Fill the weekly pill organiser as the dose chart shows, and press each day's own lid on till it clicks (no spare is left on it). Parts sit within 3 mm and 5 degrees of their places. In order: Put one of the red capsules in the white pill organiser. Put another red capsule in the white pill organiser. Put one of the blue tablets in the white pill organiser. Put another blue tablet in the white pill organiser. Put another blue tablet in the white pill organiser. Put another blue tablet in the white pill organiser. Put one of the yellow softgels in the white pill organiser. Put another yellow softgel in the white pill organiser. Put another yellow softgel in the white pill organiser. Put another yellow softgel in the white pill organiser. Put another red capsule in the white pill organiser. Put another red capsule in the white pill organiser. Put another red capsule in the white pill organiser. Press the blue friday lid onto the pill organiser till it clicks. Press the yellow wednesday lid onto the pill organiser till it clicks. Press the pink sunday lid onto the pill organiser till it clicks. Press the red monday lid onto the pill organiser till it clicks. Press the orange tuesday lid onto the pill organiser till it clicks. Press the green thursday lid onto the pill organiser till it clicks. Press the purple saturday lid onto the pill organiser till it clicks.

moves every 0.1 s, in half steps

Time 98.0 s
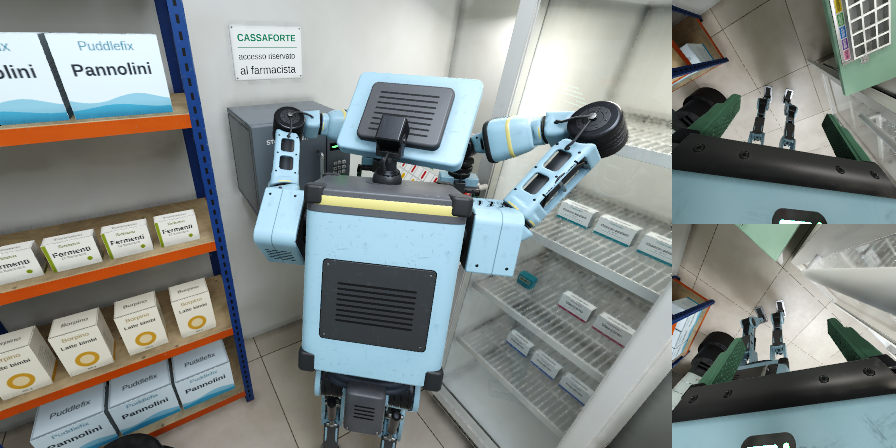C530 R596626485501600500598499482110e644545431 L539626529500600501598500483110e465566511

hold
B499502503
B496506512
B492511524
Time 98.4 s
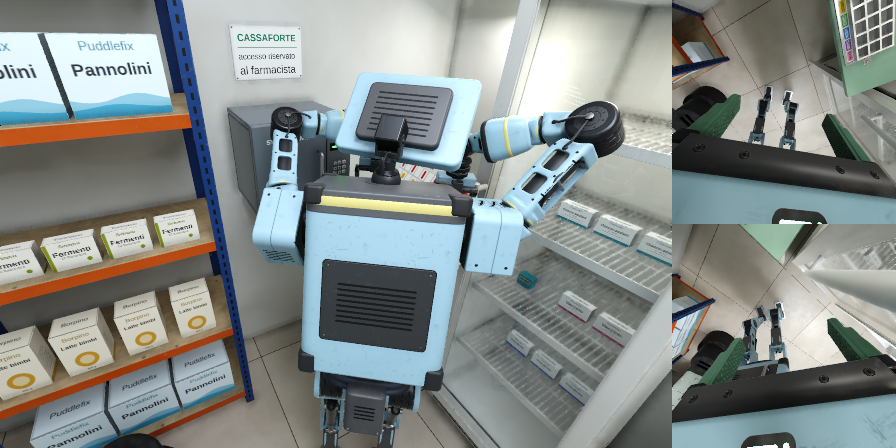C530 R593626486501600499599499485110e643545432 L536626529500600501599501485110e462566510

B489517536
B485522547
B482526556
B479529563
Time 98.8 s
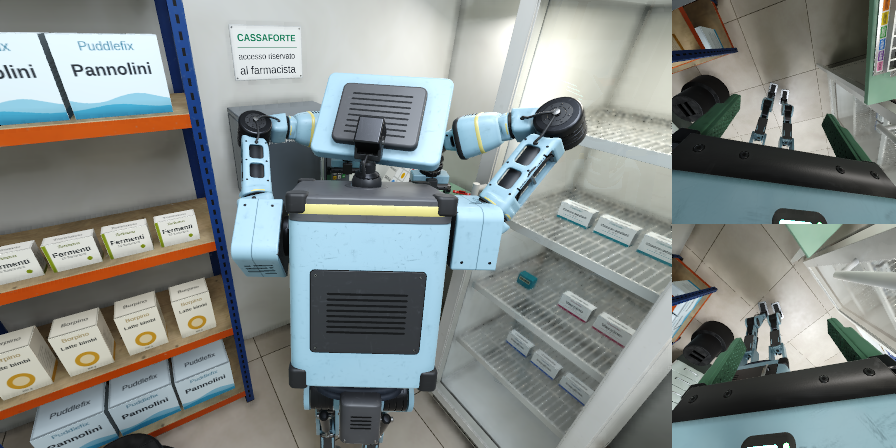C530 R571626489501600499600499500110e630545443 L508626523500600501600500500110e441566495

B477532568
B476533572
B475534573
B475534572
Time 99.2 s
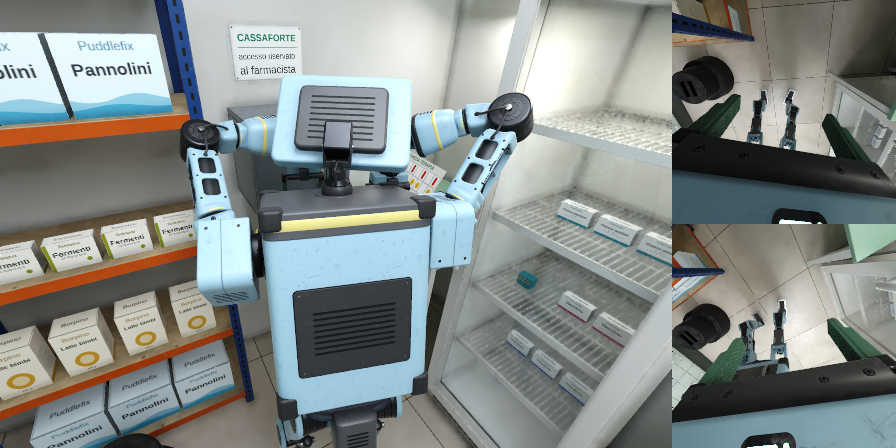C530 R539626488501600500598499522110e608545455 L470626507500600501598500522110e412566466

B476532570
B478530566
B481527559
B484523550
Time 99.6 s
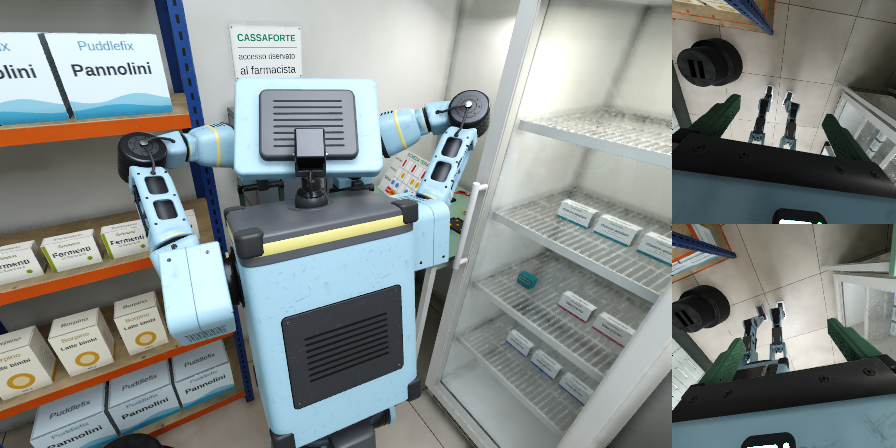C530 R513626481501600500592499540110e585545463 L441626486500600501592500540110e391566433

B487519541
B490514530
B494509518
B498503507
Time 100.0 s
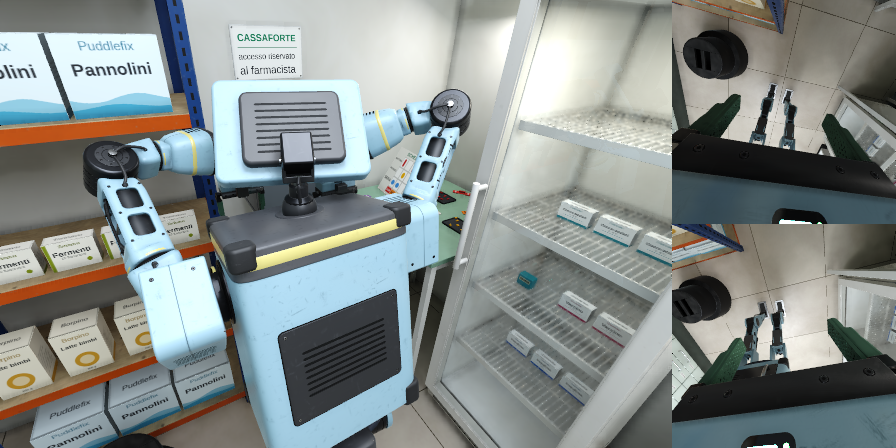C530 R502626476501600500588499547110e573545464 L430626476500600501588500547110e383566416

hold
hold
hold
hold
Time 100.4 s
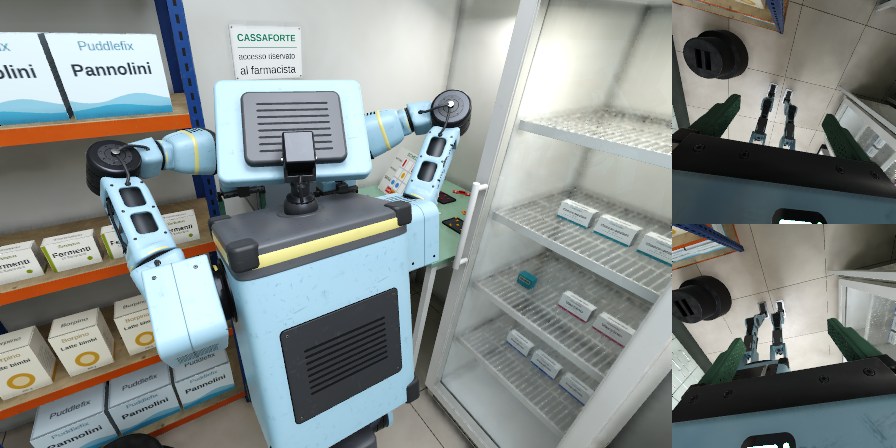C530 R503626477501600500588499547110e574545465 L431626477499600501588500547110e383566416

hold
hold
hold
R500498500 L502496500e495508503
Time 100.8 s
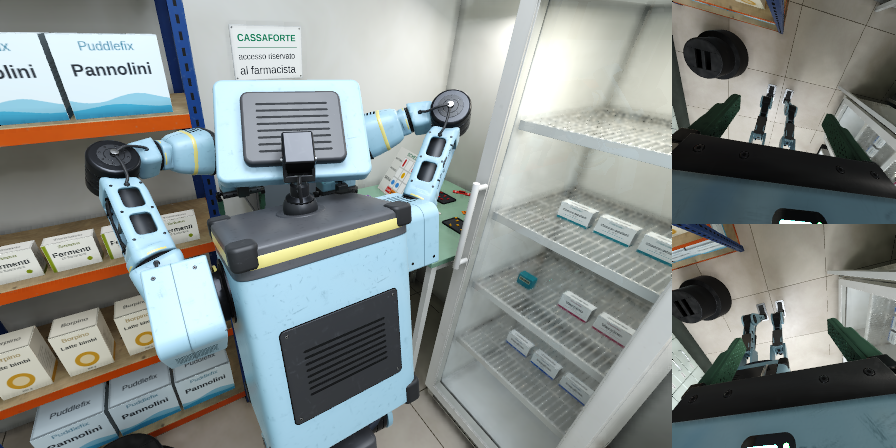C530 R502626477501600500588499547110e573545464 L431626477499600501588500547110e383566416

R500484498502500500500e505488493 L503482496502500500500e479544512
R501468496e506474487 L501466496504500503500e474568518
R500468498e502468488 L498466500e489568516
R500486502e494478499 L497490504498500500500e499568518
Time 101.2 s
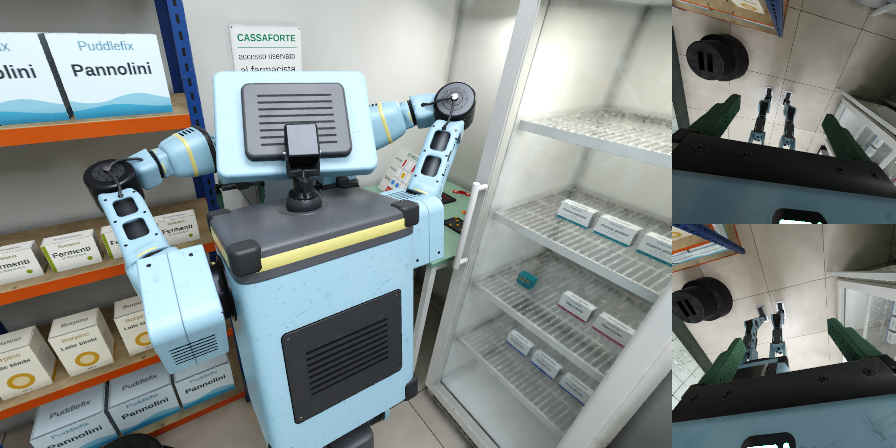C530 R503620476500600502588499547110e574540462 L431619476498600503588500547110e380577419

R499504506496500499500 L497512506494500497500e501562518
Le498536512
hold
R500496498502500500500
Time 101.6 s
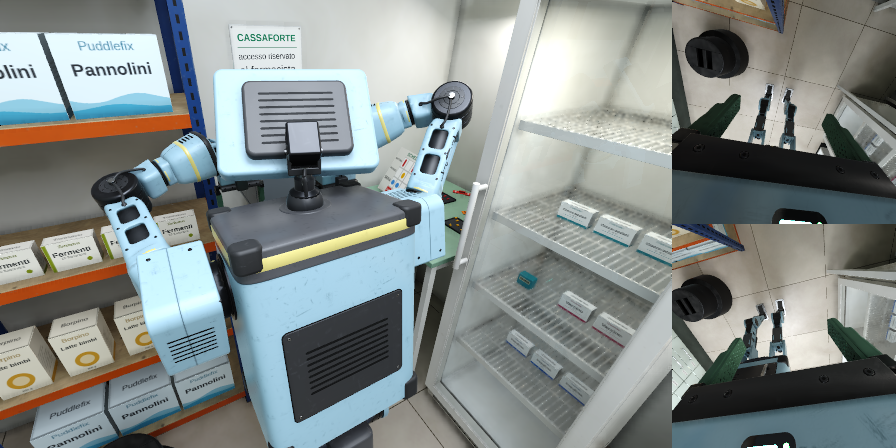C530 R502621477501600500588499547110e573540463 L430621477500600500588500547110e380585422

hold
R511508504500506500460e513510506 L487506494500498500500e490494488
R535526519500518500460e541538522 L458518484500490500500e468488466
R558540529500528500460e566562529 L432526471500484500500e447498447
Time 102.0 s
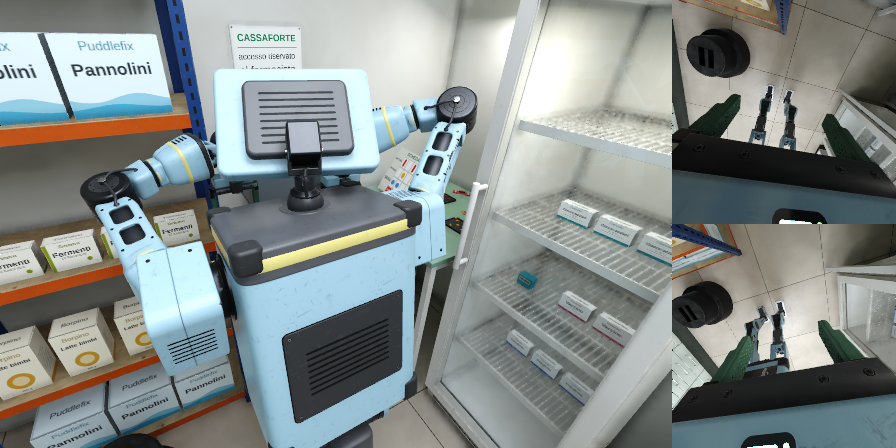C530 R506623479501600500591499542087e577543465 L426623475499600501587500550110e377583418

R570548529500534500460e572566517 L418532460500482500500
R573548526500536500460e571556499 L413532453500482500500
R575546524502538500463 L412532449500482500500
R577546523502538500500 L415532445500480500500
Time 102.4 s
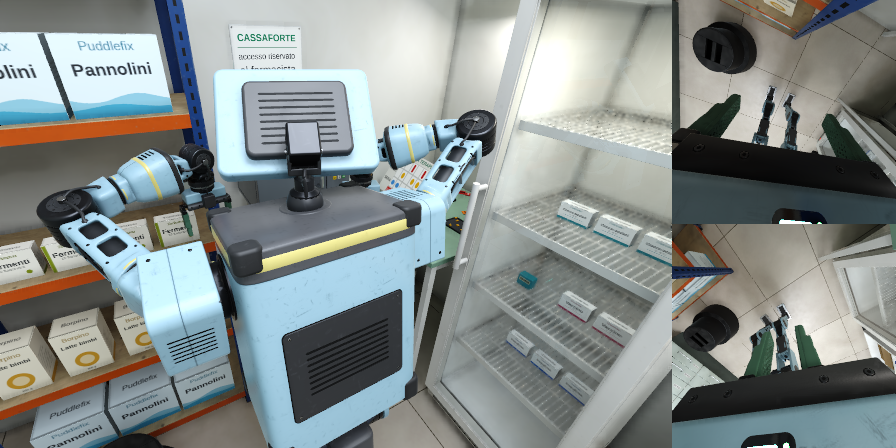C530 R524635485500600500599500512023e593557466 L405631464500600501578500563110e363588404

R580548521500536500500e564552473 L417534442500480500500
R578546517500534498500 L422534441500482502500
R575542512502534498500 L428532440498482502500
R572542507500534498500e545530455 L434530441498482500500
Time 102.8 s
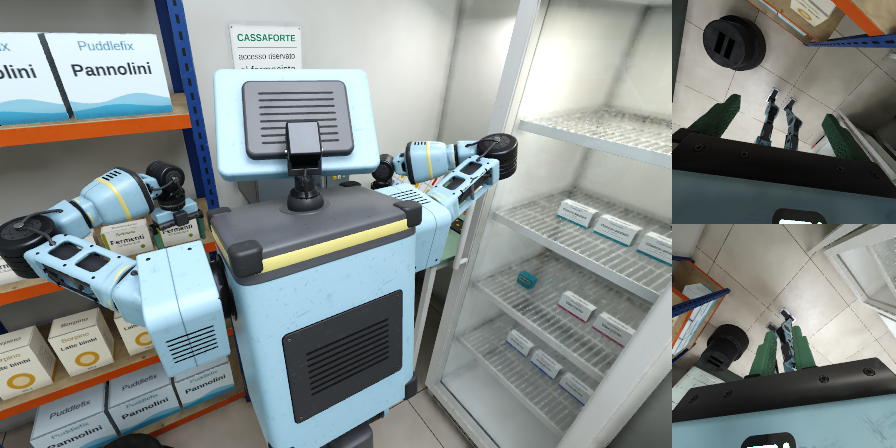C530 R538644488500600500599500489022e608570460 L390637453499600501569500572110e354593386

R572542505500532498500e524488448 L436530437500482500500
R575542504502532498500e515470444 L437532433500482500500
R578542498502534500500 L436530429500482500500
R580546495500536500500 L437534423498482500500
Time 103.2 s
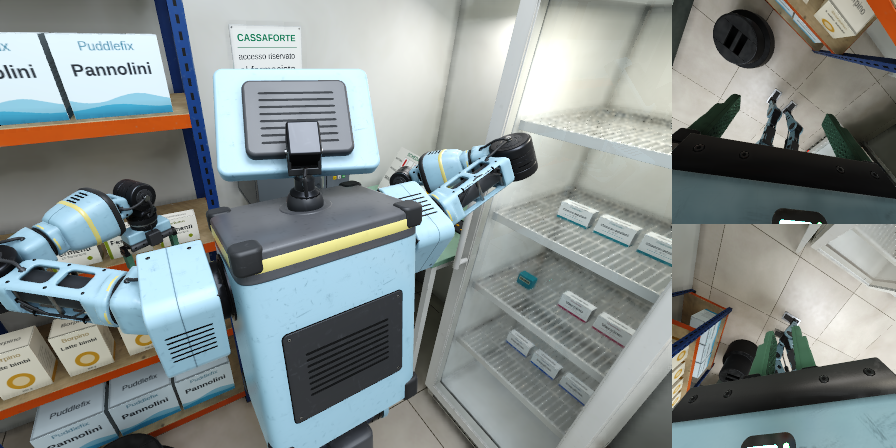C530 R556655488500600500592501462022e612566448 L375645436500600501557499582110e349598366

R583548493500538500500 L442534420500482500500
R581548491500538498500 L444534418500480500500
R580546486500536498500 L446534417500480502500
R579546482500536500500 L449534413498480502500
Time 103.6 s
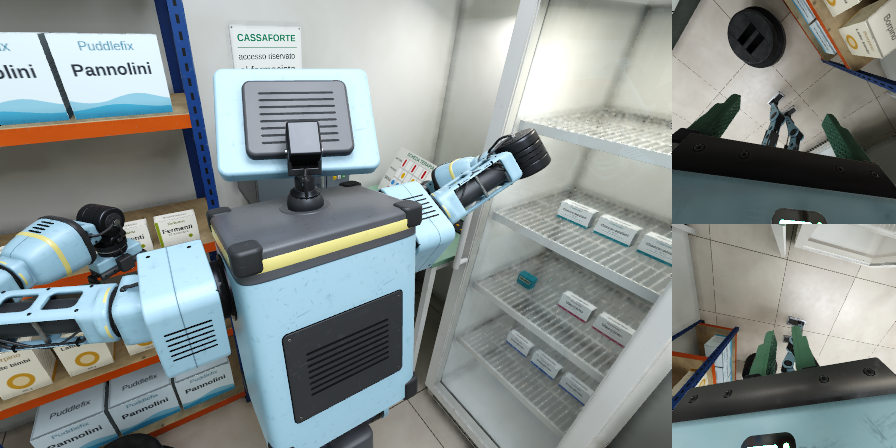C530 R574666486500600500578500438022e612562440 L362653418499600501544500590110e350602344

R573544481500534500500 L453534412500480500500
R563538481500528498500 L458536411500482500500
R537522487500516498500 L462536408500482500500
R513506496500506500500 L465536406498480500500
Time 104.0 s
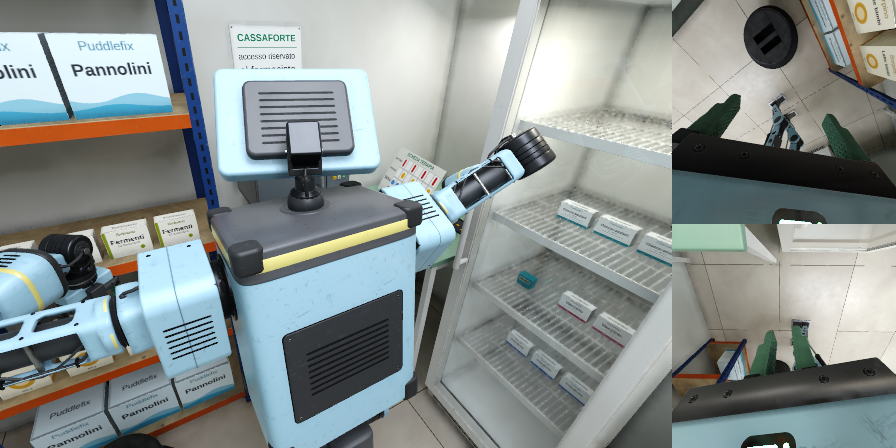C530 R585672483500600501567500425022e612561438 L354660400500600501533499594110e357604323

R502500500 L469536405500480500500
R500500500 L473536405500480500500e553504420
L478536402500480500500e559506424
L481536403500482502500e559498434
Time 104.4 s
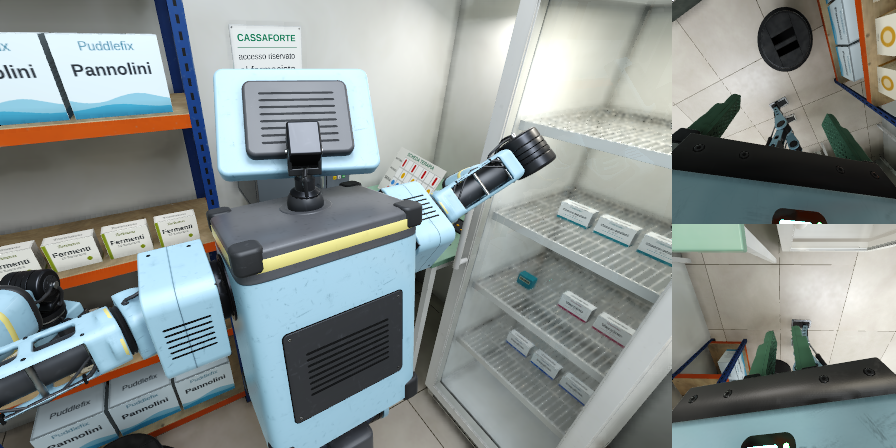C530 R585672483500600500566501425022e612561437 L348668379500600501518499598110e369605305

L486538402498482502500e560496440
L490538402500480500500e564496443
L494538401500480500500e564494449
L498538402500480500500e566494453
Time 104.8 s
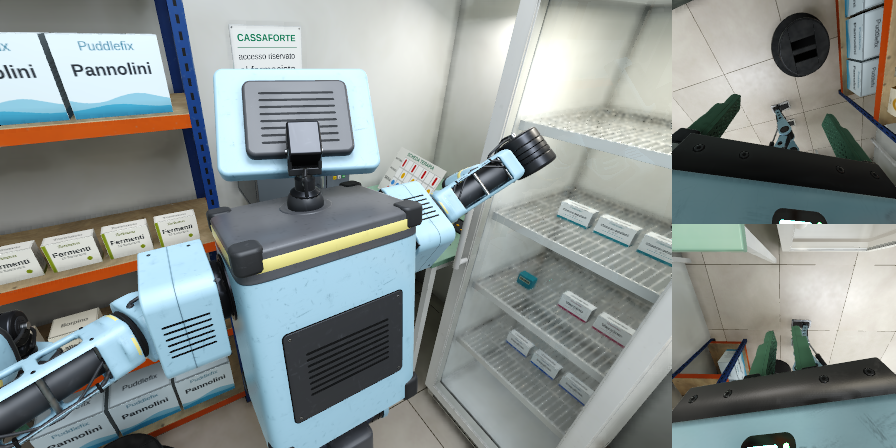C530 R585672483500600500566500425022e612561437 L346678355500600501501499600110e383603292

L504540403500480500500e565496459
L508538404500482500500e564496463
L510534414500484500500e554496471
L511530429498486500500e544498480
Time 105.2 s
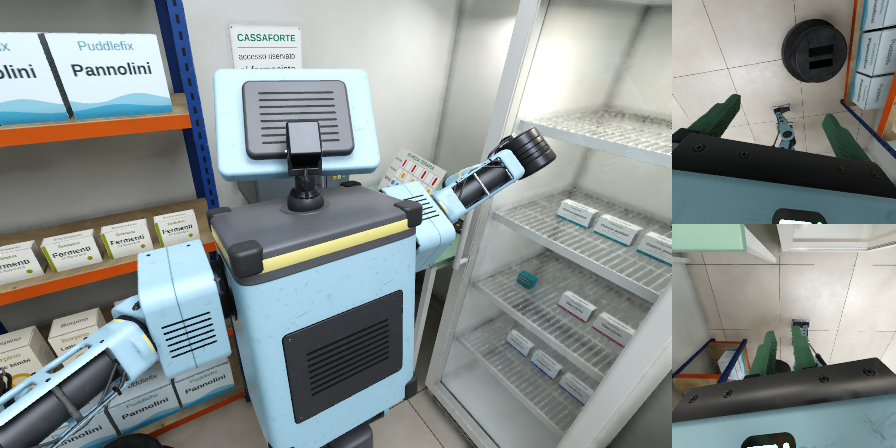C530 R585672483500600501566501425022e612561437 L347686335500600501488499599110e397603284

L506518458498490500500
L503506486
hold
hold
hold
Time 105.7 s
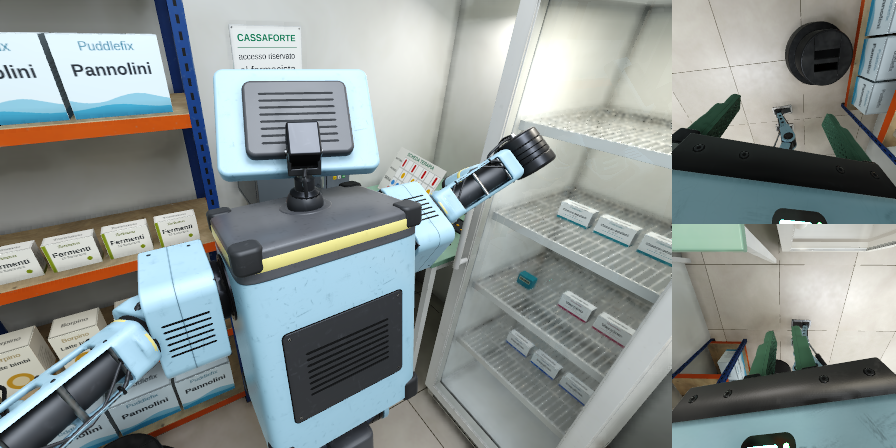C530 R585672483500600500566500425022e612561437 L348688332500600500485500599110e400603283

Re488484512
Re471468527
Re463462534
Re459464535
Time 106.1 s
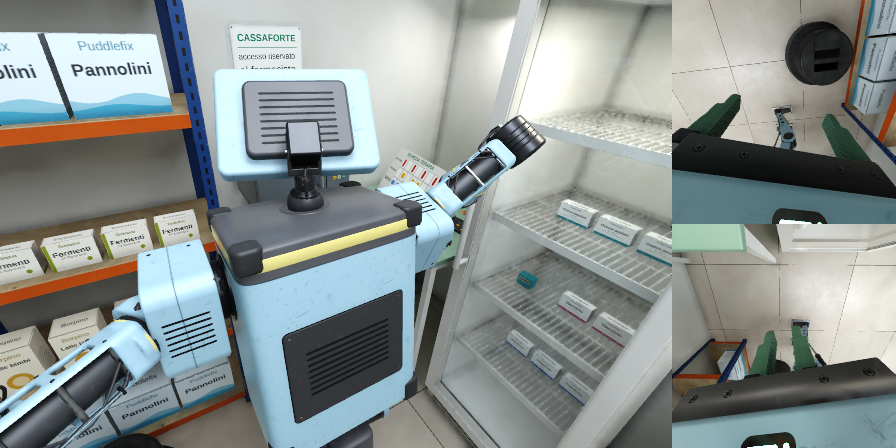C530 R585672483500600500566500425022e607555442 L348688332500600500485500599110e400602283

Re457466535
Re457470535
Re457474533
Re457478533
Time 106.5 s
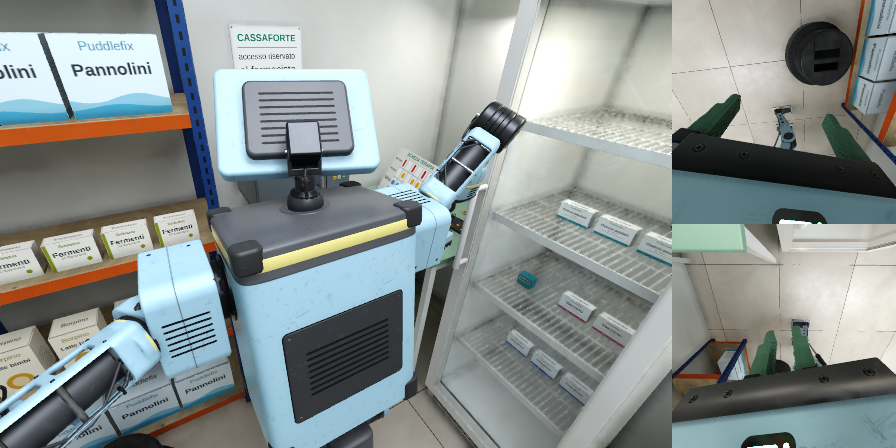C530 R585672482500600500566500425022e597548450 L348688332500600500485500599110e400602283

Re460480531
R500500502e464484528
hold
R502500500500500498500
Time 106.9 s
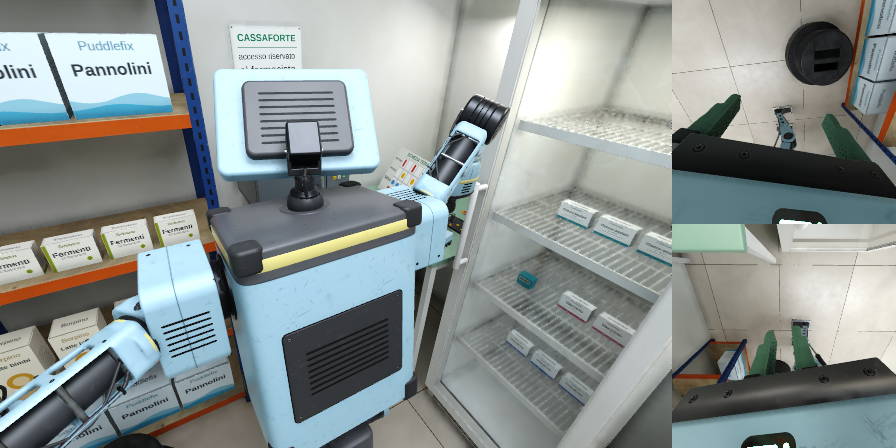C530 R585672483500600500566500425022e590545455 L348688332500600500485500599110e400602283

hold
hold
hold
E491498
E467492
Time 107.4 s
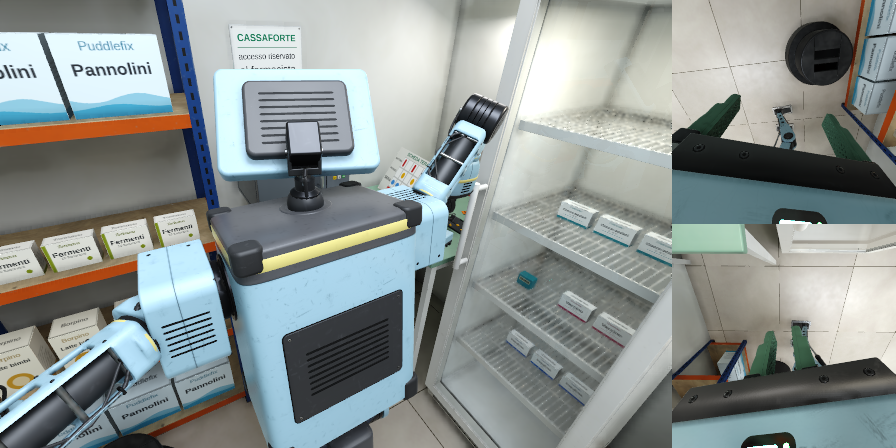C530 R585672483500600500566500425022e589545456 L348688332500600500485500599110e400602283

E434485
E401477
E377471
E366468
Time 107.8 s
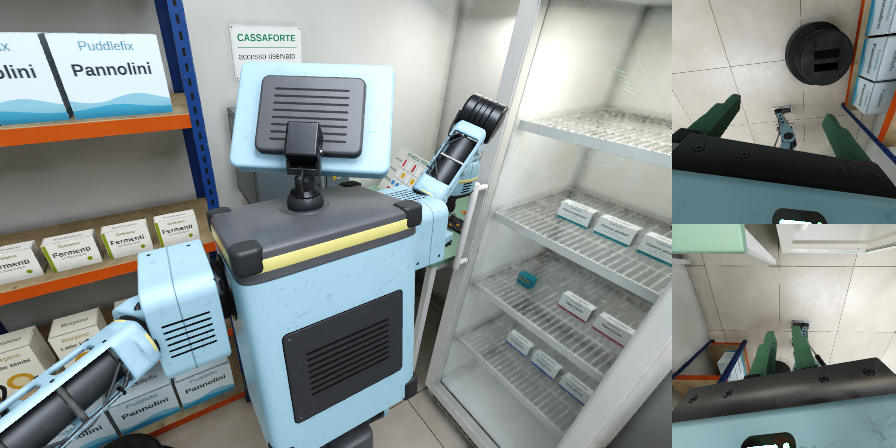C530 R585672483500600500566500425022e589545456 L348688332500600500485500599110e400602283

E370469
E388474
E419481
hold
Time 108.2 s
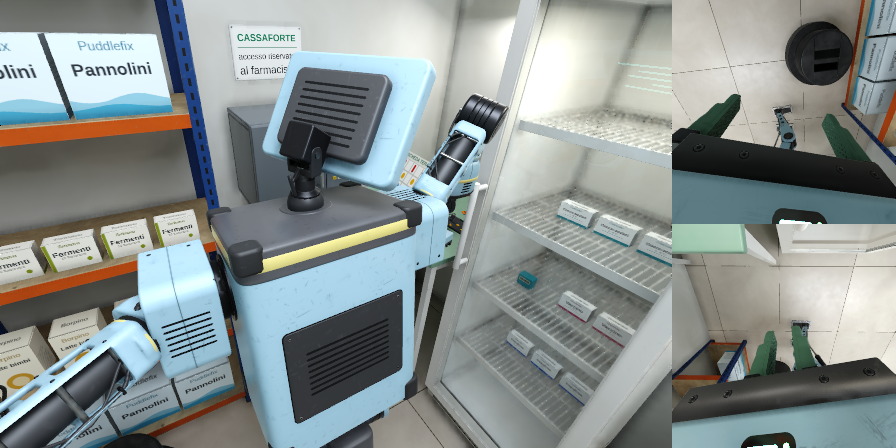C530 R585672483500600500566500425022e589545456 L348688332500600500485500599110e400602283

hold
hold
hold
hold
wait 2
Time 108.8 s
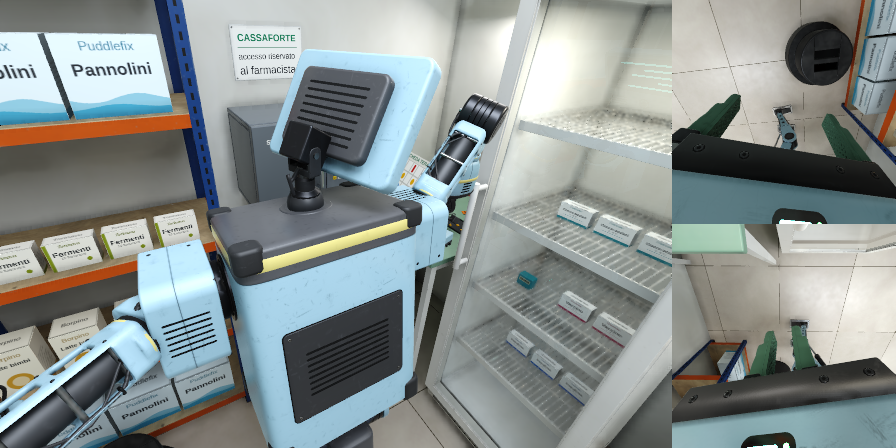C530 R585672483500600500566500425022e589545456 L348688332500600500485500599110e400602283

B502499502
B508493509
B517485519
B525478530
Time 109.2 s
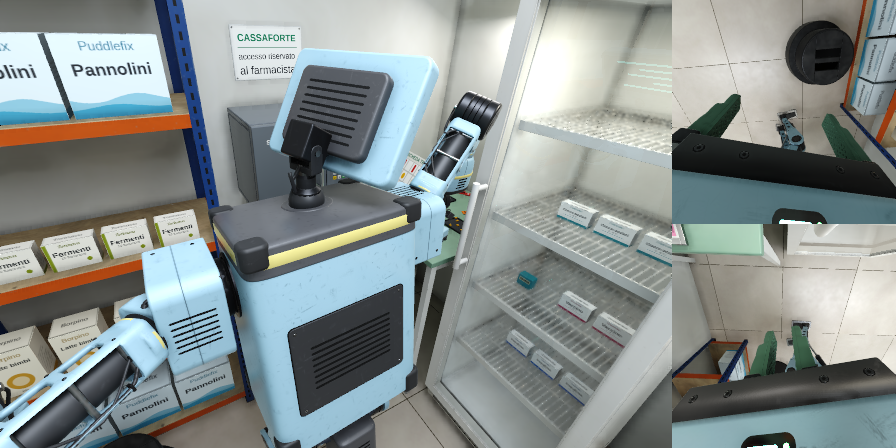C530 R583672489500600501568500427022e588545463 L350688331500600501482499598110e404602285

B532474536
B534472539
B532474537
B526478531
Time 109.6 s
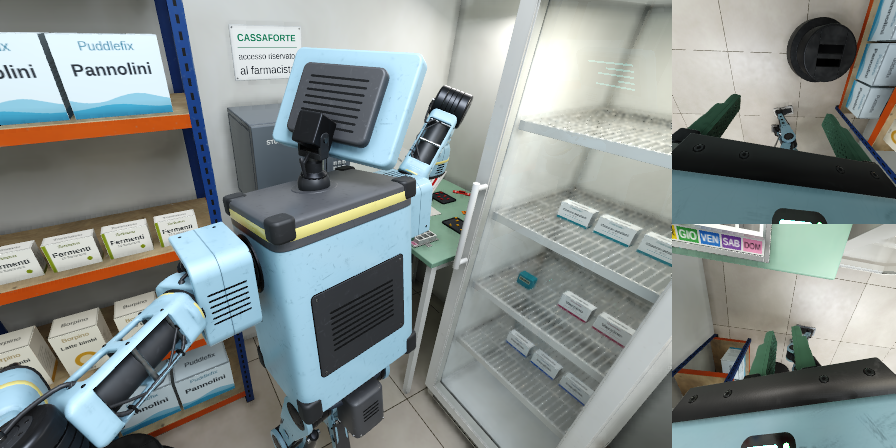C530 R573673521500600500577500436022e582545492 L362687336500600500470500595110e419602293

B518485521
B509493510
B503497502
B504496499
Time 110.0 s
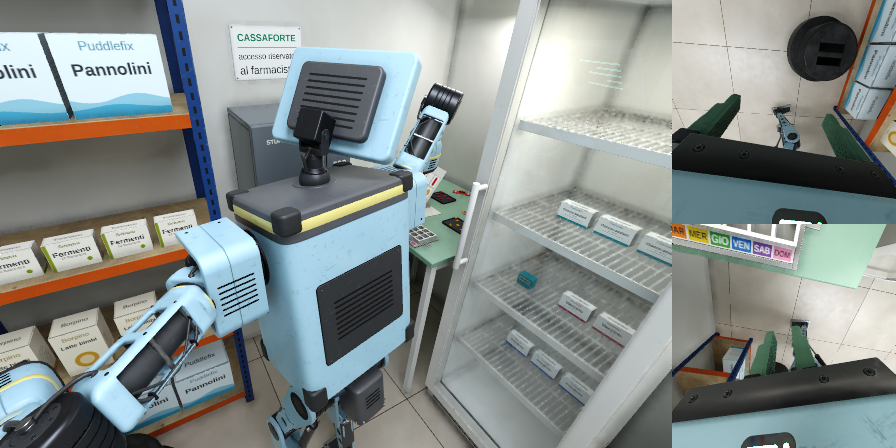C530 R570672528500600500579500438022e579545502 L364688337500600500468500595110e424602298

B509491499
B514486500
B519481500
B523477500
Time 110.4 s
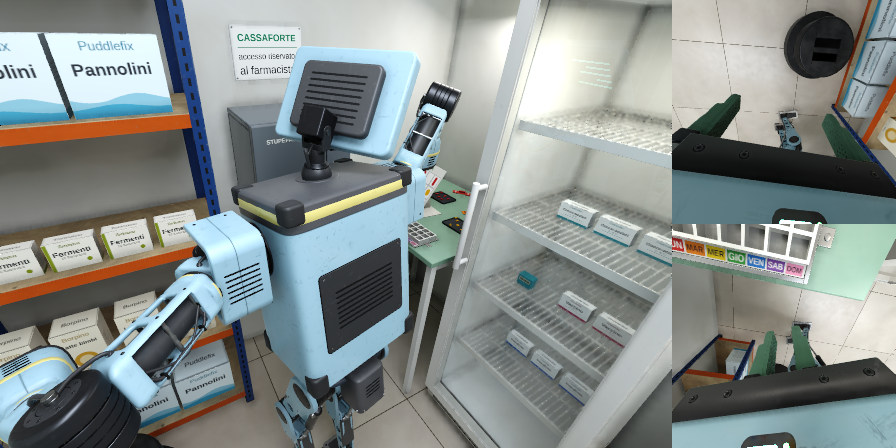C530 R571672537500600500579500438022e580545510 L365688347500600500468500595110e425602305

B527474500
B529471500
B532469500
B534466500
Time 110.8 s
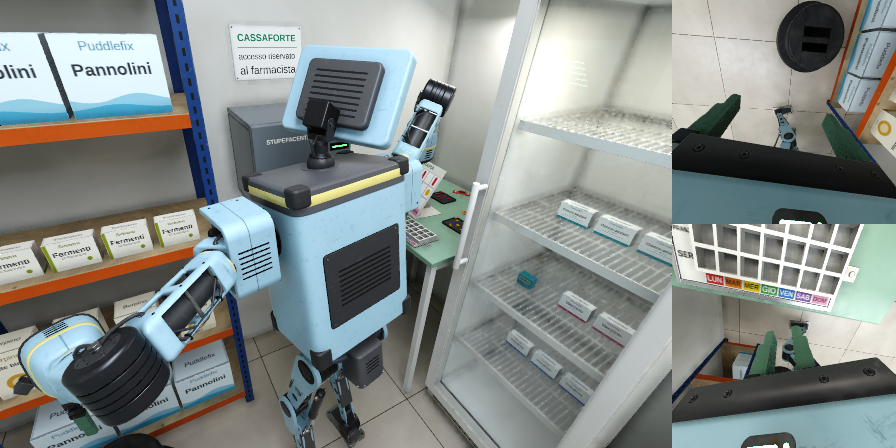C530 R573672556500600501579500438022e582545527 L367688365500600500468500595110e427602323

B536464500
B537463500
B538463500
B538463500
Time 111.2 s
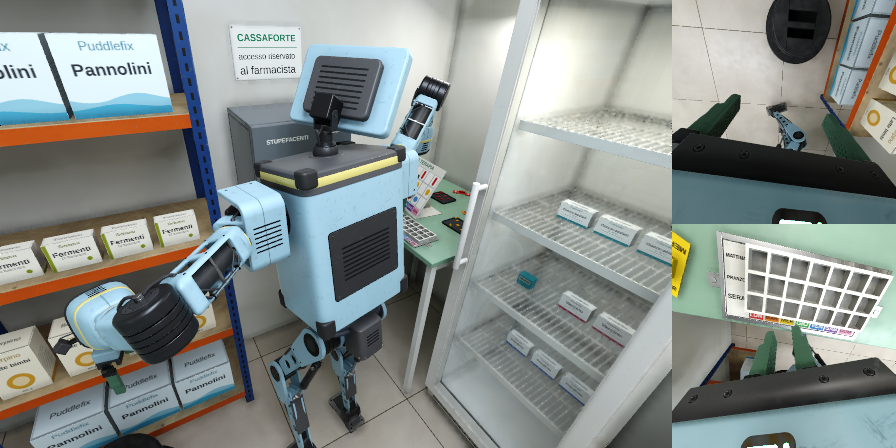C530 R575672576500600500579500438022e585545550 L369688385500600500468500595110e429602346

B537463500
B536464500
B535466500
B533467500
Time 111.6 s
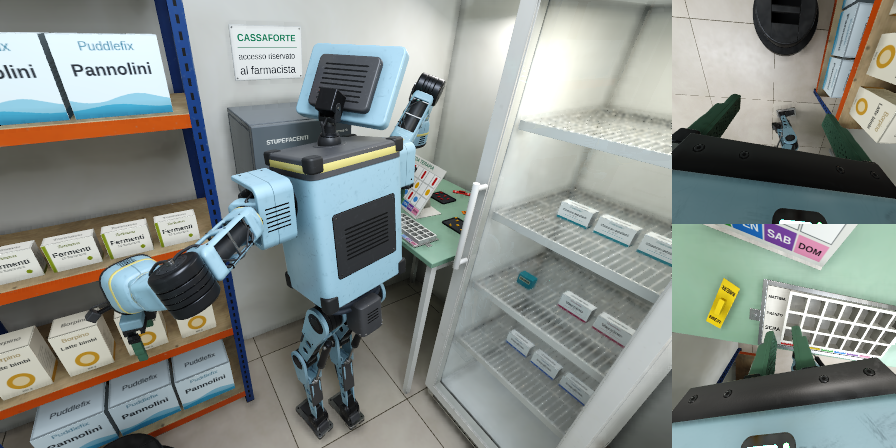C530 R578672601500600500579500438022e587545573 L372687410500600500468500595110e431602368

B531470500
B528473500
B524476500
B520479500
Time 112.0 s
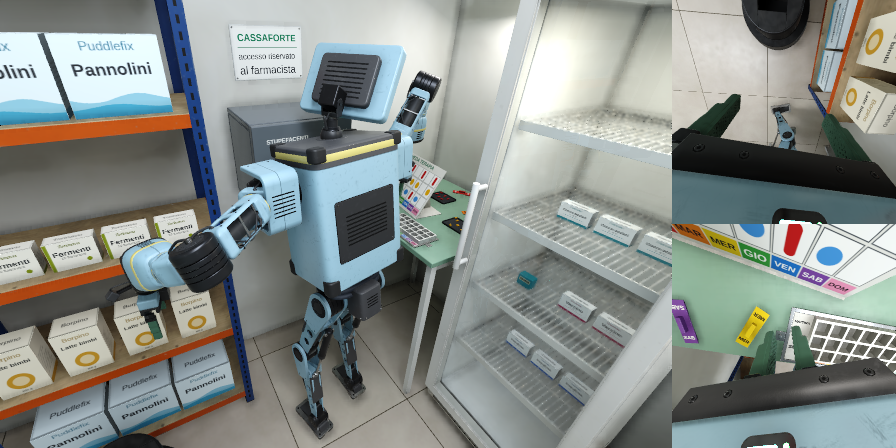C530 R580672617500600500579500438022e589545590 L374688427500600500468500595110e433602386

B517483500
B513488500
B508492500
hold
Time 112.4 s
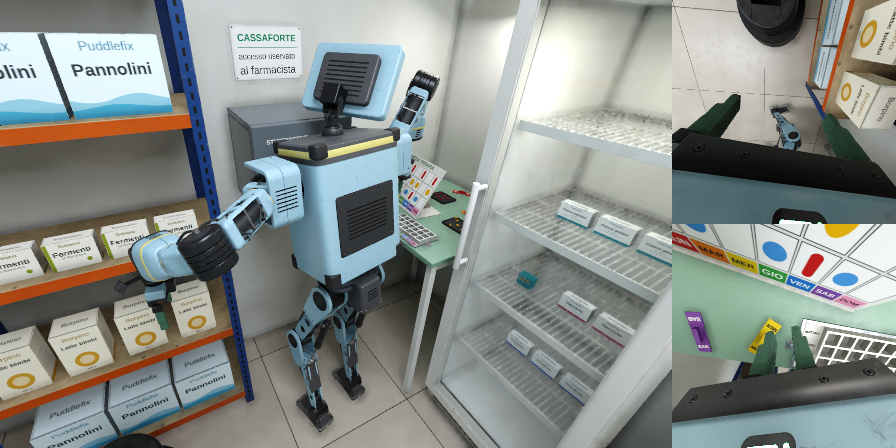C530 R580673624500600500579500438022e590545598 L374688434500600500468500595110e434602394

hold
hold
hold
hold
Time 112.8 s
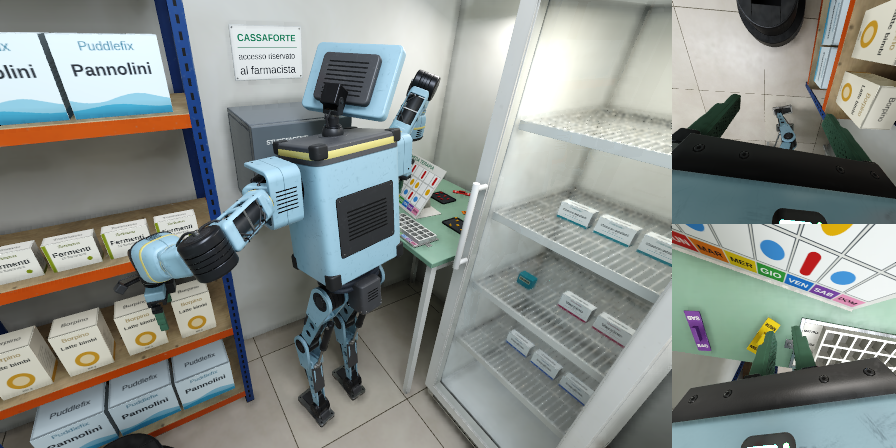C530 R580672624500600500579500438022e590545598 L374688433500600500468500595110e434602394

hold
R500500500
hold
hold
hold
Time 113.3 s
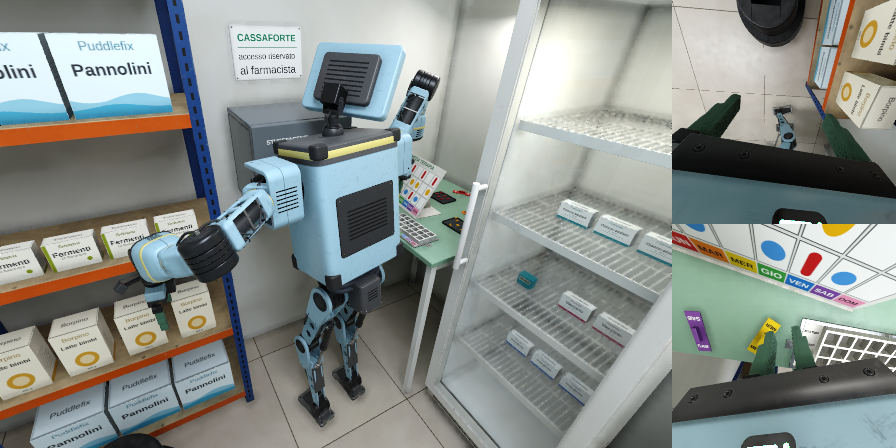C530 R580672624500600500579500438022e590545598 L375688433500600500468500595110e434602394

R508476509494502506496e546504460
R517452518489504512500
R524432522486504519500
R531418525481504522500
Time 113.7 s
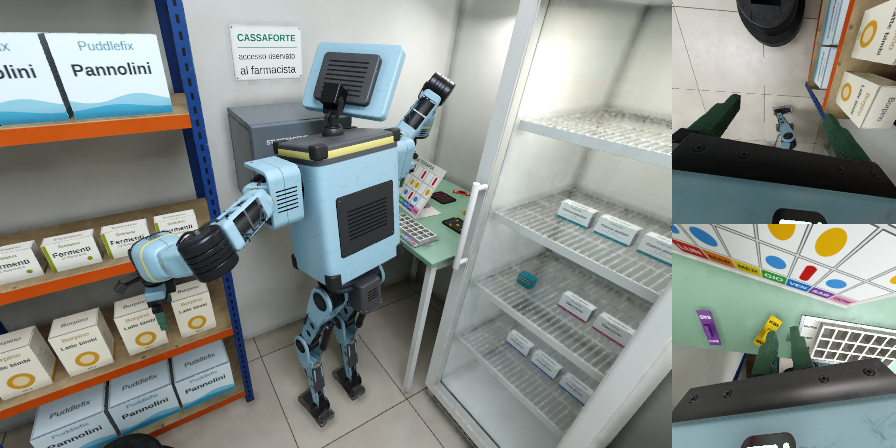C530 R584663627492599494577502436018e603547586 L375688433500600500468500595110e434603394

R534408530476506525500e573548440
R538408532476506525500e572564460
R546410534478506524500e554562484
R555414536482506519500e535552503
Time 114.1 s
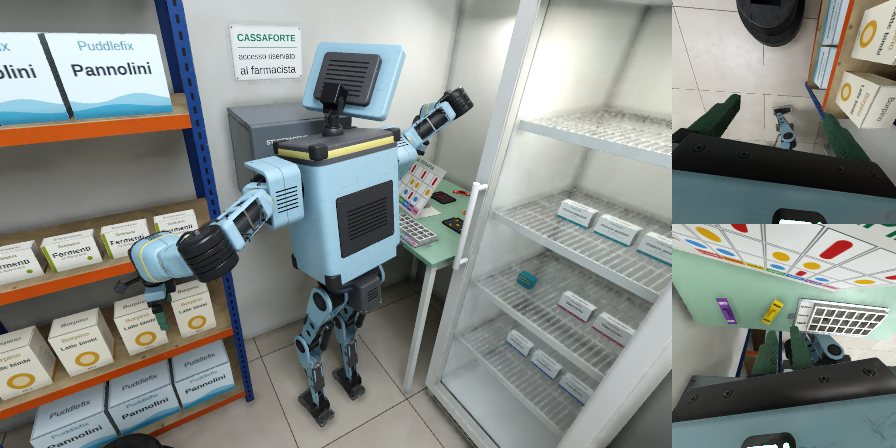C530 R592643634472594479573506432018e618559576 L374687433500600501468499595110e434603394

R563424538488506510500
R574430540494506502500
R585446538495506496500
R595462536495506496500
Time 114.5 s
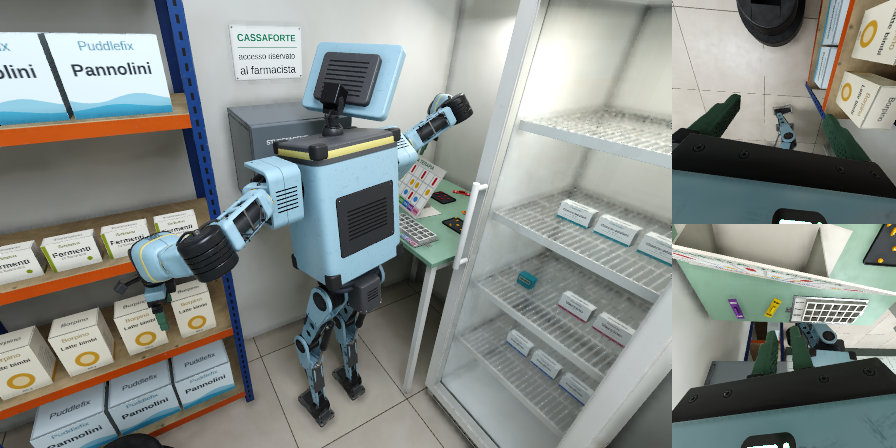C530 R608627642467591474570505429018e619564581 L374688433500600500468500595110e434602394

R603488533498506497500
R605510529499506496500
R607530525504506488500
R608542522512508478500
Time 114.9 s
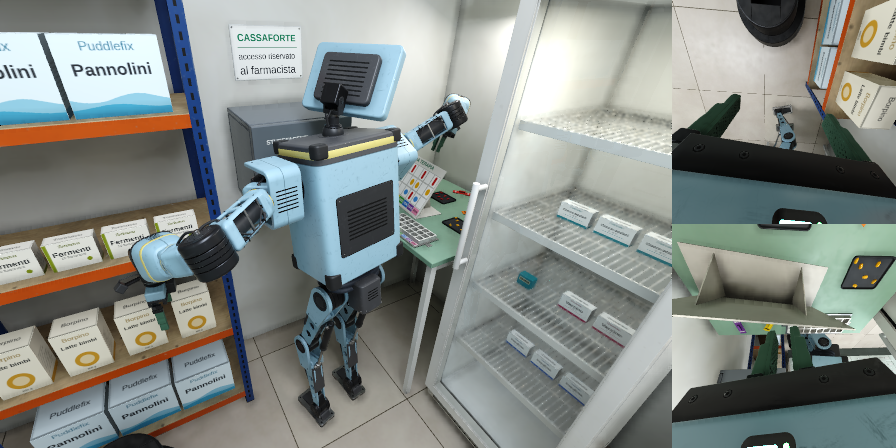C530 R627627648467591475567503426018e619572590 L375688433500600500468500595110e434602394

R602554521516508473500
R597566520517506472500e502524511
R584580519517506472500e505520504
R570592516520506472500
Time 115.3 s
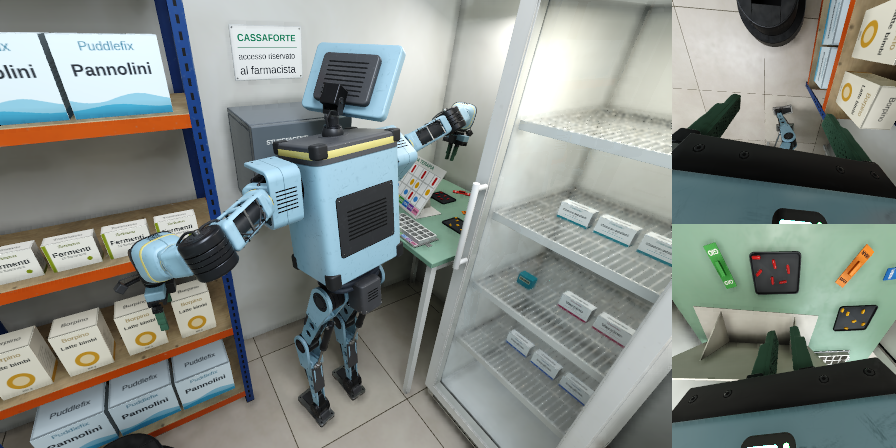C530 R650642653485598488563500422018e620578593 L375688433500600500468500595110e434602394

R547602512520506475500
R523608506515504478500
R508608502510500486500
R502604499
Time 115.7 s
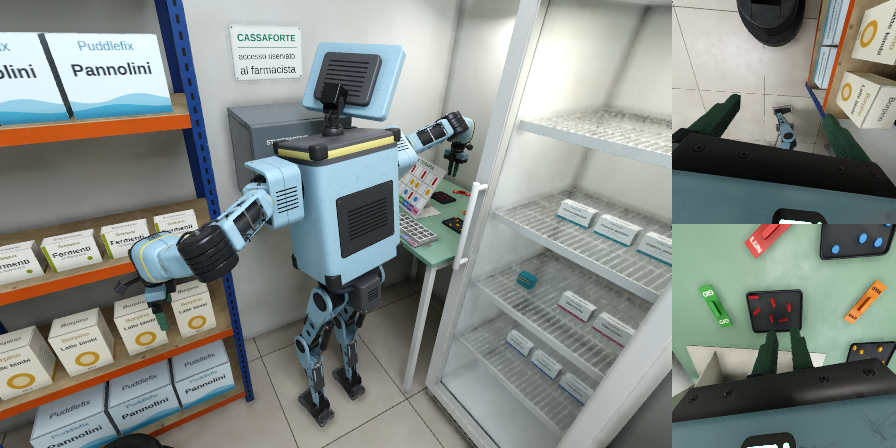C530 R657662654498600499561500421018e623583591 L375688433500600500468500595110e434602394

R500590500501500497500
R500572500
R500542500
hold
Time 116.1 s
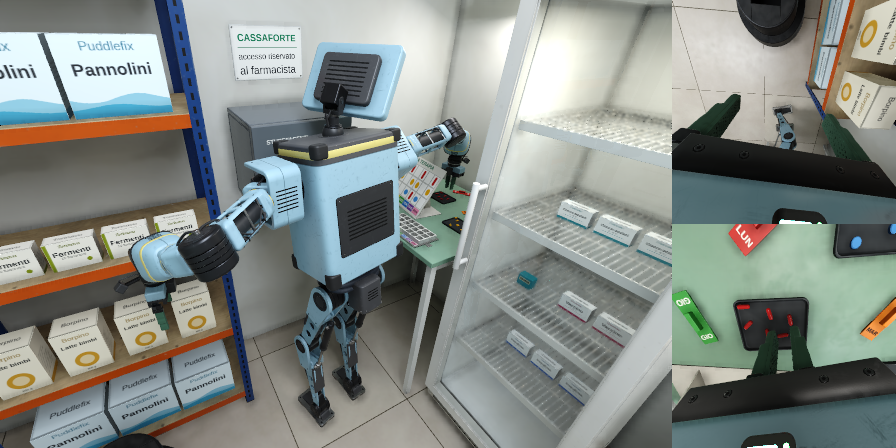C530 R656680654500600499561500421018e623590594 L375688433500600500468500595110e434602394

R499500498
hold
R502502499
R502514492
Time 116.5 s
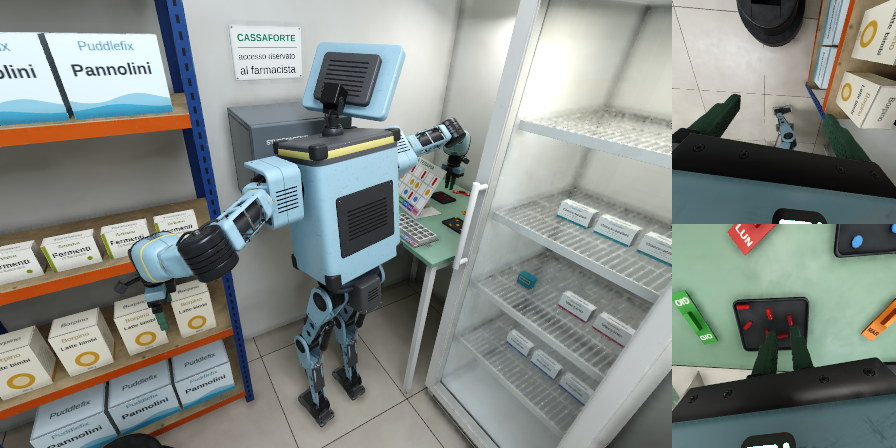C530 R656680654500600500561500421018e623590594 L375688433500600500468500595110e434602394

R502532482
R502546484
R502550492
R501544497
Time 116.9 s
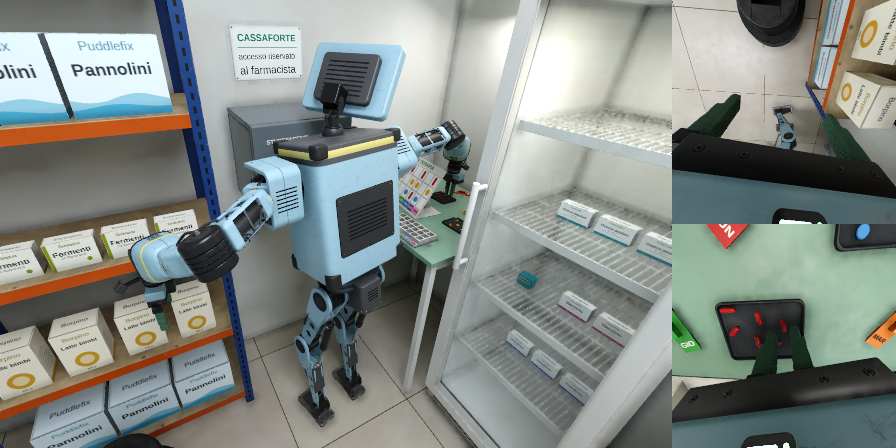C530 R657689651500600500561500421018e623593595 L375688433500600500468500595110e434602394

R502534499
R500524500
R500518500
R500512500
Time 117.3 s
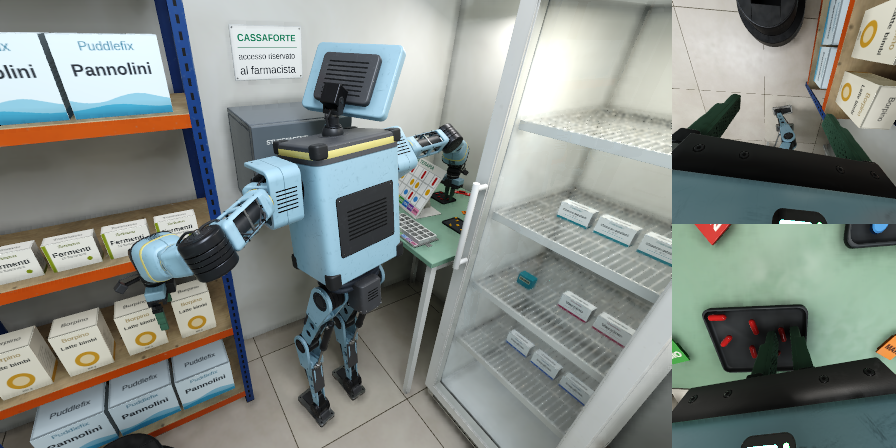C530 R657695651500600500561500421018e622597598 L375688433500600500468500595110e434602394

hold
R500504500
hold
R500504500500500500489
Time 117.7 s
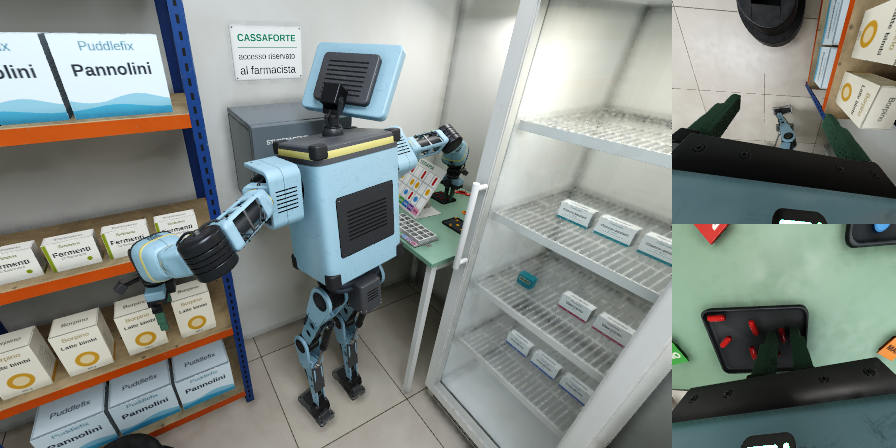C530 R657695651500600500561500421016e622597598 L374688433500600500468500595110e434602394

hold
hold
hold
R498502501
R498486501
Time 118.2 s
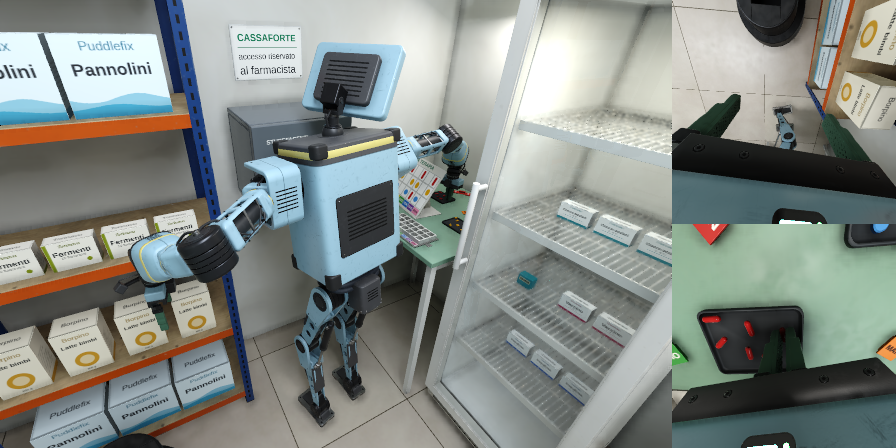C530 R657695651500600500561500421007e622597598 L374688433500600500468500595110e434602394

R499464498
R511448476
R523446451
R535456429501502502500
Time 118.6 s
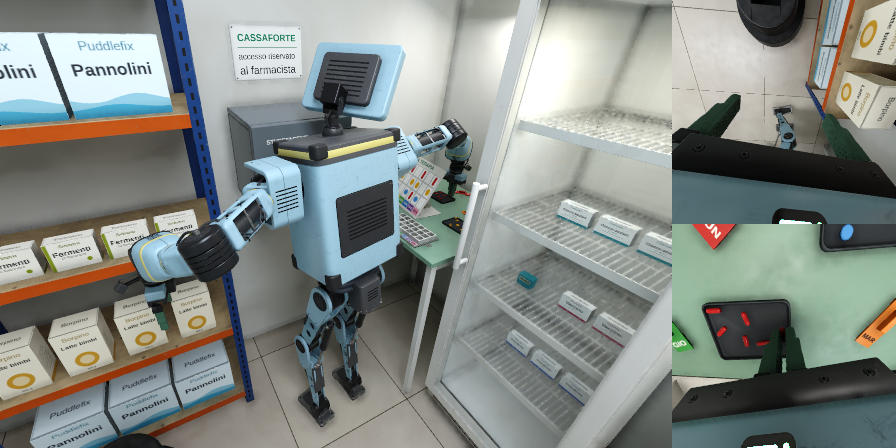C530 R659686646500600500561500421007e624589591 L374688433500600500468500595110e434602394

R541466413499502503500
R543474405494502506500
R539476403492504510500
R524480398487504516500
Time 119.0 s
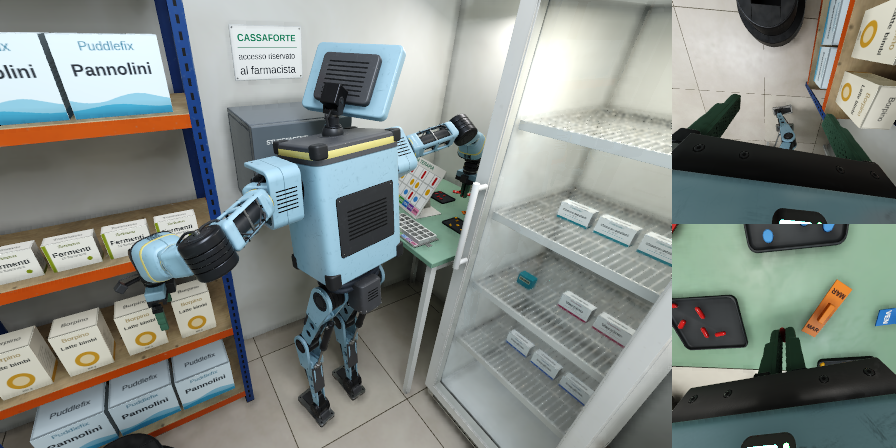C530 R668679626496600497560500420007e628583578 L375688433500600500468500595110e434602394

R505482391481504522500e515504447
R480486393479504526500e515506440
R461490397477504527500
R442492404477504527500
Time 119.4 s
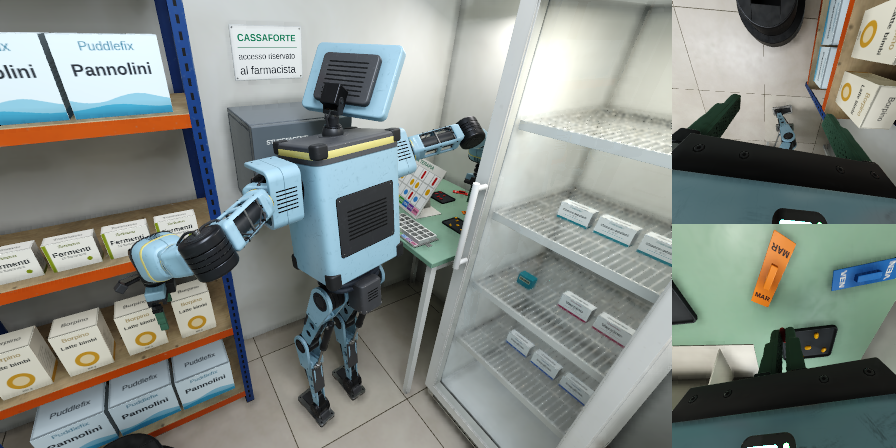C530 R665676603478596483557499418007e630582566 L375687433500600500468500595110e434602394

R427494414479504526500
R418496422481504522500
R412498428485502517500
R408500436489502509500
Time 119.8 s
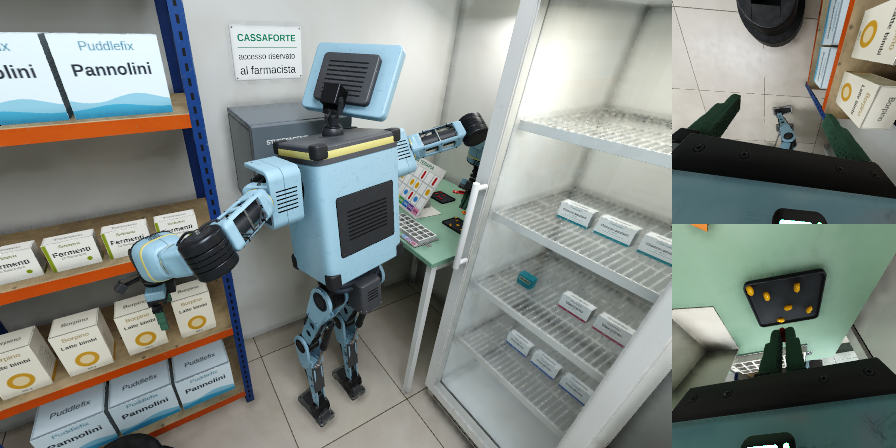C530 R648675585462588471556497417007e629576558 L375688433500600500468500595110e434602394

R406502445493504504500e480450477
R404504453495504503500e478450488
R401504459498504504500e481458489
R399502471498504501500
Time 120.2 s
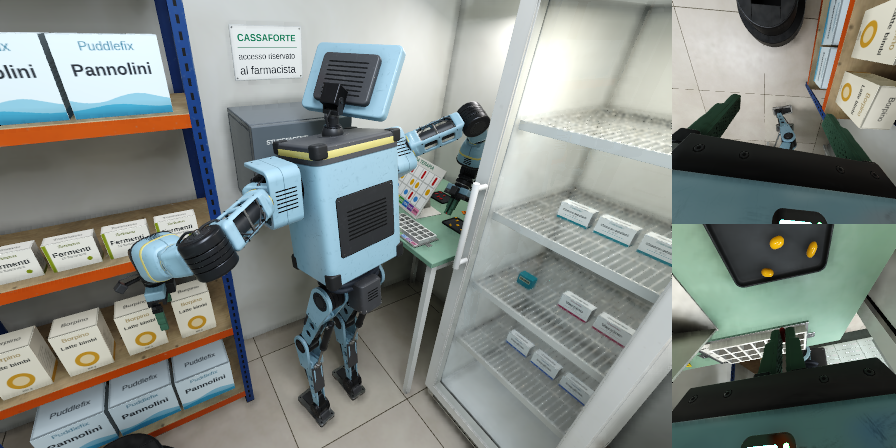C530 R627676574459586469554495416007e625566553 L374688433500600500468500595110e434602394

R396502484499504498500
R397504508504504492500
R403506530513504484500
R414506554517504479500
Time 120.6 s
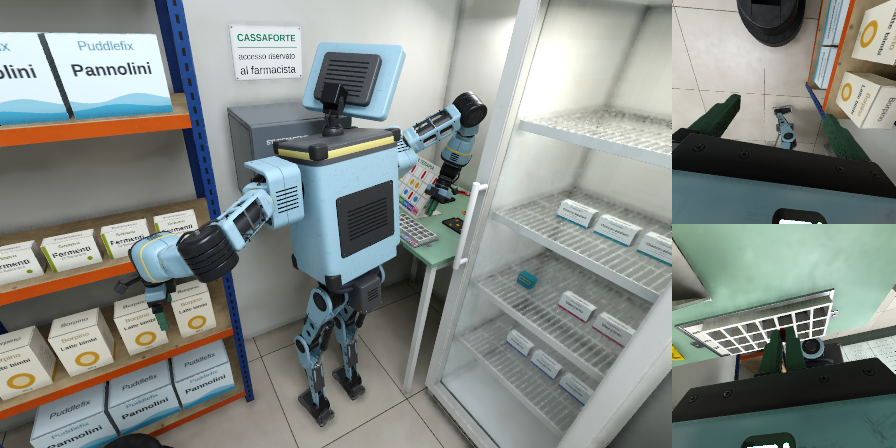C530 R605677575464590474551495414007e620558557 L375688433500600500468500595110e434602394

R424506569519504478500
R431508577517504479500
R436510578517504479500e447478616
R446516564515502483500e440490616
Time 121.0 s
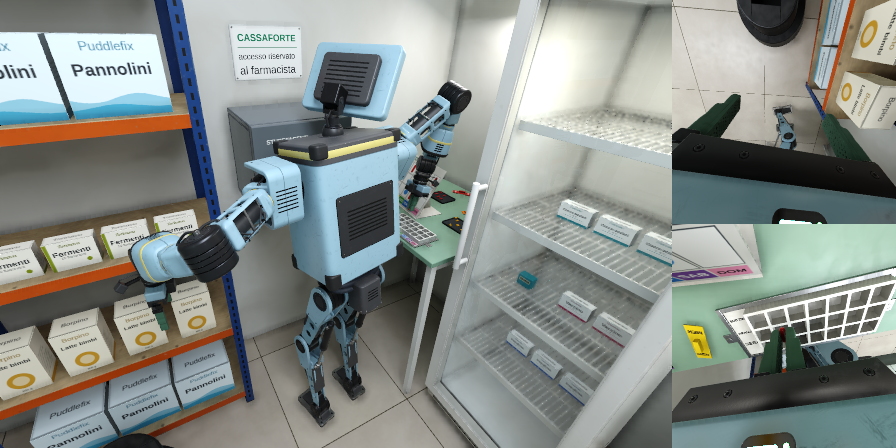C530 R591679588478596485548497413007e611551579 L375688433500600500468500595110e434602394

R457522547511500491500
R477518527
R492508510
hold
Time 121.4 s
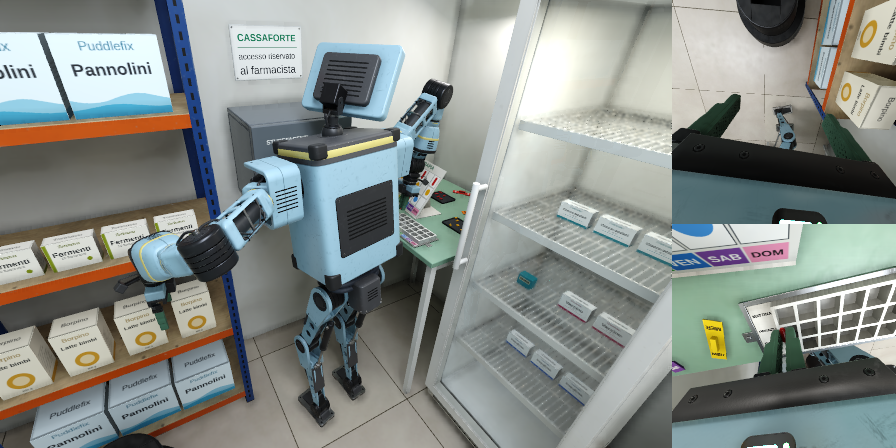C530 R583682597485598491548499412007e602552594 L374687433500600500468500595110e434602394

hold
hold
Re503500498
Re511502488
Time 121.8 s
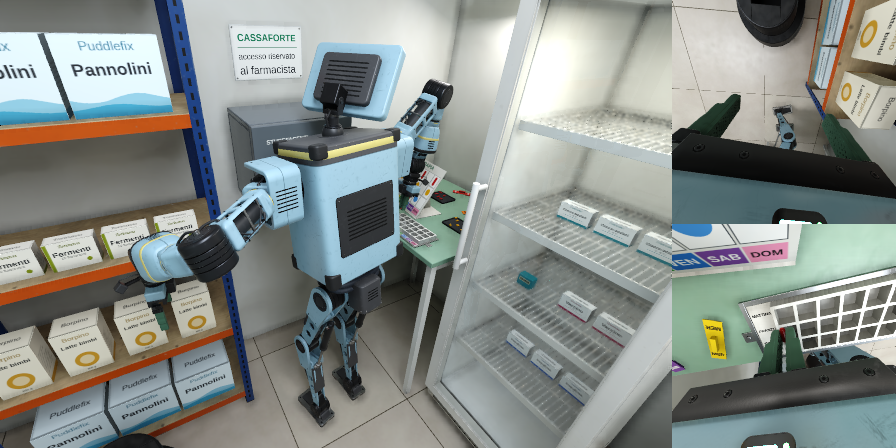C530 R583682597485598491548500412007e602552594 L374688433500600500468500595110e434602394

Re520506480
Re526508474
Re530510469
Re533514466
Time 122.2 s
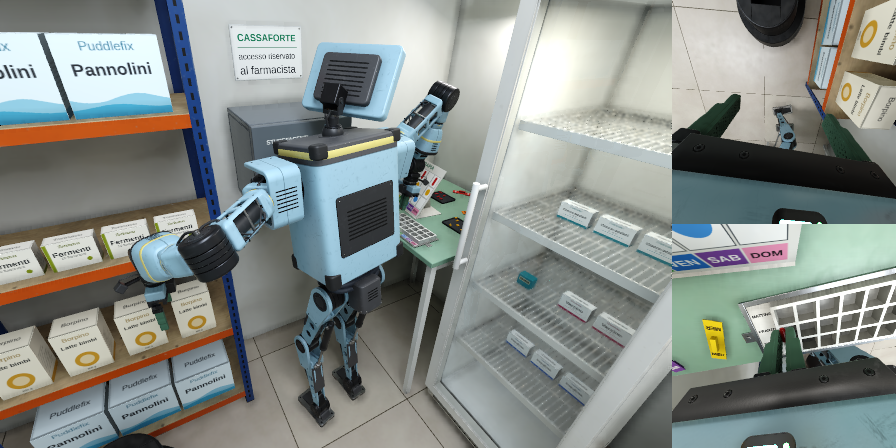C530 R584682597485598491548500412007e608554589 L375688433500600500468500595110e434602394

Re530512469
R500500500
hold
hold
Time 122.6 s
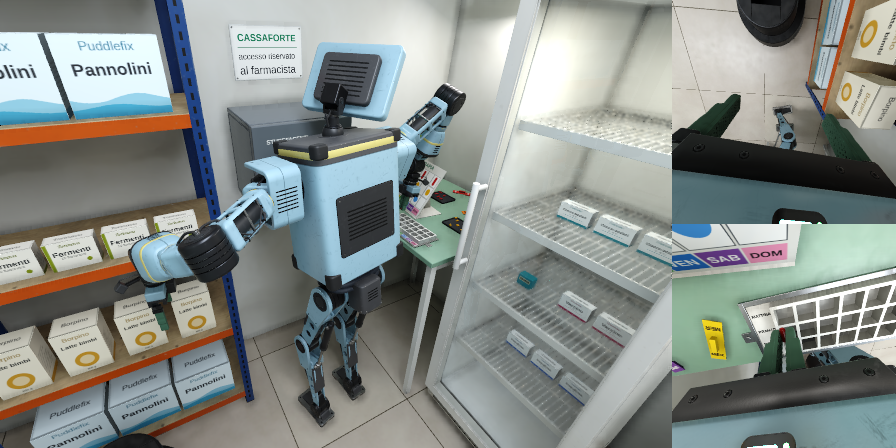C530 R584682597485598491548500412007e611555585 L375688433500600500468500595110e434602394

R504514499
R509528496
R509530496
R504524499
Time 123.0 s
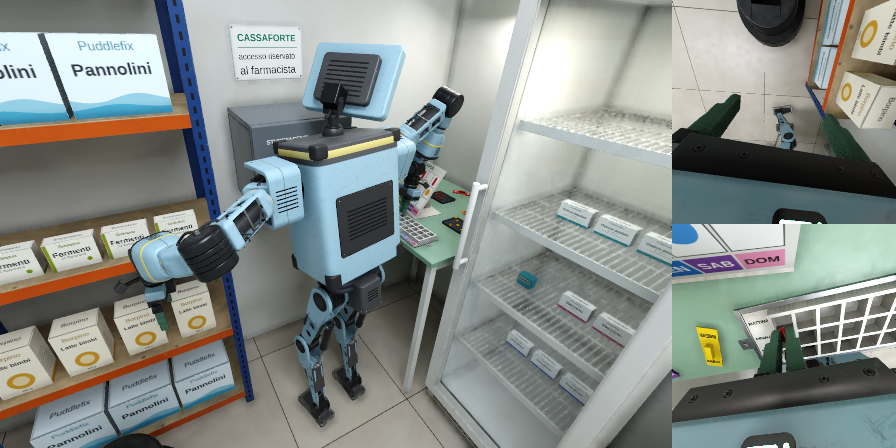C530 R585687597485598491548500412007e611559589 L375688433500600500468500595110e434602394

R502514499
hold
R500500500
hold
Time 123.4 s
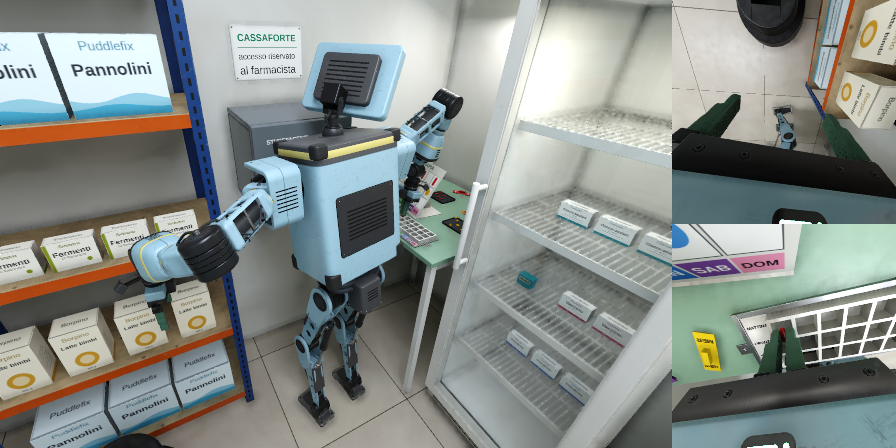C530 R585689597485599492548500412007e612560590 L375688433500600500468500595110e434602394

R500500500501502502515
hold
R500500500500500500500
hold
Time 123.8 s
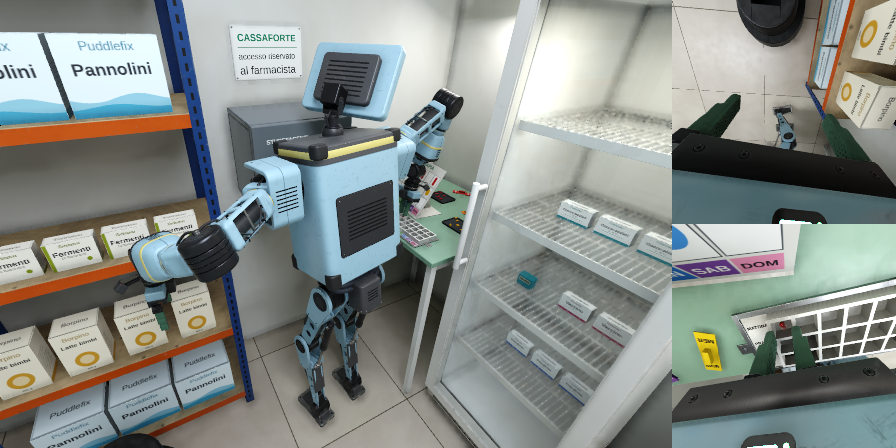C530 R585689597484598492548500412022e612560590 L375688433500600500468500595110e434602394

R502496499
R516480487
R532462472
R553462453498510501500
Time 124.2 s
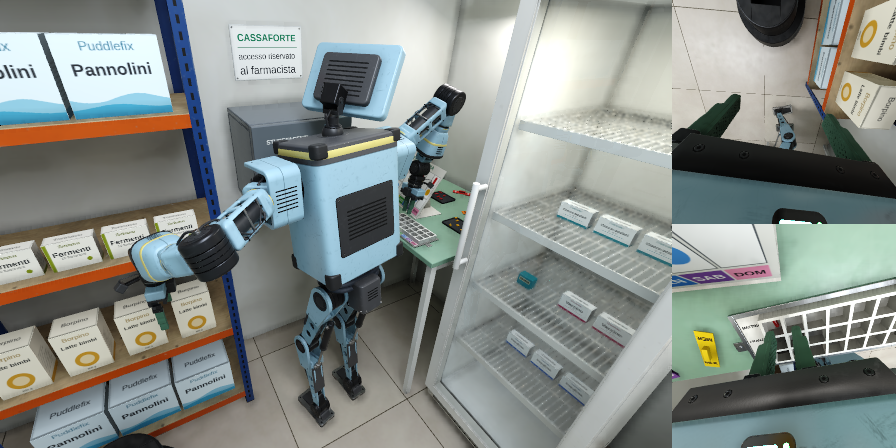C530 R590683592484598492547500412022e612556585 L374688433500600500468500595110e434602394

R571472437496518501500
R582482432494522502500
R589486439494524502500e518502385
R597488458493526500500e508504425
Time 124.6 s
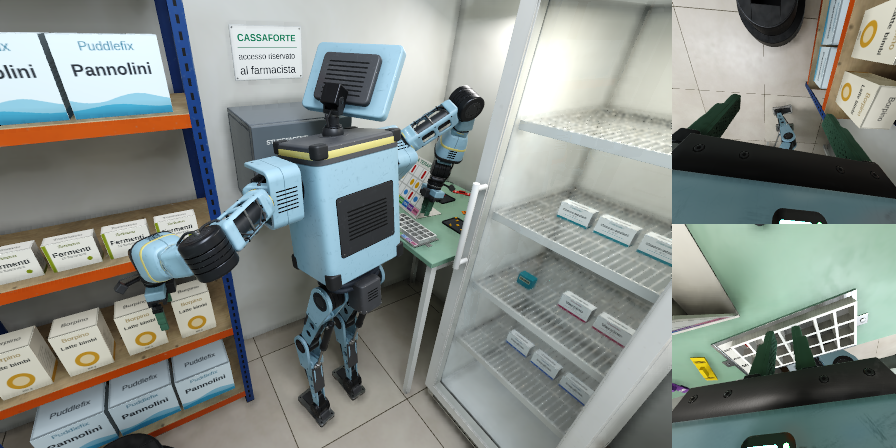C530 R608679579481598491530497405022e618554557 L375688433500600500468500595110e434602394

R604488477492526498500e504506462
R610490497493524497500e507512481
R612490510497524495500e511520488
R611490520498524494500e517524496
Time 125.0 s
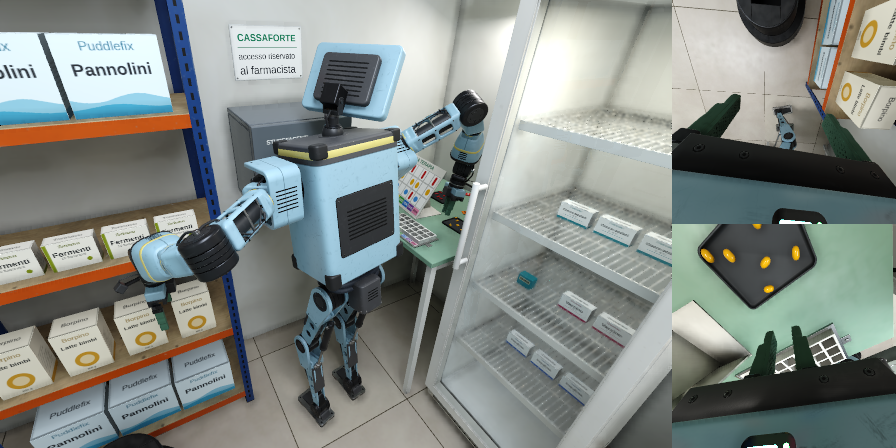C530 R632677579481598491511493401022e619557550 L375688433500600500468500595110e434602394

R609490527498524494500
R607492535497526492500
R604494542497526492500
R600494549499524491500
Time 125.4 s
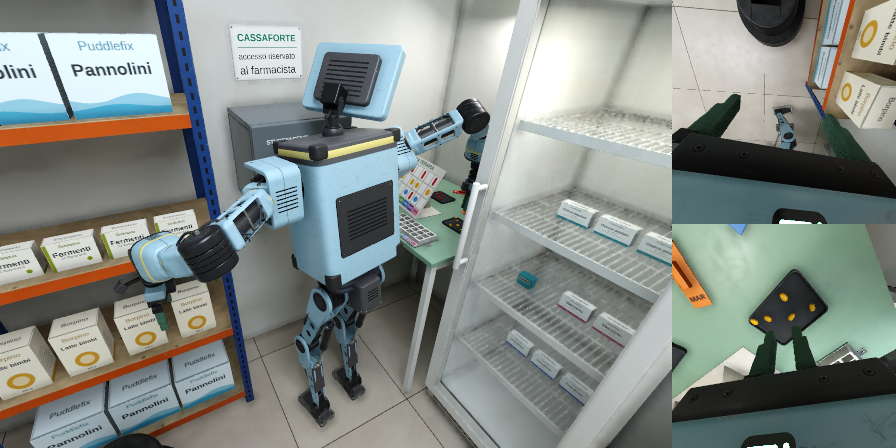C530 R655675587484598493492491401022e624564553 L375688433500600500468500595110e434602394

R595494557501524490500
R583498575502526489500
R565502589502526489500e519554543
R535508601502524489500e515552538
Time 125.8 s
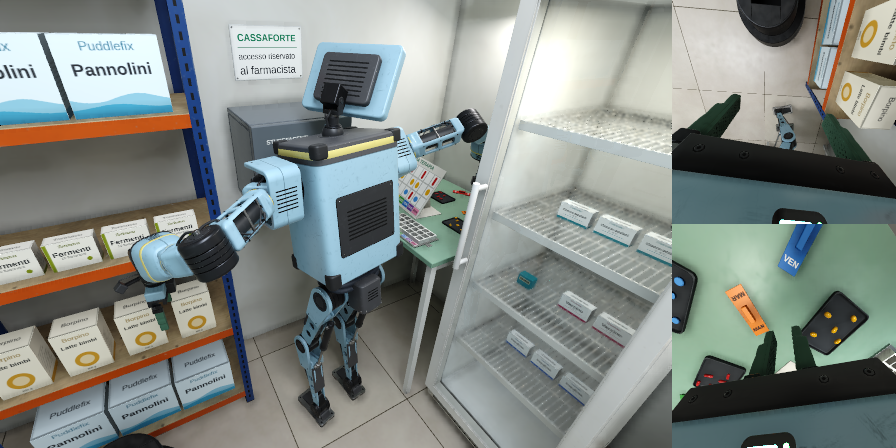C530 R671675604490599496472493404022e628575563 L375688433500600500468500595110e434602394

R505510607504526488500e505534547
R478514605504526488500
R459514601505526489500
R447516597504526492500
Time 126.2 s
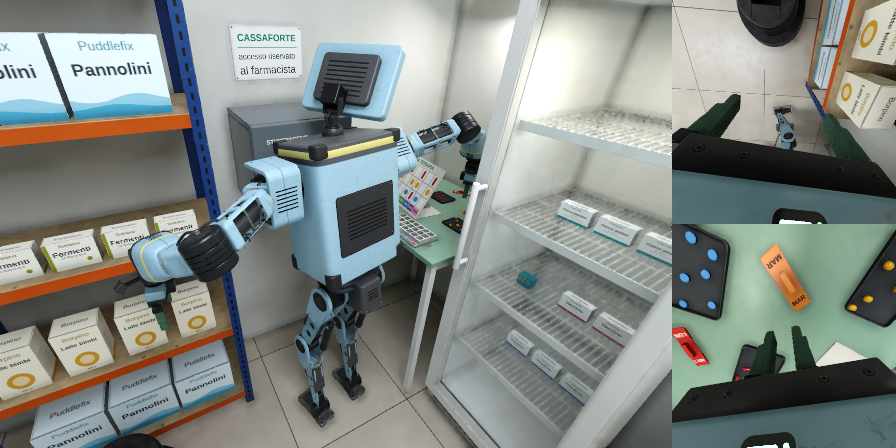C530 R665678626498600500453499412022e628579575 L374688433500600500468500595110e434602394

R443520592501524494500
R444522590501514497500
R448524585
R457526569
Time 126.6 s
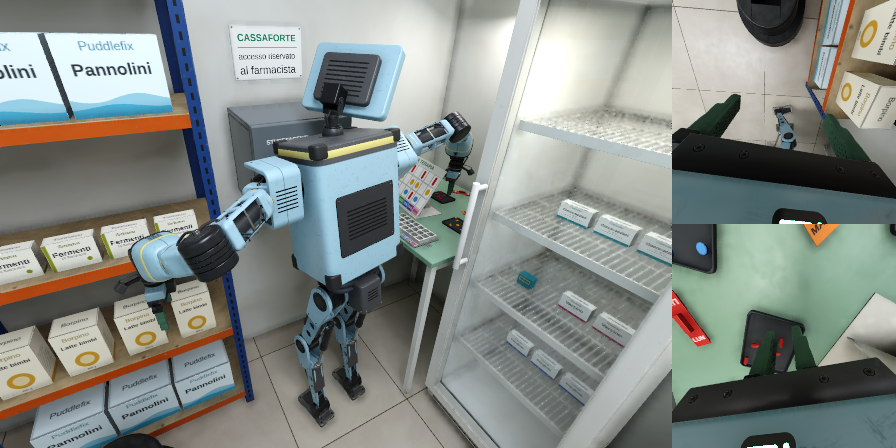C530 R655682643500600500446500416022e624583588 L375688433500600500468500595110e434602394

R470528549
R483518525
hold
hold
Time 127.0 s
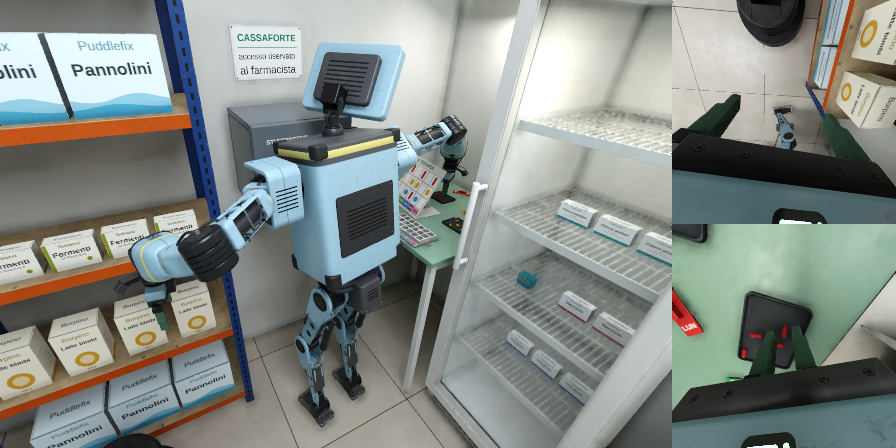C530 R650686650500600500446500416022e623587593 L375688433500600500468500595110e434602394

hold
R493518507505502508500
R485536514510502515500
R491542511
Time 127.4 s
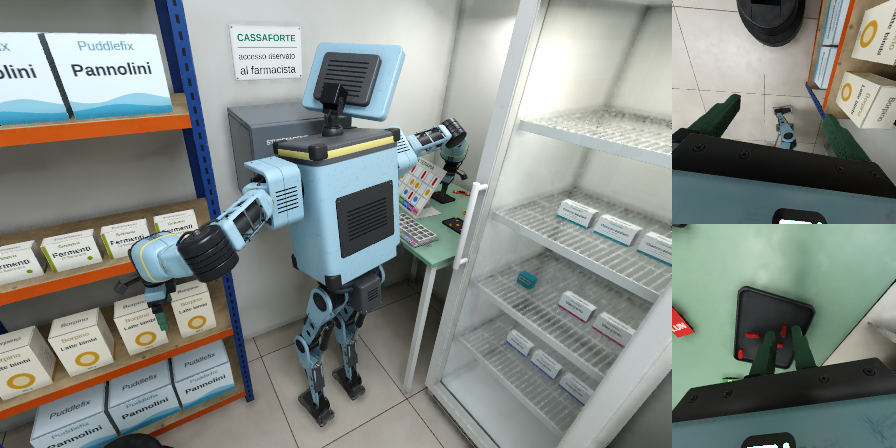C530 R648691652493600504445500416022e623590594 L375688433500600500468500595110e434602394

R496536505502500503500
R498520501
hold
R501500497
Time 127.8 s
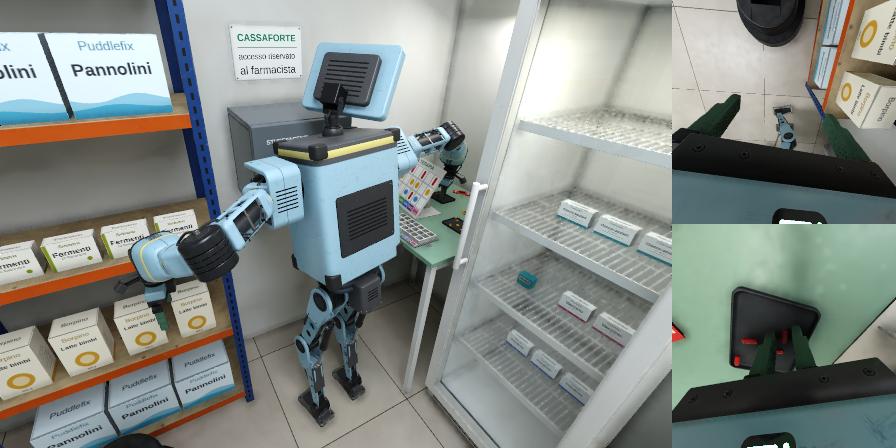C530 R648695652492600505445500416022e623593595 L374688433500600500468500595110e434602394

hold
hold
hold
R500500500500500500485
hold
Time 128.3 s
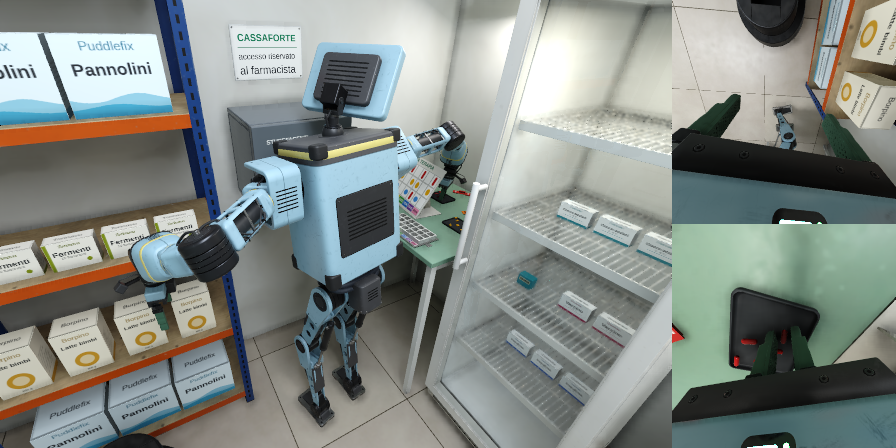C530 R648695652492600505445500416019e623593595 L375688433500600500468500595110e434602394

hold
hold
R500488500
R500468500
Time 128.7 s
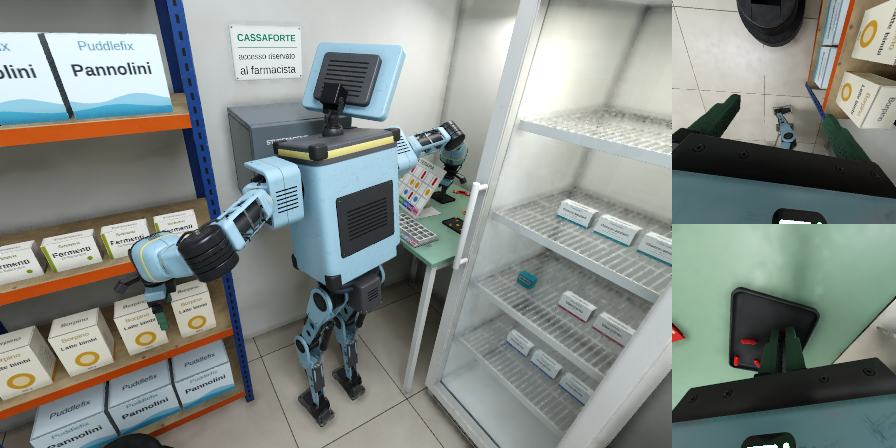C530 R648695652492600505445500416007e623593595 L375688433500600500468500595110e434602394

R502442499
R501420502
R504404502
R504396502
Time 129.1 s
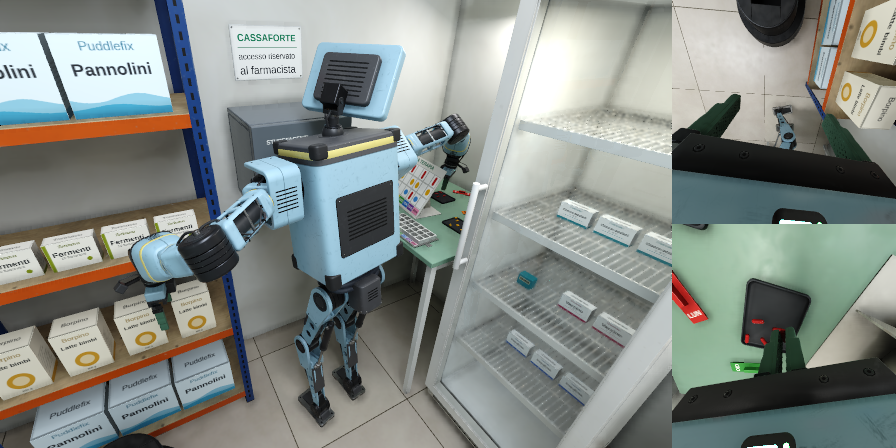C530 R649678652493600505445500416007e624584589 L375688433500600500468500595110e434602394

R506392501
R506390501
R506390501500498500500
R504390502501492502500
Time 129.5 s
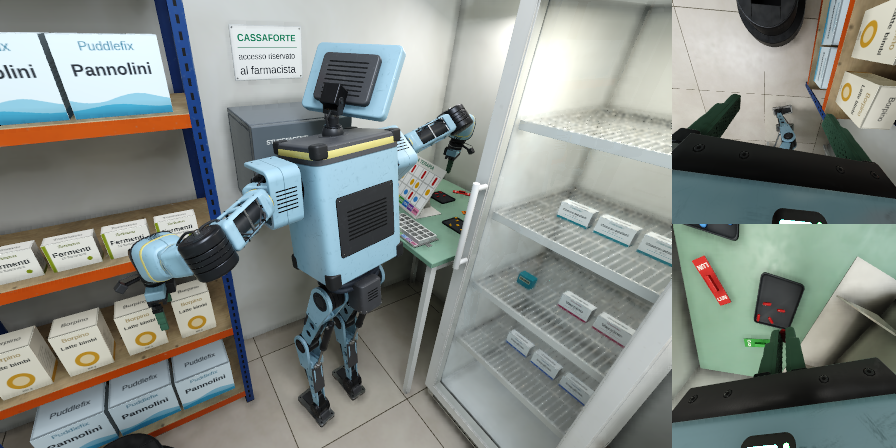C530 R650653652493600505445500416007e623573584 L375688433500600500468500595110e434602394

R492392503499482503500
R477394501499474503500
R453408498499470506500e485462488
R427426495497470509500e485464488
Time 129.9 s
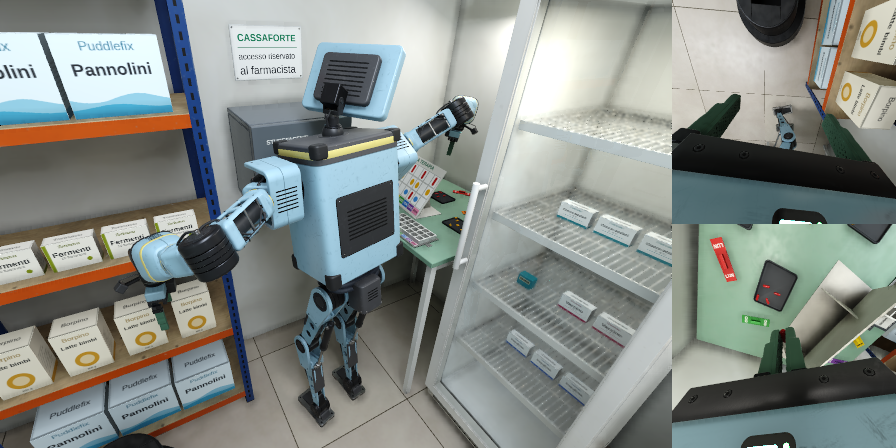C530 R645631652490599503461499408007e620566580 L375688433500600500468500595110e434602394

R403452494493468514500e489474491
R390480493492468517500e495486496
R387504493492470520500e497498499
R388520490493470522500e503508505
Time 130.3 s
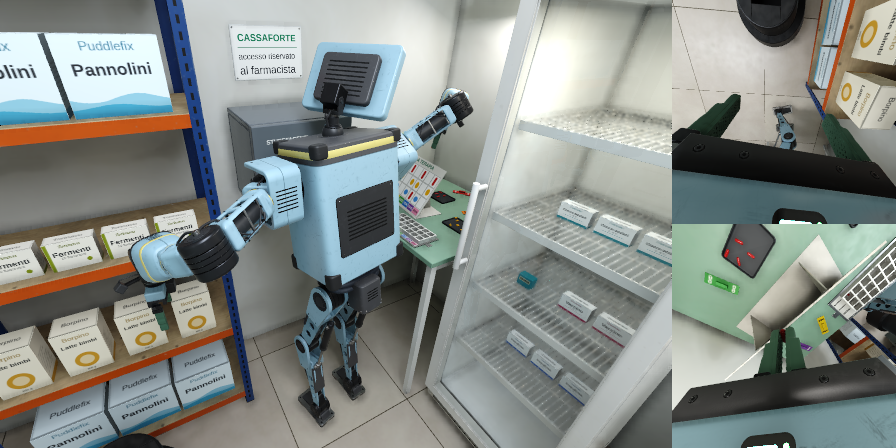C530 R622625651479598494484491402007e618562579 L375688433500600500468500595110e434602394

R390530482493470522500e507514503
R396538470494470523500e512516500
R405548457496470519500
R422554443501470516500
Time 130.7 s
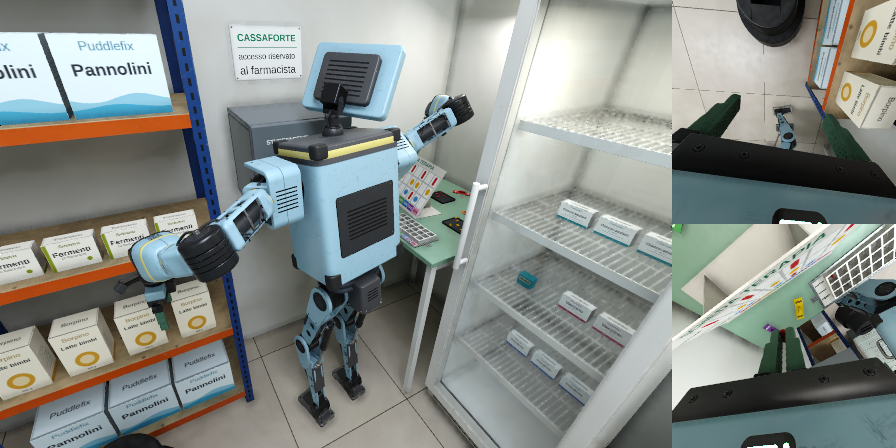C530 R602631646467593485506486401007e620564578 L375687433500600500468500595110e434602394

R438560431503470512500
R457562423507470510500
R473564415505470508500
R487564411505470508500
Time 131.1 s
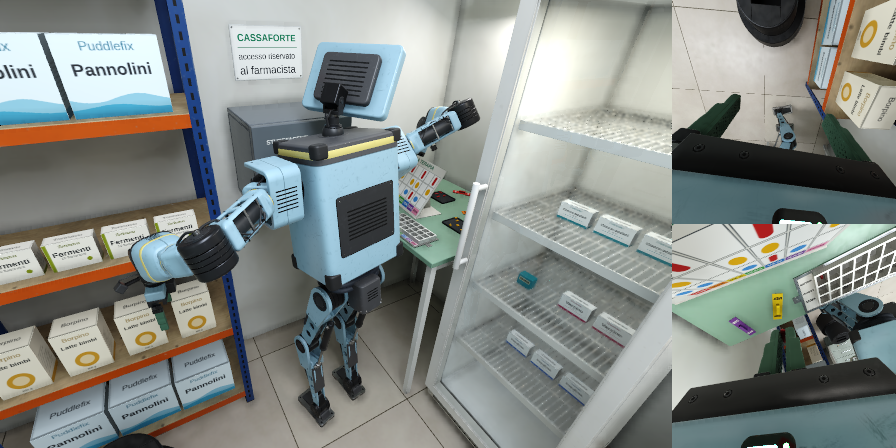C530 R589646628464591479533491406007e624566570 L375688433500600500468500595110e434602394

R497564411506474506500
R506564410507480500500
R511564411510488493500
R512566413511496488500
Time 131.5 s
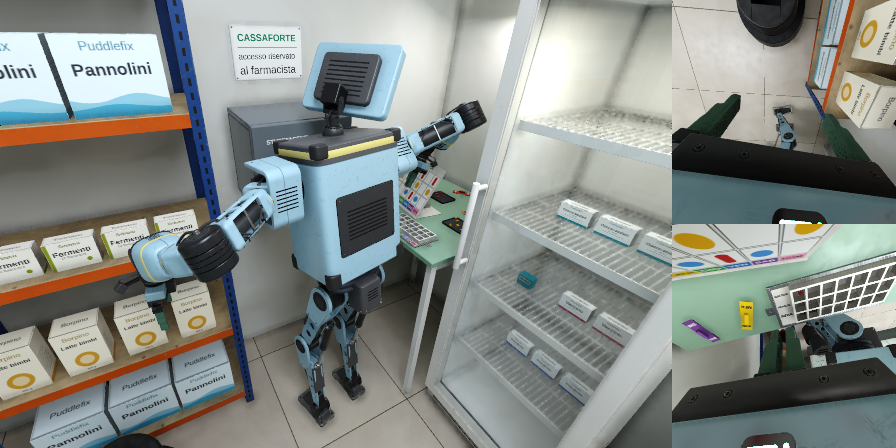C530 R590661608467592479547497412007e625566559 L375688433500600500468500595110e434602394

R513568415512500485500
R514572419511500483500
R512572427512500485500e492488498
R511572437510500486500e498498518
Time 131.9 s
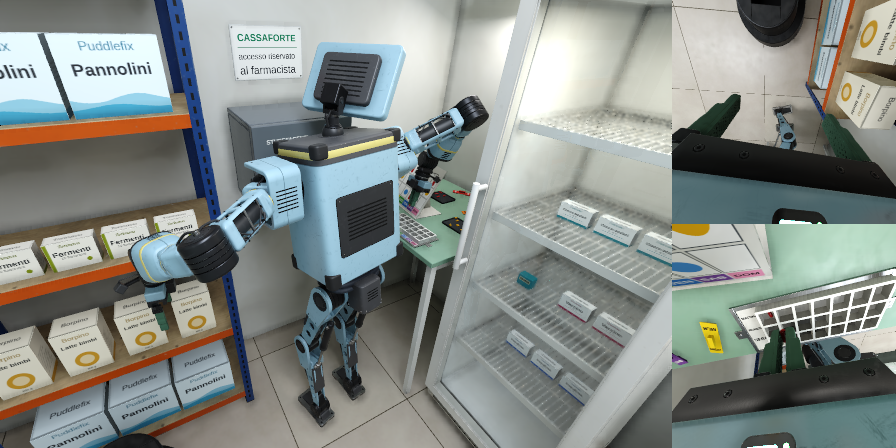C530 R593677591477596487547500412007e623562555 L375688433500600500468500595110e434602394

R507564452506500491500
R503552472
R501534487
R502514496
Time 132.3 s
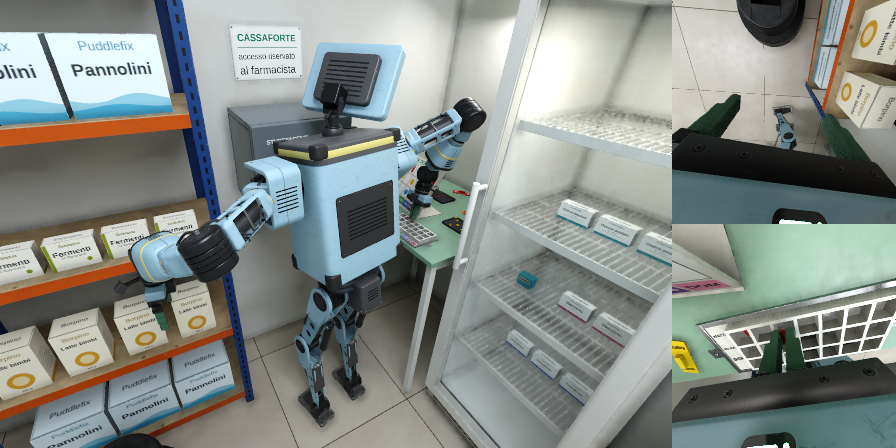C530 R593688583481598490547500412007e624565562 L375688433500600500468500595110e434602394

hold
R500500500
hold
hold
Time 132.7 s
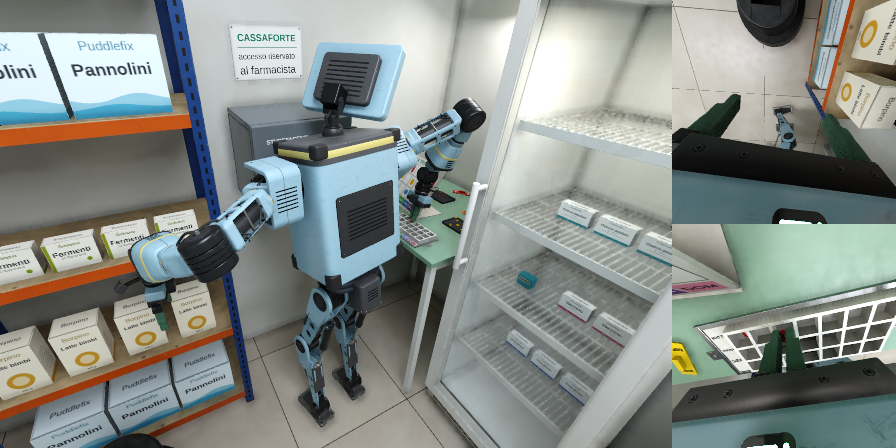C530 R594689583481598490547500412007e624565562 L375688433500600500468500595110e434602394

R500500500500500500515
hold
hold
hold
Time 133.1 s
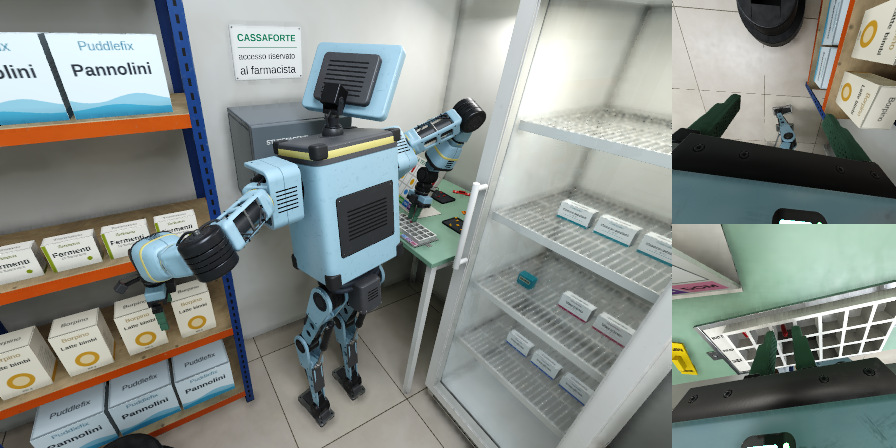C530 R594689583481598490547500412022e624565562 L375688433500600500468500595110e434602394

R509488496498500501500
R523470487496500505500
R542462473492500510500
R560468456485500517500e494492432
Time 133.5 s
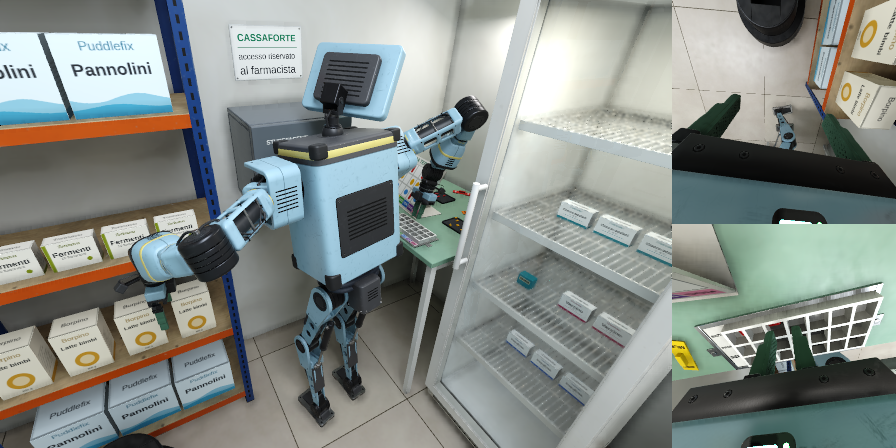C530 R599683580477596487547499412022e623562553 L374688433500600500468500595110e434602394

R574478452480500525500e499502465
R585484466478500529500e511520491
R591488486479498526500
R594490508481498522500
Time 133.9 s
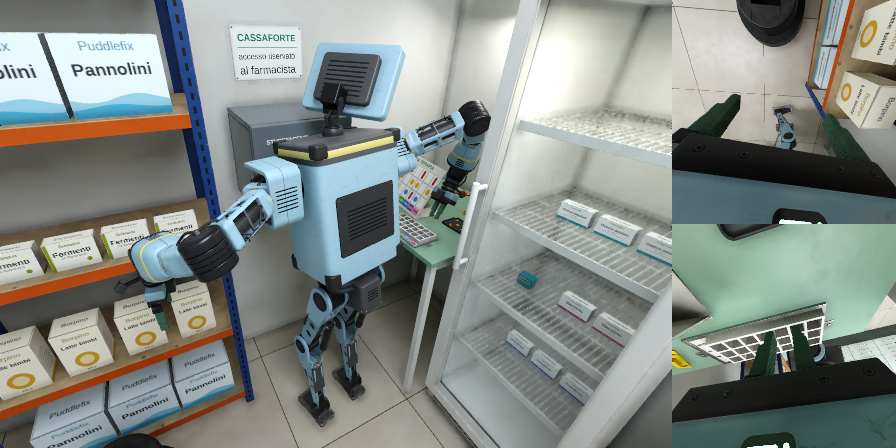C530 R616679573459587473547495412022e625566548 L375688433500600500468500595110e434602394

R594492527487498513500
R595494543496498498500
R595496553503498486500
R592498559510496479500e510524522
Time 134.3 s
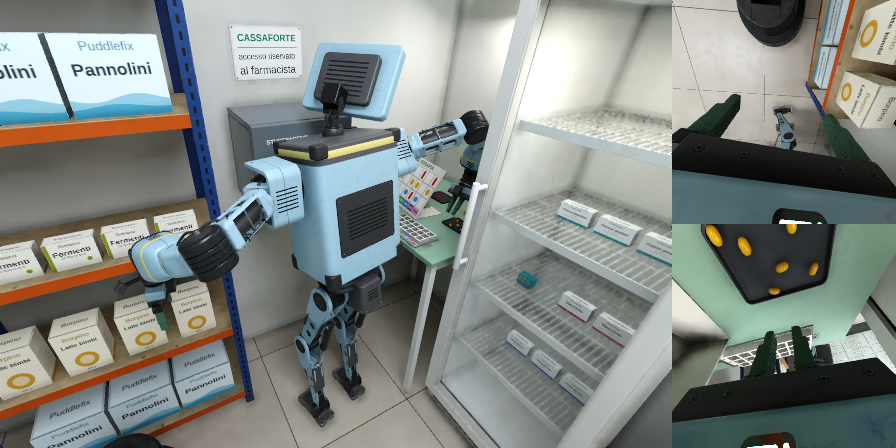C530 R637677581458585469548492413022e629575555 L375688433500600500468500595110e434602394

R591500562512496475500
R592500567512498475500
R588498569512498475500
R583496568514498474500
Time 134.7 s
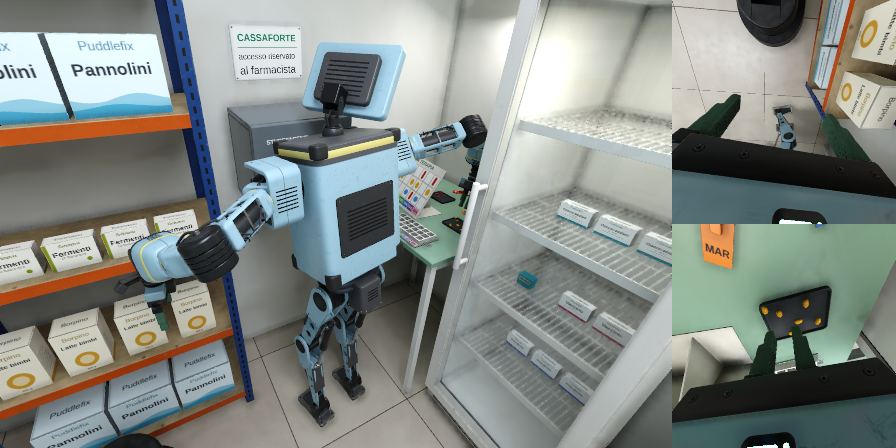C530 R656677595473593476549492413022e630580561 L375688433500600500468500595110e434602394

R577496562517498472500
R567496554521498470500
R559494550522498469500
R556492549522498469500
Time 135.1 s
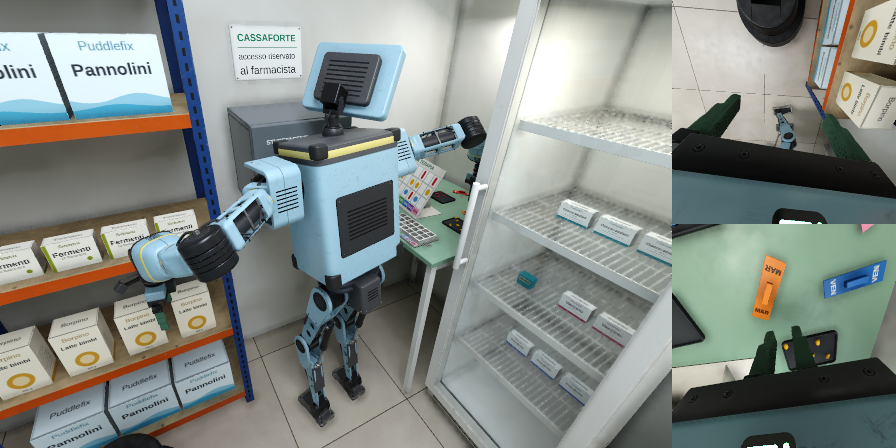C530 R670676606491599488548493413022e630581564 L375688433500600500468500595110e434602394

R556492549521498470500
R555490550521500470500
R553488551521500470500
R553486551520498468500
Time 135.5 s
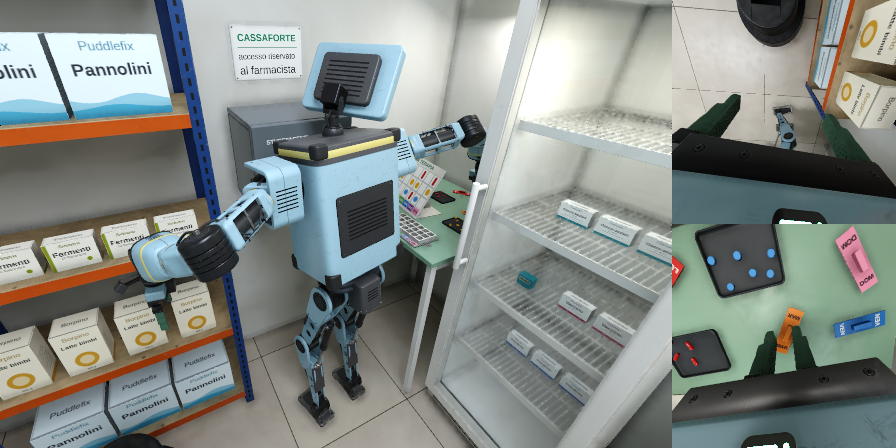C530 R683674619517598505548496412022e630580566 L375688433500600500468500595110e434602394

R551484552520500468500
R550482554521500470500
R553480559520498472500
R558478567516500477500
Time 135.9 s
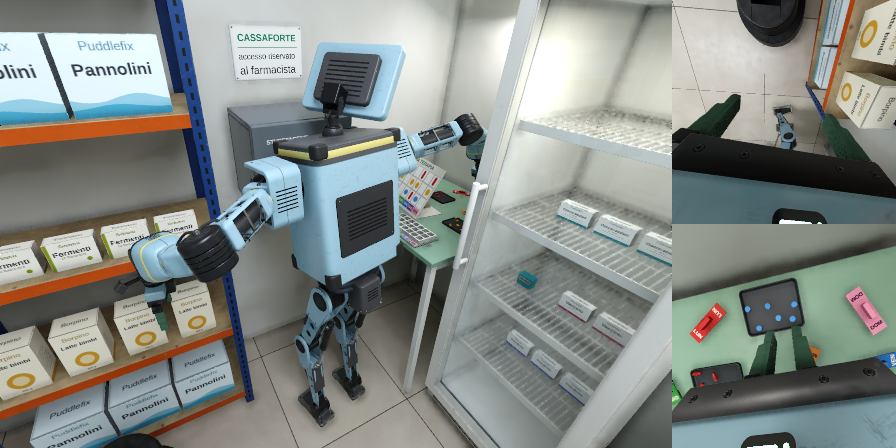C530 R695670631538590519548499412022e629581571 L374688433500600500468500595110e434602394

R556486566512500485500
R545502554
R530508535
R514504517
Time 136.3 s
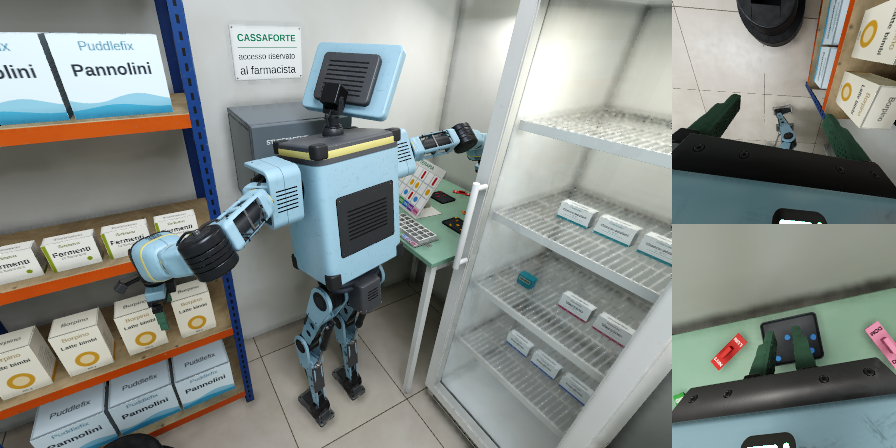C530 R704669642544587524548500412022e629592580 L375688433500600500468500595110e434602394

hold
hold
hold
R493524490498500504497
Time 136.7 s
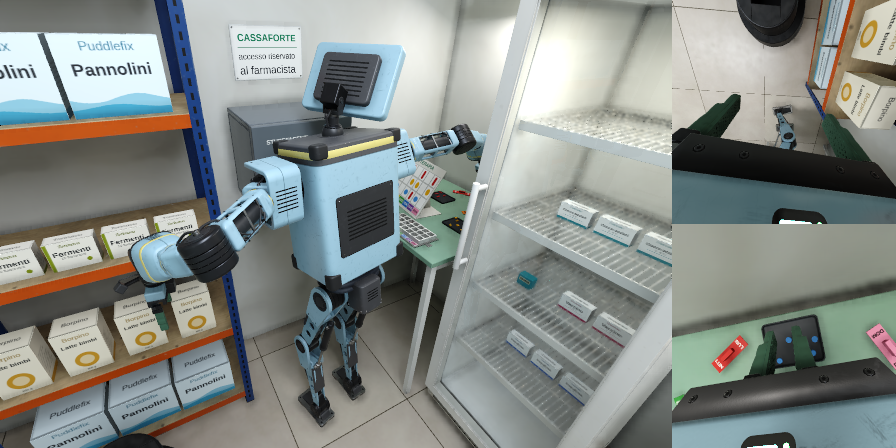C530 R705669643544587524548500412022e629593580 L374688433500600500468500595110e434602394

R484546479495502511500
R478564474493502514500e501524504
R479570471491502515500
R483570478491500515500
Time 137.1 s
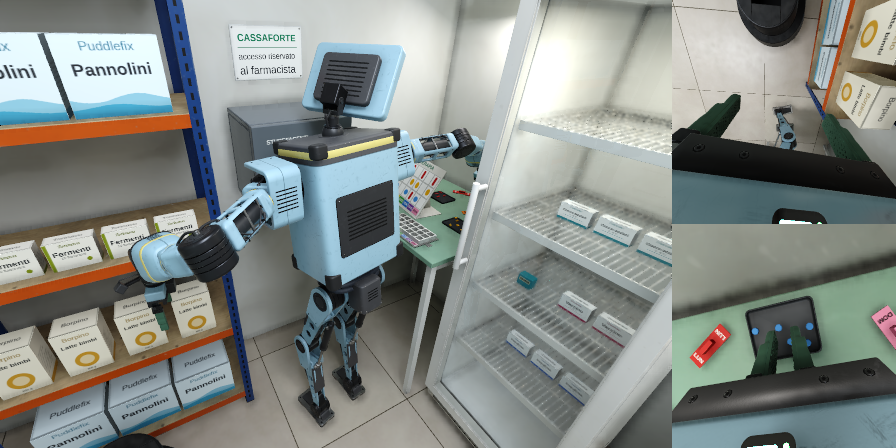C530 R701682638536591519547500412019e630598581 L375688433500600500468500595110e434602394

R487564484493500512500
R493550493
R497536499498500501500
R500524500
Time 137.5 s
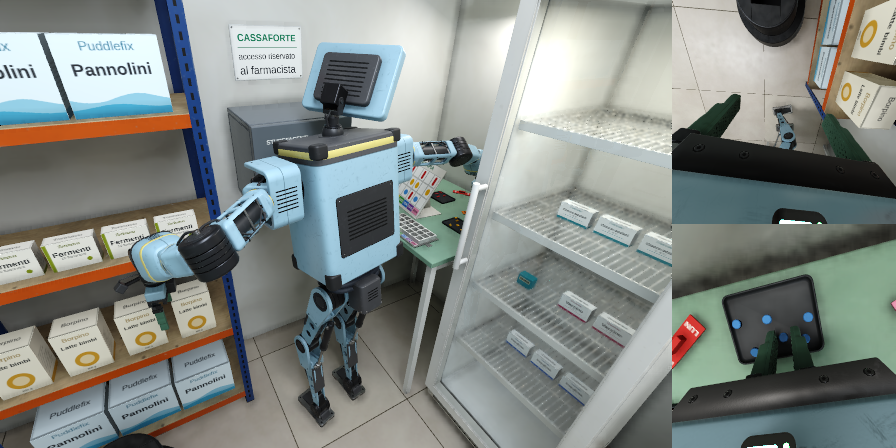C530 R699693636531594516547500412019e629607583 L375688433500600500468500595110e434602394

R500518500
R500510500e502516496
Re503512498
hold
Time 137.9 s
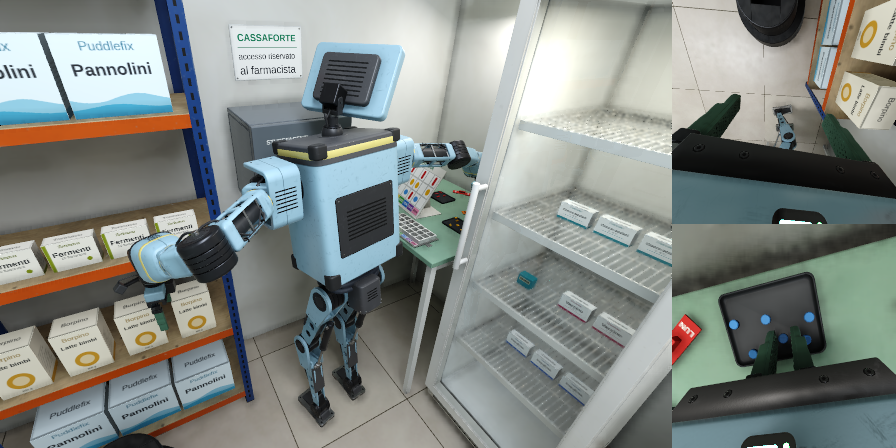C530 R699695636531594516547500412019e629610582 L374688433500600500468500595110e434602394

hold
R500508500498500501491
hold
hold
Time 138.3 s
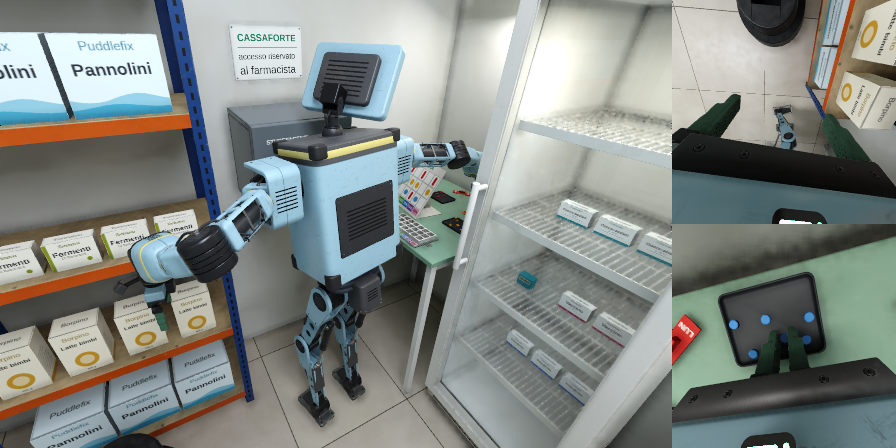C530 R699694636531594516547500412012e629610583 L374688433500600500468500595110e434602394

hold
R500506500
R500484500501500502500
R500458500
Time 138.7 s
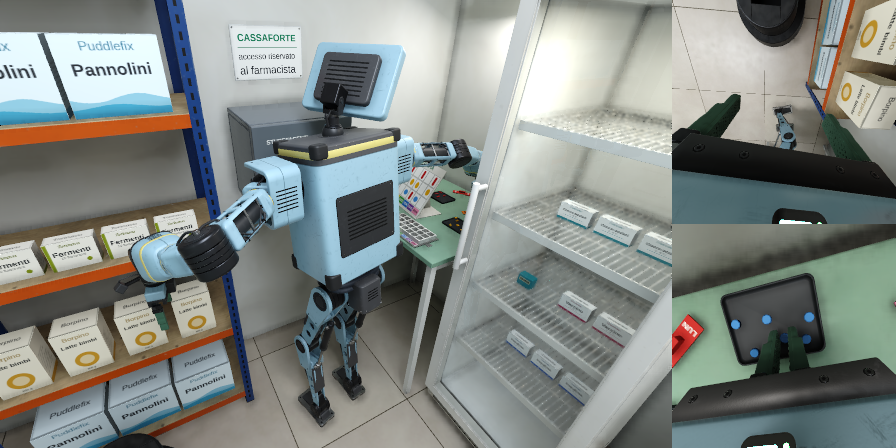C530 R699692636530594516547500412012e629608582 L375687433500600500468500595110e434602394

R501428497
R499410498
R498402501
R499404503
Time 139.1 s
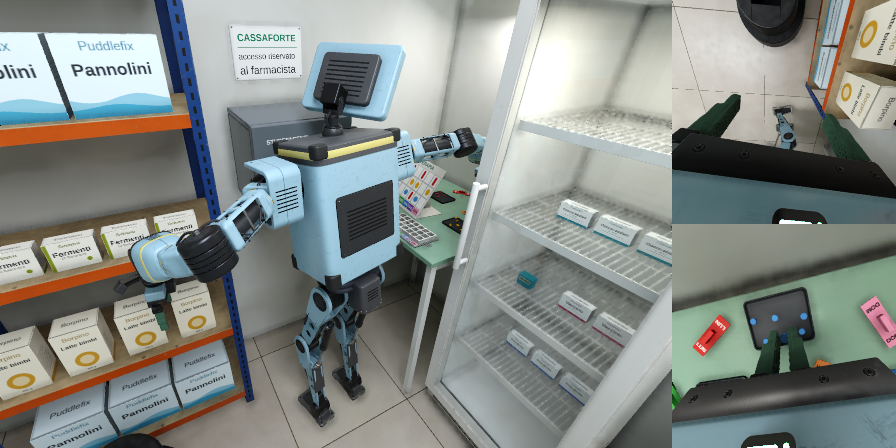C530 R699673636530594516547500412012e631595577 L374688433500600500468500595110e434602394

R501418502
R500436500
R500464500
hold
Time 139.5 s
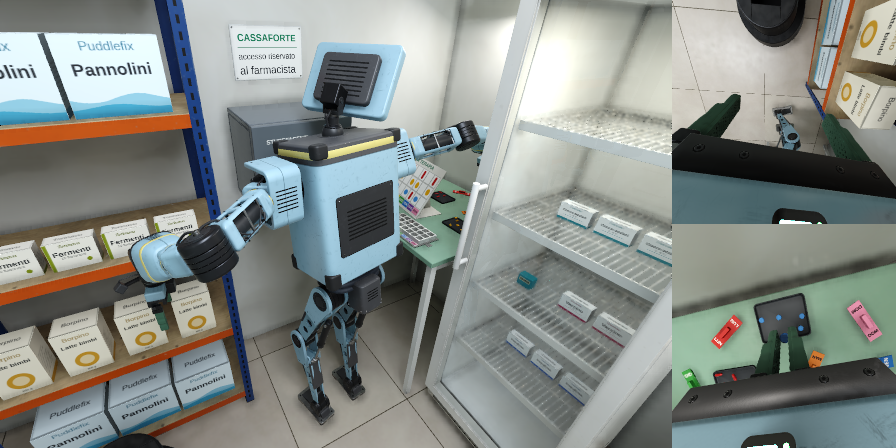C530 R699661636530594516547500412012e630588575 L374688433500600500468500595110e434602394

hold
hold
hold
hold
B499502499
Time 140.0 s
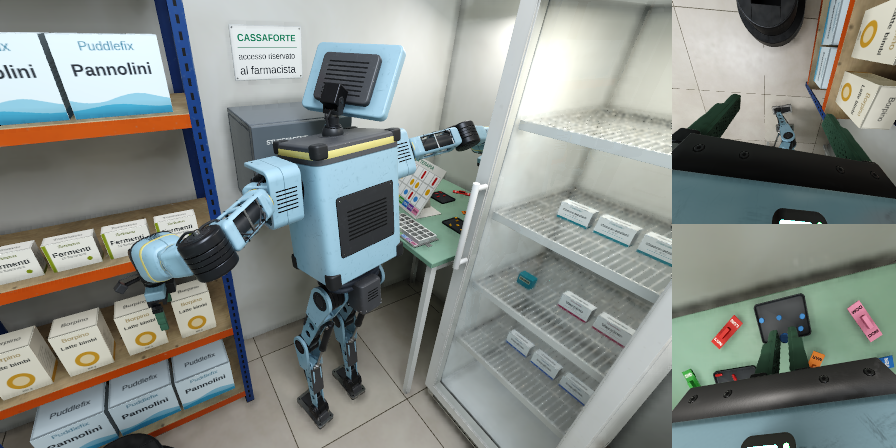C530 R699661636530594516547500412012e630588575 L374688433500600500468500595110e434602394

B496508495
B492516490
B489524486
B487528483
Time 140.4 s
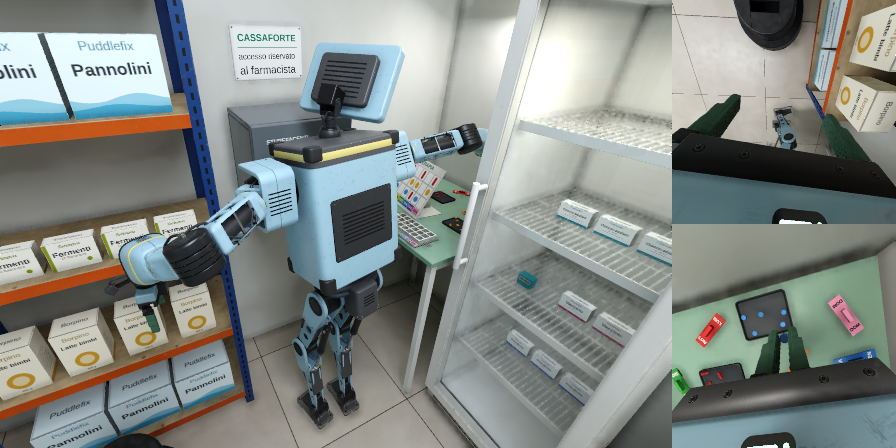C530 R699662622530594515544500410012e629588565 L368687430500600500471500596110e428602390

B486530482
B486529482
B488525485
B491518488
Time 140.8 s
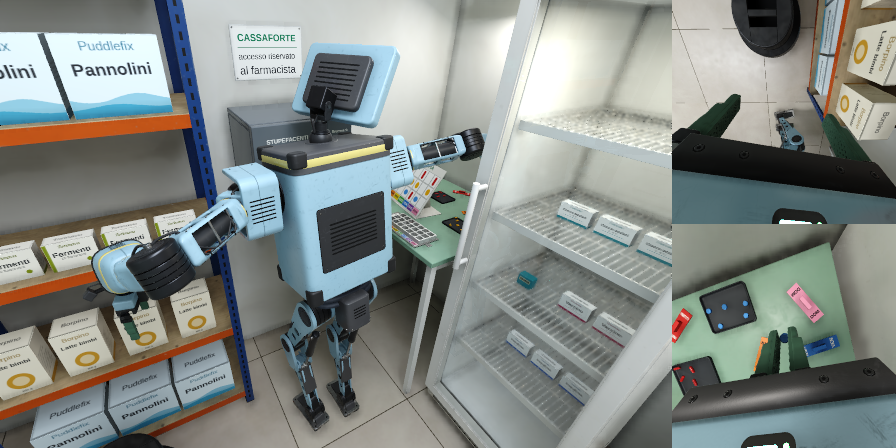C530 R699661601531594514540500408012e625588546 L359688425500600500475500597110e416602381

B495510493
hold
hold
hold
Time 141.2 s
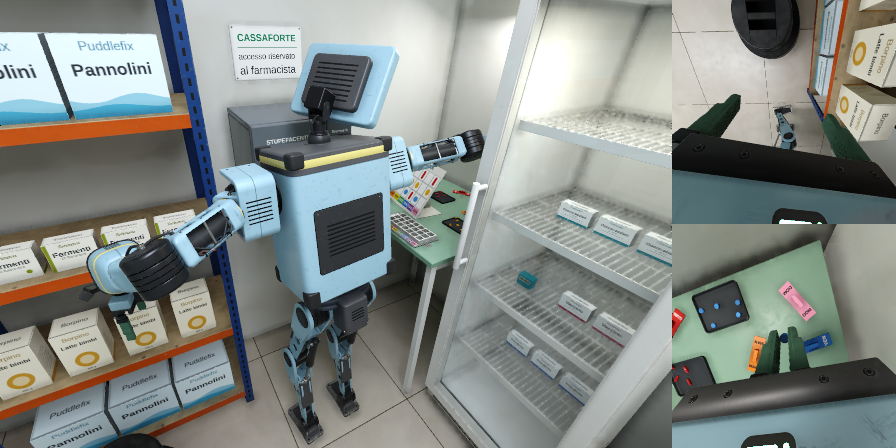C530 R699662597531594513539500408012e624588542 L357687425500600500476500597110e413602380

hold
hold
hold
hold
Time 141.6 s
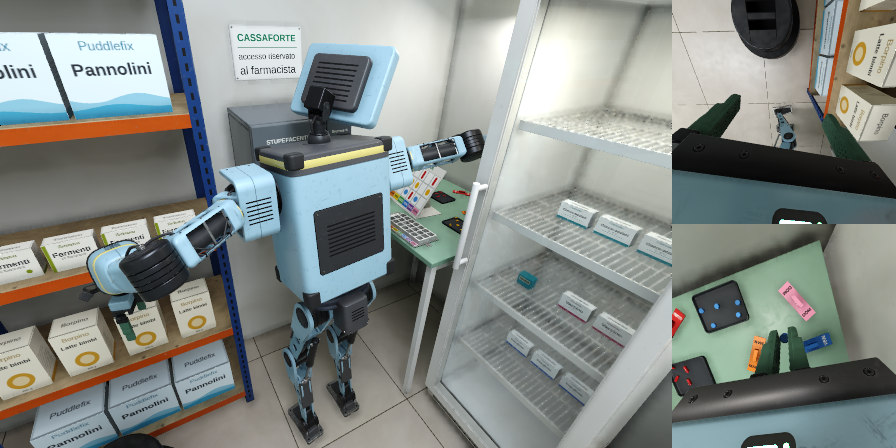C530 R699661597531594513539500408012e624588542 L357688424500600500476500597110e413602380

hold
R483484521
R463464540
R446450551
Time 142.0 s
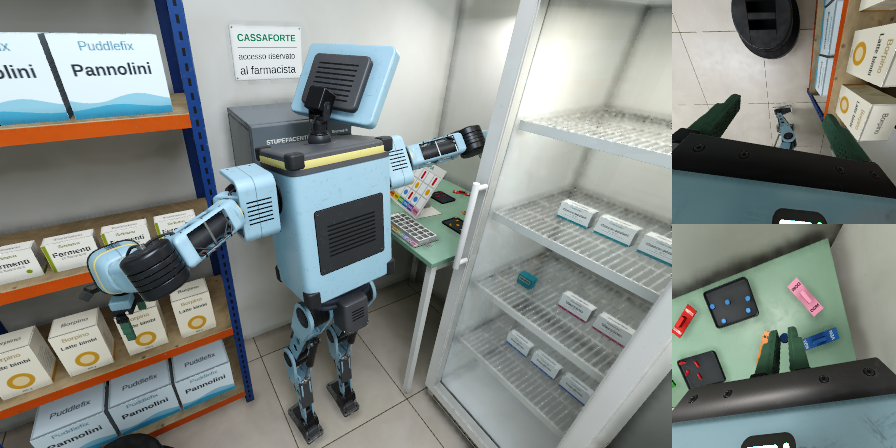C530 R695658601531594513539500408012e623584543 L357688424500600500476500597110e413602380

R437442556
R427438553500504500500
R421438545500508500500
R413442536500508503500
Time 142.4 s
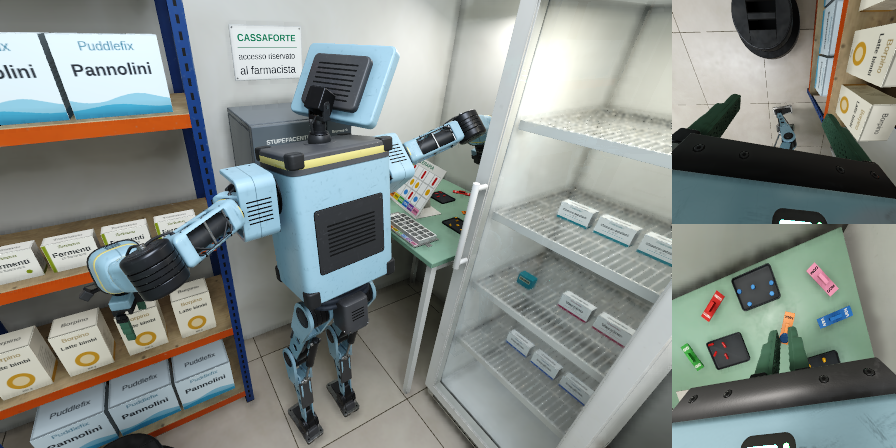C530 R677643613533594512535500406012e619572545 L357688425500600500476500597110e413602380

R408444530500508503500
R405446519495508509500
R399450509488508520500e475460507
R396454501486506524500
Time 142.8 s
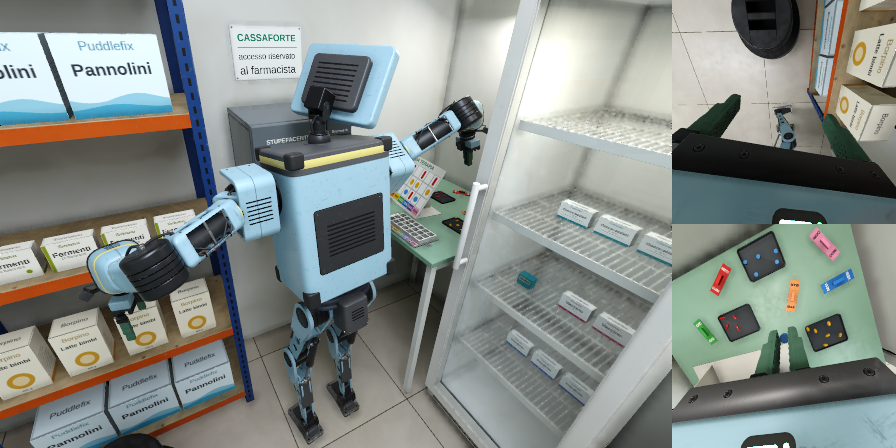C530 R659632616527596506530498405012e613561545 L357688425500600500476500597110e413602380

R392460496483506524500
R390472488483508524500
R387484483483508524500
R387500477485508522500
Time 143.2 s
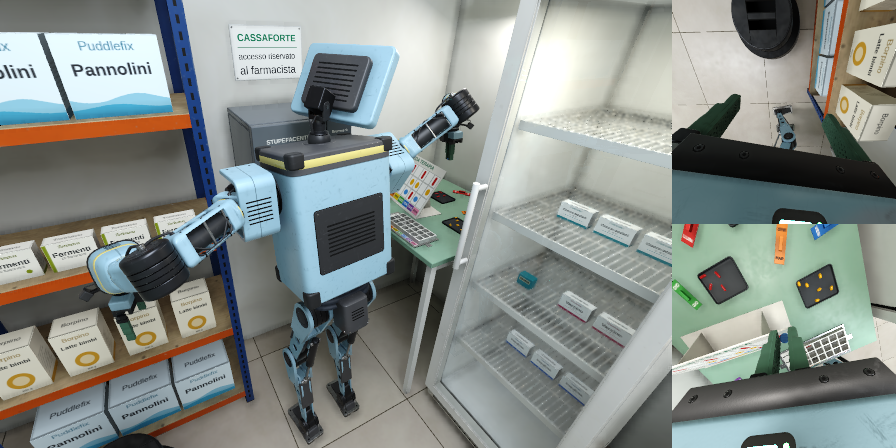C530 R632626614509599491525489404012e609555545 L357688425500600500476500597110e413602380

R389518473487508518500e486482496
R395536471490508510500e496492488
R402548471495508504500e506504485
R411558469498508501500e505504491
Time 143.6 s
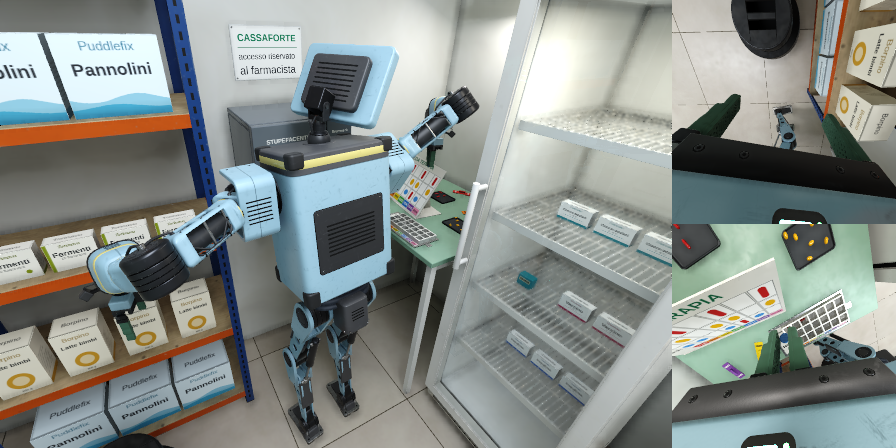C530 R609634607503599485520485403012e608553543 L357688425500600500476500597110e413602380

R420568467498508501500
R427574466497508500500
R430578466499508498500
R435582467504506489500
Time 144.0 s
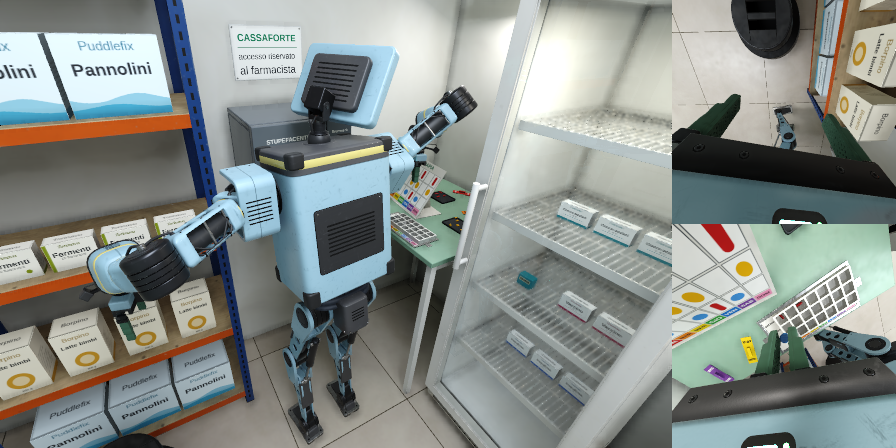C530 R595648601504599484515484402012e607553546 L357688425500600500476500597110e413602380

R441582471512504480500
R444580471515502478500
R446576471515500478500e467504577
R448576473514500479500e479532589
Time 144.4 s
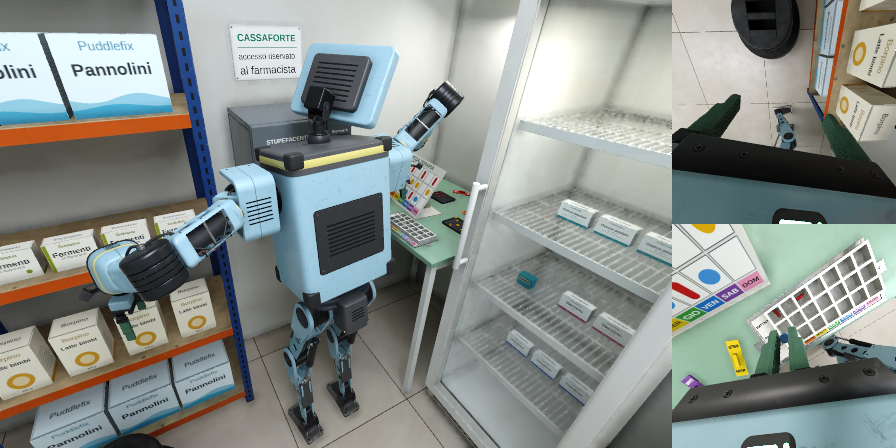C530 R581668594522597495512492401012e600551560 L357688425500600500476500597110e413602380

R452576475514502479500e496562591
R460570478513502482500
R469560487511500488500e527598553
R482536494506500495500e526576523
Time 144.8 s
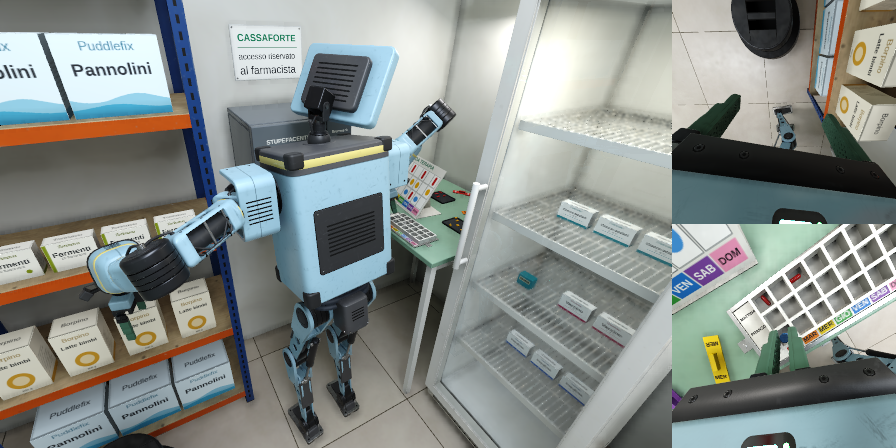C530 R574681590533594503511499401012e602569576 L357688425500600500476500597110e413602380

R493514498
R500502500502500499500
hold
hold
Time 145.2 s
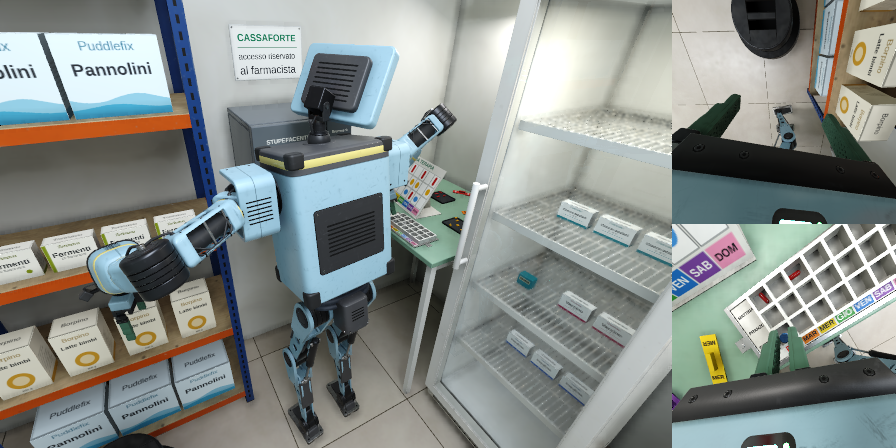C530 R573683590534594504511500401012e604573577 L357688425500600500476500597110e413602380

R501512502
R501524502e514532504
R501524502e512538503
R500518503e511530501
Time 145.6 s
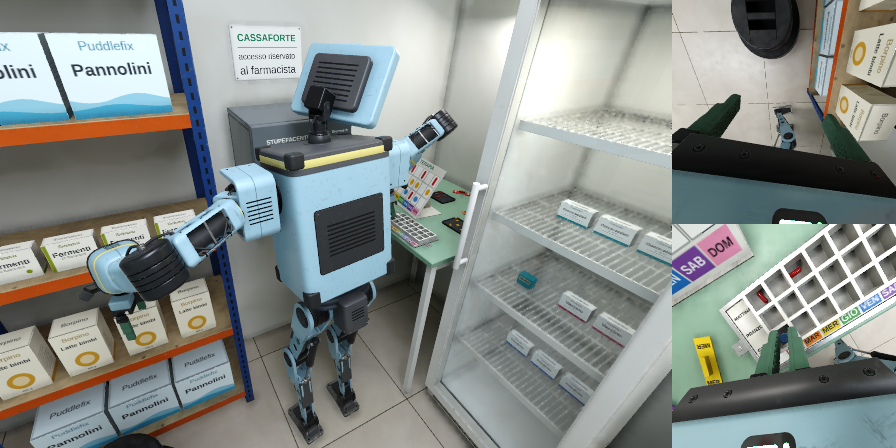C530 R573687590534594504511500401012e606578578 L357688425500600500476500597110e413602380

R498512501
R500502500
hold
hold
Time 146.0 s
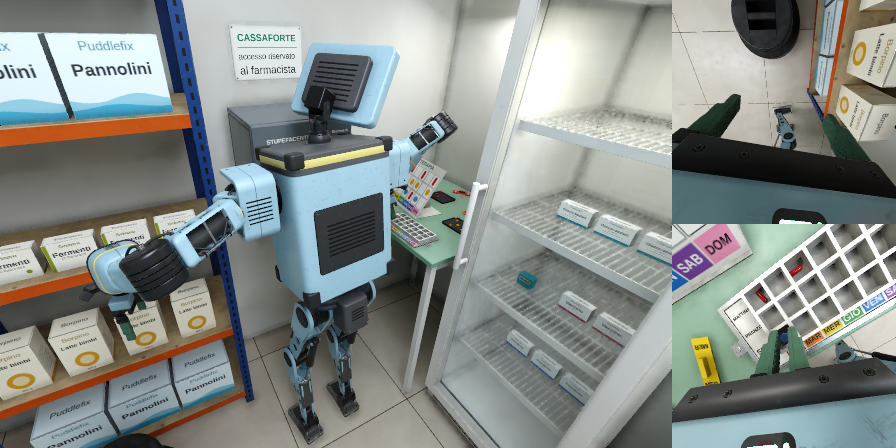C530 R573688590534594504511500401012e607580578 L357688424500600500476500597110e413602380

R500500500500500500509
hold
hold
hold
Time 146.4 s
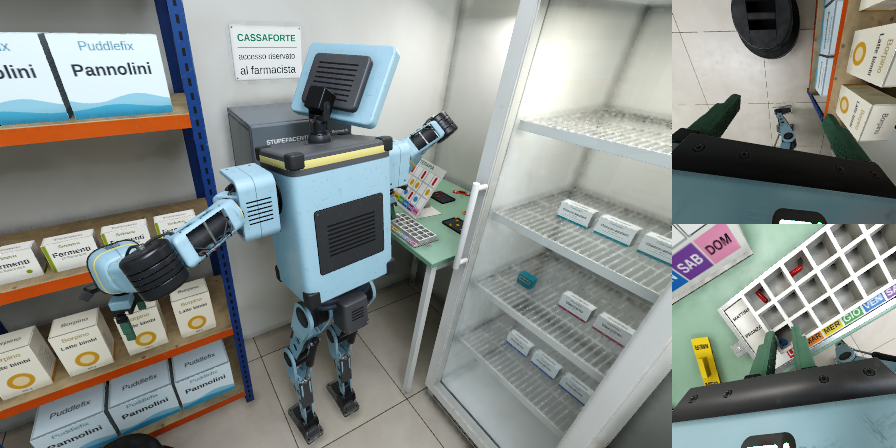C530 R573688590534594504511500401021e607580578 L357688425500600500476500597110e413602380

R500496500498500501500
R510476503497498505500
R524456504493494508500
R532448502488490517500
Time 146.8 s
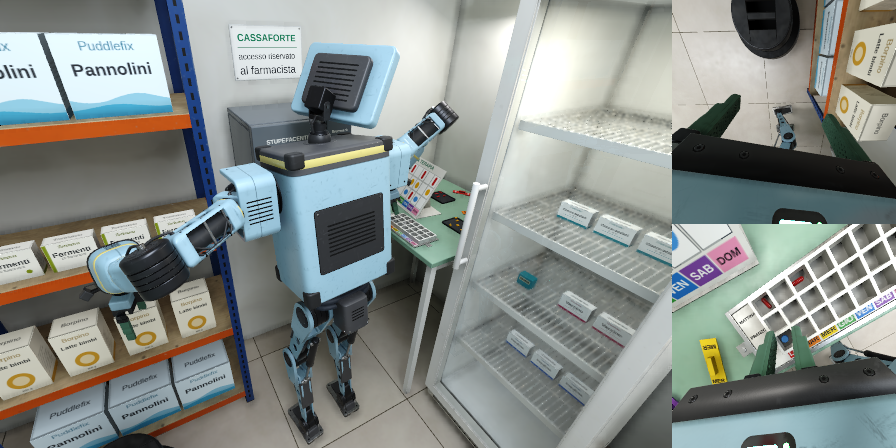C530 R576682590529596501514496401021e605570575 L357688425500600500476500597110e413602380

R537450504484486525500
R542454510486484527500e486426434
R543460512487484526500e517470428
R544462511488484527500e544502417
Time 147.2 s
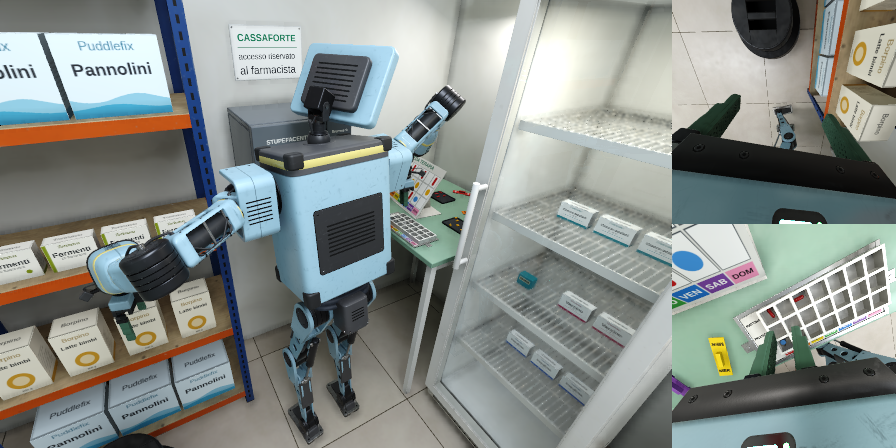C530 R585672592510599492526490404021e603555561 L357688425500600500476500597110e413602380

R547460508487482528500e554522416
R548460503485482530500e546530433
R547460504485482532500e536530449
R551458506487482531500
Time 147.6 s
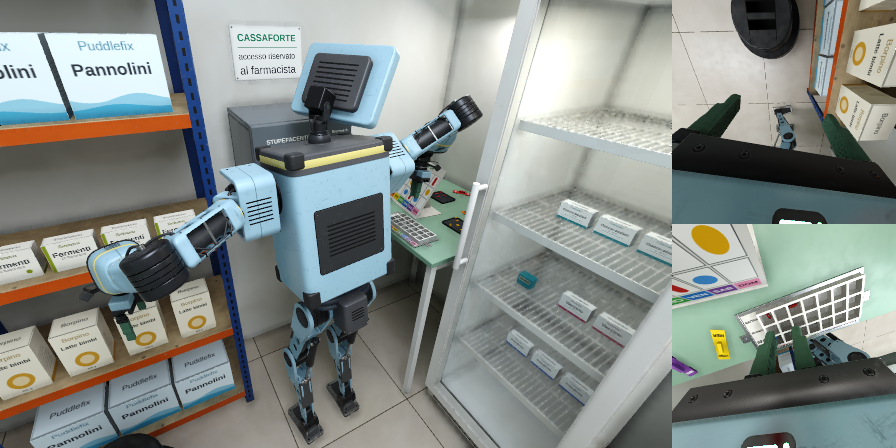C530 R595664593491598483539488409021e613560545 L357688424500600500476500597110e413602380

R552458504488482530500
R565452504496480527500
R581446505502476519500
R589440503506474513500
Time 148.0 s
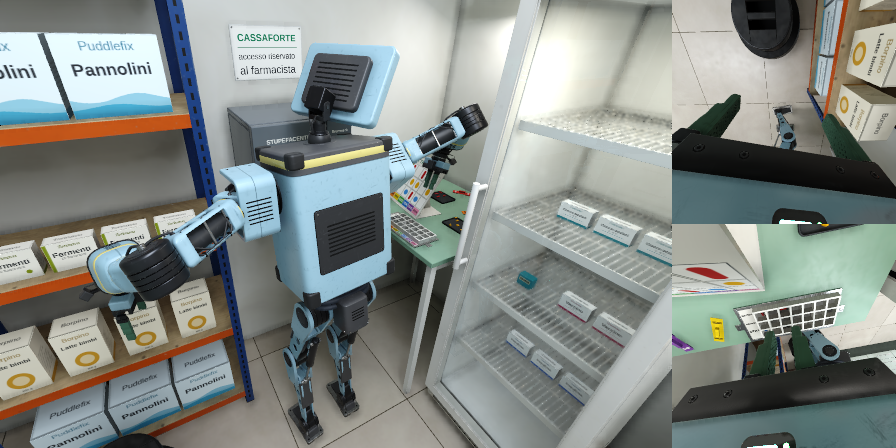C530 R611652594474594477556495417021e617565539 L357688425500600500476500597110e413602380

R590440500507476512500
R591448499507476512500
R596456498506474513500
R599484503511474507500
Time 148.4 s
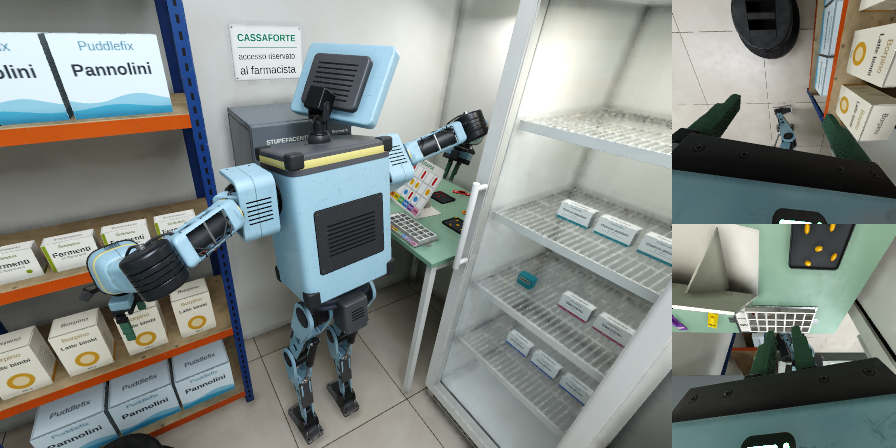C530 R632641594468592477570506429021e619570538 L357688424500600500476500597110e413602380

R599520508516476495500
R588552511522476485500
R578570514522476480500
R568582518521476478500
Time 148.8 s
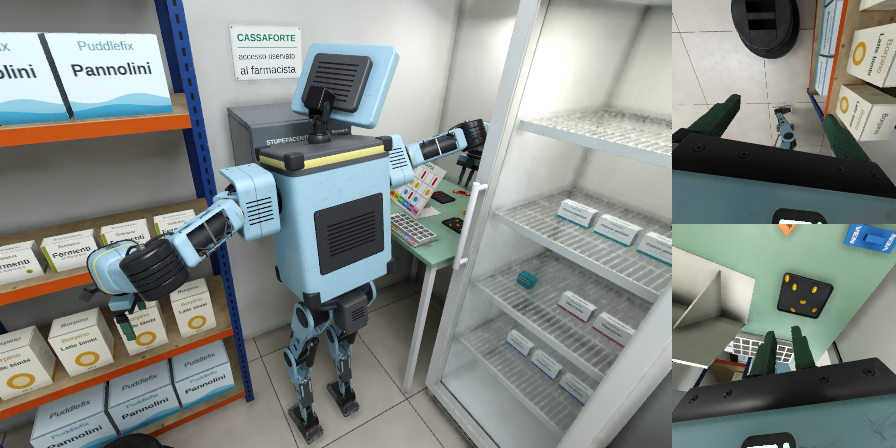C530 R648650596478597485581509442021e622578540 L357688425500600500476500597110e413602380

R559588519521476478500
R553592519521476475500
R548592518519480472500
R537582517514488479500
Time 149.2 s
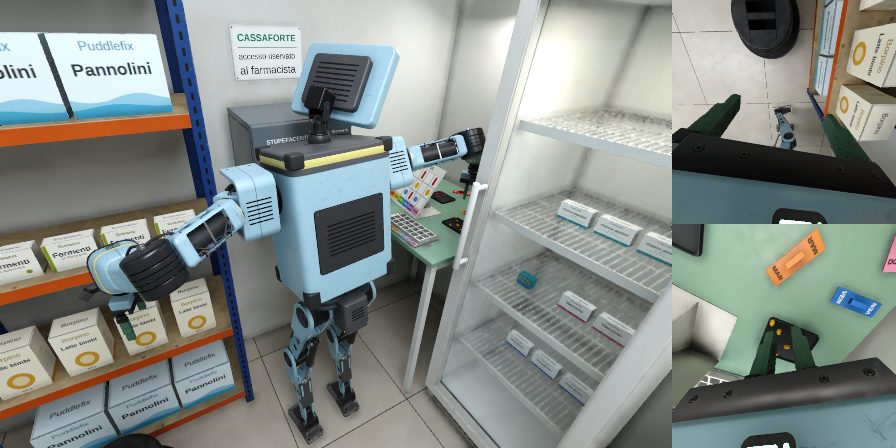C530 R660670600496600497590502457021e624586541 L357688425500600500476500597110e413602380

R527566514510494487500
R517542509505498491500
hold
R500504500
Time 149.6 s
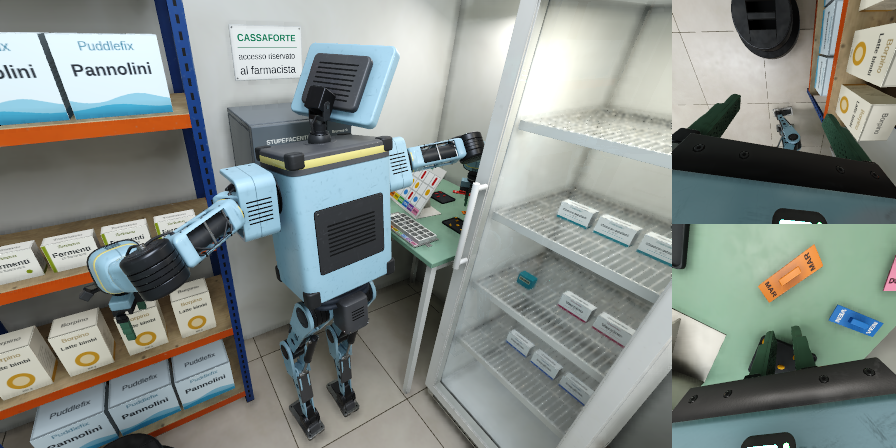C530 R664679602503600502591498460021e625590543 L357688425500600500476500597110e413602380

hold
R498500501
B501498500
B502492500
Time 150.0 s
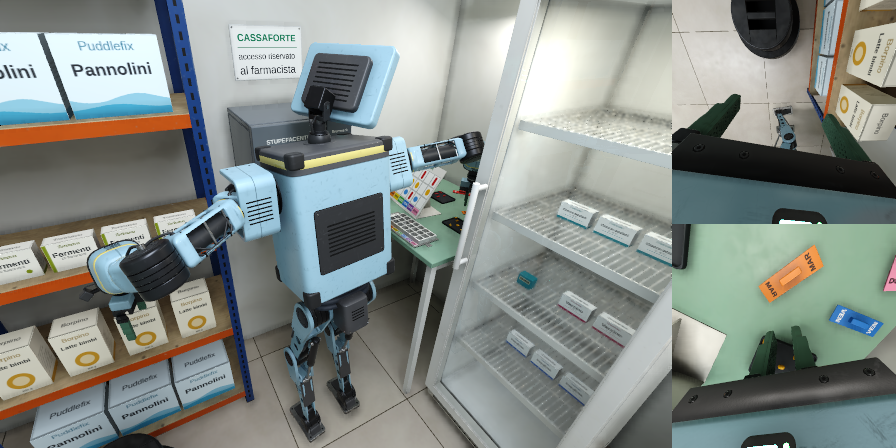C530 R664679602503600502591498460021e625590543 L357688425500600500476500597110e413602380

B503486500
B504479500
B505474500
B507470500
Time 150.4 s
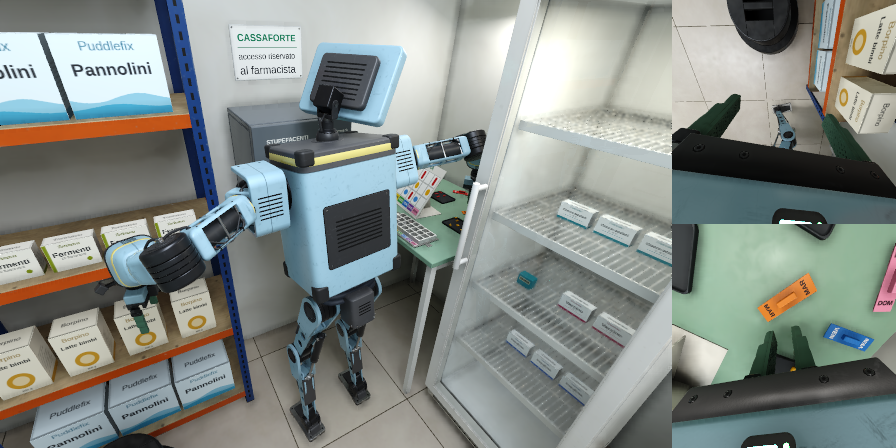C530 R670679608503600502591498460021e631590549 L363688431500600500476500597110e419602386

B507468500
B507466500
B507466500
B507468500
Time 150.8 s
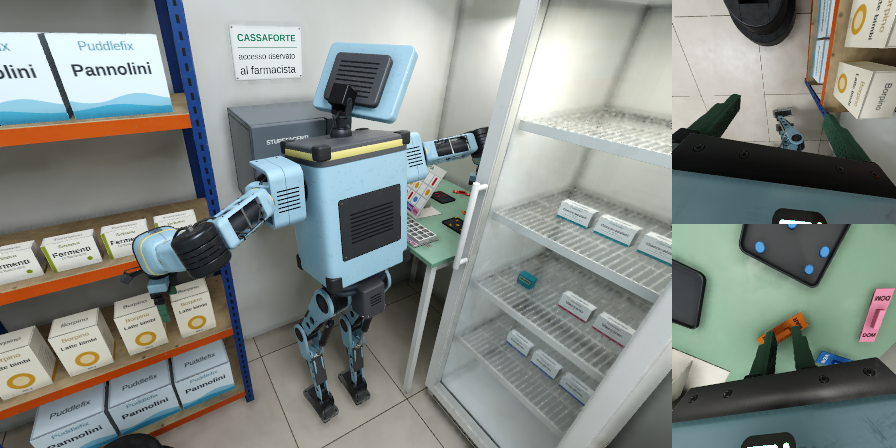C530 R681679619503600502591498460021e641590560 L374688442500600500476500597110e430602397

B507471500
B506475500
B504480500
B503486500
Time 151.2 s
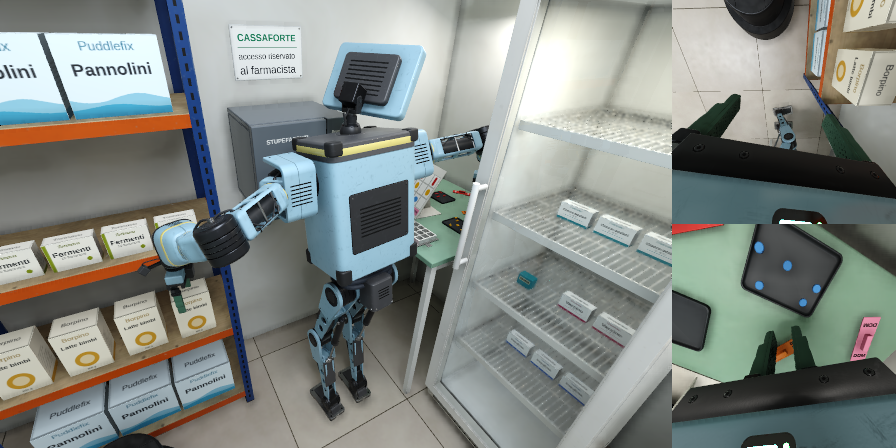C530 R690680628503600501591498460021e649590568 L382687451500600500476500597110e438602405

B502493500
hold
hold
R499498498
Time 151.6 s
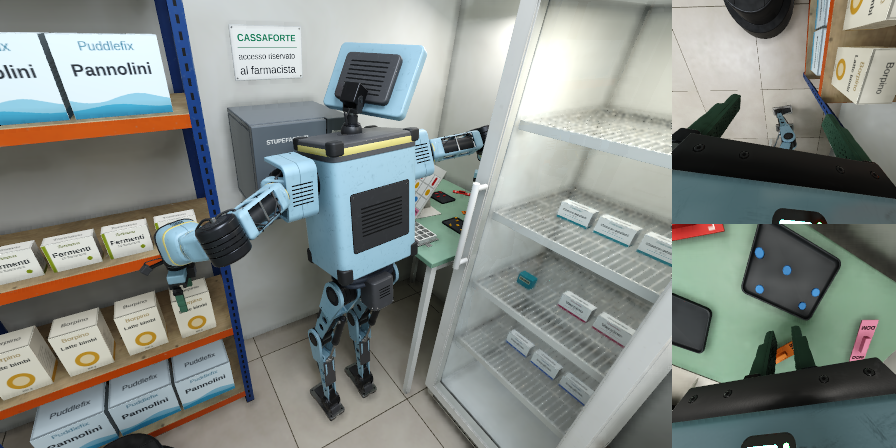C530 R690679628503600502591498460021e651590570 L383688451500600500476500597110e439602407

hold
hold
hold
hold
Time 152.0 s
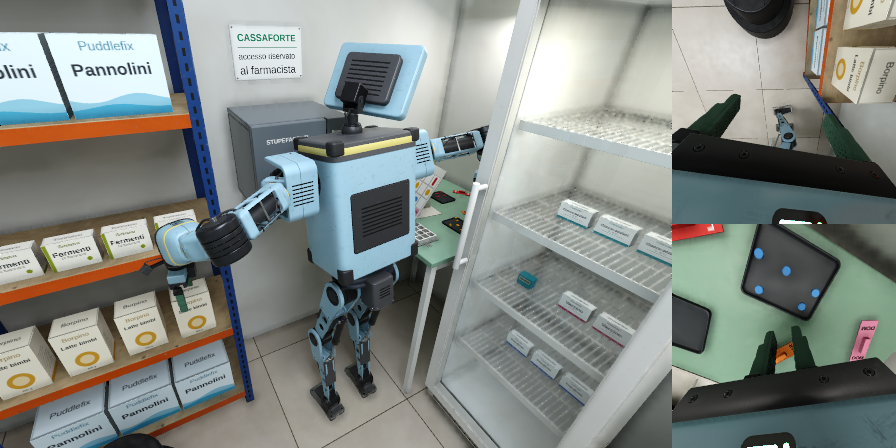C530 R690679628503600502591498460021e651590570 L383687451500600500476500597110e439602407

hold
R516500500498494501500
R532502502500488503500
R542512502498486504500
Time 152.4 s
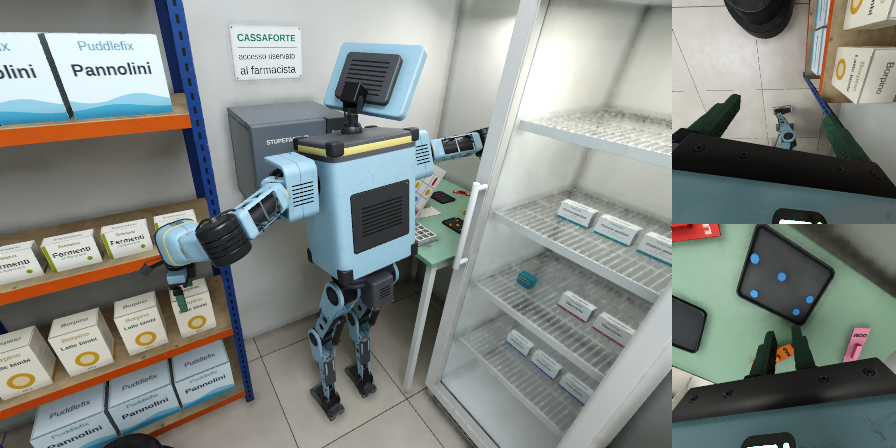C530 R693679629502600502593499464021e651592571 L383688451500600500476500597110e439602407

R542520502497488502500
R529528505498490501500
R512530503498494501500
R504520499
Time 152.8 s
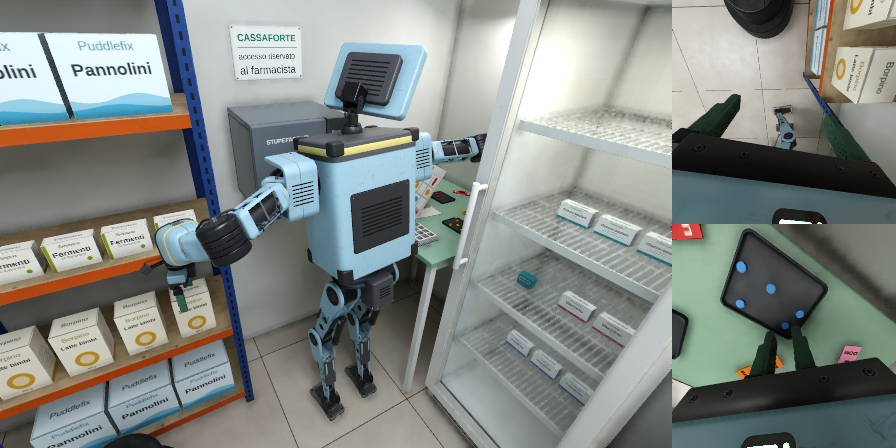C530 R700686629499600500596501471021e650601578 L383688451500600500476500597110e439602407

hold
hold
hold
R504516505500514500500
R507530509502526499500
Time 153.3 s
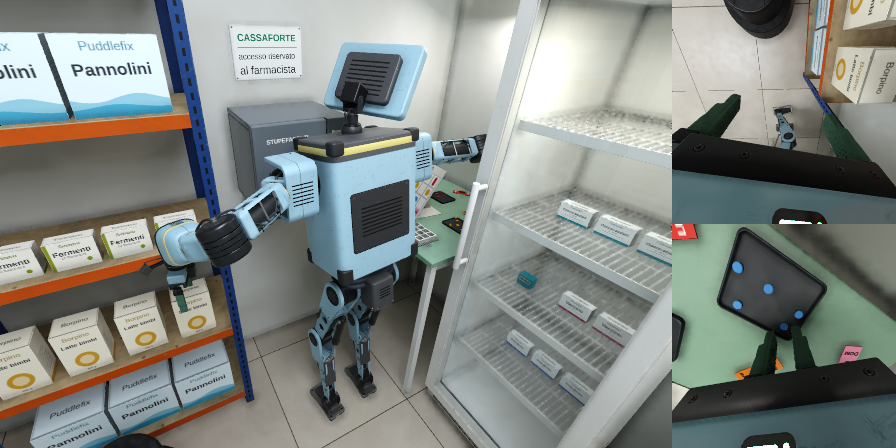C530 R700687629500600500594500467021e650602580 L383688451500600500476500597110e439602407

R505538509502520499500
R501538502
R500530500
R500518500
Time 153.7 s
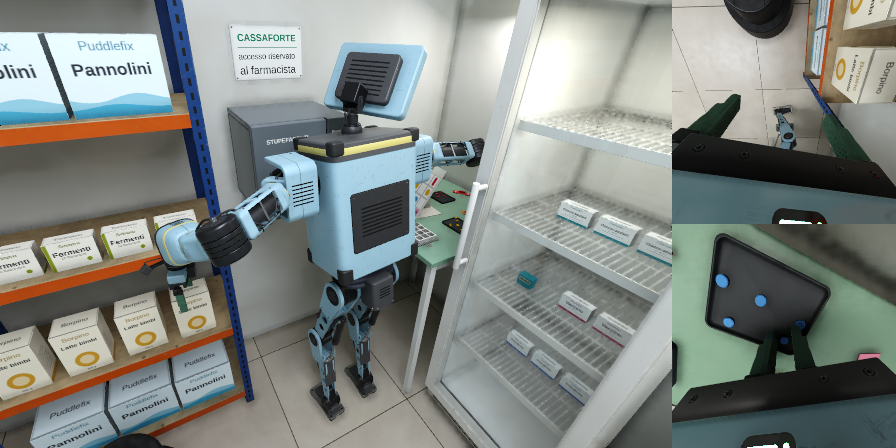C530 R701694630500600501591500458021e648607583 L383688451500600500476500597110e439602407

R500516500
hold
R500514500
hold
R500514500500498503489
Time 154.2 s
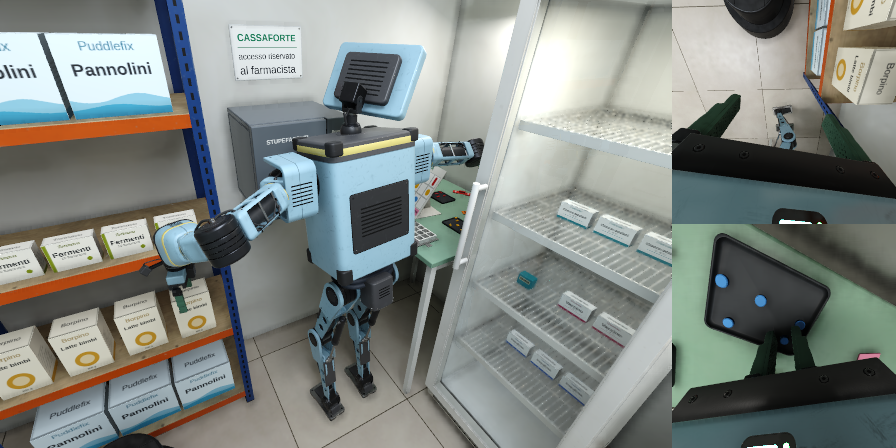C530 R701694630501600500591499458021e648608584 L382688451500600500476500597110e439602407

hold
R498514501500500503500
hold
R493510503
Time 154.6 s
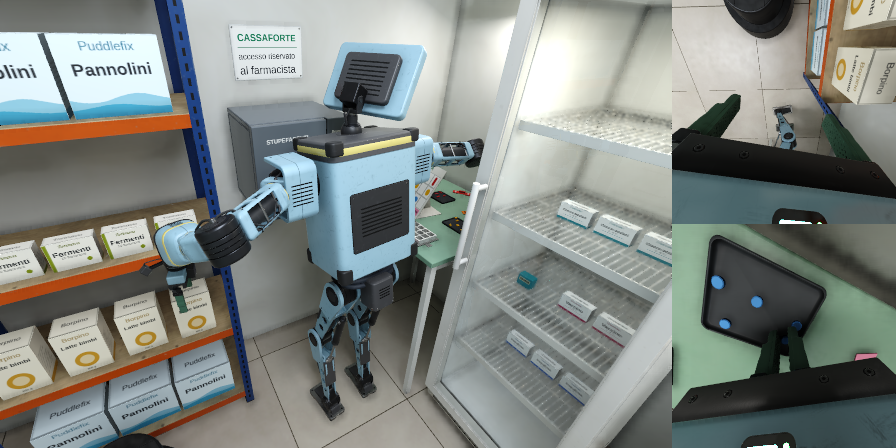C530 R702694630502600500591498458012e648608584 L383688451500600500476500597110e439602407

R493486503
R493458501
R487430500
R478410502
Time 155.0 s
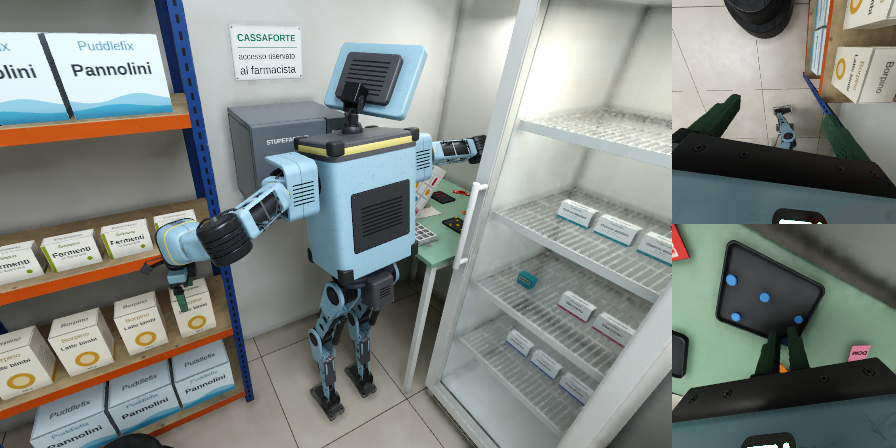C530 R701688631501600500591499459012e649601580 L383687451500600500476500597110e439602407

R483402501
R495404497
R510420497
R520440499
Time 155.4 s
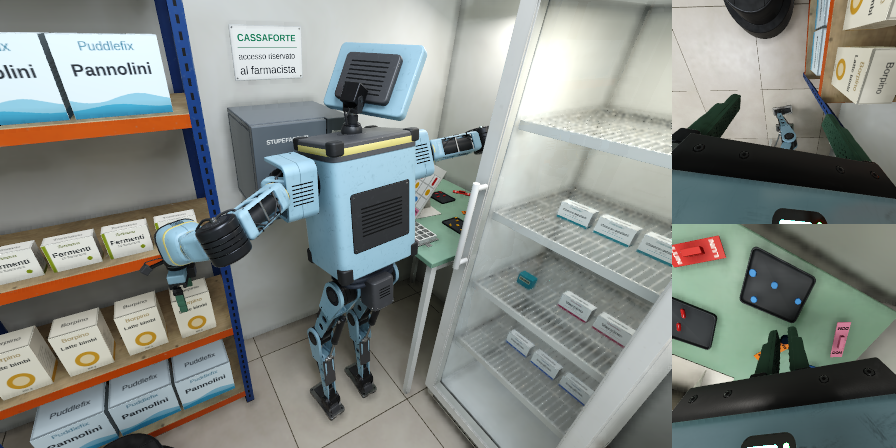C530 R699666630501600500591500459012e650591573 L383688451500600500476500597110e439602407

R516468500
R506490501
hold
hold
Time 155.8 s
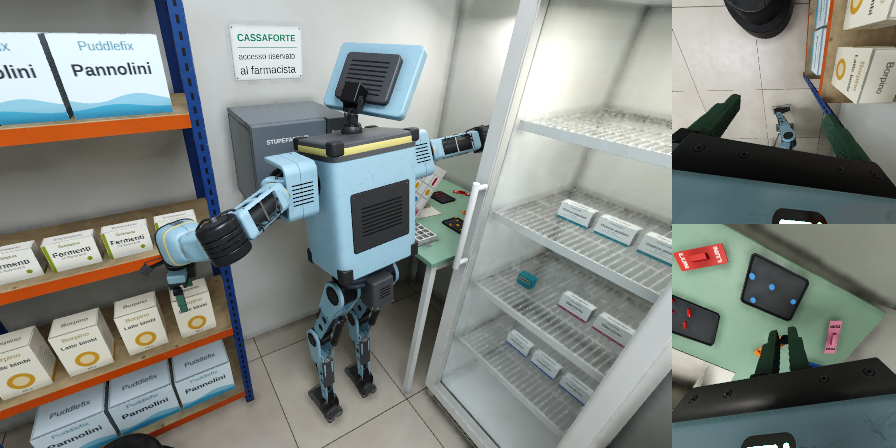C530 R701662630500600500591500459012e650590574 L383688451500600500476500597110e439602407

B499502500
B498506500
B496512500
B494519500
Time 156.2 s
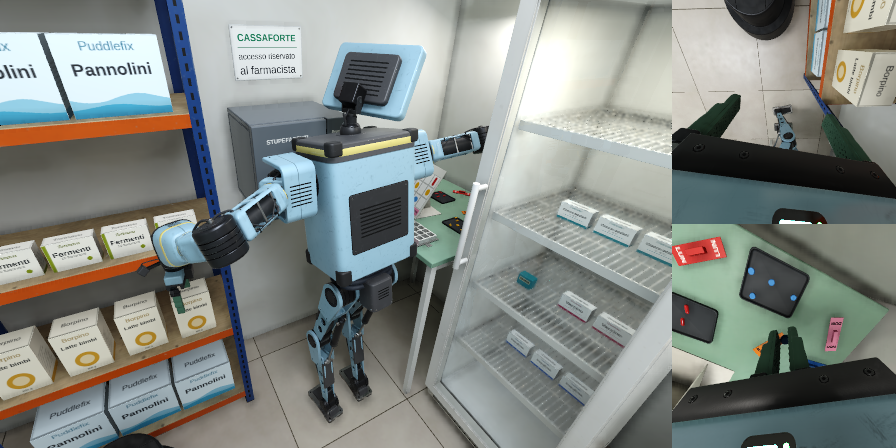C530 R699662628500600500591500459012e648590572 L382687449500600500476500597110e437602404

B492525501
B491529501
B489532500
B489533500
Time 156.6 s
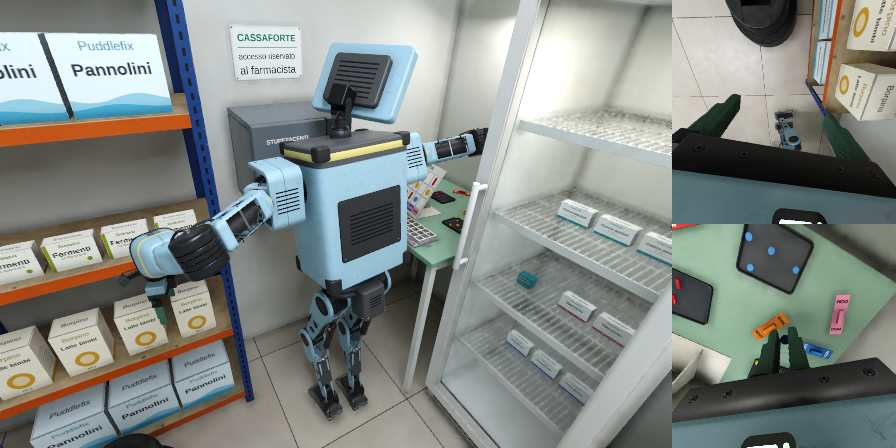C530 R690662617500600500591500459012e640590562 L372688437500600500476500597110e429602394

B489534501
B489533501
B490531501
B491527500
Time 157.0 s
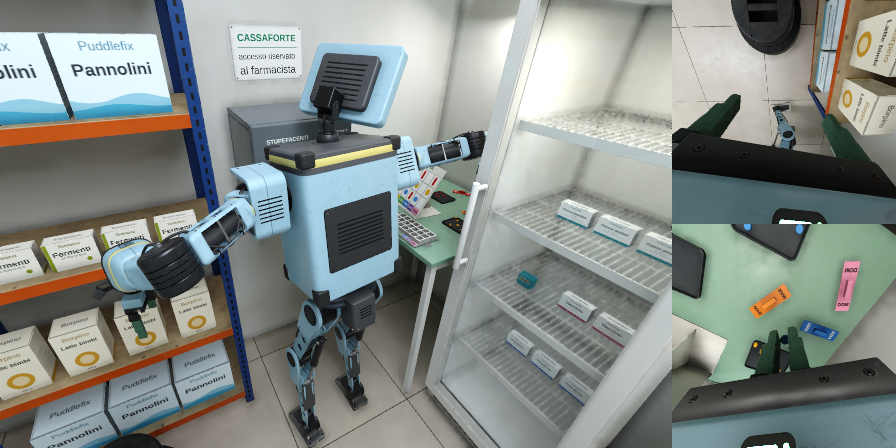C530 R680662605500600500591500459012e630590551 L363688425500600500476500597110e420602382

B492523500
B494517500
B497511500
hold
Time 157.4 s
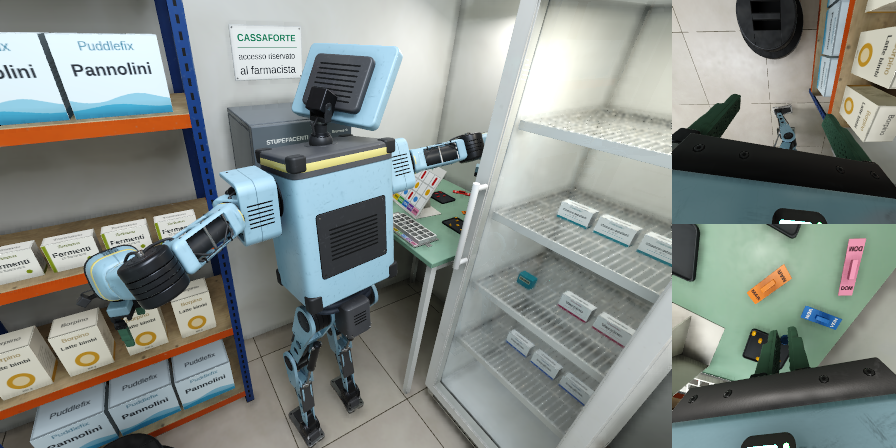C530 R676661599500600500591500459012e625590544 L358688419500600501476500597110e415602375

hold
hold
hold
hold
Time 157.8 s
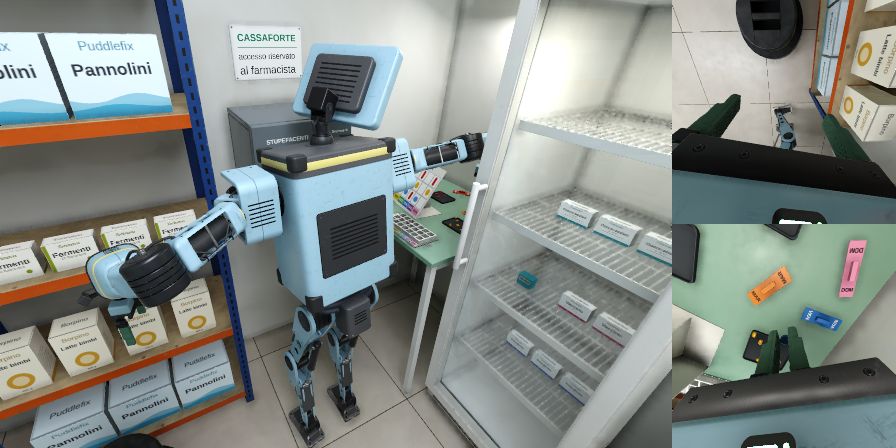C530 R676662600500600500591500459012e625590544 L359687420500600500476500597110e415602376

hold
hold
hold
hold
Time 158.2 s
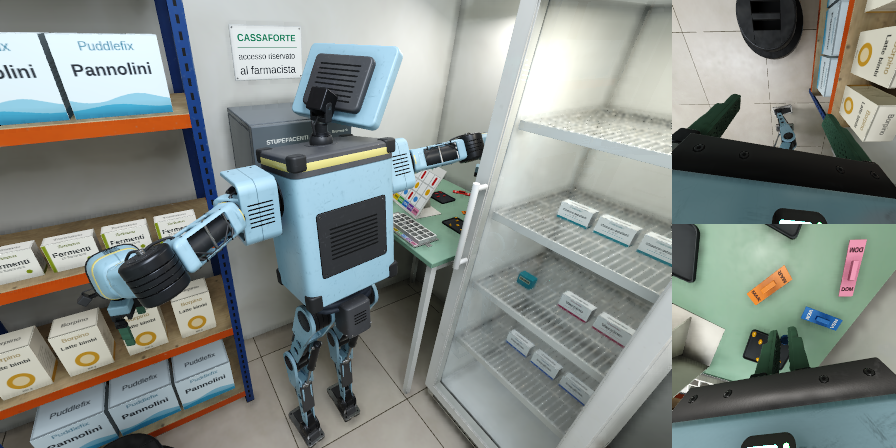C530 R676662600500600500591500459012e625590544 L359688420500600500476500597110e415602376

hold
R479478496497500505500
R457454491492500512500
R439440487488500520500
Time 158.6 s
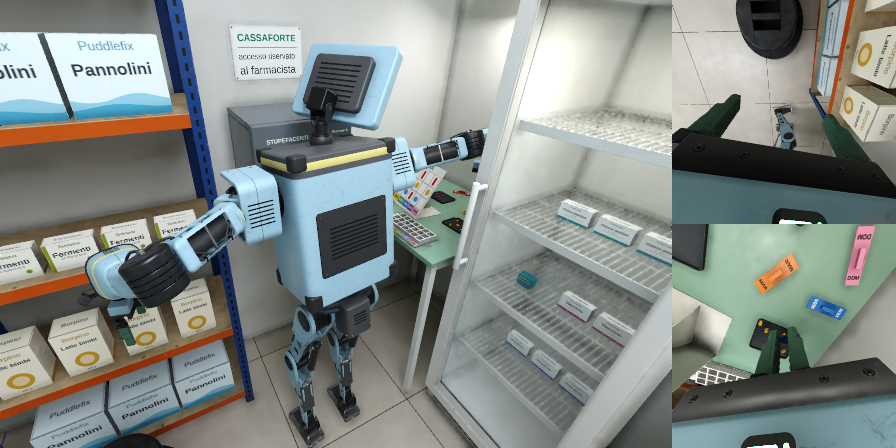C530 R671657599496600497591502459012e625587542 L359687420500600500476500597110e415602376

R426436487483504526500
R422440488480512526500
R421448491479518525500
R420454492477520526500
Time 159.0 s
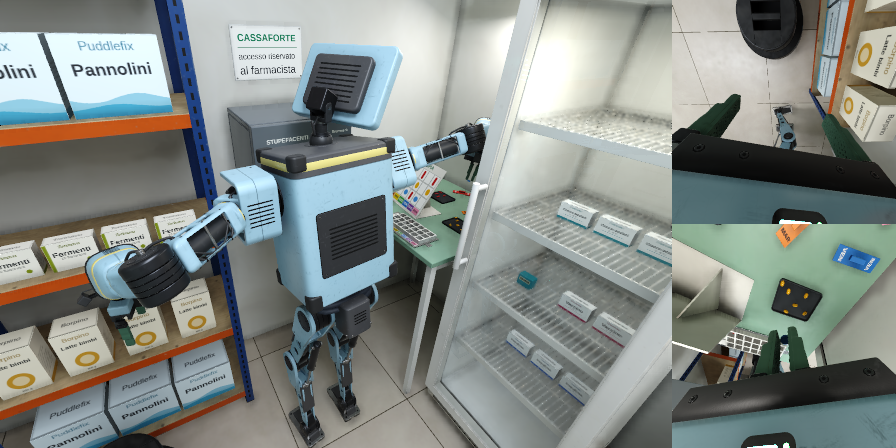C530 R653643597475595483585513449012e624582542 L359688420500600500476500597110e415602376

R415460493476522524500
R412468496476522521500
R411478497475520520500
R403494500479522512500
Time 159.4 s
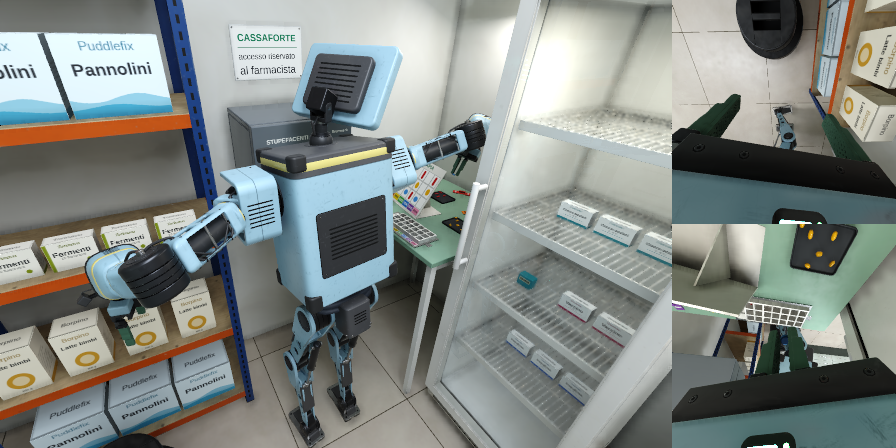C530 R636637596460588473575514436012e623579543 L359688420500600500476500597110e415602376

R397508502482524504500e495476484
R397524505486524498500
R399540508488526494500
R402550509488526492500
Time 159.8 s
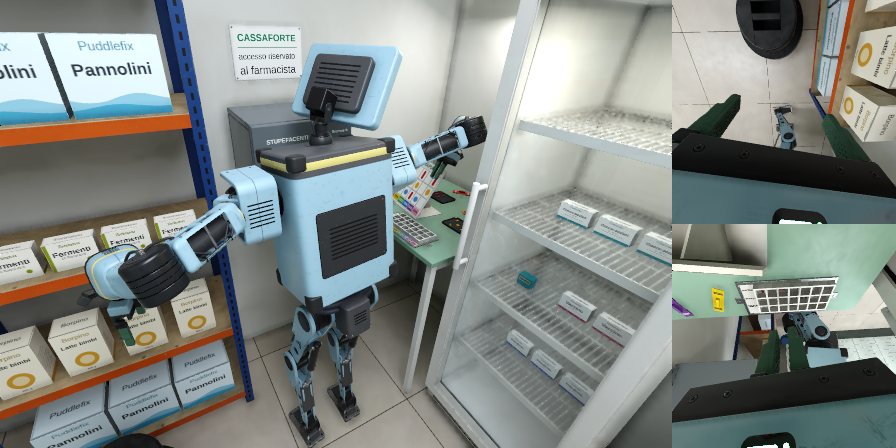C530 R612643597456585470560503420012e622575540 L359688420500600500476500597110e415602376

R408556506488524492500
R413560503496520488500
R419560498503516485500
R427560492513508477500
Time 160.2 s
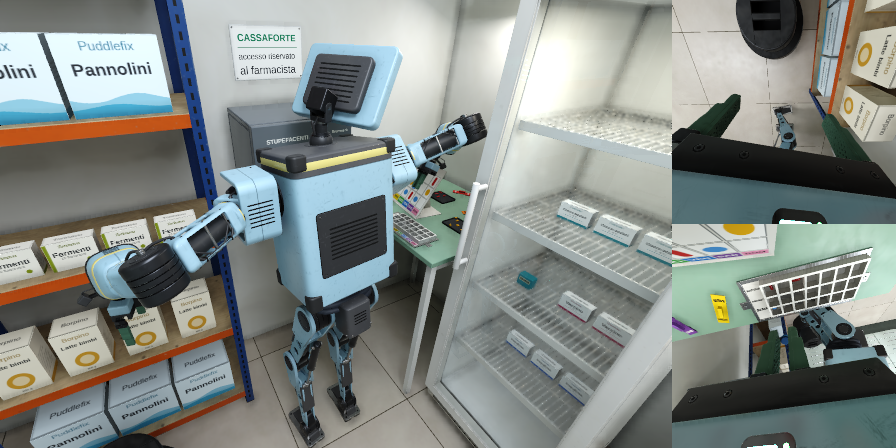C530 R593656597462589474549496413012e621573542 L359688420500600500476500597110e415602376

R436562484518502471500
R449566474521502468500
R458566467522502470500
R466562463520500474500
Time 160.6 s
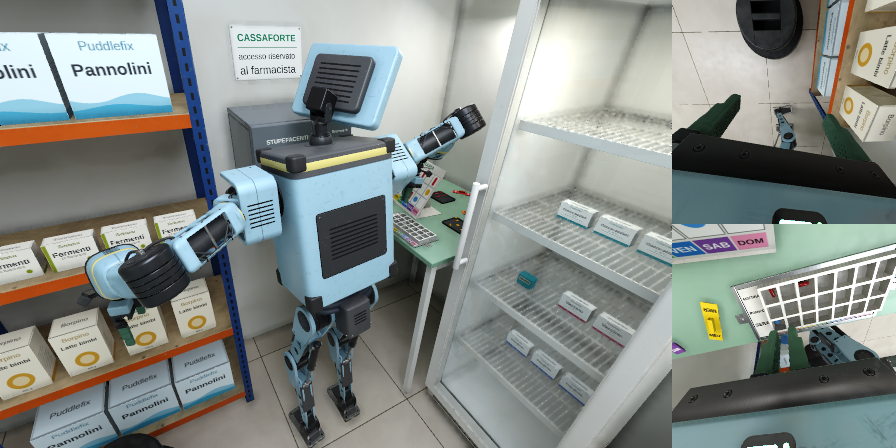C530 R582671591484598489548498412012e617567544 L359688420500600500476500597110e415602376

R473556463519500475500e479480535
R478554466514500479500
R482554474510500484500
R489542483507500489500
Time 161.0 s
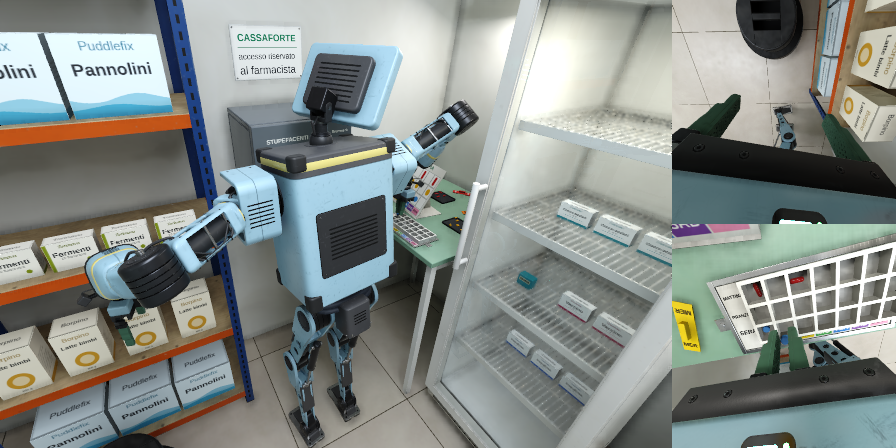C530 R578683584499600499548500412012e614566553 L359688420500600500476500597110e415602375

R498518494
hold
R501500502
hold
hold
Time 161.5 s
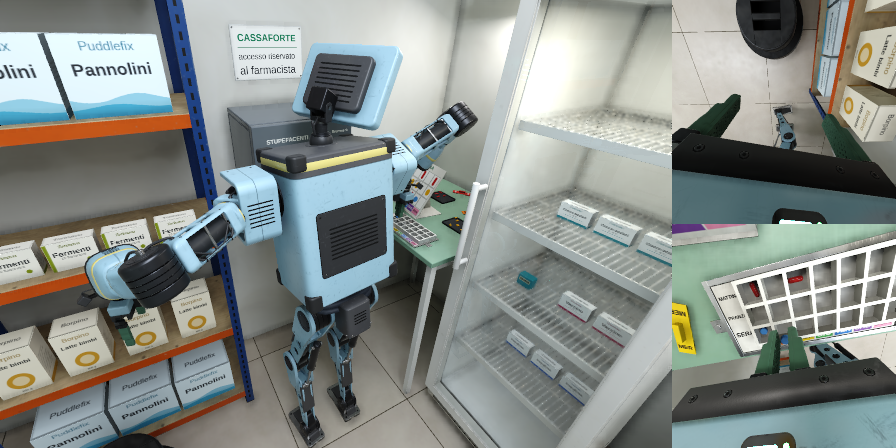C530 R578684584500600500548500412012e614567554 L359688420500600500476500597110e415602375

hold
R500512500
R500524500
R500526500
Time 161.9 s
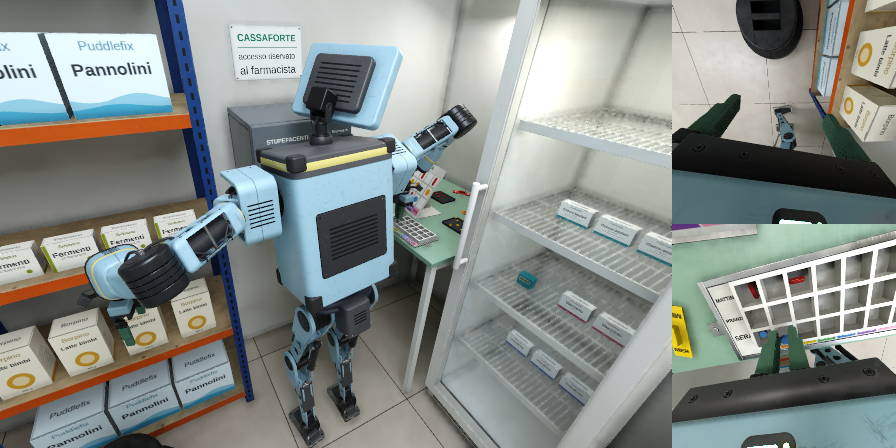C530 R578687584500600500548500412012e614569556 L359688420500600500476500597110e415602375

R503520500
R502512499
hold
hold
hold
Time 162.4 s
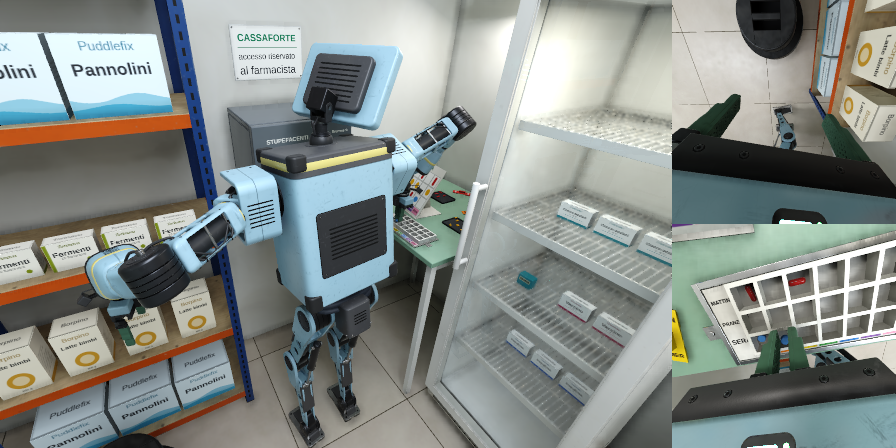C530 R578689584500600500548500412012e615572557 L359688420500600500476500597110e415602375

R501500502500500500509
hold
hold
hold
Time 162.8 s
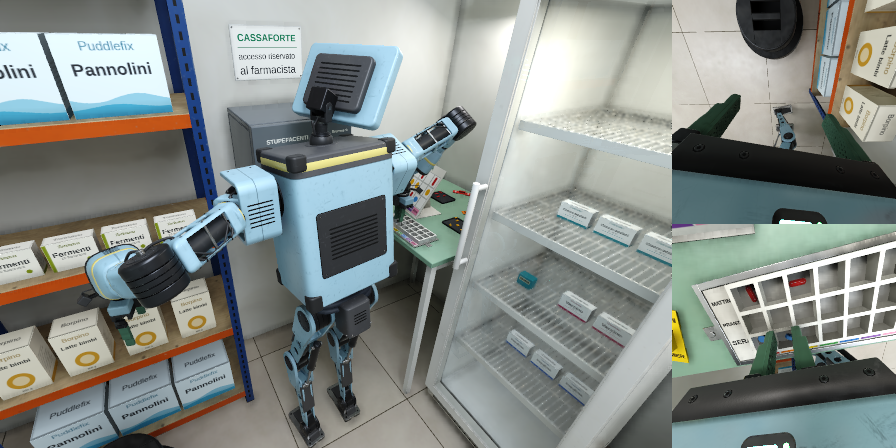C530 R578689584500600500548500412021e615572557 L359688420500600500476500597110e415602375

R502484503500500503500
R511460507497500505500
R520444512493500511500e498460456
R525442516490500516500e513482439
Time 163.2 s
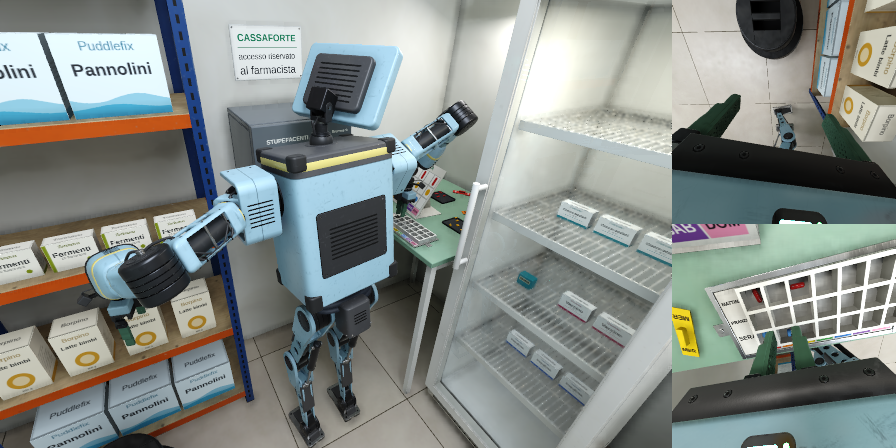C530 R580682585496600497548499412021e614565552 L359688420500600500476500597110e415602375

R528444519486500521500e520500438
R532440521483500526500e520510448
R536432523481500528500e521518458
R540428525481500531500e519524475
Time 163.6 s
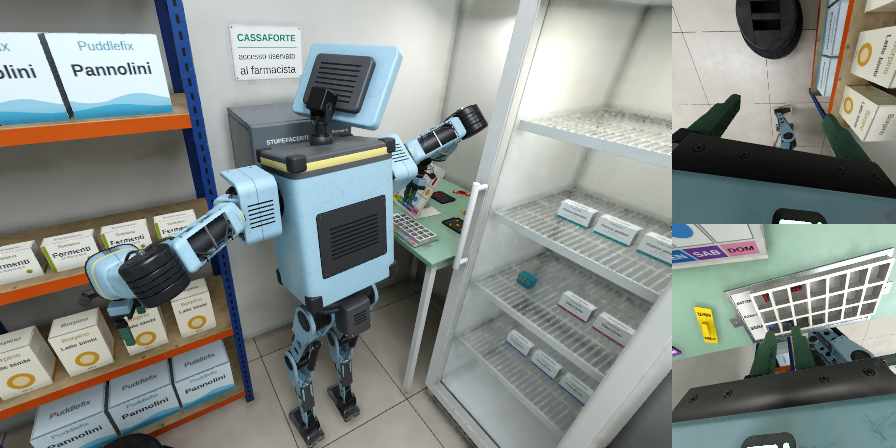C530 R587668590478596485548498412021e618567540 L359687420500600500476500597110e415602375

R541428526479500532500
R545428525481498528500
R551430526483498524500
R563430524490500516500
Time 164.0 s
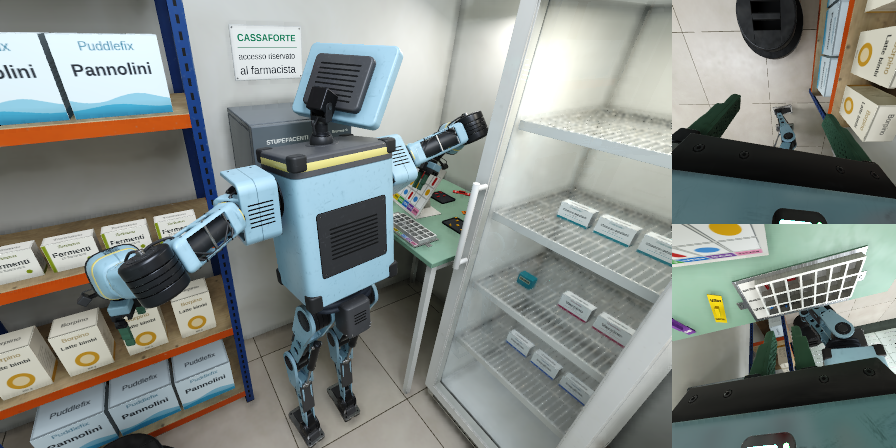C530 R597652595458586473549496413021e621572540 L359688420500600500476500597110e415602375

R575434520
R584440513
R588448504
R594458497
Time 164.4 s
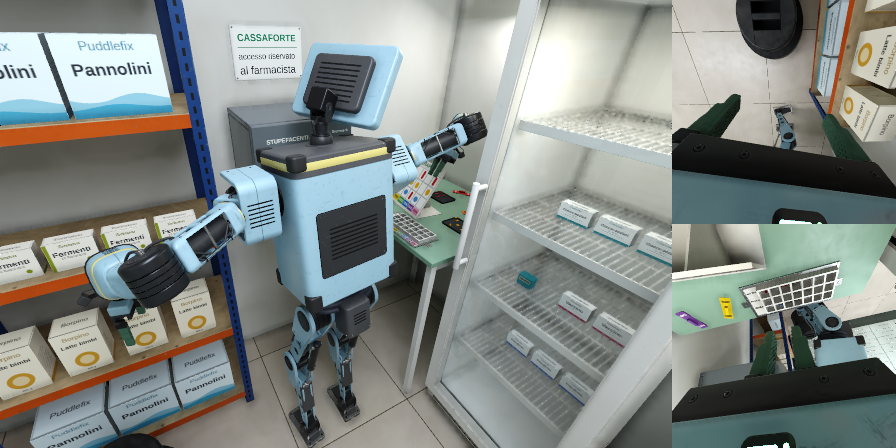C530 R615638598455585471549496413021e620572542 L359688420500600500476500597110e415602375

R600468487500500497500
R603488488506500488500
R604508496513500477500
R601530512516500472500
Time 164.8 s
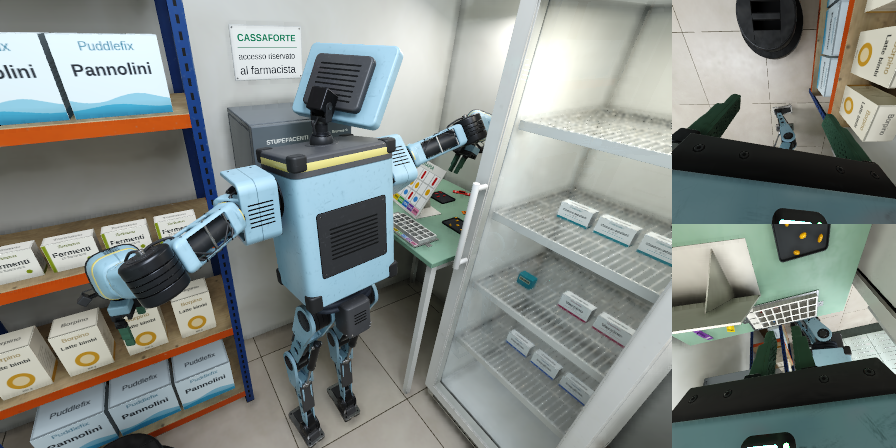C530 R637635596462589476548497412021e621574543 L359688420500600500476500597110e415602375

R597546525518500468500
R587562539520500467500
R577568549522500467500
R566572555521500468500
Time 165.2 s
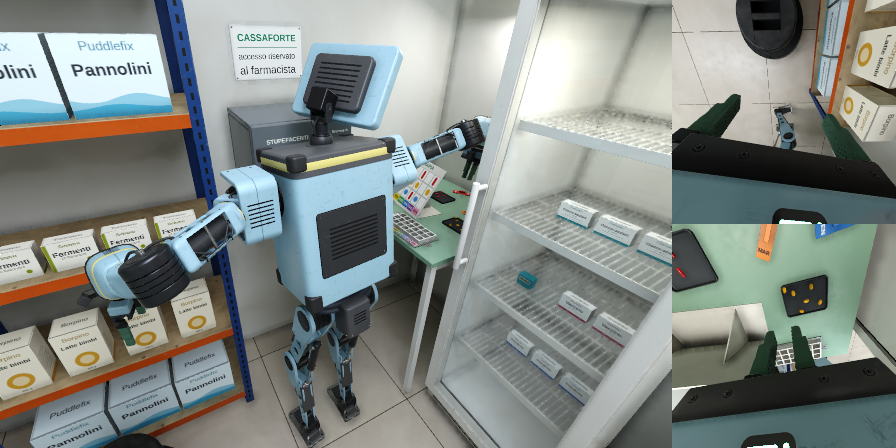C530 R656647604483598489547499412021e622580547 L359688420500600500476500597110e415602375

R558572554519500469500
R546564548514500476500
R534550540509500485500
R517532525
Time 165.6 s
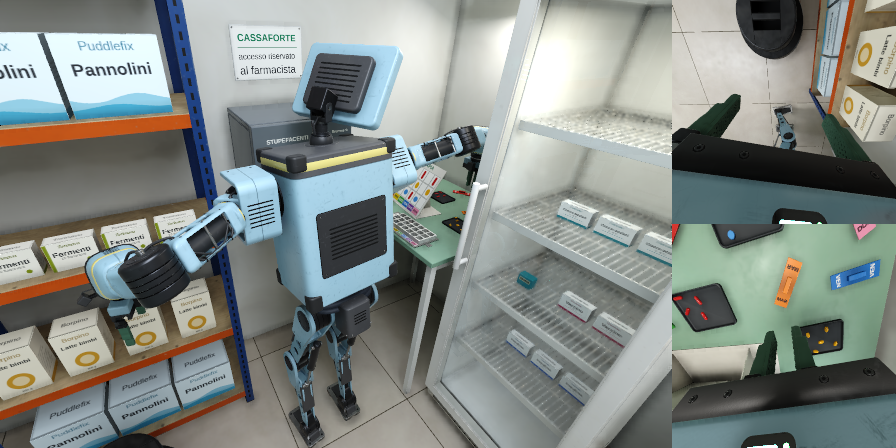C530 R666660614498600499547500412021e622588554 L359688420500600500476500597110e415602375

R506514511
hold
hold
hold
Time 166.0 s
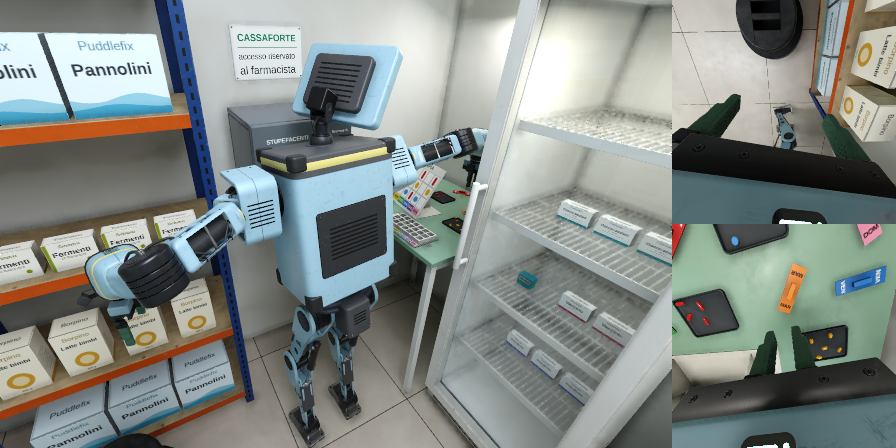C530 R667661615499600500547500412021e621589555 L359688420500600500476500597110e415602375

B501497500
B503492500
B505485500
B507479500
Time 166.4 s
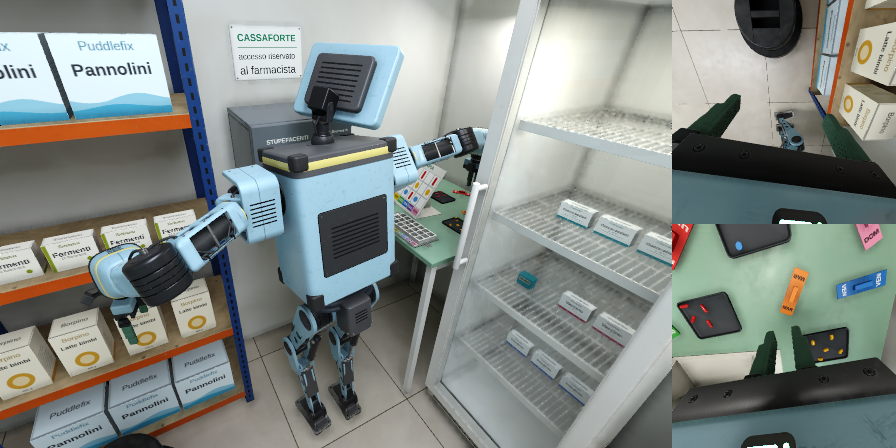C530 R669661617500600500547500412021e624589558 L361688422500600501476500597110e417602378

B509473500
B511469500
B511467500
B511467500
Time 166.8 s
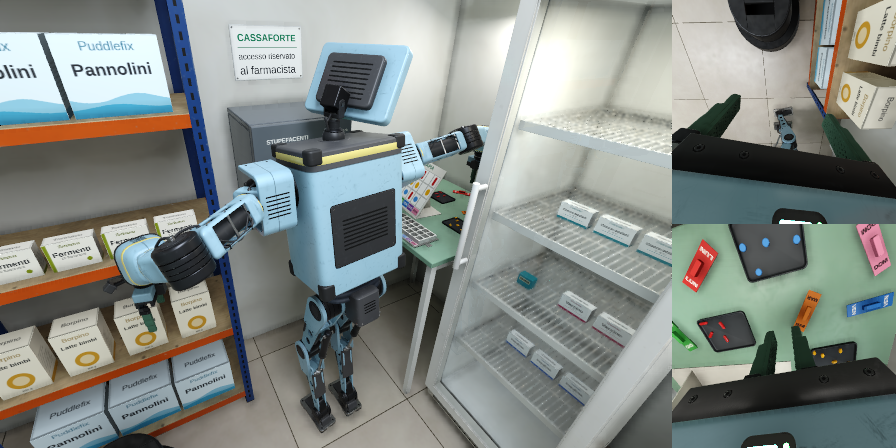C530 R676661627500600500547500412021e632589569 L368688432500600500476500597110e425602389

B511467500
B511469501
B510472501
B508477500
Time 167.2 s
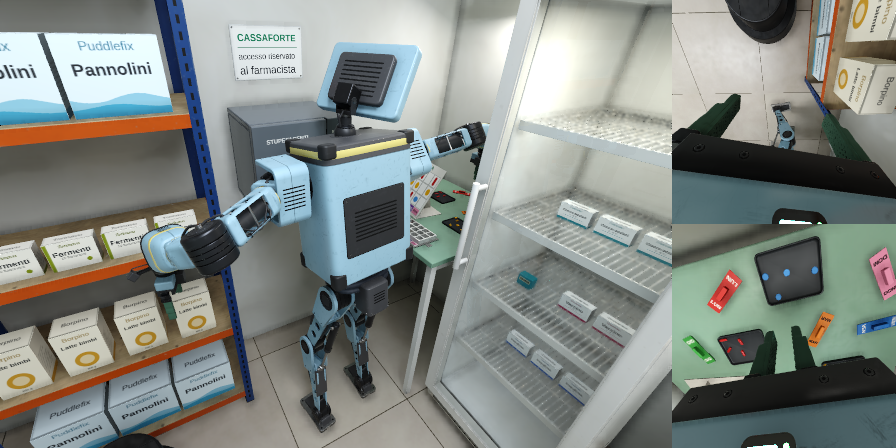C530 R686662641499600500547500412021e641589581 L378687445500600500476500597110e434602400

B506482500
R498496497502500499500 B504488500
hold
hold
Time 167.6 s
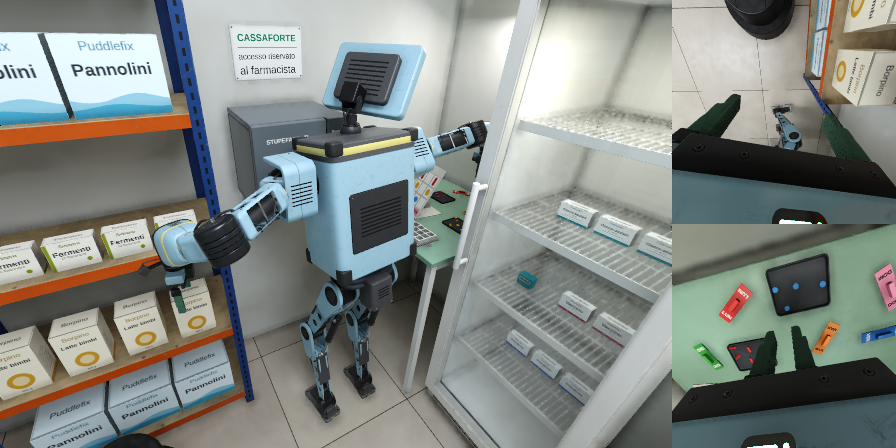C530 R690662645500600500547500412021e644589585 L382687450500600500476500597110e438602405

hold
hold
hold
hold
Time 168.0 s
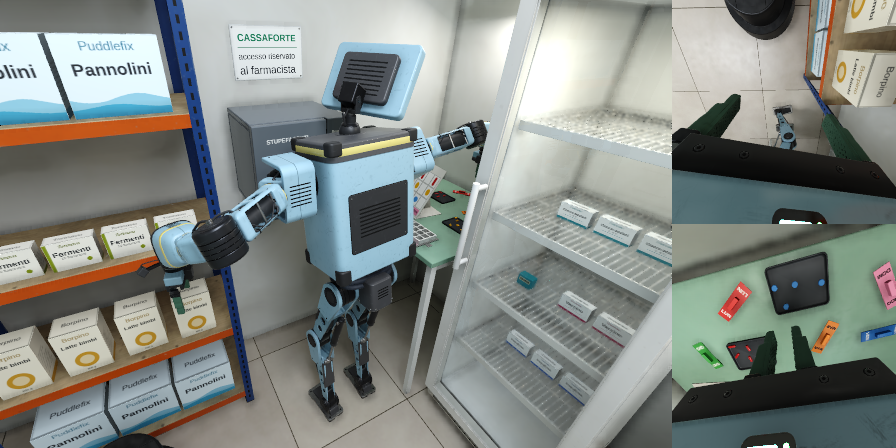C530 R690661645500600500547500412021e644589585 L382688449500600500476500597110e438602405

hold
hold
R500528497
R503558495
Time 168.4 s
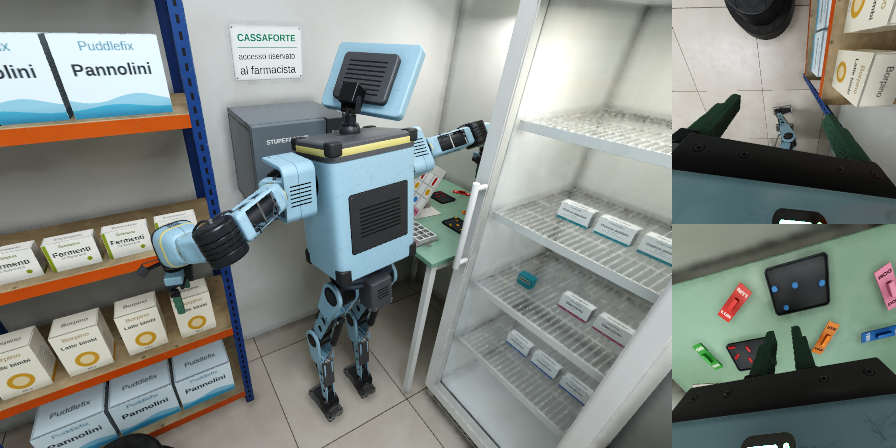C530 R690664644500600500547500412021e644590585 L382688449500600500476500597110e438602405

R503576498
R502582499
R500574500
R500558500
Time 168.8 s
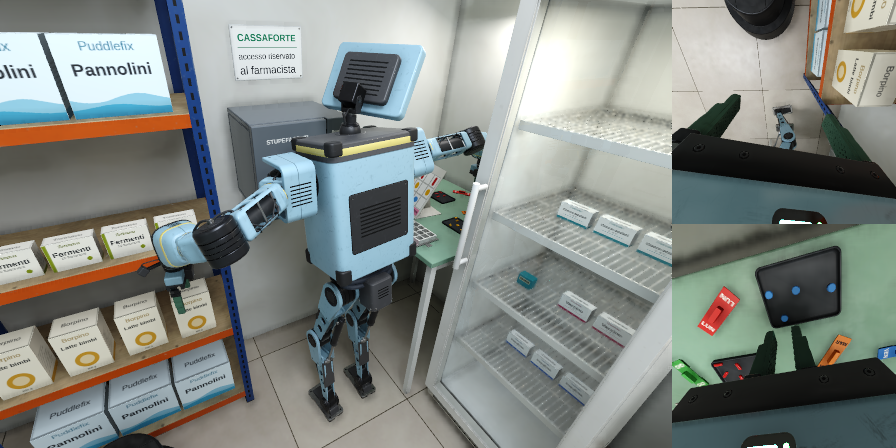C530 R690680644500600500547501412021e644597589 L382688449500600500476500597110e438602405

R500532500
hold
hold
hold
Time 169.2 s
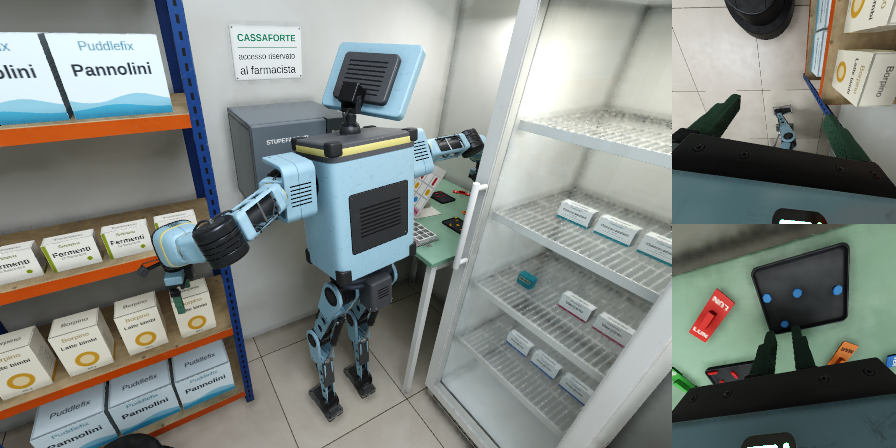C530 R690684644500600501547501412021e643599590 L382688449500600500476500597110e438602405

R499522498
R499544498
R498544501499500498500
R500532500
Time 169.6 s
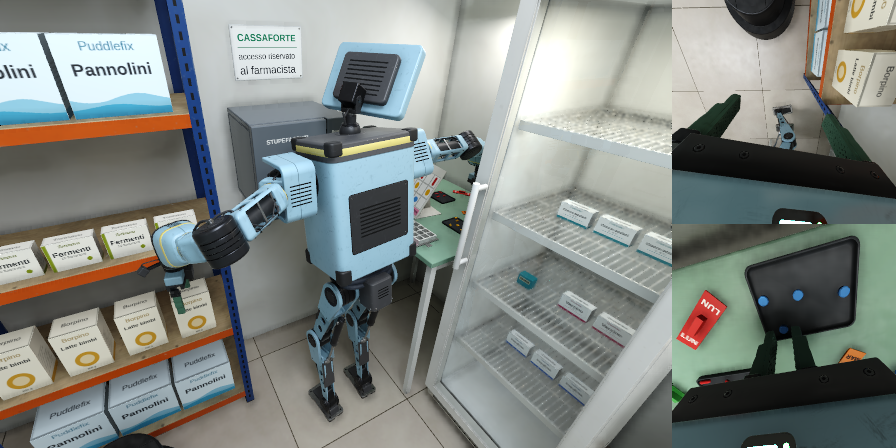C530 R690691644500600500547500412021e642603593 L382688449500600500476500597110e438602405

R500518500
hold
hold
hold
R502500499500500500489
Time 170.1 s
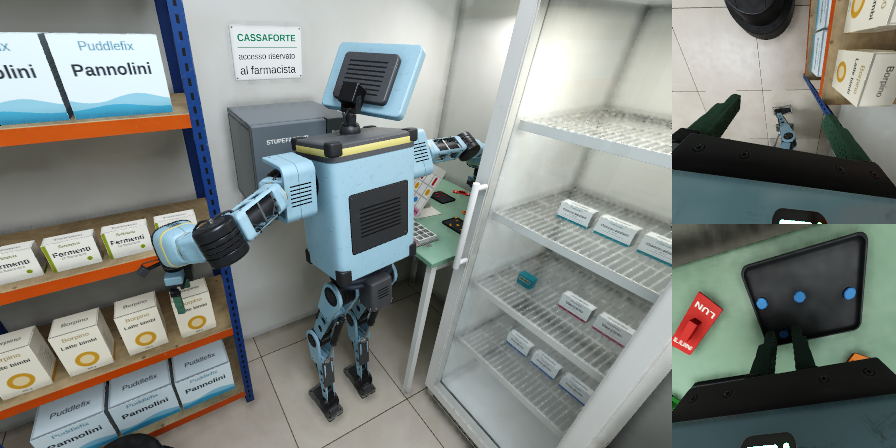C530 R690694644500600500547500412021e641604595 L382688449500600500476500597110e438602405

hold
hold
hold
hold
hold
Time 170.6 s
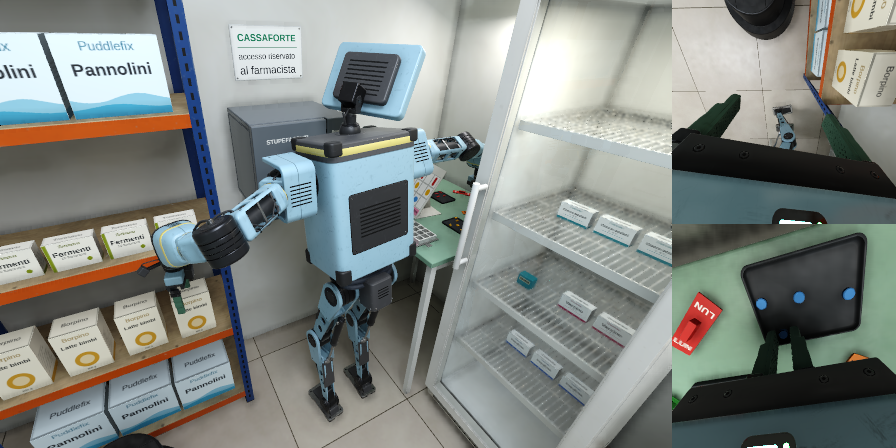C530 R690694644500600500547500412017e641604595 L382688449500600500476500597110e438602405

hold
hold
R499490498
R497470500
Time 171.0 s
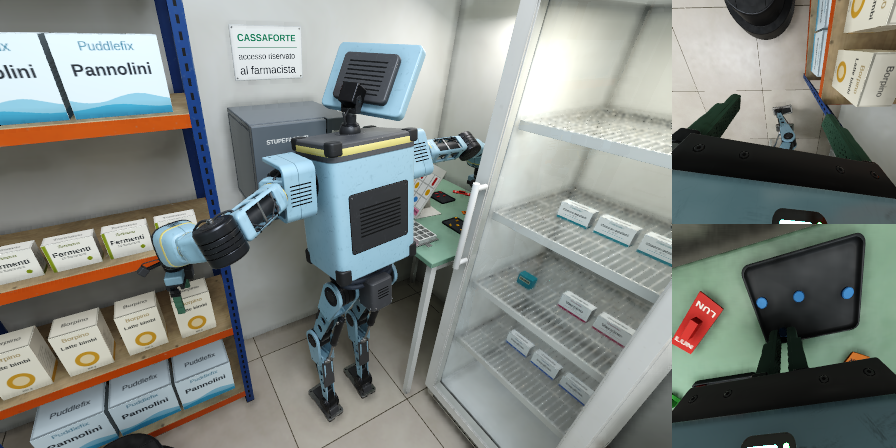C530 R690692644500600500547500412010e641604594 L382688450500600500476500597110e438602405

R497448492
R492434481498502501500
R485426468
R478422459501502502500
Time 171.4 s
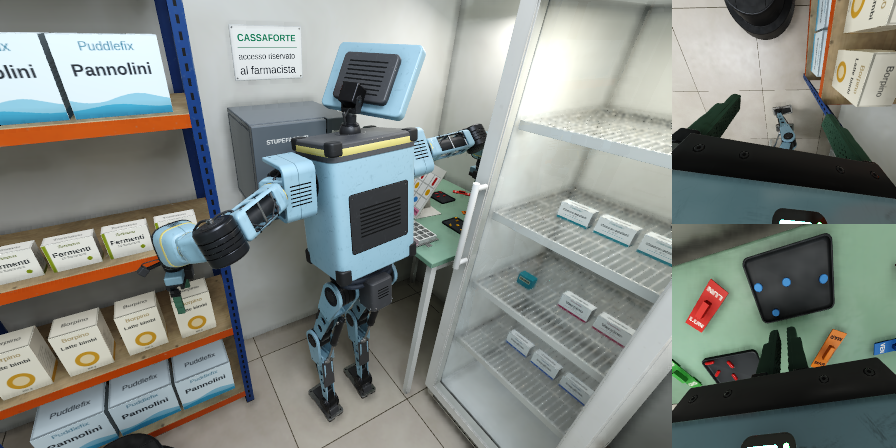C530 R687677639500600500546499411010e645593584 L382688449500600500476500597110e438602405

R474416457
R469412464500502500500
R468412472498502501500
R470410478500502503500
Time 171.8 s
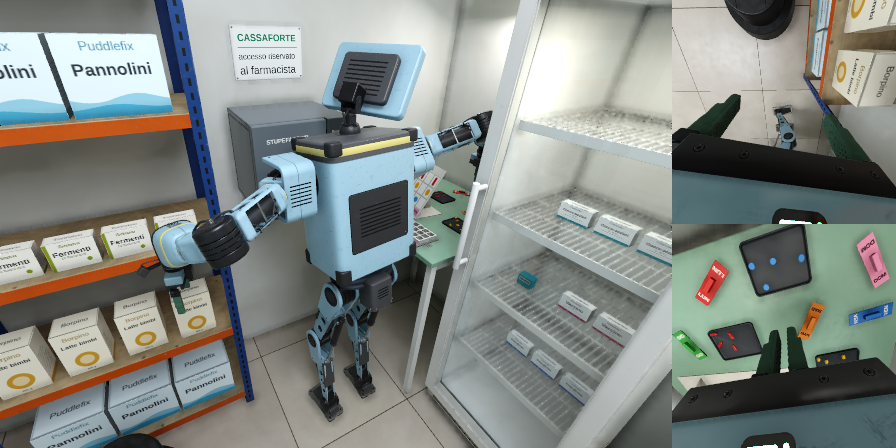C530 R682660632501600500545499411010e645577570 L382688449500600500476500597110e438602405

R471410482500502503500
R469410484498504501500
R468412485e478448469
R469414486501502502500e478450472
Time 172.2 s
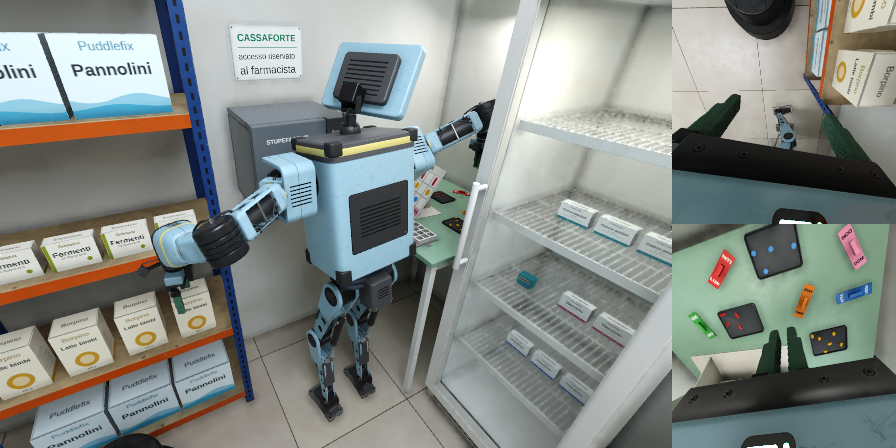C530 R674638628501600500543499410010e642565562 L382688449500600500476500597110e438602405

R474424490
R478440492
R485462494
R494484499
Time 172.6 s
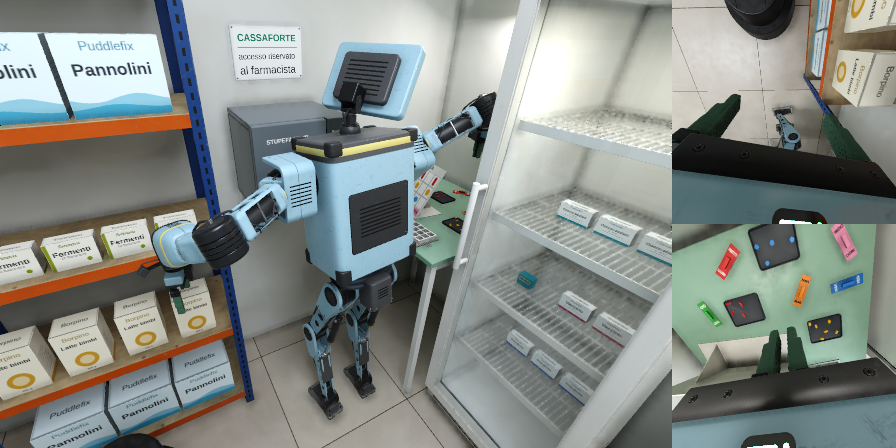C530 R670627626500600500543500410010e638559557 L382688449500600500476500597110e438602405

hold
hold
R500500500
B500501501
B499506503
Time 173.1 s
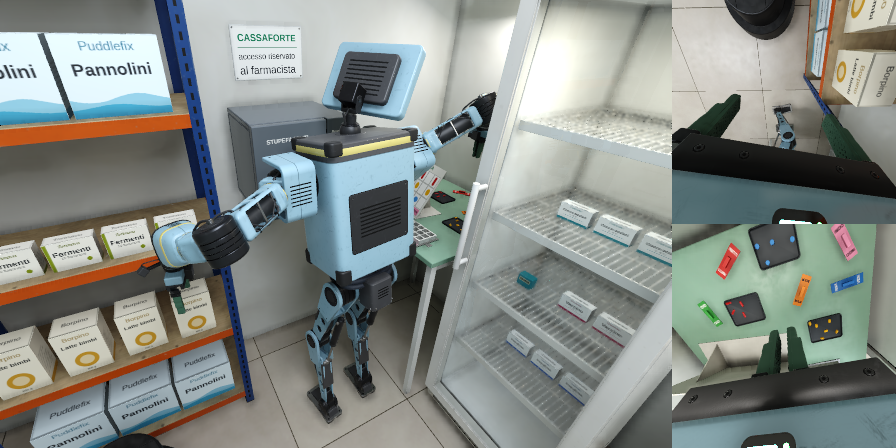C530 R670627626500600500543500410010e638559557 L382688449500600500476500597110e438602405

B498511506
B496517509
B495523512
B494527515
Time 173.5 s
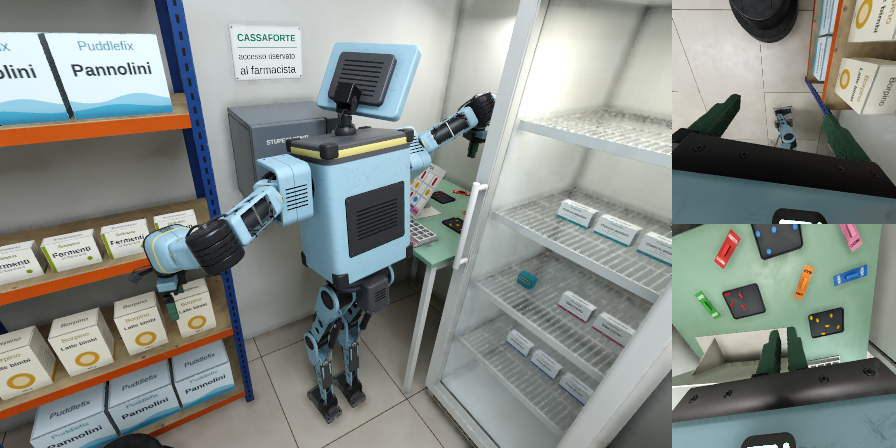C530 R662627626500600500545500411010e632559555 L379687441500600500473500596110e436602398

B494530517
B493533518
B492535519
B492535519
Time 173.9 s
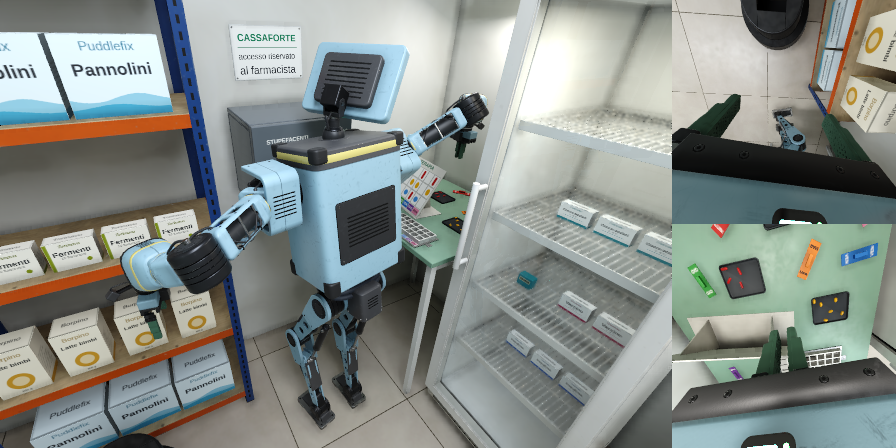C530 R646627623500600500550500414010e620559551 L373687423500600500468500595110e432602383

B493534519
B493533518
R501502502 B493531517
B494527515
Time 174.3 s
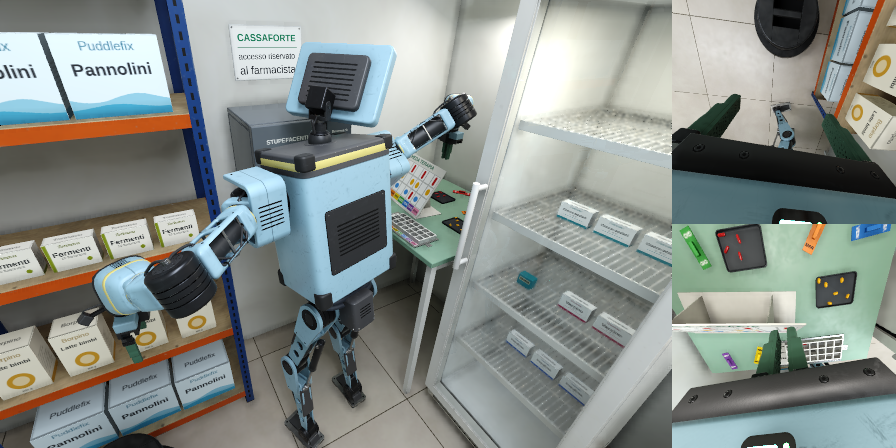C530 R629627619500600500555500416010e607559546 L368688404500600500463500593110e429602367

B495523513
B496518510
B498513507
B499507504
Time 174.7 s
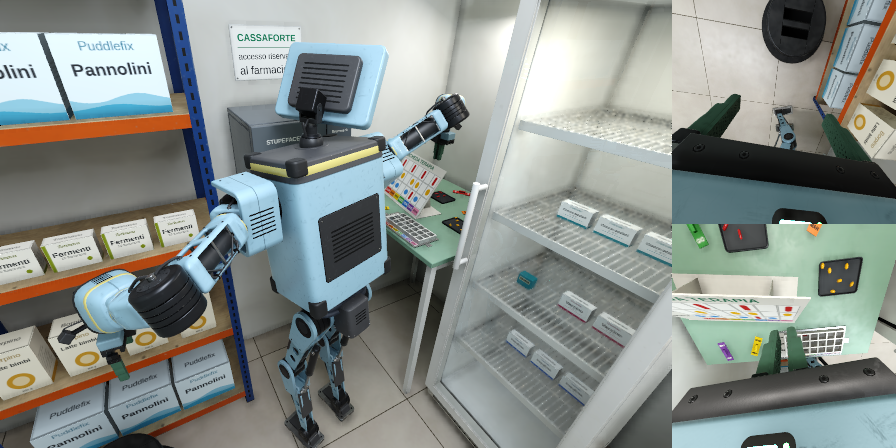C530 R620626616500600500558500418010e600558542 L366688393500600501460500592110e428602359

hold
hold
hold
hold
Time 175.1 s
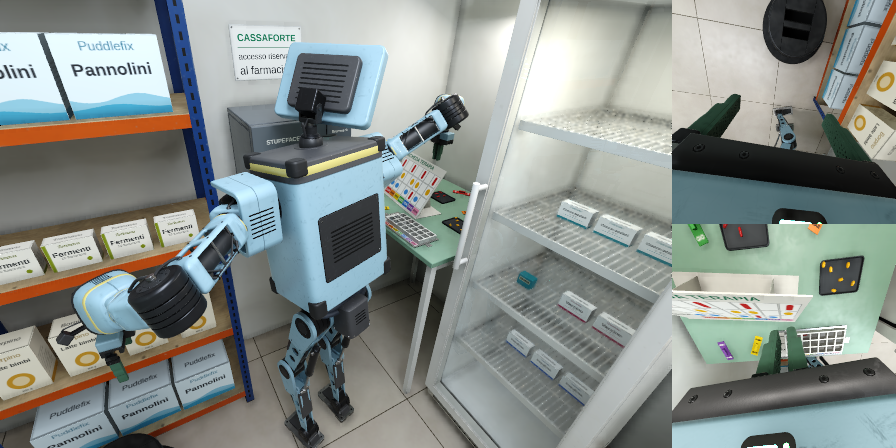C530 R620627616500600500558500418010e600559542 L366687392500600500460500592110e428602358

hold
R487522500496500502500
R473548501496500505500
R461568496493502508500
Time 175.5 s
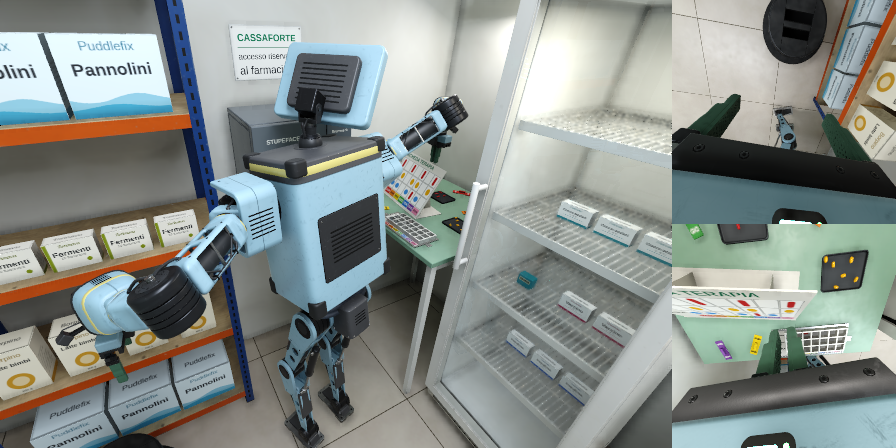C530 R617632616498600498558500418010e600560544 L366688392500600500460500592110e428602358

R453576485491502509500
R446580477491504509500
R448582471491506509500
R450582463491506509500
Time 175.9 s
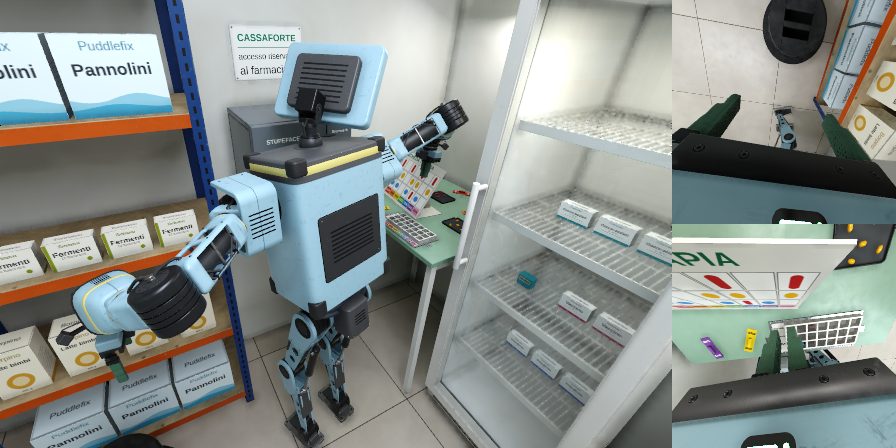C530 R607647612492599493556498417010e602564545 L366688392500600500460500592110e428602358

R454580457491504509500
R457574446494504506500
R461568437498504501500
R464558429504506495500
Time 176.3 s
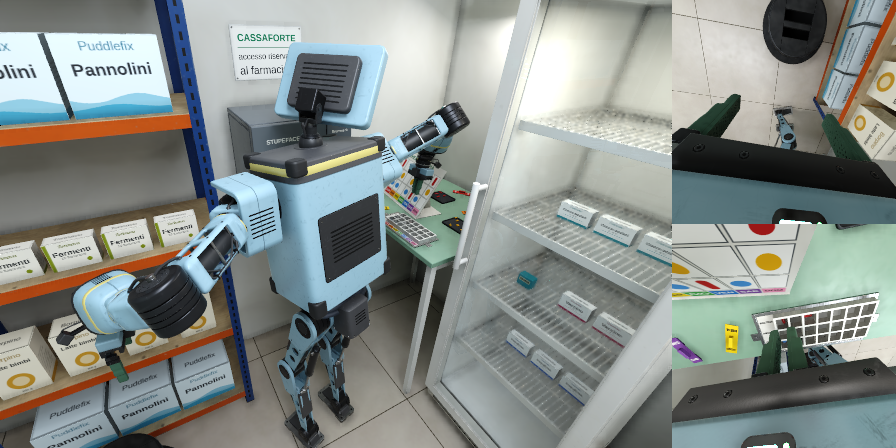C530 R597666600487598488553497415010e603565544 L366688392500600500460500592110e428602358

R464550424506506490500
R464542422508504489500
R465536419510504490500
R470530423509504491500
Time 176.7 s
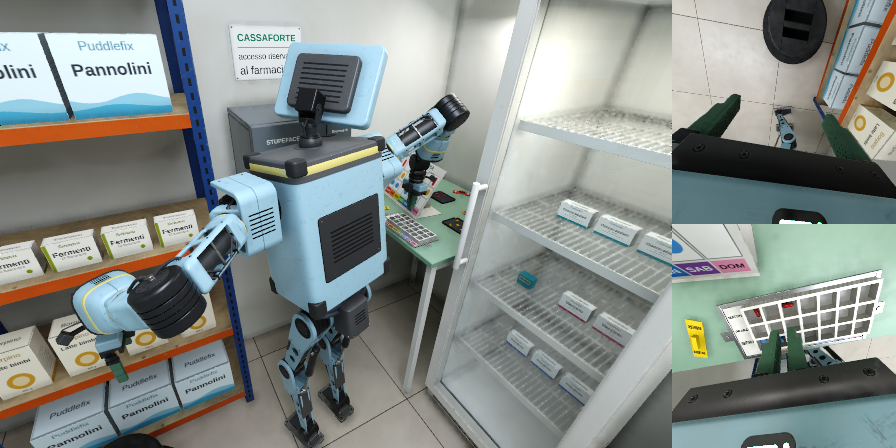C530 R590675585494600494550498413010e599558542 L366688392500600500460500592110e428602358

R471526429507504492500
R476528443506502494500
R481532456
R488524474502500499500
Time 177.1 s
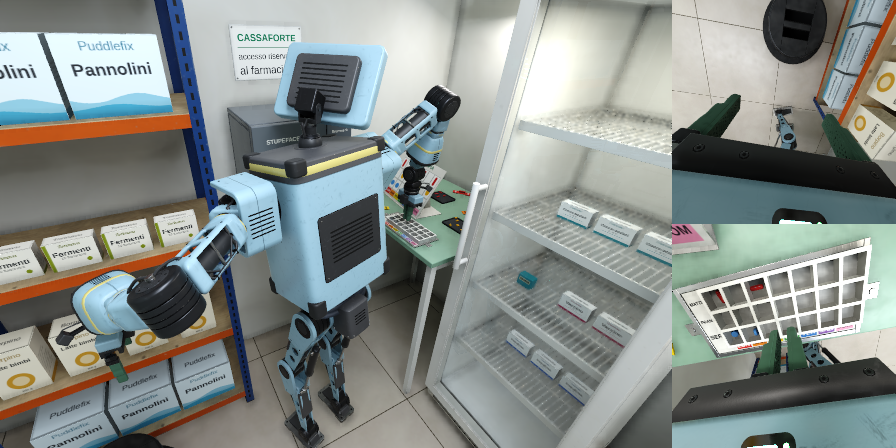C530 R584681571499600499548500412010e594553549 L365688392500600500460500592110e428602358

R495512491e511512494
Re503502501
hold
hold
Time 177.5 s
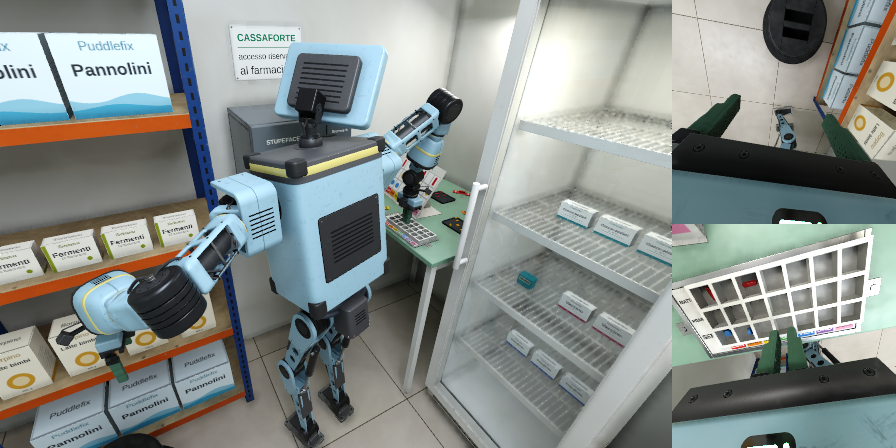C530 R583683569500600500548500412010e596555548 L366688392500600500460500592110e428602358

hold
hold
R512490501498500501513
R523480501496500502500e467468523
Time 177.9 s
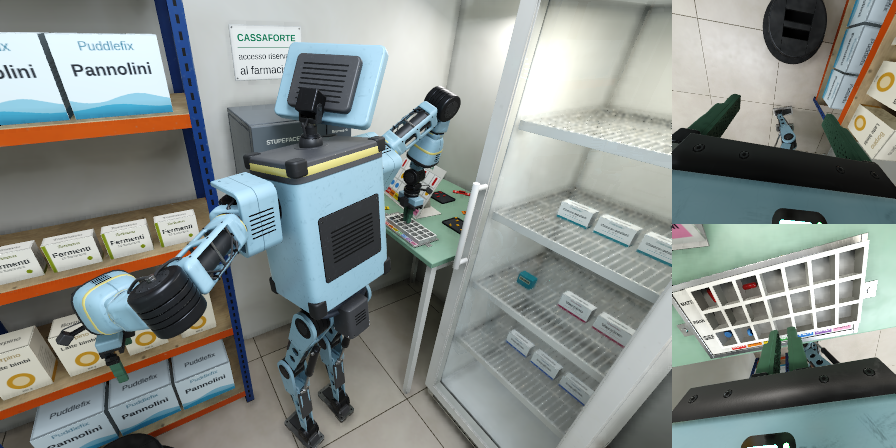C530 R585682568499600499548499412018e594553550 L366688392500600500460500592110e428602358

R530476504e484476491
R536472508497498504500e516496437
R555466509496496505500e536512399
R567460507493492508500e529514411
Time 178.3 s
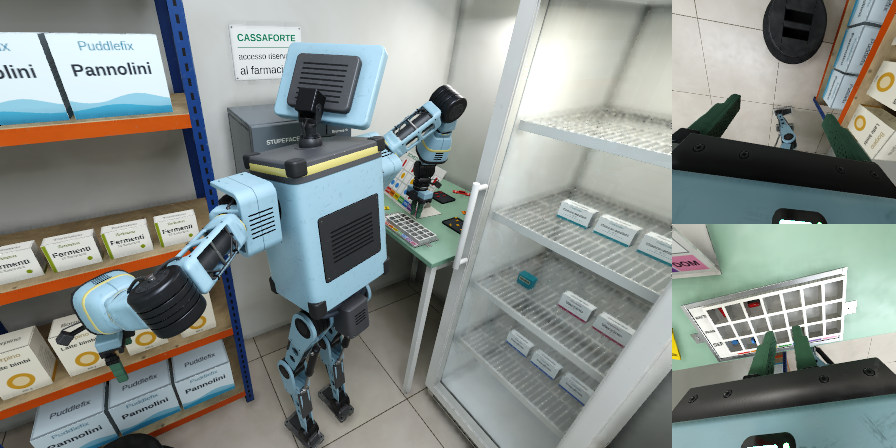C530 R593676570497600496549498413023e595552539 L366688392500600500460500592110e428602358

R576458511493488508500e507500462
R580458518494484510500e497496495
R585460522494482510500e507510492
R587462521496482509500e521526484
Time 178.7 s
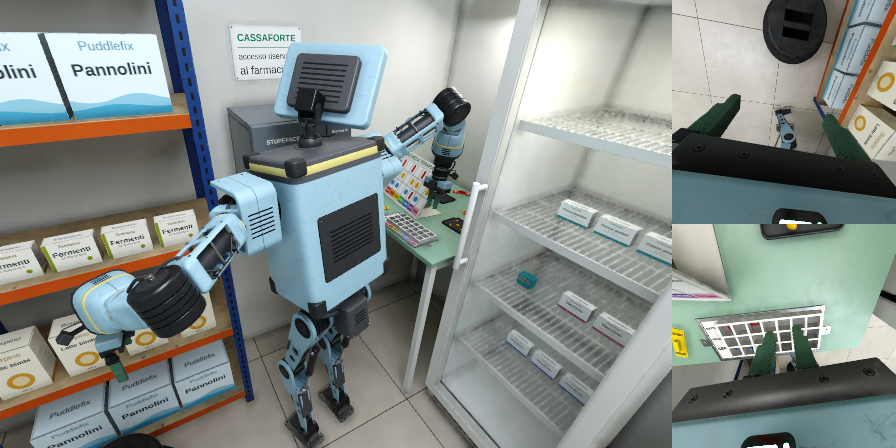C530 R610667574490599491558498419023e597553533 L365688392500600500460500592110e428602358

R591464521500482504500
R595464524504482500500
R594464526505484497500
R591466530505484497500
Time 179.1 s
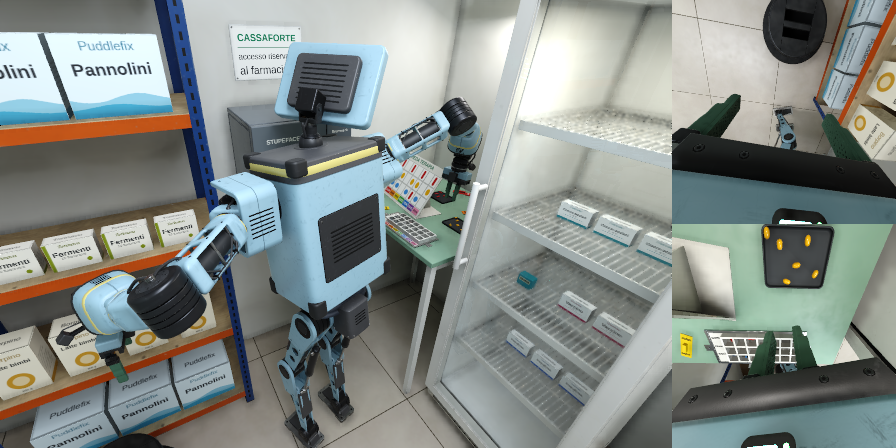C530 R630659579489599491568501427023e602560530 L366688392500600500460500592110e428602358

R588466536506484499500
R584466546506484499500
R574466560507482496500
R561466574510482493500e506532558
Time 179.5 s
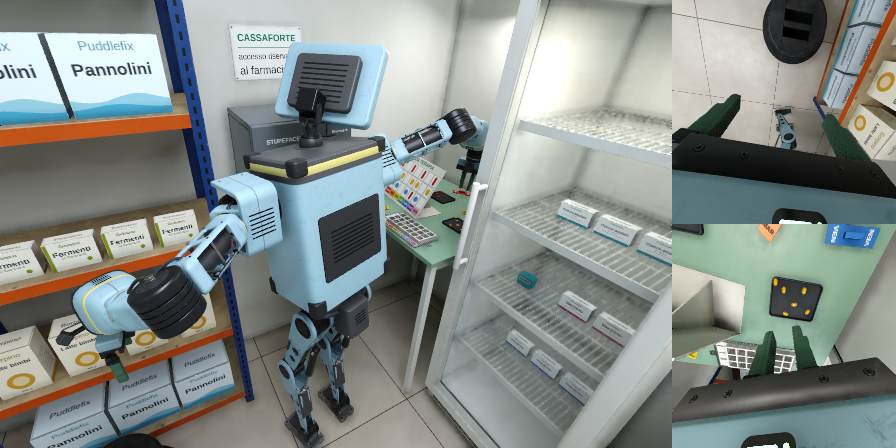C530 R648651589490599495577505436023e607569536 L366688392500600500460500592110e428602358

R537470589512484489500
R515474599514484488500
R493480601516484487500
R476484599516484487500
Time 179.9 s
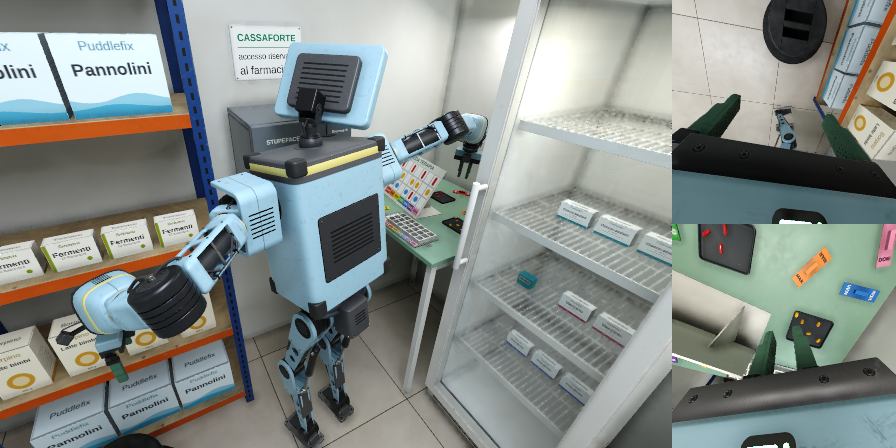C530 R651645612499600506585504448023e606573548 L366688392500600500460500592110e428602358

R464490592514484488500
R459494584512486489500
R462496568509490491500e485490526
R469498551508496493500e486488524
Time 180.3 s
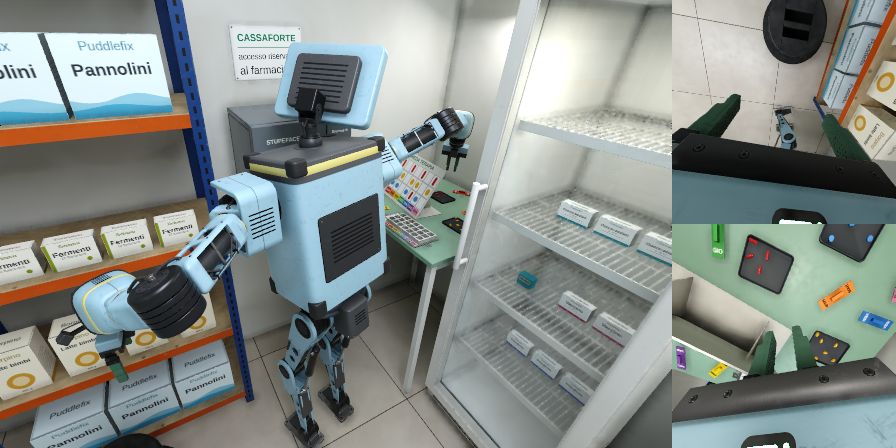C530 R643644629506599513590501457023e603572555 L366688392500600500460500592110e428602358

R481500528e492494511
R493500508502500499500
hold
hold
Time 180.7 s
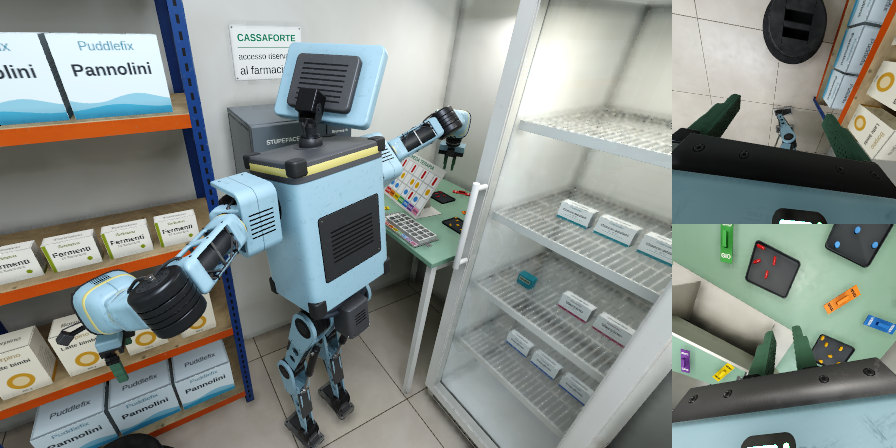C530 R642644631507599515590501456023e602571557 L366688392500600500460500592110e428602358

hold
B501497498
B502491495
B503485492
B503480490
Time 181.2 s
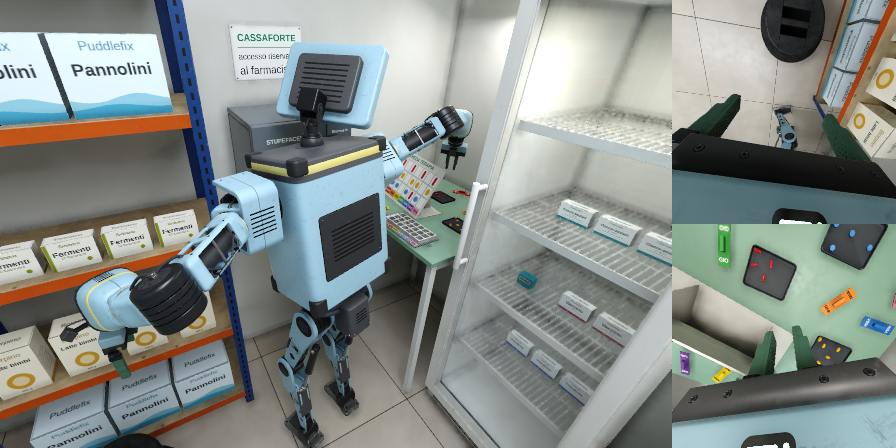C530 R645643631507599515589500455023e605571558 L366688396500600500461500592110e429602362

B504476487
B505472485
B506468483
B507466481
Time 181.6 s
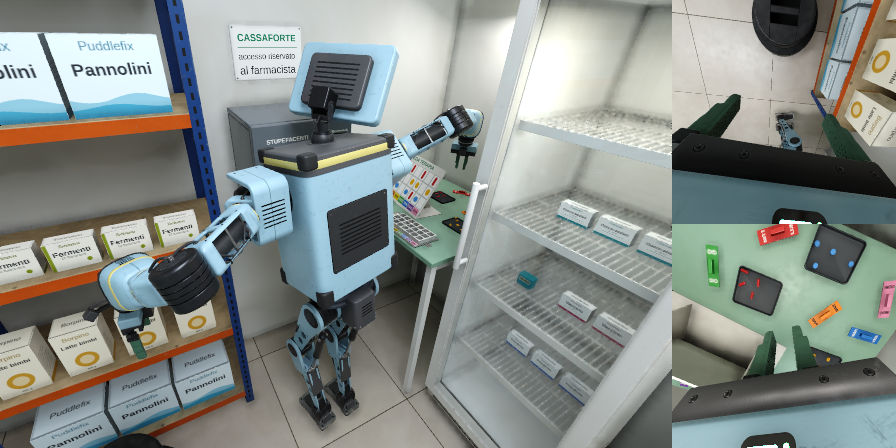C530 R659644634507599514587501451023e616571563 L370688412500600500465500594110e431602374

B507465480
B506465481
B506465482
B506467482
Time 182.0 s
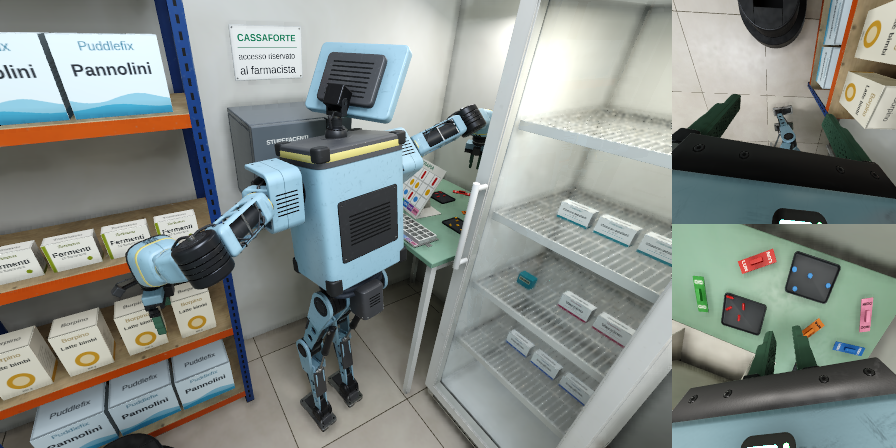C530 R675644636508599514585501447023e630571568 L375688429500600500470500595110e434602390

B506470483
B505474486
B504479488
B503484491
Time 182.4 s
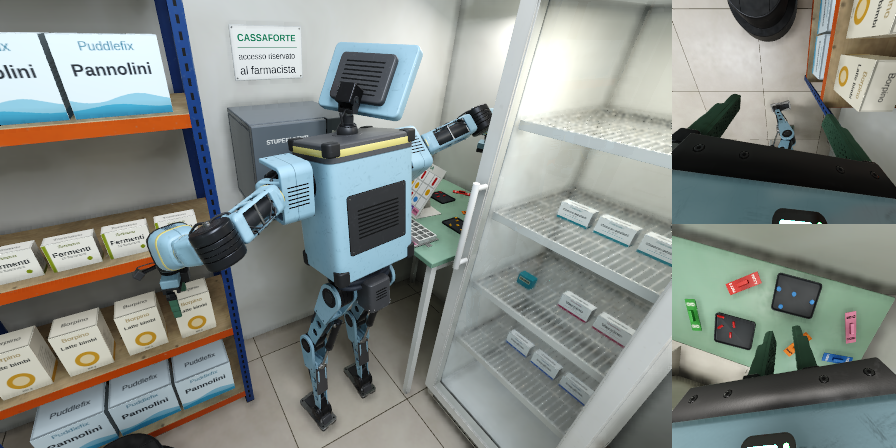C530 R690644638509599513582501443023e641571571 L380687446500600500475500597110e437602403

B502489494
B501495497
hold
hold
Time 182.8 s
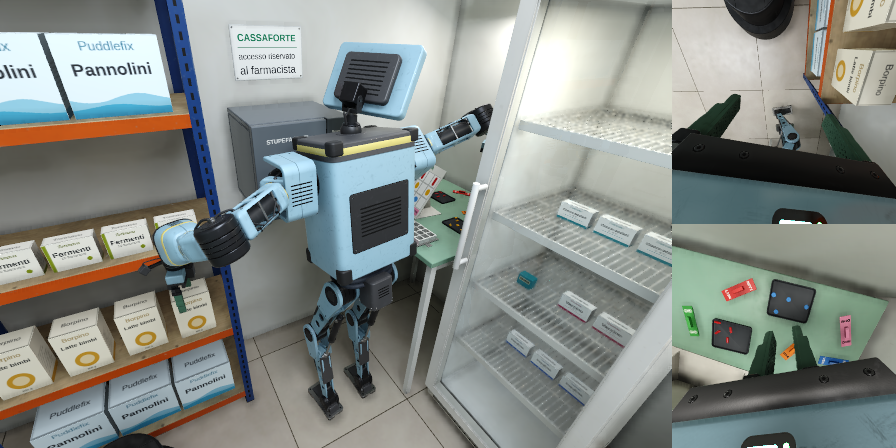C530 R695644638509599513581501442023e643571571 L382687450500600500476500597110e438602406

hold
hold
hold
R507526505
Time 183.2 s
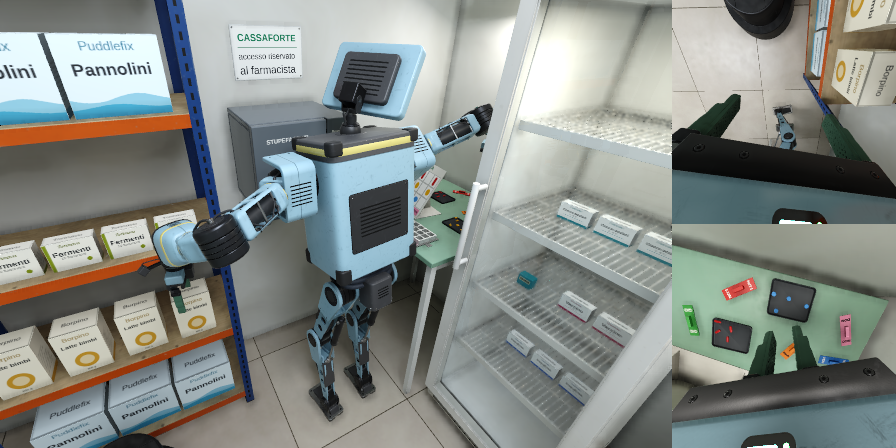C530 R695644638509599513581501442023e643571571 L382688450500600500476500597110e438602406

R510552510500498500500
R514572512500496500500
R518582514502496499500
R520588515502496499500
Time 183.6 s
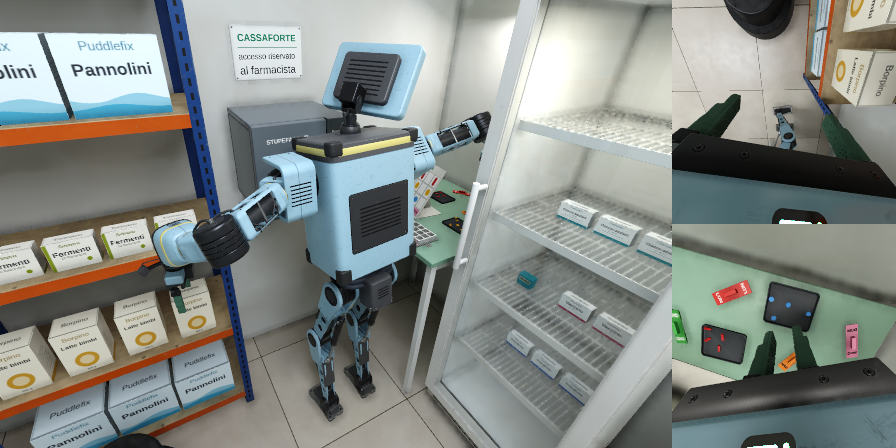C530 R698658640508599514582501443023e646581576 L382688450500600500476500597110e438602406

R518588514500496497500
R517586512500496497500
R516582510500496500500
R512568508500496500500
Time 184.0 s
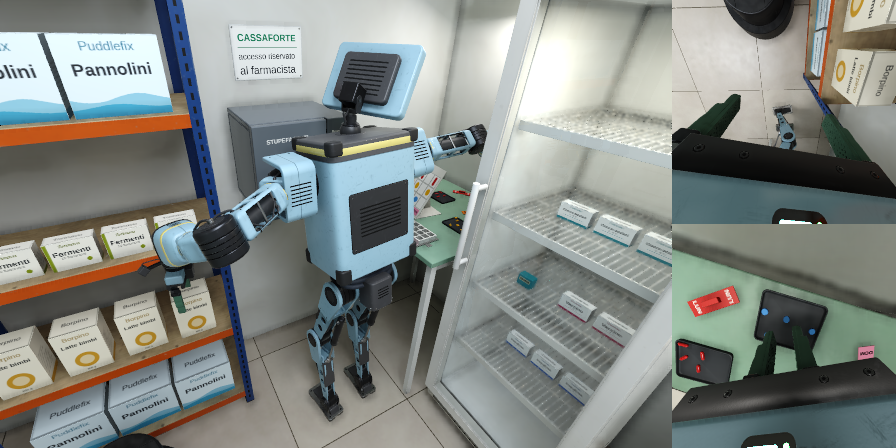C530 R702677643508599514584501446023e646595584 L382688450500600500476500597110e438602406

R508550507
R504526502500500497500
R500508500
hold
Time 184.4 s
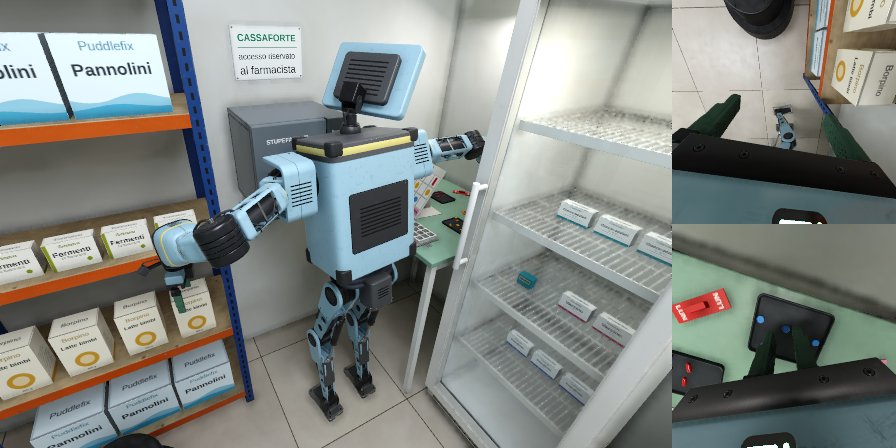C530 R702684644509598515585500447023e645600587 L382688450500600500476500597110e438602406

hold
R486502501495514504496
R471504502493528508500
R465506505492534509500
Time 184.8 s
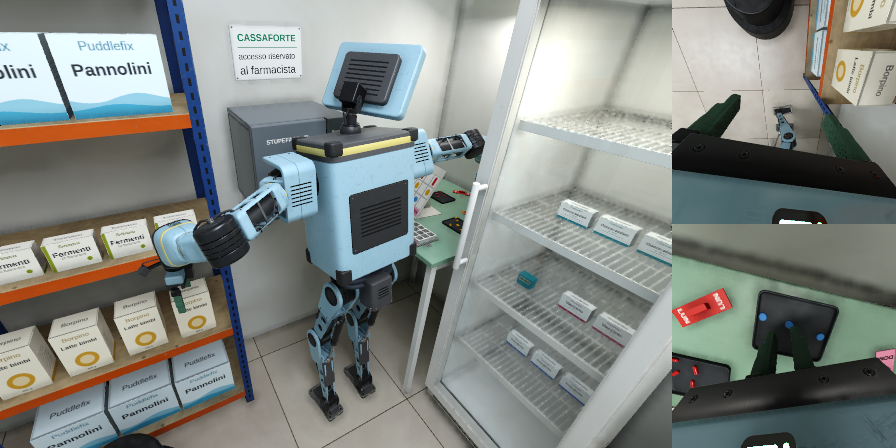C530 R699685644508599511579501438019e645599588 L382688450500600500476500597110e438602406

R466506502492536509500
R466510502493536511500
R468512502493534511500
R477520503492532509500
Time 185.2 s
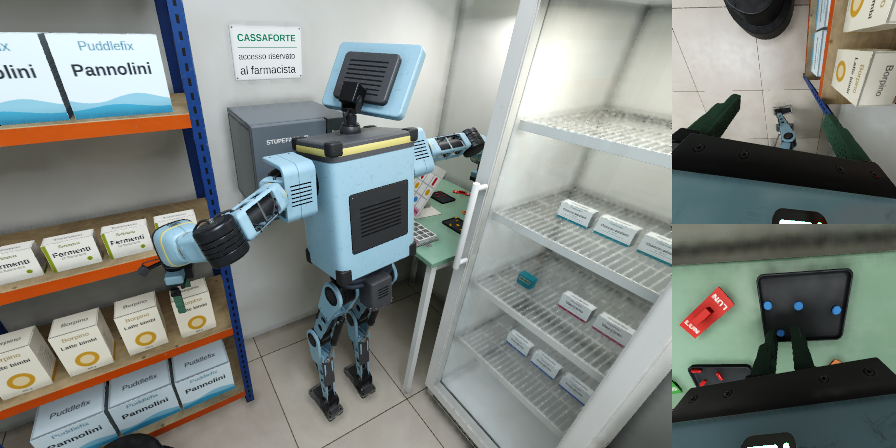C530 R692687644503600504559501420019e644599590 L382688450500600500476500597110e438602406

R486528501492530506500
R493534501495518504500
R499536498
R502530499
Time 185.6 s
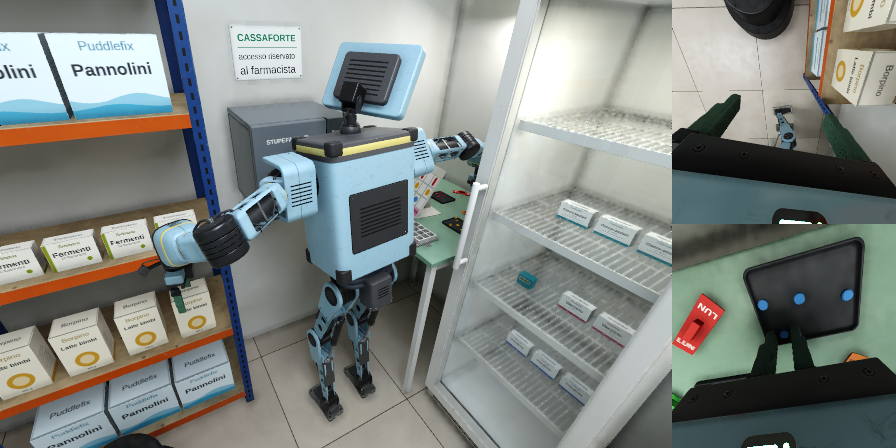C530 R690694644500600500547500412019e641604596 L382688450500600500476500597110e438602406

R500520500
R500508500500500500500
hold
hold
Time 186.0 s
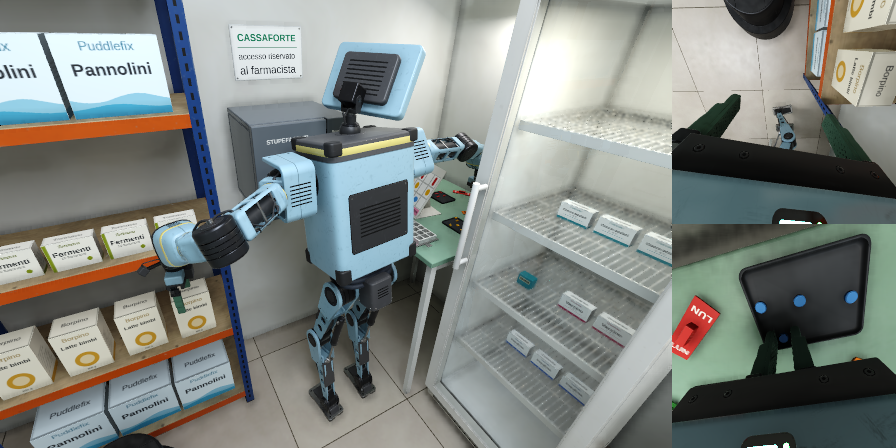C530 R690695644500600500547500412019e640606597 L382688450500600500476500597110e438602406

R498508501500500500491
hold
hold
hold
R498504504
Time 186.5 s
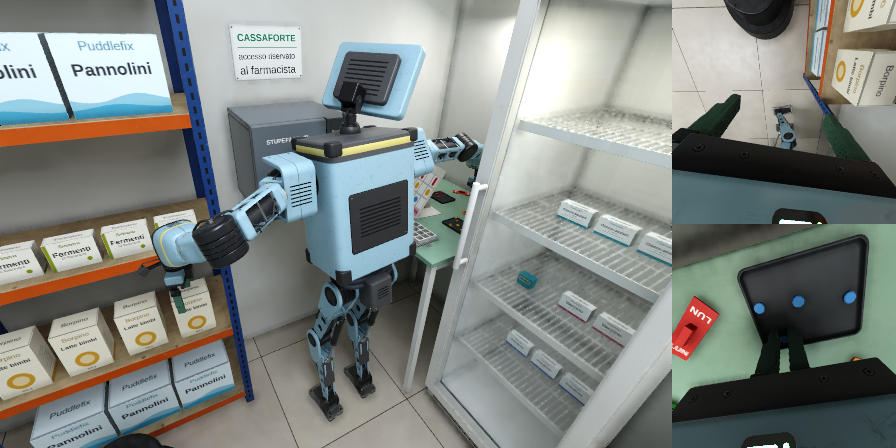C530 R691695644500600499547499412012e640606597 L382688450500600500476500597110e438602406

R497484502
R497458500
R497432487
R491422476501502502500
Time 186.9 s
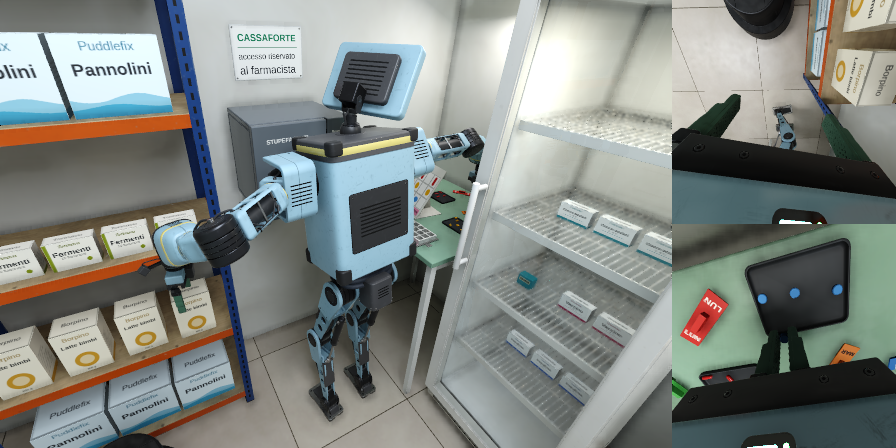C530 R690685642500600500547500412012e643599591 L382687450500600500476500597110e438602406

R486418463e517420438
R480416455
R476412460500502500500
R472408468
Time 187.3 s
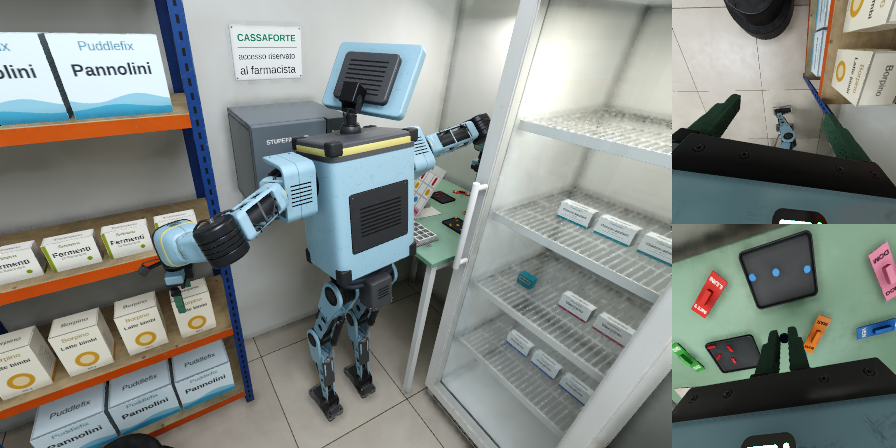C530 R685666634500600500545500411012e645581577 L382688450500600500476500597110e438602406

R471408477
R471406482498502501500
R468406485500504503500
R466408486
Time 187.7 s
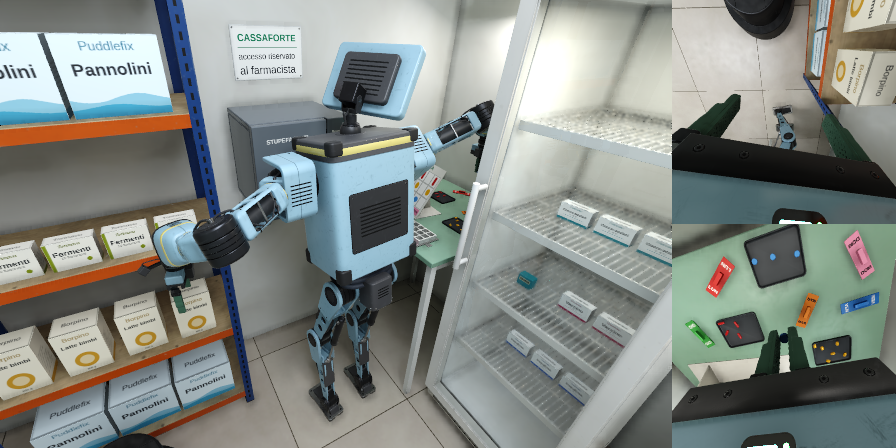C530 R679645630500600500544500410012e642568567 L382688450500600500476500597110e438602406

R466412486
R466418486500502500500
R472432487e475458479
R480450491
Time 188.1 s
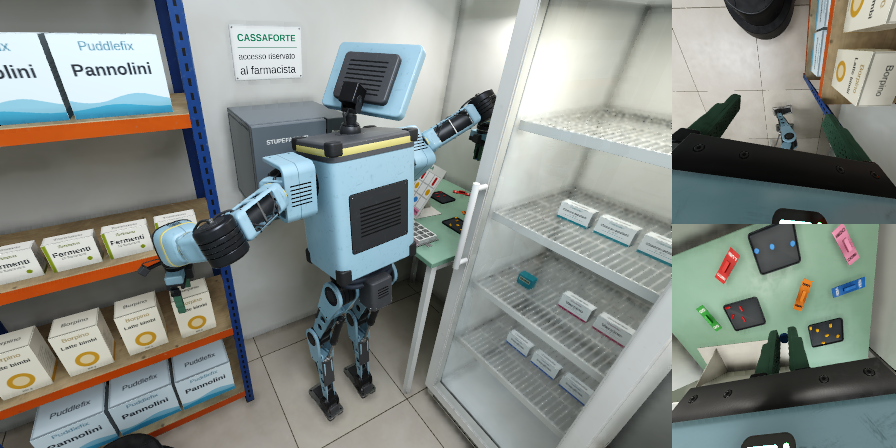C530 R672629627501600500543500410012e637557561 L382688450500600500476500597110e438602406

R488472497
hold
hold
hold
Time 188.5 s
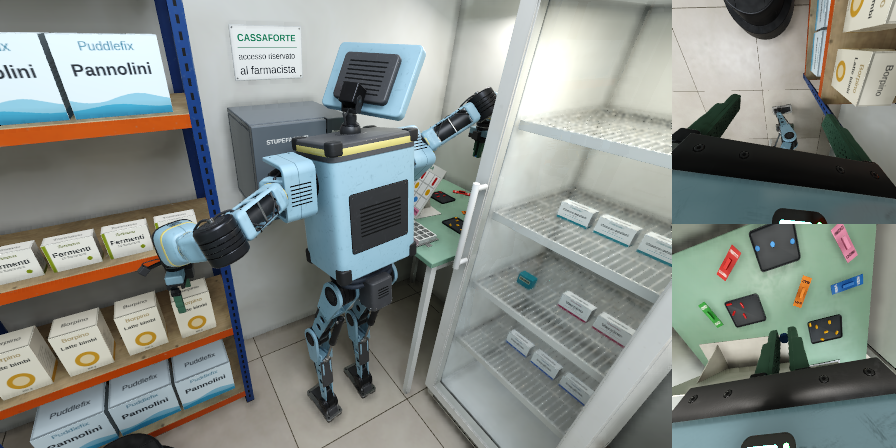C530 R671627627500600500543500410012e636555560 L382688450500600500476500597110e438602406

hold
B499504502
B498509504
B497514507
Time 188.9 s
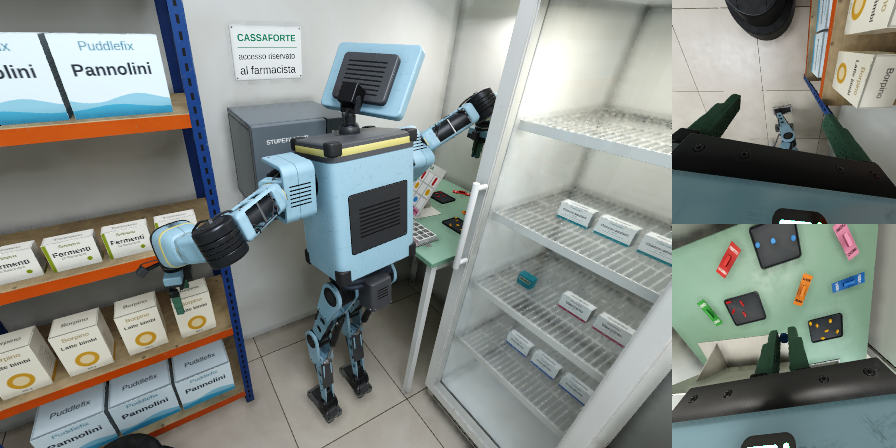C530 R669627627500600500544500410012e635555559 L381687448500600500475500597110e437602404

B496520510
B495525513
B495529516
B494532517
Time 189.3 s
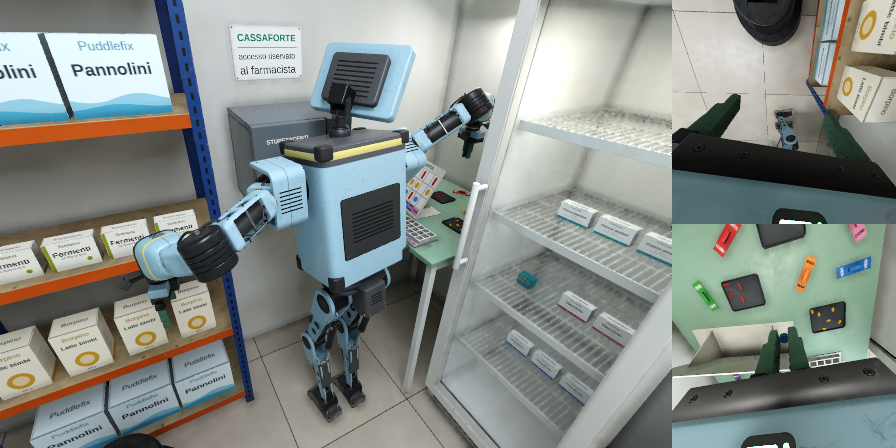C530 R655627625500600500548500412012e625555556 L376687433500600500471500596110e434602394

B493534518
B493535518
B493535519
B493534518
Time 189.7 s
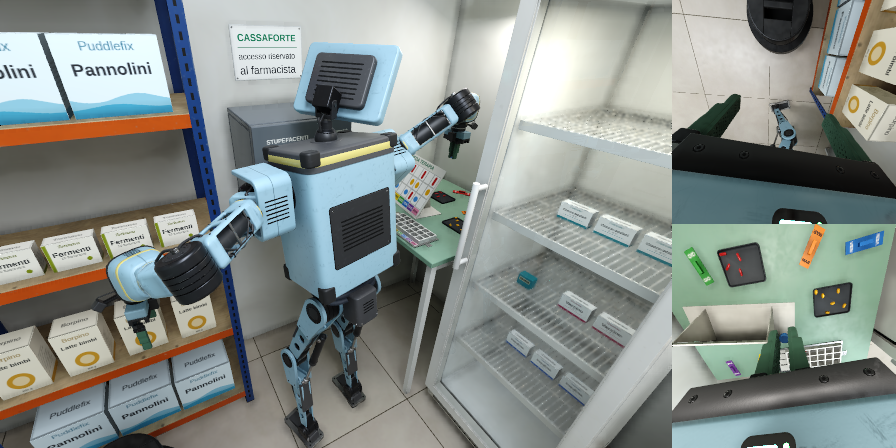C530 R638627621500600500552500415012e612555551 L369688414500600500466500594110e430602378

B493532517
B494529515
B495525513
B496520511
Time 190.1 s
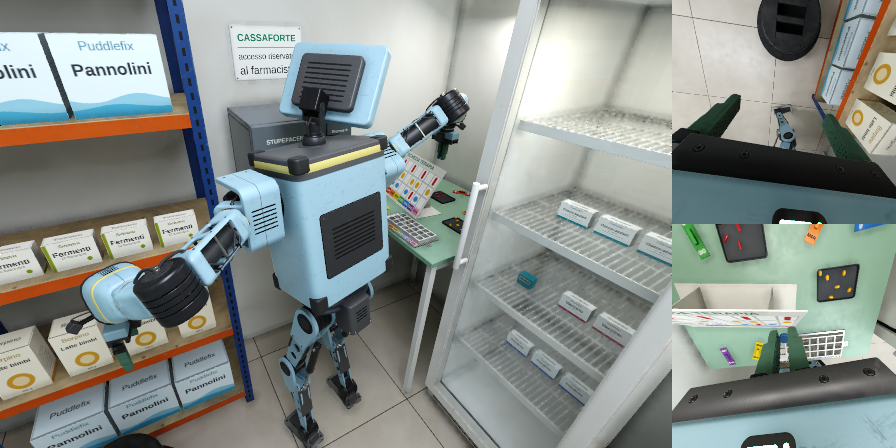C530 R625626617500600500556500417012e601555546 L365688399500600500462500592110e428602364

B497515508
B498510505
hold
hold
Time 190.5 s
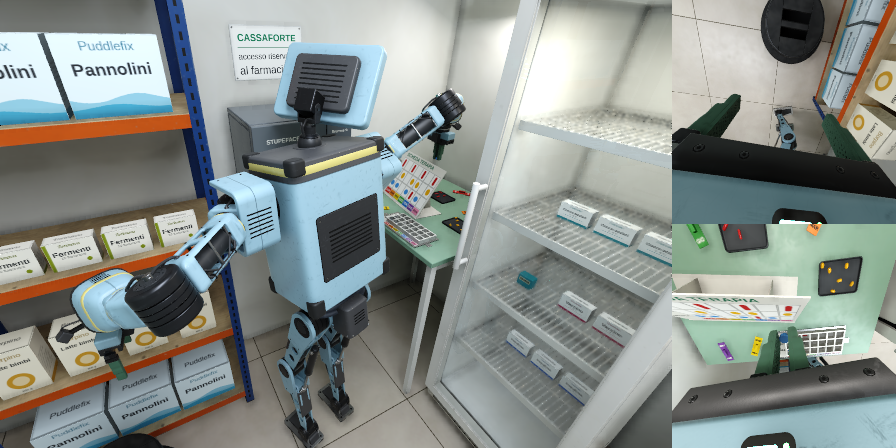C530 R621626616500600500557500418012e597555544 L364688394500600500461500592110e427602360

hold
hold
hold
hold
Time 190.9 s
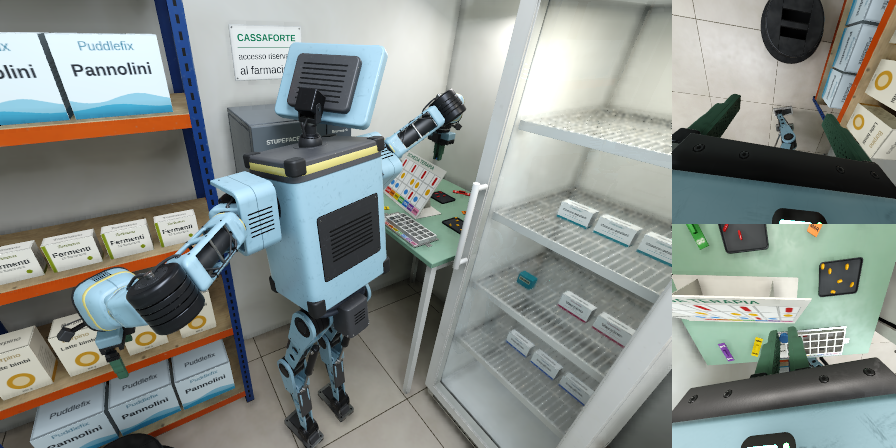C530 R621627616500600500557500418012e598555544 L364688395500600500461500592110e427602360

R486522499498500501500
R470550499496500505500
R459570493494500506500
R456578483494502506500
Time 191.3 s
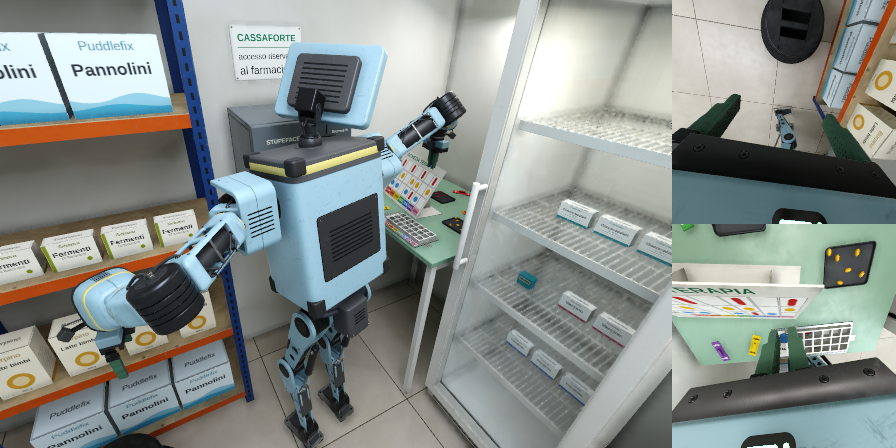C530 R616636615498600497557499418012e598557545 L364688395500600500461500592110e427602360

R451582477495504507500
R450582471495506507500
R447580466494506506500
R445576459494504506500
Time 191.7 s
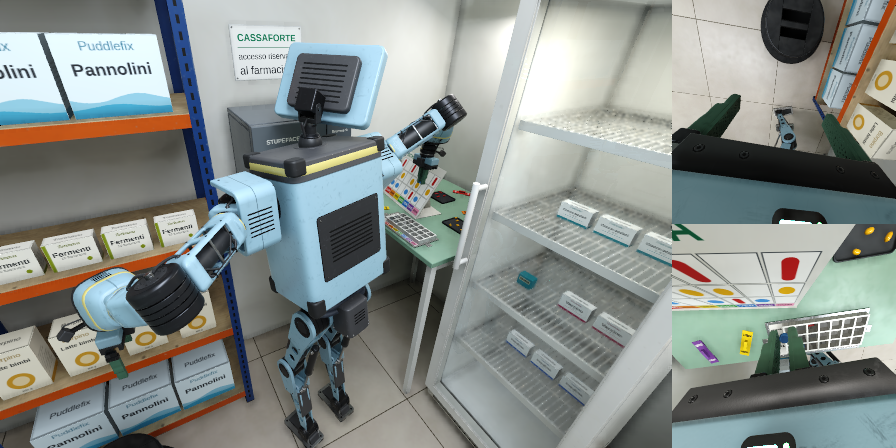C530 R603656608492599493554498416012e600560547 L364688395500600500461500592110e427602360

R445568450496504505500
R447562442498504501500e493488499
R453554432503504496500e486478499
R457548428504504495500
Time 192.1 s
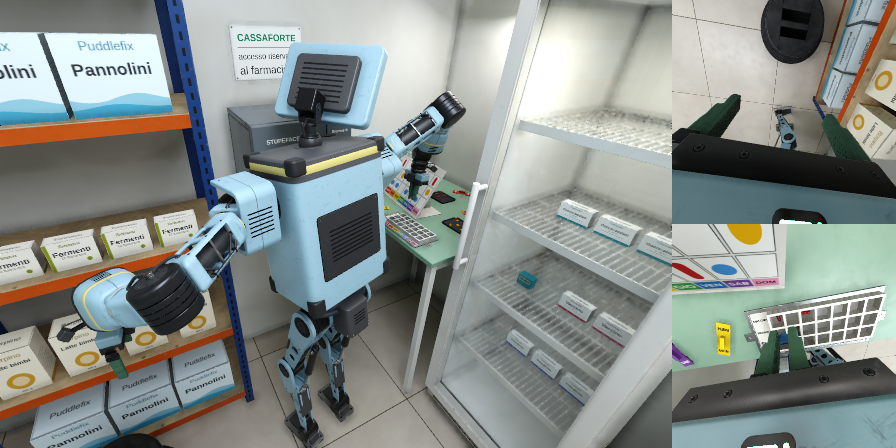C530 R592669595493599493551498414012e599558547 L364688395500600500461500592110e427602360

R464544422506504494500
R469538419507504492500
R474530428505504493500
R480524443504504495500
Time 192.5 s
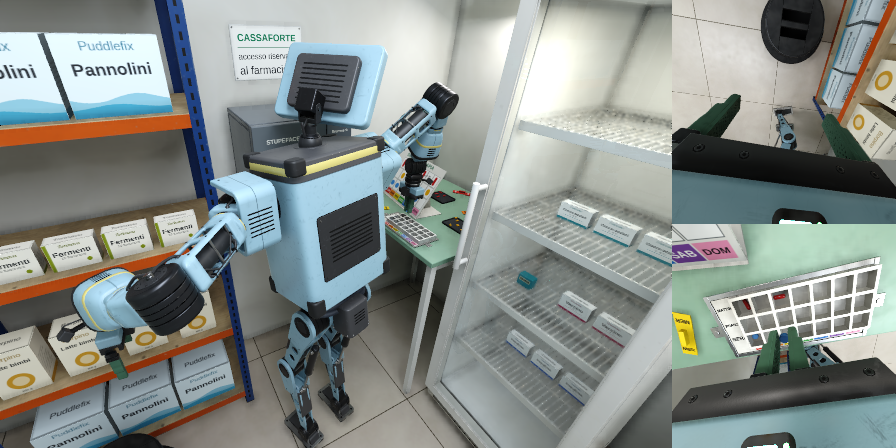C530 R586677578498600498549499413012e592551550 L364688394500600500461500592110e427602360

R484524451505502497500e463486553
R487524459e484502534
R488524470500502500500e518518499
R492524477e539528471
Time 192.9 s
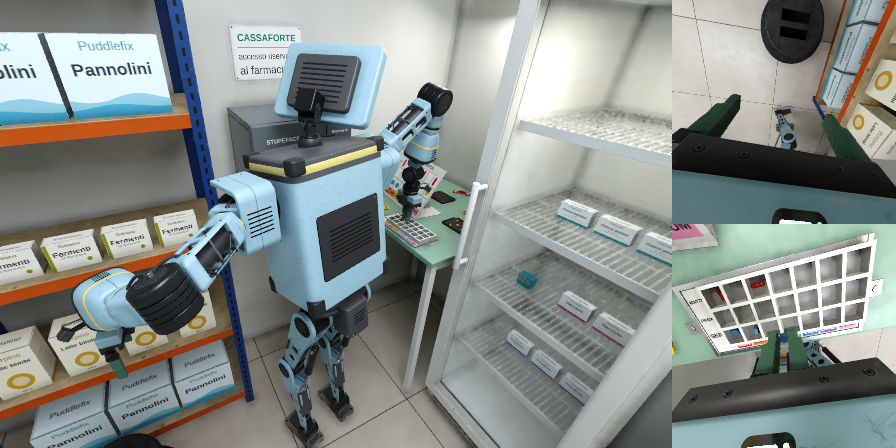C530 R583682570499600500547500412012e589551557 L364688395500600500461500592110e427602360

R497516486e531522474
Re513510490
Re502500499
Re500500500
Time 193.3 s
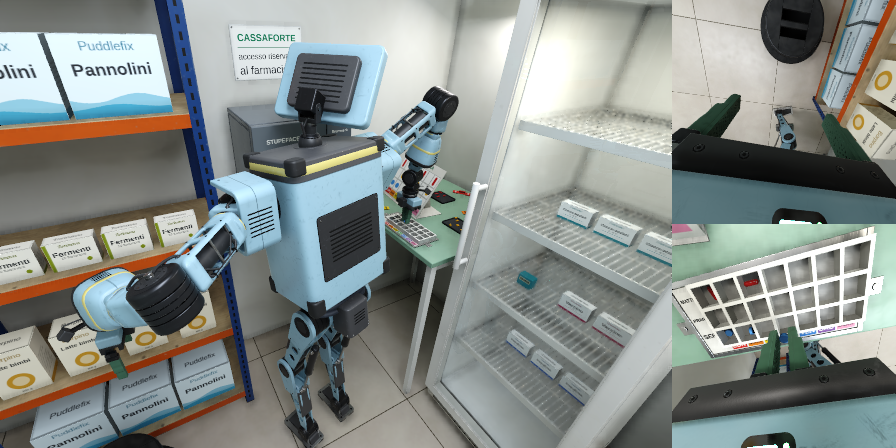C530 R583684569500600500547500412012e593554553 L364688395500600500461500592110e427602360

Re498500501
R502500499502500499500e500500500
R500500500500500500500e502502499
R502510499500500500500e514514492
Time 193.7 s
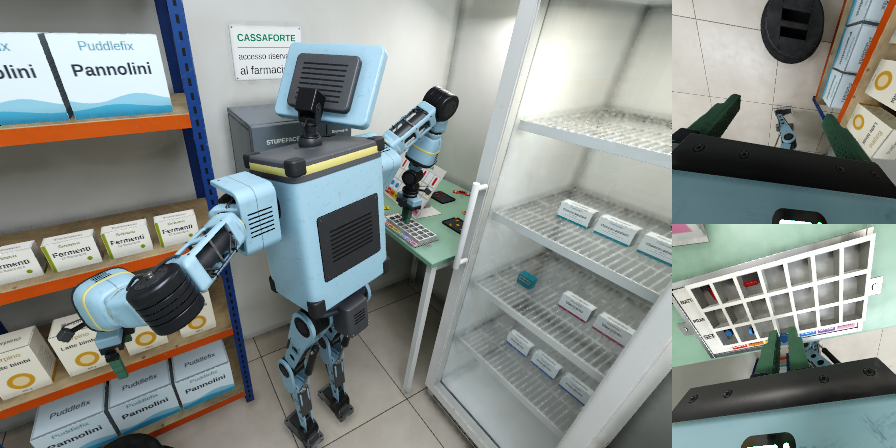C530 R583684569500600500547500412012e593554553 L364688395500600500461500592110e427602360

R506524499e525528488
R508526498500498500500
R504522500
R500514500
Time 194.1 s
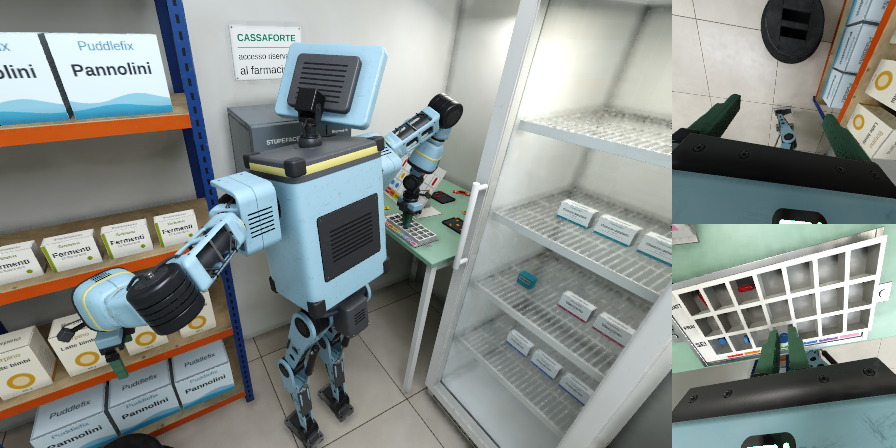C530 R584689569500600500548500412012e598560552 L365688395500600500461500592110e427602360

hold
hold
R500498500502500499511
hold
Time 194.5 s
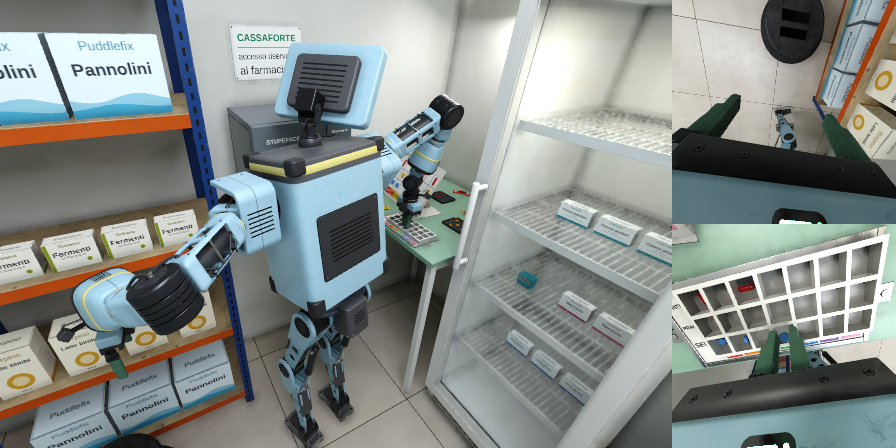C530 R584689569500600501548501412022e599560551 L364688395500600500461500592110e427602360

R502500499500500500500
hold
hold
Re492496514
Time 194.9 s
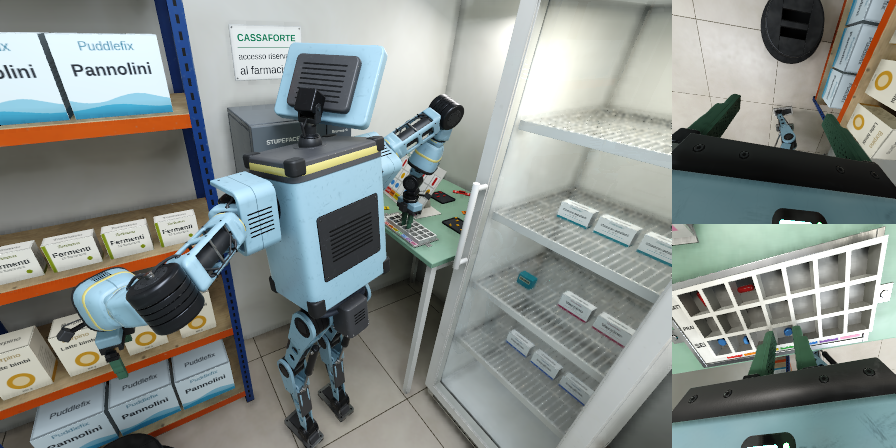C530 R584689569500600501548500412023e599560551 L364688395500600500461500592110e427602360

Re485492527
Re483492530
Re483492528
R500498500
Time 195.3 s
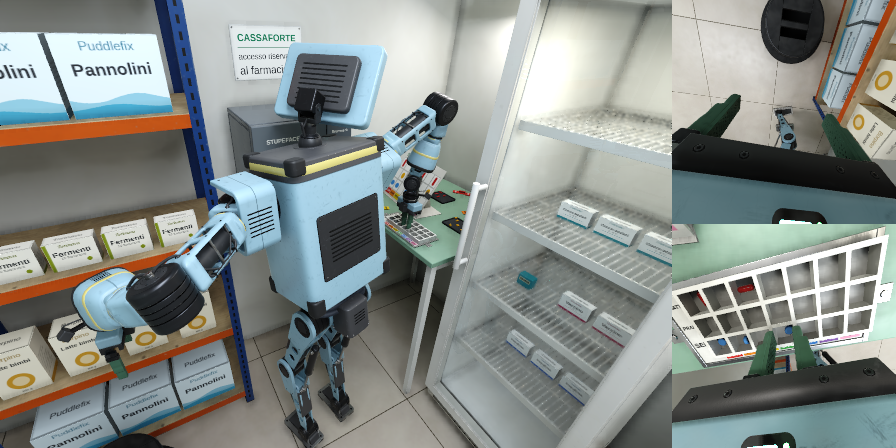C530 R584689569500600501548500412023e595559557 L364688395500600500461500592110e427602360

R506474506e457466533
R511450517e420438554
R518442529e399440565
R525444541501498497500e394454565
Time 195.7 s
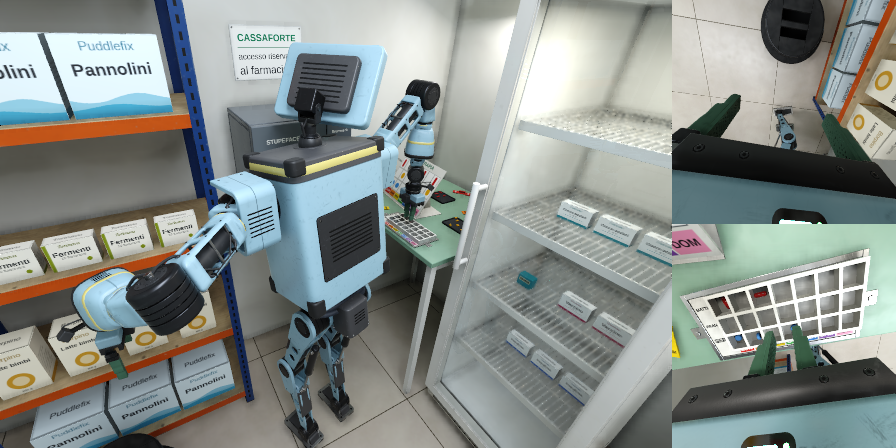C530 R587679574501600501548500412023e581549567 L364688395500600500461500592110e427602360

R532446546e397468562
R542440555501496497500e396480560
R552432560503496496500e404492553
R556430563503496496500e423498538
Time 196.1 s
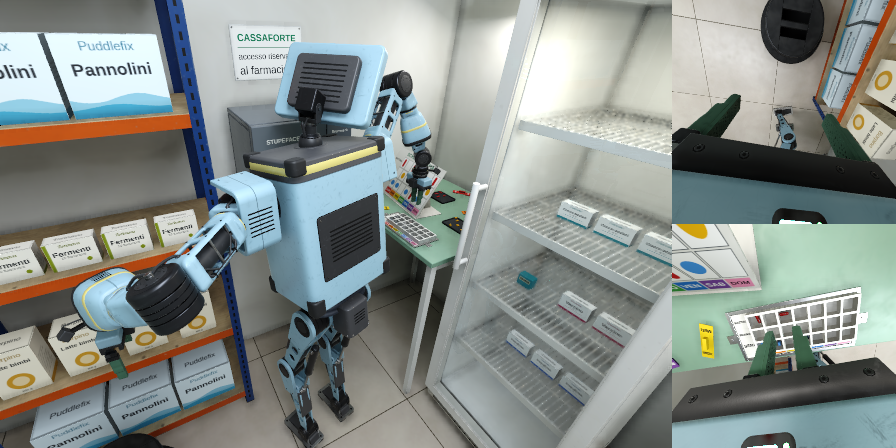C530 R597665586503600502550500414023e558544580 L364688395500600500461500592110e427602360

R558432559503496496500e444508531
R556436551e442528548
R554440548503498498500e446540555
R551436547503496496500e467534539
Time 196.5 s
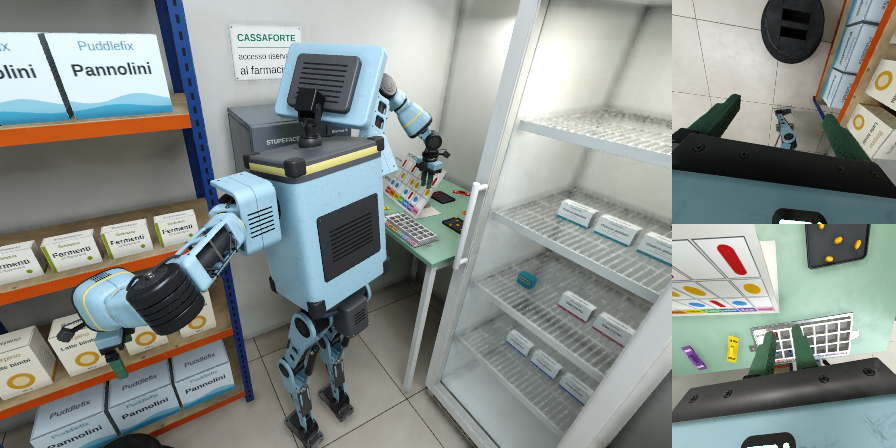C530 R609651597505600504552500415023e545549589 L364688395500600500461500592110e427602360

R553426546503496496500e490514515
R554420543503496496500e504500500
R551420538503496496500e507508505
R543428531503496496500e500526521
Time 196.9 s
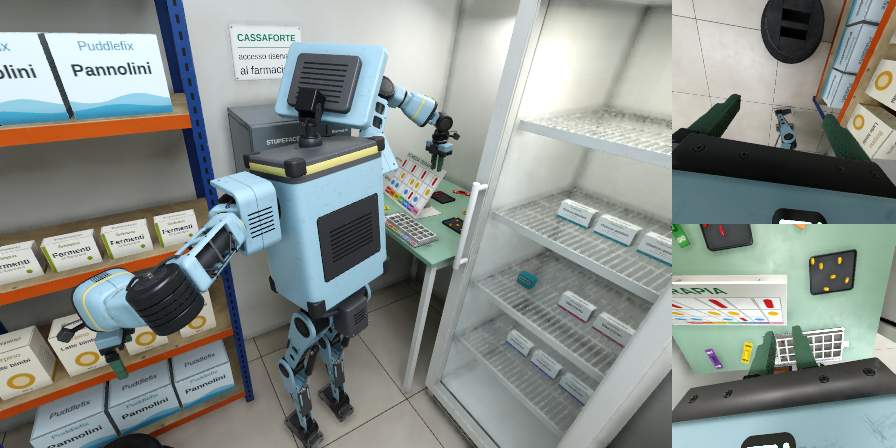C530 R620633606508600505555500417023e544551592 L364688394500600500461500592110e427602360

R532440525e499536528
R520460516502498499500e500528521
R510484506e502512508
hold
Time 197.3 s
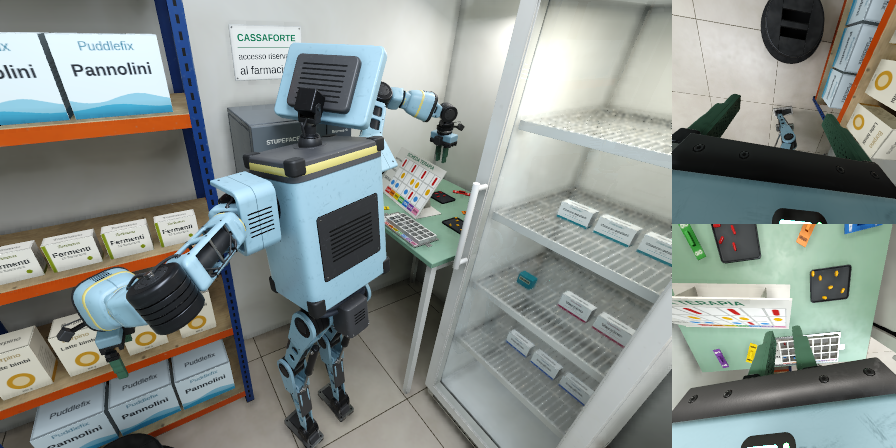C530 R624626609508599506556500417023e544557596 L364688395500600500461500592110e427602360

hold
hold
B500498499
B501494497
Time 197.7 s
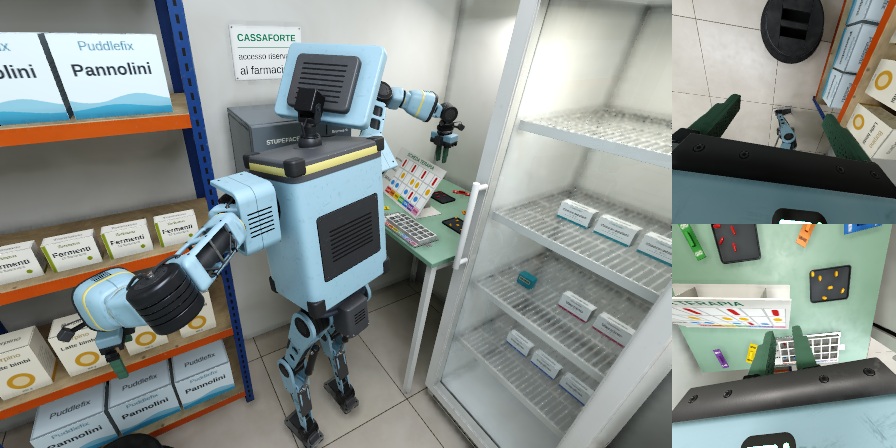C530 R624626609509599506556500417023e544557596 L364688395500600500461500592110e427602360

B502488494
B503482491
B504477489
B505473487
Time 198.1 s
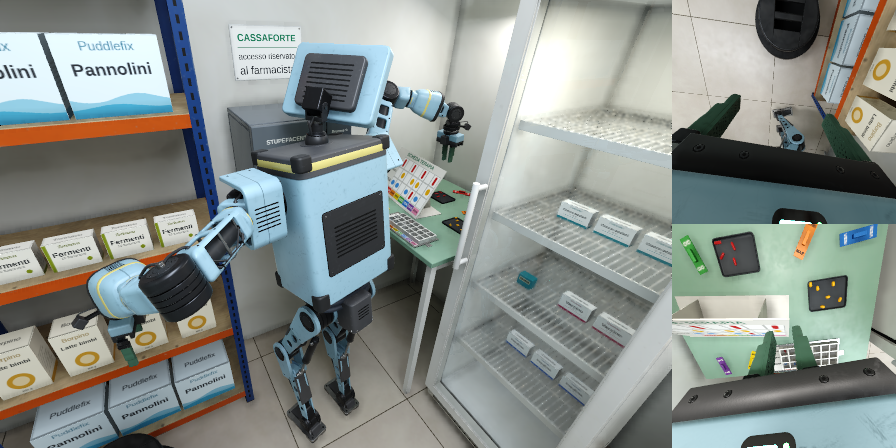C530 R633627612509599506553500416023e552557600 L367688405500600500463500593110e428602367

B505469485
B506467484
B506465483
B506465483
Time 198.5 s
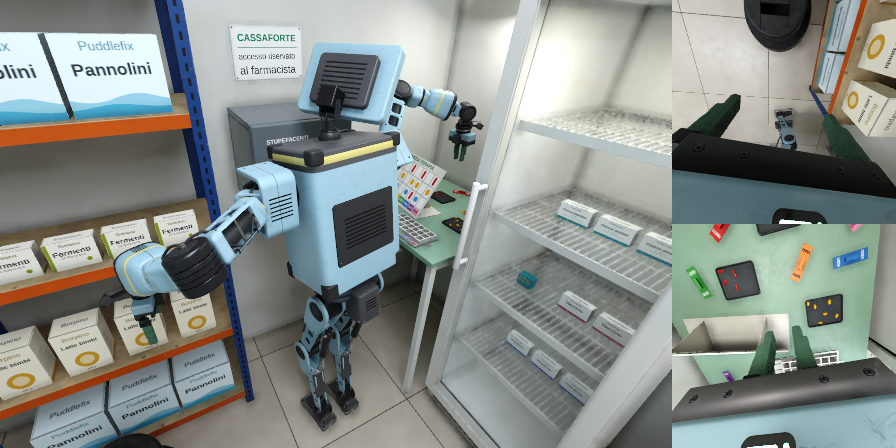C530 R649627616509599506549500413023e566557608 L373688424500600500468500595110e432602382

B505465483
B505467484
B505469485
B505473486
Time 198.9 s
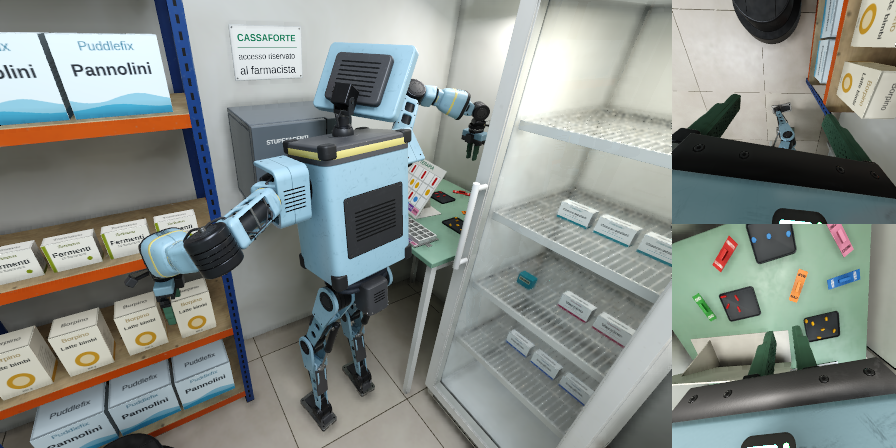C530 R664627620509599505545500411023e582557616 L379687440500600500473500596110e436602396

B504477488
B503482491
B502488494
B501494497
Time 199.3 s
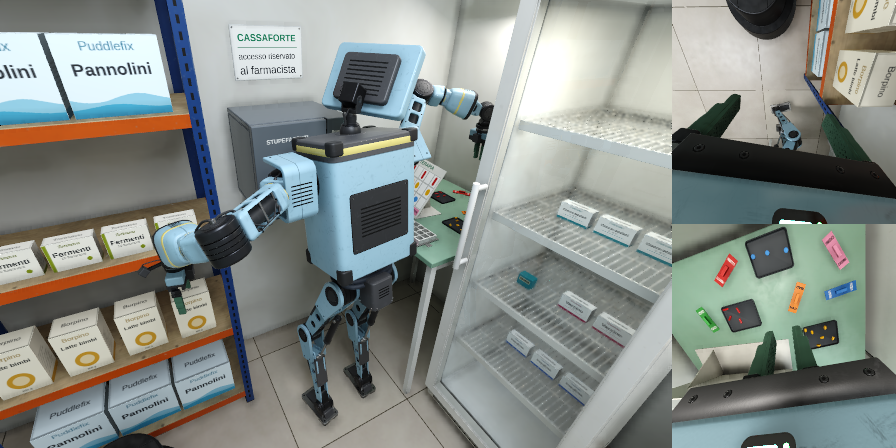C530 R672627621509599505543500410023e591557620 L383687449500600500475500597110e439602405

hold
hold
hold
hold
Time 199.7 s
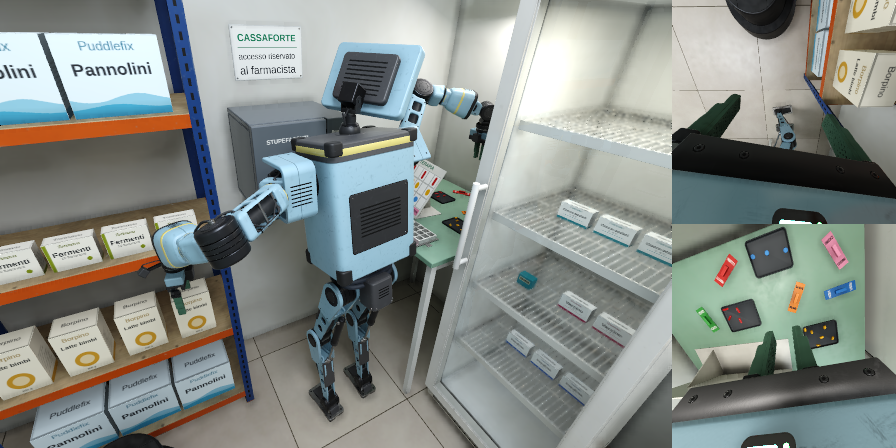C530 R672626621509599505543500410023e591557620 L382688449500600500475500597110e439602405

hold
R517524509
R534550517
R544572524500500497500
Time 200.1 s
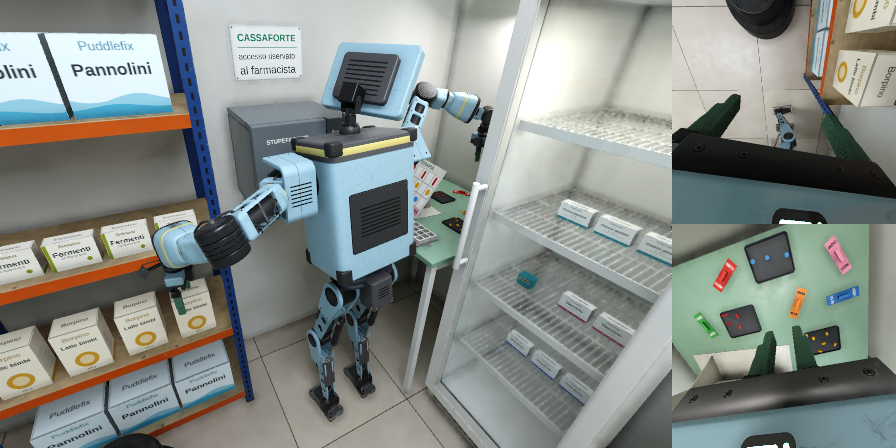C530 R677634623510599505543500410023e595560621 L382688449500600500475500597110e439602405

R547580532502498496500
R547584534
R548586536502496496500
R548586536
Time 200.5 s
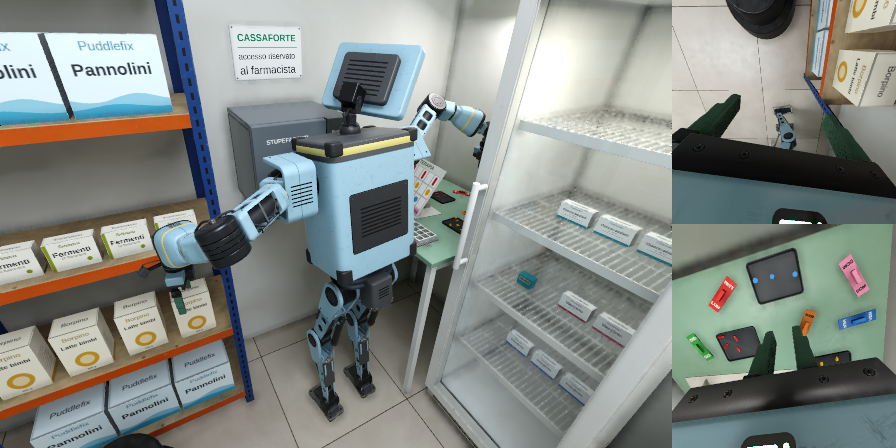C530 R687652631512599506545500411023e607570621 L382688449500600500475500597110e439602405

R548586536502498496500
R548586536502498496500
R547586534502496496500
R546586533
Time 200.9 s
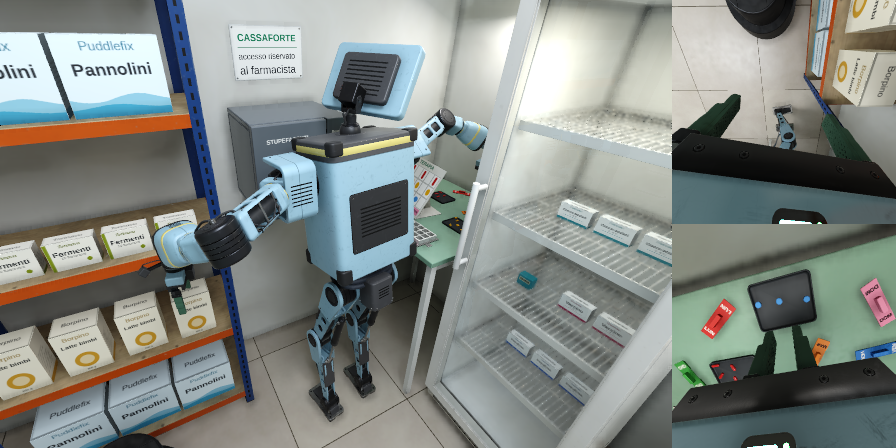C530 R697671639514599507546500411023e619585619 L382688449500600500475500597110e439602405

R542582531502498499500
R533570523502498496500
R520554512
R508530507
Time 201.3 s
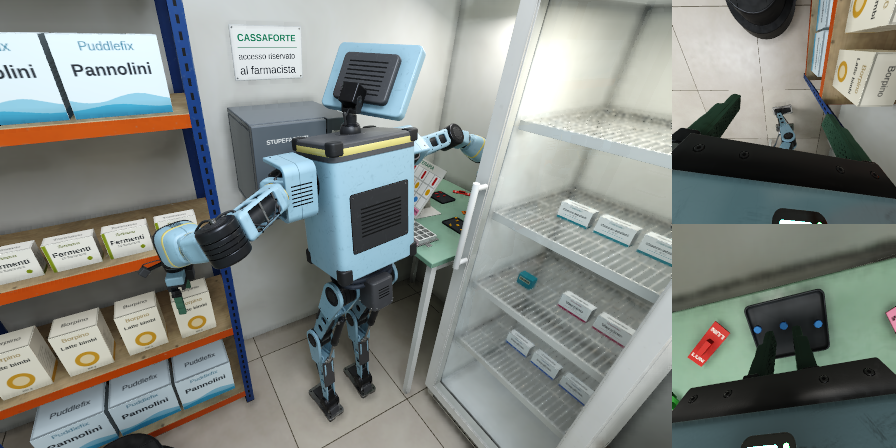C530 R703685643515599508547500412023e629600612 L383688449500600500475500597110e439602405

hold
R500500503
hold
hold
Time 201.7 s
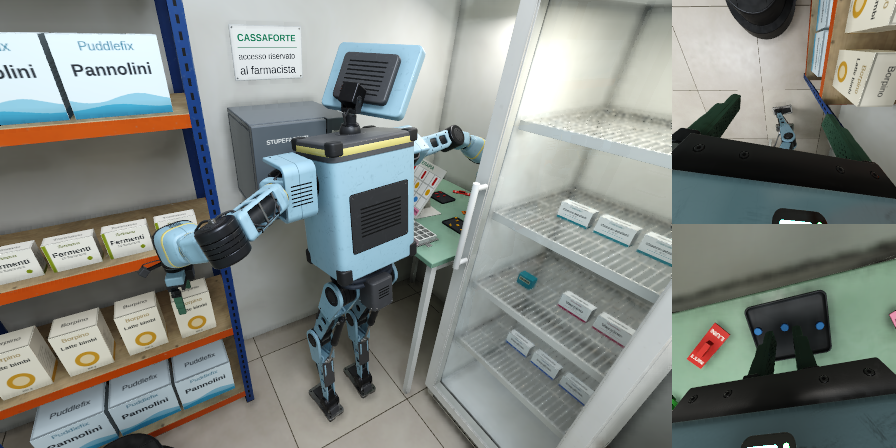C530 R703685643515598508547500412023e629601612 L382688449500600500475500597110e439602405

R504502502502484499500
R507502502505470496500
R507504502505464496500
R502506503505464496500
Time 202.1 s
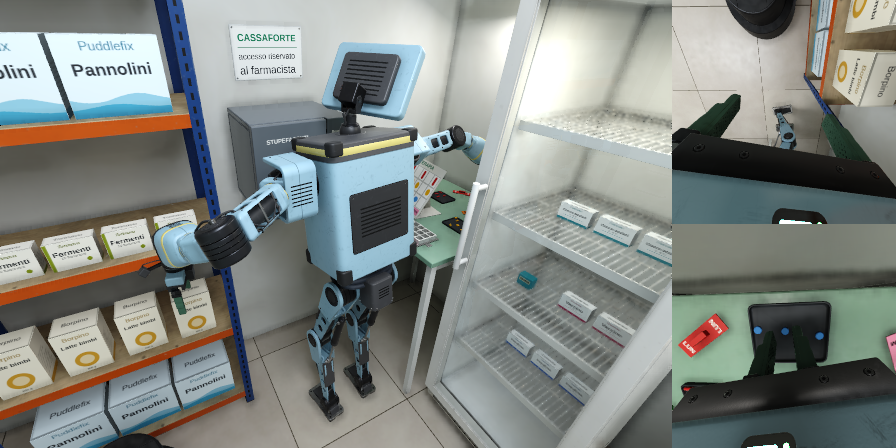C530 R705686644515598514565501424023e630601610 L382688449500600500475500597110e439602405

R502508503505464496500
R501508504505464496500
R500512503504466495500
R498518501505472496500
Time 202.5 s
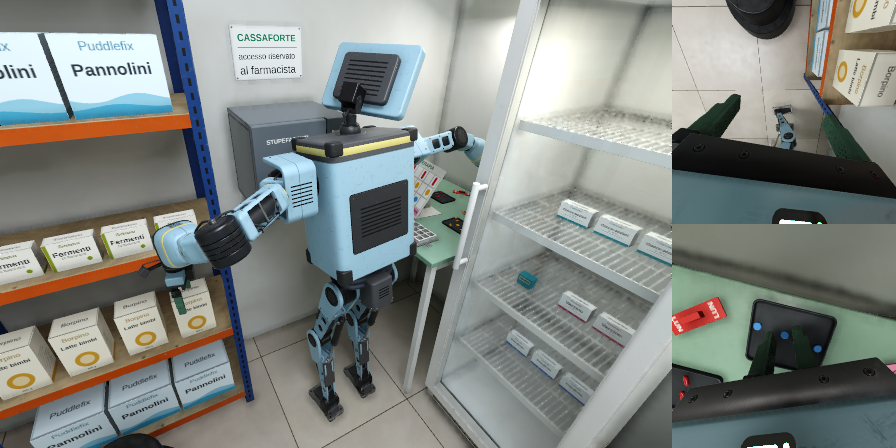C530 R705689644514597520583500444023e632601609 L382688449500600500475500597110e439602405

R498526501503484498500
R500532500
R500528500
R502520499500500500500
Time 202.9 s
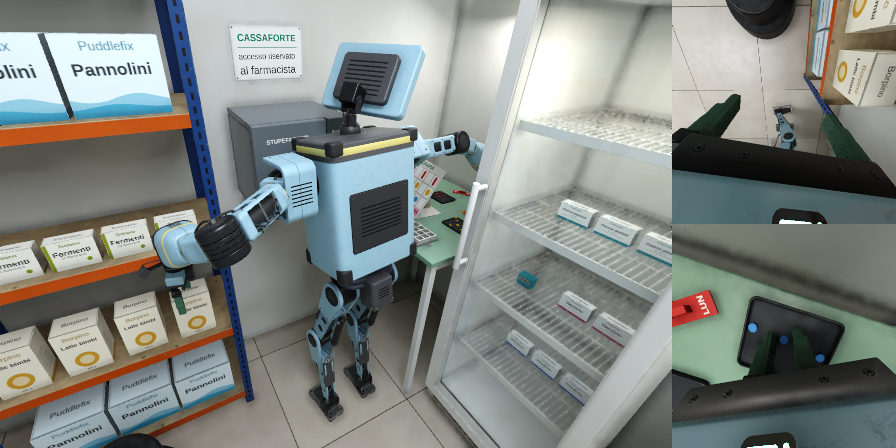C530 R705695644514597522585500448023e634604606 L382688449500600500475500597110e439602405

hold
hold
hold
R500504500500500500487
hold
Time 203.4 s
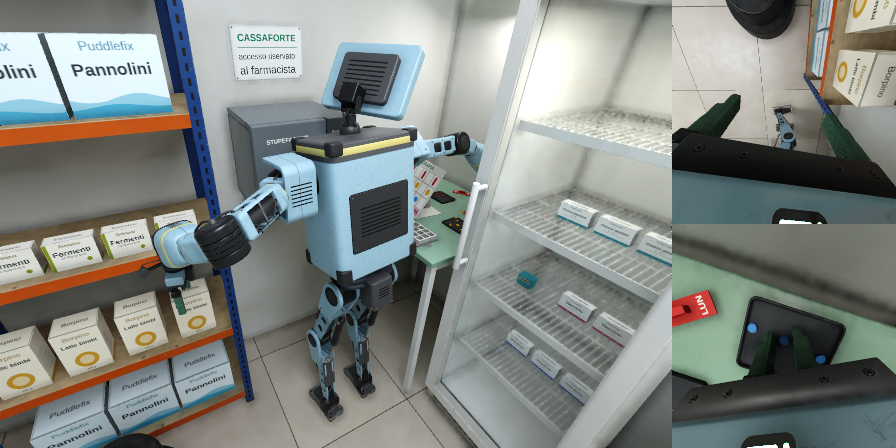C530 R705695644514597522585500448023e635605605 L382688449500600500475500597110e439602405

hold
hold
R498500501
R497482500500500503500
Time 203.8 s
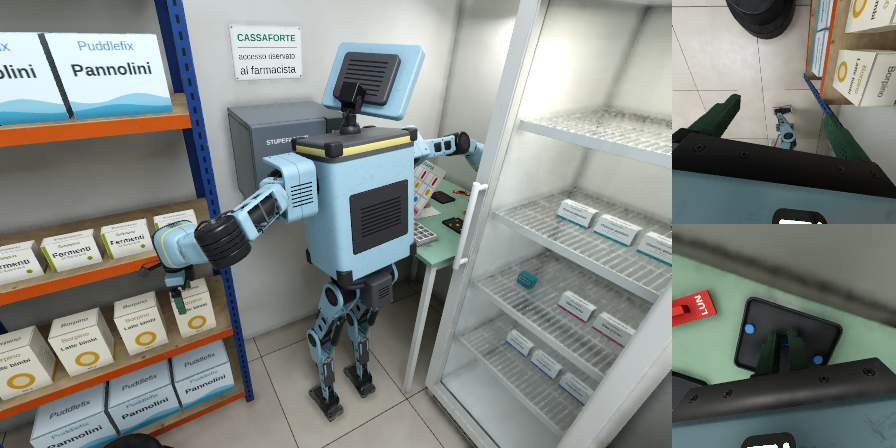C530 R705694644514597522585500448012e635605606 L382688449500600500475500597110e439602405

R498458501
R498430501
R500418500
R500444500
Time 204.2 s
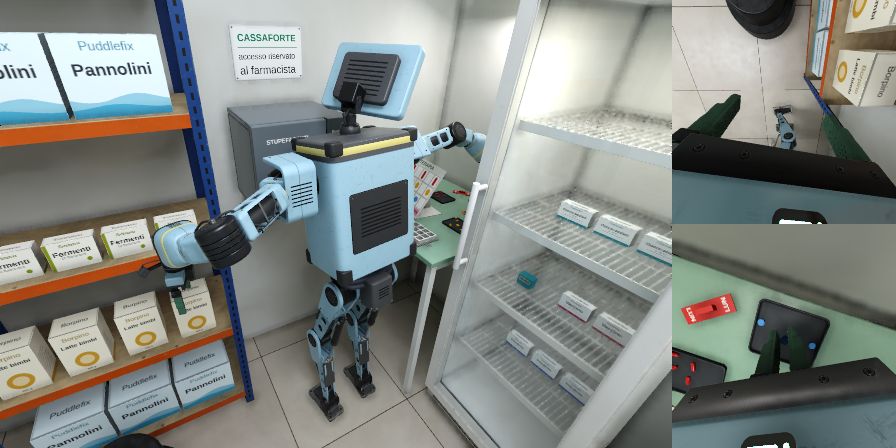C530 R705681644513597522585500448012e630597610 L382688449500600500475500597110e439602405

R500482500
hold
hold
hold
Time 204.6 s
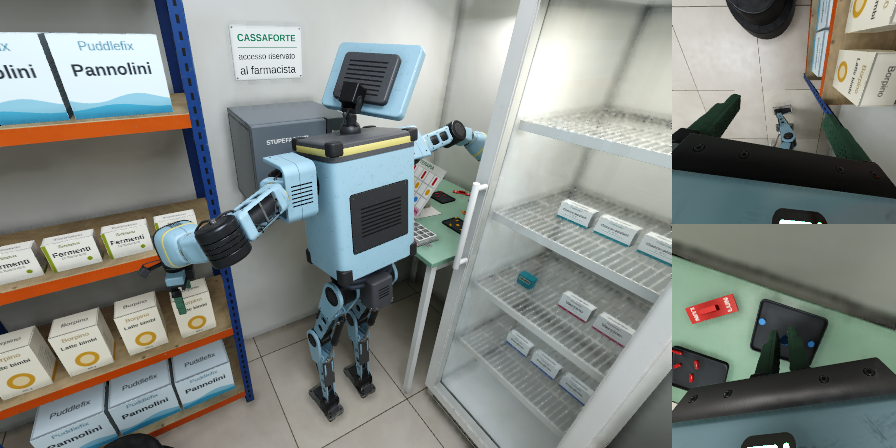C530 R705679644513597522585500448012e630596611 L383688449500600500475500597110e439602405

hold
hold
R499502498
hold
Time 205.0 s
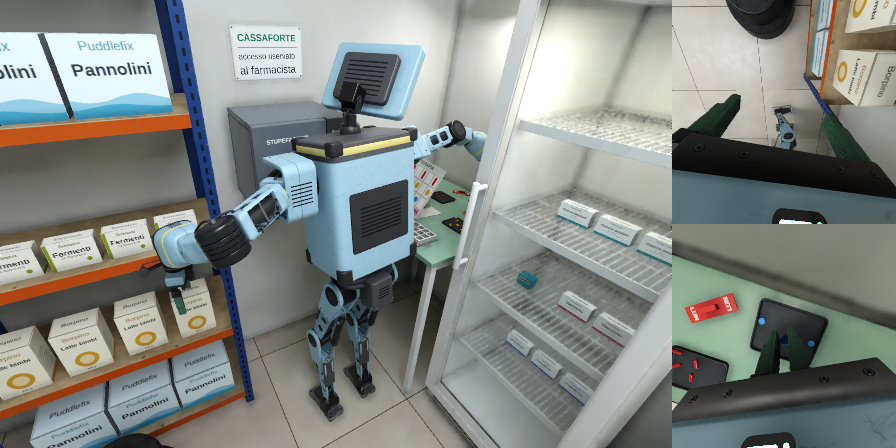C530 R704679644513597522585500448012e630596611 L382688449500600500475500597110e439602405

hold
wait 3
R498498501
hold
R498498501
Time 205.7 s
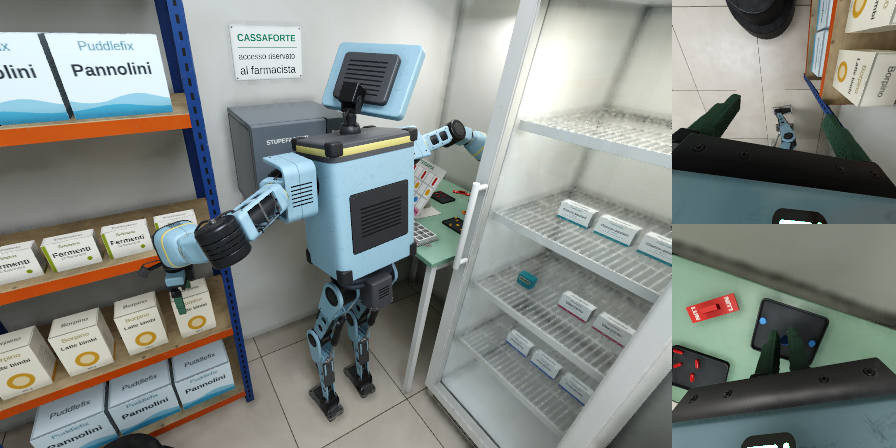C530 R704679644513597522585500448012e629595611 L382688449500600500475500597110e439602405

R497496500e505490496
R497496500498502501500e505486494
R497496500e507488489 Le501500502
R499498498e507490489
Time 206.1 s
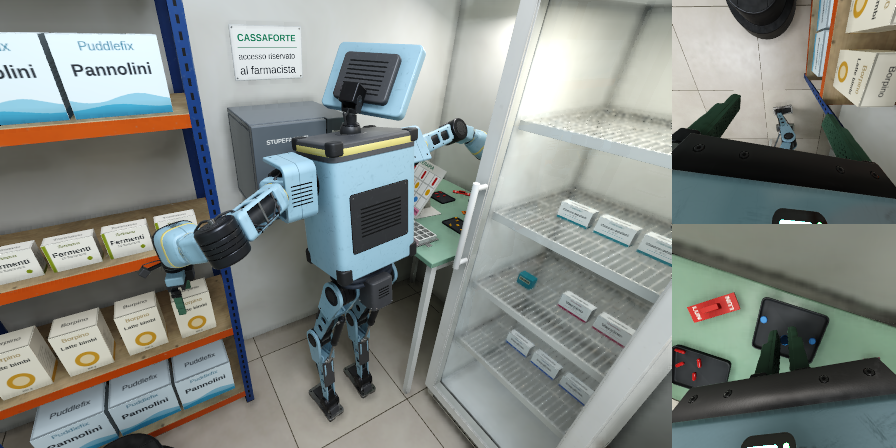C530 R703678644513597521585500447012e630593610 L383688449500600500475500597110e439602405

R497496500498500501500e507490489
R498494501e507490489
R500494500e509490488
R500496497e511488484
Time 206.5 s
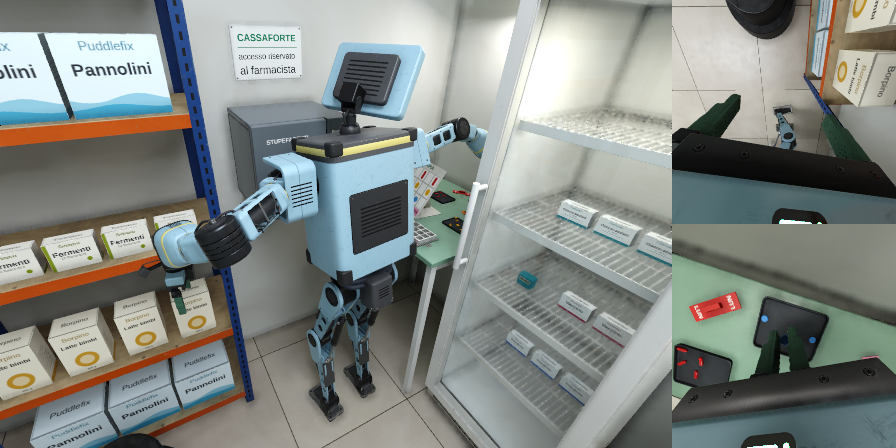C530 R703677644512597520585500447012e632591607 L382687449500600500475500597110e439602405

R500498497498500501500e511492481
R500498497e512494483
R503498498e511494481
R503500498e510494480
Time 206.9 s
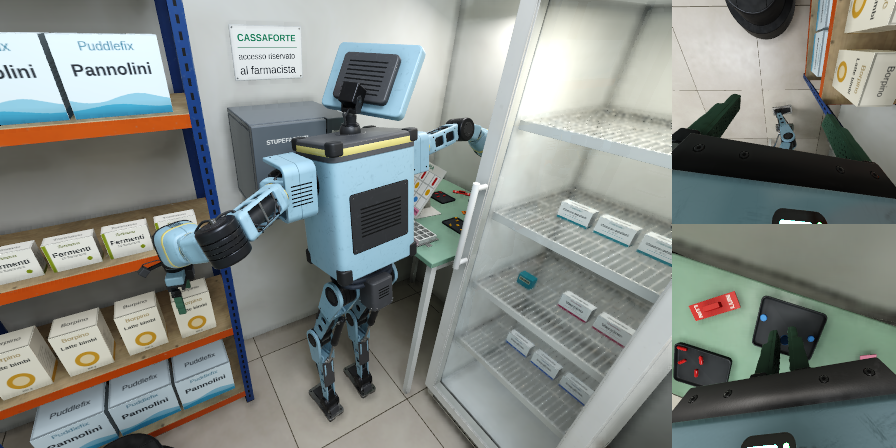C530 R704677644512597520585500447012e634589603 L382688449500600500475500597110e439602405

R502504496e510496480
R502504496502500499500e509494483
Re509494483
R502504499e508500484
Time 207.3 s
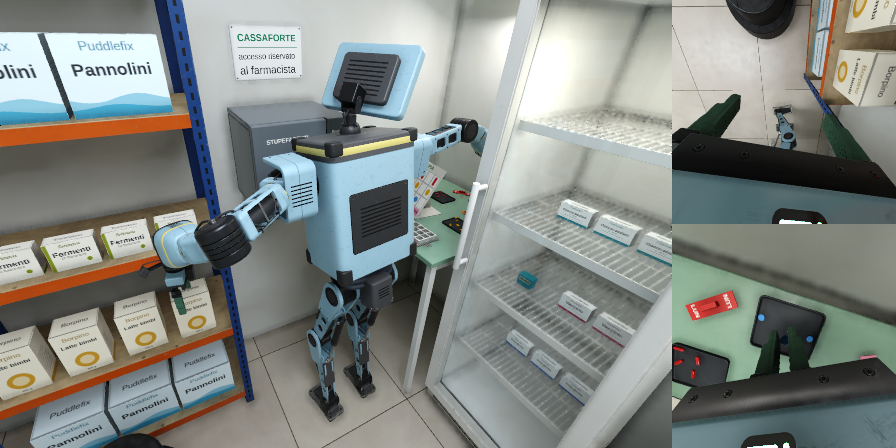C530 R704677643512597521585500447012e637588600 L382688449500600500475500597110e439602405

R503504500502500499500e509500485
R503506500e509502483
R502506499e506502485
Re504502492
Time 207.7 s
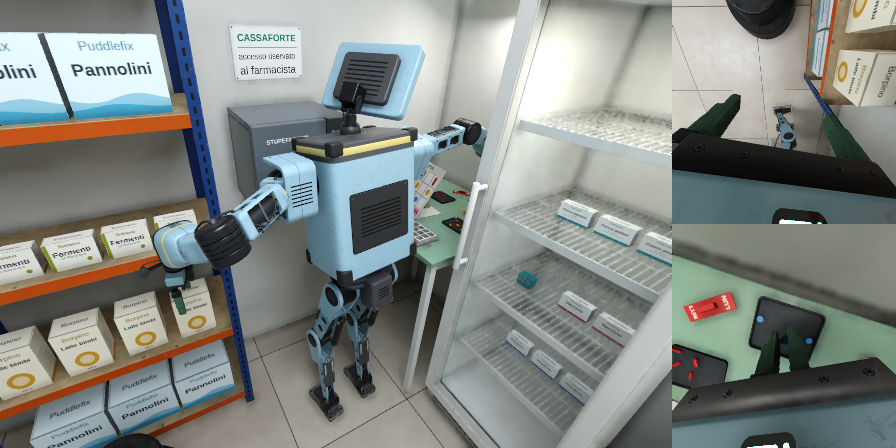C530 R704678643513597521585500447012e639589596 L382688449500600500475500597110e439602405

R500504500502500499500
hold
hold
R500502500
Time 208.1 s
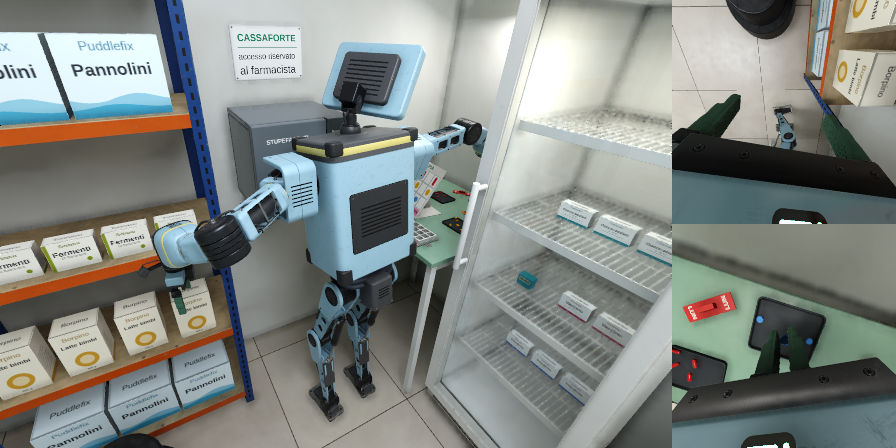C530 R704679643514597522585500447012e639588596 L382688449500600500475500597110e439602405

Re505504494
hold
hold
hold
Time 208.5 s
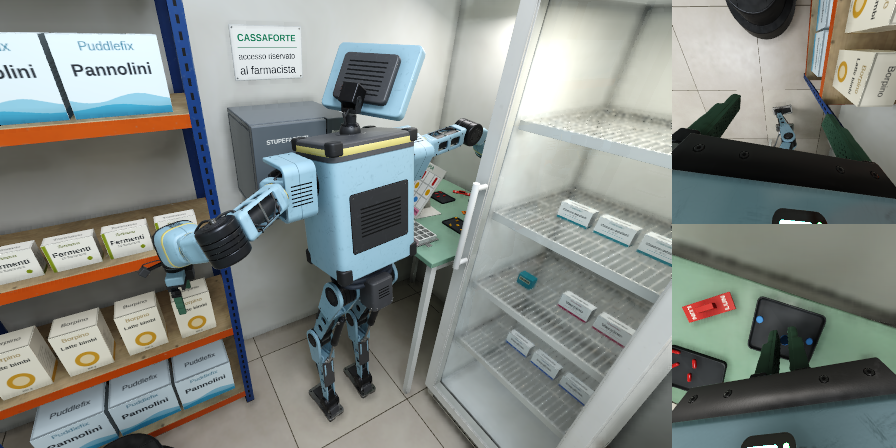C530 R704679643514597522585500447012e640589595 L382688449500600500475500597110e439602405

R481498482500502500500
R461498462500506500500
R443496443499508498500
R432498432500508500500
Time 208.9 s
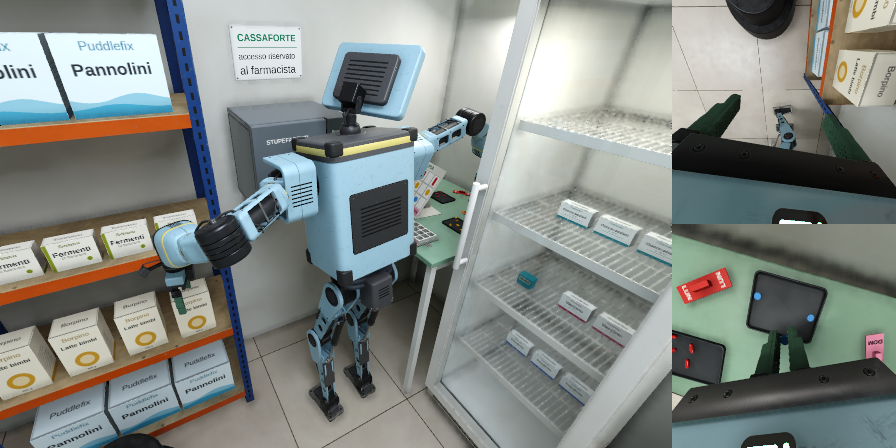C530 R695679634515596521583499444012e638577591 L382688449500600500475500597110e439602405

R425500424500510500500
R423502421498510501500
R422502419498510501500
R422502419498512501500
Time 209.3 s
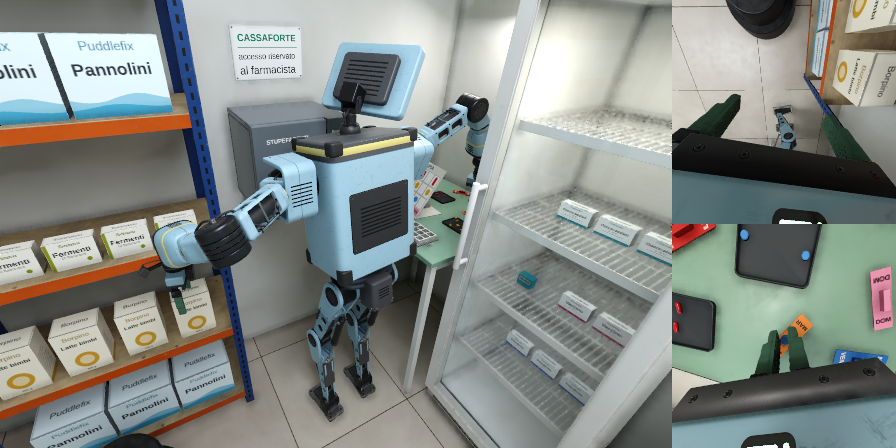C530 R679679617517596520578499437012e634562584 L382688449500600500475500597110e439602405

R420502420500512503500
R420502420500510503500
R422502419498510501500
R422502419498510501500
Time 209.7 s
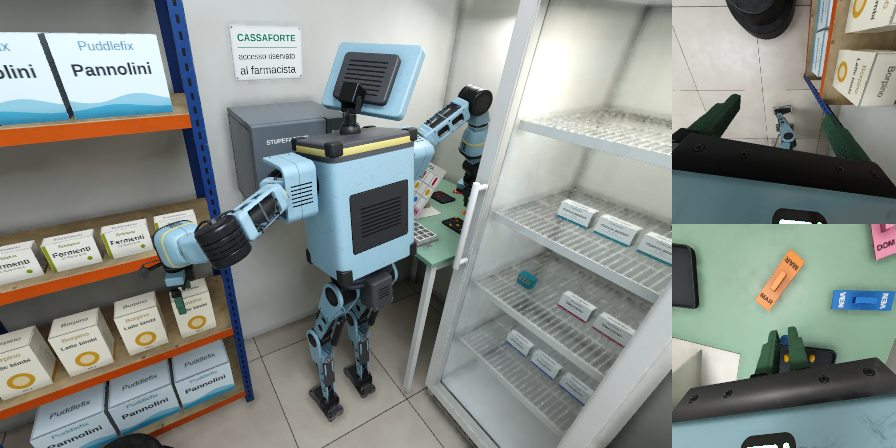C530 R661679599519597519572499431012e632554574 L382688449500600500475500597110e439602405

R424500422500510500500
R429500426500510500500e496482455
R438502437498508501500
R452502451498506501500
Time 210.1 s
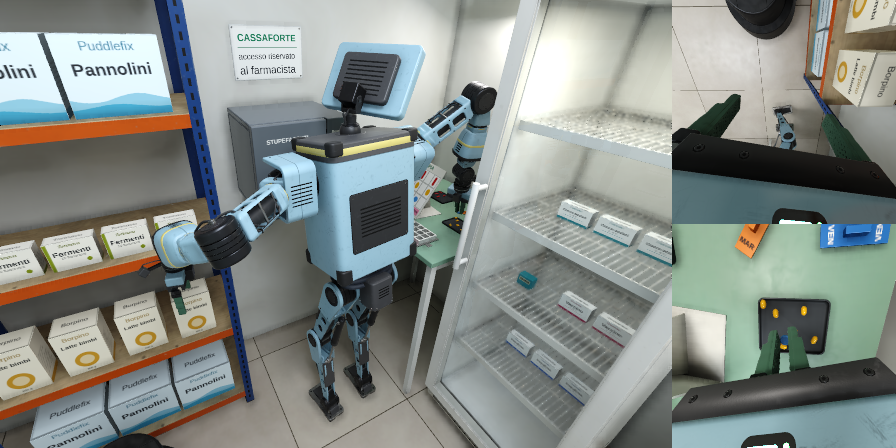C530 R647679584520596517568500426012e631550564 L382688449500600500475500597110e439602405

R474500472498504501500
R490500490
hold
hold
hold
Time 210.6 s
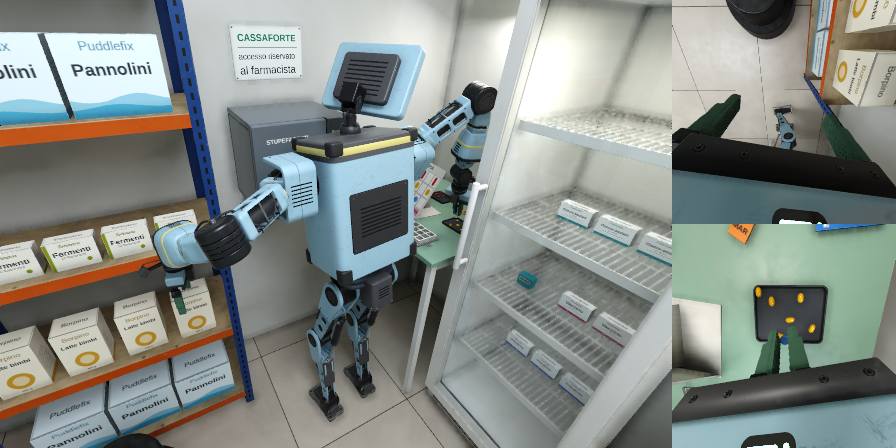C530 R644679582520597517567499425012e631549562 L382688449500600500475500597110e439602405

hold
R503500500
hold
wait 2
B500501500
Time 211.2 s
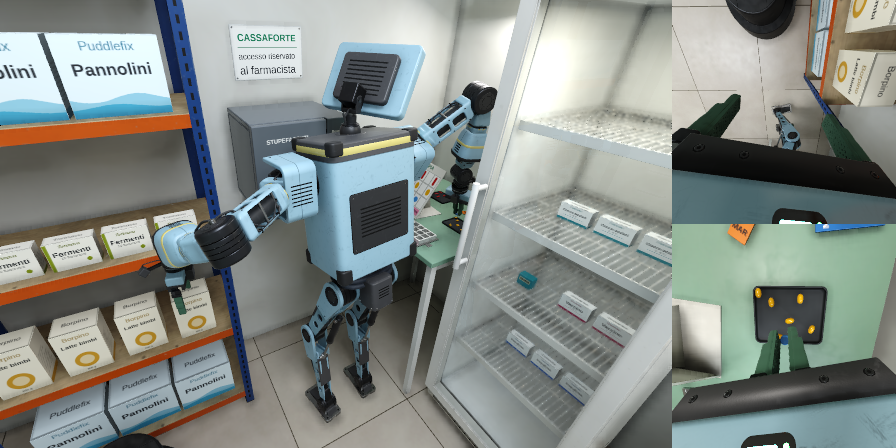C530 R645679582519597517567499425012e631549562 L382688449500600500475500597110e439602405

B499504502
B498509503
B498514505
B497518507
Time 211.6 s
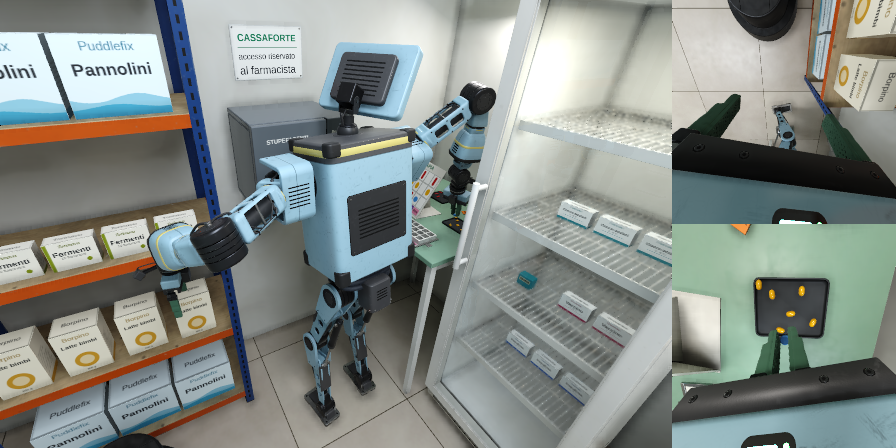C530 R642679581519597517567500426012e628549560 L381687445500600500474500597110e437602402

B496522509
B496526510
B495529511
B494532512
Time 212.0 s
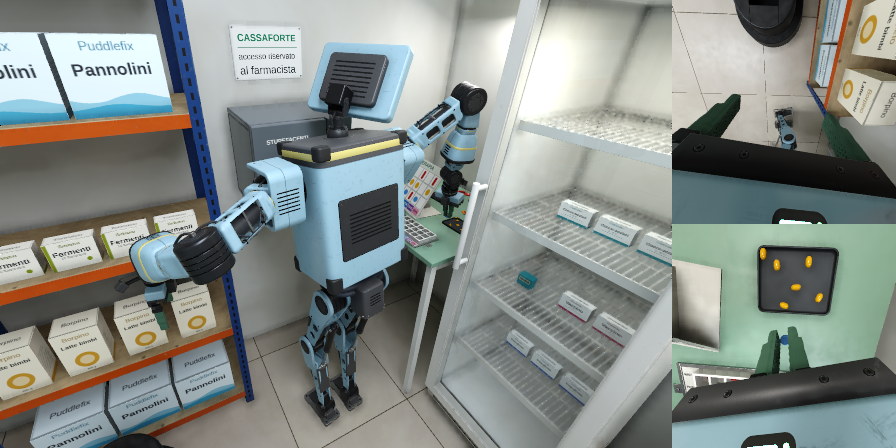C530 R630679576519597517570499428012e618549556 L374687432500600500471500596110e433602392

B494534513
B494536513
B494537514
B494537514
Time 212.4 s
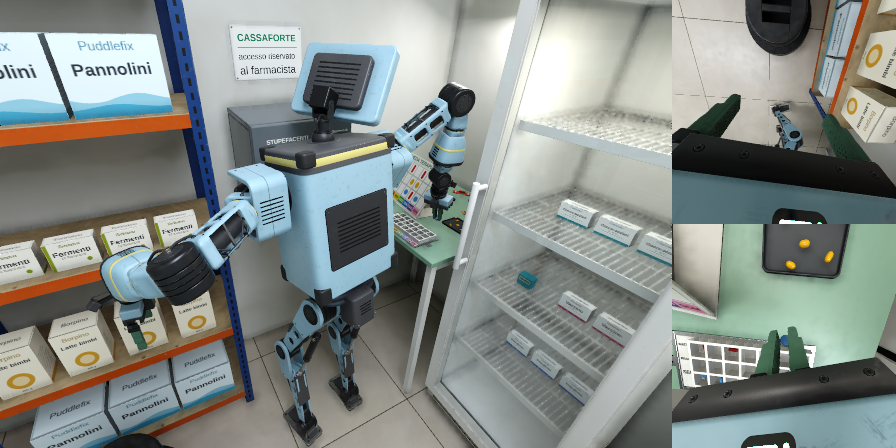C530 R616679569518597518573499431012e605549549 L366688414500600500467500594110e427602377

B494536514
B494535513
B494534513
B494532512
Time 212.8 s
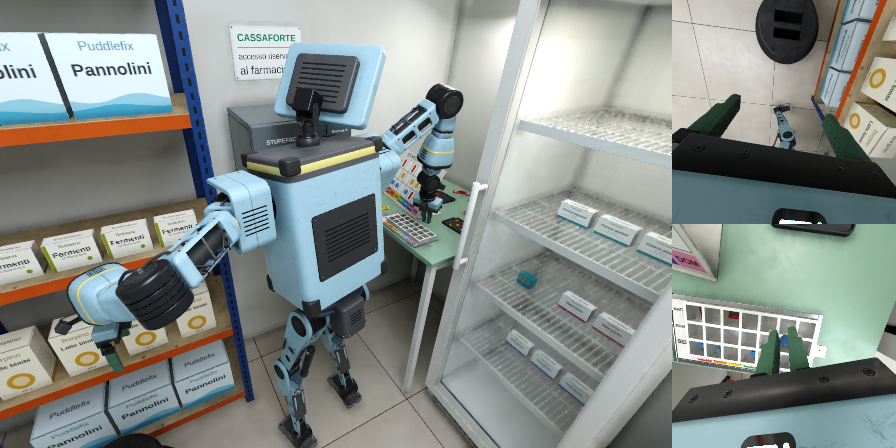C530 R604679563517597519575499434012e593549541 L360688399500600500464500593110e421602362

B495529511
B495526510
B496522509
B497518507
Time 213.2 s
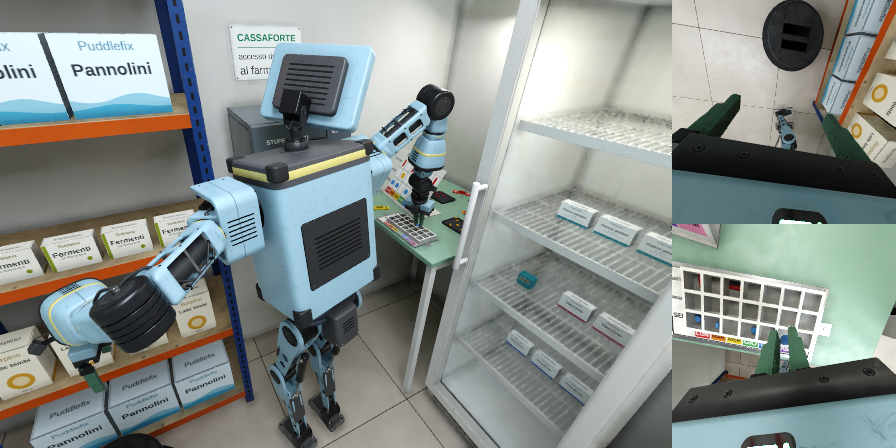C530 R593679557517597520577499437012e583549535 L355688385500600500461500592110e418602351

B498514505
B499509503
B499504502
hold
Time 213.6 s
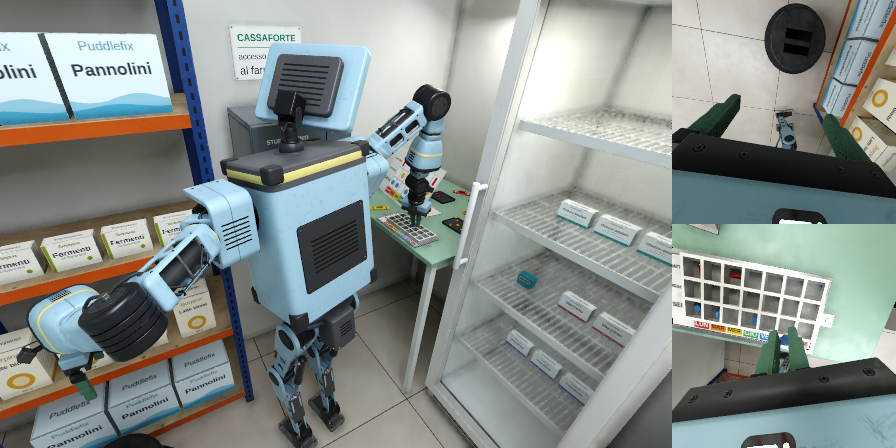C530 R590679555517597520578499437012e580549533 L353688381500600500460500592110e416602347

hold
hold
hold
R503516501
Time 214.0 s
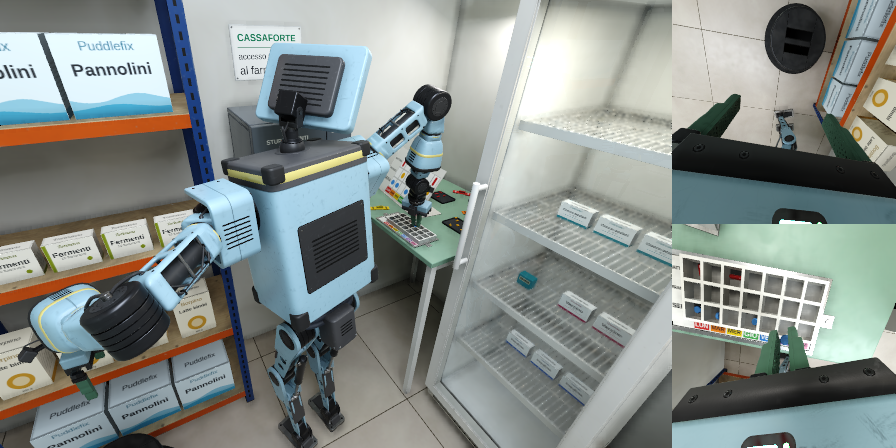C530 R591679555517597520578499437012e580549533 L354688381500600500460500592110e416602347

R506530503
R505524504501500502500
hold
hold
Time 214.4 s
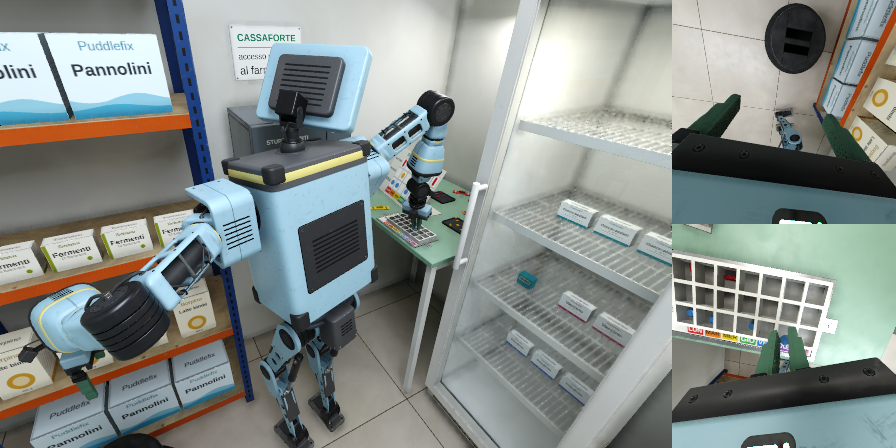C530 R592683556516597520578500437012e584554534 L354687381500600500460500592110e416602347

hold
hold
hold
hold
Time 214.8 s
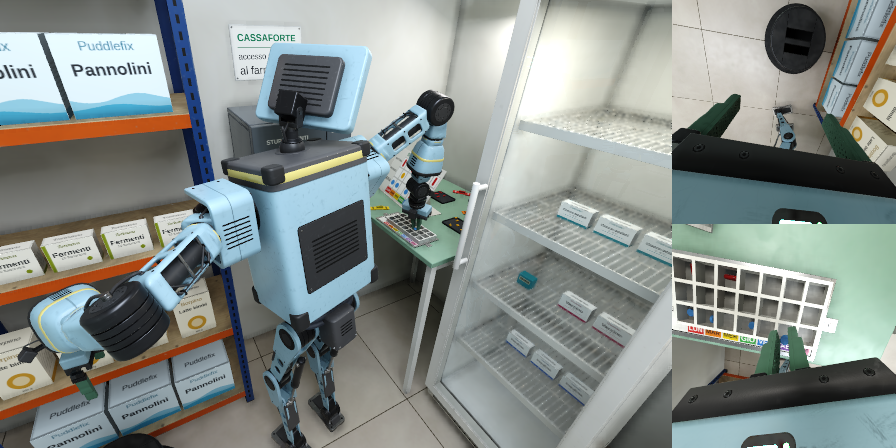C530 R592683556516597520578500437012e583554534 L354688381500600500460500592110e416602347

hold
R501512502
R504524503
R504526503
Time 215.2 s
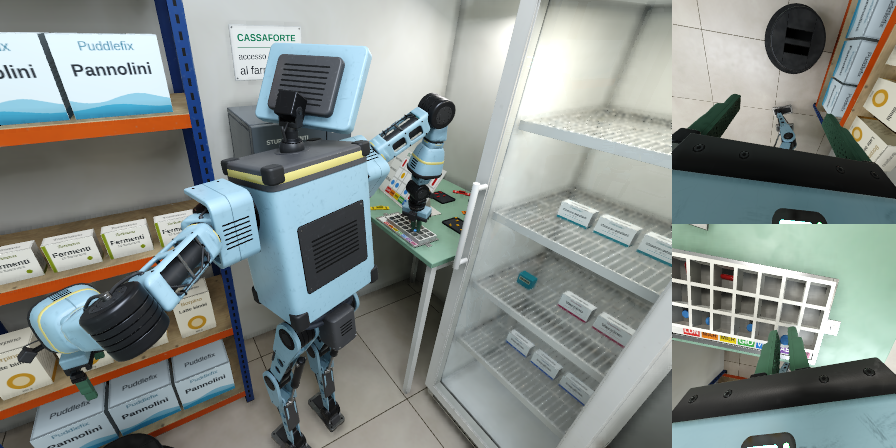C530 R592686556516597520578500437012e585556534 L354688381500600500460500592110e416602347

R501520502
R500510500
hold
hold
hold
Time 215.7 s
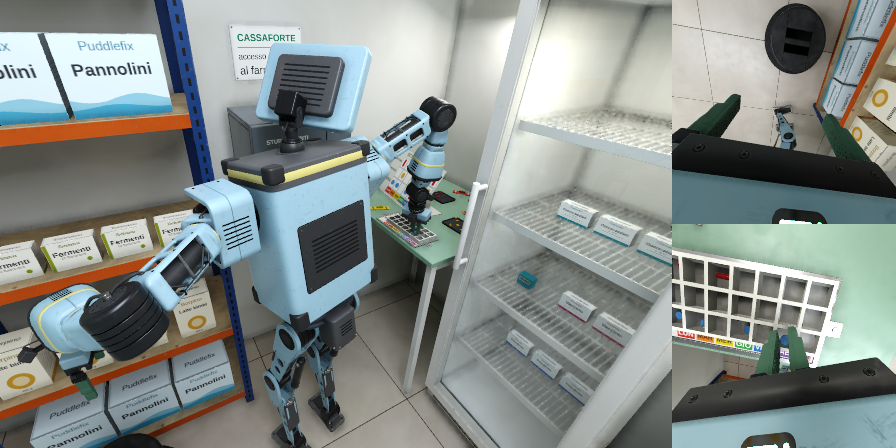C530 R592688556516597520578500437012e587559535 L354688381500600500460500592110e416602347

R500500500499500498510
hold
R500500500500500500500
R500500500
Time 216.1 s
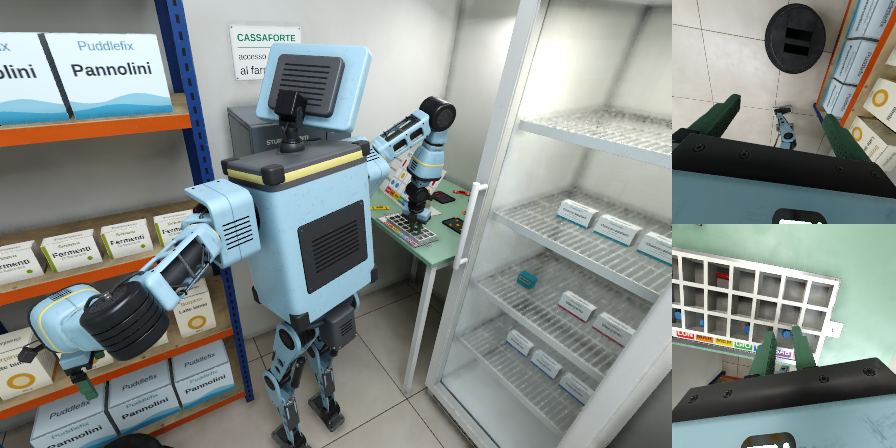C530 R592688556517597520578499437022e587559536 L354688381500600500460500592110e416602347

R501498502500502500500
R507482505499510503500
R516464512500518504500
R528464521500526504500
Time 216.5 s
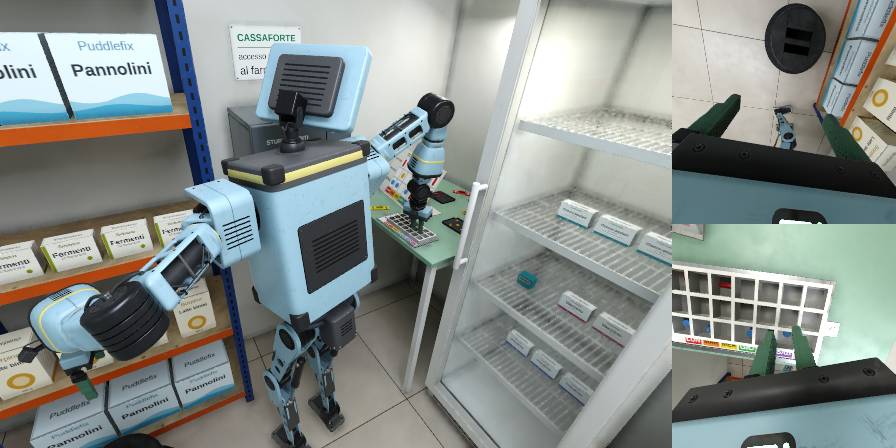C530 R594684558516597519573501432022e584555536 L354688381500600500460500592110e416602347

R530476527498530505500
R519490519500520504500
R507498508501508502500
hold
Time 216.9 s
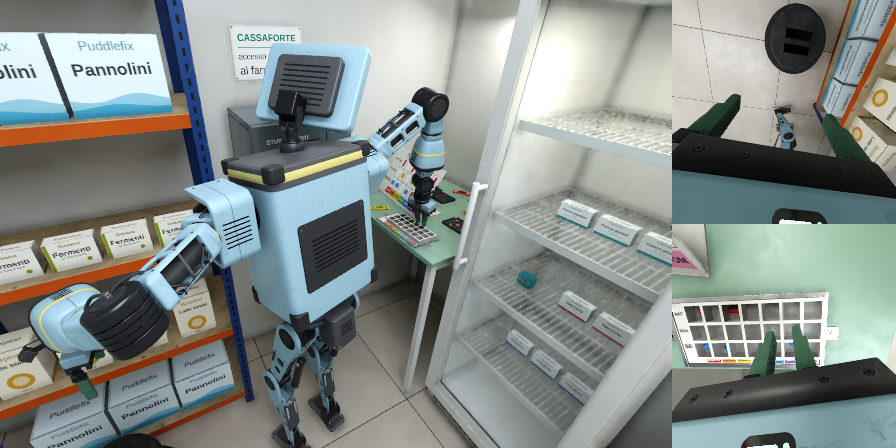C530 R598681561516597516562503422022e581552539 L354687381500600500460500592110e416602347

hold
hold
R500500500
hold
R501500502
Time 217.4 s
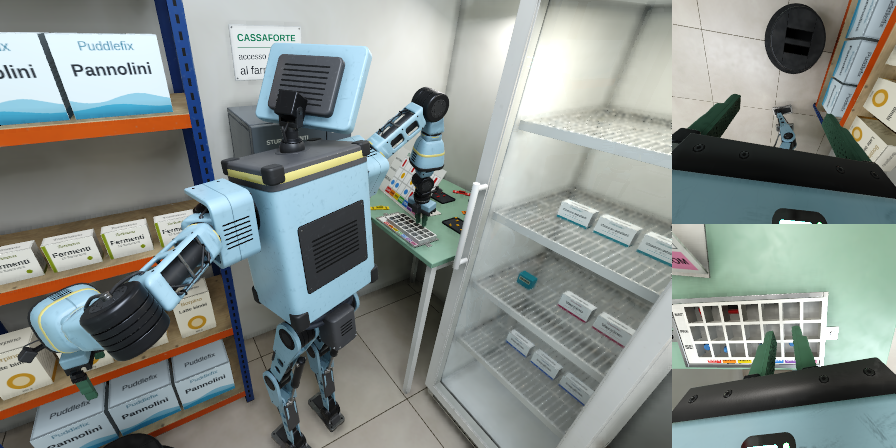C530 R598681561516597516562503422022e581552539 L354688381500600500460500592110e416602347

R503498505502500499500
R505498509504500498500e507502483
R507496508504498495500e513504473
R507496508504498495500e513504473
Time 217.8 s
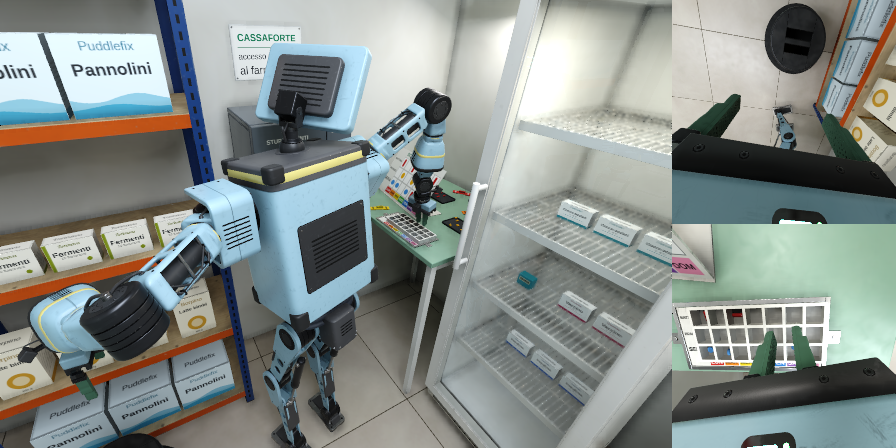C530 R599681563518597518563503422022e582552536 L354688381500600500460500592110e416602347

R506496506e513506470
R505500504e514508467
R503500501e514510467
R501500497e512510468
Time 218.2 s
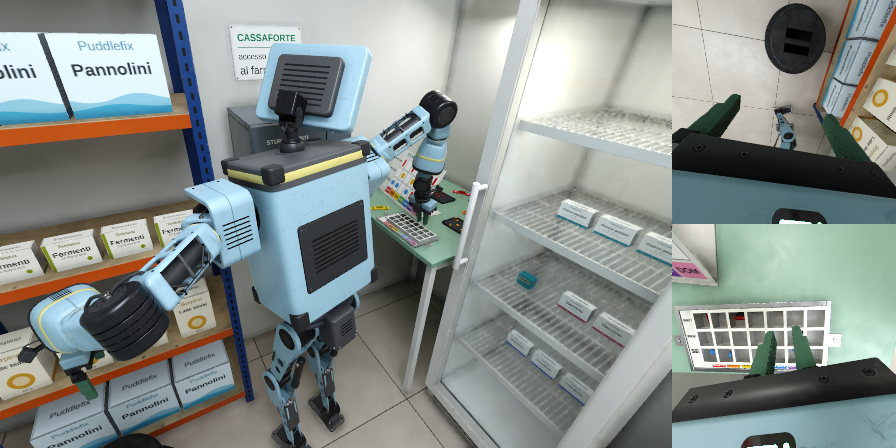C530 R600680563519596519563503422022e585554529 L354688381500600500460500592110e416602347

R495502496498500501500e513510470
R493504495496500502500e512510475
R493502495497500504500e509508479
R495502496497500504500e506506485
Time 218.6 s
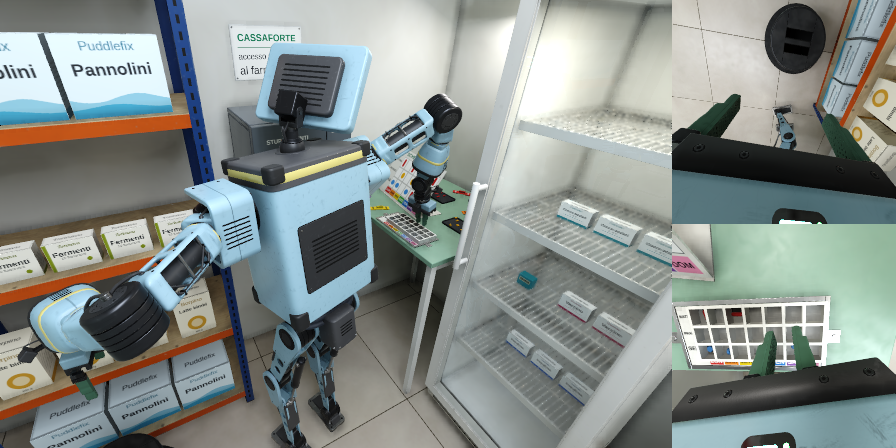C530 R598681562517597517562503422022e587556524 L354688381500600500460500592110e416602347

R496502497e502504492
Re501502497
hold
hold
R494496526499514503500
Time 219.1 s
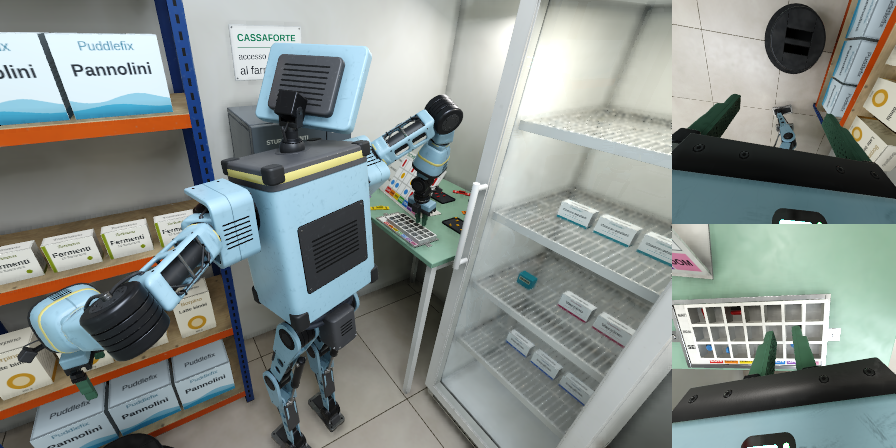C530 R598681562516597516562503422022e588557522 L354688381500600500460500592110e416602347

R490492549498526505500e481488570
R497492558499532507500e471484584
R512492560499536507500e475492571
R530494552498536505500e494508535
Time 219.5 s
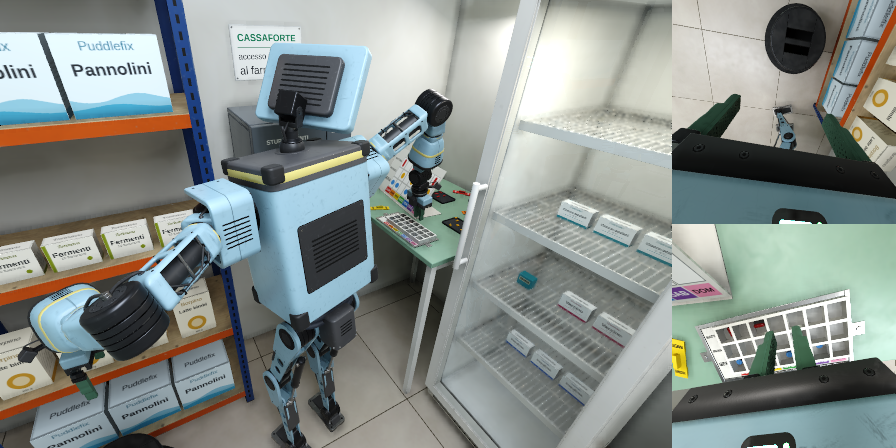C530 R598680572515598512546504411022e583554538 L354688381500600500460500592110e416602347

R544494540499536507500e518522495
R553494526501536506500e530530475
R559496516499536507500e532532471
R560498511499536507500
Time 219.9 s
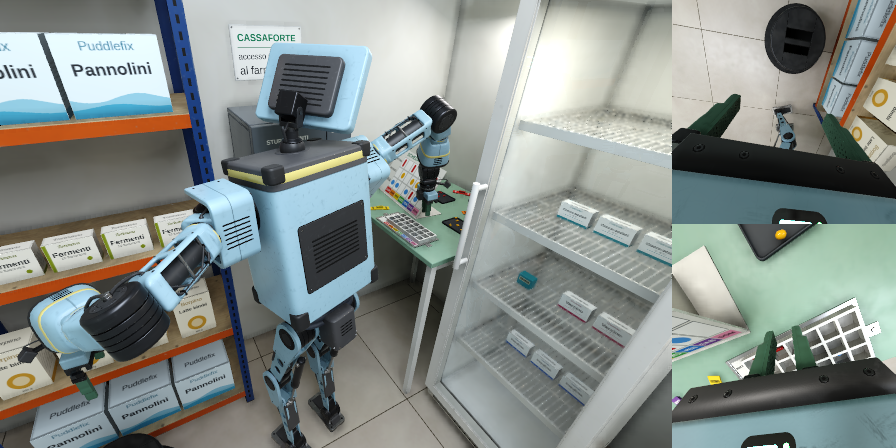C530 R609678580512599507517505402022e588560535 L354688381500600500460500592110e416602347

R561498508499536507500
R565498506499534507500
R564498504498534505500
R564498504498536505500
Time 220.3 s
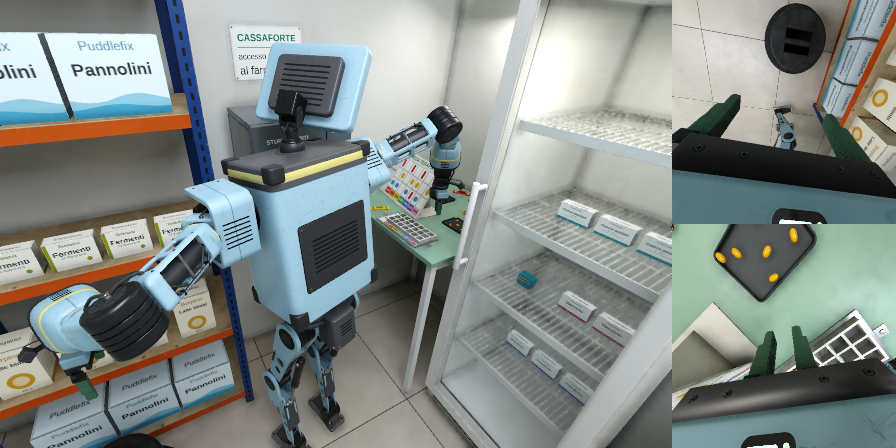C530 R622678581508600503490504401022e593568532 L354688381500600500460500592110e416602347

R562500505498536505500
R562498505501534506500e516542500
R564500504499534507500e515546503
R564500501498536505500e513546511
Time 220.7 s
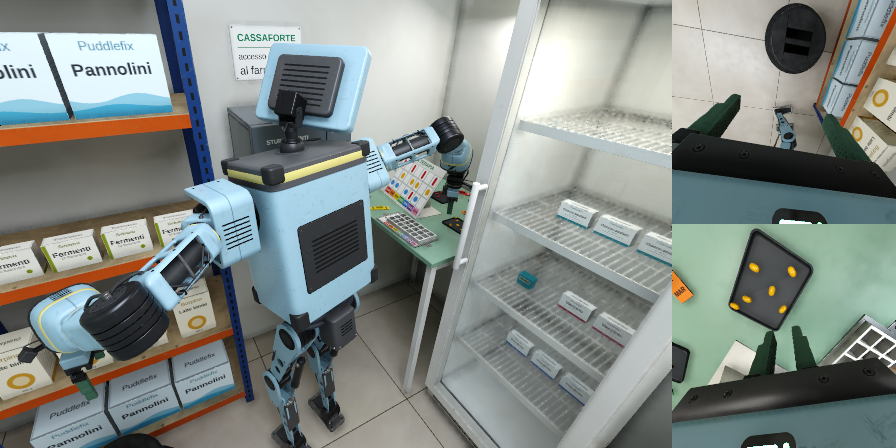C530 R634678582504600502466503406022e596577532 L354688381500600500460500592110e416602347

R561504503498534505500e510546519
R553514501500528504500e509550520
R542522502499520503500e509554516
R523516501
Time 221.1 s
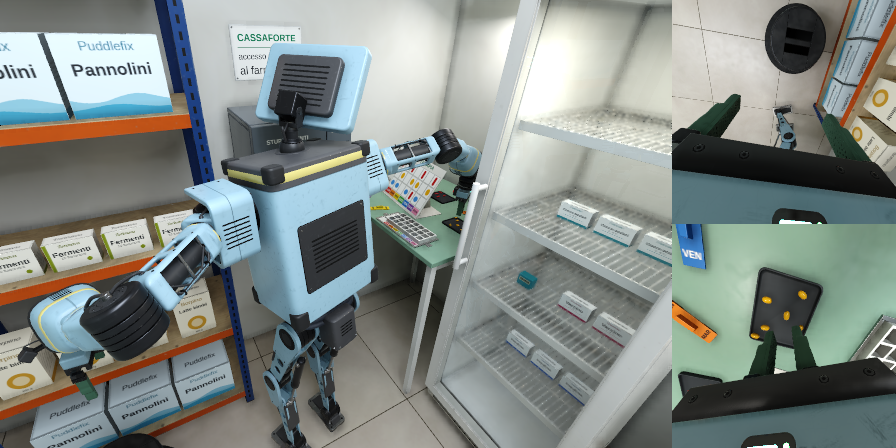C530 R647680583500600500446500416022e599588536 L354688381500600500460500592110e416602347

R507506501
hold
R500500500
R500500500500502500500
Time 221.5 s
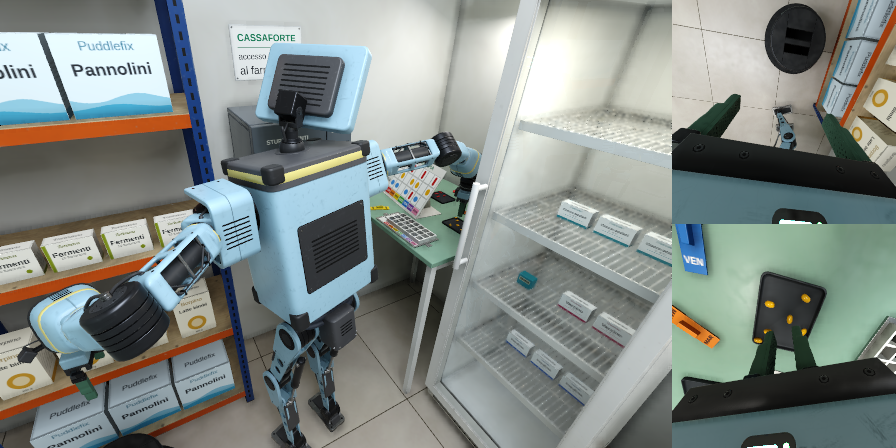C530 R648681583500600500444500417022e599590537 L354688381500600500460500592110e416602347

hold
hold
R496518493500498500500
R491536487
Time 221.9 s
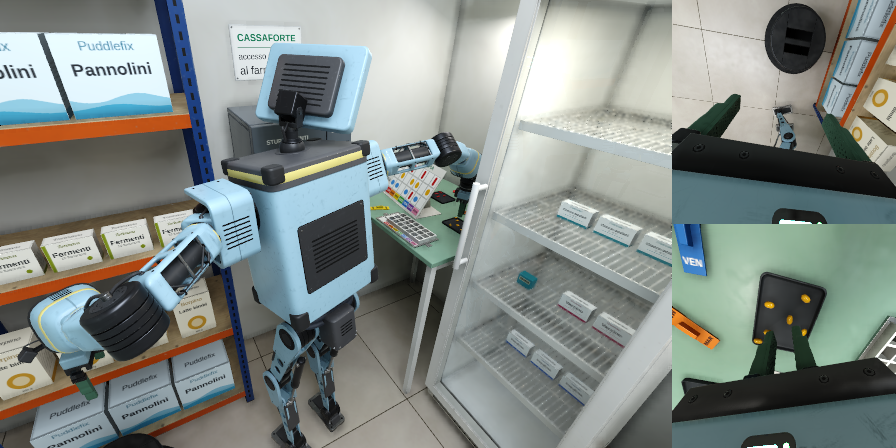C530 R648683582500600500443499418022e599590536 L354688381500600500460500592110e416602347

R492546489
R497548495502500499500e508536489
R500542500
R500530500
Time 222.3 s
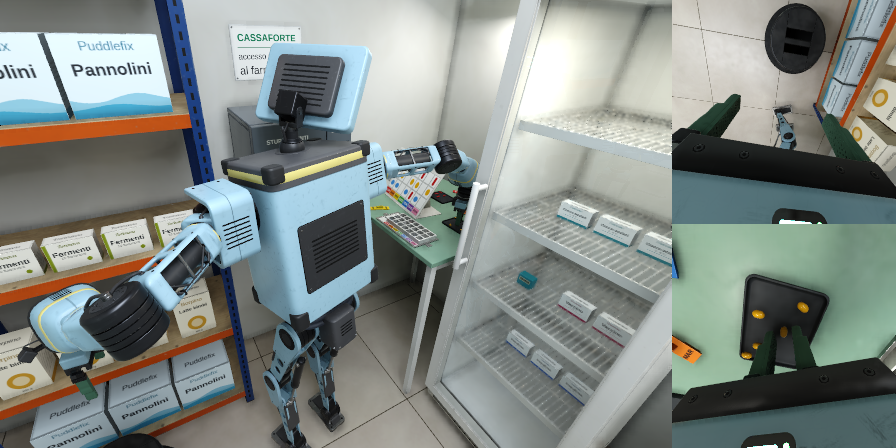C530 R647693581500600500444500417022e600597535 L354688381500600500460500592110e416602347

R500522500
R500518500
hold
hold
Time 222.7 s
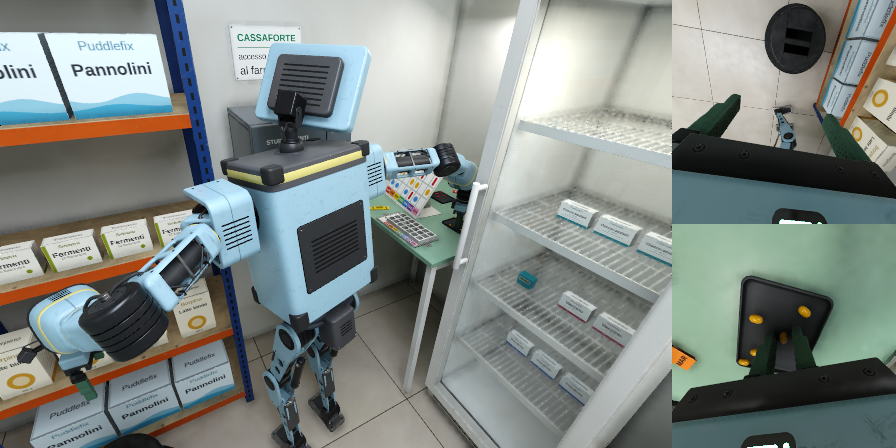C530 R647695581500600500444500417022e600599536 L353688381500600500460500592110e416602347

hold
R498508501500498500486
hold
hold
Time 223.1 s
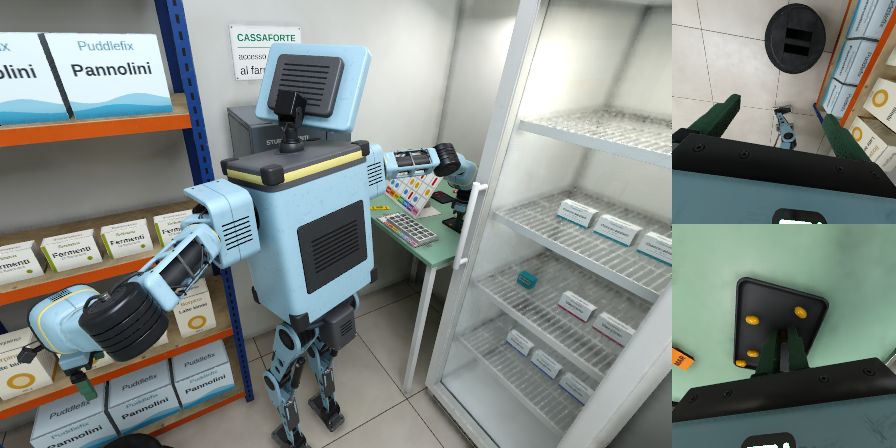C530 R647695580500600500444500417010e600599536 L353688381500600500460500592110e416602347

hold
R502494504
R502470504
R490450499500494500500
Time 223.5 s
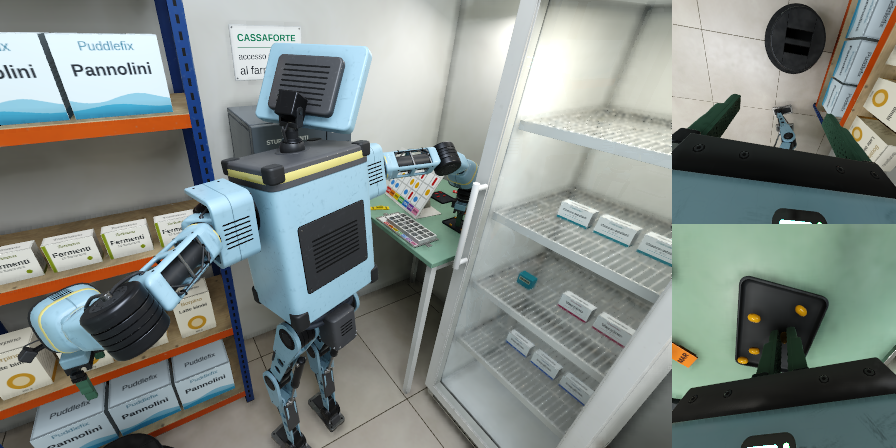C530 R647693581500600500444500417009e600597535 L354687381500600500460500592110e416602347

R467442498500484500500
R445448500500472500500
R432462500500466500500
R426476502500464500500
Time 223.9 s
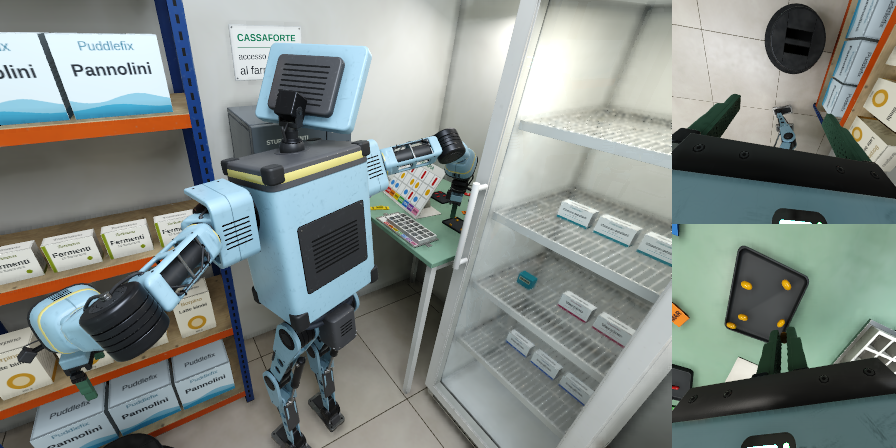C530 R637682581500600500461500408009e599583529 L354688381500600500460500592110e416602347

R421484502500462500500
R419488501501462502500
R419490501501462502500
R420494503500462500500
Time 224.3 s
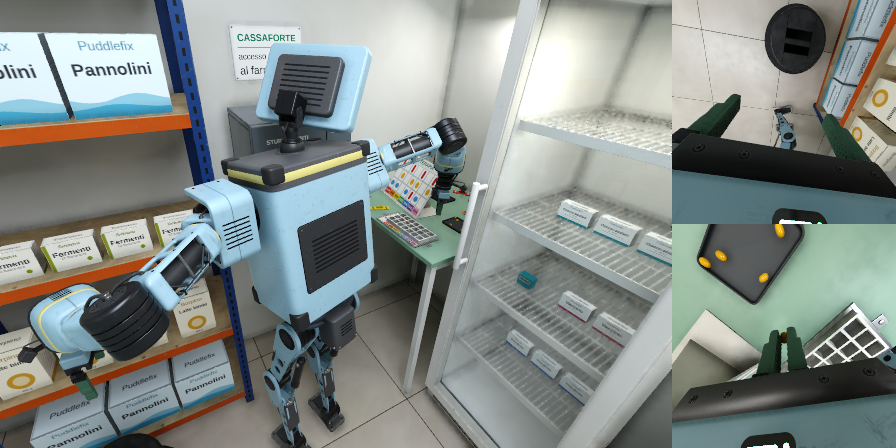C530 R619679581500600501489501401009e596574526 L354688381500600500460500592110e416602347

R420498504500462500500
R420500507498464501500
R420500507498464501500
R420500512500462500500
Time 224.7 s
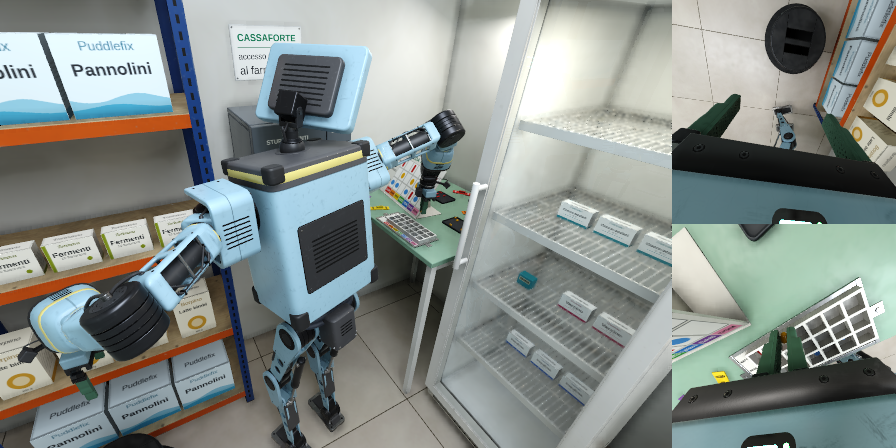C530 R604679582501600500513500401009e594569528 L354688381500600500460500592110e416602347

R422502515501462502500
R427514517499464503500
R437532518500468500500
R454544516500476500500
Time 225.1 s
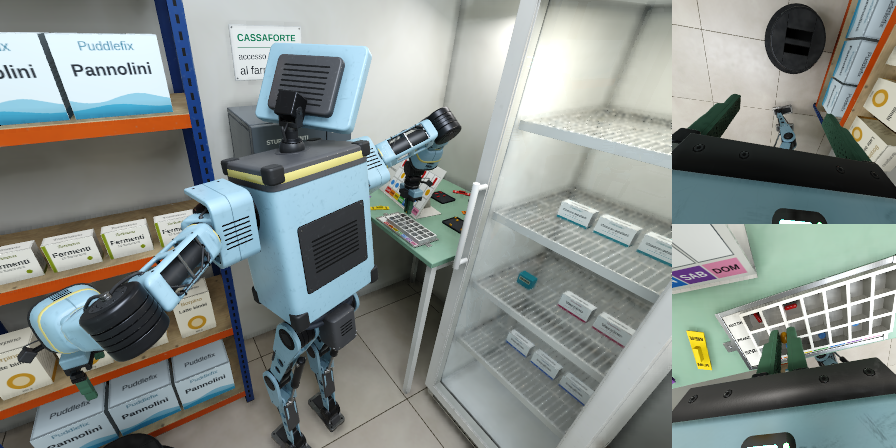C530 R586682586500600500543500410009e593569535 L354688381500600500460500592110e416602347

R477546508
R492536502
R498516501500500500500
R502502499
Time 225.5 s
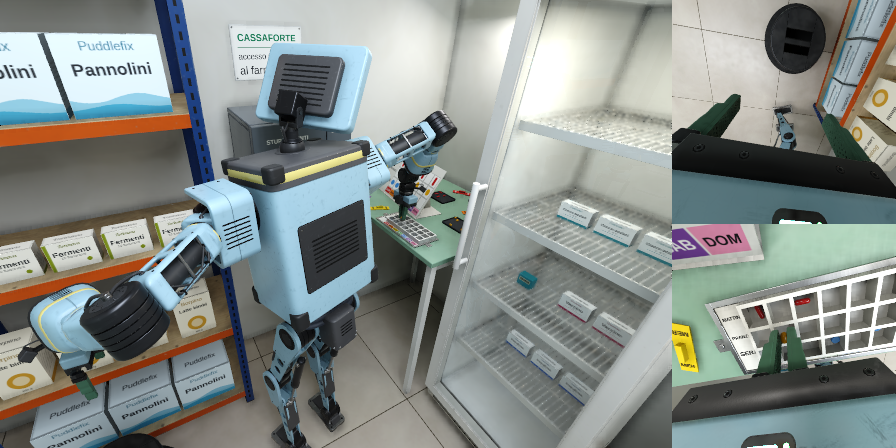C530 R583689587500600500547500412009e592573541 L354688381500600500460500592110e416602347

hold
hold
R500500500500500500511
hold
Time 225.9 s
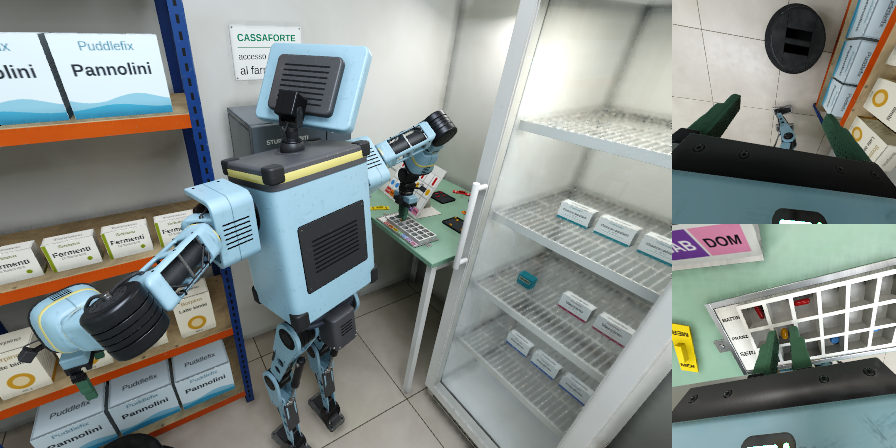C530 R583689587500600500547500412021e592572541 L354688381500600500460500592110e416602347

hold
hold
R508490498
R521470493
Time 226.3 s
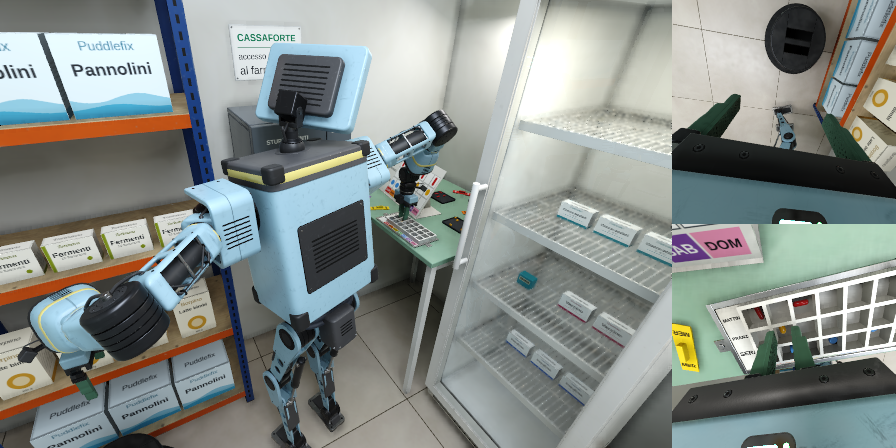C530 R583688587500600500548500412020e592572540 L354688381500600500460500592110e416602347

R542460484500498500500
R566466475500494500500
R585476472500492500500
R595484474500490500500e518516440
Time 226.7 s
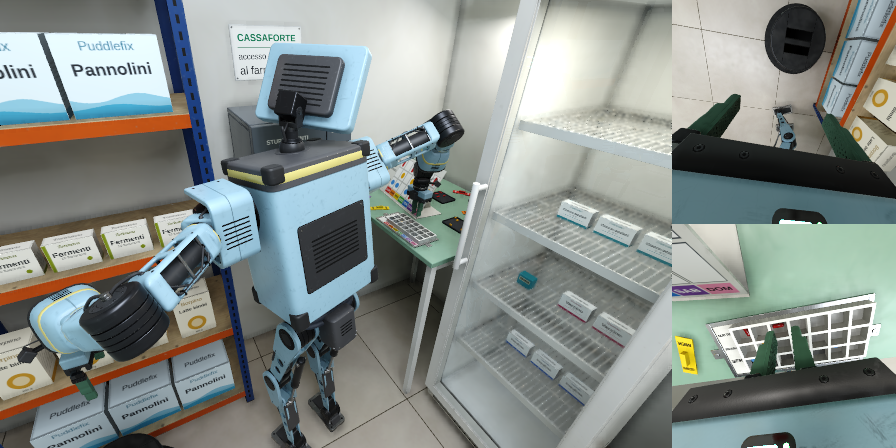C530 R599680581500600500551500414020e594570529 L354688381500600500460500592110e416602347

R598488479500488500500
R597490486500488500500
R598492497501488497500
R600496507501488497500
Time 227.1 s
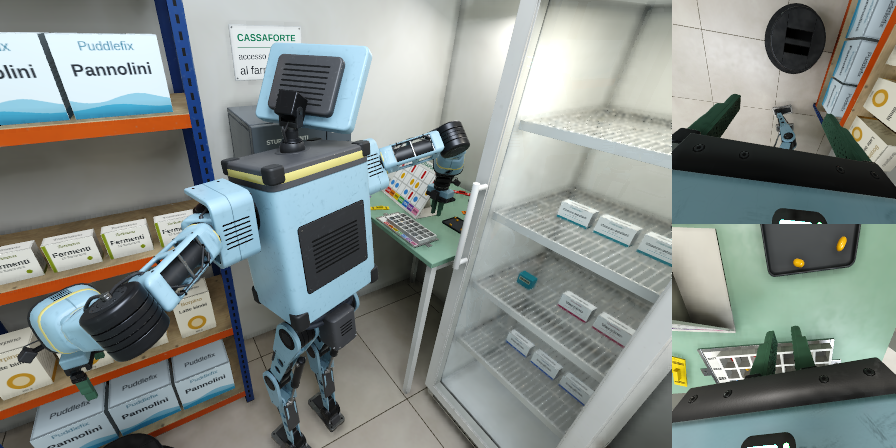C530 R621678579500600500559500419020e598576521 L354688381500600500460500592110e416602347

R599500519500488500500
R598504529500488500500
R590510535499488498500
R582516542499488498500
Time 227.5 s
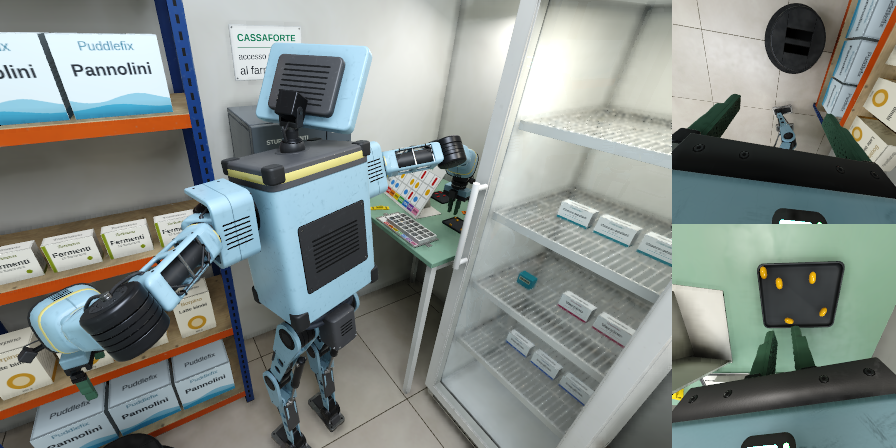C530 R639679584499600500565501424020e601589528 L354688381500600500460500592110e416602347

R567524539501490497500
R547532532501494497500
R527528520
R509514509
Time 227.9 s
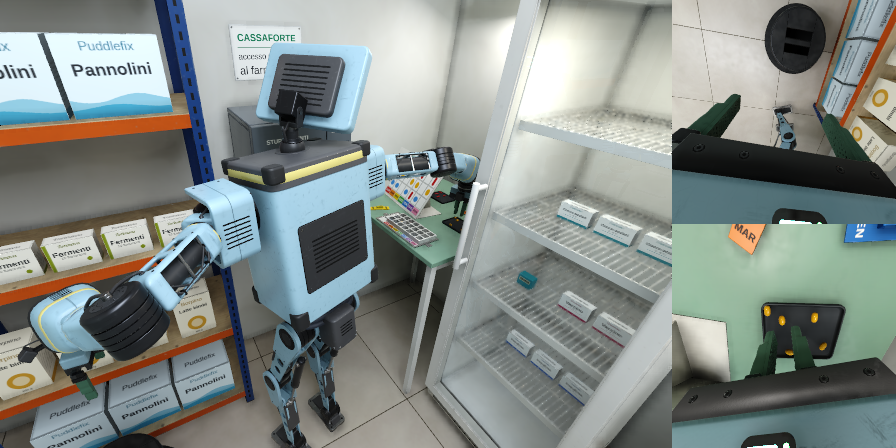C530 R650686591499600500569501427020e599603539 L354688381500600500460500592110e416602347

hold
hold
hold
R504522503499498498500
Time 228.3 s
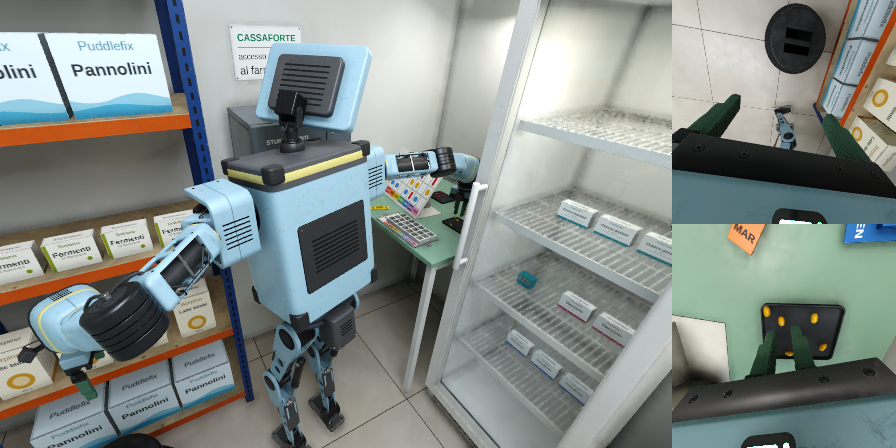C530 R650686591500600500569500427020e599603540 L354688381500600500460500592110e416602347

R505544504499496498500
R504544507
R502532504
R500518500
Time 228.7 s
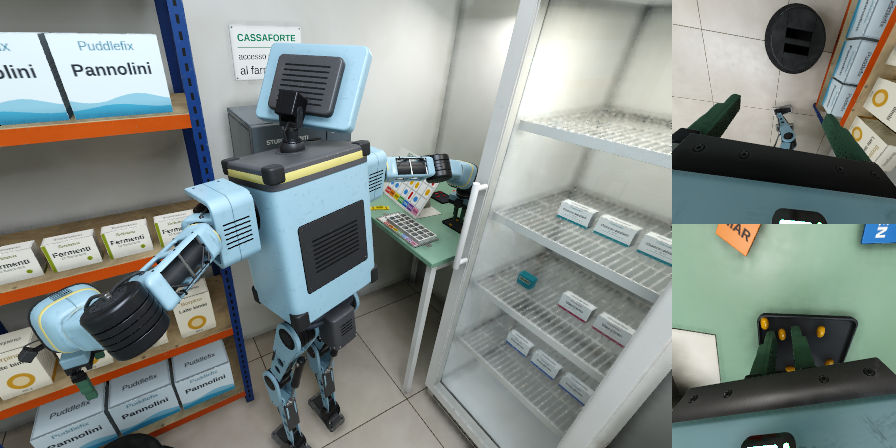C530 R650694592500600500570500428020e598610543 L354688381500600500460500592110e416602347

hold
hold
hold
R500500500500500500488
hold
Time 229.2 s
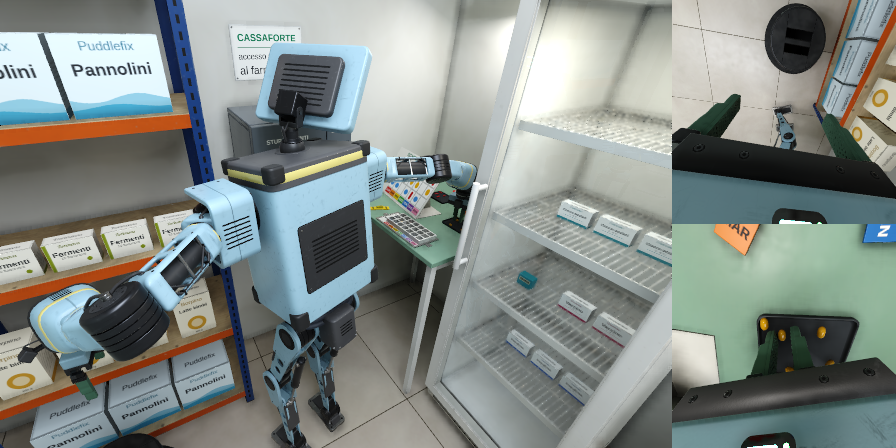C530 R650695592500600500570500428011e598611543 L354688381500600500460500592110e416602347

hold
hold
R500496500
R500478500
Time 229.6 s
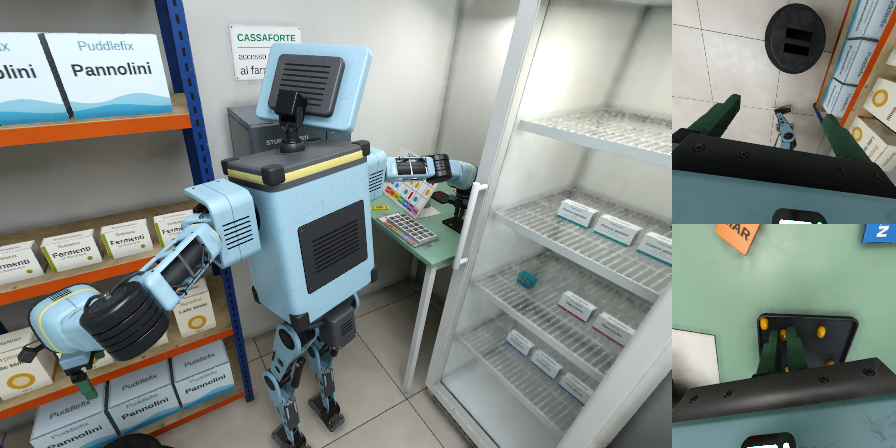C530 R650694592500600500570500428009e598610543 L354688381500600500460500592110e416602347

R496458497
R482446483496502505500
R461442466491506509500
R440446453489512513500e506424453
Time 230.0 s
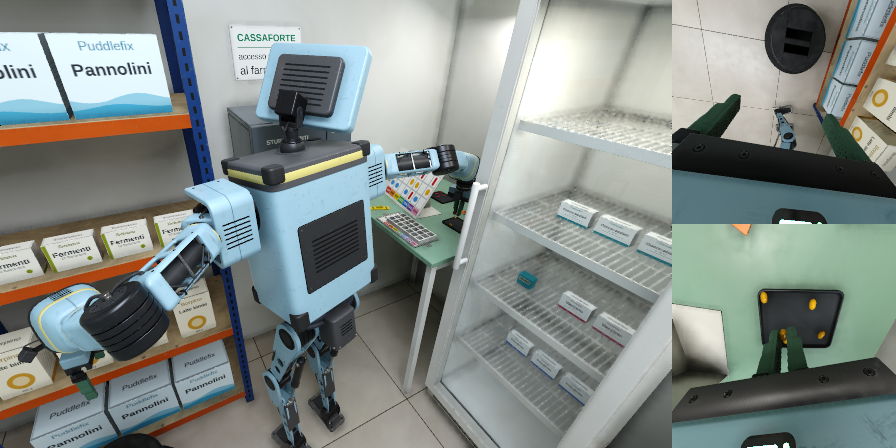C530 R646684588497600497568499427009e600600537 L354688381500600500460500592110e416602347

R424454443484518516500
R411462448482520517500
R401468460482520517500
R396474477484522513500
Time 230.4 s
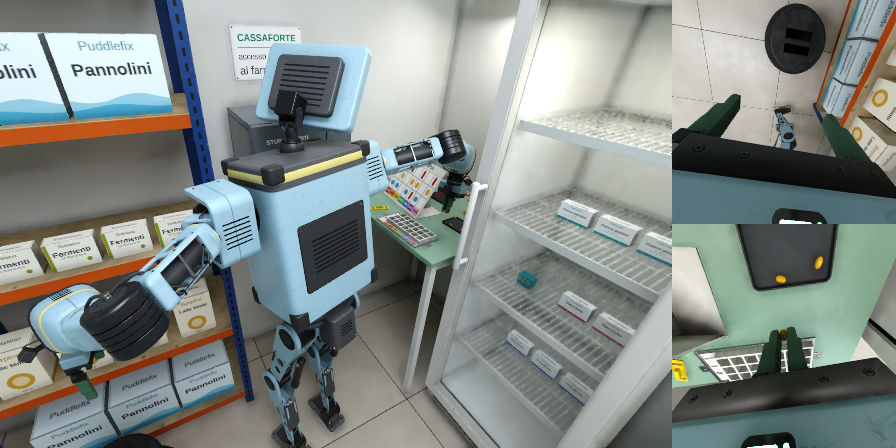C530 R625674577485598484556496418009e599585528 L354688381500600500460500592110e416602347

R395482491489520508500
R396492497501514497500
R401502497513510486500
R405518488517506482500
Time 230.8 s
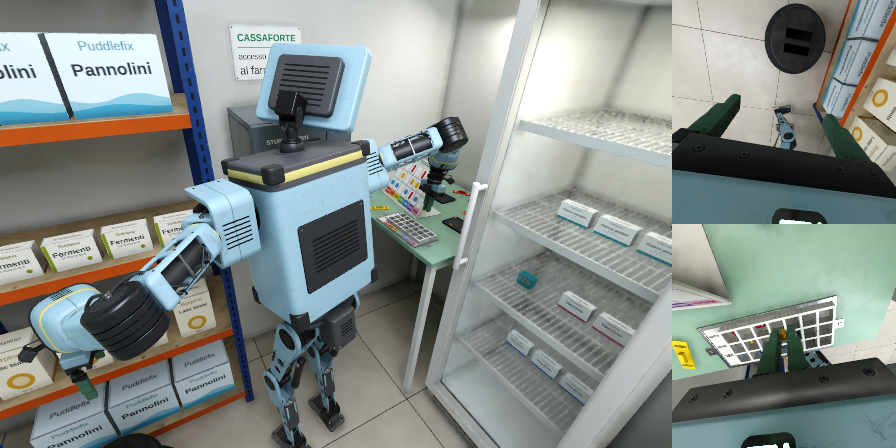C530 R603673576489599489548495412009e596573523 L354688381500600500460500592110e416602347

R413536479519502481500
R432552480516500484500
R453562485513500491500
R475558491507500496500
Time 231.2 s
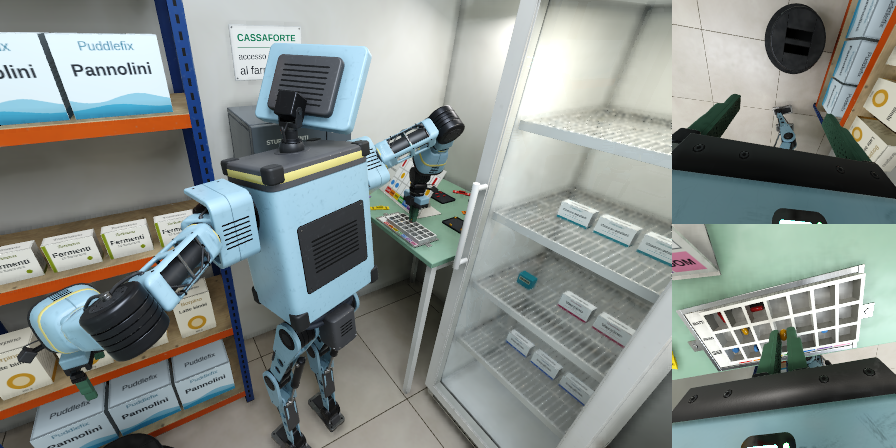C530 R590685572500600500548500412009e593566527 L354688381500600500460500592110e416602347

R491544496e506520528
R497524499e507516512
hold
hold
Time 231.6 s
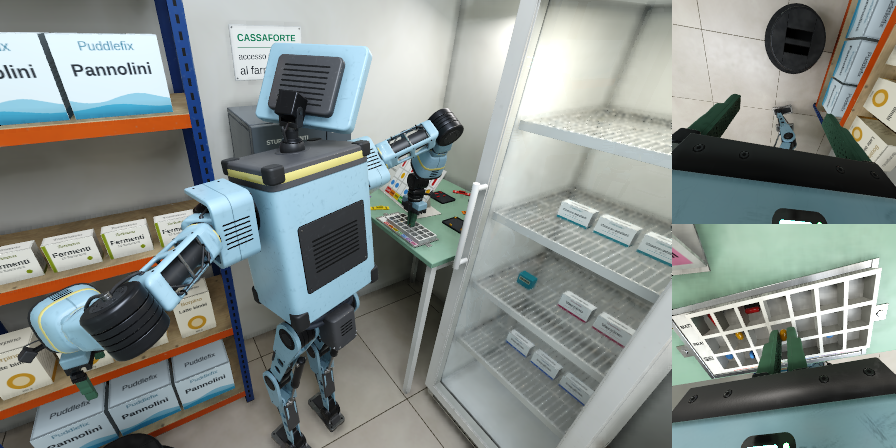C530 R590689572500600500547500412009e594569531 L354688381500600500460500592110e416602347

R500500500
R500500500500500500510
hold
hold
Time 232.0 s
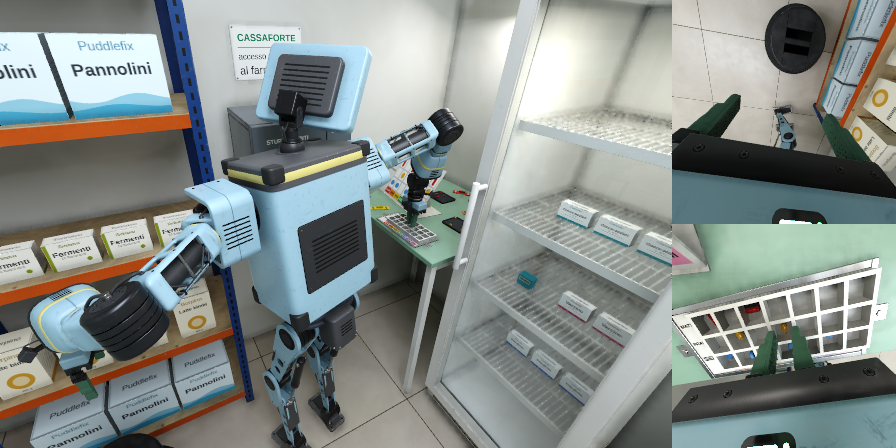C530 R590689572500600500547500412019e593569531 L354688381500600500460500592110e416602347

hold
R503496501
R517478502
R537458505501500497500
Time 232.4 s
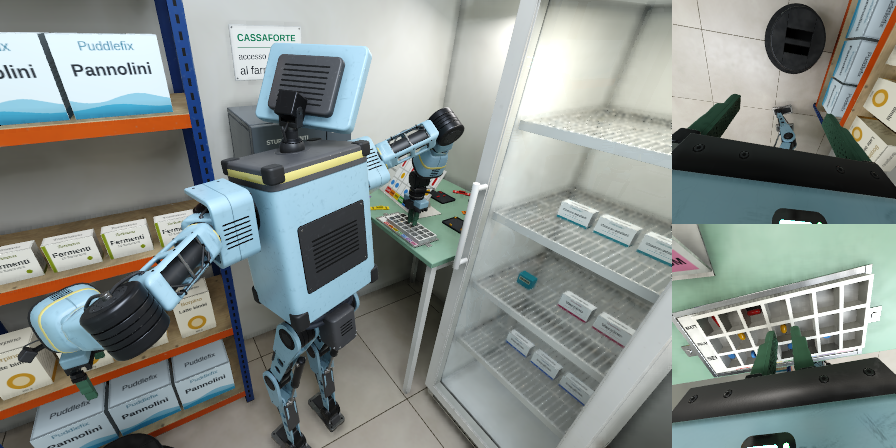C530 R592686572501600500547500412019e593568529 L354688381500600500460500592110e416602347

R567458509
R592470514501500497500
R607482517503500496500
R612488517503500496500
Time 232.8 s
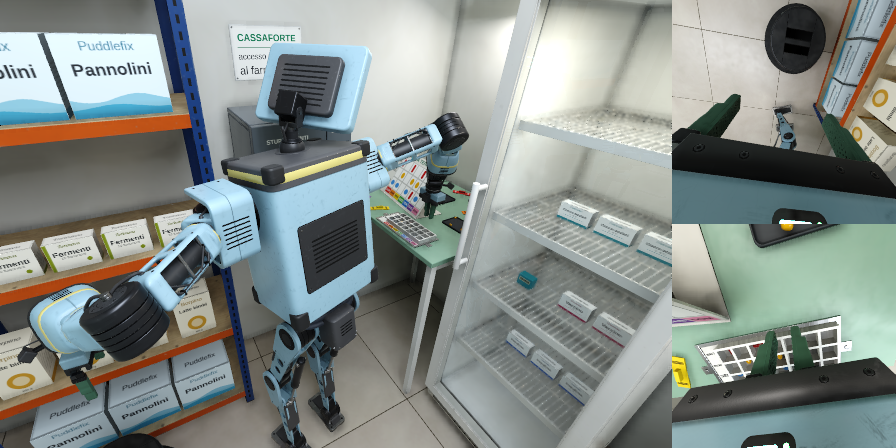C530 R612680575503600502547500412019e595570521 L354688381500600500460500592110e416602347

R612494517503500496500
R610498518502500495500
R612502517502500495500
R612506517502498495500
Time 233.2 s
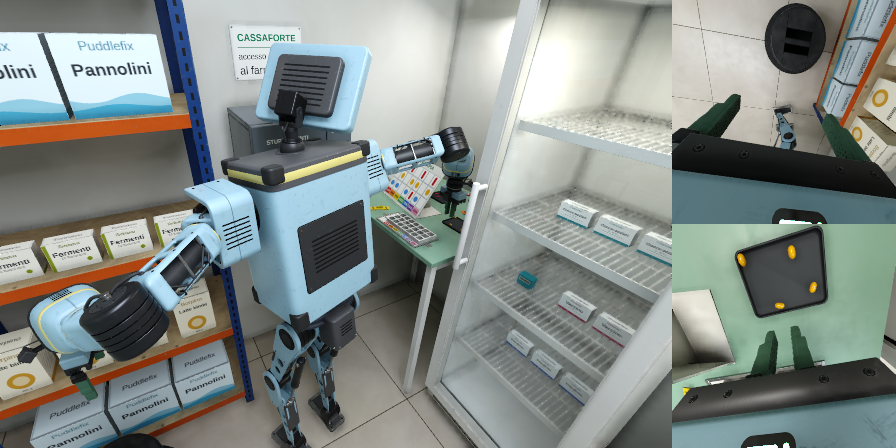C530 R637679579505600503547500412019e599581522 L354688381500600500460500592110e416602347

R609510516502500495500
R600516516502500495500
R579524512
R555528509
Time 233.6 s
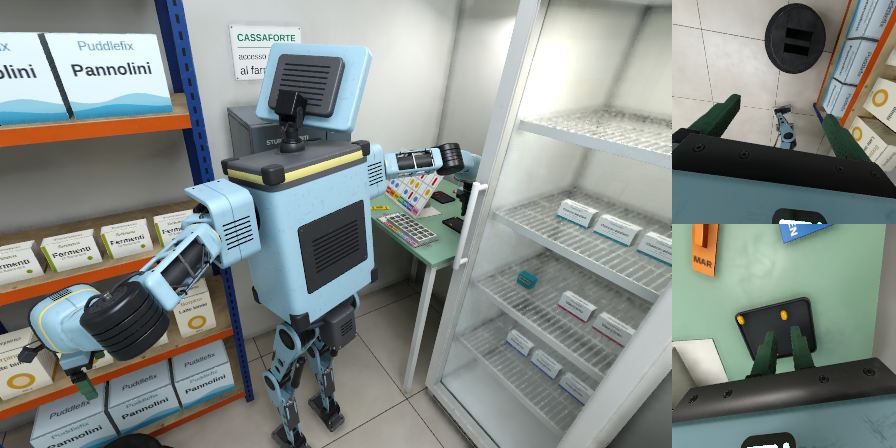C530 R656684582506600504548500412019e601596529 L354688381500600500460500592110e416602347

R528520505500500496500
hold
R502500499
hold
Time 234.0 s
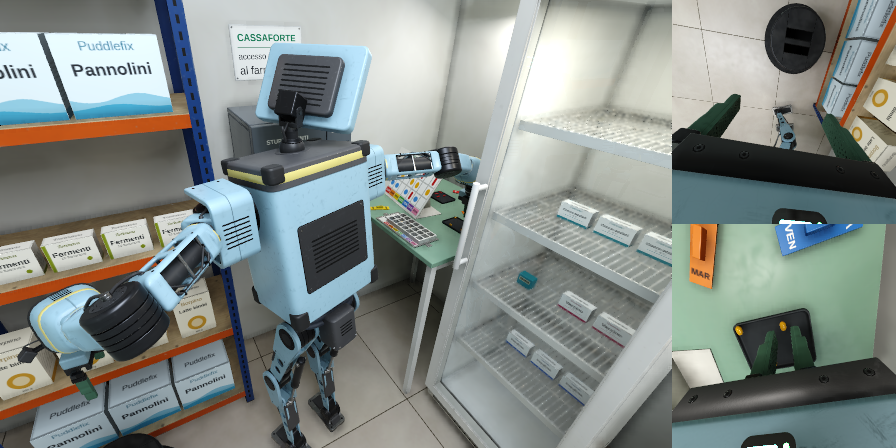C530 R658685582508600504548500412019e601600532 L354688381500600500460500592110e416602347

hold
R501522502
R499544503
R499546503
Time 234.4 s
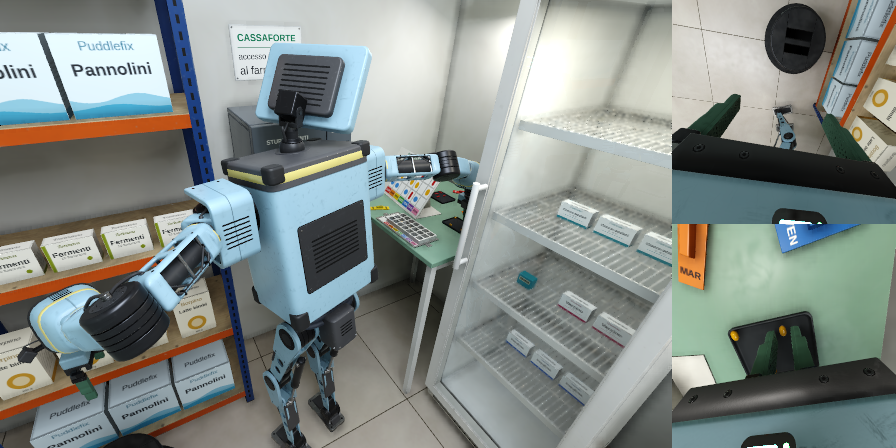C530 R658690582508600504548500412019e601604533 L354688381500600500460500592110e416602347

R501534502
R500518500
R500506500
hold
hold
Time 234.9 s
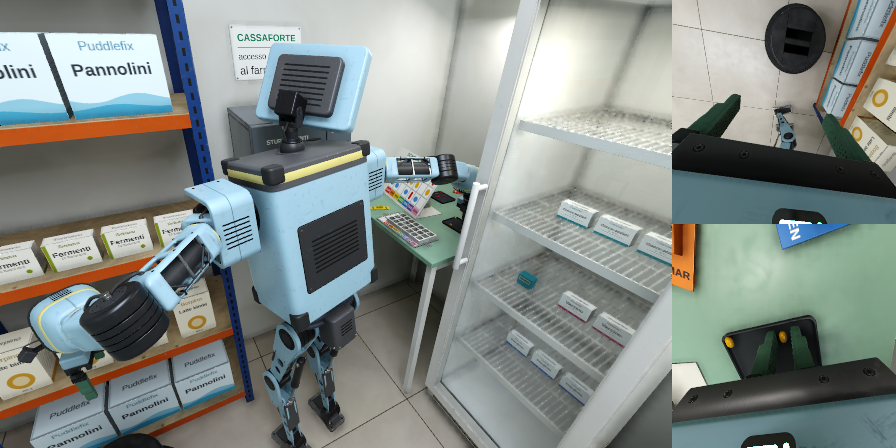C530 R658695583508600504548500412019e601608534 L354688381500600500460500592110e416602347

R500500500501500502489
hold
hold
hold
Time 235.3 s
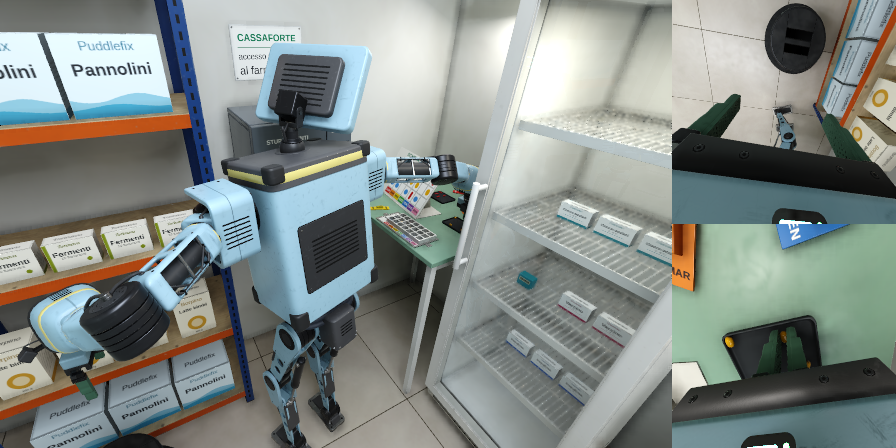C530 R658695583507600504548500412009e601608534 L354688381500600500460500592110e416602347

R500496500
R500478500
R497458499
R478444496496500502500
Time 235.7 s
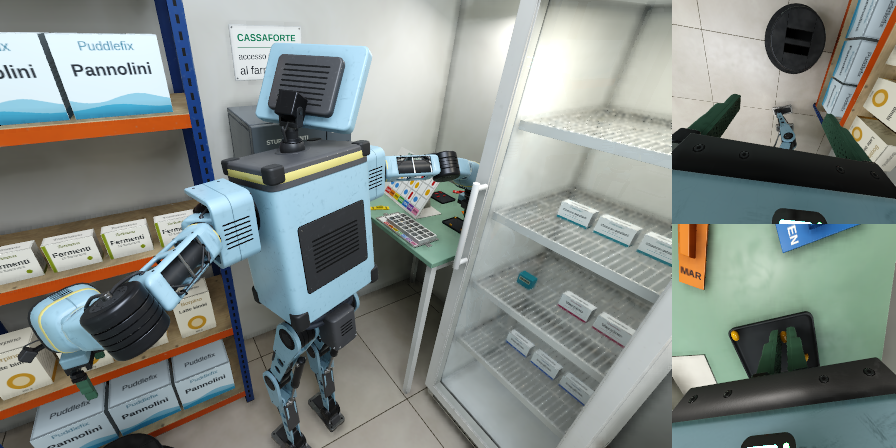C530 R657689582507600504548500412009e601604533 L354688381500600500460500592110e416602347

R454438495492500507500
R434438492489500513500
R418442492488500516500
R408448491486500517500e491434487
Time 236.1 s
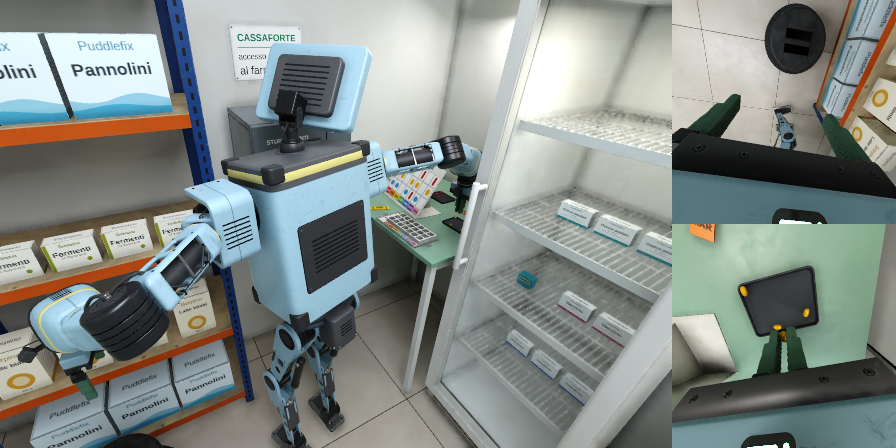C530 R642675581499600496548497412009e601589528 L354688381500600500460500592110e416602347

R405454488484500518500
R401460490484502518500
R400468493486502517500
R402484499495500507500
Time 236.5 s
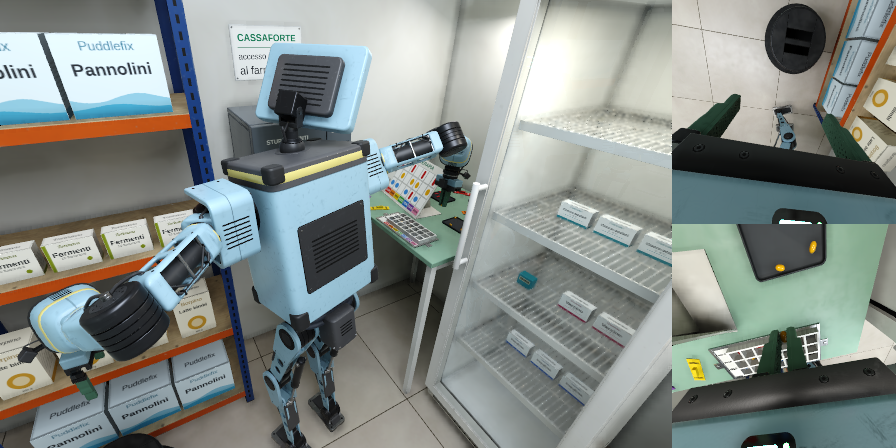C530 R624668579489598486548493413009e598578526 L354688381500600500460500592110e416602347

R402502501505500497500
R409518488512500489500
R418532470515500485500
R431544453516500484500
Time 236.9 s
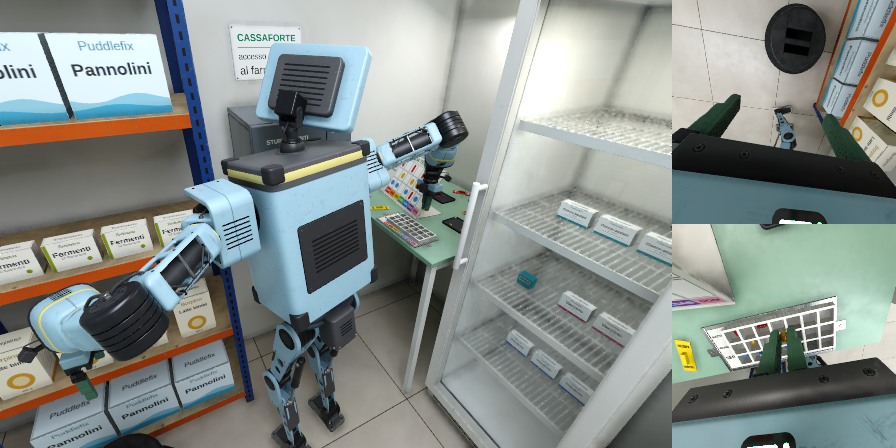C530 R604671576497600493548495412009e594568521 L354688381500600500460500592110e416602347

R445550445516500484500e474452503
R459556454514500488500e474458544
R471560468511500492500e481482565
R483554482
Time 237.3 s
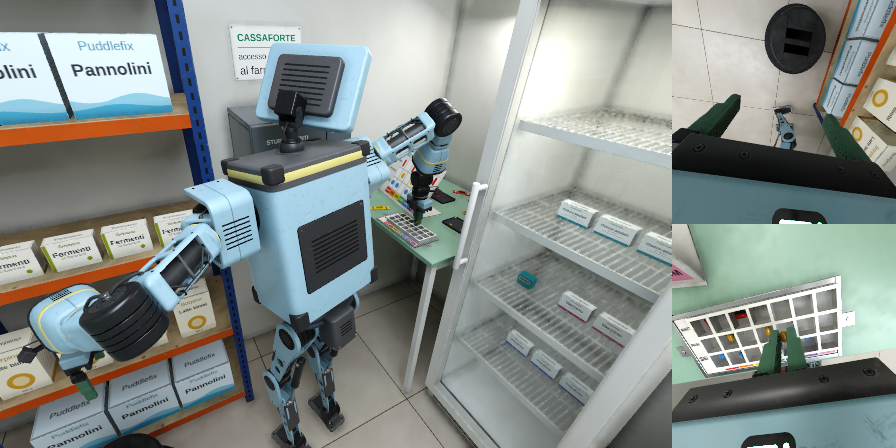C530 R594685565508600504548500412009e589560528 L354688381500600500460500592110e416602347

R491542491
R498524496
hold
hold
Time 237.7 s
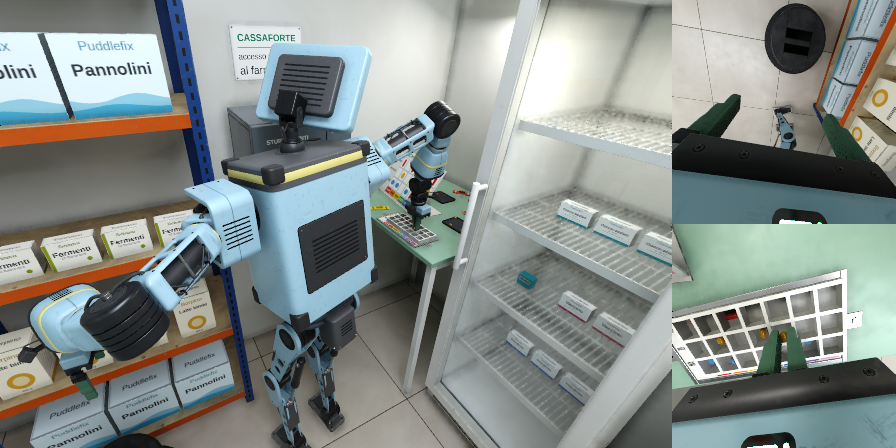C530 R594689565508600504548500412009e590563533 L354688381500600500460500592110e416602347

hold
R501500502500500500515
hold
hold
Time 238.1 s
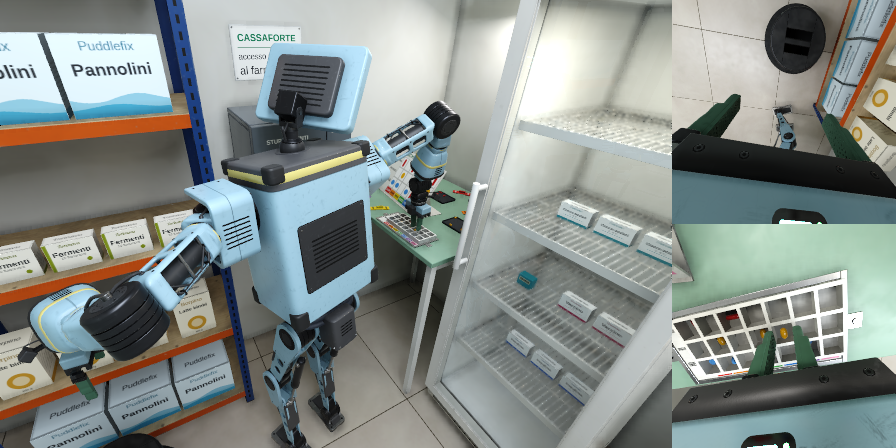C530 R594689565508600504548500412024e590563533 L354688381500600500460500592110e416602347

hold
R505488502500494500500
R517468507500484500500
R522464506500482500500
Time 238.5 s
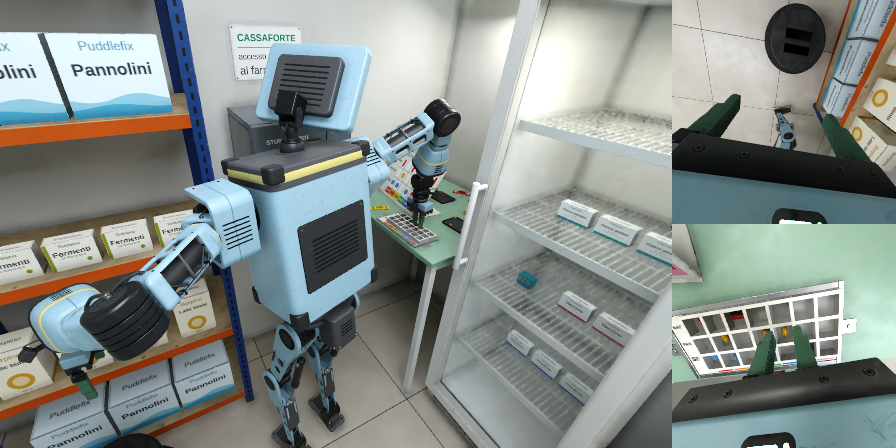C530 R596685566507600505554500416024e589561530 L354688381500600500460500592110e416602347

R512480505
hold
hold
hold
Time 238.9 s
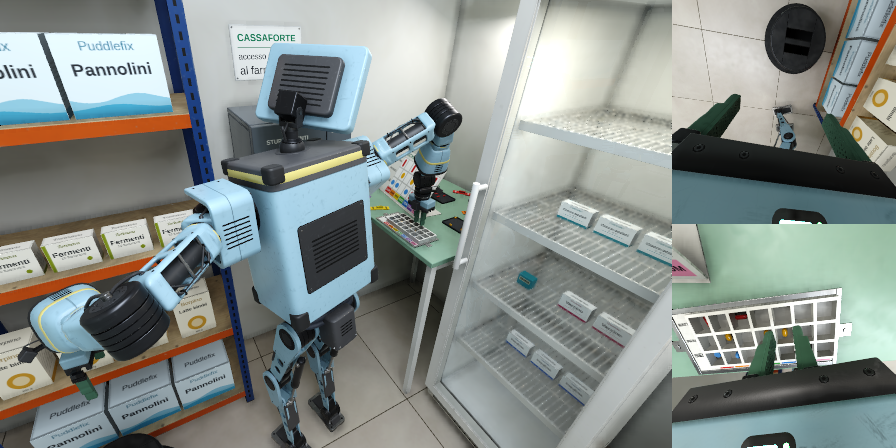C530 R597683566507600505556500417024e589560527 L354688381500600500460500592110e416602347

Re494494515
Re483484536
R500500500e477480546
Re476484547
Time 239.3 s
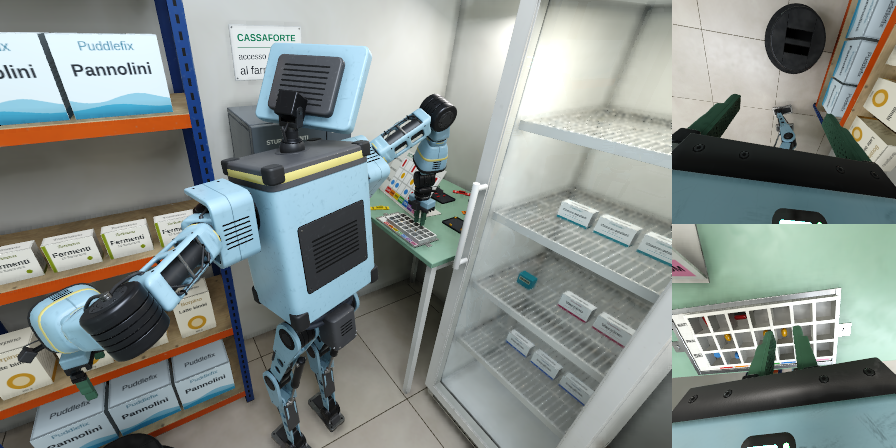C530 R597683566507600505556500417024e586558534 L354688381500600500460500592110e416602347

Re477486542
R502500499499500498500e481490536
Re485492531
R500500500e489496522
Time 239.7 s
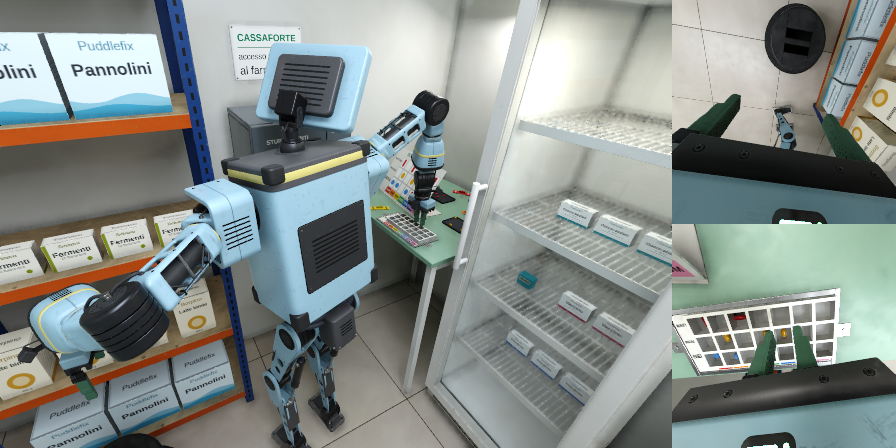C530 R597684566507600504556499417024e582555542 L354688381500600500460500592110e416602347

Re494498510
hold
hold
R522492515498486501500
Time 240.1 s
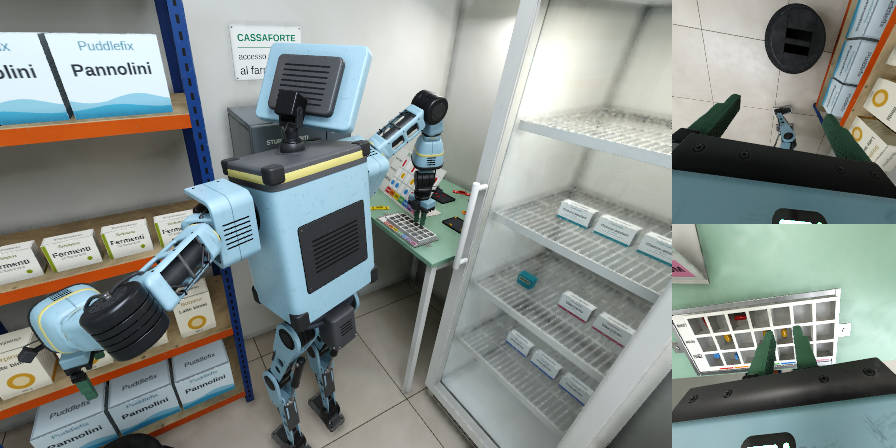C530 R597683566507600504556500417024e581555543 L354688381500600500460500592110e416602347

R540486528498474501500e536520440
R530490518498482501500
R509498504
hold
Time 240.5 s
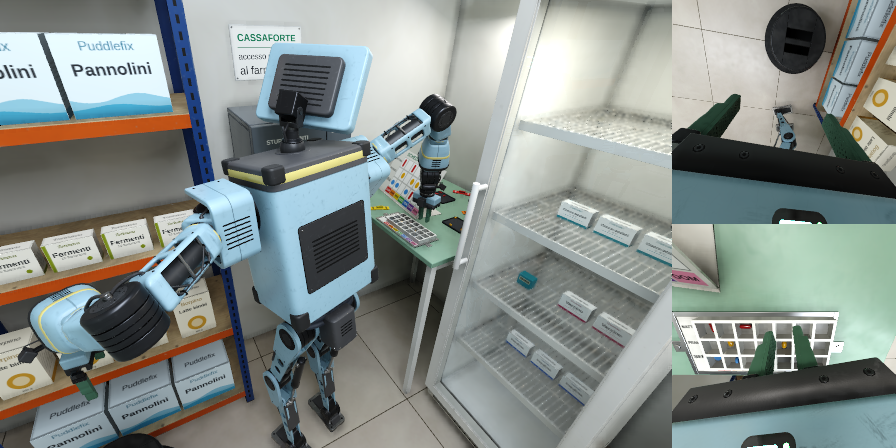C530 R603682570506600504566499424024e586558535 L354688381500600500460500592110e416602347

hold
R500500500
Re494496510
Re488492520
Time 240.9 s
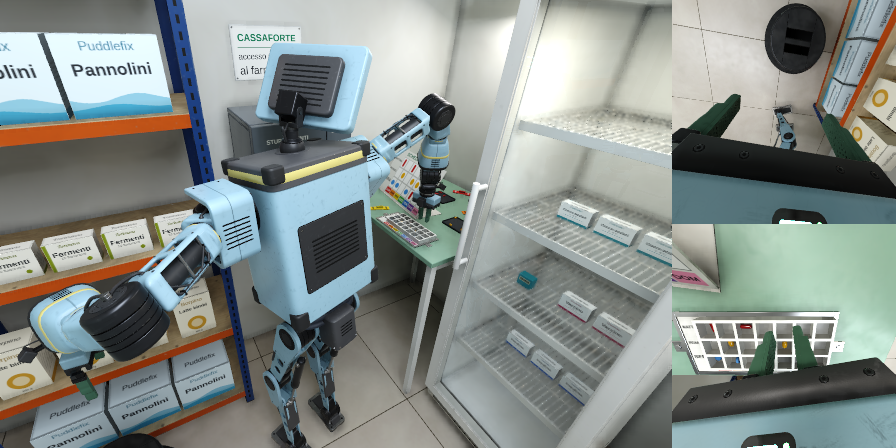C530 R603682570506600504565499424024e586558536 L354688381500600500460500592110e416602347

Re487492526
Re487492526
hold
R503500501
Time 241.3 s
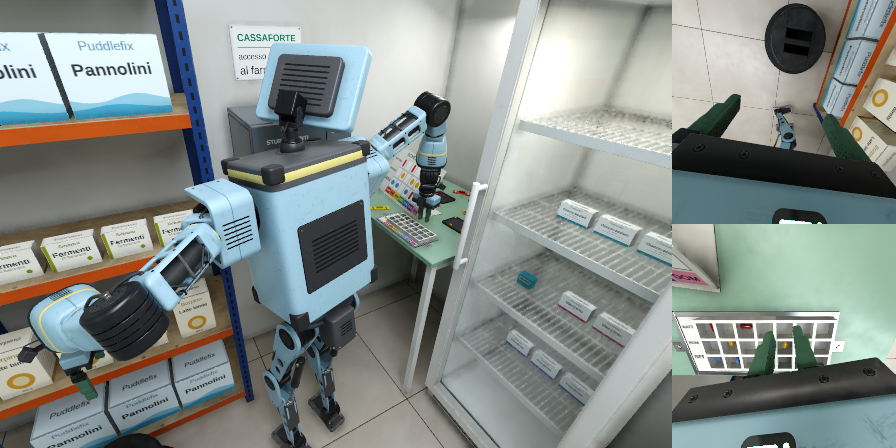C530 R602682570506600504565499424024e583556541 L354688381500600500460500592110e416602347

hold
hold
hold
R524494514500484500500e512508484
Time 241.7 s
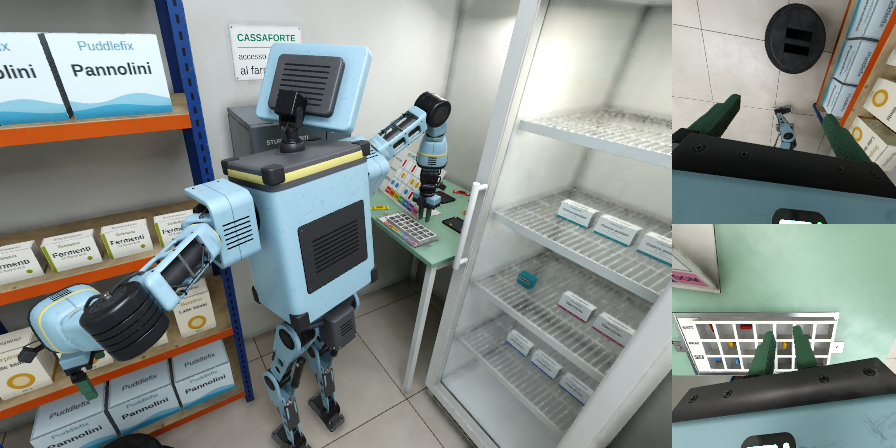C530 R603682570506600504565499424024e583556541 L354688381500600500460500592110e416602347

R547488529500468500500
R560488531498462501500
R563492527498462501500
R565496524498462501500
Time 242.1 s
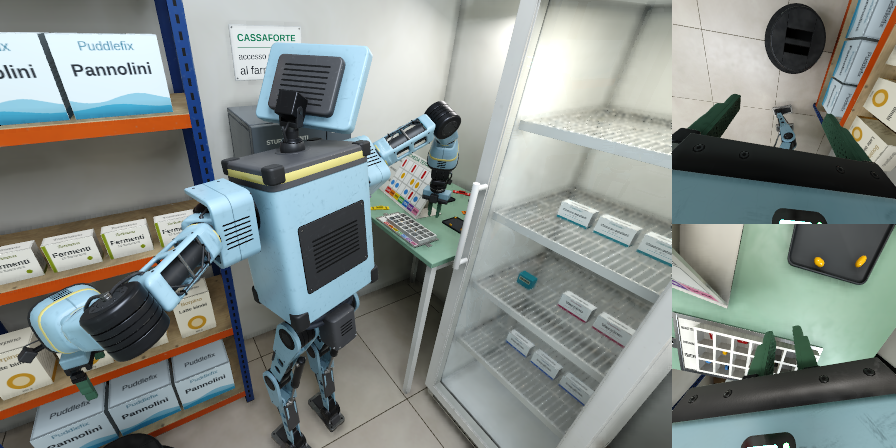C530 R616679577503600504585499447024e590563532 L354688381500600500460500592110e416602347

R567498518497462499500
R567502511497462499500
R568504504497462499500
R568504495496464500500
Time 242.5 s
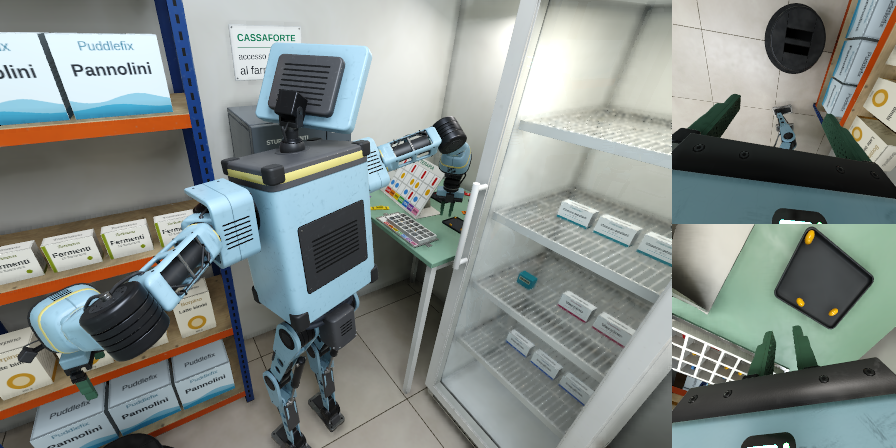C530 R629679579502600503595499470024e597575527 L354688381500600500460500592110e416602347

R569506488496464500500
R566510480497462499500
R561514474498462501500e511544492
R550522475498470501500
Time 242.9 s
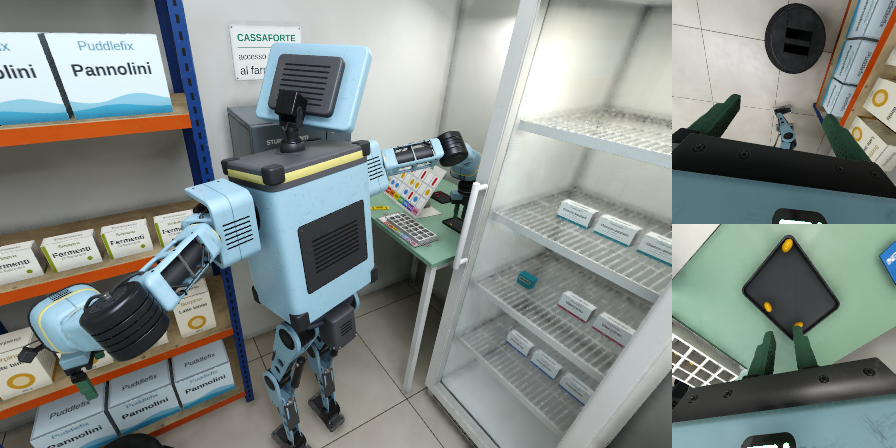C530 R645682574500600501600500500024e600585525 L354688381500600500460500592110e416602347

R540528481499478498500
R522520490499488498500
R508508498
hold
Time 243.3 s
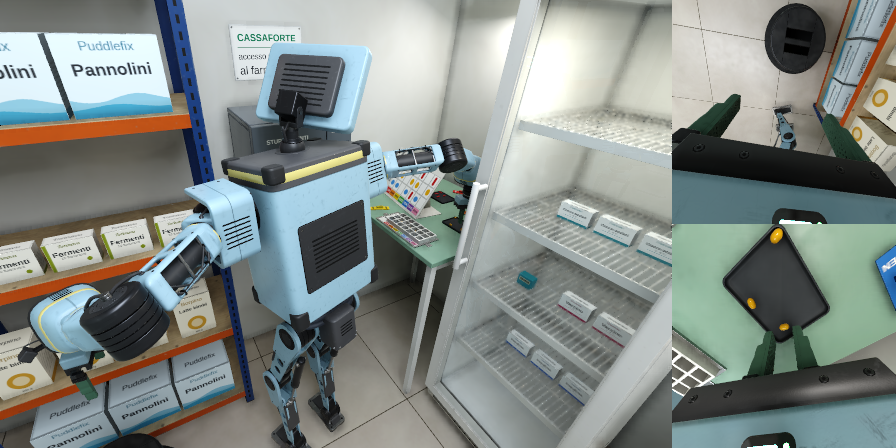C530 R649686573500600501600500508024e601592526 L354688381500600500460500592110e416602347

hold
R500520500
R502542499500498500500
R500546500
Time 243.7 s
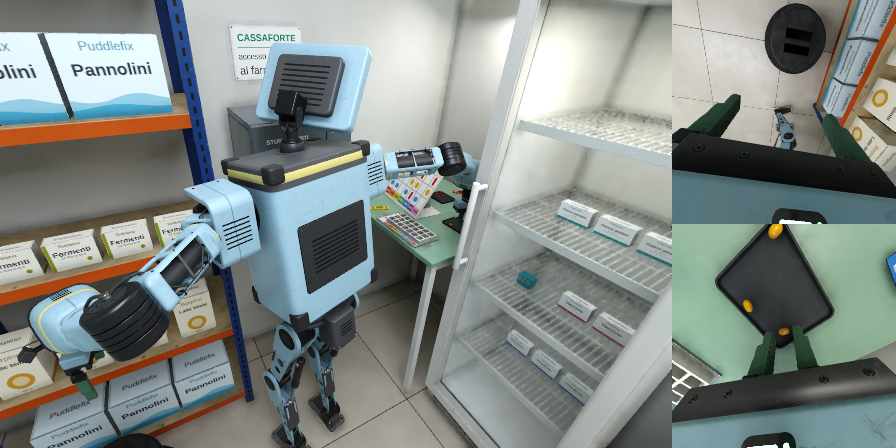C530 R649691572500600500600500509024e602595526 L354688381500600500460500592110e416602347

R501534502
R500518500
hold
hold
hold
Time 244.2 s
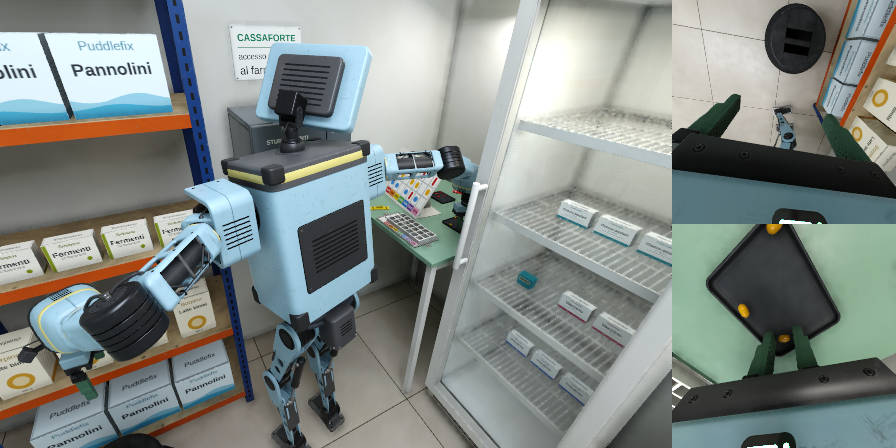C530 R649695572500600501600500509024e602599527 L354688381500600500460500592110e416602347

R500500500500500500489
hold
hold
hold
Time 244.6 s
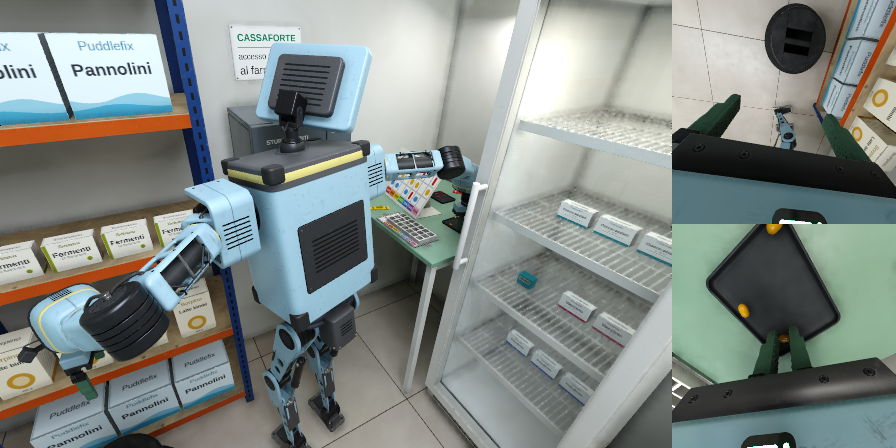C530 R649695572500600501600500509015e602598527 L354688381500600500460500592110e416602347

R500496500
R500478500
R496458502
R476446511500498500500
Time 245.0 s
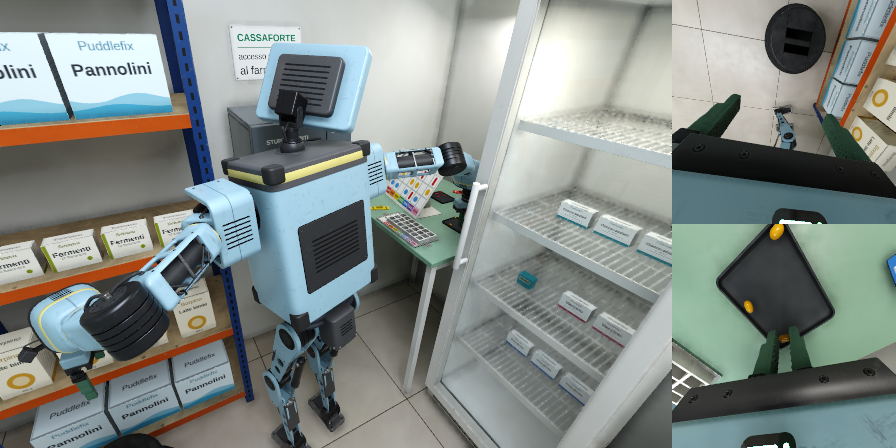C530 R648689573500600501600500509015e602595526 L354688381500600500460500592110e416602347

R452442521498494501500
R425450529497486504500e486432503
R407464530497482504500
R397474515497480504500
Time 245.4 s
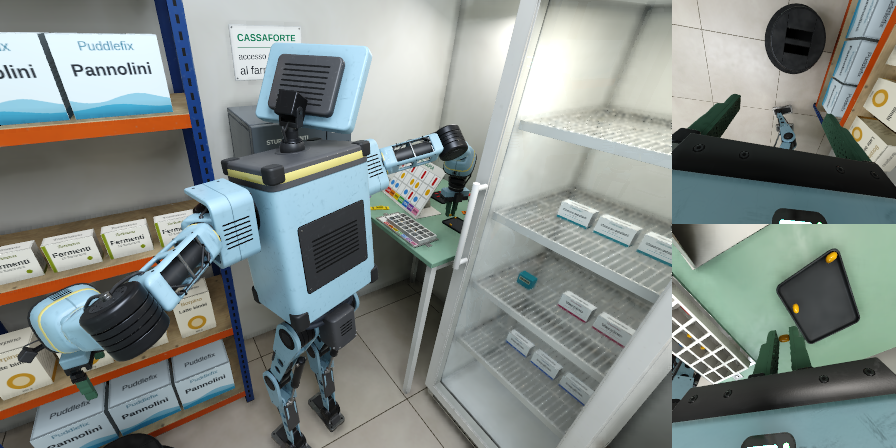C530 R631679578499600499598501520015e599581526 L354688381500600500460500592110e416602347

R397478490499478503500
R406488460501478502500
R416498437501480502500
R428508421503480501500e471442472
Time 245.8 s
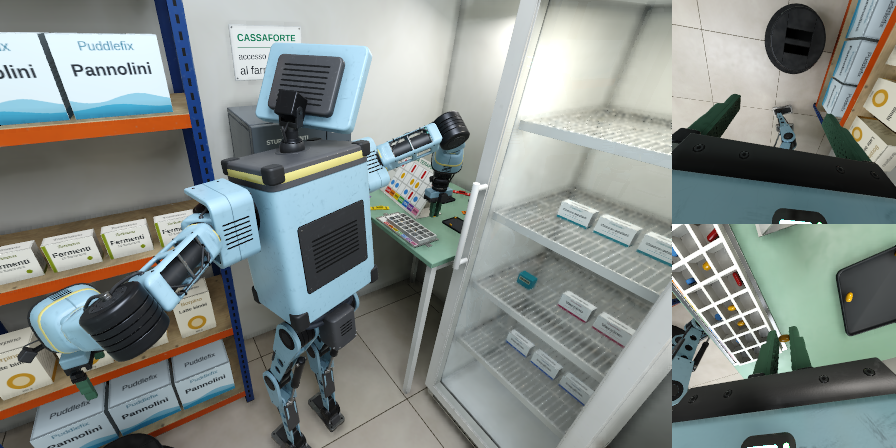C530 R613677571499600498594502533015e595569519 L354688381500600500460500592110e416602347

R440518414504478498500e464434501
R453534421502482499500e471454530
R464546438502486499500
R479548461
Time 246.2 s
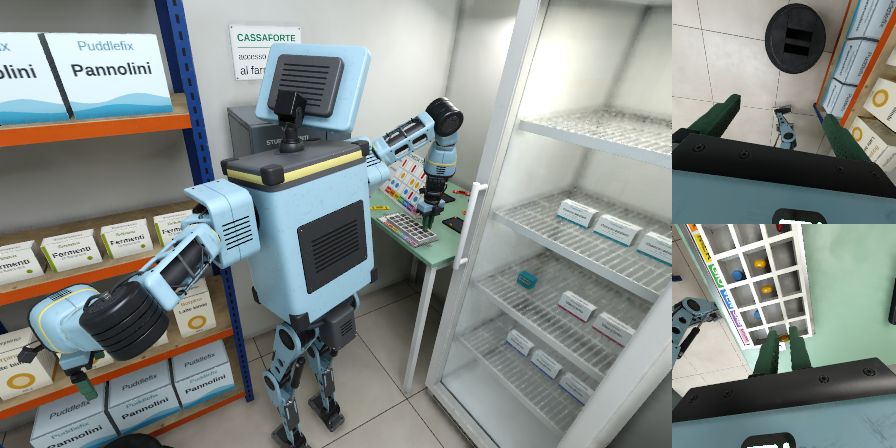C530 R602683554500600500589500546015e589559523 L353688381500600500460500592110e416602347

R490542482500498500500
R496526493
hold
hold
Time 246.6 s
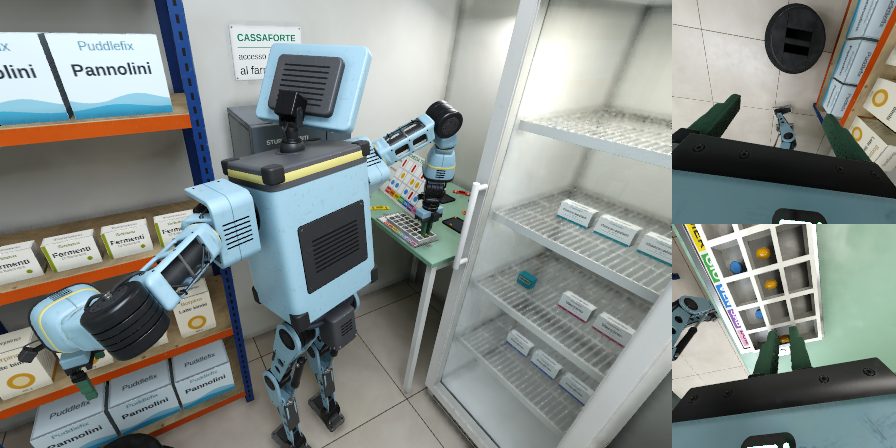C530 R601689552500600500588500547015e590562528 L354688381500600500460500592110e416602347

hold
R501500502500500500509
hold
R500500500
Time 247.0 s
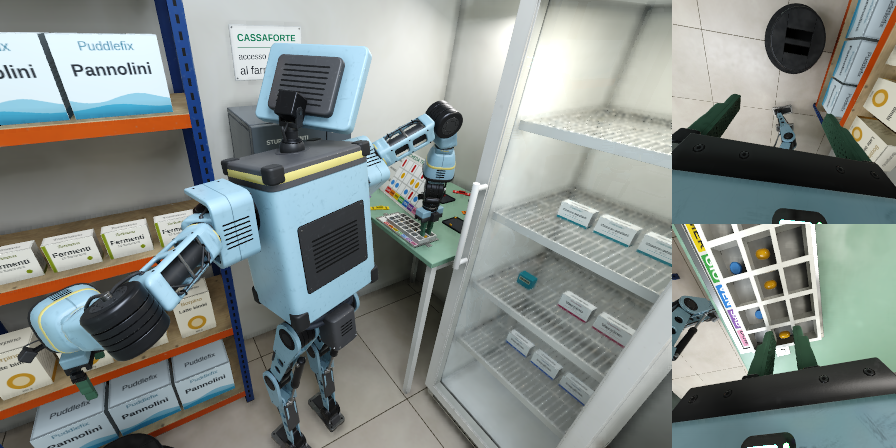C530 R601689552500600500588500547024e590562528 L354688381500600500460500592110e416602347

hold
R500480500
R500444500
R499438498e477458462
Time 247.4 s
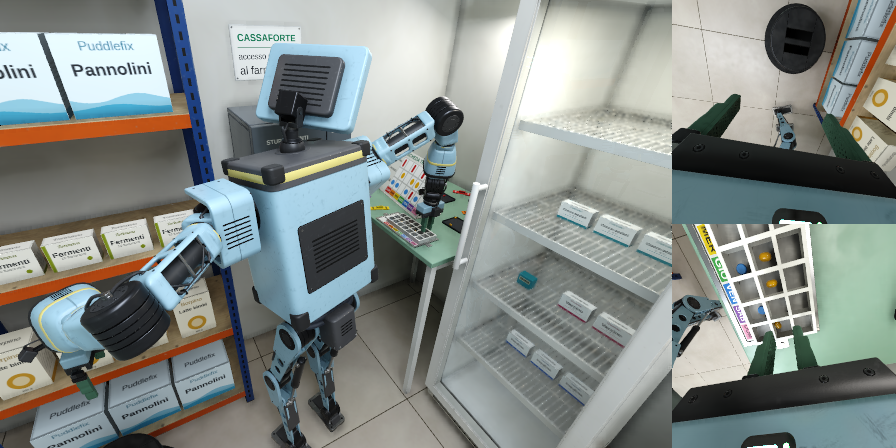C530 R601682552500600501588499547024e588558523 L354687381500600500460500592110e416602347

R499466498
hold
hold
hold
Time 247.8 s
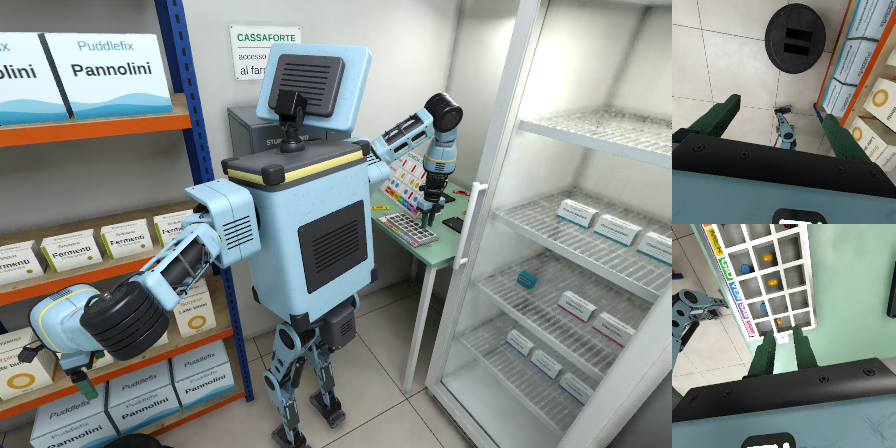C530 R601679552500600500588500547024e587555521 L354688381500600500460500592110e416602347

hold
hold
B500497499
B501492498
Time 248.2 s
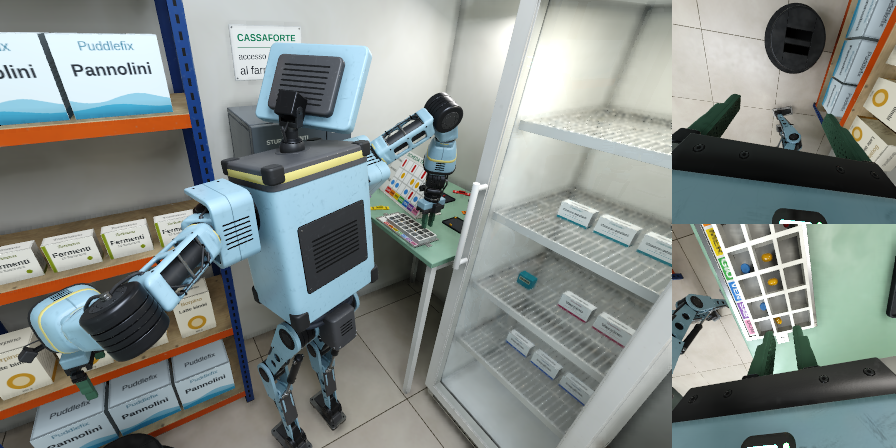C530 R601679552500600501588500547024e587555521 L354688382500600500460500592110e417602347

B501487497
B501482497
B502478496
B502474494
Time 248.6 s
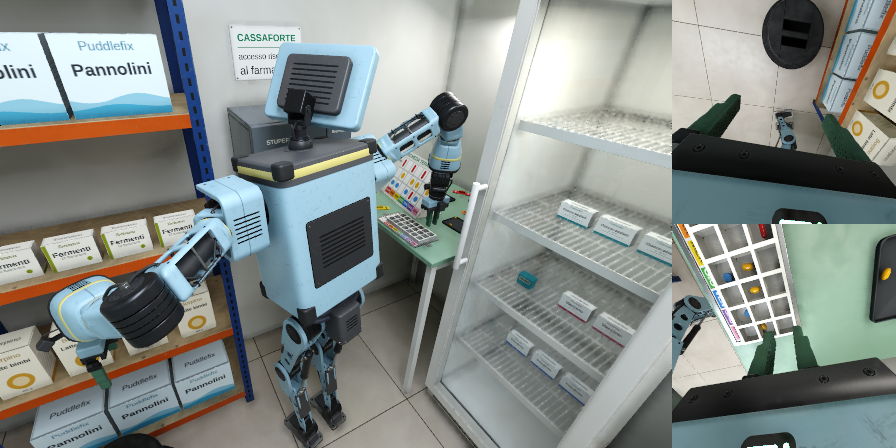C530 R608679557500600501589500546024e592555525 L359688390500600500461500592110e420602353

B502470493
B502467493
B502466493
B503465492
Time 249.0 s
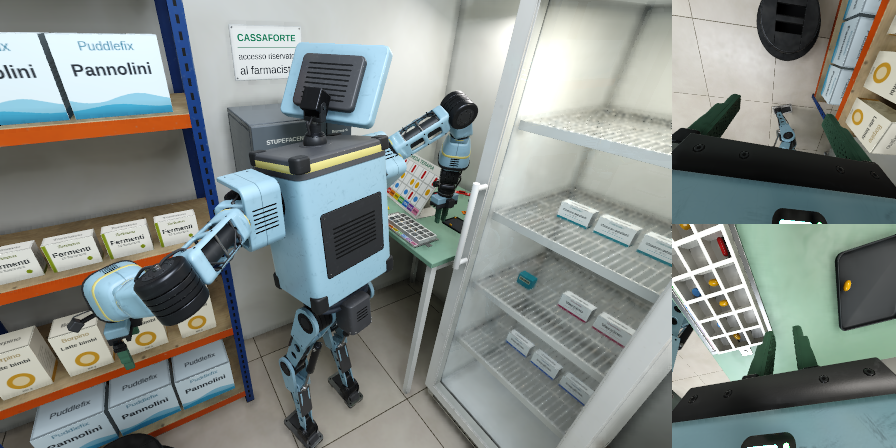C530 R620680565500600500590500544024e603555533 L367687403500600500463500593110e427602365

B503464492
B503464492
B502465492
B502466492
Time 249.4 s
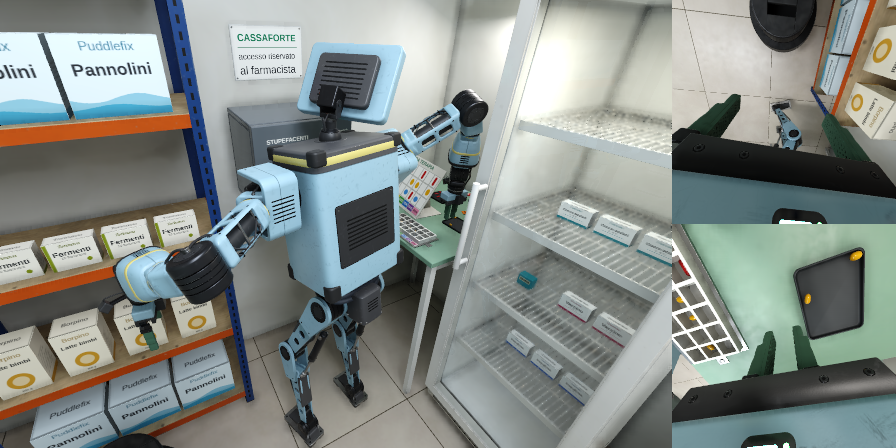C530 R631679572500600500591500542024e615555542 L375688416500600500465500594110e435602378

B502469493
B502473494
B502476495
B502480496
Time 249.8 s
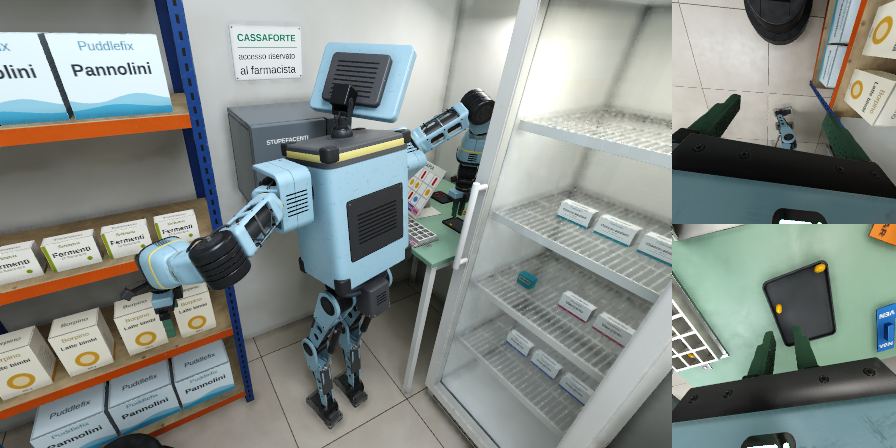C530 R643679578500600500592500540024e625555548 L383688428500600500467500594110e442602388

B501485497
B500490498
hold
hold
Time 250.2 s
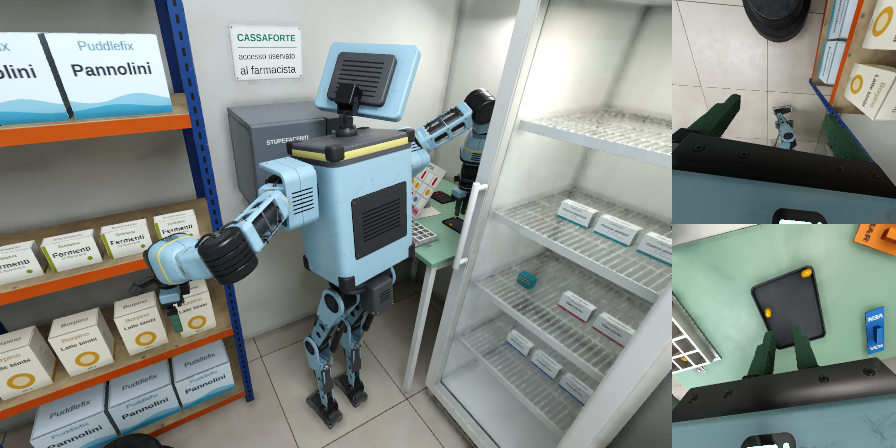C530 R646680580500600500592500539024e629555550 L385687431500600500467500595110e445602391

hold
hold
hold
R516502521498512501500
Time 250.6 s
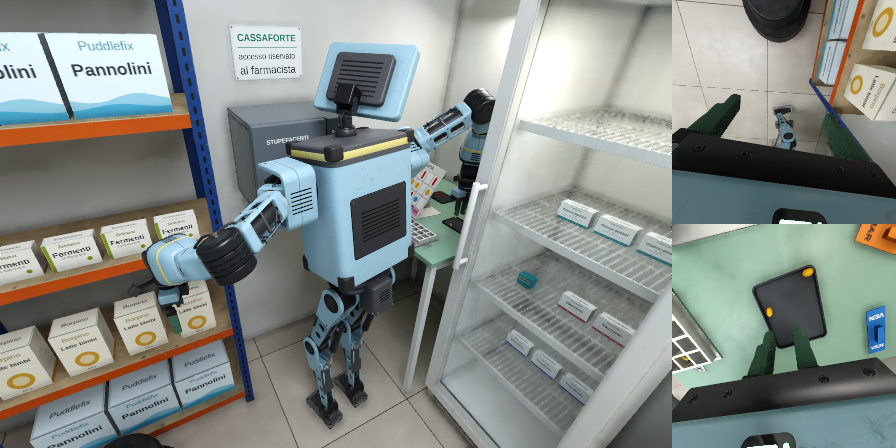C530 R646679580500600500592500538024e629555550 L385688431500600500467500595110e445602391

R530502542498522501500
R539500560498530501500
R546500570498536501500
R545500576500538500500
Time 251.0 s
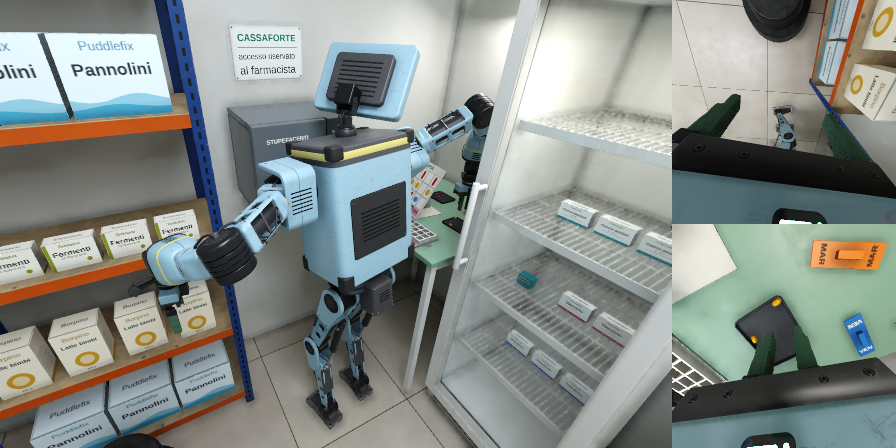C530 R655680594499600499599501515024e632560556 L385688431500600500467500595110e445602391

R543498577500536500500
R542498578498536501500
R538498580498538501500e507532558
R532500582500538500500e500530562
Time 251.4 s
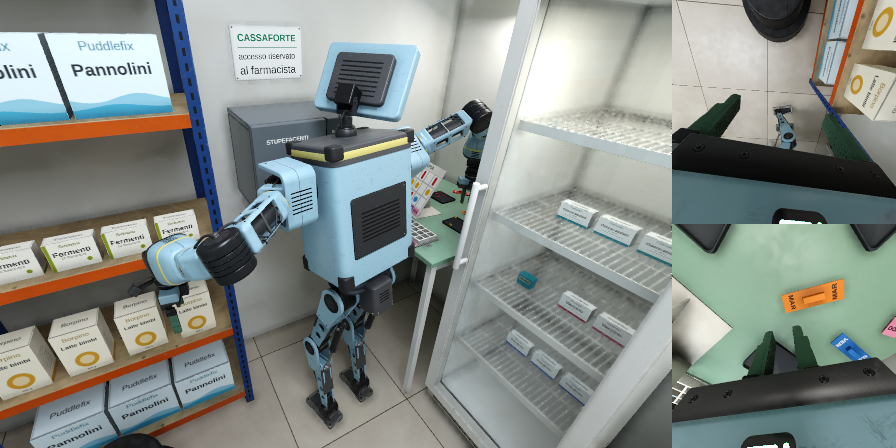C530 R664679612498600498599502486024e635567567 L385688431500600500467500595110e445602391

R526500583500536500500e501532559
R518502586502536499500e503540548
R508502588501538497500e500540548
R495504587501538497500e491534556
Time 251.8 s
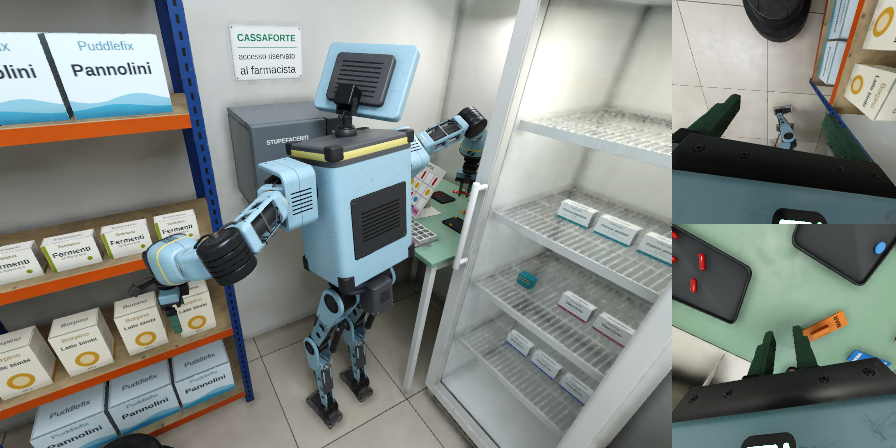C530 R667680628498600499593501462024e635575579 L385688431500600500467500595110e445602391

R488504587502536499500
R479508585502536499500
R471510584502538499500
R469512580502538499500
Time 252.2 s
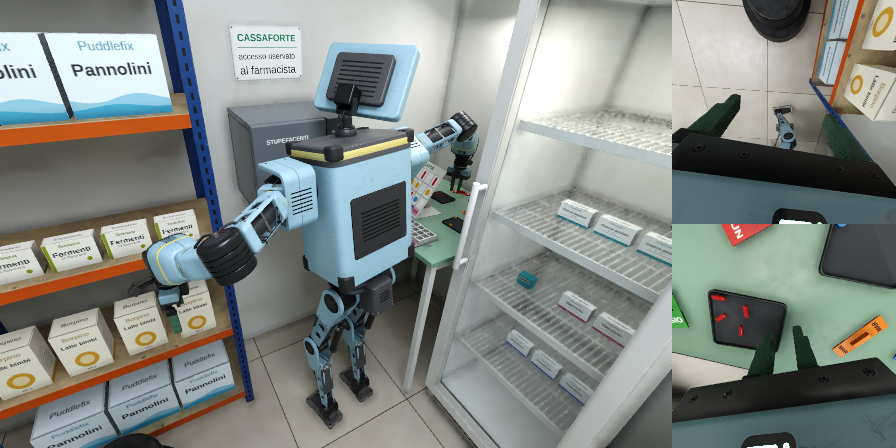C530 R661681649499600500576500435024e631583591 L385688431500600500467500595110e445602391

R469514577502534499500
R474522567500526500500
R480526549500518500500
R489518527502510499500
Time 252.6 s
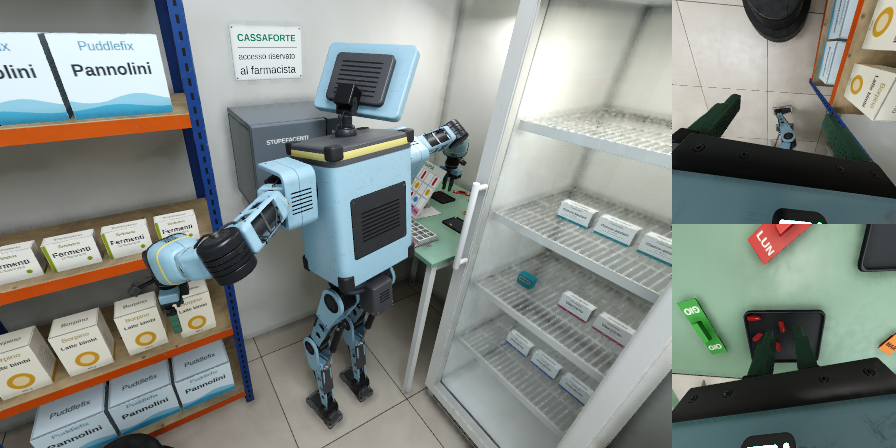C530 R656686662500600499563500422024e628593600 L385688431500600500467500595110e445602391

hold
hold
hold
hold
hold
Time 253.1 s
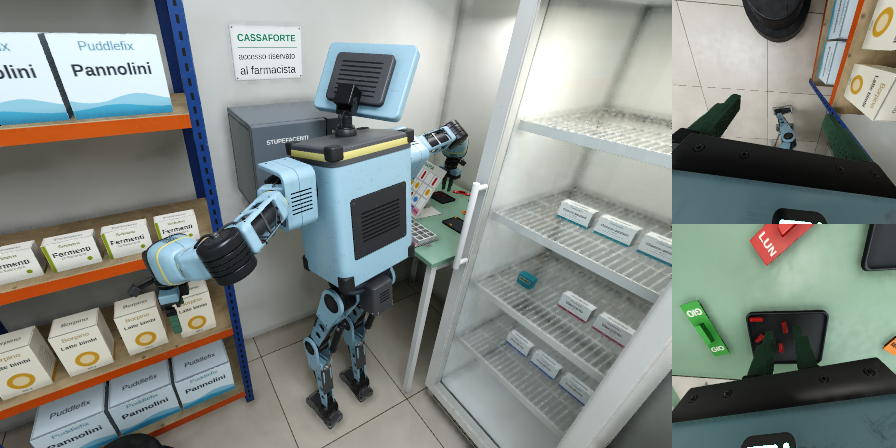C530 R656686662500600500563500422024e628594601 L385688431500600500467500595110e445602391

R498520497500498500493
R495538496
R495540496500498500500
R499530498
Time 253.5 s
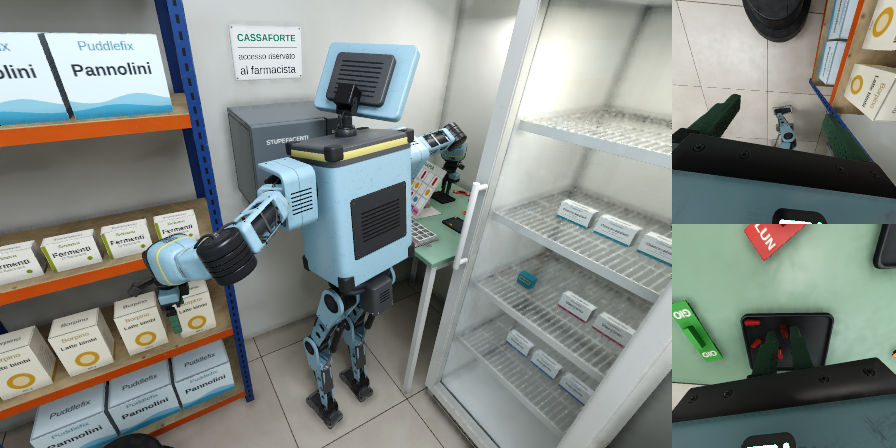C530 R655692662500600500564500423017e627597602 L385688431500600500467500595110e445602391

R499524498
R500516500
R500508500
R501506502
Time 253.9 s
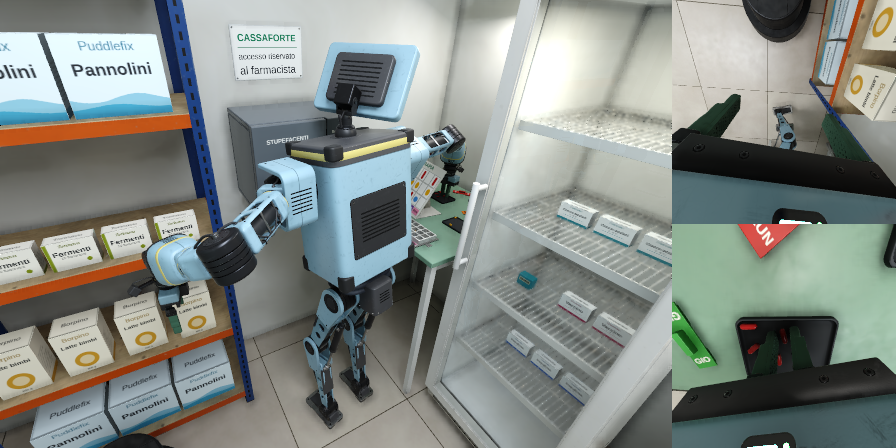C530 R655695661500600500564500423017e627599603 L385688431500600500467500595110e445602391

hold
hold
R500506500500500500490
hold
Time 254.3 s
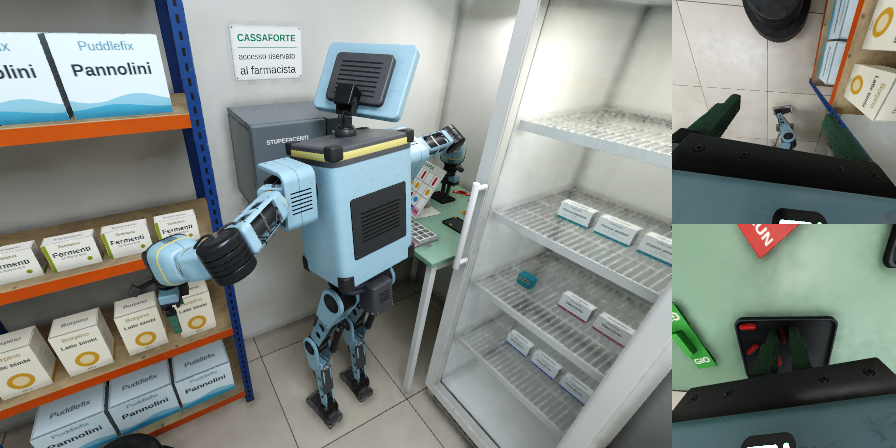C530 R655695661500600500564500423015e627599603 L385688430500600500467500595110e445602391

hold
hold
R498502501
R498482501
R501460497
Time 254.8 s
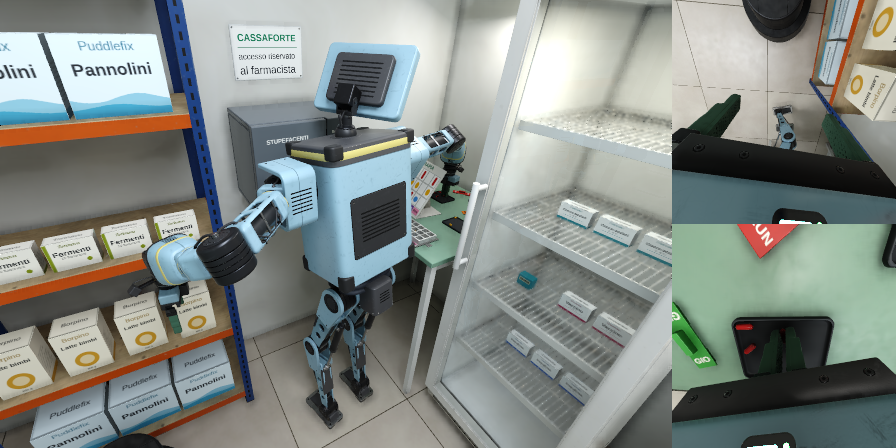C530 R655694661500600500564500423007e627598602 L385688431500600500467500595110e445602391

R512448471499500503500
R521452441496502505500
R531464420492504510500
R534476406490506514500e521468452
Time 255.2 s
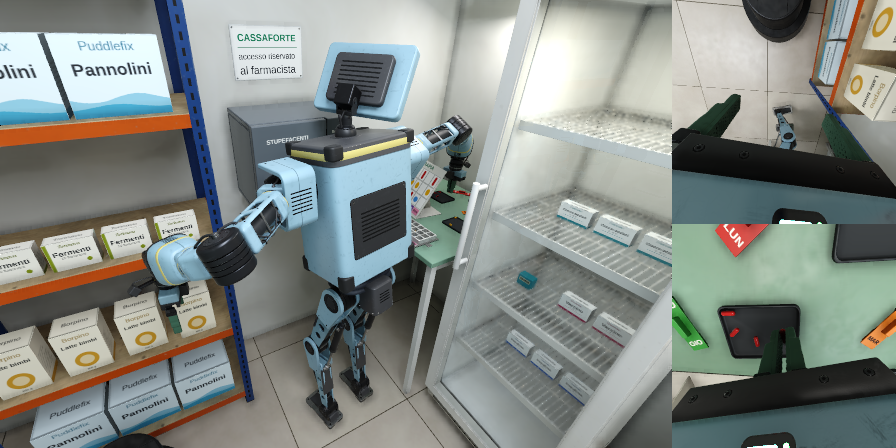C530 R659684650496600497562500422007e630587596 L385688431500600500467500595110e445602391

R532482400490506514500e530480440
R529486398488506515500e531490434
R517490395488504515500e529492431
R504490392490504514500e525484429
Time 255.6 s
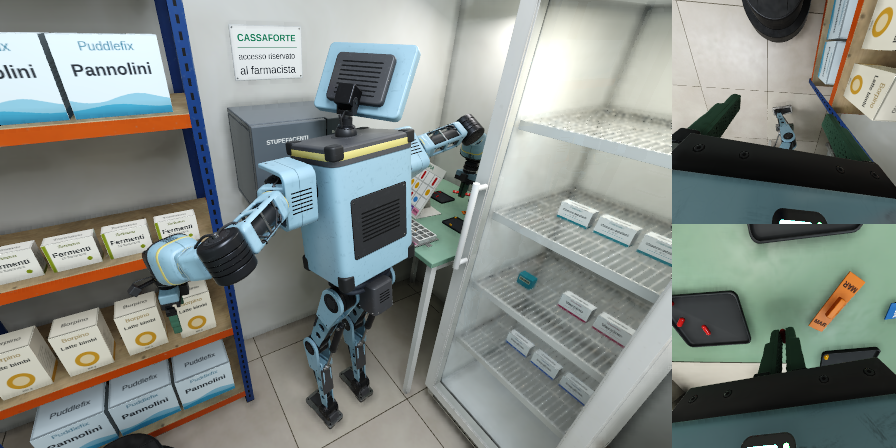C530 R665681631486599491559501419007e636583581 L385688431500600500467500595110e445602391

R486492394489506512500e514472431
R469492398490506511500e506462436
R450494406492506510500
R439496411493506507500
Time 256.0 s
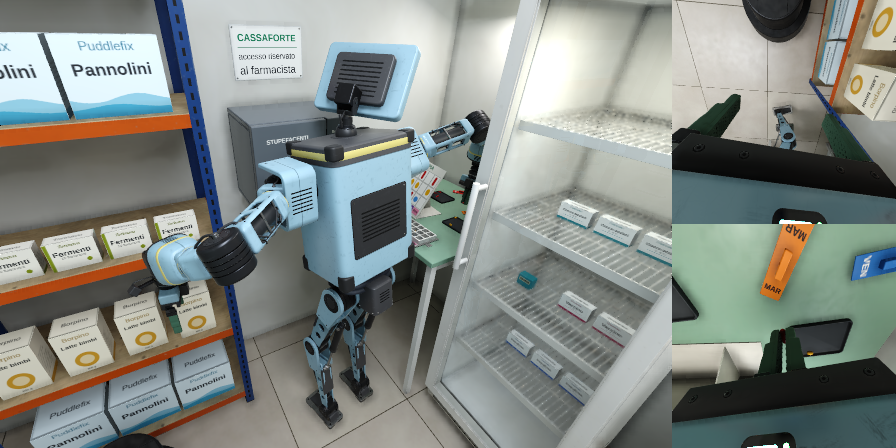C530 R659679606476596484556500417007e638576567 L385688431500600500467500595110e445602391

R430496419493506507500
R423498426494506509500
R419498431494506509500
R416498433495506508500
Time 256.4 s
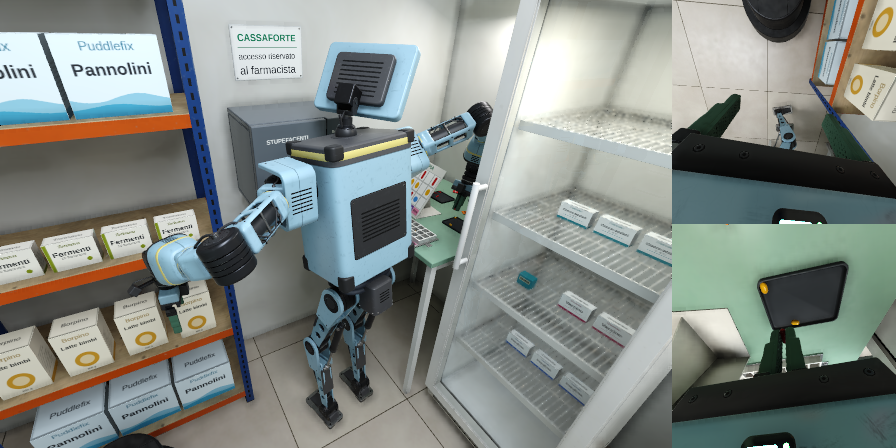C530 R645679591471594482552499415007e636567557 L385688431500600500467500595110e445602391

R413500437496506505500e477460486
R411500444498506504500e476458499
R406500452499506503500e477464501
R403500458e481470503
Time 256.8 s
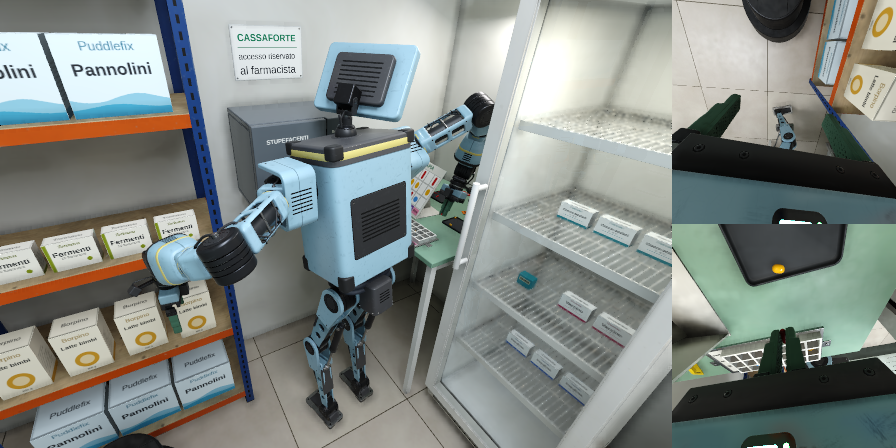C530 R625679578467593481548499412007e631558555 L385688431500600500467500595110e445602391

R405504464501502497500
R412508472502502496500
R429516479503500498500
R450522485502500499500
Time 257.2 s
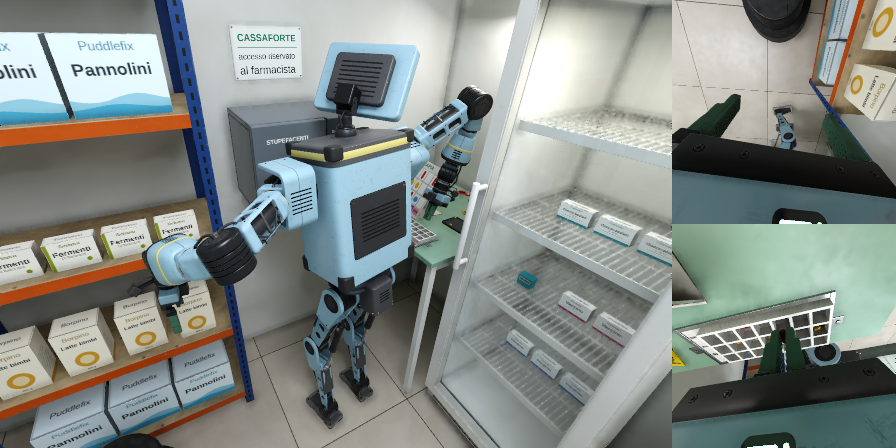C530 R604681570469594483547500412007e627554563 L385688431500600500467500595110e445602391

R473516491
hold
hold
hold
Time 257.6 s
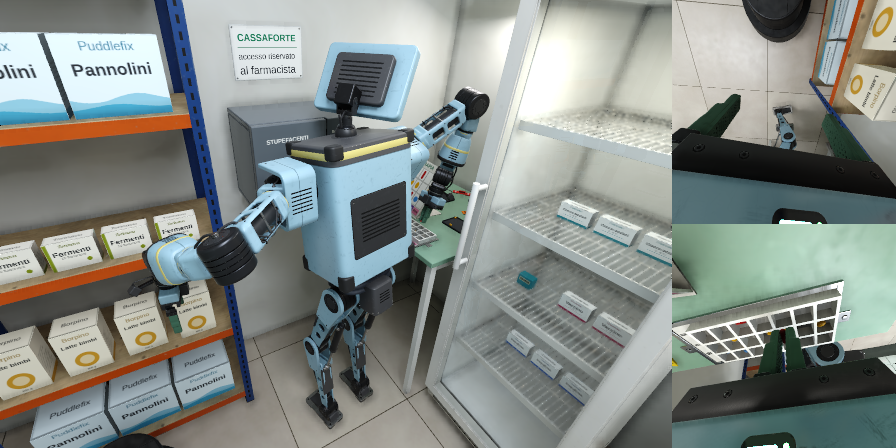C530 R600683569469594483547500412007e627555568 L385688431500600500467500595110e445602391

hold
R500512500502500499500
R500524500
R500526500
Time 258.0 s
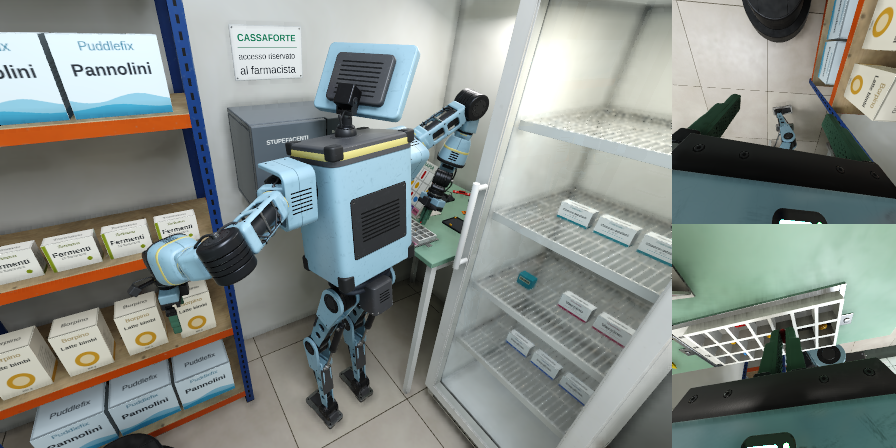C530 R600685569470594484547500412007e628558571 L385688431500600500467500595110e445602391

R500520500
hold
hold
hold
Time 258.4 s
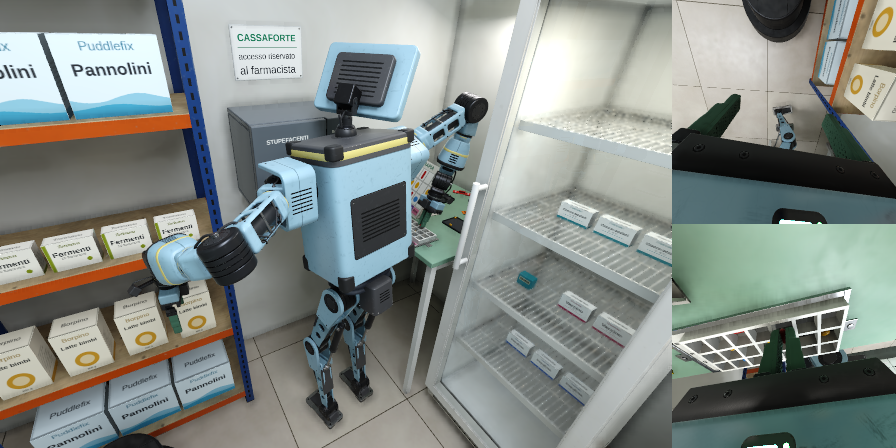C530 R600688569470594484547500412007e629560573 L385688431500600500467500595110e445602391

R500500500
R500500500500500500515
hold
hold
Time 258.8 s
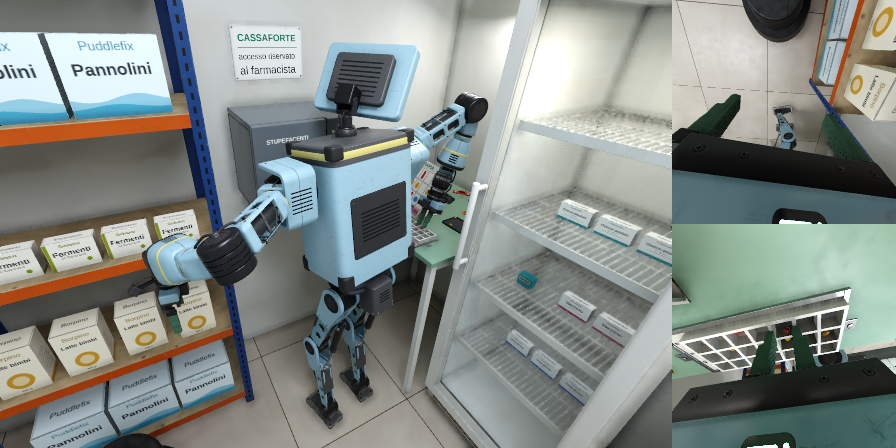C530 R600688569470594484547500412022e629560573 L385688431500600500467500595110e445602391

hold
R503498501
R518480502498500501500
R538460504498500504500
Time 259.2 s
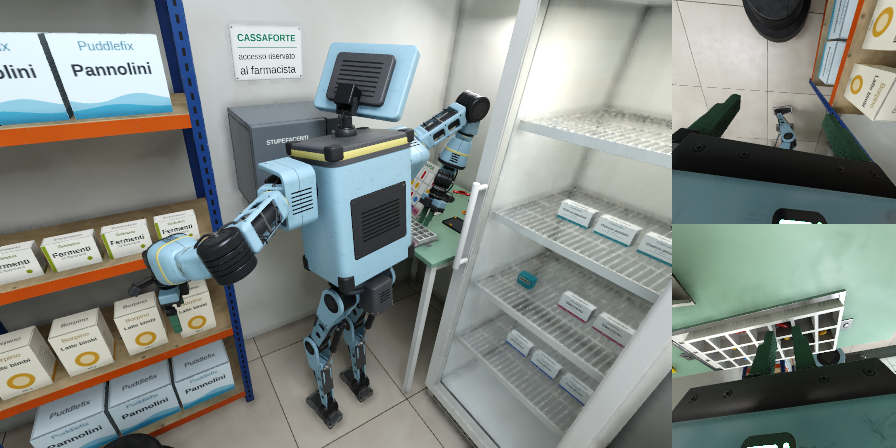C530 R603685569469594483547500412022e629558570 L385688431500600500467500595110e445602391

R567460504496498505500
R589472508494494506500
R599482526495490508500
R598488544496488508500
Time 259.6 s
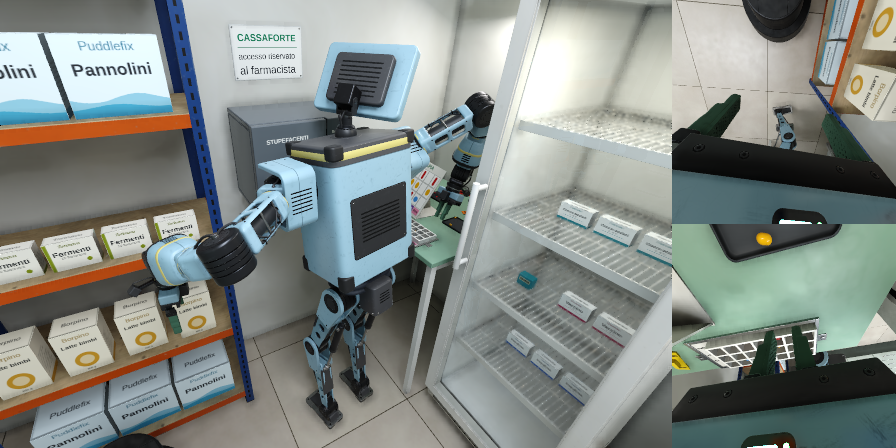C530 R622679573465592479551500414022e631558553 L385688430500600500467500595110e445602391

R591492558496488508500e522538519
R581494569497488507500
R575496578501488502500
R574498583505490497500
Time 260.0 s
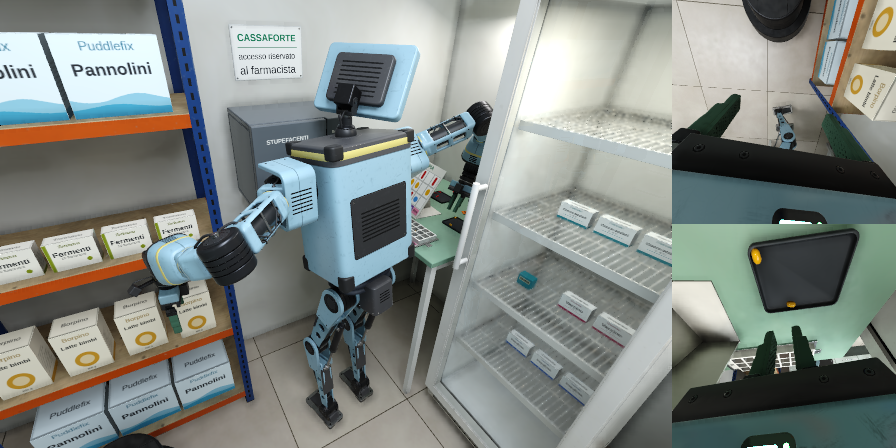C530 R640678589464590475559501419022e636567558 L385688431500600500467500595110e445602391

R571500587506490494500
R568500589506488494500
R563502593506488494500
R558502596507488496500
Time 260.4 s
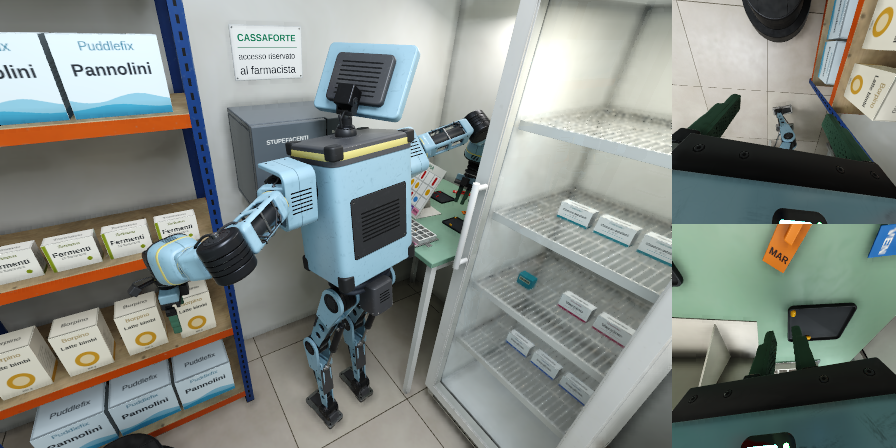C530 R655678609469592476565502424022e638577570 L385688431500600500467500595110e445602391

R553502599509488492500
R546504604511488488500
R531506609513488487500
R511508612513488484500
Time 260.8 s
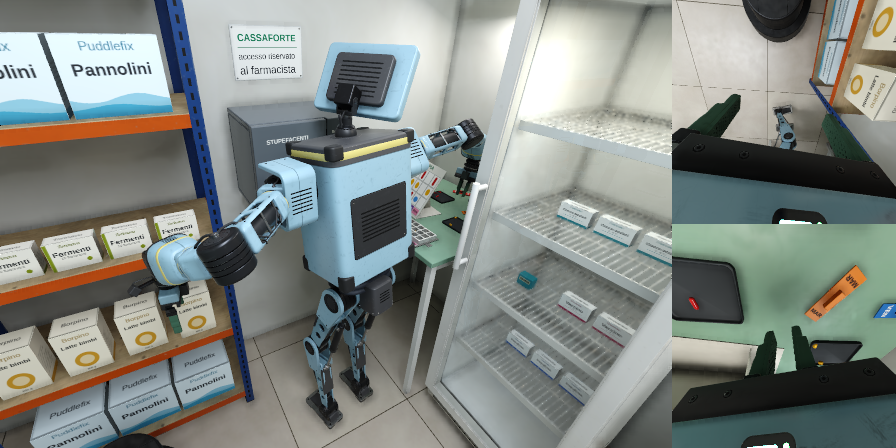C530 R663678632478596482572503431022e637588584 L385688431500600500467500595110e445602391

R483510605515488483500
R455512596515490483500
R438514584513490484500
R433518573513490487500
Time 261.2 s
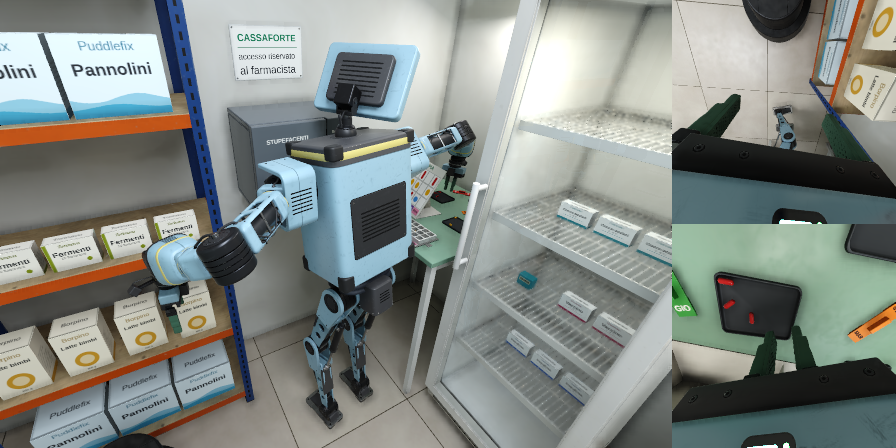C530 R653681652491599490578501437022e633592592 L385688431500600500467500595110e445602391

R444526556509492492500
R459528539504494495500
R477518520
R494506506
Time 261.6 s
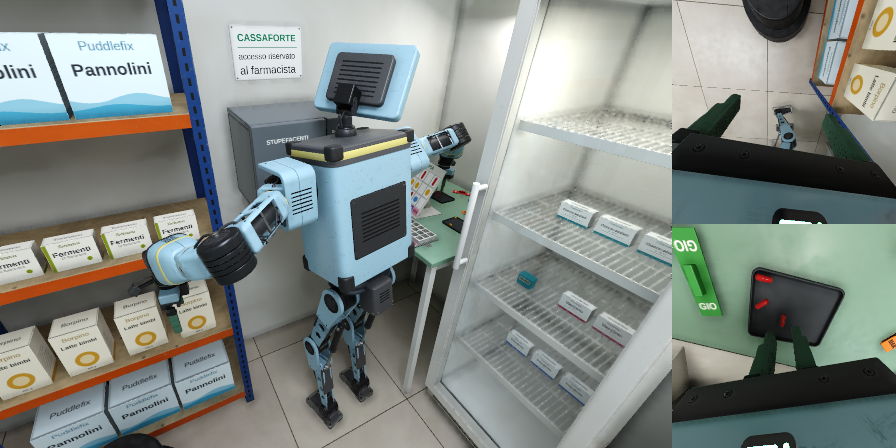C530 R645686659495600492580500440022e631595597 L385688431500600500467500595110e445602391

R502500499
hold
hold
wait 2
R499500498
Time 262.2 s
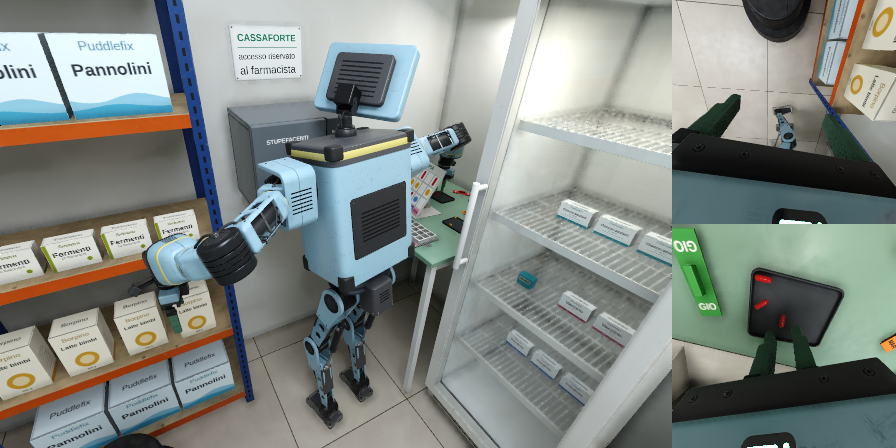C530 R645686659495600493580500440022e631595597 L385688431500600500467500595110e445602391

hold
hold
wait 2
Re495490503
hold
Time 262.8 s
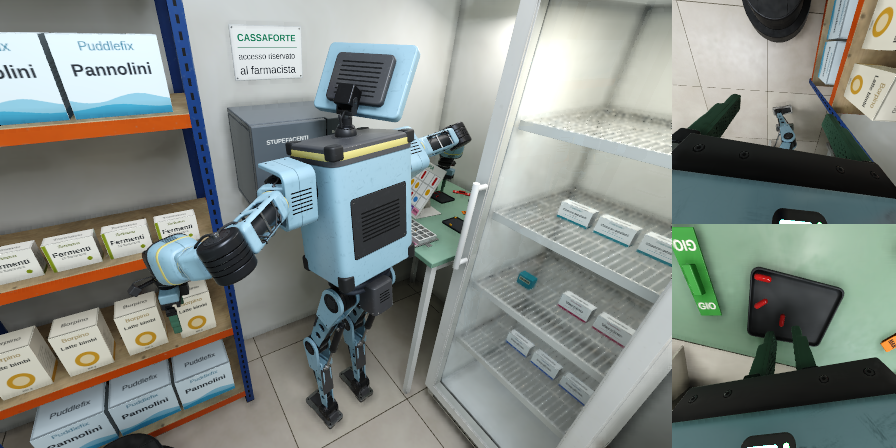C530 R645686659495600493580500440022e630594597 L385688431500600500467500595110e445602391

Re491486508
hold
Re489486509
hold
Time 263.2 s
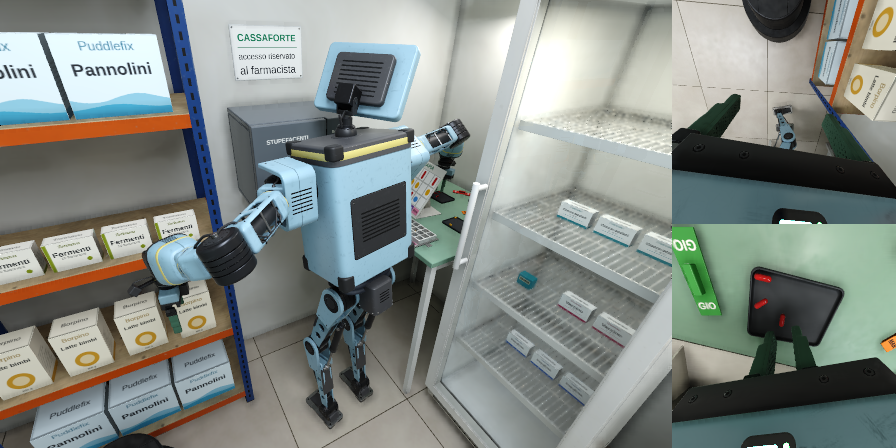C530 R645686659495600493580500440022e629591599 L385688431500600500467500595110e445602391

Re491490508
hold
hold
hold
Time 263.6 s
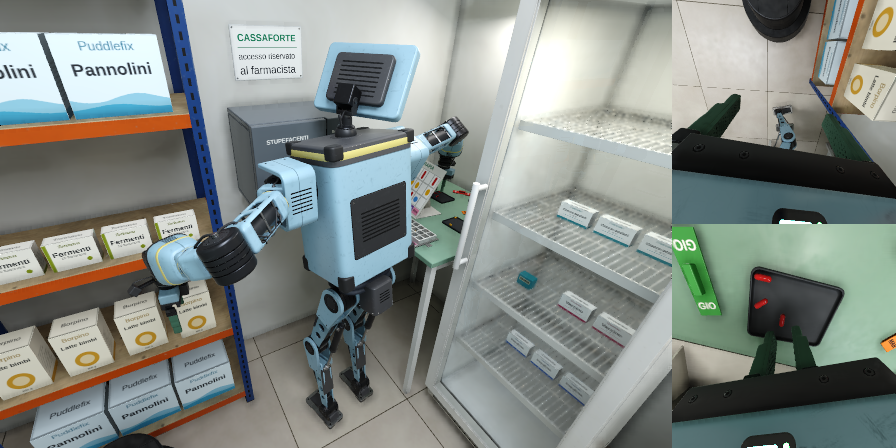C530 R645686659495600493580500440022e628590600 L385688431500600500467500595110e445602391

hold
R503522505508502495500
R505542508516502487500
R503544505511502491500
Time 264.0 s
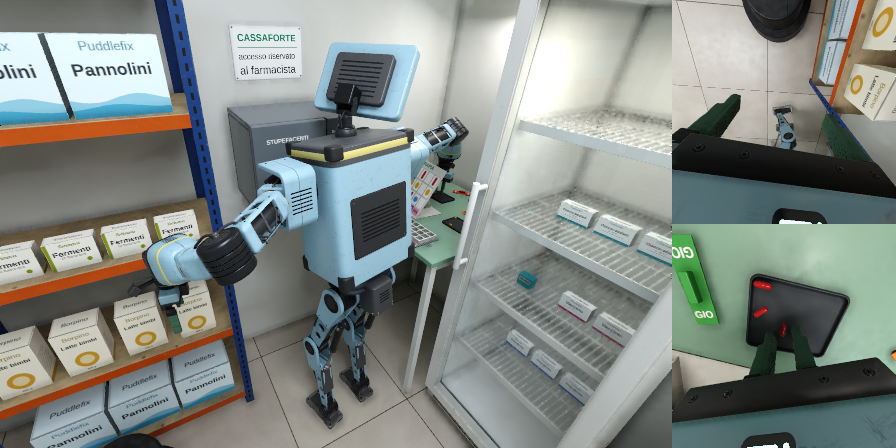C530 R646690659499600498580500440022e628590600 L385688431500600500467500595110e445602391

R501534502
R500520500
hold
hold
hold
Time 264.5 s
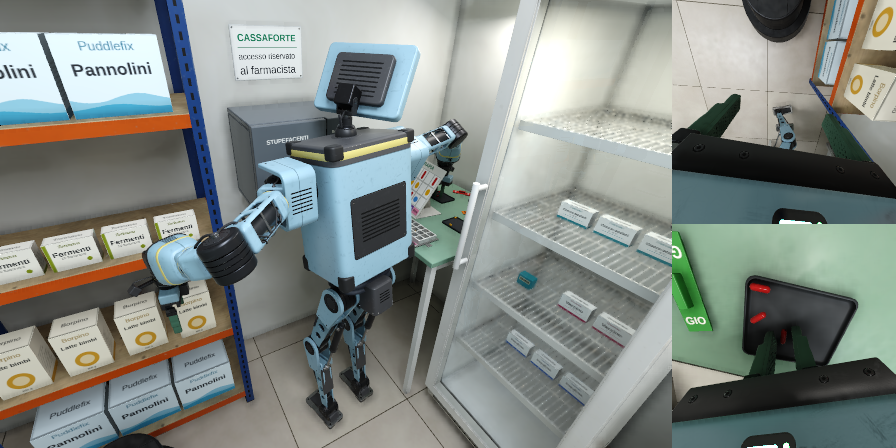C530 R646695660500600500579500439022e627593601 L385688431500600500467500595110e445602391

R500500500500500500485
hold
hold
hold
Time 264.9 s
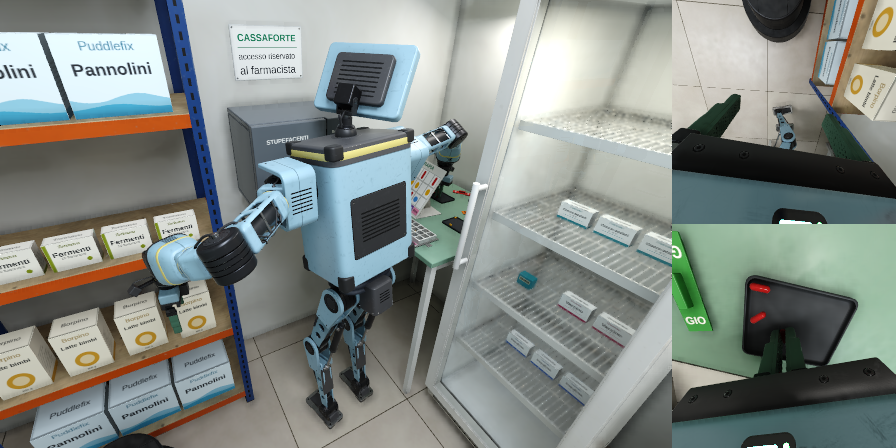C530 R646695660500600500579500439007e627593601 L385688431500600500467500595110e445602391

R500496500
R500478500
R503458501
R519444504
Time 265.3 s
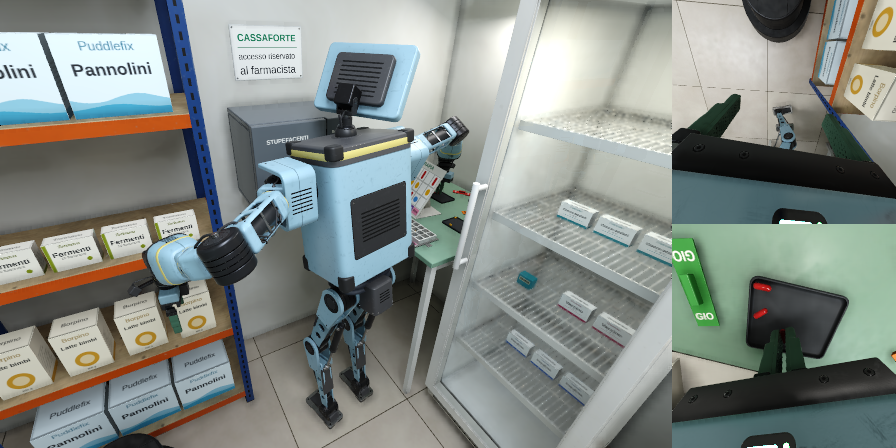C530 R646690660500600500579500439007e628590600 L385688431500600500467500595110e445602391

R535438506
R546430508
R543422508
R522412505
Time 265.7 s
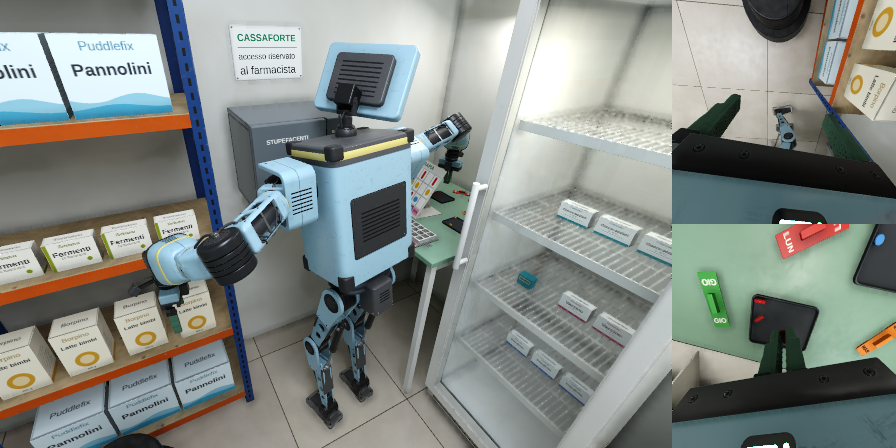C530 R655673661500600500579500439007e628585597 L385688431500600500467500595110e445602391

R497406499
R482402498
R478404495
R477406494e487444477
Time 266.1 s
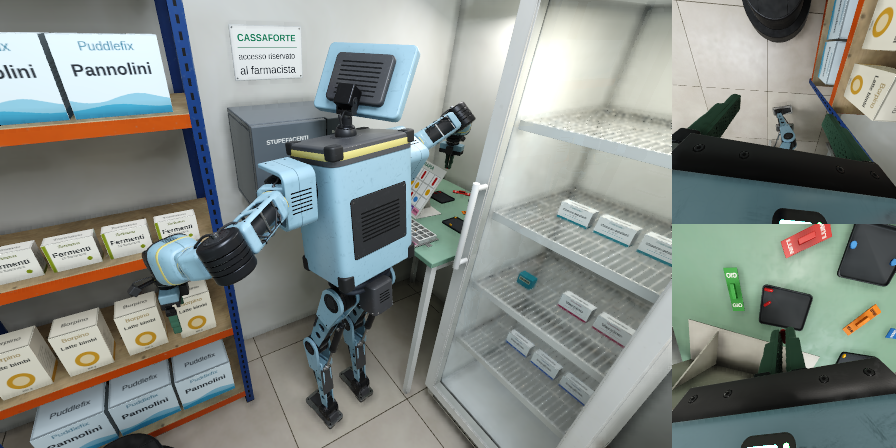C530 R652654661500600500579500439007e628574592 L385688431500600500467500595110e445602391

R477406494e484446479
R476408496e485454481
R479414497e486460483
R483428497
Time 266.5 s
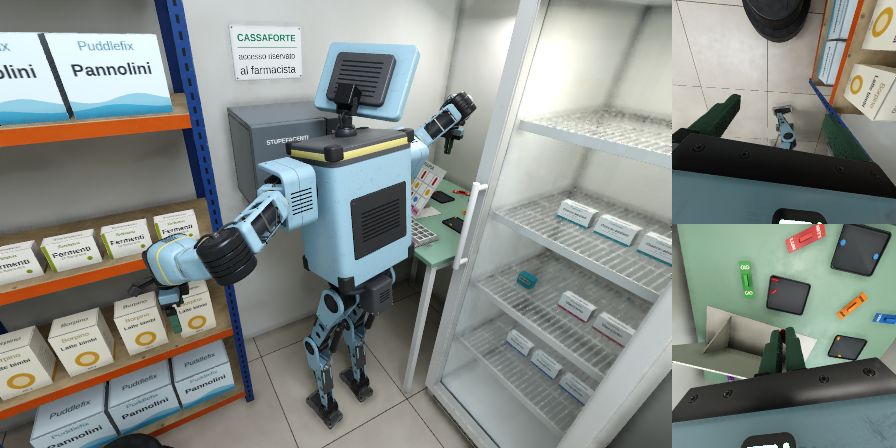C530 R647632660501600500579500439007e625563587 L385688431500600500467500595110e445602391

R488446496
R494472499
R498492501
hold
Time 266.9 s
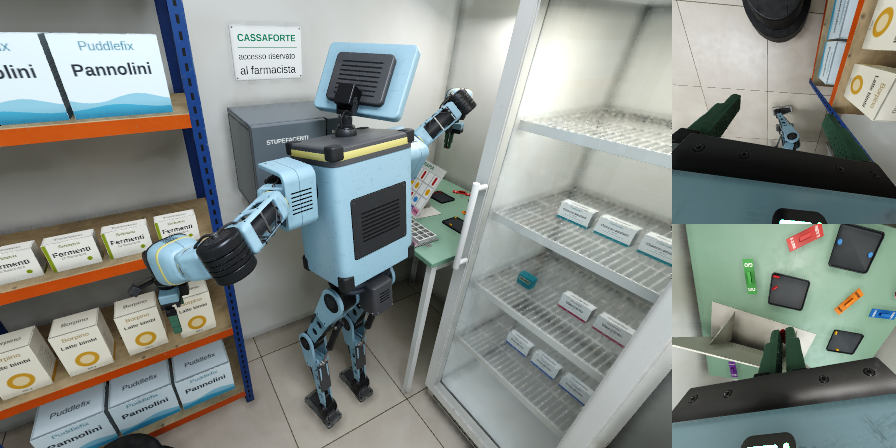C530 R646626659501600500579500439007e623560586 L385688431500600500467500595110e445602391

hold
R500500500
B499504500
B498509500
B496516501
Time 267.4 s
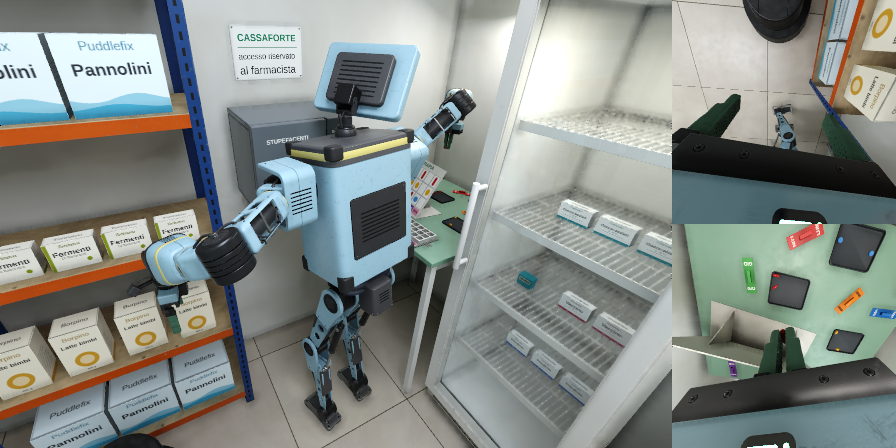C530 R645627659500600500579500439007e622560585 L384687430500600500467500595110e444602390

B494522501
B493526501
B492530501
B492533501
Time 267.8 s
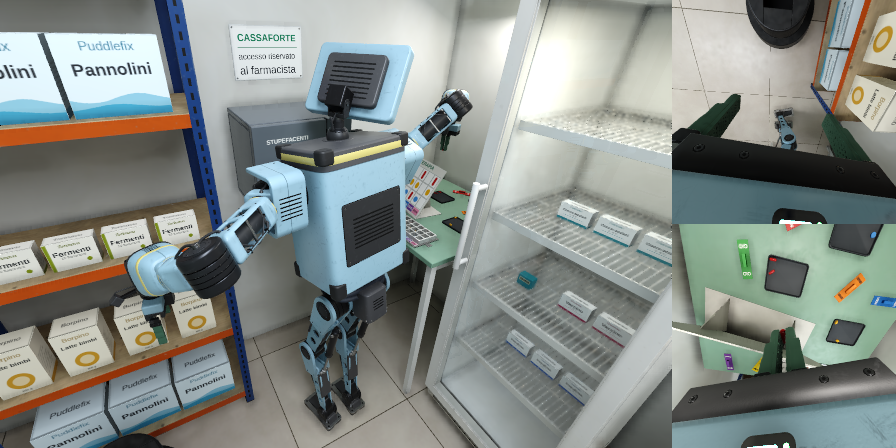C530 R638626651500600500579500439007e615560576 L378688421500600500467500594110e437602380

B491534501
B491534501
B492533501
B492531501
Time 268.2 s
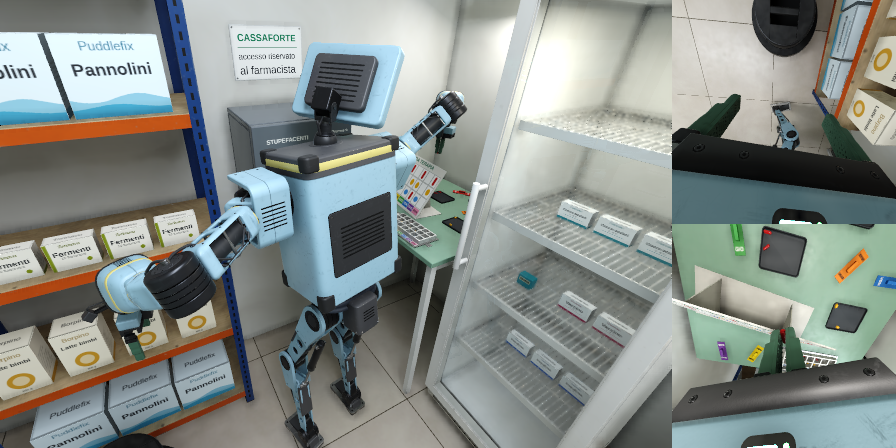C530 R629626639500600500580500439007e606560564 L369688408500600500467500594110e428602368

B493527501
B494522501
B496517501
B497512501
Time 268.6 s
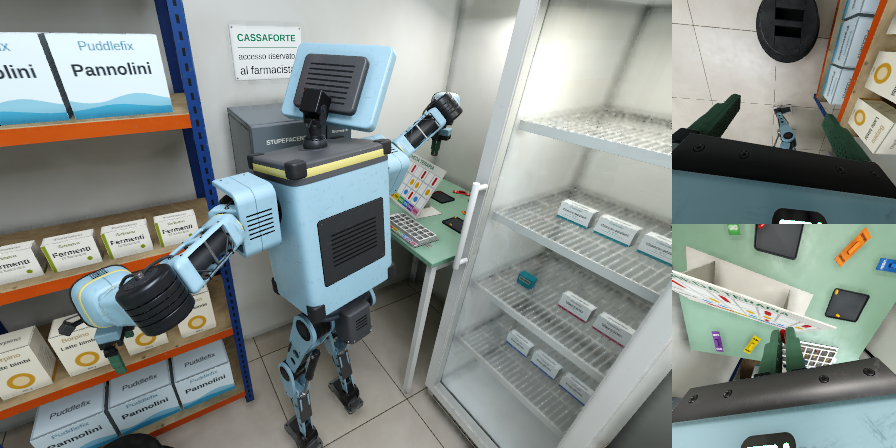C530 R621626629500600500580500440007e599560556 L362688398500600500467500594110e422602359

hold
hold
hold
hold
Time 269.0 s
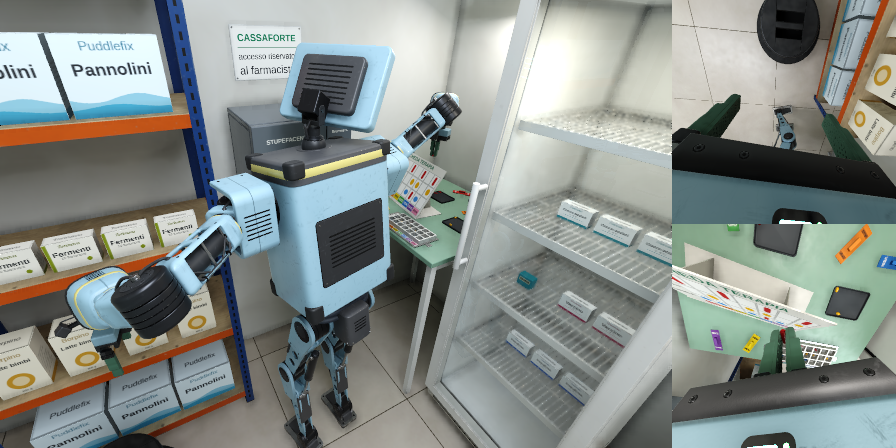C530 R620627628500600500580500440007e598560555 L362687397500600500466500594110e422602358

hold
hold
R486514483500504500500
R473534465500508500500
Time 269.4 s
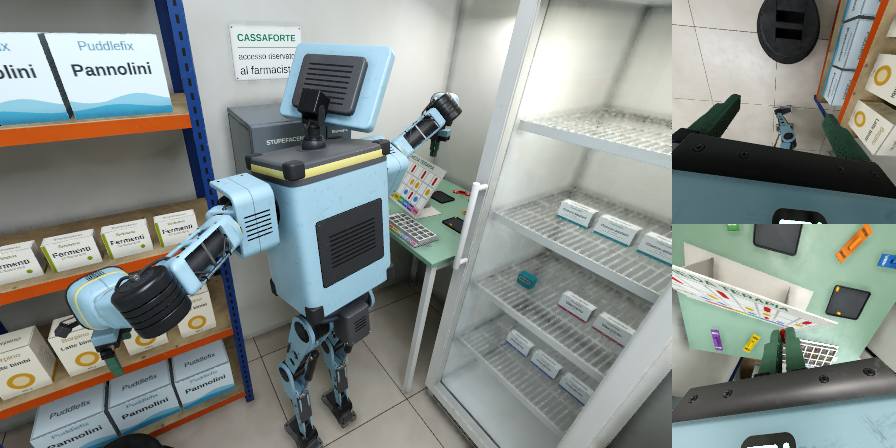C530 R619628627500600500579500439007e599559554 L362688397500600500467500594110e422602358

R461546447501510502500
R453552435501512502500
R449558428500514500500e494468457
R451560427498516501500e487468465
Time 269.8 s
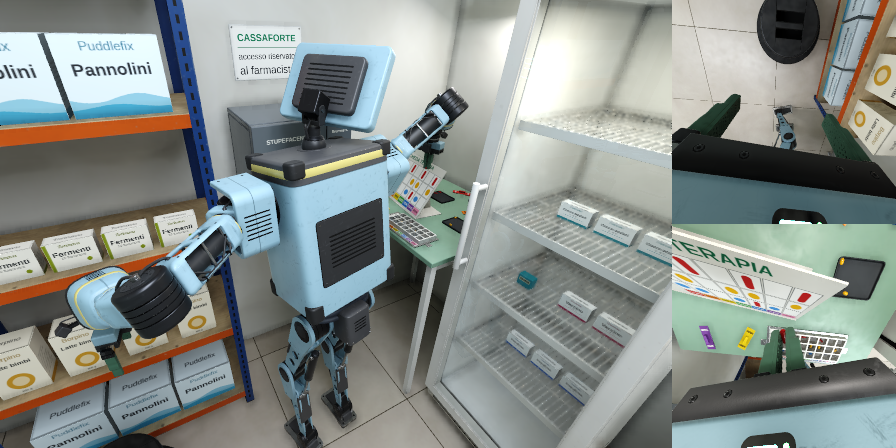C530 R609639614500600501573500432007e599553543 L362688397500600500466500594110e422602358

R453562426498516501500
R456564424500514500500
R462564422501514502500
R467564419499516503500
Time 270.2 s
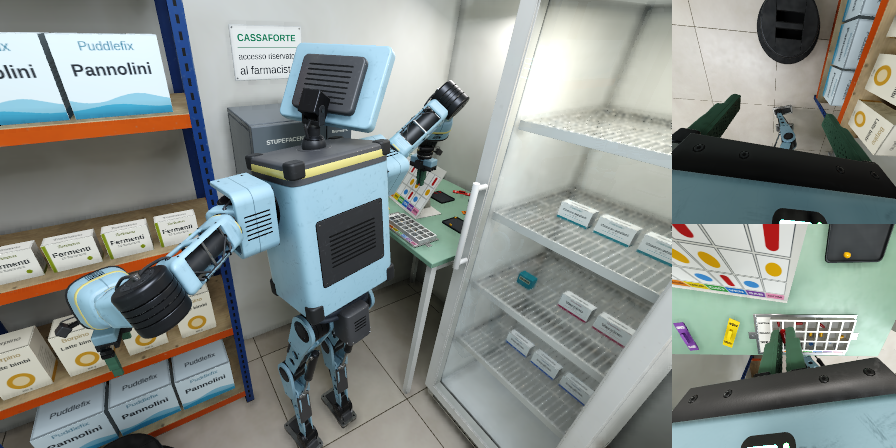C530 R600653597500600501565500424007e596548538 L362688397500600500467500594110e422602358

R470564420498516501500
R472562418500514500500
R470562417500514500500
R470560420500514500500
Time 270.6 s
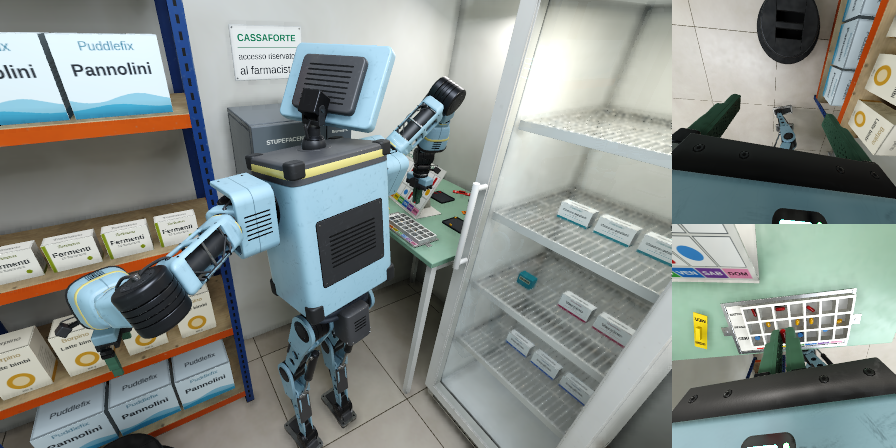C530 R593667579500600501556500417007e592545540 L362688397500600500466500594110e422602358

R476552432498512501500
R480542446498510501500
R481540452500508500500
R483544459500506500500
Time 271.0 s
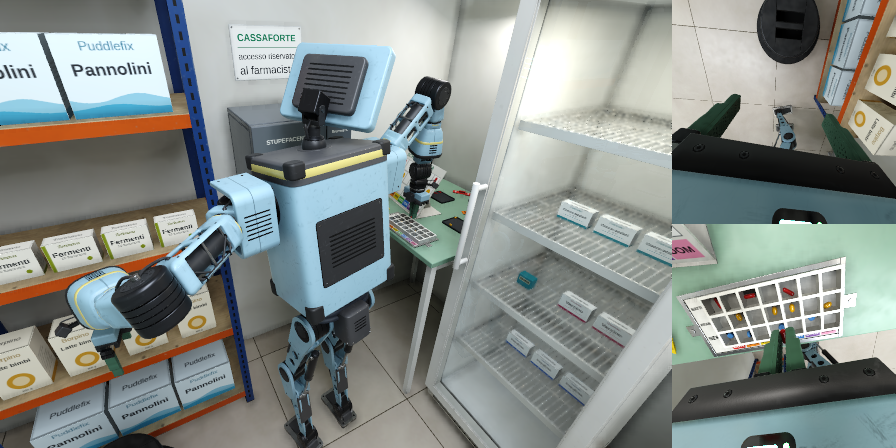C530 R589677566500600500549500413007e584546557 L362688397500600500466500594110e422602358

R486544471
R494528483
hold
hold
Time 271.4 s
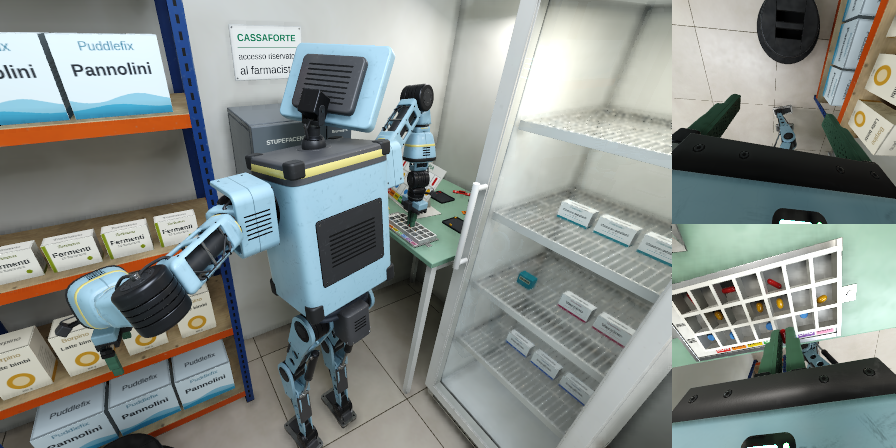C530 R587683561500600500548500412007e577552571 L362687397500600500467500594110e422602358

hold
hold
hold
R501500502
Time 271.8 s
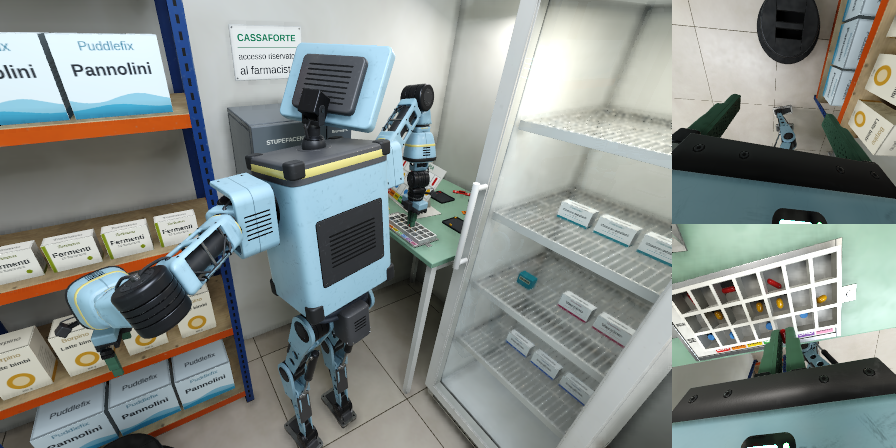C530 R587683561500600500548500412007e577552571 L362688397500600500466500594110e422602358

R502500503
hold
hold
hold
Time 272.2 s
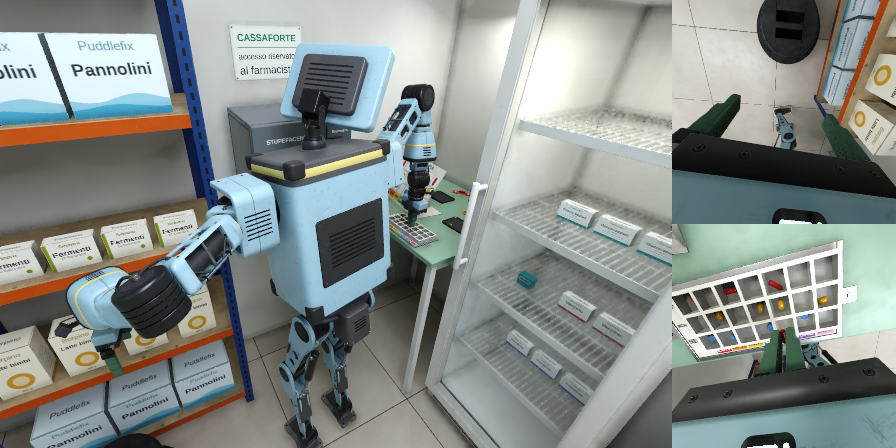C530 R587683562500600500548500412007e578552571 L362688397500600500466500594110e422602358

R499514498
R498528497
R501528497
R500520500
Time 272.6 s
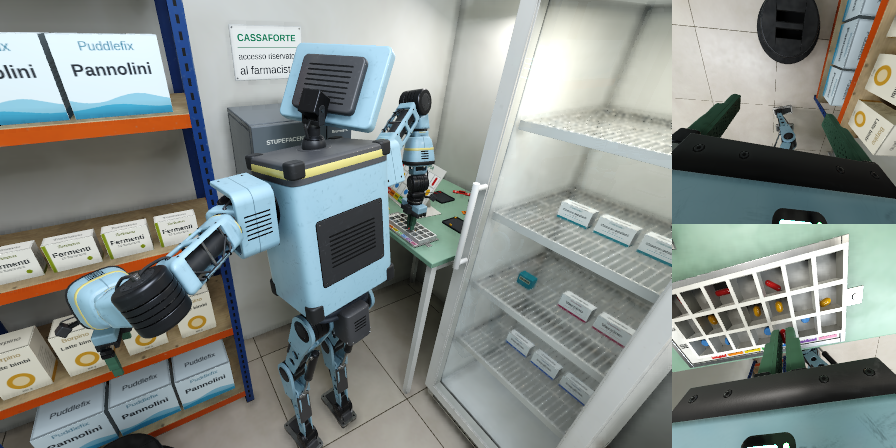C530 R587688561500600500548500412007e577558576 L362688397500600500466500594110e422602358

R500510500
hold
R500500500
hold
R500500500500502500517
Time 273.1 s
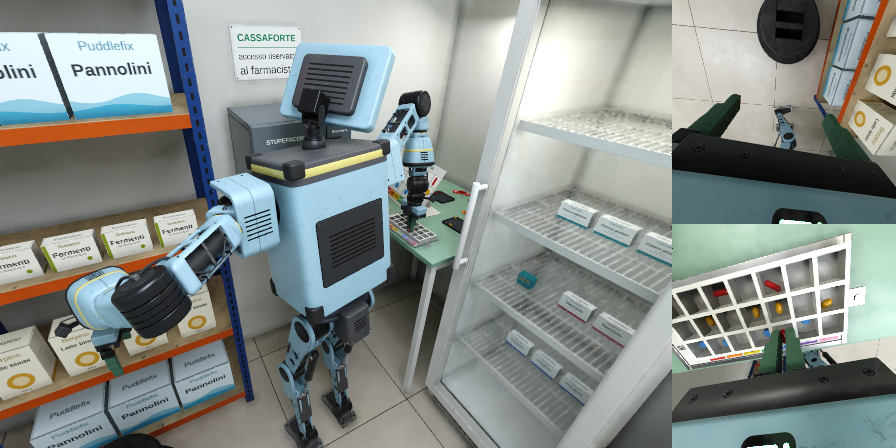C530 R587689561500600500548500412007e577559577 L362688397500600500466500594110e422602358

hold
R500500500
hold
R499496503500498500500
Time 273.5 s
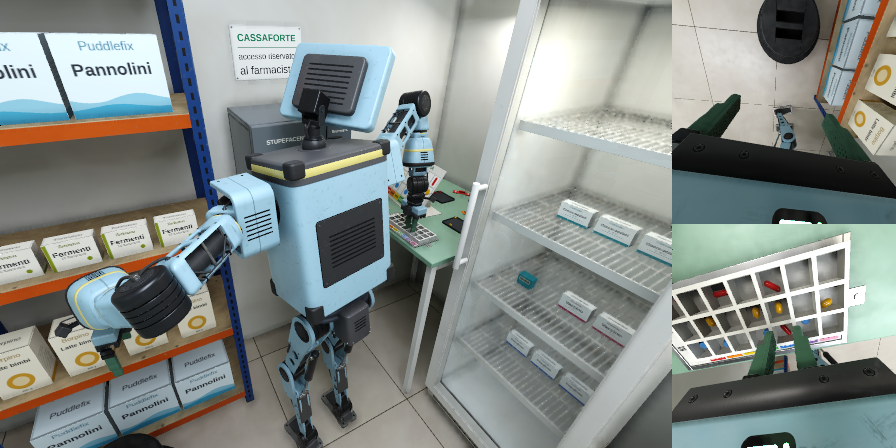C530 R587689561500600500547500412024e577559577 L362688397500600500466500594110e422602358

R499478517500492500500
R499460532500484500500
R500462548500474500500
R501474561500466500500
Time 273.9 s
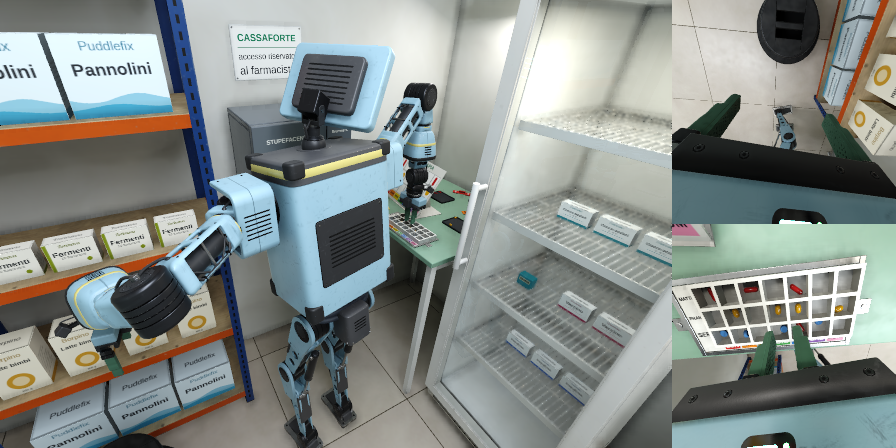C530 R587682569500600500560500420024e579551568 L361688397500600500466500594110e422602358

R506480569500464500500e569494418
R510478572500462500500e565508430
R513472565500462500500e555516441
R518466562499462498500e544516450
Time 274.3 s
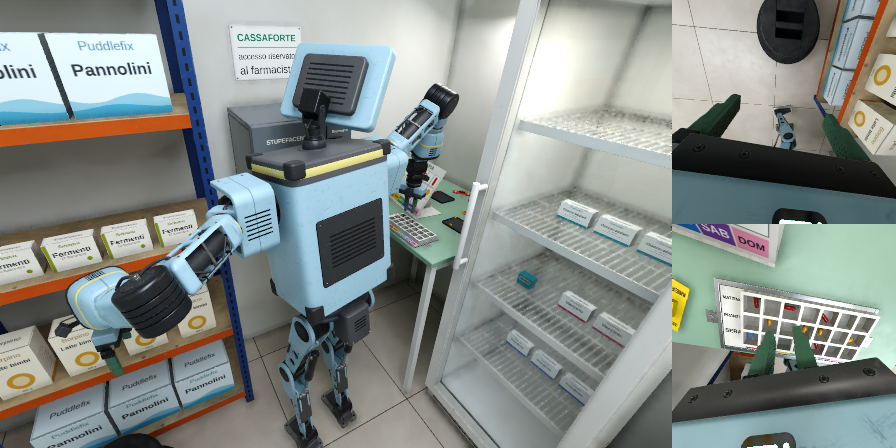C530 R589677583500600500578500437024e593551552 L362687397500600500466500594110e422602358

R524462556499462498500
R527458554500462500500
R532454551502462499500
R532452546502462499500
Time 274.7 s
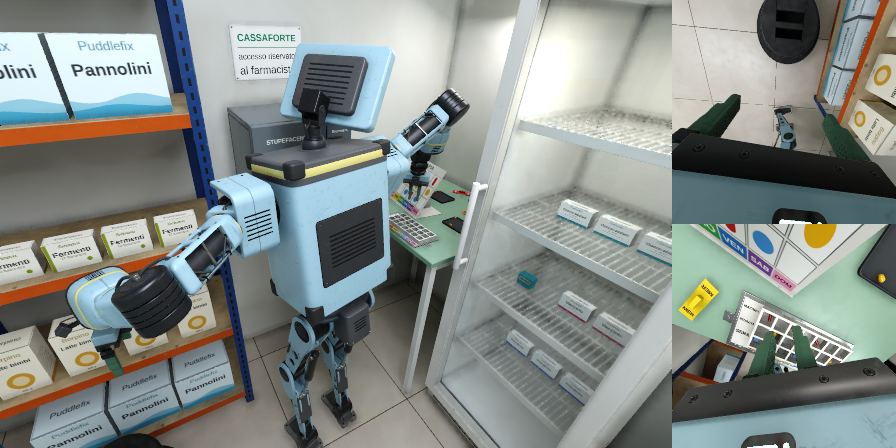C530 R595668595500600500593500462024e600555544 L362688397500600500466500594110e422602358

R531450544500462500500
R530448543500462500500
R529448541499462498500
R529446541501462497500
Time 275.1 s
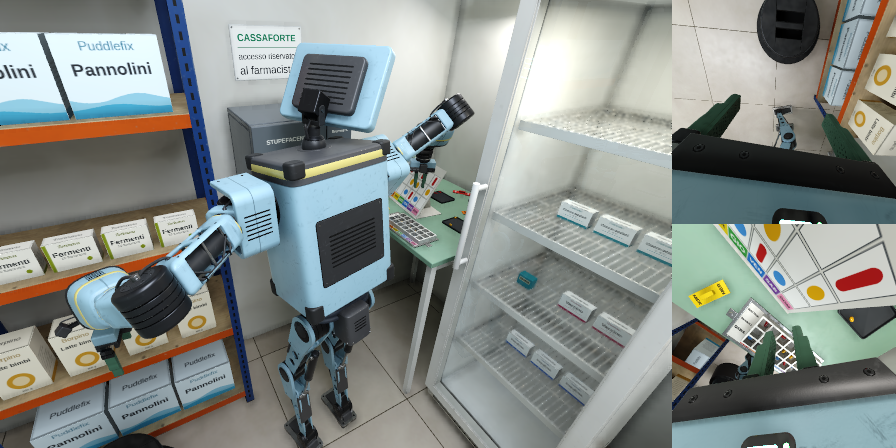C530 R602655605500600500600500494024e604558540 L362688397500600500466500594110e422602358

R526444540500462500500
R523442540500462500500
R522442538500460500500
R523440535502460499500
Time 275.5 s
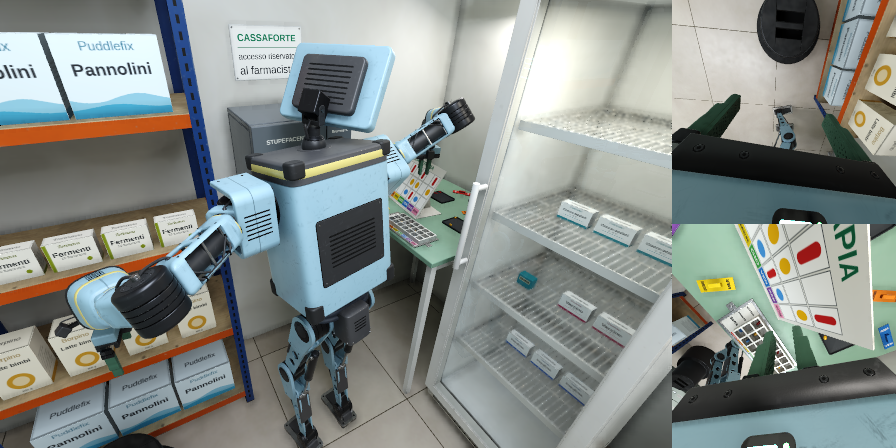C530 R607642614500600500597500524024e605561541 L362688397500600500466500594110e422602358

R521438536501462497500e497504514
R520440535499464498500e494502520
R516444532500470500500
R516450528500476500500
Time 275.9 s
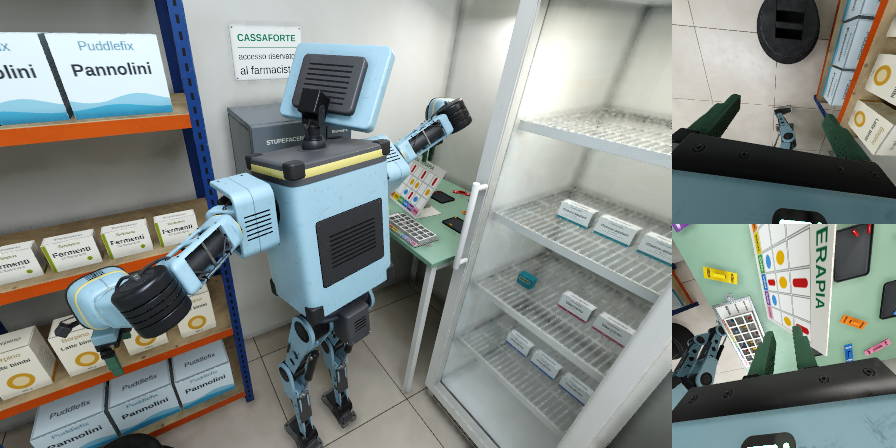C530 R611630620500600500589500545024e605563544 L362688397500600500467500594110e422602358

R508472516500486500500
R503490505
hold
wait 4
R499500498
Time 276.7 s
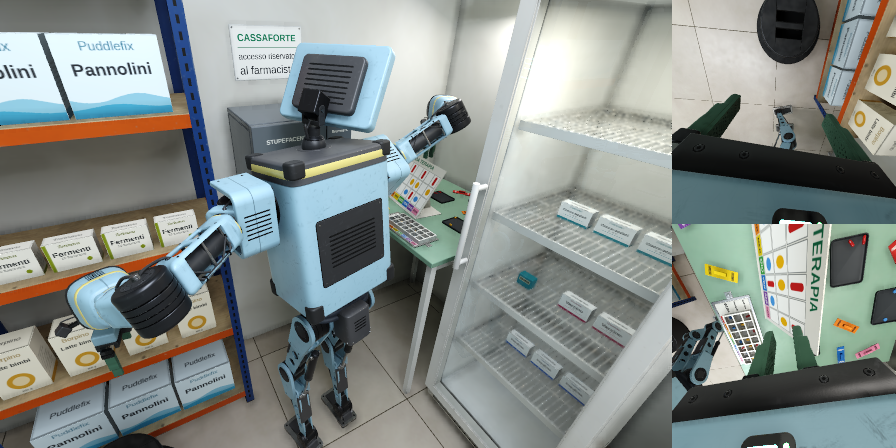C530 R612627622500600500586500550024e605563546 L362688397500600500467500594110e422602358

hold
hold
hold
B500498500
B501494500
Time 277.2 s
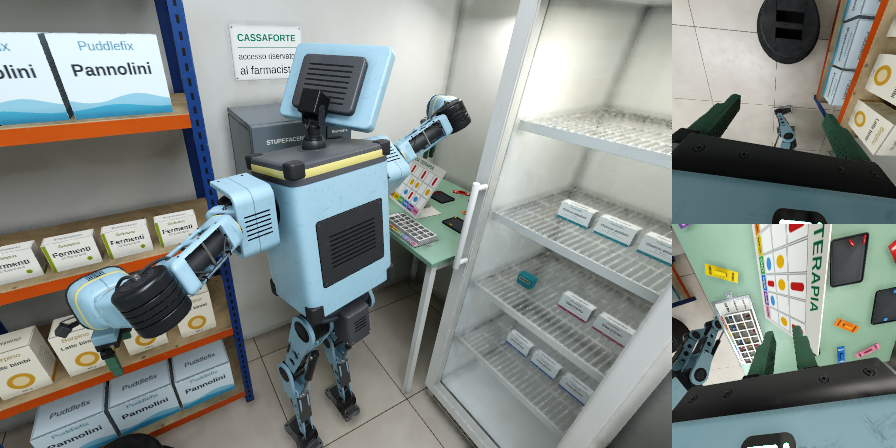C530 R612627622500600500586500550024e605563546 L362688397500600500466500594110e422602358

B503489500
B505484499
B506479499
B506474499
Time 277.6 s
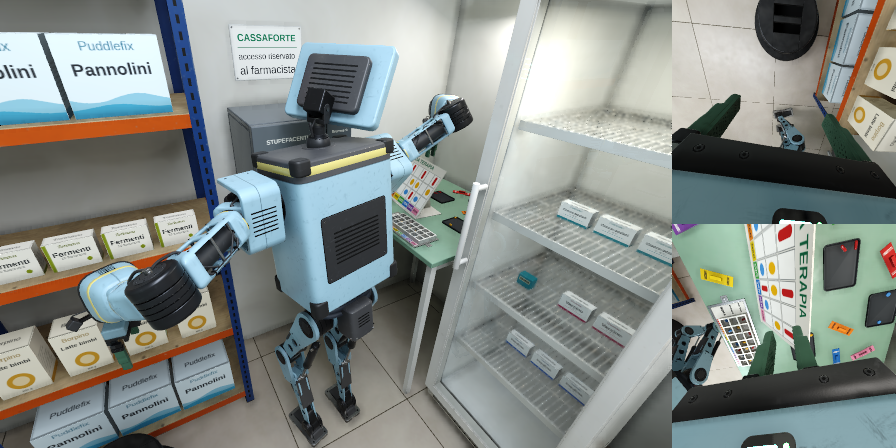C530 R615627626500600500587500550024e609563551 L365688401500600500467500594110e426602364

R503502501 B507470499
B508468499
B509466499
B509465499
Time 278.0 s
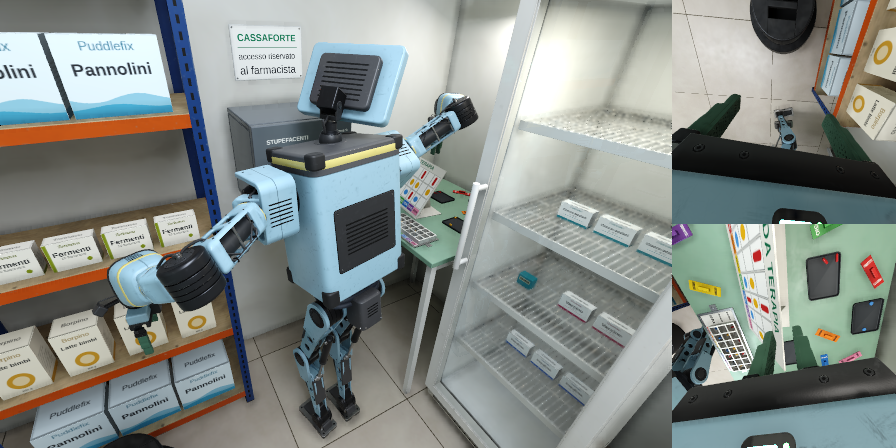C530 R626627639500600500587500550024e618563562 L374688414500600500467500594110e434602376

B509464499
B509465499
B508467498
B507469498
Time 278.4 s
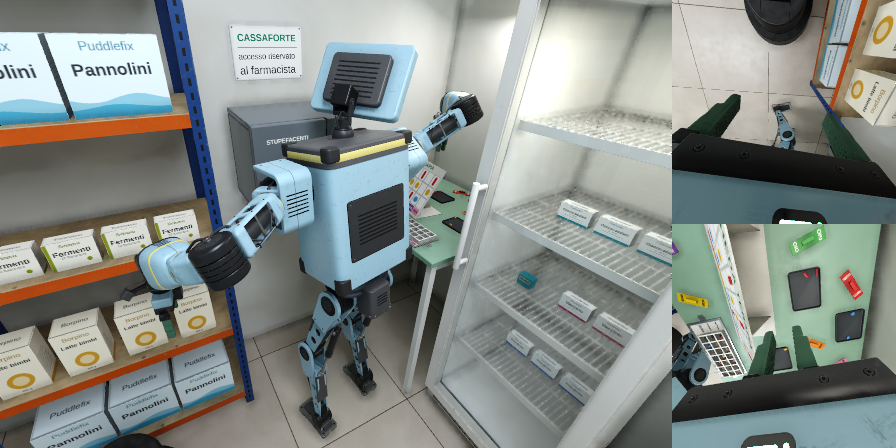C530 R635627650500600500587500550024e628563575 L382687426500600500467500594110e443602388

B507472499
B506476500
B505481500
B503487499
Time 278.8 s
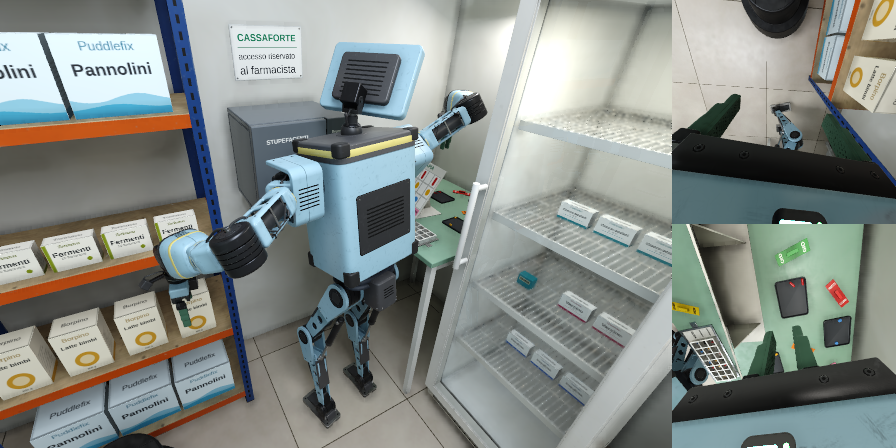C530 R643627660500600500587500549024e634563583 L390687437500600500468500595110e449602397

B502492499
hold
hold
R499504498
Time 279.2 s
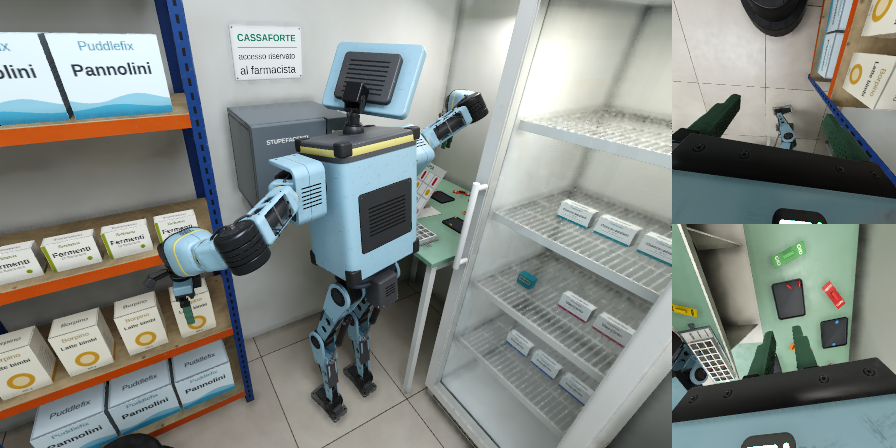C530 R644627661500600500587500549024e636563585 L391687439500600500468500595110e451602399

R498528501500498500500
R501556504500494500500
R503582508500492500500
R505596511502490499500
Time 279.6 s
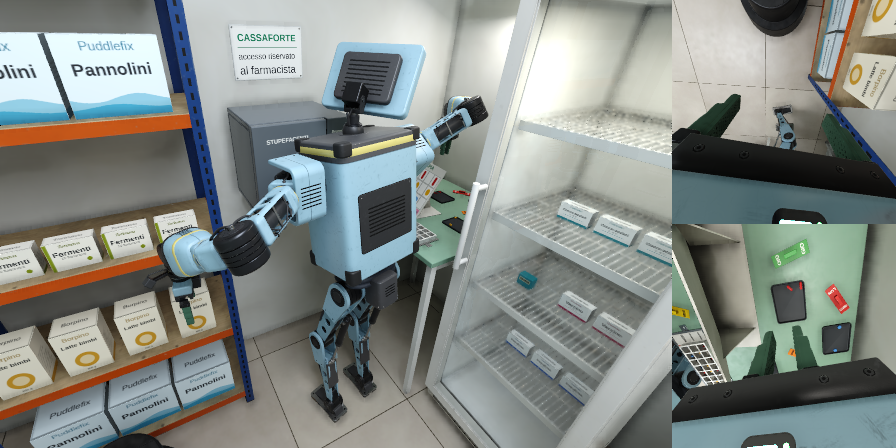C530 R644638662500600500585500552024e637567586 L391688439500600500468500595110e450602399

R504602514502490499500
R504604514500490500500
R506606513500490500500
R506604513500492500500
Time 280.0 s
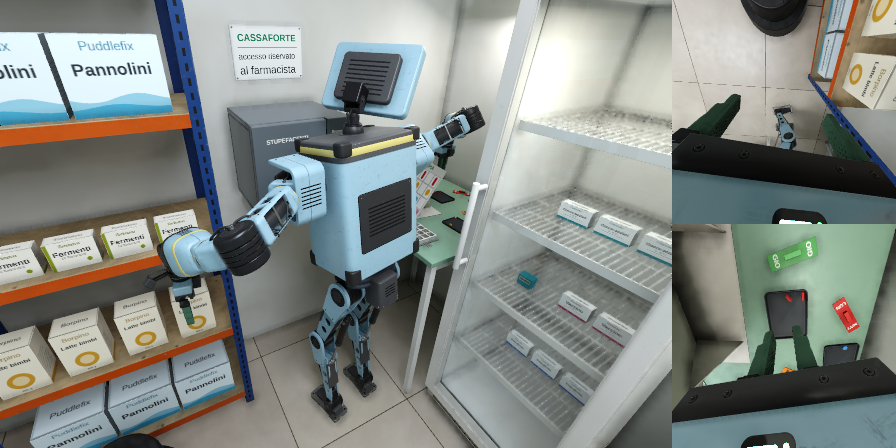C530 R645661665500600500581500559024e639577593 L391688439500600500468500595110e451602399

R506600513500492500500
R505596511502492499500
R504582507502494499500
R502562503499496498500
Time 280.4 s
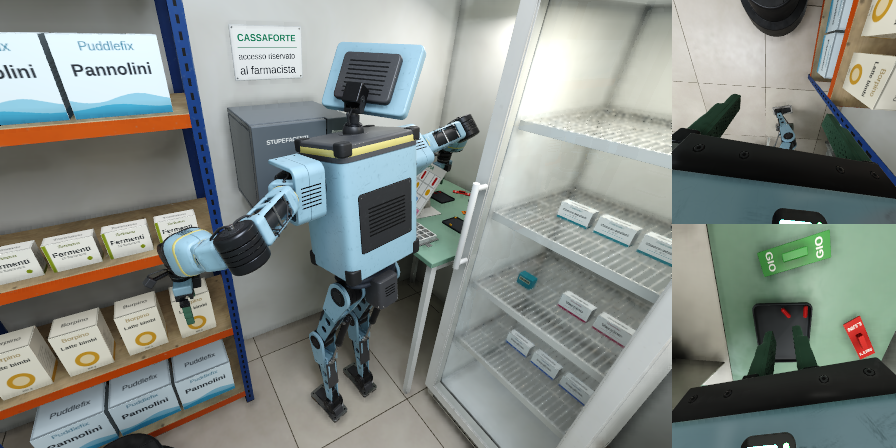C530 R646682667500600500578500563024e638588600 L391688439500600500468500595110e451602399

R501532502
hold
R502500499502500499500
R500500500
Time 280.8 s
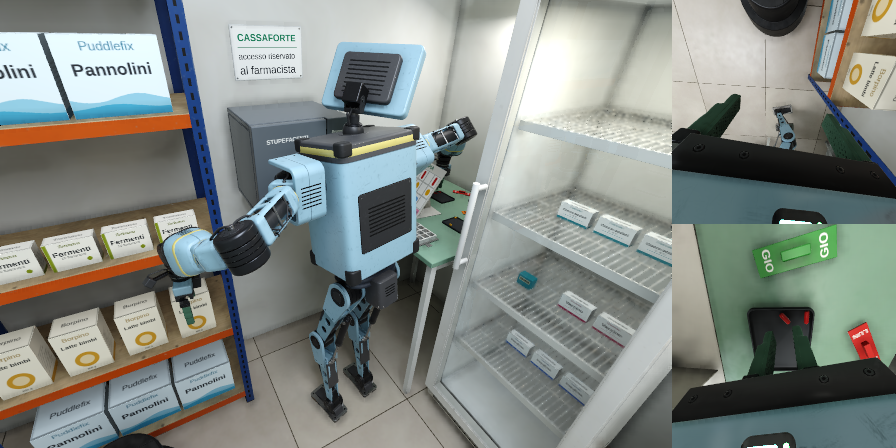C530 R647686667500600500577500564024e638590602 L391688439500600500468500595110e451602399

hold
hold
hold
R502518503500494500500
R504536507500490500500
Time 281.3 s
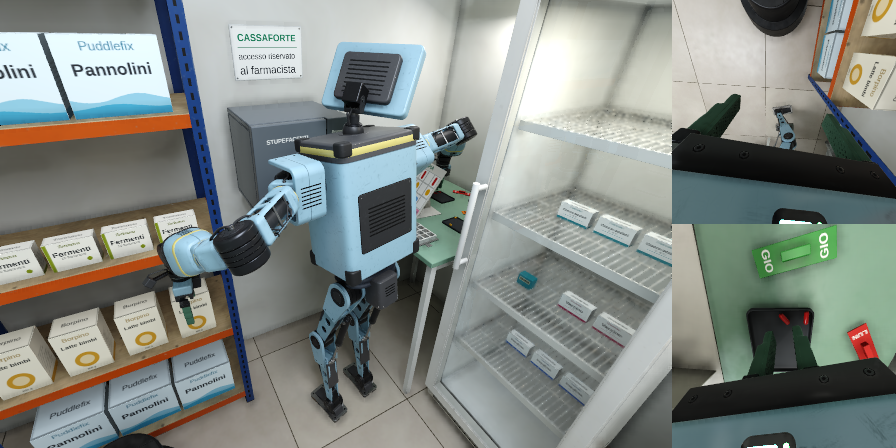C530 R647687667500600500576500565024e638591603 L391688439500600500468500595110e451602399

R503540505
R502532503
R501524502
R500518500
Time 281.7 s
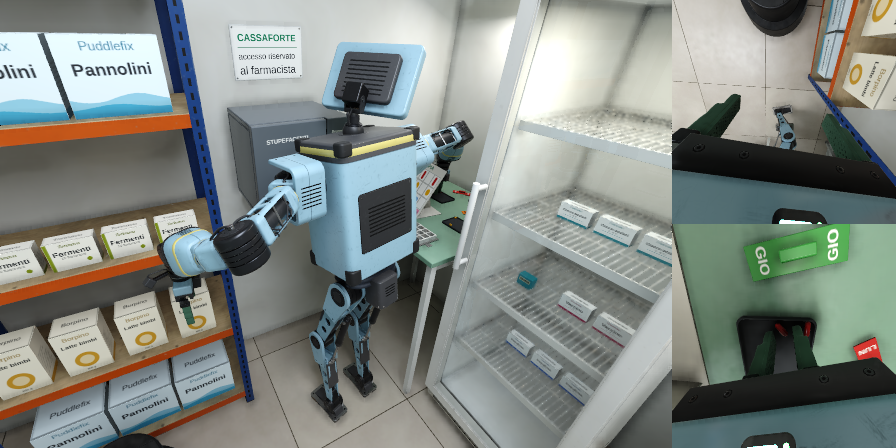C530 R647695668500600500574500567024e636595606 L391688439500600500468500595110e451602399

R499510498
hold
hold
R500504500500500500483
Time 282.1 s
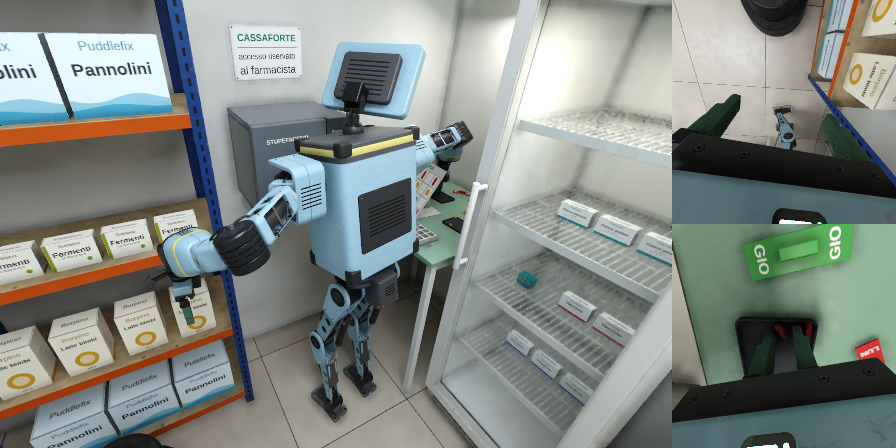C530 R647695668500600500574500567022e636596606 L391688439500600500468500595110e451602399

hold
hold
R500504500
R500492500
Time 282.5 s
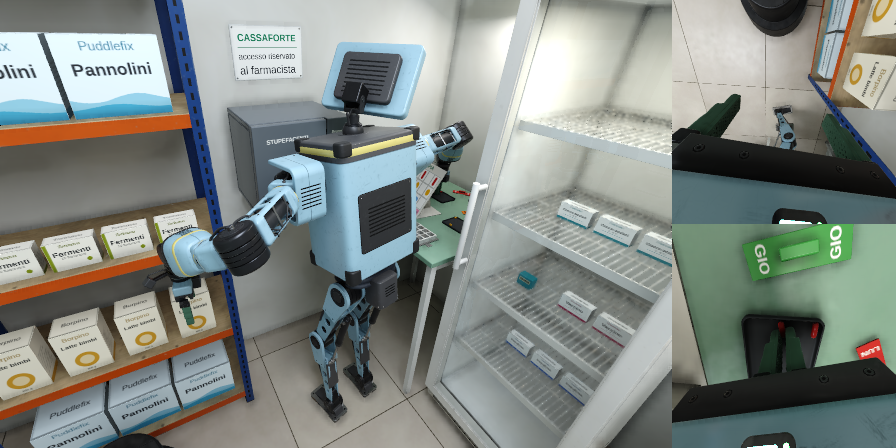C530 R647695668500600500574500567007e636596606 L391688439500600500468500595110e450602399

R500470500
R501444494
R504428481
R506420465498506501500
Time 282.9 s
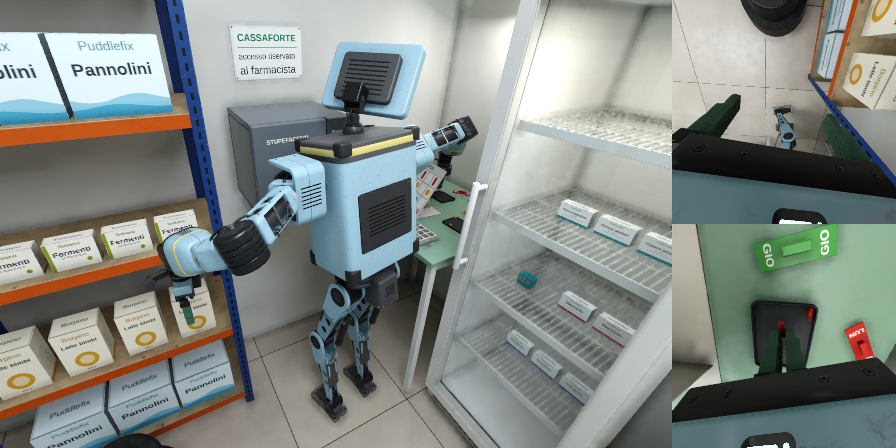C530 R648683665501600500574499567007e638589601 L391688439500600500468500595110e451602399

R507418452499516503500
R502416448498524501500e505426442
R493412452498526501500e498426446
R486410457498524501500e494432447
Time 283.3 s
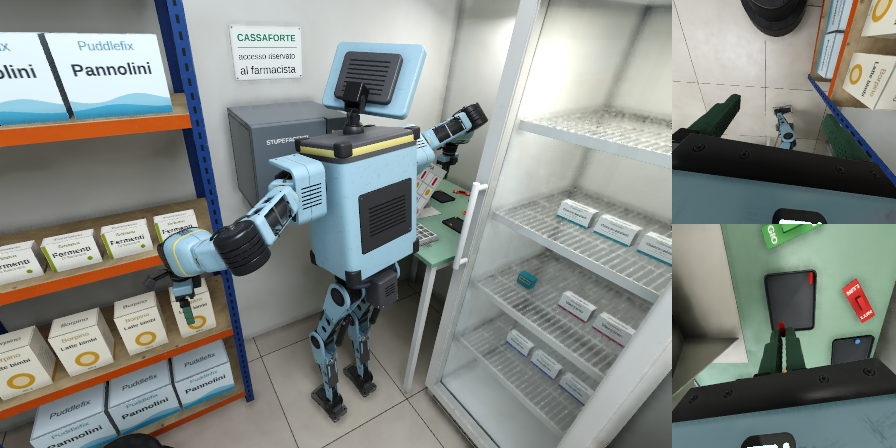C530 R647664655500600500585500553007e639573589 L391687439500600500468500595110e451602399

R482408462498524501500
R481408464498526501500
R482408466498526501500
R481410467498524501500
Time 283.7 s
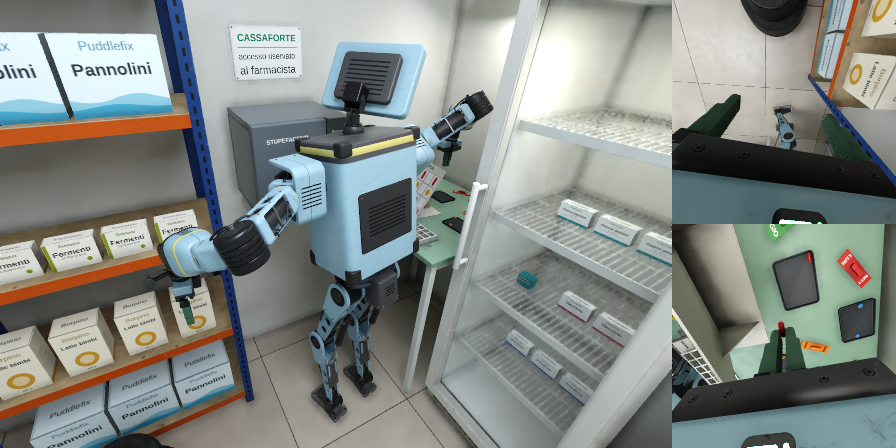C530 R644646648500600499593500538007e637560577 L391688439500600500468500595110e450602399

R480412470498524501500
R482422473498520501500e489474457
R487438477498514501500e501494461
R493460486499510503500e504502473
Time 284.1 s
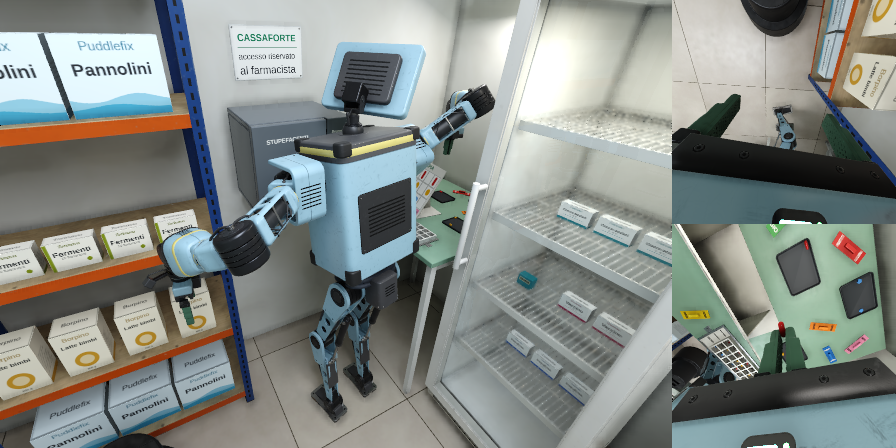C530 R640628641500600499597501523007e634554568 L391688439500600500468500595110e450602399

R498484494e502502489
R500498500e502502499
Re501502502
hold
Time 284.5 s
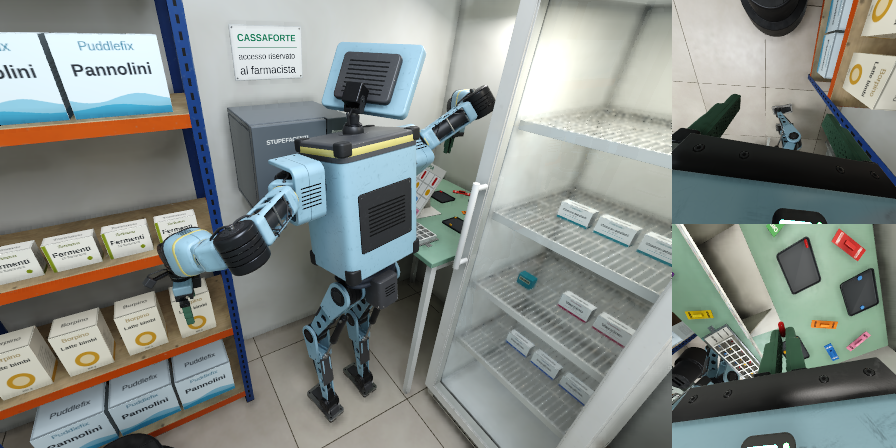C530 R640627641499600499598501522007e634555567 L391688439500600500468500595110e451602399

B500501499
B500507497
B500514494
B499522490
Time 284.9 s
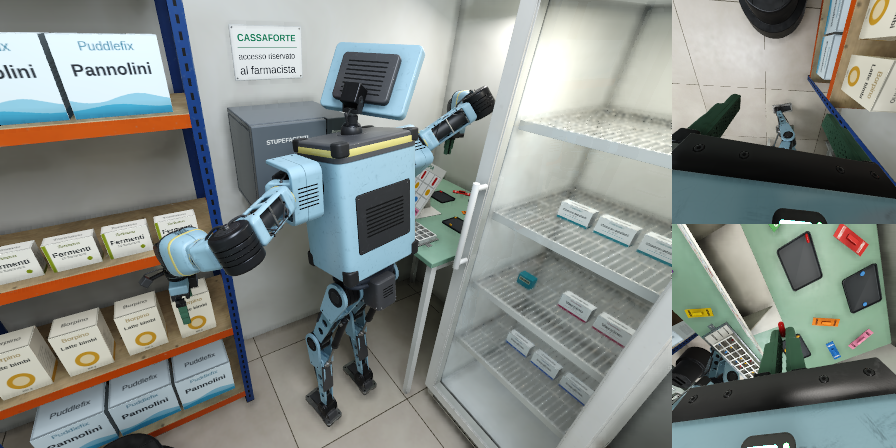C530 R640627639499600498598502521007e633555564 L389687439500600500469500595110e447602398

B499527488
B499531487
B499532486
B499531486
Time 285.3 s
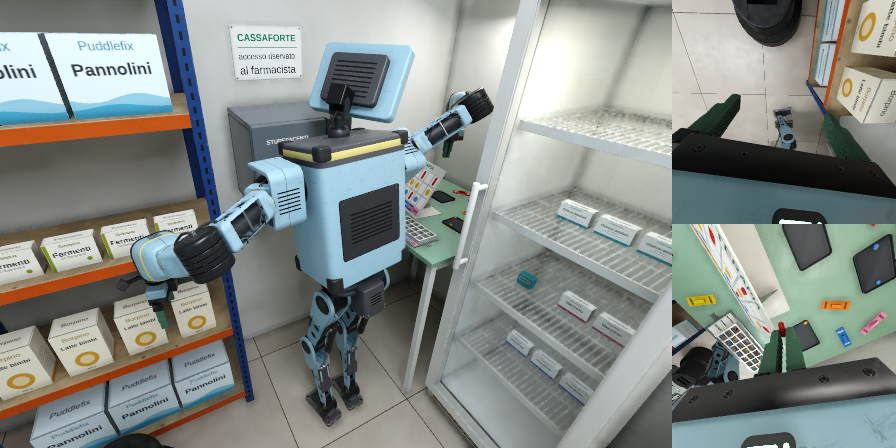C530 R633627623499600499599501516007e625555551 L373688435500600500473500596110e433602393

B499528487
B499523490
B500517492
B500510495
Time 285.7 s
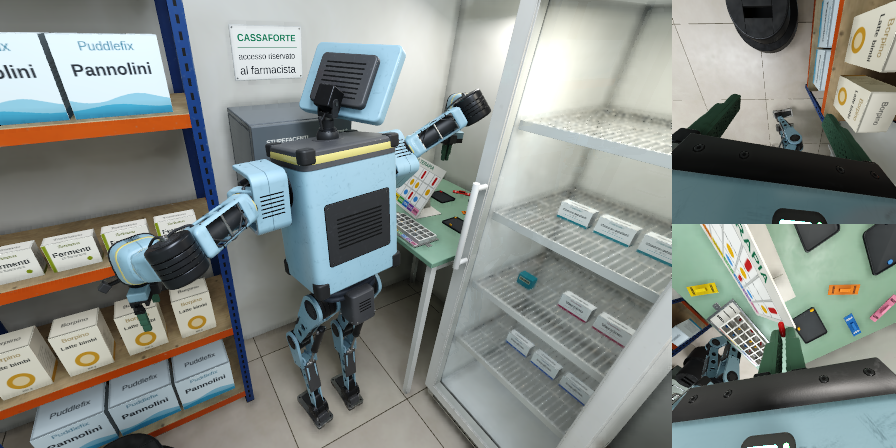C530 R629626613499600499599501513007e618555541 L363688433500600500476500597110e420602389

hold
hold
hold
hold
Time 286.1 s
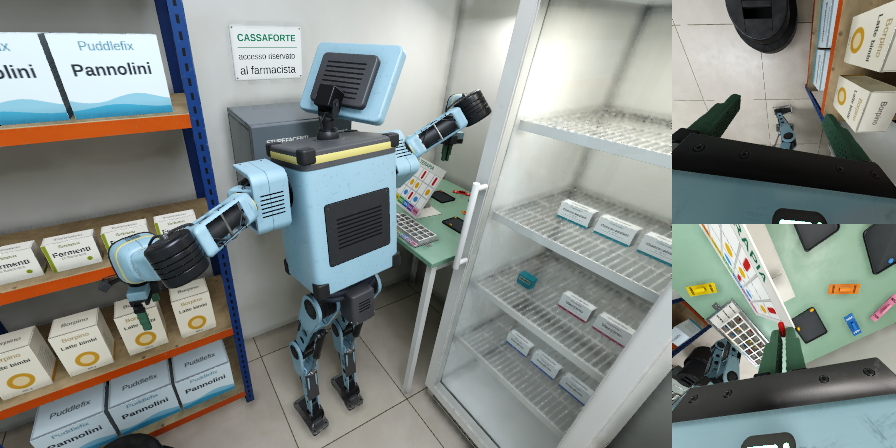C530 R629627614499600499599502513007e617555540 L364687433500600500476500597110e420602389

hold
R467510510495500507500e516522513
R438524521490500513500e520534532
R419540526486500518500
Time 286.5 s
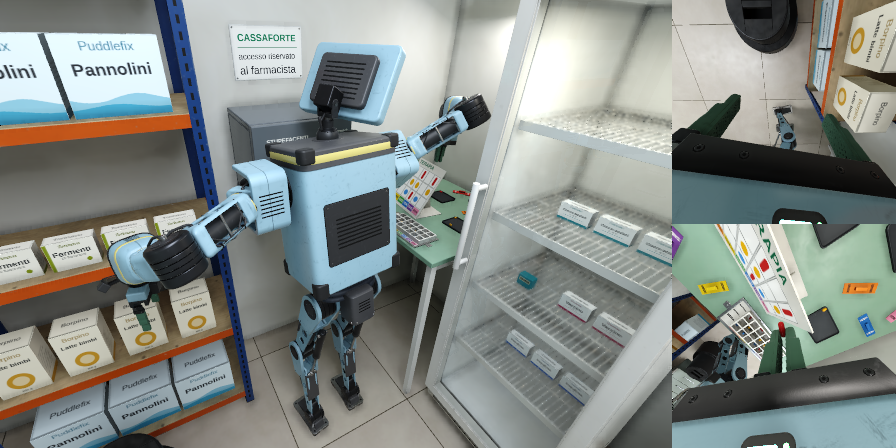C530 R620630616492600494599508513007e619558543 L364688433500600500476500597110e420602389

R411548522483500524500
R416550510483508524500
R428554496483516521500
R443554479481524518500
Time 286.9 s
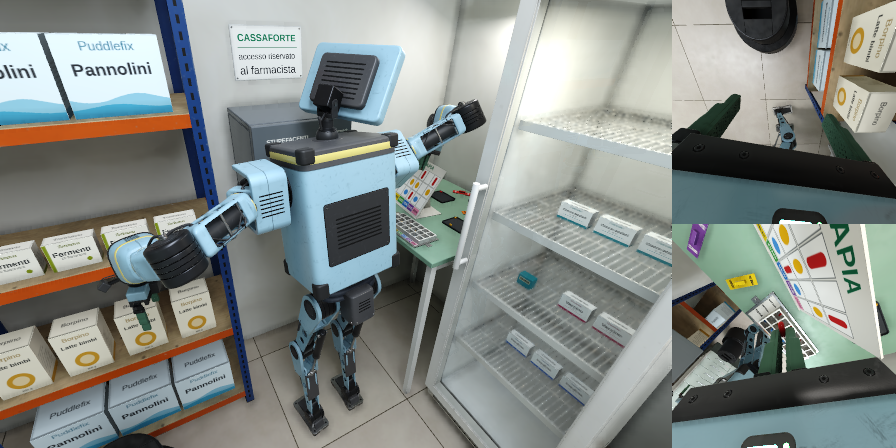C530 R603642617475595482597525503007e621564553 L363688433500600500476500597110e420602389

R458552467480528513500
R473548455479528512500
R481544446479530512500
R488544436482532504500
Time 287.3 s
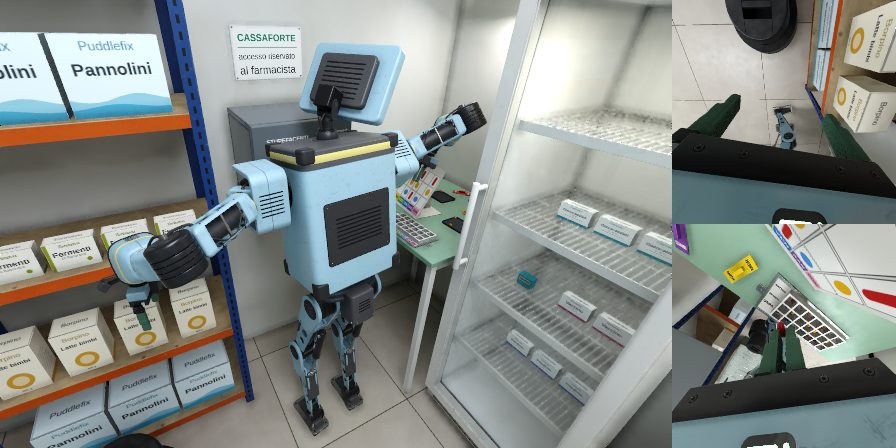C530 R597651609464590475593532480007e622566554 L363688433500600500476500597110e420602389

R497544428483532495500
R502542425484532492500
R505540422485534491500
R507538425490532487500e483466475
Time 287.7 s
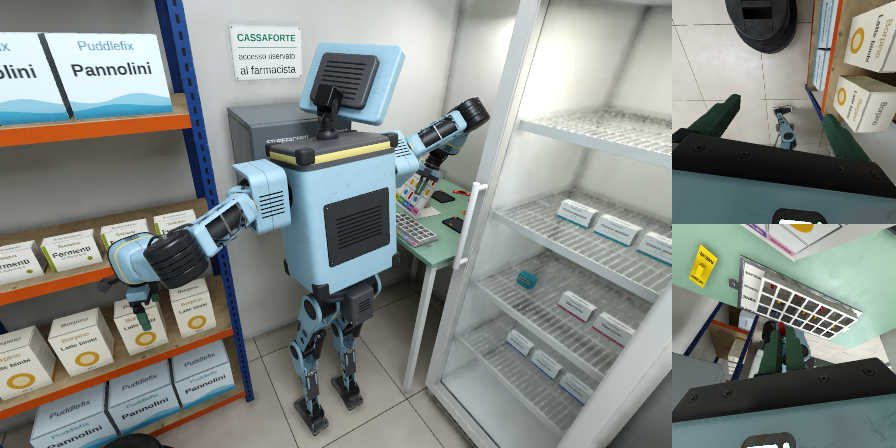C530 R597662590462589474584522451007e621562548 L363688433500600500476500597110e420602389

R511534430494530482500e478462479
R513532436498530478500e477462480
R516530439501528476500
R516530439504528476500
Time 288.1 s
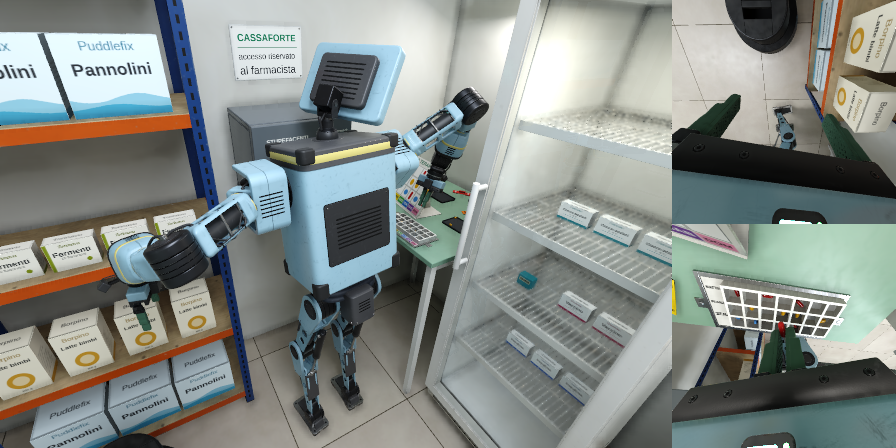C530 R600669576472594481574508433007e616554544 L363688433500600500476500597110e420602389

R516530439506528475500
R514530440507530477500
R515530442507530477500
R515532442508530478500
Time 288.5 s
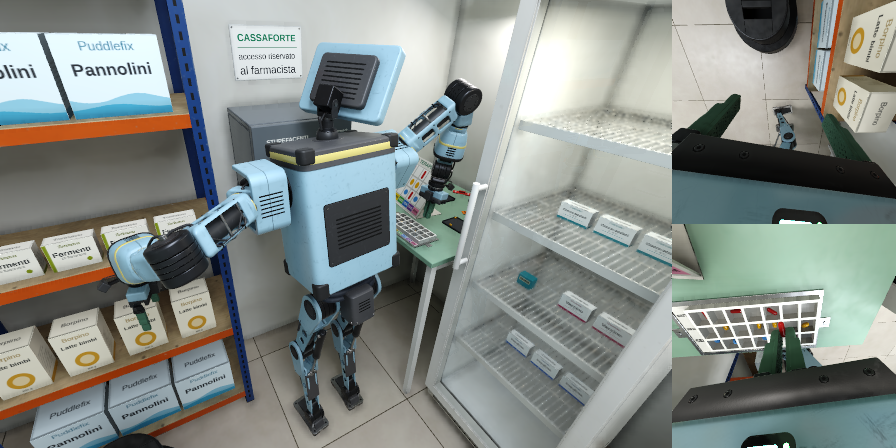C530 R603675564485598490560501420007e610547547 L363688433500600500476500597110e420602389

R512534444508528481500
R513536452508518484500
R510536461509508488500
R505522478505504493500
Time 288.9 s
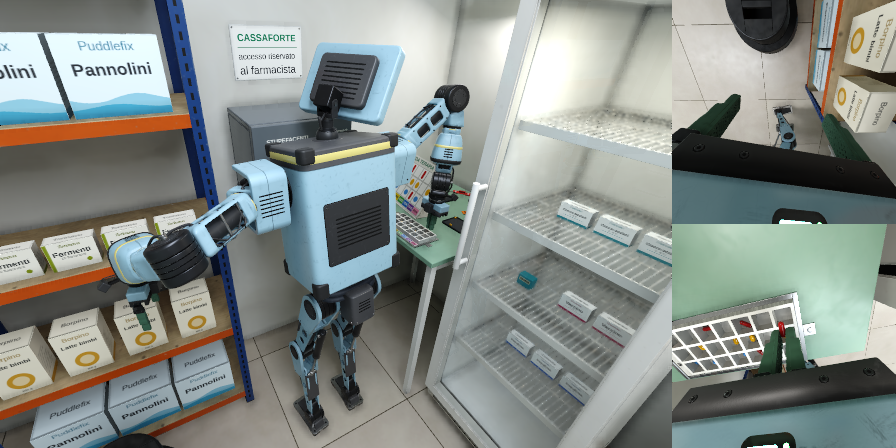C530 R605683554495600497548500412007e608551567 L363688433500600500476500597110e420602389

R504508492
hold
hold
R500512503
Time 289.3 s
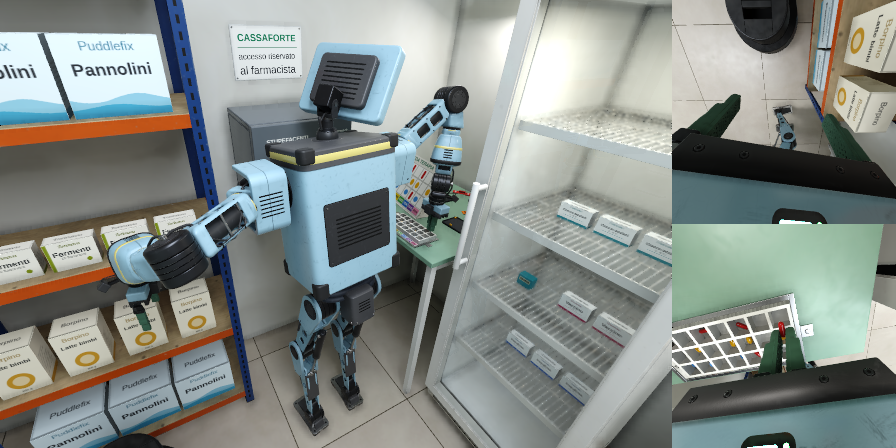C530 R606684552496600498547500412007e608553569 L363688433500600500476500597110e420602389

R499526506
R498528504
R498520501
R498510501
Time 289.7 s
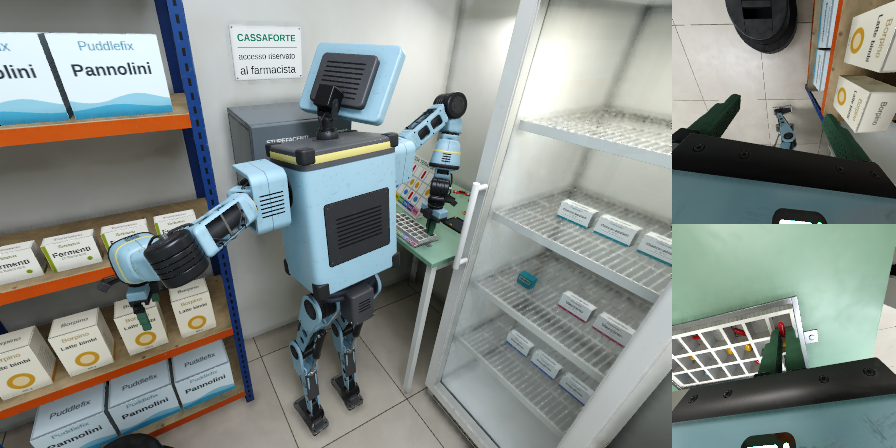C530 R605689553496600498547500412007e610559575 L364688433500600500476500597110e420602389

hold
hold
hold
R502500499500500500515
hold
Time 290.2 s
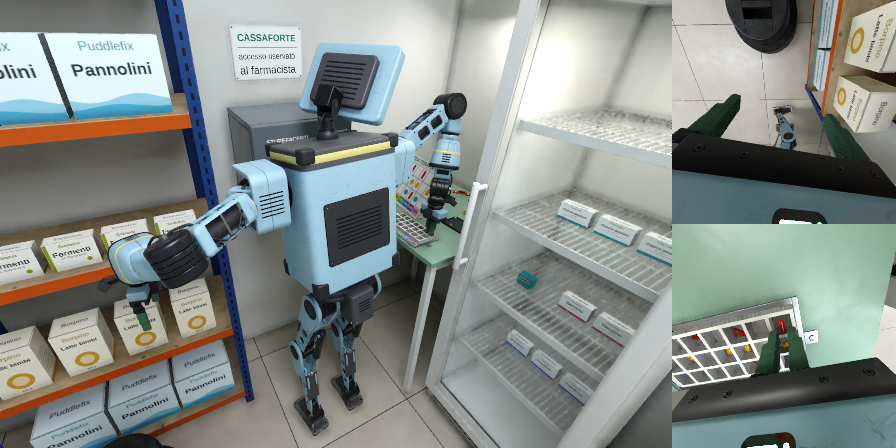C530 R605689553496600498547500412012e610560575 L363688433500600500476500597110e420602389

R500500500
hold
R508490507500504500500
R525470516500512500500
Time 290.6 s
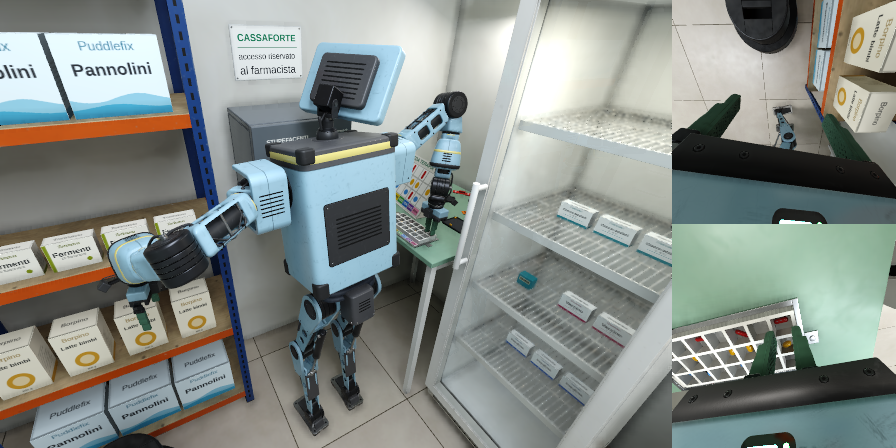C530 R607687554496600498545500411022e610559574 L364688433500600500476500597110e420602389

R544462524500524500500
R560468531499532498500
R554482526500528500500
R527492515500514500500
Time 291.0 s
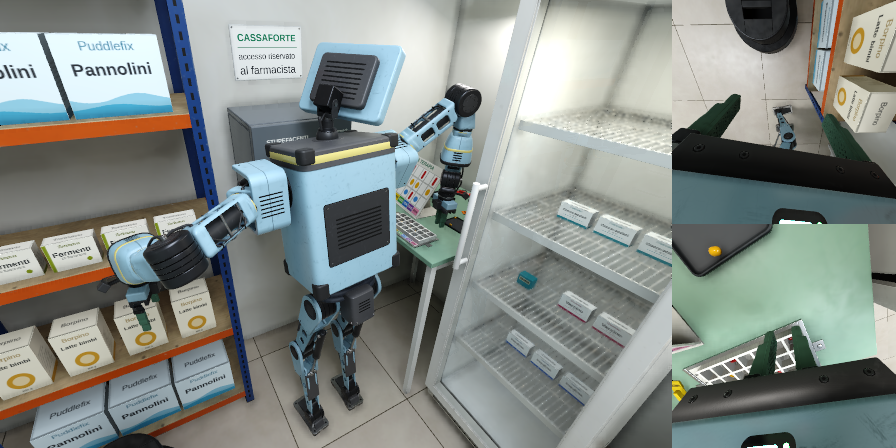C530 R618682560496600499527500404022e612550552 L364688433500600500476500597110e420602389

R507498505500504500500
R498500501
hold
hold
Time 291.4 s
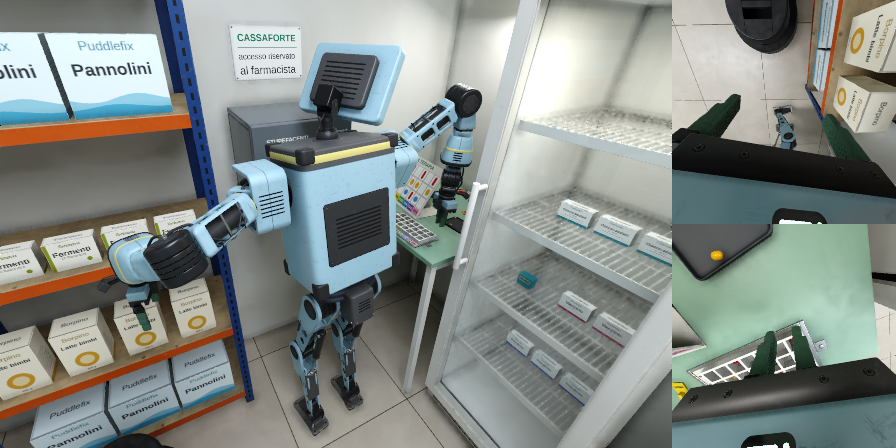C530 R618681560497600499526500403022e612550551 L363688433500600500476500597110e420602389

hold
R498500501
R496500501500500503500
R493500501e507502477
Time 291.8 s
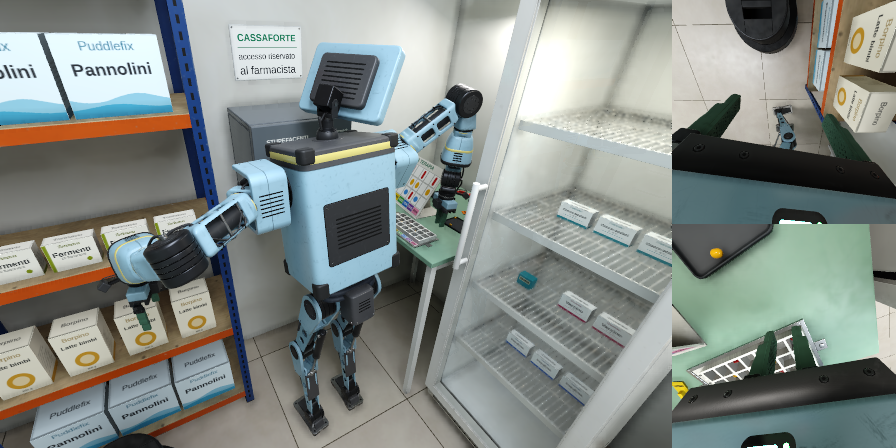C530 R617682560496600499526500403022e613550550 L363688433500600500476500597110e420602389

R494500499500500503500e510504467
Re512508460
R503500500e511510456
R506500501500500497500e510510461
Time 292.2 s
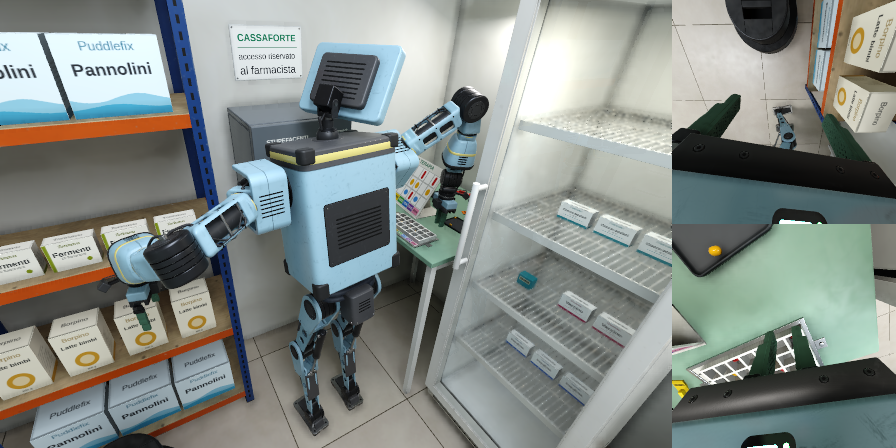C530 R617681560495600498526500403022e615552542 L363688433500600500476500597110e420602389

R504502499e508508471
Re503504485
hold
hold
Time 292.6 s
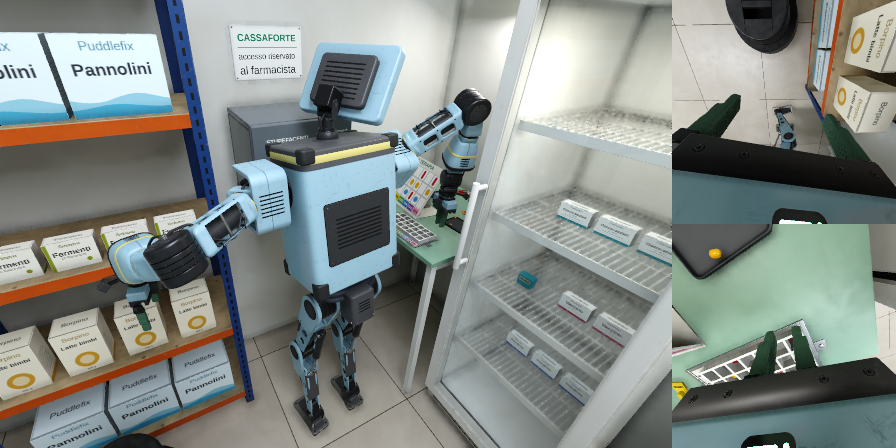C530 R618682560496600498526499403022e616553538 L363688433500600500476500597110e420602389

R516496523500514497500e500498516
R530494545500528497500e503502520
R539494556500534500500e509510511
R542494556500534500500e512516506
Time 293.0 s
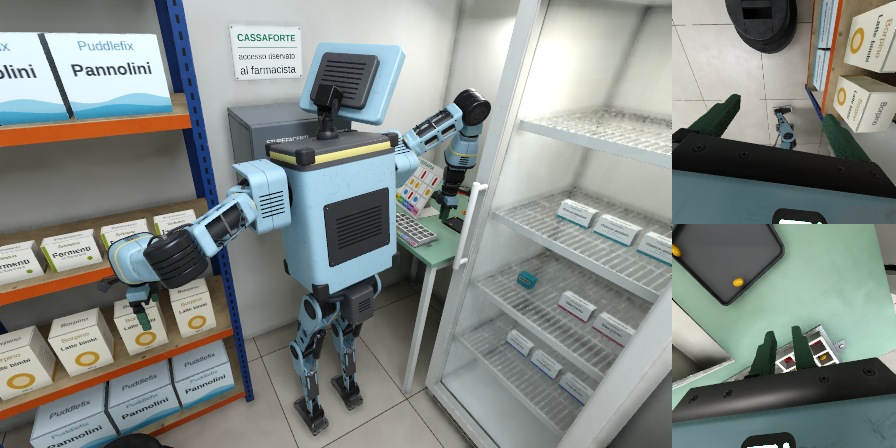C530 R624681569497600499506499400022e617554540 L363688433500600500476500597110e420602389

R545494551500536500500
R550494547500536497500
R556496542500536497500
R561496536500534500500
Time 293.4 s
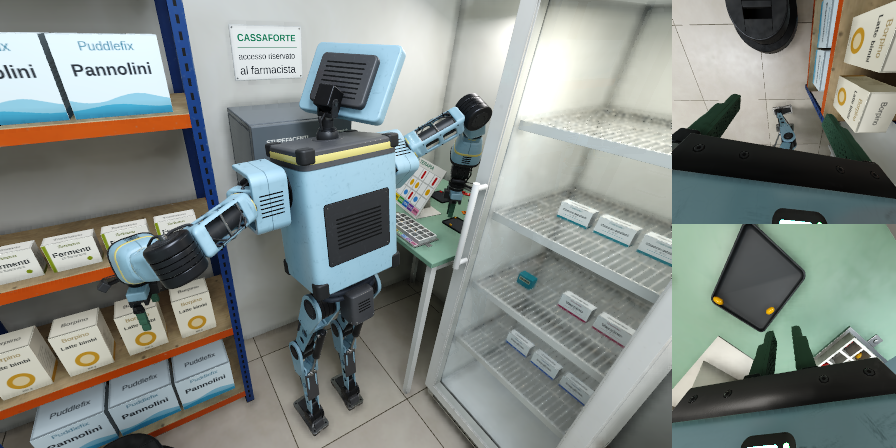C530 R634680578498600499482499402022e619558542 L363688433500600500476500597110e419602389

R565498525500534500500
R568498515500536497500
R569498507500536497500
R570500501500536497500e515528493
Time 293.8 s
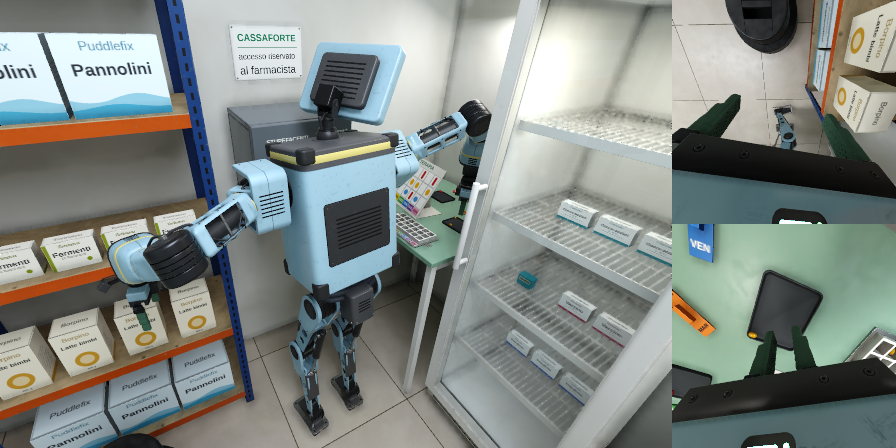C530 R650679582499600500453499412022e623563542 L363688433500600500476500597110e419602389

R571502500500536497500
R570502498500536500500
R570500498500534500500
R572500497500534497500
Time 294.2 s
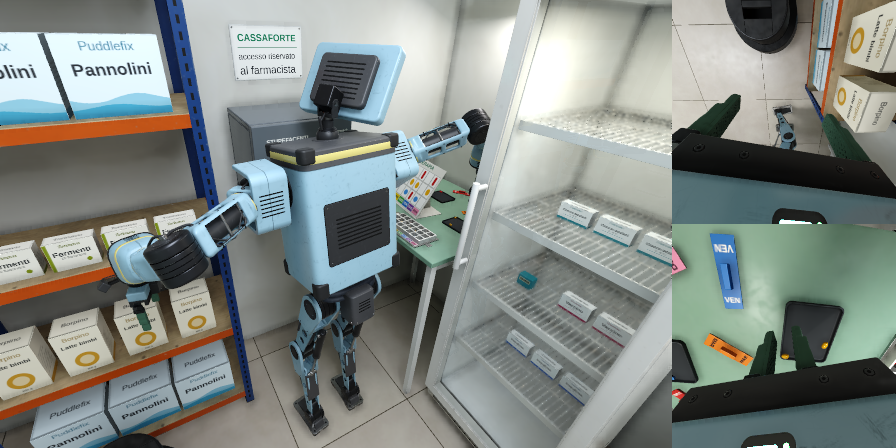C530 R666679582499600500431499427022e626570542 L364688433500600500476500597110e420602389

R573500496500534497500
R576502496499530498500
R583504496499516498500e520564500
R587508495e523582494
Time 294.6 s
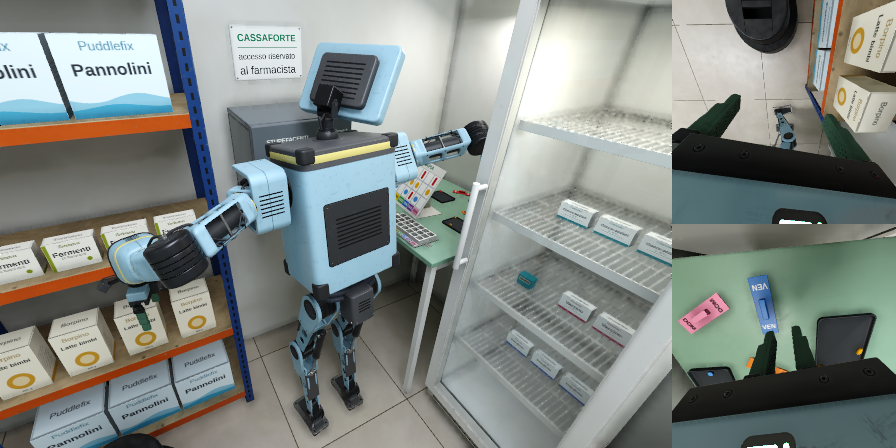C530 R683680581500600500420500441022e630581543 L363688433500600500476500597110e420602389

R575518492e520582502
R552524495e512570509
R527516499
hold
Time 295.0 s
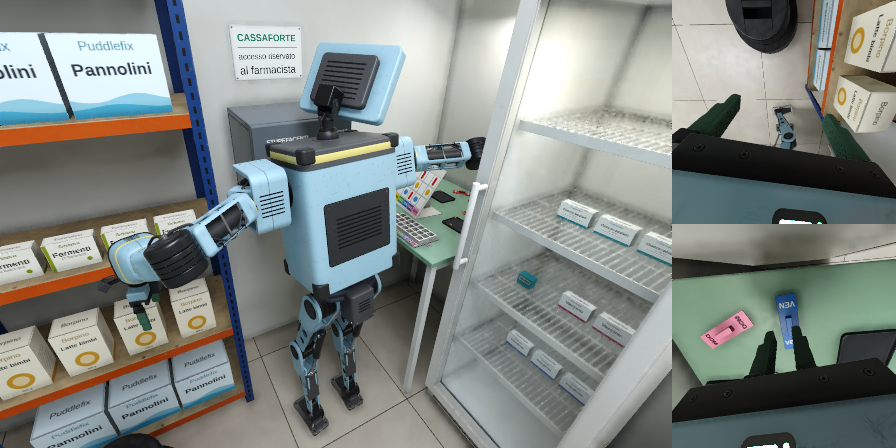C530 R693683581500600500420500440022e632595544 L364688433500600500476500597110e419602389

R500500500
hold
R499504498500502500500
R490522500500508500500
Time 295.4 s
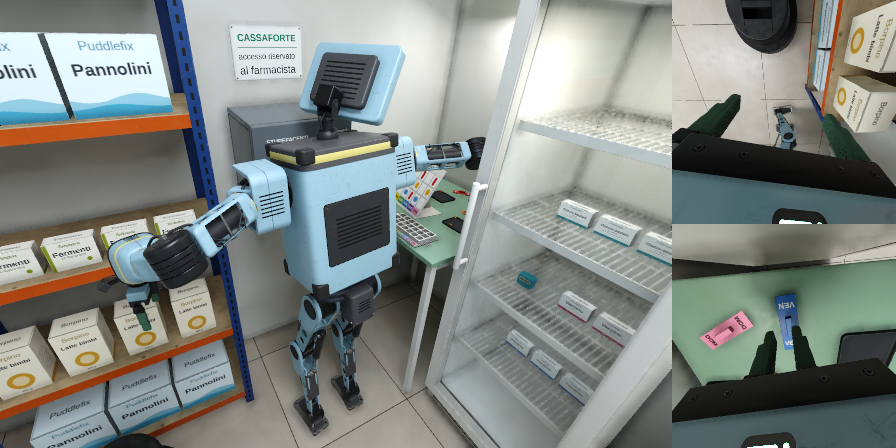C530 R692684580500600500419500441022e632595545 L363688433500600500476500597110e420602389

R481542502500514500500
R484546502500510500500e504526492
R496542501
R502530499
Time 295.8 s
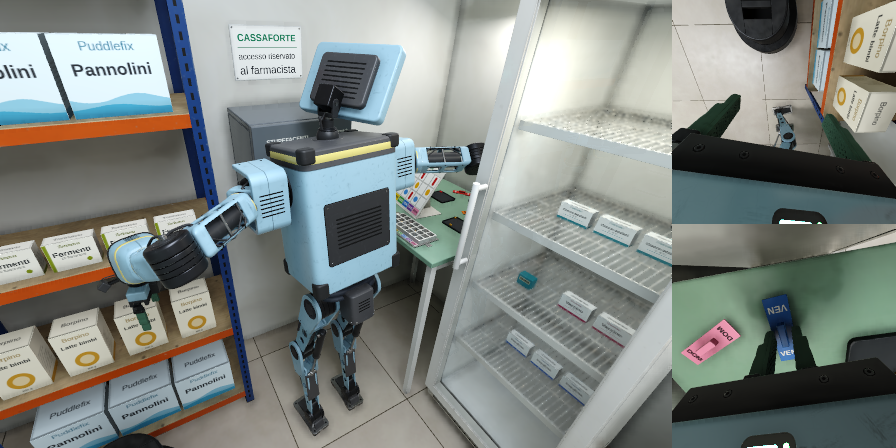C530 R690693581500600500416500446022e633600544 L363688433500600500476500597110e419602389

R500520500500500500500
hold
R500506500
hold
hold
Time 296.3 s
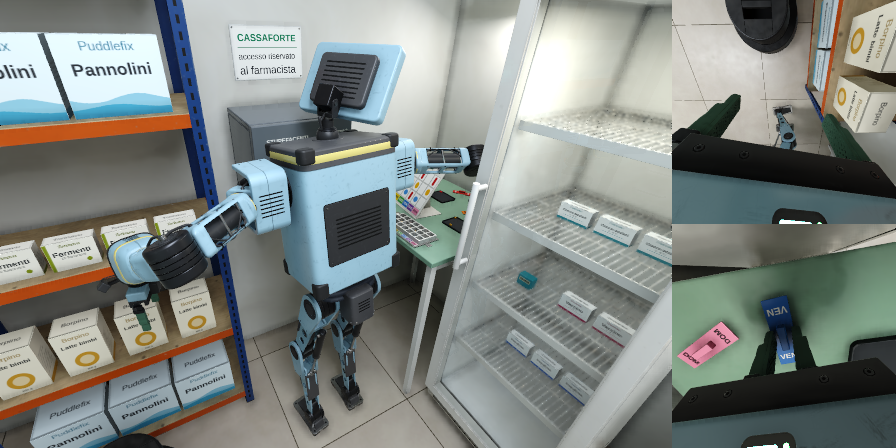C530 R690695581500600500416500446022e633602544 L363688433500600500476500597110e419602389

R500506500500500500485
hold
hold
hold
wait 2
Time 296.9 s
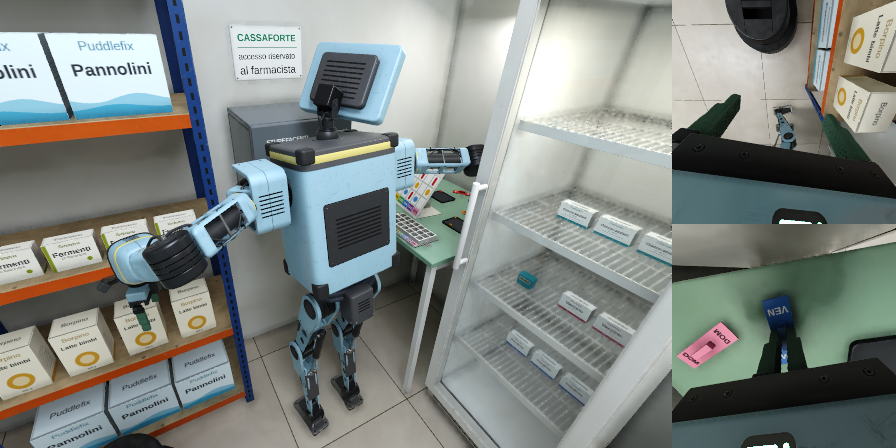C530 R690695580500600500416500446009e633602544 L363688433500600500476500597110e419602389

R501492502
R501464502
R502454499
R499472498
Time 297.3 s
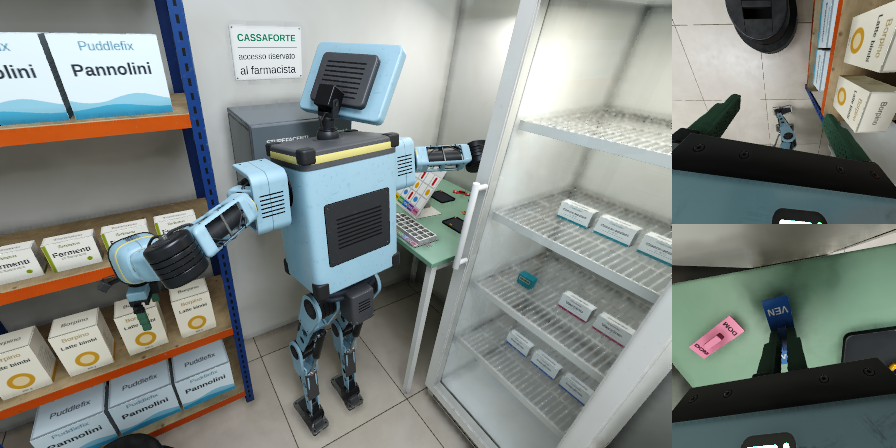C530 R690688580500600500416500446009e633598543 L363688433500600500476500597110e419602389

hold
hold
hold
hold
hold
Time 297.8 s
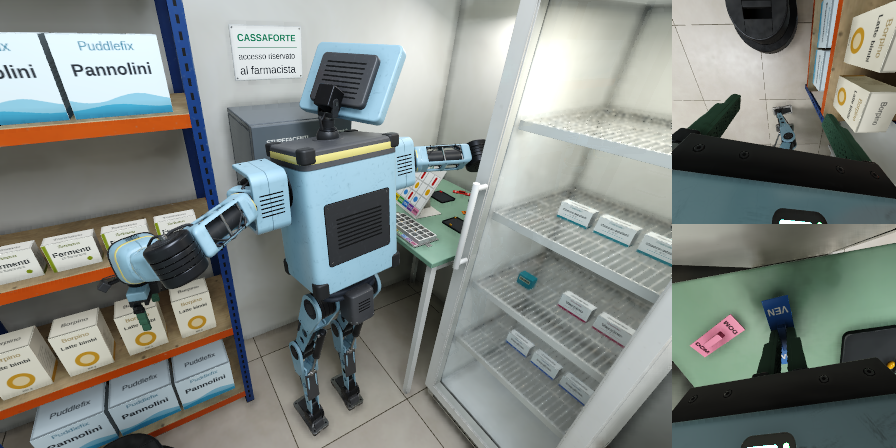C530 R690688581500600500416500446009e633597543 L364688433500600500476500597110e419602389

R499498498
hold
R502500499
hold
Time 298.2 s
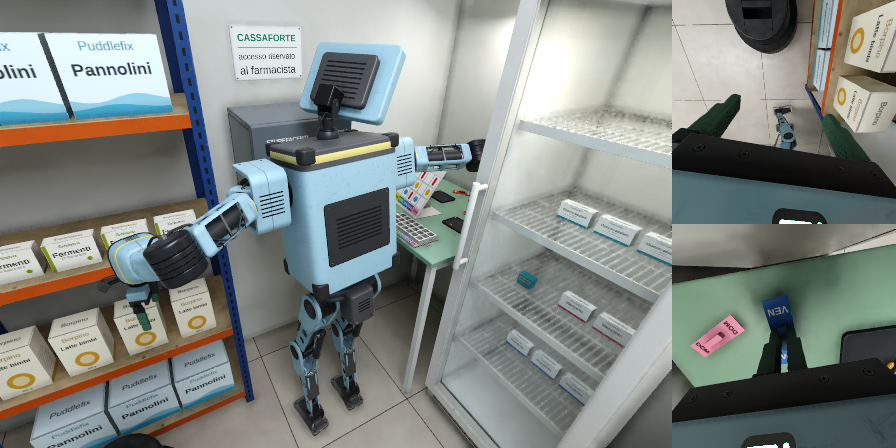C530 R690688580500600500416500446009e633597542 L363688433500600500476500597110e419602389

hold
R508480491498500501500
R516456482498500504500
R518432481495500507500
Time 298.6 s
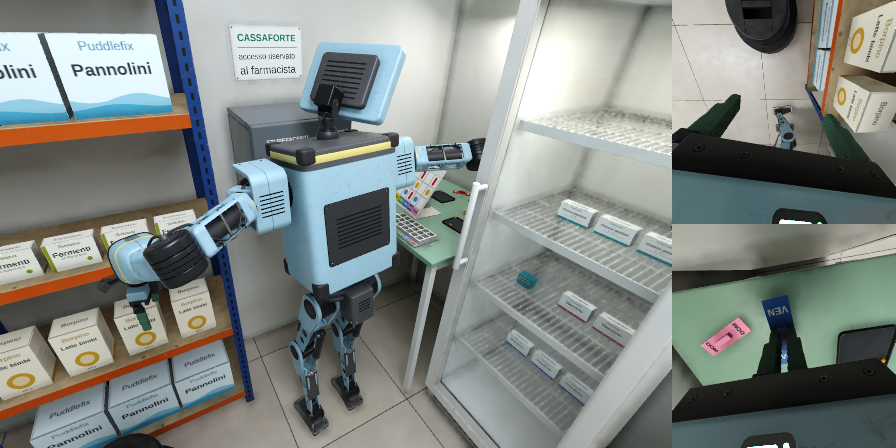C530 R692681578498600499416498446009e633596542 L363688433500600500476500597110e419602389

R514418486496500508500
R508410494495500509500
R503408500493500508500
R499406508497500505500
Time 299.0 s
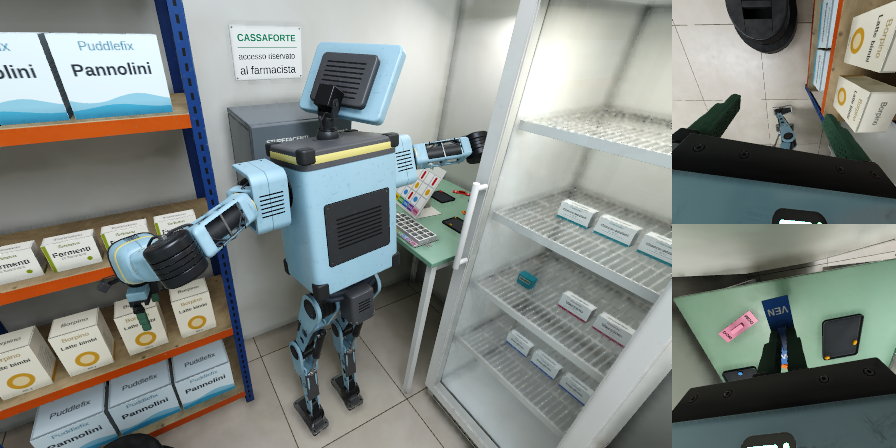C530 R694661577493600495416491447009e632590544 L363688433500600500476500597110e419602389

R496406511
R493406511503500498500e484442500
R490406510505500493500
R489410509505500491500
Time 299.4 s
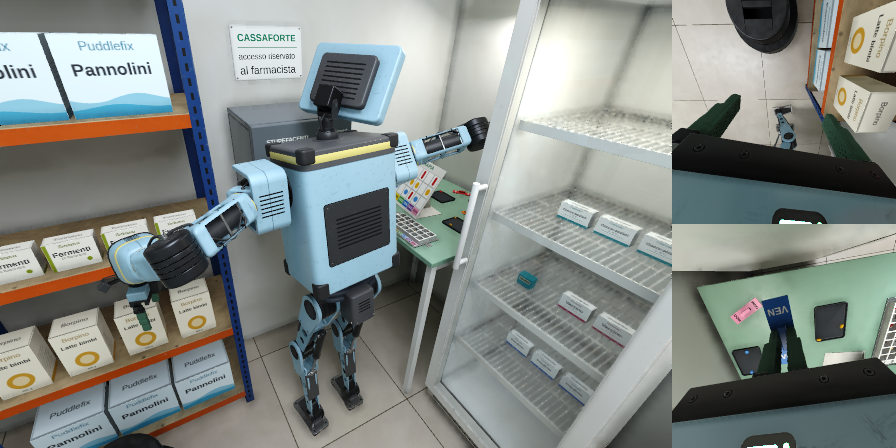C530 R692643579495600496416494447009e629578544 L364688433500600500476500597110e419602389

R487418506507500492500
R488432504505500493500
R490448503503500495500
R494472502
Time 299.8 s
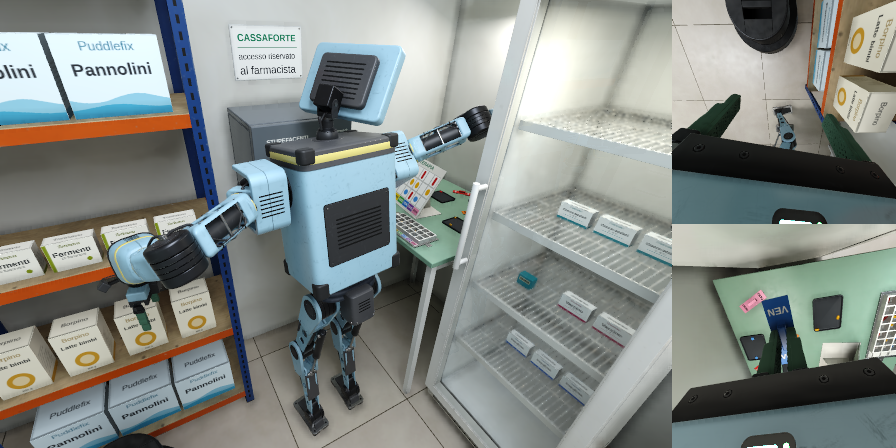C530 R690627580501600500416501446009e624567539 L363688433500600500476500597110e420602389

hold
hold
hold
hold
R498500501
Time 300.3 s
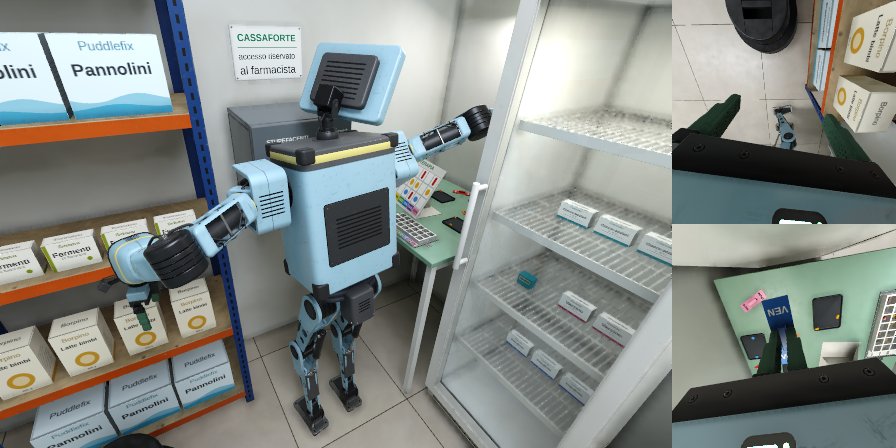C530 R690627580500600500416500446009e624567539 L364688433500600500476500597110e420602389

B499502503
B496508511
B493516522
B490523532
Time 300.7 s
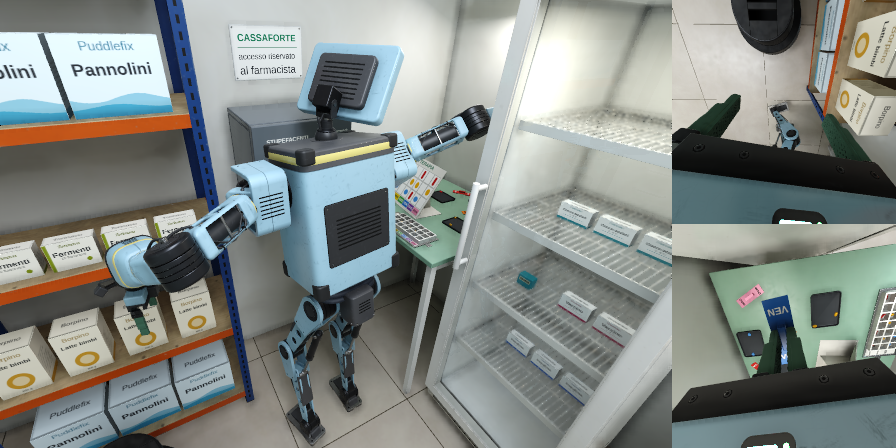C530 R685627584500600500417500444009e621567540 L364687426500600500473500596110e421602383

B487528538
B487529539
B488526535
B491520528
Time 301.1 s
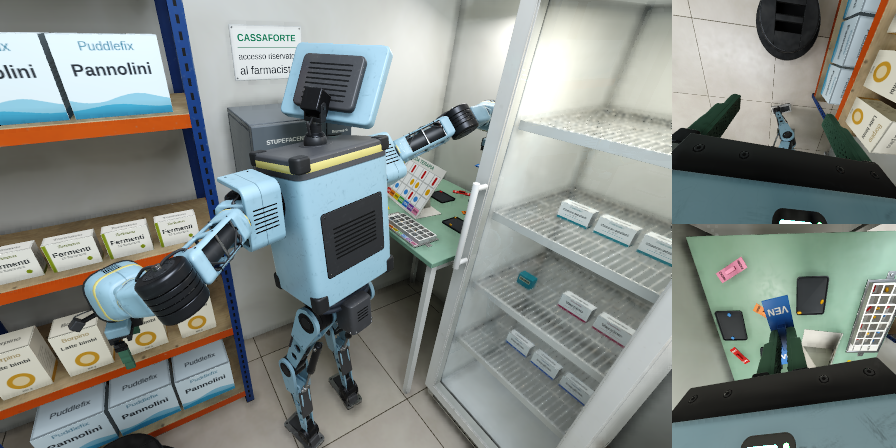C530 R667626592501600500424501435009e609567542 L366688399500600500462500592110e429602364

B494512518
hold
hold
hold
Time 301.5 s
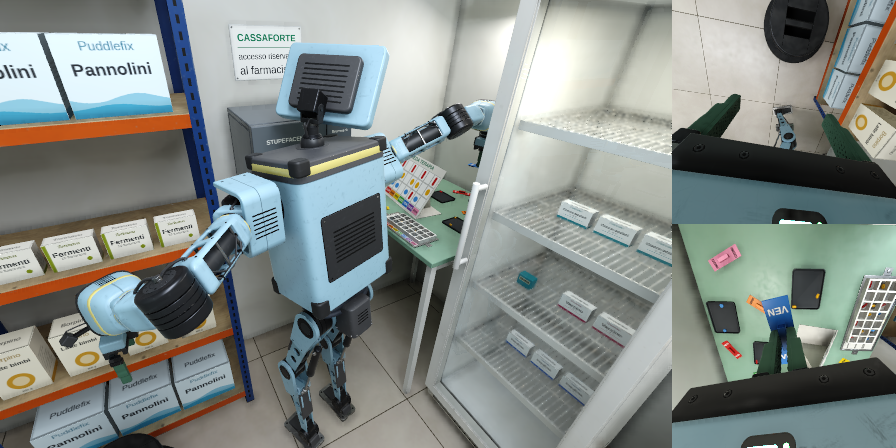C530 R663627595501600500426501432009e606567542 L368688392500600501459499591110e431602358

hold
hold
hold
hold
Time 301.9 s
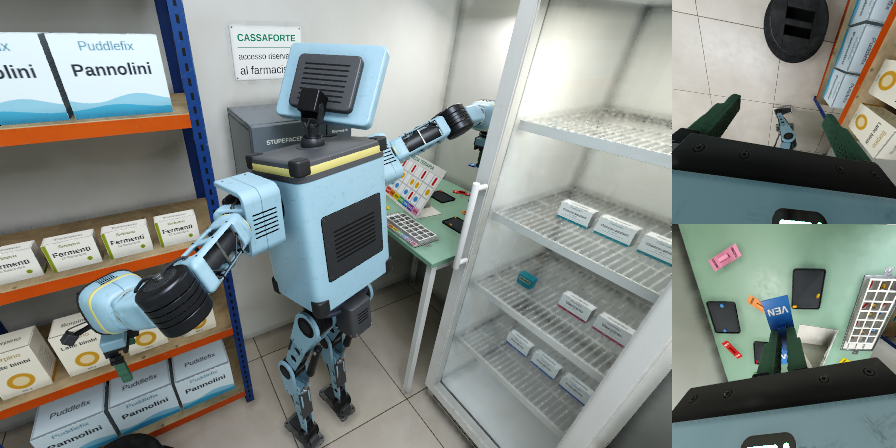C530 R663627595500600500426500432009e606567543 L368688392500600500459500591110e431602359

hold
R475514500
R449530498499500503500
R430538496
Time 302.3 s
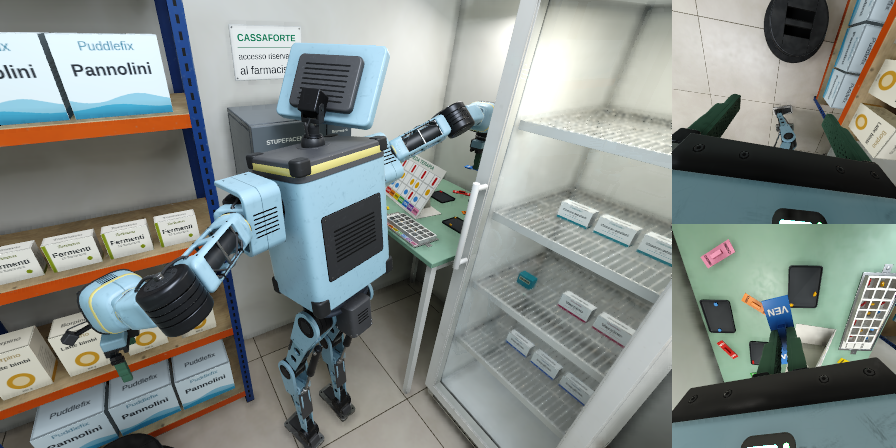C530 R657630595500600500426500432009e605564539 L368688392500600500459500591110e431602359

R420546499499498503500
R417548501499486503500
R419546500498474501500
R420546499498468501500
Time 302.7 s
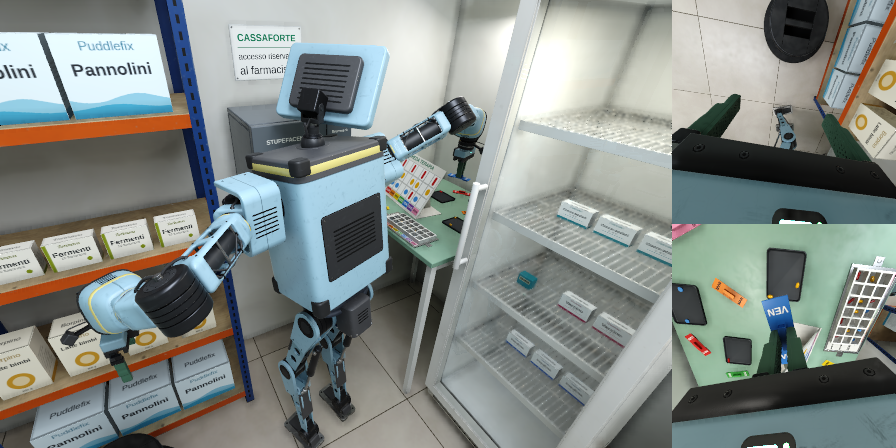C530 R640640595499600499434499425009e603559533 L368688392500600500459500591110e431602359

R423546500499466503500
R424546502499464503500
R424546502499464503500
R424546502501464502500
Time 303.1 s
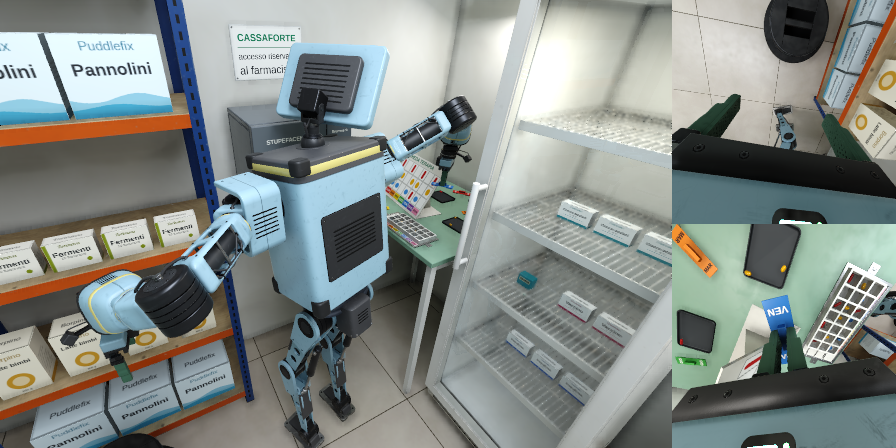C530 R625649595499600498453497412009e603559532 L368688392500600500459500591110e431602359

R423546505501464502500
R423546505501464502500
R424548506501464502500
R425548504501466502500
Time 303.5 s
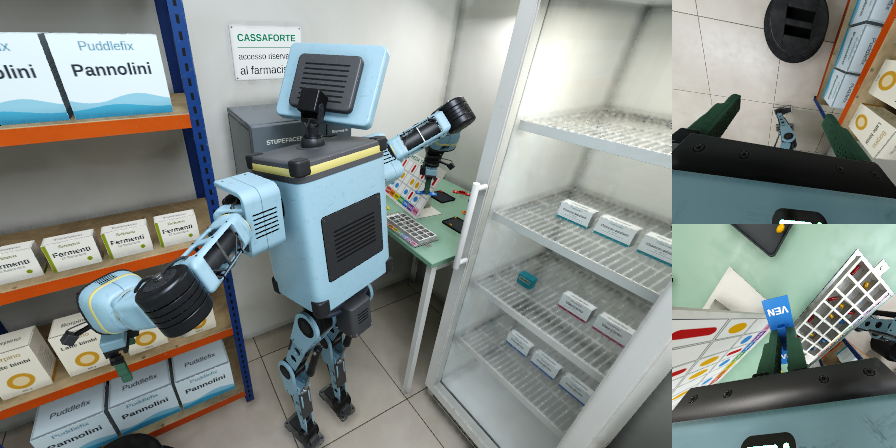C530 R607661596498600498482498402009e603560535 L368688392500600500459500591110e431602359

R426548501501466502500
R427548496500464500500
R431550485502464499500
R445546464502466499500
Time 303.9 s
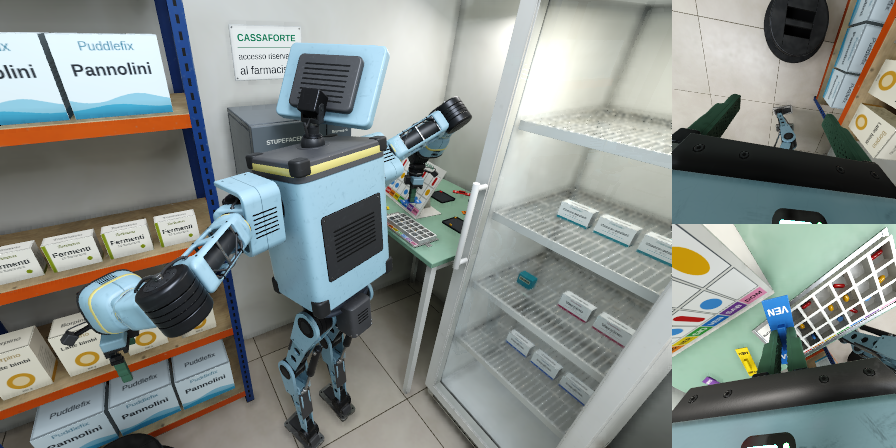C530 R591672595499600498509498400009e603561543 L368688392500600500459500591110e431602359

R463540443502466499500
R488526427503464501500
R513512418502464499500
R527508418502468499500e488474461
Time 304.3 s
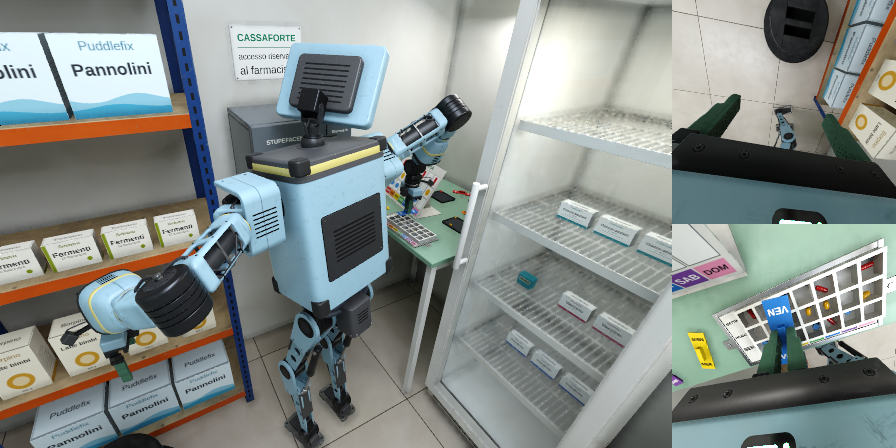C530 R587678580500600500536500407009e602558540 L368688392500600500459500591110e431602359

R531510422502472499500e477466492
R526520438500484500500e476474524
R516526458e487492539
R508520477e494502528
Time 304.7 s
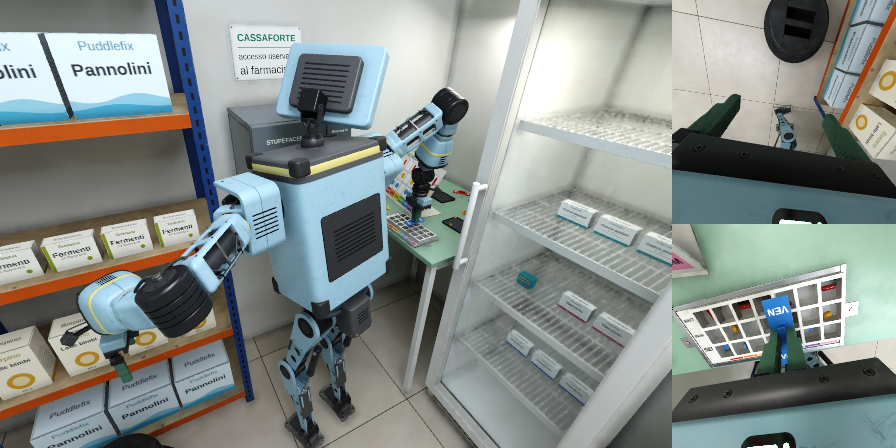C530 R592681567499600500548500412009e598554542 L368688392500600500459500591110e431602359

Re498500510
R502500499499500498500
hold
hold
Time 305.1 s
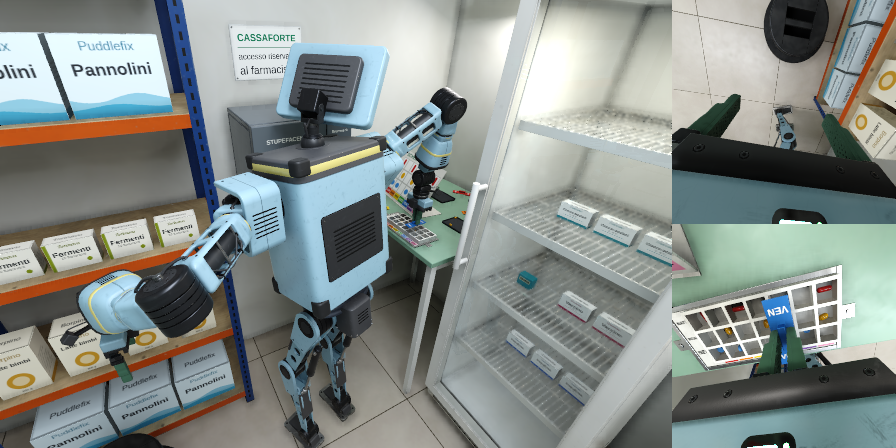C530 R593683565500600500548500412009e597554544 L368688392500600500459500591110e431602359

R502516499
R504530500
R504532500
R503524501
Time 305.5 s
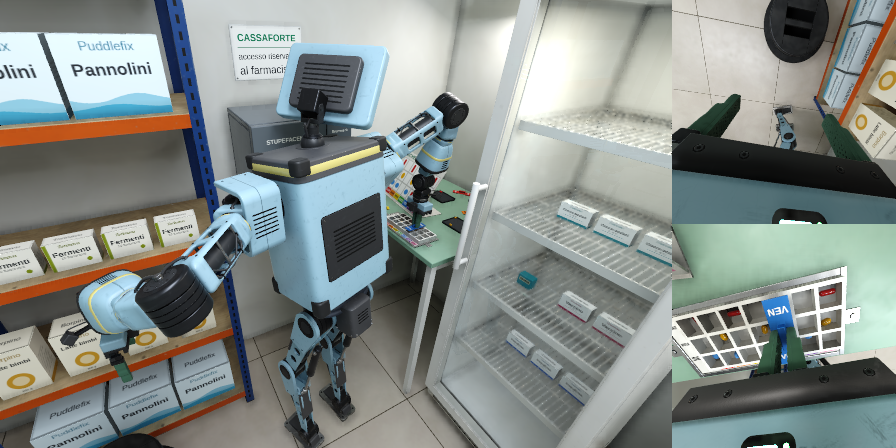C530 R594687565500600500548500412009e601559545 L368688392500600500459500591110e431602359

R500514500
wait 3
R500502500
R500504500
hold
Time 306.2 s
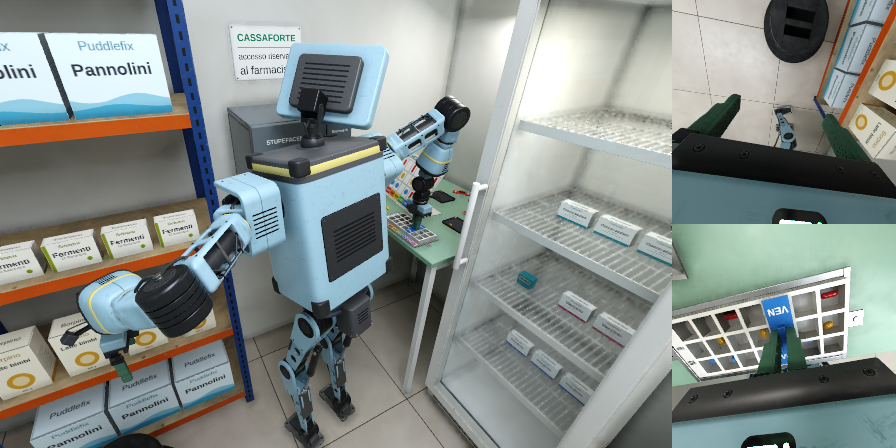C530 R594689565500600500548500412009e602561544 L368688392500600500459500591110e431602359

hold
R500510500
R500518500
R499522498
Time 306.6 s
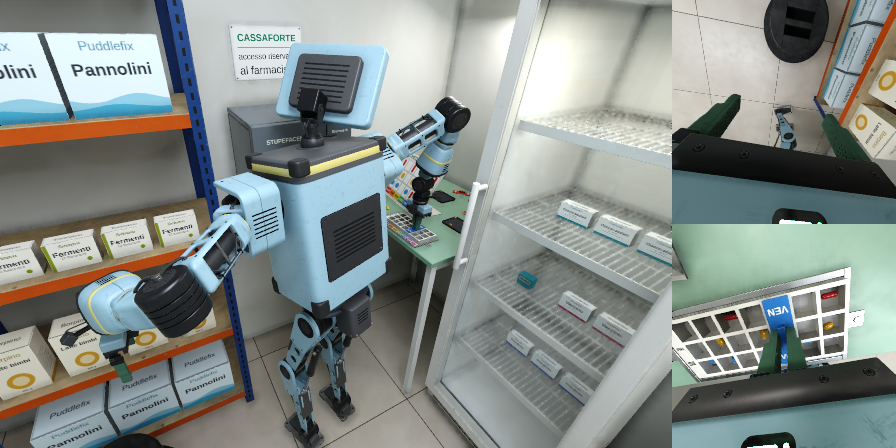C530 R594690565501600500548500412009e603561544 L368688392500600500459500591110e431602359

R499526498
hold
hold
R497516499
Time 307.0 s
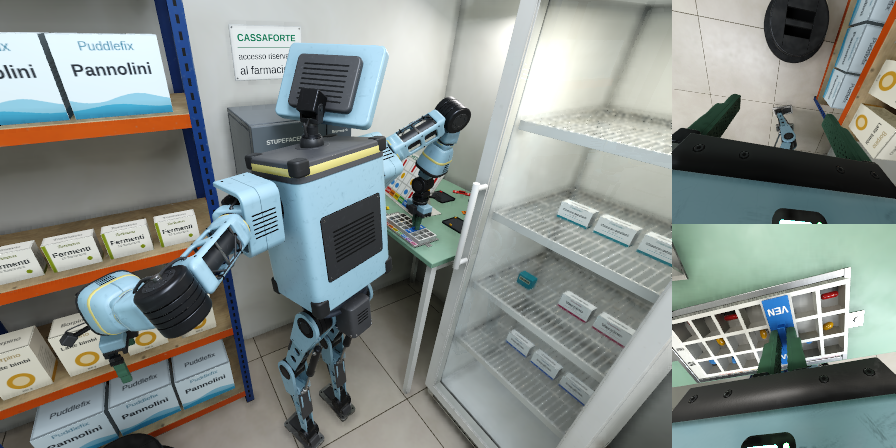C530 R594690565501600500548500412009e603561544 L368688392500600500459500591110e431602359

R497508499
R497506499
hold
hold
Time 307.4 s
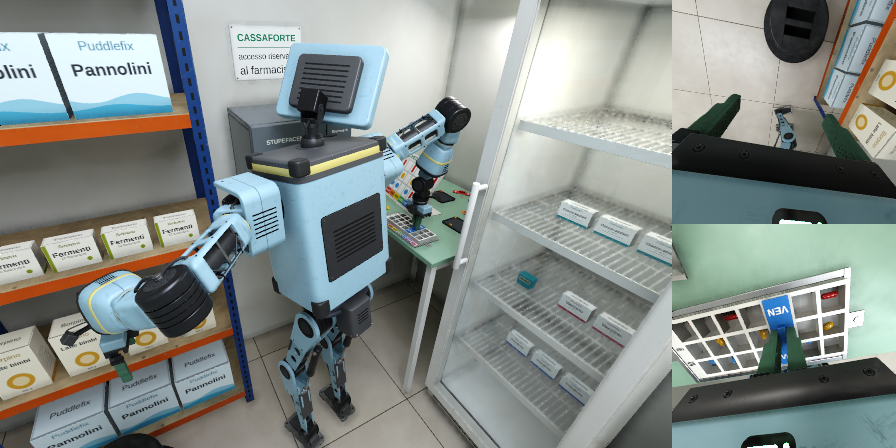C530 R594690565501600500548500412009e603561544 L368688392500600500459500591110e431602359

R497500499
R499494498
R497492499
hold
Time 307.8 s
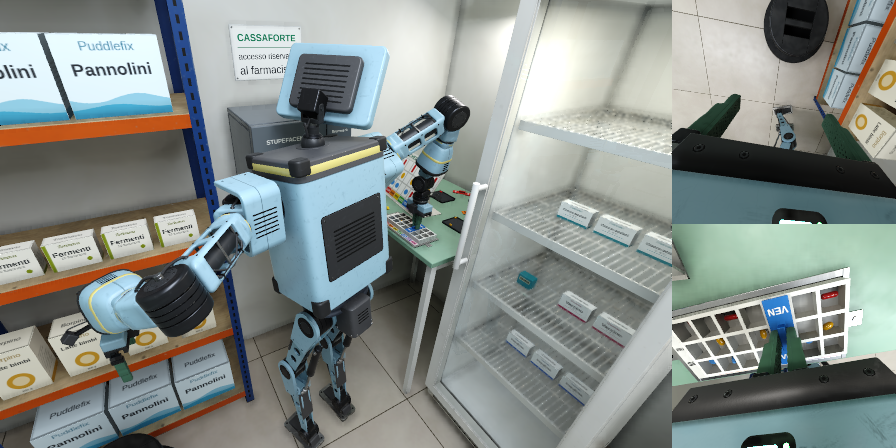C530 R594689565501600500548499412009e602560544 L368688392500600500459500591110e431602359

hold
hold
R499504498
R499508498
hold
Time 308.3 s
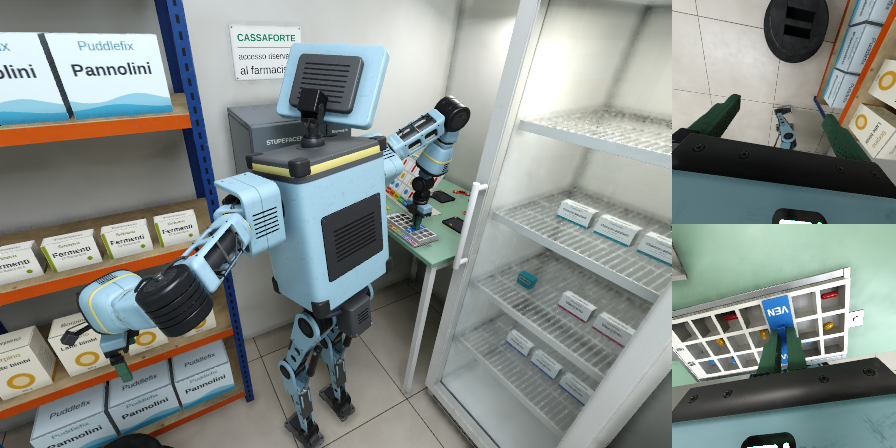C530 R594690565501600500548500412009e602561544 L368688392500600500459500591110e431602359

hold
hold
R497502499501500502512
hold
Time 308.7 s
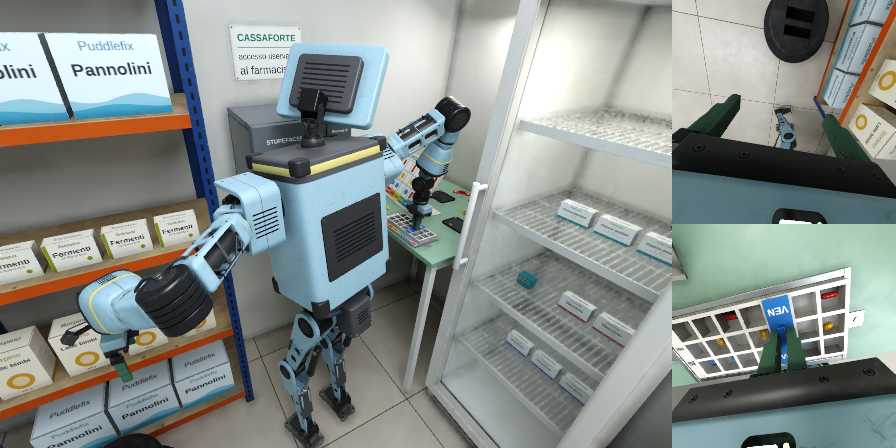C530 R594690565500600500548500412015e602561544 L368688392500600500459500591110e431602359

hold
hold
R502500499
R502480499e477472521
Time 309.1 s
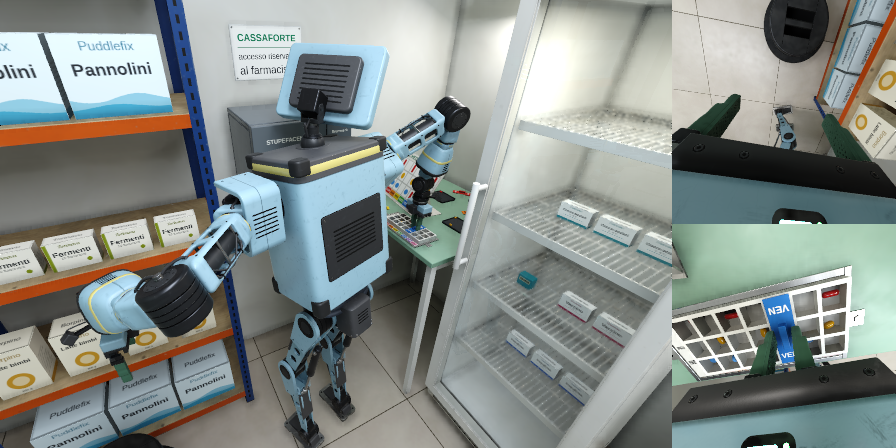C530 R594689565500600500548500412021e602561544 L368688392500600500459500591110e431602359

R500458504500502500500
R490448524500506500500
R475452547500510500500e457458525
R462470570500514500500e472482528
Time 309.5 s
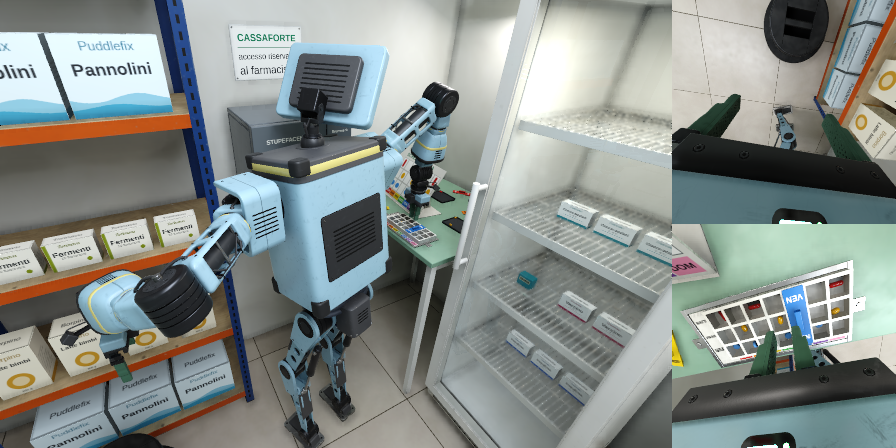C530 R590679572500600500543500410021e592550551 L368688392500600500459500591110e431602359

R455490585500518500500e486504542
R451502592500520500500e496520548
R452504593500520500500e505528540
R452504593501518502500e505532543
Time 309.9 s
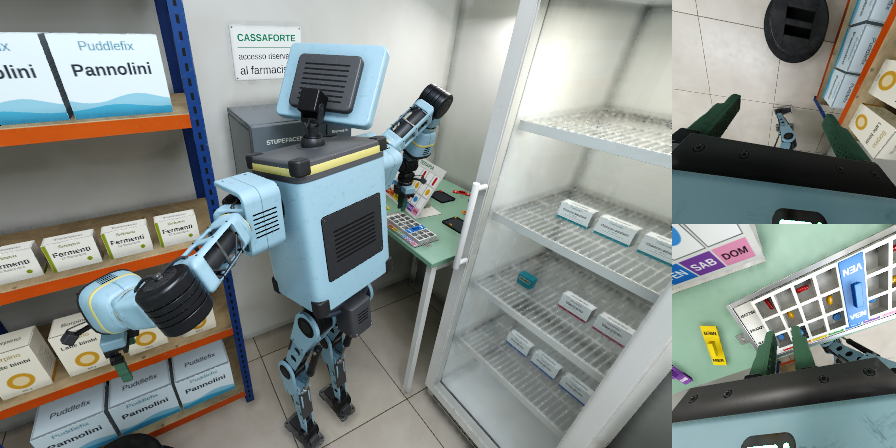C530 R580679592500600500529500404021e591553560 L368688392500600500459500591110e431602359

R452502593501518502500e500532547
R452502593500518500500e497536549
R451504592500518500500e497540549
R452506589500518500500
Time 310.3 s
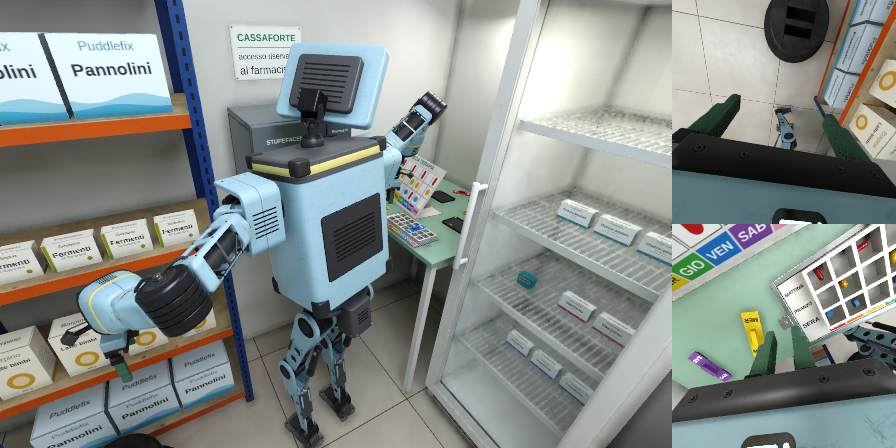C530 R569679612500600499515499401021e591561571 L368688392500600500459500591110e431602359

R456506584502518499500
R466518563503514501500
R478524544501508502500
R489518522
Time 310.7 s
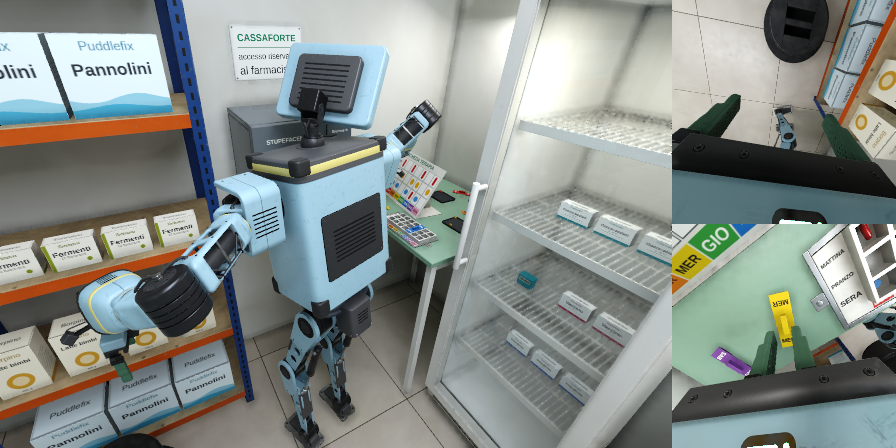C530 R562683625500600499506500400021e590571580 L368688392500600500459500591110e431602359

hold
R500500500
hold
R500504500
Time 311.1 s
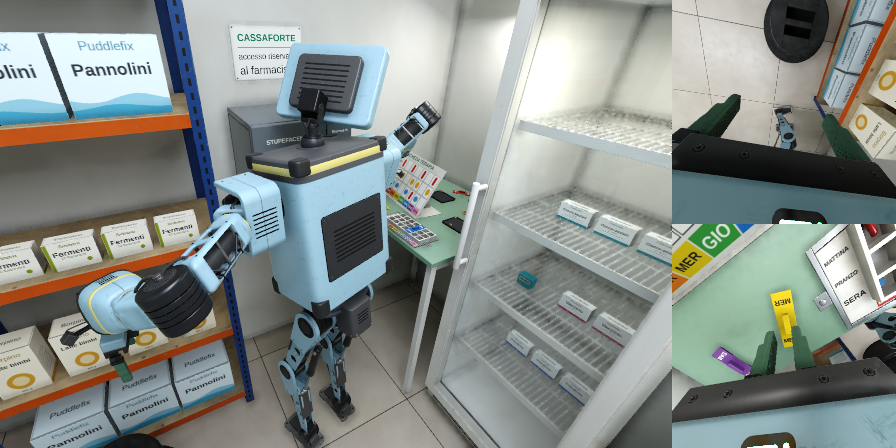C530 R562684625500600500506500400021e590572581 L368688392500600500459500591110e431602359

R497522495500502500500
R497542490
R498546492
R499540498
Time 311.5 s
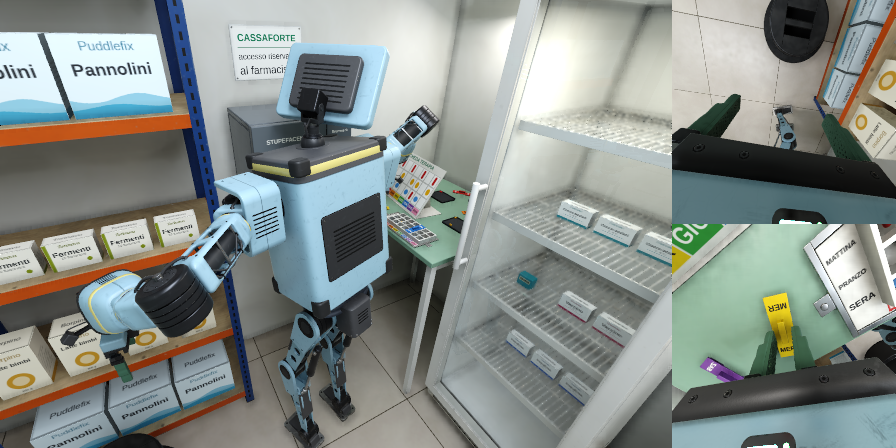C530 R562692624500600500506500400021e589576583 L368688392500600500459500591110e431602359

R500528500
R500518500
R500510500
hold
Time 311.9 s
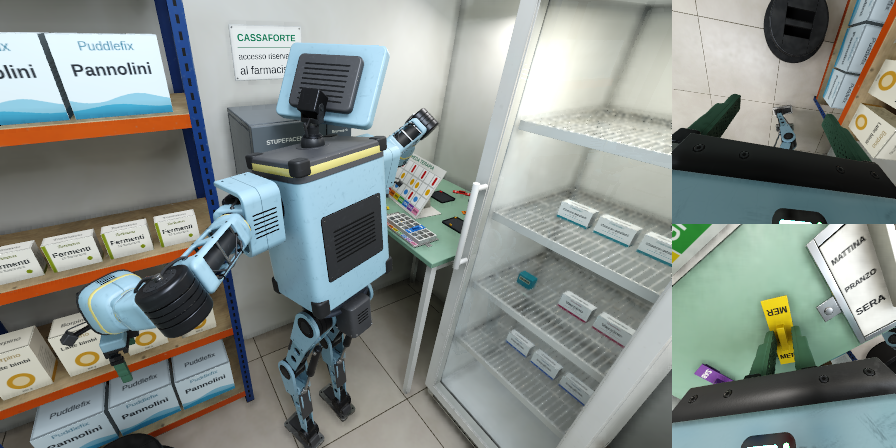C530 R562695624500600500505500400021e589579585 L368688392500600500459500591110e431602359

hold
hold
R500504500500502500486
hold
hold
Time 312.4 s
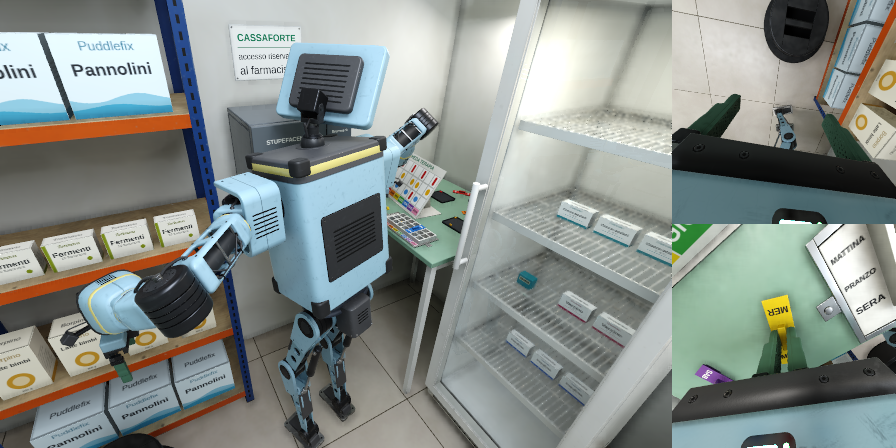C530 R562695624500600500505500400009e589579585 L368688392500600500459500591110e431602359

hold
R500492500
R500470500
R504446491500496500500
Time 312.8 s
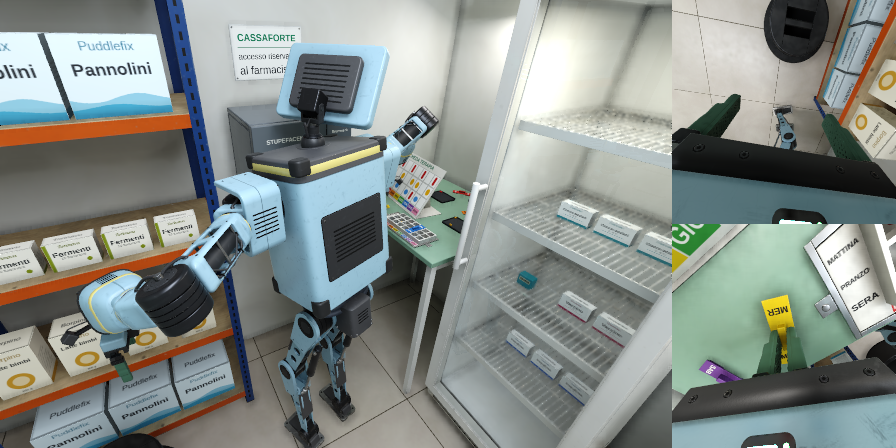C530 R562690624500600500505500400009e589577584 L368687392500600500459500591110e431602359

R513434477500490500500
R524442456500484500500
R538464430500478500500
R546482417500476500500
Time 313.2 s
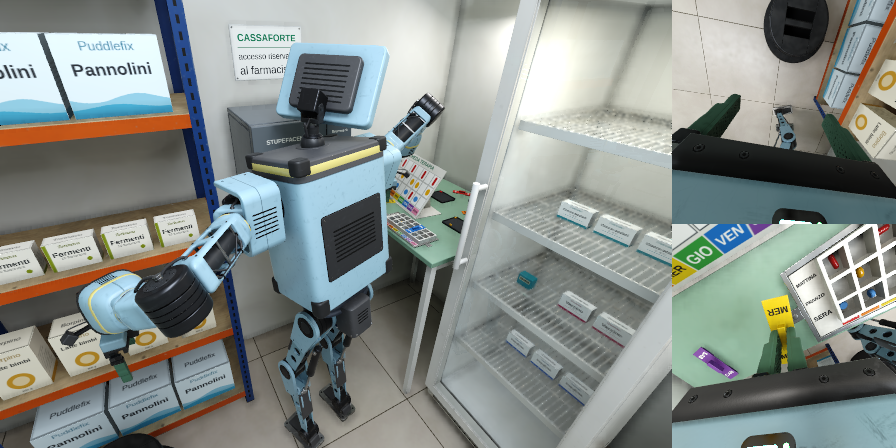C530 R568680612500600500519500402009e590563574 L368688392500600500459500591110e431602359

R549490413500476500500
R548494411500476500500
R548496411500476500500
R549498413499478498500
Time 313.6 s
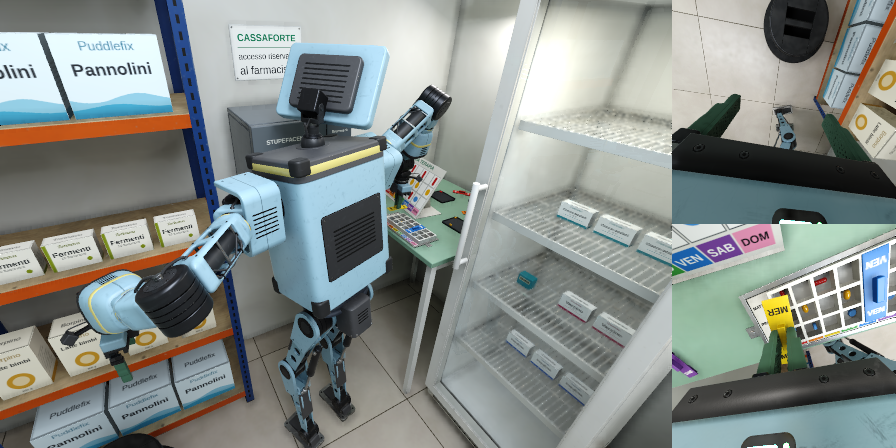C530 R579679593500600501536501407009e591555563 L368688392500600500459500591110e431602359

R546498417499478498500
R539508432500482500500
R527524454500488500500
R515526474497494499500
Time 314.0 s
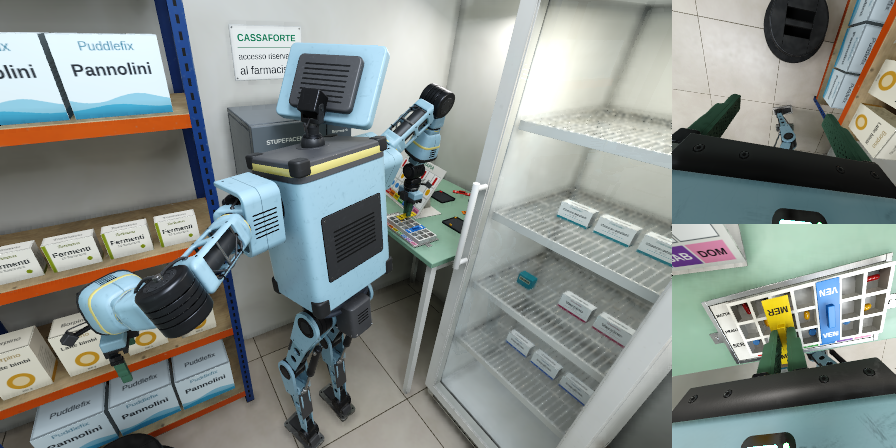C530 R586682579500600501547501412009e591552558 L368688392500600500459500591110e431602359

R504514491
R499504498500500500500
hold
hold
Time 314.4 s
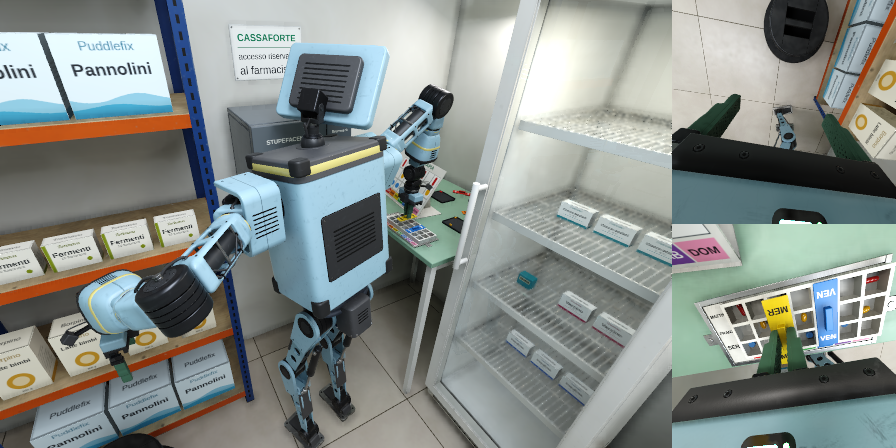C530 R586683579500600500547500412009e591553560 L368688392500600500459500591110e431602359

hold
R500516500
R500530500
R500532500
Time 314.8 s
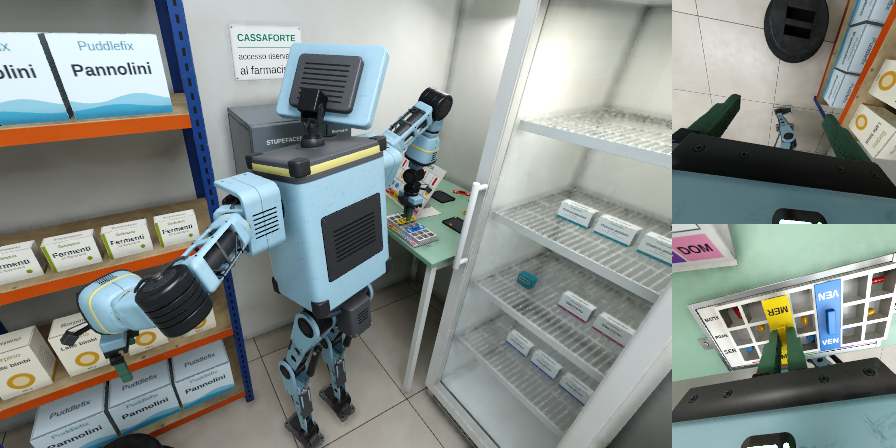C530 R586686579500600500547500412009e592556562 L368688392500600500459500591110e431602359

R501526502
R502514499
hold
hold
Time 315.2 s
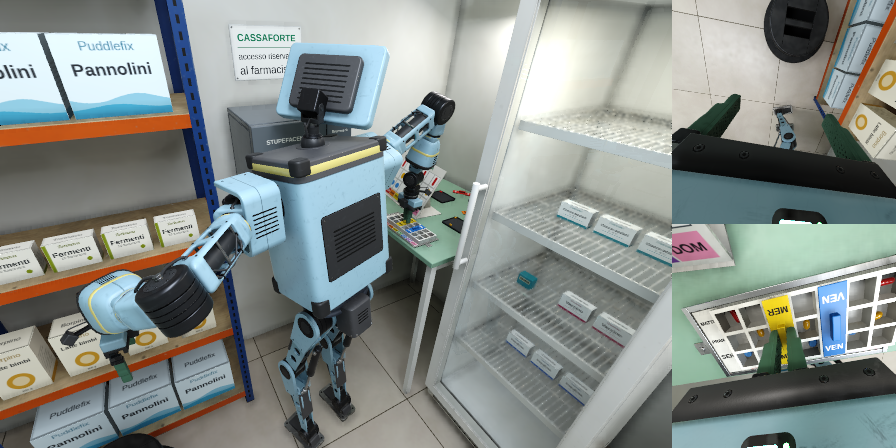C530 R587689579500600501547501412009e595559562 L368688392500600500459500591110e431602359

hold
R499508498
R499516498
R499520498498500501500
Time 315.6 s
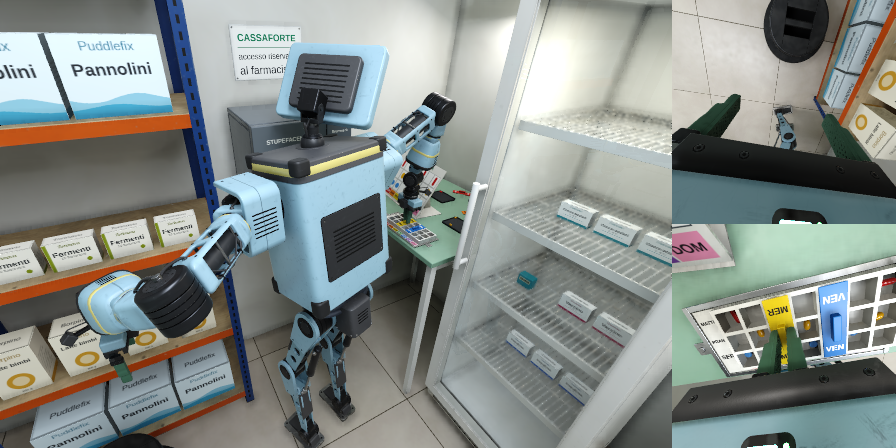C530 R587690579500600501547501412009e595560562 L368688392500600500459500591110e431602359

R499524498
hold
hold
R499514498
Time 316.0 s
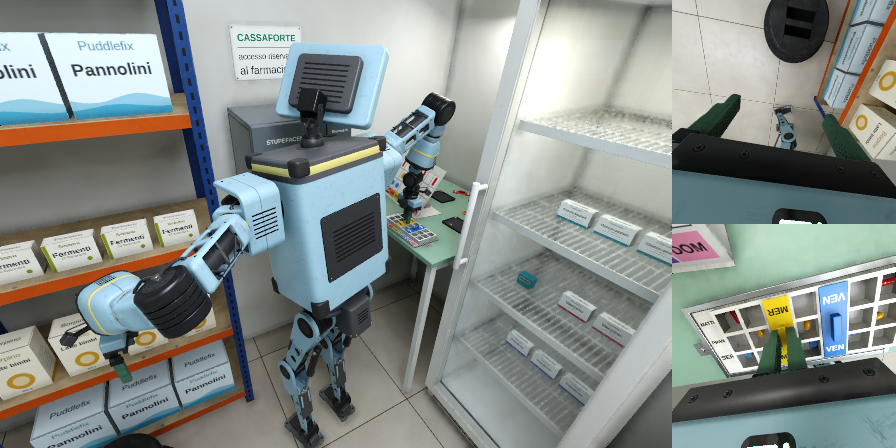C530 R587690579501600501547500412009e595560562 L368688392500600500459500591110e431602359

R499506498
R499504498498500501500
hold
hold
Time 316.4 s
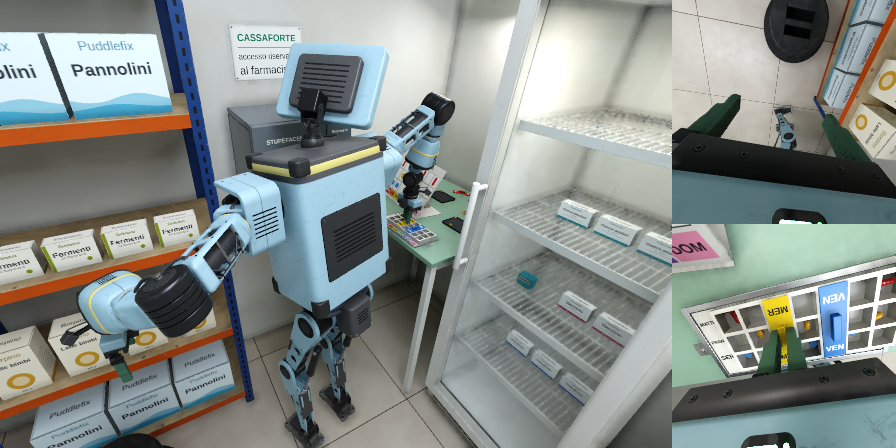C530 R587690579501600500547500412009e595560563 L368688392500600500459500591110e431602359

R499504498498500501512
hold
hold
R502504495500500500500
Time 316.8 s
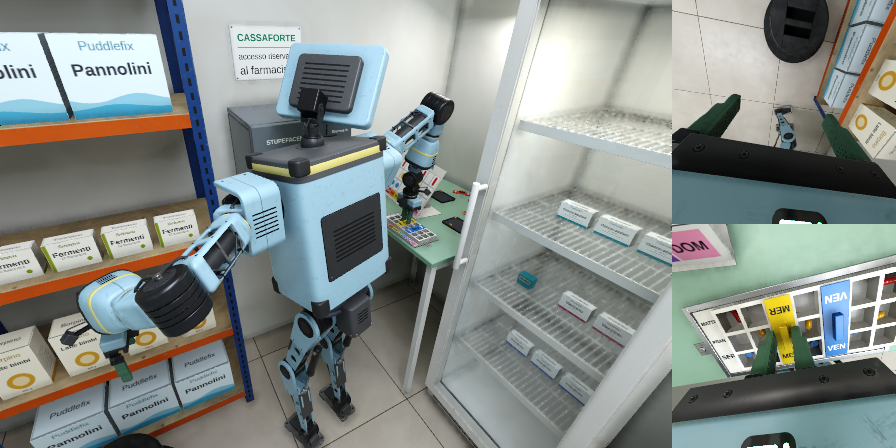C530 R586690580501600500547500412020e594560563 L368688392500600500459500591110e431602359

R502492495
R502470495e475468500
R509460500e476460485
R521466500496500502500e502476461
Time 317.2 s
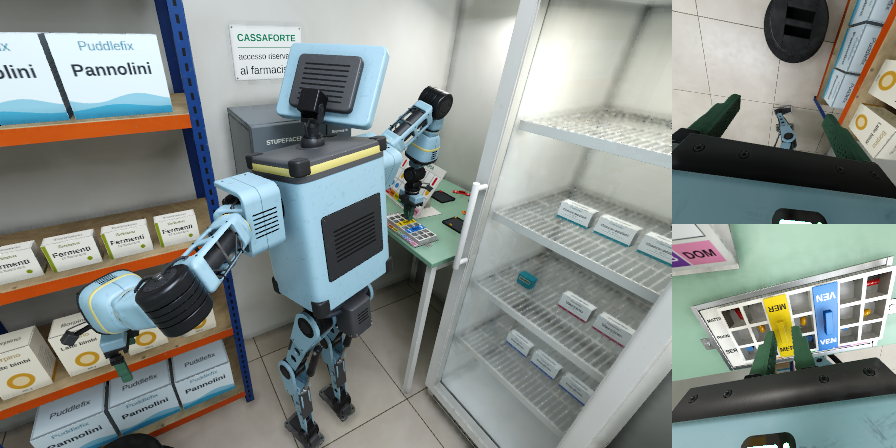C530 R588684579500600500547499412021e591554561 L368688392500600500459500591110e431602359

R529474498496500505500e525494437
R532478496497500506500
R537478494494500506500
R562482492487500509500
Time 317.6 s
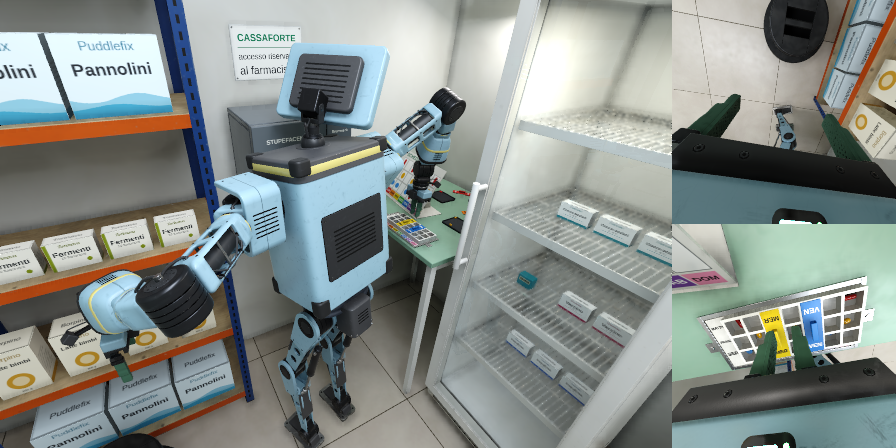C530 R594679578496600496547498412021e597555547 L368688392500600500459500591110e431602359

R586486488483500516500
R600492488480500522500
R604494488480498522500
R595498490482488521500
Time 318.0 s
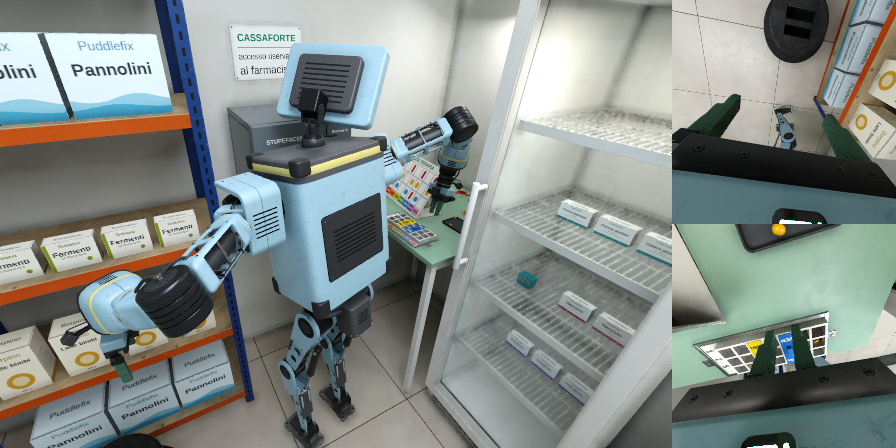C530 R617677575479596481549493413021e607567535 L368688392500600500459500591110e431602359

R586500495488476520500
R584504505500470509500
R589508514514470497500
R588510526520468491500
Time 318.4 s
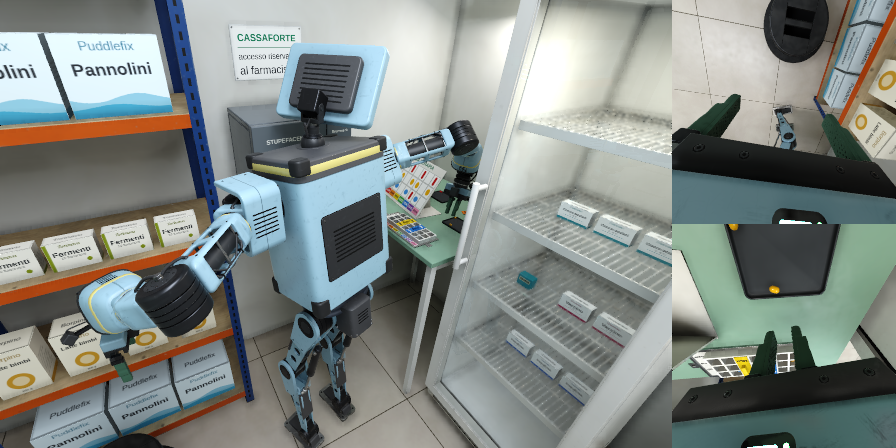C530 R633677577477595478564498423021e612579536 L368688392500600500459500591110e431602359

R586512534521468489500
R582512540520468487500
R582510543518468486500
R583508544518468486500
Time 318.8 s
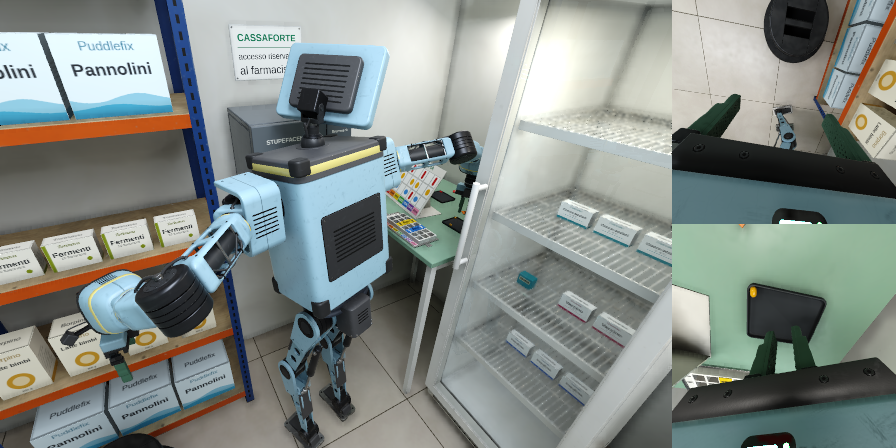C530 R653680586489599490582503443021e614589539 L368688392500600500459500591110e431602359

R581508545517468484500
R574506542515474485500
R563504537513480486500
R537502523509488491500
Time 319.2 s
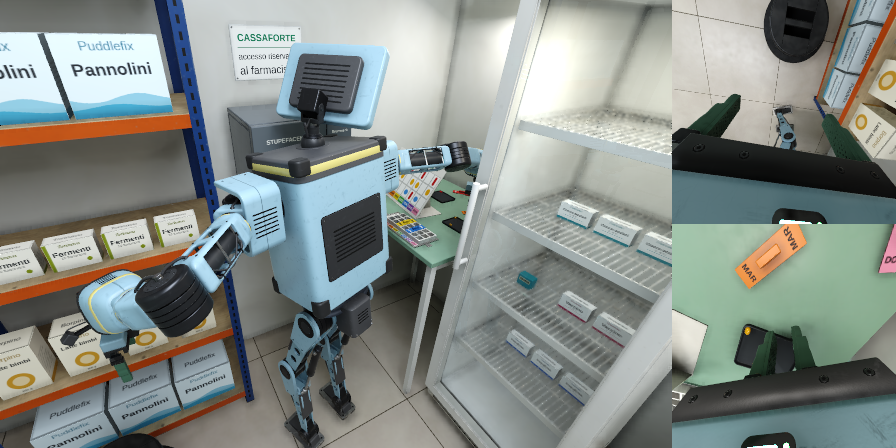C530 R667681593498600499591501458021e614599546 L368688392500600500459500591110e431602359

R514502509
hold
hold
hold
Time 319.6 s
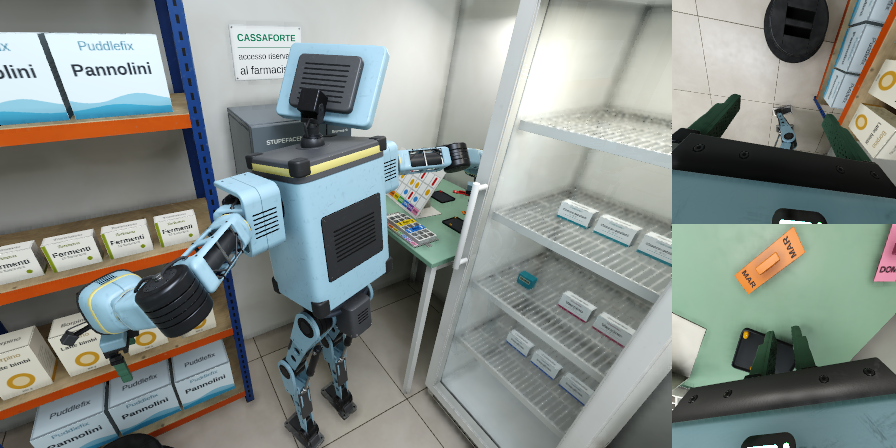C530 R668681594500600500592500460021e614600546 L368688392500600500459500591110e431602359

B501497498
B501492495
B502486492
B503480489
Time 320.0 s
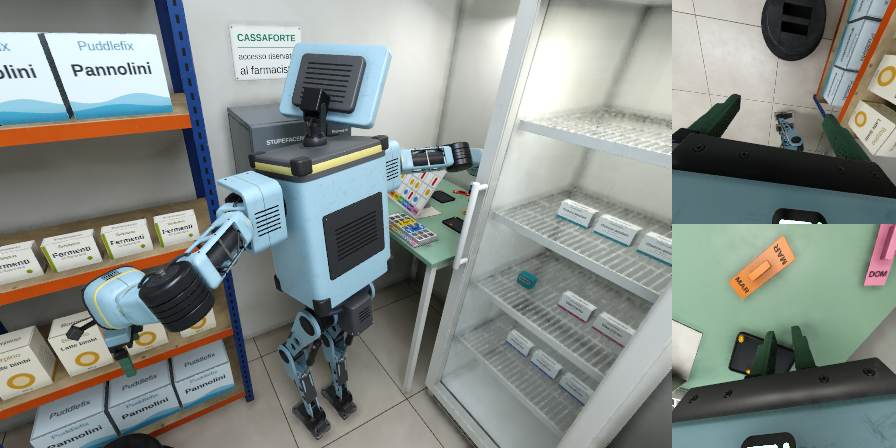C530 R673681595500600500591500458021e617600547 L369688398500600500461500592110e431602362

B504475486
B504471483
B505469482
B505466480
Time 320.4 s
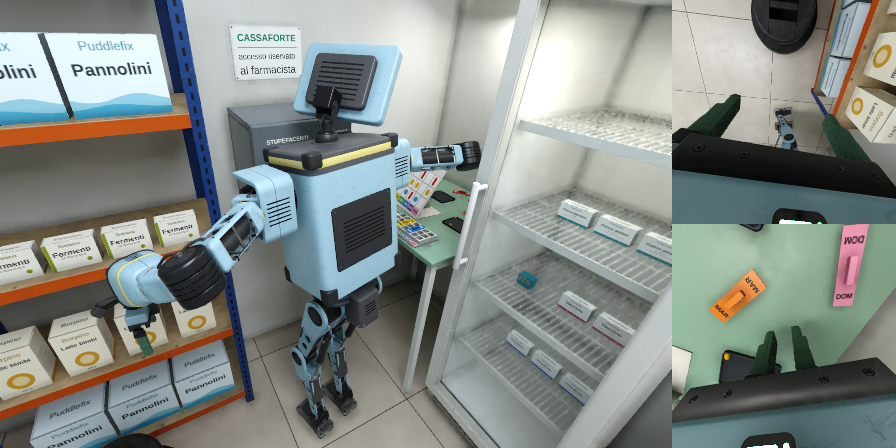C530 R687681595500600500589500454021e627600551 L373688414500600500465500594110e433602375

B505465480
B505465479
B505466480
B505468481
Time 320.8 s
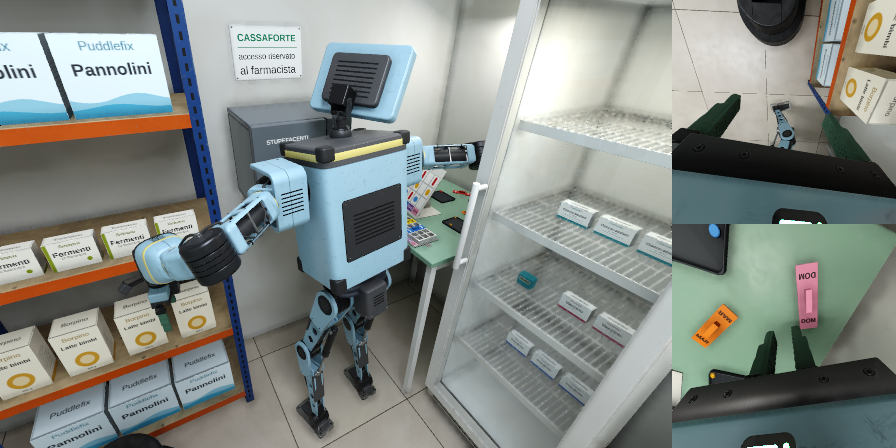C530 R703682595500600500585500448021e641600554 L379687434500600500471500596110e436602391

B505471483
B504474485
B503479488
B502485491
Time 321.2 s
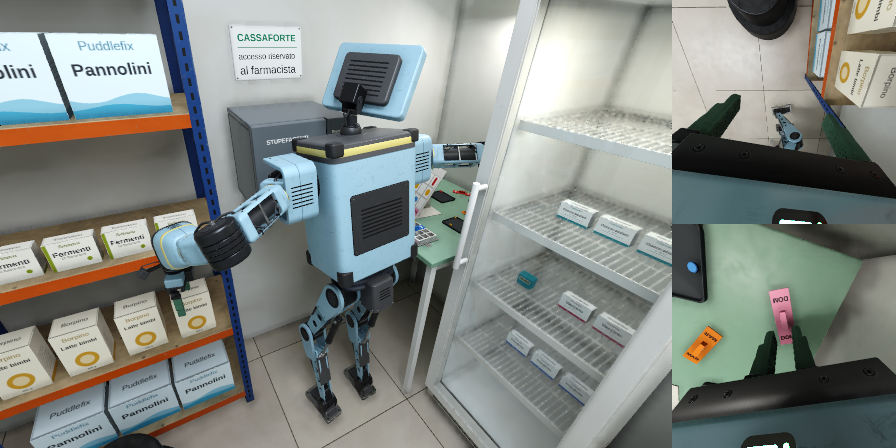C530 R714682595500600500583500444021e651600556 L383687448500600500476500597110e439602402

B502491495
hold
hold
hold
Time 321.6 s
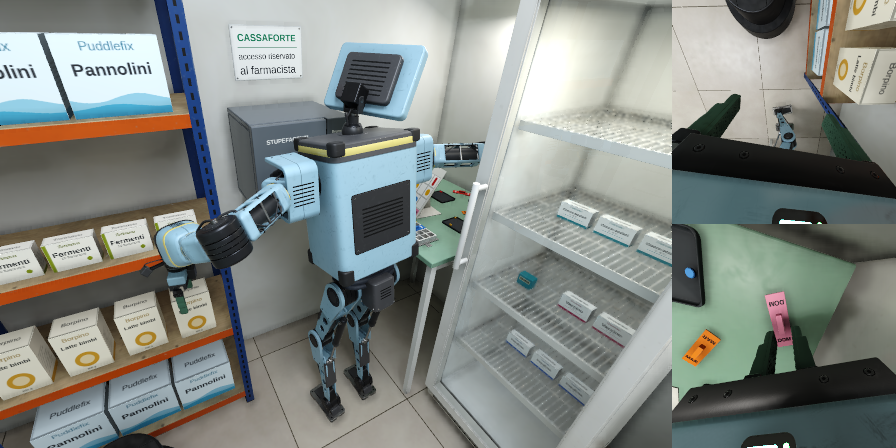C530 R715681594500600500583500444021e653600557 L384688449500600500476500597110e440602405

hold
hold
hold
hold
hold
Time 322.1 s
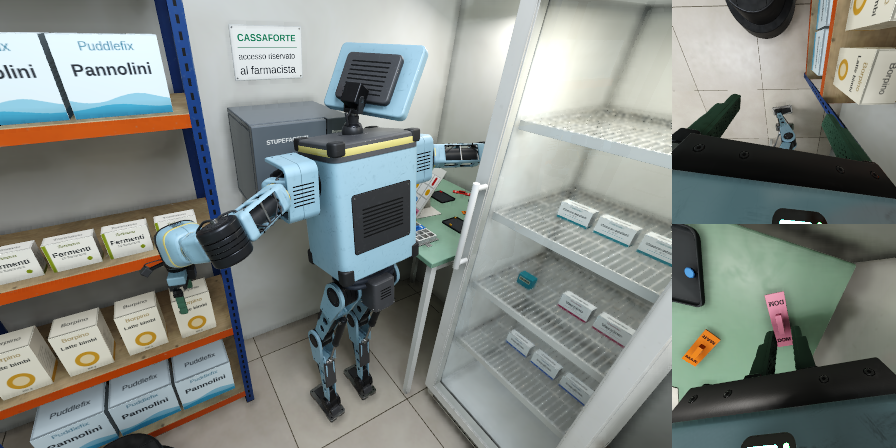C530 R715681594500600500583500444021e653600557 L384688449500600500476500597110e440602405

R502496496
R503494495
R503506495
R500518497
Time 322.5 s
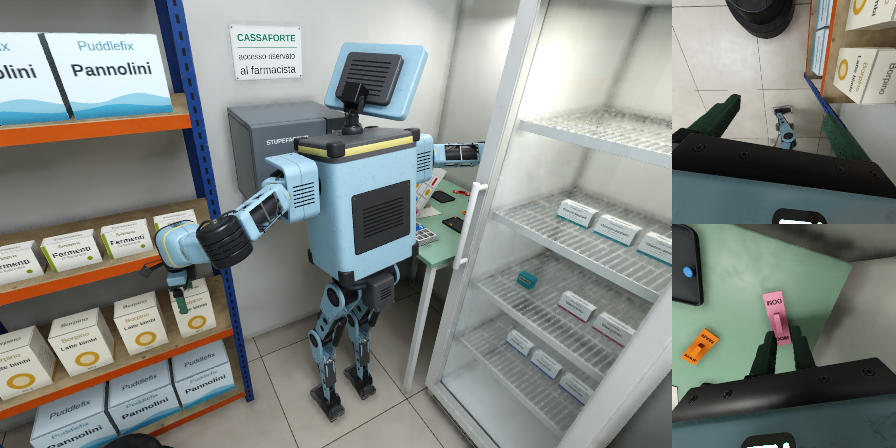C530 R716681593500600500583500444021e653601556 L384688449500600500476500597110e440602405

R500516500
hold
hold
hold
hold
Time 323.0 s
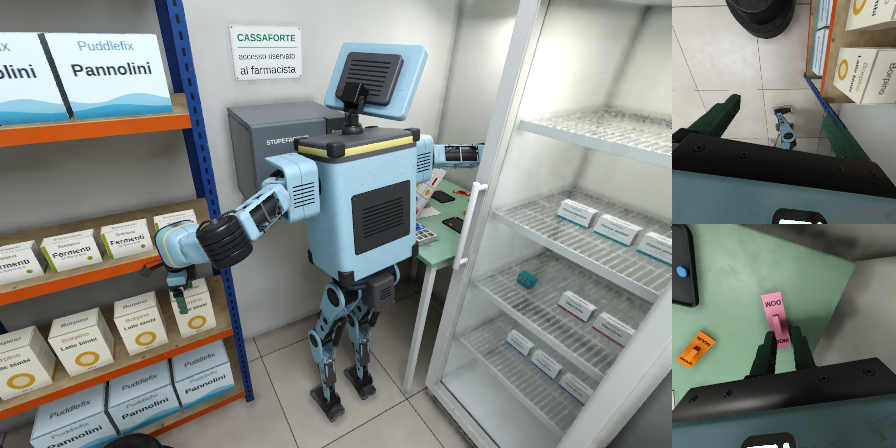C530 R716683593500600500583500444021e653602557 L384688449500600500476500597110e440602405

R491522505500504500500
R485544510500508500500
R489548509500506500500
R495542504
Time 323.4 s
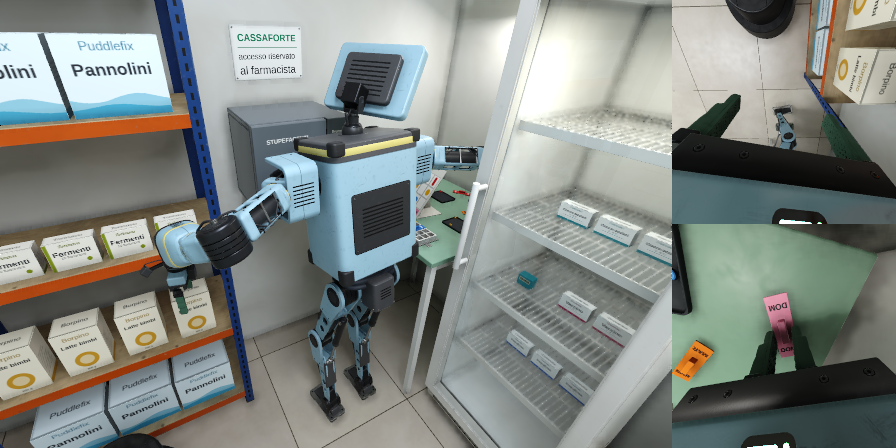C530 R714692595500600500581500441021e653606557 L384688449500600500476500597110e440602405

R500530500
R500518497
R499510498
hold
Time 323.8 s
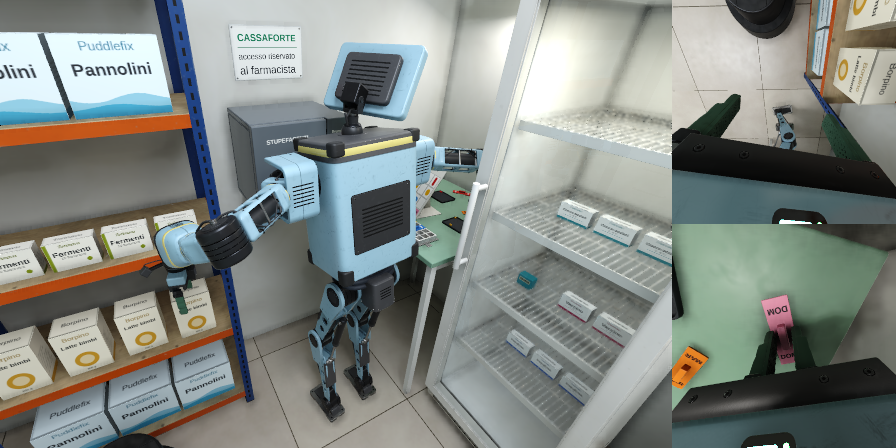C530 R714695595500600500581500441021e653609558 L383688449500600500476500597110e440602405

hold
R500508500500500500486
hold
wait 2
R500504500
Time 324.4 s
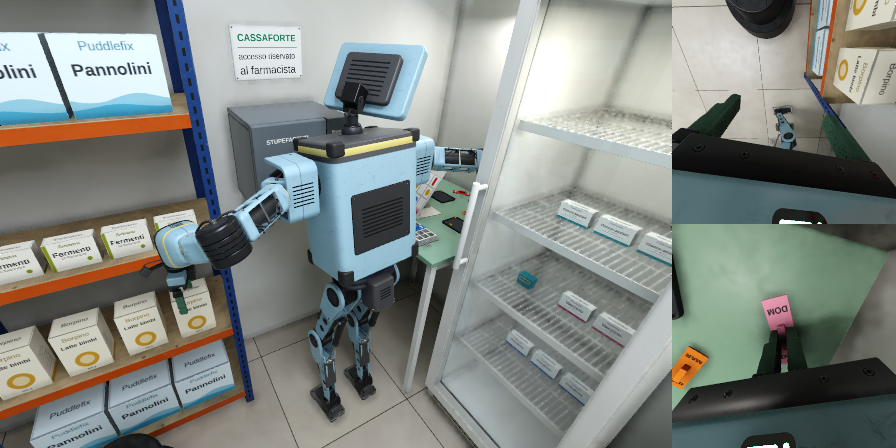C530 R714694595501600500581500441009e653609558 L383688449500600500476500597110e440602405

R500484500
R500458500
R499430498
R499420498e499442488
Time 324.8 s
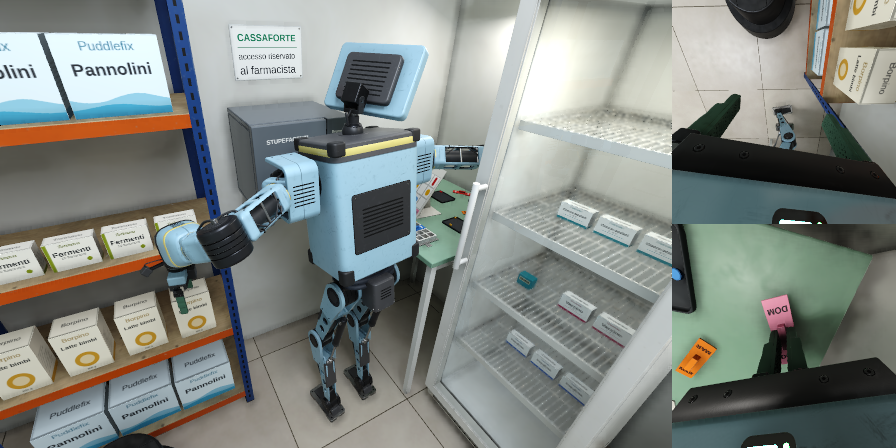C530 R714686595501600500581500441009e653602556 L384687449500600500476500597110e440602405

R500446500
hold
R501500502
hold
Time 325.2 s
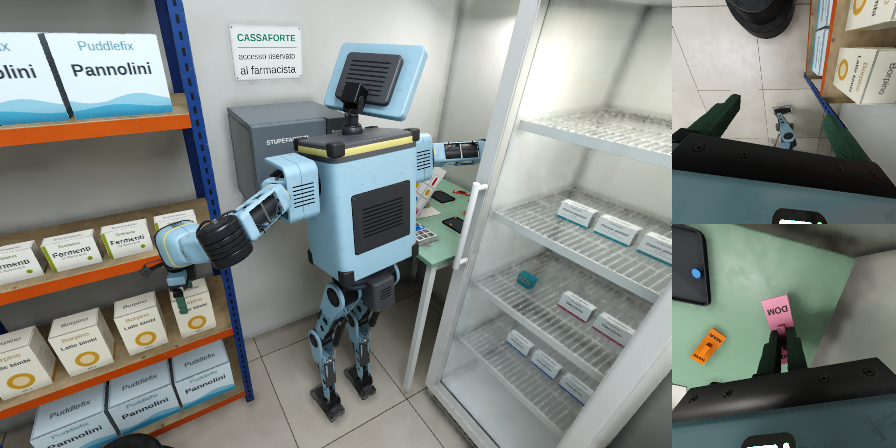C530 R714679595500600500581500441009e653597555 L384688449500600500476500597110e440602405

hold
Re500490510
Re499478521
Re497476525
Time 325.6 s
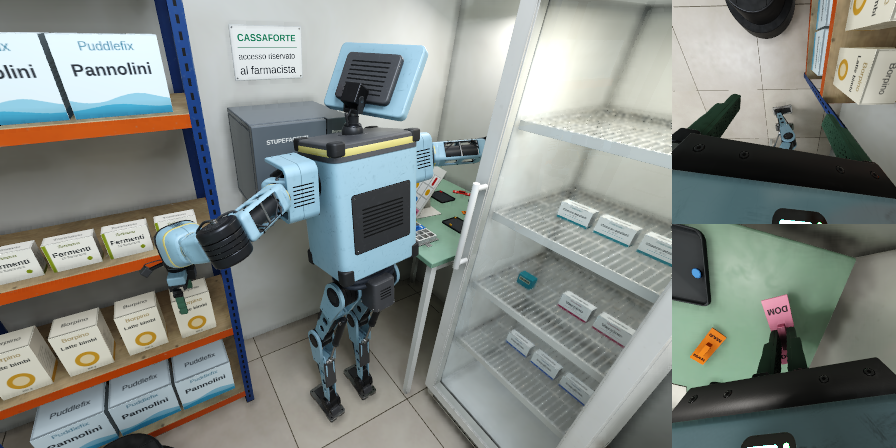C530 R714679595500600500581500441009e653595557 L384688449500600500476500597110e440602405

Re495478527
Re495480529
Re495482529
Re495486529
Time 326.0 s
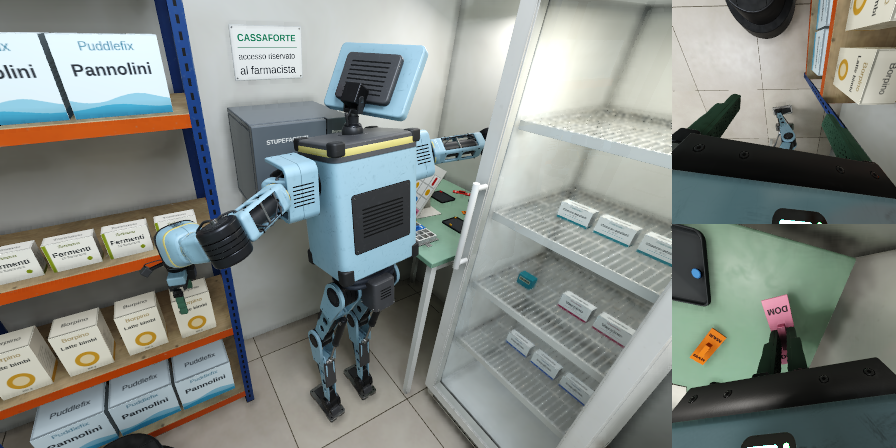C530 R714679595500600500581500441009e652590563 L384688449500600500476500597110e440602405

Re494488528
hold
Re497494512
hold
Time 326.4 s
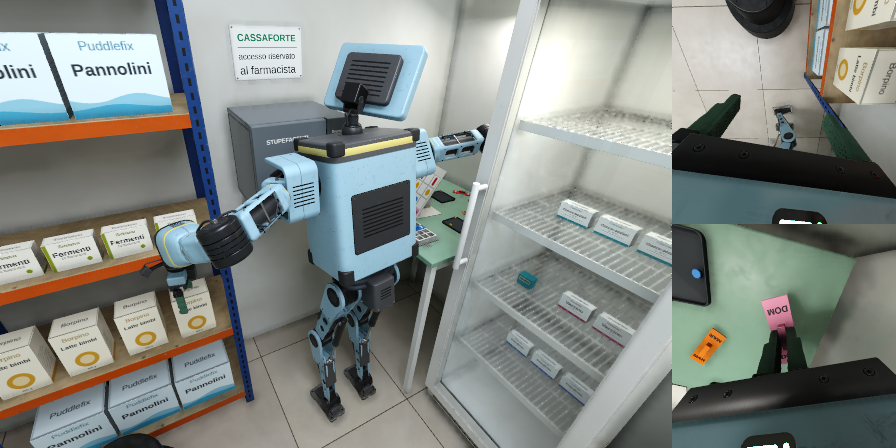C530 R714679595500600500581500441009e651588568 L384688449500600500476500597110e440602405

R502500499
hold
hold
R473500495498506501500e496474482
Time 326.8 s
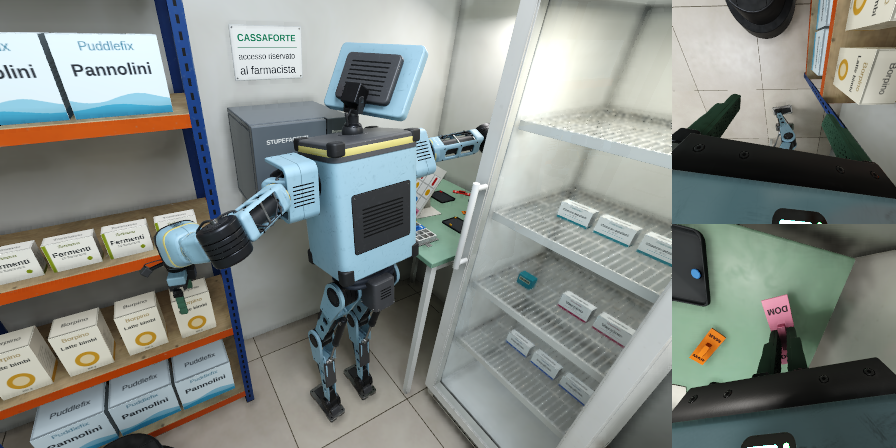C530 R714679595500600500581500441009e651588568 L384688449500600500476500597110e440602405

R443500492498510501500e493448462
R419498490500512500500e489436450
R406498490500514500500e485438446
R399498491501516502500e481440456
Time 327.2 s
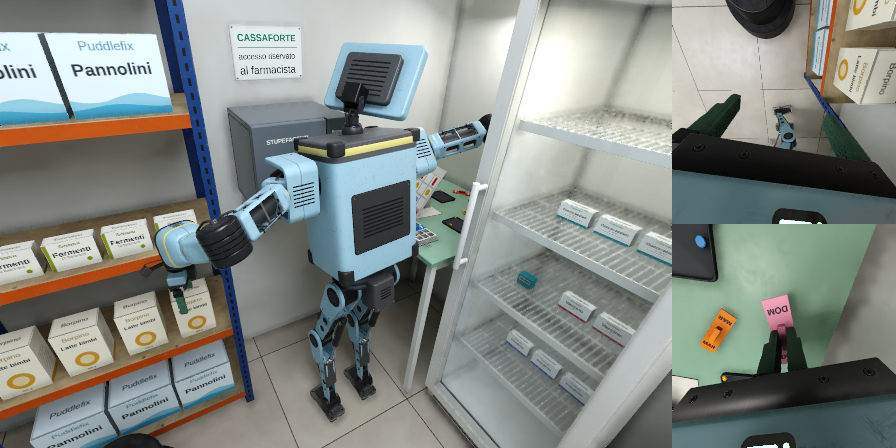C530 R698679593501600499575499434009e648576558 L384688449500600500476500597110e440602405

R396500491501516502500e474438480
R394500489500516500500
R394500489500516503500
R396500488500518503500
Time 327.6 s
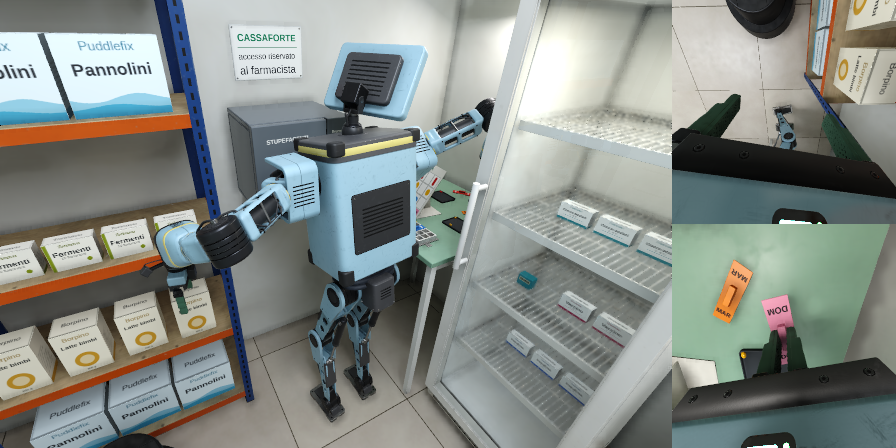C530 R678679591501600500567499426009e642562557 L384688449500600500476500597110e440602405

R396502488501518502500
R395502486501516502500
R396500488500516503500
R400500490498516501500
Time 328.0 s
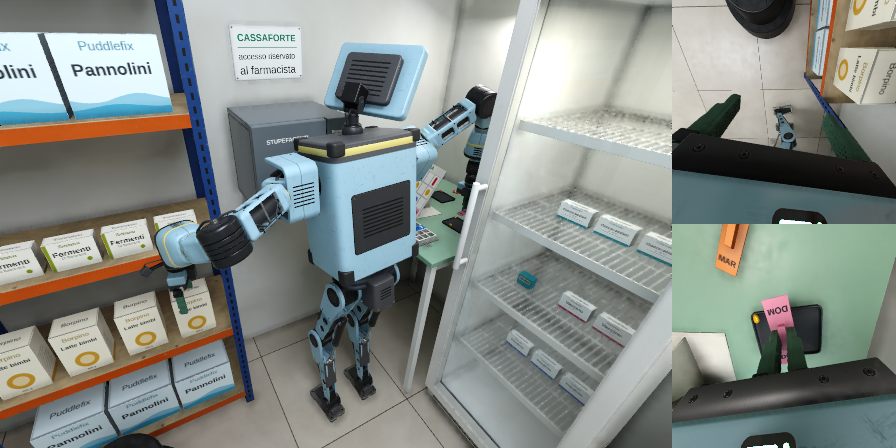C530 R655679588501600500557500418009e634552566 L384688449500600500476500597110e440602405

R407500489498514501500
R421500491501512502500
R441500493501510502500
R468500495
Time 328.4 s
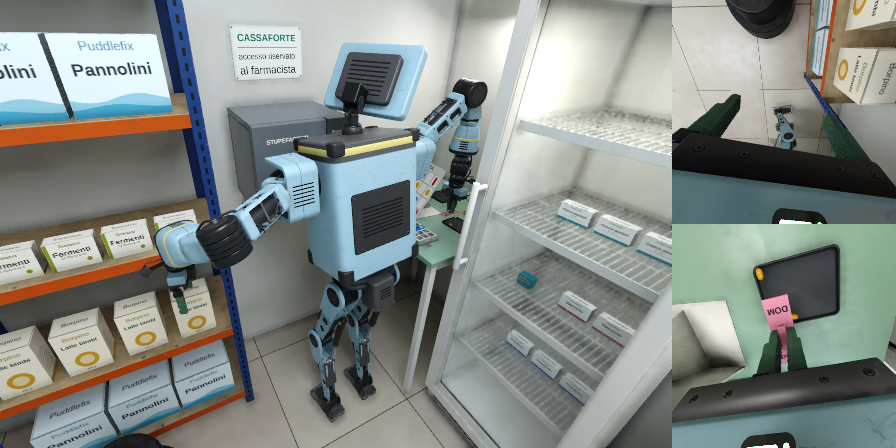C530 R637679586500600500548500413009e626548578 L384688449500600500476500597110e440602405

hold
hold
hold
R500500500 B500502500
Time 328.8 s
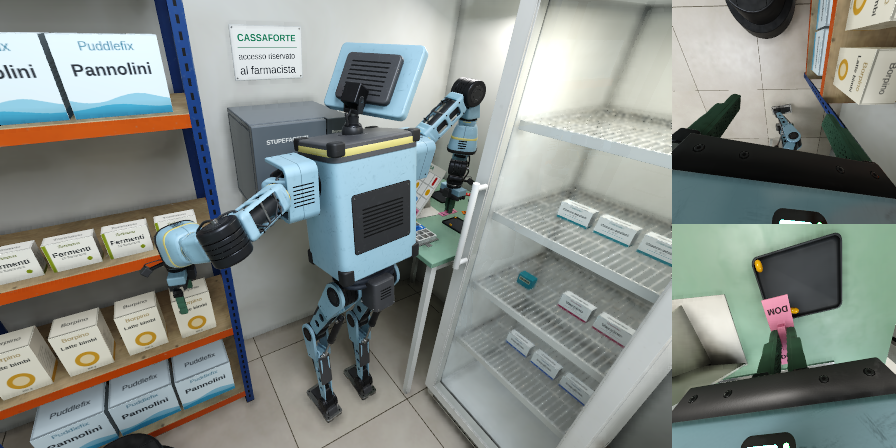C530 R634679585500600500547500412009e626548579 L384688449500600500476500597110e440602405

B499505500
B497511500
B496517500
B495522499
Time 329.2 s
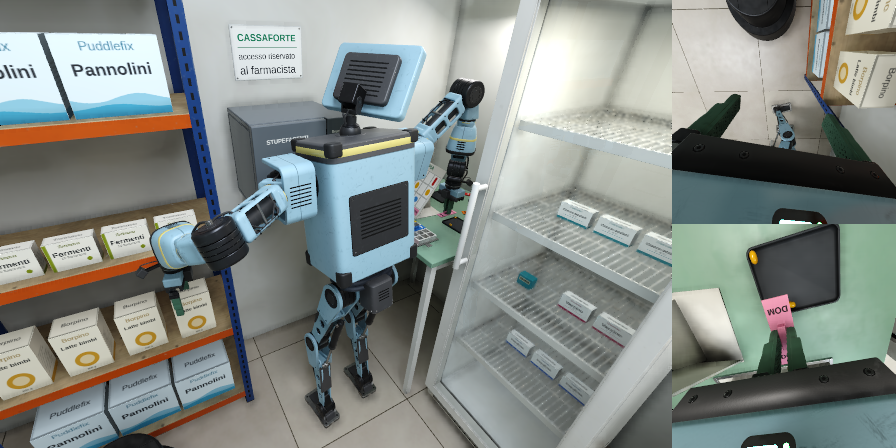C530 R632679583500600499547500412009e623548576 L382687447500600500476500597110e437602402

B493527499
B492530499
B492533499
B492534499
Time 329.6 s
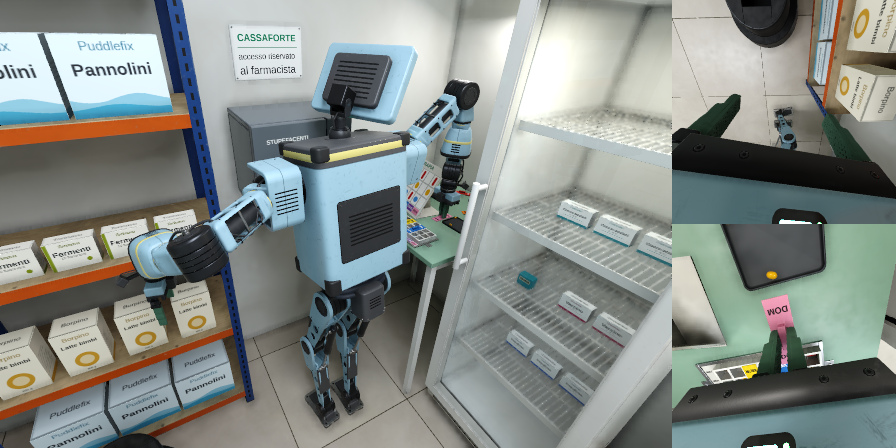C530 R623679572500600500547500412009e614548566 L372687437500600500476500597110e427602392

B492535499
B492535500
B492534500
B492531499
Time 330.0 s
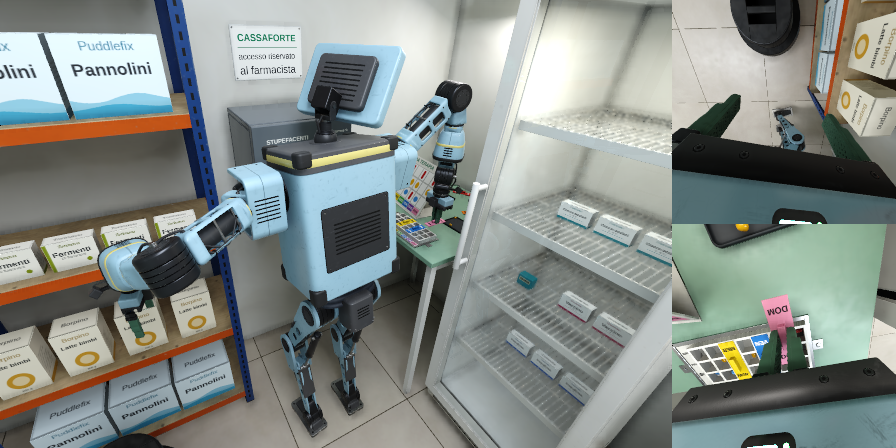C530 R612679560500600500547500412009e604548554 L360688425500600500476500597110e416602381

B493528499
R501502502 B495524499
B496520500
B497515500
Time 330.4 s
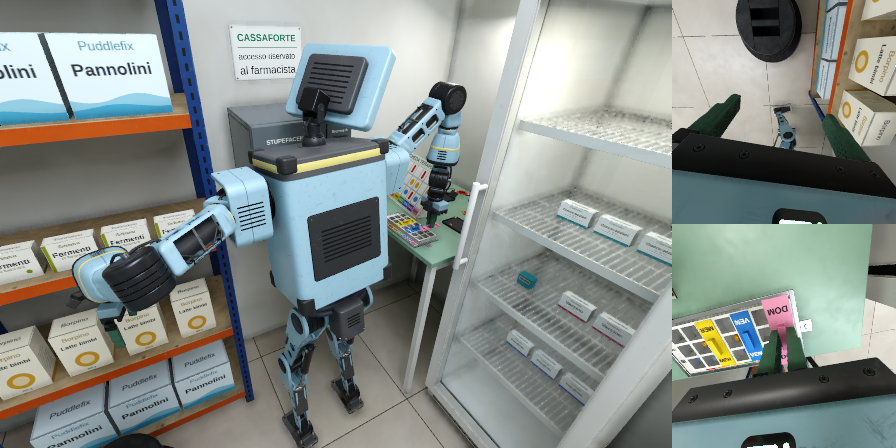C530 R604679552500600500547500412009e596548546 L352688417500600500477500597110e408602373

B498509500
hold
hold
hold
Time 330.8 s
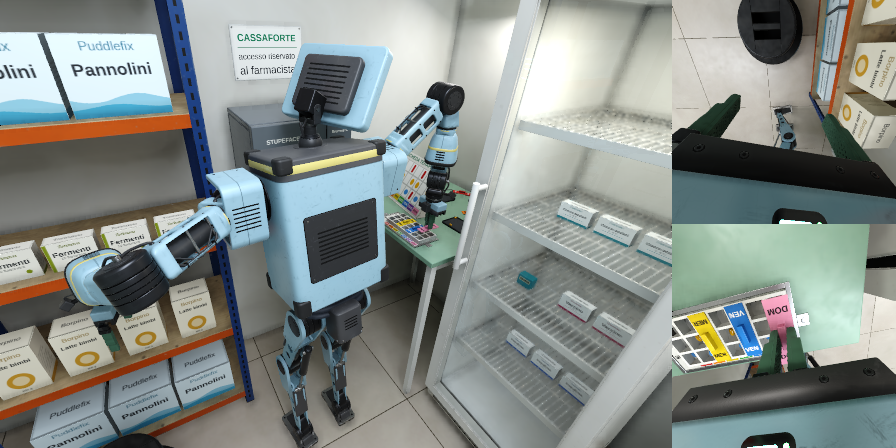C530 R602679550500600500547500412009e594548544 L351688416500600500477500597110e407602371

hold
hold
hold
hold
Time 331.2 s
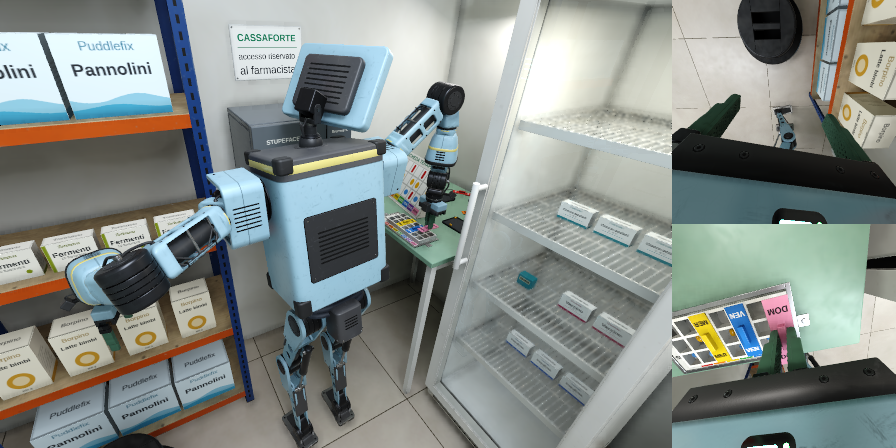C530 R602679550500600500547500412009e594548544 L351688416500600500477500597110e407602371

R500502500
R499514498
R499524498
R500518500
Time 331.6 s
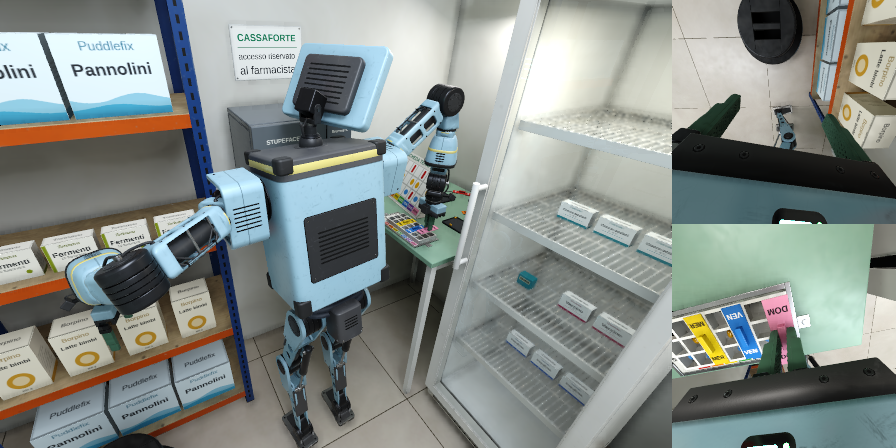C530 R602682550500600500547500412009e596550547 L351688416500600500477500597110e407602371

hold
hold
R499500498
R497504500
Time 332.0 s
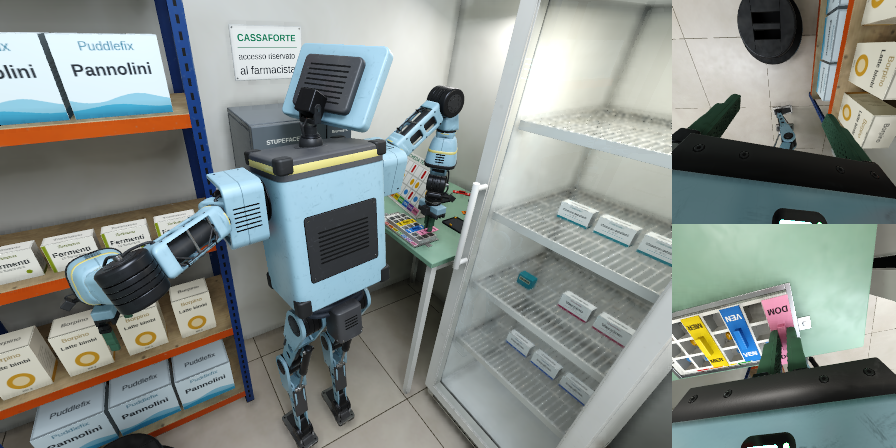C530 R602683550500600500547500412009e596551548 L351688416500600500477500597110e407602371

R494516502
R491530505
R493532503
R497528503
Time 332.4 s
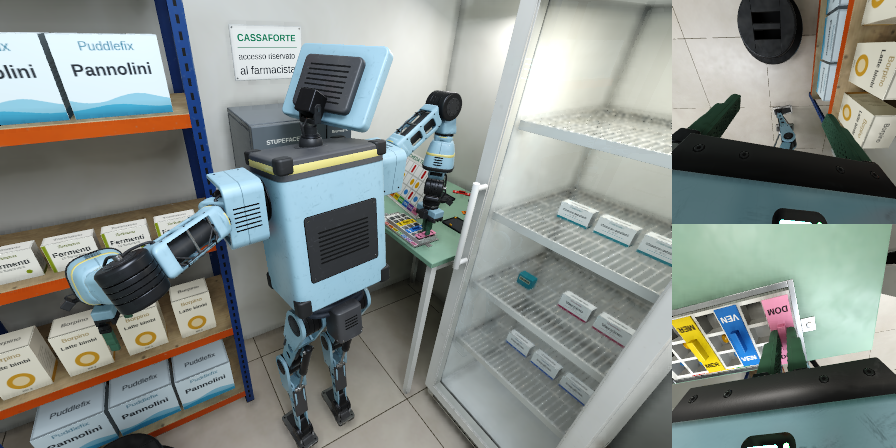C530 R601688550500600499547500412009e597556554 L351688416500600500477500597110e407602371

R500516500
hold
hold
R499510498
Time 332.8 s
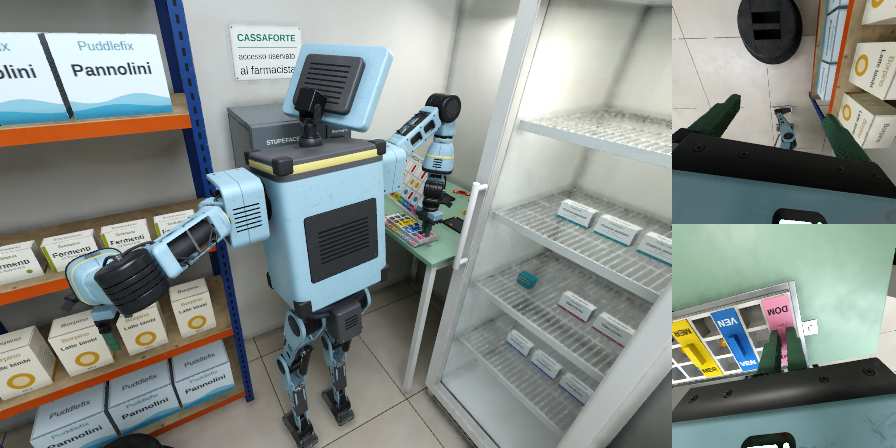C530 R601690551500600500547500412009e597558556 L351688416500600500477500597110e407602371

R499518498
R499524498
R499528498
hold
hold
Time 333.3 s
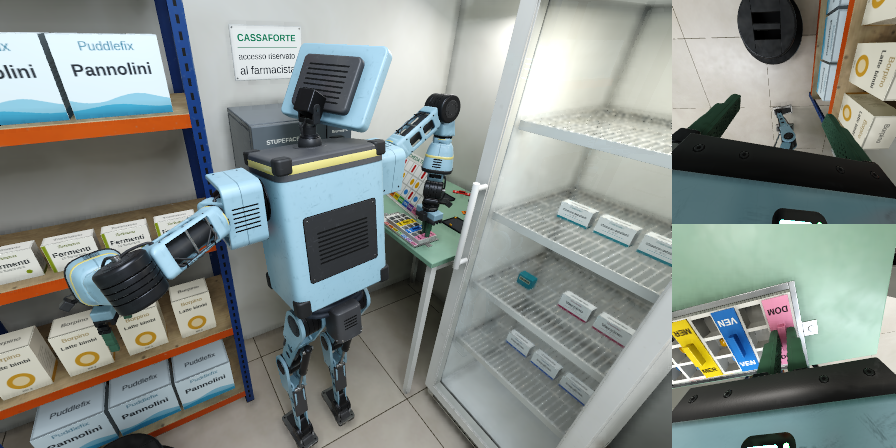C530 R601690551501600500547500412009e597558556 L351688416500600500477500597110e407602371

R499518498
R499510498
R499508498
hold
hold
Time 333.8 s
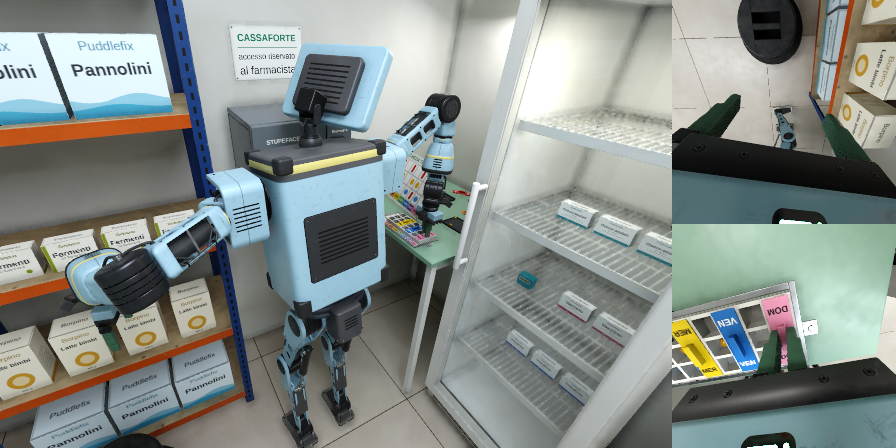C530 R601690551500600500547500412009e597558556 L351688416500600500477500597110e407602371

R499500498
R499494498
R499492498
hold
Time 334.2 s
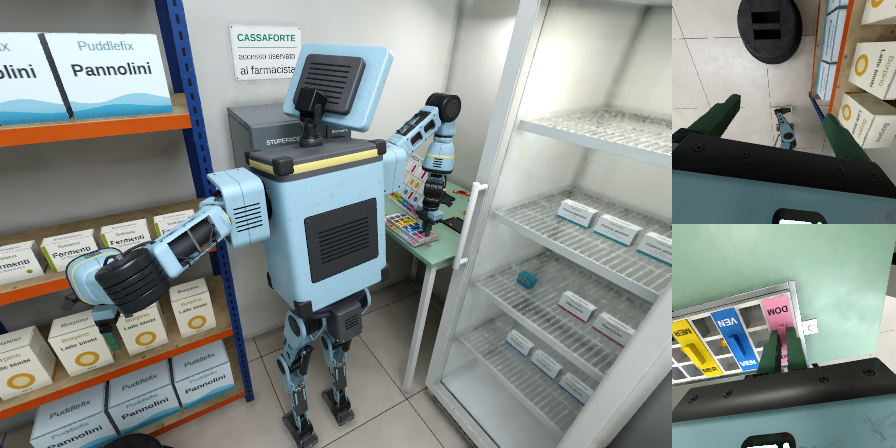C530 R601689551500600500547500412009e597557555 L351687416500600500477500597110e407602371

hold
hold
R499502498
R499508498
hold
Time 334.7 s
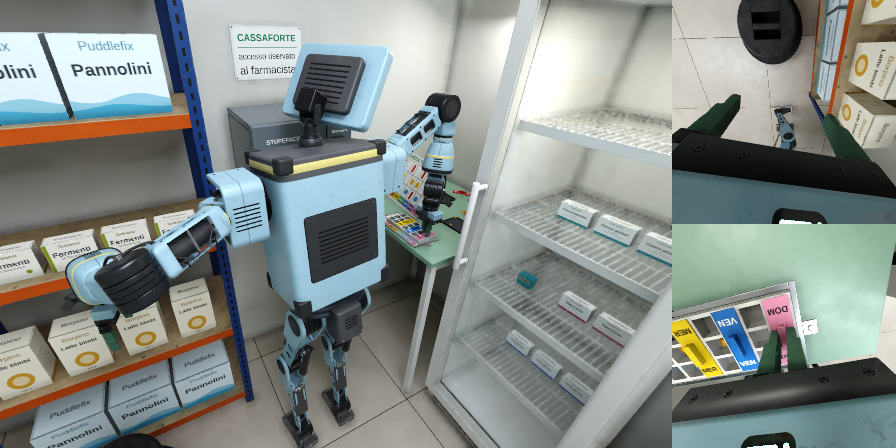C530 R601690551500600500547500412009e597558556 L351688416500600500477500597110e407602371

hold
R499512498
R499522498
R499528498
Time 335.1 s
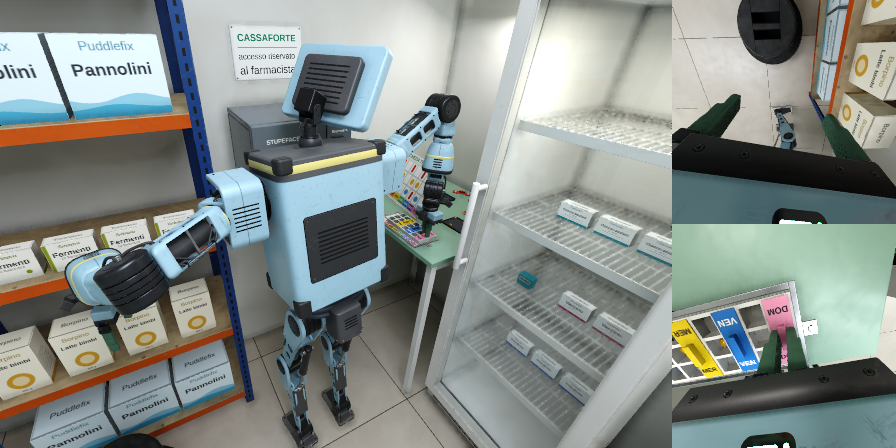C530 R601690551500600500547500412009e597558556 L351688416500600500477500597110e407602371

R499534498
R499536498
R499534498
R499522498
R499512498
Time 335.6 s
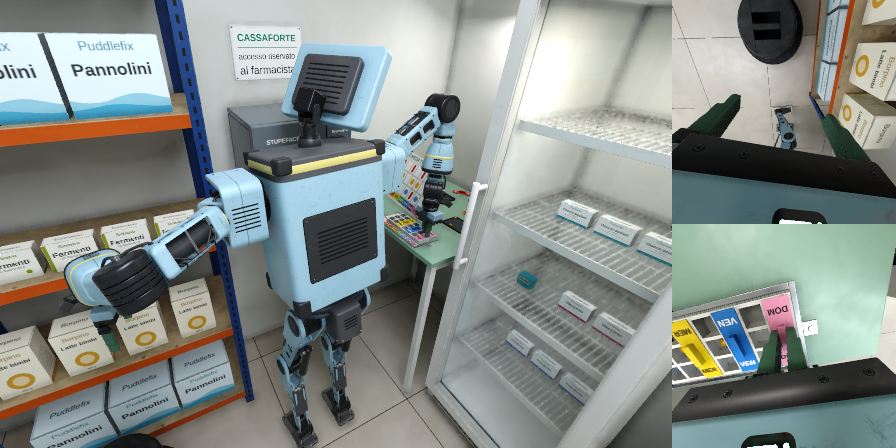C530 R601690551501600500547500412009e597558556 L351688416500600500477500597110e407602371

R499510498
hold
hold
R499508498500500500512
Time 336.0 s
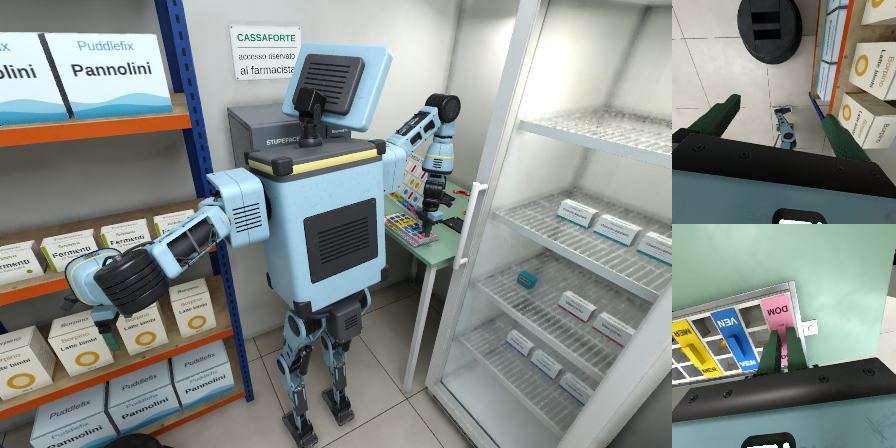C530 R601690551500600500547500412009e597558556 L351688416500600500477500597110e407602371

hold
R499510498
hold
R500498497
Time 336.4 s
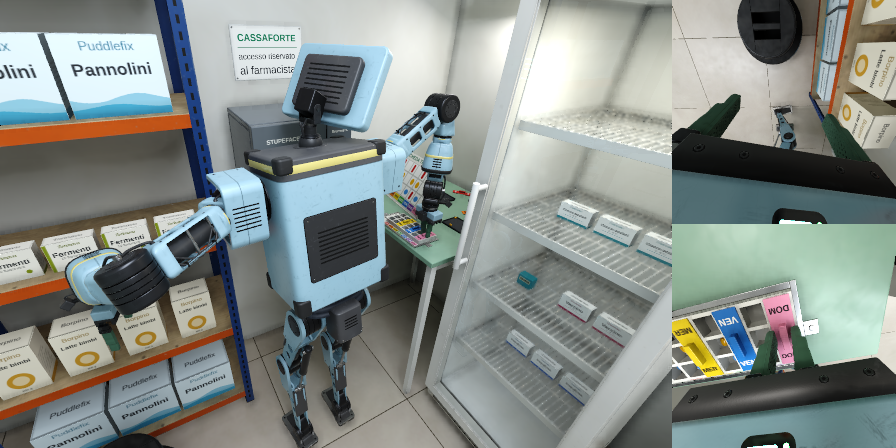C530 R601690551501600500547500412020e597558556 L351688416500600500477500597110e407602371

R500476497
R513452507500502500500
R529436520502506499500
R552440536503514497500
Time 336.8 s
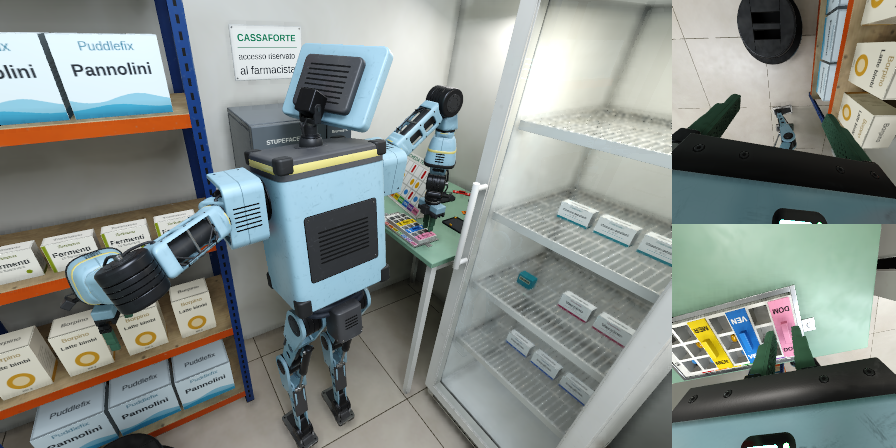C530 R602683552501600500546500411021e595549546 L351687416500600500477500597110e407602371

R573454549507526497500
R582464560507534497500
R582466567508534494500
R579464573508534494500e509508492
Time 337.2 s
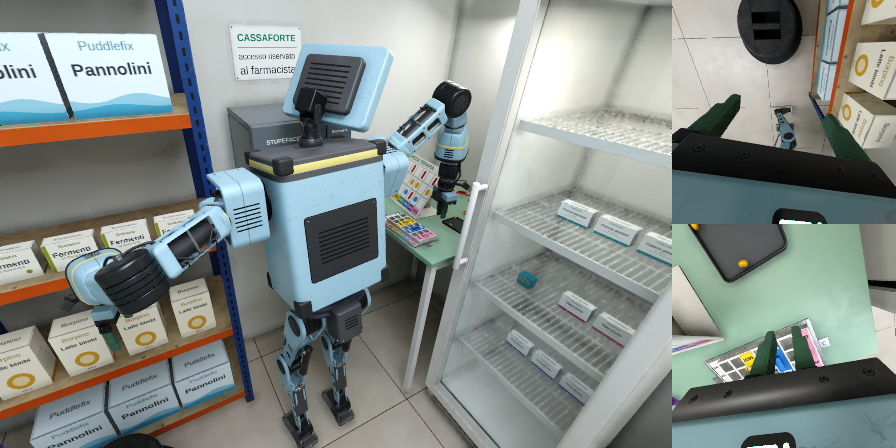C530 R620672565505600505524504403021e597547536 L351687416500600500477500597110e407602371

R573462575508534494500e514512492
R569460576508534494500e513514500
R567458577508534494500e510514510
R565458578509534492500e511518517
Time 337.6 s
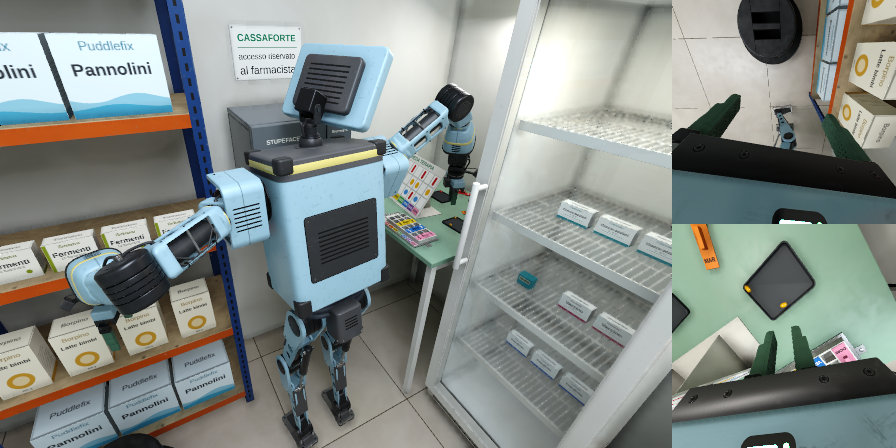C530 R636663582511599508498508400021e600550536 L351688416500600500477500597110e407602371

R564458580509534492500e514522517
R561456579508534494500e511524527
R559456580508536494500e513530533
R558458582508534494500
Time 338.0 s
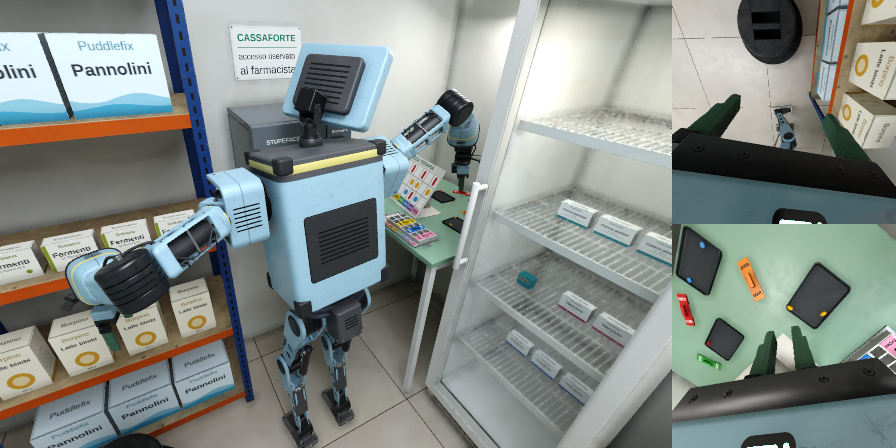C530 R649653599519598510472515405021e602556541 L351688416500600500477500597110e407602371

R554458580508532494500
R546464571508526494500
R538470560506516495500
R524480540503508497500
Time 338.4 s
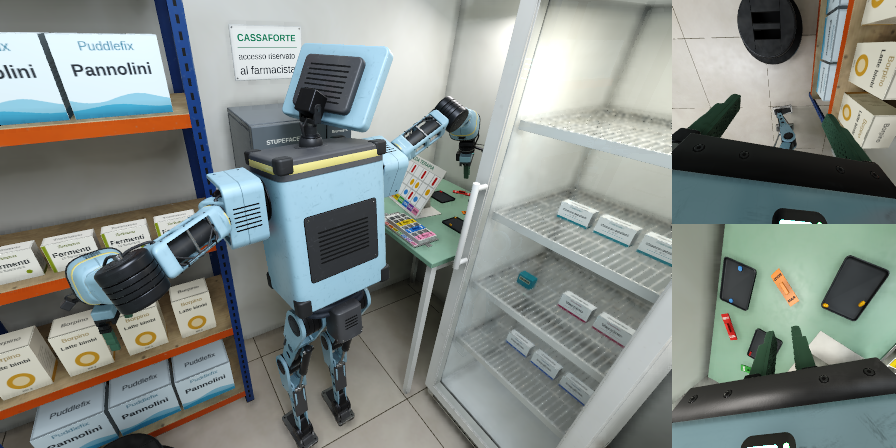C530 R660645615524596510455521413021e603563552 L351688416500600500477500597110e407602371

R511492517
R503498503
hold
hold
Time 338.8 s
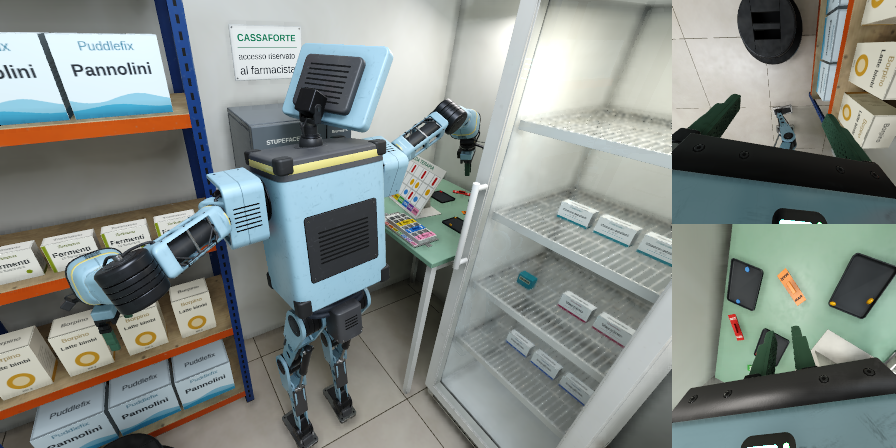C530 R661644617525596510454521414021e603565553 L351688416500600500477500597110e407602371

B500499500
B501495502
B502489504
B503483505
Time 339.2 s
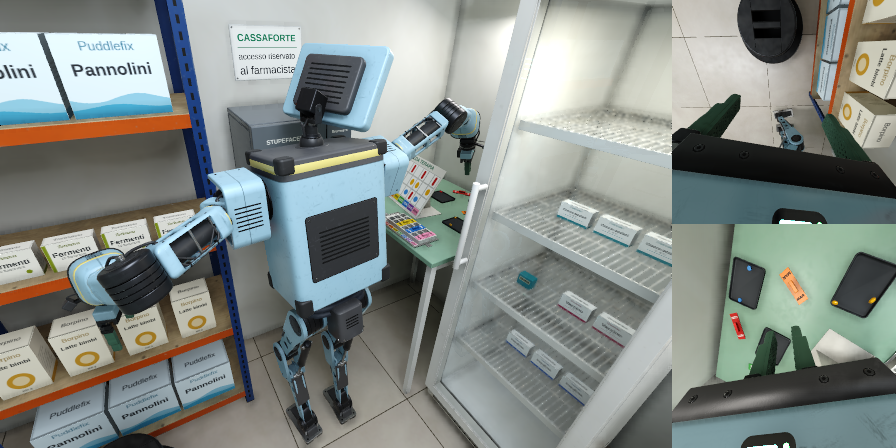C530 R661644618525596511455522413021e605565555 L352688416500600500476500597110e409602372

B505477506
B506473508
B506470510
B506468510
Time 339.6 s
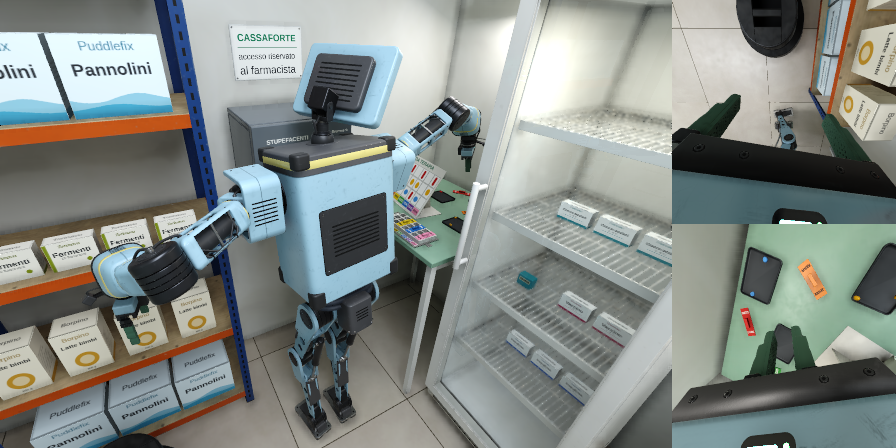C530 R666644630525596511457521412021e611565566 L361688421500600500474500597110e420602379

B507466510
B507465511
B507465511
B507466511
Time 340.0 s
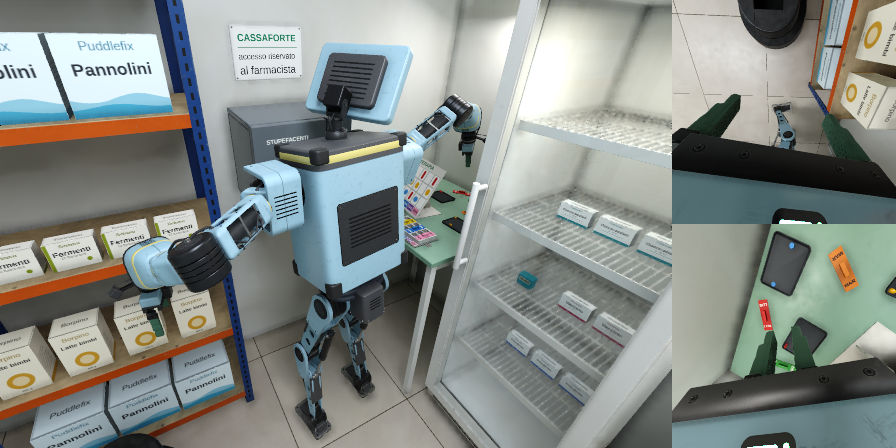C530 R673644648524596512460521411021e619565581 L376688429500600500471500596110e434602387

B506468510
B505472509
B505476507
B504480506
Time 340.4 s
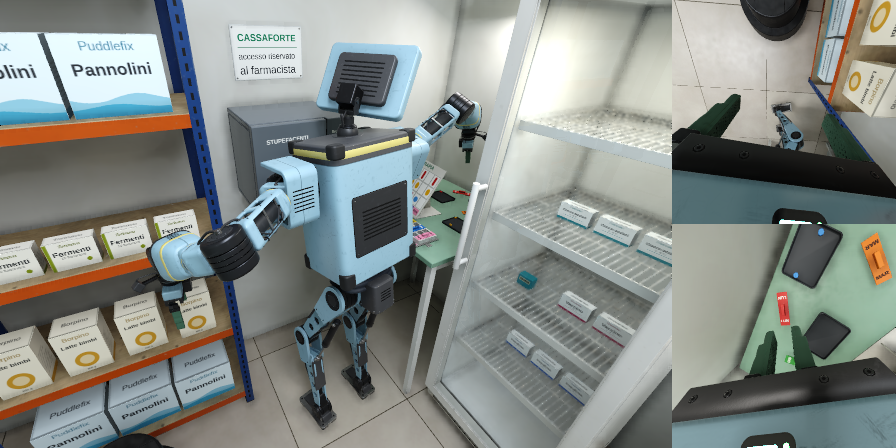C530 R677644661524596513462521410021e626565594 L386687434500600500468500595110e446602395

B503485505
B502491503
hold
hold
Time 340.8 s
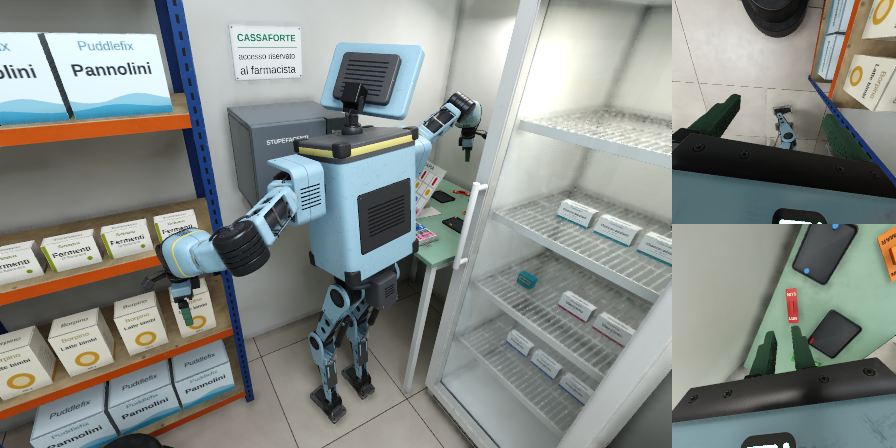C530 R679645668523596513463521409021e628565598 L390687437500600500467500594110e450602398

hold
hold
hold
R507530510500502500500
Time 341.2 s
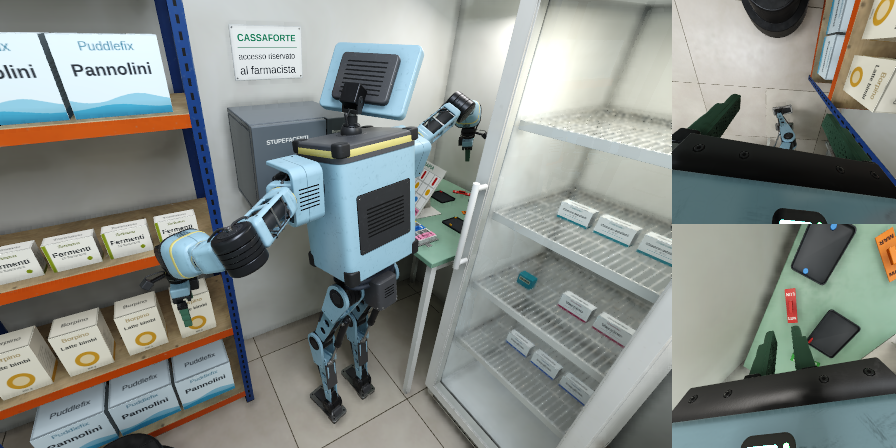C530 R679644667524596513463521409021e628565598 L390688437500600500467500594110e450602398

R509558518502506499500
R515582523502508499500
R519594526502510499500
R519598526502510499500
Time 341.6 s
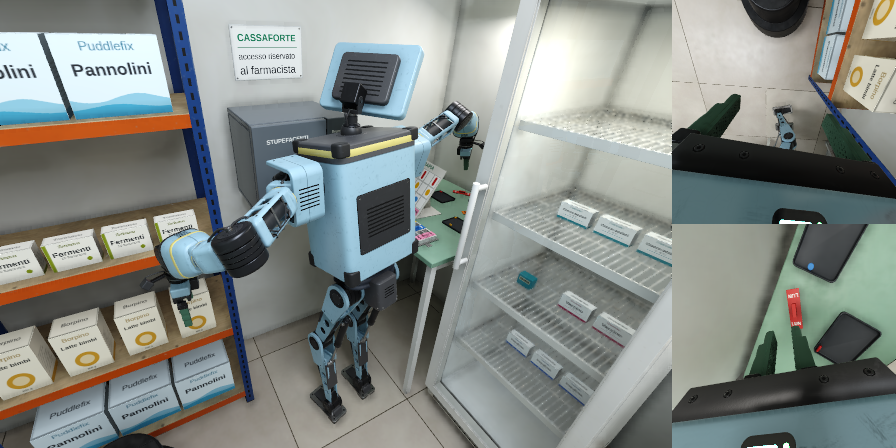C530 R682661672525596512458522412021e630578605 L390688437500600500467500594110e450602398

R517592522503508498500
R513580516503506498500
R508562509
R503532505502502499500
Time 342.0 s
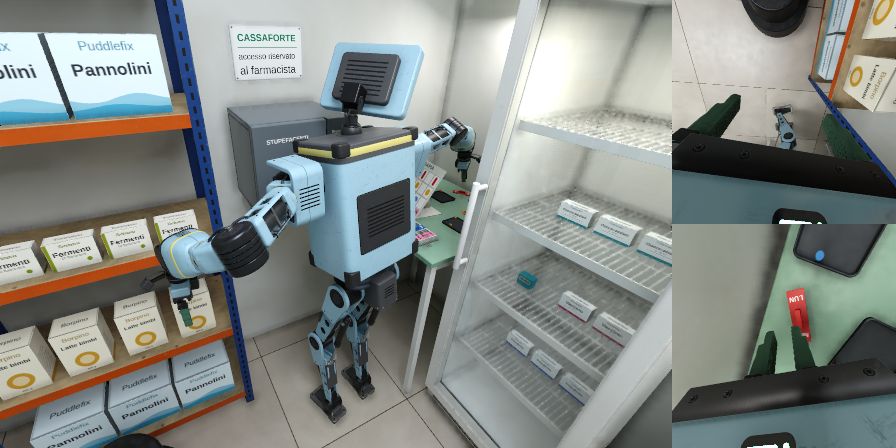C530 R685678676526596513454524414021e630594610 L390688437500600500467500594110e450602398

R501510502
hold
R499500498
hold
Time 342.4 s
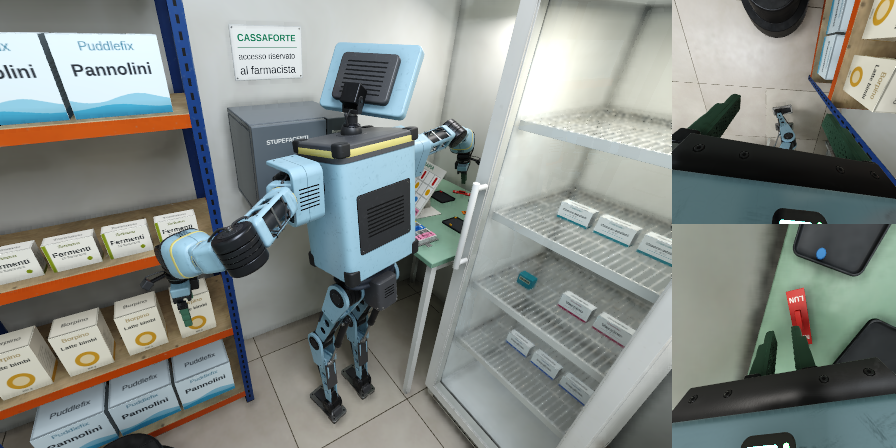C530 R685679676526596513454524415021e630595611 L390688437500600500467500594110e450602398

R499502498
R498516489502500503500
R497532481504500509500
R497544485504498509500
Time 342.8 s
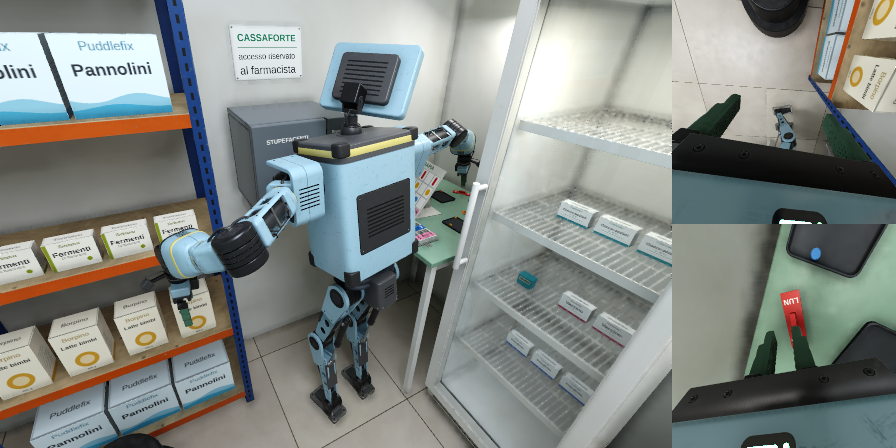C530 R684683673523596514453524415021e631595610 L390688437500600500467500594110e450602398

R498548494504498507500
R499542498503500505500
R500530500
R499522498
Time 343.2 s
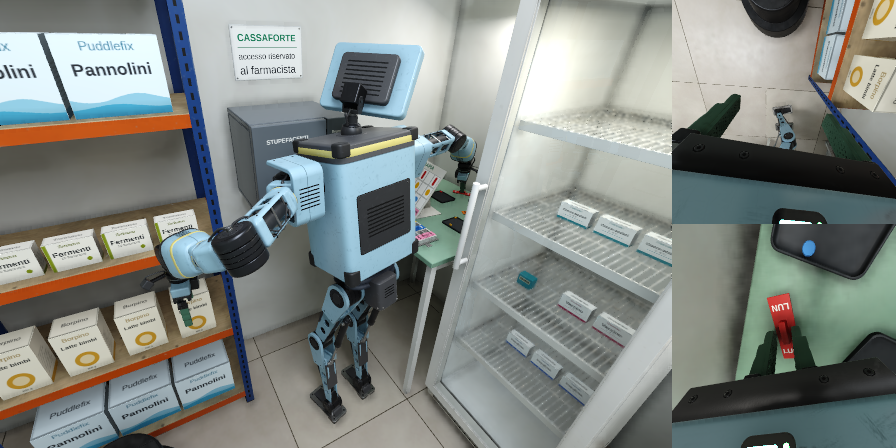C530 R684692673519597517453524415021e631601611 L390688437500600500467500594110e450602398

R500516500
hold
R502502499
hold
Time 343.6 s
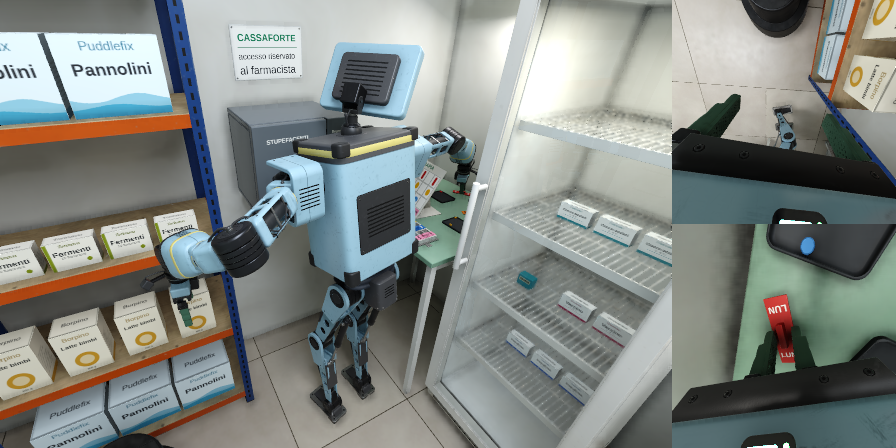C530 R684694673519597517453524415021e631603611 L390688437500600500467500594110e450602398

hold
hold
R500504500
R500508500
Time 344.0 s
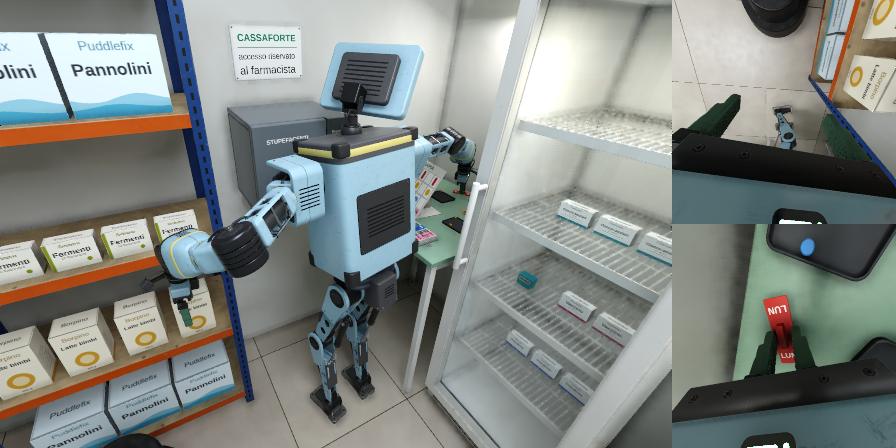C530 R684694672519597517453524415021e631603611 L390688437500600500467500594110e450602398

hold
hold
hold
R498506501500500500486
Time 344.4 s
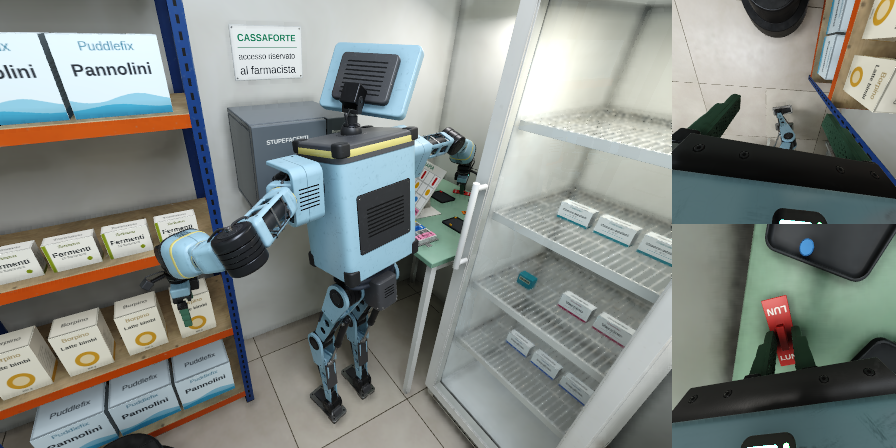C530 R684694672519597517453524415021e631604611 L390688437500600500467500594110e450602398

hold
hold
hold
R500492500
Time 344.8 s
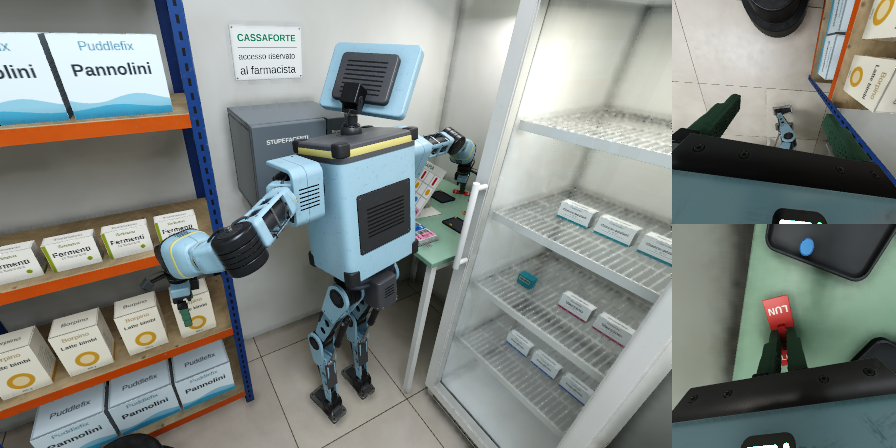C530 R684694672519597517453524415009e631603611 L390688437500600500467500594110e450602398

R500466500
R496436498
R487420487498500501500
R476416478497500502500e510416465
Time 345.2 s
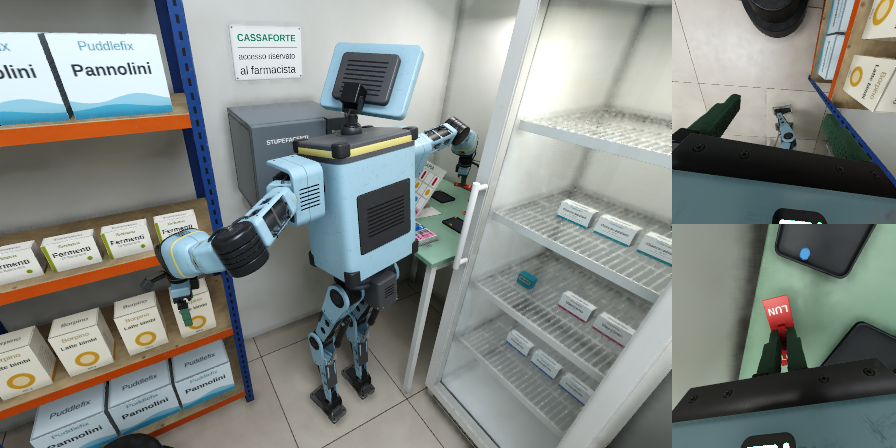C530 R682680671519597516452523415009e632592608 L390688437500600500467500594110e450602398

R468414469497500502500e507408455
R463414462495500503500
R459412460495502503500
R458414461495502503500
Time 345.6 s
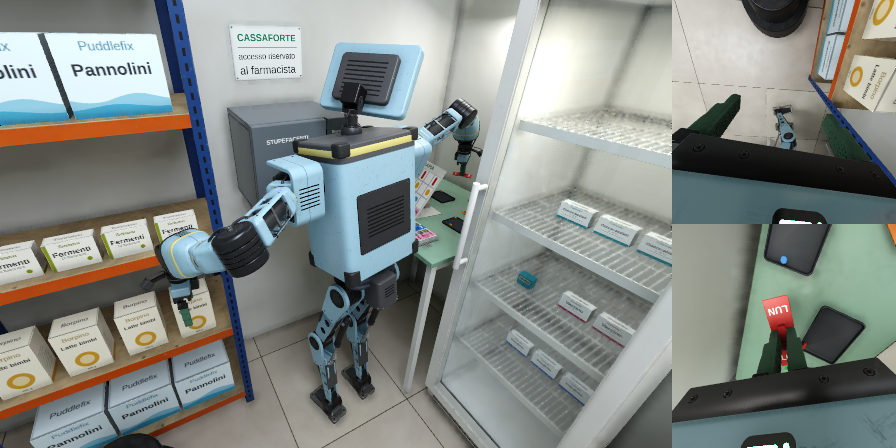C530 R674661663518598513452520415009e631571598 L390688437500600500467500594110e450602398

R458414461495500503500
R459414460495500503500
R459414460495500503500e485438443
R459416460495500503500e487448439
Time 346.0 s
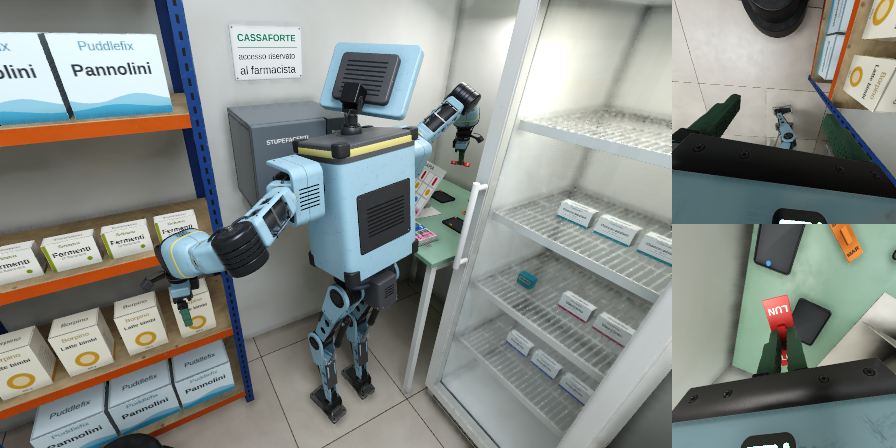C530 R665642654516598510451517414009e627555588 L390687437500600500467500594110e450602398

R462418463496502505500e493460438
R465428468496502505500e496472446
R473442473497500502500e500484452
R482462483e501494468
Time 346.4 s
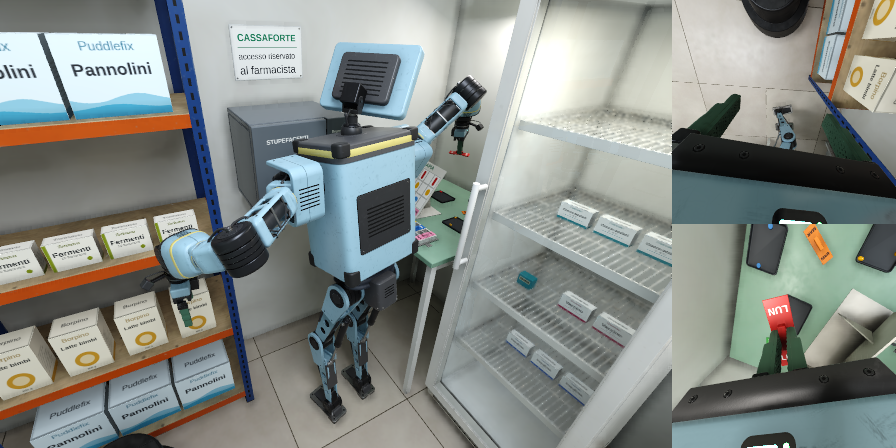C530 R658628647515599508451514414009e626548575 L390688437500600500467500594110e450602398

R491484494498500501500
hold
R501500502
hold
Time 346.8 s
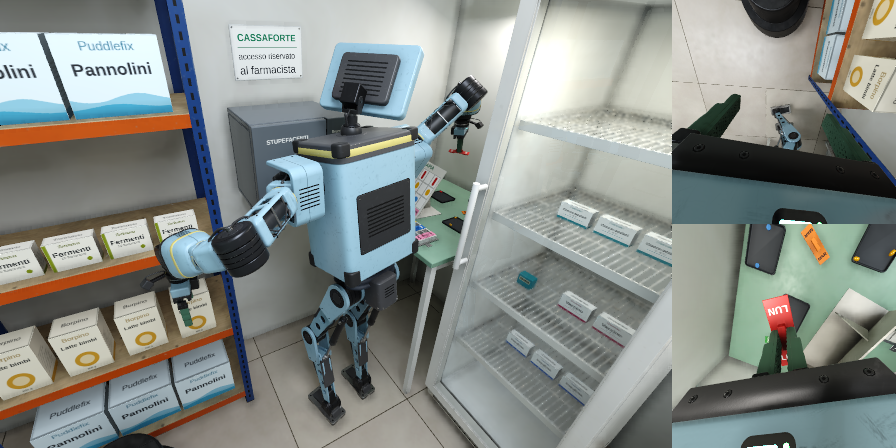C530 R657627647514599507451513414009e626548574 L390688437500600500467500594110e450602398

B499502500
B495508500
B489515500
B484522500
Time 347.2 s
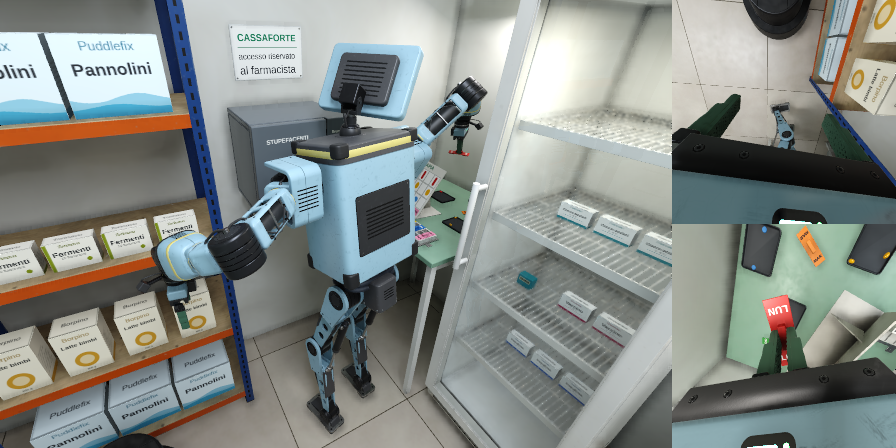C530 R656627644514599506451513414009e624548570 L389687434500600500467500594110e449602394

R499496491 B481527500
B478530500
B477532500
B478532499
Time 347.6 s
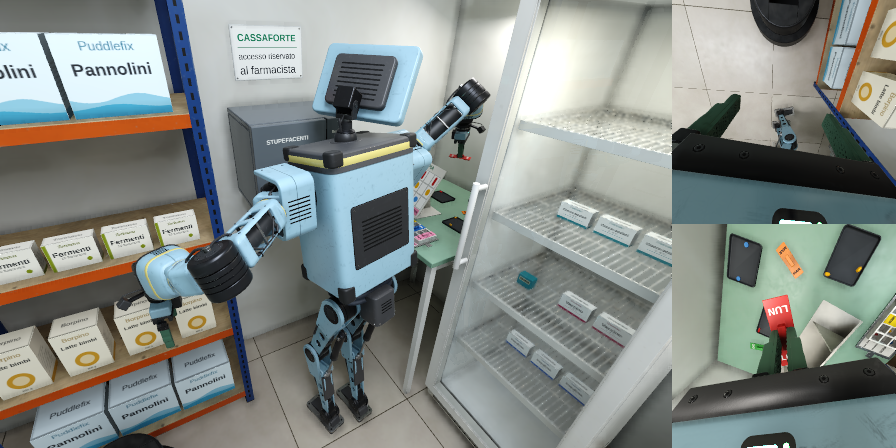C530 R652627626514599507451513414009e620548555 L384688416500600500467500594110e445602379

B479529499
B482524500
B487519500
B492512500
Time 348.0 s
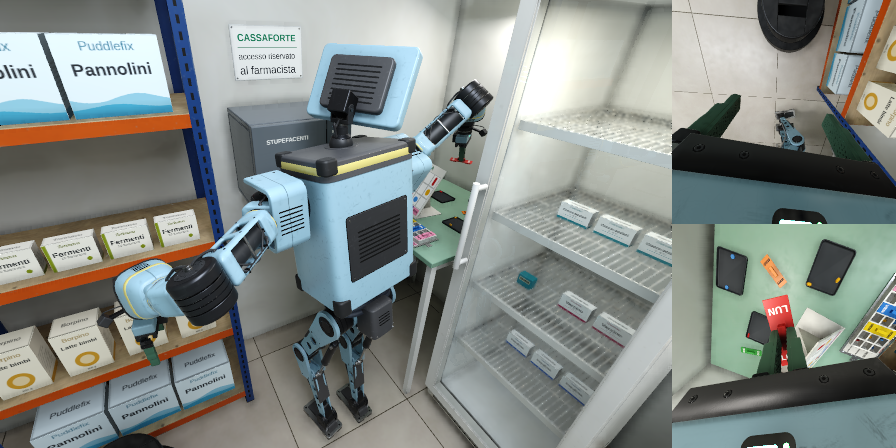C530 R648626613514599507450514414009e617548541 L381688404500600501467499595110e441602366

hold
hold
hold
hold
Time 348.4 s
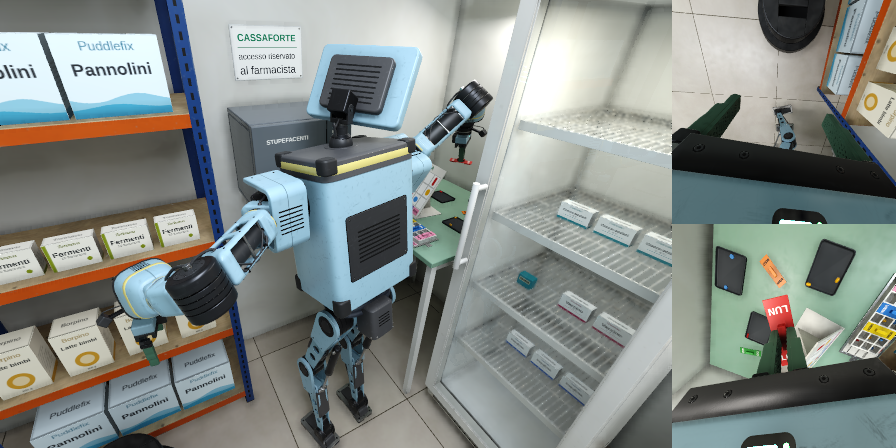C530 R648627614514599507450513414009e616548540 L381687404500600500467500595110e440602365

hold
hold
hold
hold
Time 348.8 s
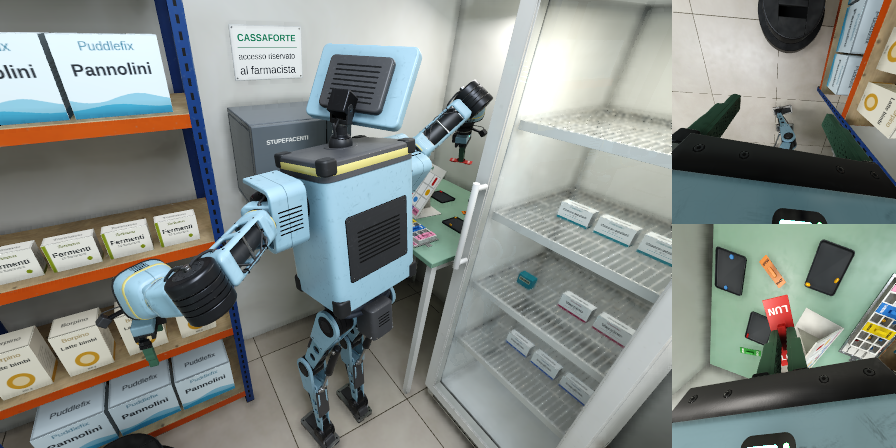C530 R648627613514599507450513414009e616548540 L381688404500600500467500595110e440602365

R475494514498500504500e509510503
R449486524495500508500e519522507
R423494521492500510500e524530508
R406508509489500512500e518526510
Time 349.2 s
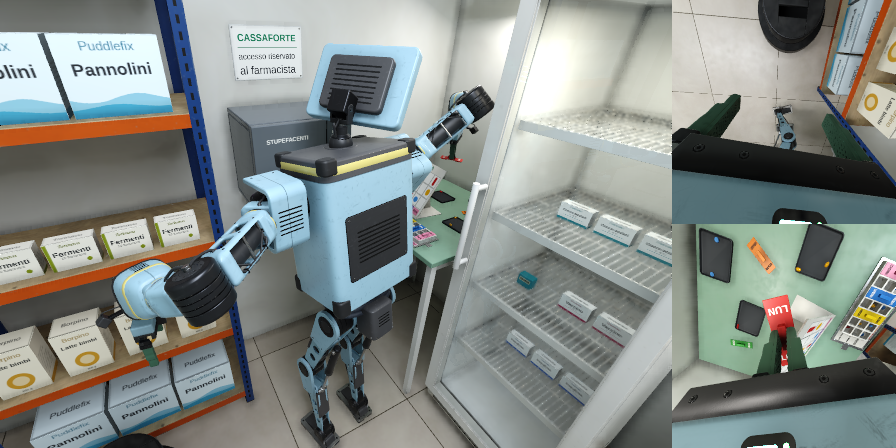C530 R636625617509600502450506414009e620552541 L381688404500600500467500595110e440602365

R401526491487500516500
R404544474485500517500
R411556463485502517500
R418562455485502517500
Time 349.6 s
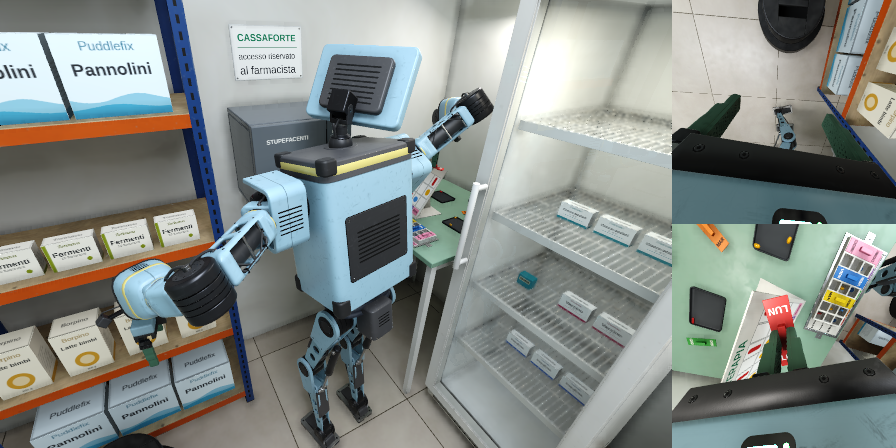C530 R615635611497600491449491414009e621554543 L381688404500600500467500595110e440602365

R429568451487500513500
R439572447491500508500
R451578446495500503500
R467584445
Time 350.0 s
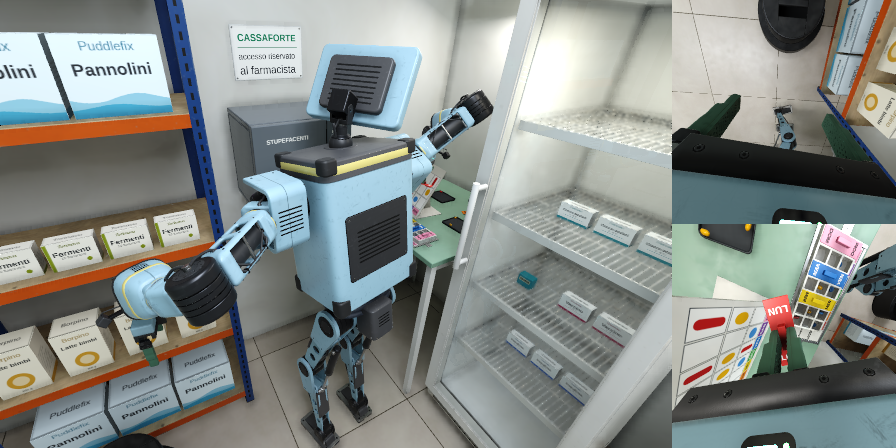C530 R604650601492599486450484415009e622555544 L381688404500600500467500595110e440602365

R489588447501500497500
R510590450503502491500
R533588455507502488500
R546584458508500487500e490502533
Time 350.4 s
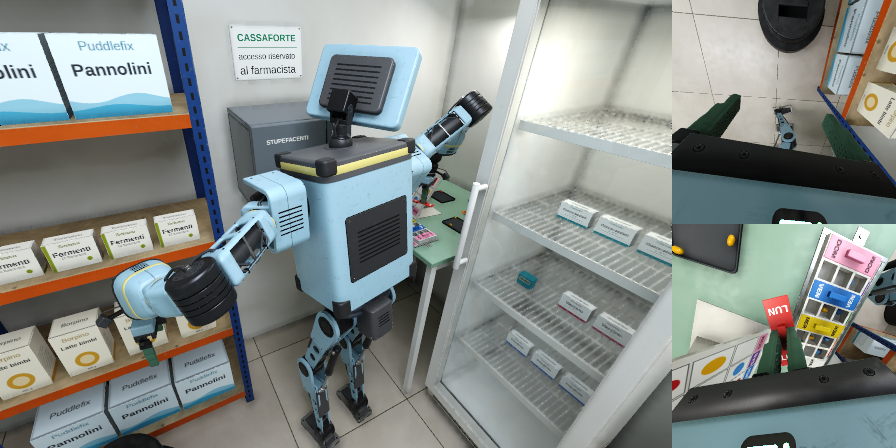C530 R607672589499599489448490415009e621557548 L381688404500600500467500595110e440602365

R551582462510500486500e486506545
R549578468510500486500
R532568476506500491500
R519556485504500495500
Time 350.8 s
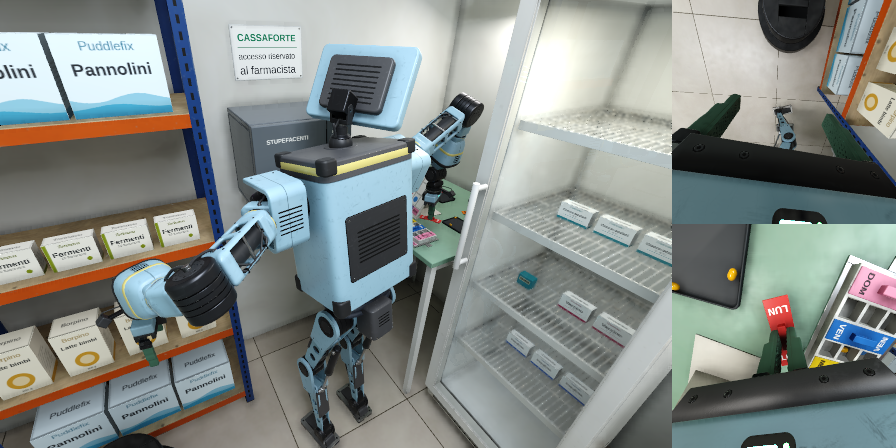C530 R616688582507600495448499415009e619560558 L381688404500600500467500595110e440602365

R510532493
hold
R502498499
hold
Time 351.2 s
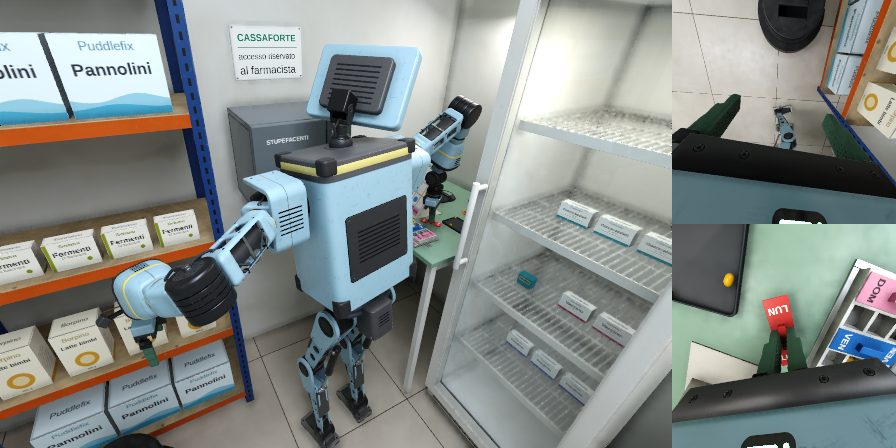C530 R616690582507600495448500415009e619562561 L381688404500600500467500595110e440602365

R500502500
R501512502
R501520502
R500520500
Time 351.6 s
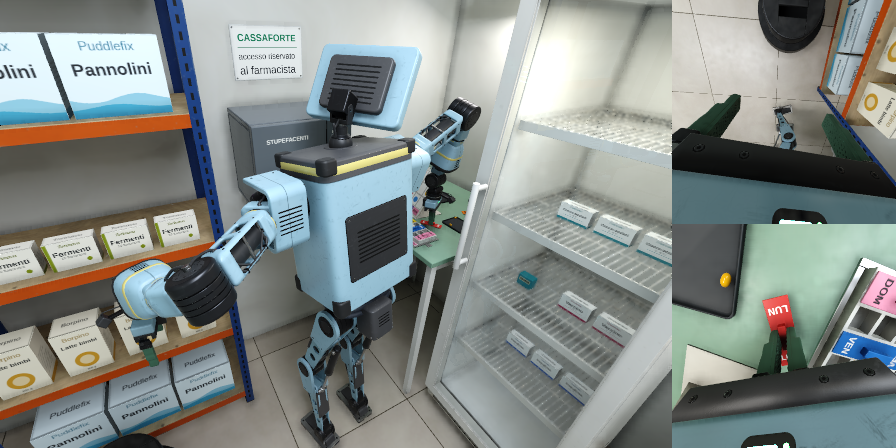C530 R617693582507600495448500415009e619564563 L381688404500600500467500595110e440602365

R500516500
R500510500
hold
hold
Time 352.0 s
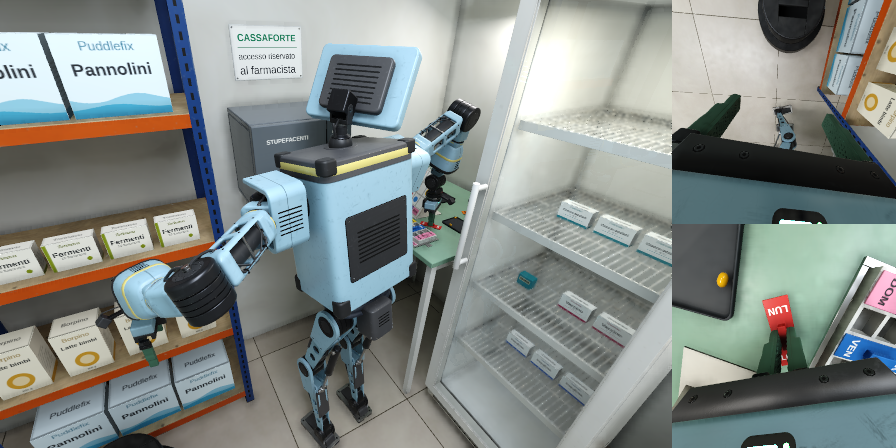C530 R617694582508600495448500415009e620566564 L380688404500600500467500595110e440602365

R500504500500500500512
hold
hold
hold
R499500498
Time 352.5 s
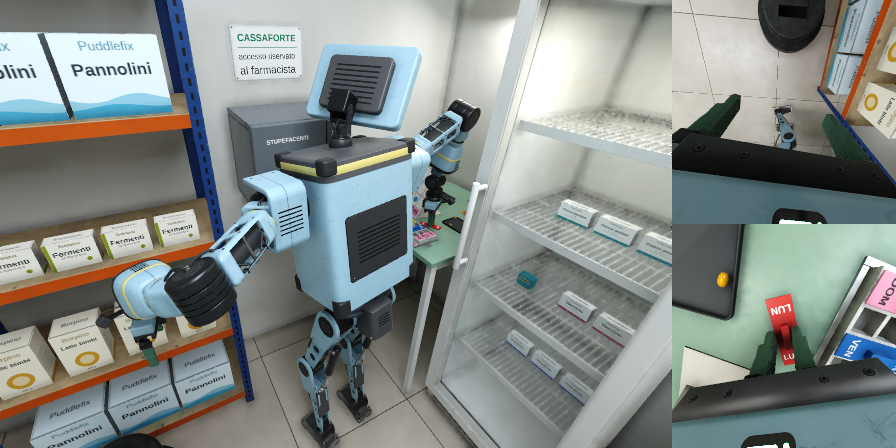C530 R617695582508600496448500415021e620566564 L381688404500600500467500595110e440602365

R499482498
R500458500
R501438502503500505500
R498434501507500510500
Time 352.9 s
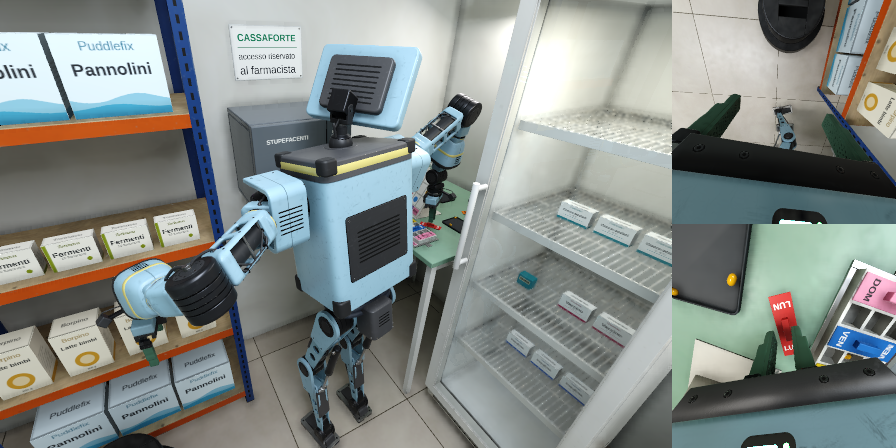C530 R617687582506600496448500415021e618559558 L381688404500600500467500595110e440602365

R499466498507500510500
R501504497505498508500
R502516499
hold
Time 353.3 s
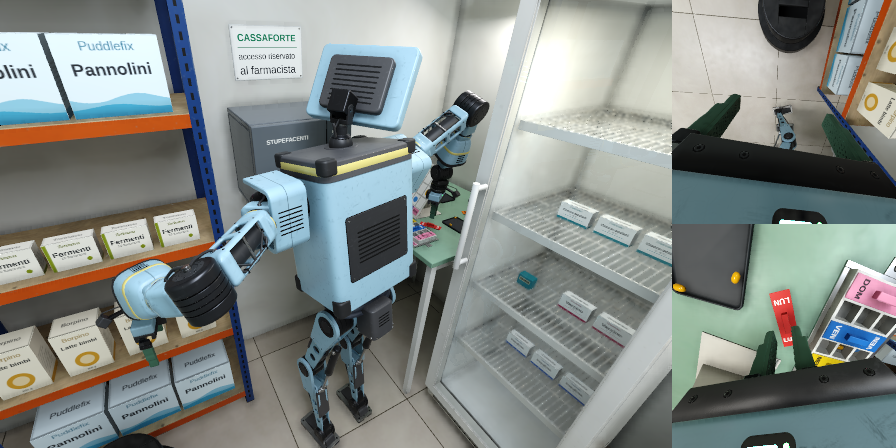C530 R616684581500600500449500414021e620557552 L381688404500600500467500595110e440602365

hold
hold
R499522498
R496546498500502500500
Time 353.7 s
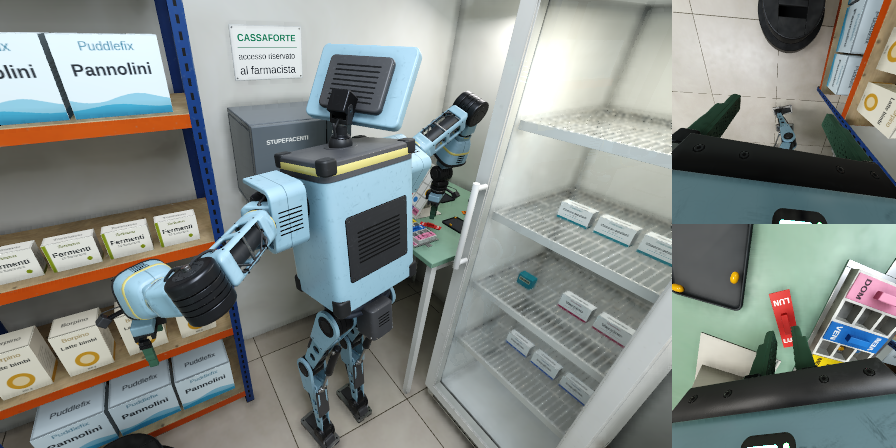C530 R616685581500600500449501414021e620558554 L380688404500600500467500595110e440602365

R496548498498502501500
R497538499e504528528
R499526498
R499518498
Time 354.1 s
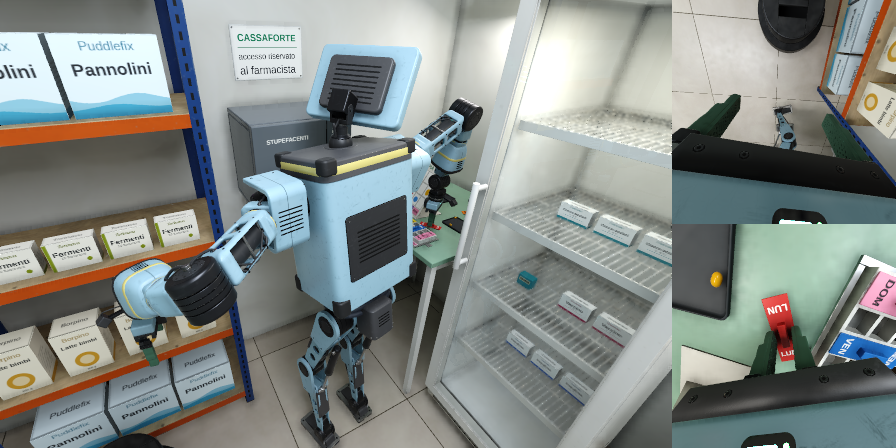C530 R616694581500600500448500415021e620565561 L381688404500600500467500595110e440602365

R500510500
hold
hold
R500506500501500502486
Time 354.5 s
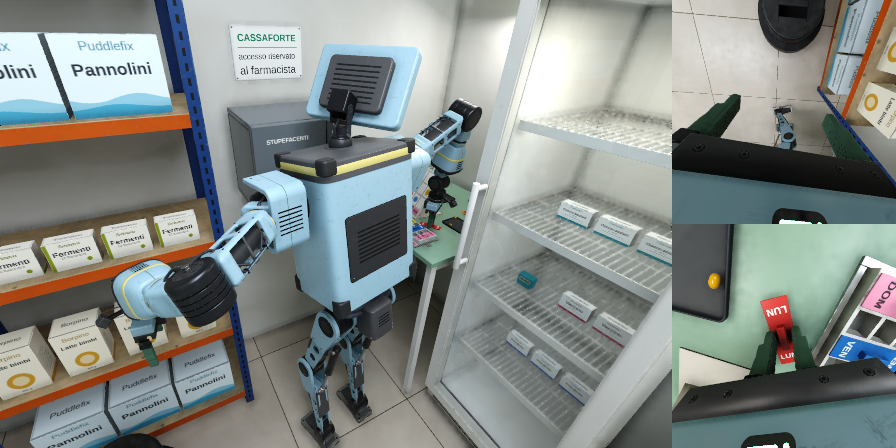C530 R616695581500600500448500415021e620565562 L381688404500600500467500595110e440602365

hold
hold
hold
R500502500
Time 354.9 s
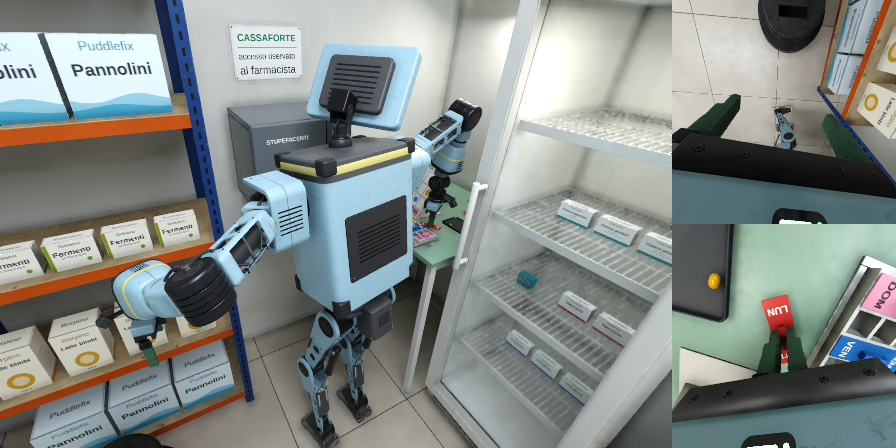C530 R616695581500600500448500415009e620565562 L381688404500600500467500595110e440602365

R501482502
R499458503500498500500
R489444502500490500500
R478444500500480500500
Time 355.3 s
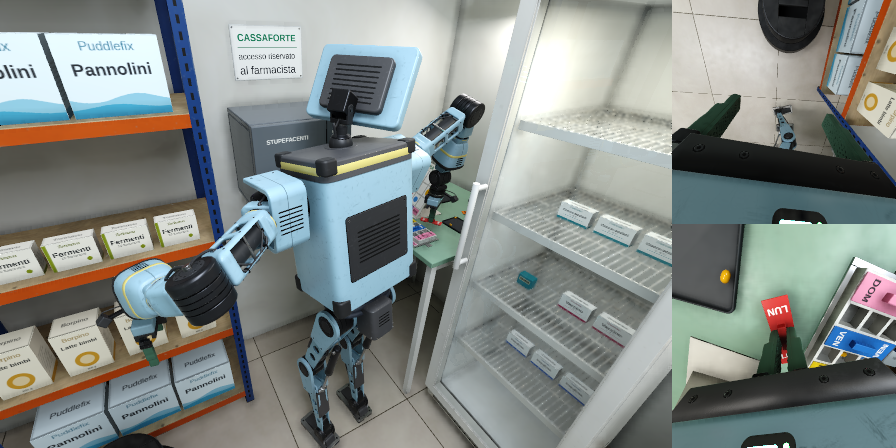C530 R615687581500600500451500413009e620559556 L381688404500600500467500595110e440602365

R466456503500470500500
R455472508500464500500
R451486508500462500500
R449492510500462500500
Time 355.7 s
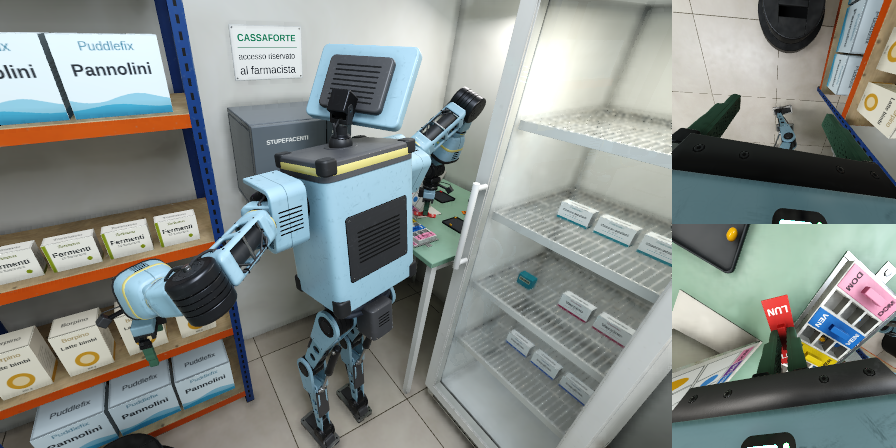C530 R606680582500600500474500403009e617554554 L381688404500600500467500595110e440602365

R447494511500462500500
R447494513500462500500
R448496515500462500500
R447498518500462500500
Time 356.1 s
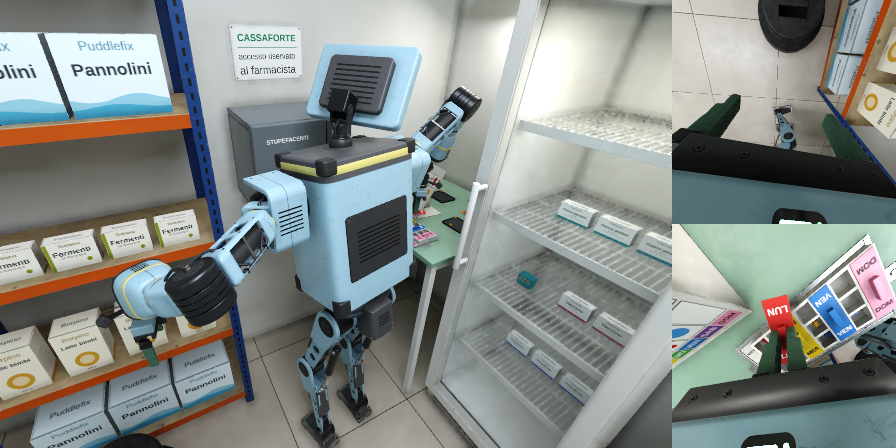C530 R595679585500600500503500400009e615555558 L381688404500600500467500595110e440602365

R450498518500462500500
R451498520500462500500
R450498523500462500500
R453502523500464500500
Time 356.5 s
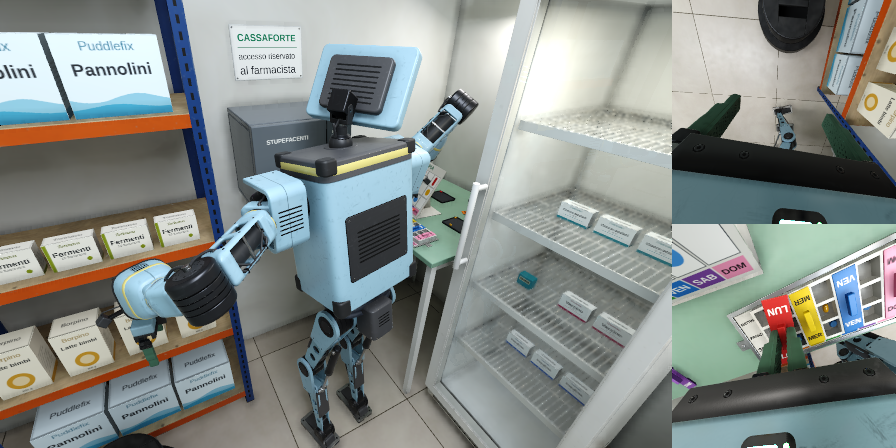C530 R584678590500600500532500405009e615558563 L381688404500600500467500595110e440602365

R463516520500472500500
R473530513499480503500
R486522507501490502500
R497508502500496500500
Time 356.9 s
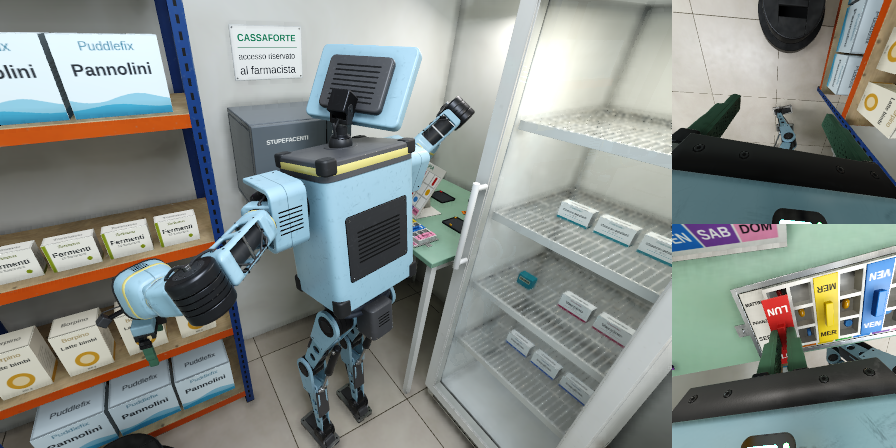C530 R578683593500600500547500412009e616565569 L381688404500600500467500595110e440602365

hold
hold
R506516501
R510532501
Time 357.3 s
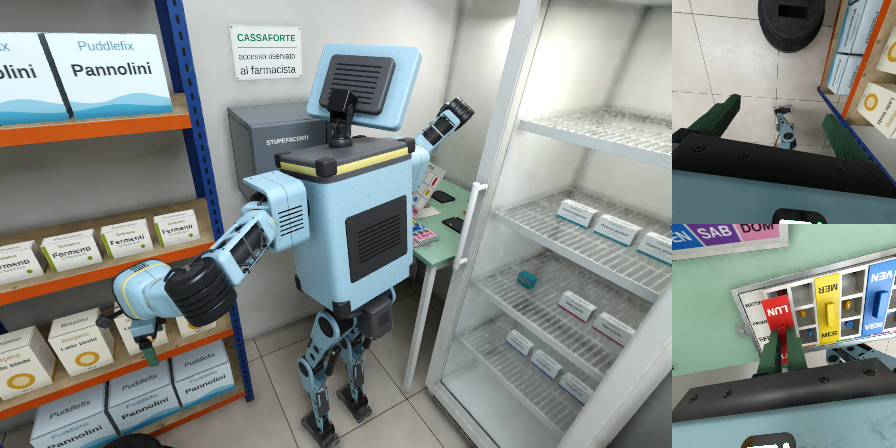C530 R578683593500600500547500412009e616566569 L381688404500600500467500595110e440602365

R509534499
R504526499
R500514500
R499506498
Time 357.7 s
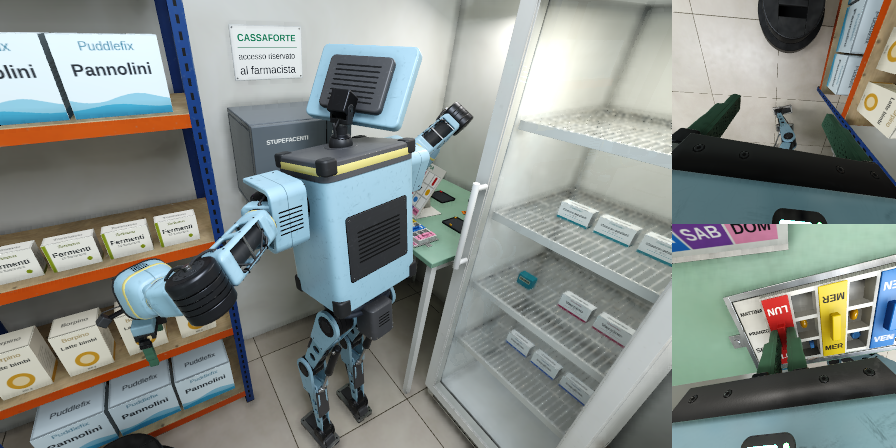C530 R579689593500600500547500412009e617570572 L381688404500600500467500595110e440602365

hold
hold
R499510498
R499516498
R499522498
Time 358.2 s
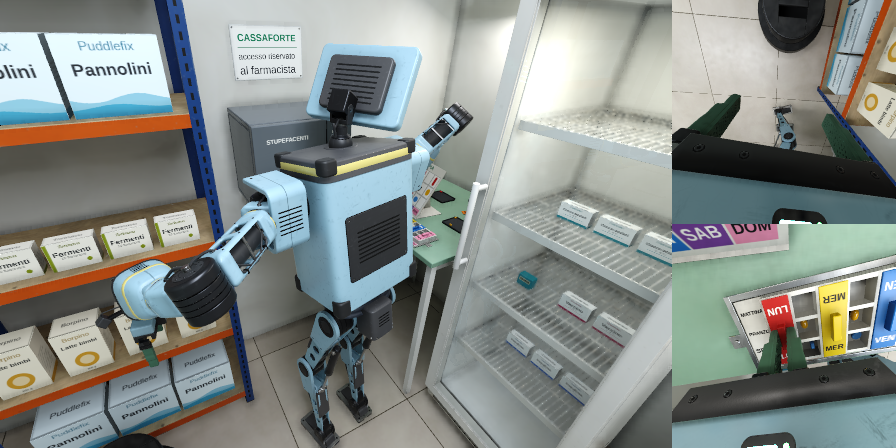C530 R579690594500600501547500412009e617571572 L381688404500600500467500595110e440602365

R501526497
hold
R501524497
R501516497
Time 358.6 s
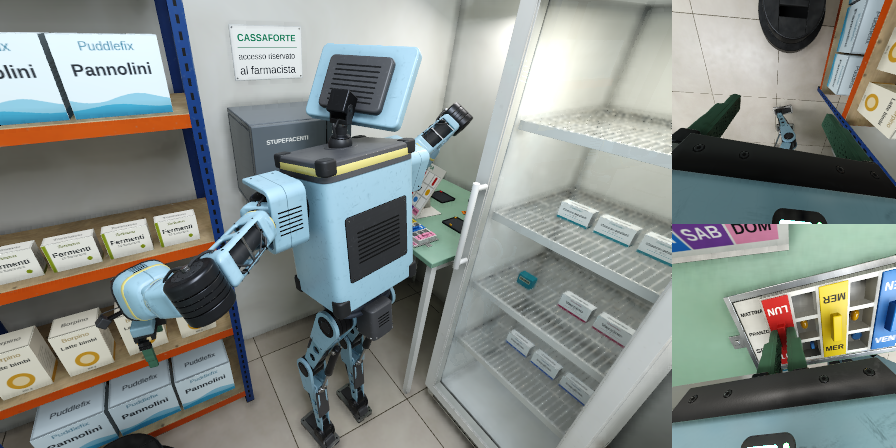C530 R579690594500600501547500412009e617571572 L380688403500600500467500595110e440602365

R499508498
R499506498
hold
hold
R499506498498500501512
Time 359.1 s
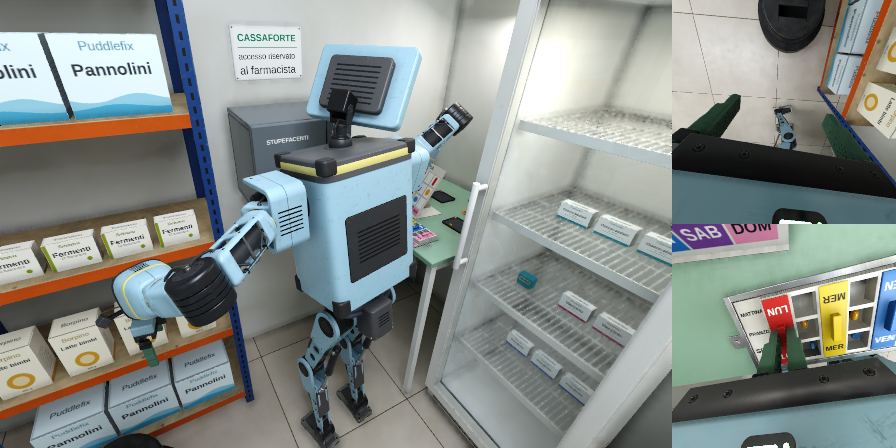C530 R579690594500600500547500412009e617571572 L381688404500600500467500595110e440602365

hold
hold
R503506493
R503502493
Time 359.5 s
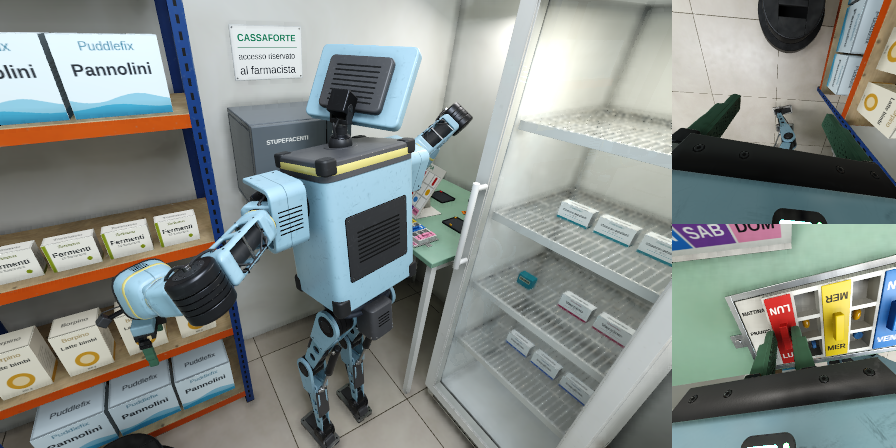C530 R579690594500600500548500412020e617571572 L380688404500600500467500595110e440602365

R503484493
R504460495
R513438501496500505500e496442457
R527428504490500511500e504444437
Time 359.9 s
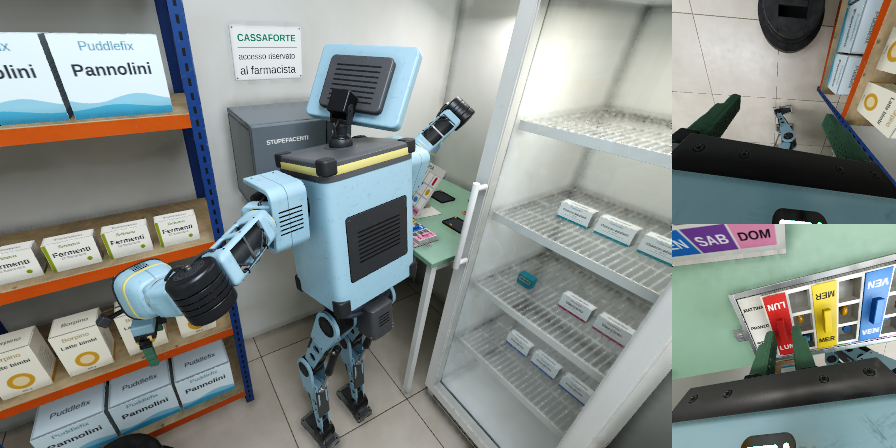C530 R580682593499600498547499412021e616563567 L381687404500600500467500595110e441602365

R538430506488502518500e521466426
R540436503484500523500
R543436503479500526500
R547434503475500528500
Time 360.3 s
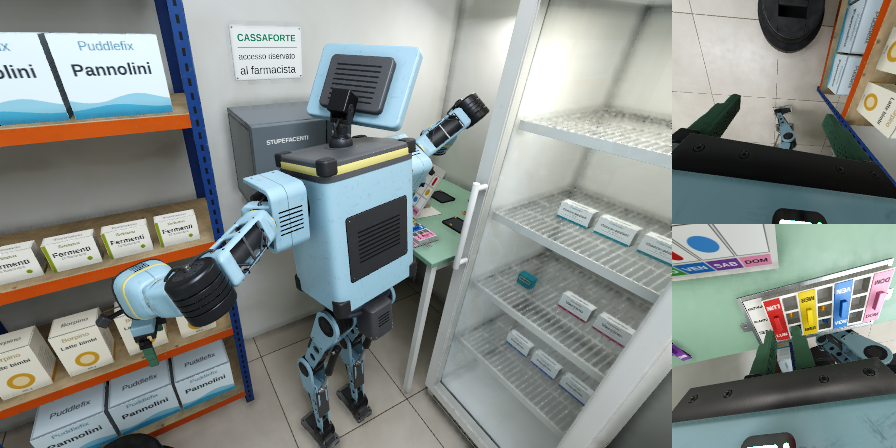C530 R589667594483598486547496412021e623560551 L381688404500600500467500595110e440602365

R550430503476500530500
R550432503477504527500
R554436503477508520500
R563438504478512514500
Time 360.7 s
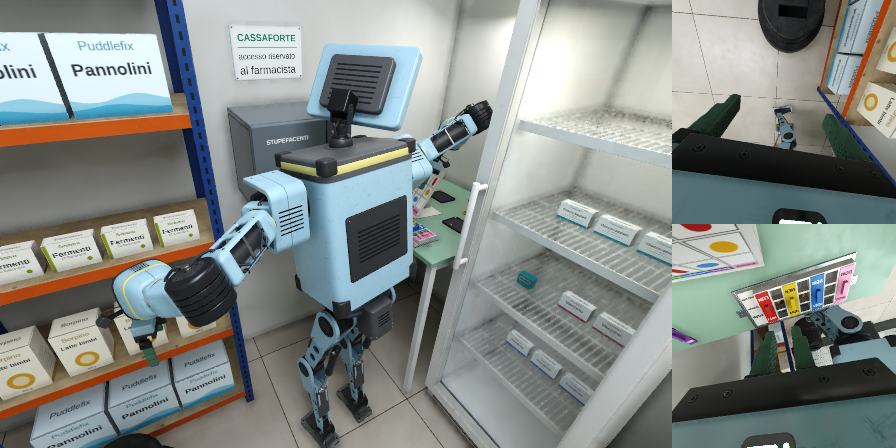C530 R600652594463588471545490411021e627564544 L381688404500600500467500595110e440602365

R573440505483514506500e509512492
R584444505487514499500e510514489
R593452504491516494500e504508495
R598462503490516492500
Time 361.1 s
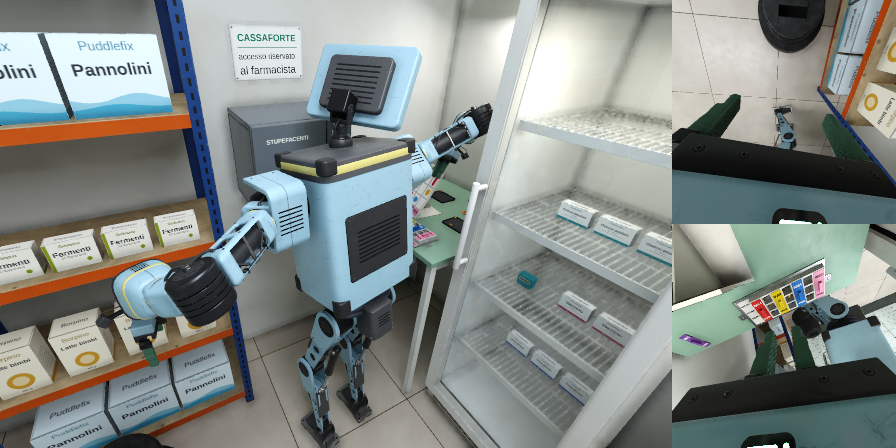C530 R618639596458585467535482408021e628566542 L381688404500600500467500595110e440602365

R602474503492516491500
R605486500493516493500
R604500499498516487500
R601512501508514476500
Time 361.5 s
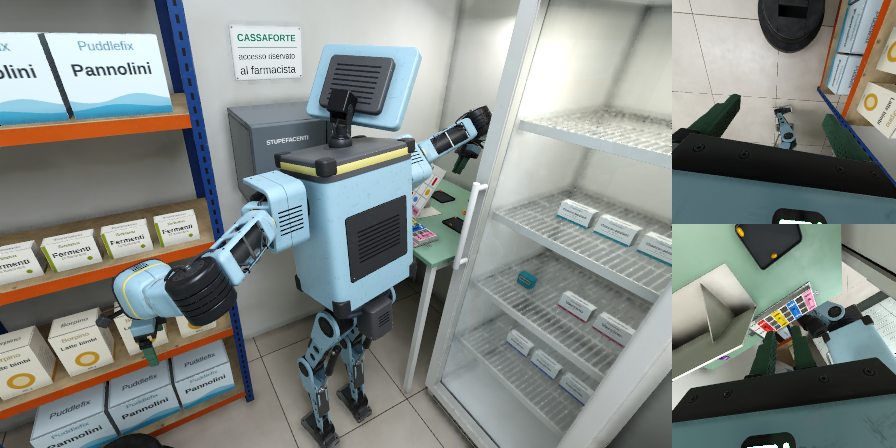C530 R641635596460586469522476405021e629569546 L381687404500600500467500595110e440602365

R597522506514514470500
R593530511515514469500
R586544518515516469500
R580558527517516467500
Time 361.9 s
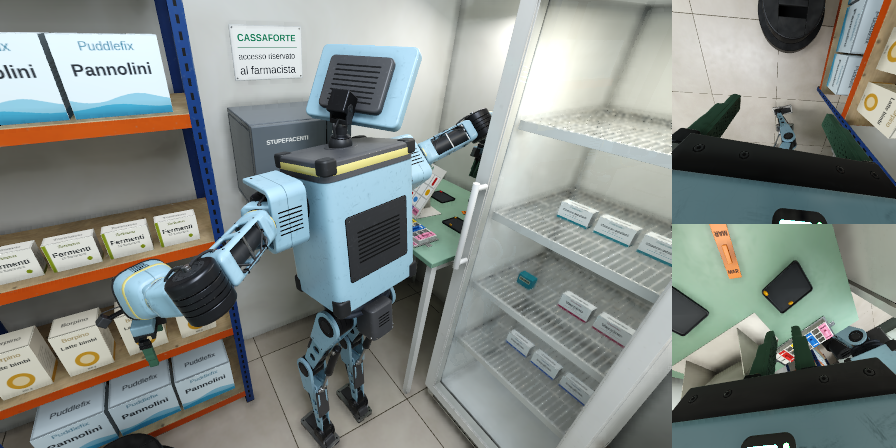C530 R658640597474595480508482402021e630571546 L381688404500600500467500595110e440602365

R568570534520512468500
R557580539521508470500
R543588544518504476500
R531594547513502484500e504546538
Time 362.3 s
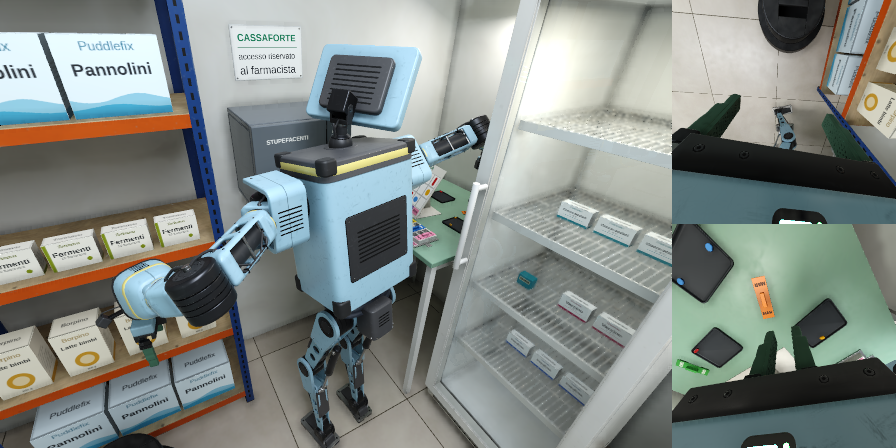C530 R673658606496600497497496400021e632578549 L381688404500600500467500595110e440602365

R523596547508500490500
R520596542
R515584533
R511570524
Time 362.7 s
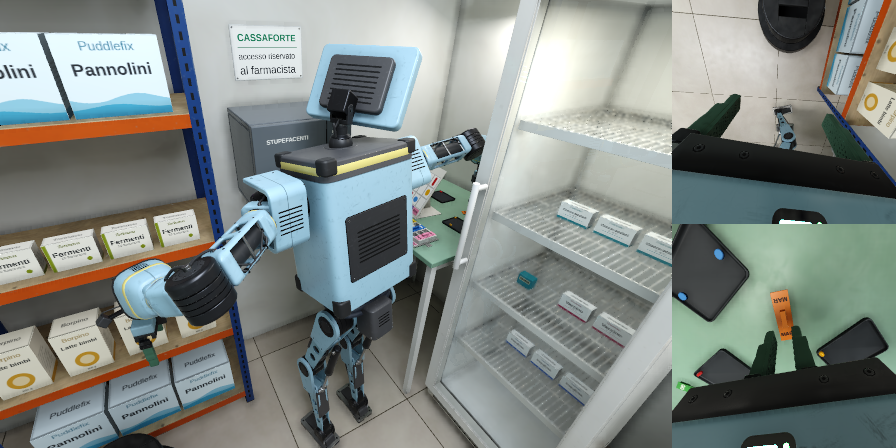C530 R678678614499600500497500400021e631593560 L381688404500600500467500595110e440602365

R505544516
R502518506
hold
R500500500
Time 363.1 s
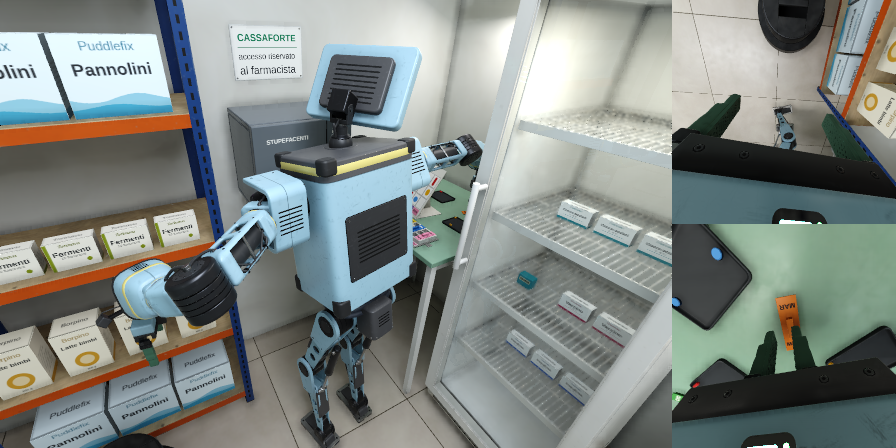C530 R679684616500600500497500400021e630599564 L381688404500600500467500595110e440602365

hold
hold
hold
R489522490500504500500
R482542483500508500500
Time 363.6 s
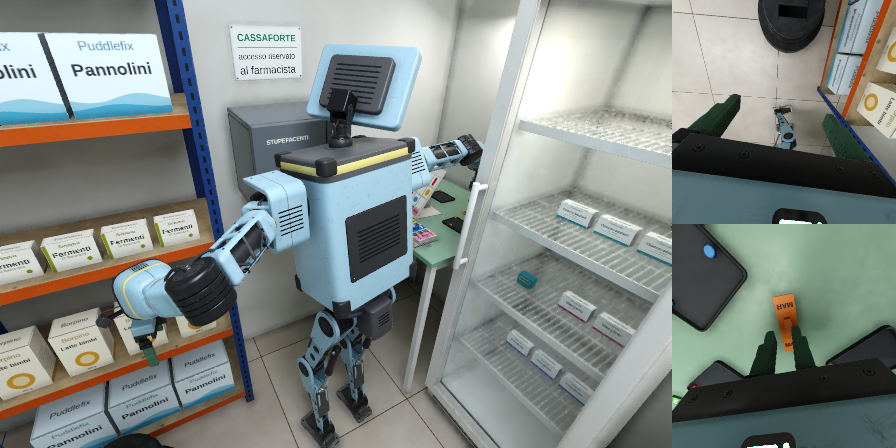C530 R677687615500600500495500400021e630598564 L381688404500600500467500595110e440602365

R487546487500506500500
R495542496
R498532501
R501520502
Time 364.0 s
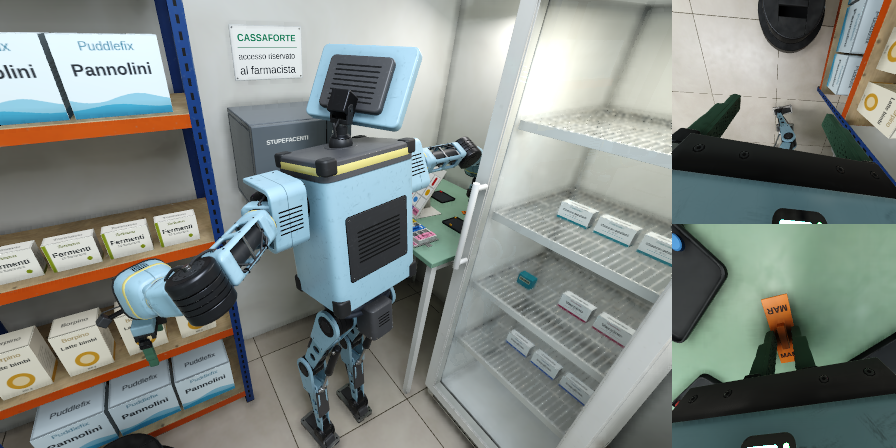C530 R676695614500600500493500400021e630601565 L381688404500600500467500595110e440602365

hold
R500508500
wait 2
R500508500500500500486
hold
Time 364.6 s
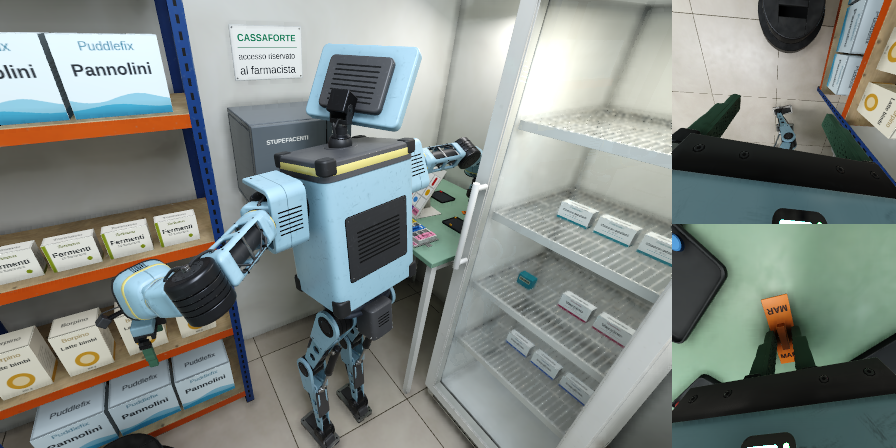C530 R676695614500600500493500400019e630602565 L380688404500600500467500595110e440602365

hold
hold
hold
hold
R500496500
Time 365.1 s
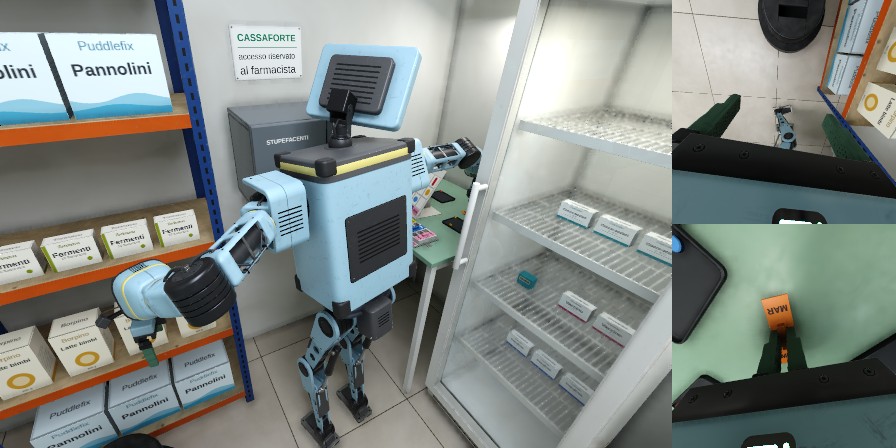C530 R676695614500600500493500400009e630602565 L380688404500600500467500595110e440602365

R498472501
R498442497
R493422493
R487410487
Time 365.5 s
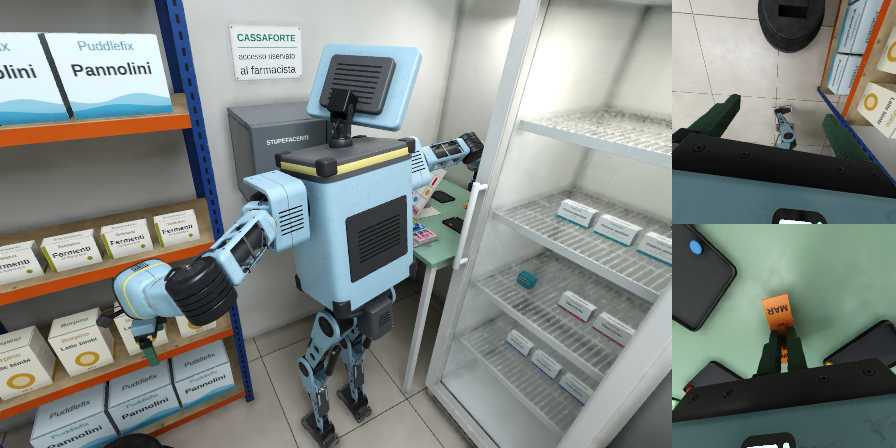C530 R676686613500600500493500400009e632594560 L381687404500600500467500595110e440602365

R483402485
R478398481500498500500
R475400480500492500500
R473402477497488507500e490438463
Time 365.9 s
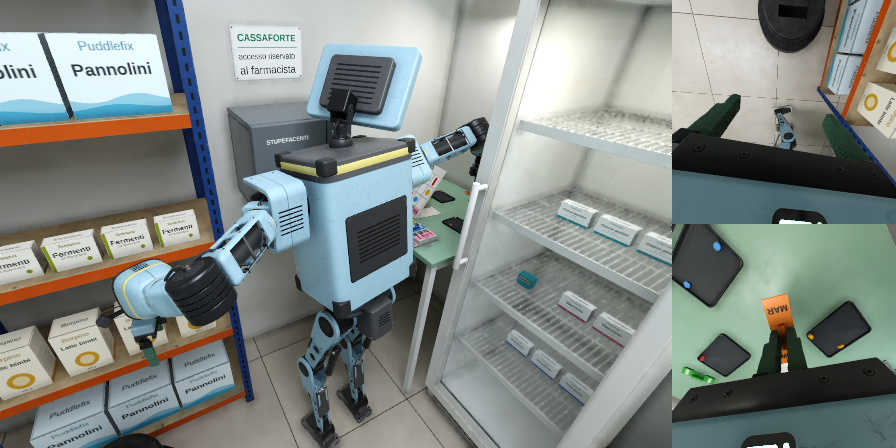C530 R672665610501600500494500400009e632577549 L381687404500600500467500595110e440602365

R469402475491486515500
R459406474484484523500
R448412475481484526500
R433424477481484529500
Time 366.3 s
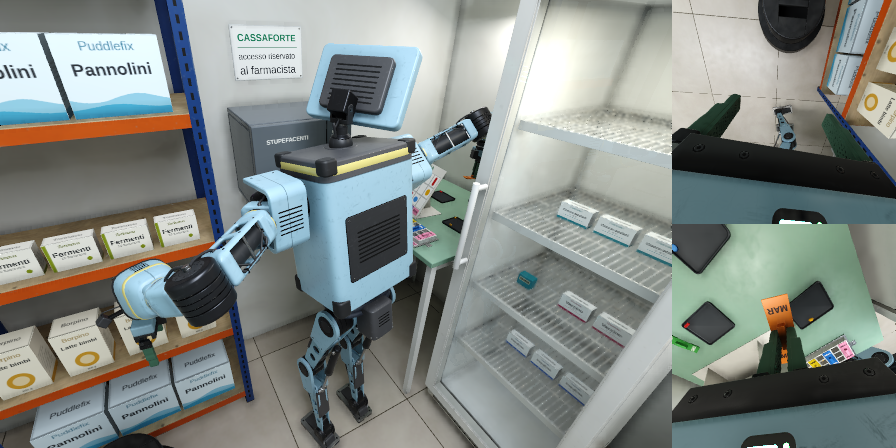C530 R662641604487599490507491401009e629569545 L381688404500600500467500595110e440602365

R416438481481484529500
R400460486482484531500
R392482492484486530500
R392504499489486527500
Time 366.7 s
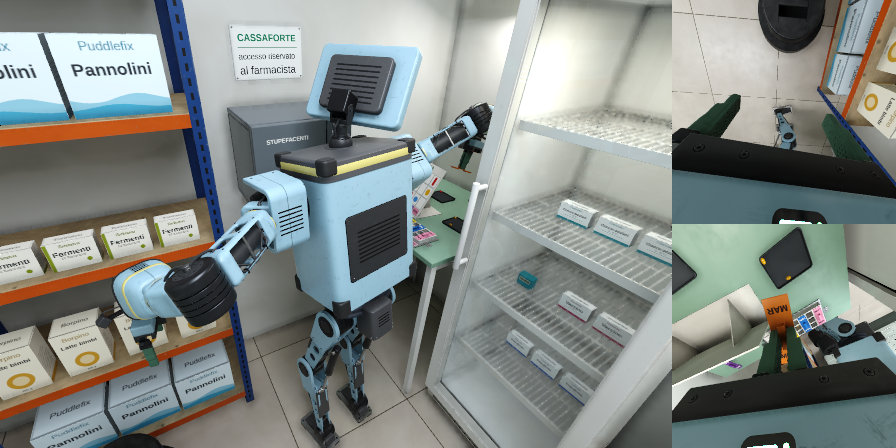C530 R642631600469592475522481404009e628566545 L381688404500600500467500595110e440602365

R395520504496486519500e497496502
R396532506500486512500
R399536506504486507500
R402542504506486506500
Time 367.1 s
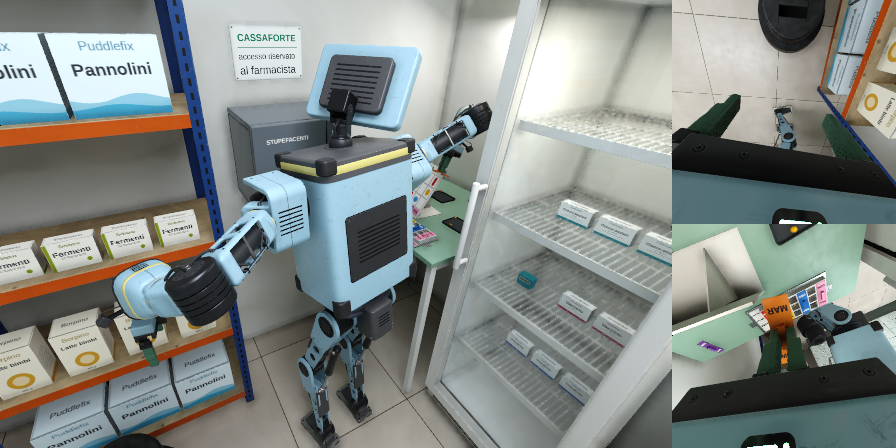C530 R622636601464588470533482407009e627565545 L381688404500600500467500595110e440602365

R406546499506488506500
R410552494508488505500
R417556490512486500500
R425562484516488492500
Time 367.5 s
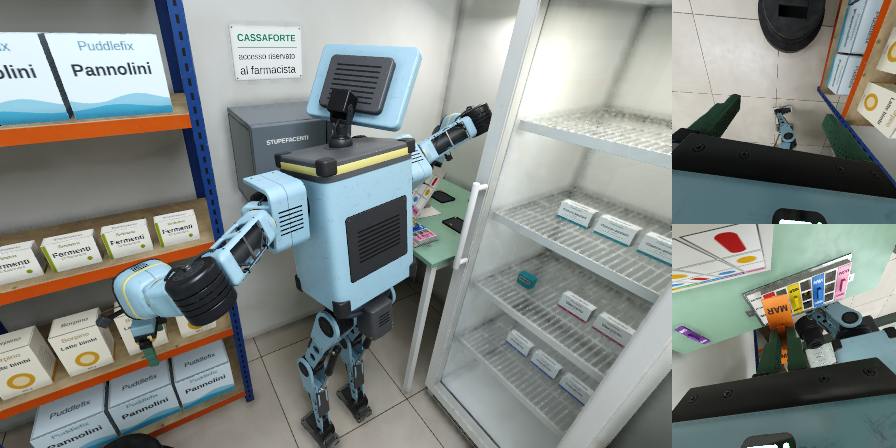C530 R602647600465589472543488410009e628566546 L381688404500600500467500595110e440602365

R437566477521490481500
R450572468522494476500
R460578461523498473500
R469574460521500474500
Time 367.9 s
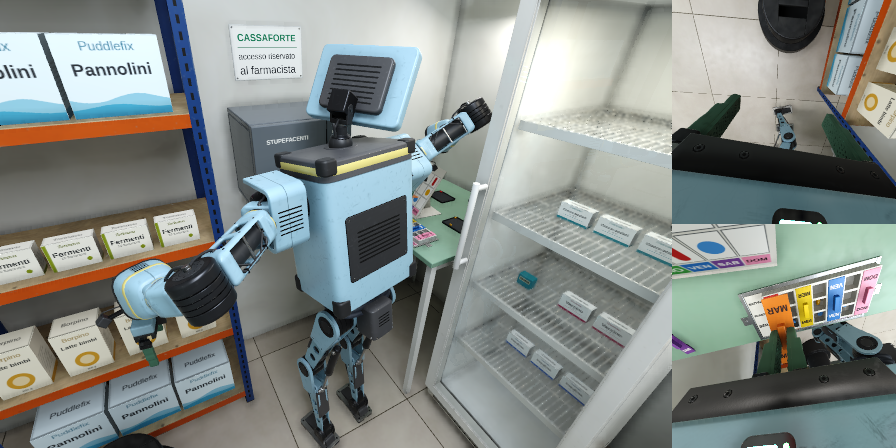C530 R588665593483598486547495412009e624561549 L381688404500600500467500595110e440602365

R475564466519500478500e467478545
R480558473517500482500
R483554478511500488500
R488554482506500491500
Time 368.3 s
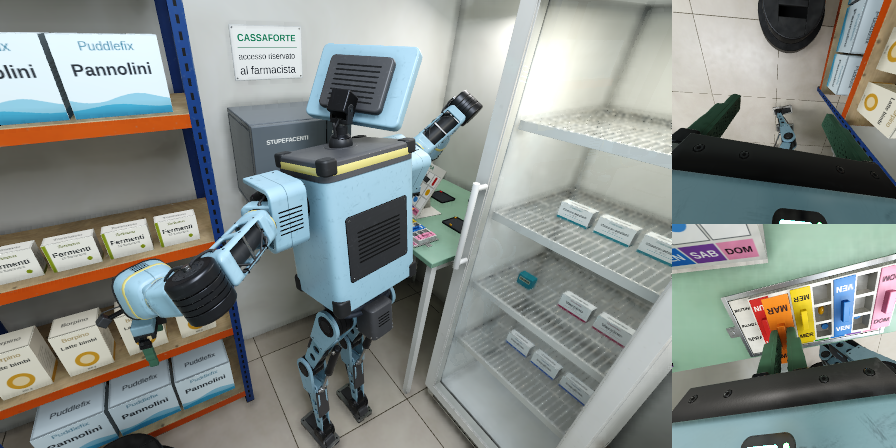C530 R584678587497600498547499412009e617559560 L381688404500600500467500595110e440602365

R492538491506500494500
hold
hold
hold
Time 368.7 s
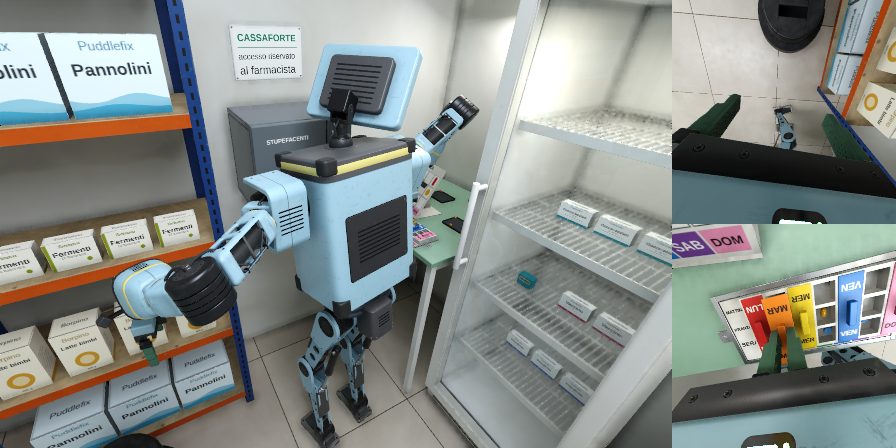C530 R583683586500600500547500412009e618563564 L381688404500600500467500595110e440602365

hold
hold
R503500501
hold
hold
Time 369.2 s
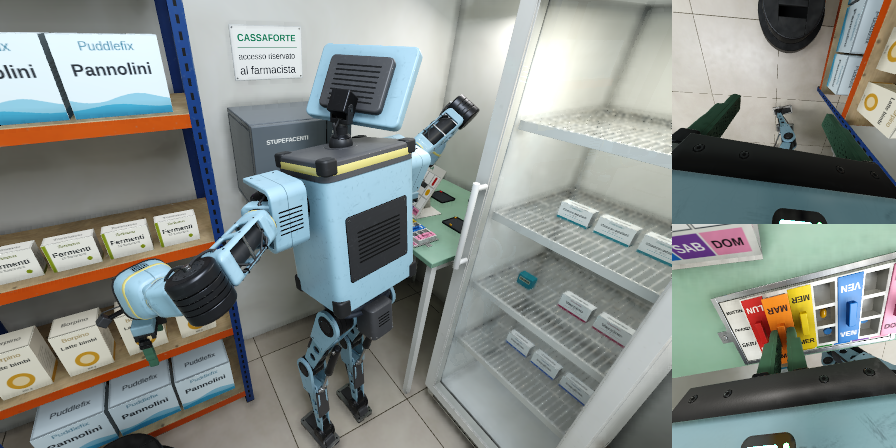C530 R583683586500600500547500412009e618563564 L381688404500600500467500595110e440602365

R498516501
R499532503
R499534503
R500526500
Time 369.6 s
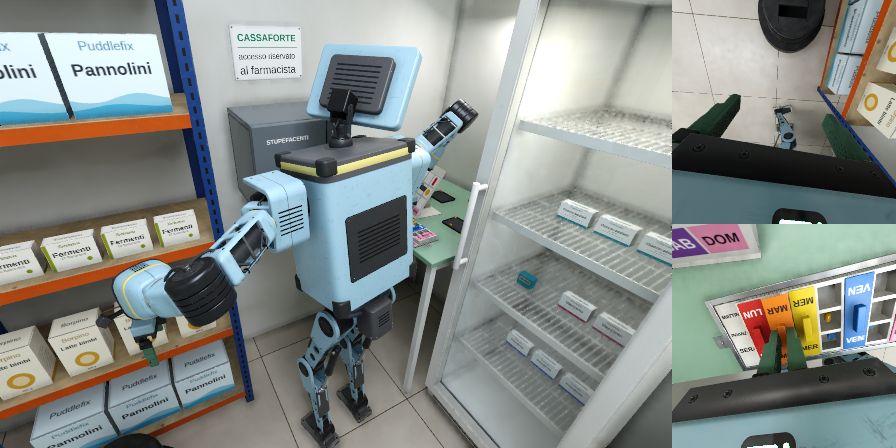C530 R583687586500600500547500412009e619568567 L381688404500600500467500595110e440602365

R499514498
hold
hold
R500502500498502501500
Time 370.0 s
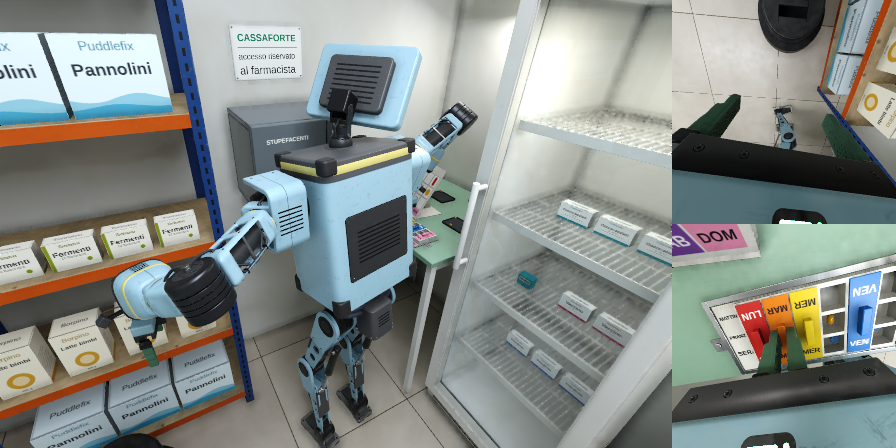C530 R583690586500600501547500412009e620569568 L381688404500600500467500595110e440602365

hold
hold
R500510500
R502518499
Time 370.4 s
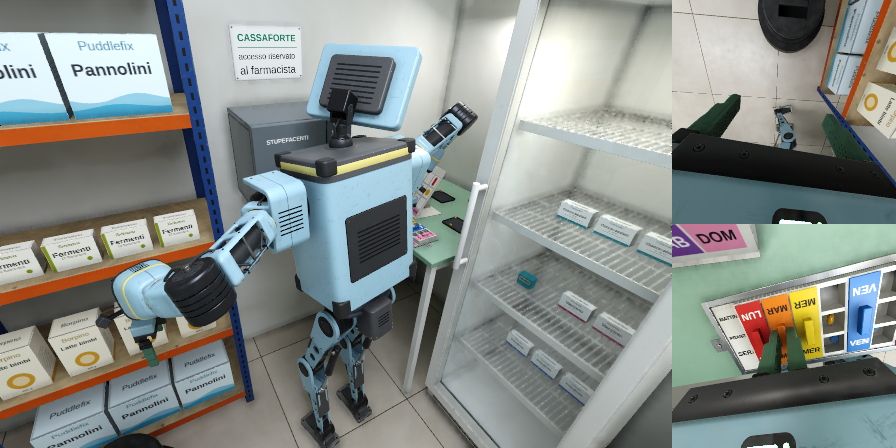C530 R583690586500600500547500412009e620570568 L380688404500600500467500595110e440602365

R502524499
R502528499
hold
R502528499498500501500
R502520499
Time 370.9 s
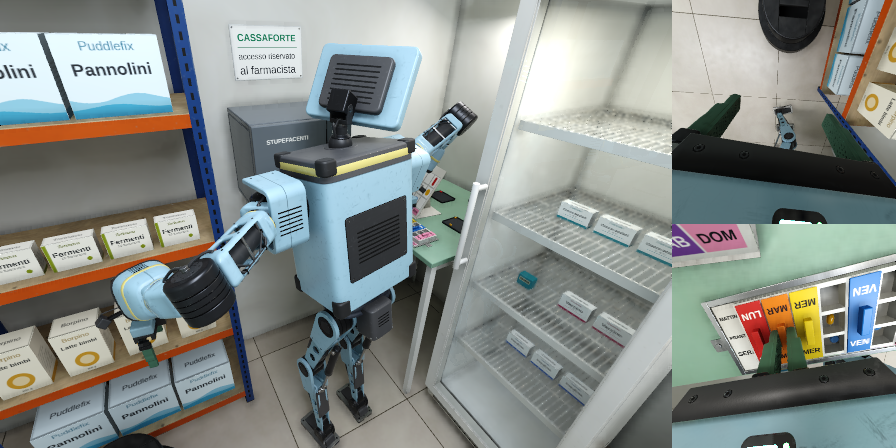C530 R583690586501600501547500412009e620570568 L380688403500600500467500595110e440602365

R502510499
hold
R500508500
hold
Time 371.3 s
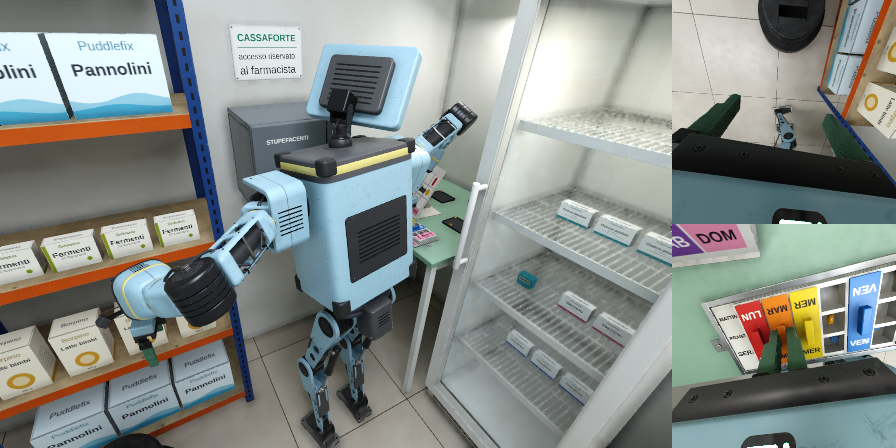C530 R583690586500600500547500412009e619569568 L380688404500600500467500595110e440602365

hold
R502500499
R502494499
R500492500
R499494498
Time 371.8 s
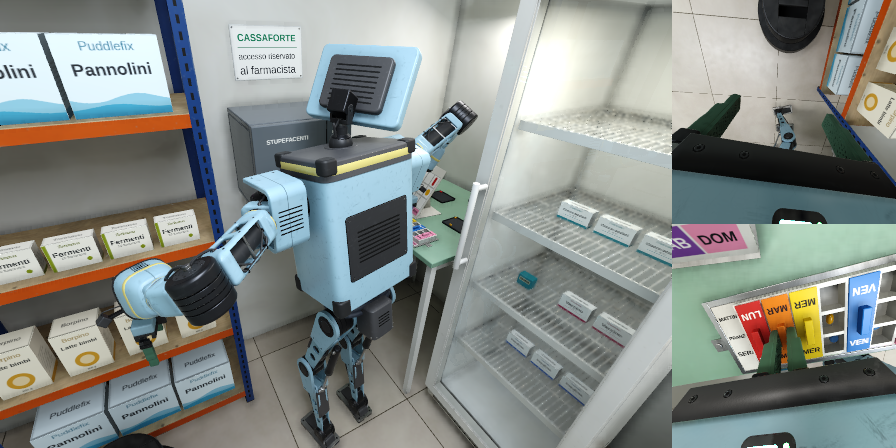C530 R583689586500600500547500412009e619569567 L381687404500600500467500595110e440602365

hold
hold
R500504500
R500508500
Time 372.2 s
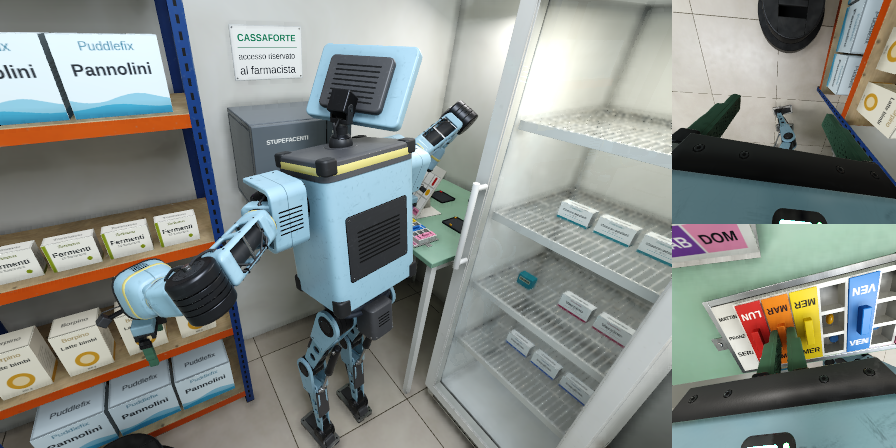C530 R583689586500600500547500412009e619569567 L381687404500600500467500595110e440602365

R500508500
hold
hold
R502502499500500500512
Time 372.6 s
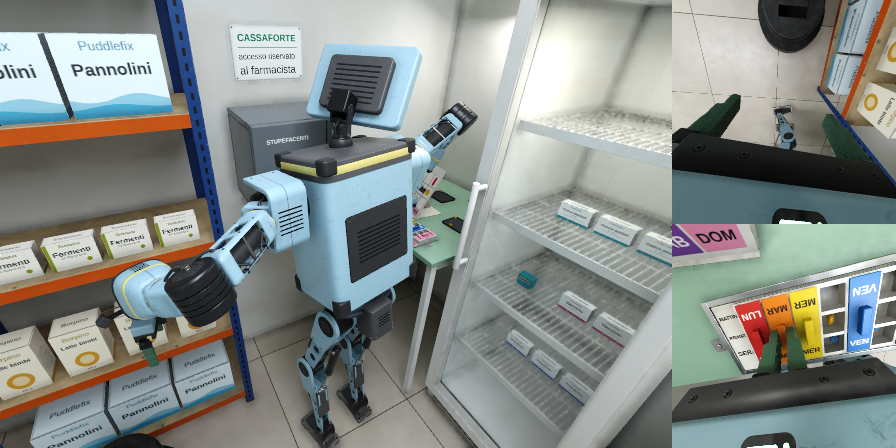C530 R583690586500600500547500412009e619569568 L381688404500600500467500595110e440602365

hold
hold
hold
R501492497
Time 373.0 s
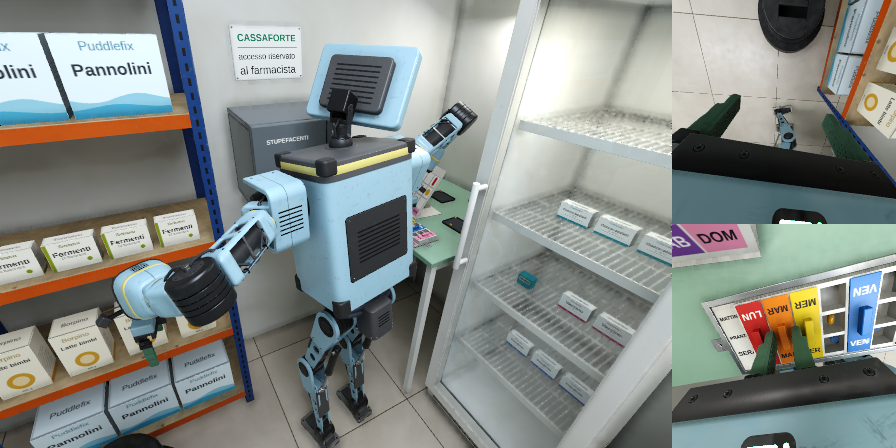C530 R583690586500600500547500412021e619569568 L381688404500600500467500595110e440602365

R501470497
R498446501
R499432503
R500426500
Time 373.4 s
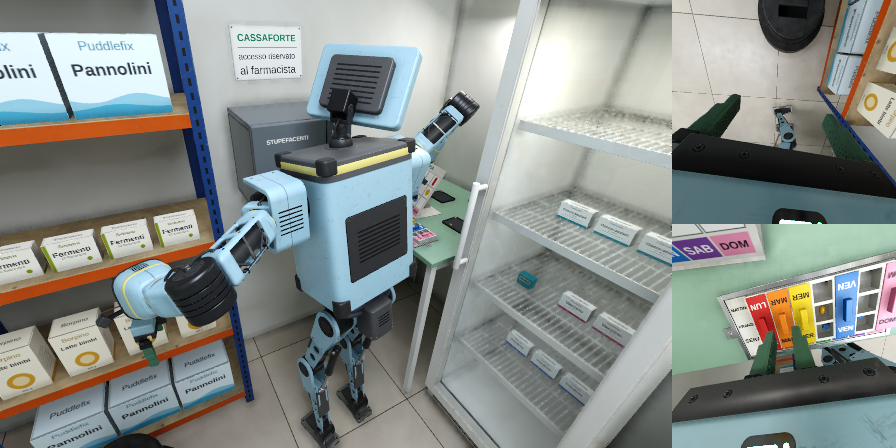C530 R583677586500600500547500412021e617559562 L381688404500600500467500595110e440602365

R500424500
R500430500
R500442500e503476443
R500460500e512494456
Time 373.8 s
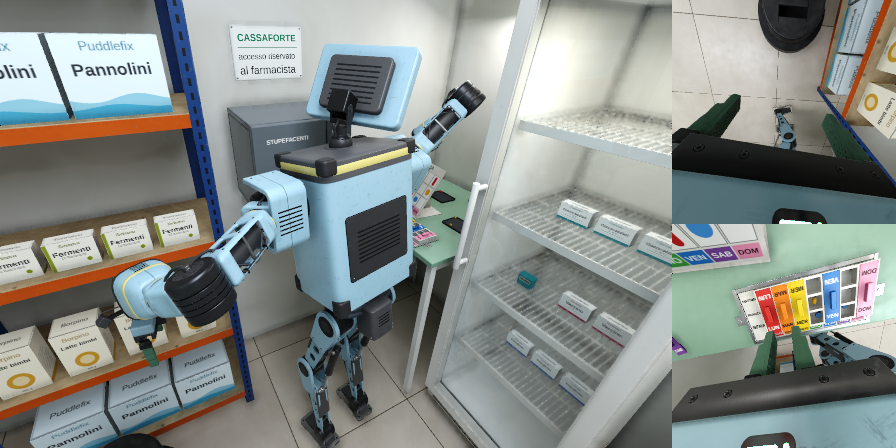C530 R583663586500600500547500412021e614549549 L381688404500600500467500595110e440602365

hold
R501498502
hold
R500500500
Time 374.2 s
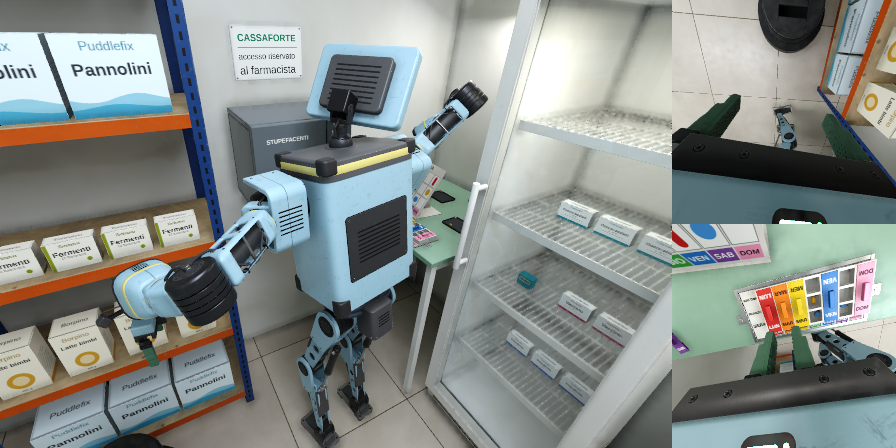C530 R583662586500600500547500412021e615549547 L381688404500600500467500595110e440602365

B501498501
B504493502
B507487505
B511480508
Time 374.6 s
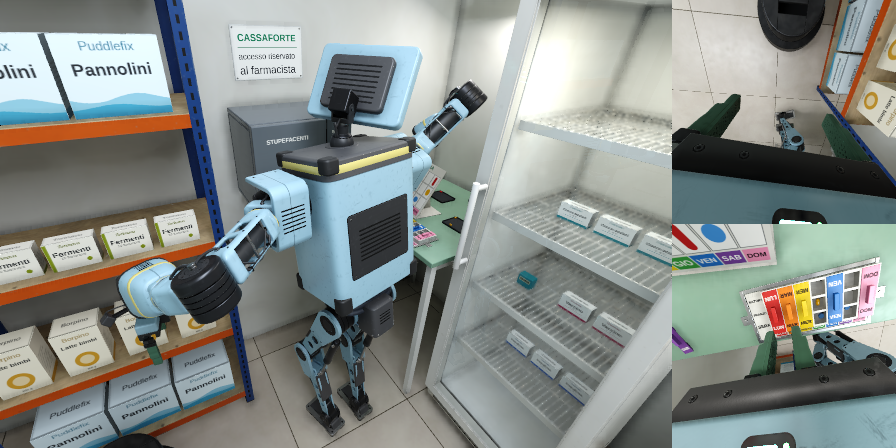C530 R583662589500600500548500412021e616549550 L382688405500600501467499594110e443602367

B514474510
B517470511
B518468512
B518467512
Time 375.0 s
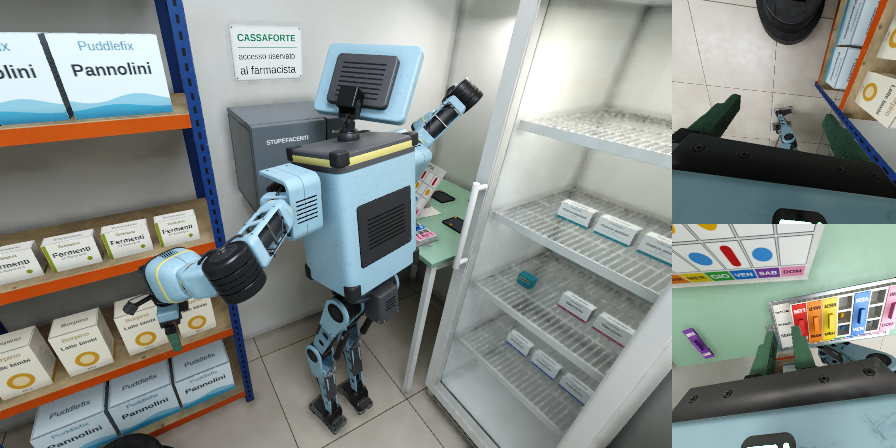C530 R585662608500600500551500414021e619549567 L391688416500600500463500593110e452602378

B518468512
B517470511
B515473510
B512478508
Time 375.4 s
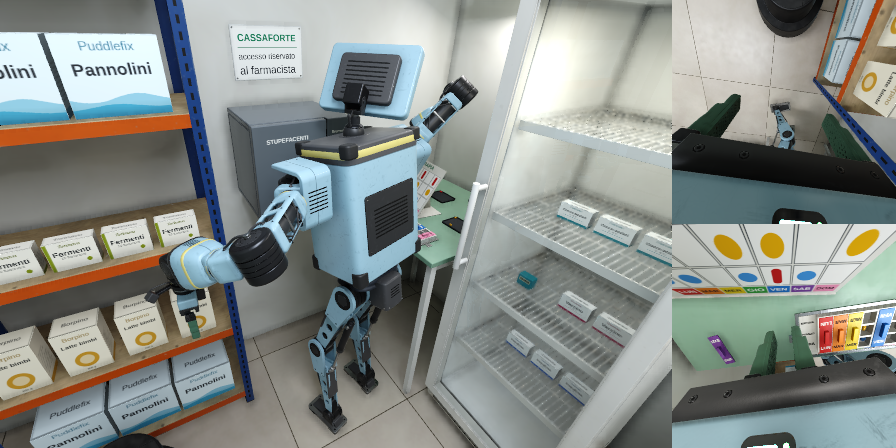C530 R587662624500600500554500416021e622549585 L399687426500600500460500592110e461602391

B508485506
B504492503
hold
hold
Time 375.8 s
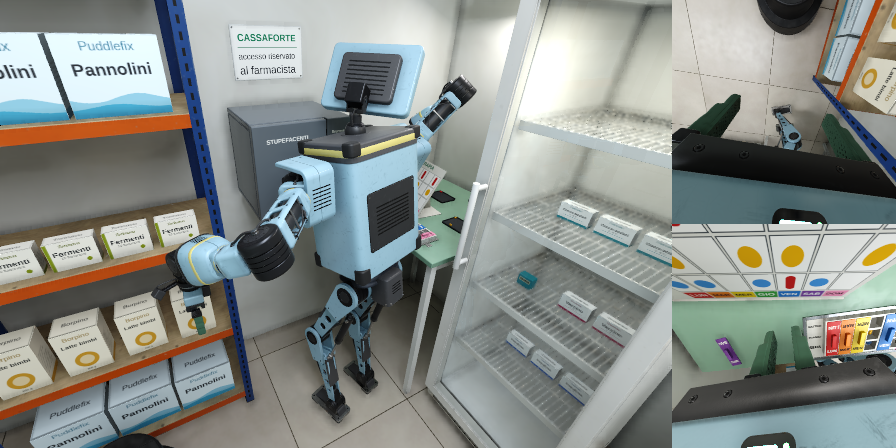C530 R587662628500600500554500416021e623549591 L401688428500600500459500591110e464602395

hold
hold
hold
R510478515497500504500e517508477
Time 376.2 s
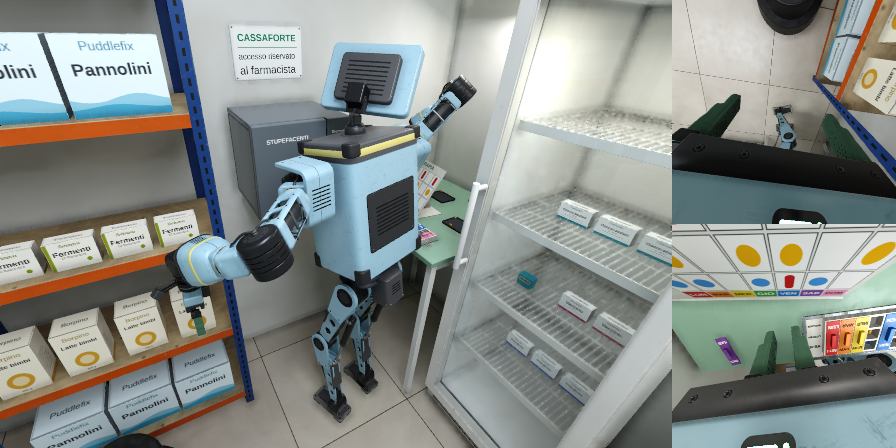C530 R587662627500600500554500416021e623549591 L401688428500600500459500591110e464602394

R519452531494500506500e538524457
R529434541493500508500e540528456
R535428547490498510500e541536467
R540424553490498510500e538542482
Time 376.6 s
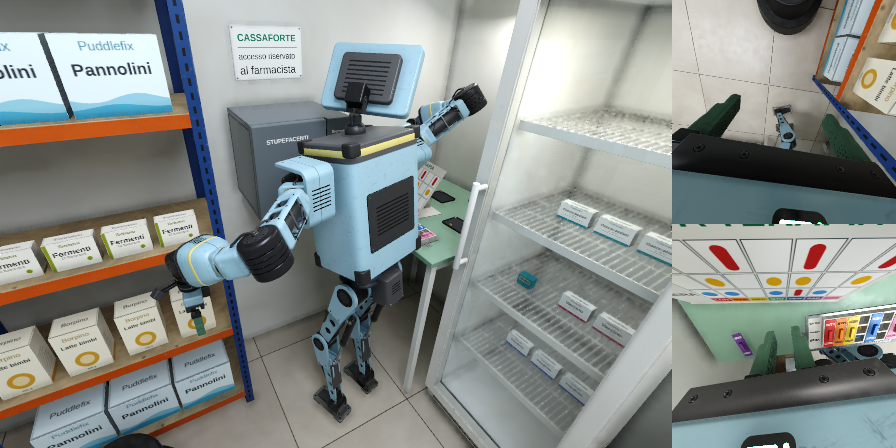C530 R594647637493600493555498416021e631555582 L401688428500600500459500591110e464602394

R545428558490496510500
R551432561490496510500
R556438563491496509500
R563450566
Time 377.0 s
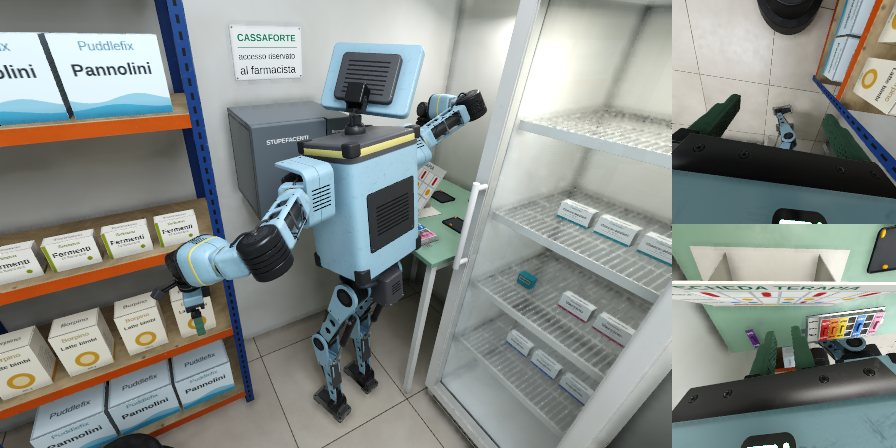C530 R605632650485598486557497418021e634561585 L401688428500600500459500591110e464602394

R569462570500498500500
R577478572502496499500
R581492570
R583510566502498499500
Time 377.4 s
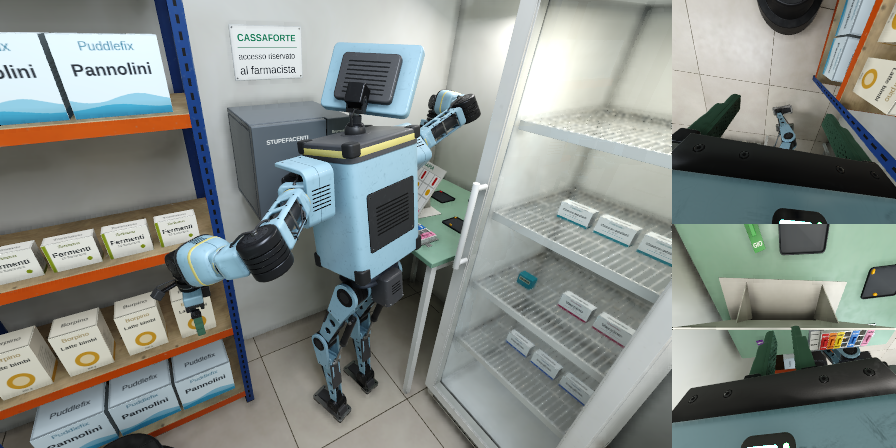C530 R622628666485598486559498419021e634566595 L401688428500600500459500591110e464602394

R584526564501496497500
R584540564504496495500
R580548564509498491500
R571560560509498488500
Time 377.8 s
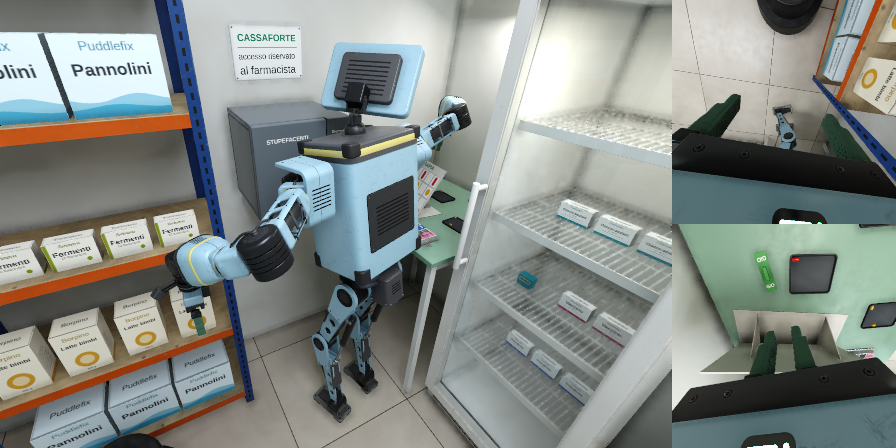C530 R639636679488599489561499421021e632577608 L401688428500600500459500591110e464602394

R560574556509496488500
R542590548511496487500
R522600536511498487500
R499602523511498487500
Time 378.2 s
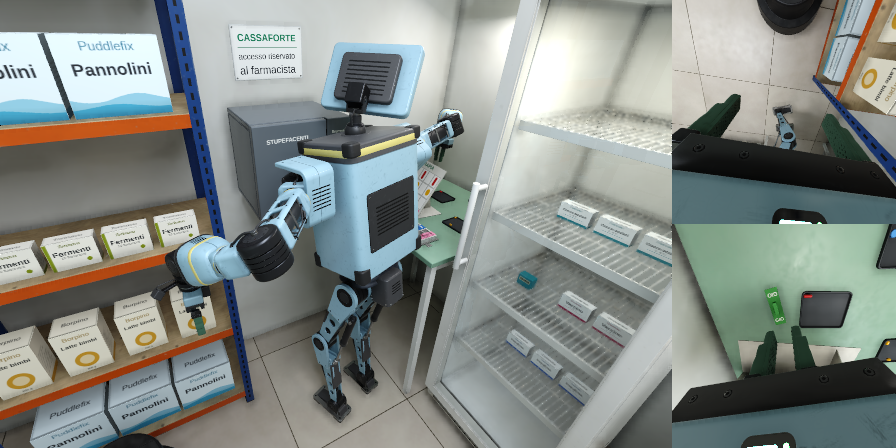C530 R646656688496600496563499422021e629588616 L401688428500600500459500591110e464602394

R483604514510496490500
R477600508508496494500
R475596504
R481582503
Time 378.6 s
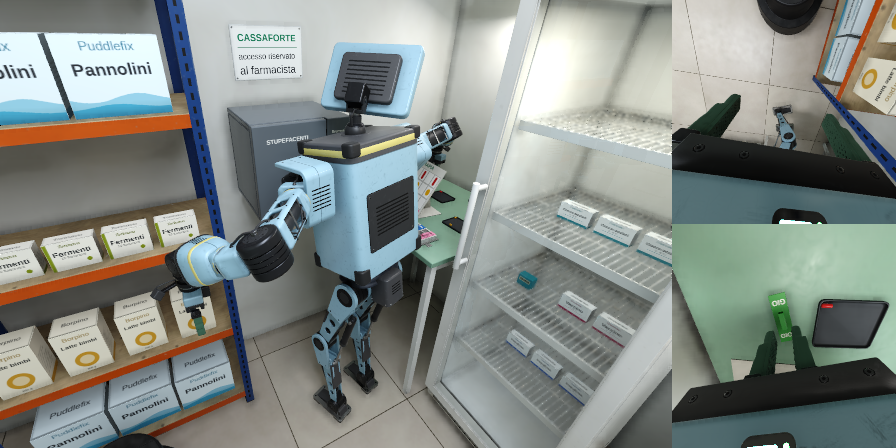C530 R641678689500600500565500424021e629594618 L401688428500600500459500591110e464602394

R488562502
R494532501
R497510499
hold
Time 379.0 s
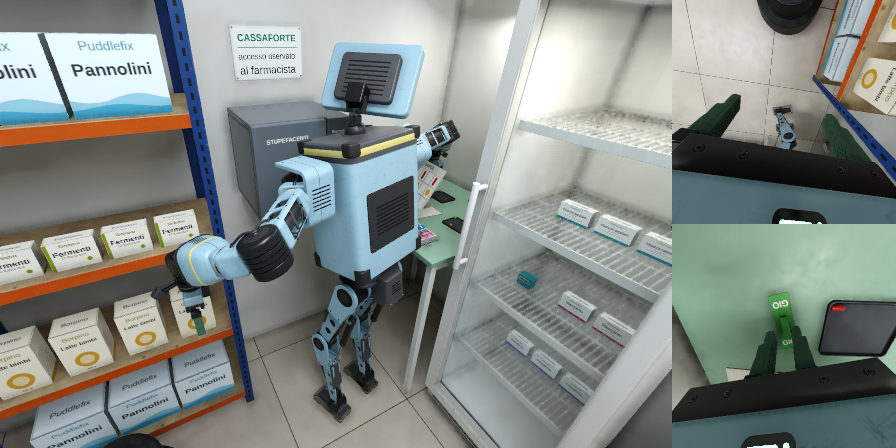C530 R640684690500600500564500424021e628597620 L401688428500600500459500591110e464602394

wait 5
R499500498
hold
hold
hold
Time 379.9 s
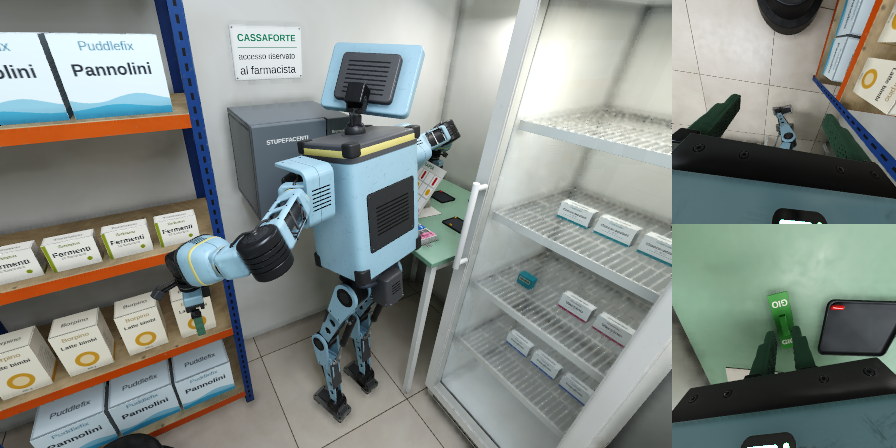C530 R640684689500600500564500423021e628597620 L401688428500600500459500591110e464602394

R499522498500498500500
R498544496
R496548497
R499538498
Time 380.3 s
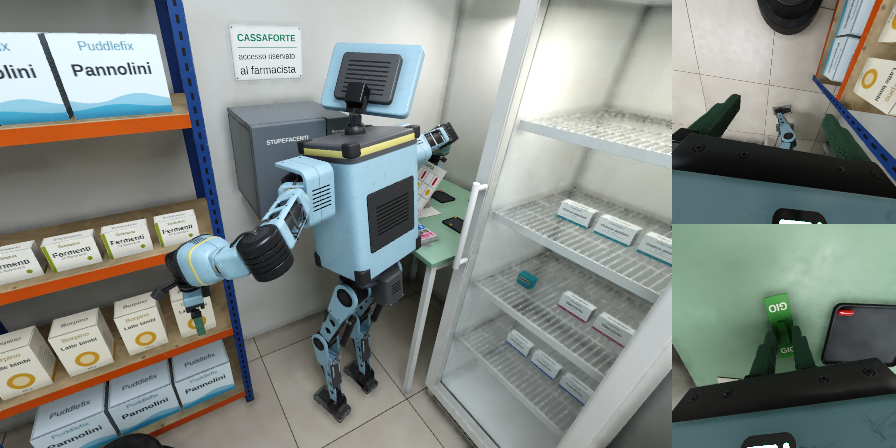C530 R640692689500600500565500424021e627600622 L401688428500600500459500591110e464602394

R499526498
R500518500
R500510500
R500506500
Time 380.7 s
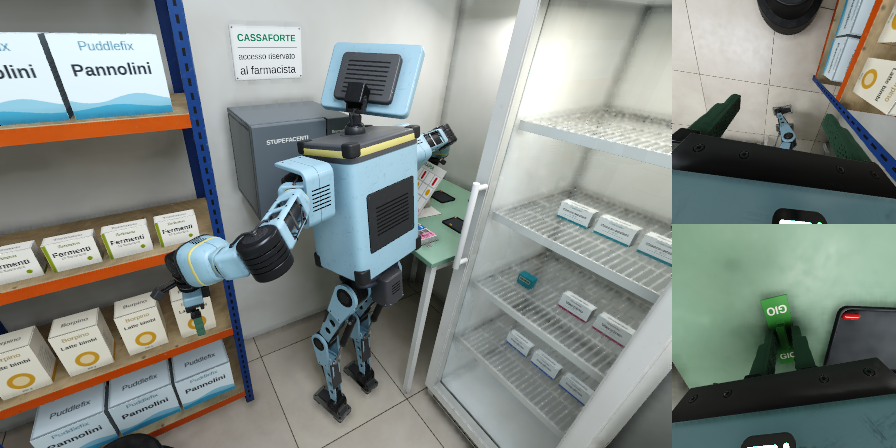C530 R640695689500600500565500424021e626603623 L401688428500600500459500591110e464602394

hold
hold
R500506500500500500486
hold
hold
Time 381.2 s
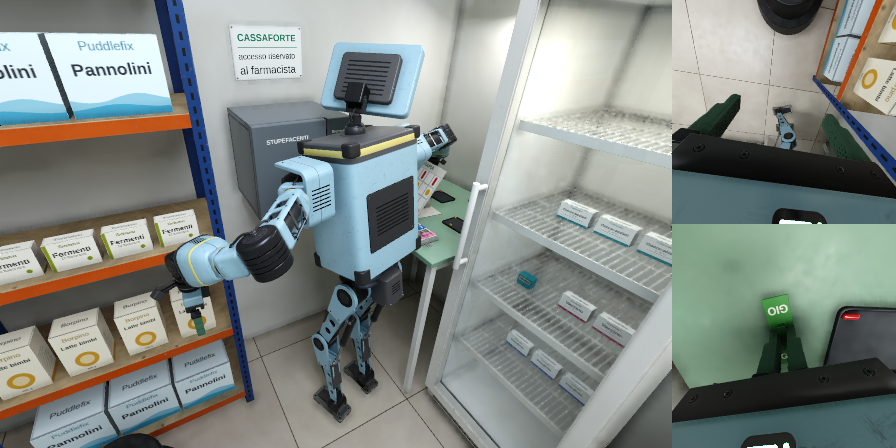C530 R640695689500600500565500424009e626603623 L401688428500600500459500591110e464602394

hold
R499494498
R499470498
R509446500
R524436494
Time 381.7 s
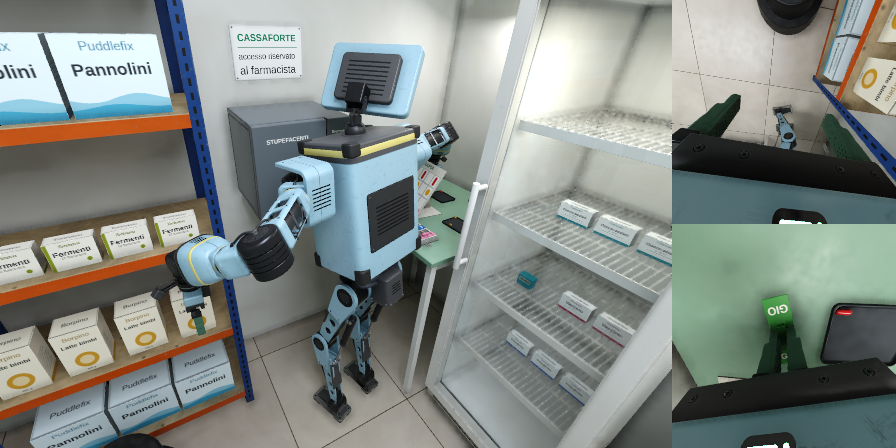C530 R640689689500600500565500424009e627599621 L401687428500600500459500591110e464602394

R548440483
R569456472500502500500
R567458460498504501500
R542444448498506501500
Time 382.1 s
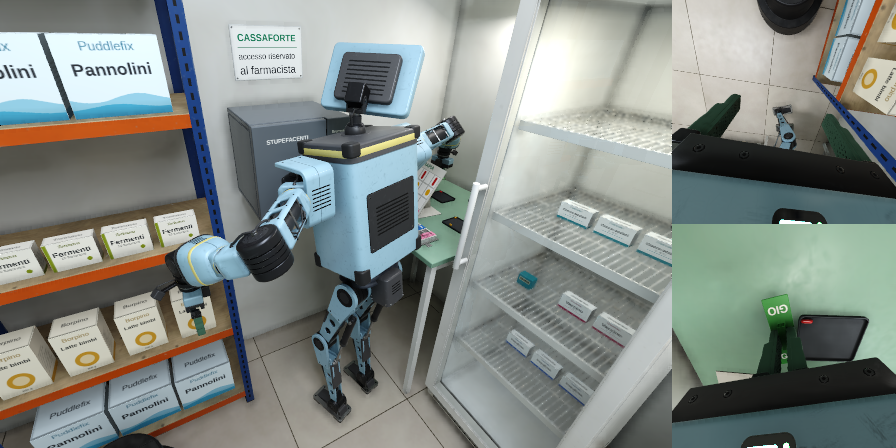C530 R653678683500600500564500423009e630591616 L401688428500600500459500591110e464602394

R513428441500506500500
R490422439500506500500
R478424442
R471426443498504501500e496418441
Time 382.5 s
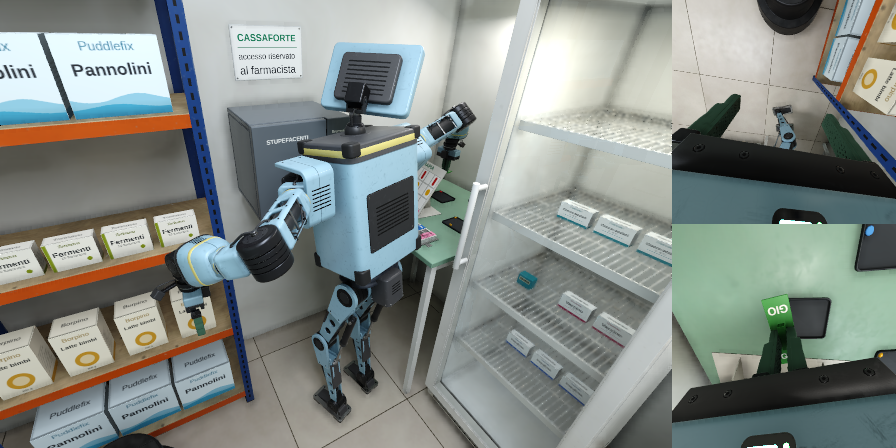C530 R652662670500600500561500421009e634574602 L401688428500600500459500591110e464602394

R469426442498506501500e488422440
R465424444500506500500
R463426443500506500500
R463426443498506501500
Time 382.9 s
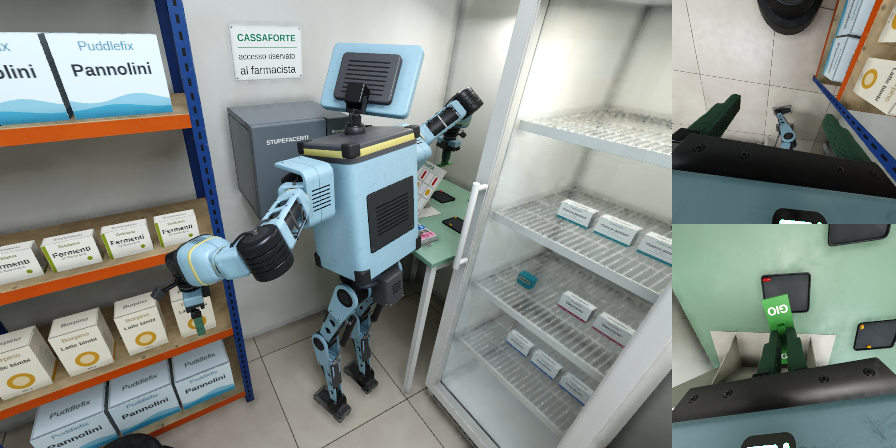C530 R645645657501600501557500418009e631558588 L401688428500600500459500591110e464602395

R462430446498504501500
R462434450498504501500e496472429
R465442455e516500428
R471452463499502503500e533530435
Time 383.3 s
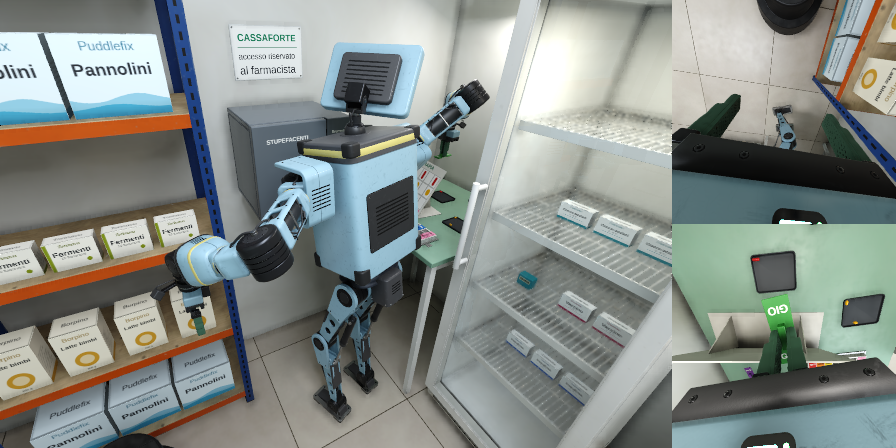C530 R637631646501600500555500416009e630551573 L401688428500600500459500591110e464602394

R482470475e534540454
R493488490e519526481
hold
hold
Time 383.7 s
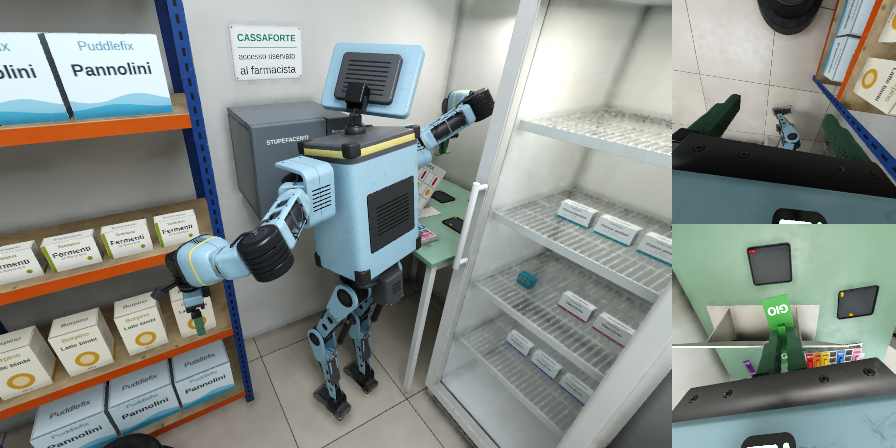C530 R635627643500600500554500416009e635557567 L401688428500600500459500591110e464602395

hold
R502500499 B500502500
B500505500
B499509500
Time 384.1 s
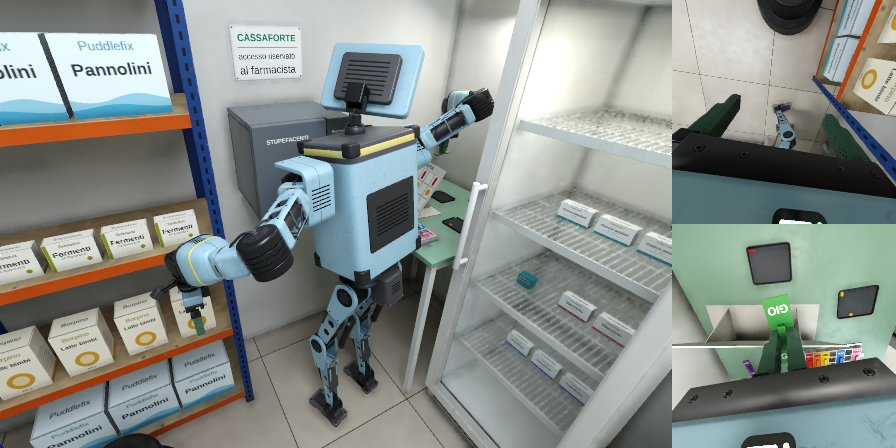C530 R635627642500600500554500416009e634557566 L401687428500600500459500591110e463602394

B499515500
B500520500
B500524501
B499527501
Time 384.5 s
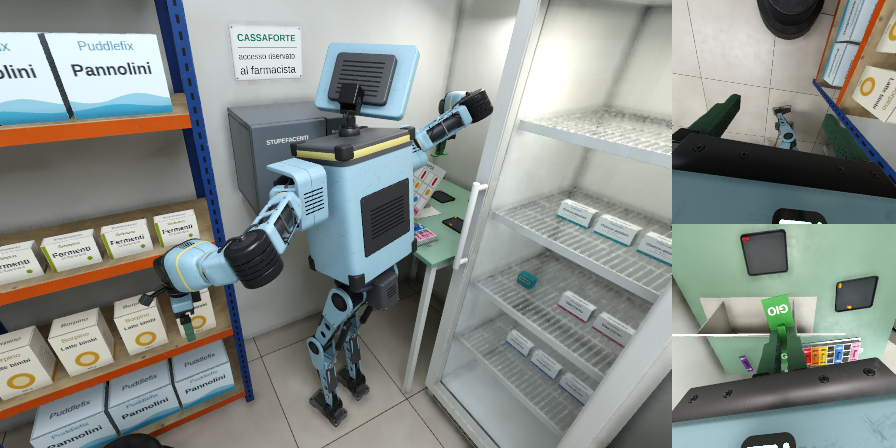C530 R629627637500600500554500416009e628557561 L395687422500600500459500591110e458602388

B499530501
B499533500
B499535500
B499536501
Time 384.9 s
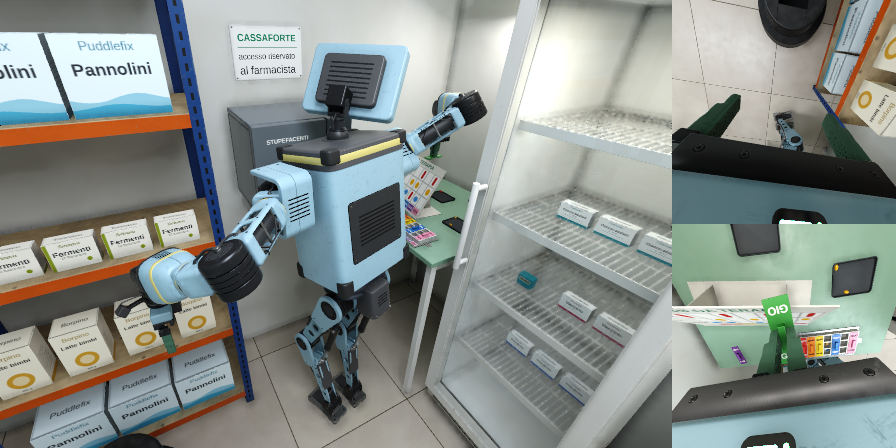C530 R619627627500600500554500416009e618557551 L385687412500600500459500591110e448602378

B499537501
B499537501
B499535501
B499533501
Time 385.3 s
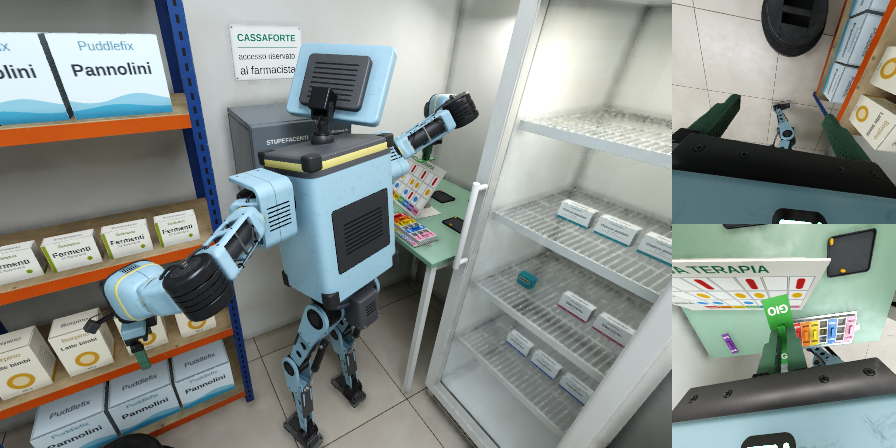C530 R608627617500600500555500416009e607557540 L375688401500600500459500591110e437602366

R501500502 B499531500
B499529500
B499525500
B499521501
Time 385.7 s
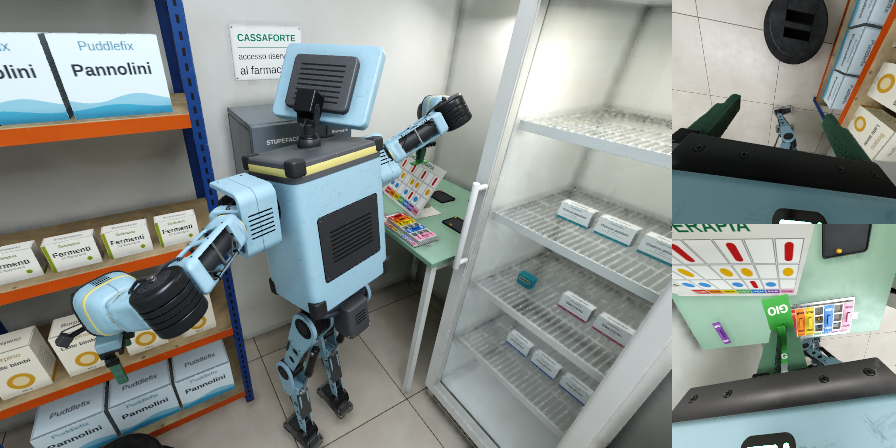C530 R599627607500600500555500416009e598557531 L366688391500600500459500591110e428602357

B500516501
B500511500
B500506500
hold
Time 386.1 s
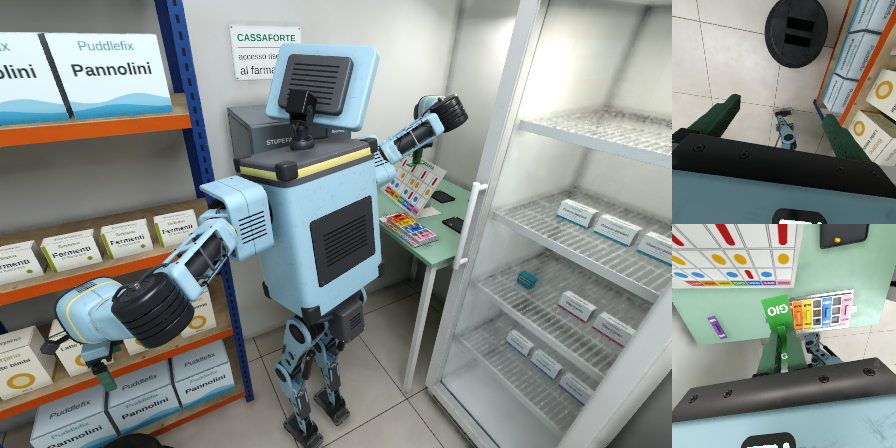C530 R594627603500600500555500416009e594557527 L361688386500600500459500591110e425602353

hold
hold
hold
hold
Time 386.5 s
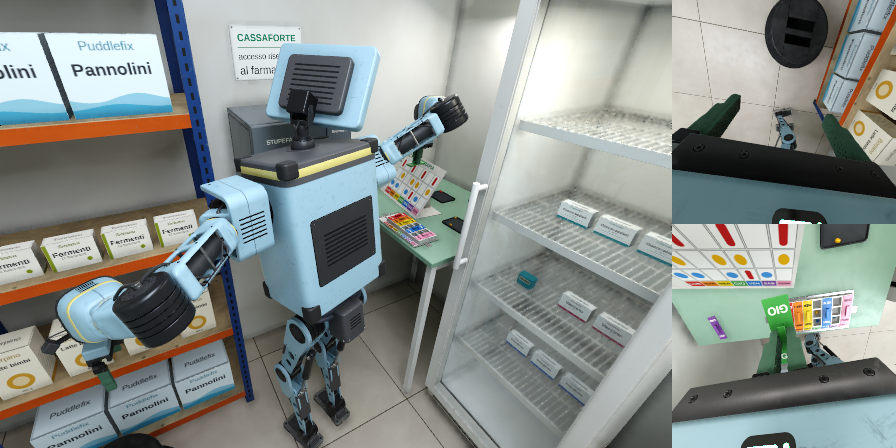C530 R594627603500600500555500416009e594557527 L362687387500600500459500591110e425602353

R496528505494500505500e519532515
R494562510489500513500e532554535
R492588515484502517500e527556551
R492600511481502519500
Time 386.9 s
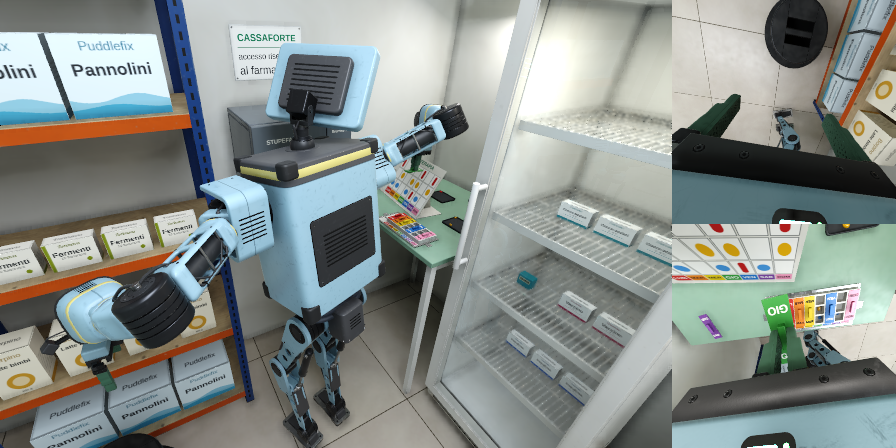C530 R593638605491599492554498416009e599566534 L362687386500600500459500591110e425602353

R490606498479504520500
R491604482480506517500
R494596458492504506500e505516509
R500586439507504492500
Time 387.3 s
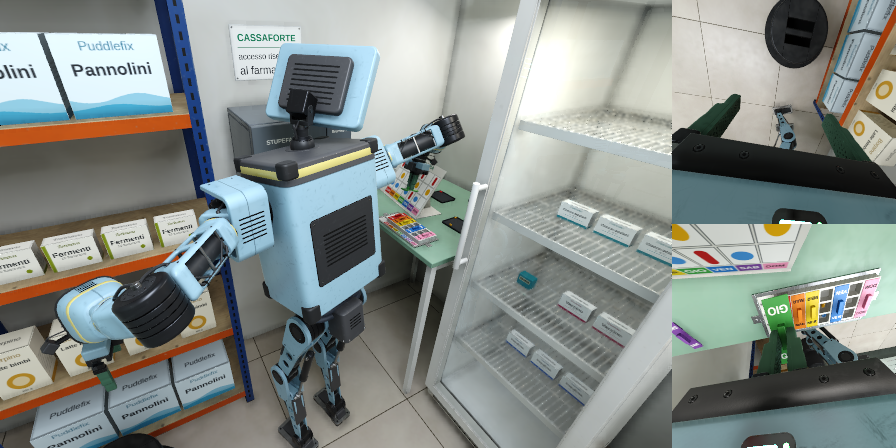C530 R591661601480596480552494415009e601574542 L362687387500600500459500591110e425602353

R502572422516506483500
R501560411518506479500
R501548407518506479500
R499540412518504482500
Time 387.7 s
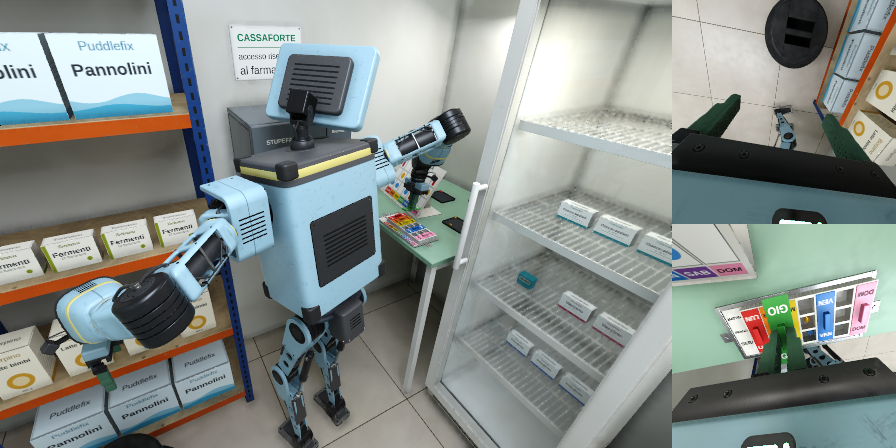C530 R591674585492599491549497413009e600567530 L362688386500600500459500591110e425602353

R497538434512502489500
R496540459508500494500e485480524
R500526482e488484533
R500510496
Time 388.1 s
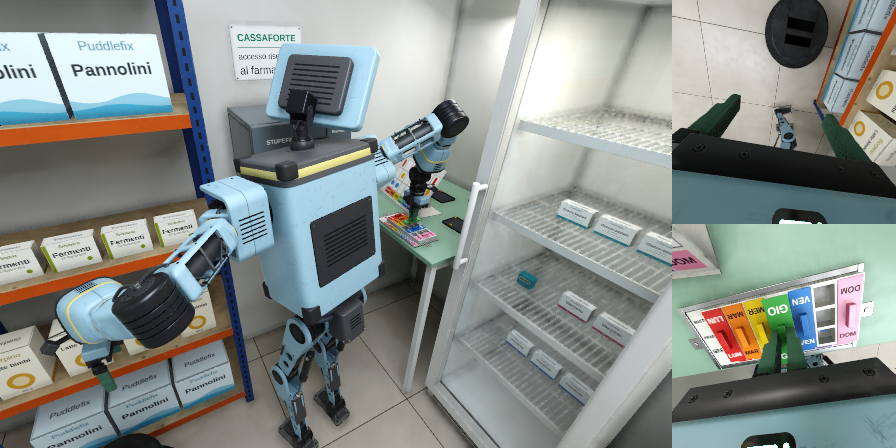C530 R591683572500600500548500412009e597562532 L362688386500600500459500591110e425602353

R500500500
hold
hold
hold
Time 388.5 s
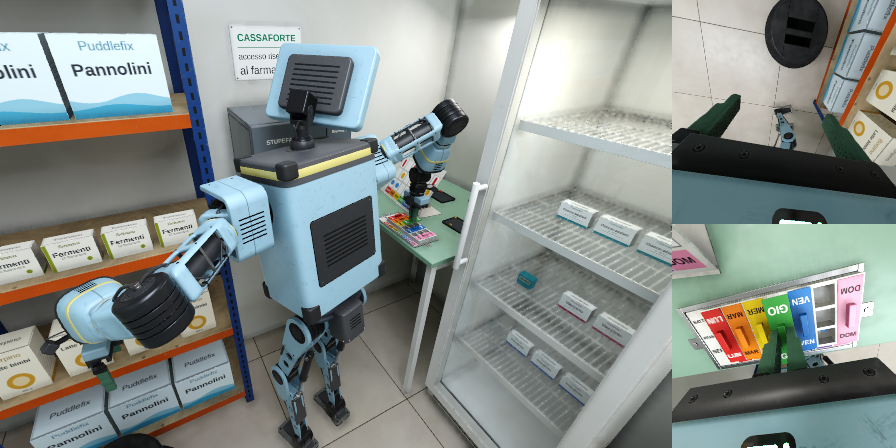C530 R591683572500600500547500412009e597562532 L362688386500600500459500591110e425602353

R502500504
hold
hold
hold
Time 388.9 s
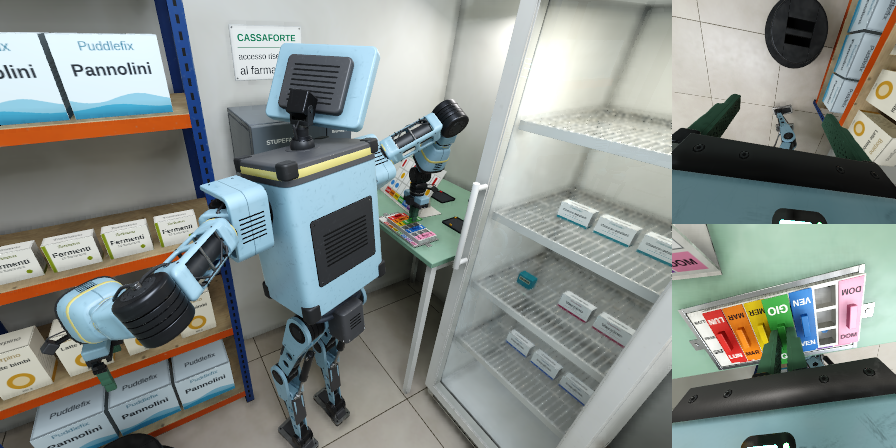C530 R591683572500600500547500412009e597562532 L362688386500600500459500591110e425602353

R497516499
R493532499500502500500
R495534498
R497526499
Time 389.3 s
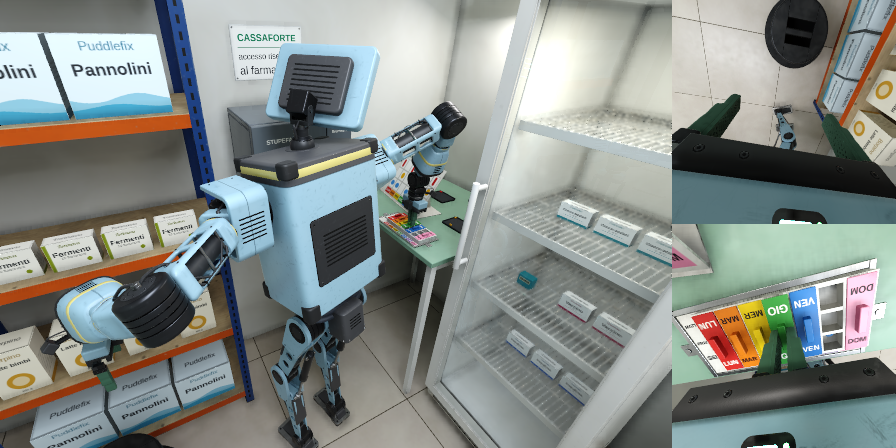C530 R590689572500600500547500412009e598564537 L362688387500600500459500591110e425602353

R499514498
hold
R500502500
hold
hold
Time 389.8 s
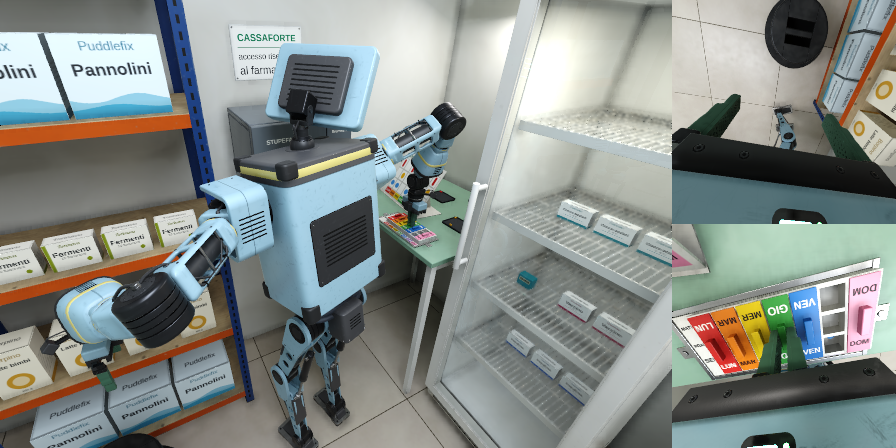C530 R590690572500600500547500412009e598565538 L361688386500600500459500591110e425602353

R500502500
R500504500
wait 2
R500510500
R500518500
R500524500
R500528500
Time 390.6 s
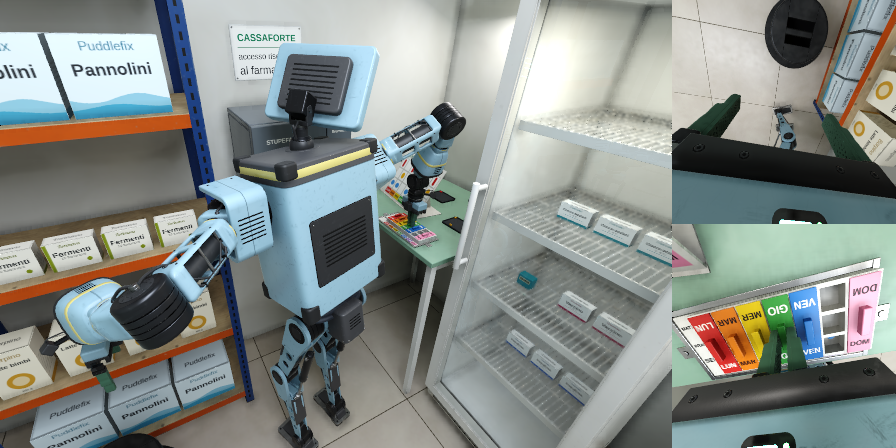C530 R590690572501600501547500412009e598566539 L361688386500600500459500591110e425602353

R500530500
R500528500
R500520500
R500510500
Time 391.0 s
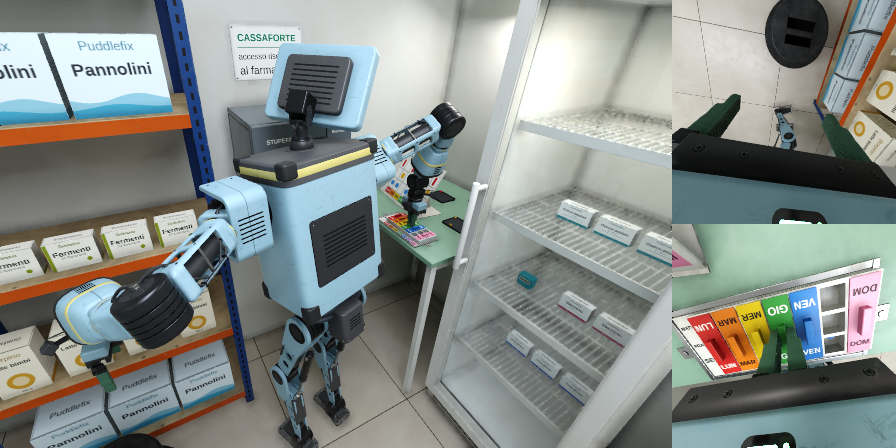C530 R590690572501600500547500412009e598565539 L361688386500600500459500591110e425602353

R500508500
hold
hold
R500500500
R500494500
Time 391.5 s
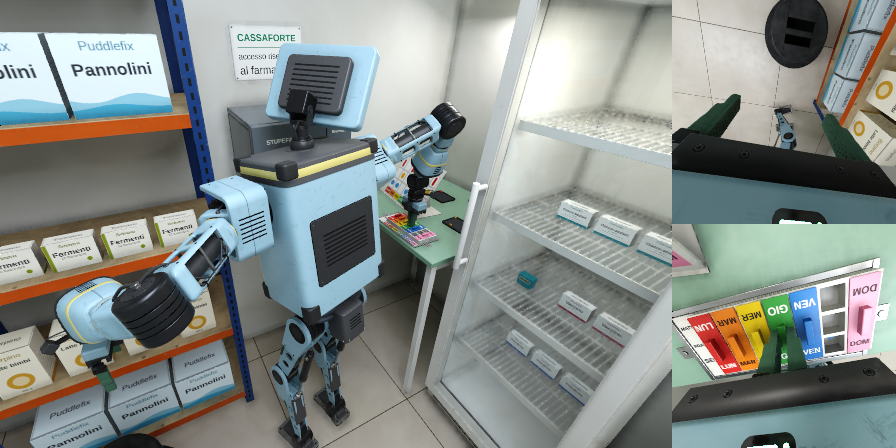C530 R590690572500600500547500412009e598565539 L361688386500600500459500591110e425602353

R500492500
R500494500500500500500
hold
hold
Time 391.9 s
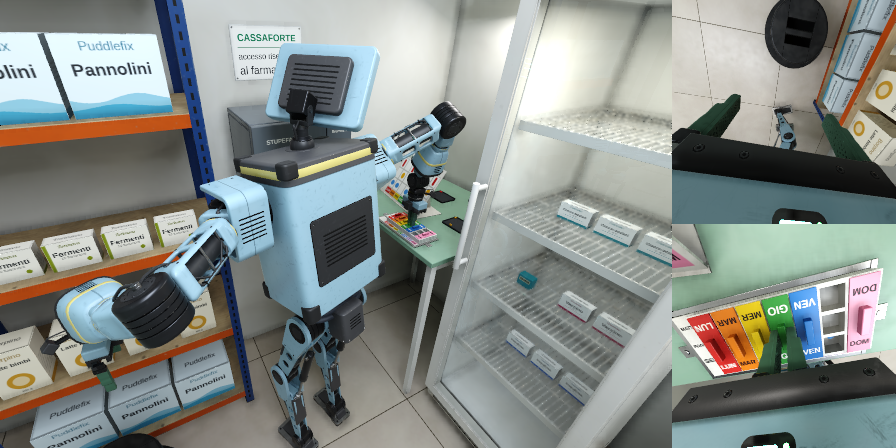C530 R590689572500600500547500412009e597565538 L362688386500600500459500591110e425602353

R500504500
R499508498
R499506498
hold
hold
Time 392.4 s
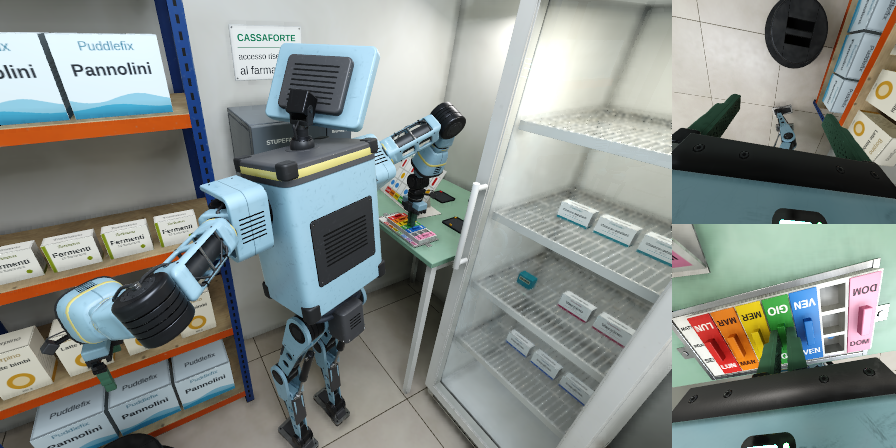C530 R590690572500600500547500412009e598565539 L361688386500600500459500591110e425602353

R500502500500500500512
hold
hold
hold
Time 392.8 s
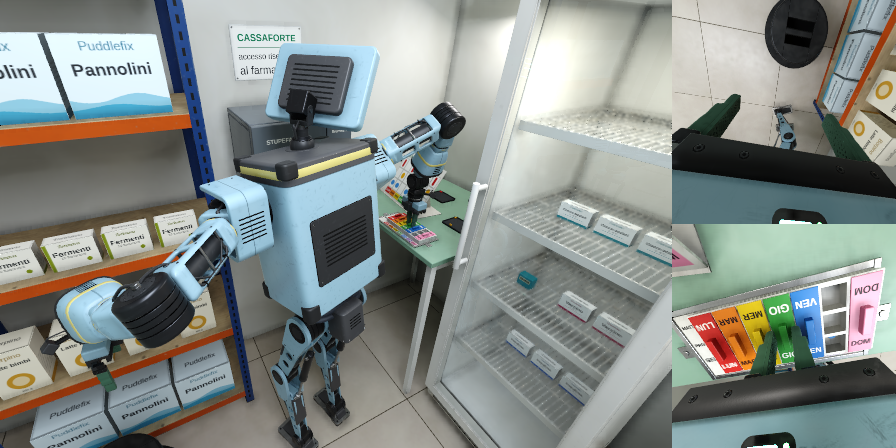C530 R590690572500600500547500412021e597565539 L361688386500600500459500591110e425602353

R501492497e500498487
R501470497e496484471
R493452513
R478448536500498500500
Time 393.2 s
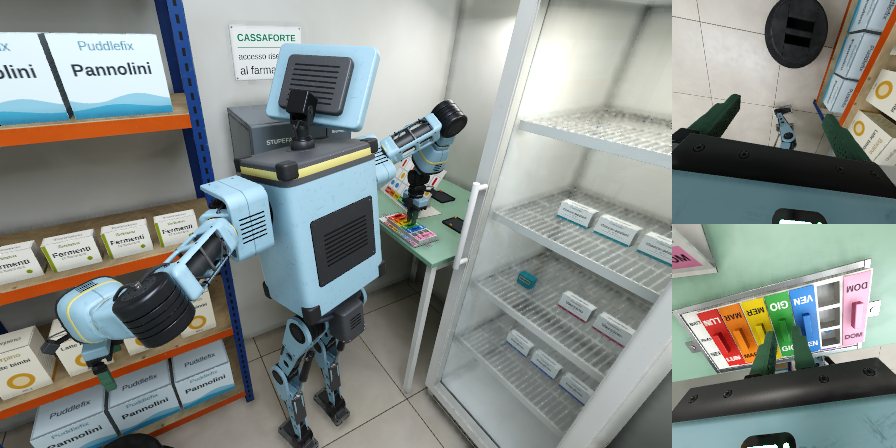C530 R590685572500600500547500412021e596562535 L362687387500600500459500591110e425602353

R476462540
R487484523
hold
hold
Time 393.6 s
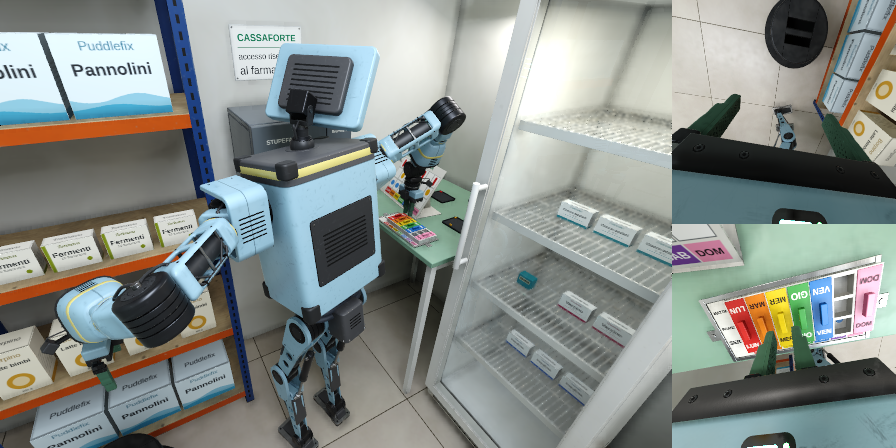C530 R586679578500600500547500412021e595560535 L362688387500600500459500591110e425602353

hold
hold
R500500500
Re487486518
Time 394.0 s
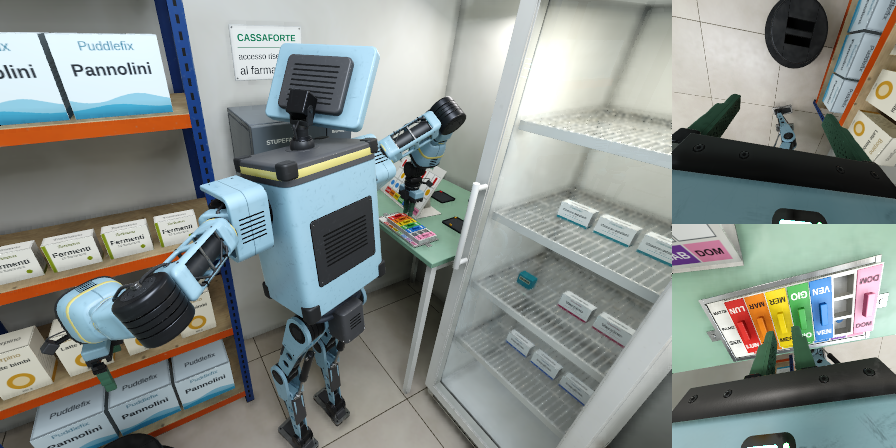C530 R586679578500600500547500412021e595560535 L362688386500600500459500591110e425602353

Re475472538
Re468470546
Re470474545
Re469478544
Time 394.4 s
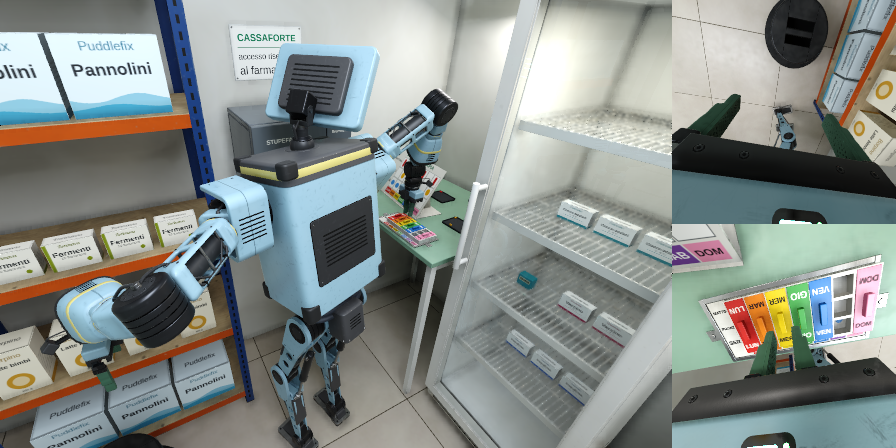C530 R586679578500600500548500412021e589555544 L362688387500600500459500591110e425602353

R501498502e470482538
Re473486535
Re477490530
hold
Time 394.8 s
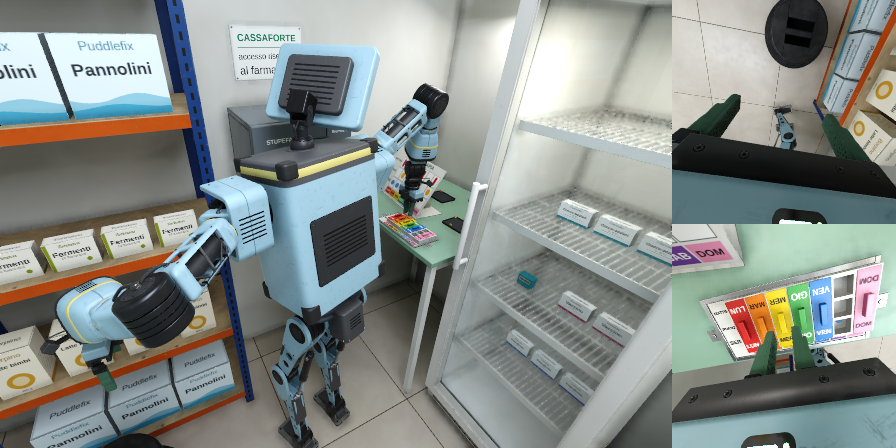C530 R586679578500600500547500412021e583551552 L362688386500600500459500591110e425602353

hold
R502500499
hold
hold
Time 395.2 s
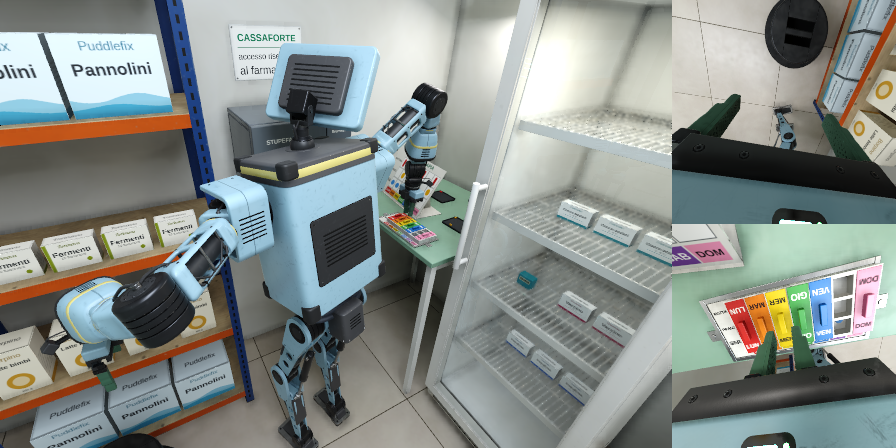C530 R586679578500600500548500412021e583551552 L362688386500600500459500591110e425602353

R478500518500498500500
R455500539
R439502555500496500500
R428502565500494500500
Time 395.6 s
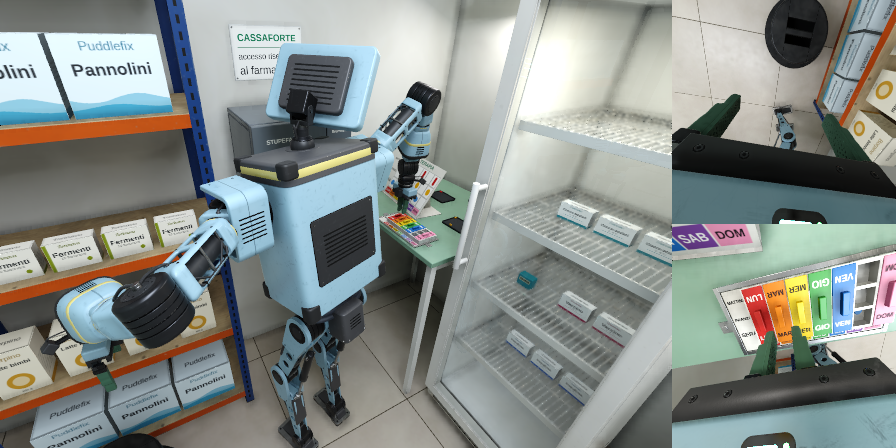C530 R580679584500600500549500413021e578551560 L362688386500600500459500591110e425602353

R425500571
R425500571500496500500e457508556
R426500575500494500500
R427500577500494500500
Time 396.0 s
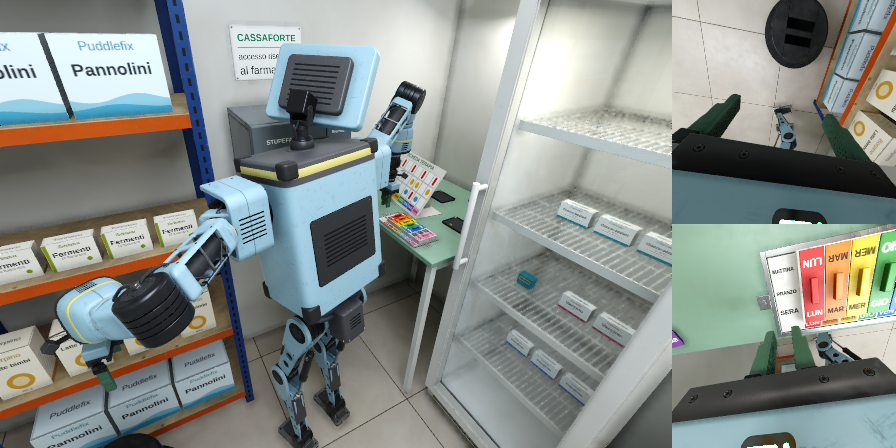C530 R562679601501600499552499415021e569553573 L362688386500600500459500591110e425602353

R432500581501496502500
R436500584501496502500
R439500586500494500500
R447500589500494500500e486540541
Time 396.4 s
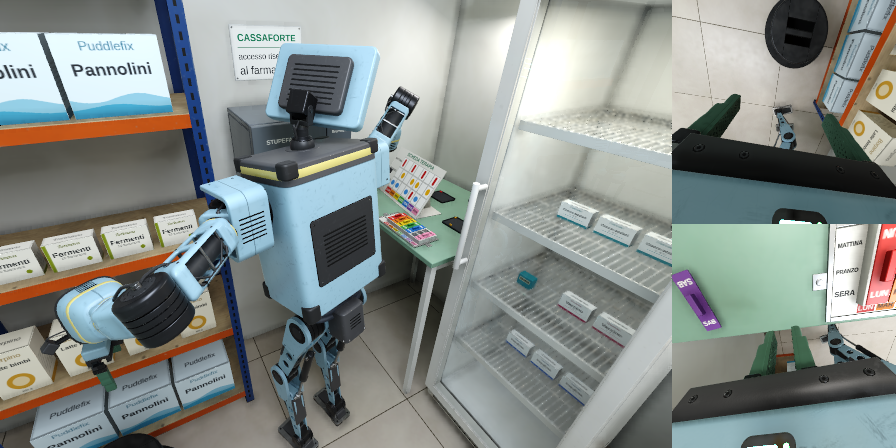C530 R548679620501600499556499417021e566560581 L362688386500600500459500591110e425602353

R458500597503494501500
R469502600503494501500
R486506598500496500500
R499510593500496500500
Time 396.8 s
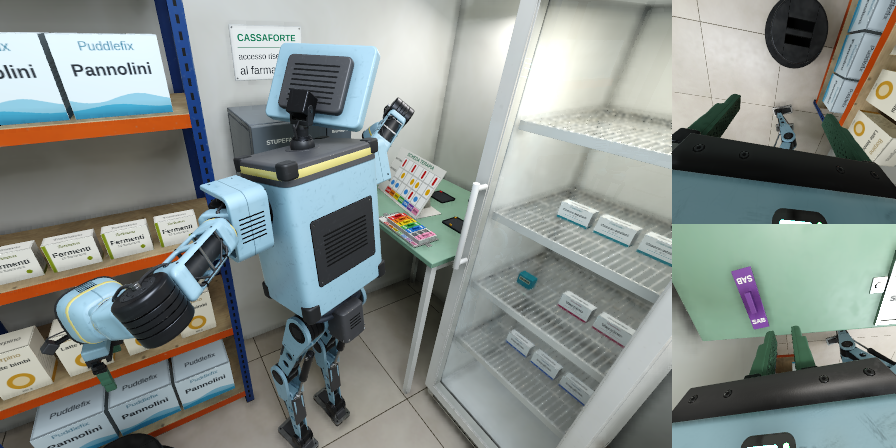C530 R541679638501600500558499419021e565572590 L362688386500600500459500591110e425602353

R503520575
R505526552503498501500
R502518526
hold
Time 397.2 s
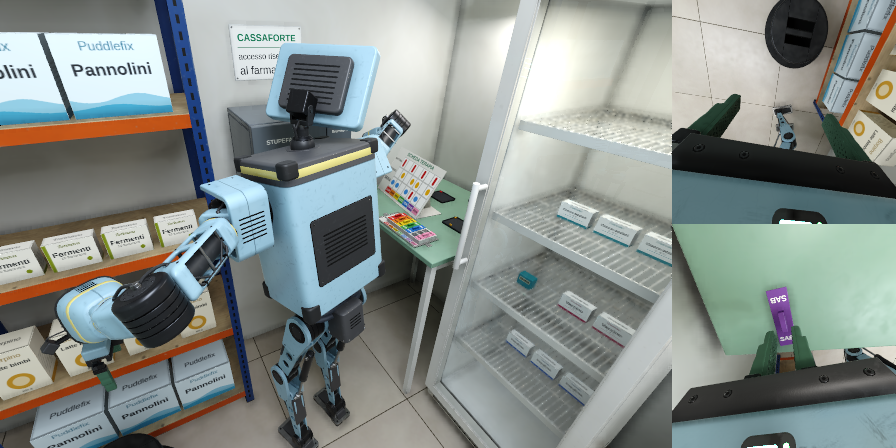C530 R542684652500600499560499420021e564583595 L362688387500600500459500591110e425602353

hold
hold
hold
hold
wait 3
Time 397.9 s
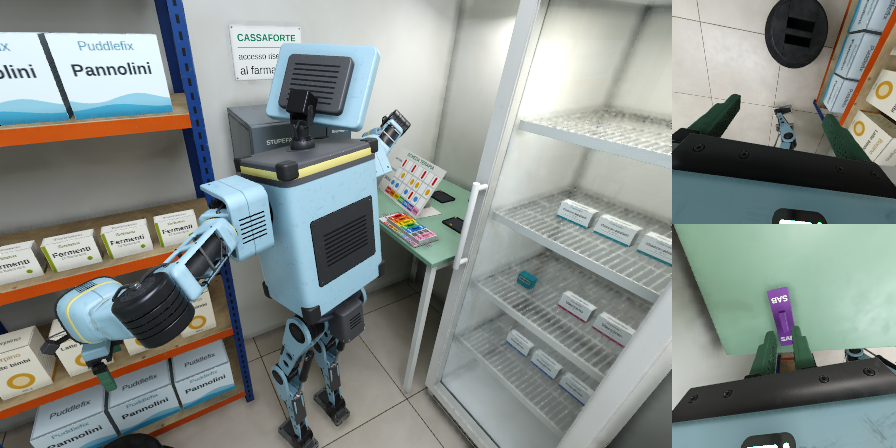C530 R542684653500600500560500420021e564583595 L362688386500600500459500591110e425602353

R502524499500502500500
R504546500500504500500e487524514
R505548502
R501536502
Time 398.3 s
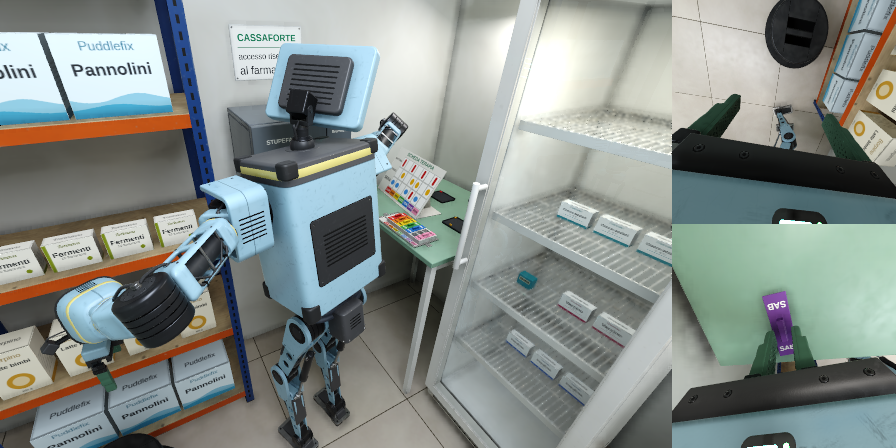C530 R543691653500600500558500419021e562587597 L362688386500600500459500591110e425602353

R498526501500500500500
R500520500
hold
R502506499
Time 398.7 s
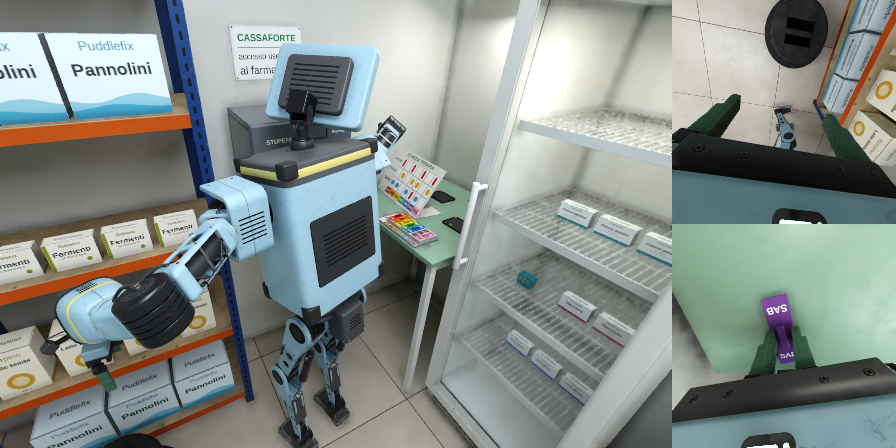C530 R542695653501600500558500419021e561590598 L362688386500600500459500591110e425602353

hold
hold
R502506499500500500486
hold
hold
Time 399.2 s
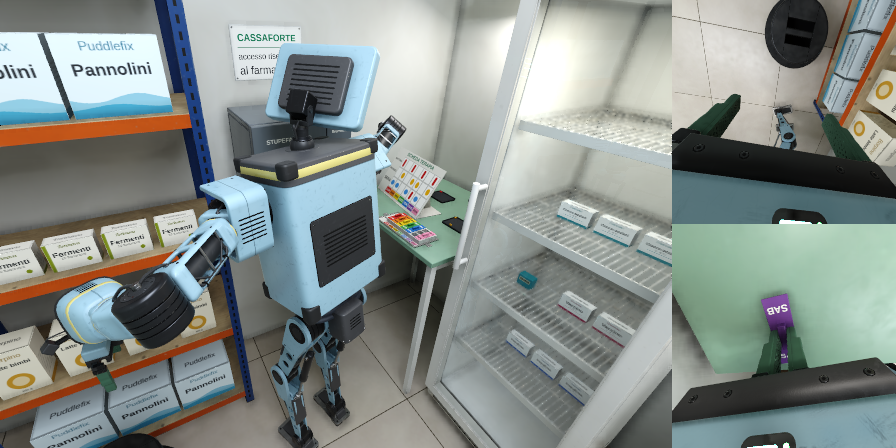C530 R542695653501600500558499419009e561590598 L362688386500600500459500591110e425602353

R500506500
R500494500
R500470500500500500497
R504448491e514458484
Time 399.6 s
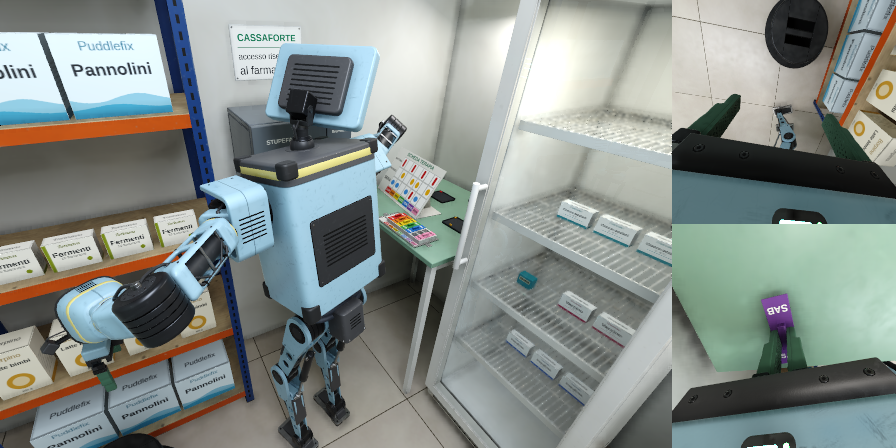C530 R542694653501600500558499419009e562588597 L362688386500600500459500591110e425602353

R516438471e521440471 Le502500499
R531448447500502500500e529434460
R543466428500504500500e532434454
R551480417500506500500e523434454
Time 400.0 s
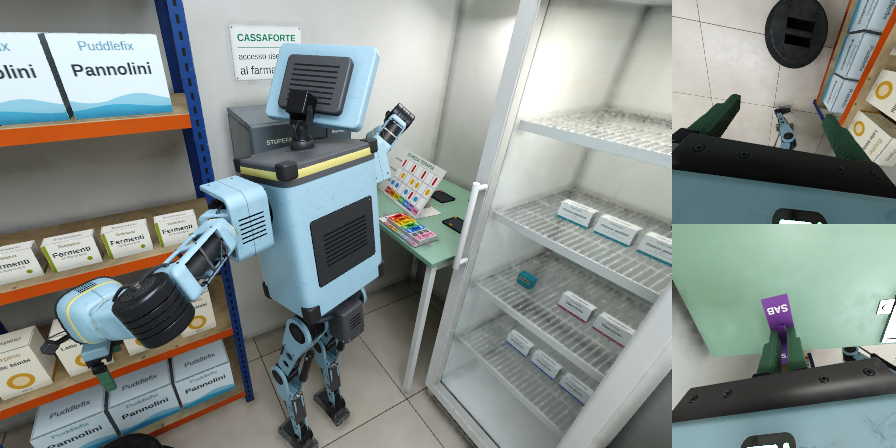C530 R548681642500600500557500418009e568574589 L362688386500600500459500591110e425603353

R553488411e517438455
R554494410499504498500e513446457
R554496410e512454458
R553496411497504499500e512460458
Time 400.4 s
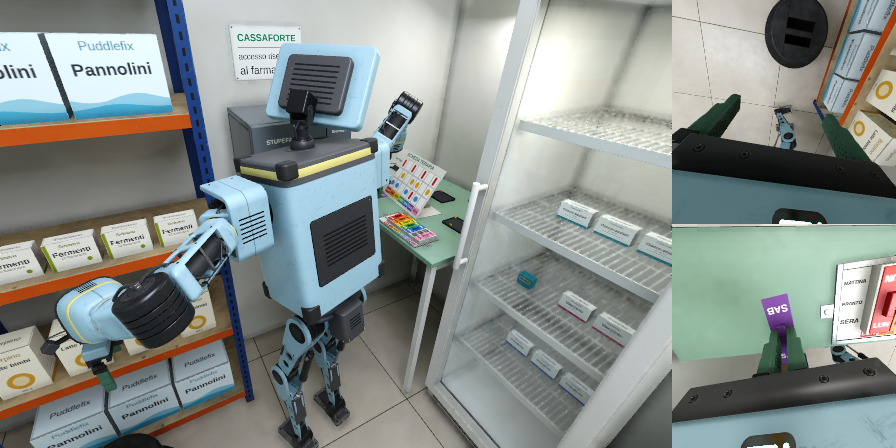C530 R560680623501600501555500417009e571562579 L362688386500600500459500591110e425603353

R553496411498504501500e512464458
R553498411500504500500e514468459
R553500411e514472459
R552500414499504498500
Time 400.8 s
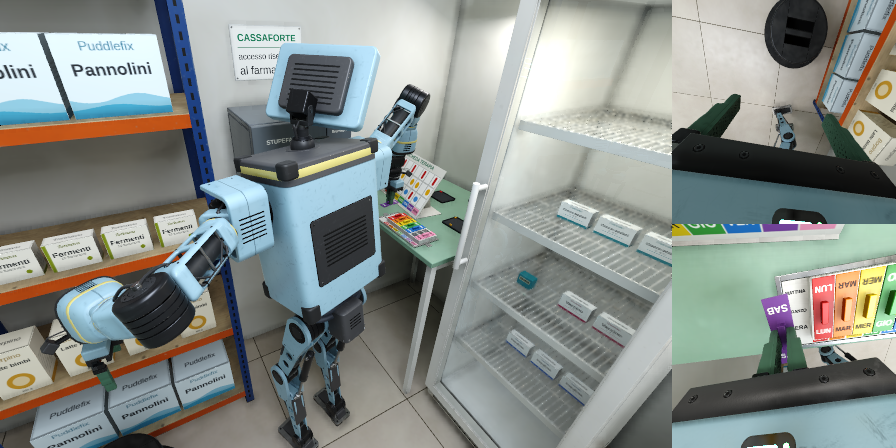C530 R570679606500600501553501415009e574554570 L362687387500600500459499591110e425603353

R551500412
R551496412500504500500
R553496411
R553498411497504499500
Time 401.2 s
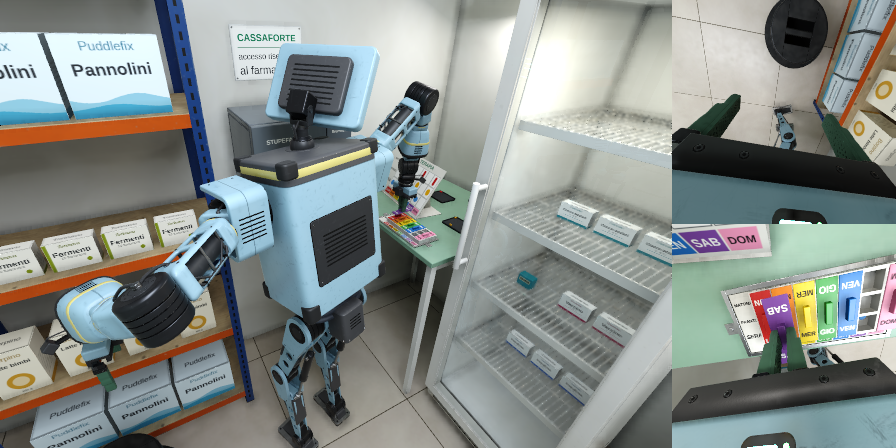C530 R582678584500600501550501414009e579550558 L362688386500600500459500591110e425603353

R553498411e521490446
R552500414499504498500e522494443
R549502418e526500439
R541512428500502500500e525508453
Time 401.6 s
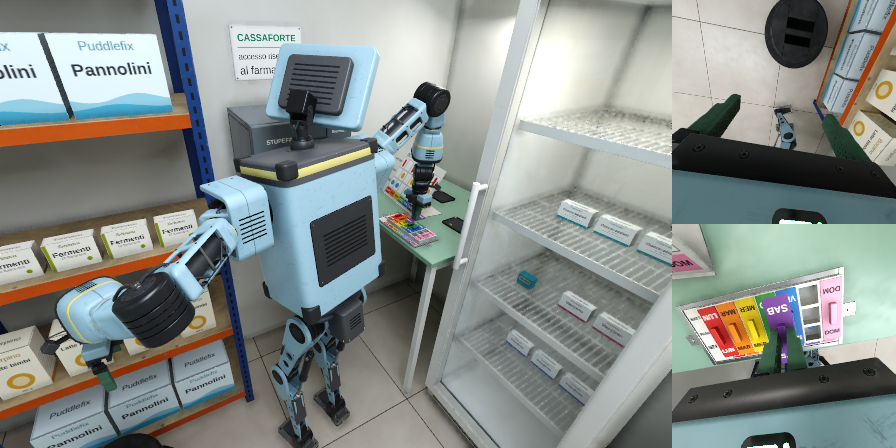C530 R592678568501600500548500412009e585549545 L362688387500600500459500591110e425603353

R531524447
R518524470
hold
hold
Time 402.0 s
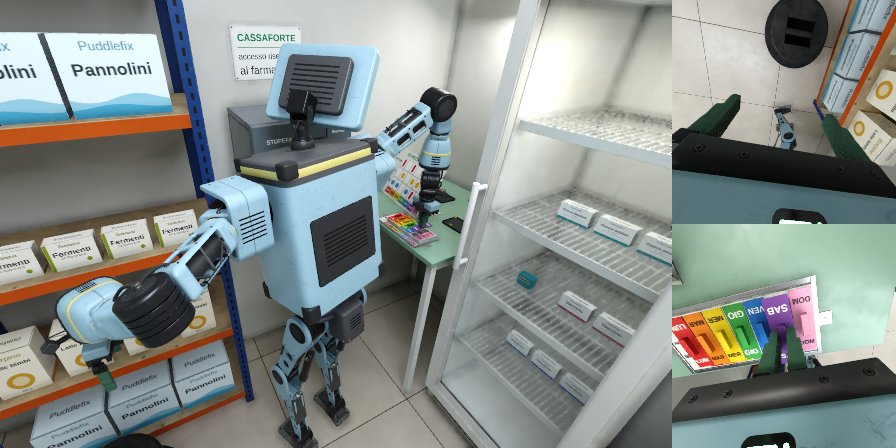C530 R598683558500600501548501412009e588552542 L362688386500600500459500591110e425603353

hold
hold
R498518501498502501500
R496534500
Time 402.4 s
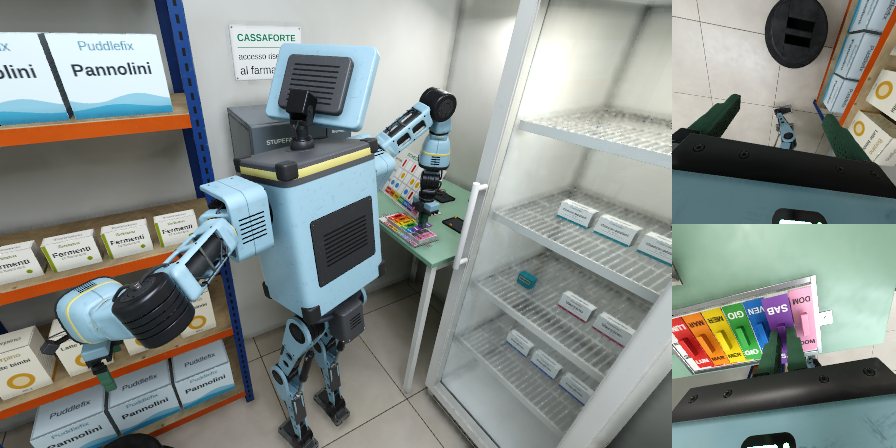C530 R598683558500600500548500412009e588553544 L362688386500600500459500591110e425603353

R496536500500502500500
R498528501
R500514500
R499504498
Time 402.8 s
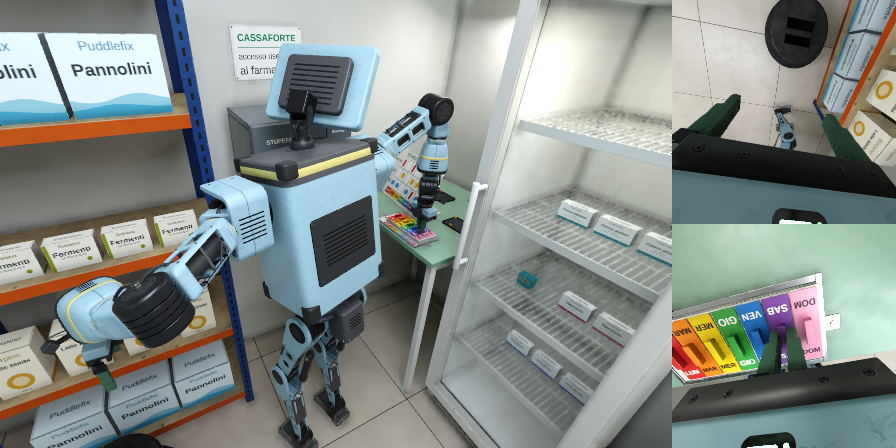C530 R597690558500600500546500411009e589558551 L362688387500600500459500591110e425603353

hold
hold
R500510500
R500516500
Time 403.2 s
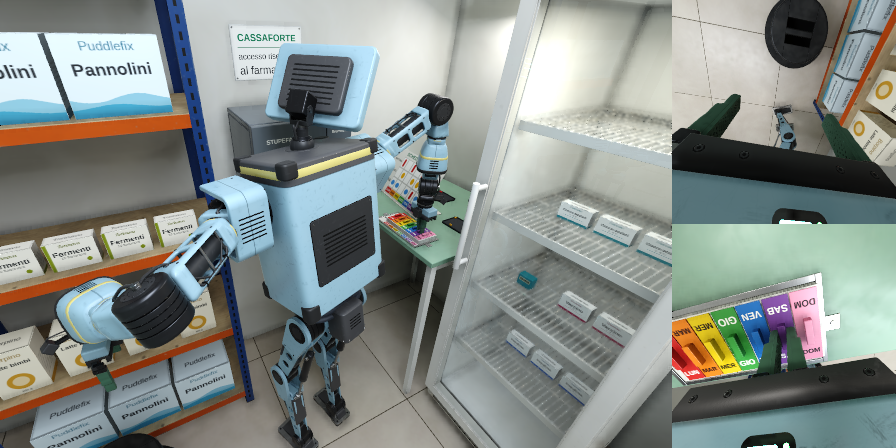C530 R597690558500600500546500411009e589558551 L361688386500600500459500591110e425603353

R500522500
R500528500
hold
hold
R500518500
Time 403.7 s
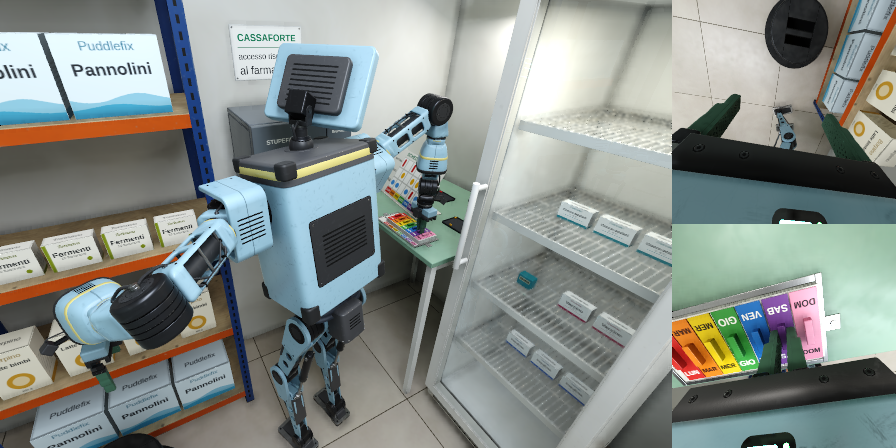C530 R597690558501600500546500411009e589558551 L361688386500600500459500591110e425603353

R500510500
R500508500
hold
hold
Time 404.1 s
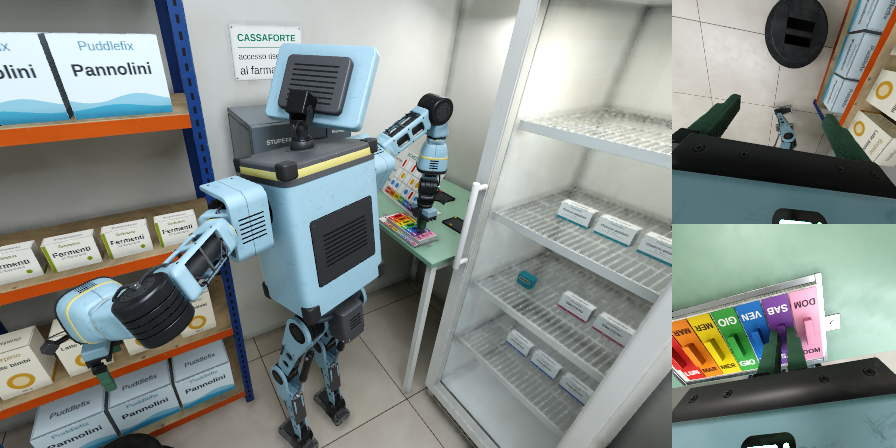C530 R597690558500600500546500411009e589558551 L361688386500600500459500591110e425603353

R500500500
R500494500
R500492500
hold
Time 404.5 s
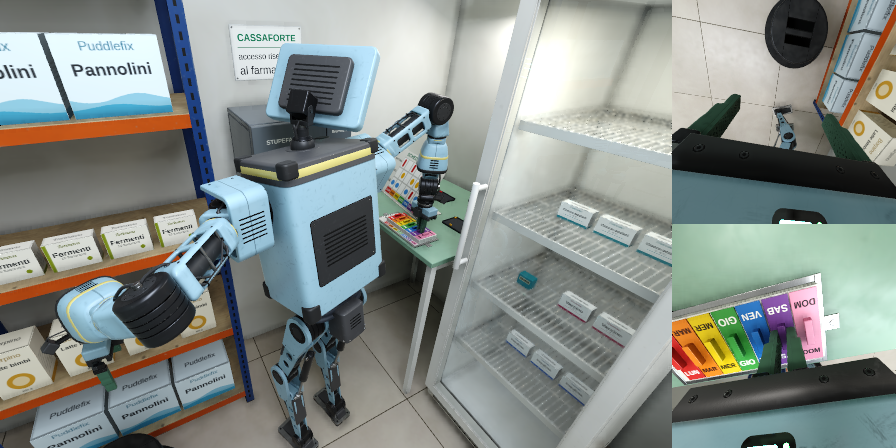C530 R597689558500600500547500411009e589558551 L362687387500600500459500591110e425603353

hold
hold
R500504500
R500508500
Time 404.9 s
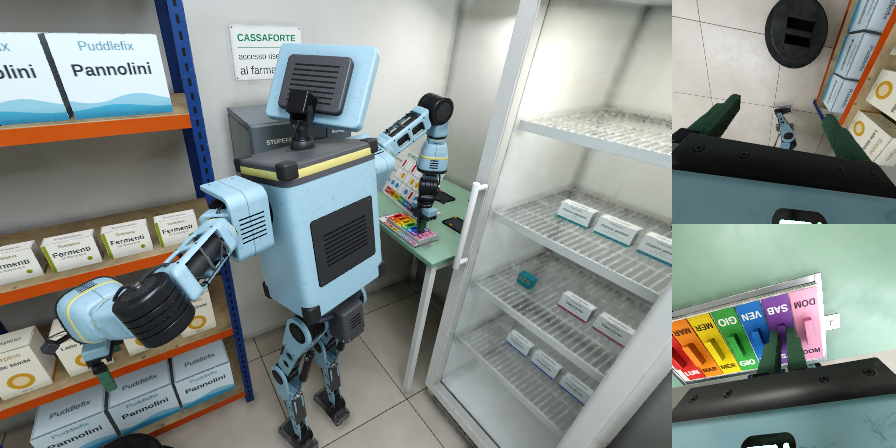C530 R597690558500600500547499411009e589558551 L362688386500600500459500591110e425603353

hold
hold
hold
R500502500500500500512
hold
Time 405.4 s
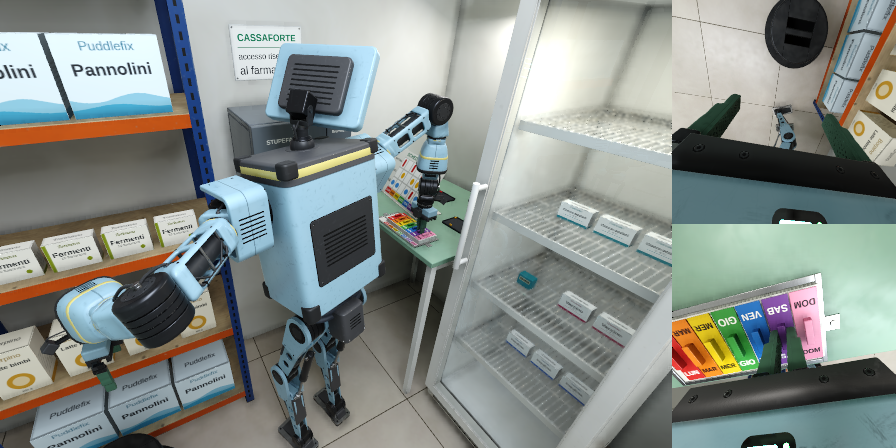C530 R597690558500600500547500412009e589558552 L362688386500600500459500591110e425603353

hold
hold
R500490500
R500470500
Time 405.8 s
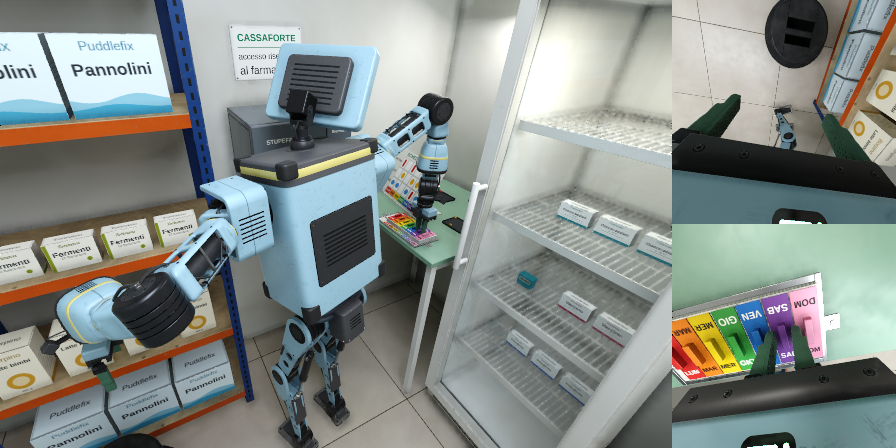C530 R597689558500600500547499411021e589557551 L362688386500600500459500591110e425603353

R503452505
R507446512
R518446525
R532446544e498484445
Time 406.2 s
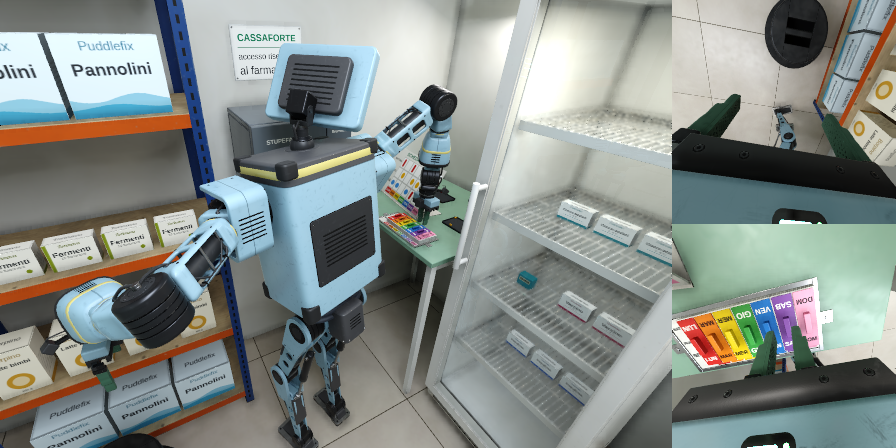C530 R598679560501600500547500412021e587550538 L361688386500600500459500591110e425603353

R541444553e488484481
R542446555e477478517
R536450551e477480526
R527460542e485488519
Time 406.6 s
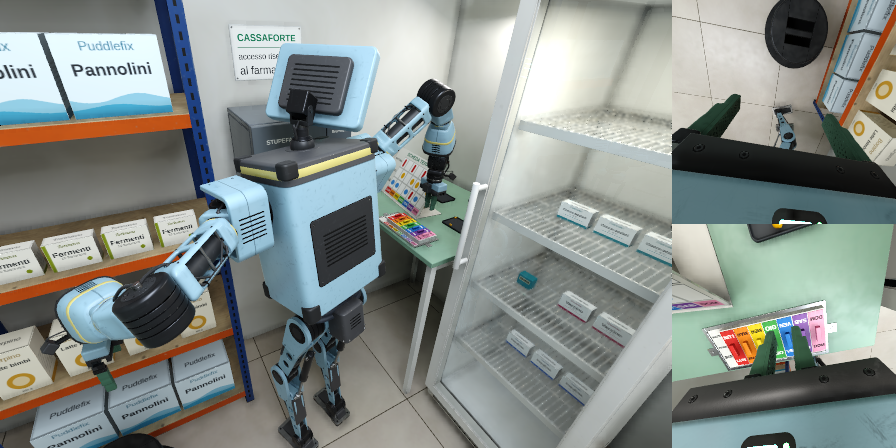C530 R607666572500600500547500411021e583546538 L362688387500600500459500591110e425603353

R519474528e492494511
R510488511
R503498501
hold
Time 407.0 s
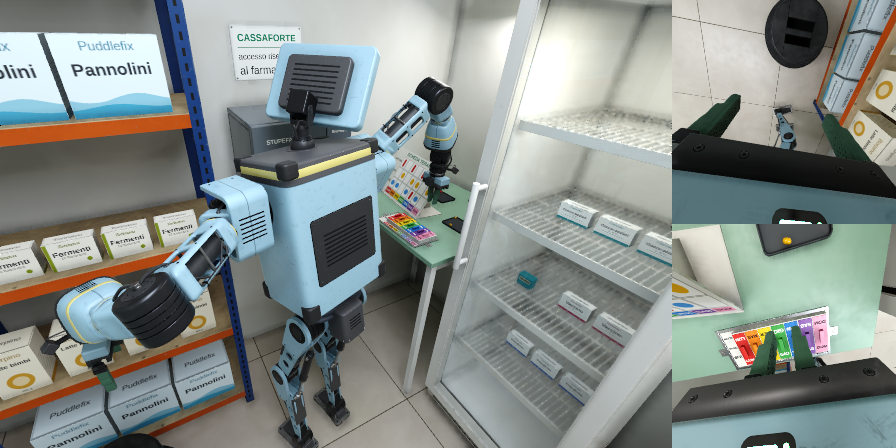C530 R610662576500600500547500412021e582545539 L362688386500600500459500591110e425603353

hold
hold
hold
R502500499
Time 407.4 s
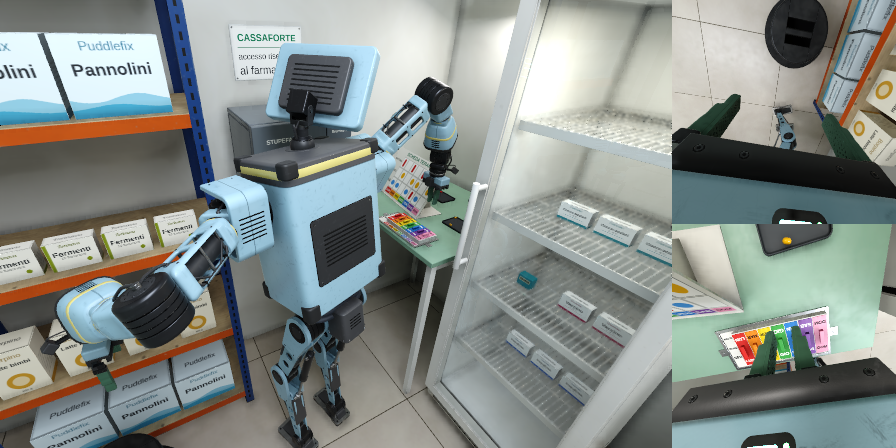C530 R610662576500600500547500411021e583545539 L362688386500600500459500591110e425603353

hold
hold
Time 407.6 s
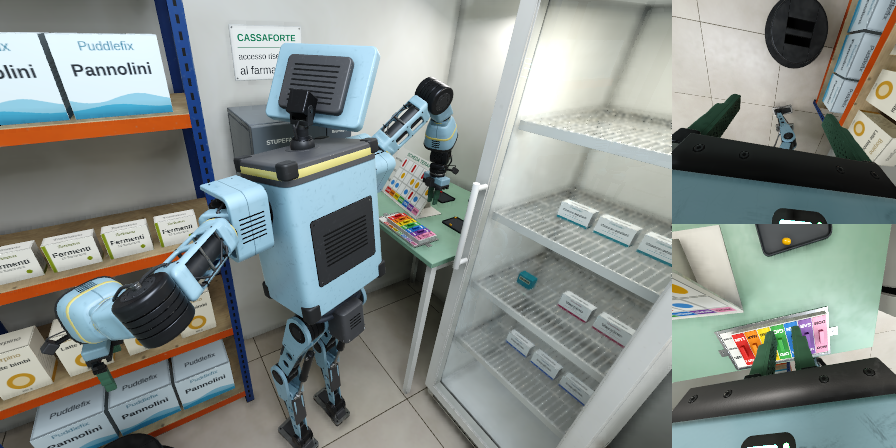C530 R610662575500600500547500411021e583545539 L362688386500600500459500591110e425603353

hold
hold
hold
hold
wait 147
done
